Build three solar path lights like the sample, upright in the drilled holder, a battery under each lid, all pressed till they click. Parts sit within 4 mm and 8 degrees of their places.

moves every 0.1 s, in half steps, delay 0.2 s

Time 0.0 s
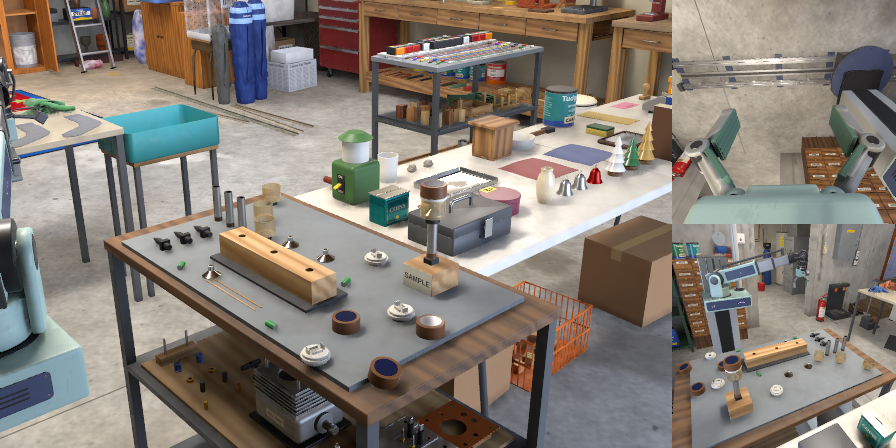C522 R315634657500600500565500424096e323583634

hold
R500494500
R500482500e500482500
R500464500e500464500
R500444500e500444502
R500434500e500434500
R500432500e500432500
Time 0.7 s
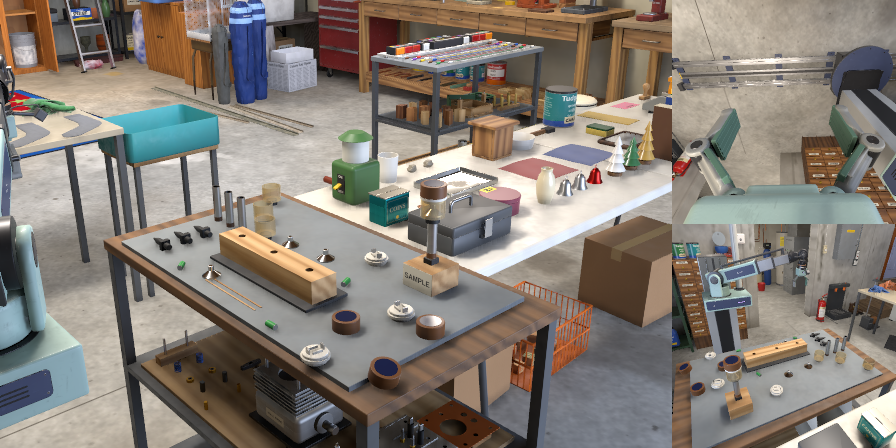C522 R315631657500600500565500424096e323581634

R500436500e500436500
R500444500e500444500
R500460500e500458500
R500478500
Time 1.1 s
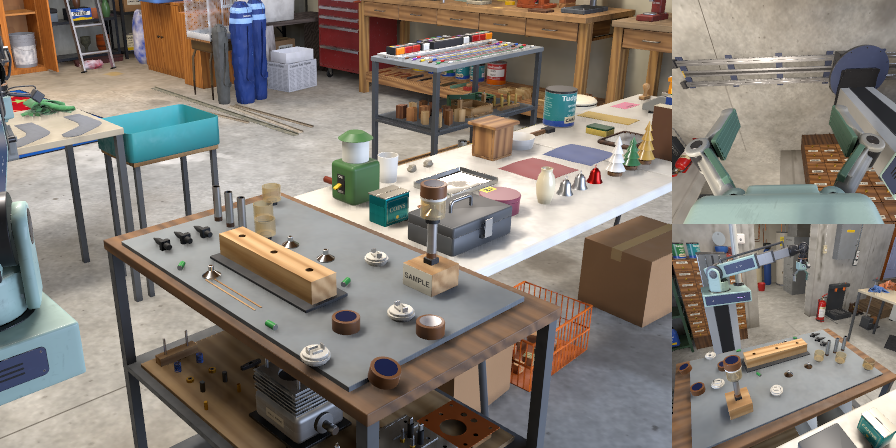C522 R315620657500600500565500424096e323570634

hold
hold
hold
R512510506502506502500
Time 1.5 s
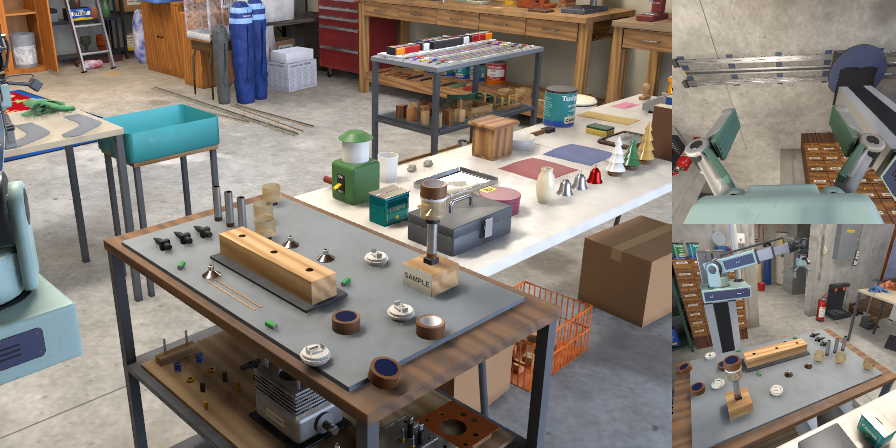C522 R315615657500600500565500424096e323565634

R526522513506514504500
R543538521510526508500
R555550526512534512500
R565558532514538514500
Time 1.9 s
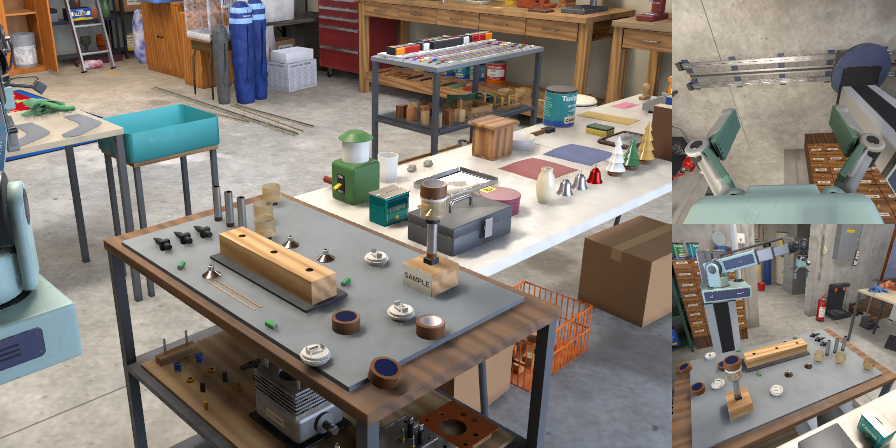C522 R318617658499600502562502422096e324566634

R569562534513540516500
R573564536513542518500
R573564536511544520500
R573564536511544520500
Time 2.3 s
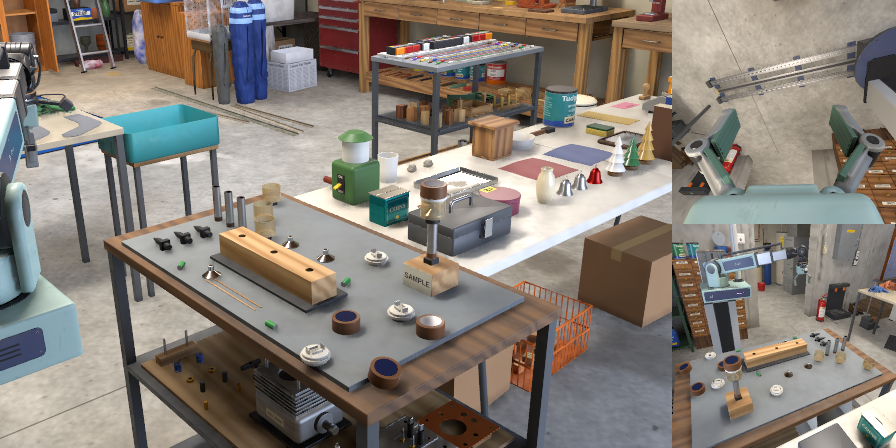C522 R328627663492599510543512411096e336574634

R573564536509542520500
R573564534509542520500
R573564534509542522500
R573564534509542524500
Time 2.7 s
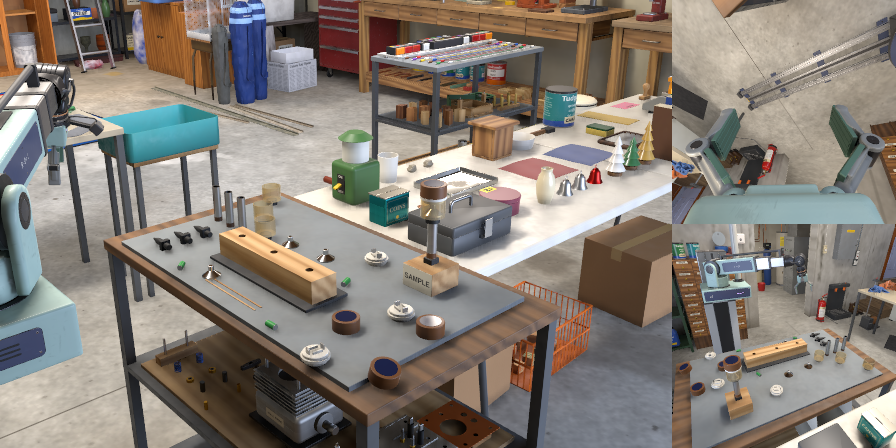C522 R340637669483597518518521404096e350584634

R573564536507540524500
R573564536507540526500
R573564536505540526500
R573564534505540528500
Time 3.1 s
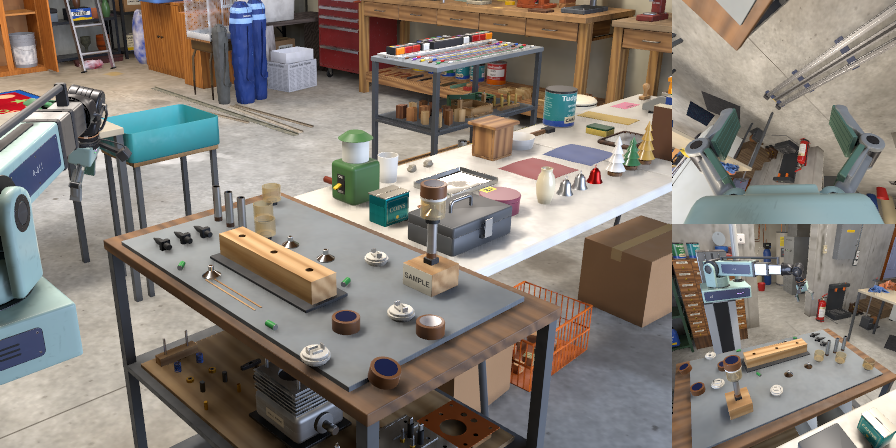C522 R352648675476593527492526404096e363594634

R573564534503538528500
R573564536503538528500
R573564536503536530500
R573564536501536530500
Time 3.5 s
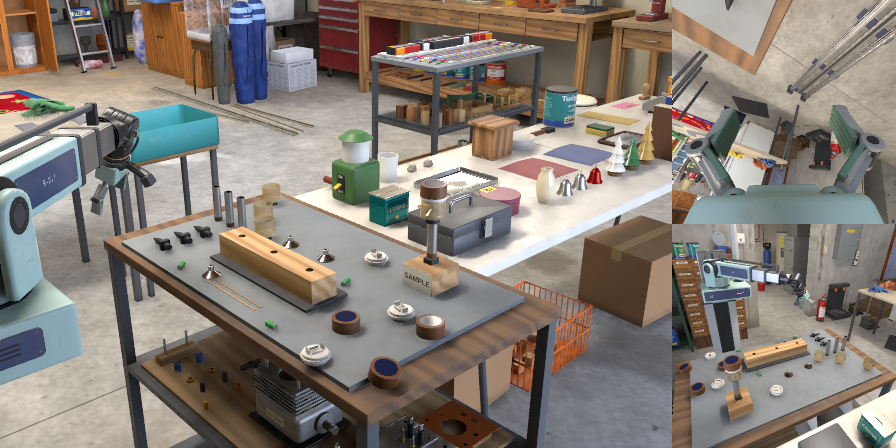C522 R364659681468588536467525409096e377606636

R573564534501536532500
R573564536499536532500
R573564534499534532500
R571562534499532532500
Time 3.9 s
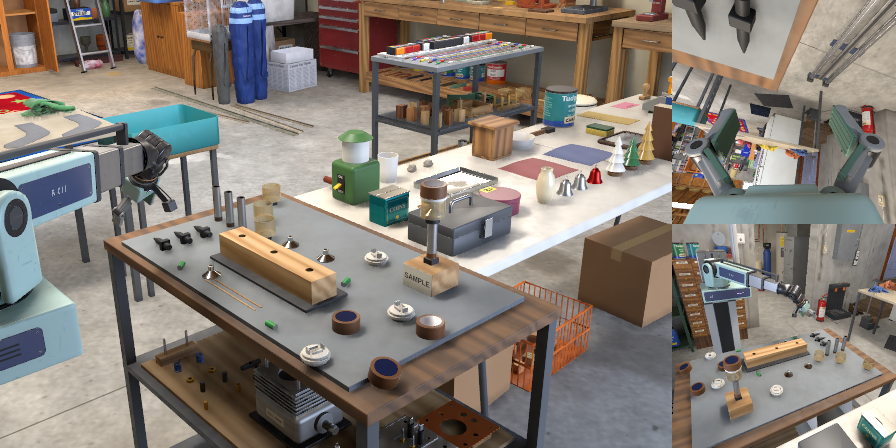C522 R375669687461581544445518418096e390618638

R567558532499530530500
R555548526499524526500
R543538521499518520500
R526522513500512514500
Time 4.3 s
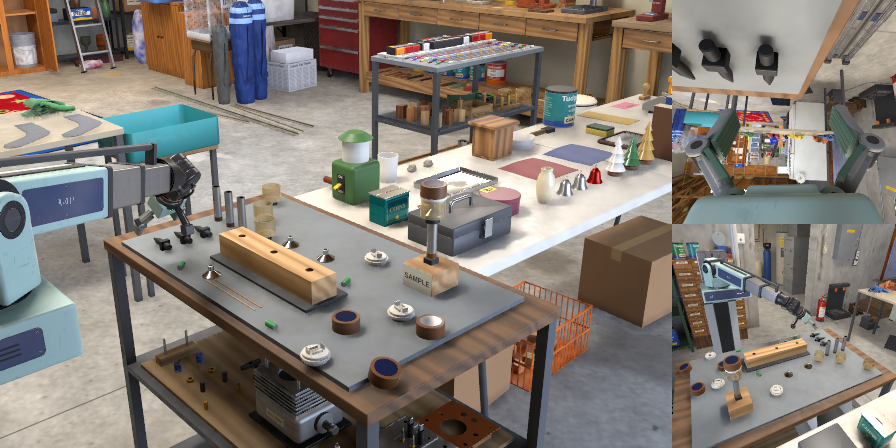C522 R387679693456574551429506430096e403630640

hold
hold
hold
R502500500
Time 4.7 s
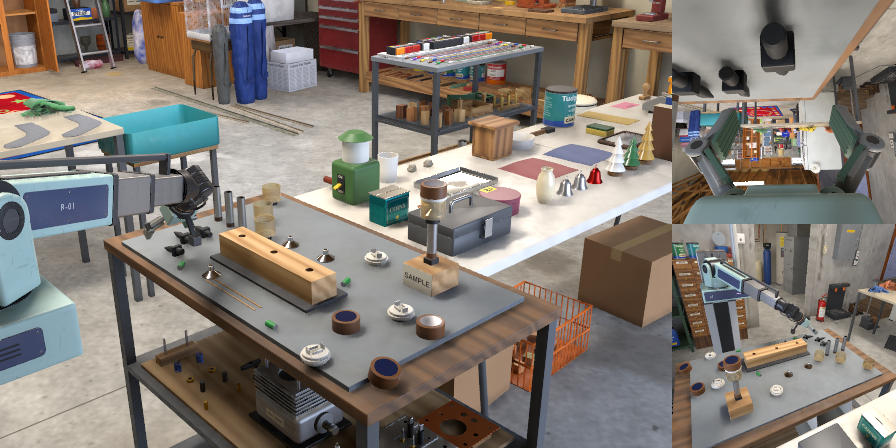C522 R391683695454570554424500435096e410637641

R504500498
R512500488500498500500
R525500475500494500500
R539498457498492500500
R552498446498490498500
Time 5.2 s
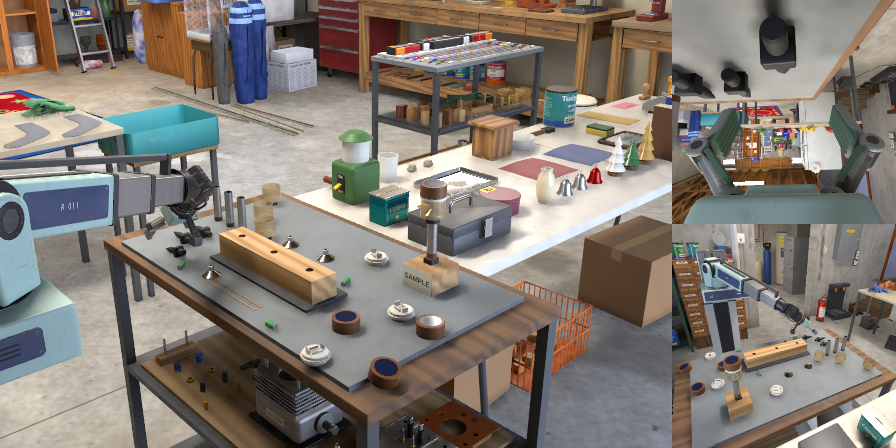C522 R392683694453570554425500434096e410637641

R550498448498490500500
R543498457500492500500
R527500473
R512500486
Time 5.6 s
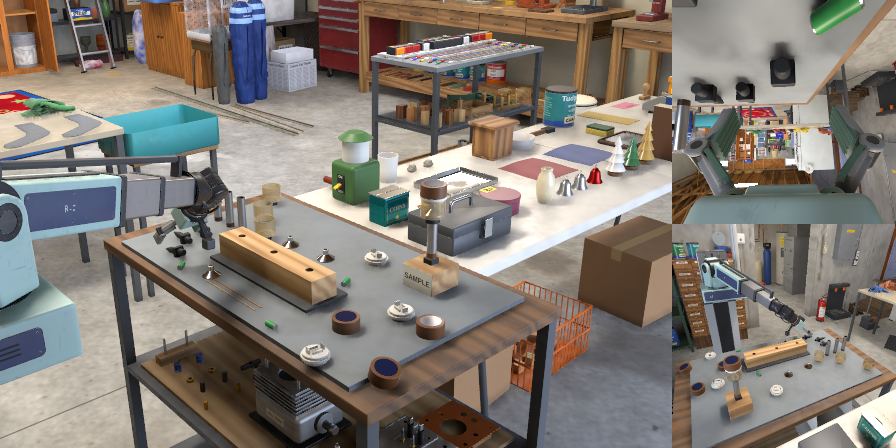C522 R400683686451571551428500431096e417636636

hold
hold
hold
R500524500500500500460
R500548500500500500460
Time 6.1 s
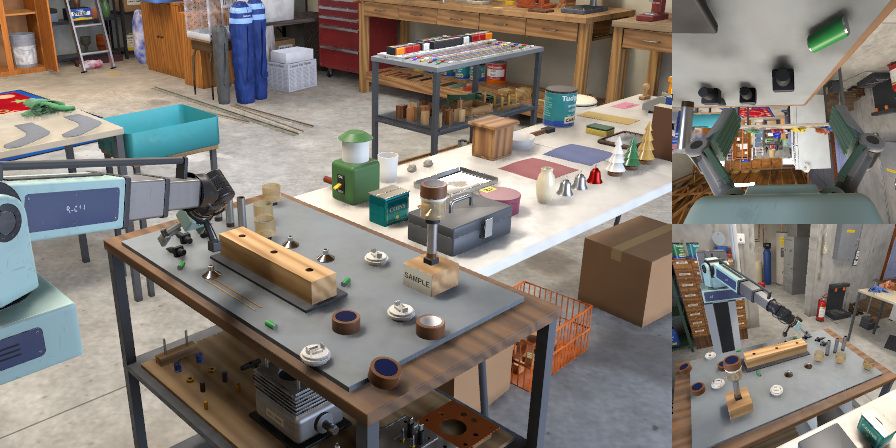C522 R402683683450571550429500430096e421636633

R500558500500500500460
R500550500
R500530500500500498460
hold
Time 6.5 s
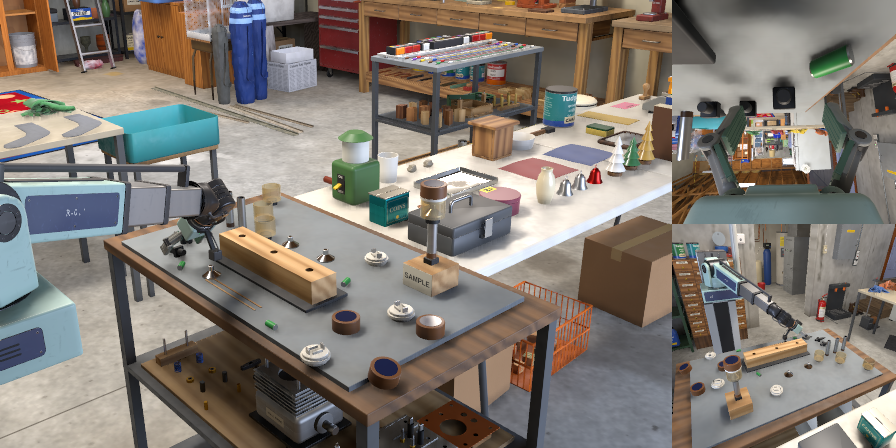C522 R402690683450571550429500430073e421641633

hold
hold
hold
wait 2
R500500500500500500460
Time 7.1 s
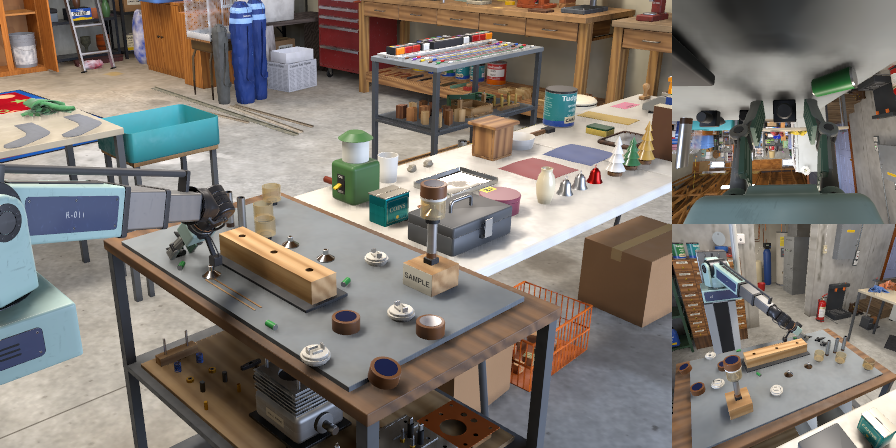C522 R402692683451571550429500430044e420644633

R500500500500500500460
R500500500500500500460
R500500500500500500460
R500500500500500500473
hold
R500490500498500500500
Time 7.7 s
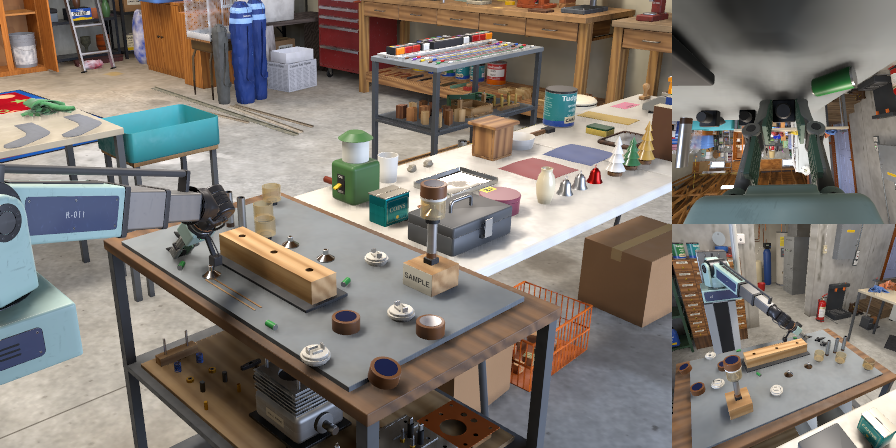C522 R402692683451571550429500430025e420644633

R502470498494500496500
R504440496488500490500
R510412492481500481500
R520396487473500475500
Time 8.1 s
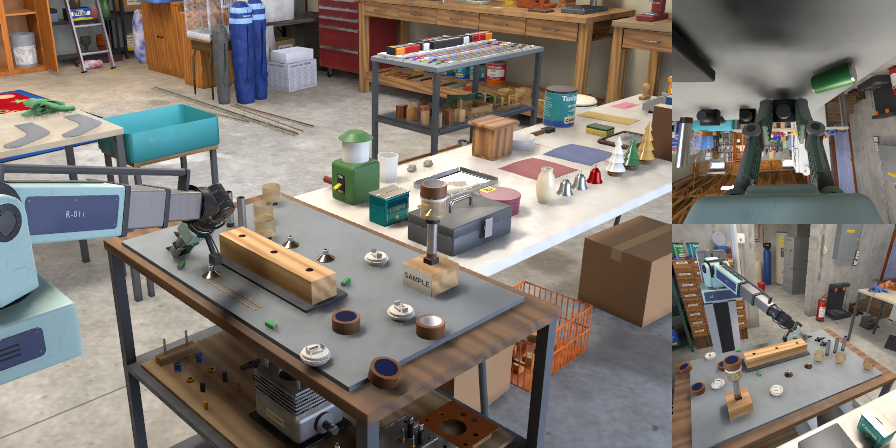C522 R402691683451572549429500430024e420643634

R533388479467502471500
R551392468465502471500
R567404456465502469500
R584422447467502469500
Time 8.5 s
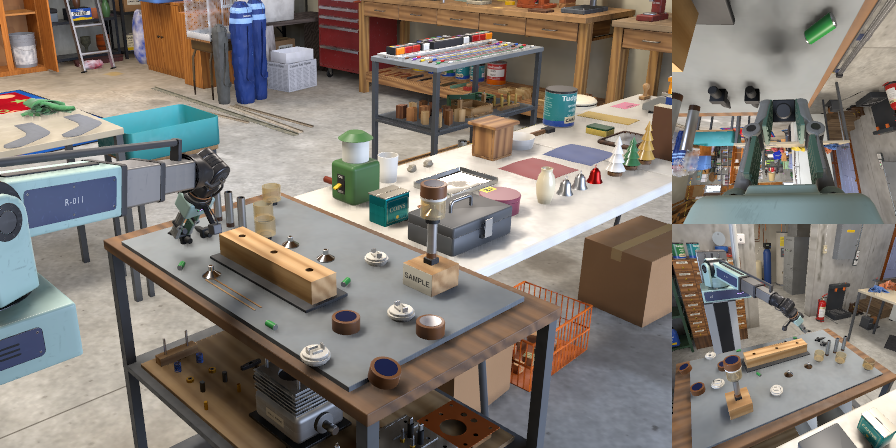C522 R405676682460583539429499430024e418624637

R596442439465502469500
R606460433465502469500
R610478429465502469500
R612490427465502469500
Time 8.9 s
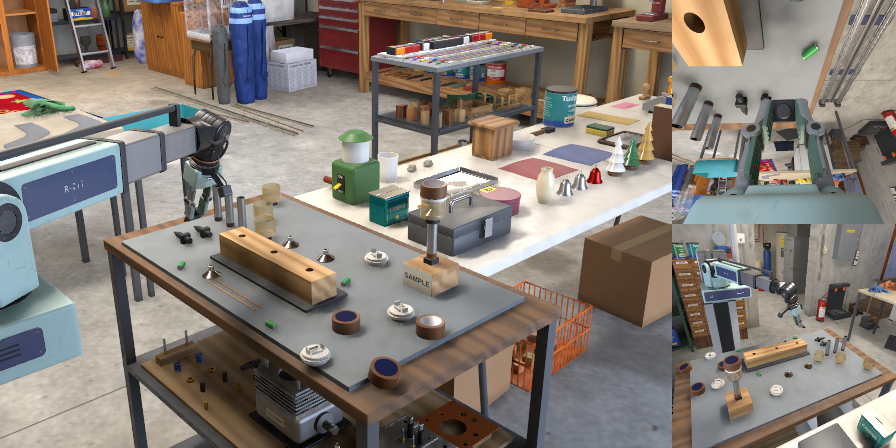C522 R417661674476595522428498431024e421606638

R614500426465502467500
R614502426465500467500
R614506426465500467500
R614506426465500467500
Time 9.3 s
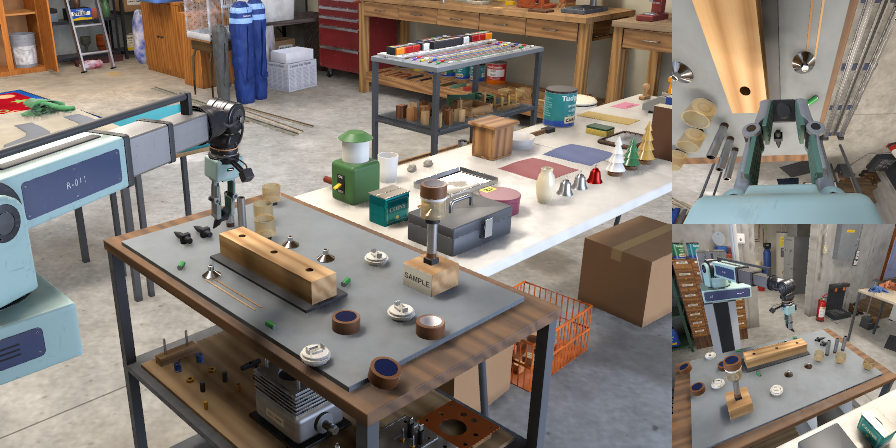C522 R436658662493600504426498432024e428601638

R612506425465502467500
R614506428465502467500
R614504428465500467500
R612506429467500469500
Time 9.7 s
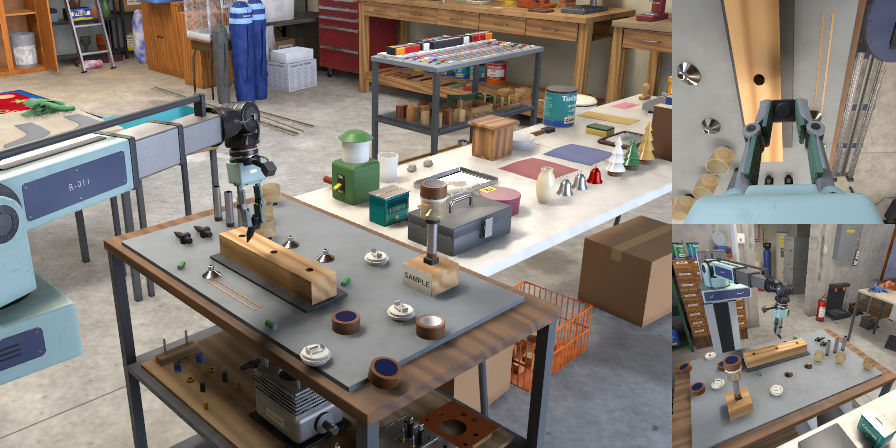C522 R454659650512598484426498433024e435602637

R606506429467500469500
R594504439471500473500
R576504450477500477500
R553504466482500485500
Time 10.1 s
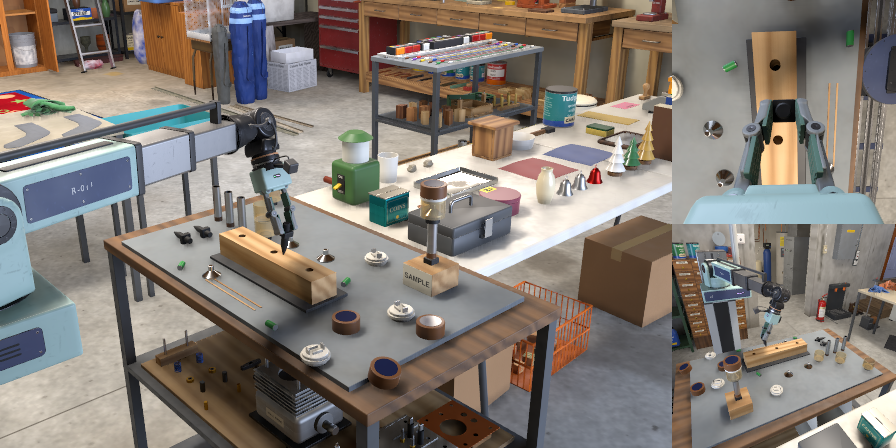C522 R472659638528590466425499434024e443607636

R529504481490500492500
hold
hold
hold
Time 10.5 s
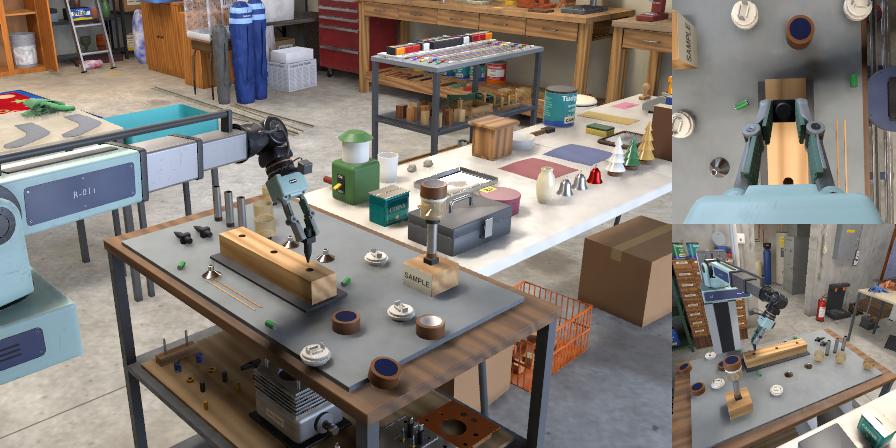C522 R483660631537582457424500435024e448611635

hold
R498512498
R496526496
R496546496
R498560498
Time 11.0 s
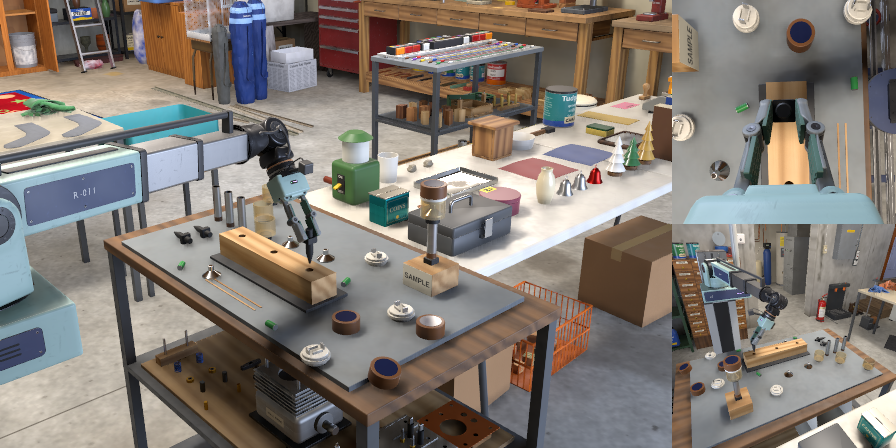C522 R483660631538582456424500435024e448611635

R500568500
R500566500
R500554500
R500538500
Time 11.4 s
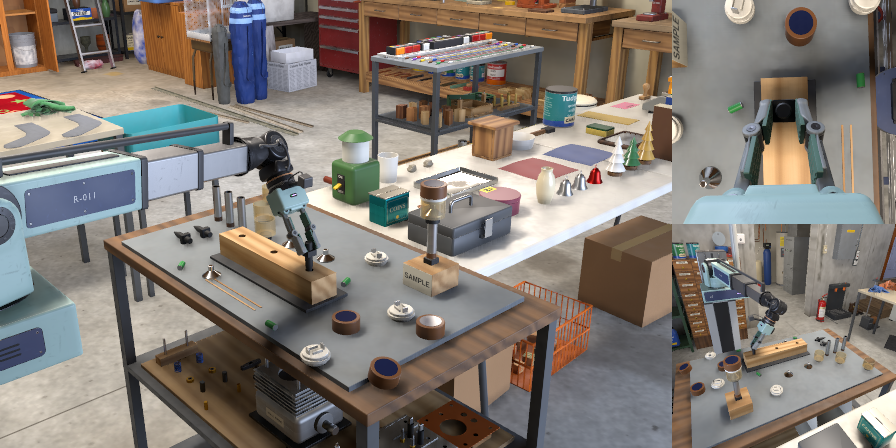C522 R483668630538582456424500435024e447619635

R500522500
hold
hold
R500506500500500500519
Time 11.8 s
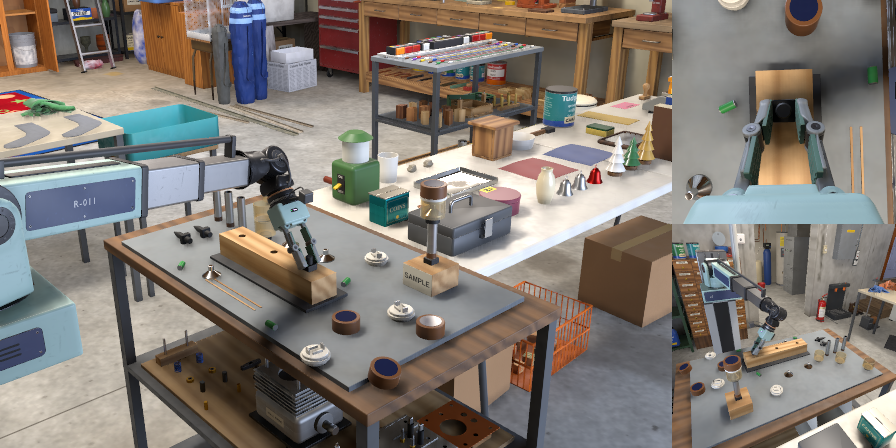C522 R483676630538582456424500435024e448625635

hold
hold
R500504500
hold
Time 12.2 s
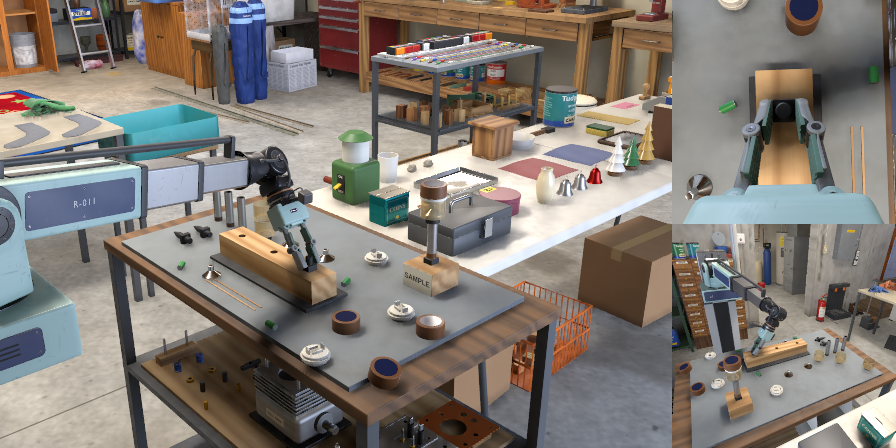C522 R483676630538582456424500435031e447625635

hold
R500496500
R500478502502500502500
R496458506504500504500
R477440523514500512500
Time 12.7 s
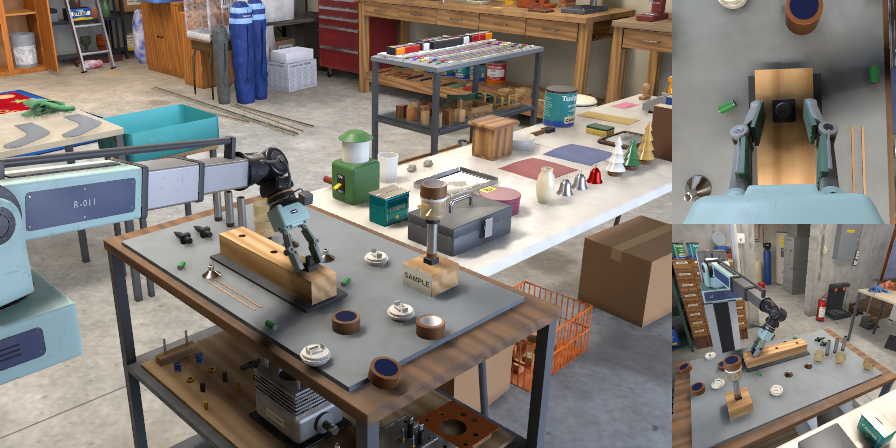C522 R483676630538582456424500435043e447626635

R453438543521500519500
R428452566529500525500
R411474579533500529500
R403494589535500531500
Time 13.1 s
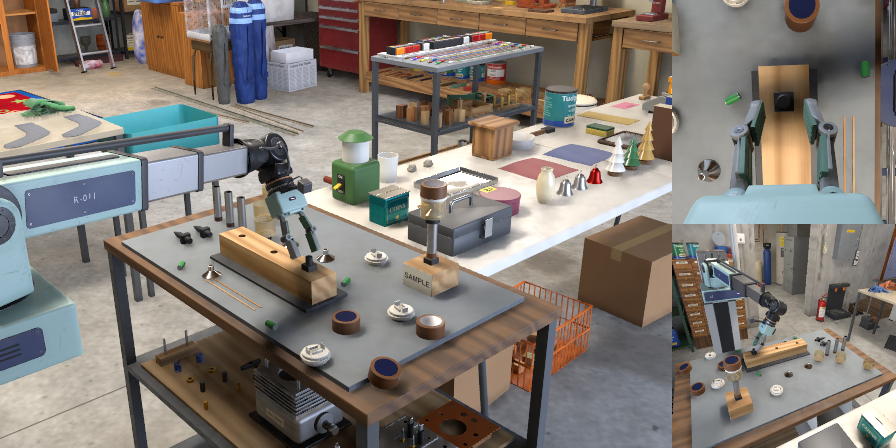C522 R480668633533586461424500435043e447617635

R401504593537500531500
R401512593537500531500
R399516593537500533500
R399520593537500533500
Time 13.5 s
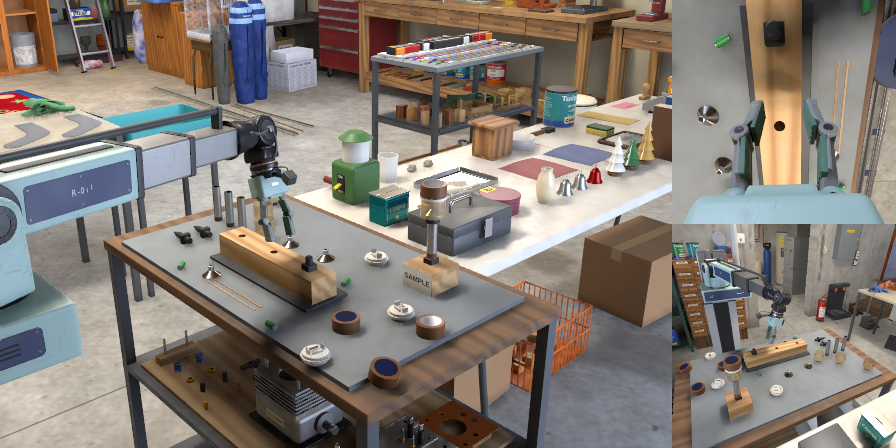C522 R465665647519596479424500434043e441609638

R399520593537500533500
R399520593537500531500
R399520593537500531500
R401520593537500531500
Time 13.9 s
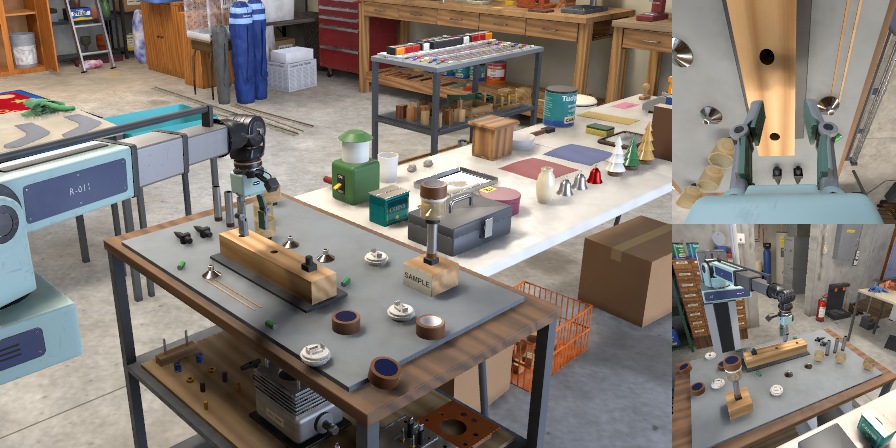C522 R449668662501600499425500434043e436609641

R401520593537500533500
R401520593537500533500
R401522591537500533500
R401524591537500533500
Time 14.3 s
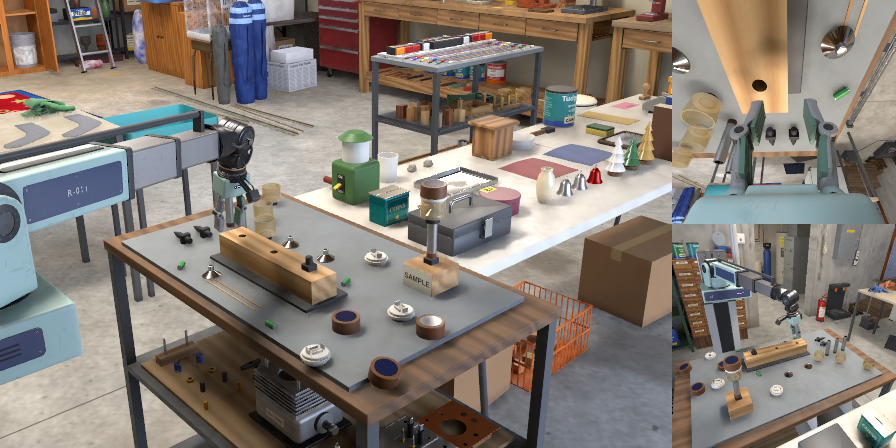C522 R432671677484597519425500434043e430613644

R403526591537502531500
R407532585535502531500
R415536579533502529500
R434542562529500525500
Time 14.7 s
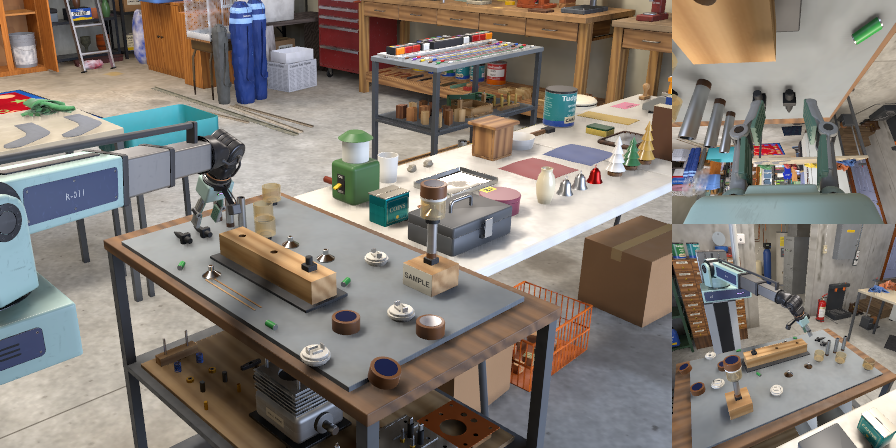C522 R416674692467587537425500434043e425621648

R455540545523500519500
R473532523
hold
hold
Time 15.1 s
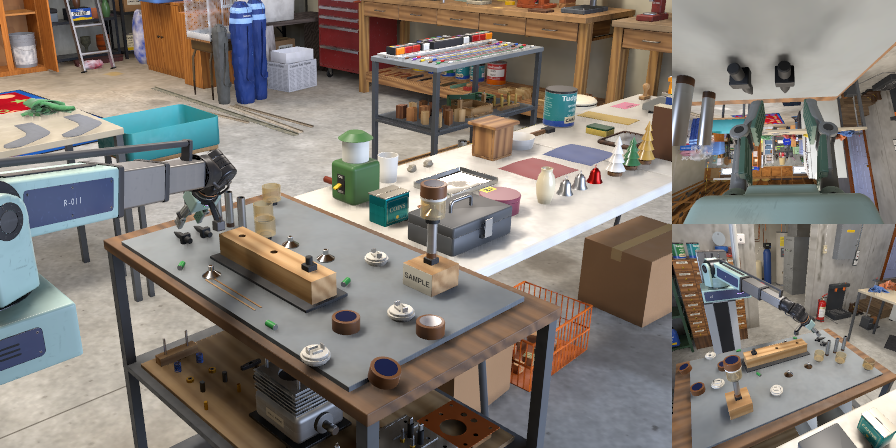C522 R404680703455573551425500434044e420633651

hold
hold
R502528500
R502552500
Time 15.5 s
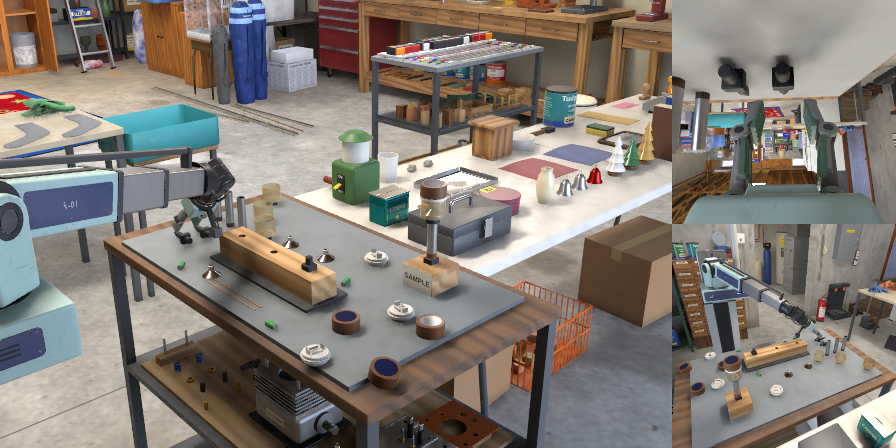C522 R402682704454571553424500434043e420636652

R500562502
R500552500
R500530500
hold
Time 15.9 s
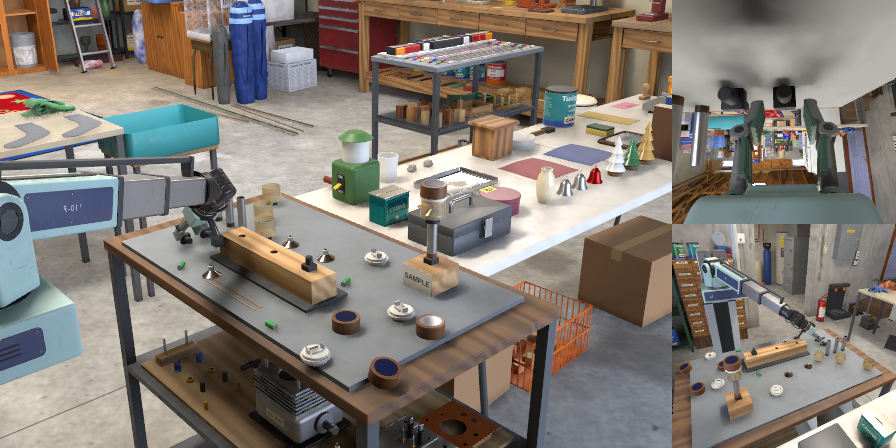C522 R403690705454571553424500434043e420642652

R500506500
hold
hold
hold
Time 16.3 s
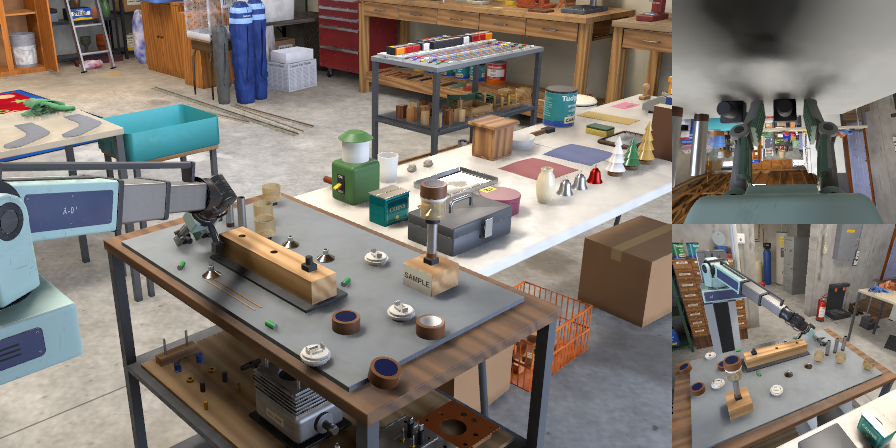C522 R403692705454571553424500435043e420645652

R500500500500500502460
R500500500500500502460
R500500500500500500460
R500500500500500500460
R500500500500500500475
hold
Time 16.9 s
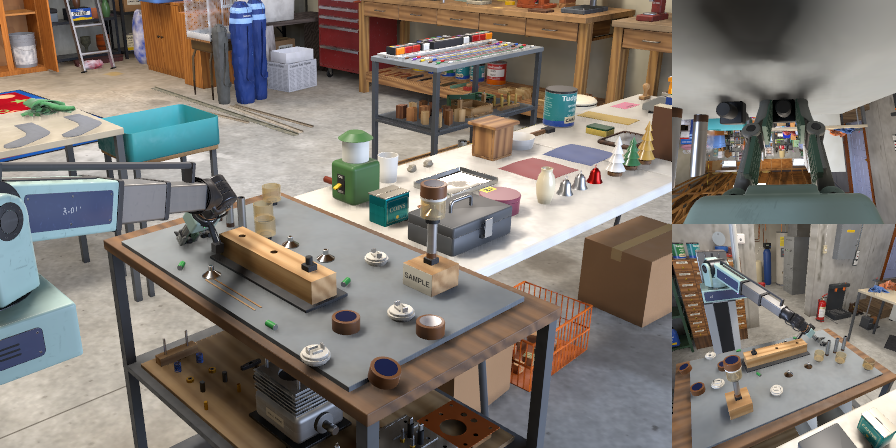C522 R403693705454571553424500435025e420645652

R500490500498500498500
R502472498494500494500
R502450498488500488500
R506432494479500481500
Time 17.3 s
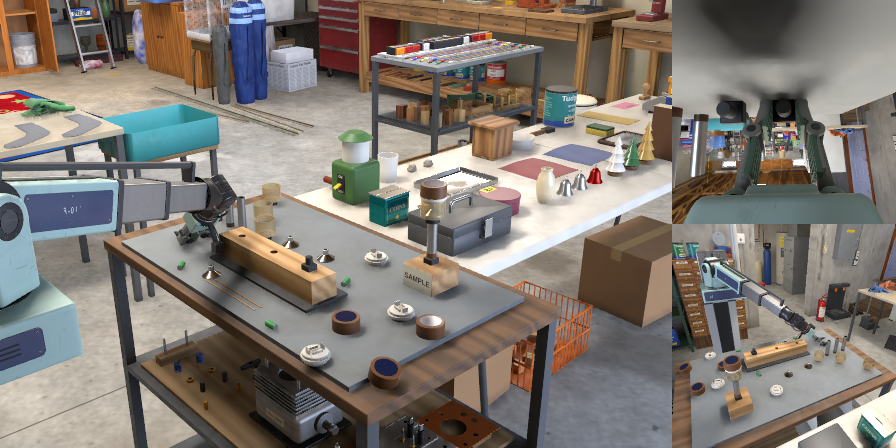C522 R403692705454571553424500434024e420645652

R510420490473500475500
R518414485467500471500
R525414479465500469500
R535416471463502469500
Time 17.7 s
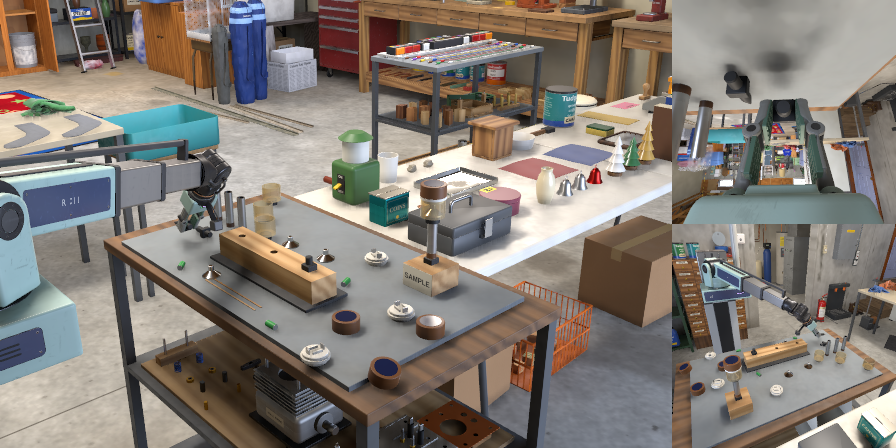C522 R404681703462581544425500434024e417632655

R545424463463502469500
R553432456463500469500
R562444448463500469500
R568456444463500469500
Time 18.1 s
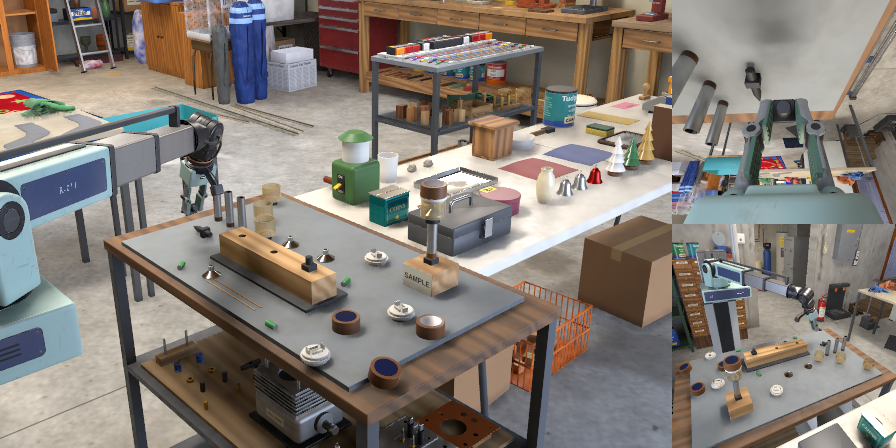C522 R410668699478594526424500435024e414614660

R572468440463500469500
R574478438463500469500
R576488436463500469500
R578494434463500469500
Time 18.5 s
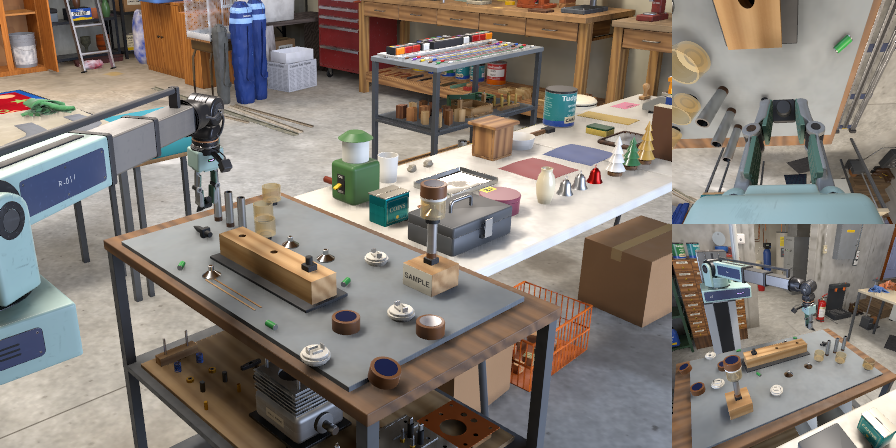C522 R421660689495600506424500435024e415604662

R578498434463500469500
R578502434463500469500
R578504434463500469500
R578504434463500469500
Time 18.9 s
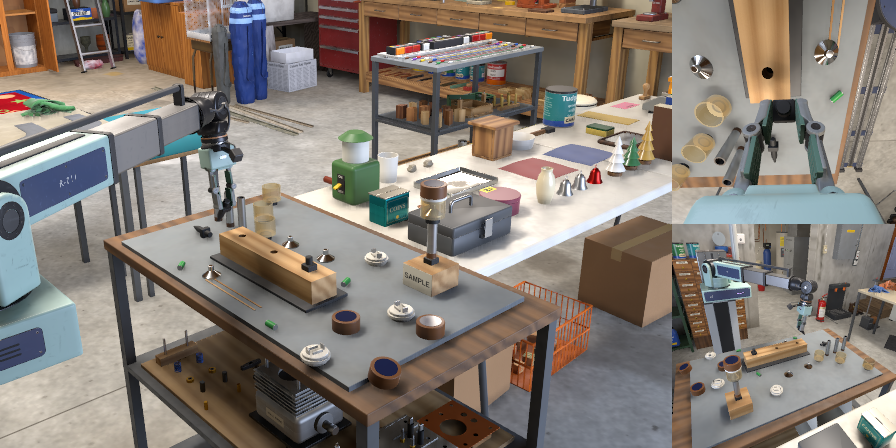C522 R433659679512598485424500435024e418602663

R578504434463500469500
R578504434463500469500
R576502436465500469500
R572502440465500469500
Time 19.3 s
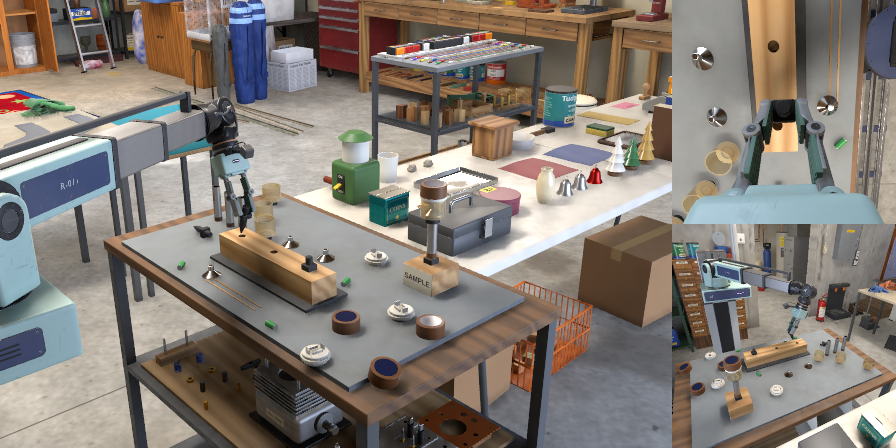C522 R446660668529590466424500435024e421607664

R564502448469500473500
R553502458475500477500
R537500469482498485500
hold
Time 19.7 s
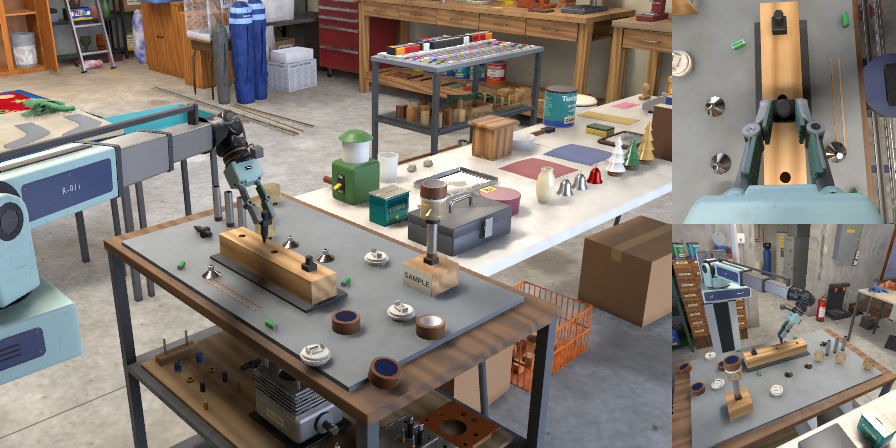C522 R458660659542576450424500435024e424614664

hold
hold
hold
R500512500
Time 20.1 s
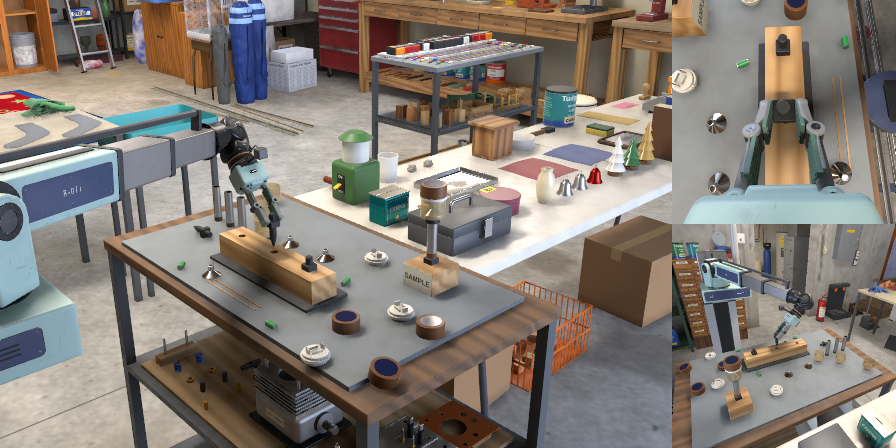C522 R461660655546571446424500435024e425617663

R500526500
R500546500
R500558500
R500566500
R500564500
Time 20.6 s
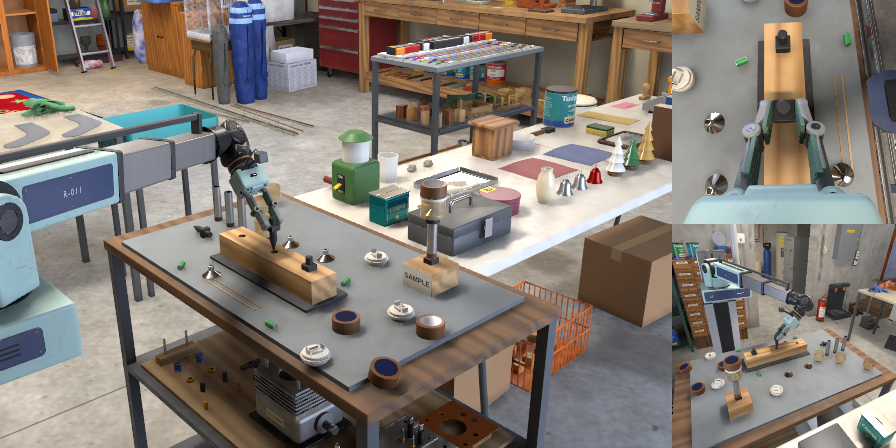C522 R461663655546571446424500435024e425620663

R500554500500500500500
R500540500
R500522502
hold
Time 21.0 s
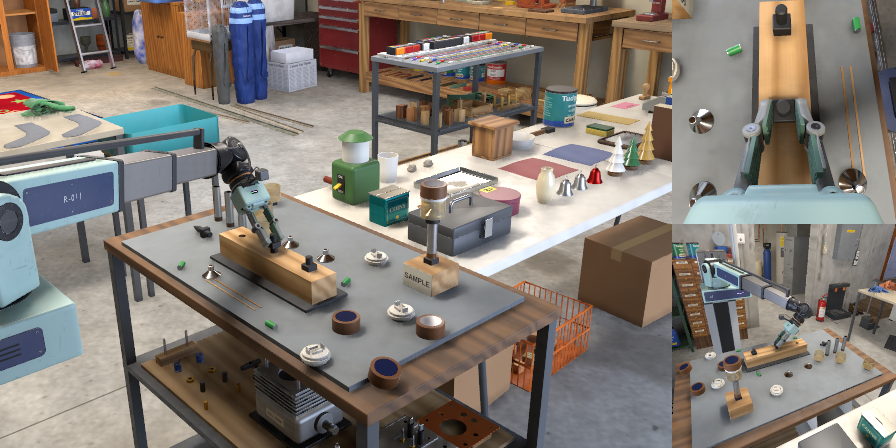C522 R461674655546570446424500435024e426629663

R500504500500500500500
hold
hold
R500504500500500500519
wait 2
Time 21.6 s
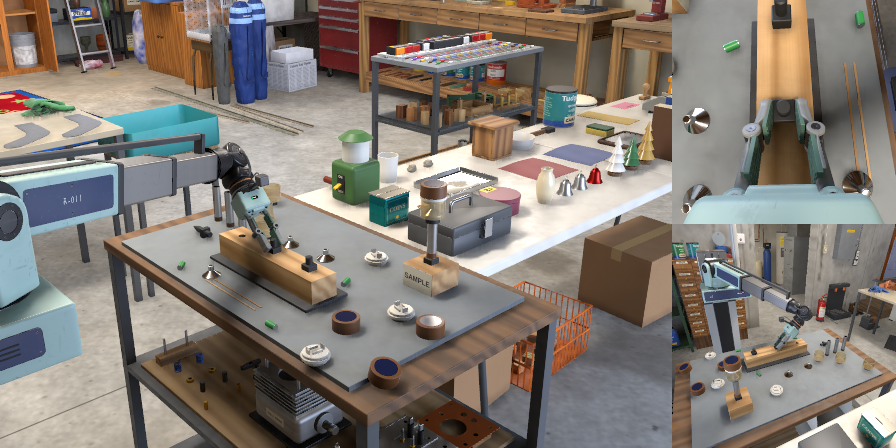C522 R461676655546570446424500435024e426631664

R500502500
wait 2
R500490500
R500472500502500502500
R500450500508500506500
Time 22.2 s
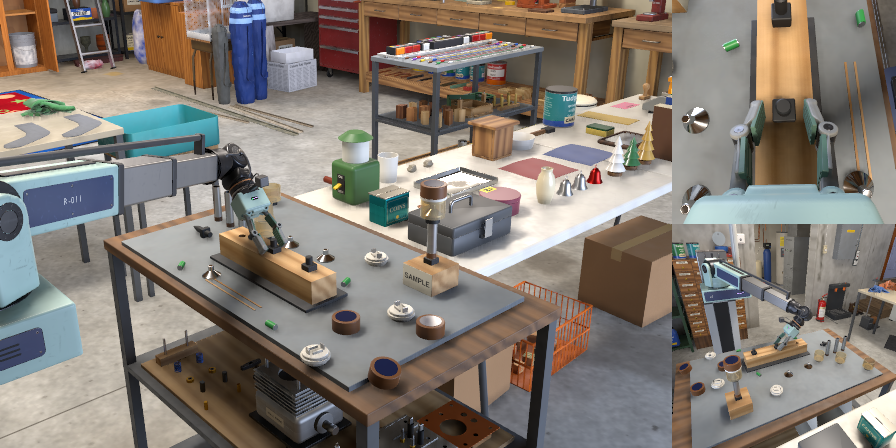C522 R461676655547570446424500435044e425632663

R498432500518500515500
R498420502525500521500
R498412502529500525500
R498410502531500527500
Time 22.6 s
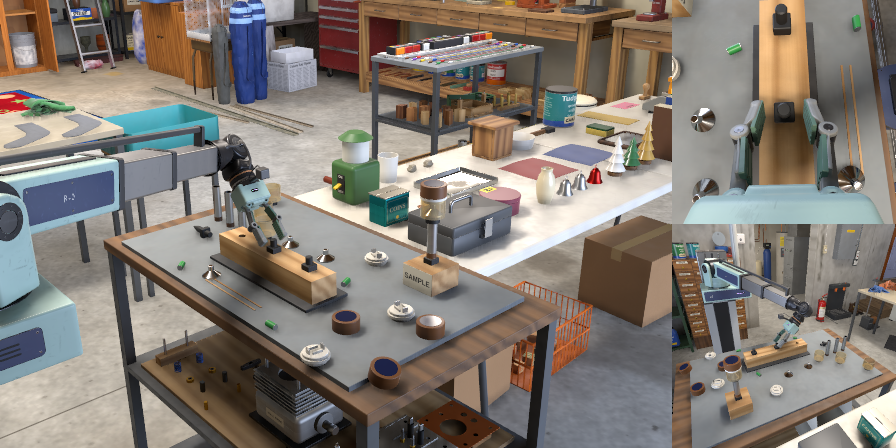C522 R461670656544573449424500435044e426625662

R498408502533500529500
R498408502533500529500
R500408502533500529500
R498408504533500529500
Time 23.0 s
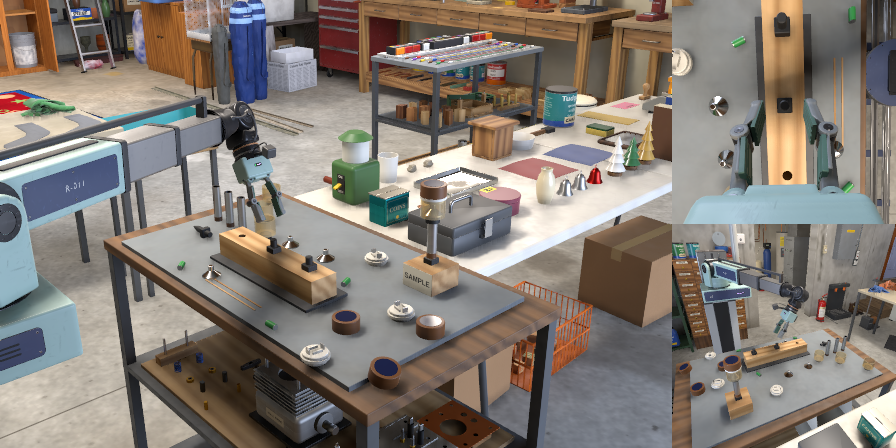C522 R461656656532587463424500435043e432605655

R498408504533500529500
R498410504533500527500
R498414502531500527500
R498424502527500523500
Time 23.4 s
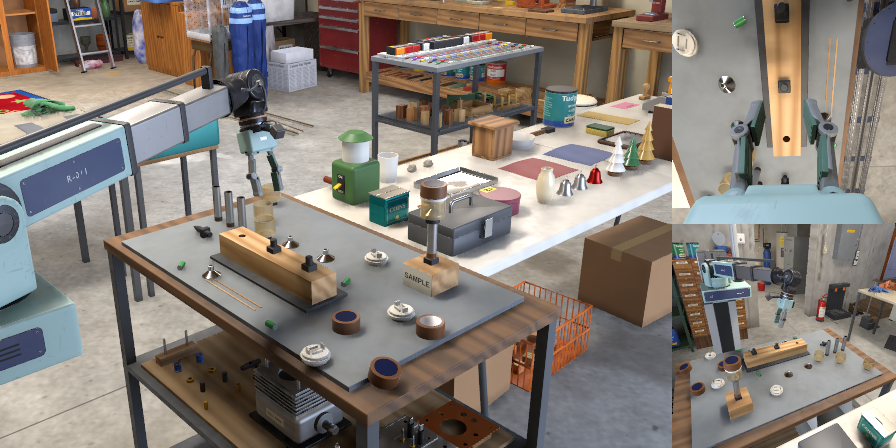C522 R460640656517597480424500435043e439587646

R498436502521500519500
R498456502516500512500
R500476500
R500490500504500504500
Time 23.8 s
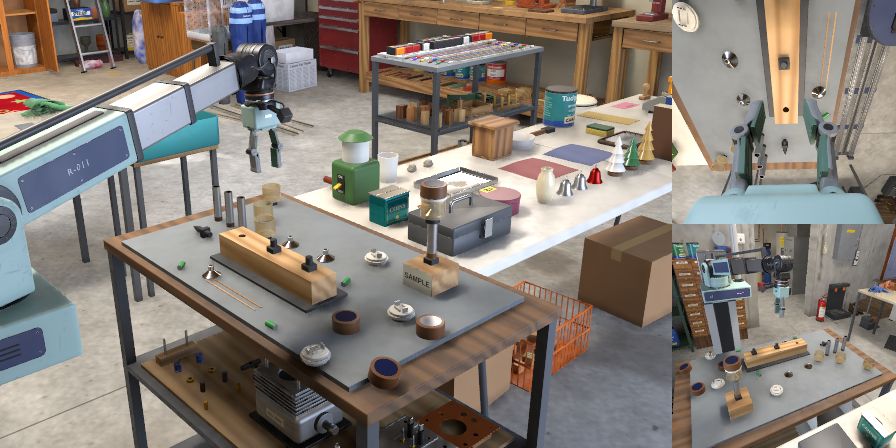C522 R460627657504600496424500435043e445574638

R500498500
hold
hold
B500503500
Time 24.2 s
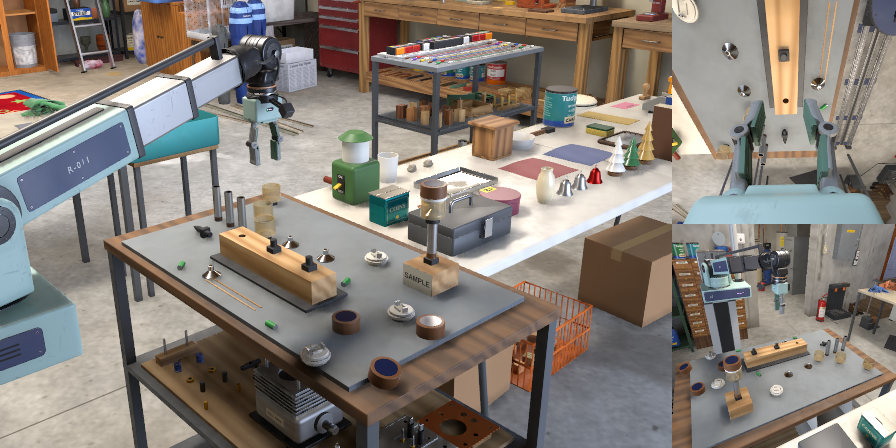C522 R460624657500600500424500435043e446572636

B500511500
B500524500
B500537499
B500549499
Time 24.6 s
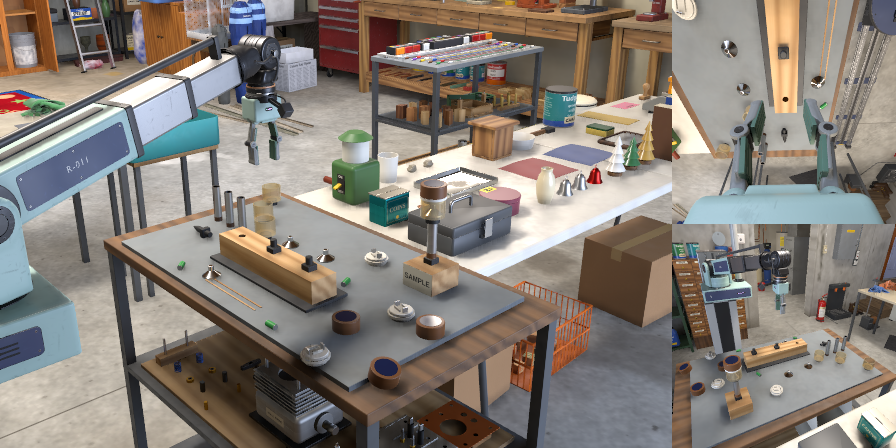C522 R458624659500600500424500435043e445572637

B500557499
B500564499
B500567499
B500568499
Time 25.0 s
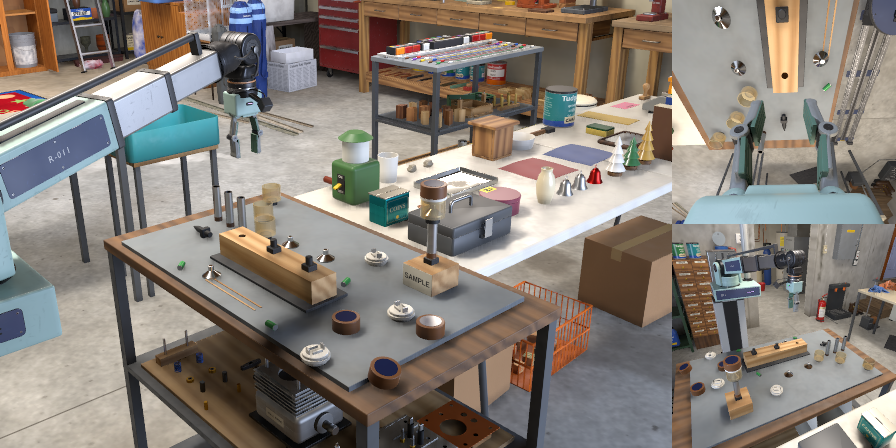C522 R445624674500600500424500435043e434572651

B500567499
B500563498
B500556499
B500546499
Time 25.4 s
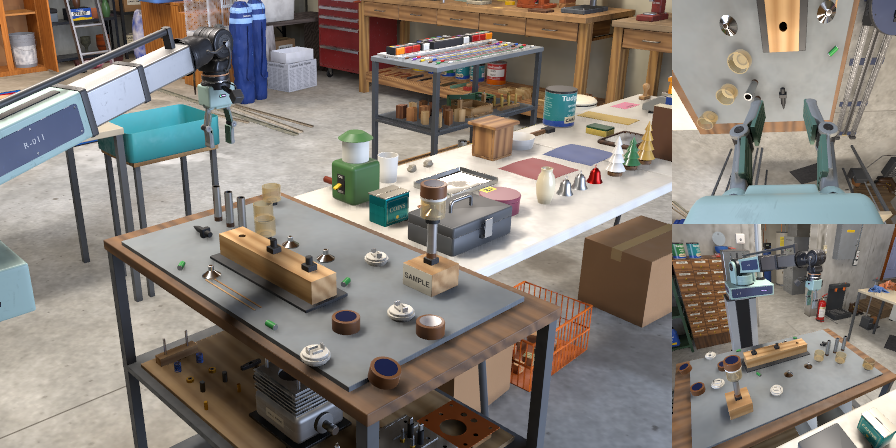C522 R428624695500600500424500435043e416572672

B500536499
B500523499
B500511500
hold
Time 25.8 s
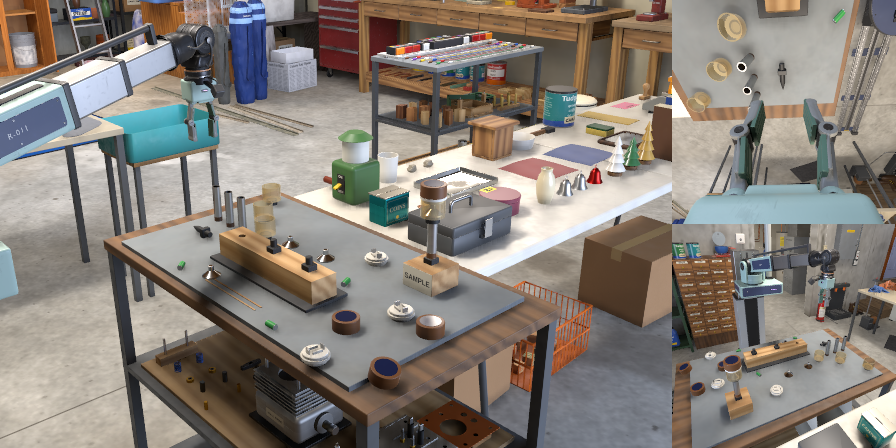C522 R416624708500600500424500435043e404572687

hold
hold
hold
hold
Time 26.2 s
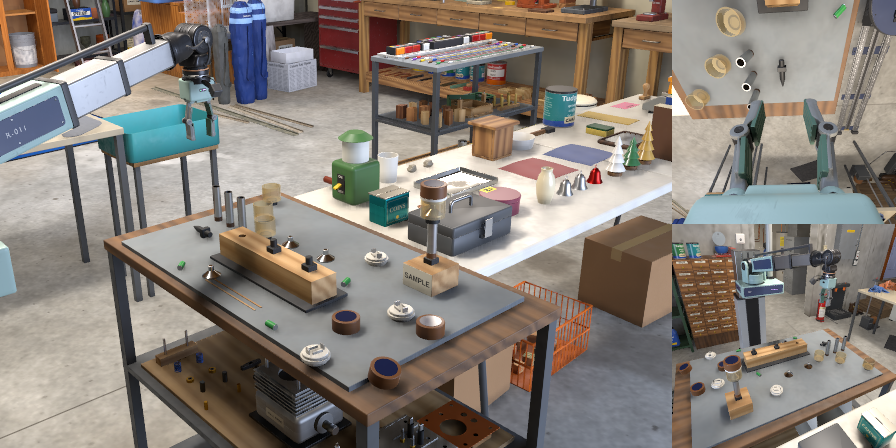C522 R416624709500600500424500435043e402572689

R500520502506500504500
R498542504512500510500
R498574506521500519500
R498594508527500525500
R498612508533500529500
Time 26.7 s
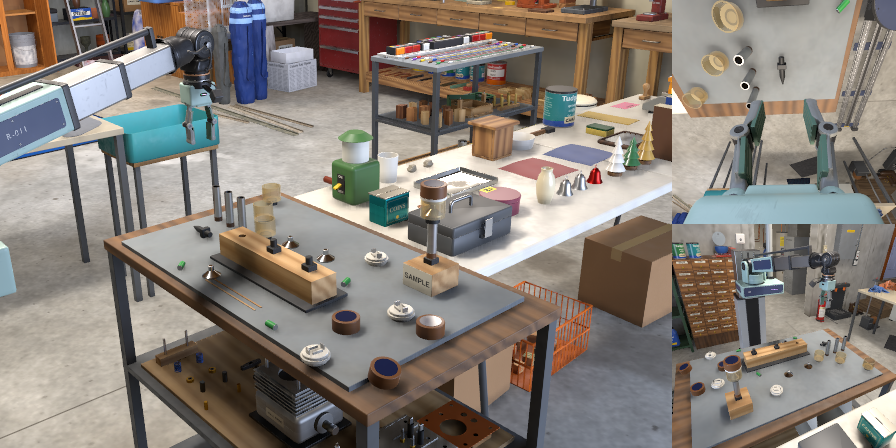C522 R415628710497600504424500435043e403574688

R498618510535500529500
R498622510537500529500
R496622512537500531500
R496622510537500531500
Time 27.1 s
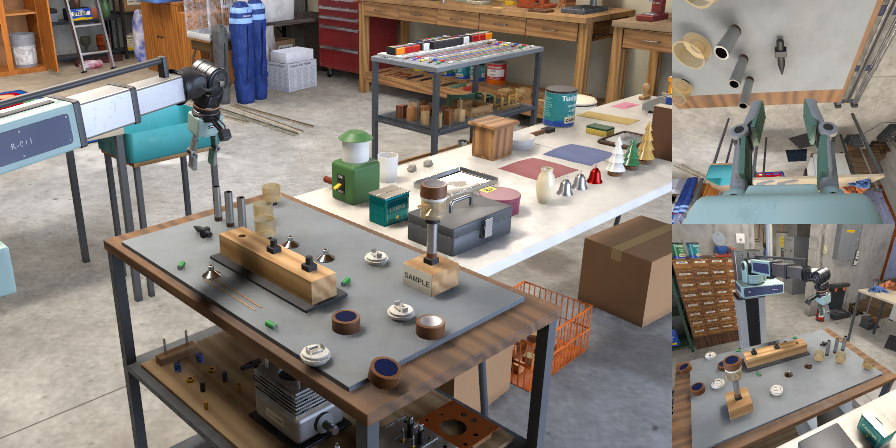C522 R415646711481596521424499435043e409590681

R498620510537500531500
R498616510535500529500
R500608508533500527500
R498592508527500523500
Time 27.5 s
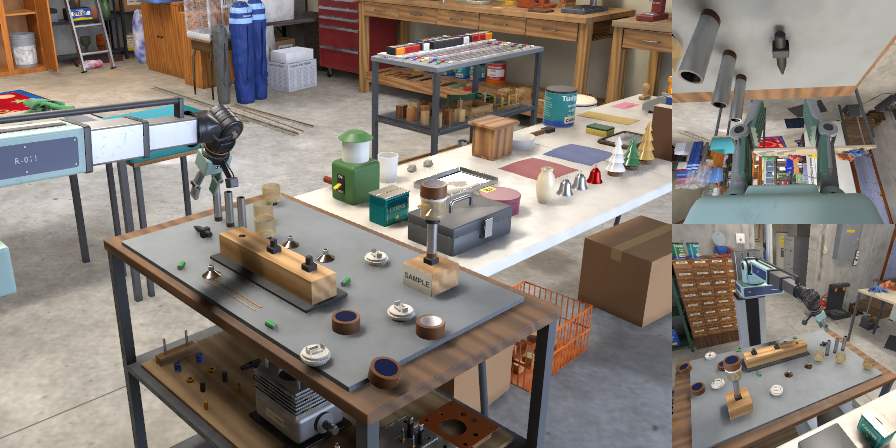C522 R414666713465585540424499435043e416612673

R500570504521500519500
R498542502514500510500
R500520502
hold
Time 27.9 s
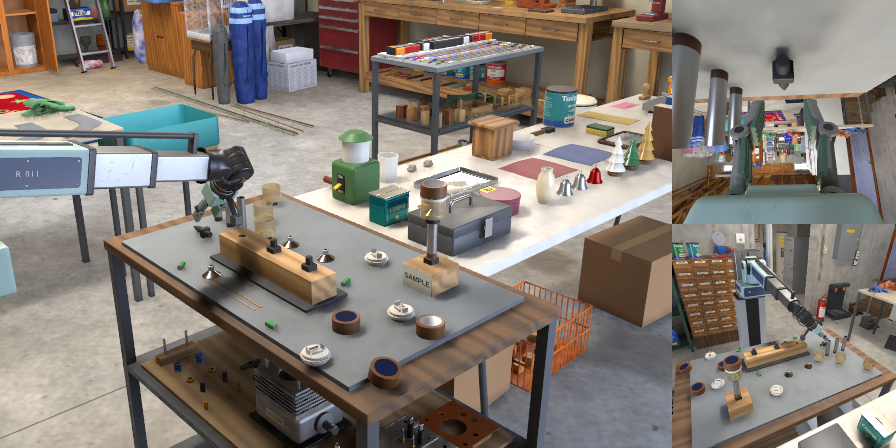C522 R414681714455572552424500435043e422633668

hold
hold
R500528500
R500552498
R500564498
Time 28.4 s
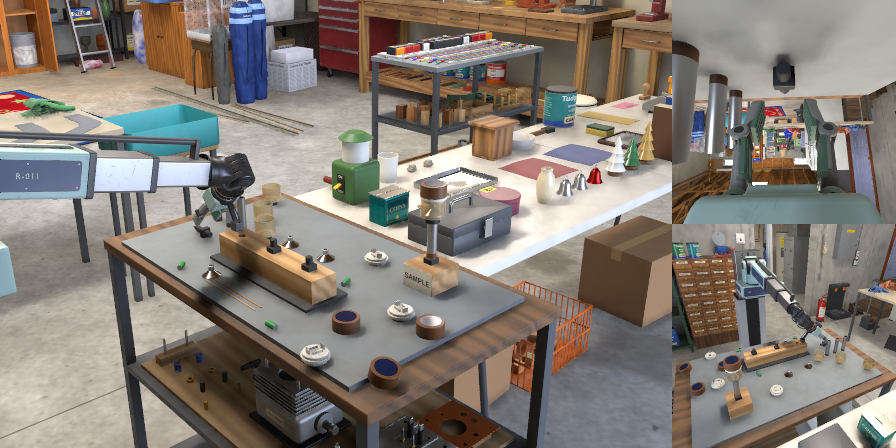C522 R414682714454571554424500435043e423636667

R500552498
R500530500500498500500
hold
hold
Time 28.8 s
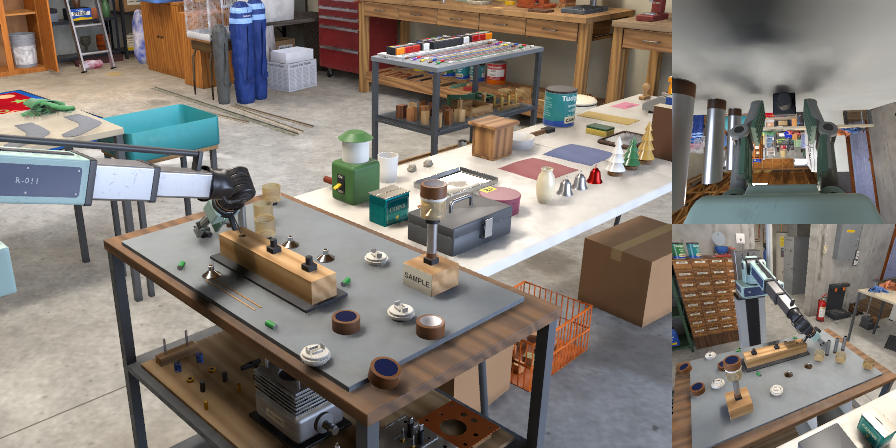C522 R414691714454571554424500435043e423643667

hold
hold
R500500500500500500460
R500500500500500500460
R500500500500500500460
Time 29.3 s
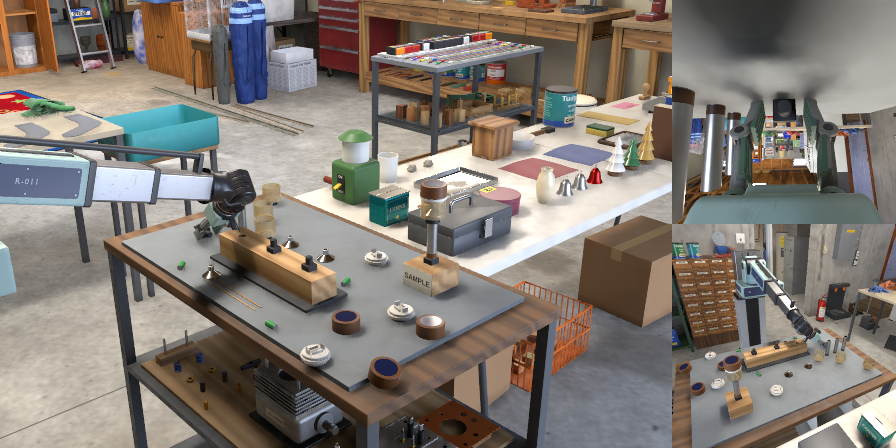C522 R414692714453571553425500434043e423645667

R500500500500500500474
hold
hold
R500492500498500498500
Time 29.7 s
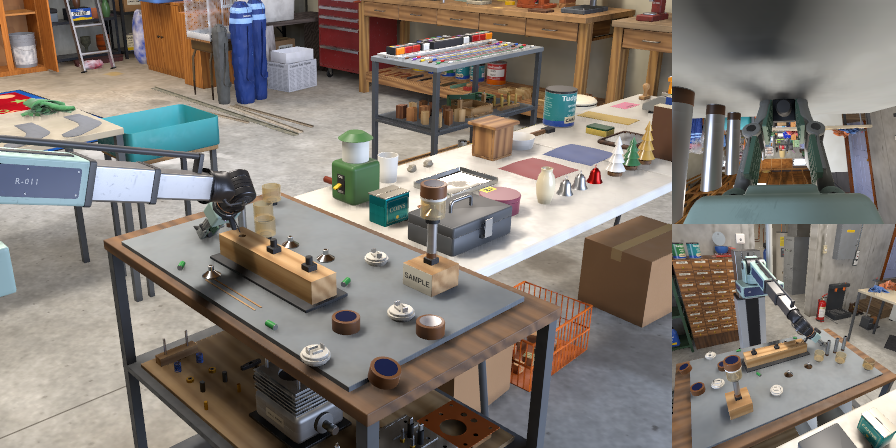C522 R414692714453571553425500434024e423645667

R500478500494500496500
R502464498486500490500
R502454496479502481500
R504448494471500475500
R504444492467500471500
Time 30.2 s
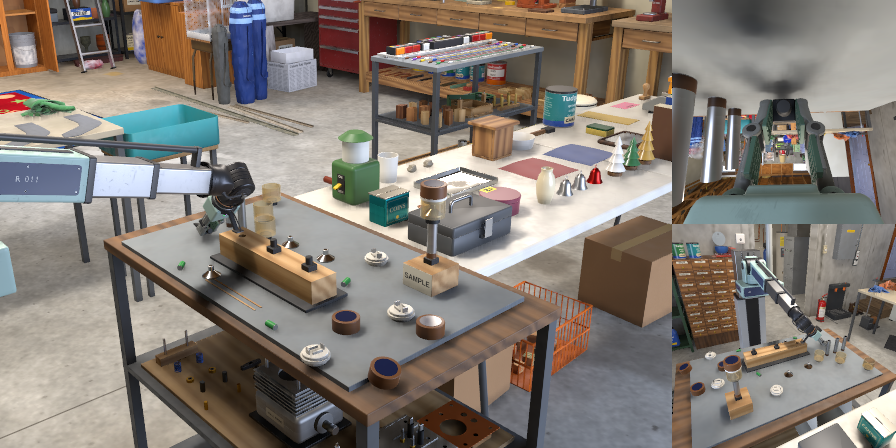C522 R414689714456574550425500434024e423641668

R508442488465500469500
R510444484465500469500
R515444482463500469500
R517446479463500469500
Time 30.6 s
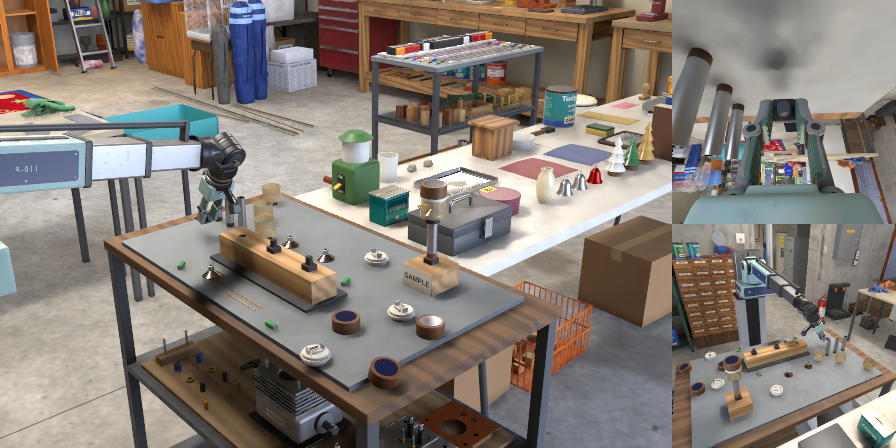C522 R415680713469588535425500434024e417627673

R521448475463500469500
R523450469465500469500
R527454465465500469500
R529458461465500469500
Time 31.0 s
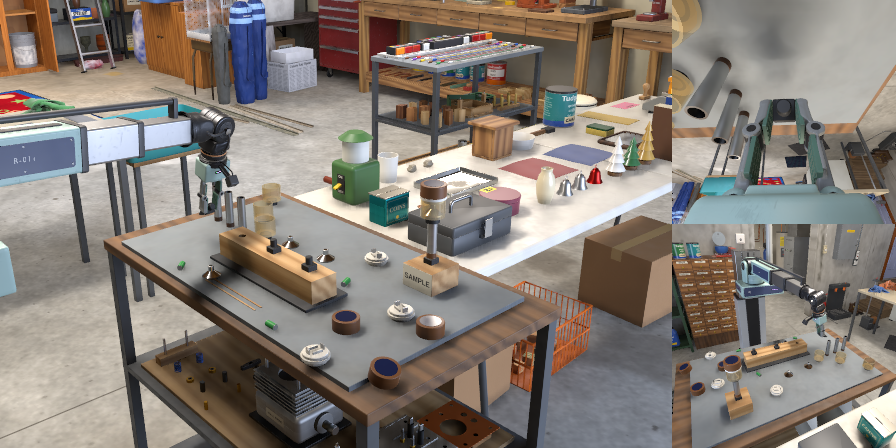C522 R418671709486598516425500434024e411614680

R531464459463500469500
R533470455463500469500
R537474453463500469500
R538480451463500469500
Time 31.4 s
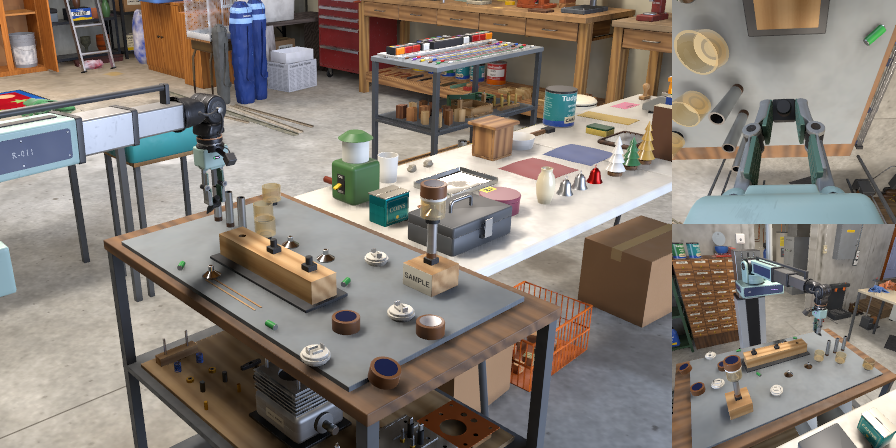C522 R423664703503600496425500434024e407607684

R538484449463500469500
R540488449463500469500
R540490447465500467500
R540494447465500467500
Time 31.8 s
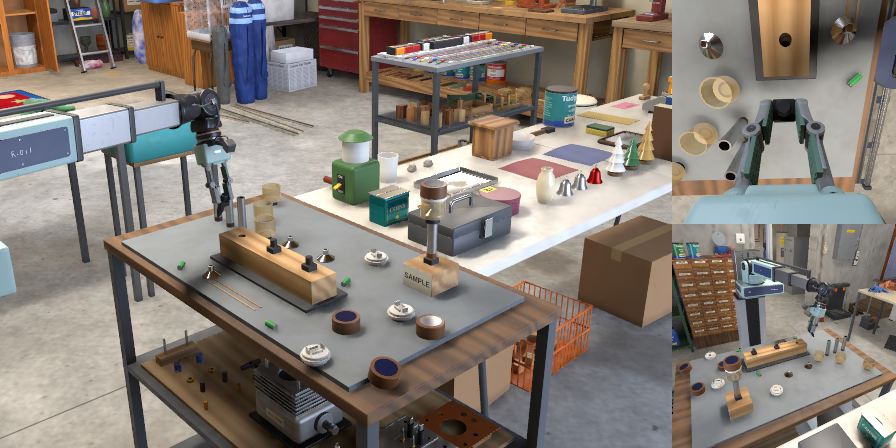C522 R429661694520595476424499434024e403606688

R538496449465500469500
R535498453465500471500
R531500459469500475500
R527500467475500479500
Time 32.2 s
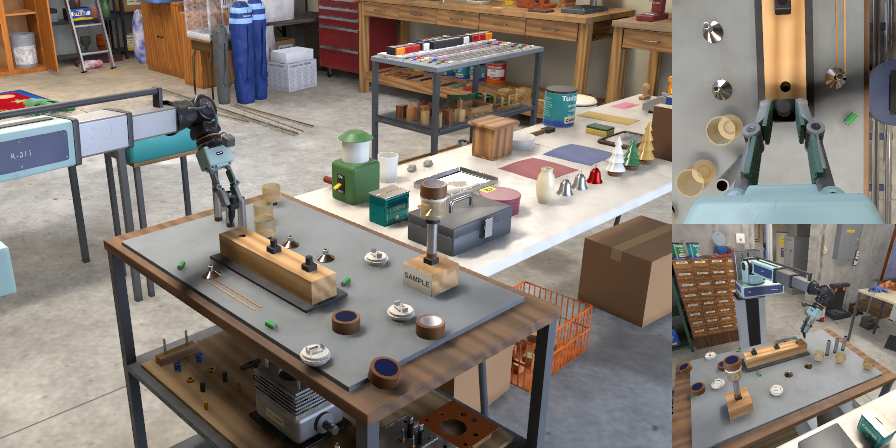C522 R435660686537583458424500435024e401610689

R519500477483500483500
R510500486
hold
hold
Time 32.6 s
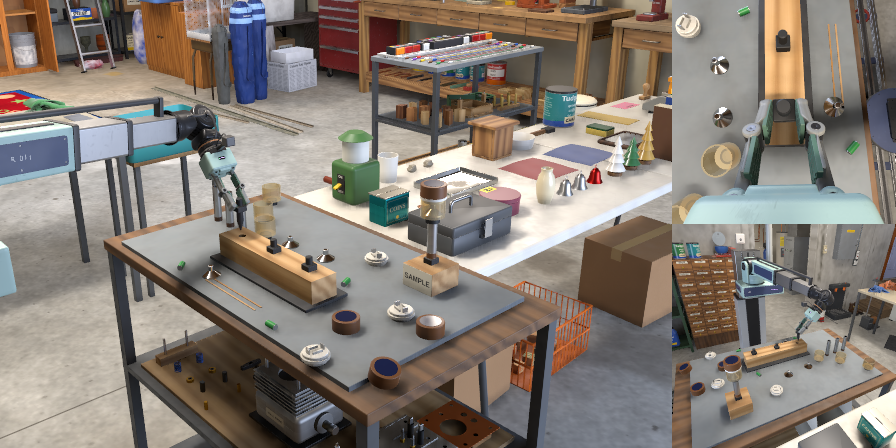C522 R440660681546572447424500435024e400616690

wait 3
R500502498
hold
hold
R500512500
R500526500
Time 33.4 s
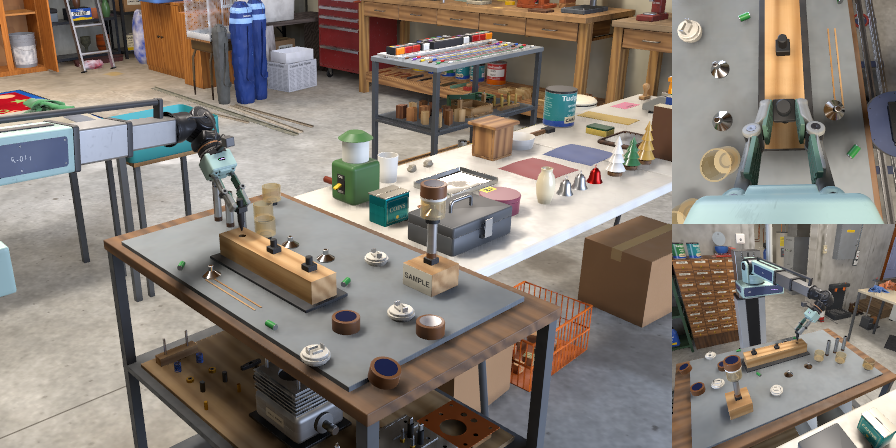C522 R440660680546571446424500435024e400617690

R500546500
R500560500
R500566500
R500564500
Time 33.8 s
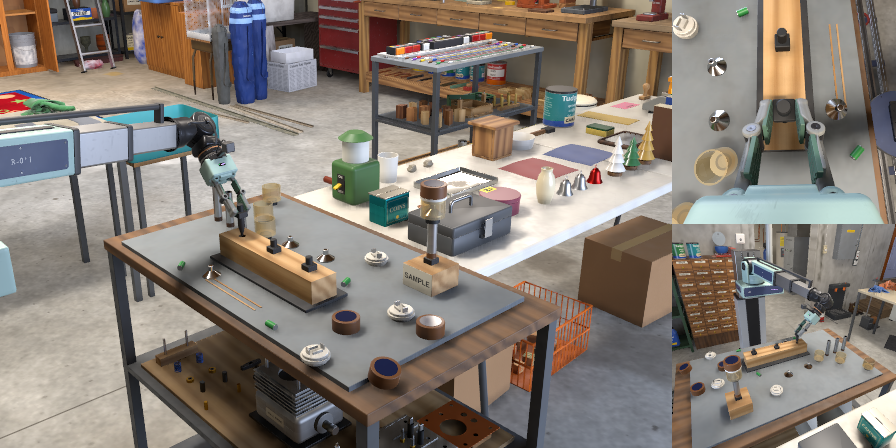C522 R440665680546570446424500435024e400620690

R500552500
R500538500
R500522500
hold
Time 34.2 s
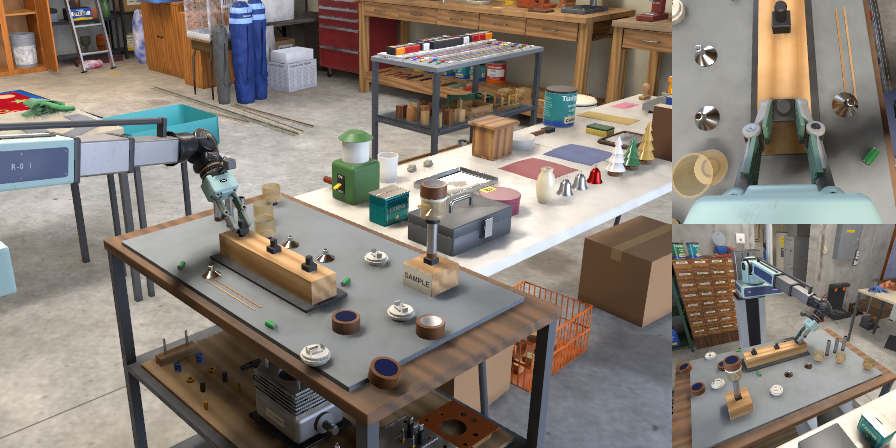C522 R440675680547570446424500435024e400629690

hold
R500506500500500500519
hold
hold
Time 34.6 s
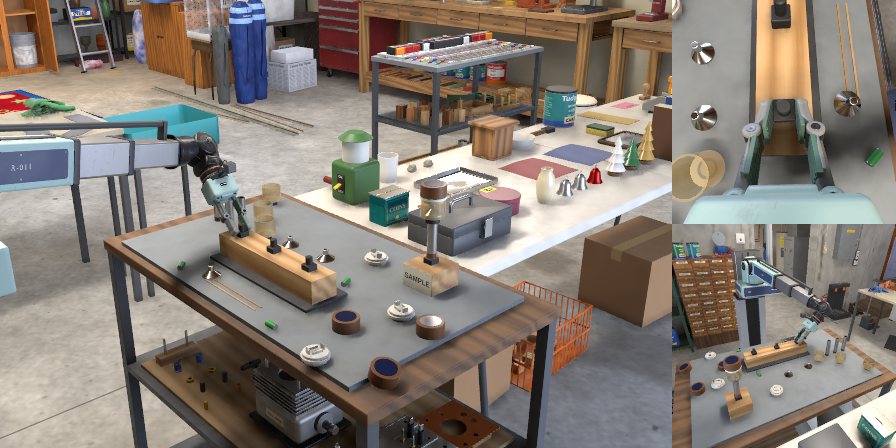C522 R440676680546570446424500435024e400631690

hold
R500498500
R500482500502500502500
R500460502502498506500
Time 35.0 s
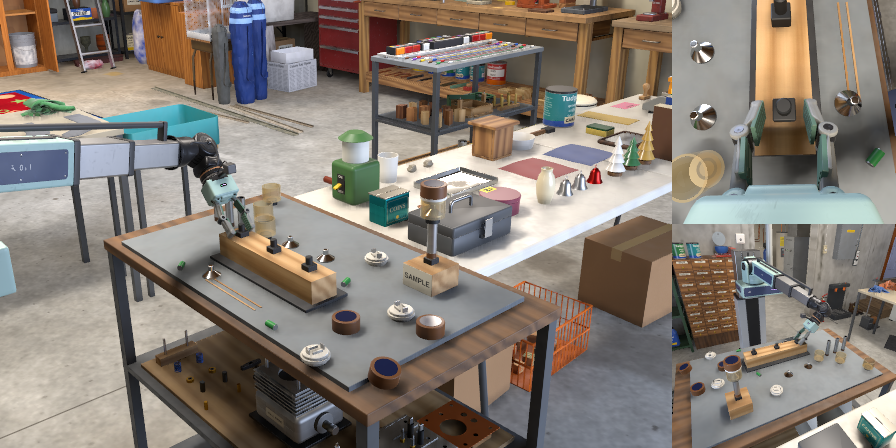C522 R440676680547570446424500435043e400631690

R500438504508494514500
R498426510511488522500
R497424522515484530500
R495426536517482535500
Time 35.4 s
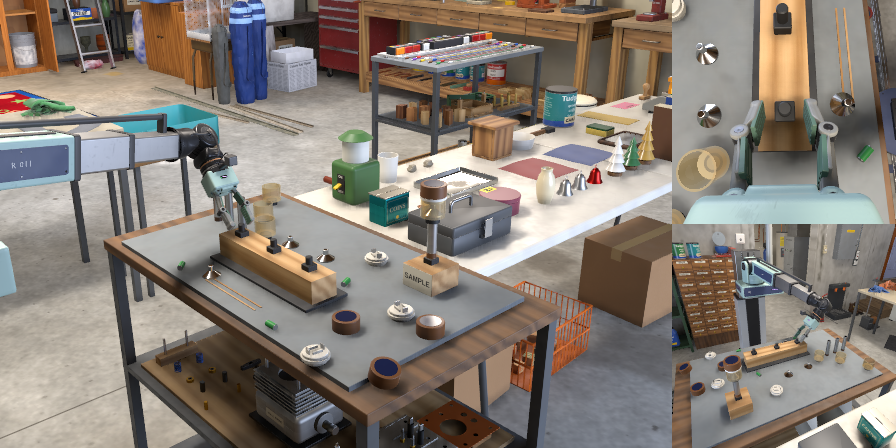C522 R440670680544574449426498433043e401626689

R496438554519480535500
R496452570519478535500
R493472582521478533500
R493490590521478533500
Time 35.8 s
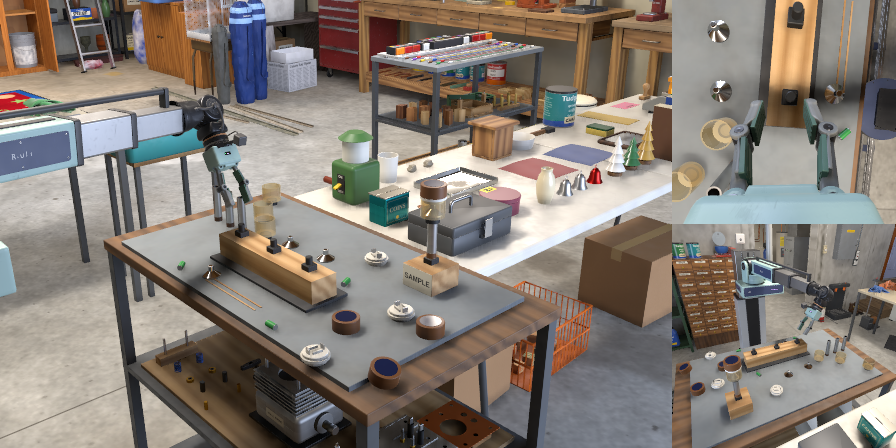C522 R439658686534585461434492425043e405610688

R491506592523478531500
R493518590523476531500
R491526590525476529500
R491530588525476529500
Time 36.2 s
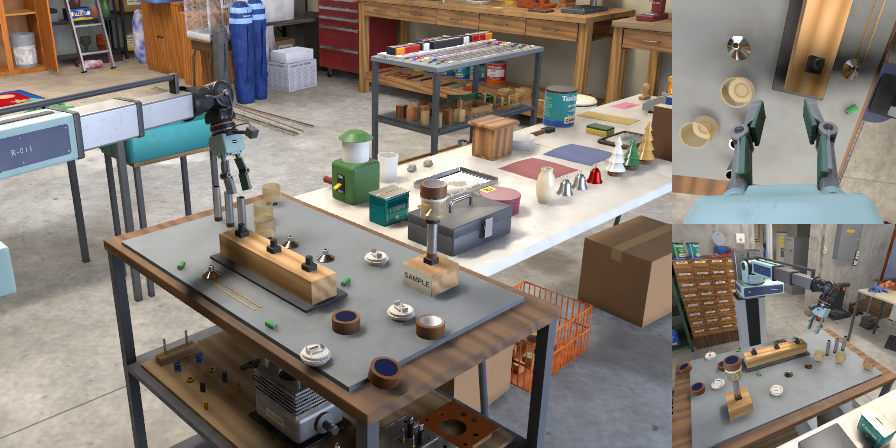C522 R438657701521594475446490417043e411603694

R491532584525476527500
R494530578525478525500
R496526564521482521500
R496520550518486515500
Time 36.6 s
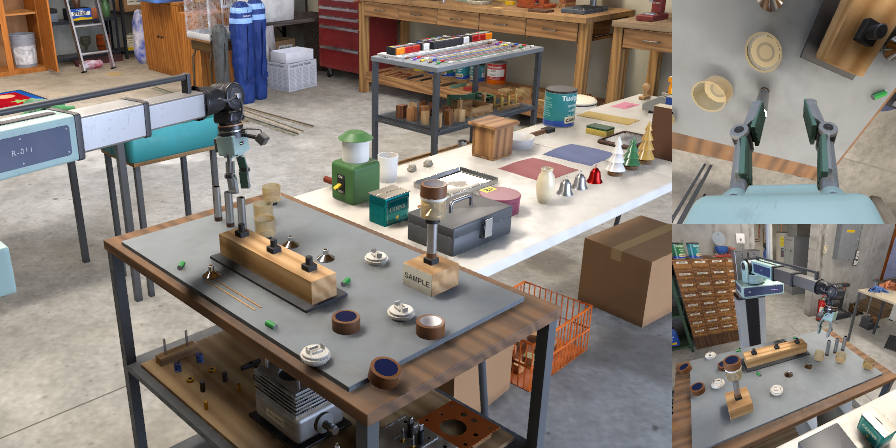C522 R436662715508599490459494409043e416604700

R497512530
R498506514506496504500
R500502504
hold
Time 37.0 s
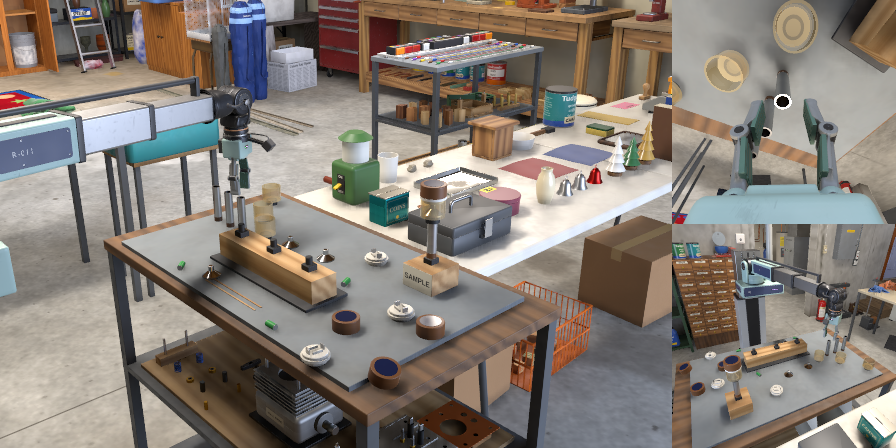C522 R436665723501600499466500406043e421607703

hold
R500530500
R498560500
R500572500
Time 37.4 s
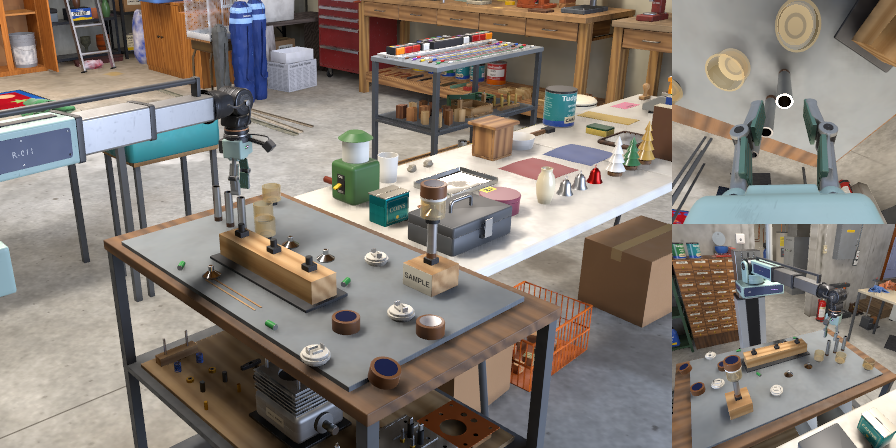C522 R436665723500600500467500406043e421607703

R500560500
R500534500
hold
R500506500
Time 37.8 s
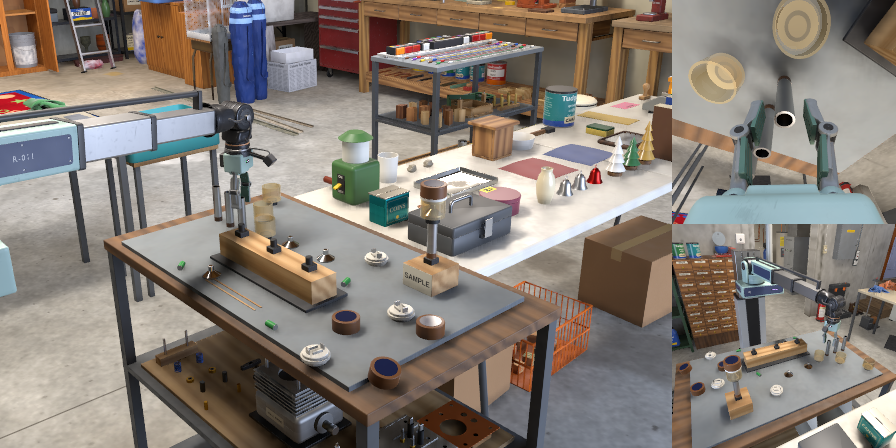C522 R436675723500600500467500406044e421615703

hold
hold
R500500500500500500460
R500500500500500500460
R500500500500500500460
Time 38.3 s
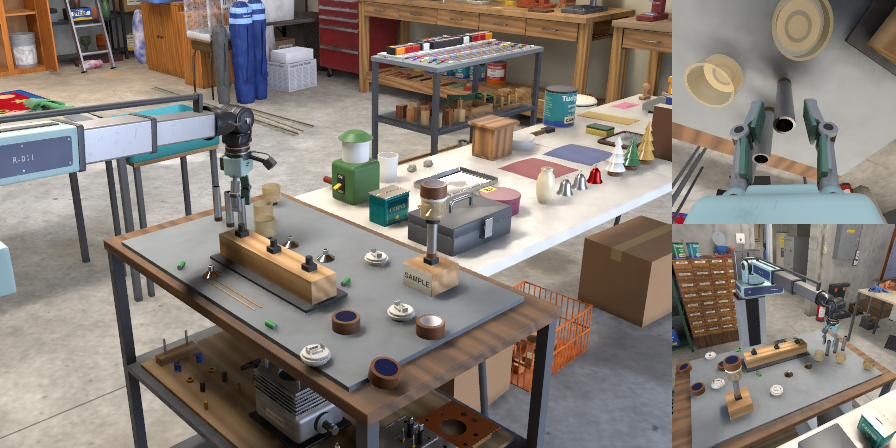C522 R436676723500600500467500406043e421617703

R500500500500500500467
hold
hold
R500486500
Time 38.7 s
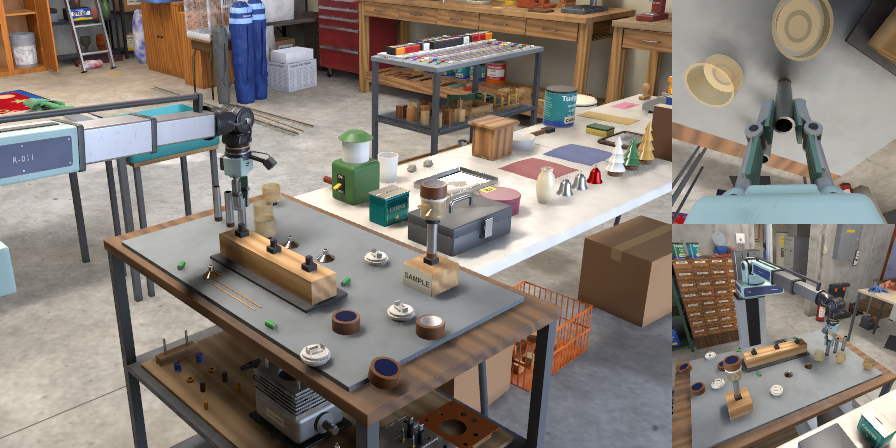C522 R436676723500600500467500406020e421617703

R500464500
R504434492500492500500
R511408478500482500500
R528404451500472500500
R545420419500466500500
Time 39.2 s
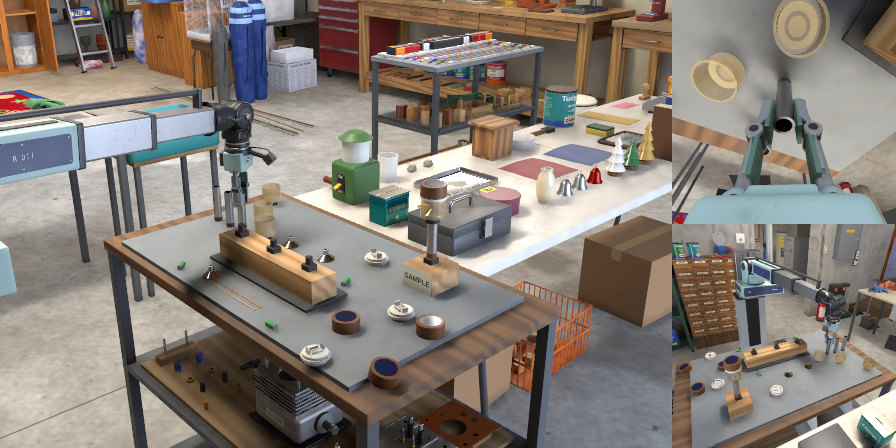C522 R436672723500600500467500406020e421613703

R559444394500462500500
R568464378500460500500
R570474372500460500500
R570480370498460500500
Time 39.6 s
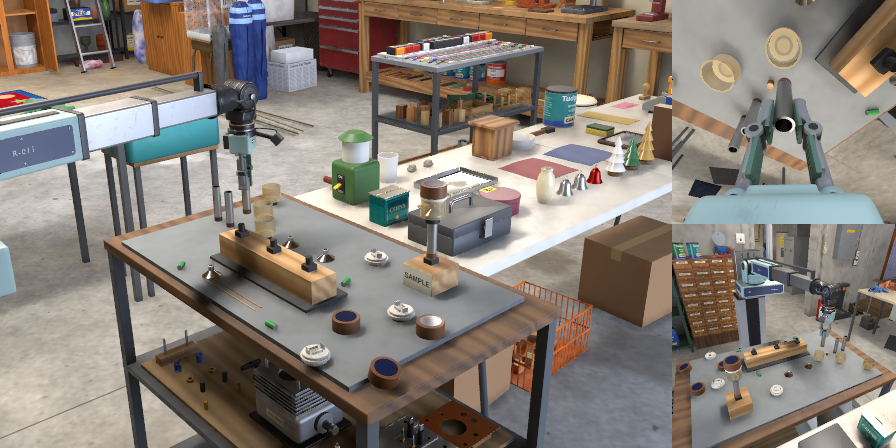C522 R442658712500600500484500401020e426601693

R570482370498460500500
R572482370498460500500
R572482370500460500500
R572482370500460500500
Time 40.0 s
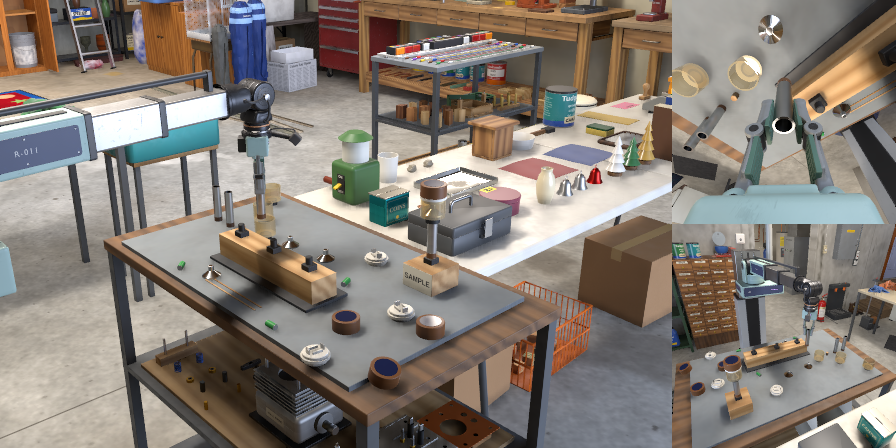C522 R453654691500600500507500400020e435598674

R570482370500460500500
R570482370498460498500
R570482370498460498500
R572482372498460498500
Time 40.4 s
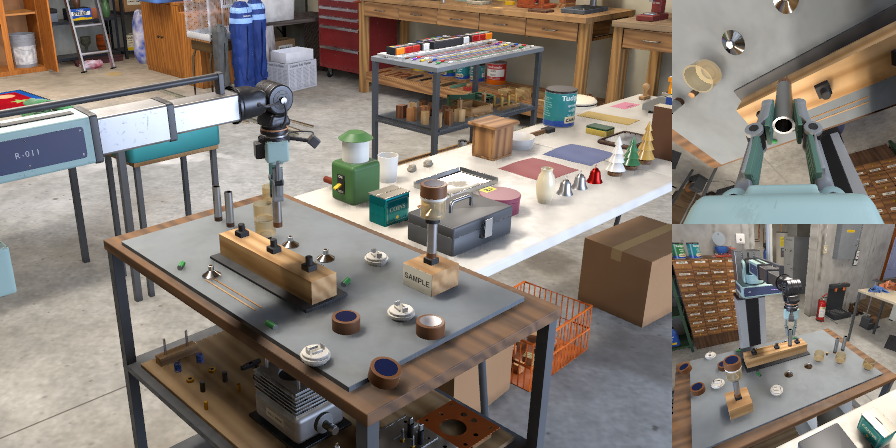C522 R465651670499600501529501404020e445595655

R570482374500462500500
R568484380500462500500
R559484394500466500500
R549488413498472500500
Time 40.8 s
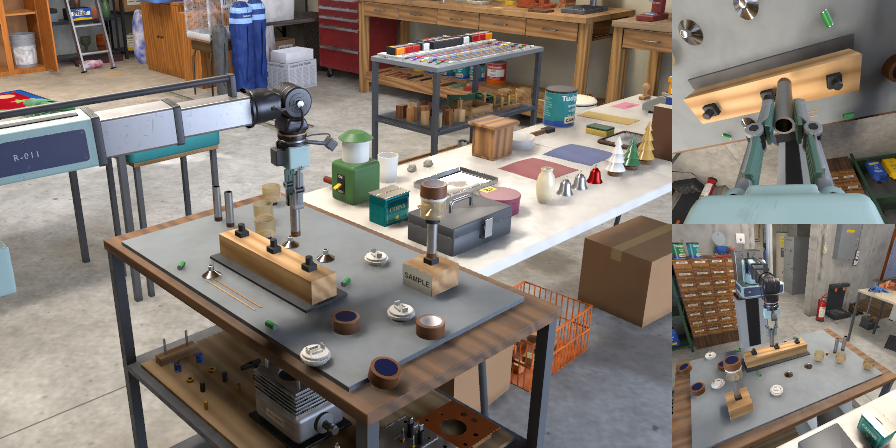C522 R477648649500600500550500413020e455593637

R534490439498482500500
hold
R506498486500496500500
hold
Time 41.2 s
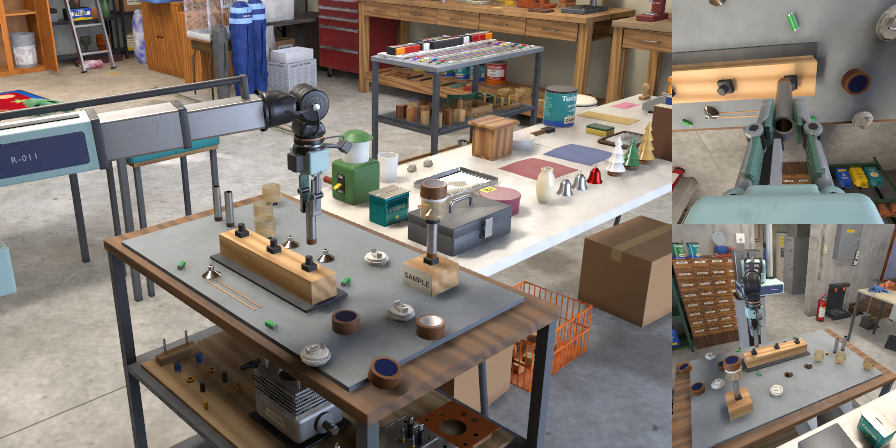C522 R486646633500600500564500423020e463591624

hold
hold
R492508494
R484516490
R482522487
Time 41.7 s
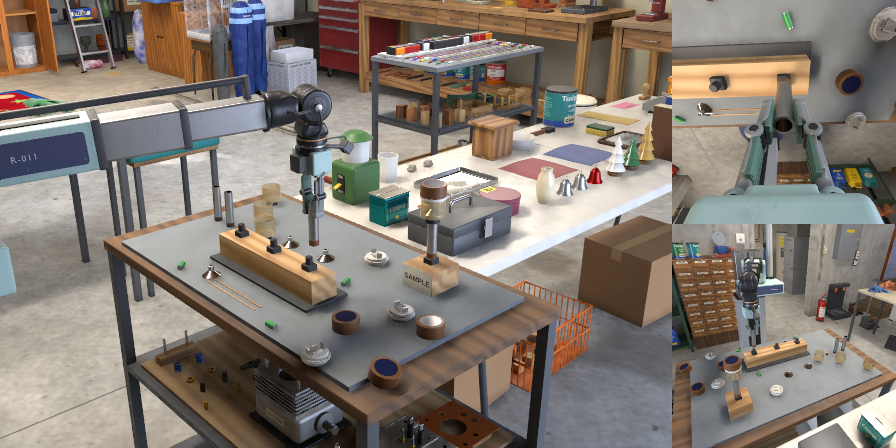C522 R487646632500600500565500424020e464590622

R486524490
R492522494
R496522498
R498524500
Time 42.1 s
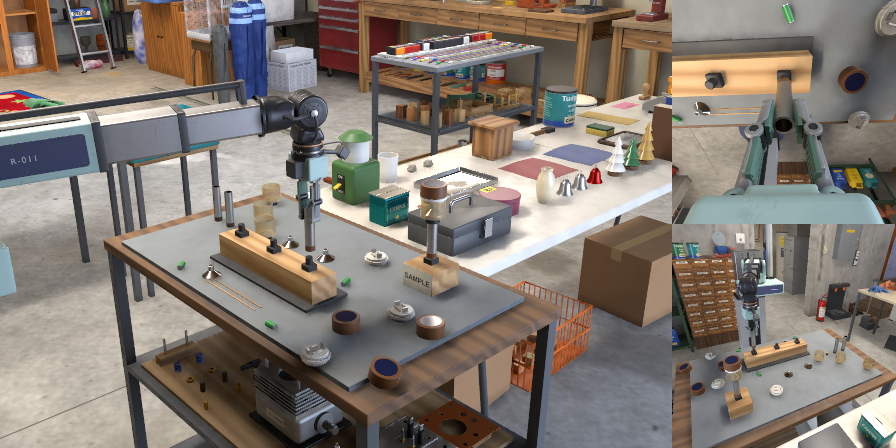C522 R484649630500600500565500424020e461593621

R500530500
R500534500
R500534500
R500530500
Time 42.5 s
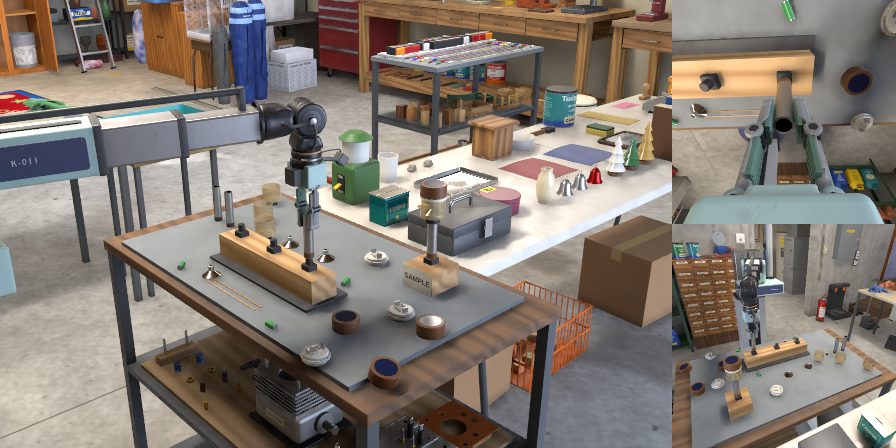C522 R484653630500600500565500424020e461597620

R500526500
hold
hold
hold
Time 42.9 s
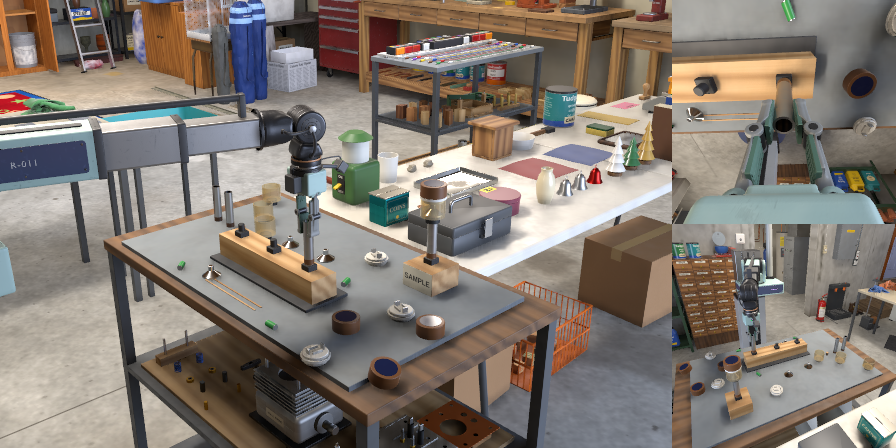C522 R484656630500600500565500424020e461600620

hold
R500510500
R500504500
R500502500
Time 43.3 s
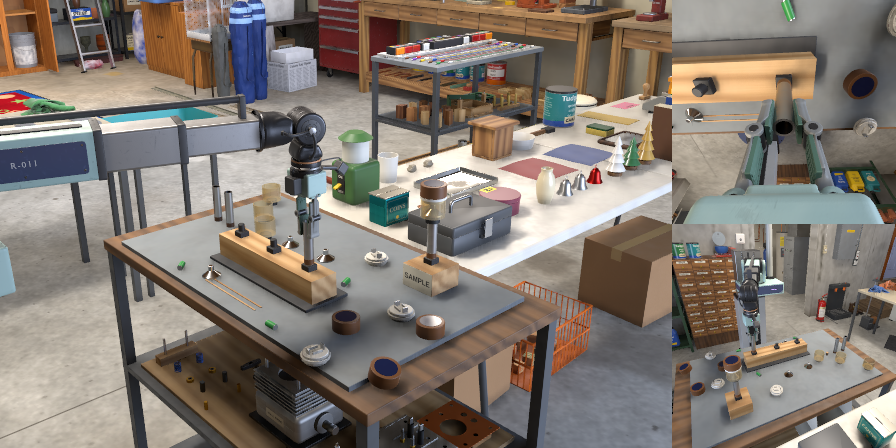C522 R484657630500600500565500424020e461600620

hold
hold
R500502500500500500523
hold
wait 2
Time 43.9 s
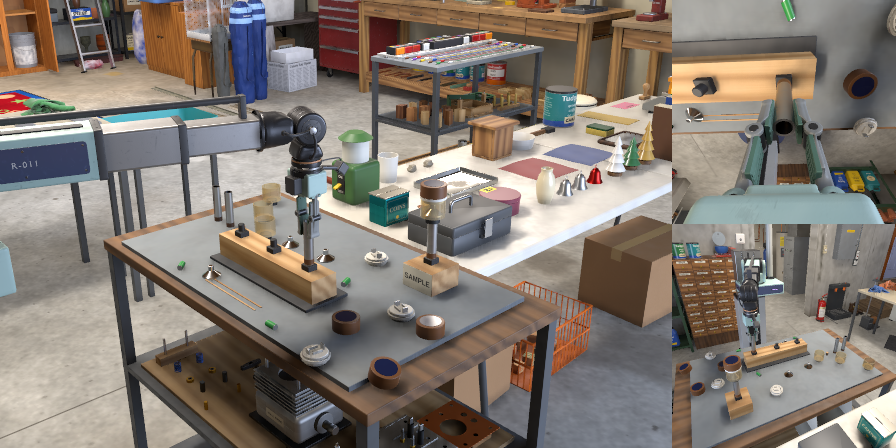C522 R484657630500600500565500424020e461600620

hold
hold
R500498500
R500478500
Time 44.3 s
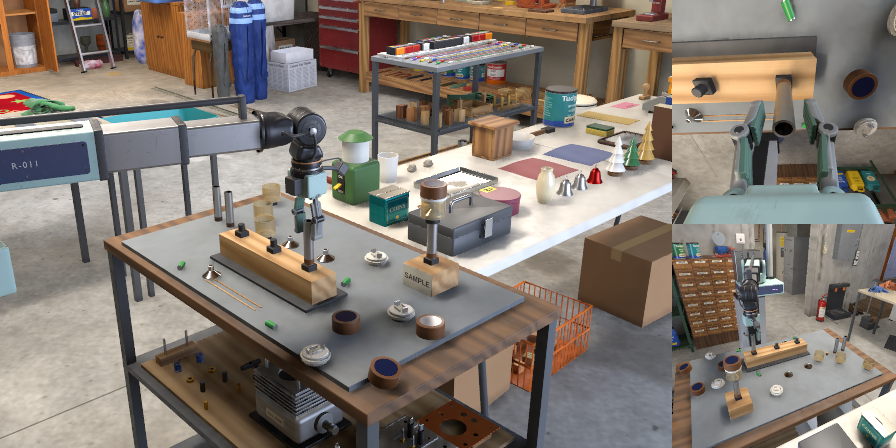C522 R484657630500600500565500424044e461600620

R500454504
R494424514
R483406531
R466414561
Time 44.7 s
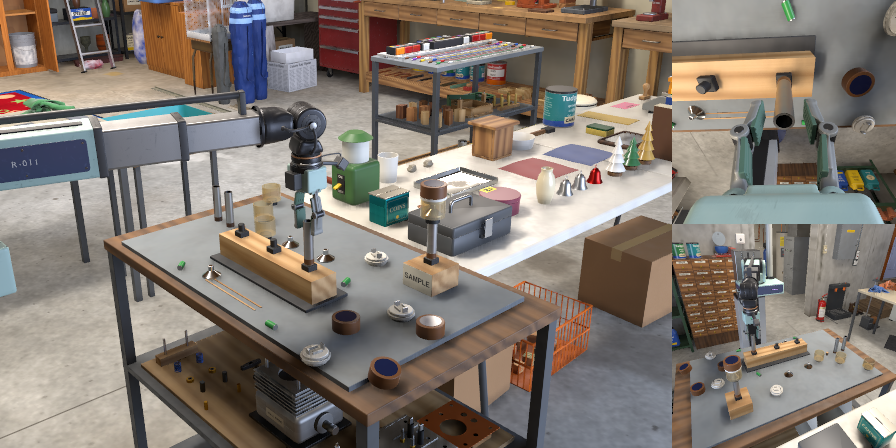C522 R484653630500600500565500424044e461598620

R451436589
R441470608
R434494618
R432514622
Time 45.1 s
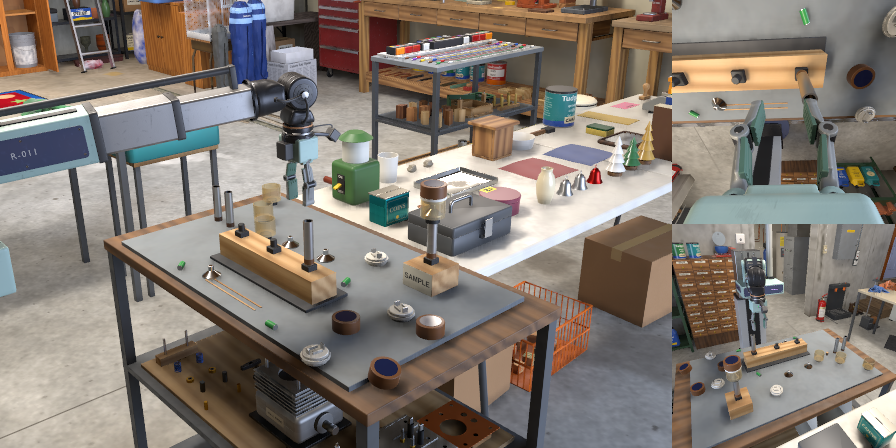C522 R478640640500600500565500424043e457586627

R432526622
R434534622
R434536620
R434536620
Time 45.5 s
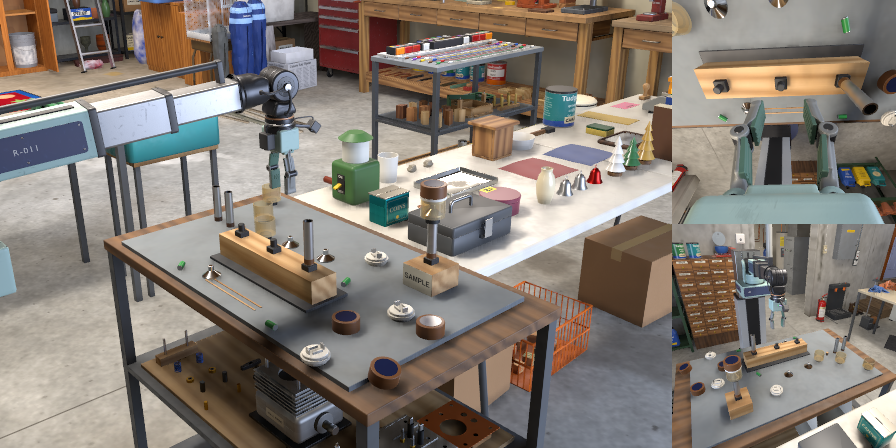C522 R467642660500600500565500424043e448586644

R434536620
R434538620
R434536620
R434536620
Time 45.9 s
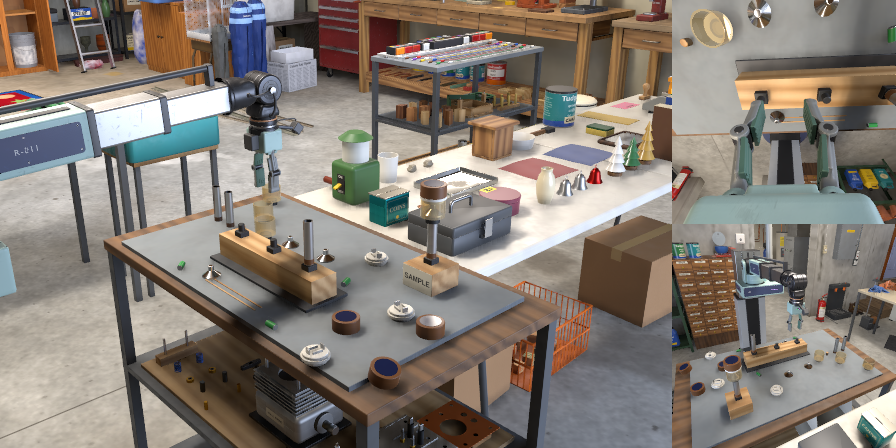C522 R456648679500600500565500424044e438591661

R432536620
R432538620
R432536620
R434536620
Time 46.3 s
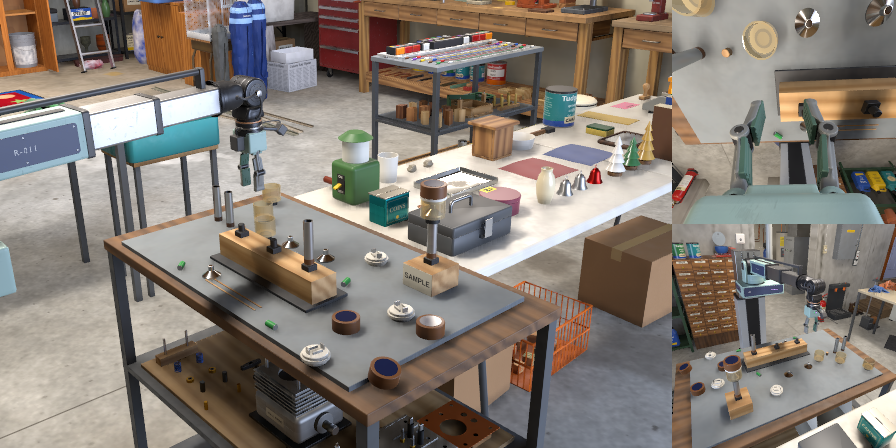C522 R446654699500600500565500424043e430597679

R436536618
R438536614
R441532606
R449528590
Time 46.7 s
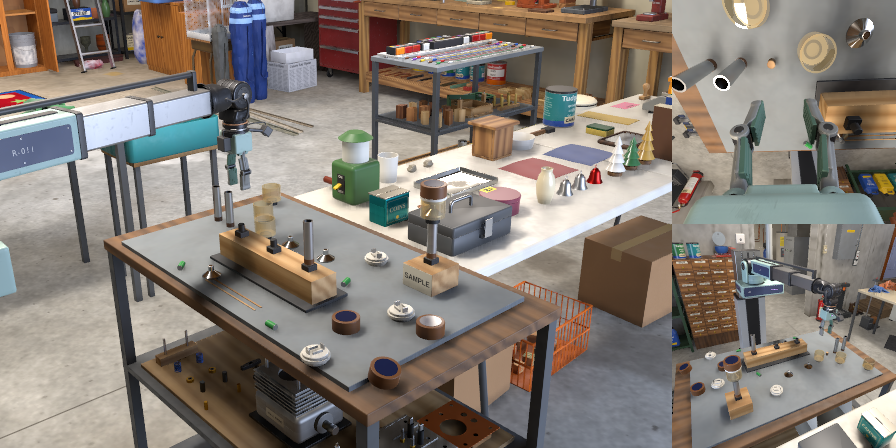C522 R435660719500600500565500424043e421602697

R460522571
R477514543
hold
hold
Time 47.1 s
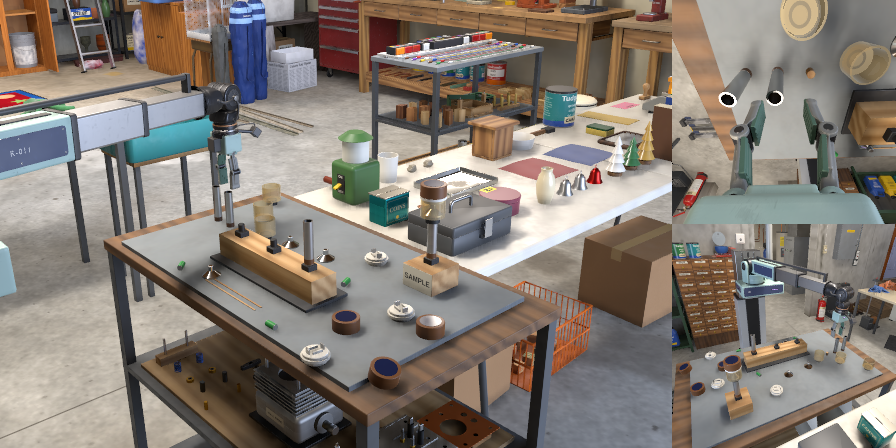C522 R427664733500600500565500424043e414606711

hold
R500530500
R500558500
R500572500
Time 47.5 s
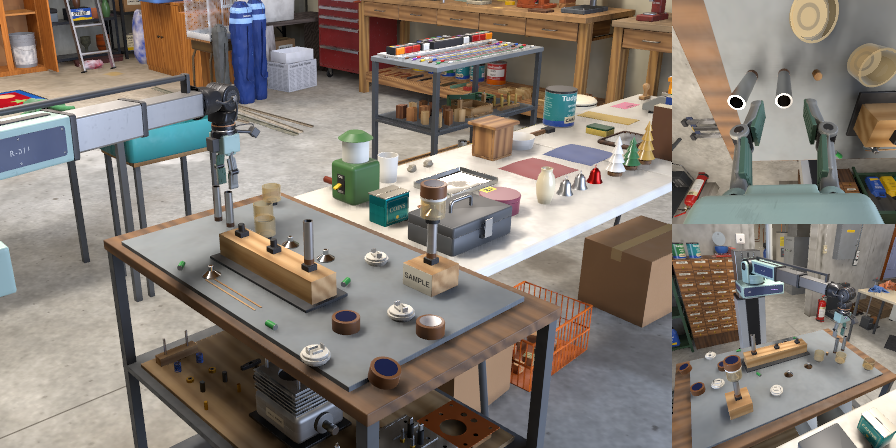C522 R426665735500600500565500424043e413607714

R500560500
R500536500
R500516500
hold
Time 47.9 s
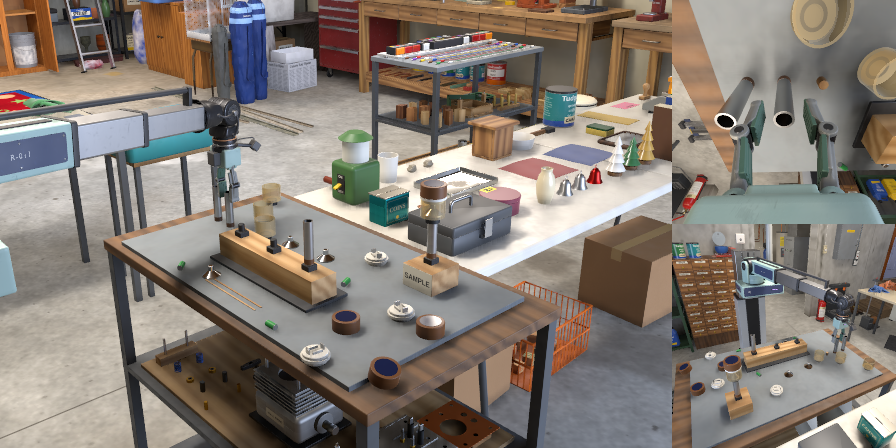C522 R426675735500600500565500424044e413615714

hold
hold
R500500500500500500460
R500500500500500500460
R500500500500500500460
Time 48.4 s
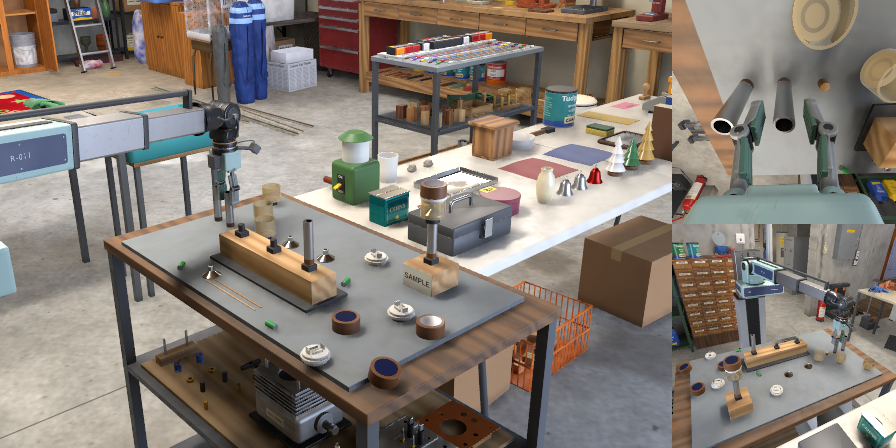C522 R426676735500600500565500424044e413617714

R500500500500500500469
hold
hold
R500488500
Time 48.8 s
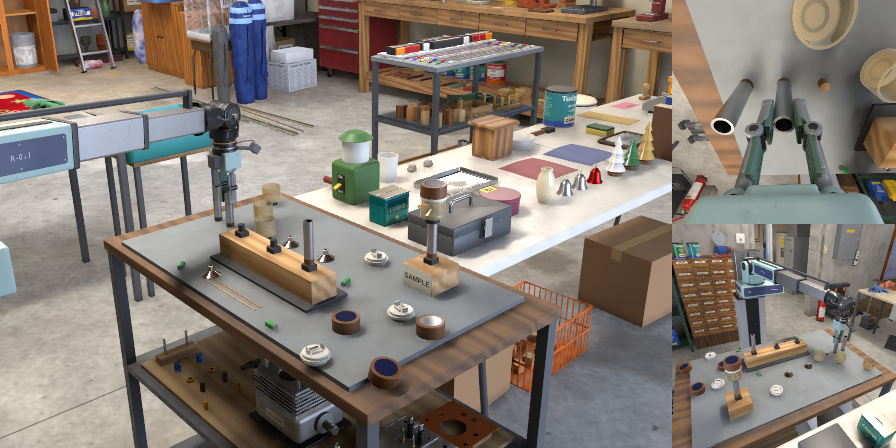C522 R426676735500600500565500424020e413617714

R500466500
R504440488
R513418470
R528412443
R543422417
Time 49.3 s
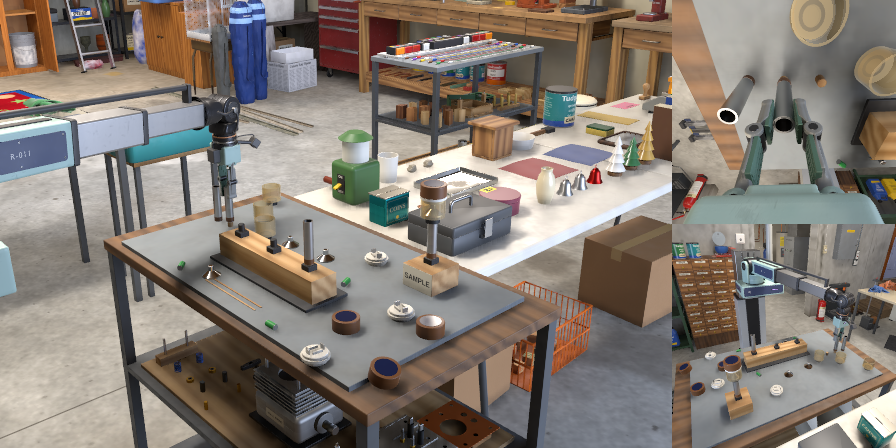C522 R426671734500600500565500424020e413613713

R553438398
R558454386
R560464380
R560470376
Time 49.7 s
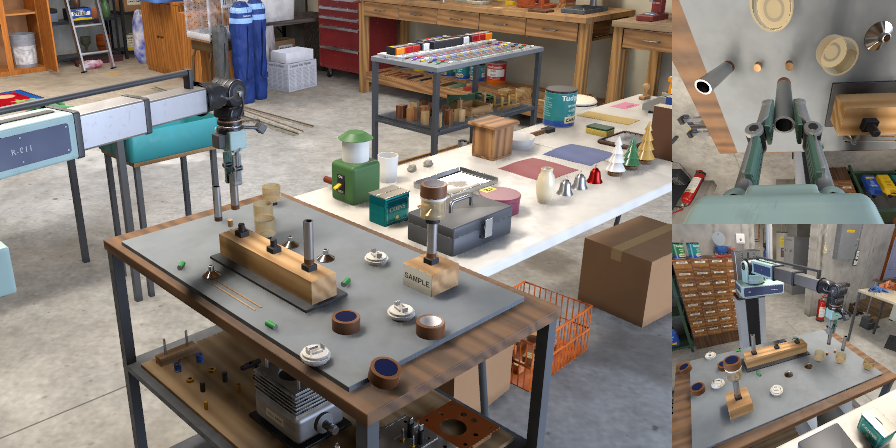C522 R433658721500600500565501424020e417602703

R562476376
R562478376
R562480378
R562480378
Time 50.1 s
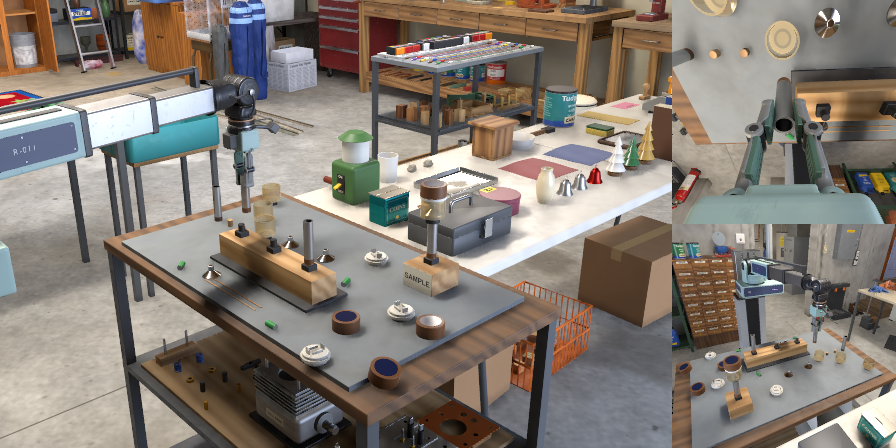C522 R443653701500600501565501424020e425597684

R562480376
R562480376
R560480378
R558480384
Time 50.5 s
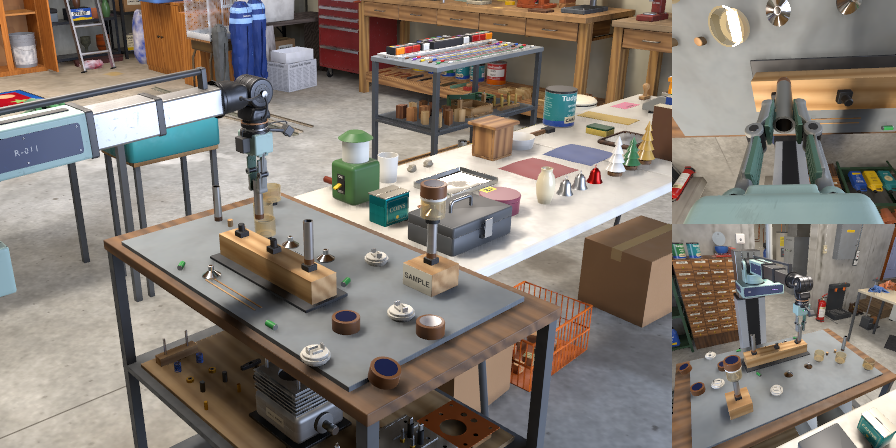C522 R453650680500600501565501424020e433594666

R551482398
R543486417
R530490443
R515494468
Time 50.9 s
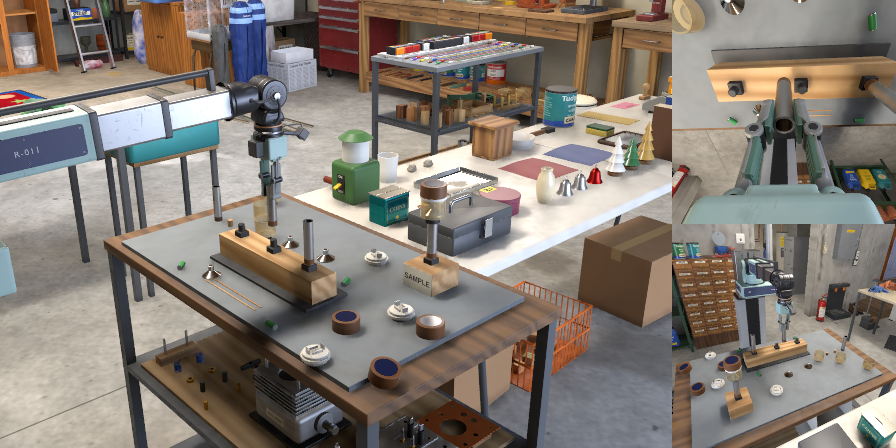C522 R463647662500600501565501424020e441591649

hold
R500500496
hold
hold
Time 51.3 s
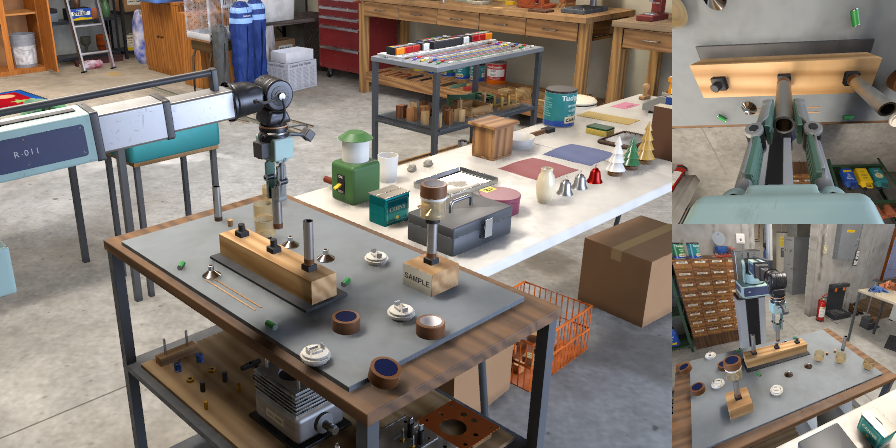C522 R465646656500600500565500424020e444590643

R492508494
R486516490
R482522487
R486524490
R492522494
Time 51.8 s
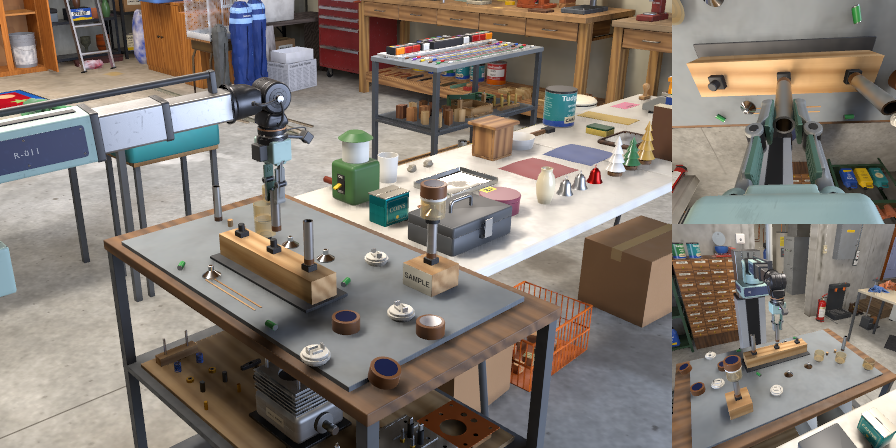C522 R464647655500600500565500424020e443591642

R498522498498500500500
R500526500
R500530500
R500534500
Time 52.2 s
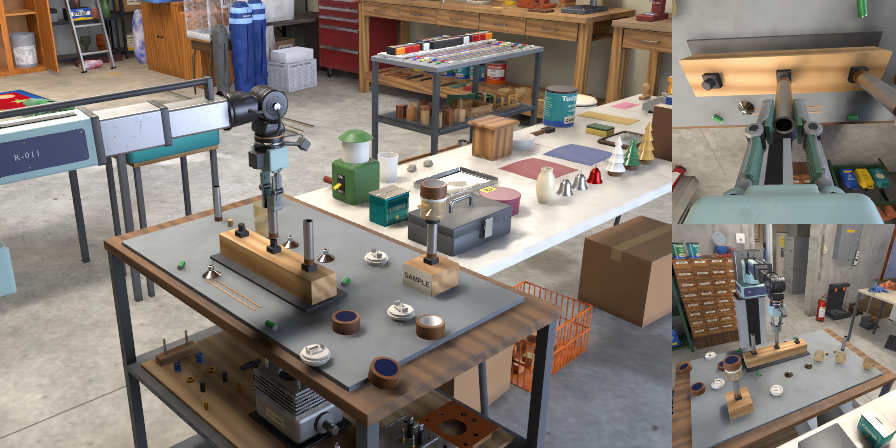C522 R463651654500600500565500424020e442594641

R500534500
R500530500
R500524500
R500524500
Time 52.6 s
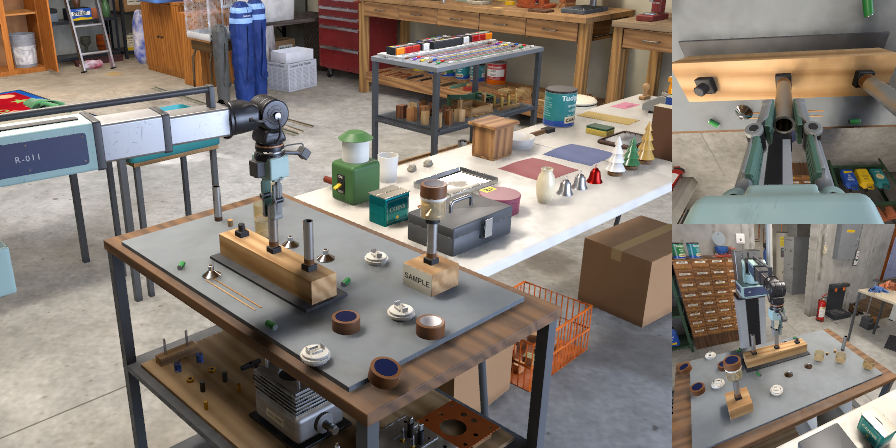C522 R463656654500600499565500424020e442599641

R502524502500500502500
hold
hold
hold
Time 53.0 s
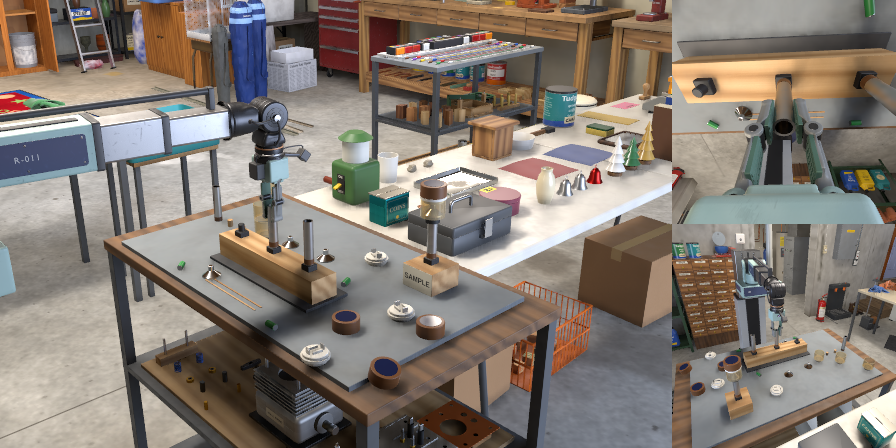C522 R463657654500600500565500424021e442600641

R500510500
R500504500
R500502500
hold
hold
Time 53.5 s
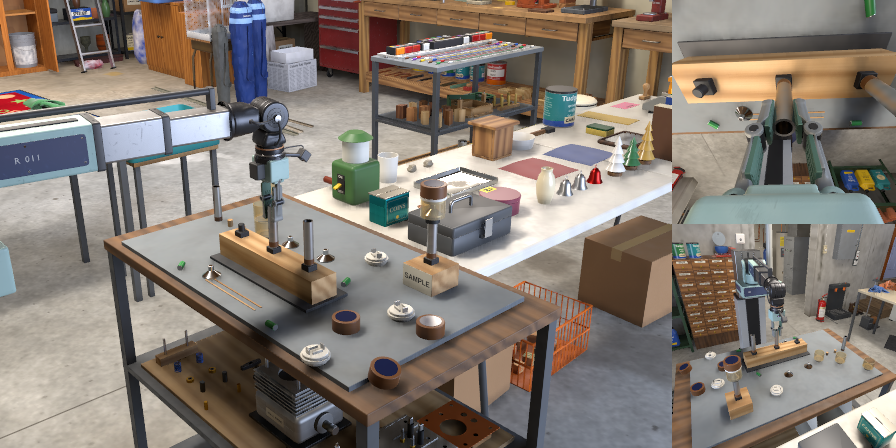C522 R463657654500600500565500424020e442600641

R500502500500500500523
hold
hold
hold
R500496500
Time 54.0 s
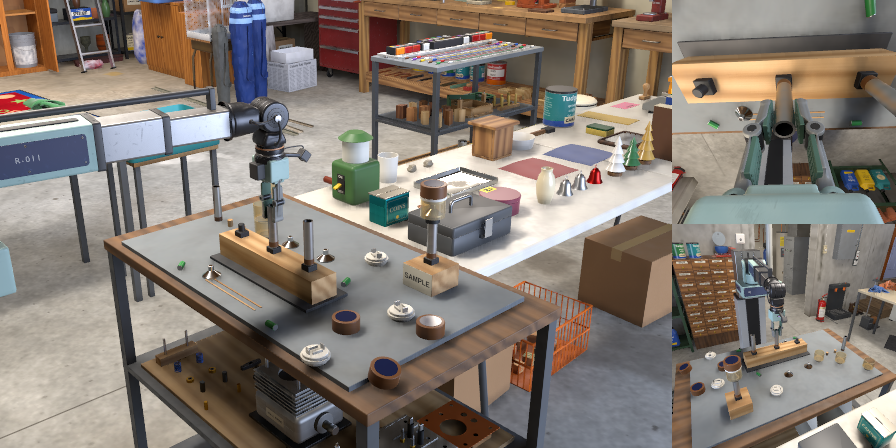C522 R463657654500600500565500424032e442600641

R500480500
R500456502
R494426512
R485408528
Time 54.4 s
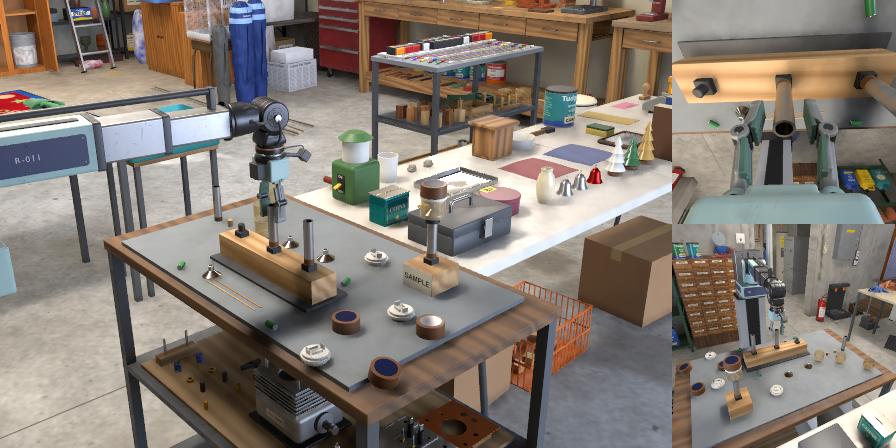C522 R463657654500600500565500424044e442600641

R470416557
R457438585
R447472606
R442496616
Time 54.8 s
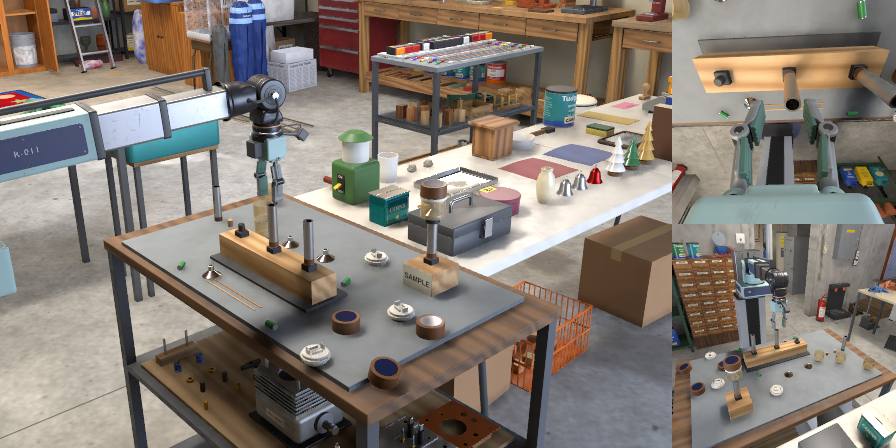C522 R461644658500600500565500424043e440589644

R440518618
R440530618
R440536618
R440538616
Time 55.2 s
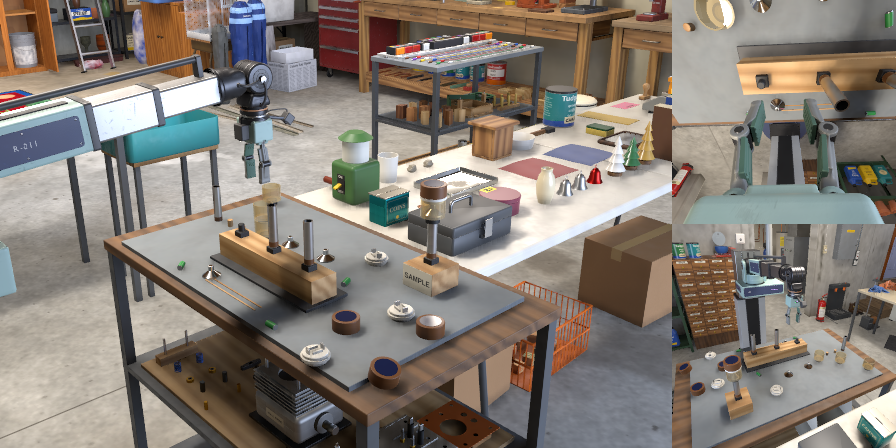C522 R452641676500600499565500424043e433586660

R440540616
R442542616
R442540616
R442540616
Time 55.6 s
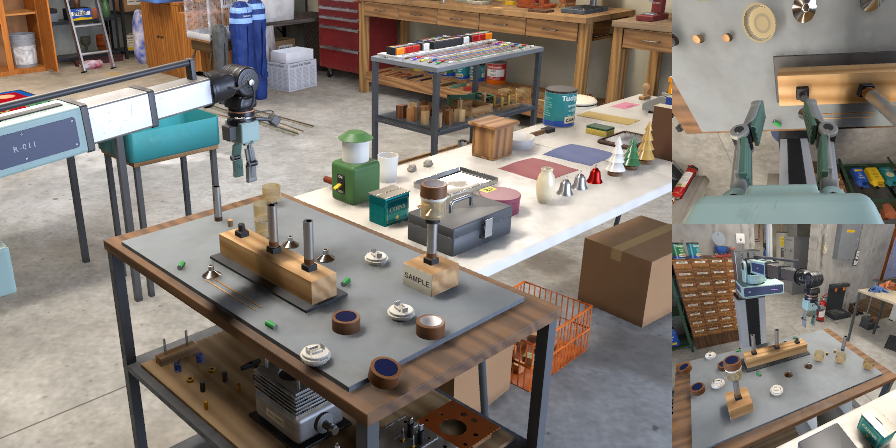C522 R442647695500600499565500424043e425591677

R440540614
R440542614502500500500
R440540614
R442540614
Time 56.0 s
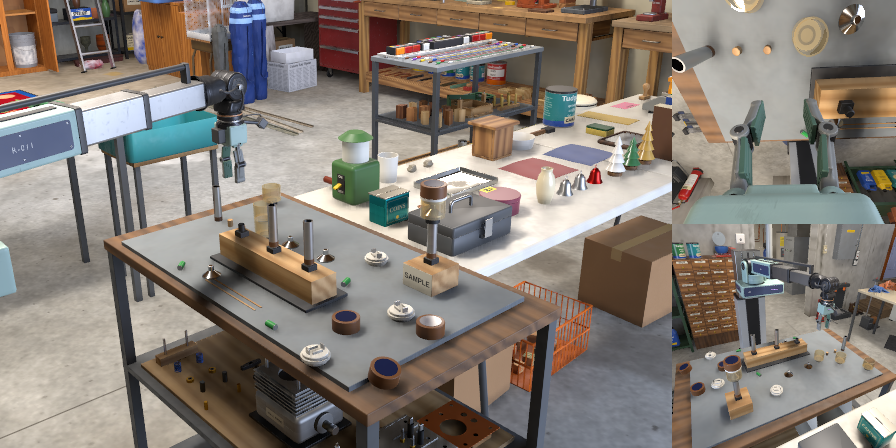C522 R433654714500600499565500424043e418597695

R444538612
R447536604
R455530587
R466524567
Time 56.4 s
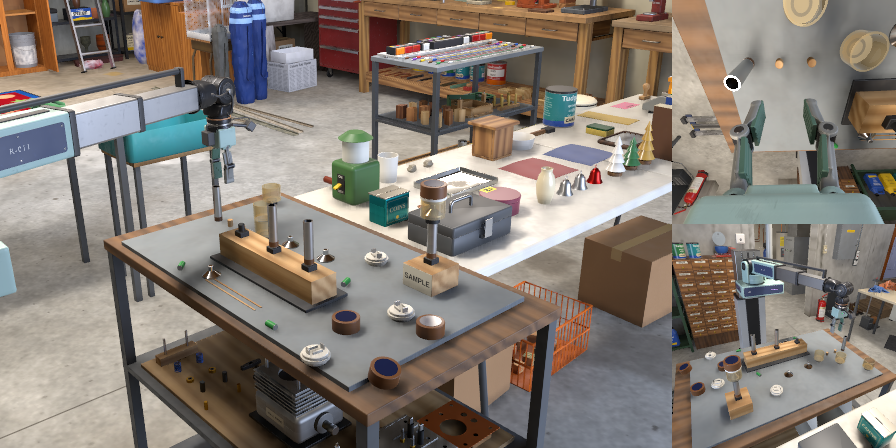C522 R423660733500600500565500424043e410603712

R479516541
hold
hold
hold
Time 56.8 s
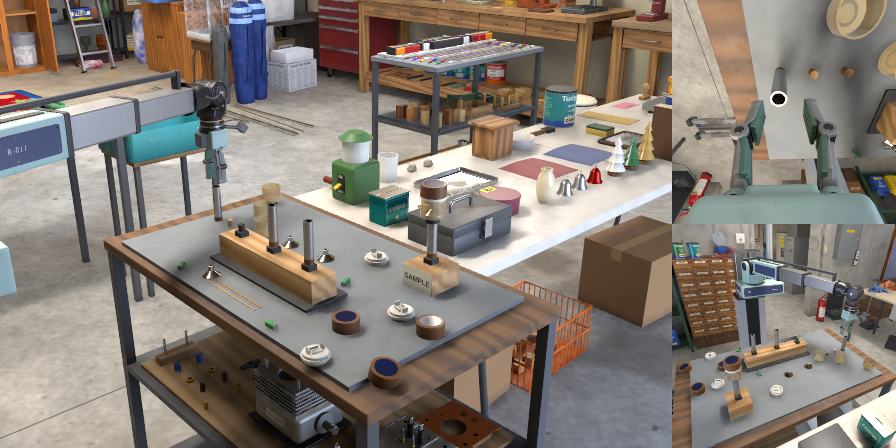C522 R417665745500600500565500424043e405607723

hold
R500530500
R500558500
R500570500
R500560500
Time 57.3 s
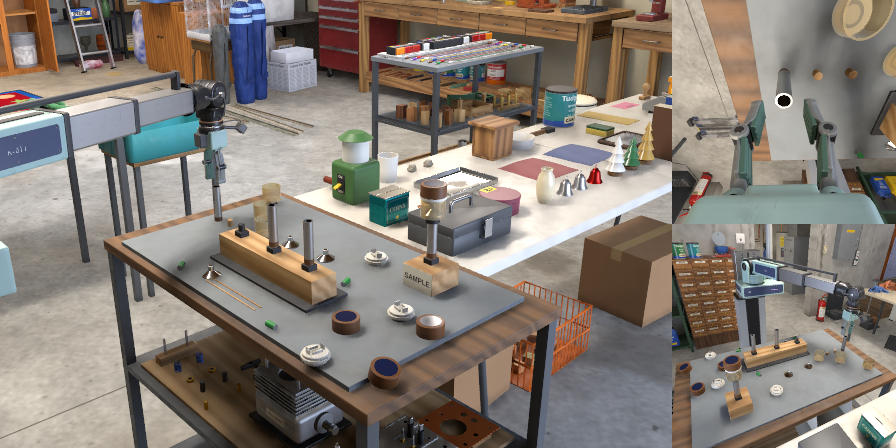C522 R416666746500600500565500424043e404607724

R500536500
hold
hold
hold
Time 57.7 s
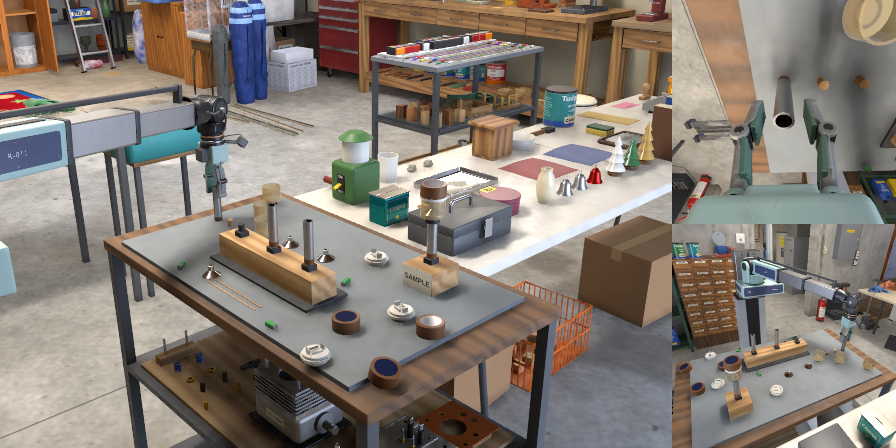C522 R416676746500600500565500424044e404616724

hold
R500500500500500500460
R500500500500500500460
R500500500500500500460
R500500500500500500471
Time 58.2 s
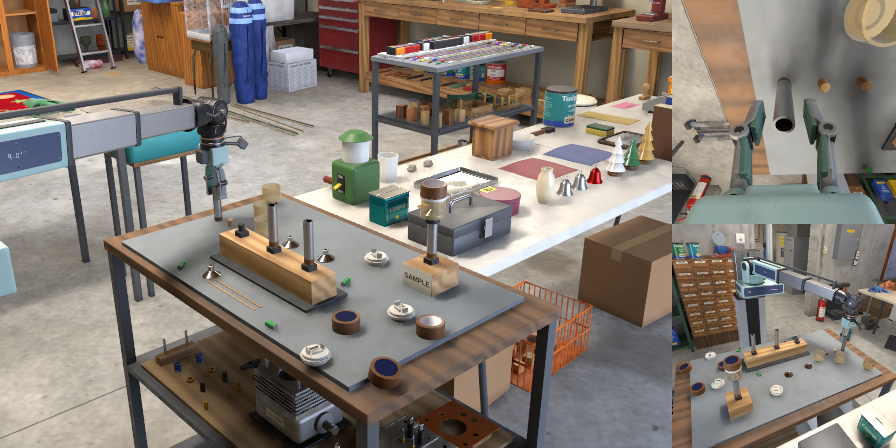C522 R416676746500600500565500424043e404617724

hold
hold
R500488500
R500464500
R506442484
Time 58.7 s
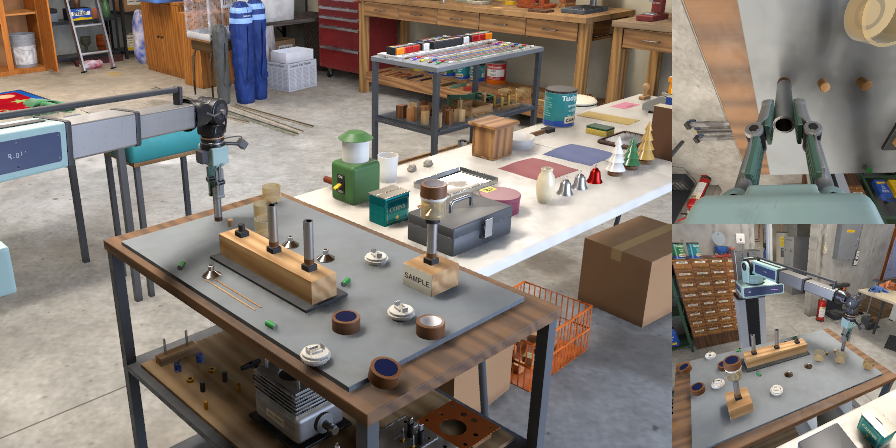C522 R416676746500600500565500424020e404617724

R519428455
R535428419
R545438391
R552448376
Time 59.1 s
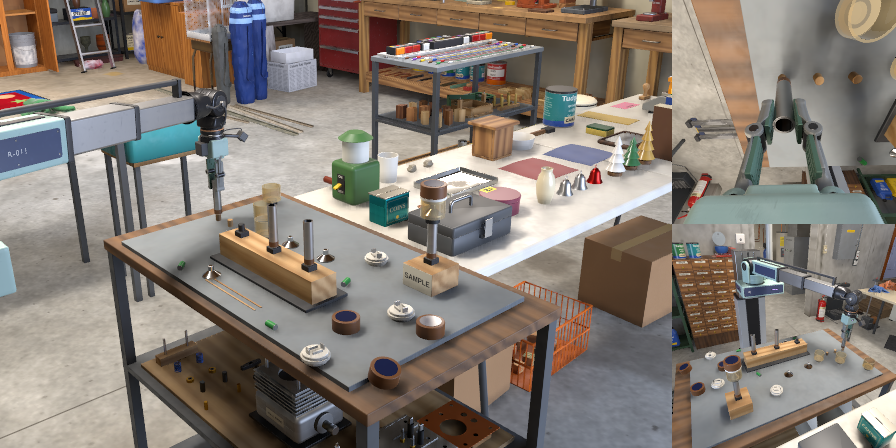C522 R417669744500600500565500424020e405611722

R554456370
R556460370
R556460370
R556460370
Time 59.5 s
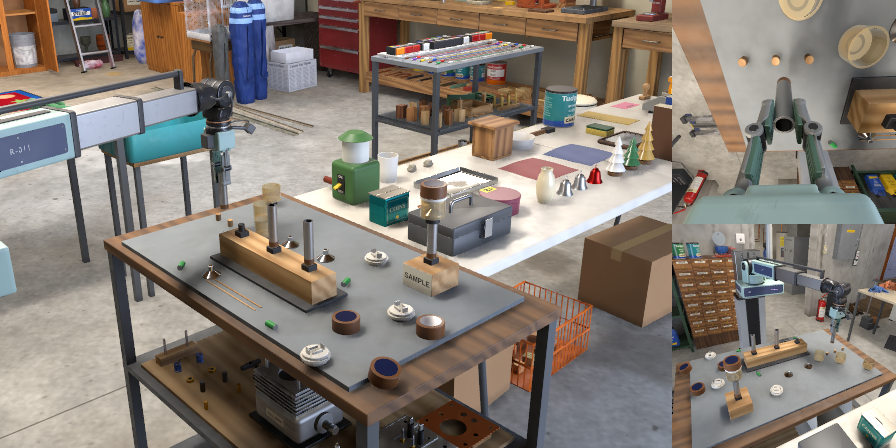C522 R425660725500600500565501424020e411602704

R556460368
R556460372
R552460376
R545466391
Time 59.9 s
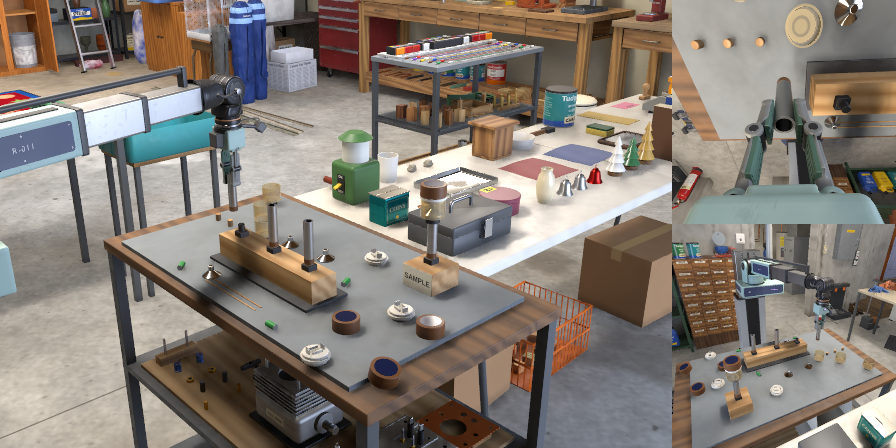C522 R434653704500600500565501424020e419597684

R537472411
R526482439
R515490466
hold
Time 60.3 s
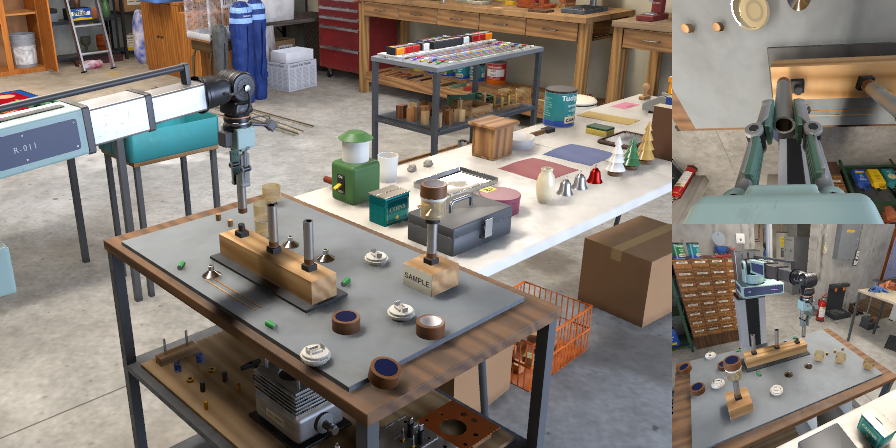C522 R442647685500600501565501424020e425592667

hold
hold
R492508494
R484516486
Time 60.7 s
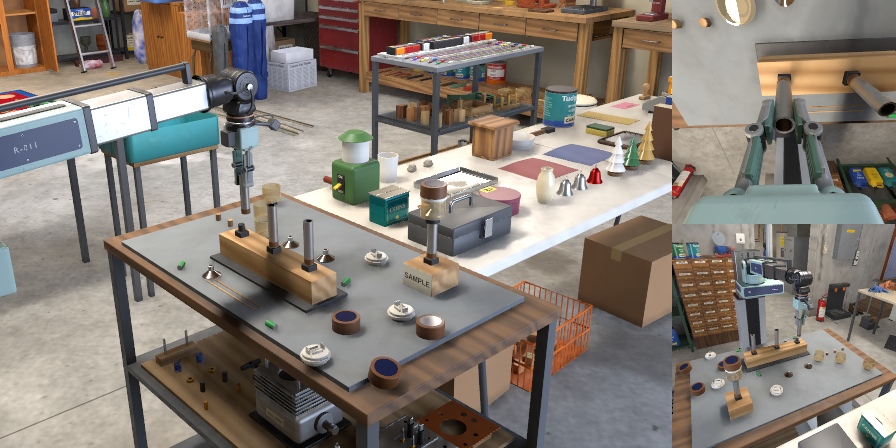C522 R444646681500600500565500424020e426590664

R483522483
R486524488
R492522494
R498522498
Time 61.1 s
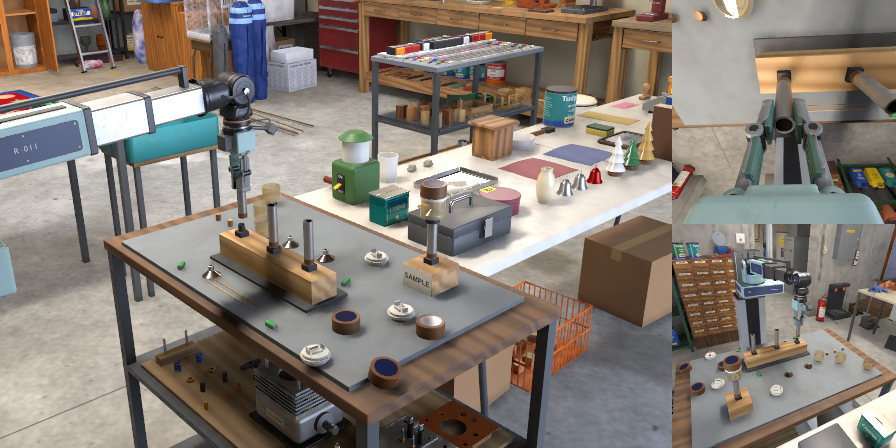C522 R442648679500600500565500424020e424592662

R500524500
R500530500
R500534500
R500534500
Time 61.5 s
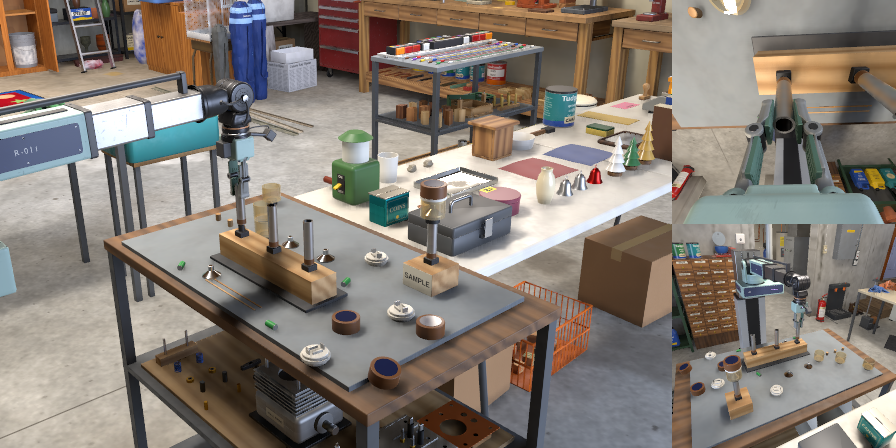C522 R441652678500600500565500424020e423595661

R500530500
R500526500
R500524500498500502500
R500524500498500502500
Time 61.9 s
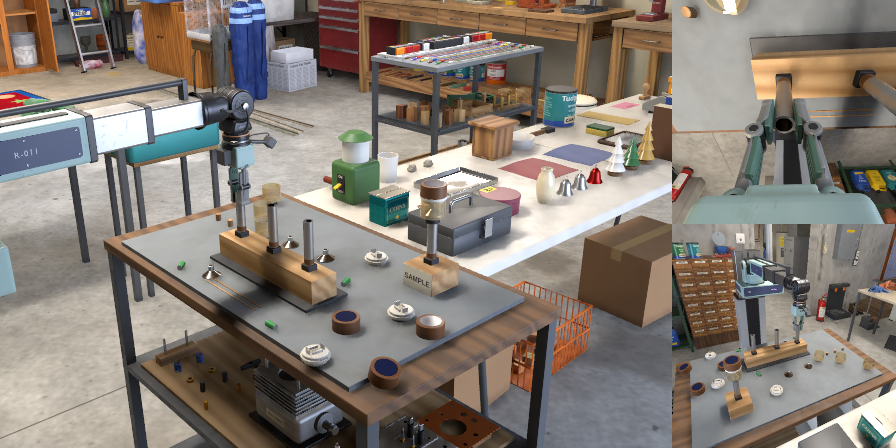C522 R441656678500600500565500424020e423599661

hold
hold
hold
R502510502
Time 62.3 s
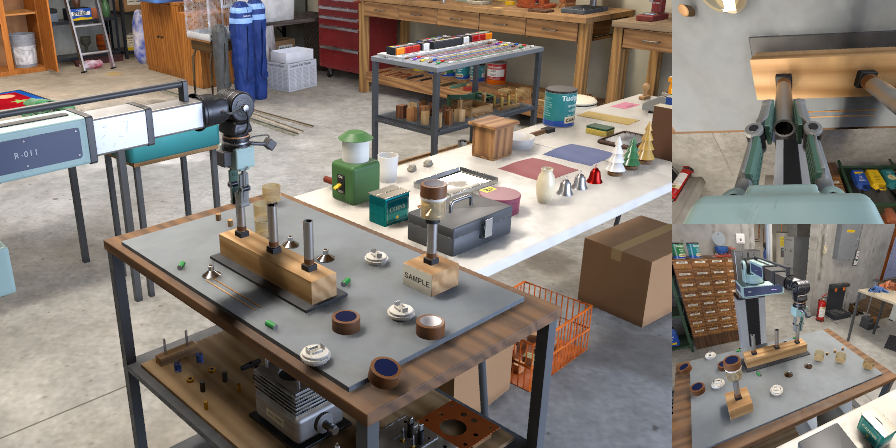C522 R441657678500600500565500424020e423600662

R502504502
R502502502
hold
hold
R500502500500500500540
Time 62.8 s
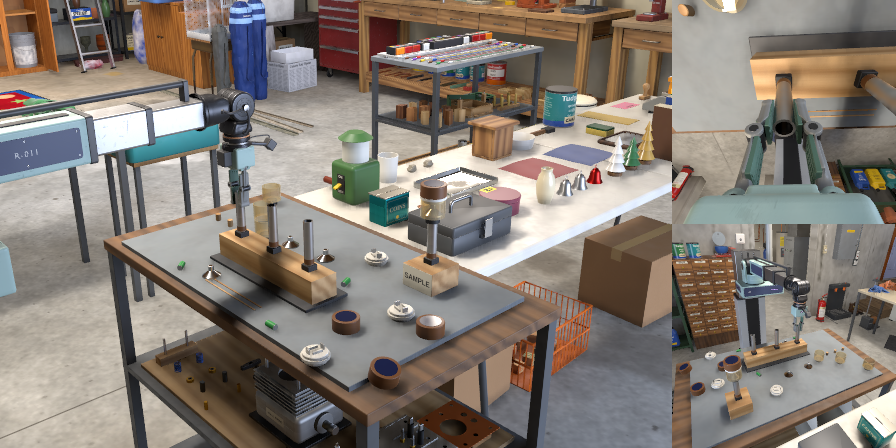C522 R441657678499600499565500424020e424600662

R500502500500500500540
R500502500500500500540
R500502500500500500540
R500500500500500500540
R500500500500500500517
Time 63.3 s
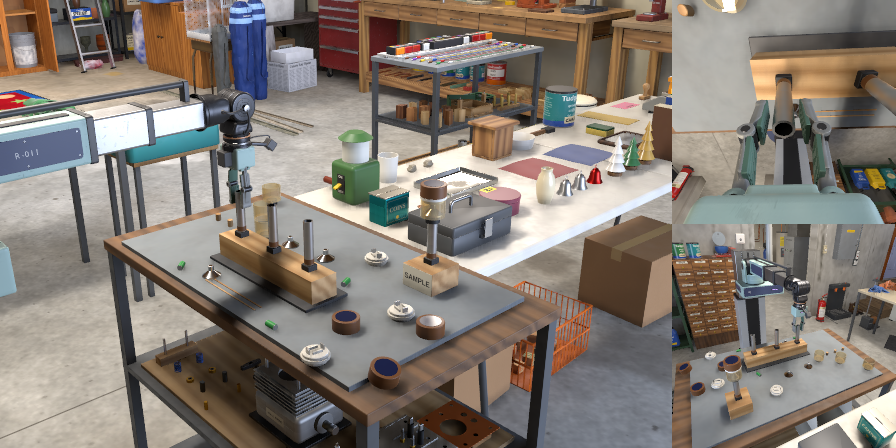C522 R441657678499600499565500424045e424600662

R500496500
R500478500
R500456506
R503442532
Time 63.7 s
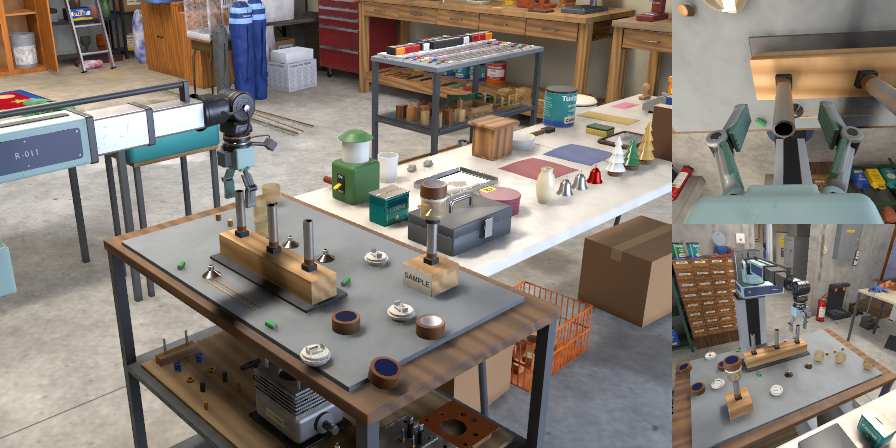C522 R441657678499600499565500424075e424600662

R508442564
R513470600
R514504623
R514534632
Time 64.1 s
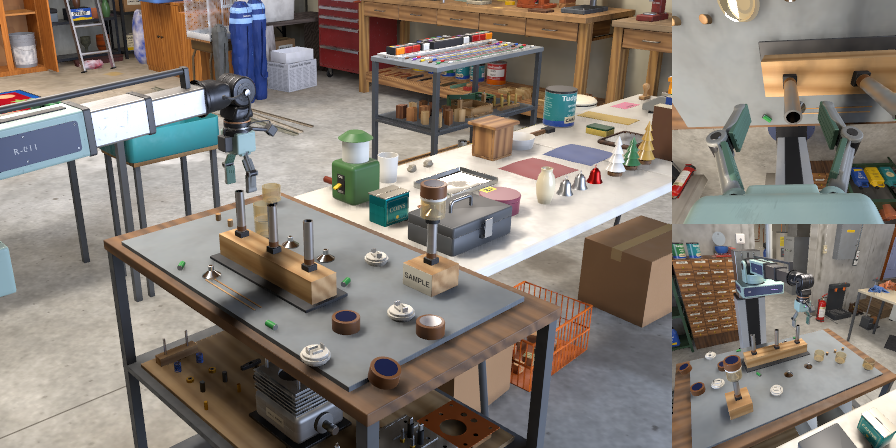C522 R442648684499600499565500424075e424594665

R514548634502500498500
R514556632
R514560632
R514564630
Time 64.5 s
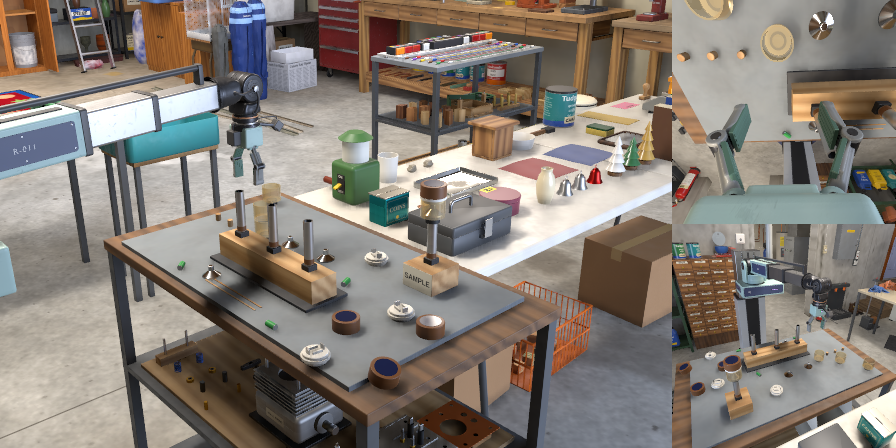C522 R444653706499600499565500424075e428596685

R514570629
R514572621
R513572608
R509566582
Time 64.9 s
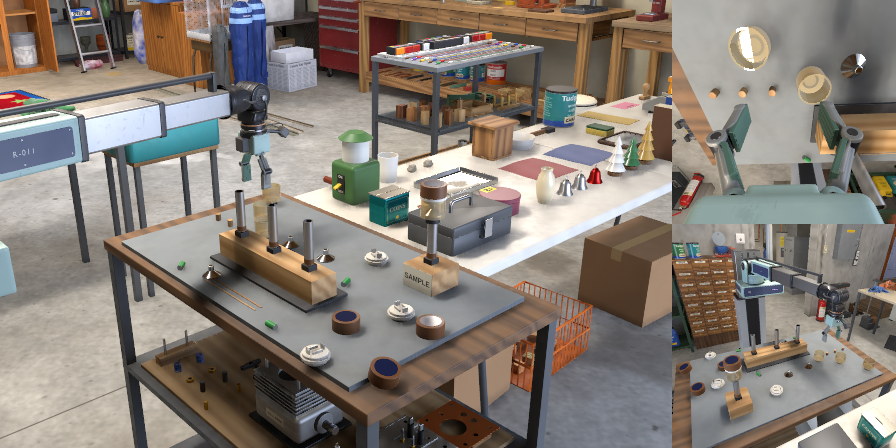C522 R447664727500600500565500424075e431605705

R504558558
R501538530
R502520514
hold
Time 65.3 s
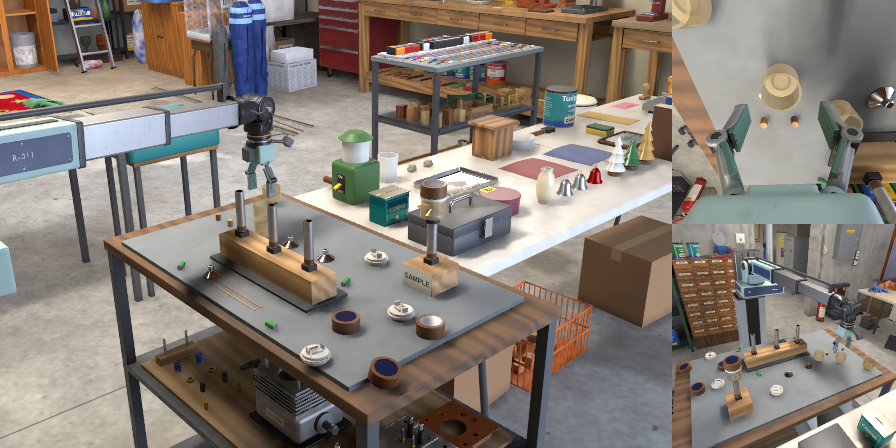C522 R448674740500600500565500424075e433615720

hold
hold
R500526498
R500552498
R500562498
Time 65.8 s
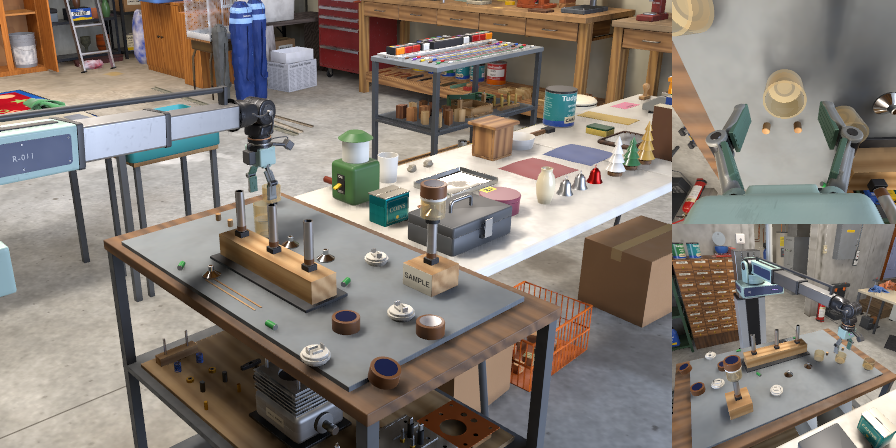C522 R448676741500600500565500424075e434617721

R500552500
R500530500
hold
hold
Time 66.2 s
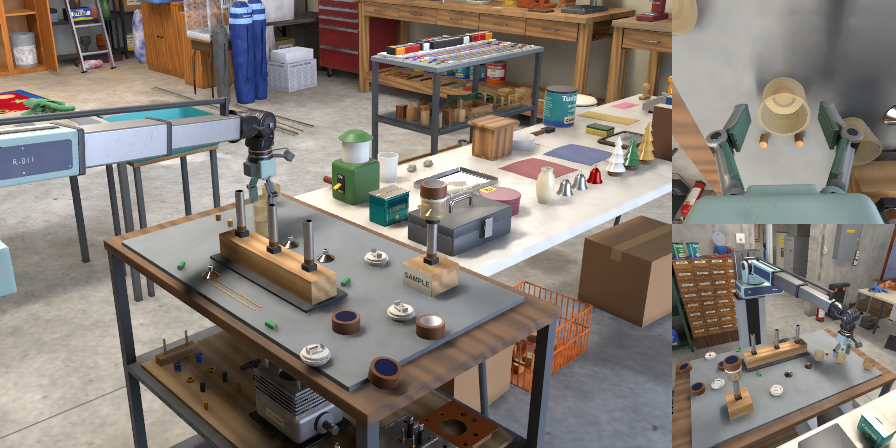C522 R448685741500600500565500424075e434624721

hold
hold
R500500500500500500460
R500500500500500500460
R500500500500500500460
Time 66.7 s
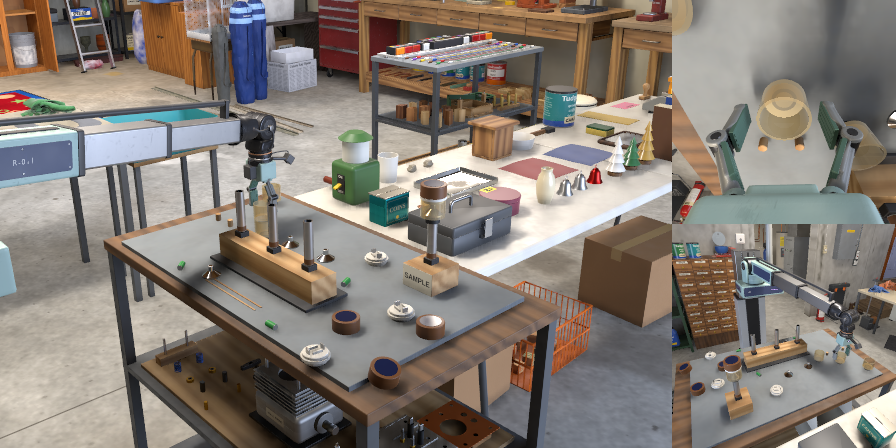C522 R448686741500600500565500424075e434626721

R500500500500500500460
R500500500500500500490
R500500500500500500490
R500488498500500500490
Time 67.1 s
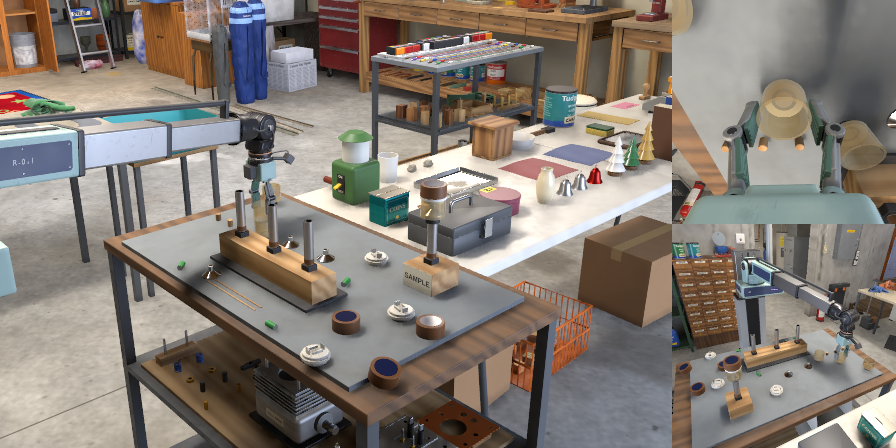C522 R448686741500600500565500424053e434626721

R502468496498500502500
R505442480
R511420456496500506500
R518412429494500506500
R525412407494500508500
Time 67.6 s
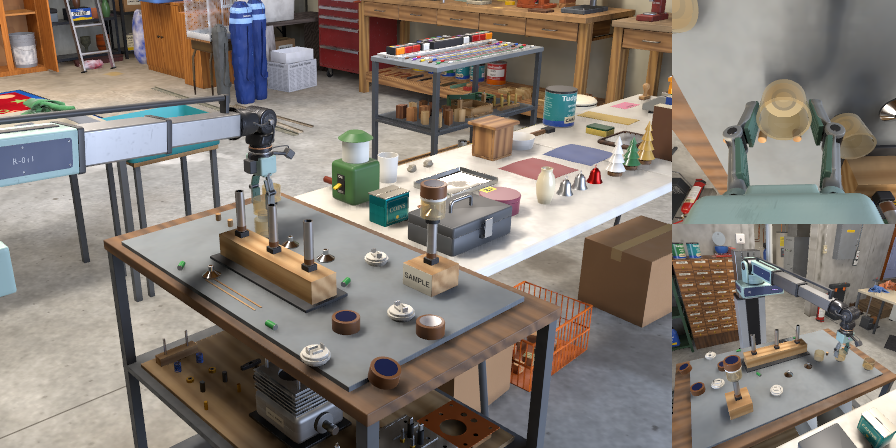C522 R449680740499600499565500424053e434622721

R527420395494500508500
R530428385494500508500
R532434381492500508500
R532438377492500508500
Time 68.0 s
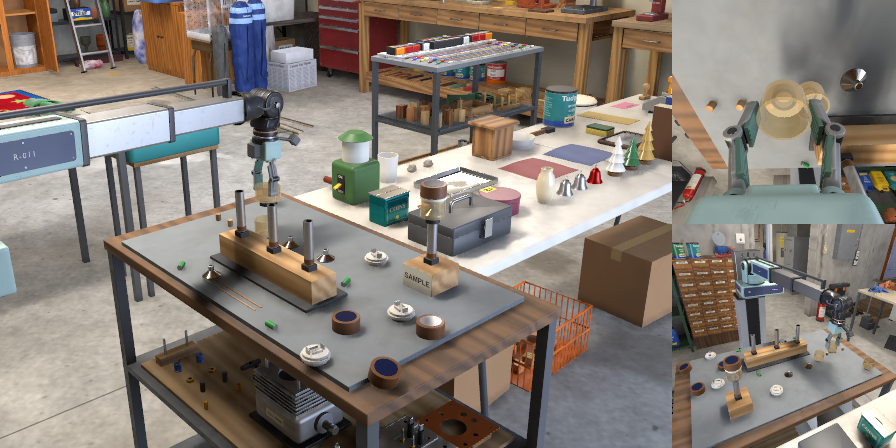C522 R452666725495600496565500424053e439610710

R532442377492500508500
R532442375492500510500
R534442375492500508500
R534444375492500508500
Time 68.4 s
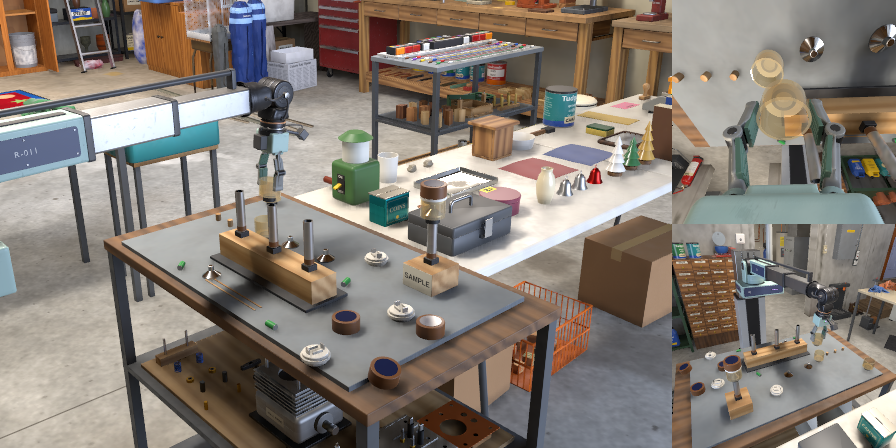C522 R458656705491599492565500424053e445601694

R532442375492500508500
R532444375492500508500
R532444379492500510500
R532446383494500508500
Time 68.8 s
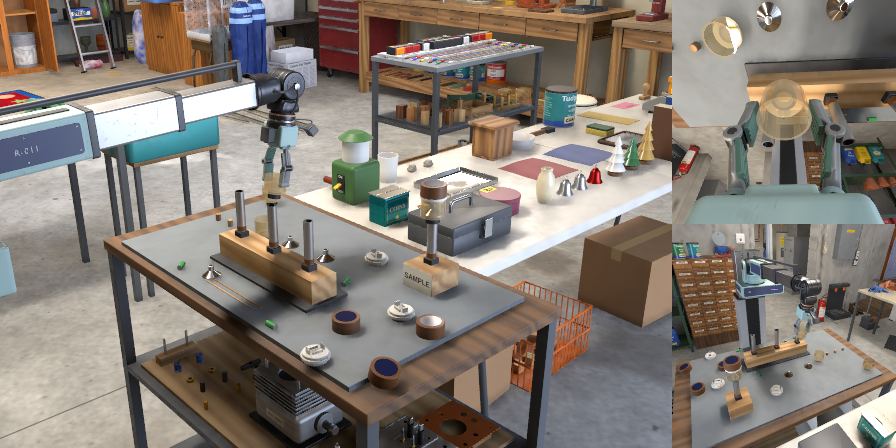C522 R463647684486598488565500424053e451593677

R527452397494500508500
R523462415494500506500
R514474442
R507486468
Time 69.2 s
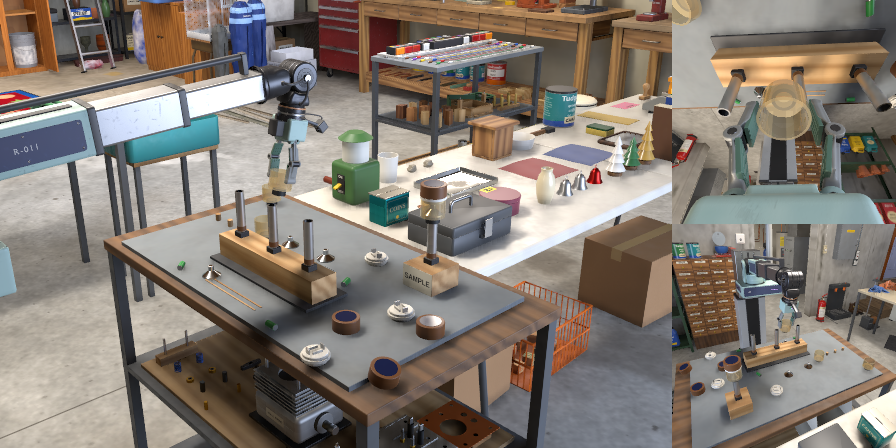C522 R468638666481597485565501424053e458586662

hold
hold
hold
hold
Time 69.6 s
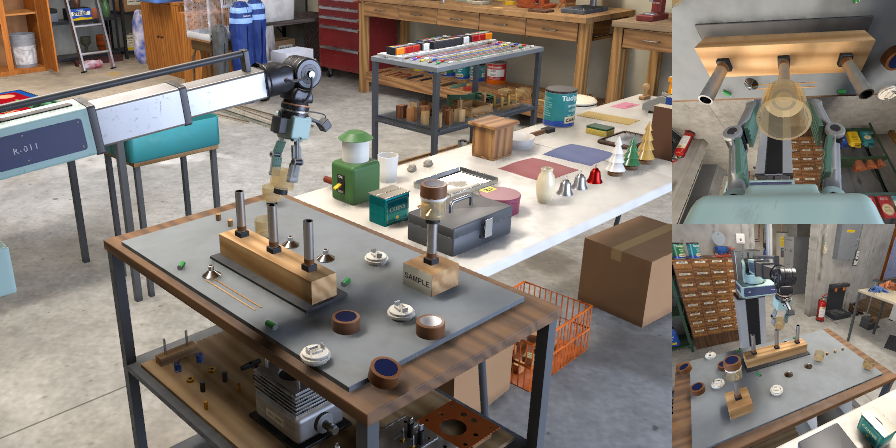C522 R469635660480597483565500424053e460583656

R490510492
R483518483
R477526479
R477524479
R484520488
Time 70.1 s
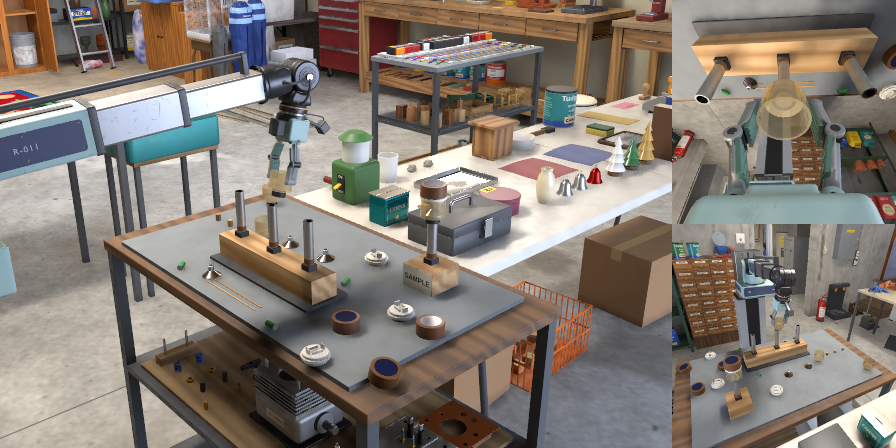C522 R468637659480597483565500424053e459584655

R490514492
R494508496
R494504496
R494500496
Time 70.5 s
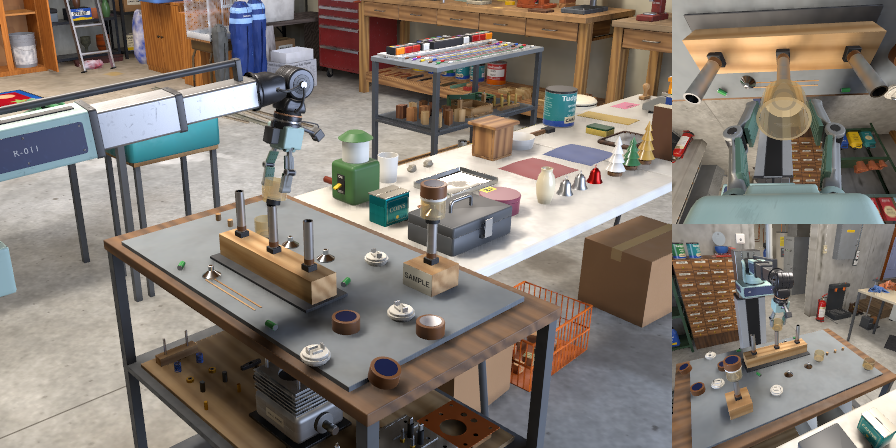C522 R465640656480597483565500424053e456587652

R494500494
R494502494504500494500
R494504494510500488500
R492504494517500483500
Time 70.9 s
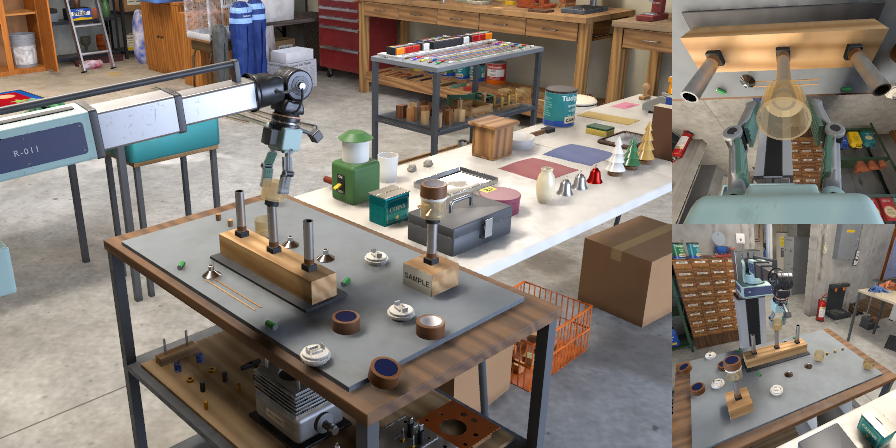C522 R464641656480597483565500424053e455588652

R492504494519500479500
R492506494521500475500
R494510494521500475500
R496518496517500481500
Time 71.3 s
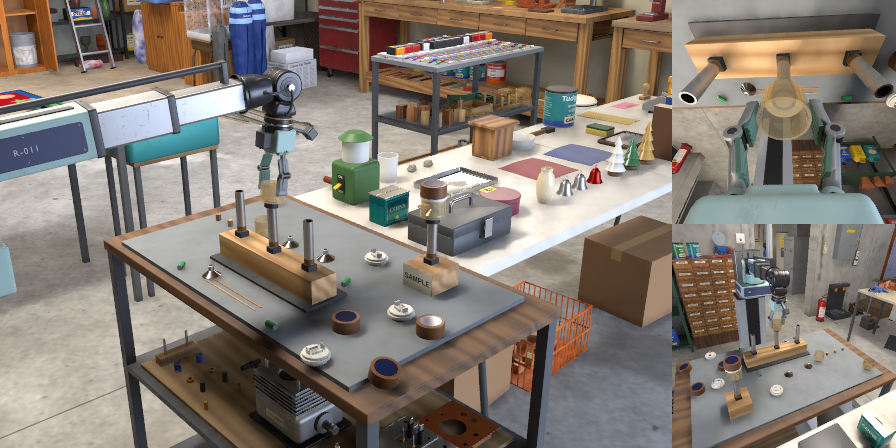C522 R463642655490599491565500424053e449587647

R498524498
R500528500
R500526500
R500528500
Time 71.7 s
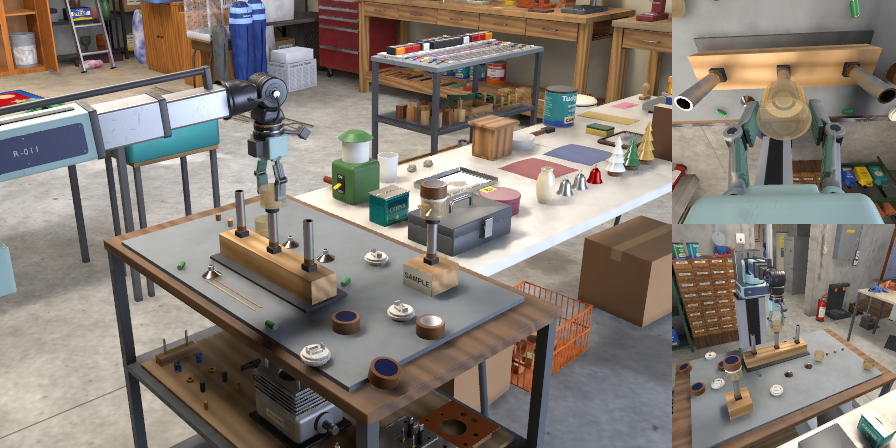C522 R463644654500600500565500424053e442589641

hold
R500524500
hold
hold
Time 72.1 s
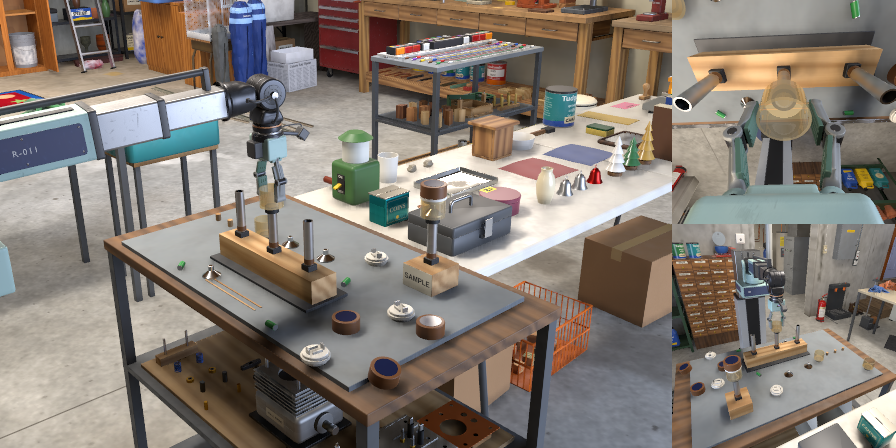C522 R462645654501600501565500424054e441590640

hold
R502512500
R502504500
R502502500
R500502500
hold
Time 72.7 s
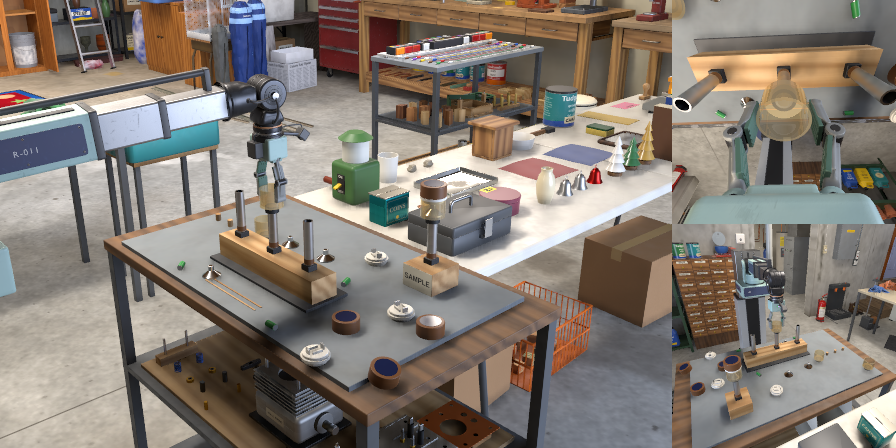C522 R463645654500600500565500424053e441590640

hold
R500502500500500500521
hold
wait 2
R502490502
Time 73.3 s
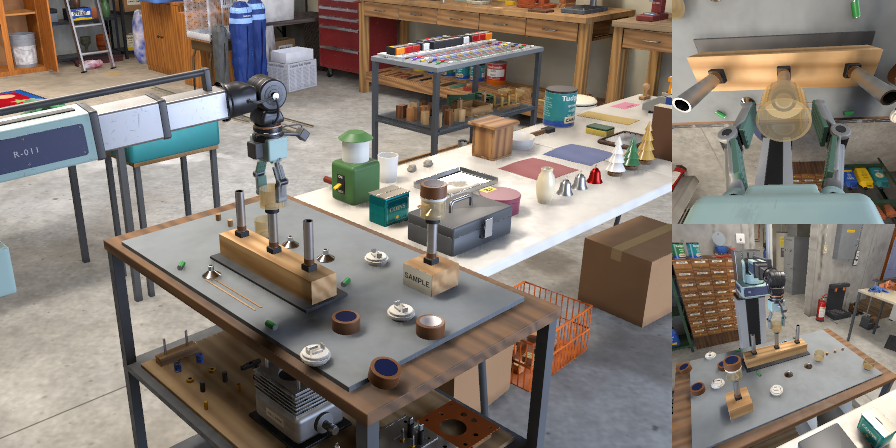C522 R462645654500600500565500424071e441590640

R508472506
R527466523
R557478548
R582504571
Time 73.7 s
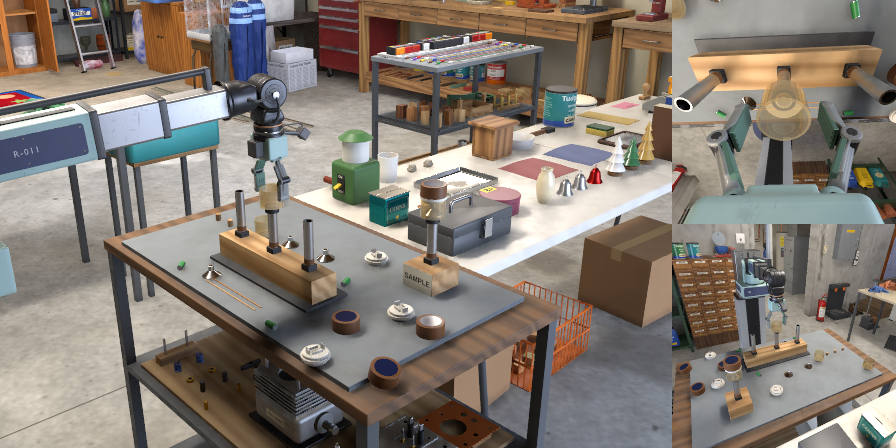C522 R463644654500600500565500424075e441589641

R599526585
R599546585
R594566579500500500500
R578592566
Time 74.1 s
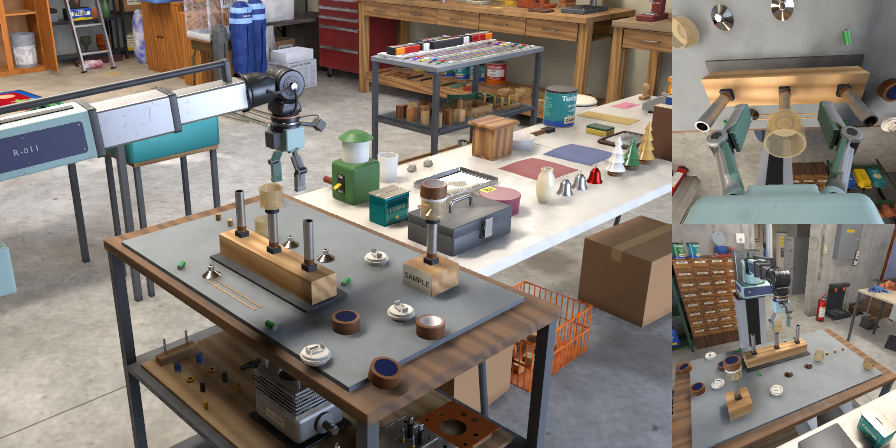C522 R474642663500600500565500424074e453587650

R562612552
R545624537
R529626525
R518616515
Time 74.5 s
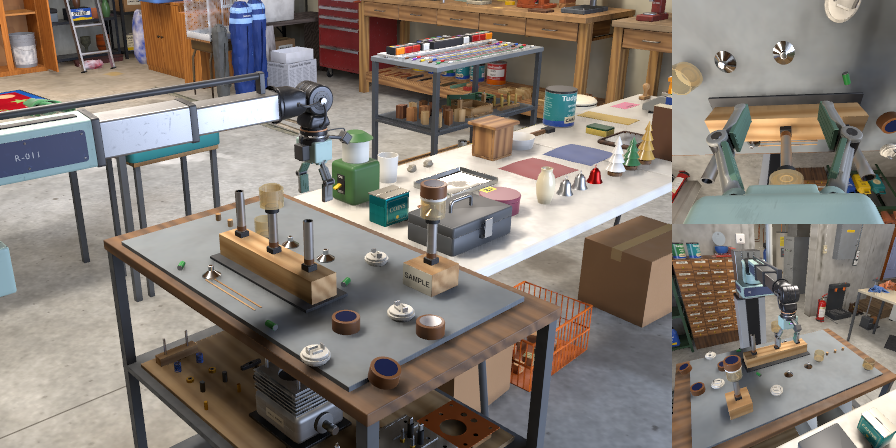C522 R488655675500600500565500424074e467598662

R508596506
R504568502
hold
hold
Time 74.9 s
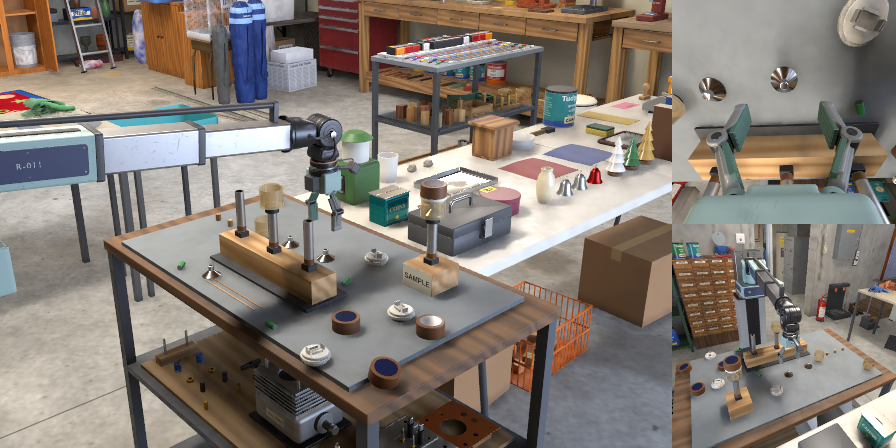C522 R492675679500600500565500424075e471616665

R500502500
hold
hold
R500528500500500500460
R500552500500500500460
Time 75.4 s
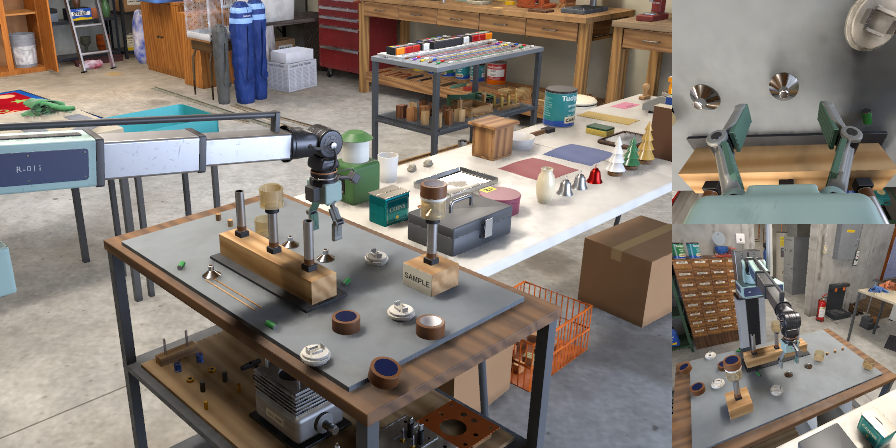C522 R492679679500600500565500424075e471620665

R500562500500500500460
R500552502500500500460
R500530500
hold
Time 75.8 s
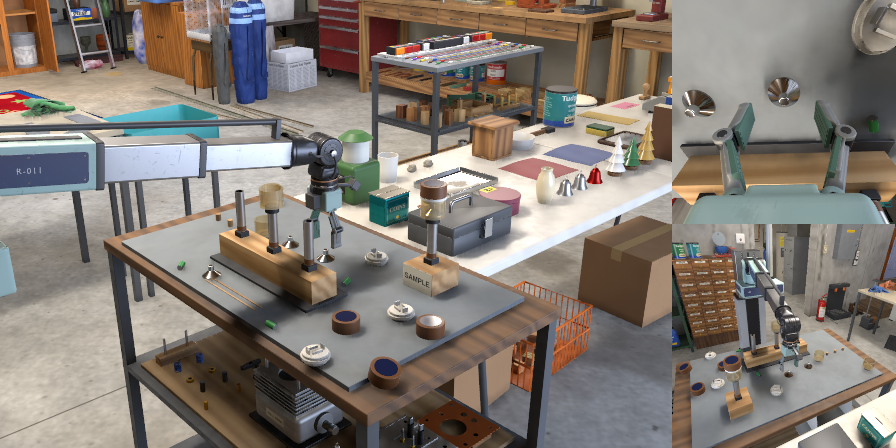C522 R492685679500600500565500424057e471625665

hold
hold
hold
hold
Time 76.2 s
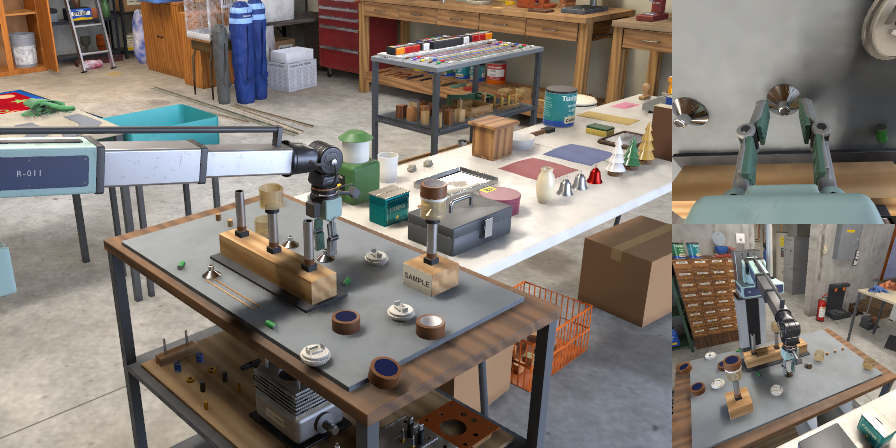C522 R492689679500600500565500424033e471628665

hold
R500500500500500500466
hold
hold
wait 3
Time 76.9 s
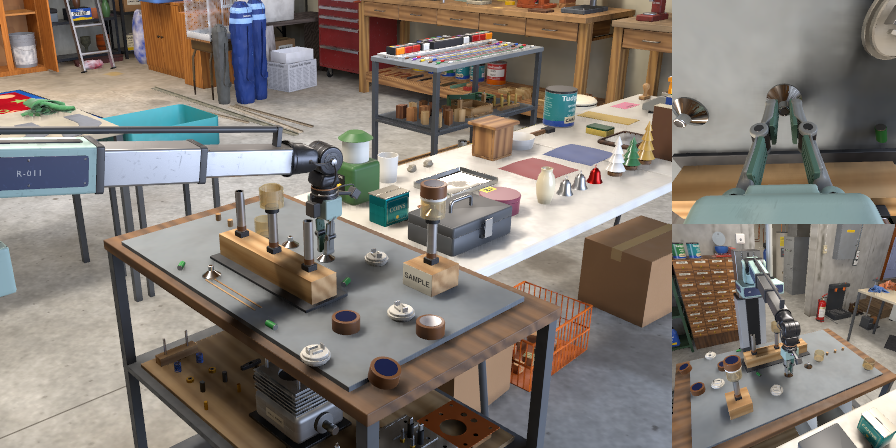C522 R492689679500600500565500424012e471628665

R500488500
R500466500
R500434500
R500402500
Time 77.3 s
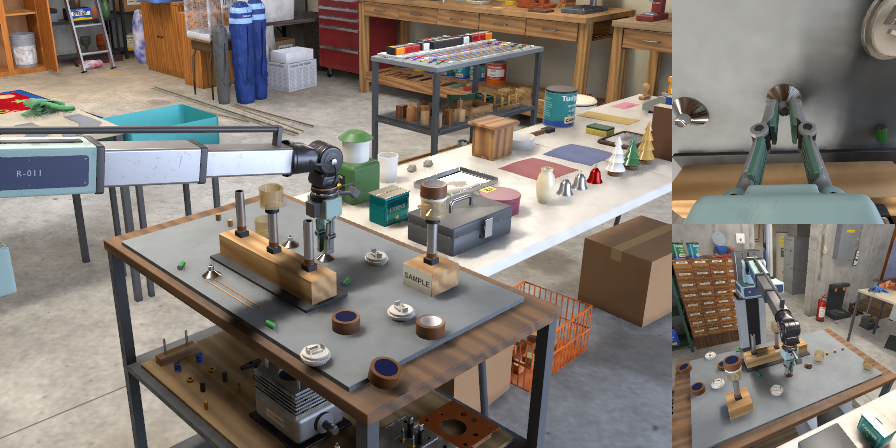C522 R492689679500600500565500424012e471628665

R500378500
R498366500
R494360496
R488360490
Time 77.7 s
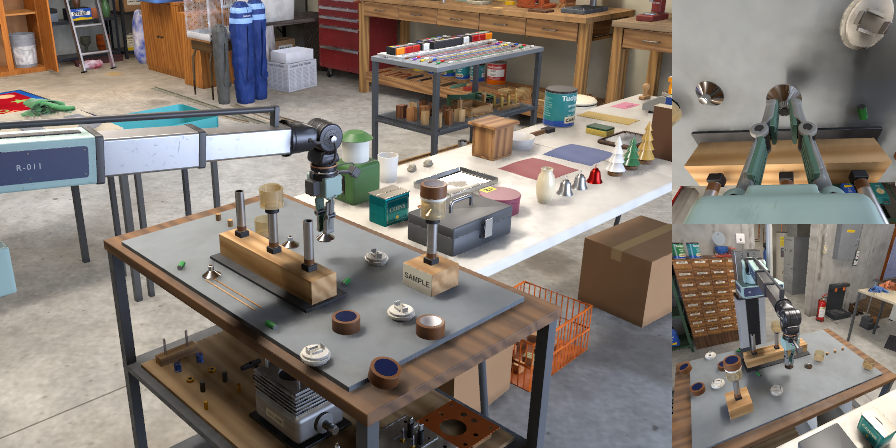C522 R492673679500600500565500424012e471616665

R477362479
R463368469
R445380454
R430396442
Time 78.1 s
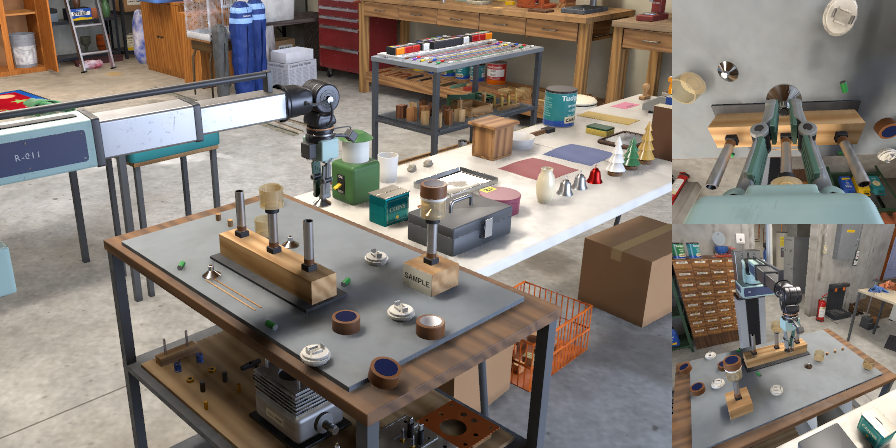C522 R490650677500600500565500424012e469596663

R418418429
R410438425
R416460429
R428476440
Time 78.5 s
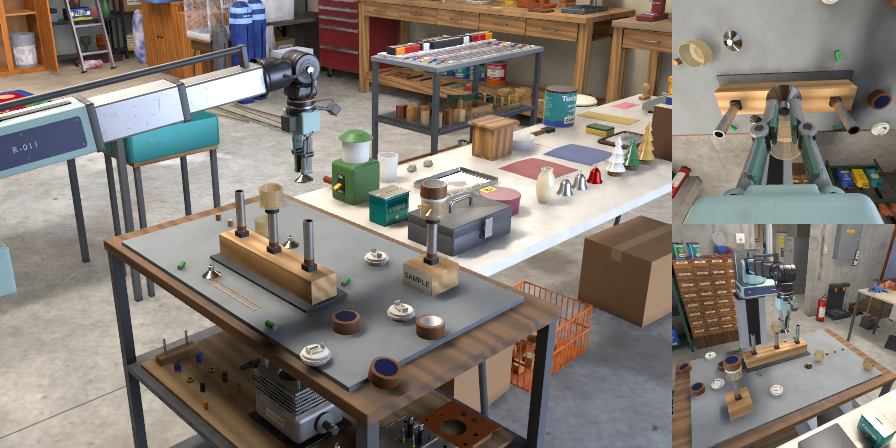C522 R478633667500600501565500424012e459580655

R449488458
R473494477
hold
hold
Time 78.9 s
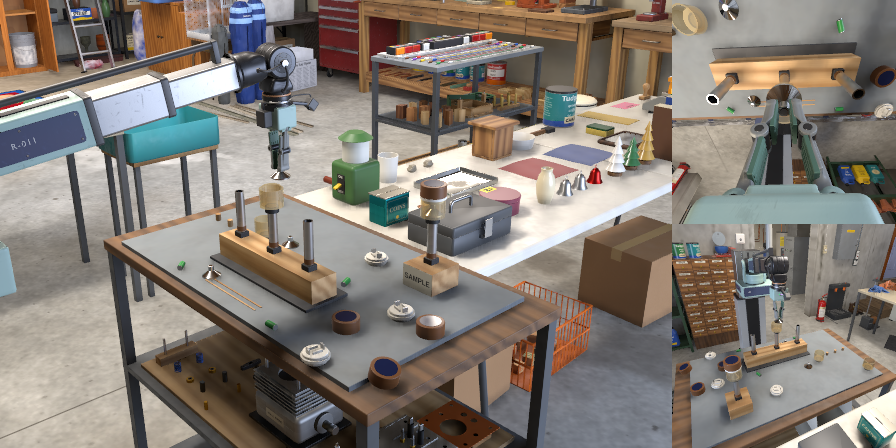C522 R467629658500600501565500424012e447576645

hold
R488506490
R479512481
R475518479
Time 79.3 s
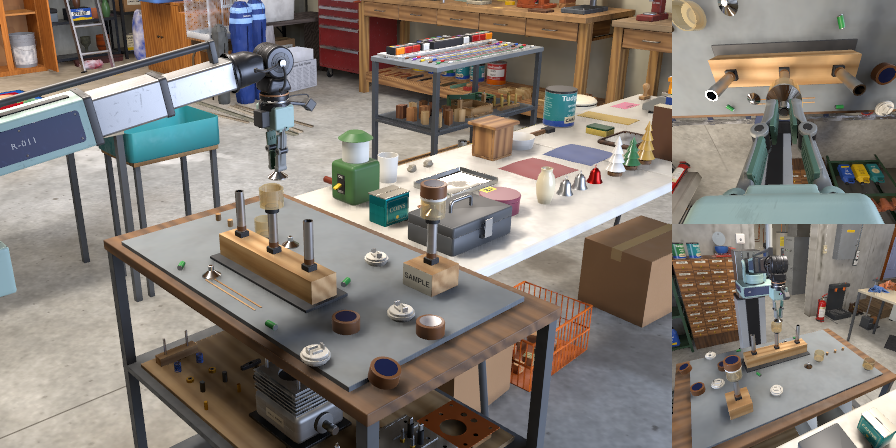C522 R466629657500600500565500424012e445575644

R481518483
R490520492
R496524496
R498534498
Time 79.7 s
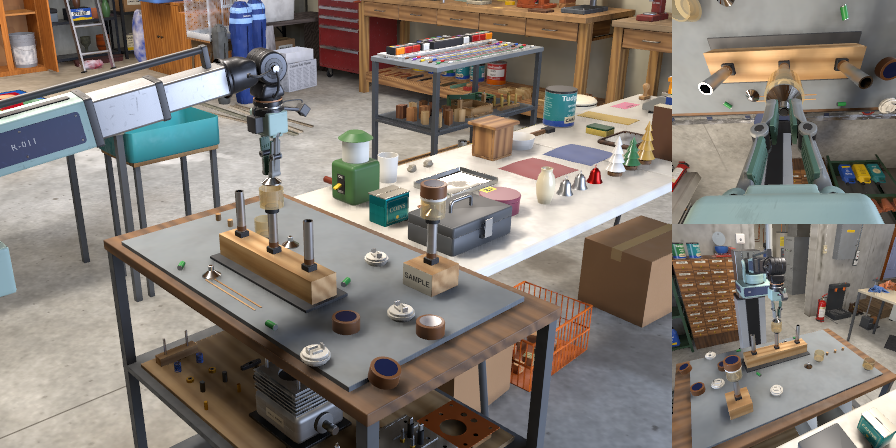C522 R463631654500600500565500424012e442578641

R500544500
R500548500
R500546500
R500536500
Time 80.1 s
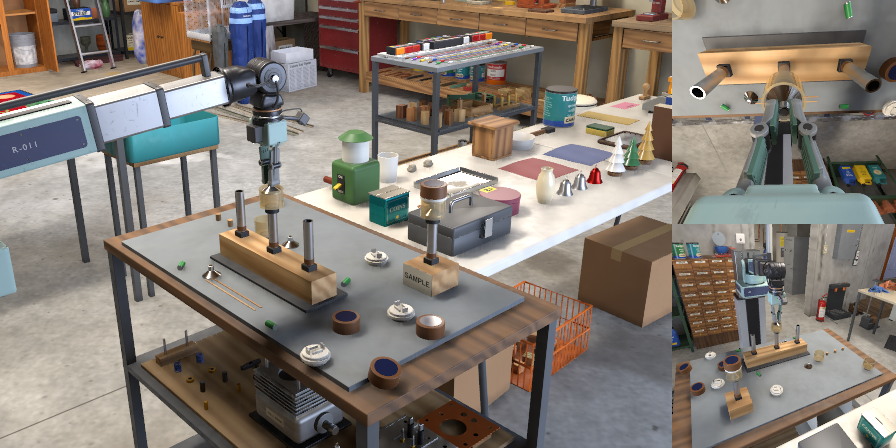C522 R463637654500600500565500424012e441582641

R500528500
hold
hold
R500502500
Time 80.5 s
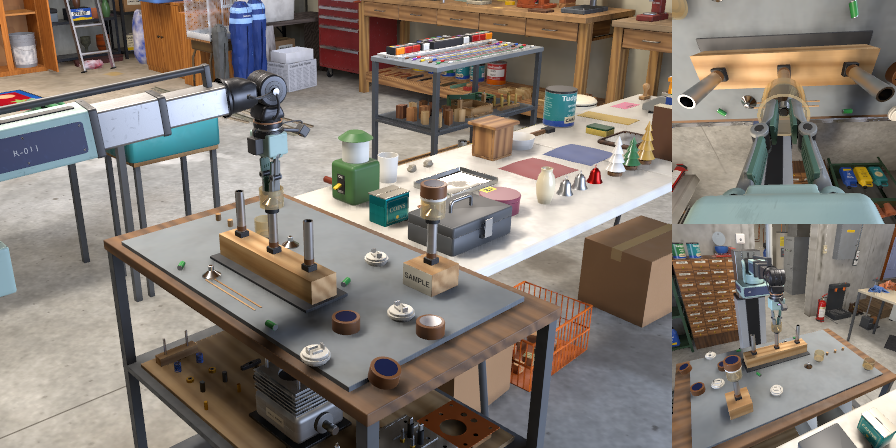C522 R463643654500600500565500424012e441588641

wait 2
R500502500500500500510
R500502500500500500503
R500496500
R500484500
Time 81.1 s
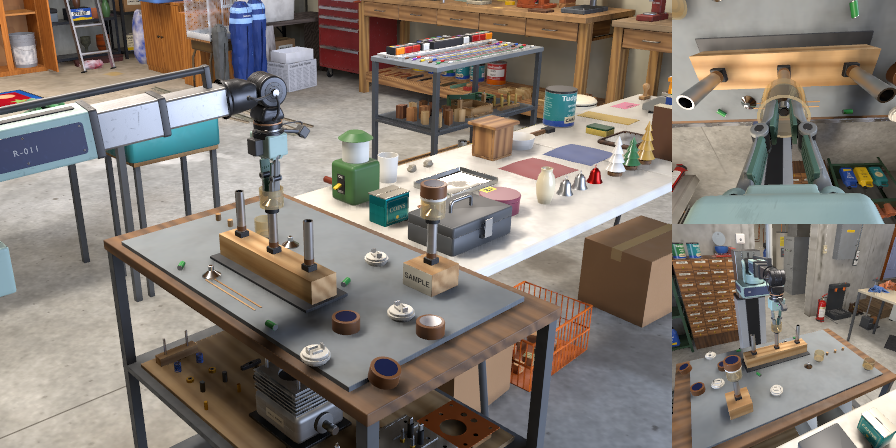C522 R463643654500600500565500424016e441588641

R500472500
R500460500
R500464500
R500476500
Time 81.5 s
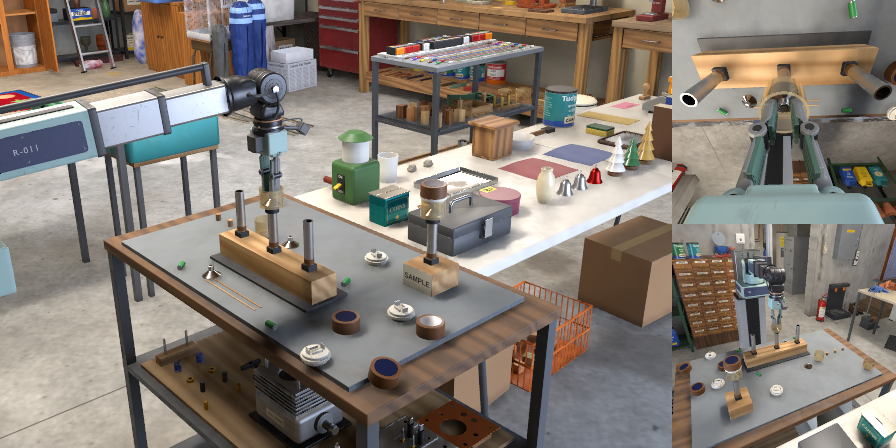C522 R463641654500600500565500424015e441587641

hold
hold
hold
R512490504500502500540
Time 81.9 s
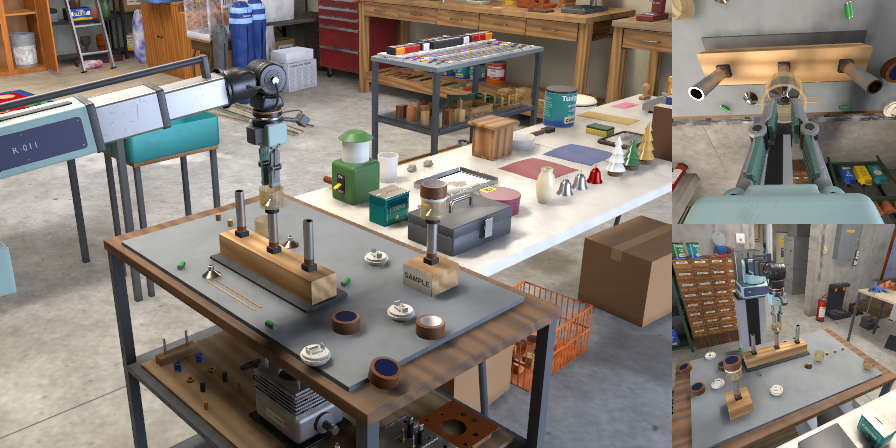C522 R463637654500600500565500424015e441583641

R528486509500502500540
R559498518500506500540
R585520525500508500540
R605542531500510500540
R613554536500512500521
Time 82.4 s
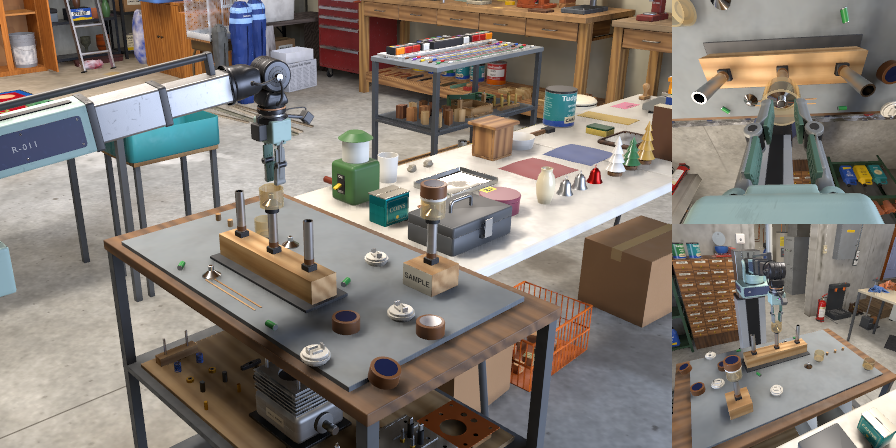C522 R466635655500600500564500423033e445581642

R615558536500512500500
R615562536500512500500
R615564536500512500500
R613568534500512500500
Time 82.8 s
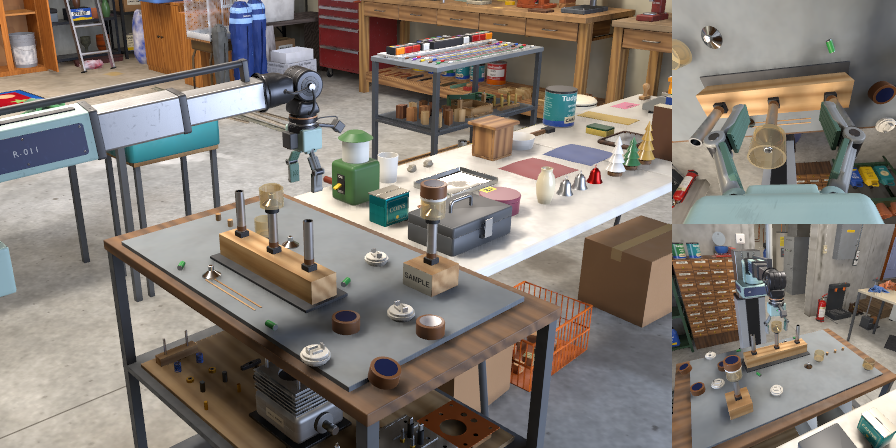C522 R484643661500600500559500420077e462588648

R609572533500512500500
R605578531500512498500
R599586531500512498500
R589594527500512498500
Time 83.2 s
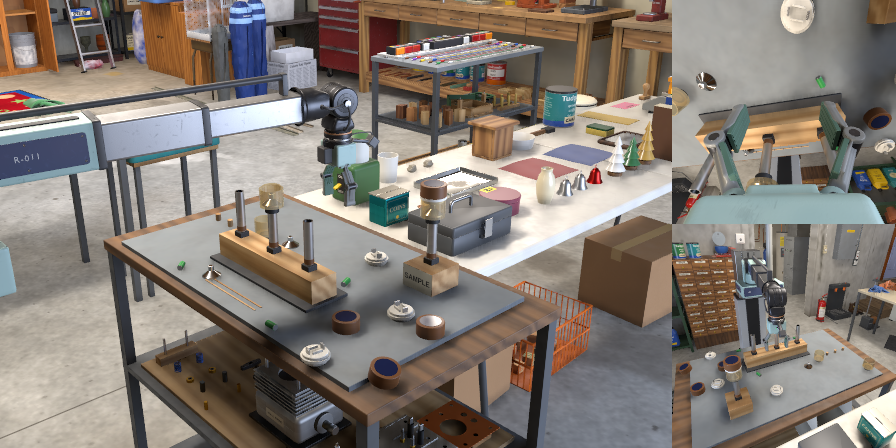C522 R502654666499600500554500416077e481597654

R575600522500512500500
R557602518500512500500
R538590511500510500500
R520574507
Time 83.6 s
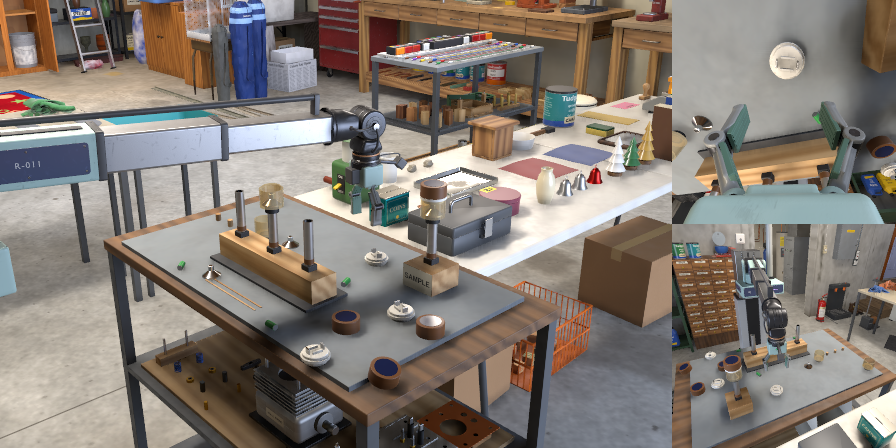C522 R518669671500600500548500412077e496610659

R510546502500504498500
hold
hold
hold
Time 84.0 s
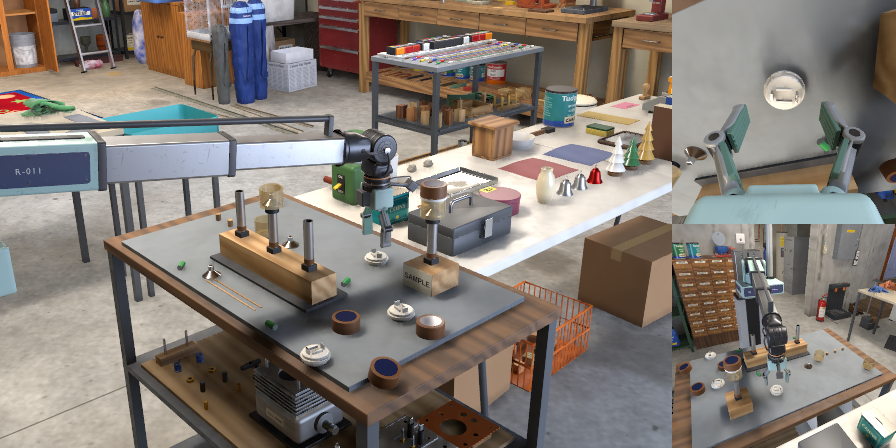C522 R523682672500600500544500410077e501622661

hold
R500528500
R498552500
R498562500
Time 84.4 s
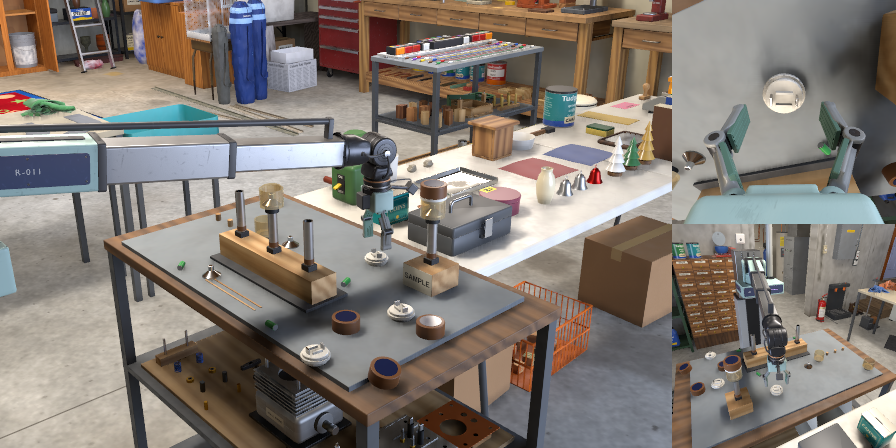C522 R523683672500600500543500410077e501623661

R500552500
R500530500
hold
hold
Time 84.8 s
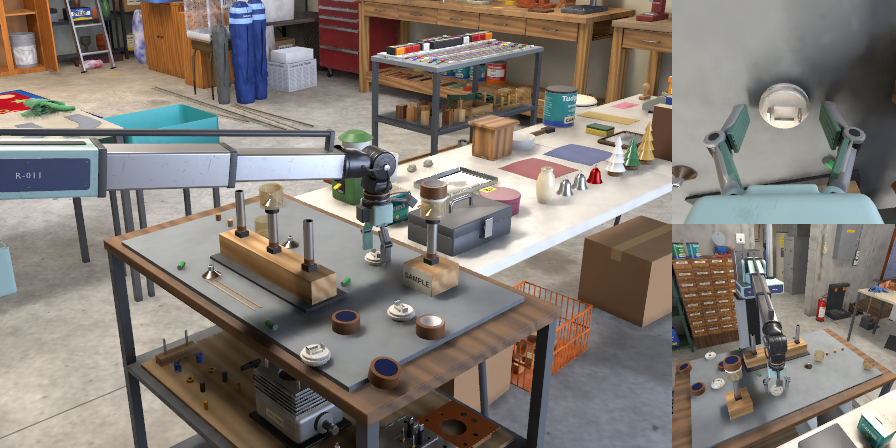C522 R523692672500600500543500410077e501630661

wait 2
R500500500500500500460
R500500500500500500460
R500500500500500500460
R500500500500500500460
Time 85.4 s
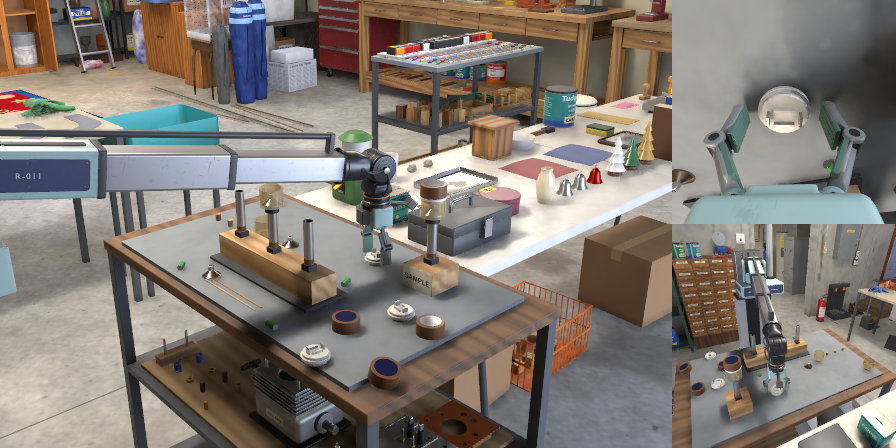C522 R523693672500600500543500410077e501632661

R500500500500500502460
R500500500500500502490
R500488500500500500490
R500466500500498500490
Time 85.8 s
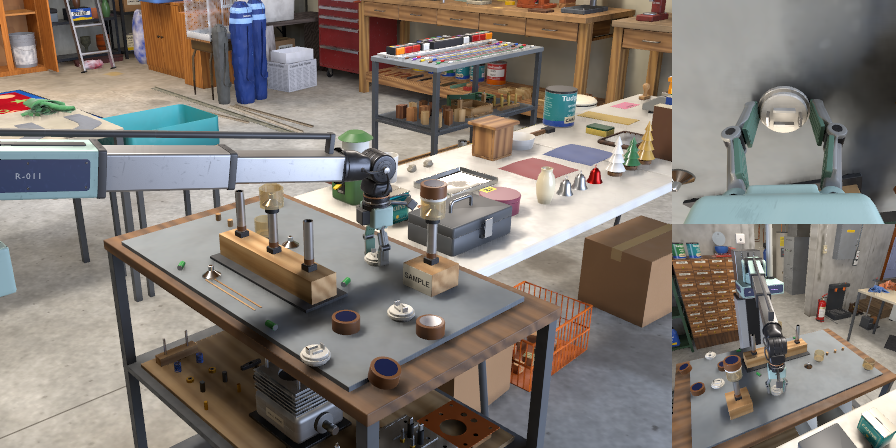C522 R523693672500600500543500410056e501632661

R496434498500494500500
R490404498500490500500
R478382493500488500500
R466372491500486500500
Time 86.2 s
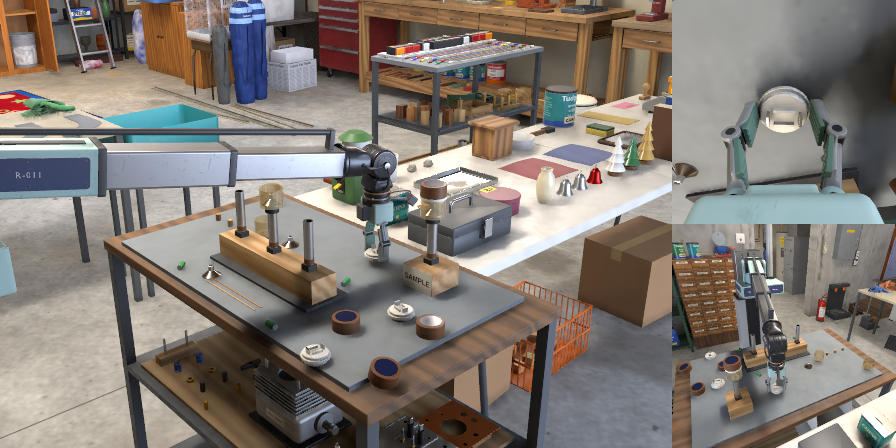C522 R523688672500600500544500410056e501628661

R450370488500484500500
R436374484500484500500
R421384482500484500500
R407394477500484500500
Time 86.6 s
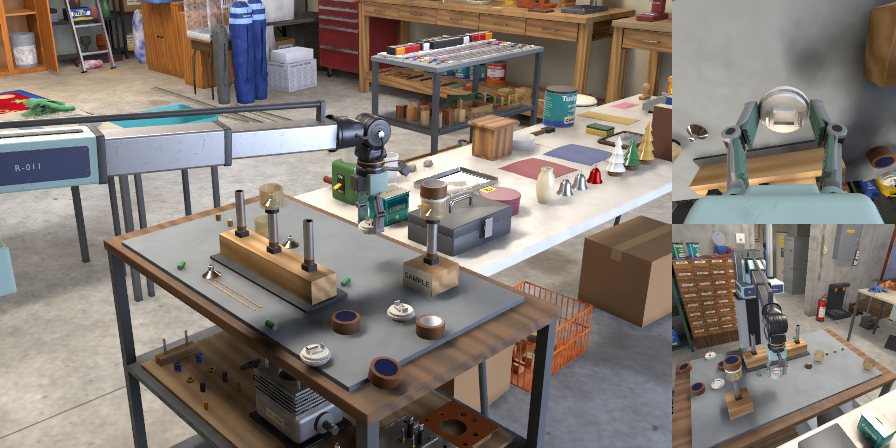C522 R518668671500600500551500414056e496610659

R395406475500484500500
R387420472500484500500
R381428470500486500500
R377436468500486500500
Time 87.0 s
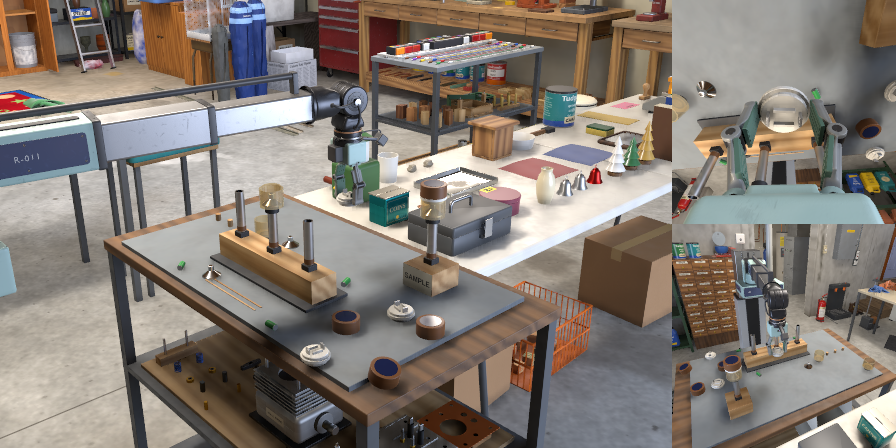C522 R504650668501600500559500419056e482594655

R377440468500486502500
R381446470500484502500
R395452475500486502500
R413462479500490500500
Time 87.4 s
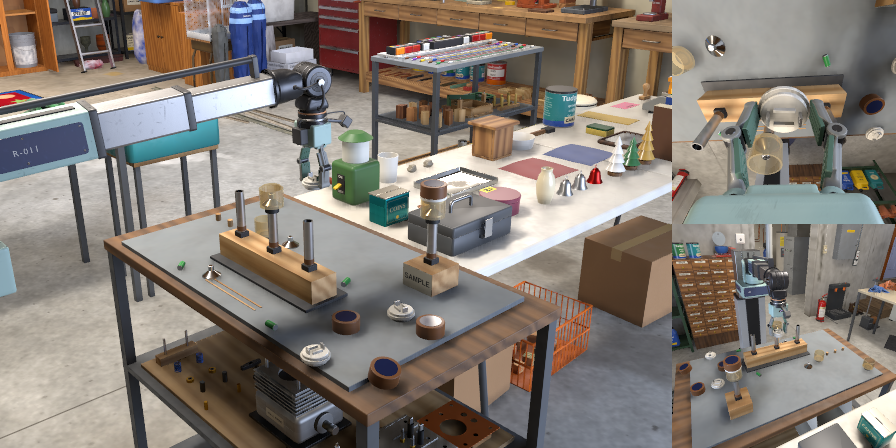C522 R484639663501600500565500424056e462584650

R440472484500494500500
R466486491
R488494498
hold
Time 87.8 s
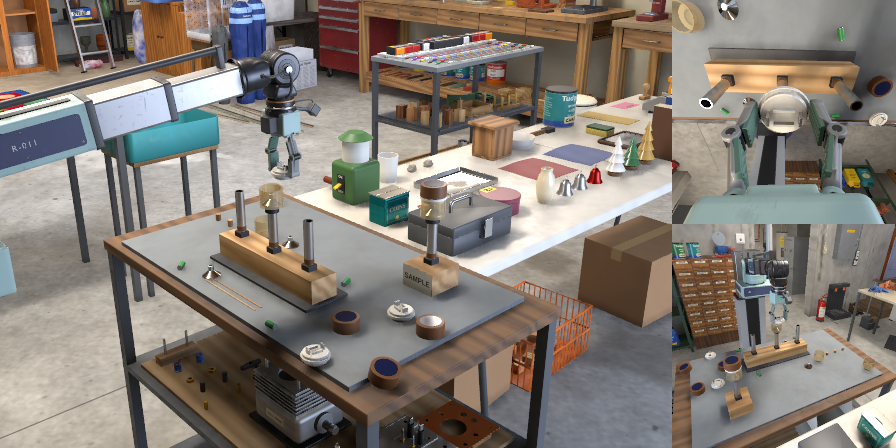C522 R468632659501600500570500429056e447578645

hold
hold
hold
R488508488
R477514475
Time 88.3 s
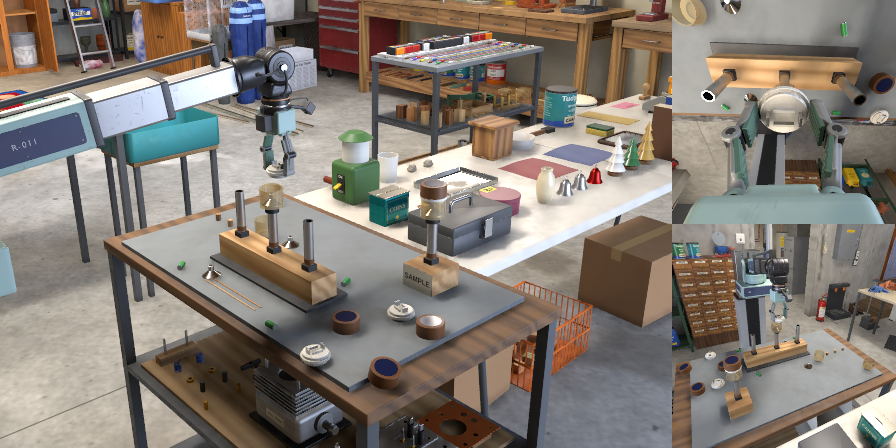C522 R467631659500600500570500429056e446578645

R471522471
R477522477
R486522488
R494522494
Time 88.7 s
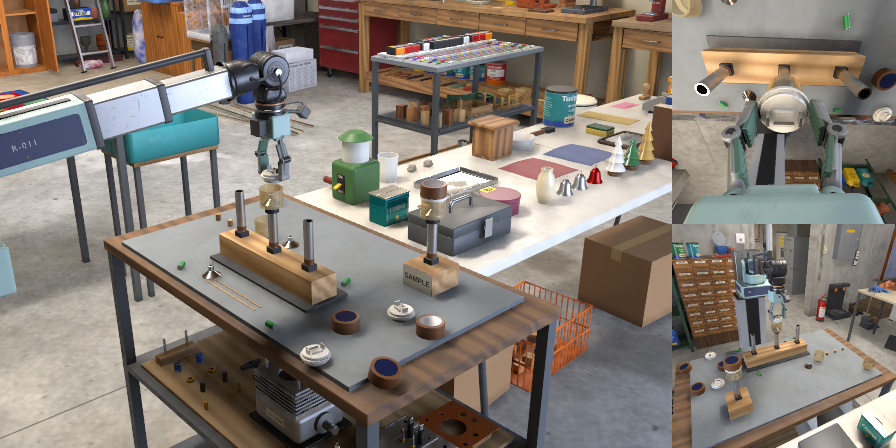C522 R464633655500600500570500429056e443579642

R498522498
R500522498
R500524500
R500526500
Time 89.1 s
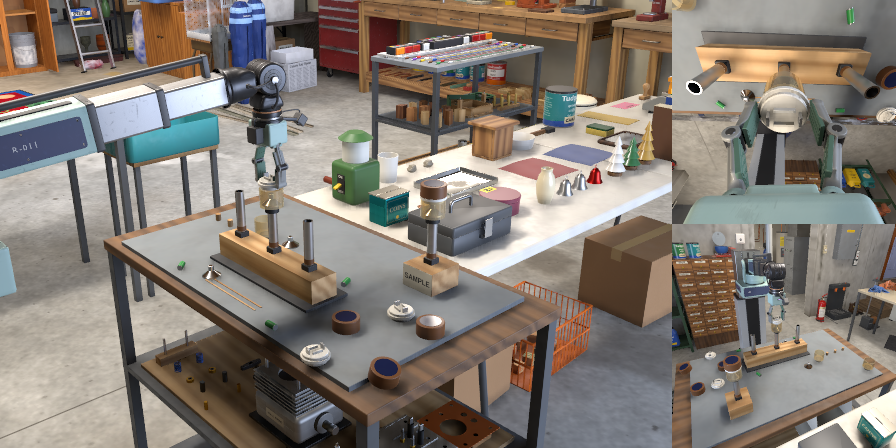C522 R462637654500600500570500429056e441583641

R500530500
R502534500
hold
hold
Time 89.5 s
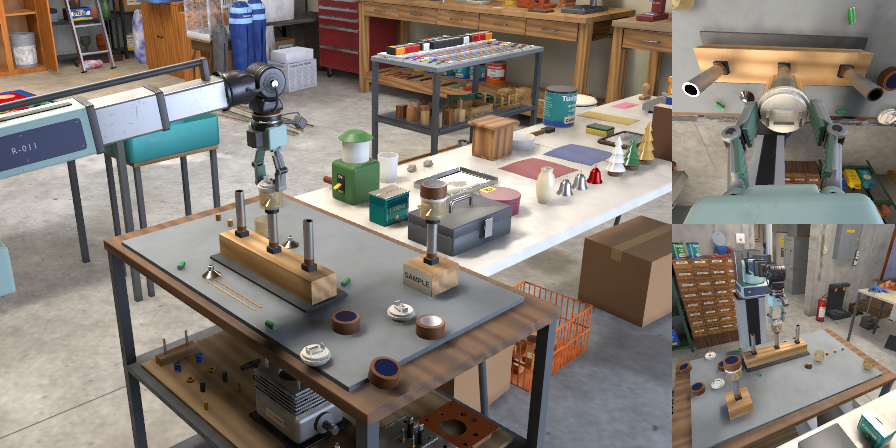C522 R462639654501600500570500429056e441584641

hold
R502514502
R500504502
R500502502
R500502500
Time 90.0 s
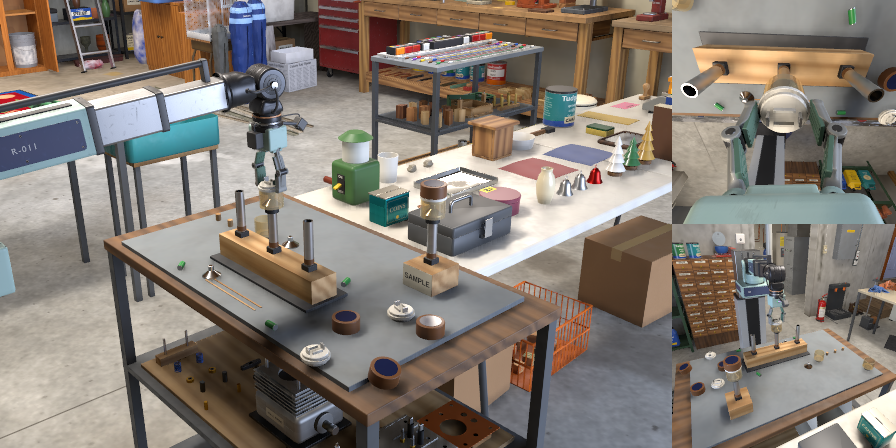C522 R462639654501600501570500429056e441585641

hold
hold
R500502500500500500522
hold
hold
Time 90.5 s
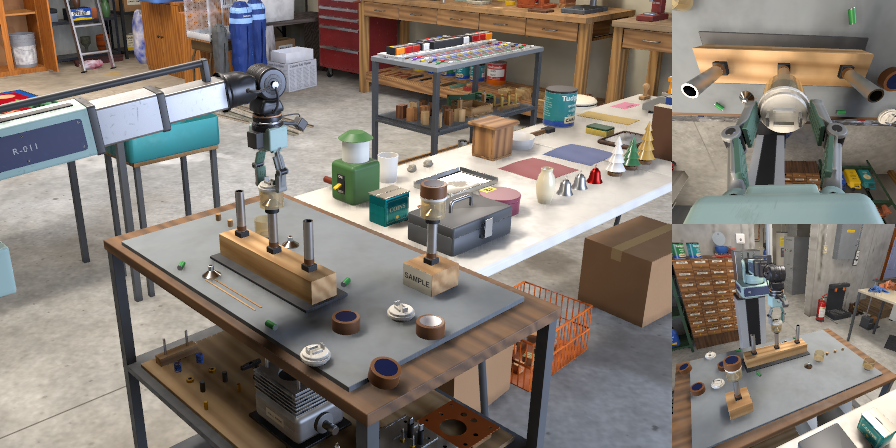C522 R463639654501600500570500429056e441585641

hold
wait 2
R500490500500498500500
R500470500
R510442498500496500500
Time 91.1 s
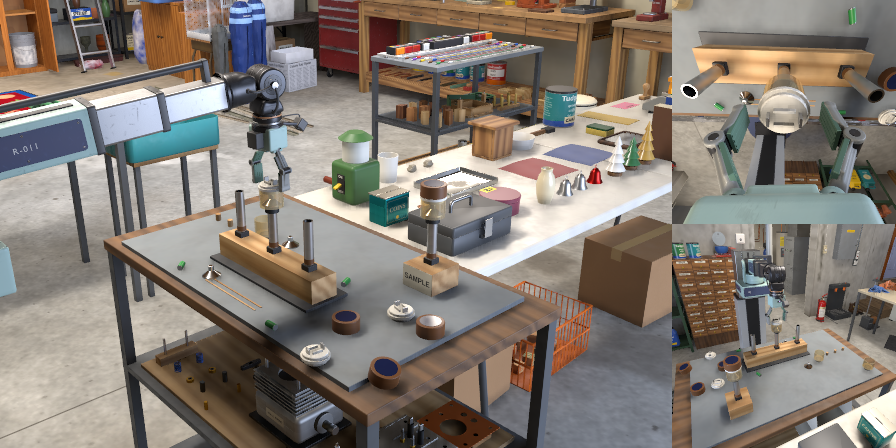C522 R462639654501600500570500429078e441585641

R524418495500492500500
R552422486500488500500
R583448479500486500500
R605488471500484502500
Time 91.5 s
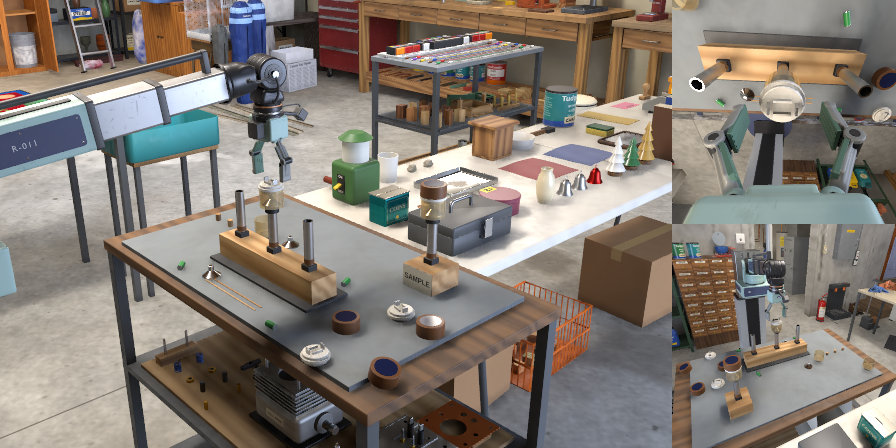C522 R464632654501600500572500431078e442578641

R617522470500484500500
R615550470500484500500
R605572471500486500500
R593588475500486500500
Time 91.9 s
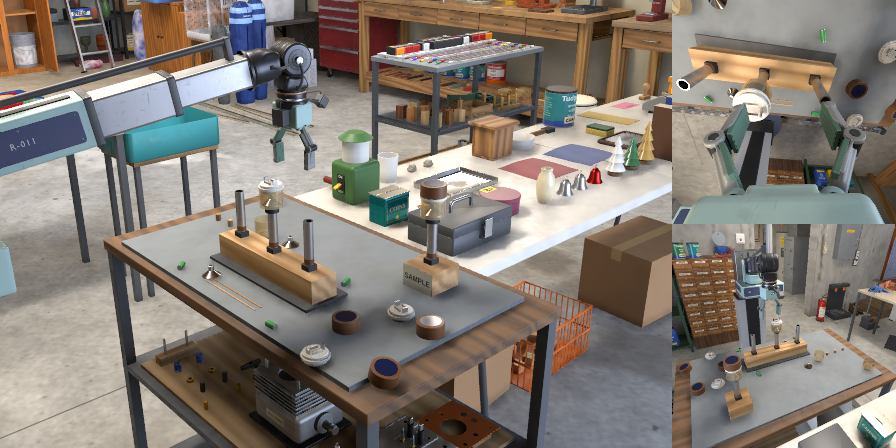C522 R479627650500600501578500437078e457574638

R581602479500484500500
R565612482498484498500
R550620486498484498500
R538626489498486498500
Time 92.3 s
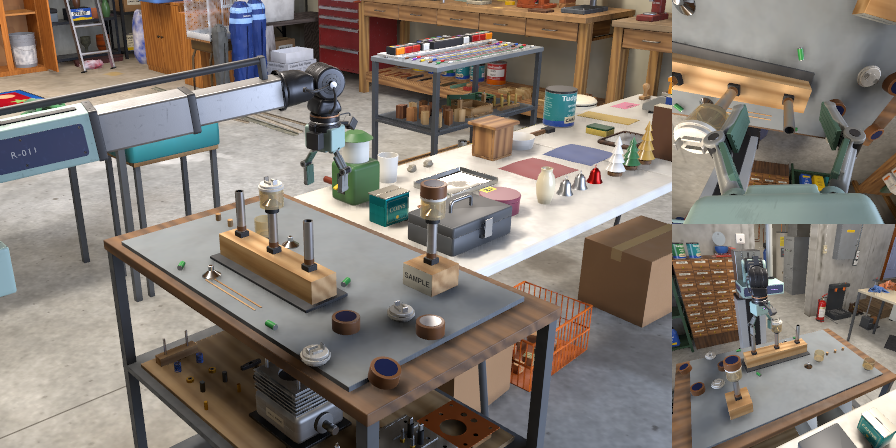C522 R495640646500600501583501444078e472585635

R526628493500484500500
R518628497500486500500
R508624498500486500500
R504608500500488500500
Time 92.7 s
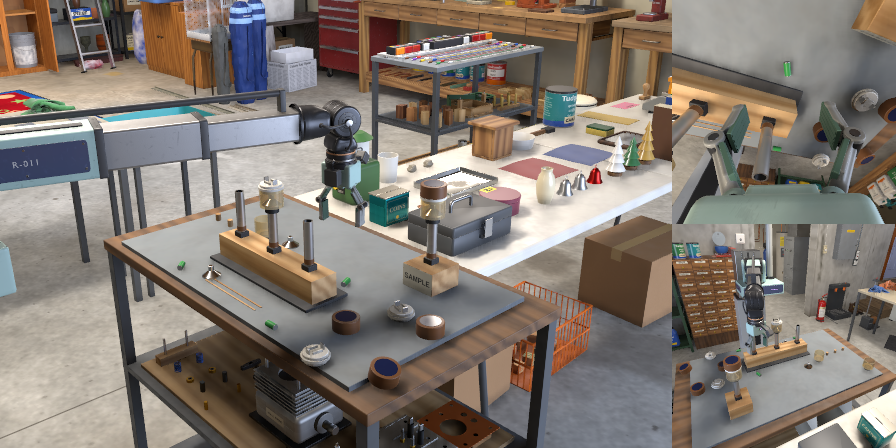C522 R502660643500600500587500451078e479603634

R500588500500490500500
R500560500500492500500
R500534500
R500514500
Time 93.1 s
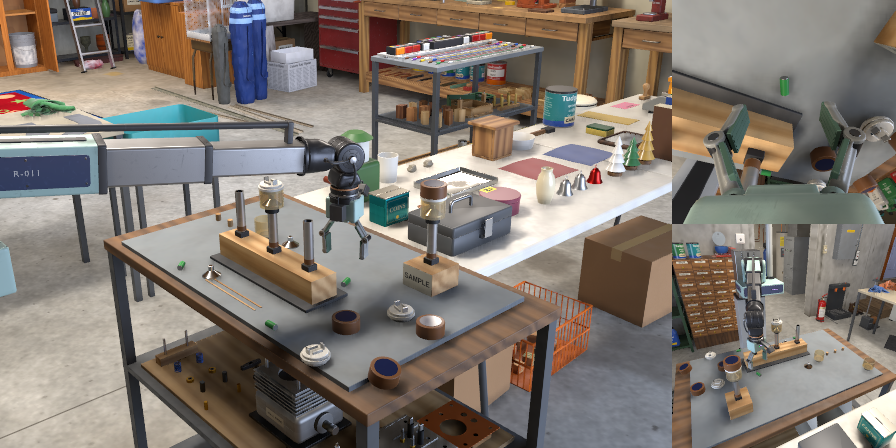C522 R504679643500600500591500458078e481619634

hold
hold
hold
R500526500500502500460
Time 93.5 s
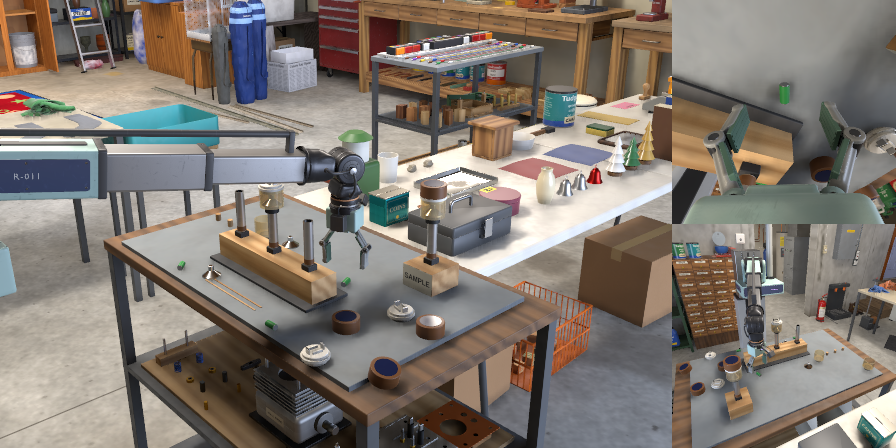C522 R503683643500600500592500460078e481623634

R500552500500504500460
R500562500500504500460
R502552500
R500530500500500500464
hold
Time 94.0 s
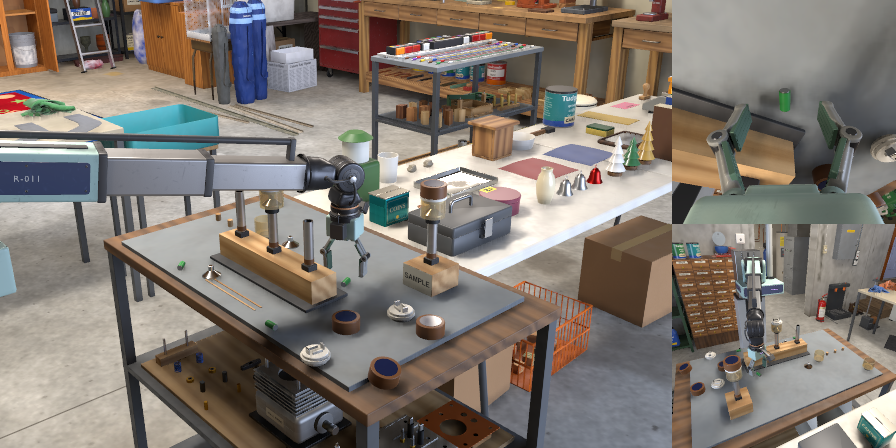C522 R503689643500600500591500459065e481628634

R500504500
hold
hold
hold
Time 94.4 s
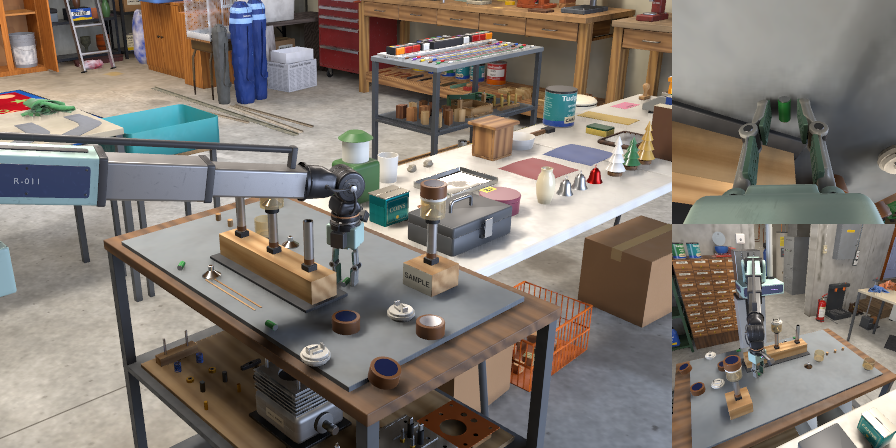C522 R503693643500600500591500458029e481632634

hold
R500500500500500500470
hold
hold
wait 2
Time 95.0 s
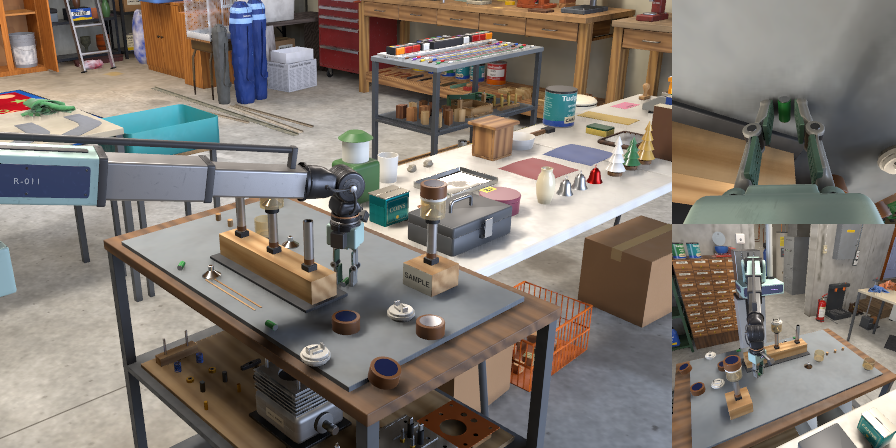C522 R504693643500600500591500459014e481632634

hold
R500488500500498500500
R500468500500494500500
R500436500500484500500
R500408500500472500500
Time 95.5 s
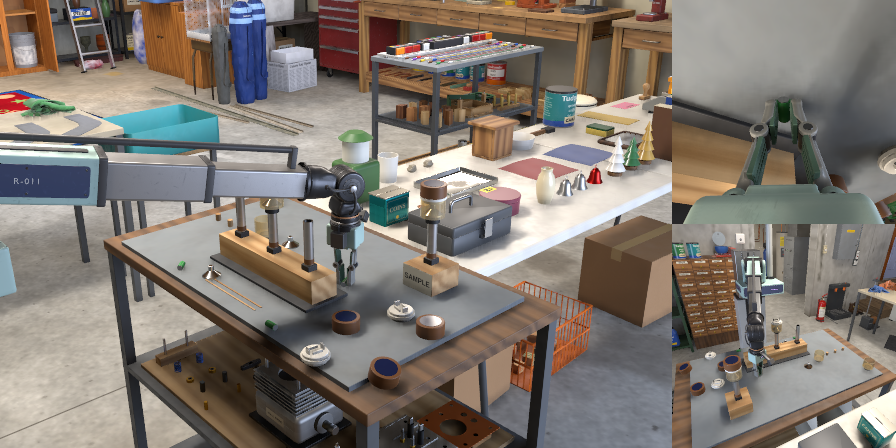C522 R504693643500600500591500459012e481631634

R500386500500462500500
R500372500500458500500
R498368500500456500500
R496366500500454500500
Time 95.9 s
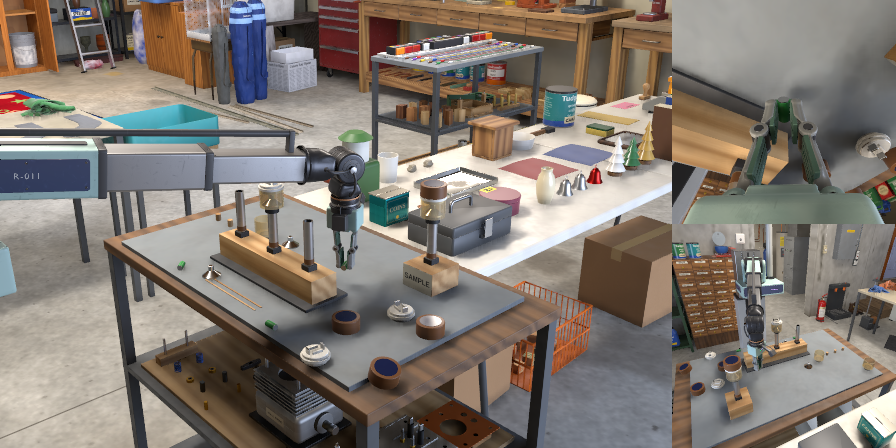C522 R504680643500600500596500471012e481620634

R490366502500454500500
R482366505500452500500
R466370511500454500500
R449378516500454500500
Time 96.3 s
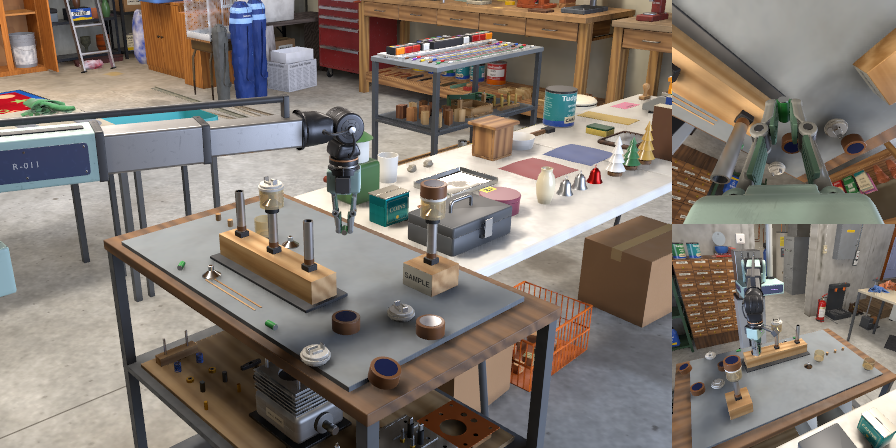C522 R503658643500600500600500496012e480601633

R429394522500454500500
R411410527500454500500
R395430533500454500500
R383448536500454500500
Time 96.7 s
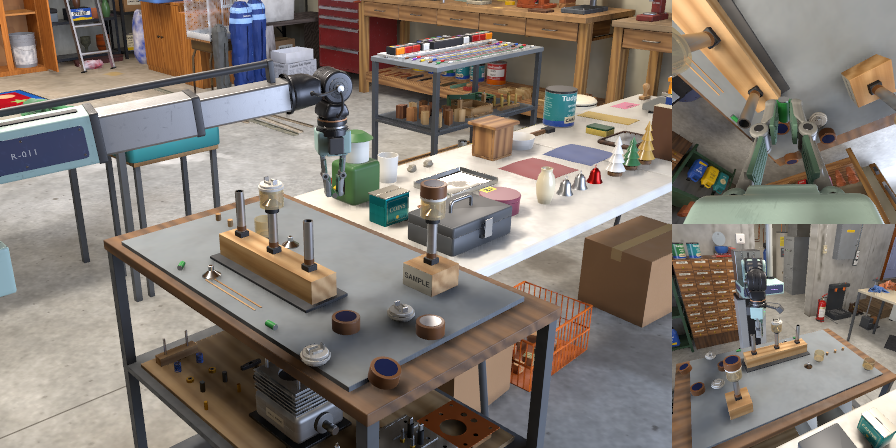C522 R496637646500600500598500522012e473583635

R379468536500454502500
R379482536500456502500
R393492533500462502500
R411496527500468500500
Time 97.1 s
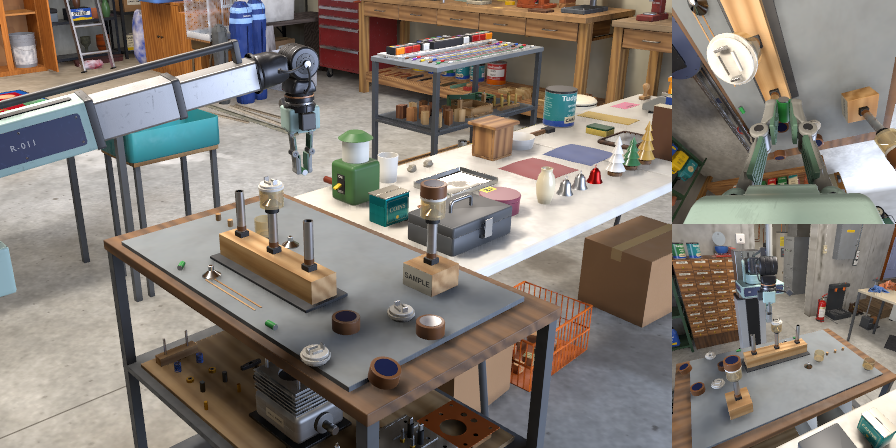C522 R478627651501600500588499547012e456574639

R439498518500478500500
R468498509
hold
R498500502
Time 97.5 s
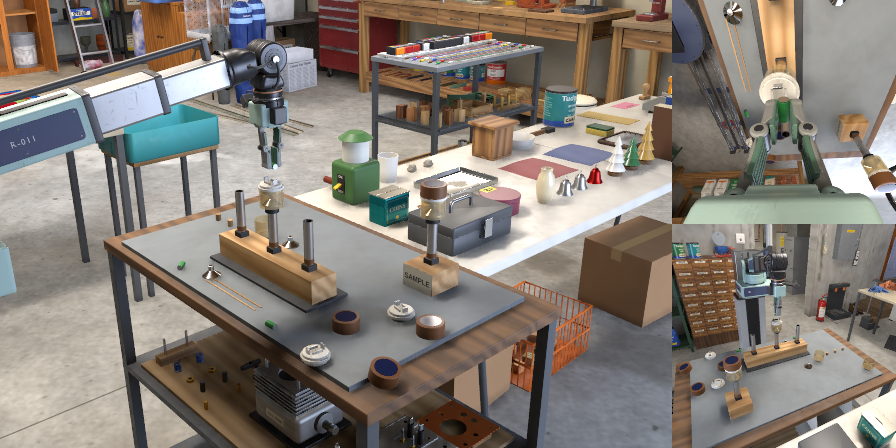C522 R462626656501600500577500563012e441574643

hold
hold
R506510492500498500500
R510518486
R512524484
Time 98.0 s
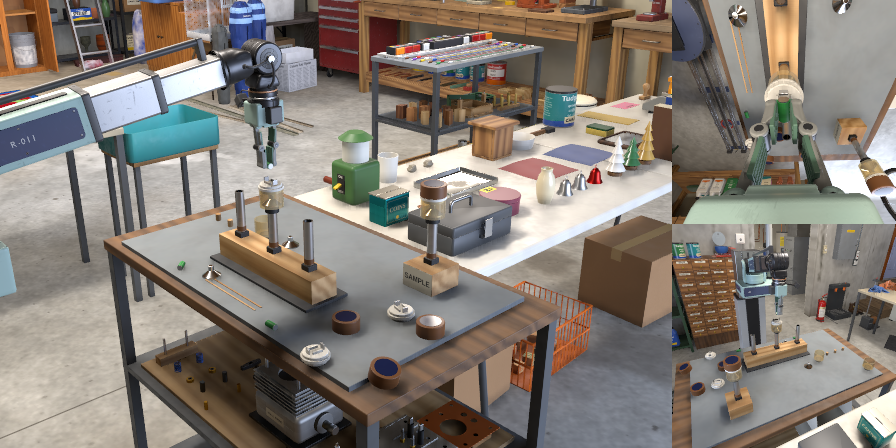C522 R461626656500600500576500565012e440574643

R508522490
R504520496
R502518498
R500516498
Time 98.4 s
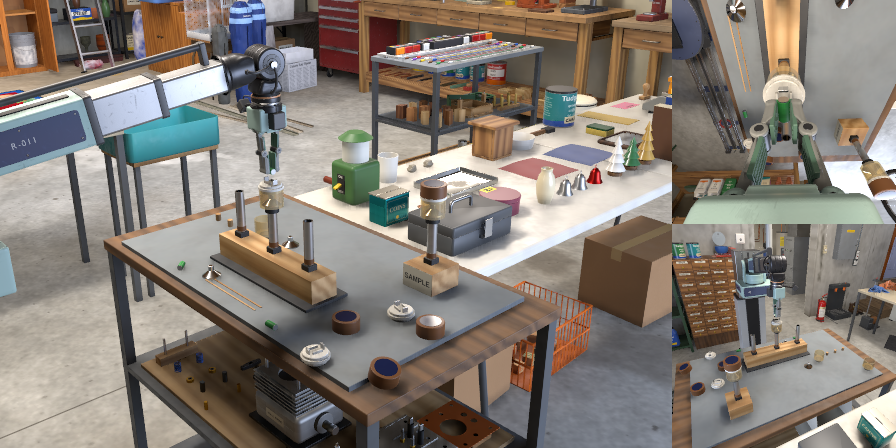C522 R462629654500600500576500565012e441576641

R500516498
R500518500
R500520500
R500516500
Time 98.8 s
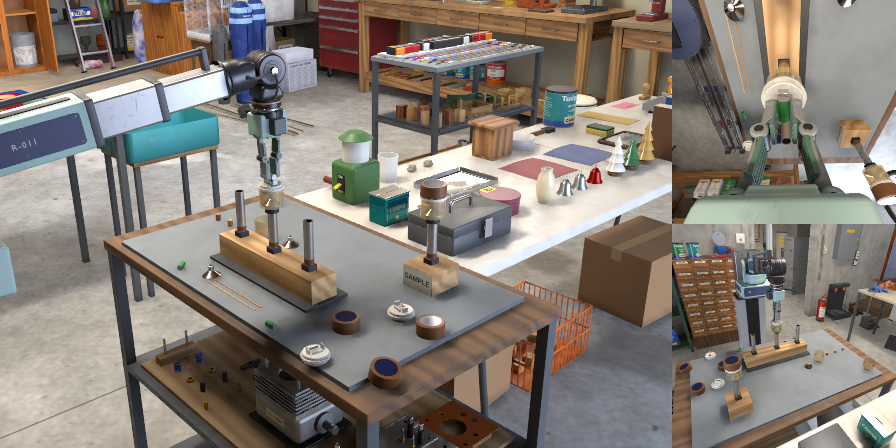C522 R462632654500600500576500565012e441579641

R500514500
hold
hold
R500508500500500500510
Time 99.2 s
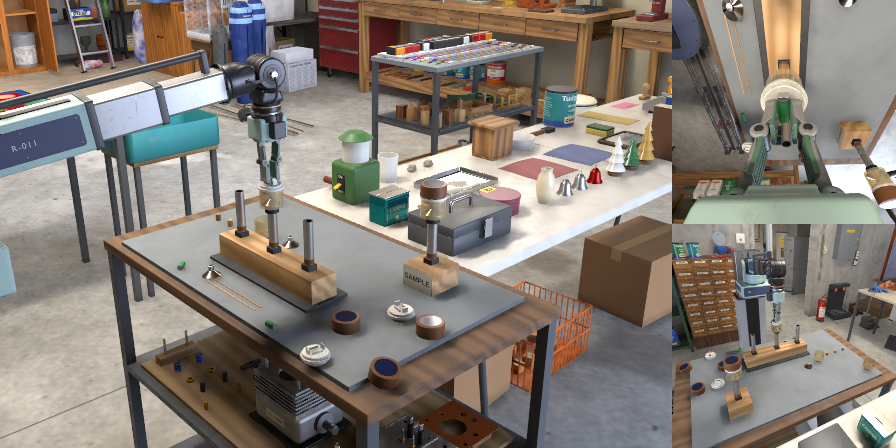C522 R462634654500600500576500565012e441580641

R500508500500500500505
hold
hold
R502498500
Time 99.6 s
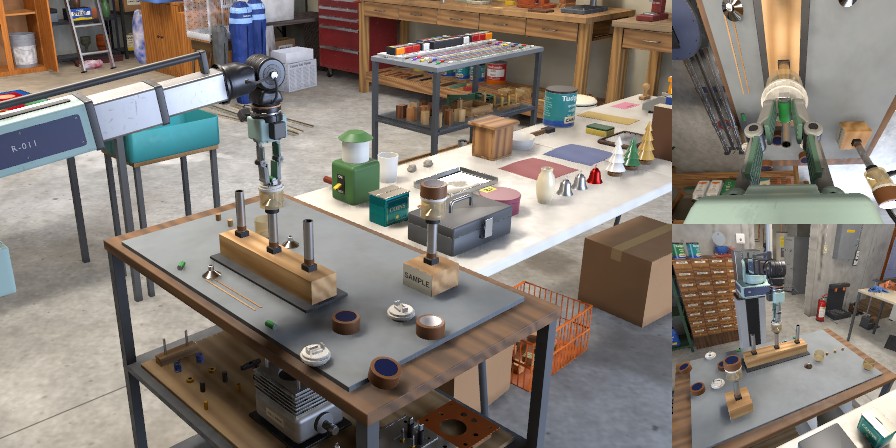C522 R462634654501600500576500565017e441580641

R502482500500500502500
R502472500
hold
hold
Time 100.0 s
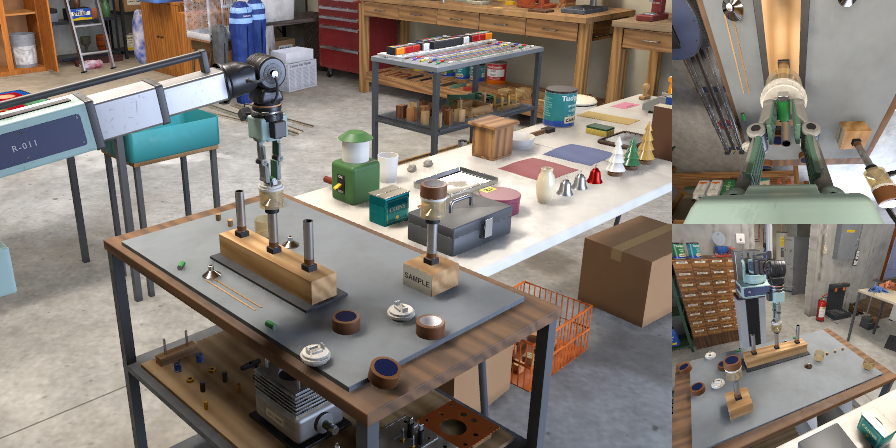C522 R463633654500600500576500565017e441580641

hold
hold
R500500500500500500482
hold
hold
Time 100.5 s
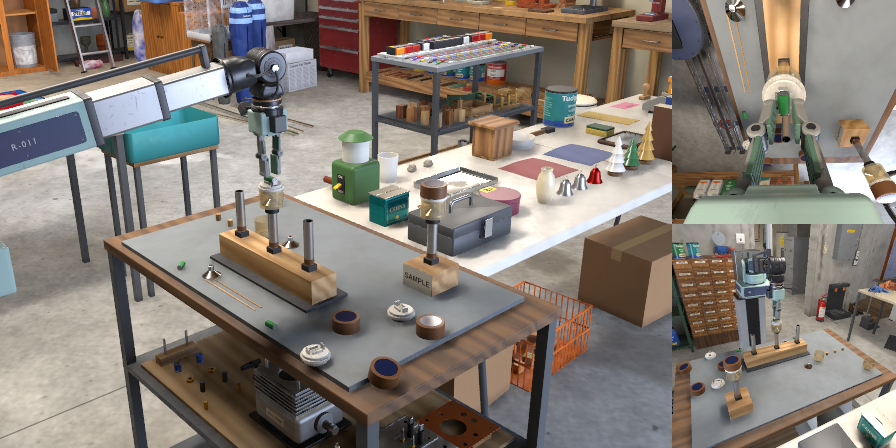C522 R462630654500600500576500565017e442577641

hold
hold
hold
hold
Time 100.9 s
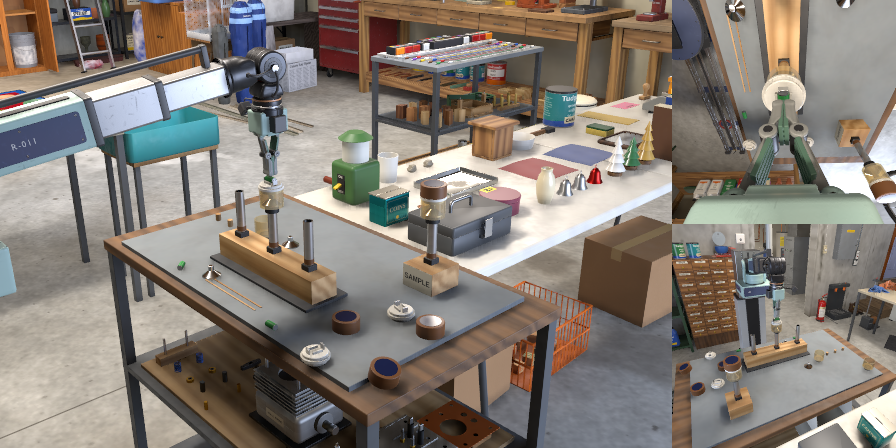C522 R463630654500600500576500565000e442577641

R500510500
R500520500
R500528500
R500530500
R500528500
R500524502
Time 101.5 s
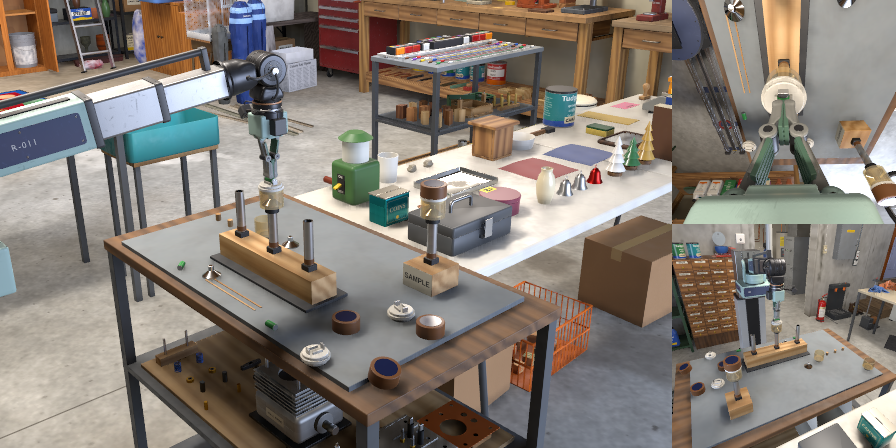C522 R462632654500600500576500565000e442579641

R502508502
R502494502
R502492502
R500492500
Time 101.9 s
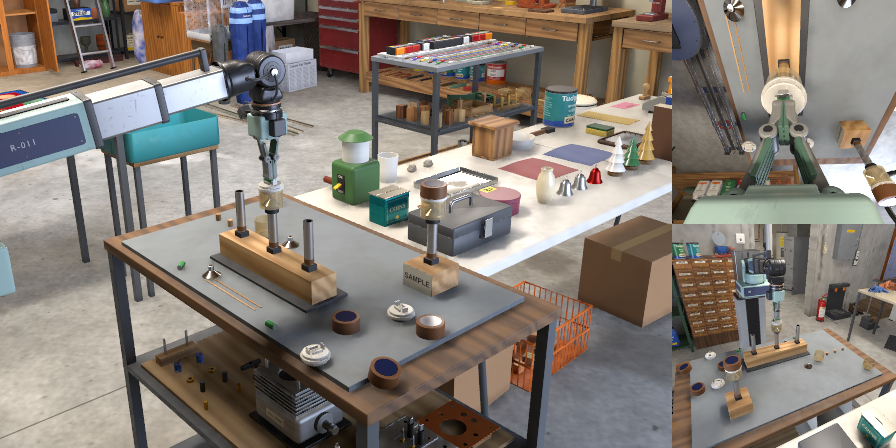C522 R462632654500600500576500565000e442579641

hold
hold
hold
R510490492500504500540
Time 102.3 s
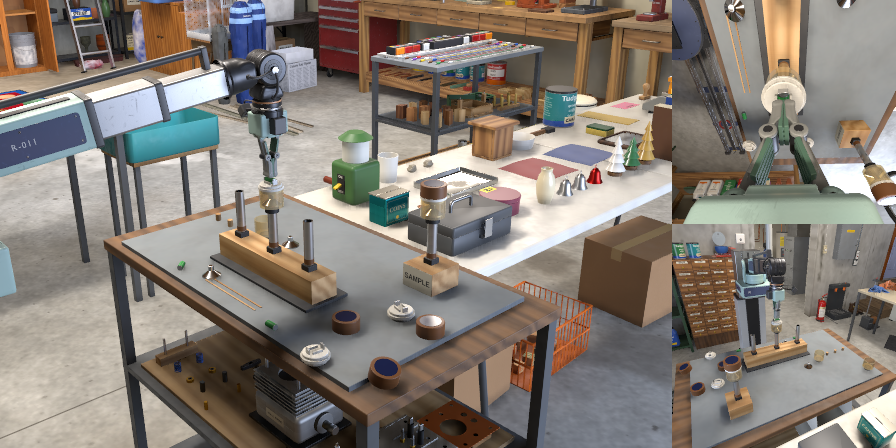C522 R462631654500600500576500565000e442578641

R525484481500508500540
R549496460500518500540
R572518442500524500540
R588540429500530500540
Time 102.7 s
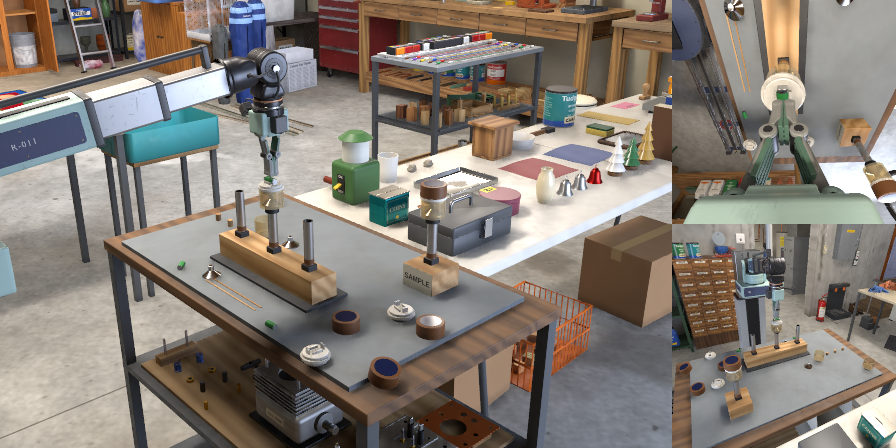C522 R464630653500600500577500564001e443577640

R598550423500534500536
R599556421500534500500
R599558421500534500500
R599560421500534498500
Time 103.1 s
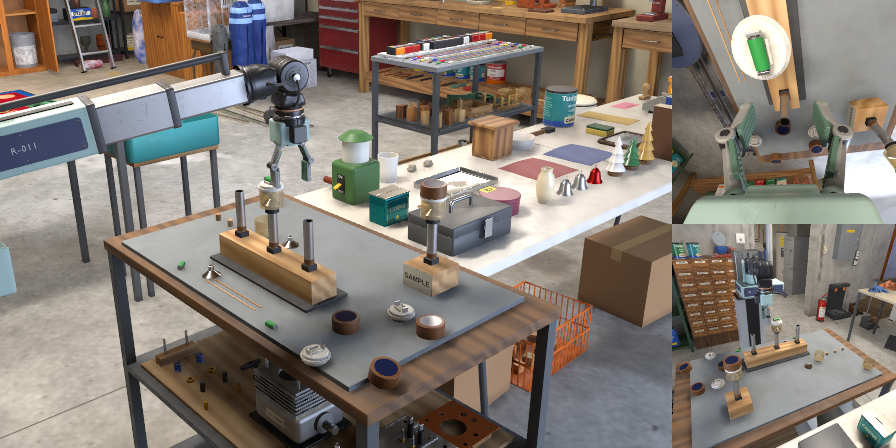C522 R477634643500600500586500552076e455581632

R599560421498536498500
R599560421498536498500
R598560423498534500500
R598560423500534500500
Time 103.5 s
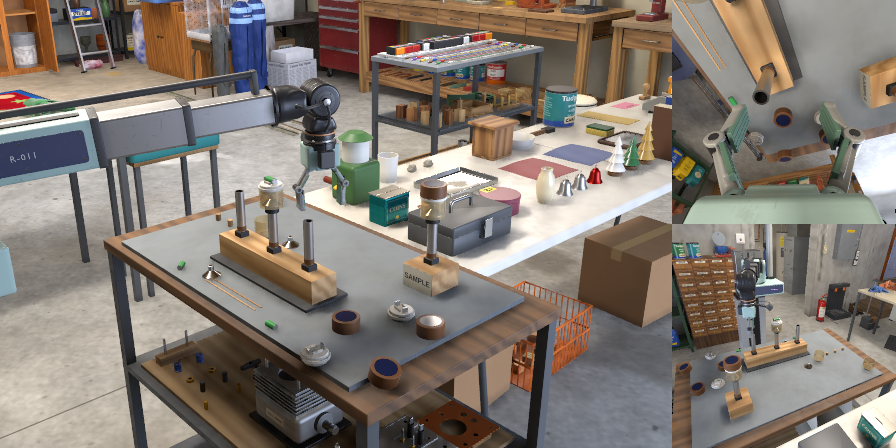C522 R493644630500600500594500534078e470589621

R599560421500534500500
R599560421500536500500
R599560421500534498500
R598560423500534498500
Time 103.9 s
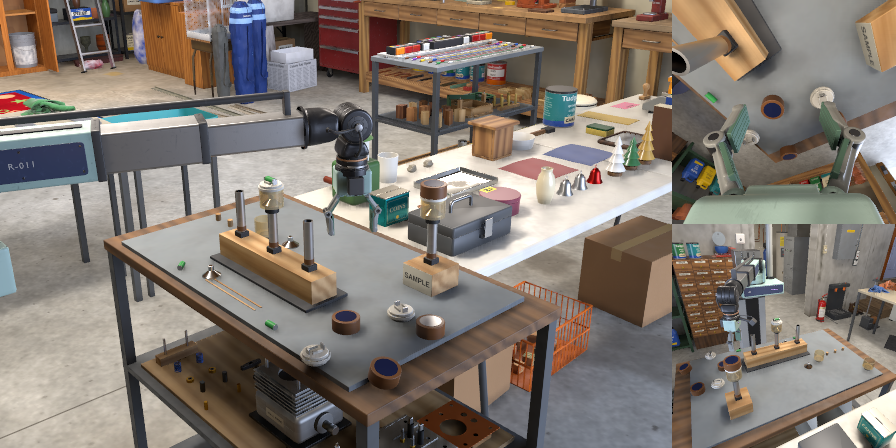C522 R509654617500600500599500515078e485598610

R597562421500534498500
R596564423500536500500
R594568425498534500500
R590568429498534500500
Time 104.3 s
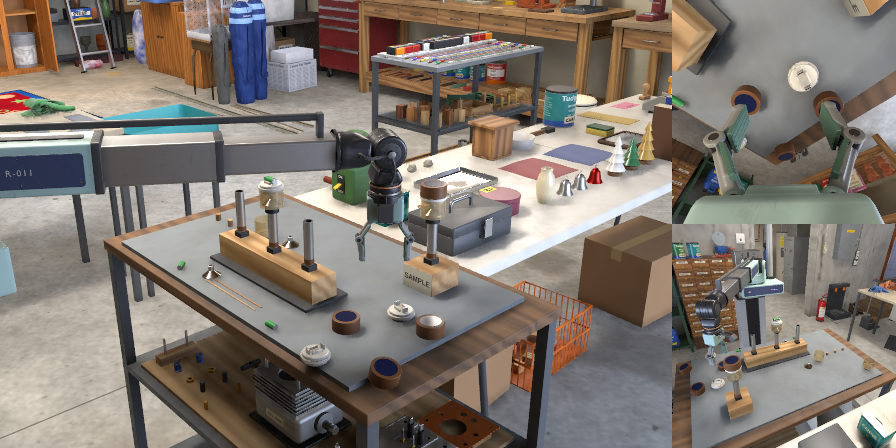C522 R525664604500600500600500495078e501606599

R580568436498530500500
R562566450500526500500
R543556465500520500500
R523538483
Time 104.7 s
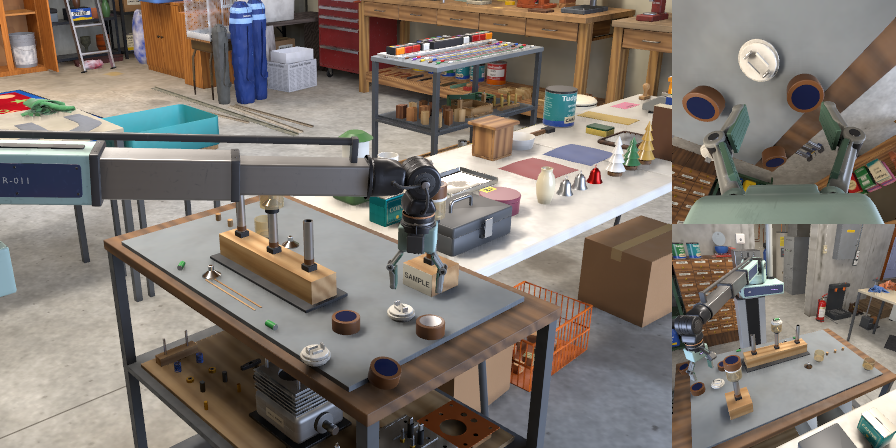C522 R540675592500600500597500476078e516616589

R510520492500506498500
hold
hold
hold
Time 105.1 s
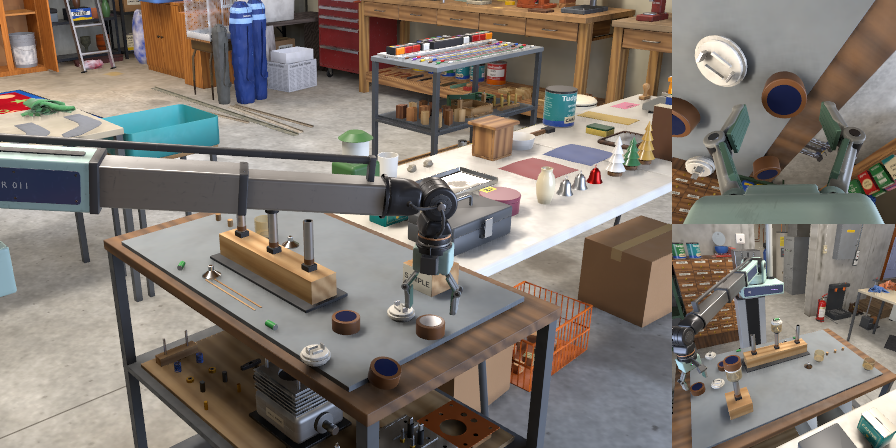C522 R546683588500600500595500467078e521623585

R498526500
R498550500
R498562500
R500552500
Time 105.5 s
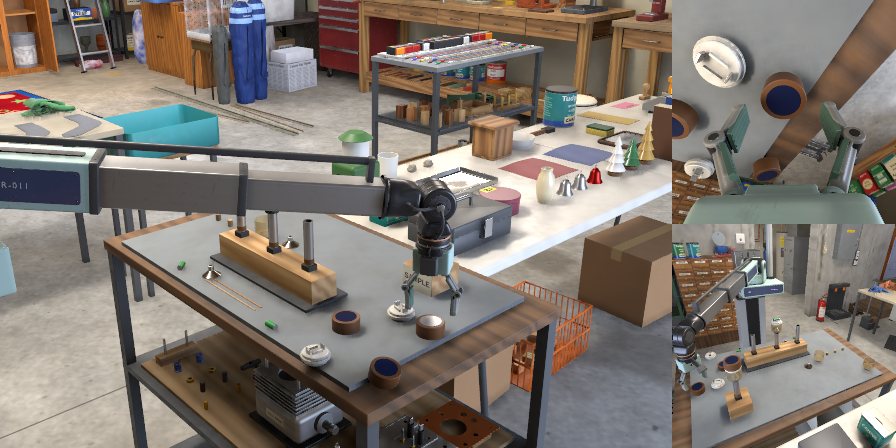C522 R546683588500600500594500467078e521624585

R500530500
hold
hold
hold
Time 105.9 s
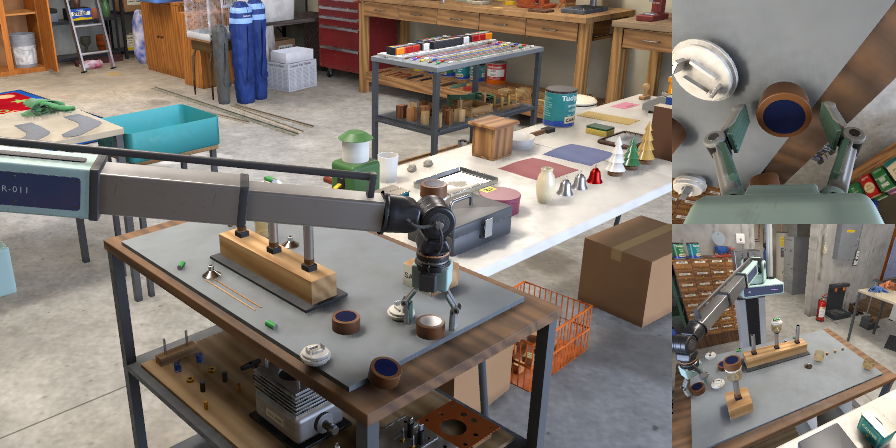C522 R546692588500600500594500467078e521631585

hold
R500500500500500500460
R500500500500500500460
R500500500500500500460
R500500500500500500460
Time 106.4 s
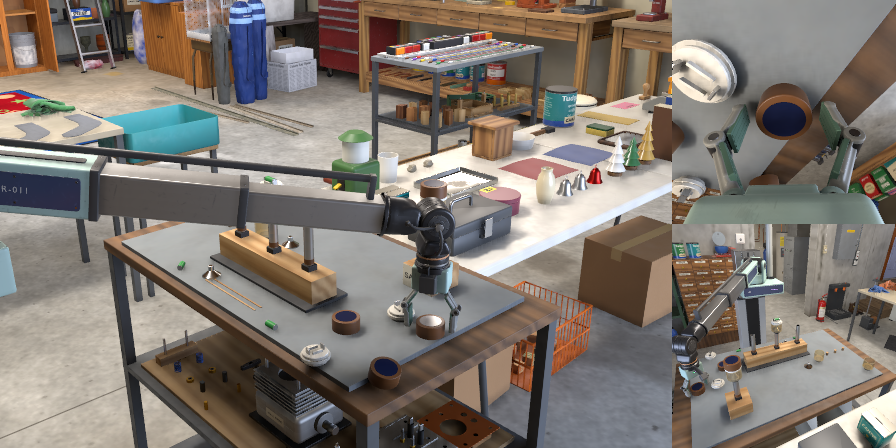C522 R546693588500600500594500467077e521632585

R500500500500500500490
R500500500500500500490
R500488500500502500490
R498468500
R492438506500506500500
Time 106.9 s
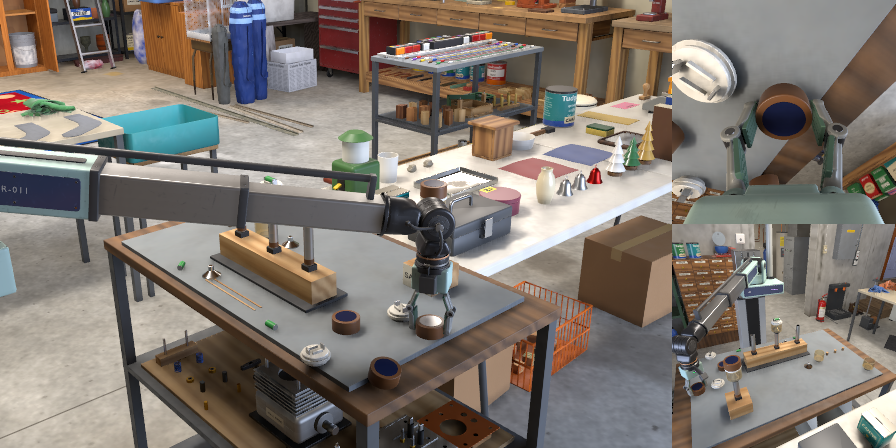C522 R546693588500600500594500467056e521632585

R482412515500510500500
R467396531500514500500
R451392544500514500500
R438396556500514500500
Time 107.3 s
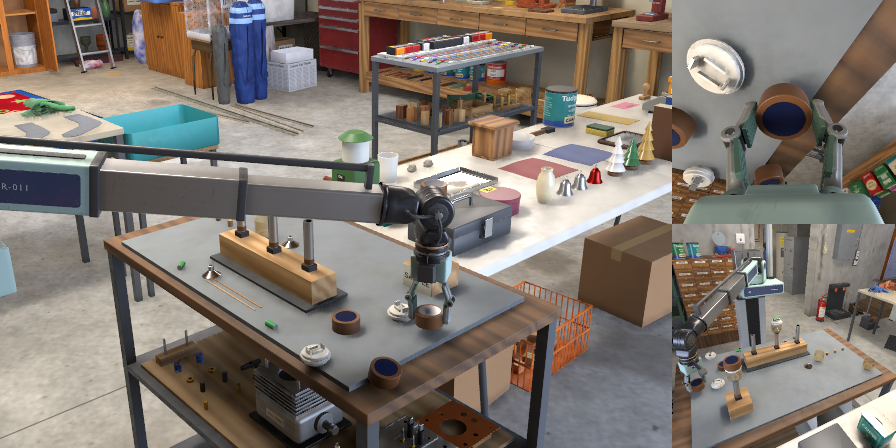C522 R545685589500600500593500465056e520625586

R426406566500516502500
R420416572500516502500
R416424575500516502500
R411430579500516500500
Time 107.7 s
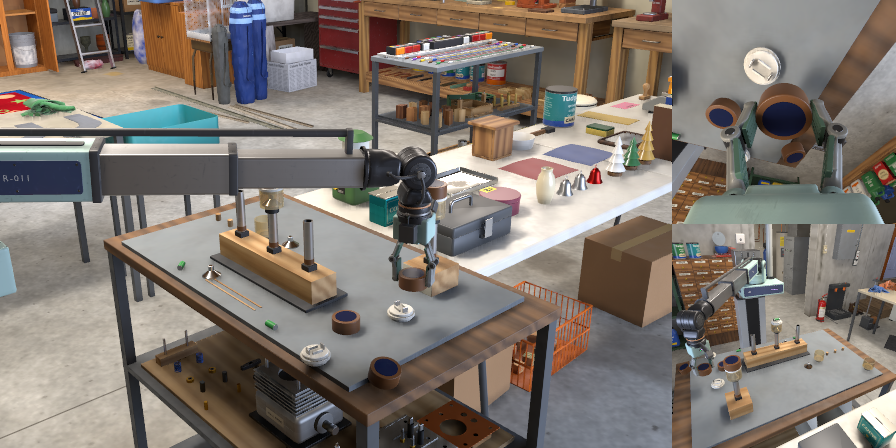C522 R535668597500600500590500457056e511609593

R409434581500516500500
R409436583500516500500
R409438583500516500500
R409438581500516500500
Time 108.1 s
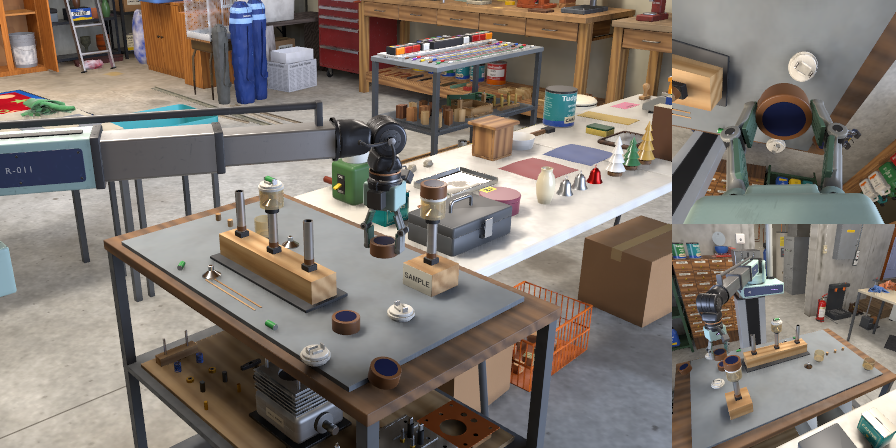C522 R521656610500600500586500449056e497599604

R407438583502516500500
R407438581502516500500
R407438583502516502500
R407440583500514502500
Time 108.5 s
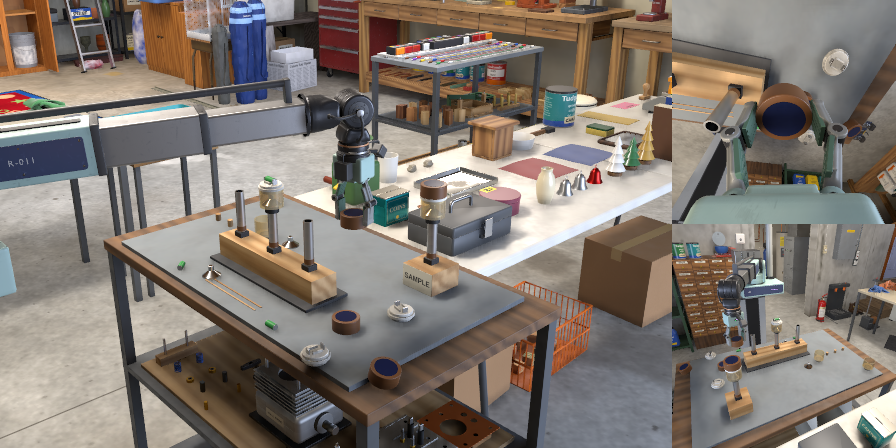C522 R506645623501600500581499441056e482590616

R409438583500514502500
R409440581500516500500
R407440583500516500500
R407448583500516500500
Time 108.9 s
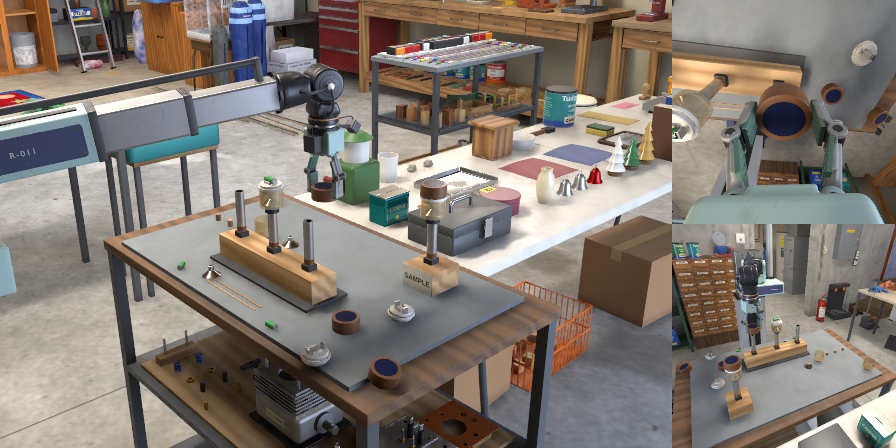C522 R491635637500600500575500434056e468581627

R409454581500514500500
R422470570502512502500
R438490556502510502500
R459504537502508502500
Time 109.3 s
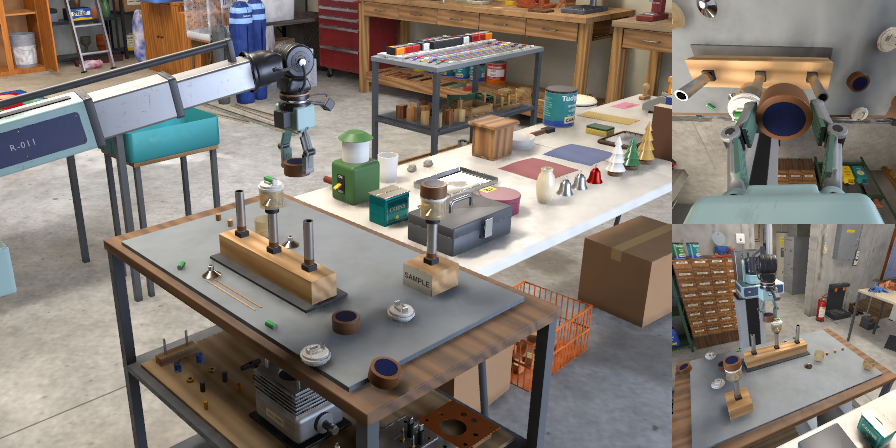C522 R476626650501600499569499428056e454573639

R477508521
R490504508500502500500
R498500502
hold
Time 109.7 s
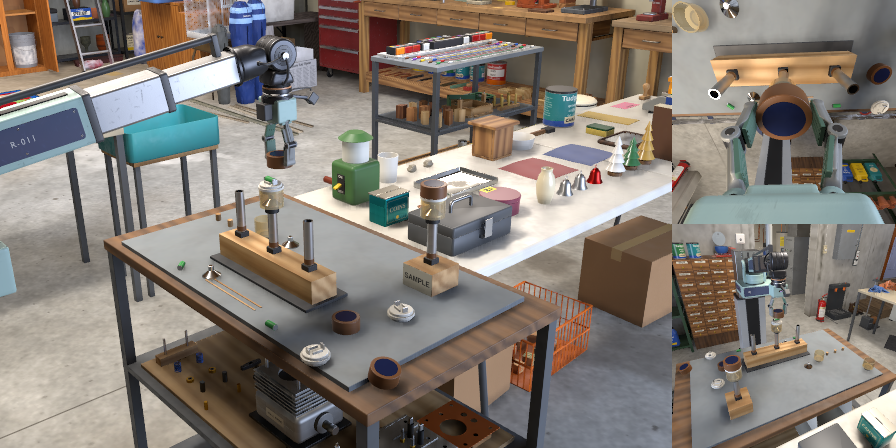C522 R468625658500600500565500424056e447572645

hold
R488510490
R477520479
R471530475
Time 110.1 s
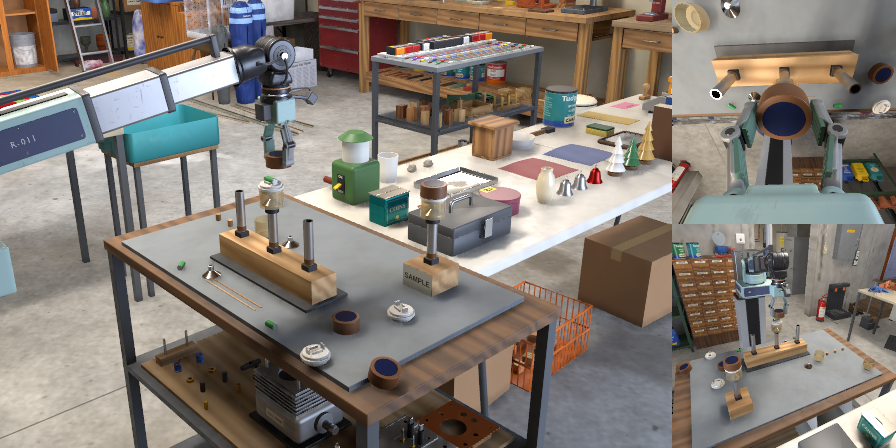C522 R467625658500600500565500424056e446572645

R475532479
R484532488
R494532494
R498530498
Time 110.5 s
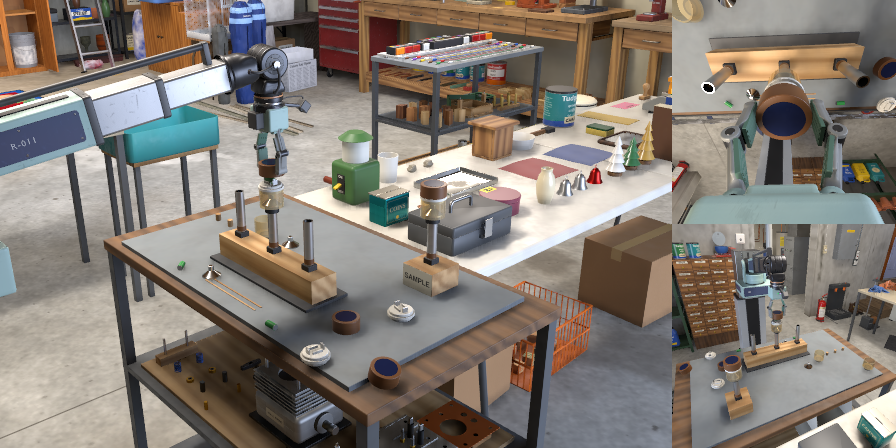C522 R463630655500600500565500424056e443576642

R500528500
R500526500
R500524500
R500524500
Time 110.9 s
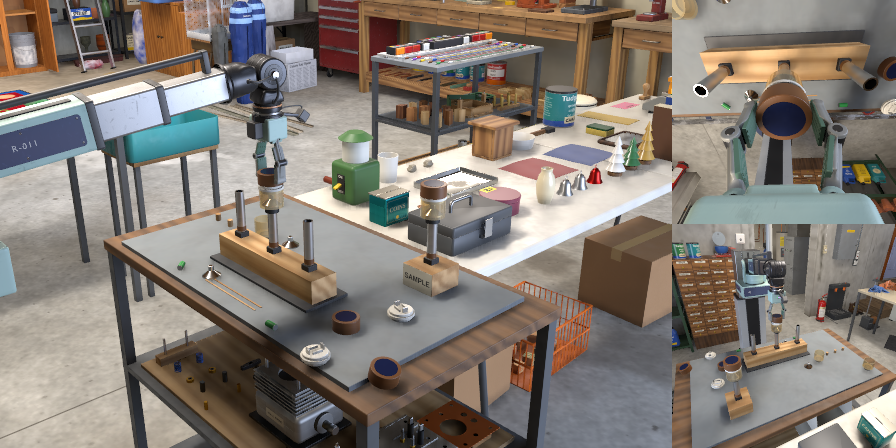C522 R463635654500600500565500424056e442580641

R500528500
R502528500500500500500
hold
hold
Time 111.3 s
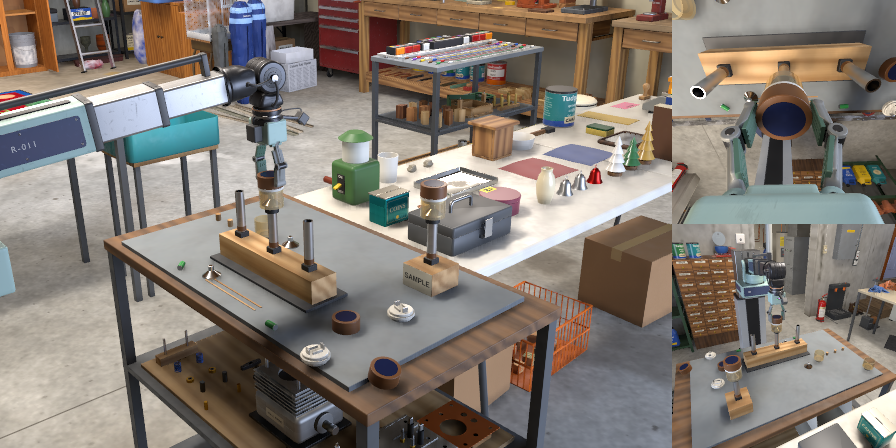C522 R462636654500600500565500424057e442582641

hold
R500510500
R500500502
R500494502
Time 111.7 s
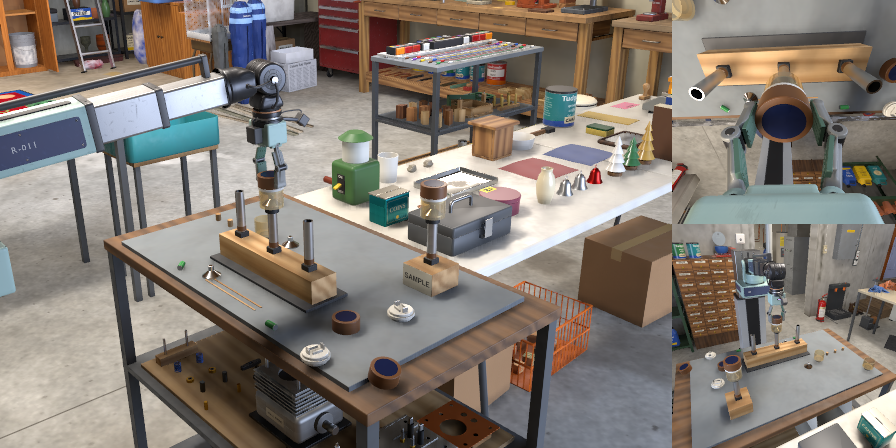C522 R463637654501600500565500424056e442583641

R500488500
R500486500
hold
hold
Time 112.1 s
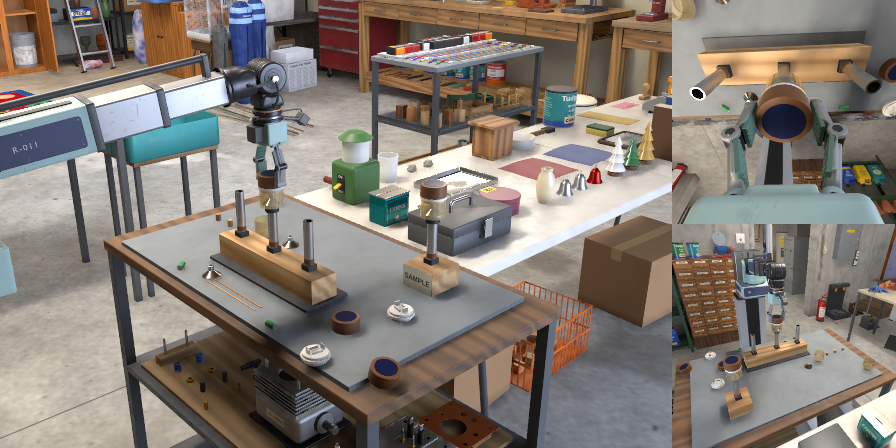C522 R463636654500600500565500424056e441582641

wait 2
R500504500
R500508500
R500512500
R500510500
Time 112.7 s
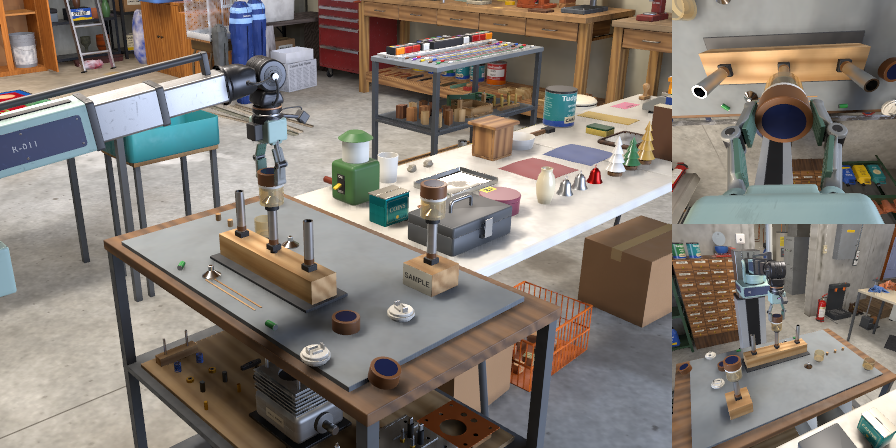C522 R463635654500600500565500424056e441581641

hold
hold
R500502500500500500521
hold
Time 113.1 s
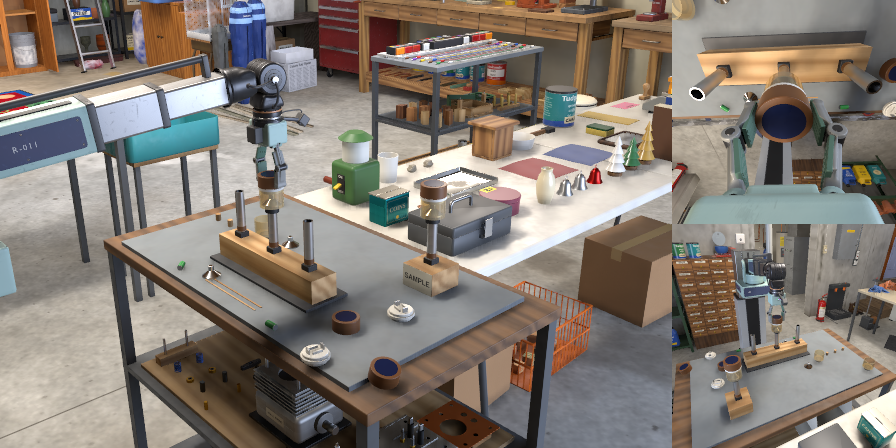C522 R463637654500600500565500424056e441582641

hold
hold
R500496500
R500478500
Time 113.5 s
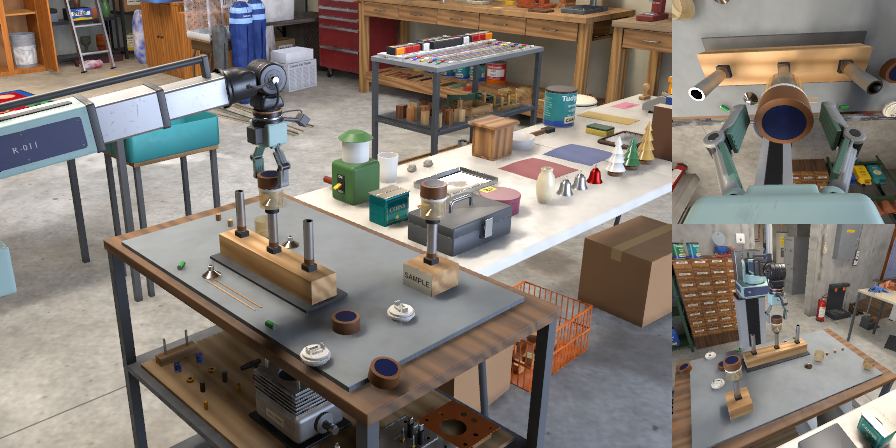C522 R463637654500600500565500424077e441583641

R500456504
R495436524
R491428548
R485452582
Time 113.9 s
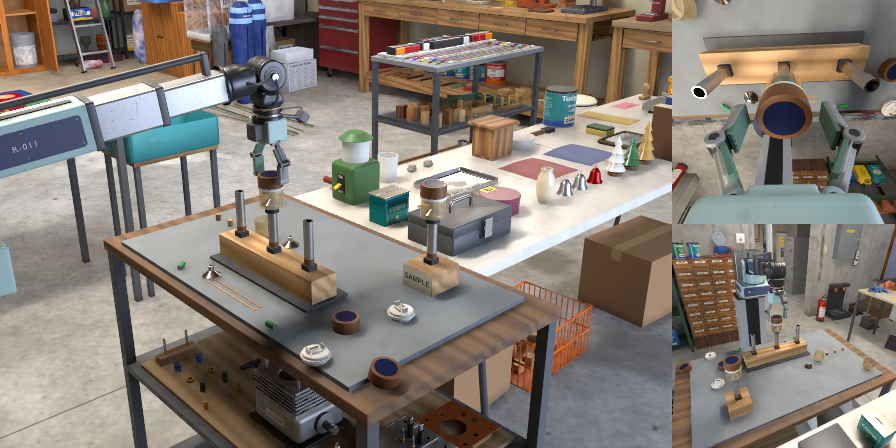C522 R463634654500600500565500424077e441580641

R481486605
R478522617
R478544621
R478558617
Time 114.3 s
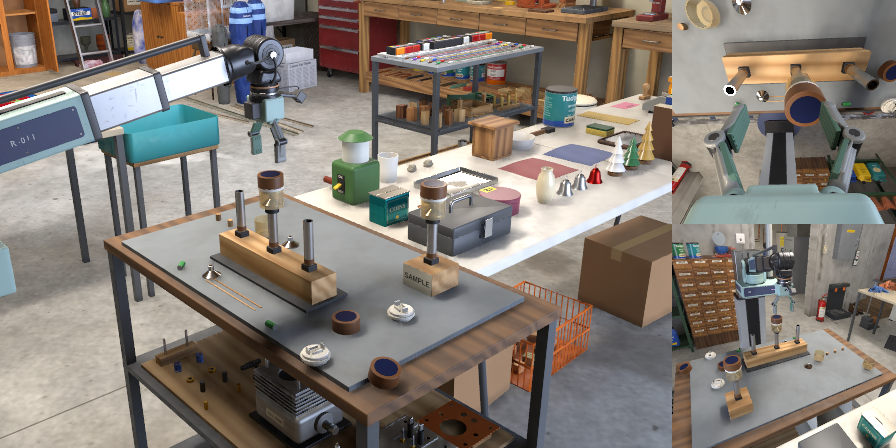C522 R461625665501600500565500424077e440573651

R478568613
R481576609
R481582603
R483588598
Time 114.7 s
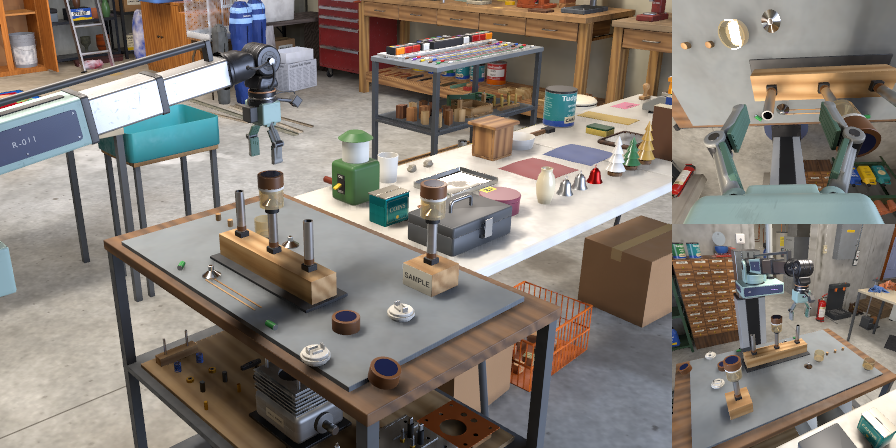C522 R457634684500600500565499424077e438580668

R483594590
R485602582
R486610570
R488614554
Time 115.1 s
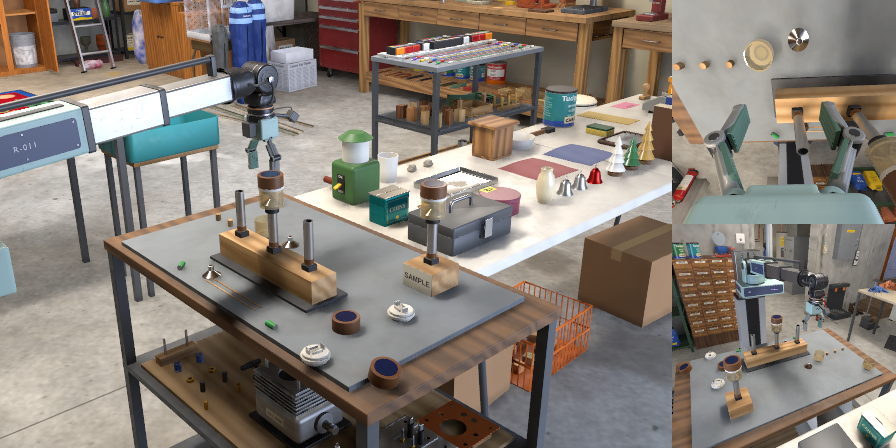C522 R454648701500600500565500424077e436592683

R493612540
R495596524
R498576514
R498546504
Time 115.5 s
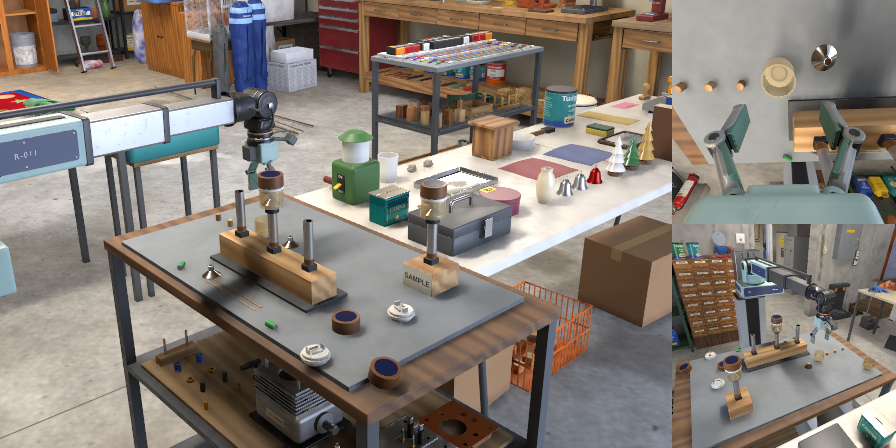C522 R452666711500600500565500424077e435608692

R500522502
hold
hold
hold
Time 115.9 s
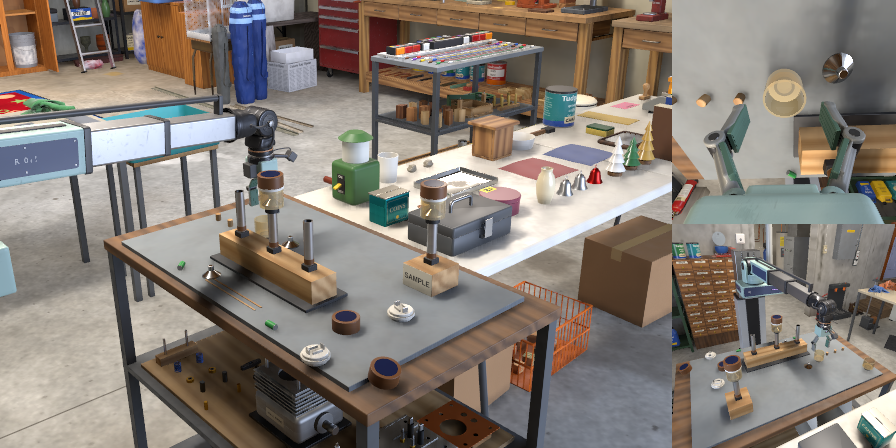C522 R452676713500600500565500424077e435616694

R500526498
R500552498
R500562500
R500552502
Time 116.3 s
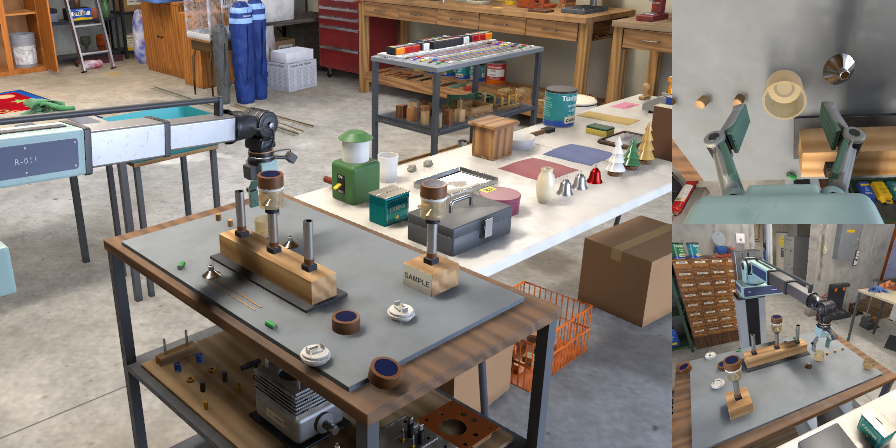C522 R452678712500600500565500424077e435617694

R500530500
hold
hold
R500500500
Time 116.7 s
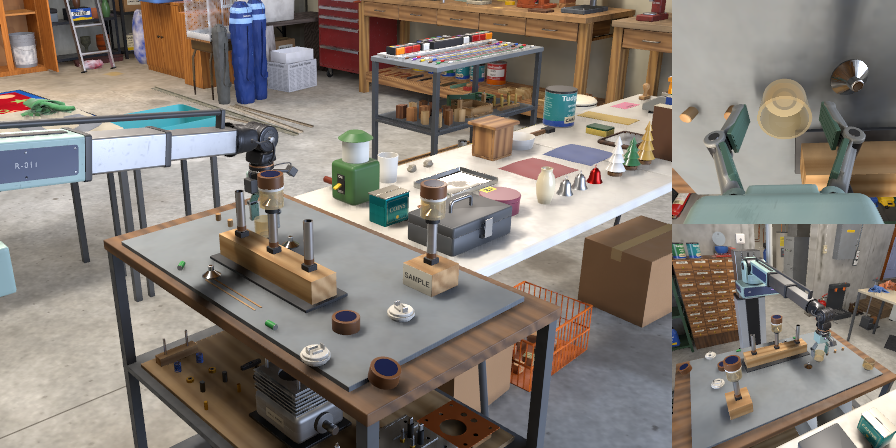C522 R452686713500600500565500424077e435625694

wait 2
R500500500500500502460
R500500500500500502460
R500500500500500500460
R500500500500500500460
R500500500500500500460
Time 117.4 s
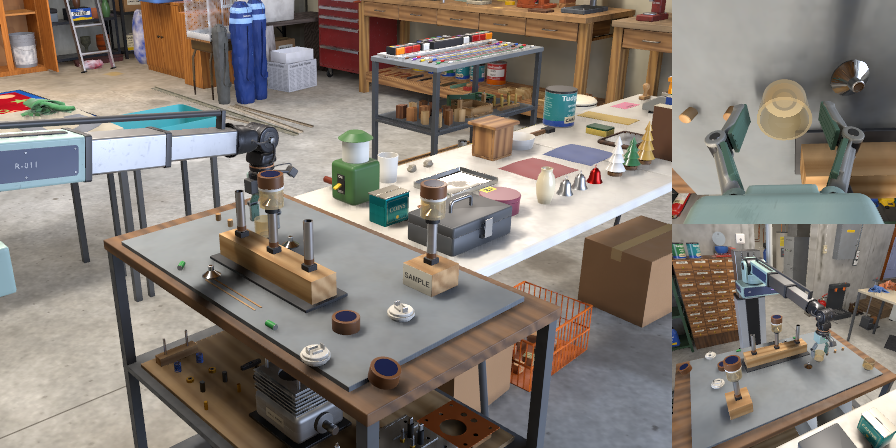C522 R452686712500600500565500424070e435625694

R500500500500500500490
R500488500500500500490
R500466500498500500490
R500436500498500502500
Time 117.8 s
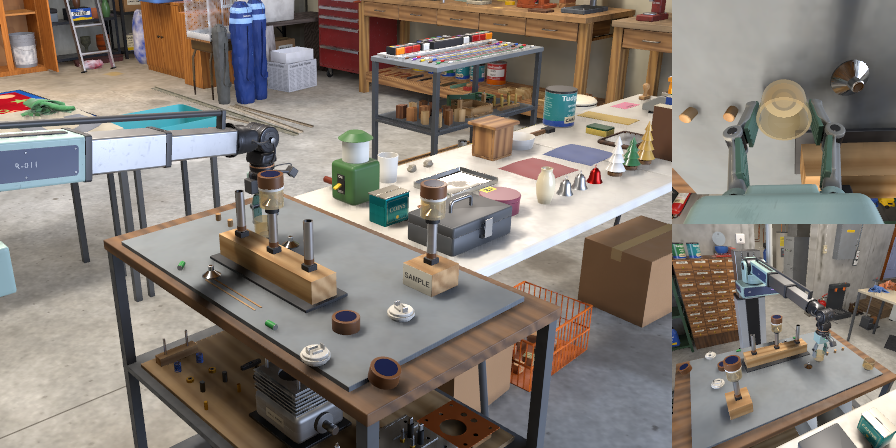C522 R452686712500600500565500424053e435625694

R500406500496500504500
R500384498496500506500
R502368494496500506500
R506364484496500506500
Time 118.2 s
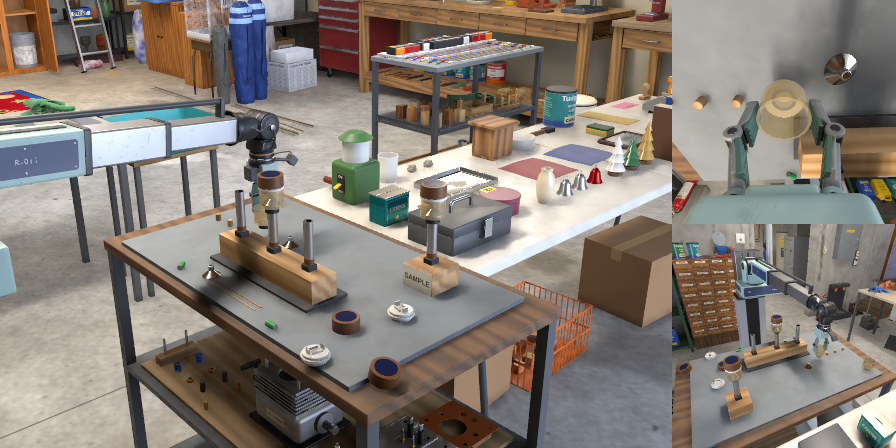C522 R452675713499600499565500424053e436618695

R513364472496500506500
R521370457494500506500
R530378441494500506500
R538392425494500506500
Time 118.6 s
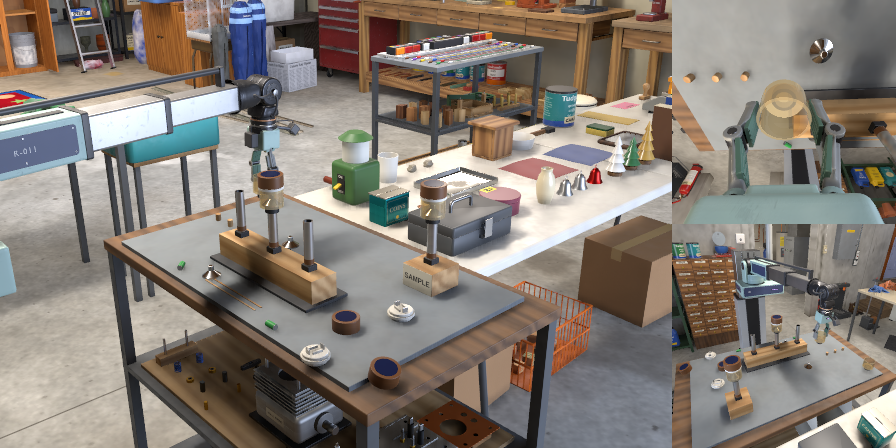C522 R453653710496600497565500424053e438599694

R545406411494500506500
R549422399494500506500
R555438390494500506500
R558450384494500506500
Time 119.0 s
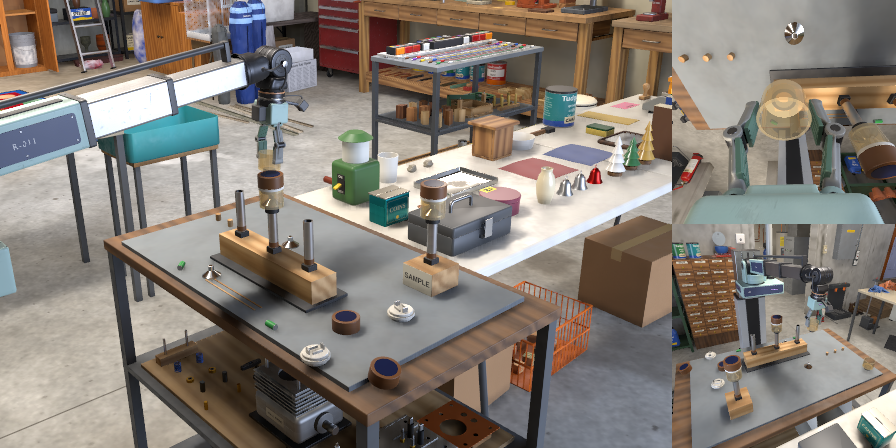C522 R459635698492599493565500424053e445583686

R562460380494500506500
R562468378494500506500
R562470378494500506500
R562474376494500506500
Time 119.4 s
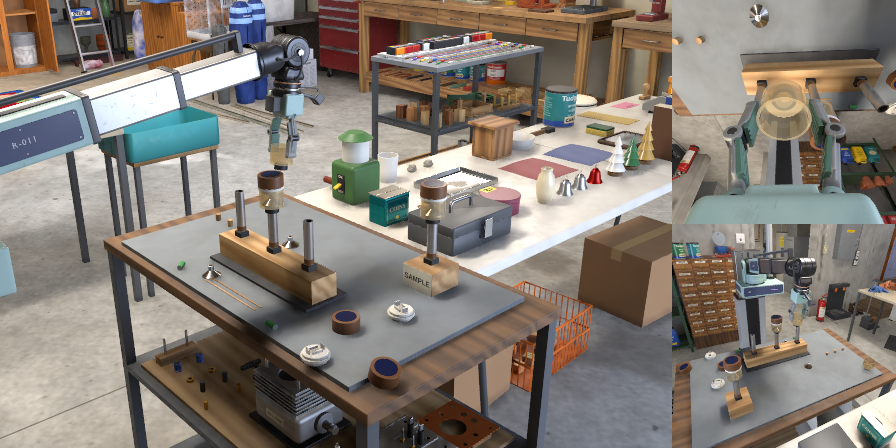C522 R469627679489599490565500424053e454575671

R562478376494500506500
R564488376494500506500
R564500376494500506500
R560520386496500506500
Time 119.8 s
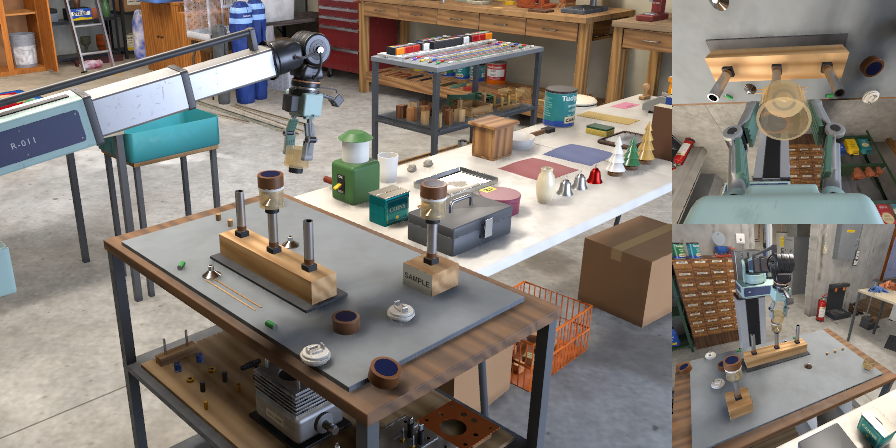C522 R479623658485598487565500424053e465571655

R549546399496500506500
R536564425496500506500
R523570453496500504500
R511556476496500502500
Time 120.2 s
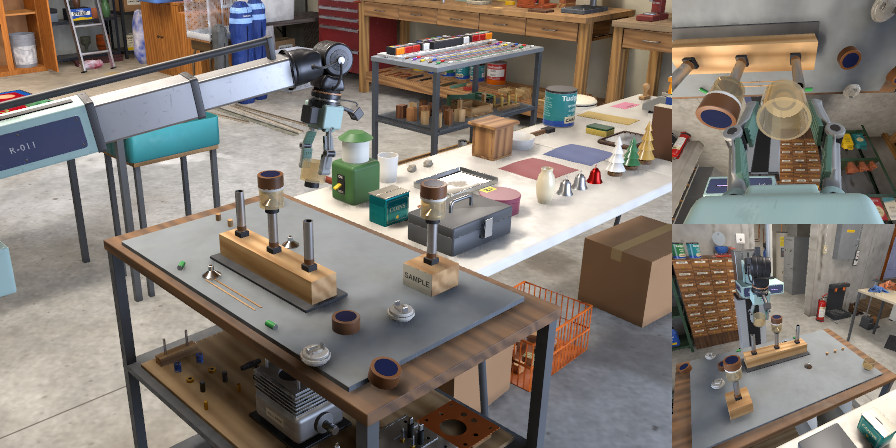C522 R488627640482597485565501424053e475573639

R504534492
hold
hold
R500500500
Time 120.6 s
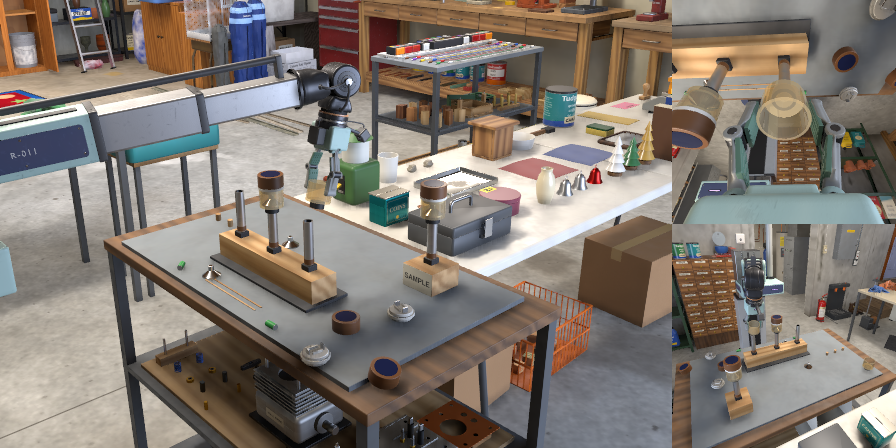C522 R491635636481597483565500424053e479582635

hold
R498502498
R490510492
R481518483
R477524479
R477524479
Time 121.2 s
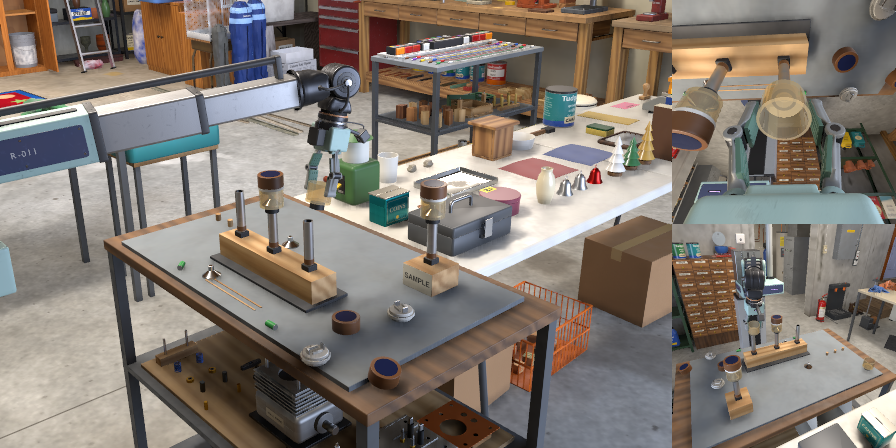C522 R490636635481597483565500424053e479583635

R484520488
R492514492
R496506496
R496502496
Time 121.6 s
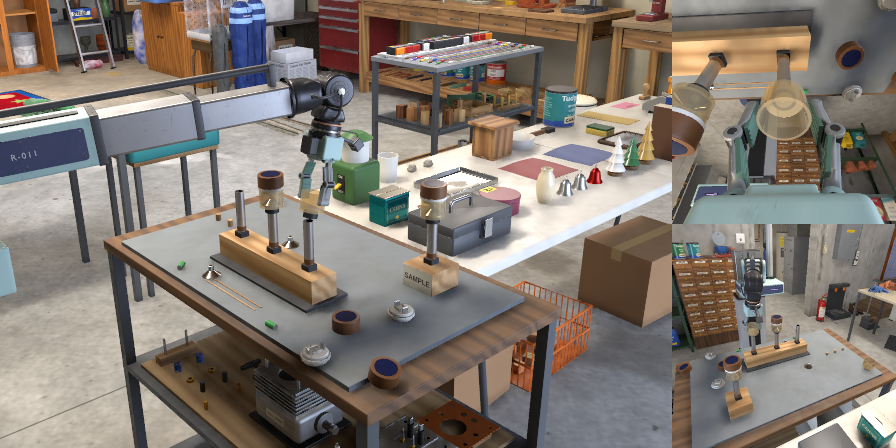C522 R487640632481597483565500424053e475587632

R494500496
R492500496
R492502494504500494500
R492504494510500488500
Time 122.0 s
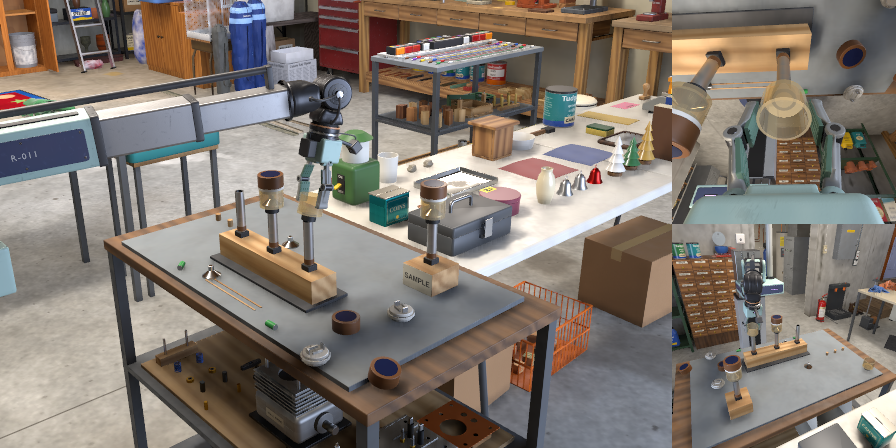C522 R486641631481597483565500424053e474587631

R492506494515500482500
R492506494519500479500
R494506494521500477500
R494508494521500475500
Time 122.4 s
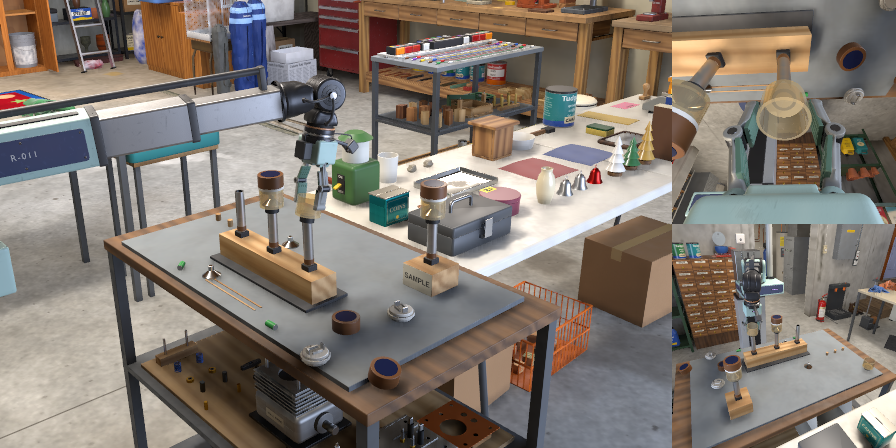C522 R485641630486598487565500424053e470587628

R496516496517500481500
R496524498
R500530500
R500528500
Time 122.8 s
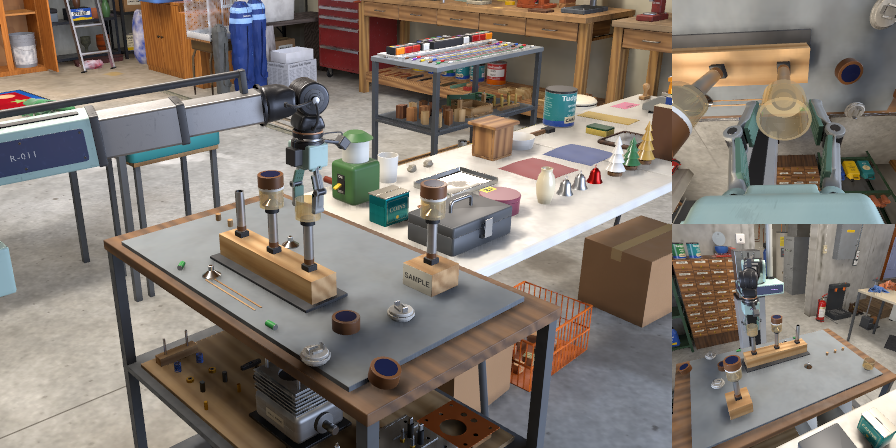C522 R484643629498600498565500424053e461588621

R502528500
hold
hold
hold
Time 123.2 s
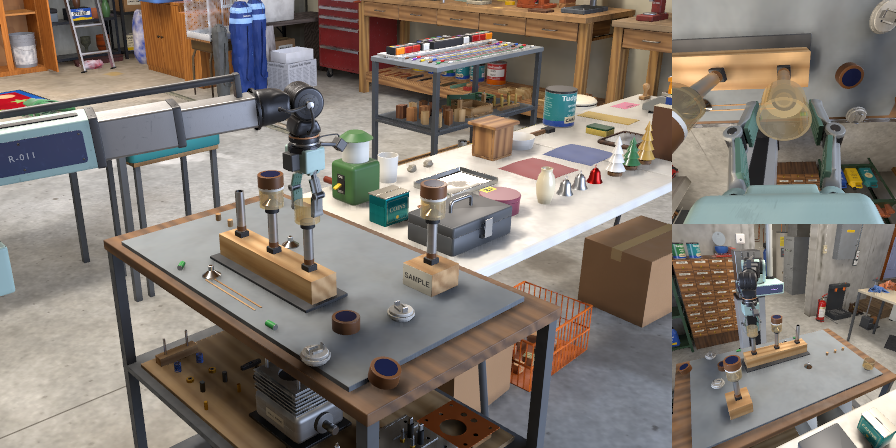C522 R483644629501600500565500424054e460589620

hold
R500512502
R500504502
R500502502
hold
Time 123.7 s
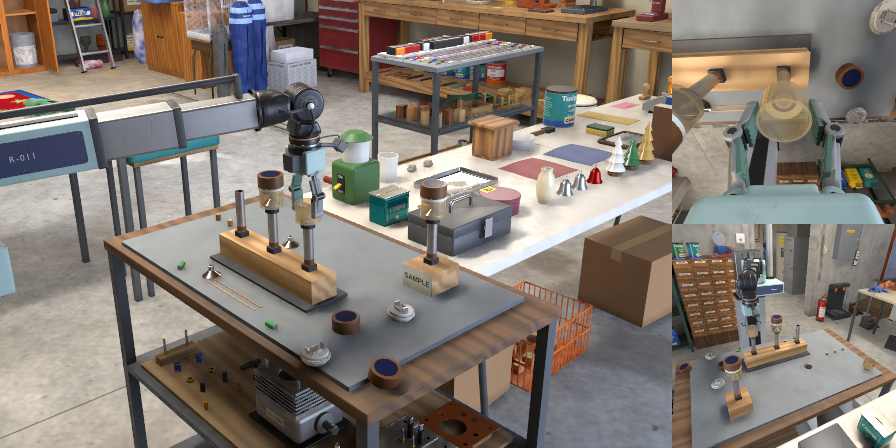C522 R484645629501600500565500424053e460590620

hold
R500502500500500502521
hold
hold
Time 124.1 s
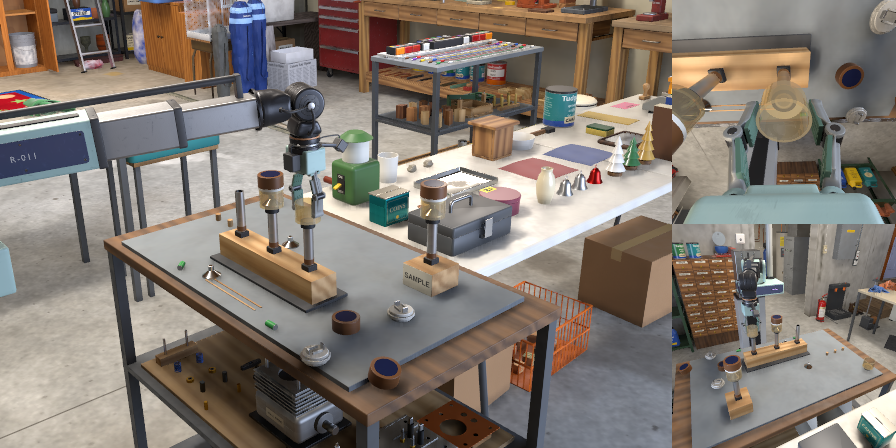C522 R484644629501600500565500424053e460589620

hold
R500496500
R500478502
R500452506
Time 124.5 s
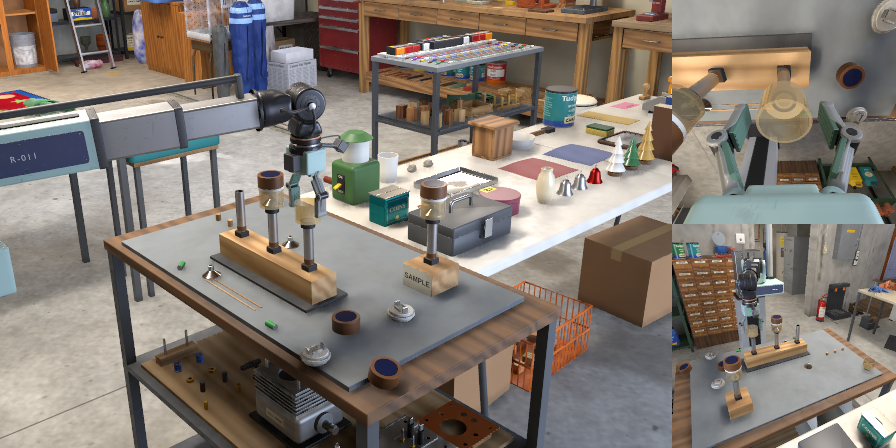C522 R484645629500600500565500424074e461589620

R495424524
R491410548
R481420583
R477442611
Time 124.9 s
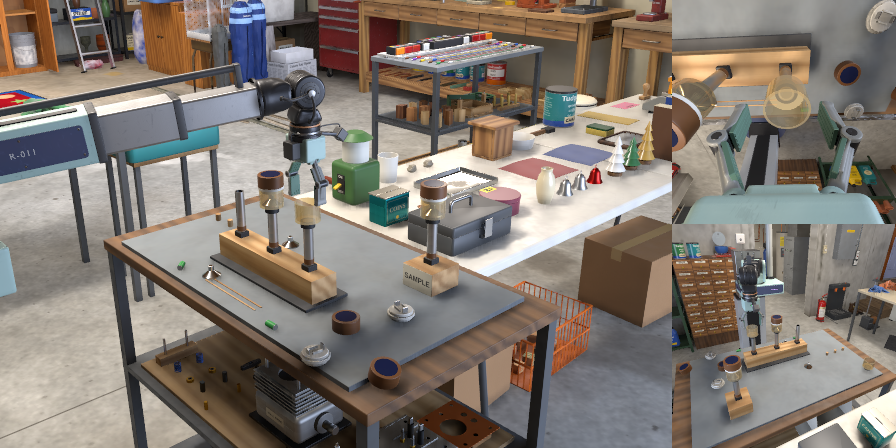C522 R483637631500600500565500424074e461584621

R472472633
R472494641
R472512643
R472522643
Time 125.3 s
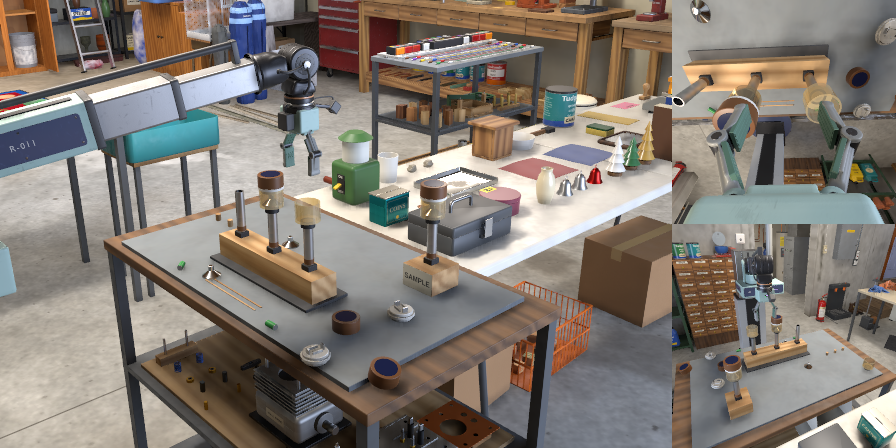C522 R480627649500600500565500424074e458574635

R472532641
R472542637
R472560629
R474576619
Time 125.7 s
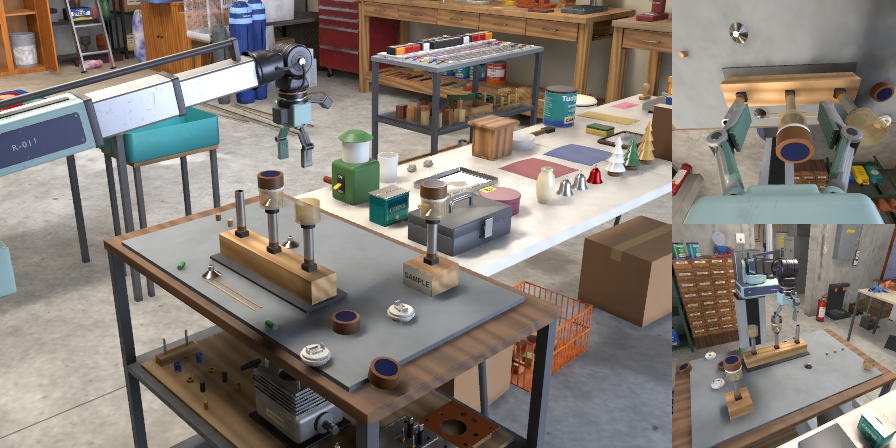C522 R475631672500600500565500424074e455577656

R477596605
R481610589
R486626568
R490634550
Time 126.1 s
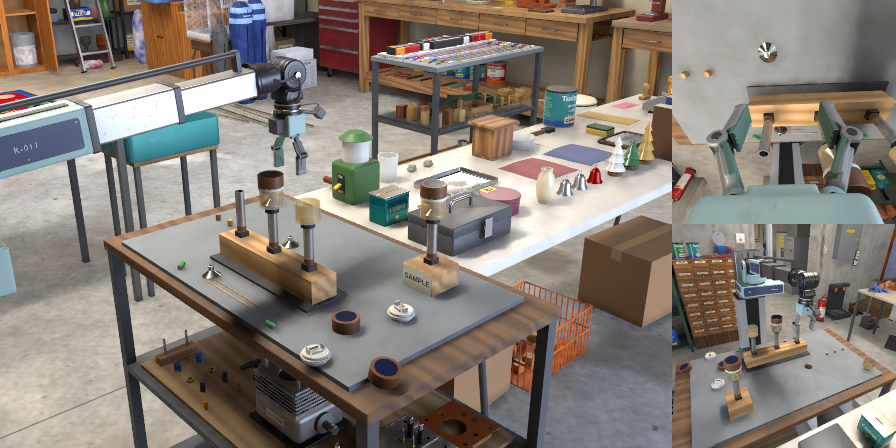C522 R471644692500600499565500424074e452586674

R493636530
R496628516
R498610506
R500584502
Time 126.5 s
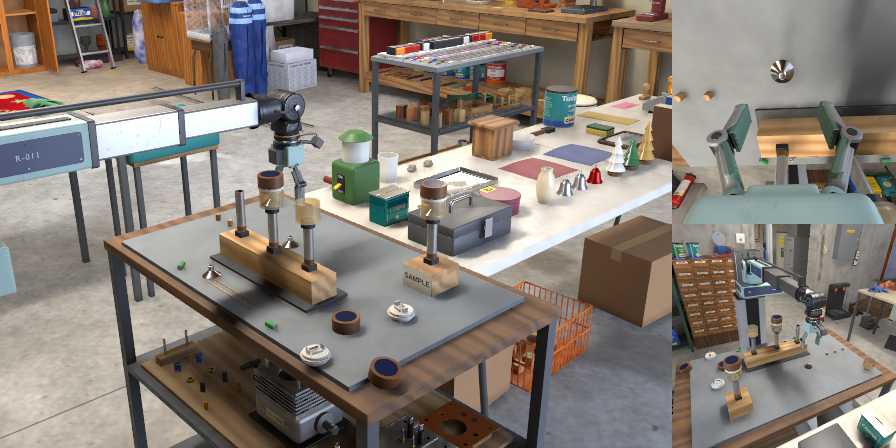C522 R469665700500600500565500424074e451605683

R500552500
hold
hold
hold
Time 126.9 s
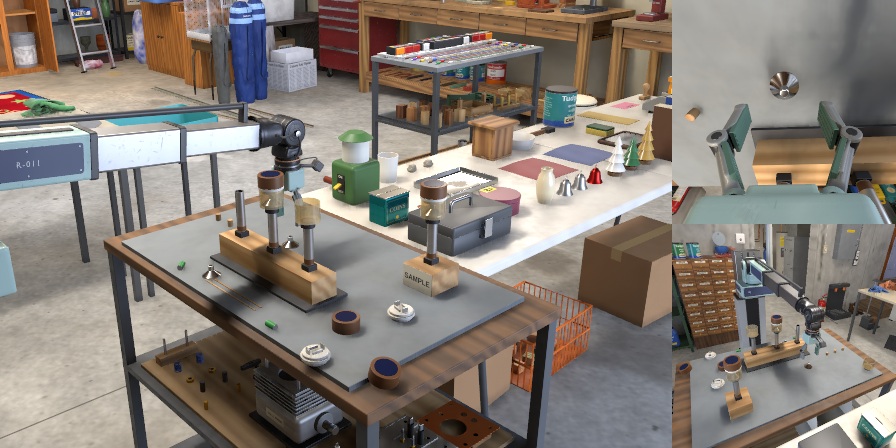C522 R469679700500600500565500424074e451619684

R500500500
hold
R500514500500500500460
R500540500500500500460
R500558500500500500460
R500558500500500500466
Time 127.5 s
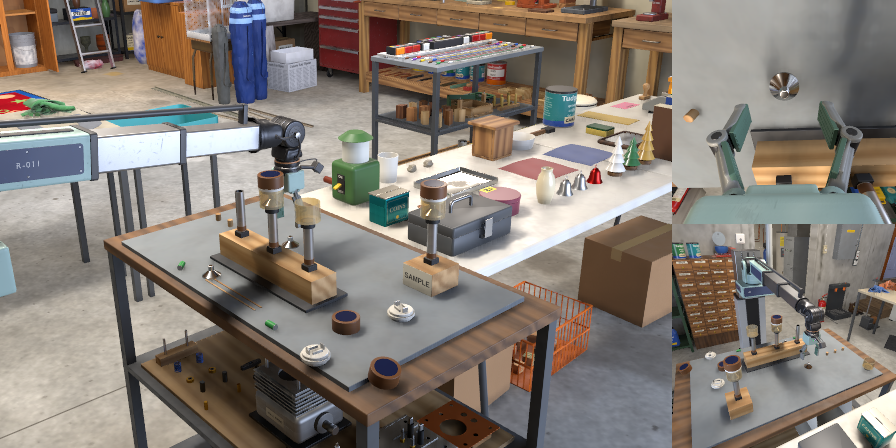C522 R469680700500600500565500424074e451620684

R500542500
hold
hold
hold
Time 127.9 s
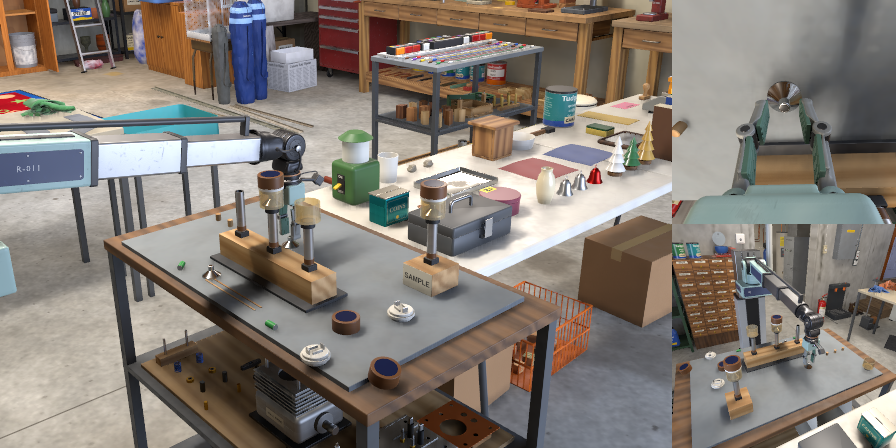C522 R469688700500600500565500424033e451627684

hold
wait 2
R500500500500500500466
hold
hold
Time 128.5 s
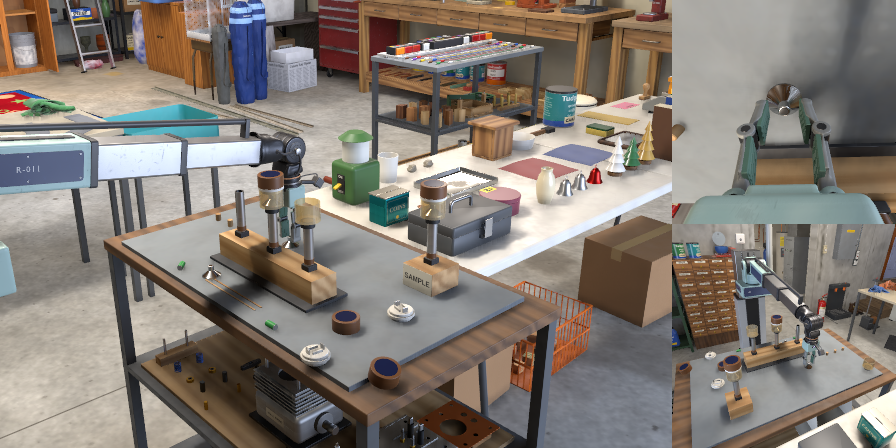C522 R469689700500600500565500424033e451628684

hold
hold
hold
R500488500
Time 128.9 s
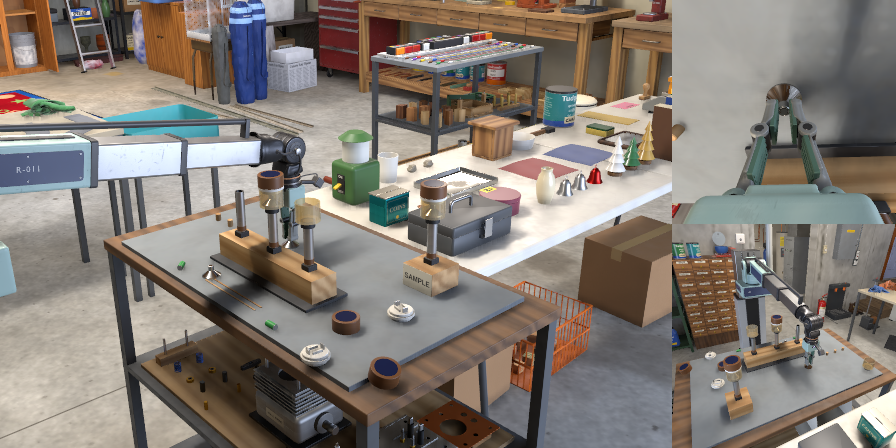C522 R469689700500600500565500424011e451628684

R500468498
R502438490
R507410478
R511392460
R516386442
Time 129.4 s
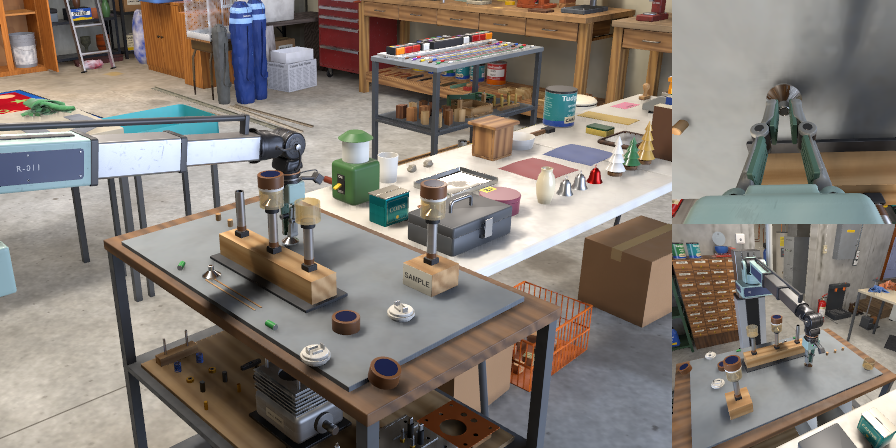C522 R469685700500600500565500424011e451625683

R520390427
R523396415
R525404405
R527410399
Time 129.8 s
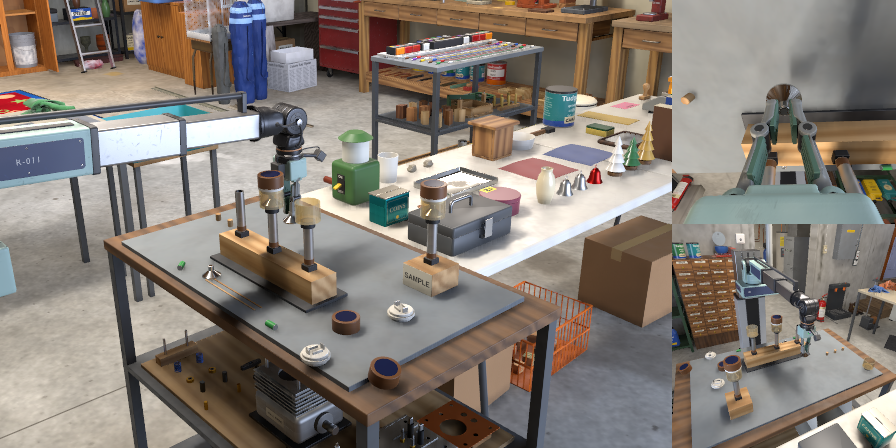C522 R471667692500600500565500424011e452609676

R529416393
R529420391
R529422389
R529424389
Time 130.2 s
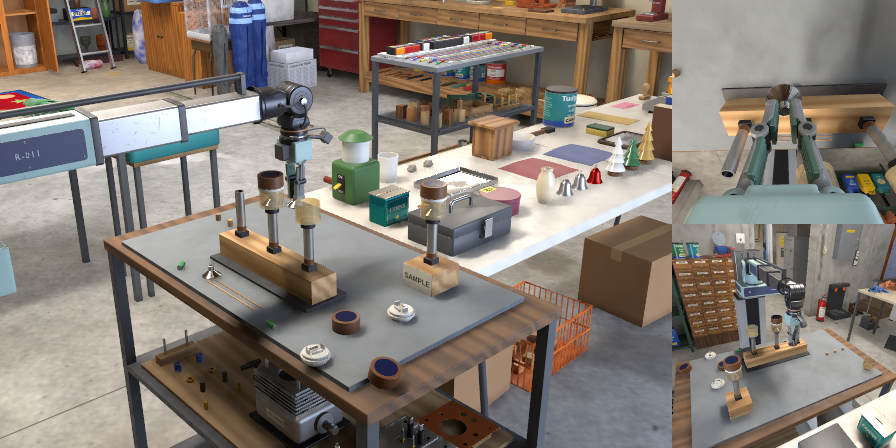C522 R476652676500600500565500424011e455596661

R532424387
R532426387
R532430387
R529438389
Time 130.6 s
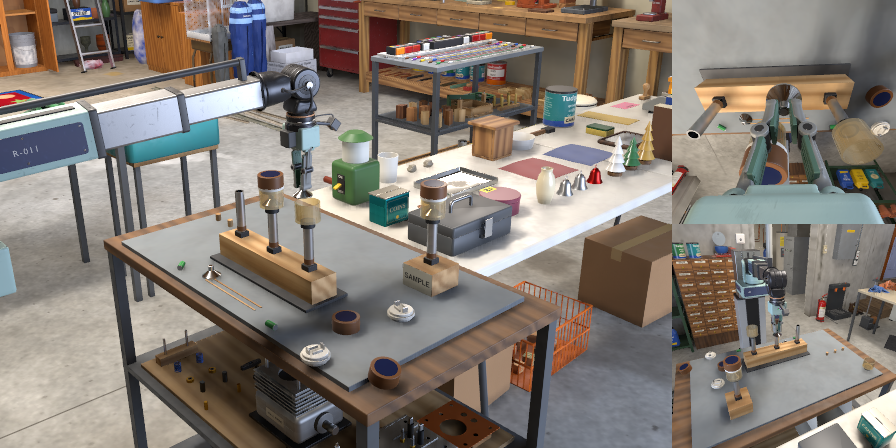C522 R481639658500600500565500424011e459584645

R527456401
R520478421
R514496446
R507504472
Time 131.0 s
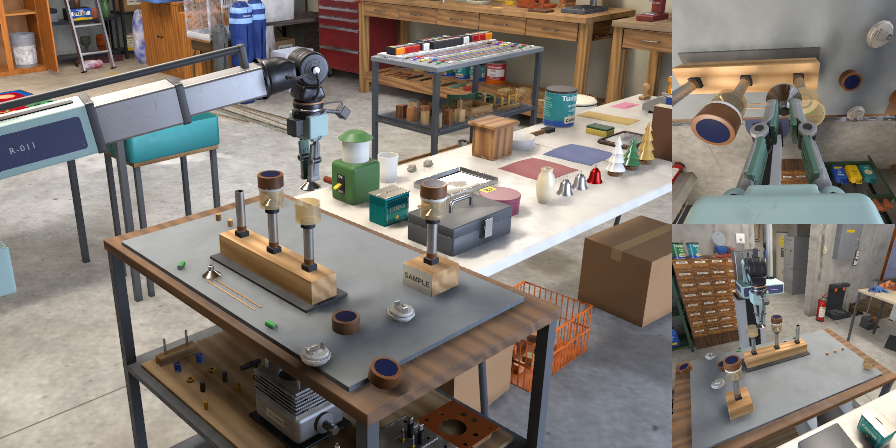C522 R486629640500600500565501424011e463575629

R504504488
hold
hold
hold
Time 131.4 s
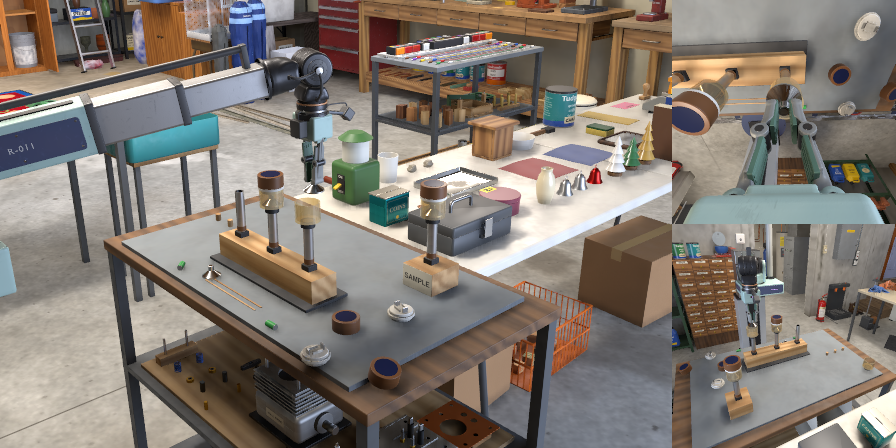C522 R487628633500600500565500424011e465575623

R488506492
R479510481
R475516479
R481518483
R490520492
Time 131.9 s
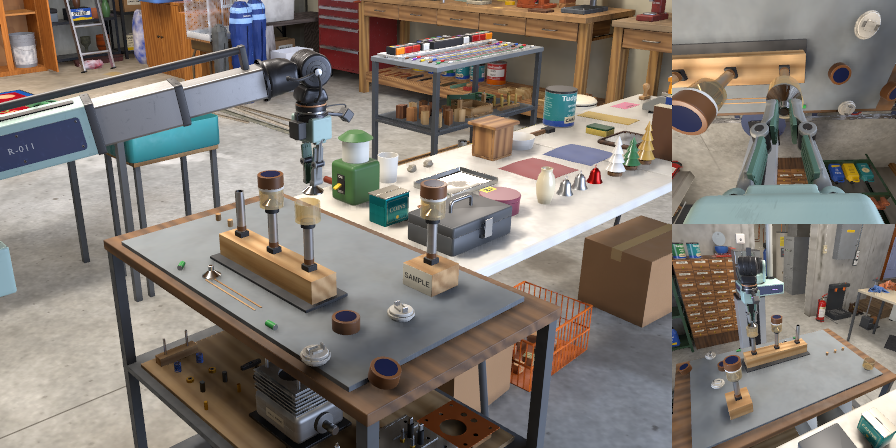C522 R486629632500600500565500424011e463576622

R496524496
R498532498
R500542500
R500548500
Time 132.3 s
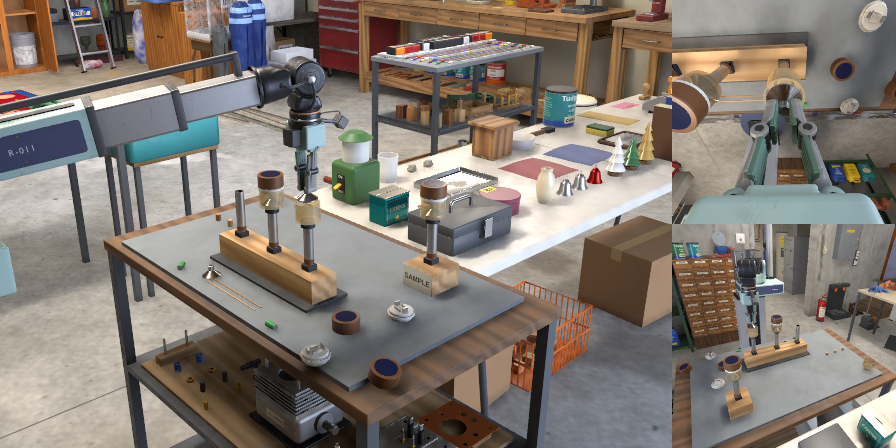C522 R484632629500600500565500424011e461578620

R500548500
R500538500
R500528500
hold
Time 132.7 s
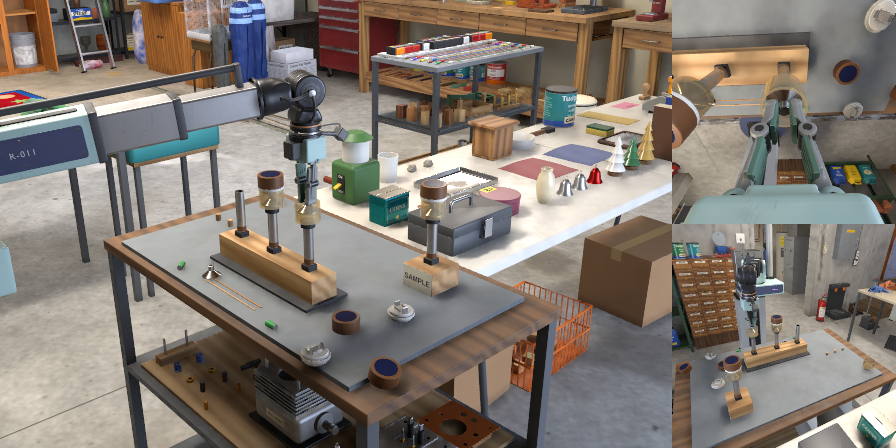C522 R484639629500600500565500424011e461585620

R500506500
hold
hold
R500502500500500500510
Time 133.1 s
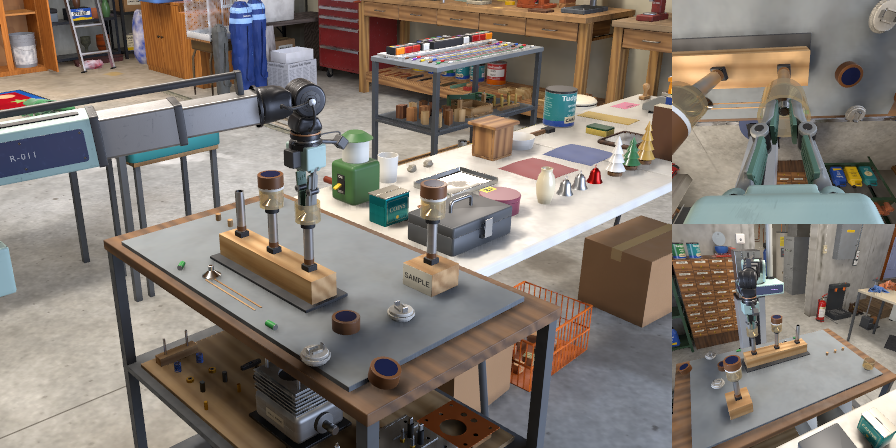C522 R484643629500600500565500424011e461588620

R500502500500500500503
R500496500
R500484500
R500472500
R500460500
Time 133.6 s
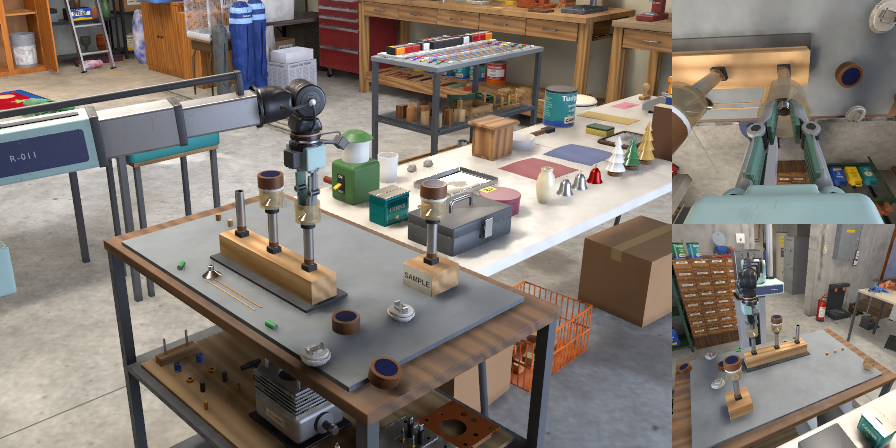C522 R484643629500600500565500424014e461588620

R500464500
R500476500
hold
hold
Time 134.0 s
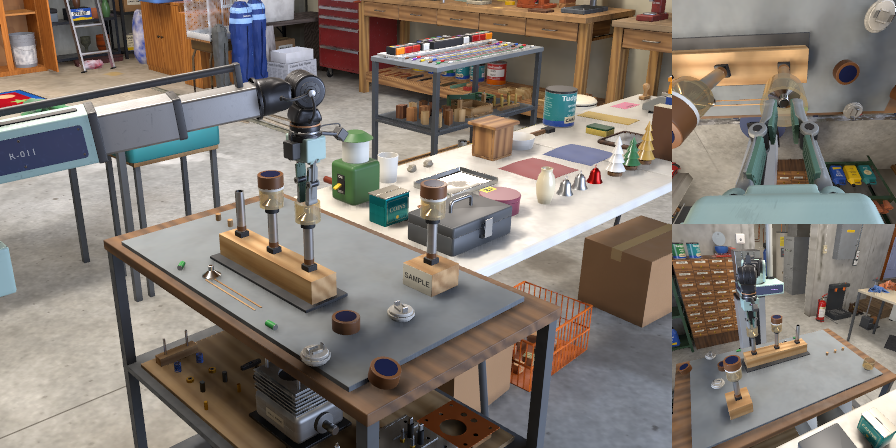C522 R484637629500600500565500424015e461583620

hold
hold
R510486494500502500540
R526478487500504500540
R557482472500506500540
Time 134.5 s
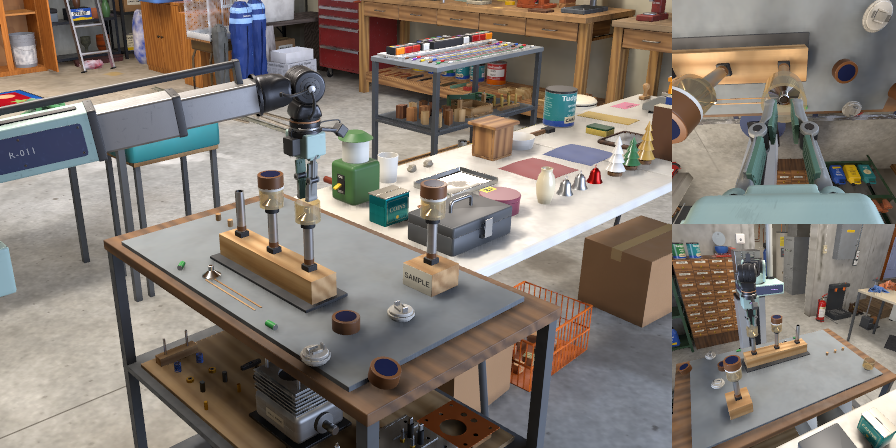C522 R484636629500600500565500424015e461582620

R583500457500508500540
R606516445500510500533
R614528442500512500500
R618534440500512500500
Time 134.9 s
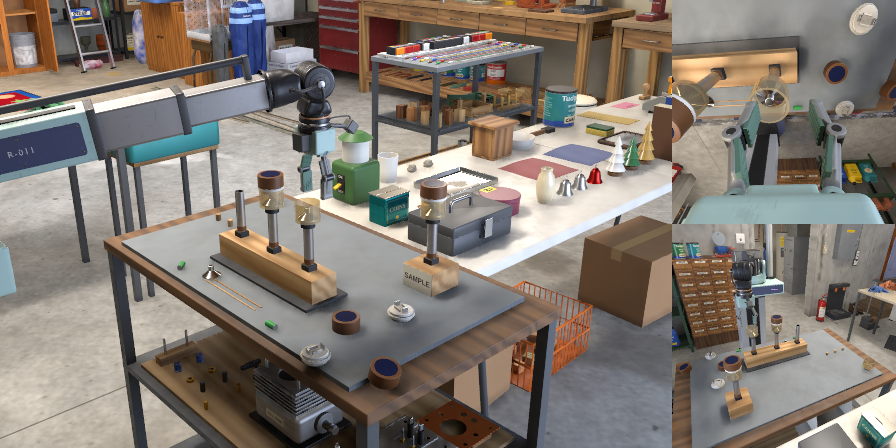C522 R491634626500600500563500422058e468580617

R616542440500512500500
R612556441500512500500
R602570445498512498500
R590588453498512498500
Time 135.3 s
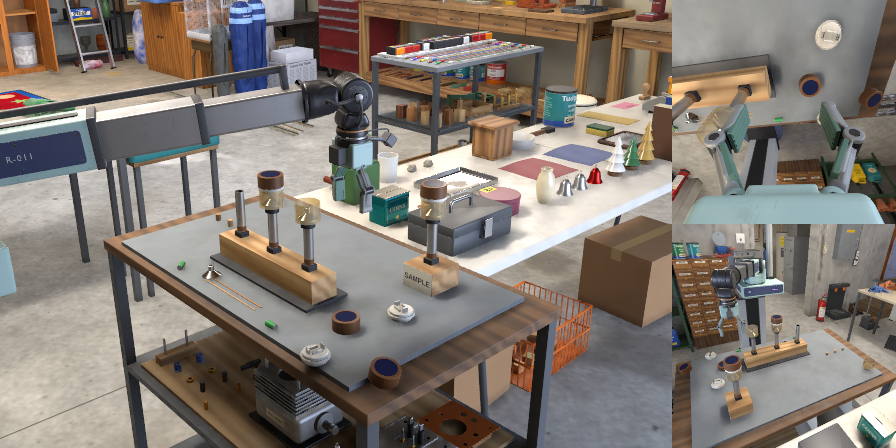C522 R510639616499600500558501418077e486584609

R575602460498512498500
R559616470500512500500
R545624477500512500500
R531626483500512500500
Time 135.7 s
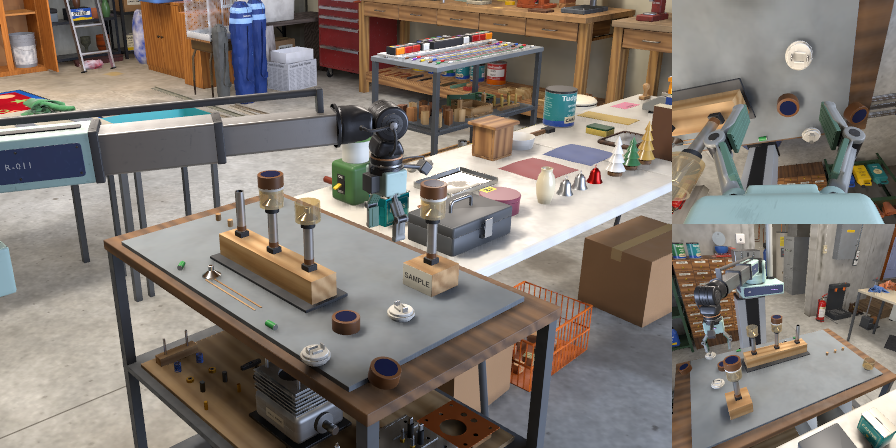C522 R525652608500600500552500415077e501595603

R520620491500510498500
R510602494500510498500
R504580498
R500548498500504500500
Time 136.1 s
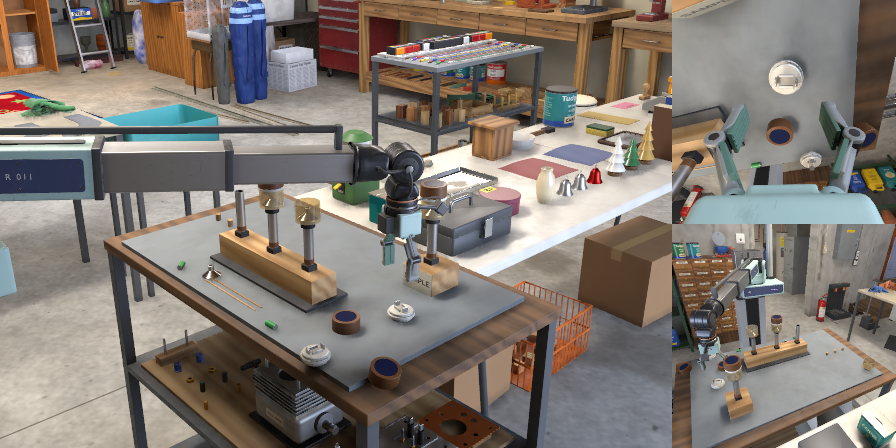C522 R532672605499600500546500411077e507613600

R500524500
hold
hold
hold
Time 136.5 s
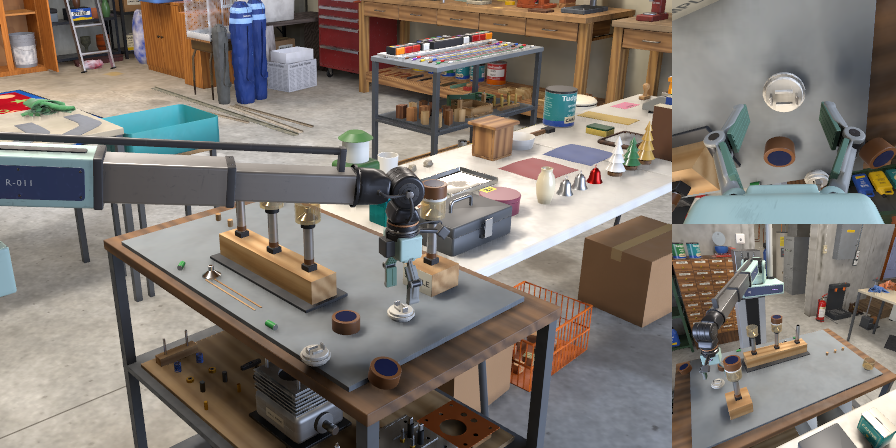C522 R532683604500600500544500410077e508623600

R500526500
R500550500
R500562500
R500552500
R500530500
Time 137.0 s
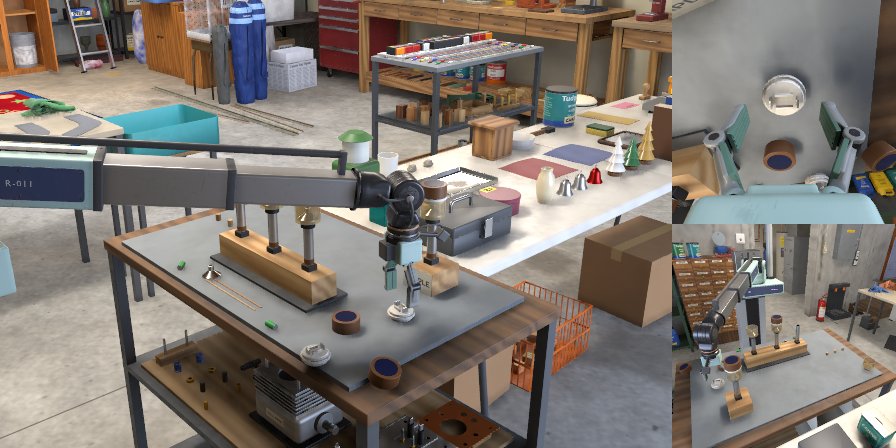C522 R532686604500600500544500410077e508626600

hold
hold
hold
hold
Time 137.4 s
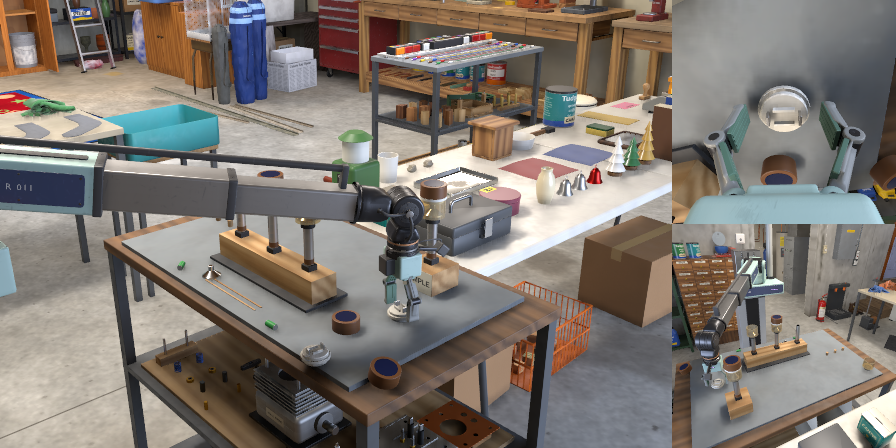C522 R532693604500600500544500410077e508631600

R500500500500500500460
R500500500500500500460
R500500500500500500460
R500500500500500500460
R500502500500500500490
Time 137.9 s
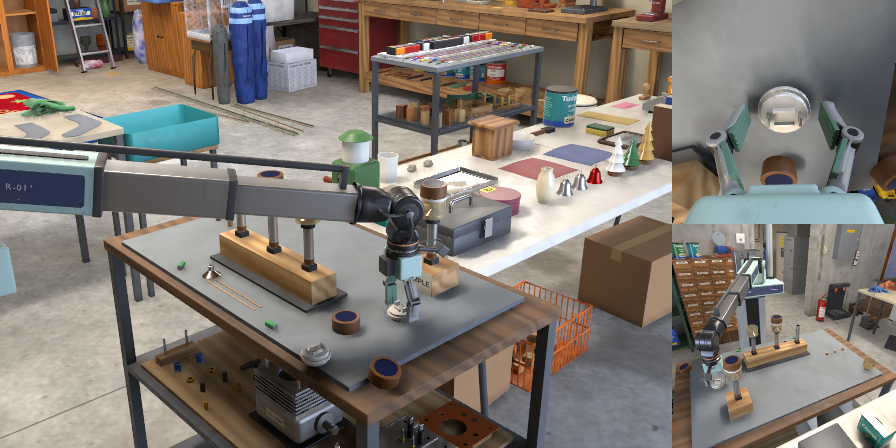C522 R532693604500600500544500410069e508632600

R500500500500500500490
R500488500500500500490
R500466500500498500500
R500432500500496500500
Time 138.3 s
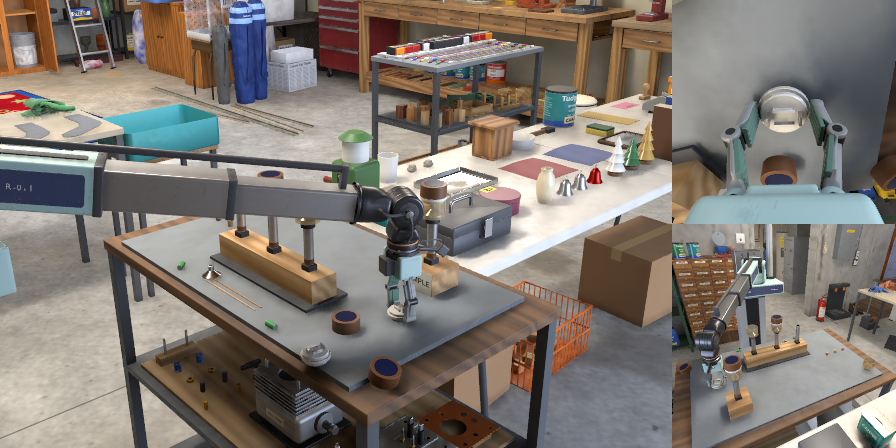C522 R532692604500600500544500410056e508632600

R498400500500494500500
R496376502500490500500
R492362506500488500500
R482356511500488500500
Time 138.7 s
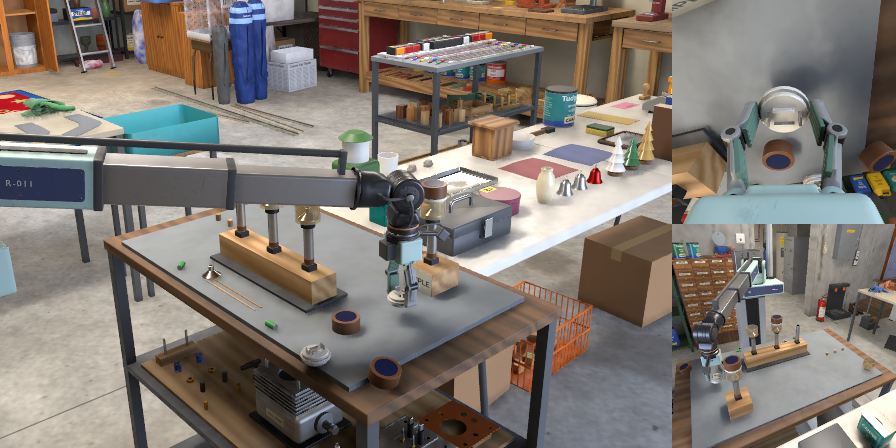C522 R532681604500600500545500411056e508624600

R471358521500488500500
R453366531500488500500
R437376542500488500500
R420392552500488500500
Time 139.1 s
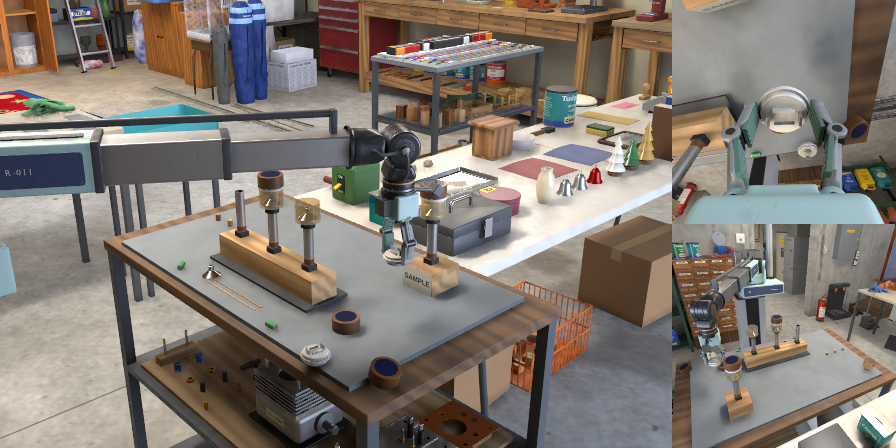C522 R529658606500600500552500414056e505603601

R408408561500488502500
R398426571500488502500
R390442575500488502500
R386454576500490500500
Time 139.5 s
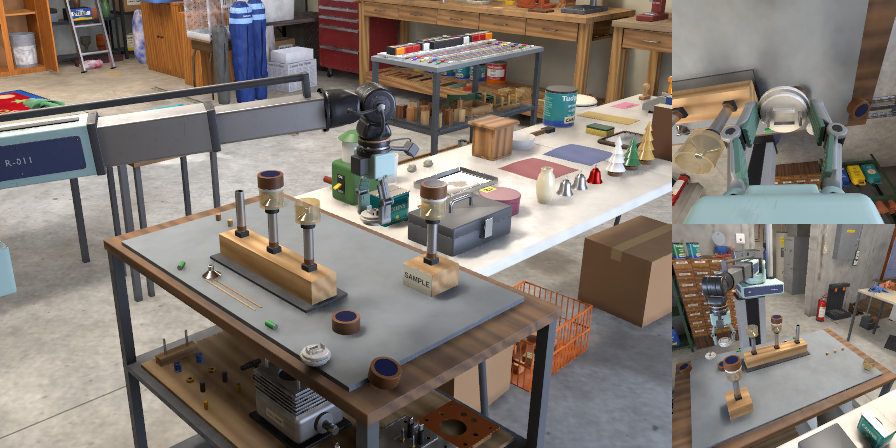C522 R516640615500600500557500418056e494587608

R388466575500490500500
R400472567500490500500
R418478555
R443486538500494502500
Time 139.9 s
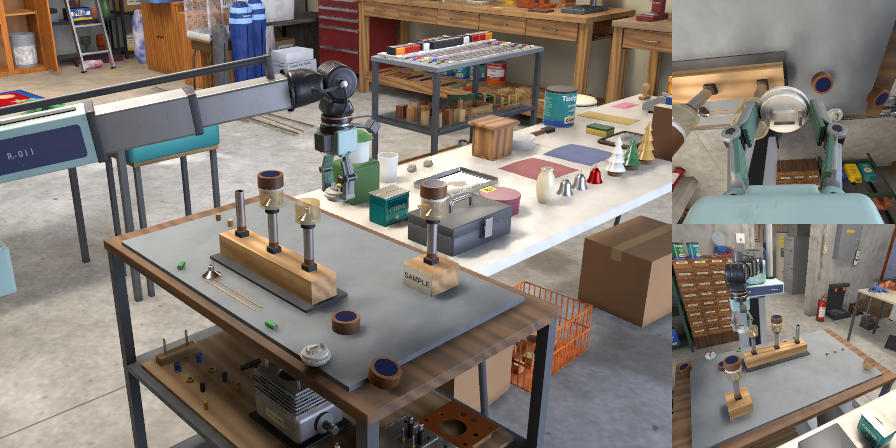C522 R498633627500600499562499422056e476579618

hold
hold
hold
hold
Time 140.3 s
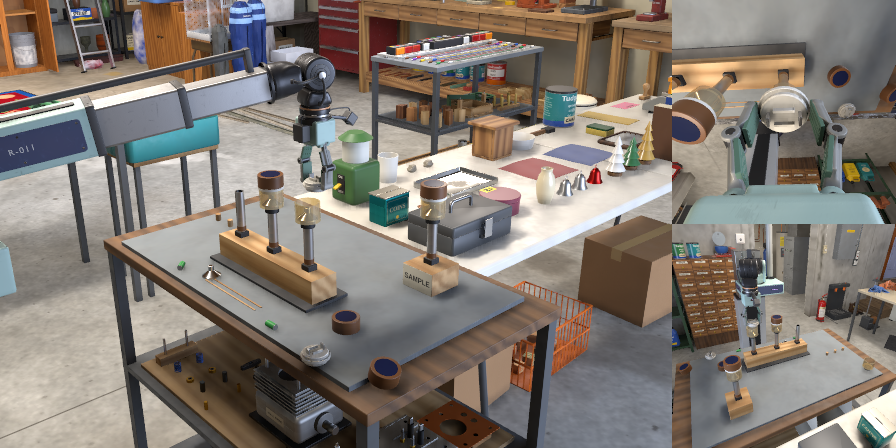C522 R488631633500600499565500424056e466577624

R486506490502500500500
R475514479
R469522475
R475524479500500498500
R486522488
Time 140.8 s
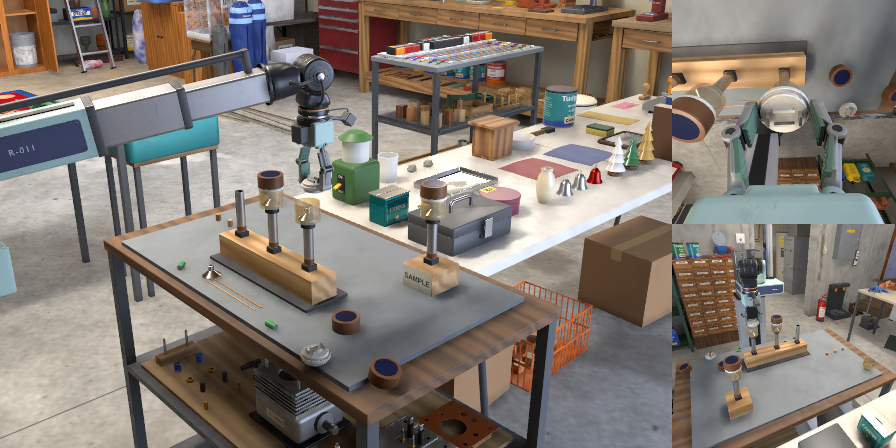C522 R487631632499600500565500424056e464578623

R494520494
R498520498
R500522500
R500524500
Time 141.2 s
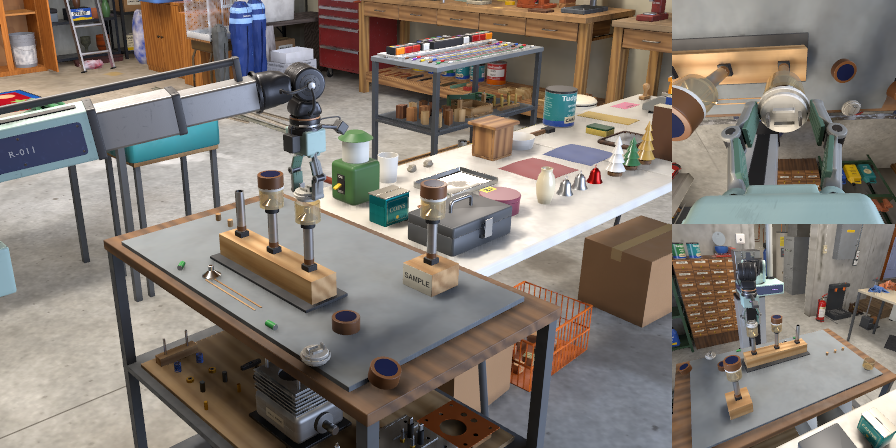C522 R484635630500600500565500424056e461581620

R500526500
R500530500
R502534502
R502532502
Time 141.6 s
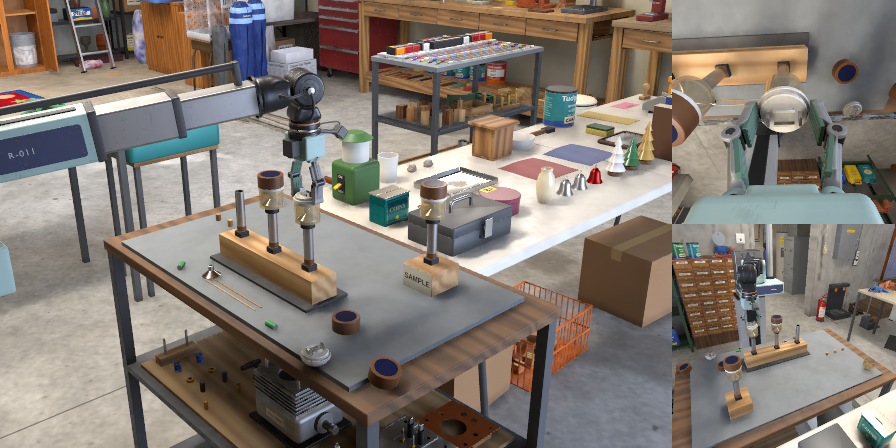C522 R483637629500600500565500424056e460583620

hold
hold
hold
R500512500
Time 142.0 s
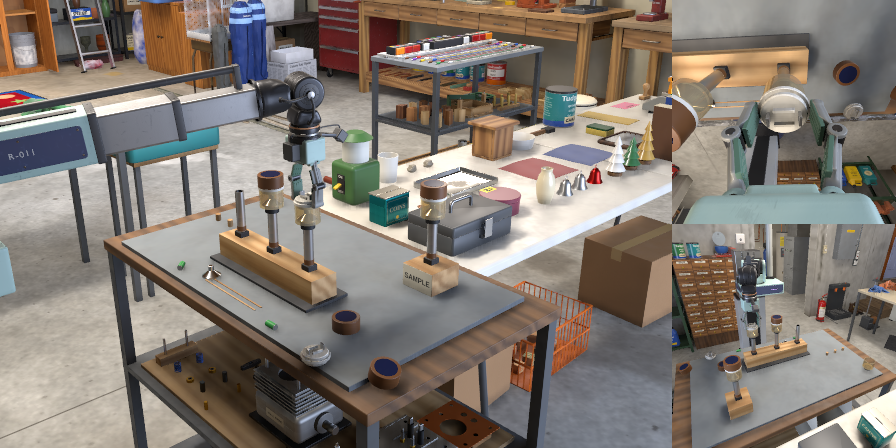C522 R484639629501600500565500424056e460585620

R500504500
R500502500
hold
R500502500
hold
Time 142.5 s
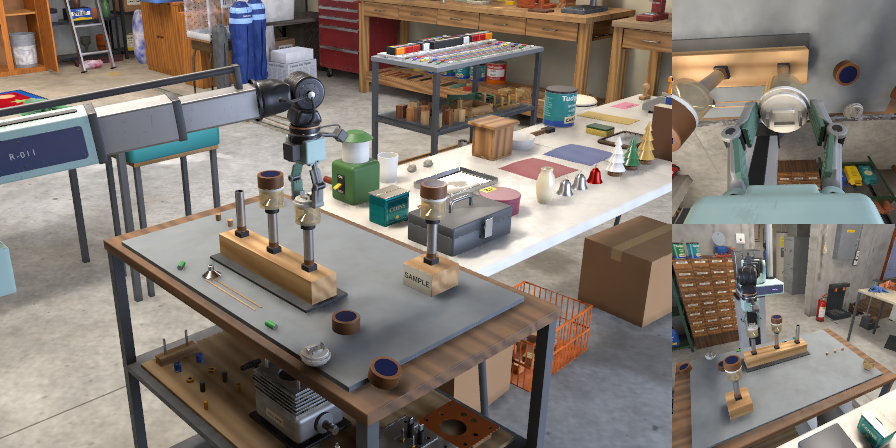C522 R484639630500600500565500424056e460585620

hold
R500502500500500502522
hold
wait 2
R500490500500502500500
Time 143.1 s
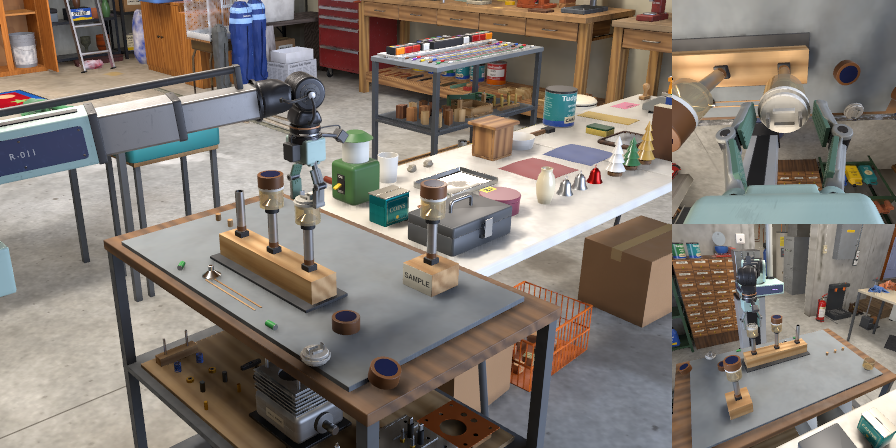C522 R484639629500600500565500424073e461585620

R500472500500506500500
R496454492500514498500
R489444480500526500500
R479450461500536500500
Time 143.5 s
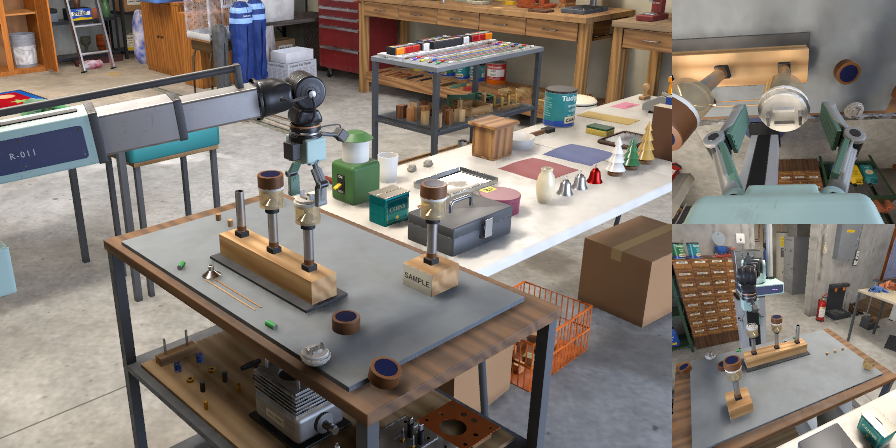C522 R484638629500600500564500423078e461584620

R470470443500544500500
R462490431500546500500
R458508425500548500500
R458520427500546500500
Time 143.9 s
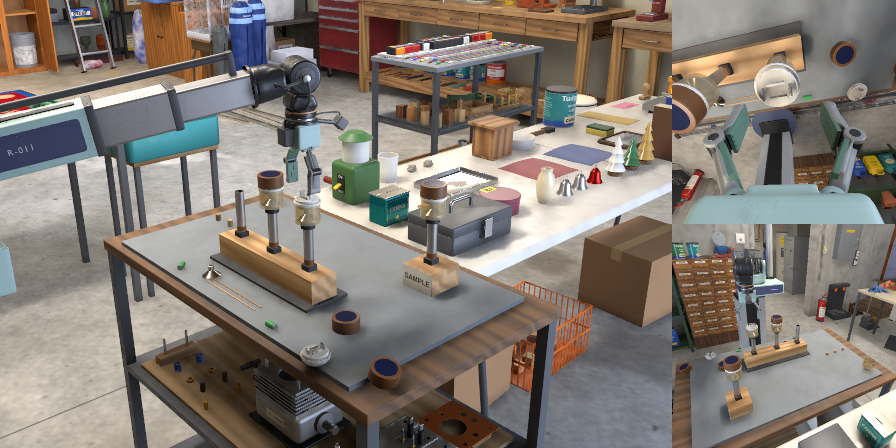C522 R481630625500600500550500413078e458577616

R460530429500548500500
R462538433500548500500
R464546437500548500500
R468554443500546500500
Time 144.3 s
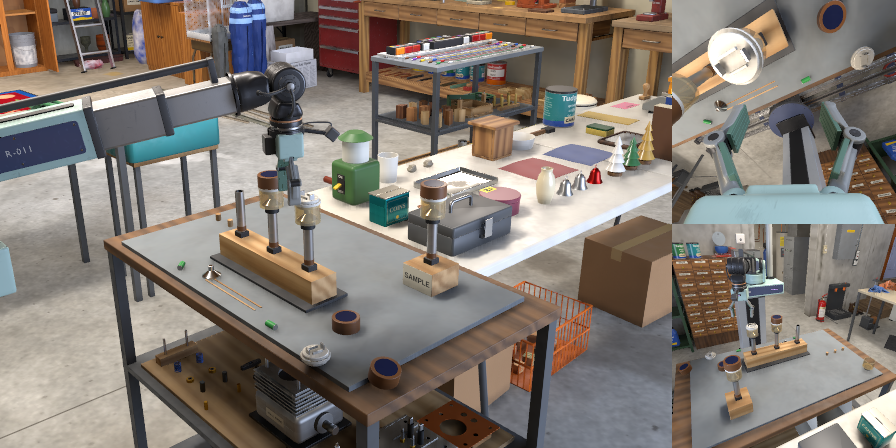C522 R474632613500600500525500403078e451579605

R472564449498546500500
R475570455498546500500
R481576463498548500500
R485580470500548500500
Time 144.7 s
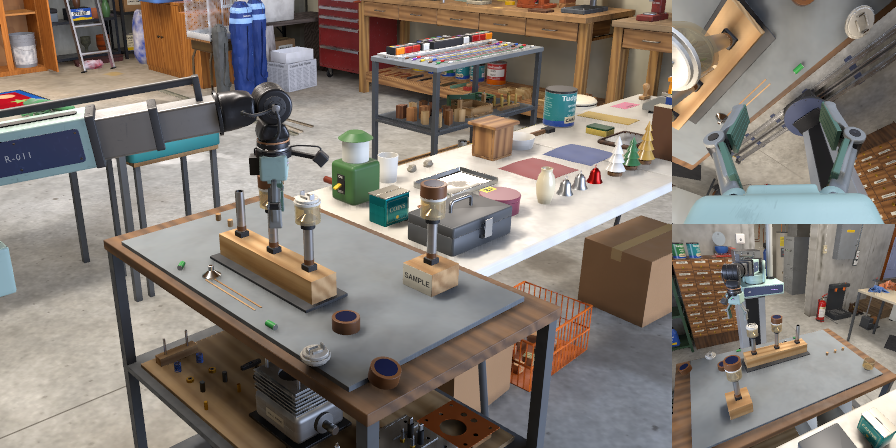C522 R469640603500600500498500400078e445586596

R489582476500548500500
R491584482500548500500
R490586488500546500500
R494586492500546500500
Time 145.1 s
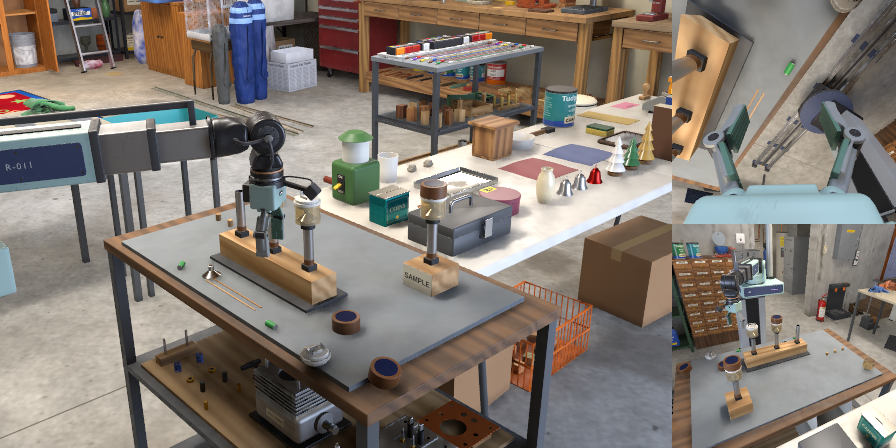C522 R466653597500600500471500404078e442597591

R496586494500546500500
R498584496500546500500
R498582498500544500500
R498572498500540500500
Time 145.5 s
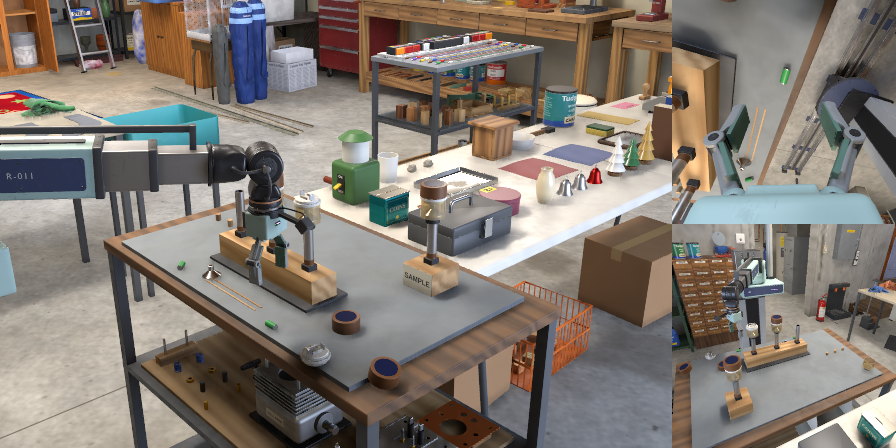C522 R465667595500600500447500415078e441609590

R500558500500532500500
R500540500500522500500
R500522500500512500500
R500510500
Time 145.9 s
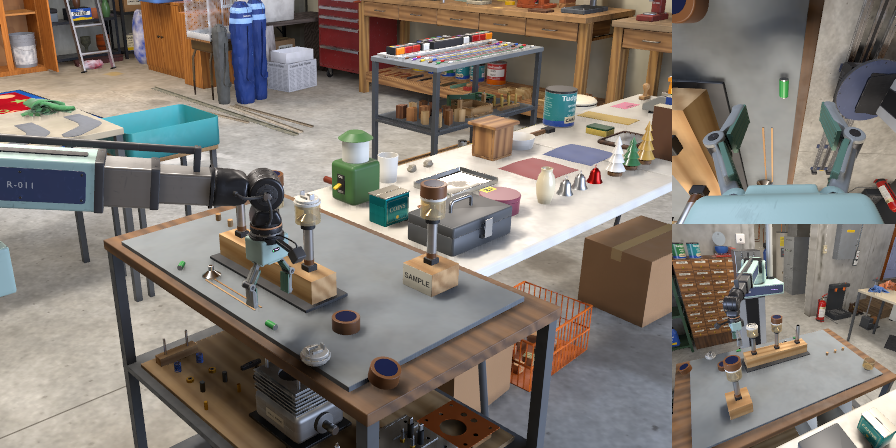C522 R465680595500600500429500430078e441619590

hold
hold
hold
R500526500500500500460
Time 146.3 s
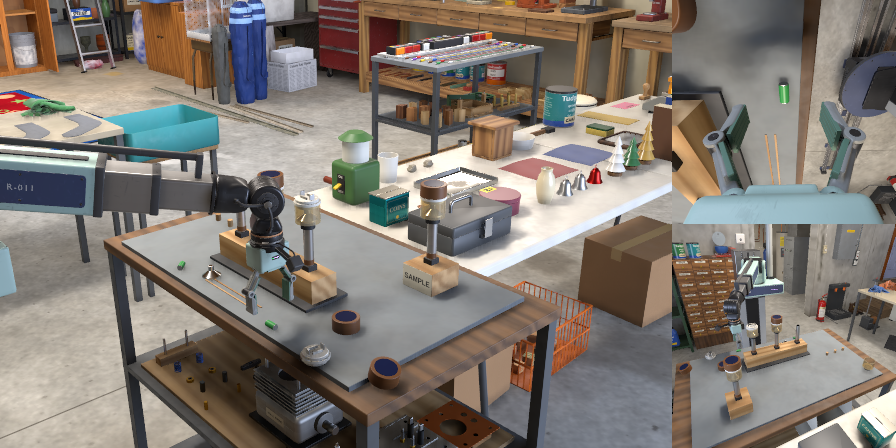C522 R465683595500600500425500434078e441622590

R500552500500500500460
R500562500500500500460
R500552500
R500530500500500500464
hold
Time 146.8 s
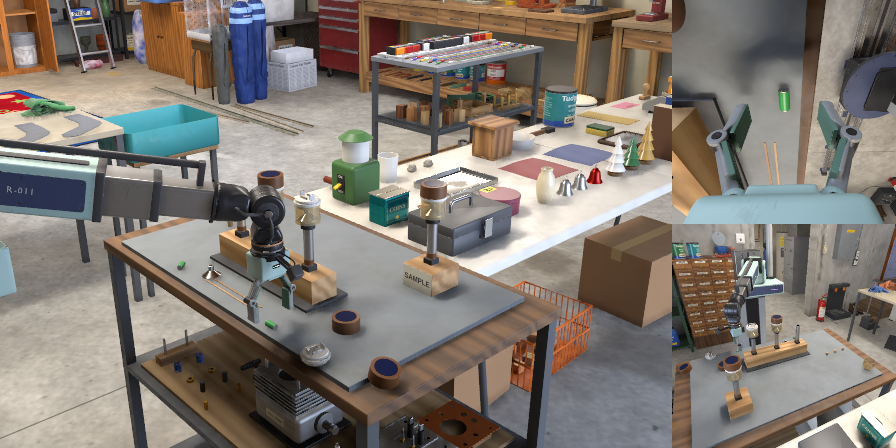C522 R465689595500600500425500434065e441627590

hold
hold
hold
hold
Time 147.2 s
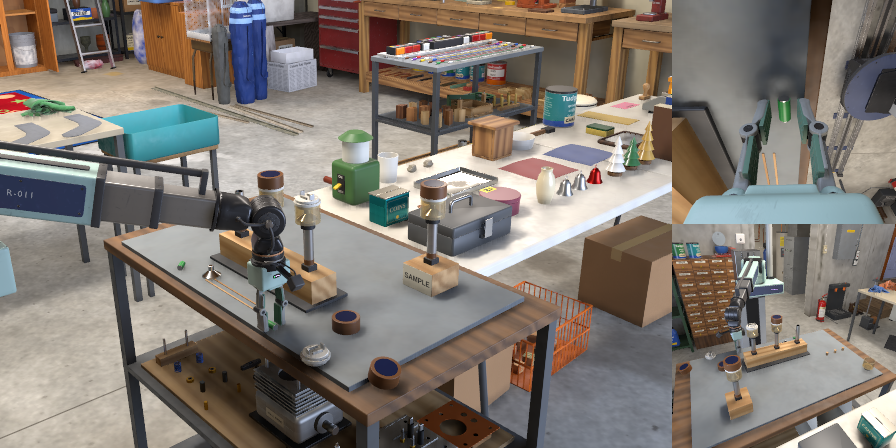C522 R465693595500600500425500434030e441630590

hold
R500500500500500500470
hold
hold
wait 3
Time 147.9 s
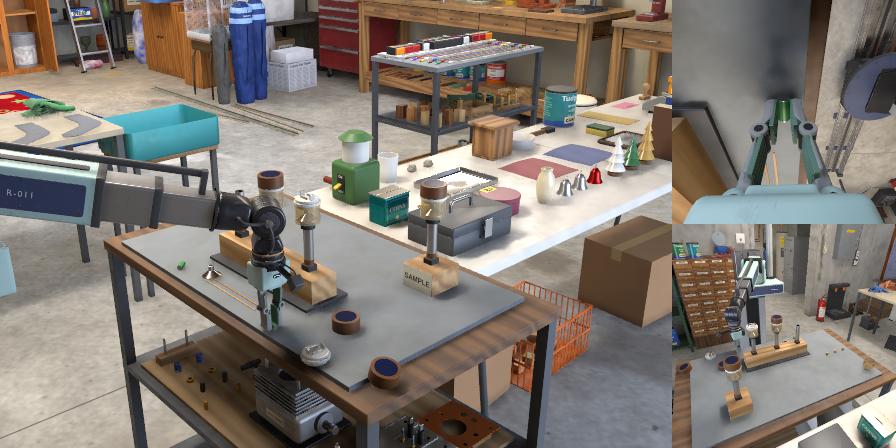C522 R465693595500600500425500434013e441630590

R500488500
R500466500
R500434500
R500404500
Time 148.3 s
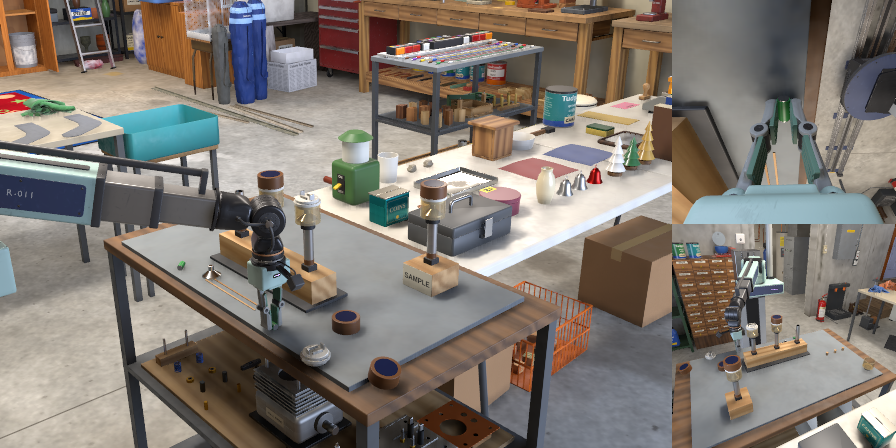C522 R465692595500600500425500434012e441630590

R500380500
R500366500
R500360500
R502358504
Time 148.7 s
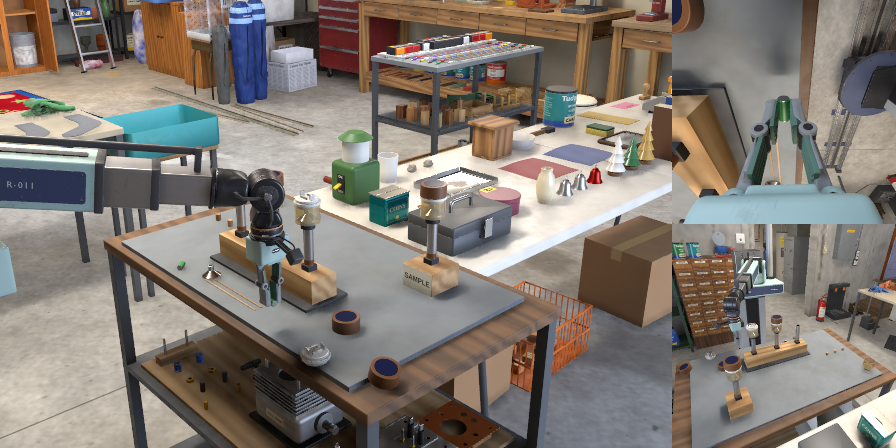C522 R465676595500600500425500434012e441619590

R506358512
R513360522
R525368539
R538378557500502500500
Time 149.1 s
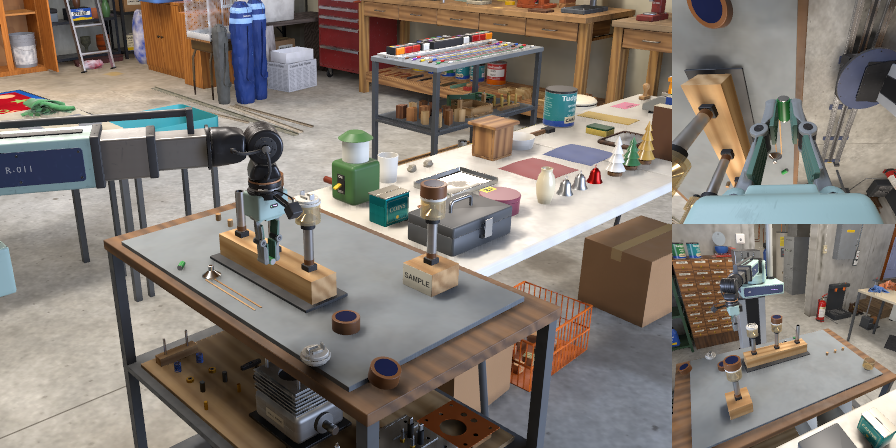C522 R465653596500600500425500434012e441599590

R550396576
R561414592
R567438604
R571458606
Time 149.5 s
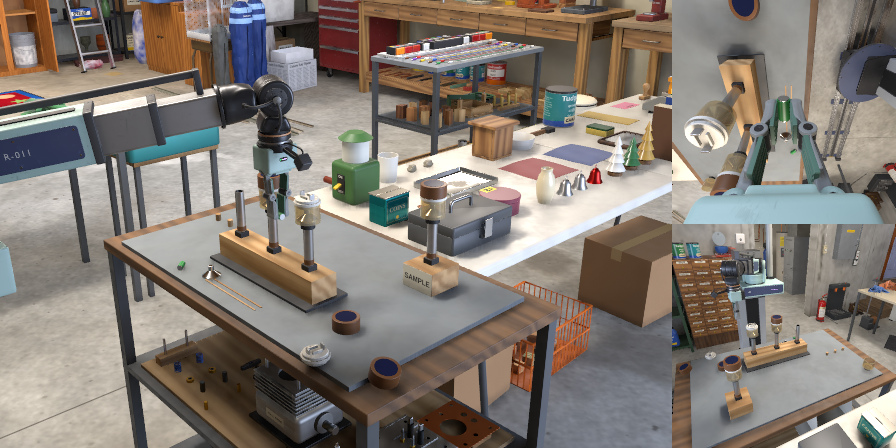C522 R471634605500600500424500435012e446582597

R563476598
R553488582
R536494557
R519498533
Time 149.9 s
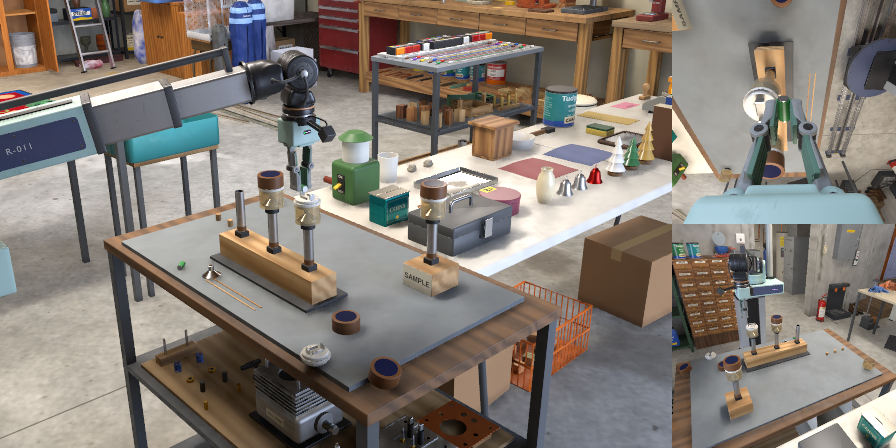C522 R482627622500600499424499435012e458574612

hold
R502500502
hold
hold
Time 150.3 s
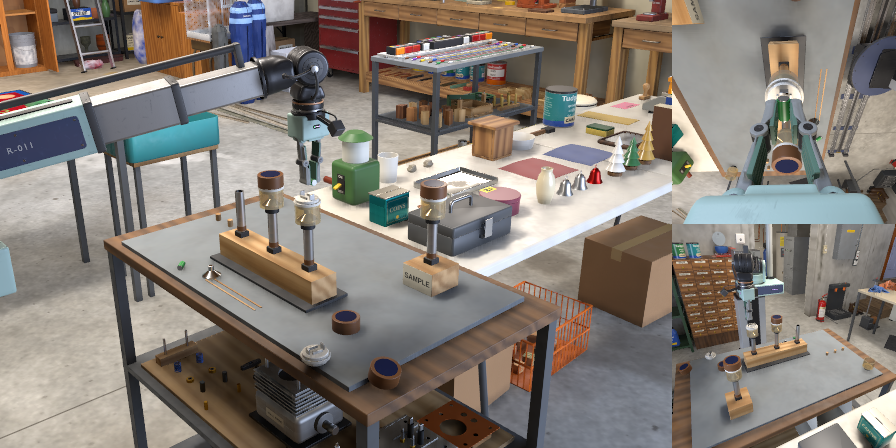C522 R485626627500600500424500435012e463573619

R494510506
R488518514
R488524516
R490522512
R496520506
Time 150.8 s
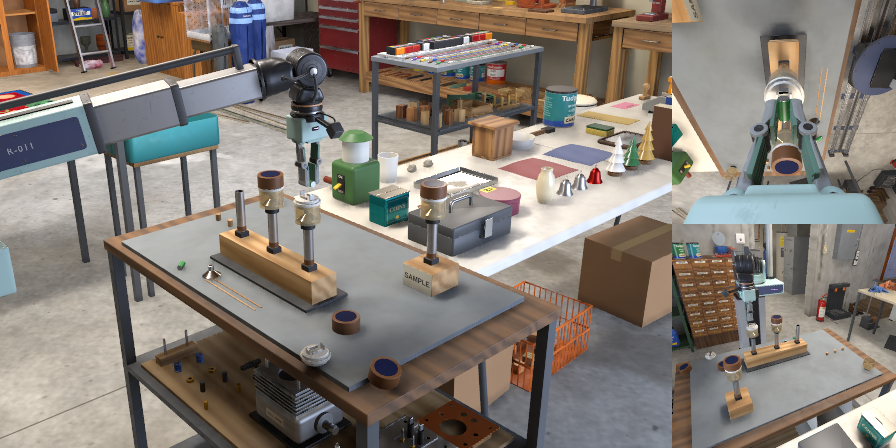C522 R484628628500600500424500435012e462574619

R498516502
R500516500
R500516500
R500520500
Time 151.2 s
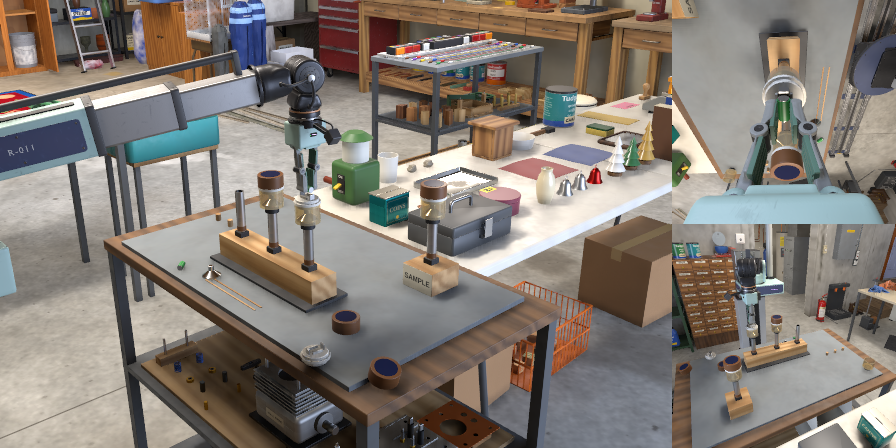C522 R484631630500600500424500435012e461577620

R500520500
R500516500
R500514500
hold
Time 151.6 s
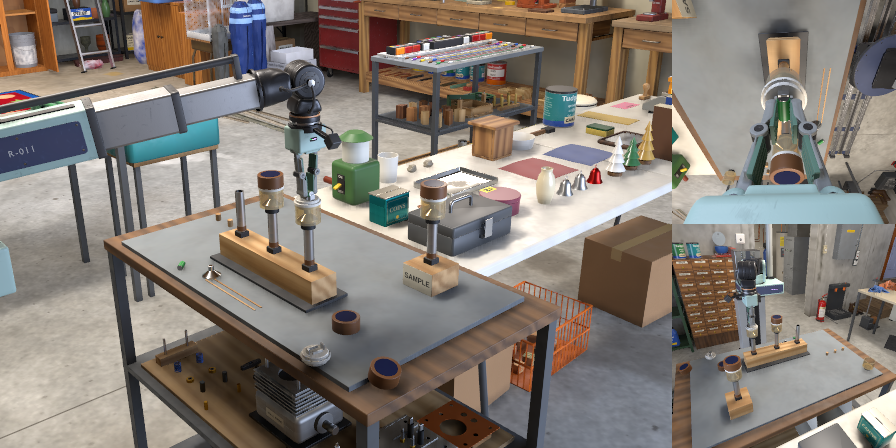C522 R484633629500600500424500435012e461580620

hold
R500508500500500500510
R500508500500500500505
hold
hold
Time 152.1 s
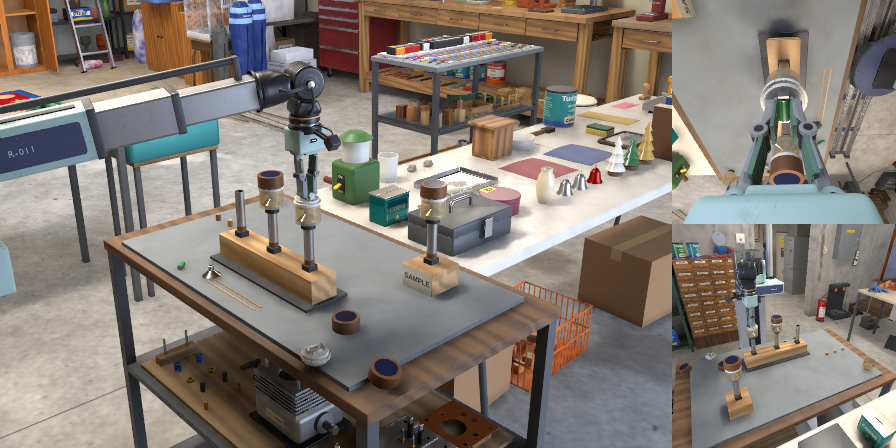C522 R484634629500600500424500435012e461580620

R500504500
R500490500
R500474500
R500472500
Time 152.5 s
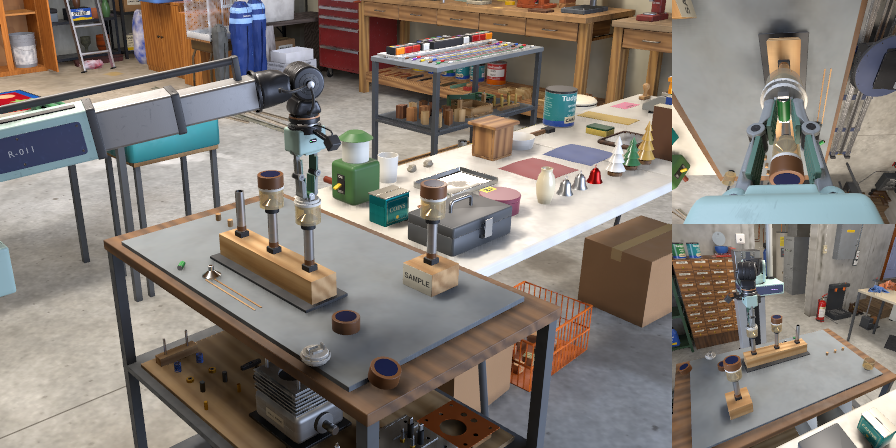C522 R484634629500600500424500435017e460580620

hold
hold
hold
hold
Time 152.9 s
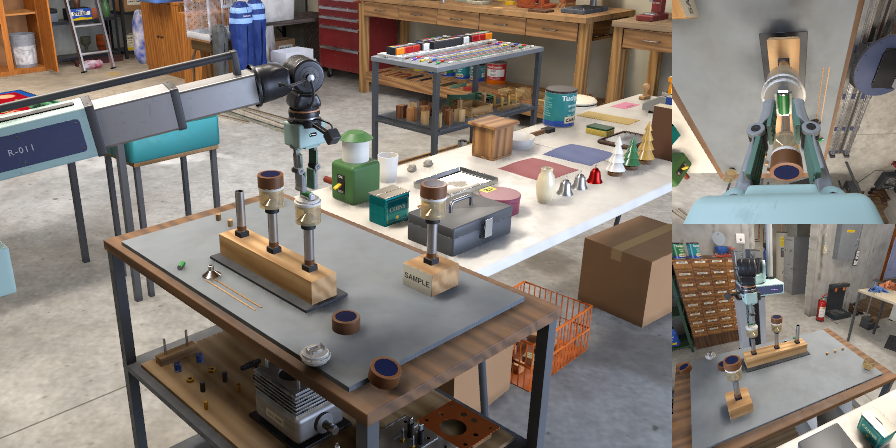C522 R484631629500600500424500435017e460577620

R500500500500500500482
hold
hold
hold
hold
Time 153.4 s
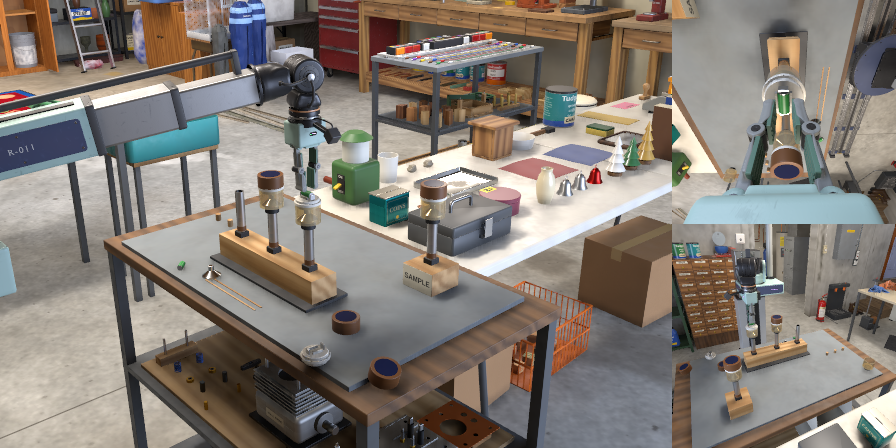C522 R484630629500600500424500435016e461577620

hold
hold
R500510500
R500520500
R500530500
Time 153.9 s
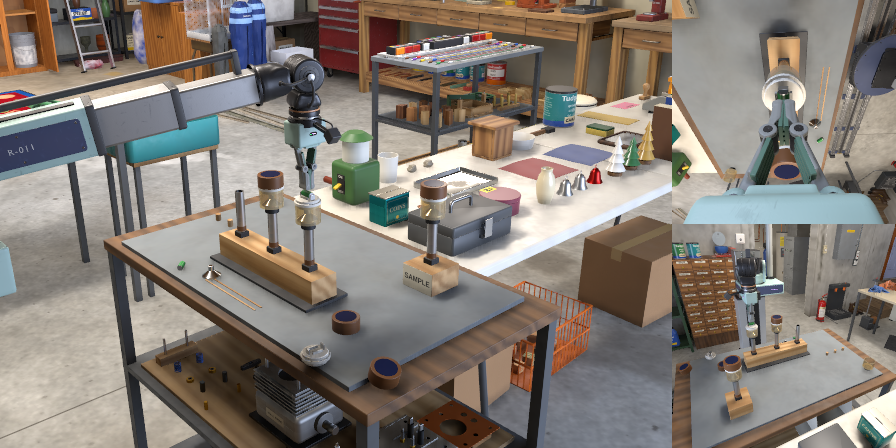C522 R484630629500600500424500435000e461577620

R500530500
R500528500
R502524502
R502508502
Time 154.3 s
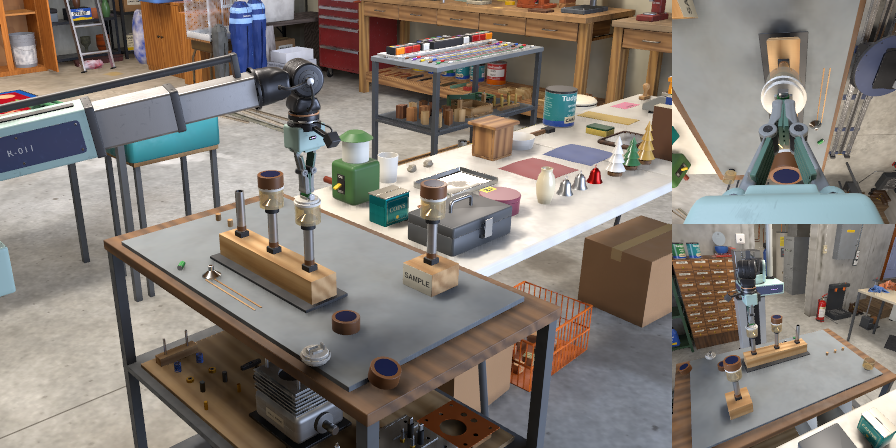C522 R483632629501600500424501435000e461579620

R502494502
R502490500
hold
hold
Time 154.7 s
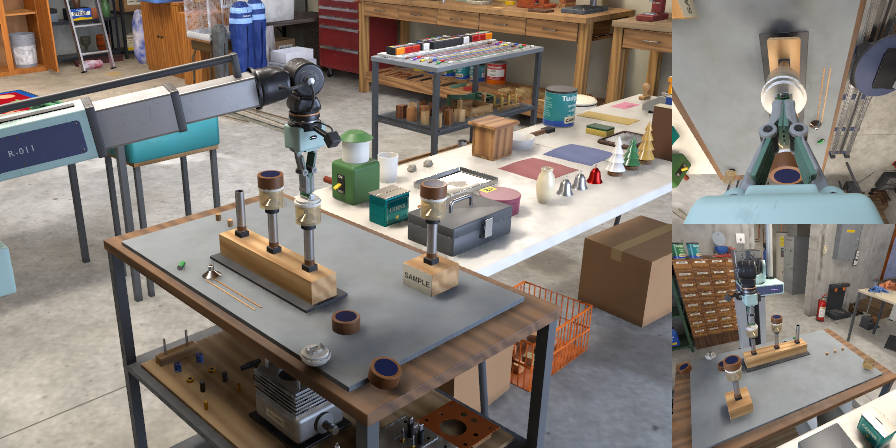C522 R484632629500600500424500435000e460579620

hold
hold
hold
R504490488502494502540
R513482470502488502540
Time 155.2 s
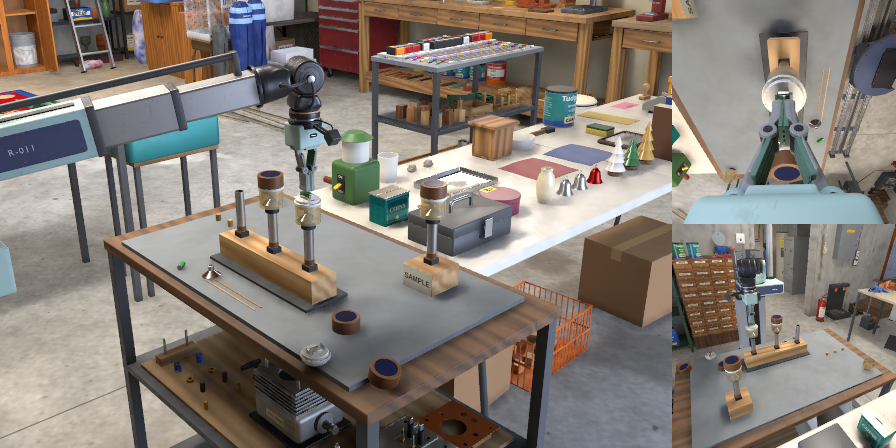C522 R484631629500600500424500435000e461578620

R528490437504476504540
R541510409506468504540
R552530388508458504540
R558542378508454504536
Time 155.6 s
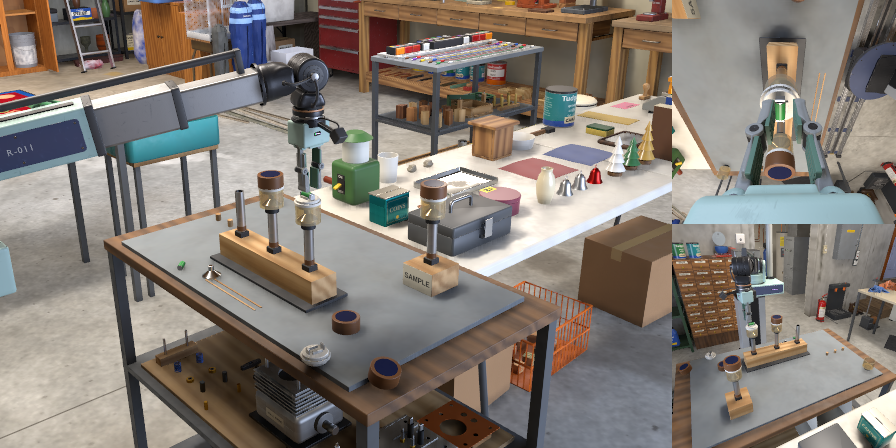C522 R486629624499600501430500429033e463576616

R558546376510452504500
R558548374510454504500
R558550374510454502500
R556548374510452502500
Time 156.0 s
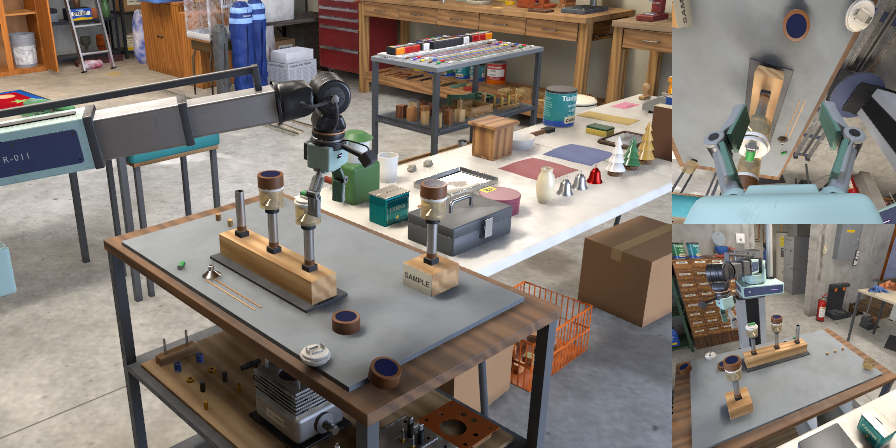C522 R495636604495600506450503413078e472581598

R556550376510452502500
R558550376510452500500
R558554378512452500500
R556560378512452500500
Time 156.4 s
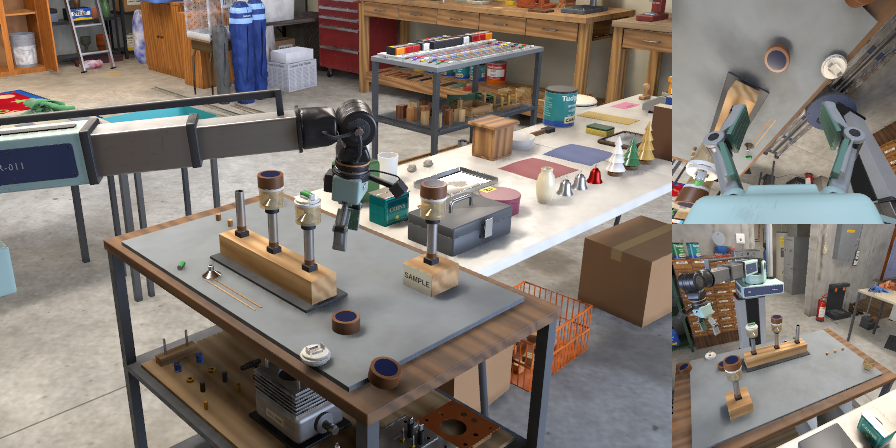C522 R505644584491599510475508404078e483588578

R554568384512452500500
R550578387512454498500
R545590399512454498500
R541602409514454498500
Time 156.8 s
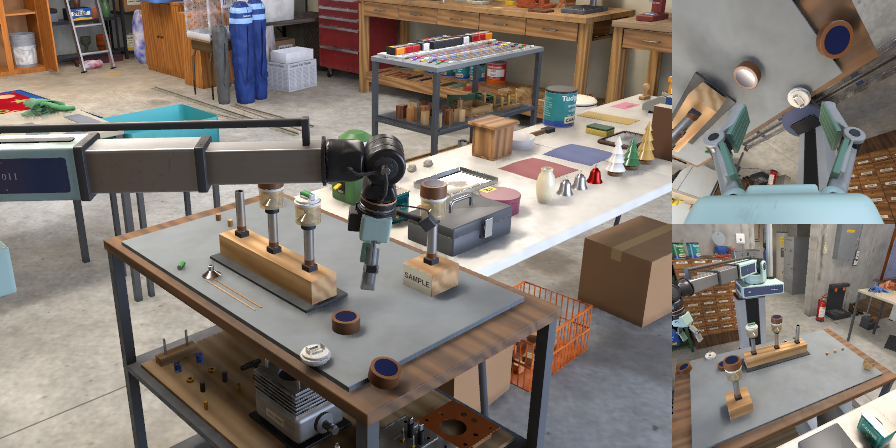C522 R514654564488598514501515401078e495597559

R532612431514456498500
R524614449514458498500
R513602468510466496500
R509582482508472496500
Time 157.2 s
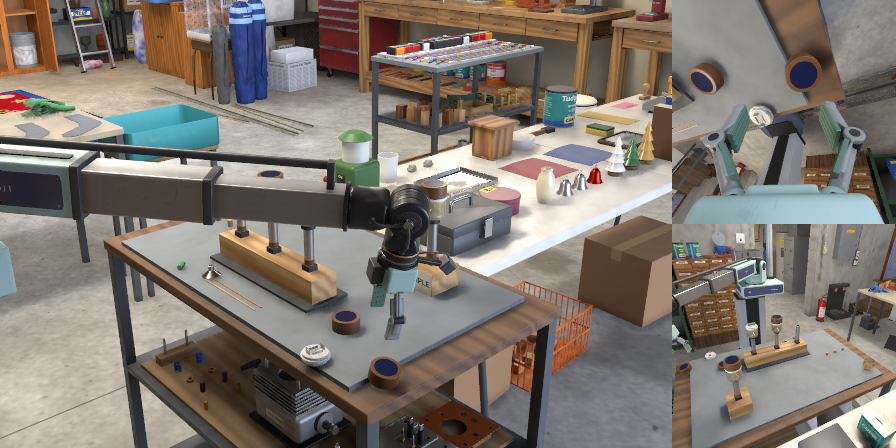C522 R520671550484597519526523406078e504611543

R502552494
hold
R500508500500498500500
hold
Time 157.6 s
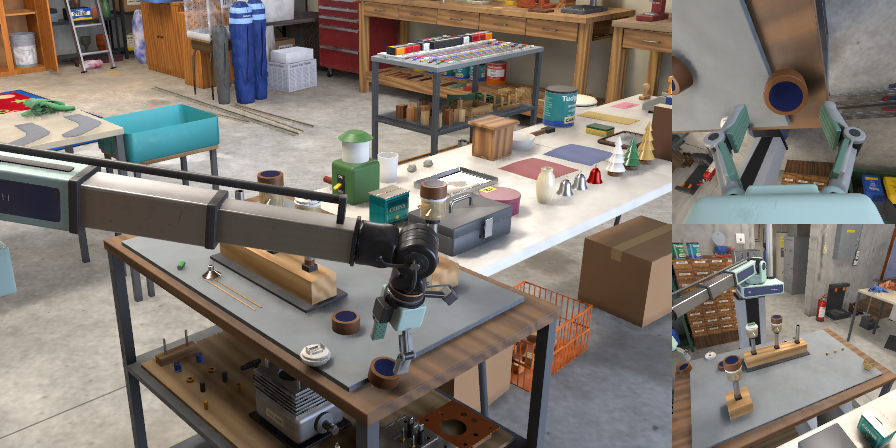C522 R522684547482596521541526412078e507625538

hold
R496526504498500500500
R494550510496500500500
R492560512
R494550512
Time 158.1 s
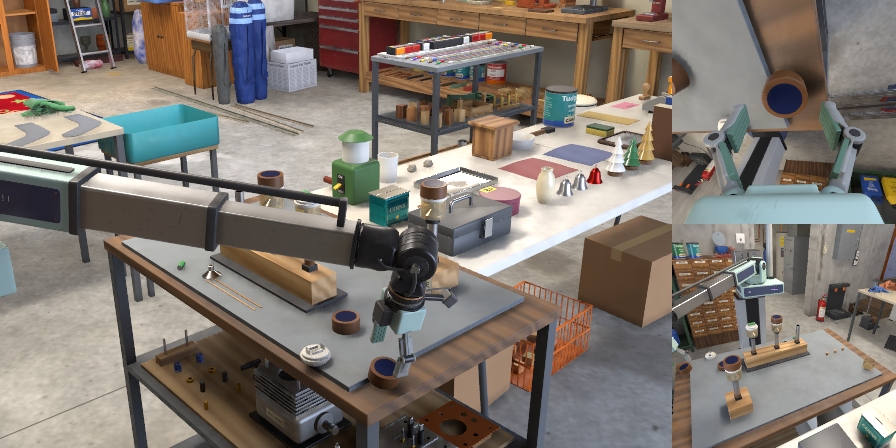C522 R521686547482596520541526413078e507626538

R494530506
hold
hold
hold
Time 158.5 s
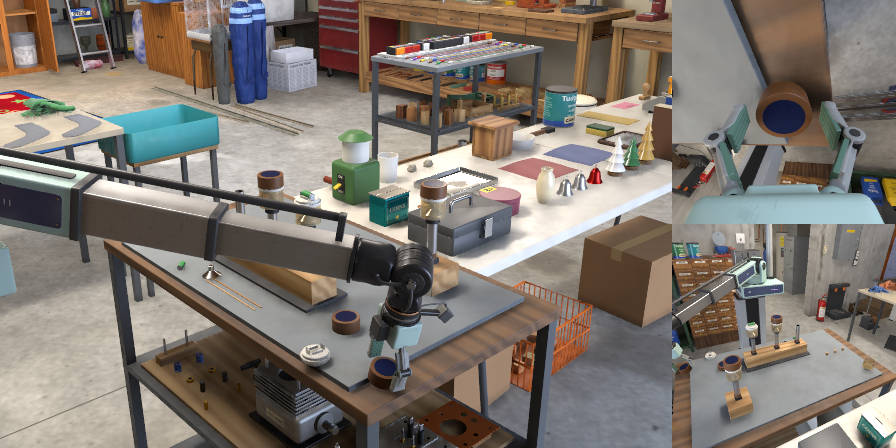C522 R520693548482597519541525412078e506634540

hold
R500500500500500500460
R500500500500500500460
R500500500500500500460
hold
R500500500500500500460
R500500500500500500490
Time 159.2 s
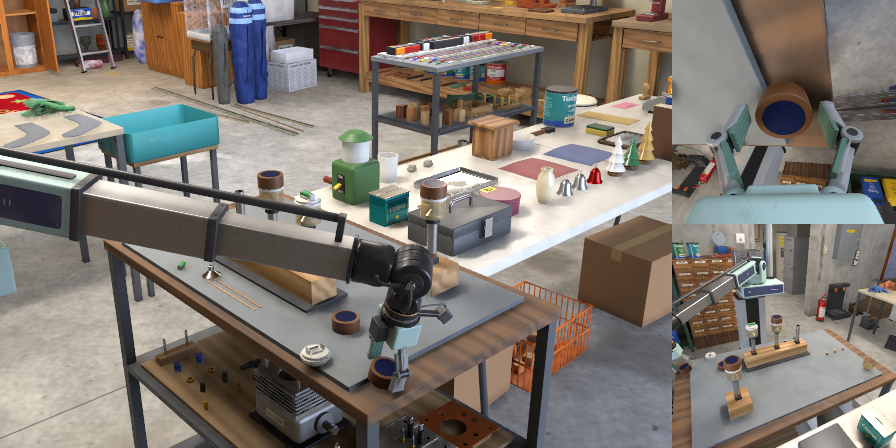C522 R520694548482597519541525412067e506634540

R500488500500500498490
R500466502498498498490
R498436506498496496500
R496406514496494496500
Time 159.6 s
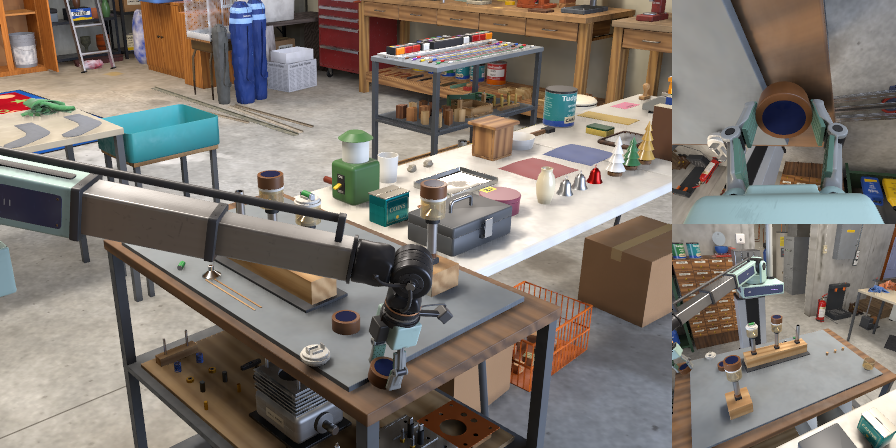C522 R520693548482597519541525412056e506634540

R489388528496494494500
R485378544496492494500
R476380561496492494500
R472388575494492494500
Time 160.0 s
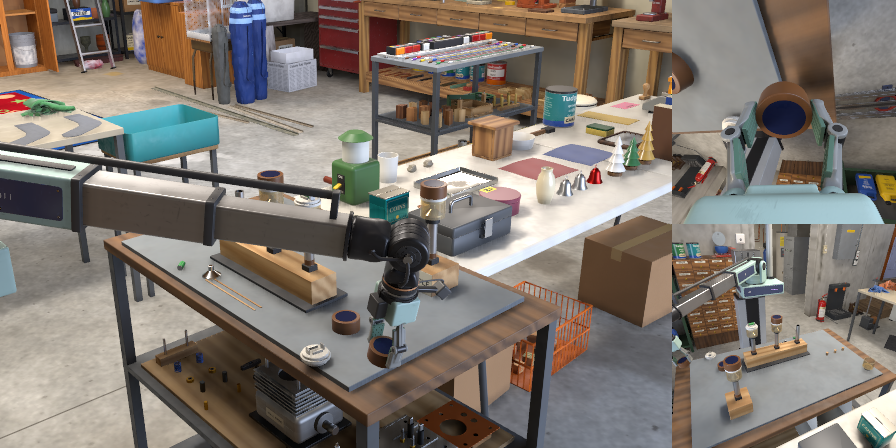C522 R520681550485597517544522413056e504622543

R467398587494492494500
R463408597494492494500
R461418605496492494500
R459426611496492494500
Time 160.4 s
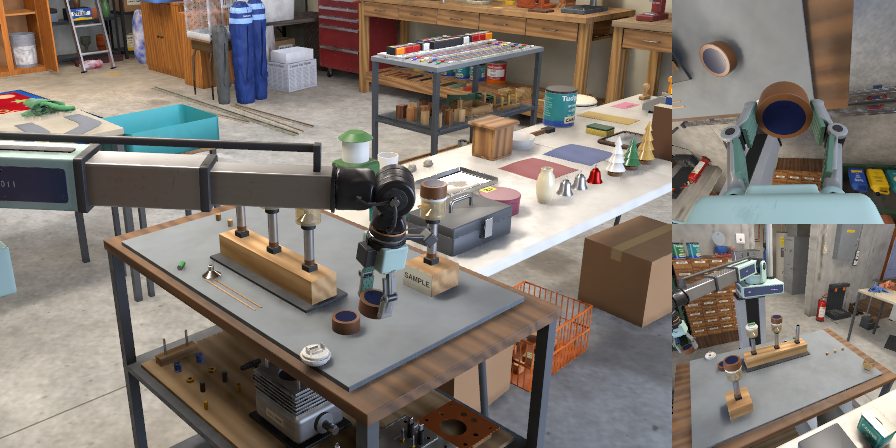C522 R515662561487598513548518414056e498605555

R456432615496490494500
R456434617494490494500
R456436617494490494500
R456436617494492494500
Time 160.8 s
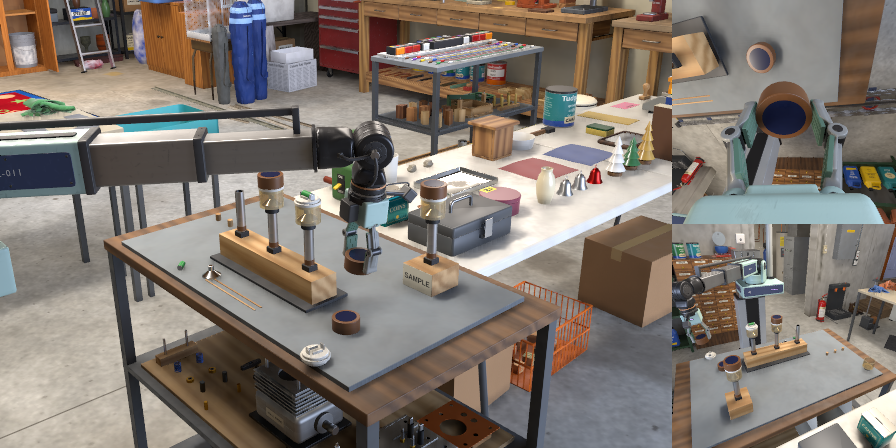C522 R509649579491599510553514416056e489593572

R456438617494492494500
R456436617494492494500
R456438619496492494500
R454440619496492494500
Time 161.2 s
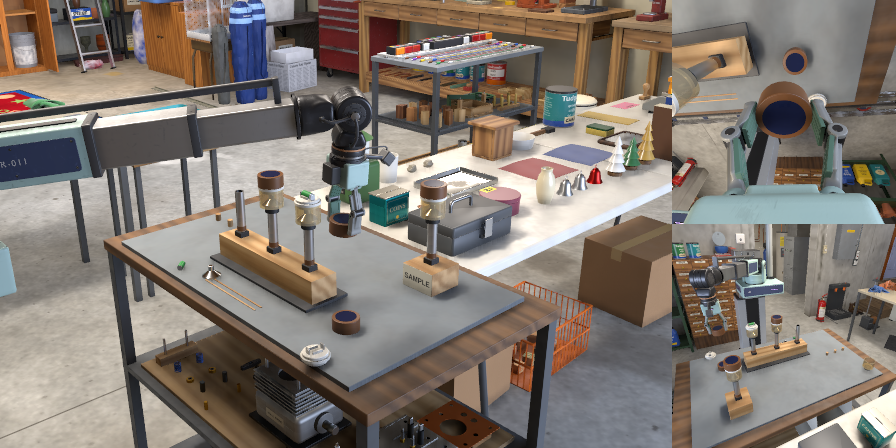C522 R502638598494600506558508419056e481584591

R454444617496492494500
R456452615494492496500
R463466601494492496500
R469490581496494498500
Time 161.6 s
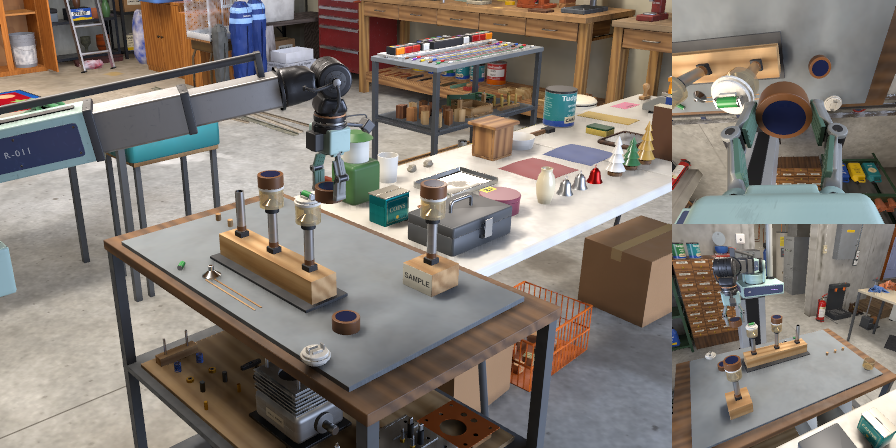C522 R494628617497600503562504421056e472575609

R480504553498496498500
R489508530
R496504512
hold
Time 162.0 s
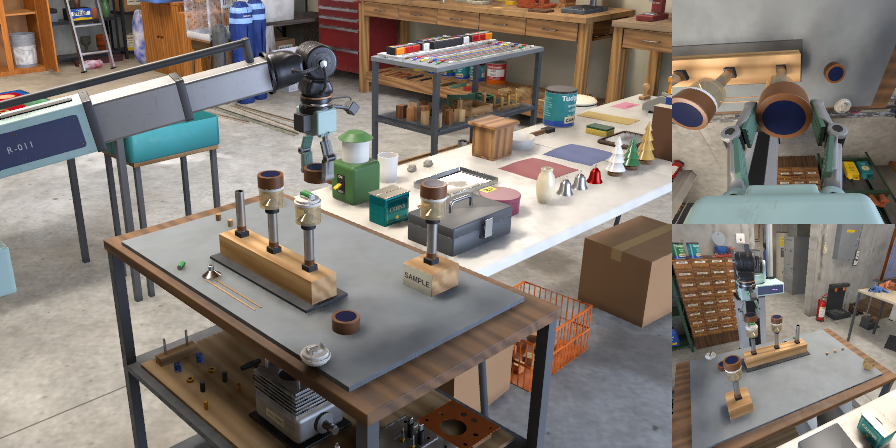C522 R489625632499600500565500424056e466572623

hold
R488508488
R477518477
R471528473
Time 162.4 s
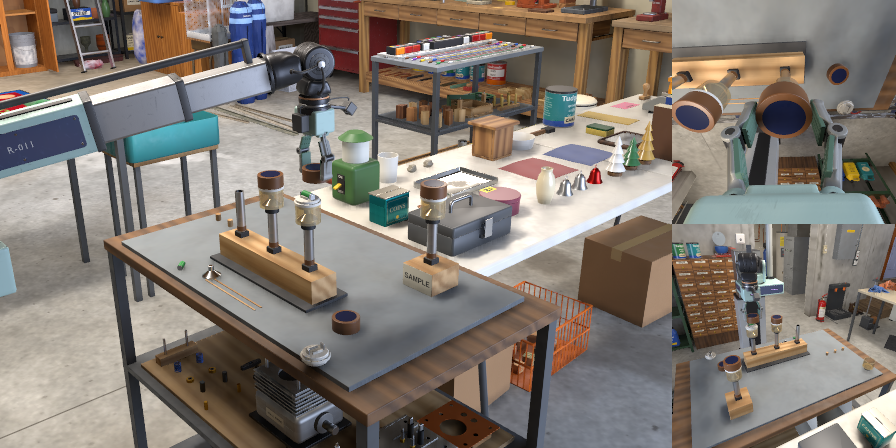C522 R488625633500600500565500424056e466572624

R475532477
R486534488
R494534494
R498530498
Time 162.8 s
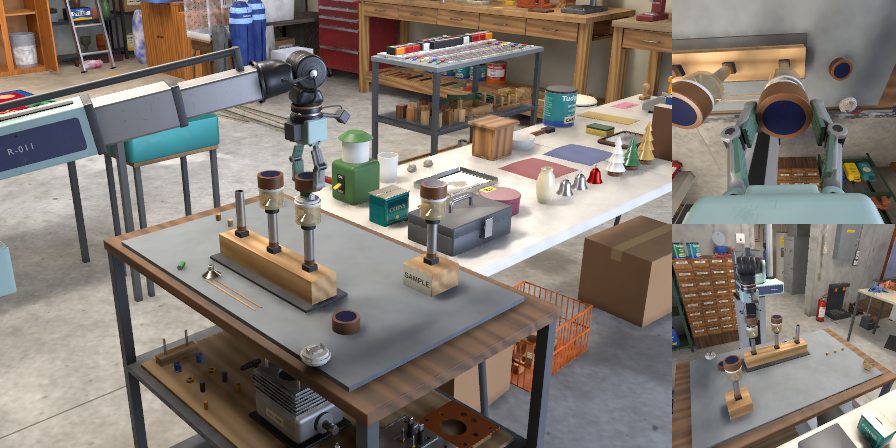C522 R484629630500600500565500424056e462576621

R500528500
R500526500
R500524500
R500522500
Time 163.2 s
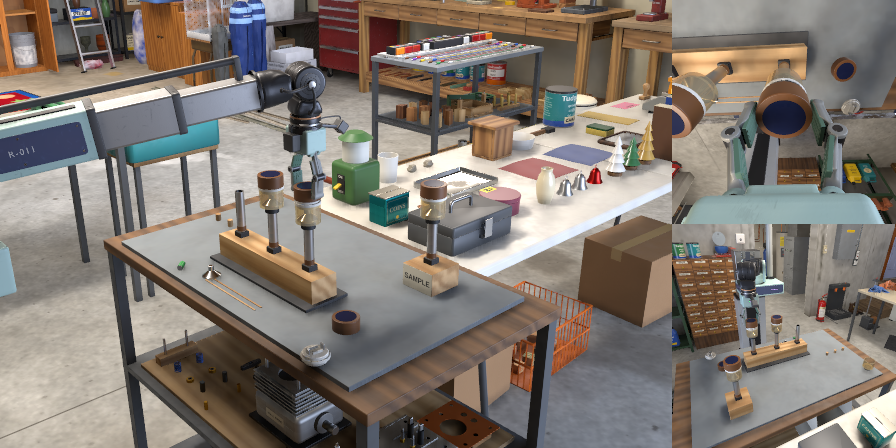C522 R484635629500600500565500424056e461580620

R500528502
hold
hold
R502522500
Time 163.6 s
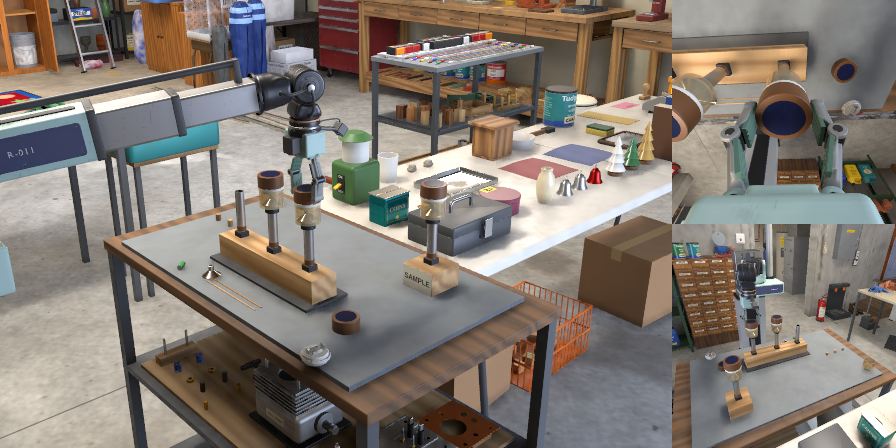C522 R484636629500600500565500424057e461582620

hold
hold
R502510502
R502502502
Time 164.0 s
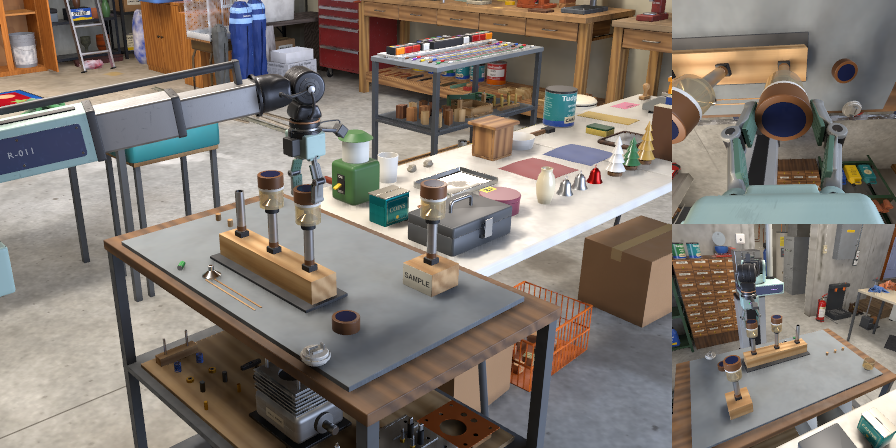C522 R484636629500600500565500424056e461582620

R500494502
R500488500
R500486500
hold
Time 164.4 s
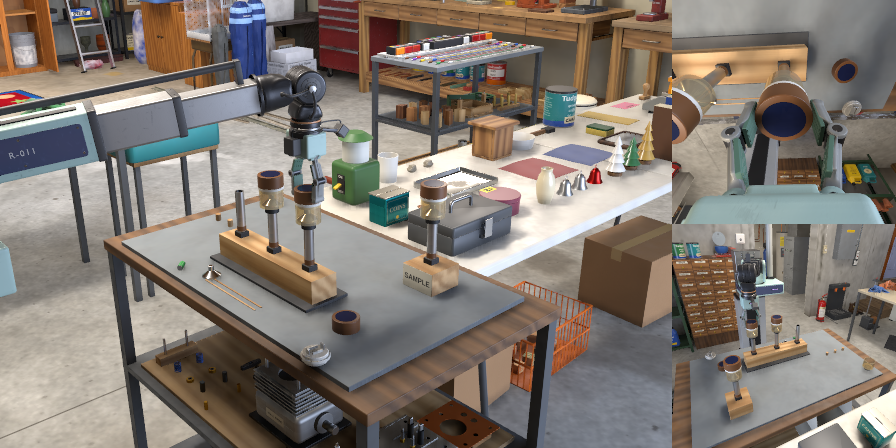C522 R484636629499600500565500424056e461582620

hold
hold
R500504500
R500508500
R500512500
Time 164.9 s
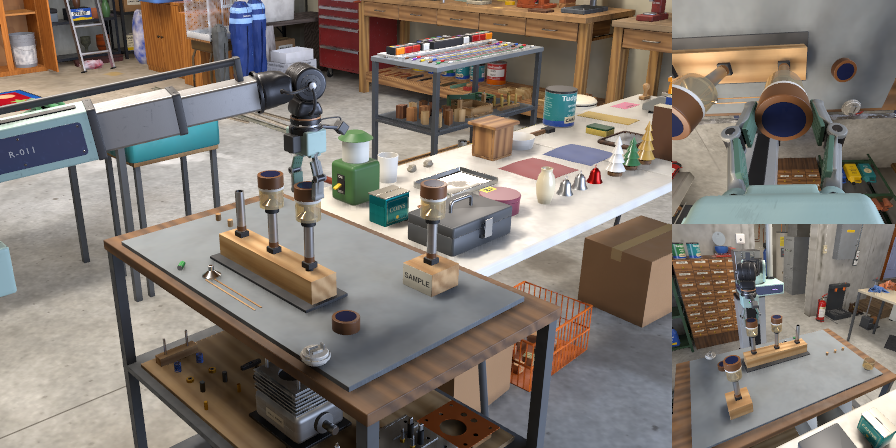C522 R484635629499600500565500424056e461581620

R500510500
hold
hold
R500502500500500500521
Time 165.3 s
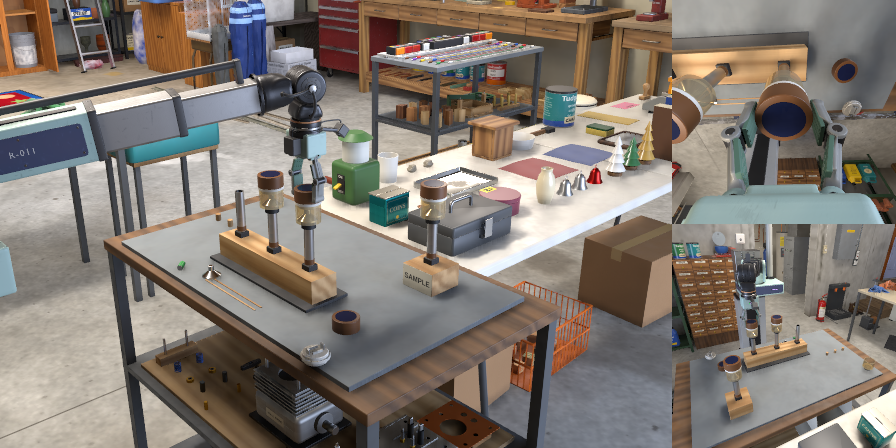C522 R484636629499600500565500424056e461582620

hold
hold
hold
R500496500
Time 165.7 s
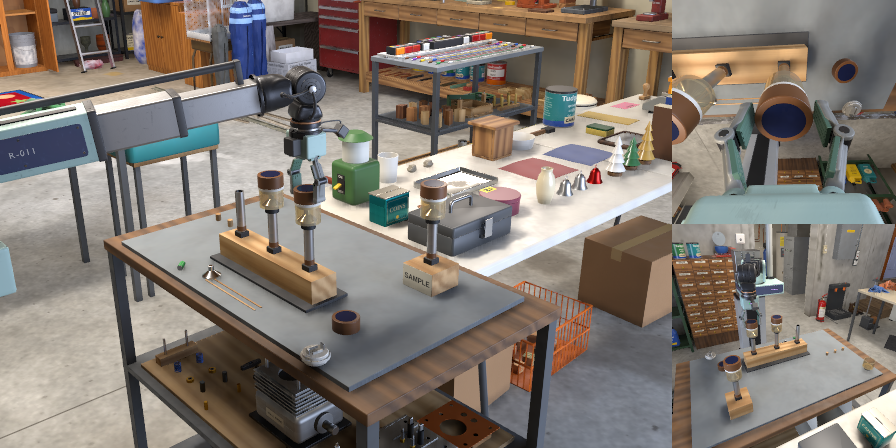C522 R484636629499600500565500424075e461582620

R500478502
R498454506
R493430526
R488422552
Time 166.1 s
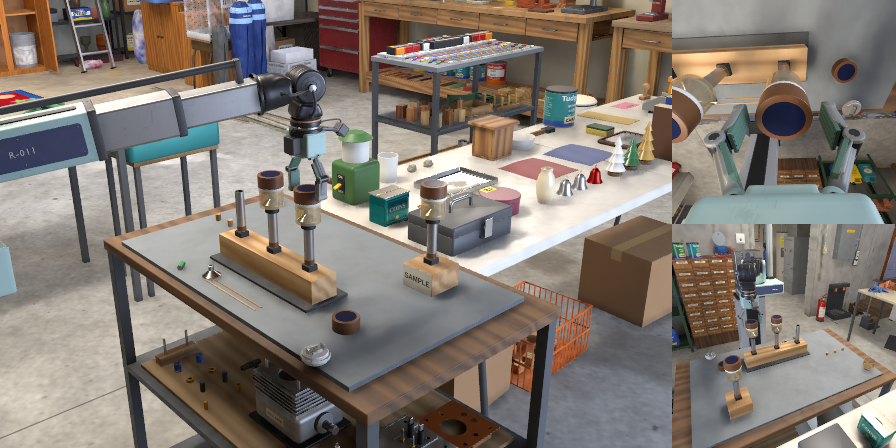C522 R484635629500600500565500424077e461582620

R481440587
R476470613
R472504629
R470526633
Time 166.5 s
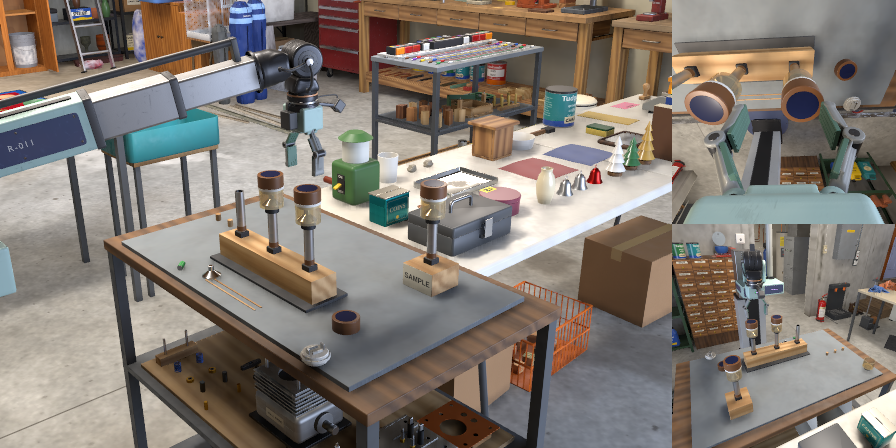C522 R482624638500600500565500424077e460572626

R470542631
R470548629
R472552629
R472552629
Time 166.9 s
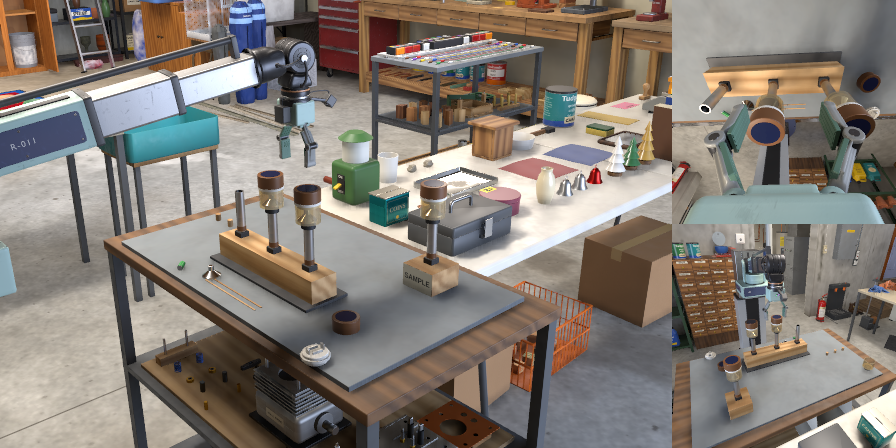C522 R477627660500600499565500424077e457573645

R472552629
R472554629
R472554627
R472554627
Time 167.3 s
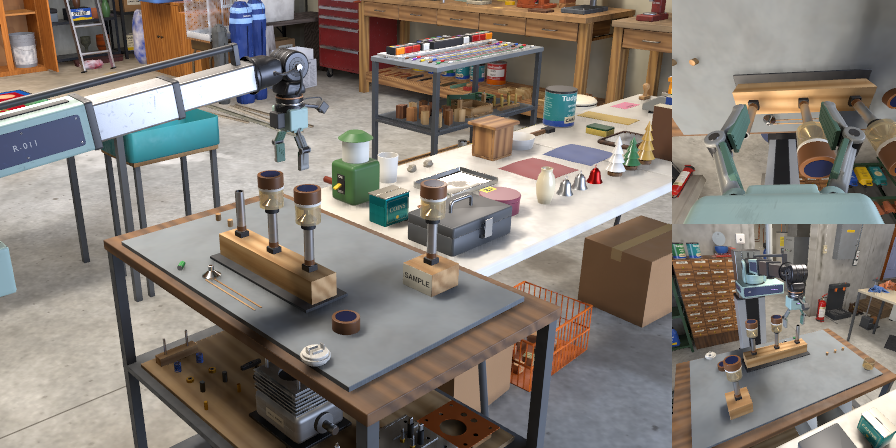C522 R472636681500600499565500424077e453581664

R472554627
R470552629
R470552629
R472552629
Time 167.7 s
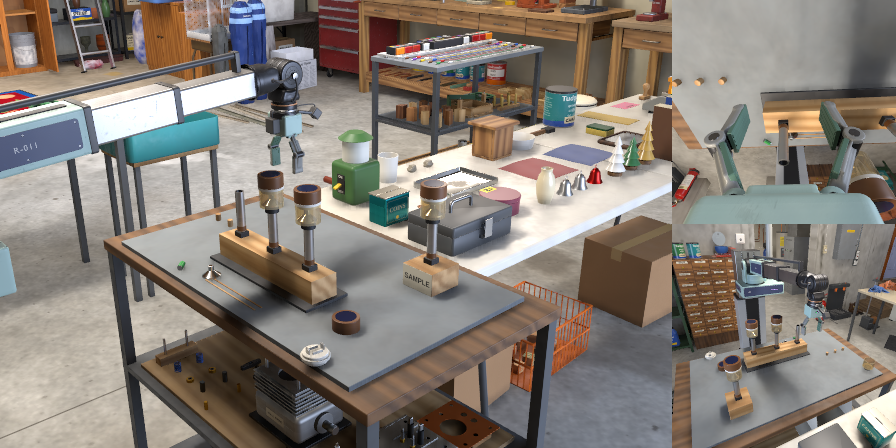C522 R468645702500600499565500424077e450588683

R472552627
R472554629
R472554627
R472552627
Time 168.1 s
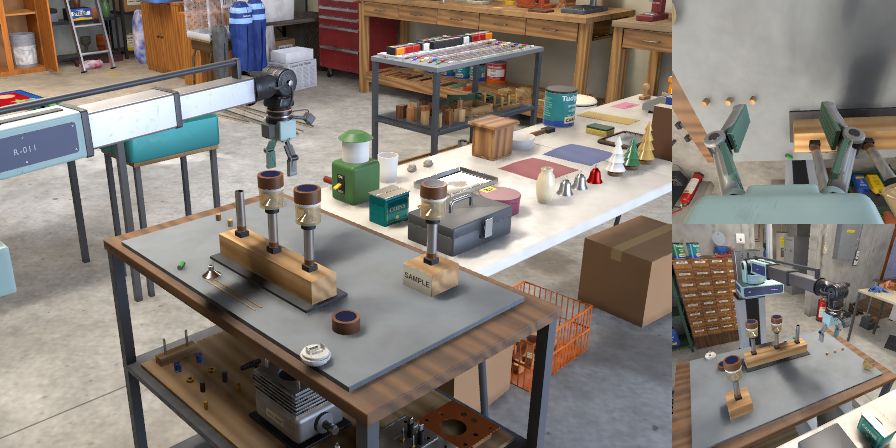C522 R463654723500600499565500424077e447596703

R472554629
R472552629
R470552629
R470554627
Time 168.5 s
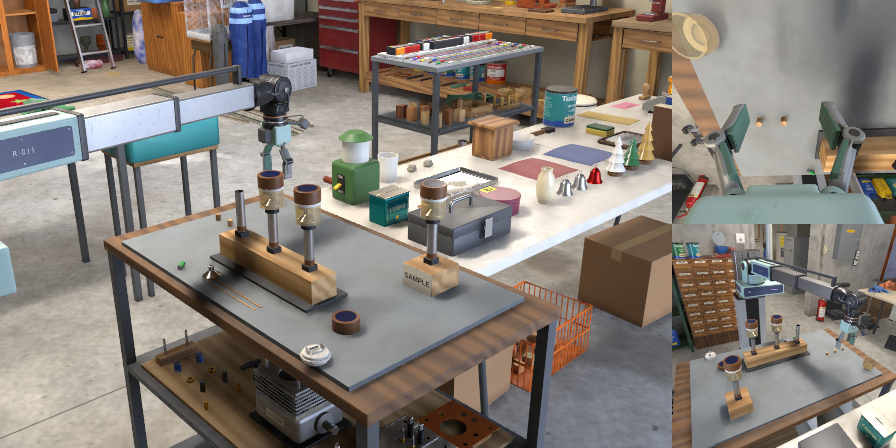C522 R458662744500600500565500424077e444604722

R472552621
R474548615
R479540595
R484532576
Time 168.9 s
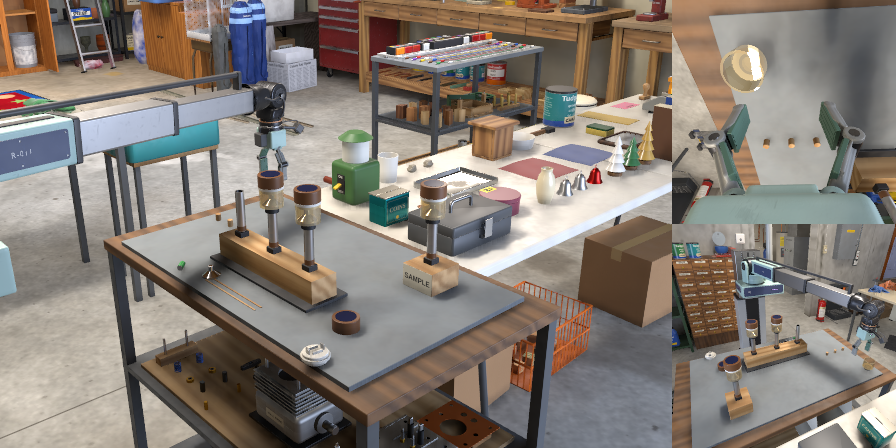C522 R454671765500600499565500424077e440612742

R491518546
hold
hold
hold
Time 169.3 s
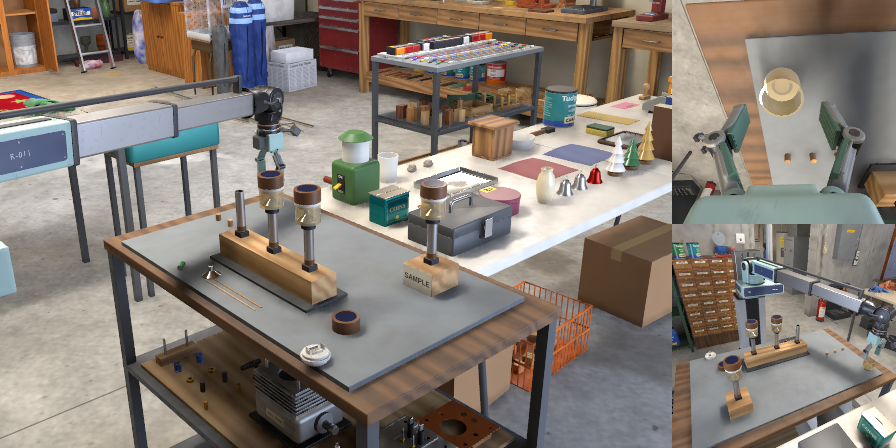C522 R451676777500600500565500424077e438617755

hold
R500528500
R500552500
R500564500
R500552500
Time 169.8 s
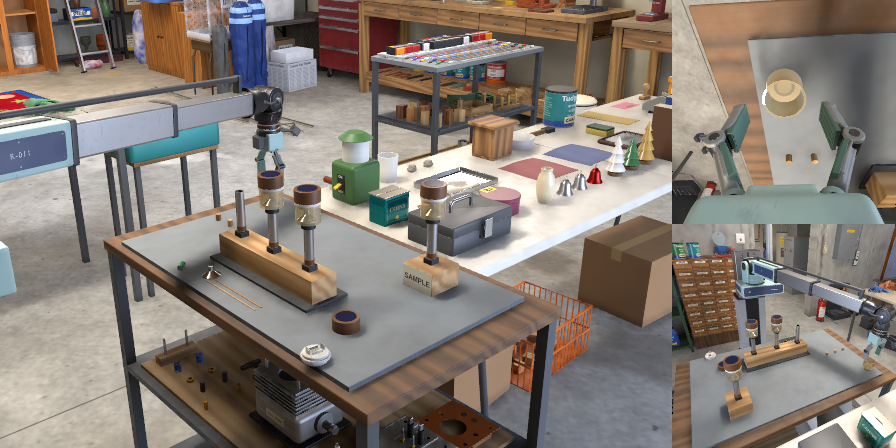C522 R451676777500600500565500424077e438617756

R500530500
hold
hold
hold
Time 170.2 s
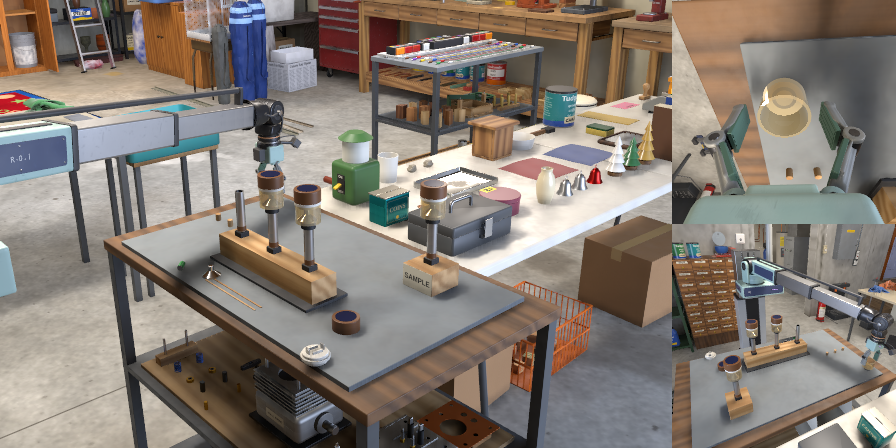C522 R451685777499600500565500424077e438626756

hold
R500500500500500498460
R500500500500500498460
R500500500500500500460
hold
R500500500500500500460
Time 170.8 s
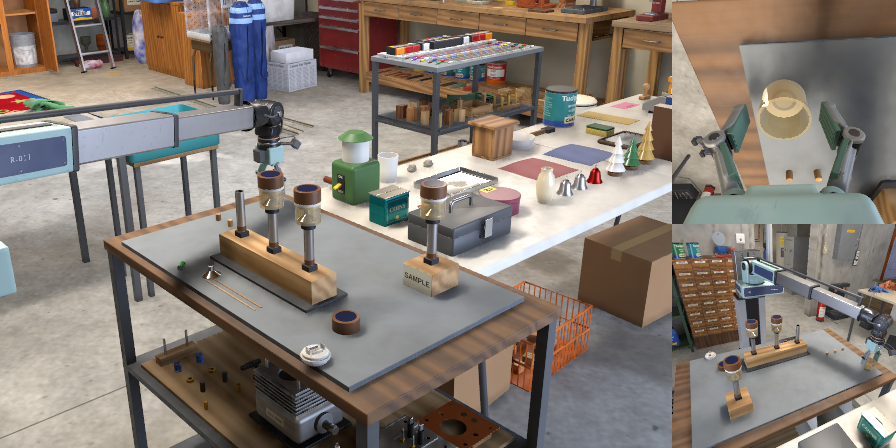C522 R451686777500600500565500424077e438626756

R500502500500498500490
R498490494500500500490
R498472486500500502490
R499450462498500504500
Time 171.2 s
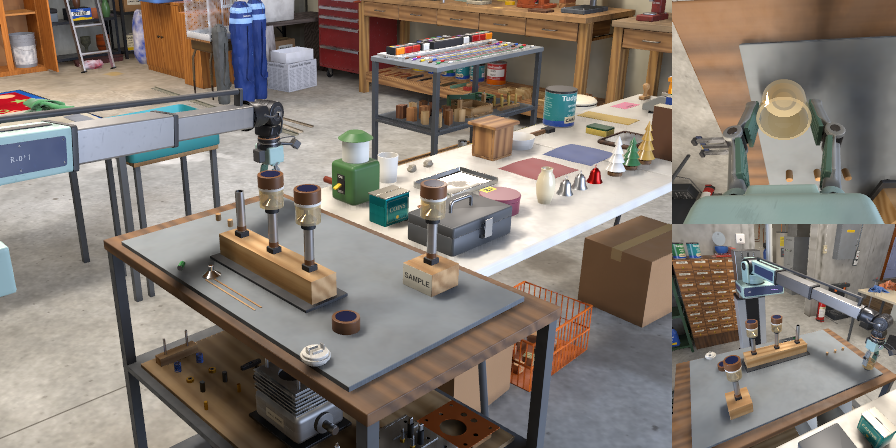C522 R451686777500600500565500424053e438626756

R498436430496500506500
R497430400494500506500
R496430380494500508500
R496430370492500508500
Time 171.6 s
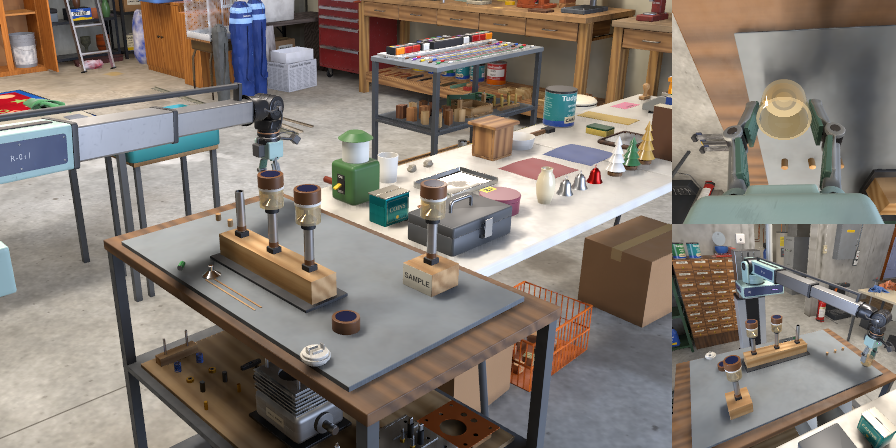C522 R451680772498600499565500424053e438620752

R496432368492500508500
R496434366492500508500
R496434366492500508500
R496434366492500510500
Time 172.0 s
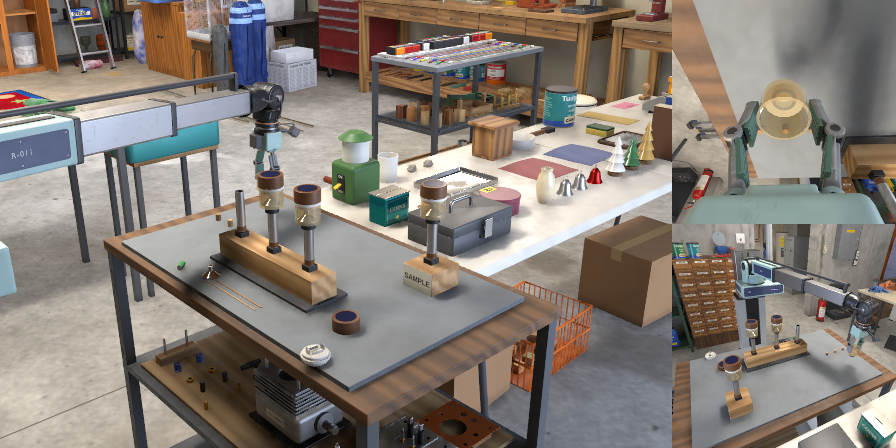C522 R450668752494600495565500424053e439610734

R496436366492500510500
R496436366492500510500
R496434366492500508500
R494436366492500508500
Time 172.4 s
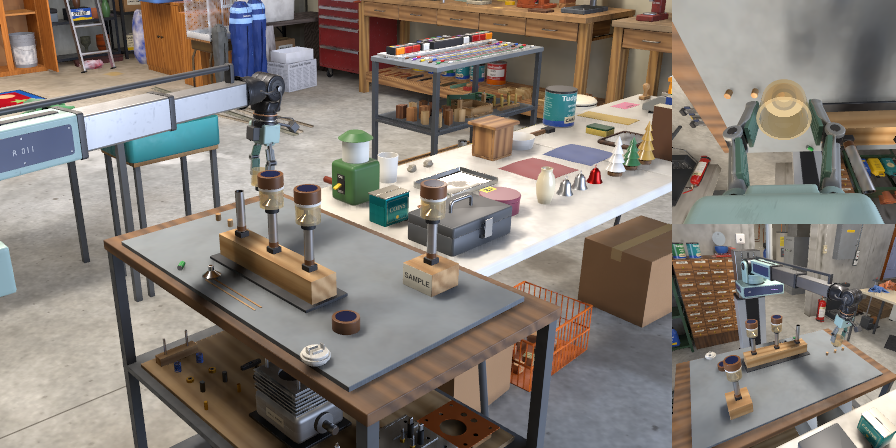C522 R450657730490599491565500424053e440601716

R496436366492500508500
R496438368492500508500
R496440374492500508500
R497446390494500508500
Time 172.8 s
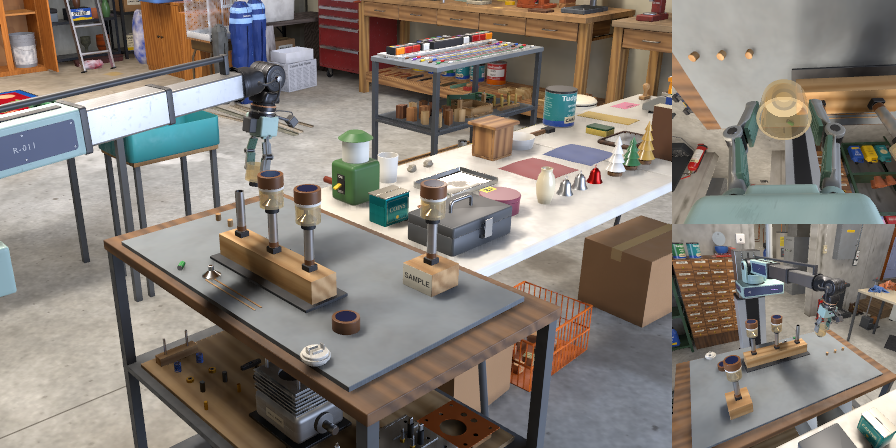C522 R449647708485598487565500424053e440592697

R497456410494500506500
R498470438496500504500
R499482466
hold
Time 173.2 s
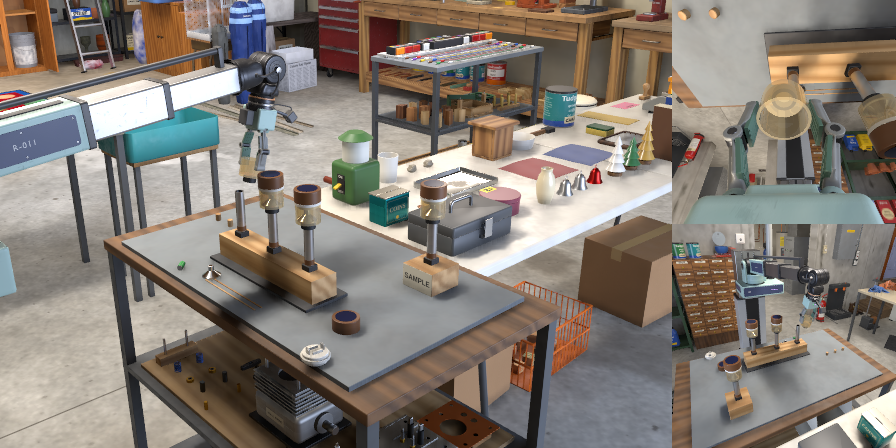C522 R448638689481597484565500424053e441585681

hold
hold
hold
R490510492
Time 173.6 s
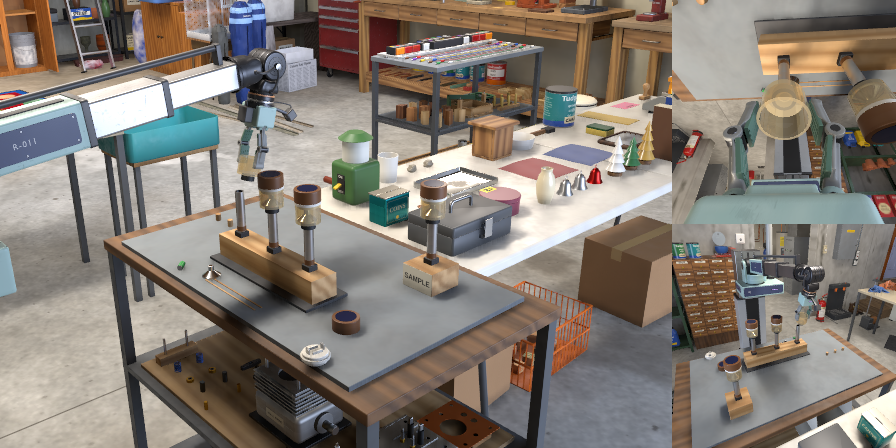C522 R448635685480597483565500424053e441583677

R481520483
R475526477
R477526479
R484520486
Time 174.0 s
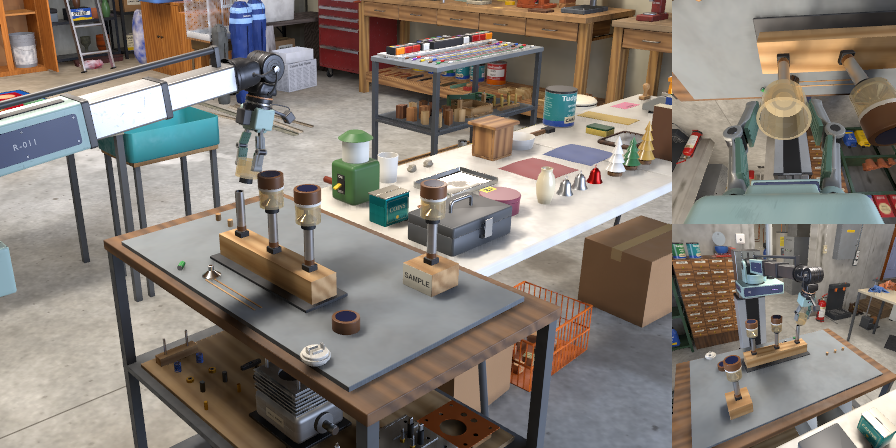C522 R447637683480596483565500424053e440584677

R490514494
R494506496
R494502496
R494500494
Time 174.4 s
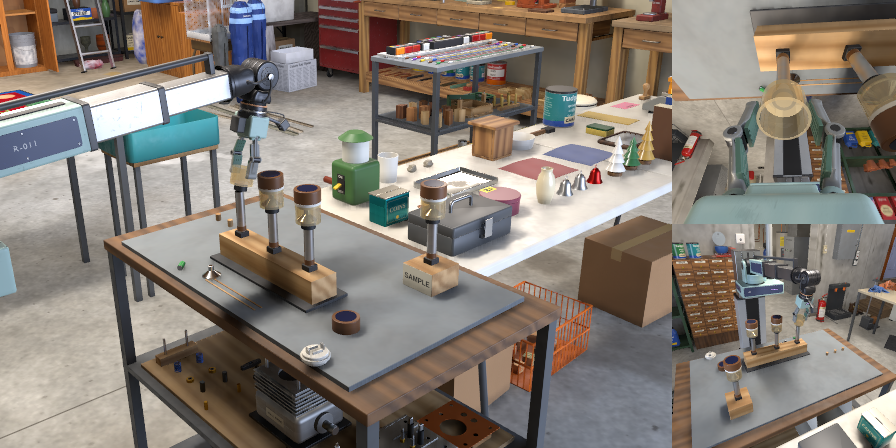C522 R444640681480597483565500424053e437587674

R494500494502500500500
R494502494506500494500
R494504494510500488500
R492506494515500482500
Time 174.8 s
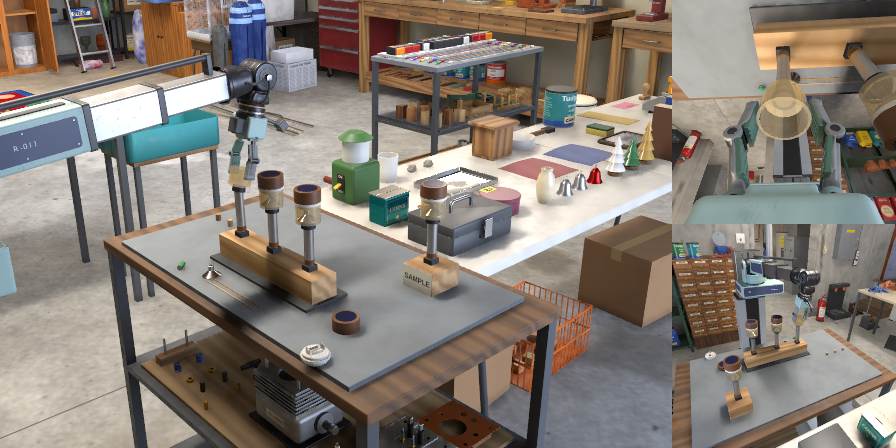C522 R443641680480597483565500424053e436587673

R492506494519500479500
R492506494521500475500
R494508494521500475500
R494516496517500481500
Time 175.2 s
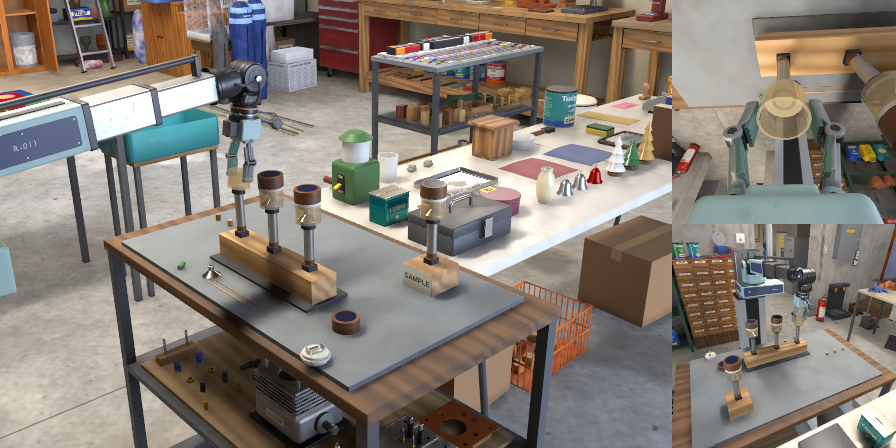C522 R442642679490599491565500424053e431587668

R498524498
R500528500
R500528500
hold
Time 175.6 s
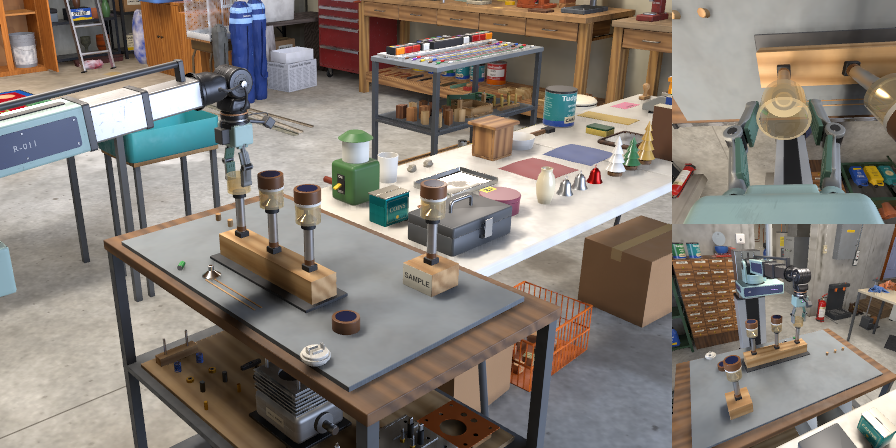C522 R441644678500600500565500424053e423589661

R502528502
hold
R500522502498500502500
hold
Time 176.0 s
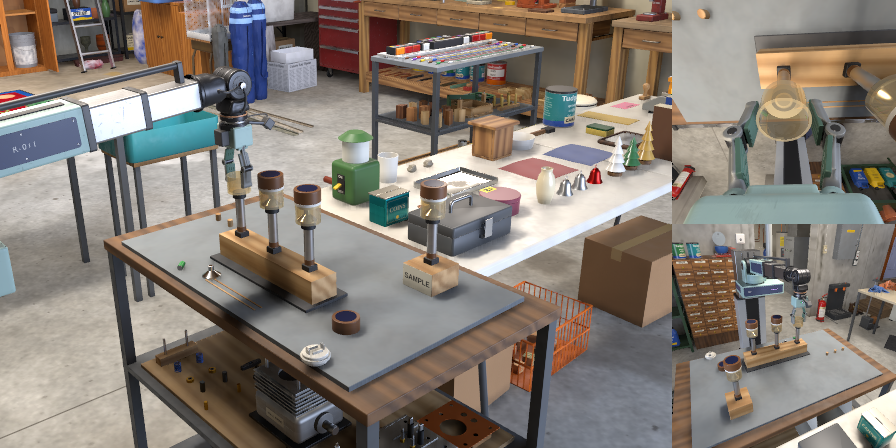C522 R441645678501600501565500424053e423590661

hold
R500512500
R500504500
R500502500
hold
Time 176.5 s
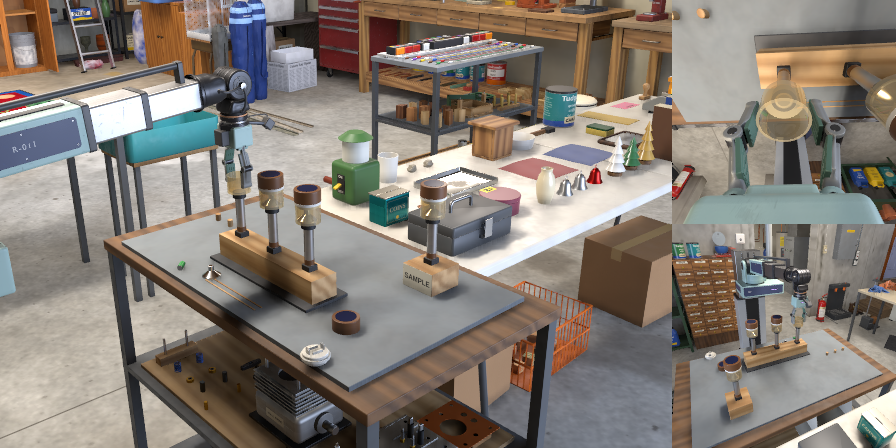C522 R441645678500600500565500424053e423590661

hold
R500502500500500500521
hold
hold
hold
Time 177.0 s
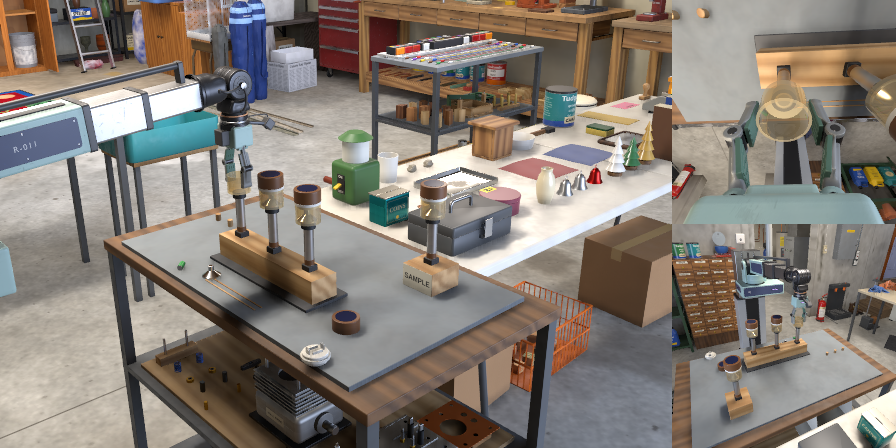C522 R441645678500600500565500424053e423589661

hold
hold
R500498500
R500478500
R496458496
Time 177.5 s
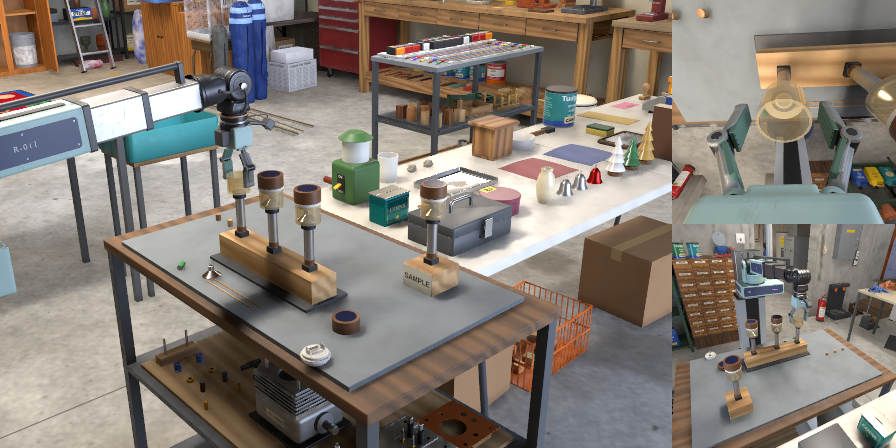C522 R441645678500600500565500424074e423590661

R481448475
R460458449
R442498424
R435540416
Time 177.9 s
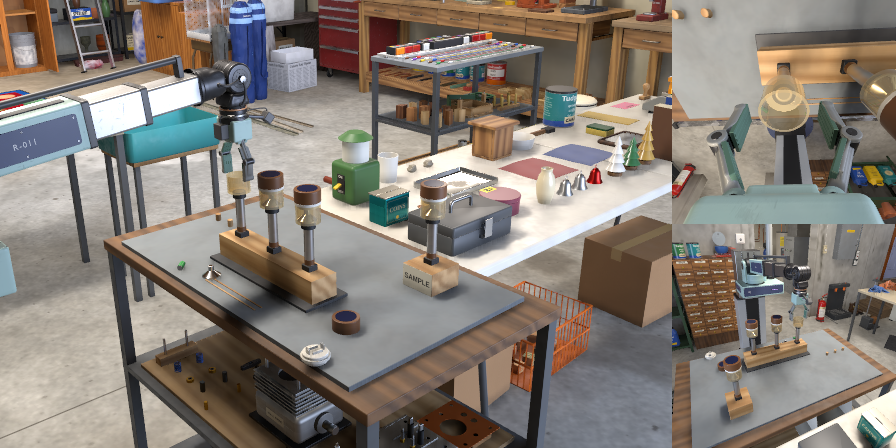C522 R441640678500600500565500424074e422585661

R440580422
R450606434
R462622449
R471630463
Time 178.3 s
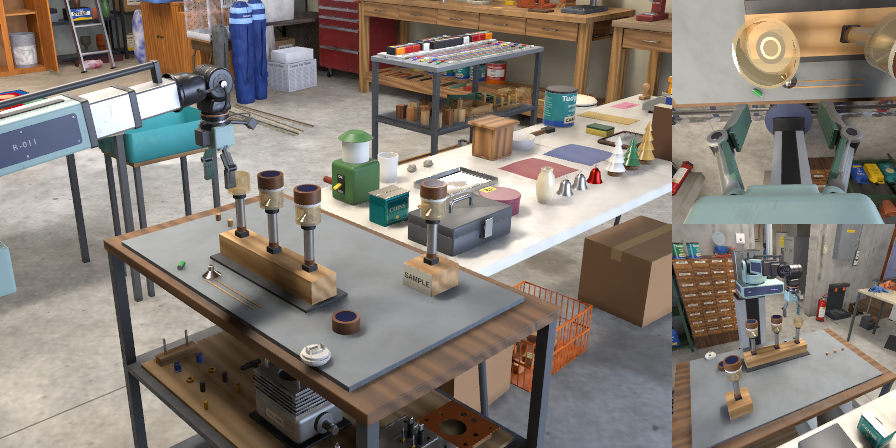C522 R431643665500600500565500424074e412588648

R481630475
R488622486
R494604492
R498580496
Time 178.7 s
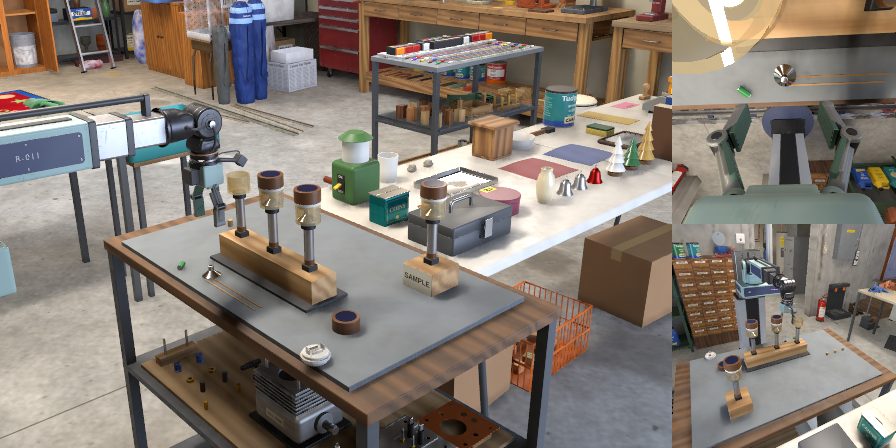C522 R425664658500600500565500424074e407605641

R498550498
hold
hold
hold
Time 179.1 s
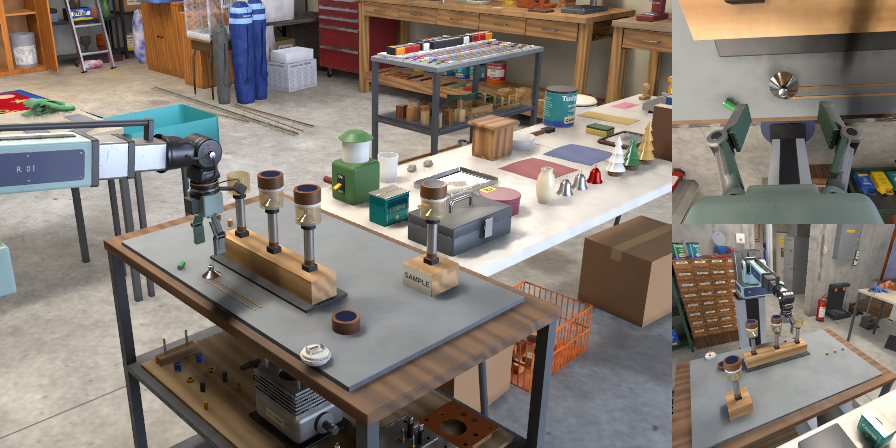C522 R425678657500600500565500424074e406618640

hold
R500528500500500500460
R502552500
R502562500
R502550500
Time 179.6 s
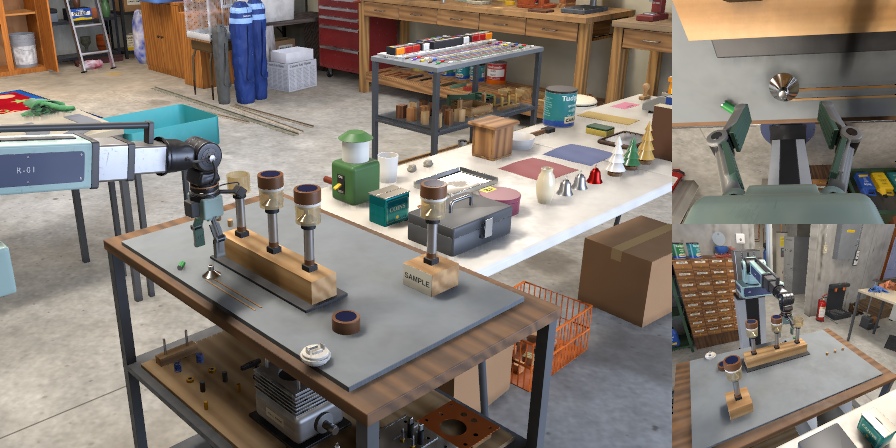C522 R425680657500600500565500424074e406619640

R500530500
hold
hold
hold
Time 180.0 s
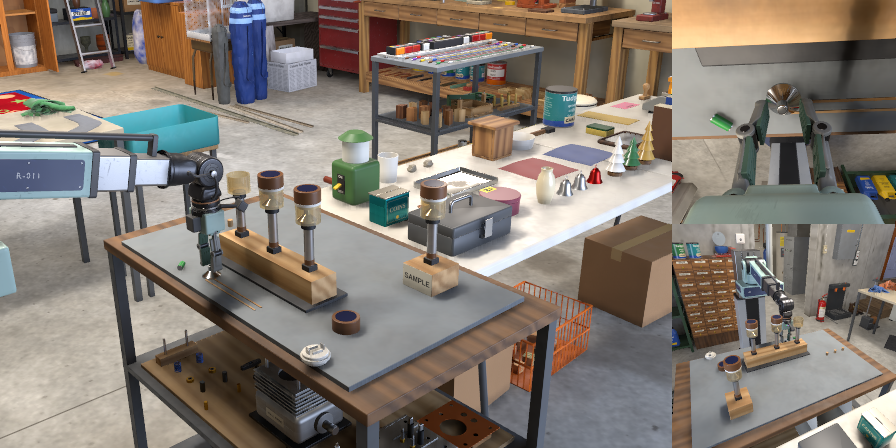C522 R425689657500600500565500424034e406626641

hold
R500500500500500500465
hold
hold
hold
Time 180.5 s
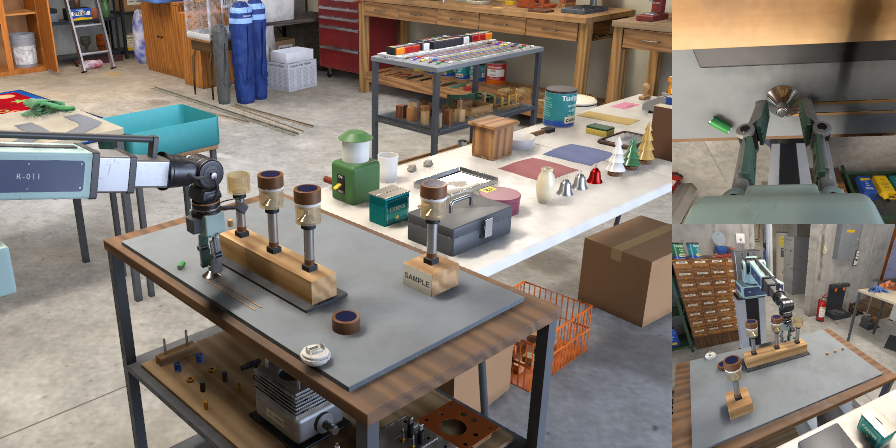C522 R425689657500600500565500424032e406627641

hold
hold
R500488500
R500468500
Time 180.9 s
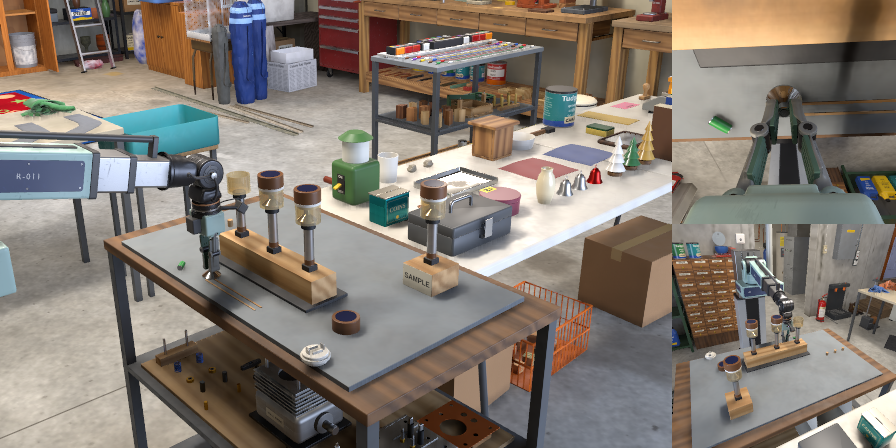C522 R425689657500600500565500424012e406627641

R500438500
R500410500
R500386500
R500374500
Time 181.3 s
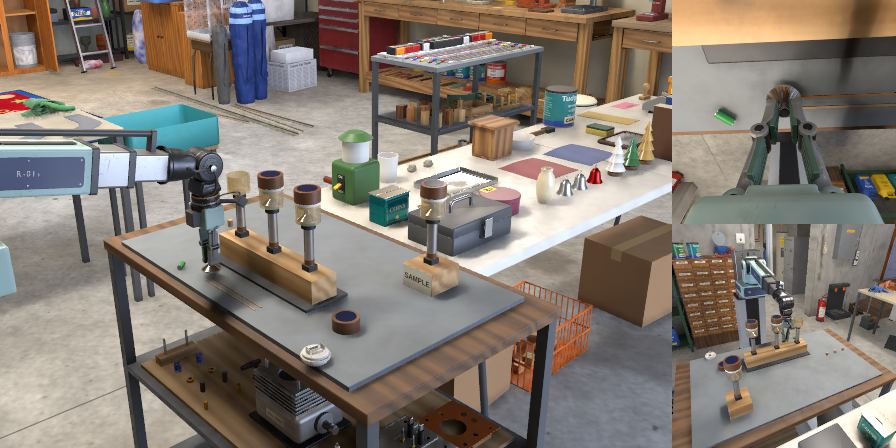C522 R425683657500600500565500424012e406623641

R500368500
R500366500
R500364500
R500364500
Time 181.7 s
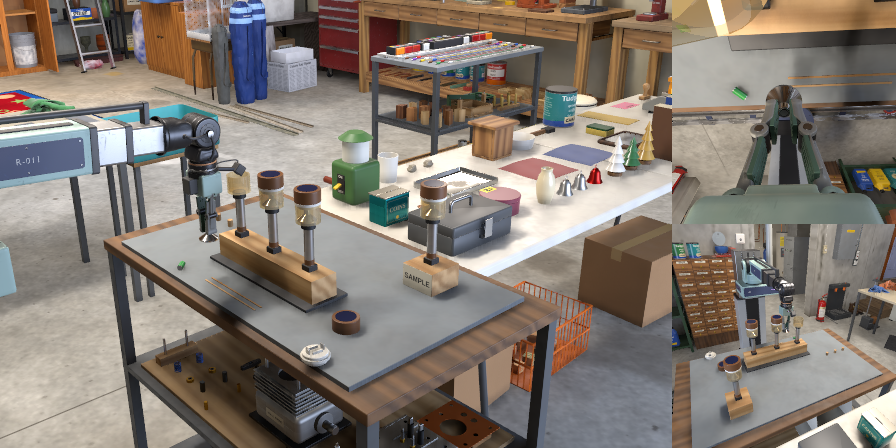C522 R425663657500600500565500424012e406607640

R510370512
R523380531
R544402555
R564432578
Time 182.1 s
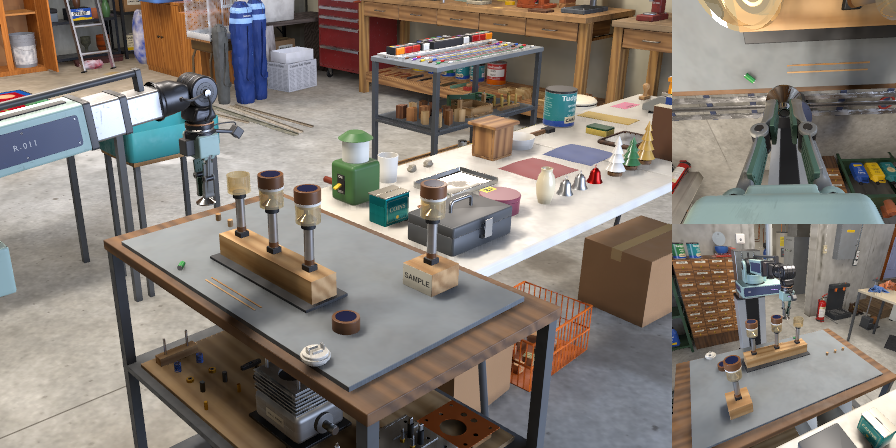C522 R425641658500600500565500424012e406589641

R575460592
R579480597
R571488588
R558492572
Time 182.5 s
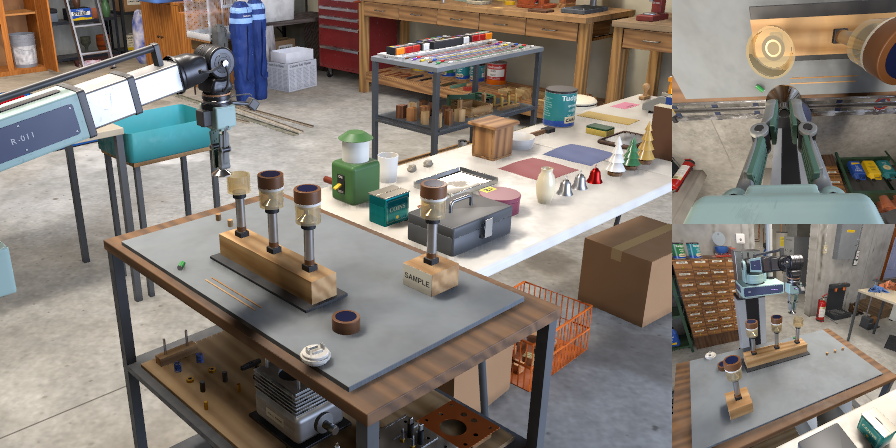C522 R435630670500600500565500424012e415578651

R540496549
hold
hold
R502500502
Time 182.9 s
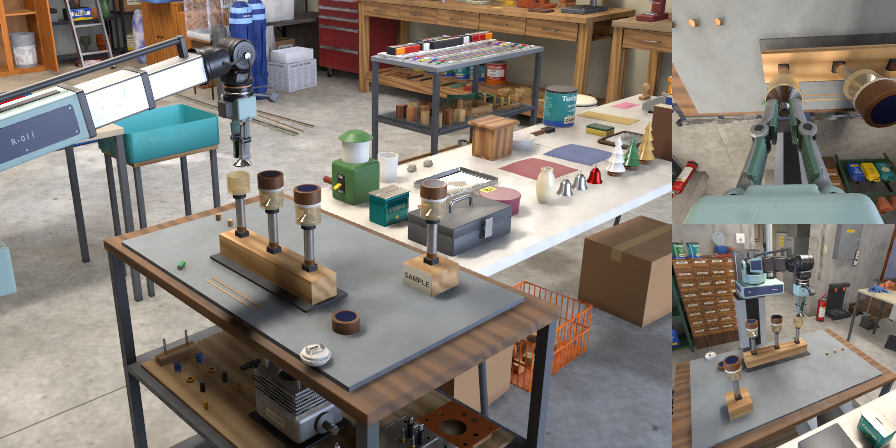C522 R444629681500600500565500424012e426576664

hold
hold
R488506490
R479512481
R475516477
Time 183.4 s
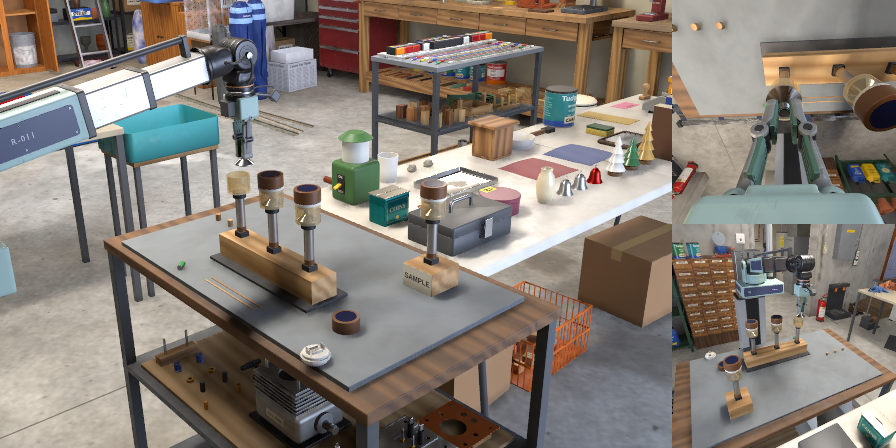C522 R445629682500600500565500424012e427576665

R481518481
R488520490
R494524496
R498532500
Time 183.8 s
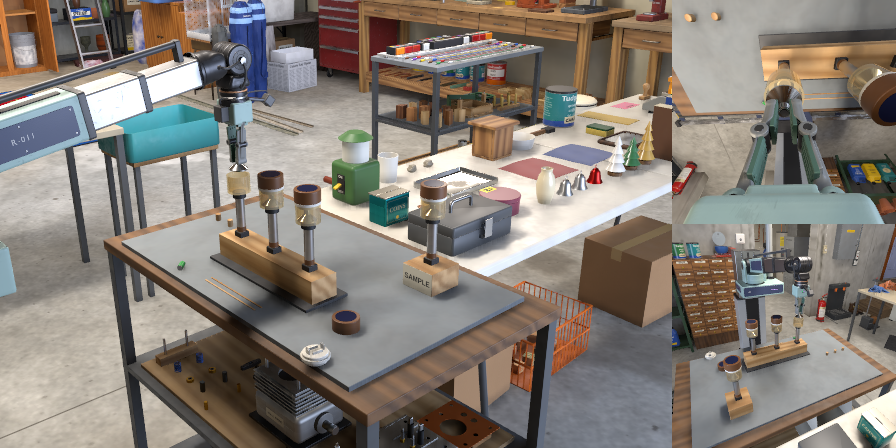C522 R442631679500600500565500424012e423578662

R500542500
R500548500
R500548500
R500536500
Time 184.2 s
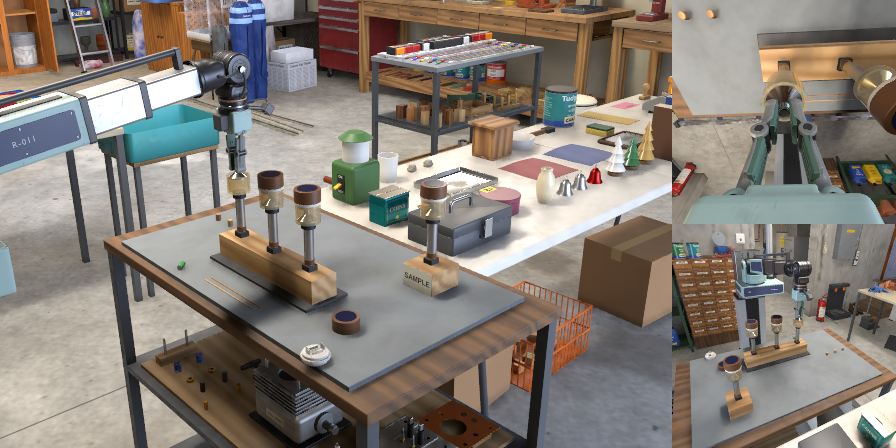C522 R441637678500600500565500424012e423582661

R500526500
R500516500
hold
hold
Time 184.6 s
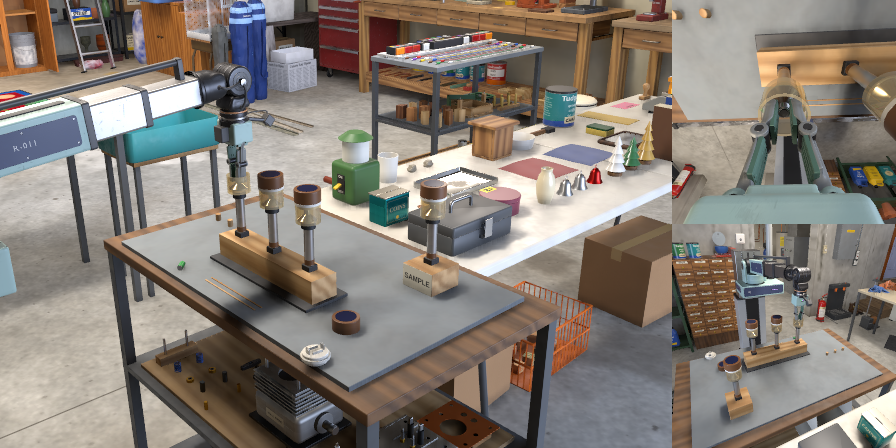C522 R441643678500600500565500424012e423588661

hold
R500500500500500500510
R500500500500500500503
R500494500
R500484500
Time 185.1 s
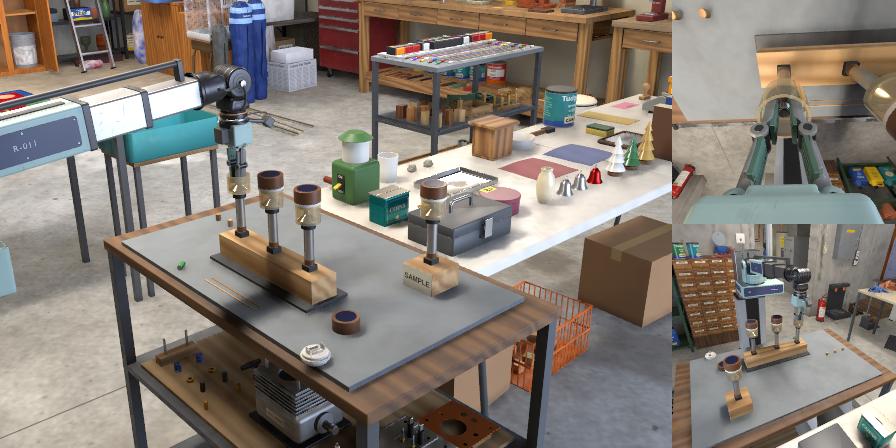C522 R441643678500600500565500424012e423588661

R500472500
R500462500
R500464500
R500476500
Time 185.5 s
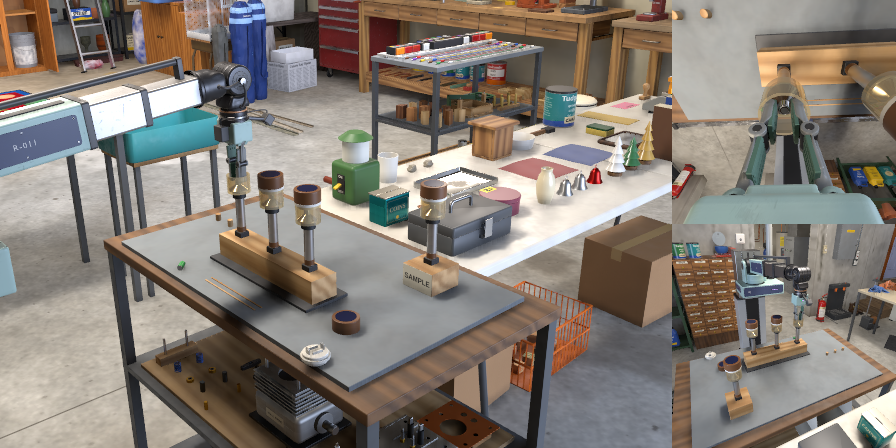C522 R441641678500600500565500424015e423587661

hold
hold
hold
R502476498500496500540
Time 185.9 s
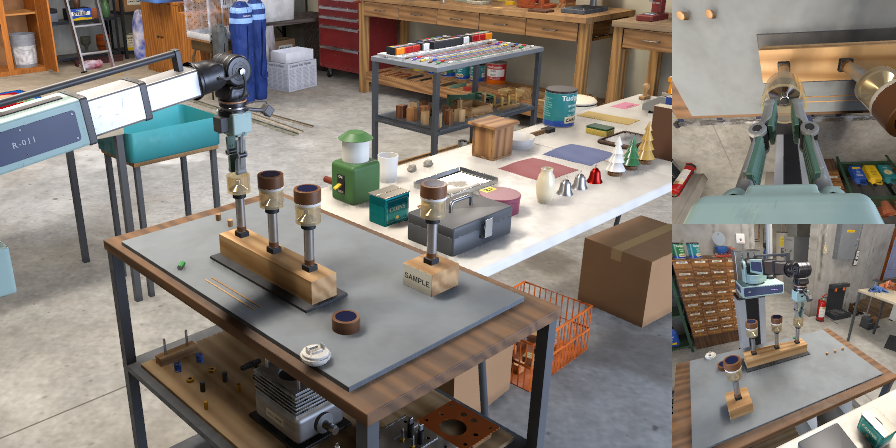C522 R441637678500600500565500424015e423583661

R504452492500492500540
R513424470500484500540
R522416443500476500540
R537430409500470500525
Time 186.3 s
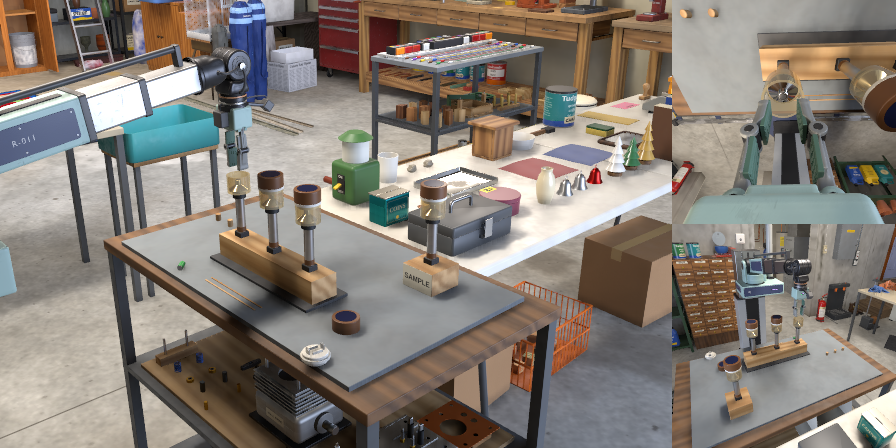C522 R441632678500600500567500426040e423580661

R546454385500468500500
R554482370500466500500
R556500366500466500500
R556514364500466500500
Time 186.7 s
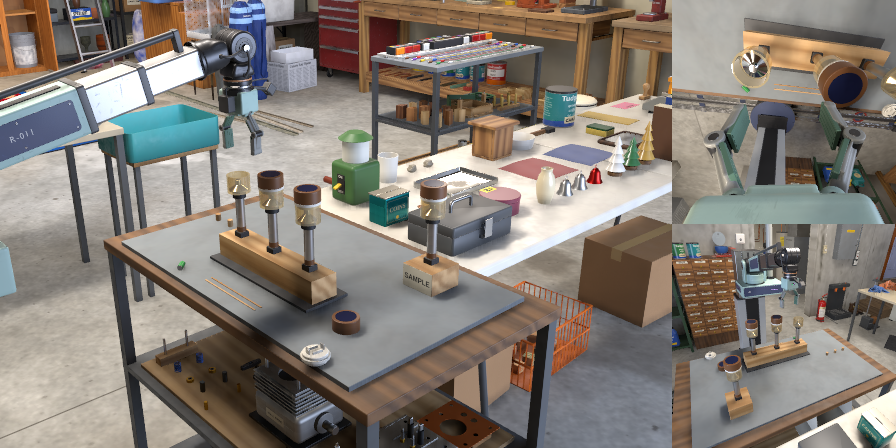C522 R447622663500600501578500438078e427570650

R556522364498466500500
R556526364498466500500
R556526364498466498500
R554526364498466498500
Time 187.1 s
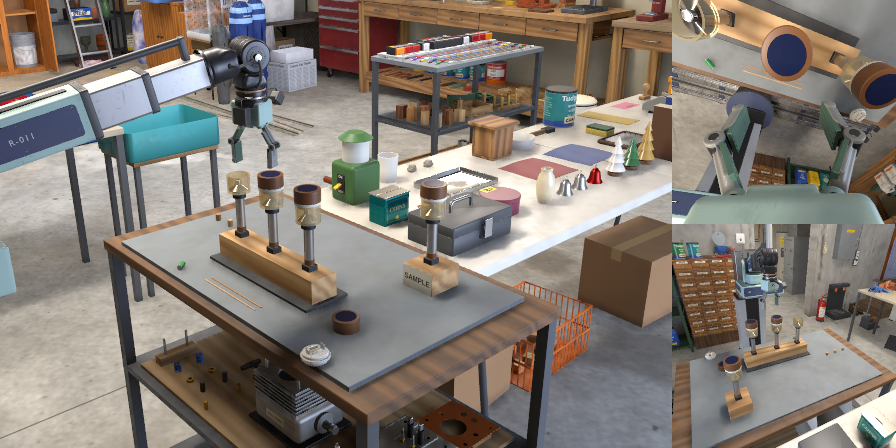C522 R457624641500600501589501454078e434571631

R554528364498466498500
R554528364498466500500
R556528366500468500500
R556526366500468500500
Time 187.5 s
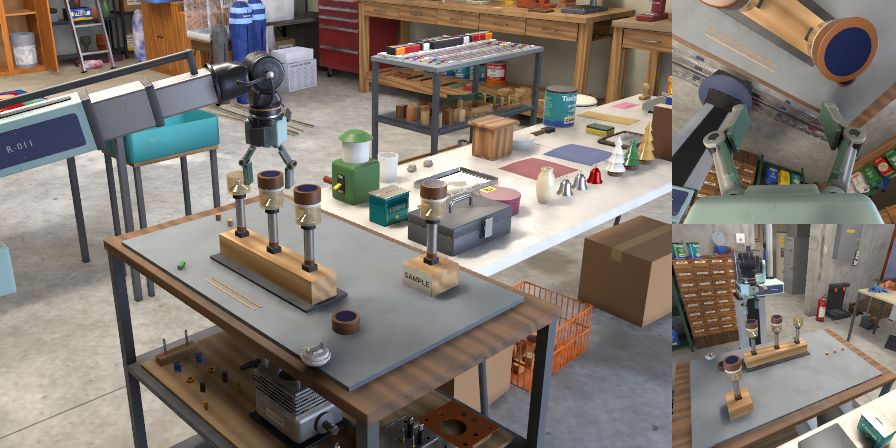C522 R466628619500600500596500472078e442575612

R556528366500466500500
R554534366498466500500
R554544368498466500500
R550558376498466498500
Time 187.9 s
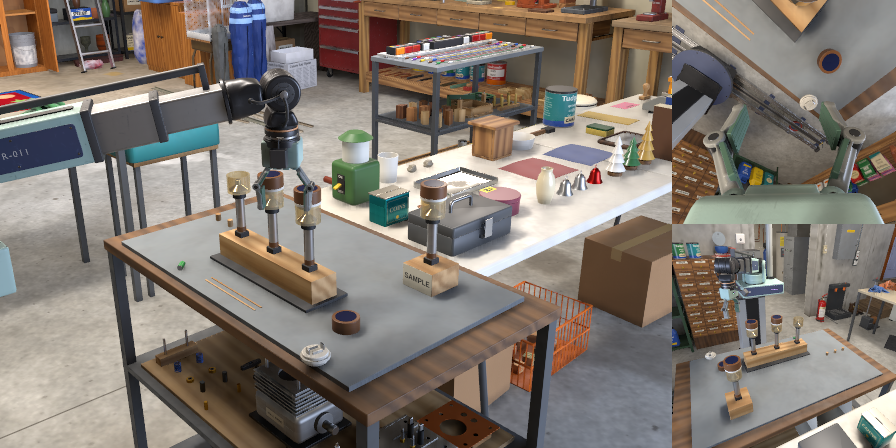C522 R475633597500600501600500491078e450579593

R548576383498466498500
R541594399498466500500
R535610415498466500500
R528626435500466500500
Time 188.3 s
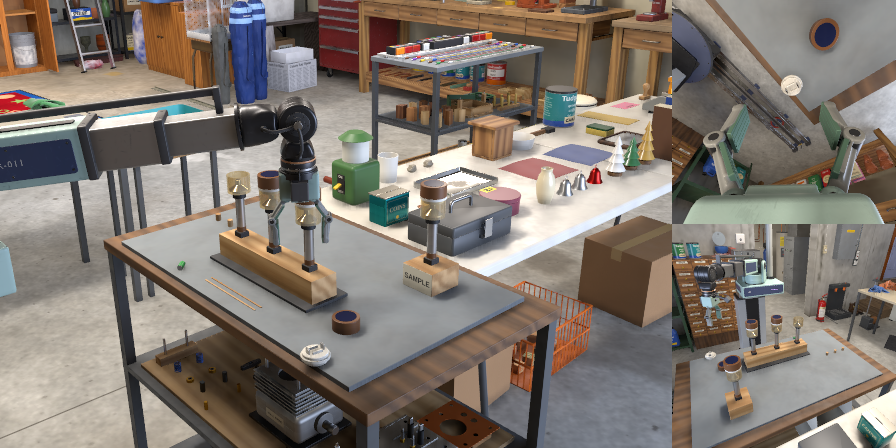C522 R483642576500600501599500510078e458586576

R520634451500468500500
R511636470500468500500
R506630484498470498500
R502610494498474498500
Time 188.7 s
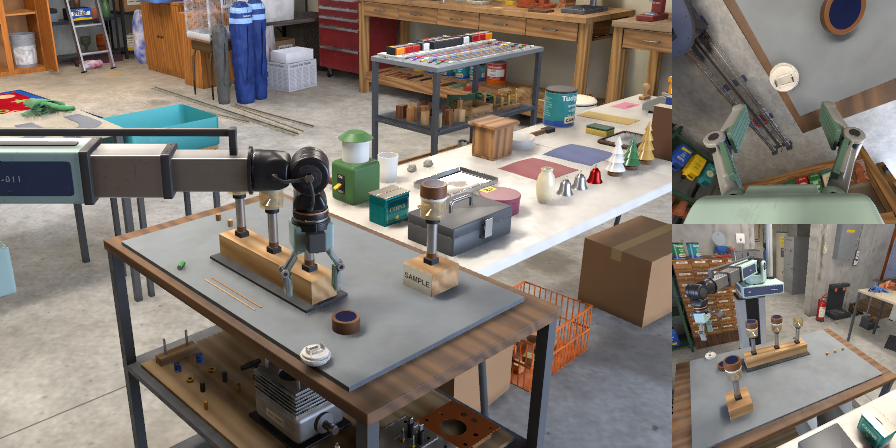C522 R488663565499600501596500529078e463603565

R500586498498480498500
R500552500500488500500
R498526500
hold
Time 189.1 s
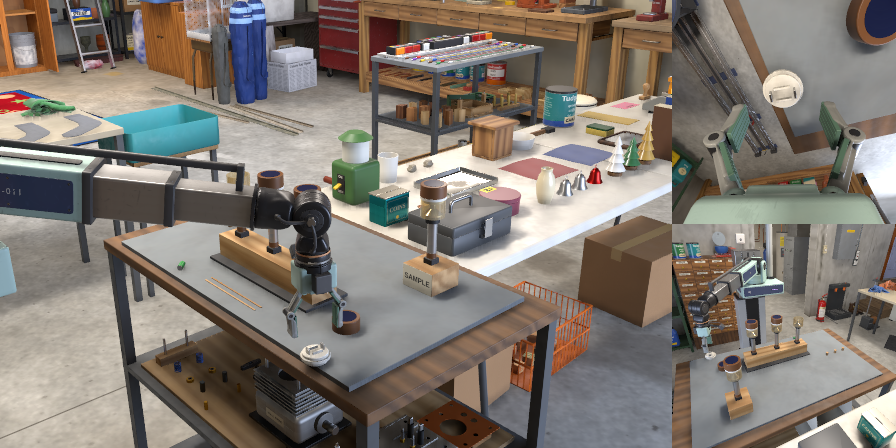C522 R488681564500600500591500542078e464619564

hold
hold
R500526500
R500552500
R500562500
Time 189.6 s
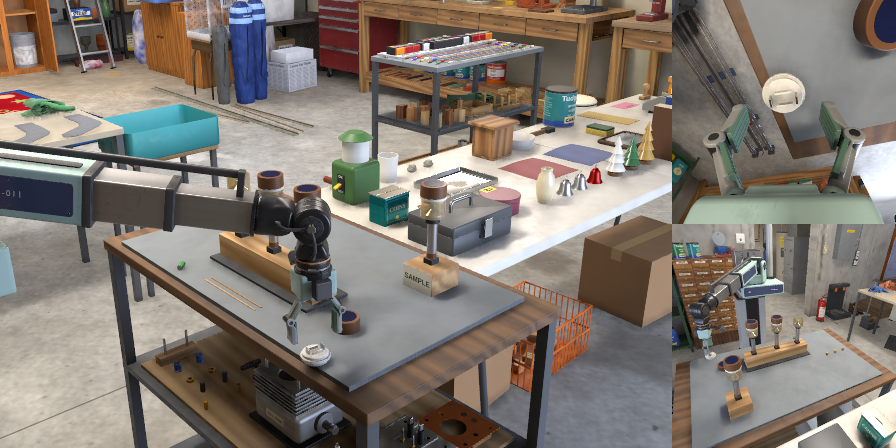C522 R488683564500600500590500543078e463622564

R500552500
R500530500
hold
hold
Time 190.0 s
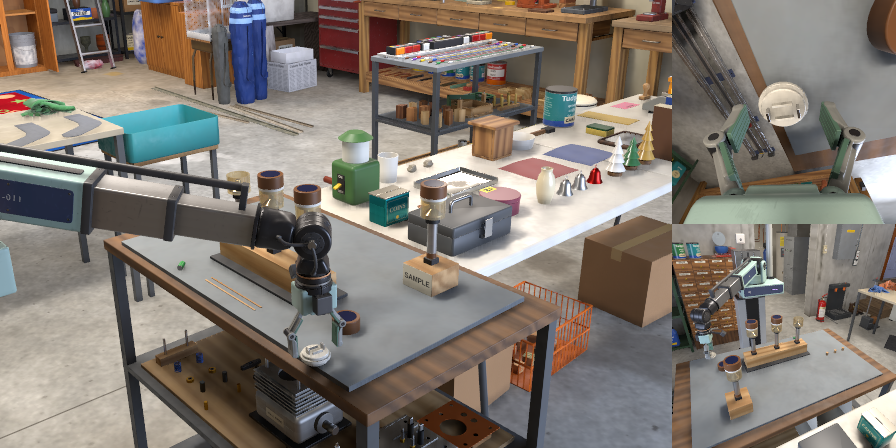C522 R488691564500600500590500543078e464629564

hold
R500500500500500500460
R500500500500500500460
R500500500500500500460
hold
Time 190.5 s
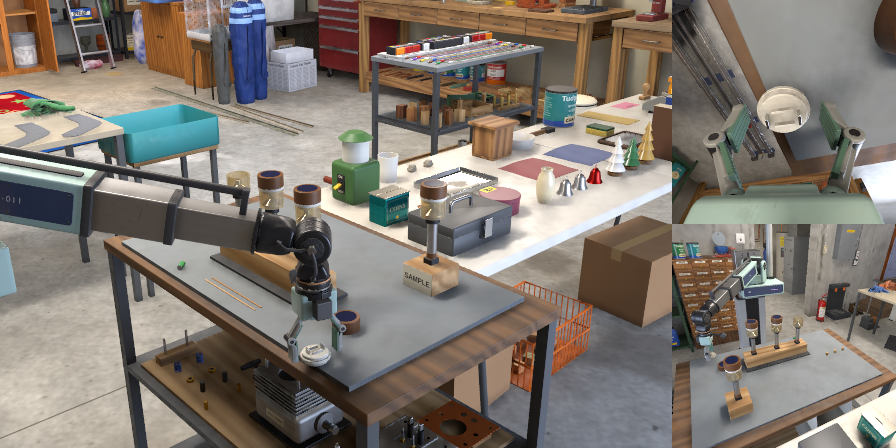C522 R488693564500600500590500543078e464631564

R500500500500500500460
R500500500500500500490
R500496500500500500490
R500476500500504500490
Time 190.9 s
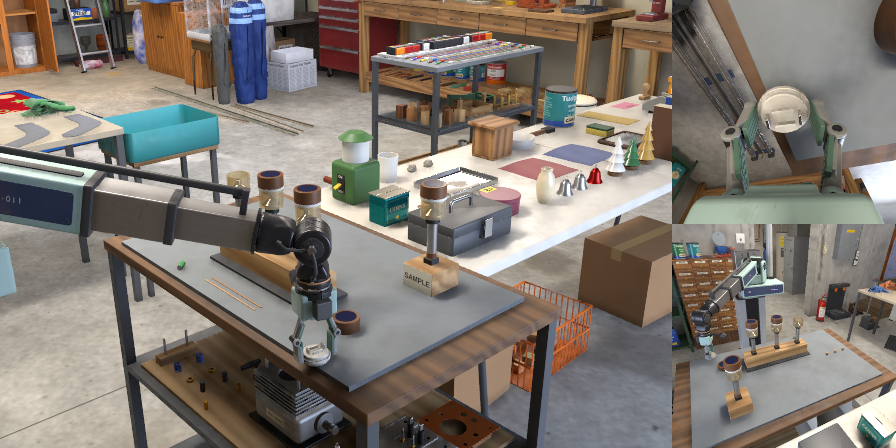C522 R488693564500600500590500543056e464631564

R500450500500508500500
R500416500500516500500
R498390500500524500500
R500370502500530500500
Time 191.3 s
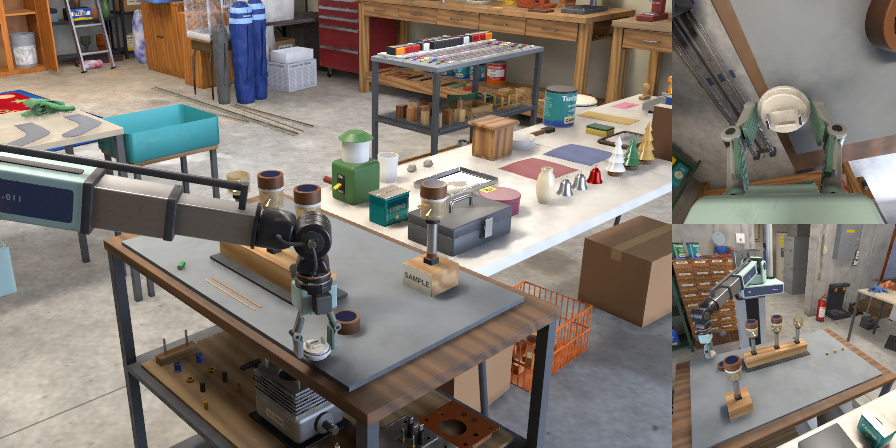C522 R488688564500600500591500541056e464628564

R498360504500532500500
R496356512500532500500
R491356522500534500500
R485362540500534500500
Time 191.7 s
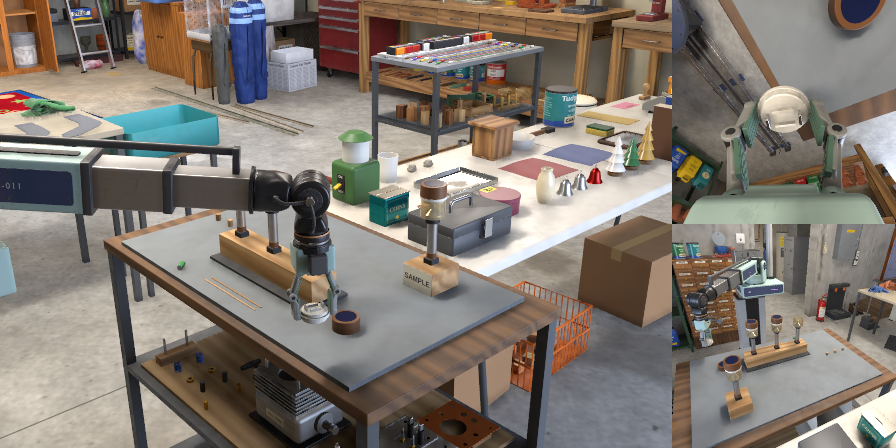C522 R488667564500600500597500526056e463611564

R480370557500534500500
R474386579500534500500
R467402597500534500500
R460424613500534502500
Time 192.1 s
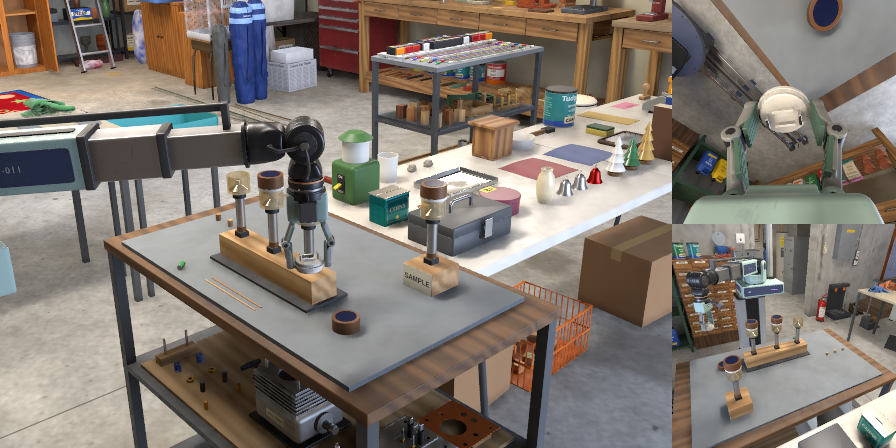C522 R486645571501600500600500507056e461592568

R456440625502534502500
R454458631502534502500
R452470635502534500500
R452478637500532500500
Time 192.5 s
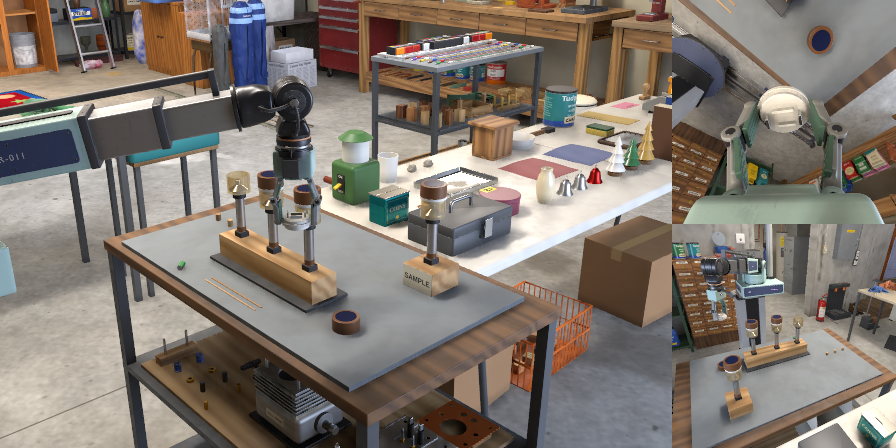C522 R479632589500600500599500488056e456579583

R452480637500532500500
R452480637500534500500
R452482637502534500500
R452482637502534500500
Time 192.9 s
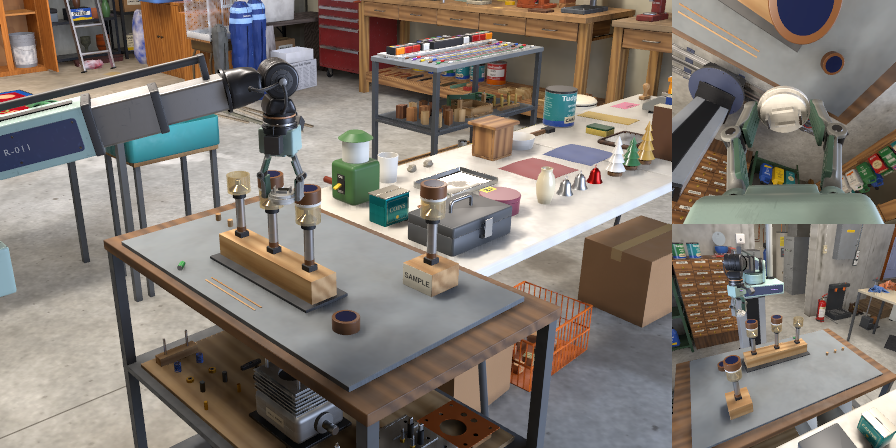C522 R471628611500600499595500469056e449576602

R452482639502534500500
R452482639502534500500
R452482637502534500500
R452484637502534500500
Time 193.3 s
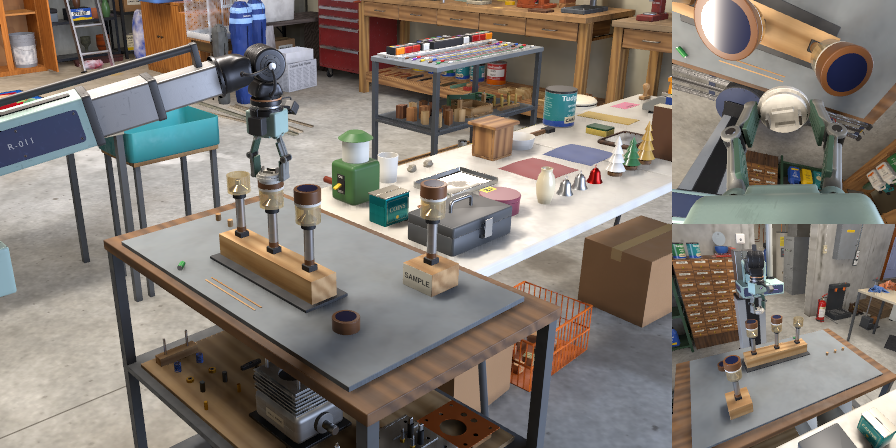C522 R463625634500600500587499451056e442573621

R452486637500534500500
R450490638500534502500
R452498637500532502500
R454514629502532500500
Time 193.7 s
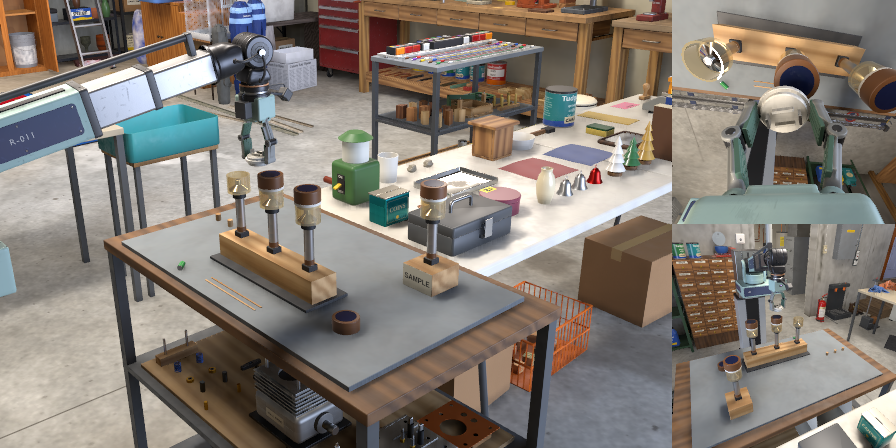C522 R455622656501600500576499435056e436571640

R458532615502530500500
R469546585502526500500
R480552553502520500500
R491538526
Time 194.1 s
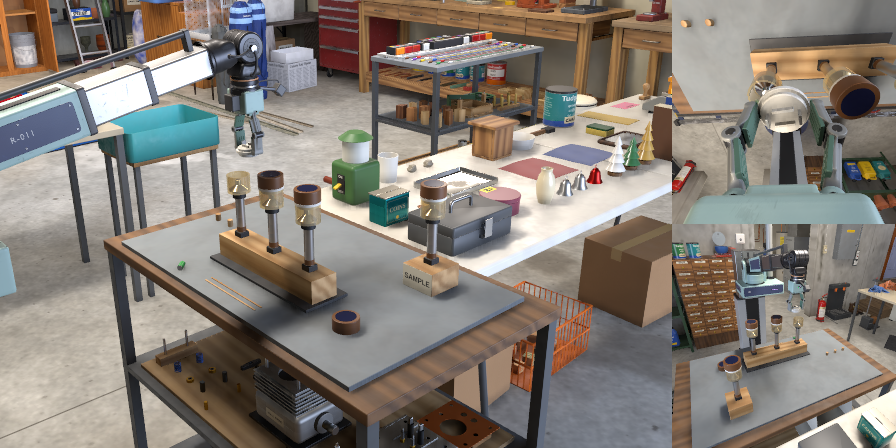C522 R448625677500600500564499423056e430572659

R496522510
hold
hold
hold
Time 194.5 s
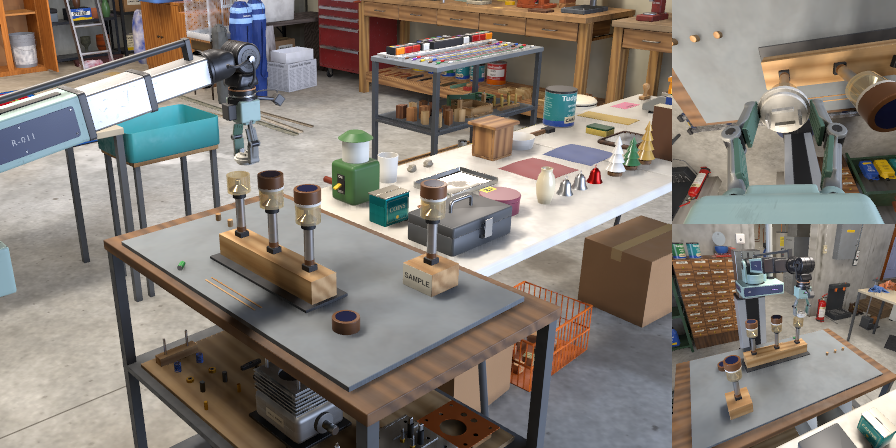C522 R446631682500600500558500419056e428577665

R486506490500502500500
R473514479500504500500
R469522475
R473522479
R484522490
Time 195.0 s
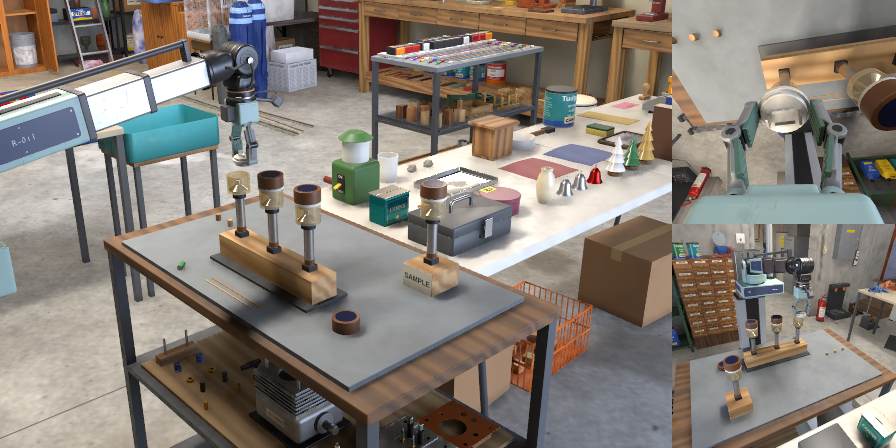C522 R445632681500600500557500418056e426578664

R492520496
R498522500
R500522500
R500524500
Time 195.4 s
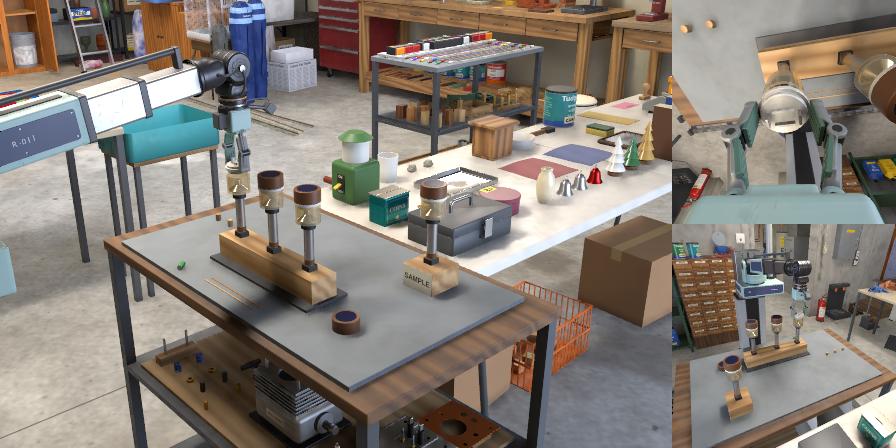C522 R441635678500600500557500418056e423582661

R500526500
R500530500
R502534500
hold
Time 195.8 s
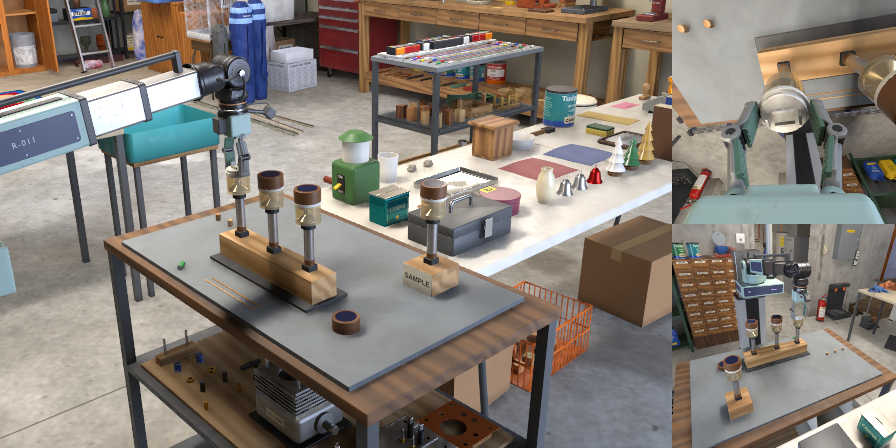C522 R441638678501600501557500418056e423584661

R500524500
hold
hold
hold
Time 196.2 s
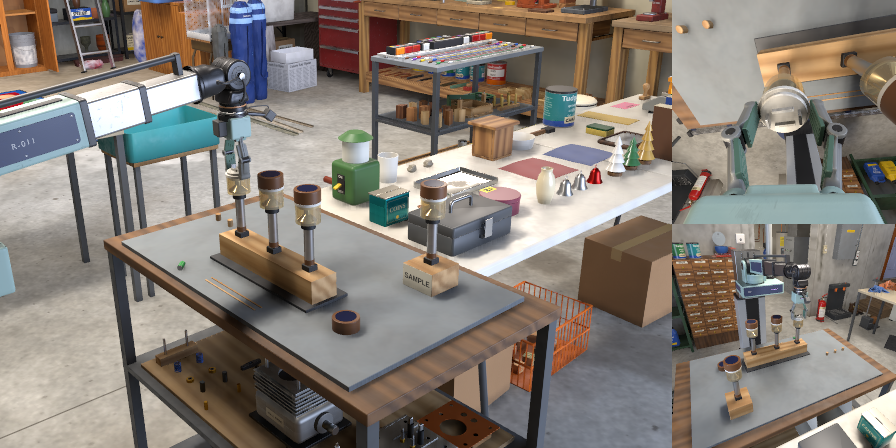C522 R441639678501600501557500418056e423585661

R500514500
R500504500498500502500
R500502500
hold
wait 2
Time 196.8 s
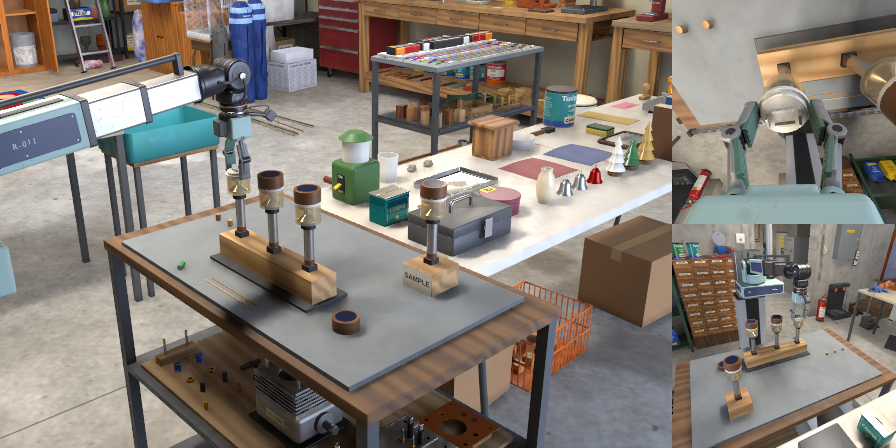C522 R441639678500600500557500418056e423585661

R500502500500500500522
hold
hold
hold
hold
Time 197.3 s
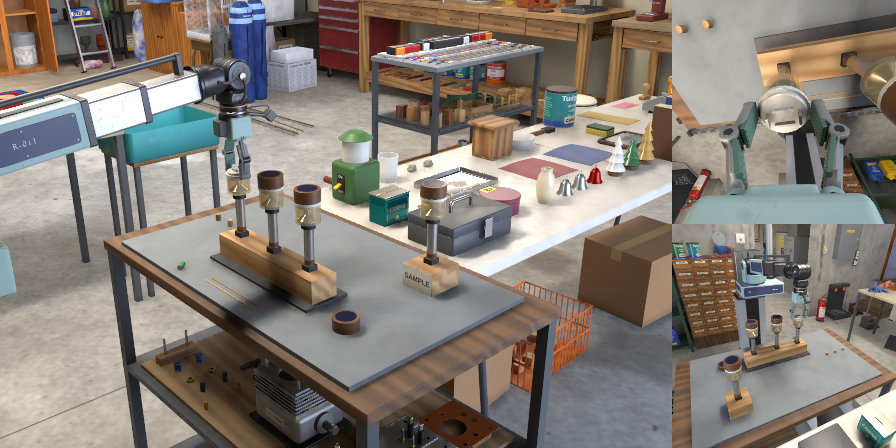C522 R441639678500600500557500418067e423585661

hold
R500488500500498500500
R498468500500496500500
R482450495500488500500
R456442489500478500500
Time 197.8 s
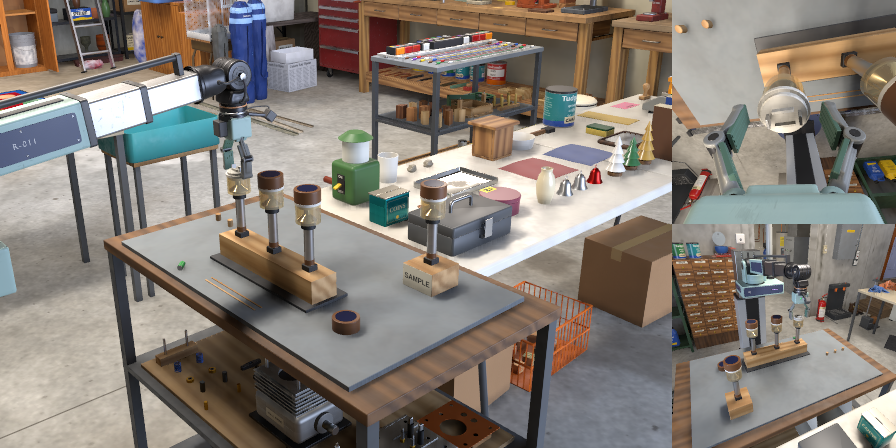C522 R441639678500600500557500418078e423585661

R423456480500468500500
R397484473500462500500
R385518468500460500500
R385548468498460500500
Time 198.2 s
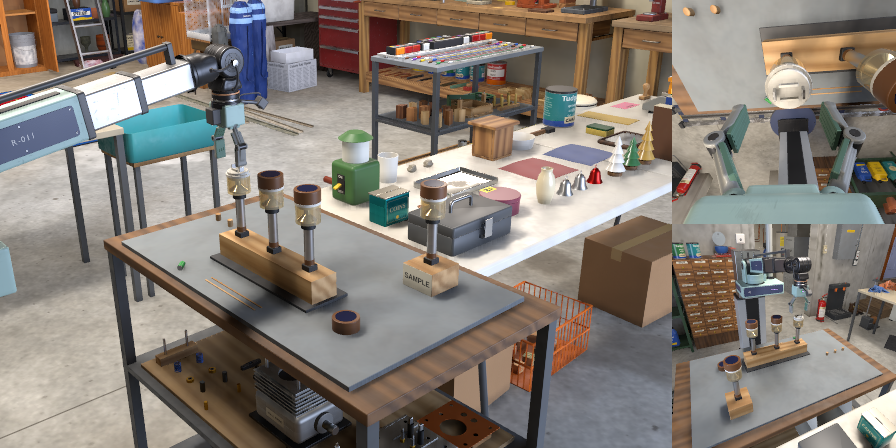C522 R436631677500600500565500424078e418578659

R397570473498460502500
R411590477500458502500
R429606482500458502500
R444618484500458500500
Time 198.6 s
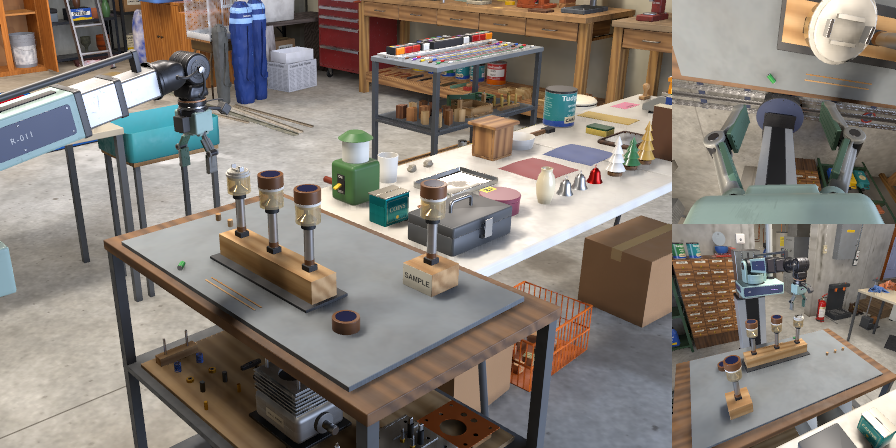C522 R417636672501600500580499440078e400583654

R460624489500460500500
R474628493500460500500
R484626496500460500500
R490622498500460500500
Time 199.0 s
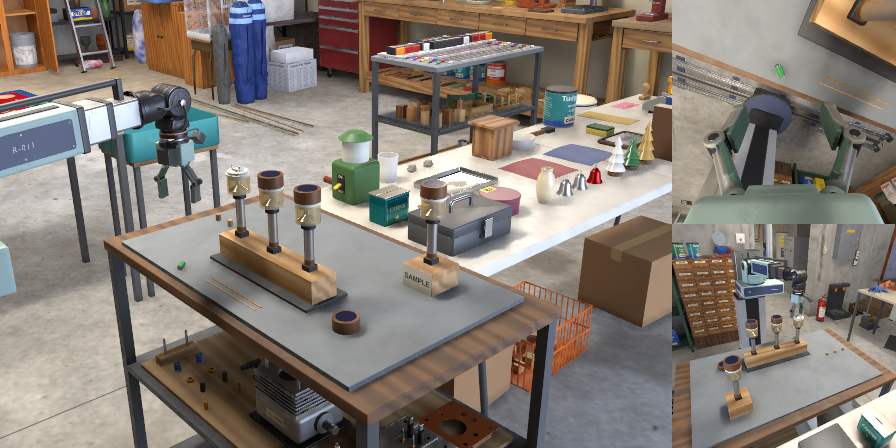C522 R407654669500600500592500461078e391598650

R494608498500466500500
R498590498500472500500
R500562500500480500500
R500534500
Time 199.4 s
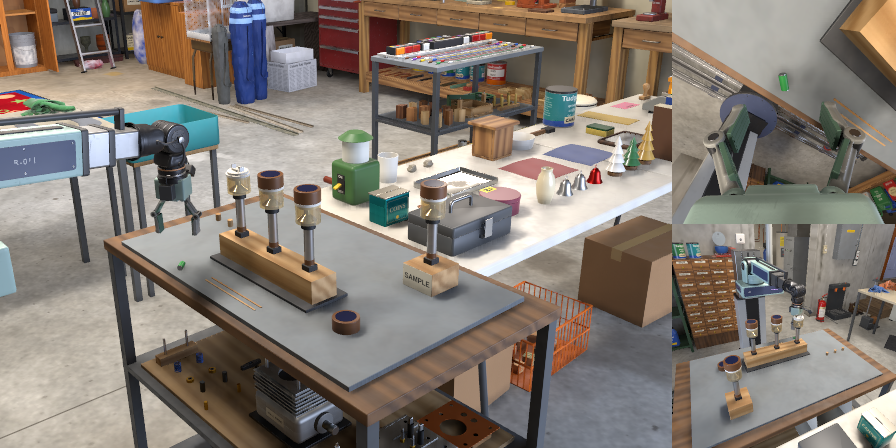C522 R405675669500600500598500482078e389615650

hold
hold
hold
R500528500500500500460
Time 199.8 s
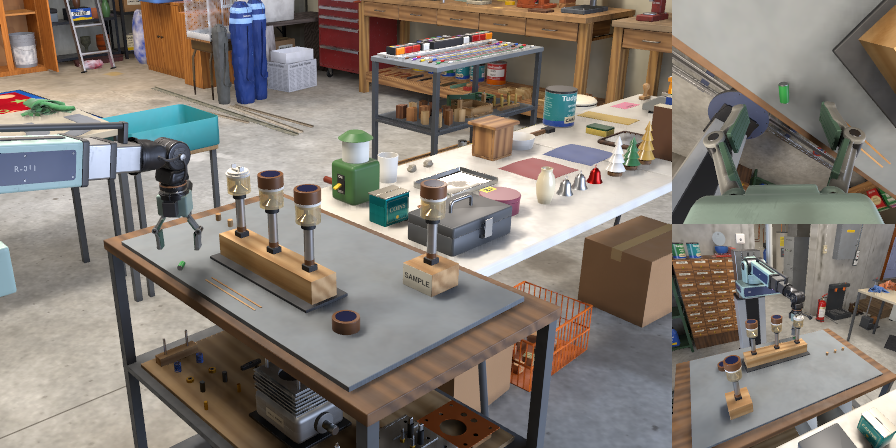C522 R405683669500600500600500491078e389621650

R500552500500500500460
R500562500500500500460
R500550500500500500460
R500530500500500500471
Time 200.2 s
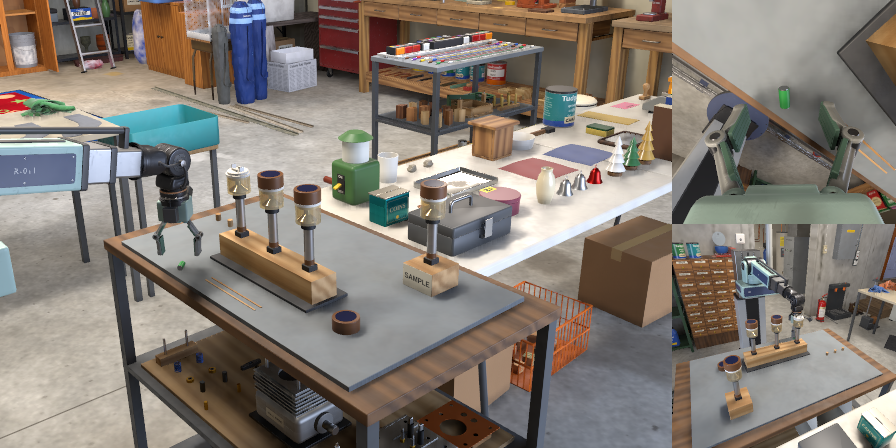C522 R405688668500600500600500491069e389624650

hold
hold
hold
hold
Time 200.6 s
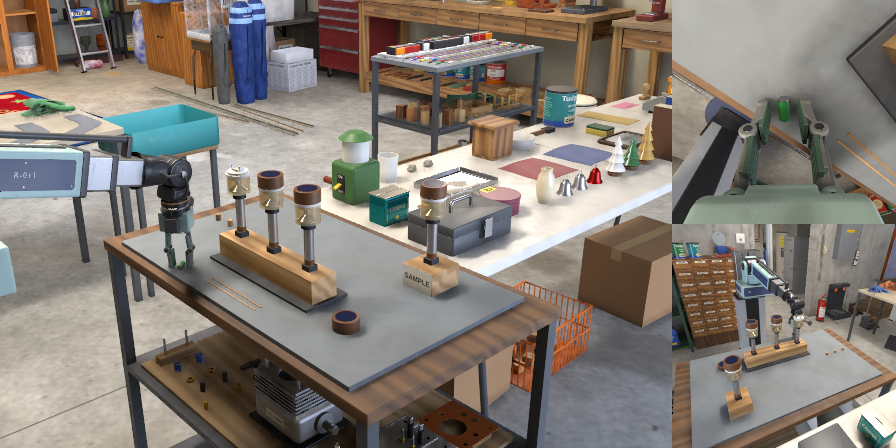C522 R405693669500600500600500491030e389629650

hold
hold
R500500500500500500470
hold
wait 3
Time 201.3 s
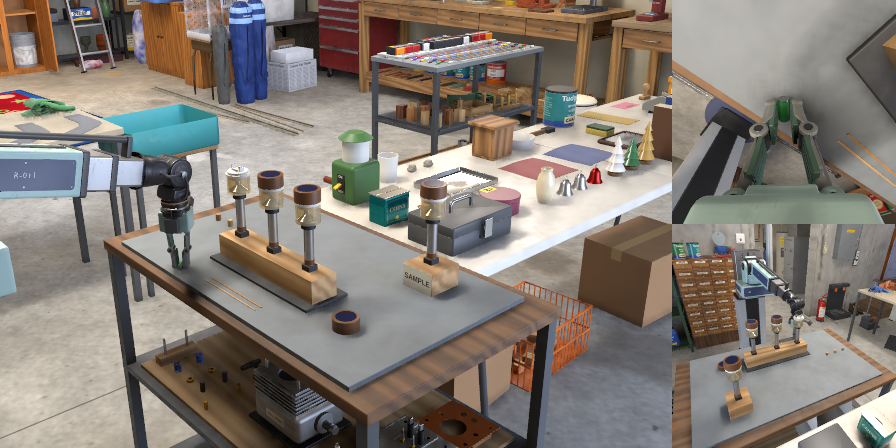C522 R405693669500600500600500491013e389629650

hold
R500488500500498500500
R500466500500494500500
R500436500500486500500
R500406500500478500500
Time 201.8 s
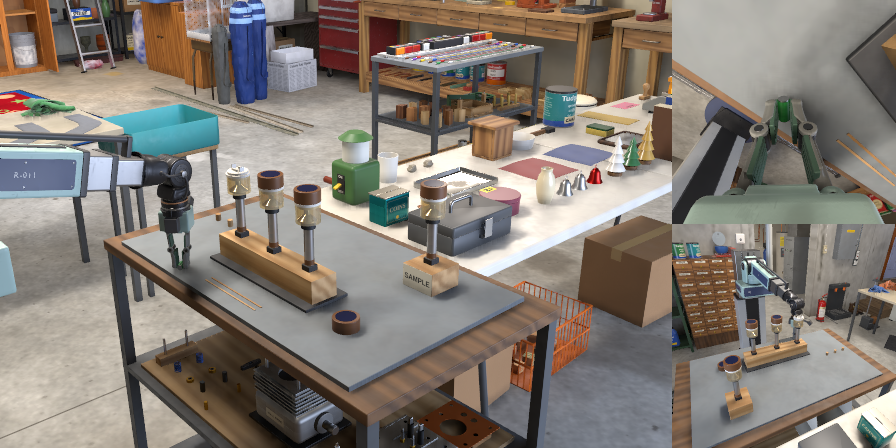C522 R405692669500600500600500492012e389629650

R500382500500470500500
R500368500500466500500
R502362500500464500500
R504360500500464500500
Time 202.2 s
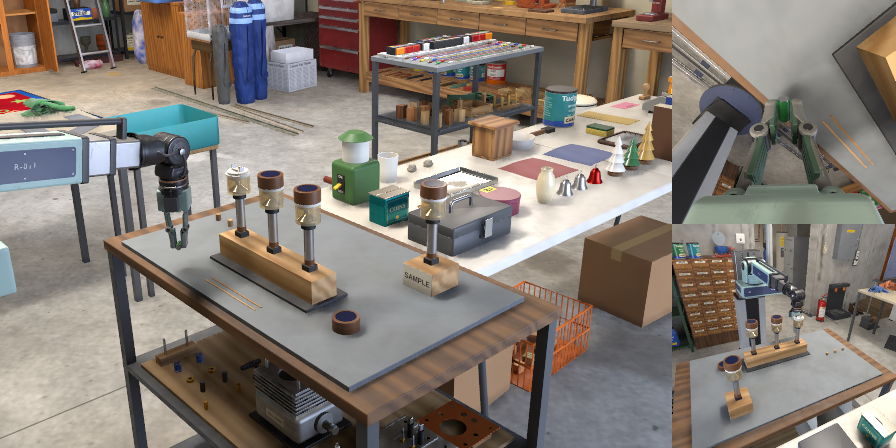C522 R405677669500600500600500504012e389618650

R512362504500464502500
R522364509500464502500
R540370513500462500500
R559378520500462500500
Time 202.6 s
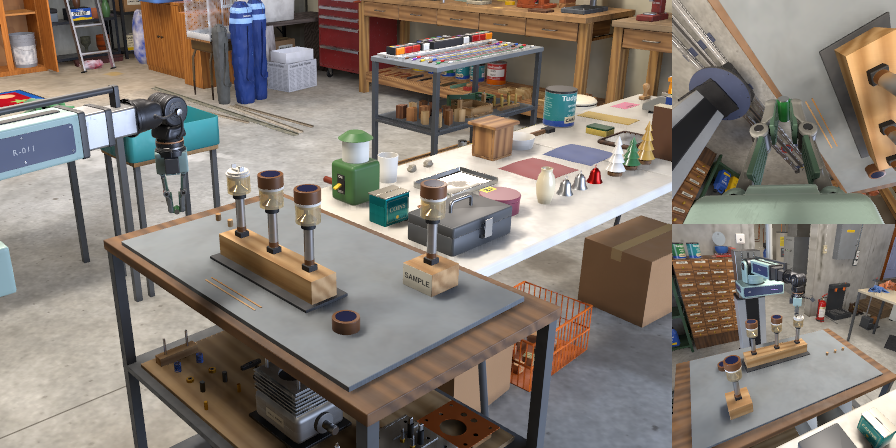C522 R406654669500600500597500524012e389600649

R579392526500462500500
R599410535500462500500
R611434539500464500500
R617454540500466500500
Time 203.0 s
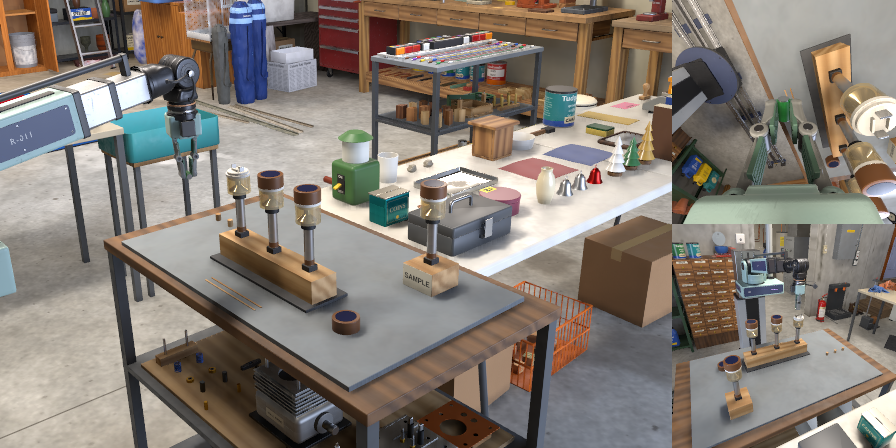C522 R415634672500600500590500544012e397583653

R607472537500470500500
R591484531500474500500
R563494522500482498500
R536498511
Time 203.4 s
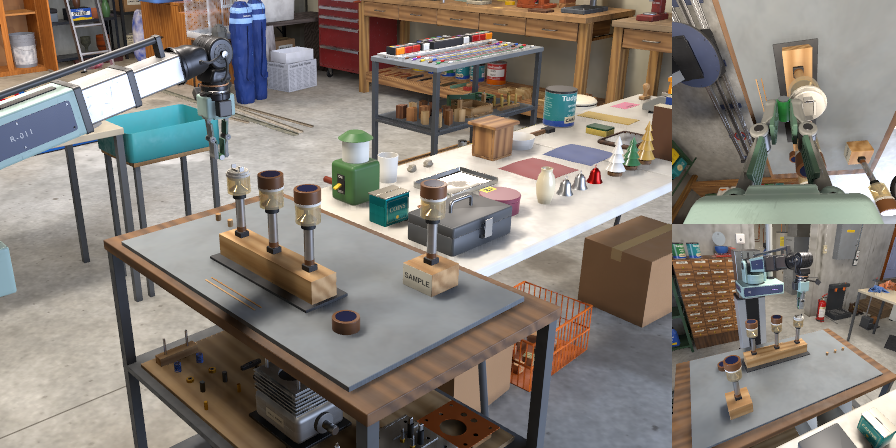C522 R433627678499600500580500560012e414575660

hold
hold
hold
R506510494
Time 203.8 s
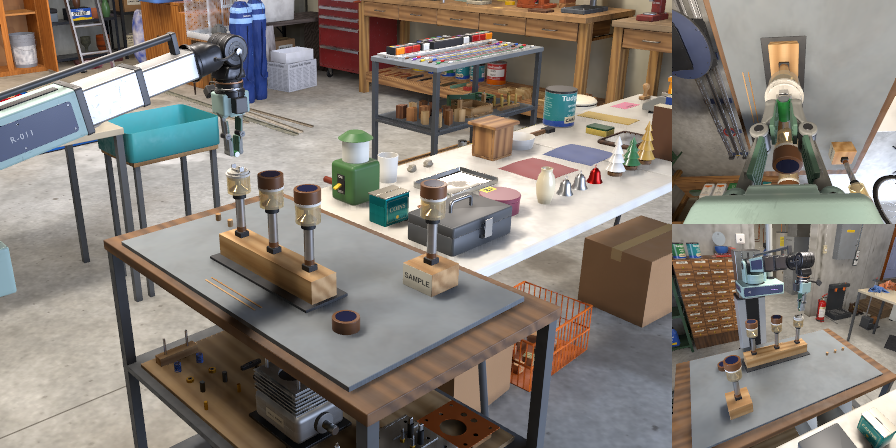C522 R439626680500600500576500565012e422574663

R510518488500498500500
R512524486
R510522490
R504518494
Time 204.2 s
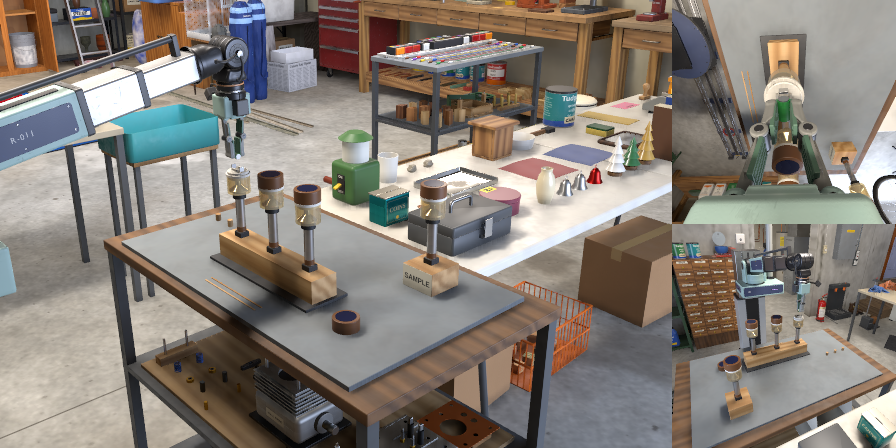C522 R440628679500600500576500565012e422575663

R502518498
R500516498
R500518500
R500520500
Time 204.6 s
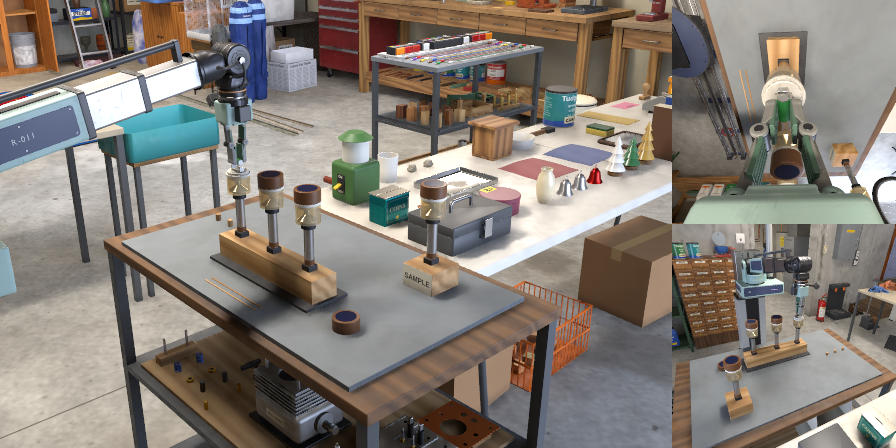C522 R441631678500600500575500566012e423578661

R500520500
R500516500
hold
hold
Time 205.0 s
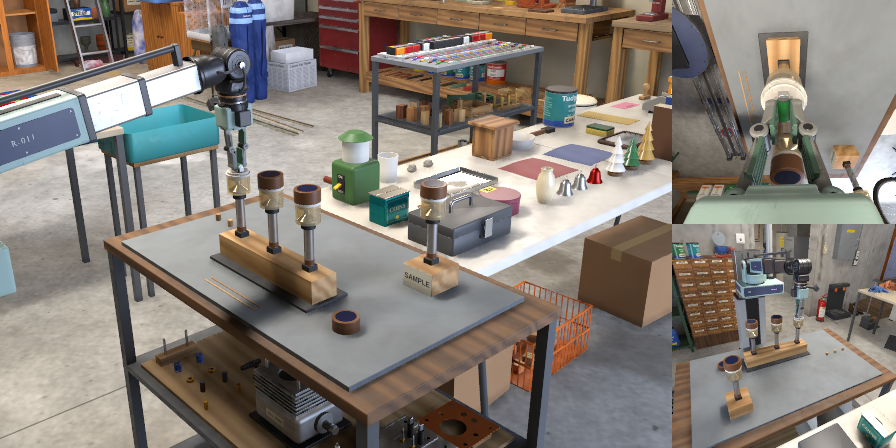C522 R441634678500600500575500566012e423580661

hold
R500508500500500502510
R500508500500500502505
hold
hold
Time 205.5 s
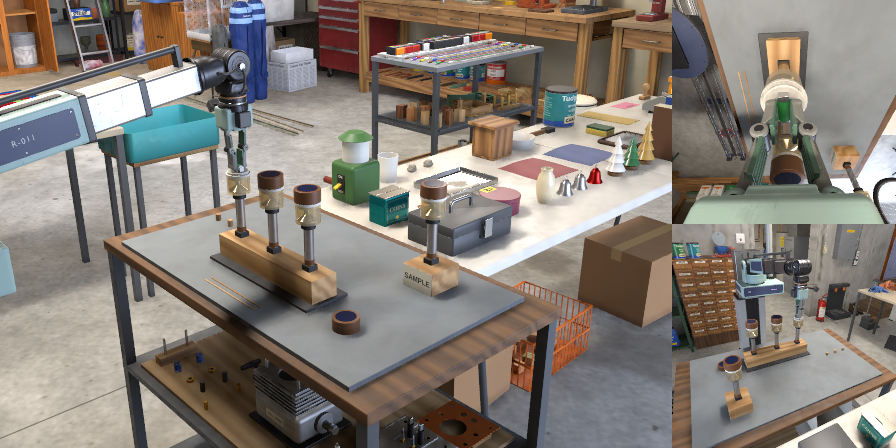C522 R441634678500600500575500566014e423580661

R502498500
R502480500
R502472500
R500474500
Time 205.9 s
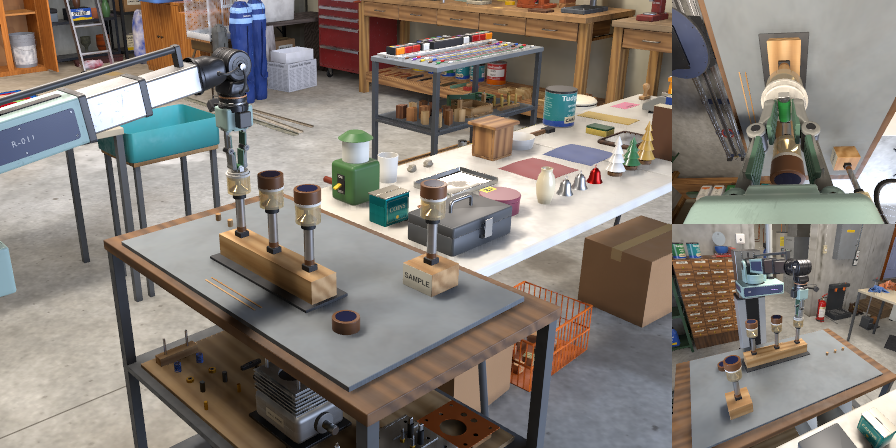C522 R441634678500600500575500566017e423580661

hold
hold
hold
hold
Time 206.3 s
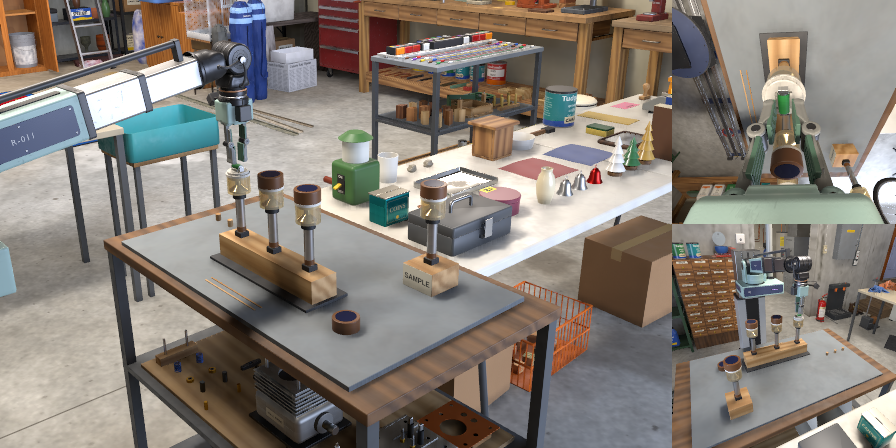C522 R441630678500600500575500566017e423577661

R500500500500500500482
hold
hold
hold
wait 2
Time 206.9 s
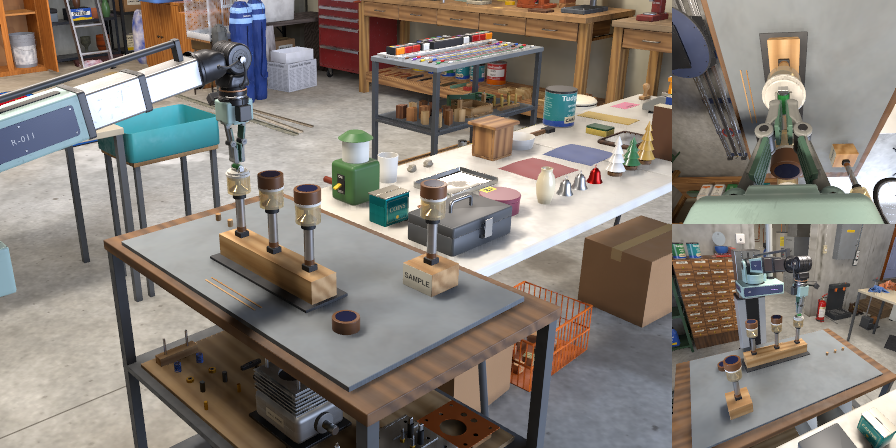C522 R441630678500600500575500566000e423577661

R500506500
R500516500
R500526500
R500532500
R500528500
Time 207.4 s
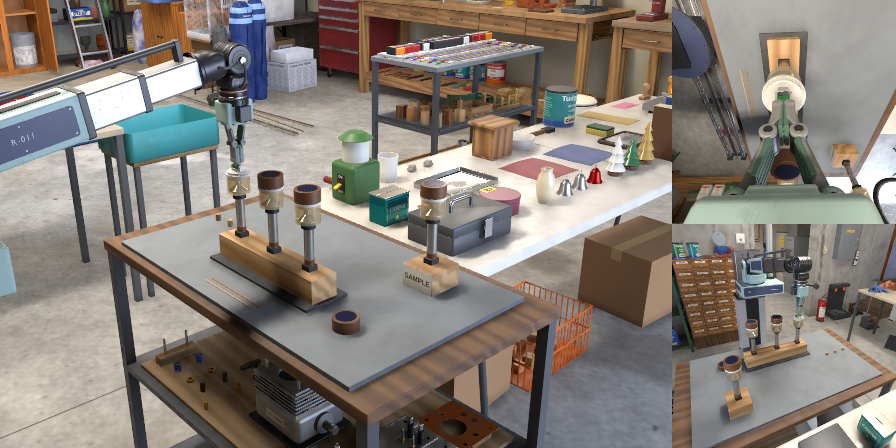C522 R441631678500600500575500566000e423578661

hold
R500518502
R500500502
R500492502
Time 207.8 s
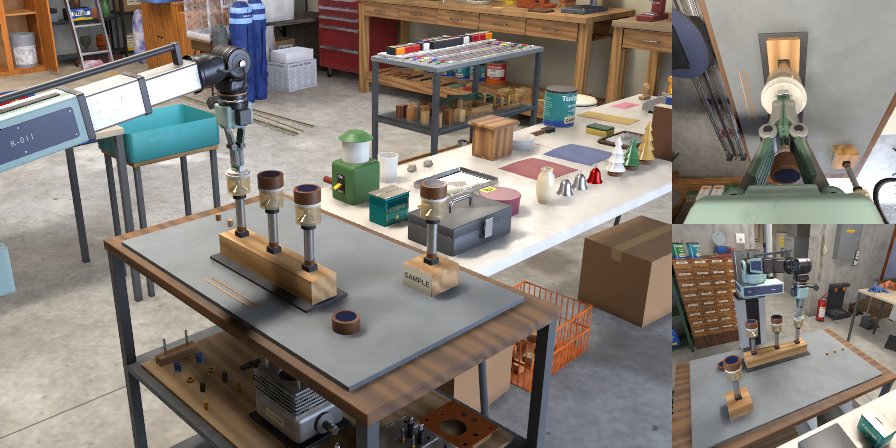C522 R441632678500600501575500566000e423579661

R500492500
hold
hold
R500498500
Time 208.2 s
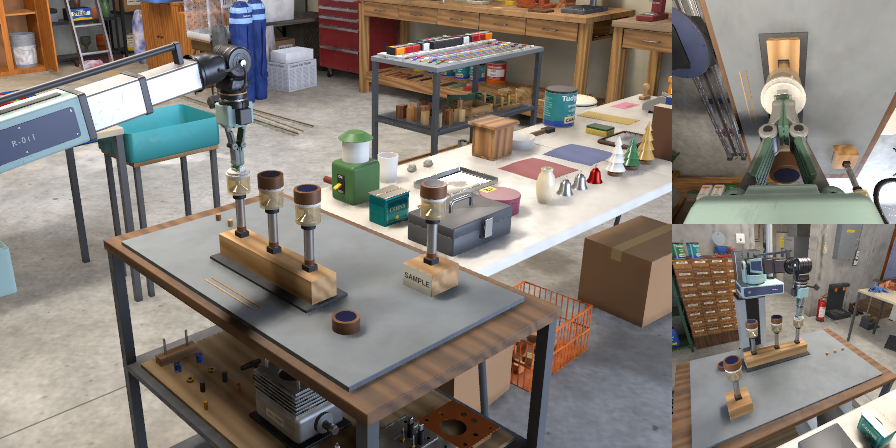C522 R441632679500600500575500566000e423578661

hold
hold
hold
R508484490500504500540
R519472477500510500540
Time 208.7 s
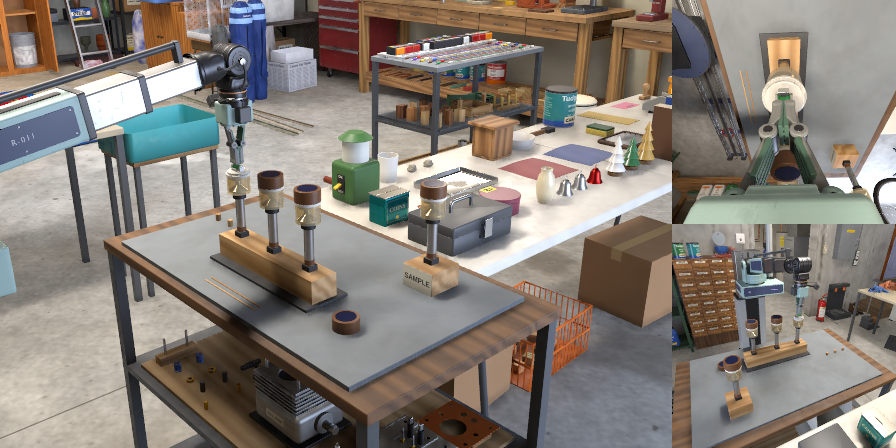C522 R441631678500600500575500566000e423578661

R540468447500522500540
R559476420500532500540
R573486400500538500540
R582490388500542500530
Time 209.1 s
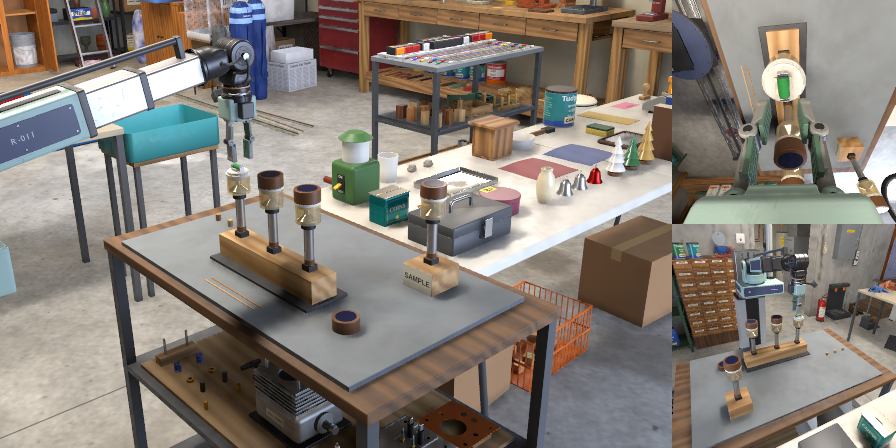C522 R445627674500600500580500560044e425575659

R584496385498544500500
R586498383498544500500
R586500385498544500500
R584502385500544498500
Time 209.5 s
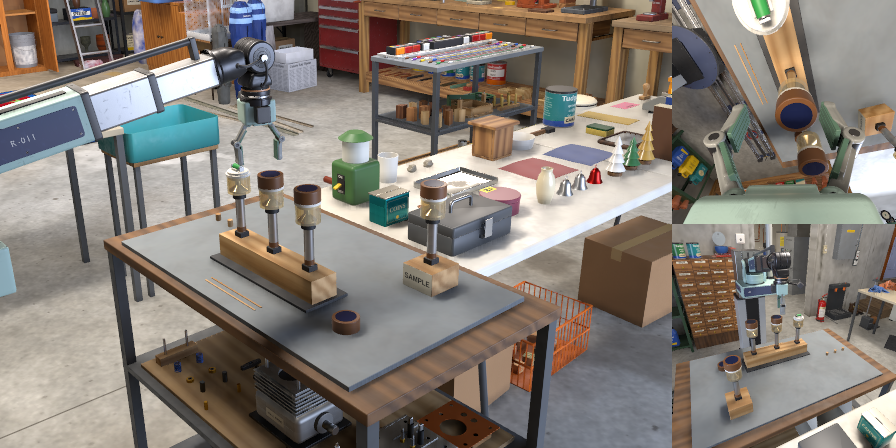C522 R458626656499600500592500540077e436573644

R584502385500544498500
R584502383498544498500
R586502383498544500500
R586504385498544500500
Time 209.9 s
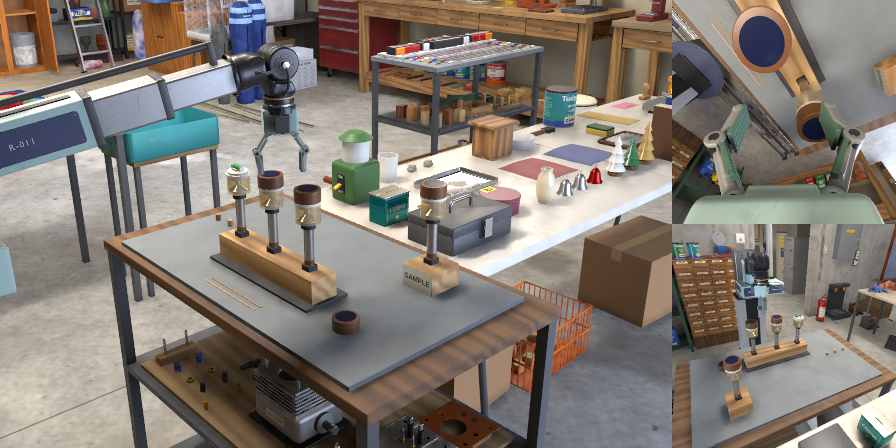C522 R472626637500600501599500516077e448573628

R584510385500544500500
R584520387500544500500
R579538390500544500500
R575556396498544500500
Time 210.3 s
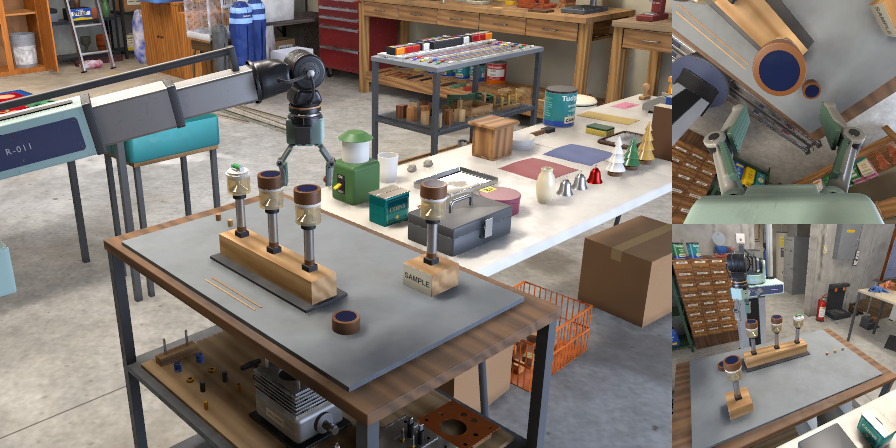C522 R486627618500600500600500491077e461574612

R567580410498544500500
R556600424498544498500
R542620443500542498500
R529630459500542498500
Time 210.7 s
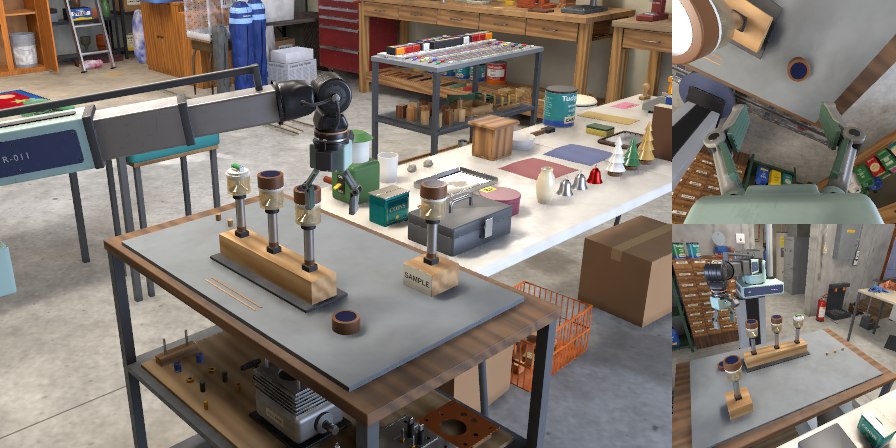C522 R498637601499600500594501466077e473580597

R517636477500544500500
R508638486498544500500
R504636494498542500500
R500628498500538500500
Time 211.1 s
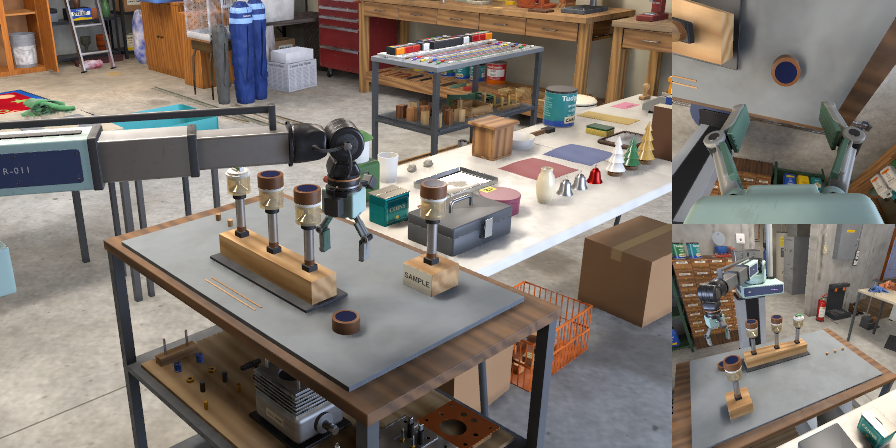C522 R503658594500600500583500444077e478598590

R500608500500532500500
R498584500500526500500
R500550502500516500500
R500524502
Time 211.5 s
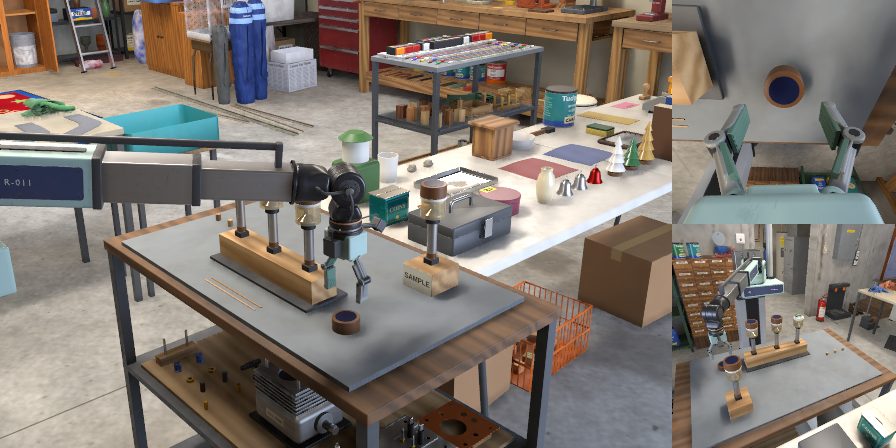C522 R503678594500600500569500428077e479617590

hold
hold
hold
R500526498
R500550498
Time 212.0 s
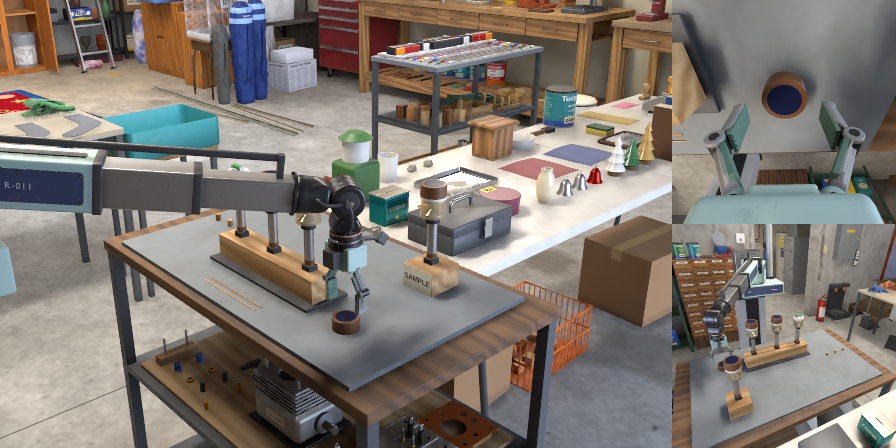C522 R503683594500600500565500424077e479622590

R500562498
R500552500
R498530500
R498514500
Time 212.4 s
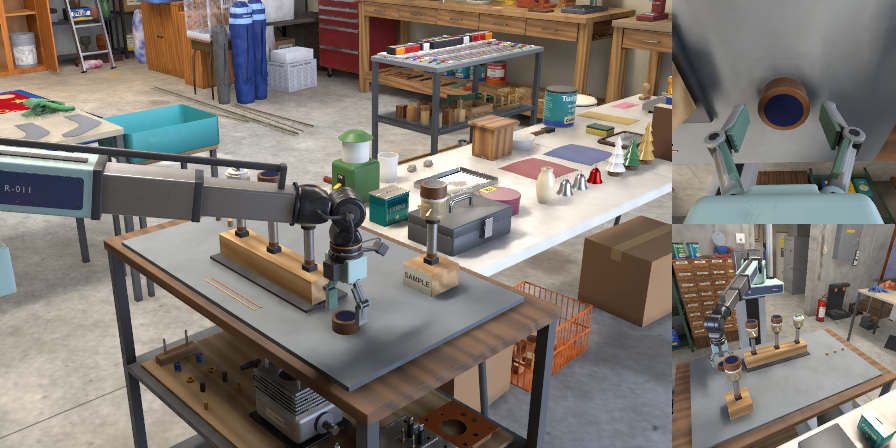C522 R503690594499600500565500424077e479628590

hold
R500502500
hold
hold
R500500500500500500460
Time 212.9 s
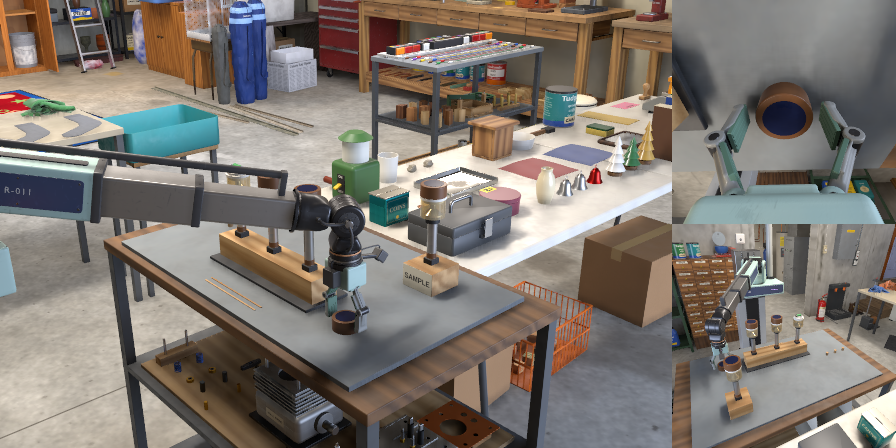C522 R503693594500600500565500424077e479631590

R500500500500500500460
R500500500500500500460
R500500500500500500460
R500500500500500500490
R500500500500500500490
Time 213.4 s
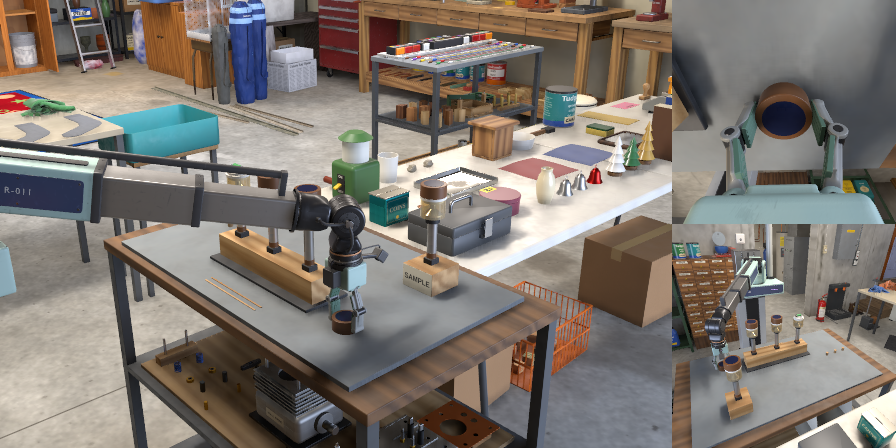C522 R503693594500600500565500424057e479631590

R500488500500500500490
R500466500
R500432500
R500402500
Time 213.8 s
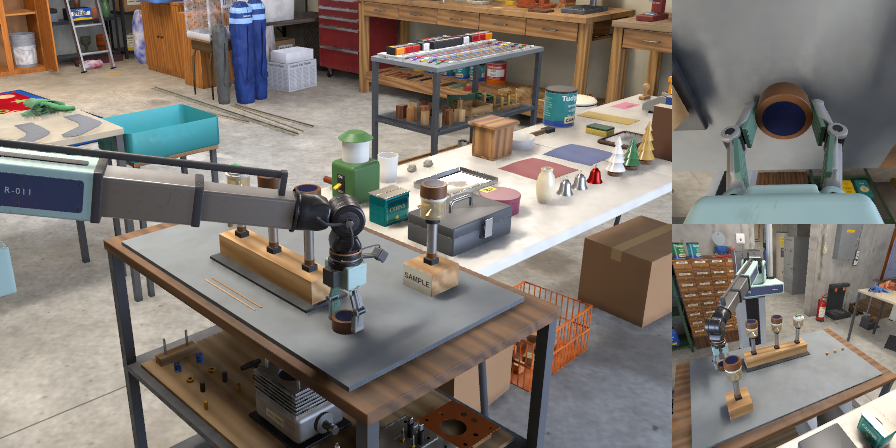C522 R503692594500600500565500424056e479631590

R500378500
R500364500
R500358500
R500354502
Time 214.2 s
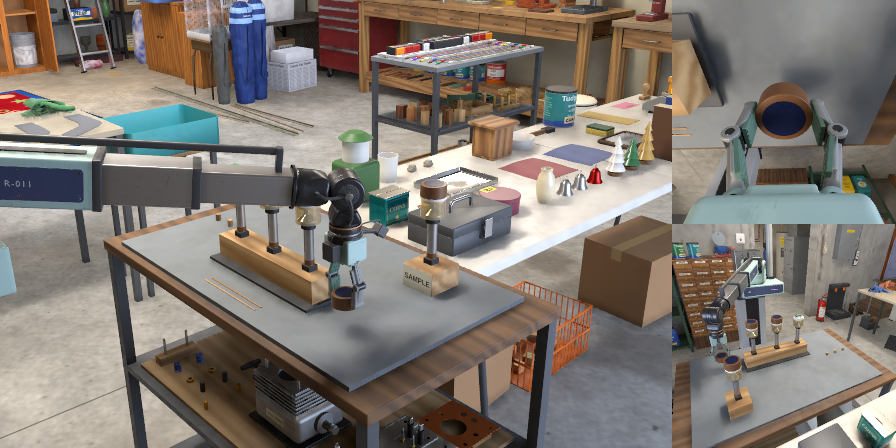C522 R503676594500600500565500424056e479619590

R498354504
R494356510
R485360522
R475366539
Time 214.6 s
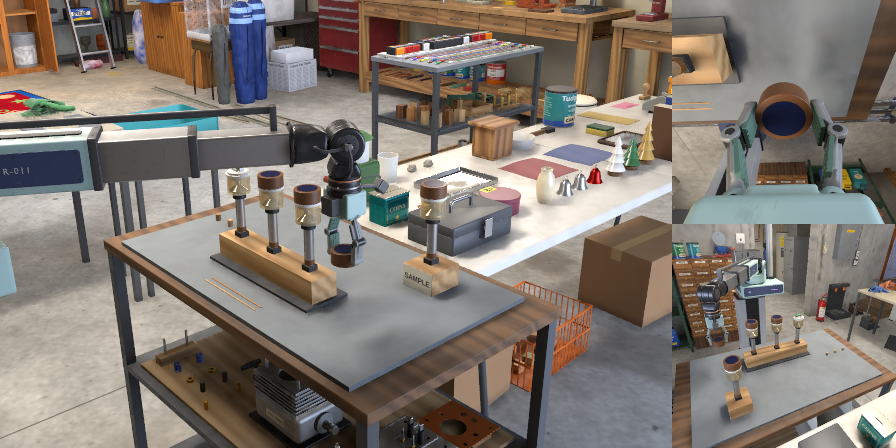C522 R503652594500600500565500424056e478598590

R462380559
R450398578
R437422596
R431446608
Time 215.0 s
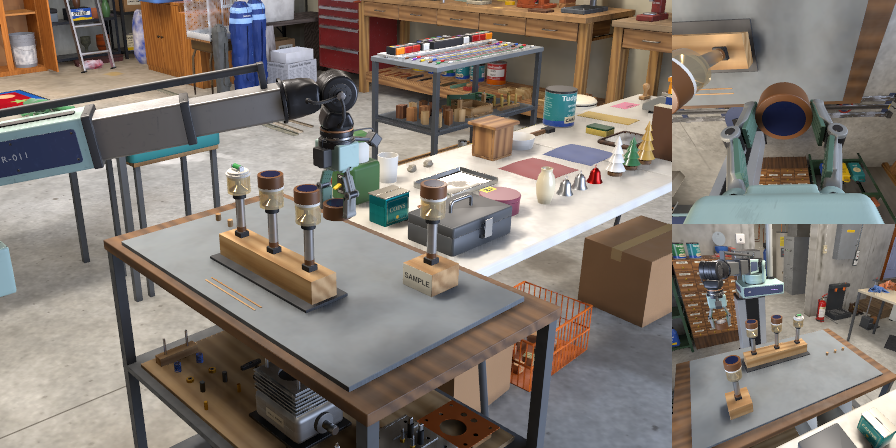C522 R499631601500600500565500424056e475579594

R424468618
R422486622
R420500624
R420506622
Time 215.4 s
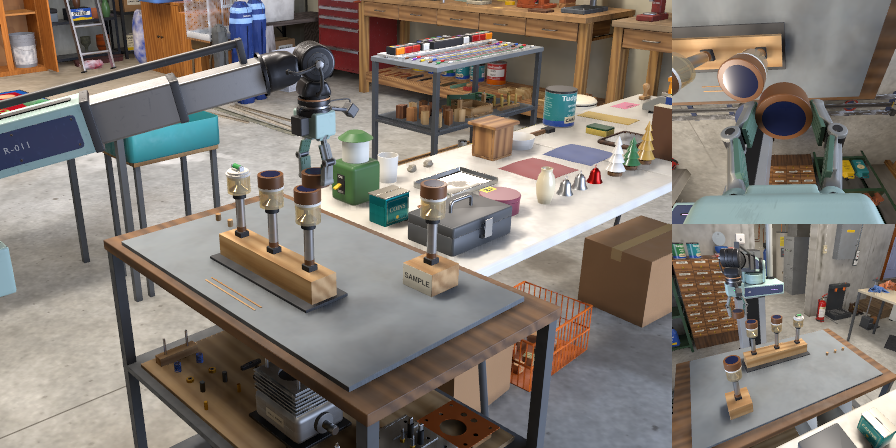C522 R487622618500600500565500424056e466570609

R422508622
R422508622
R422508624
R420508624
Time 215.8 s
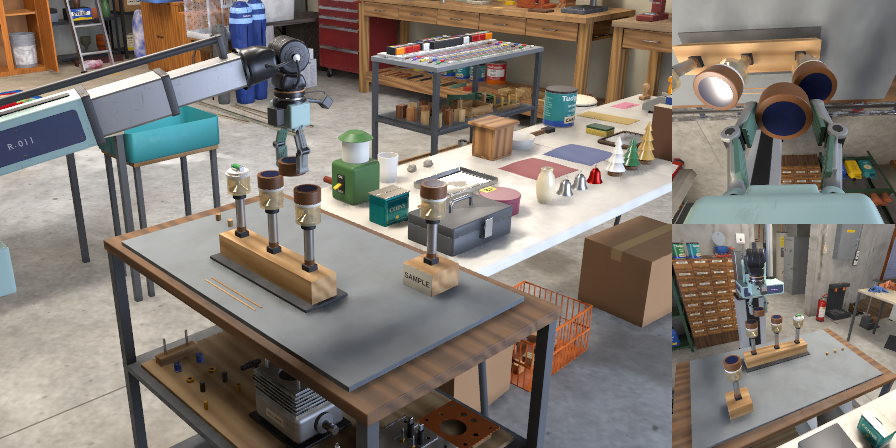C522 R474622638500600500565500424056e454570626

R420508622
R420508622
R422508618
R426508614
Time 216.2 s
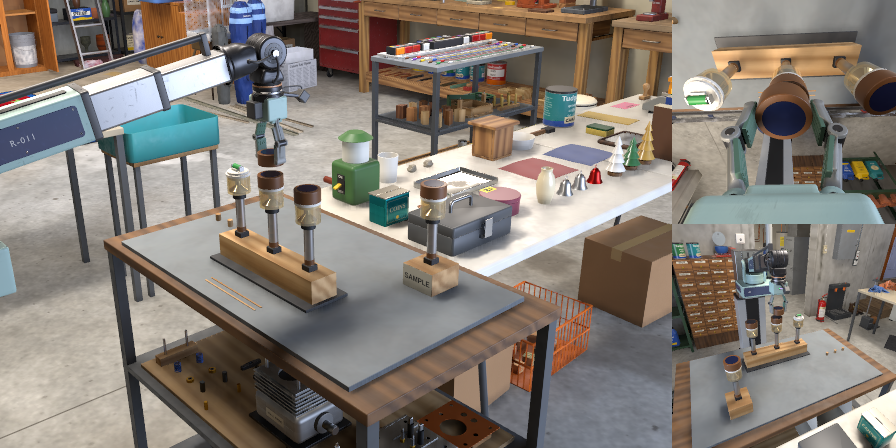C522 R461624659500600500565500424056e442571643

R435506602
R445504582
R462502557
R479502531
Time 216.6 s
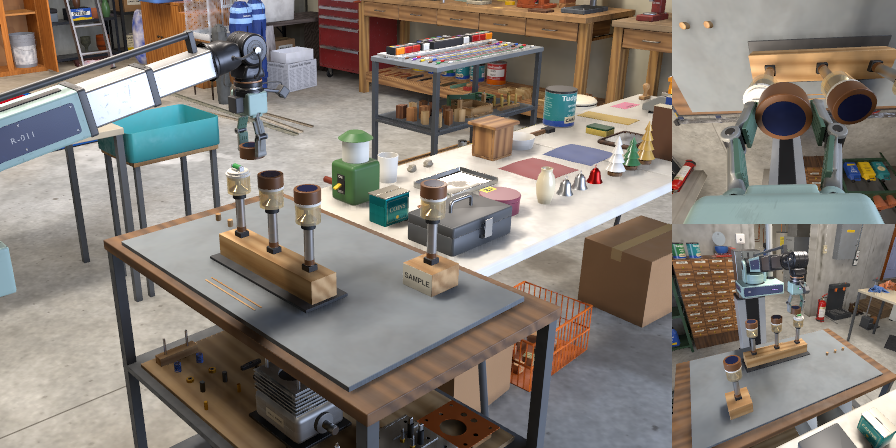C522 R449625677500600500565500424056e432572659

hold
hold
hold
R488508488
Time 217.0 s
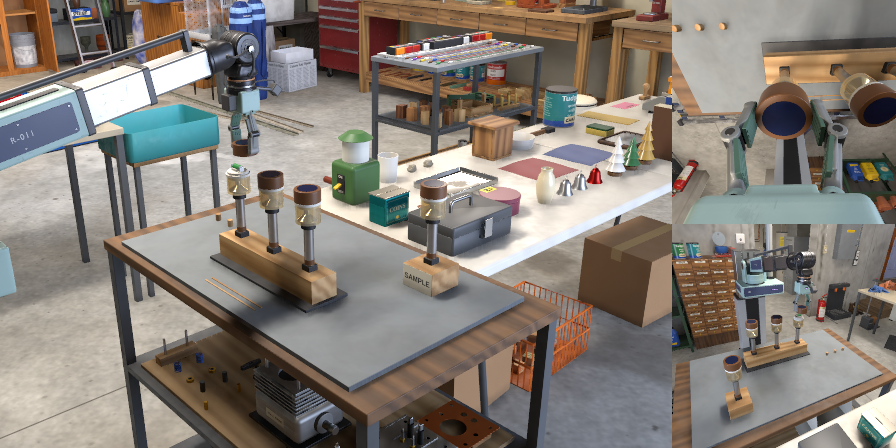C522 R446625682500600500565500424056e428573666

R477518477
R471528473
R475532479
R486534490
R494534496
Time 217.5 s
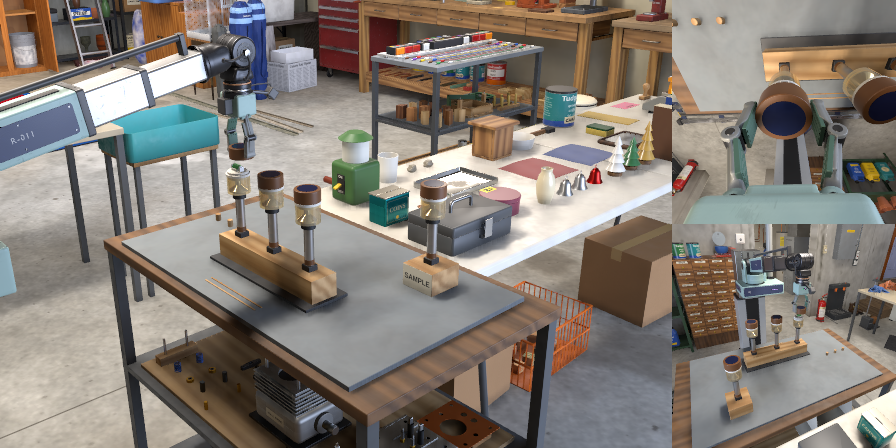C522 R443628680500600500565500424056e425575663

R498530498
R500528500
R500524500
R500524500
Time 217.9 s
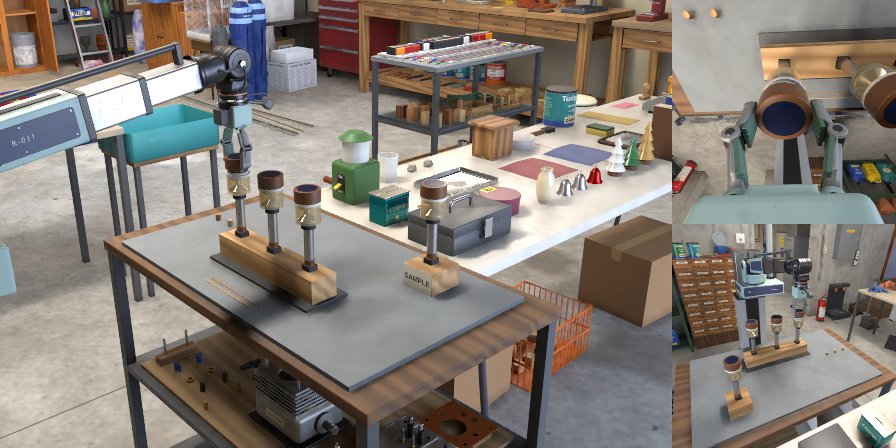C522 R441633678500600500565500424056e423580661

R500524500
R500526500
R500528500
hold
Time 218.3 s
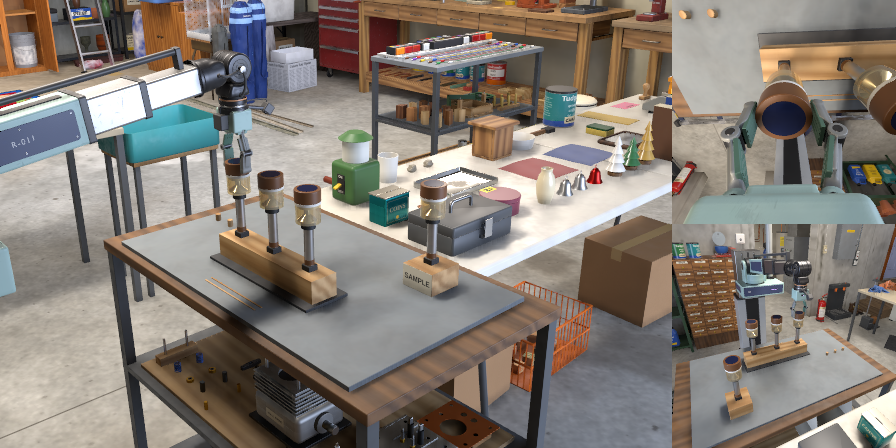C522 R441636678500600500565500424057e423582661

hold
hold
hold
hold
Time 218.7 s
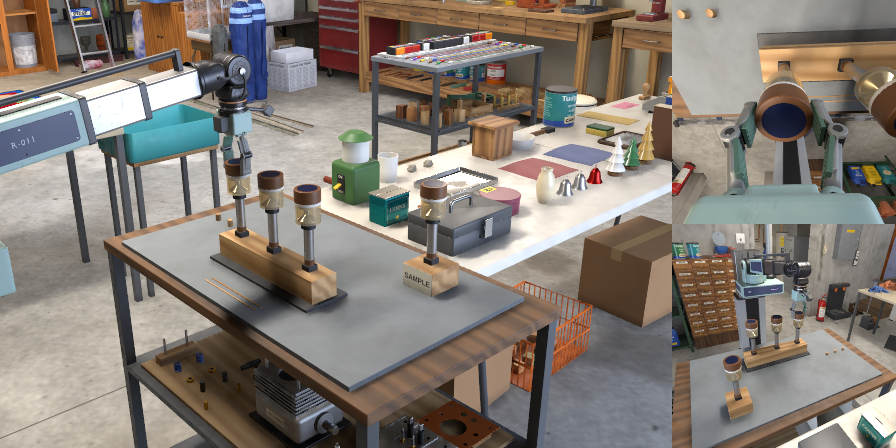C522 R441637678500600500566500425057e423583661

R500508502
R502500502
R500494502
R500488500
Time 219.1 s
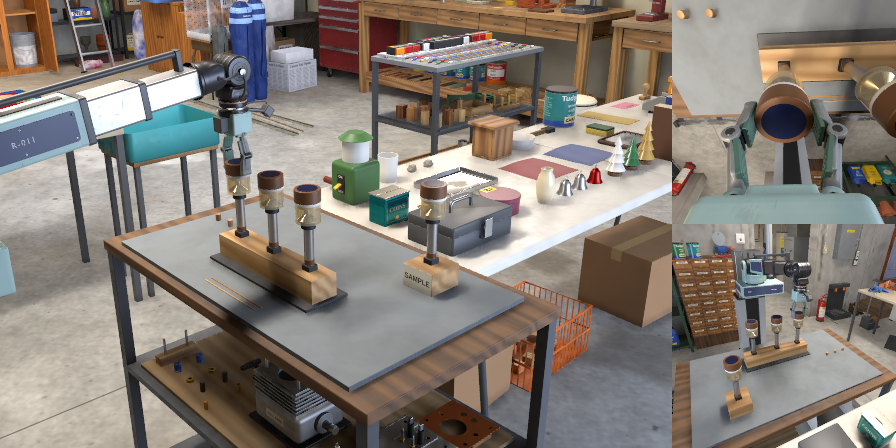C522 R441637678500600500565500424056e423583661

R500486500
hold
hold
hold
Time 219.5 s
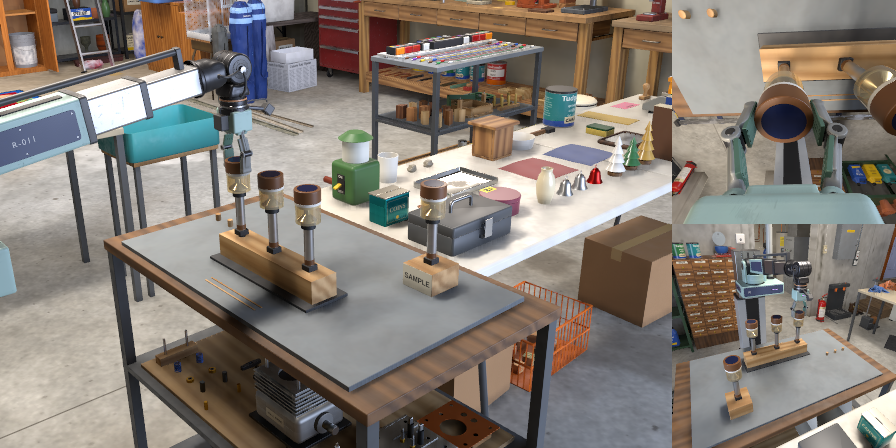C522 R441635678500600500565500424056e423582661

hold
R500504500
R500508500
R500512500
R500510500
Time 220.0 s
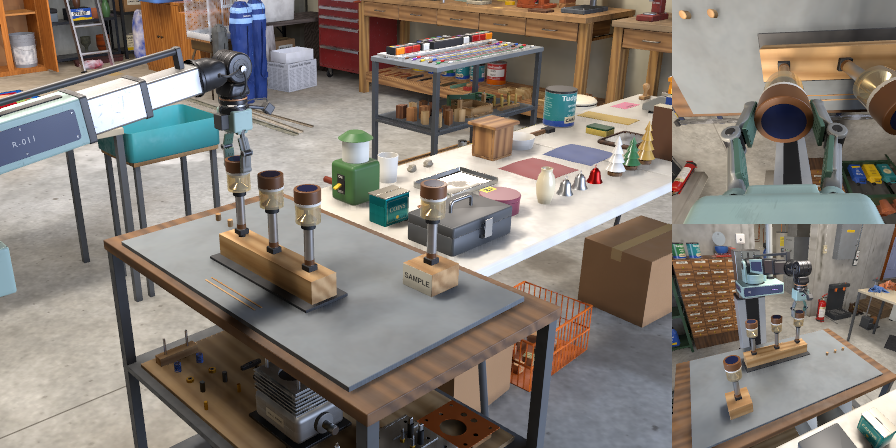C522 R441636678500600500565500424056e423581661

hold
hold
R500502500500500500521
hold
hold
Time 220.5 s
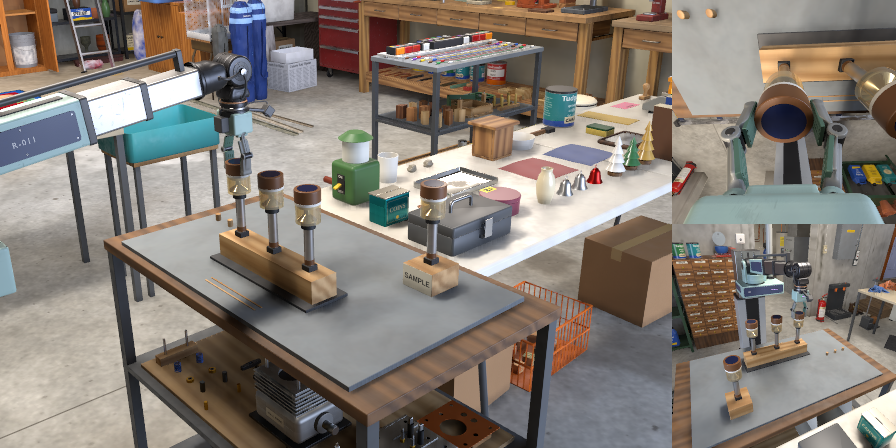C522 R441637678500600500565500424056e423583661

hold
hold
hold
R500498500
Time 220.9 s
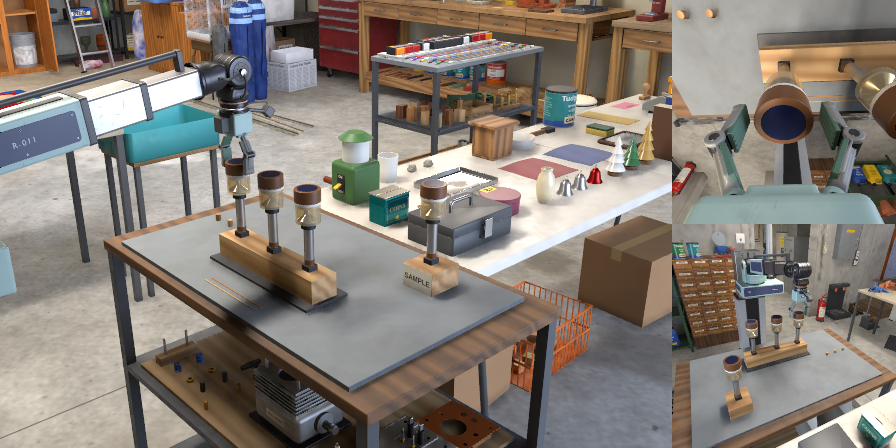C522 R441637678500600500565500424077e423583661

R500484500
R498466498
R486448488
R475436477
R461434467
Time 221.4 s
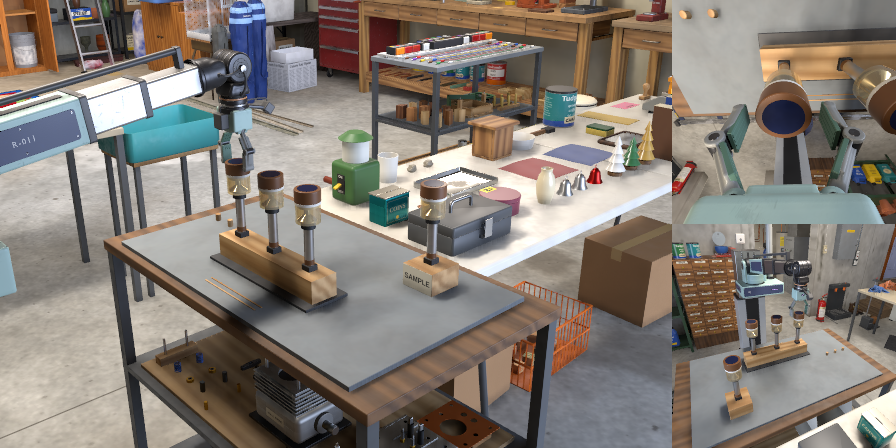C522 R441634678500600500565500424077e423581661

R455438463
R459450465
R467462471
R479478481
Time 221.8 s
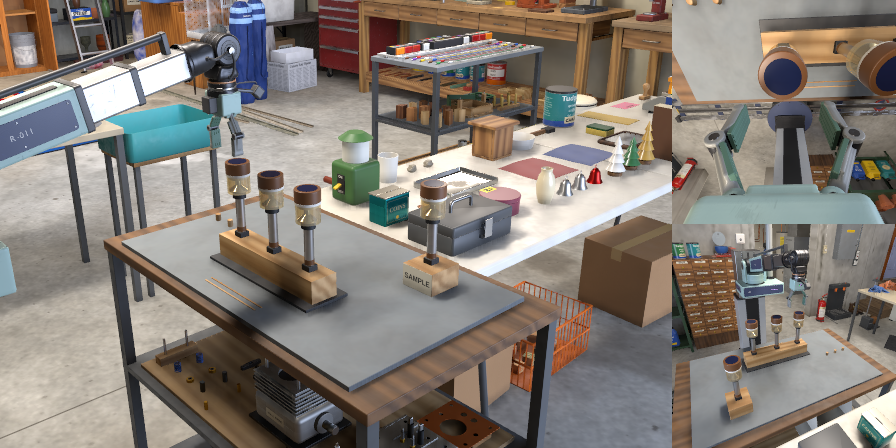C522 R435623673500600500565500424077e418572657

R490490492
hold
hold
hold
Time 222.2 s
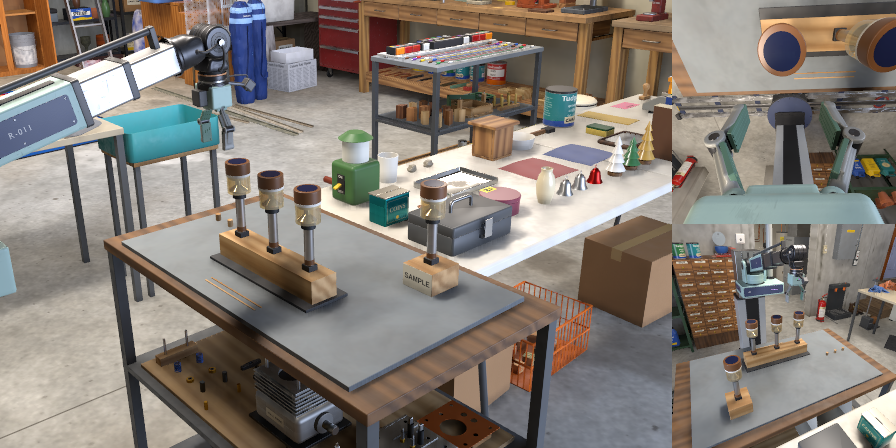C522 R432620670500600500565500424077e414568653

hold
hold
hold
hold
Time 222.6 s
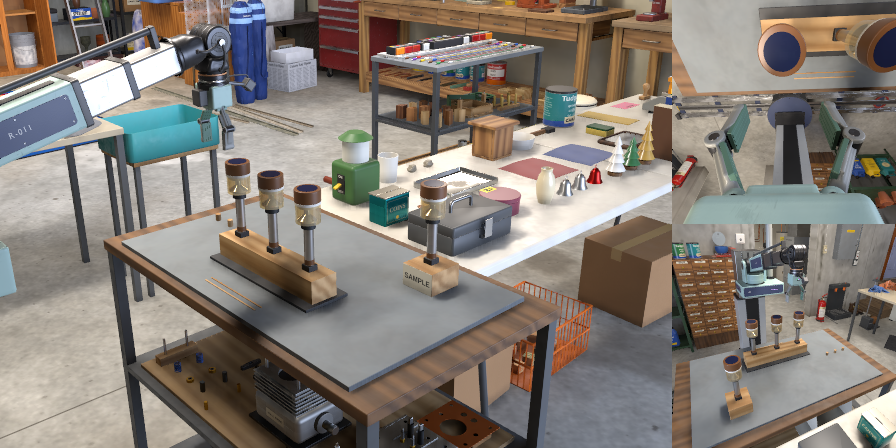C522 R432620670500600500565500424077e414568653

hold
hold
hold
hold
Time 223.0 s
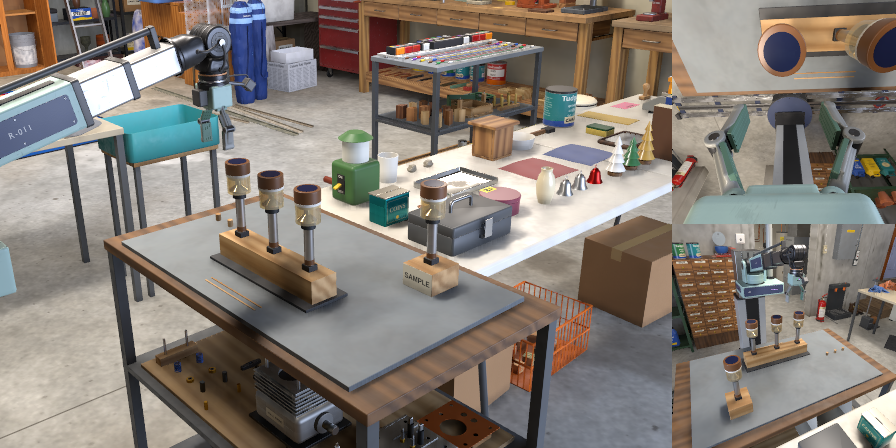C522 R432620670500600500565500424077e414568653

done
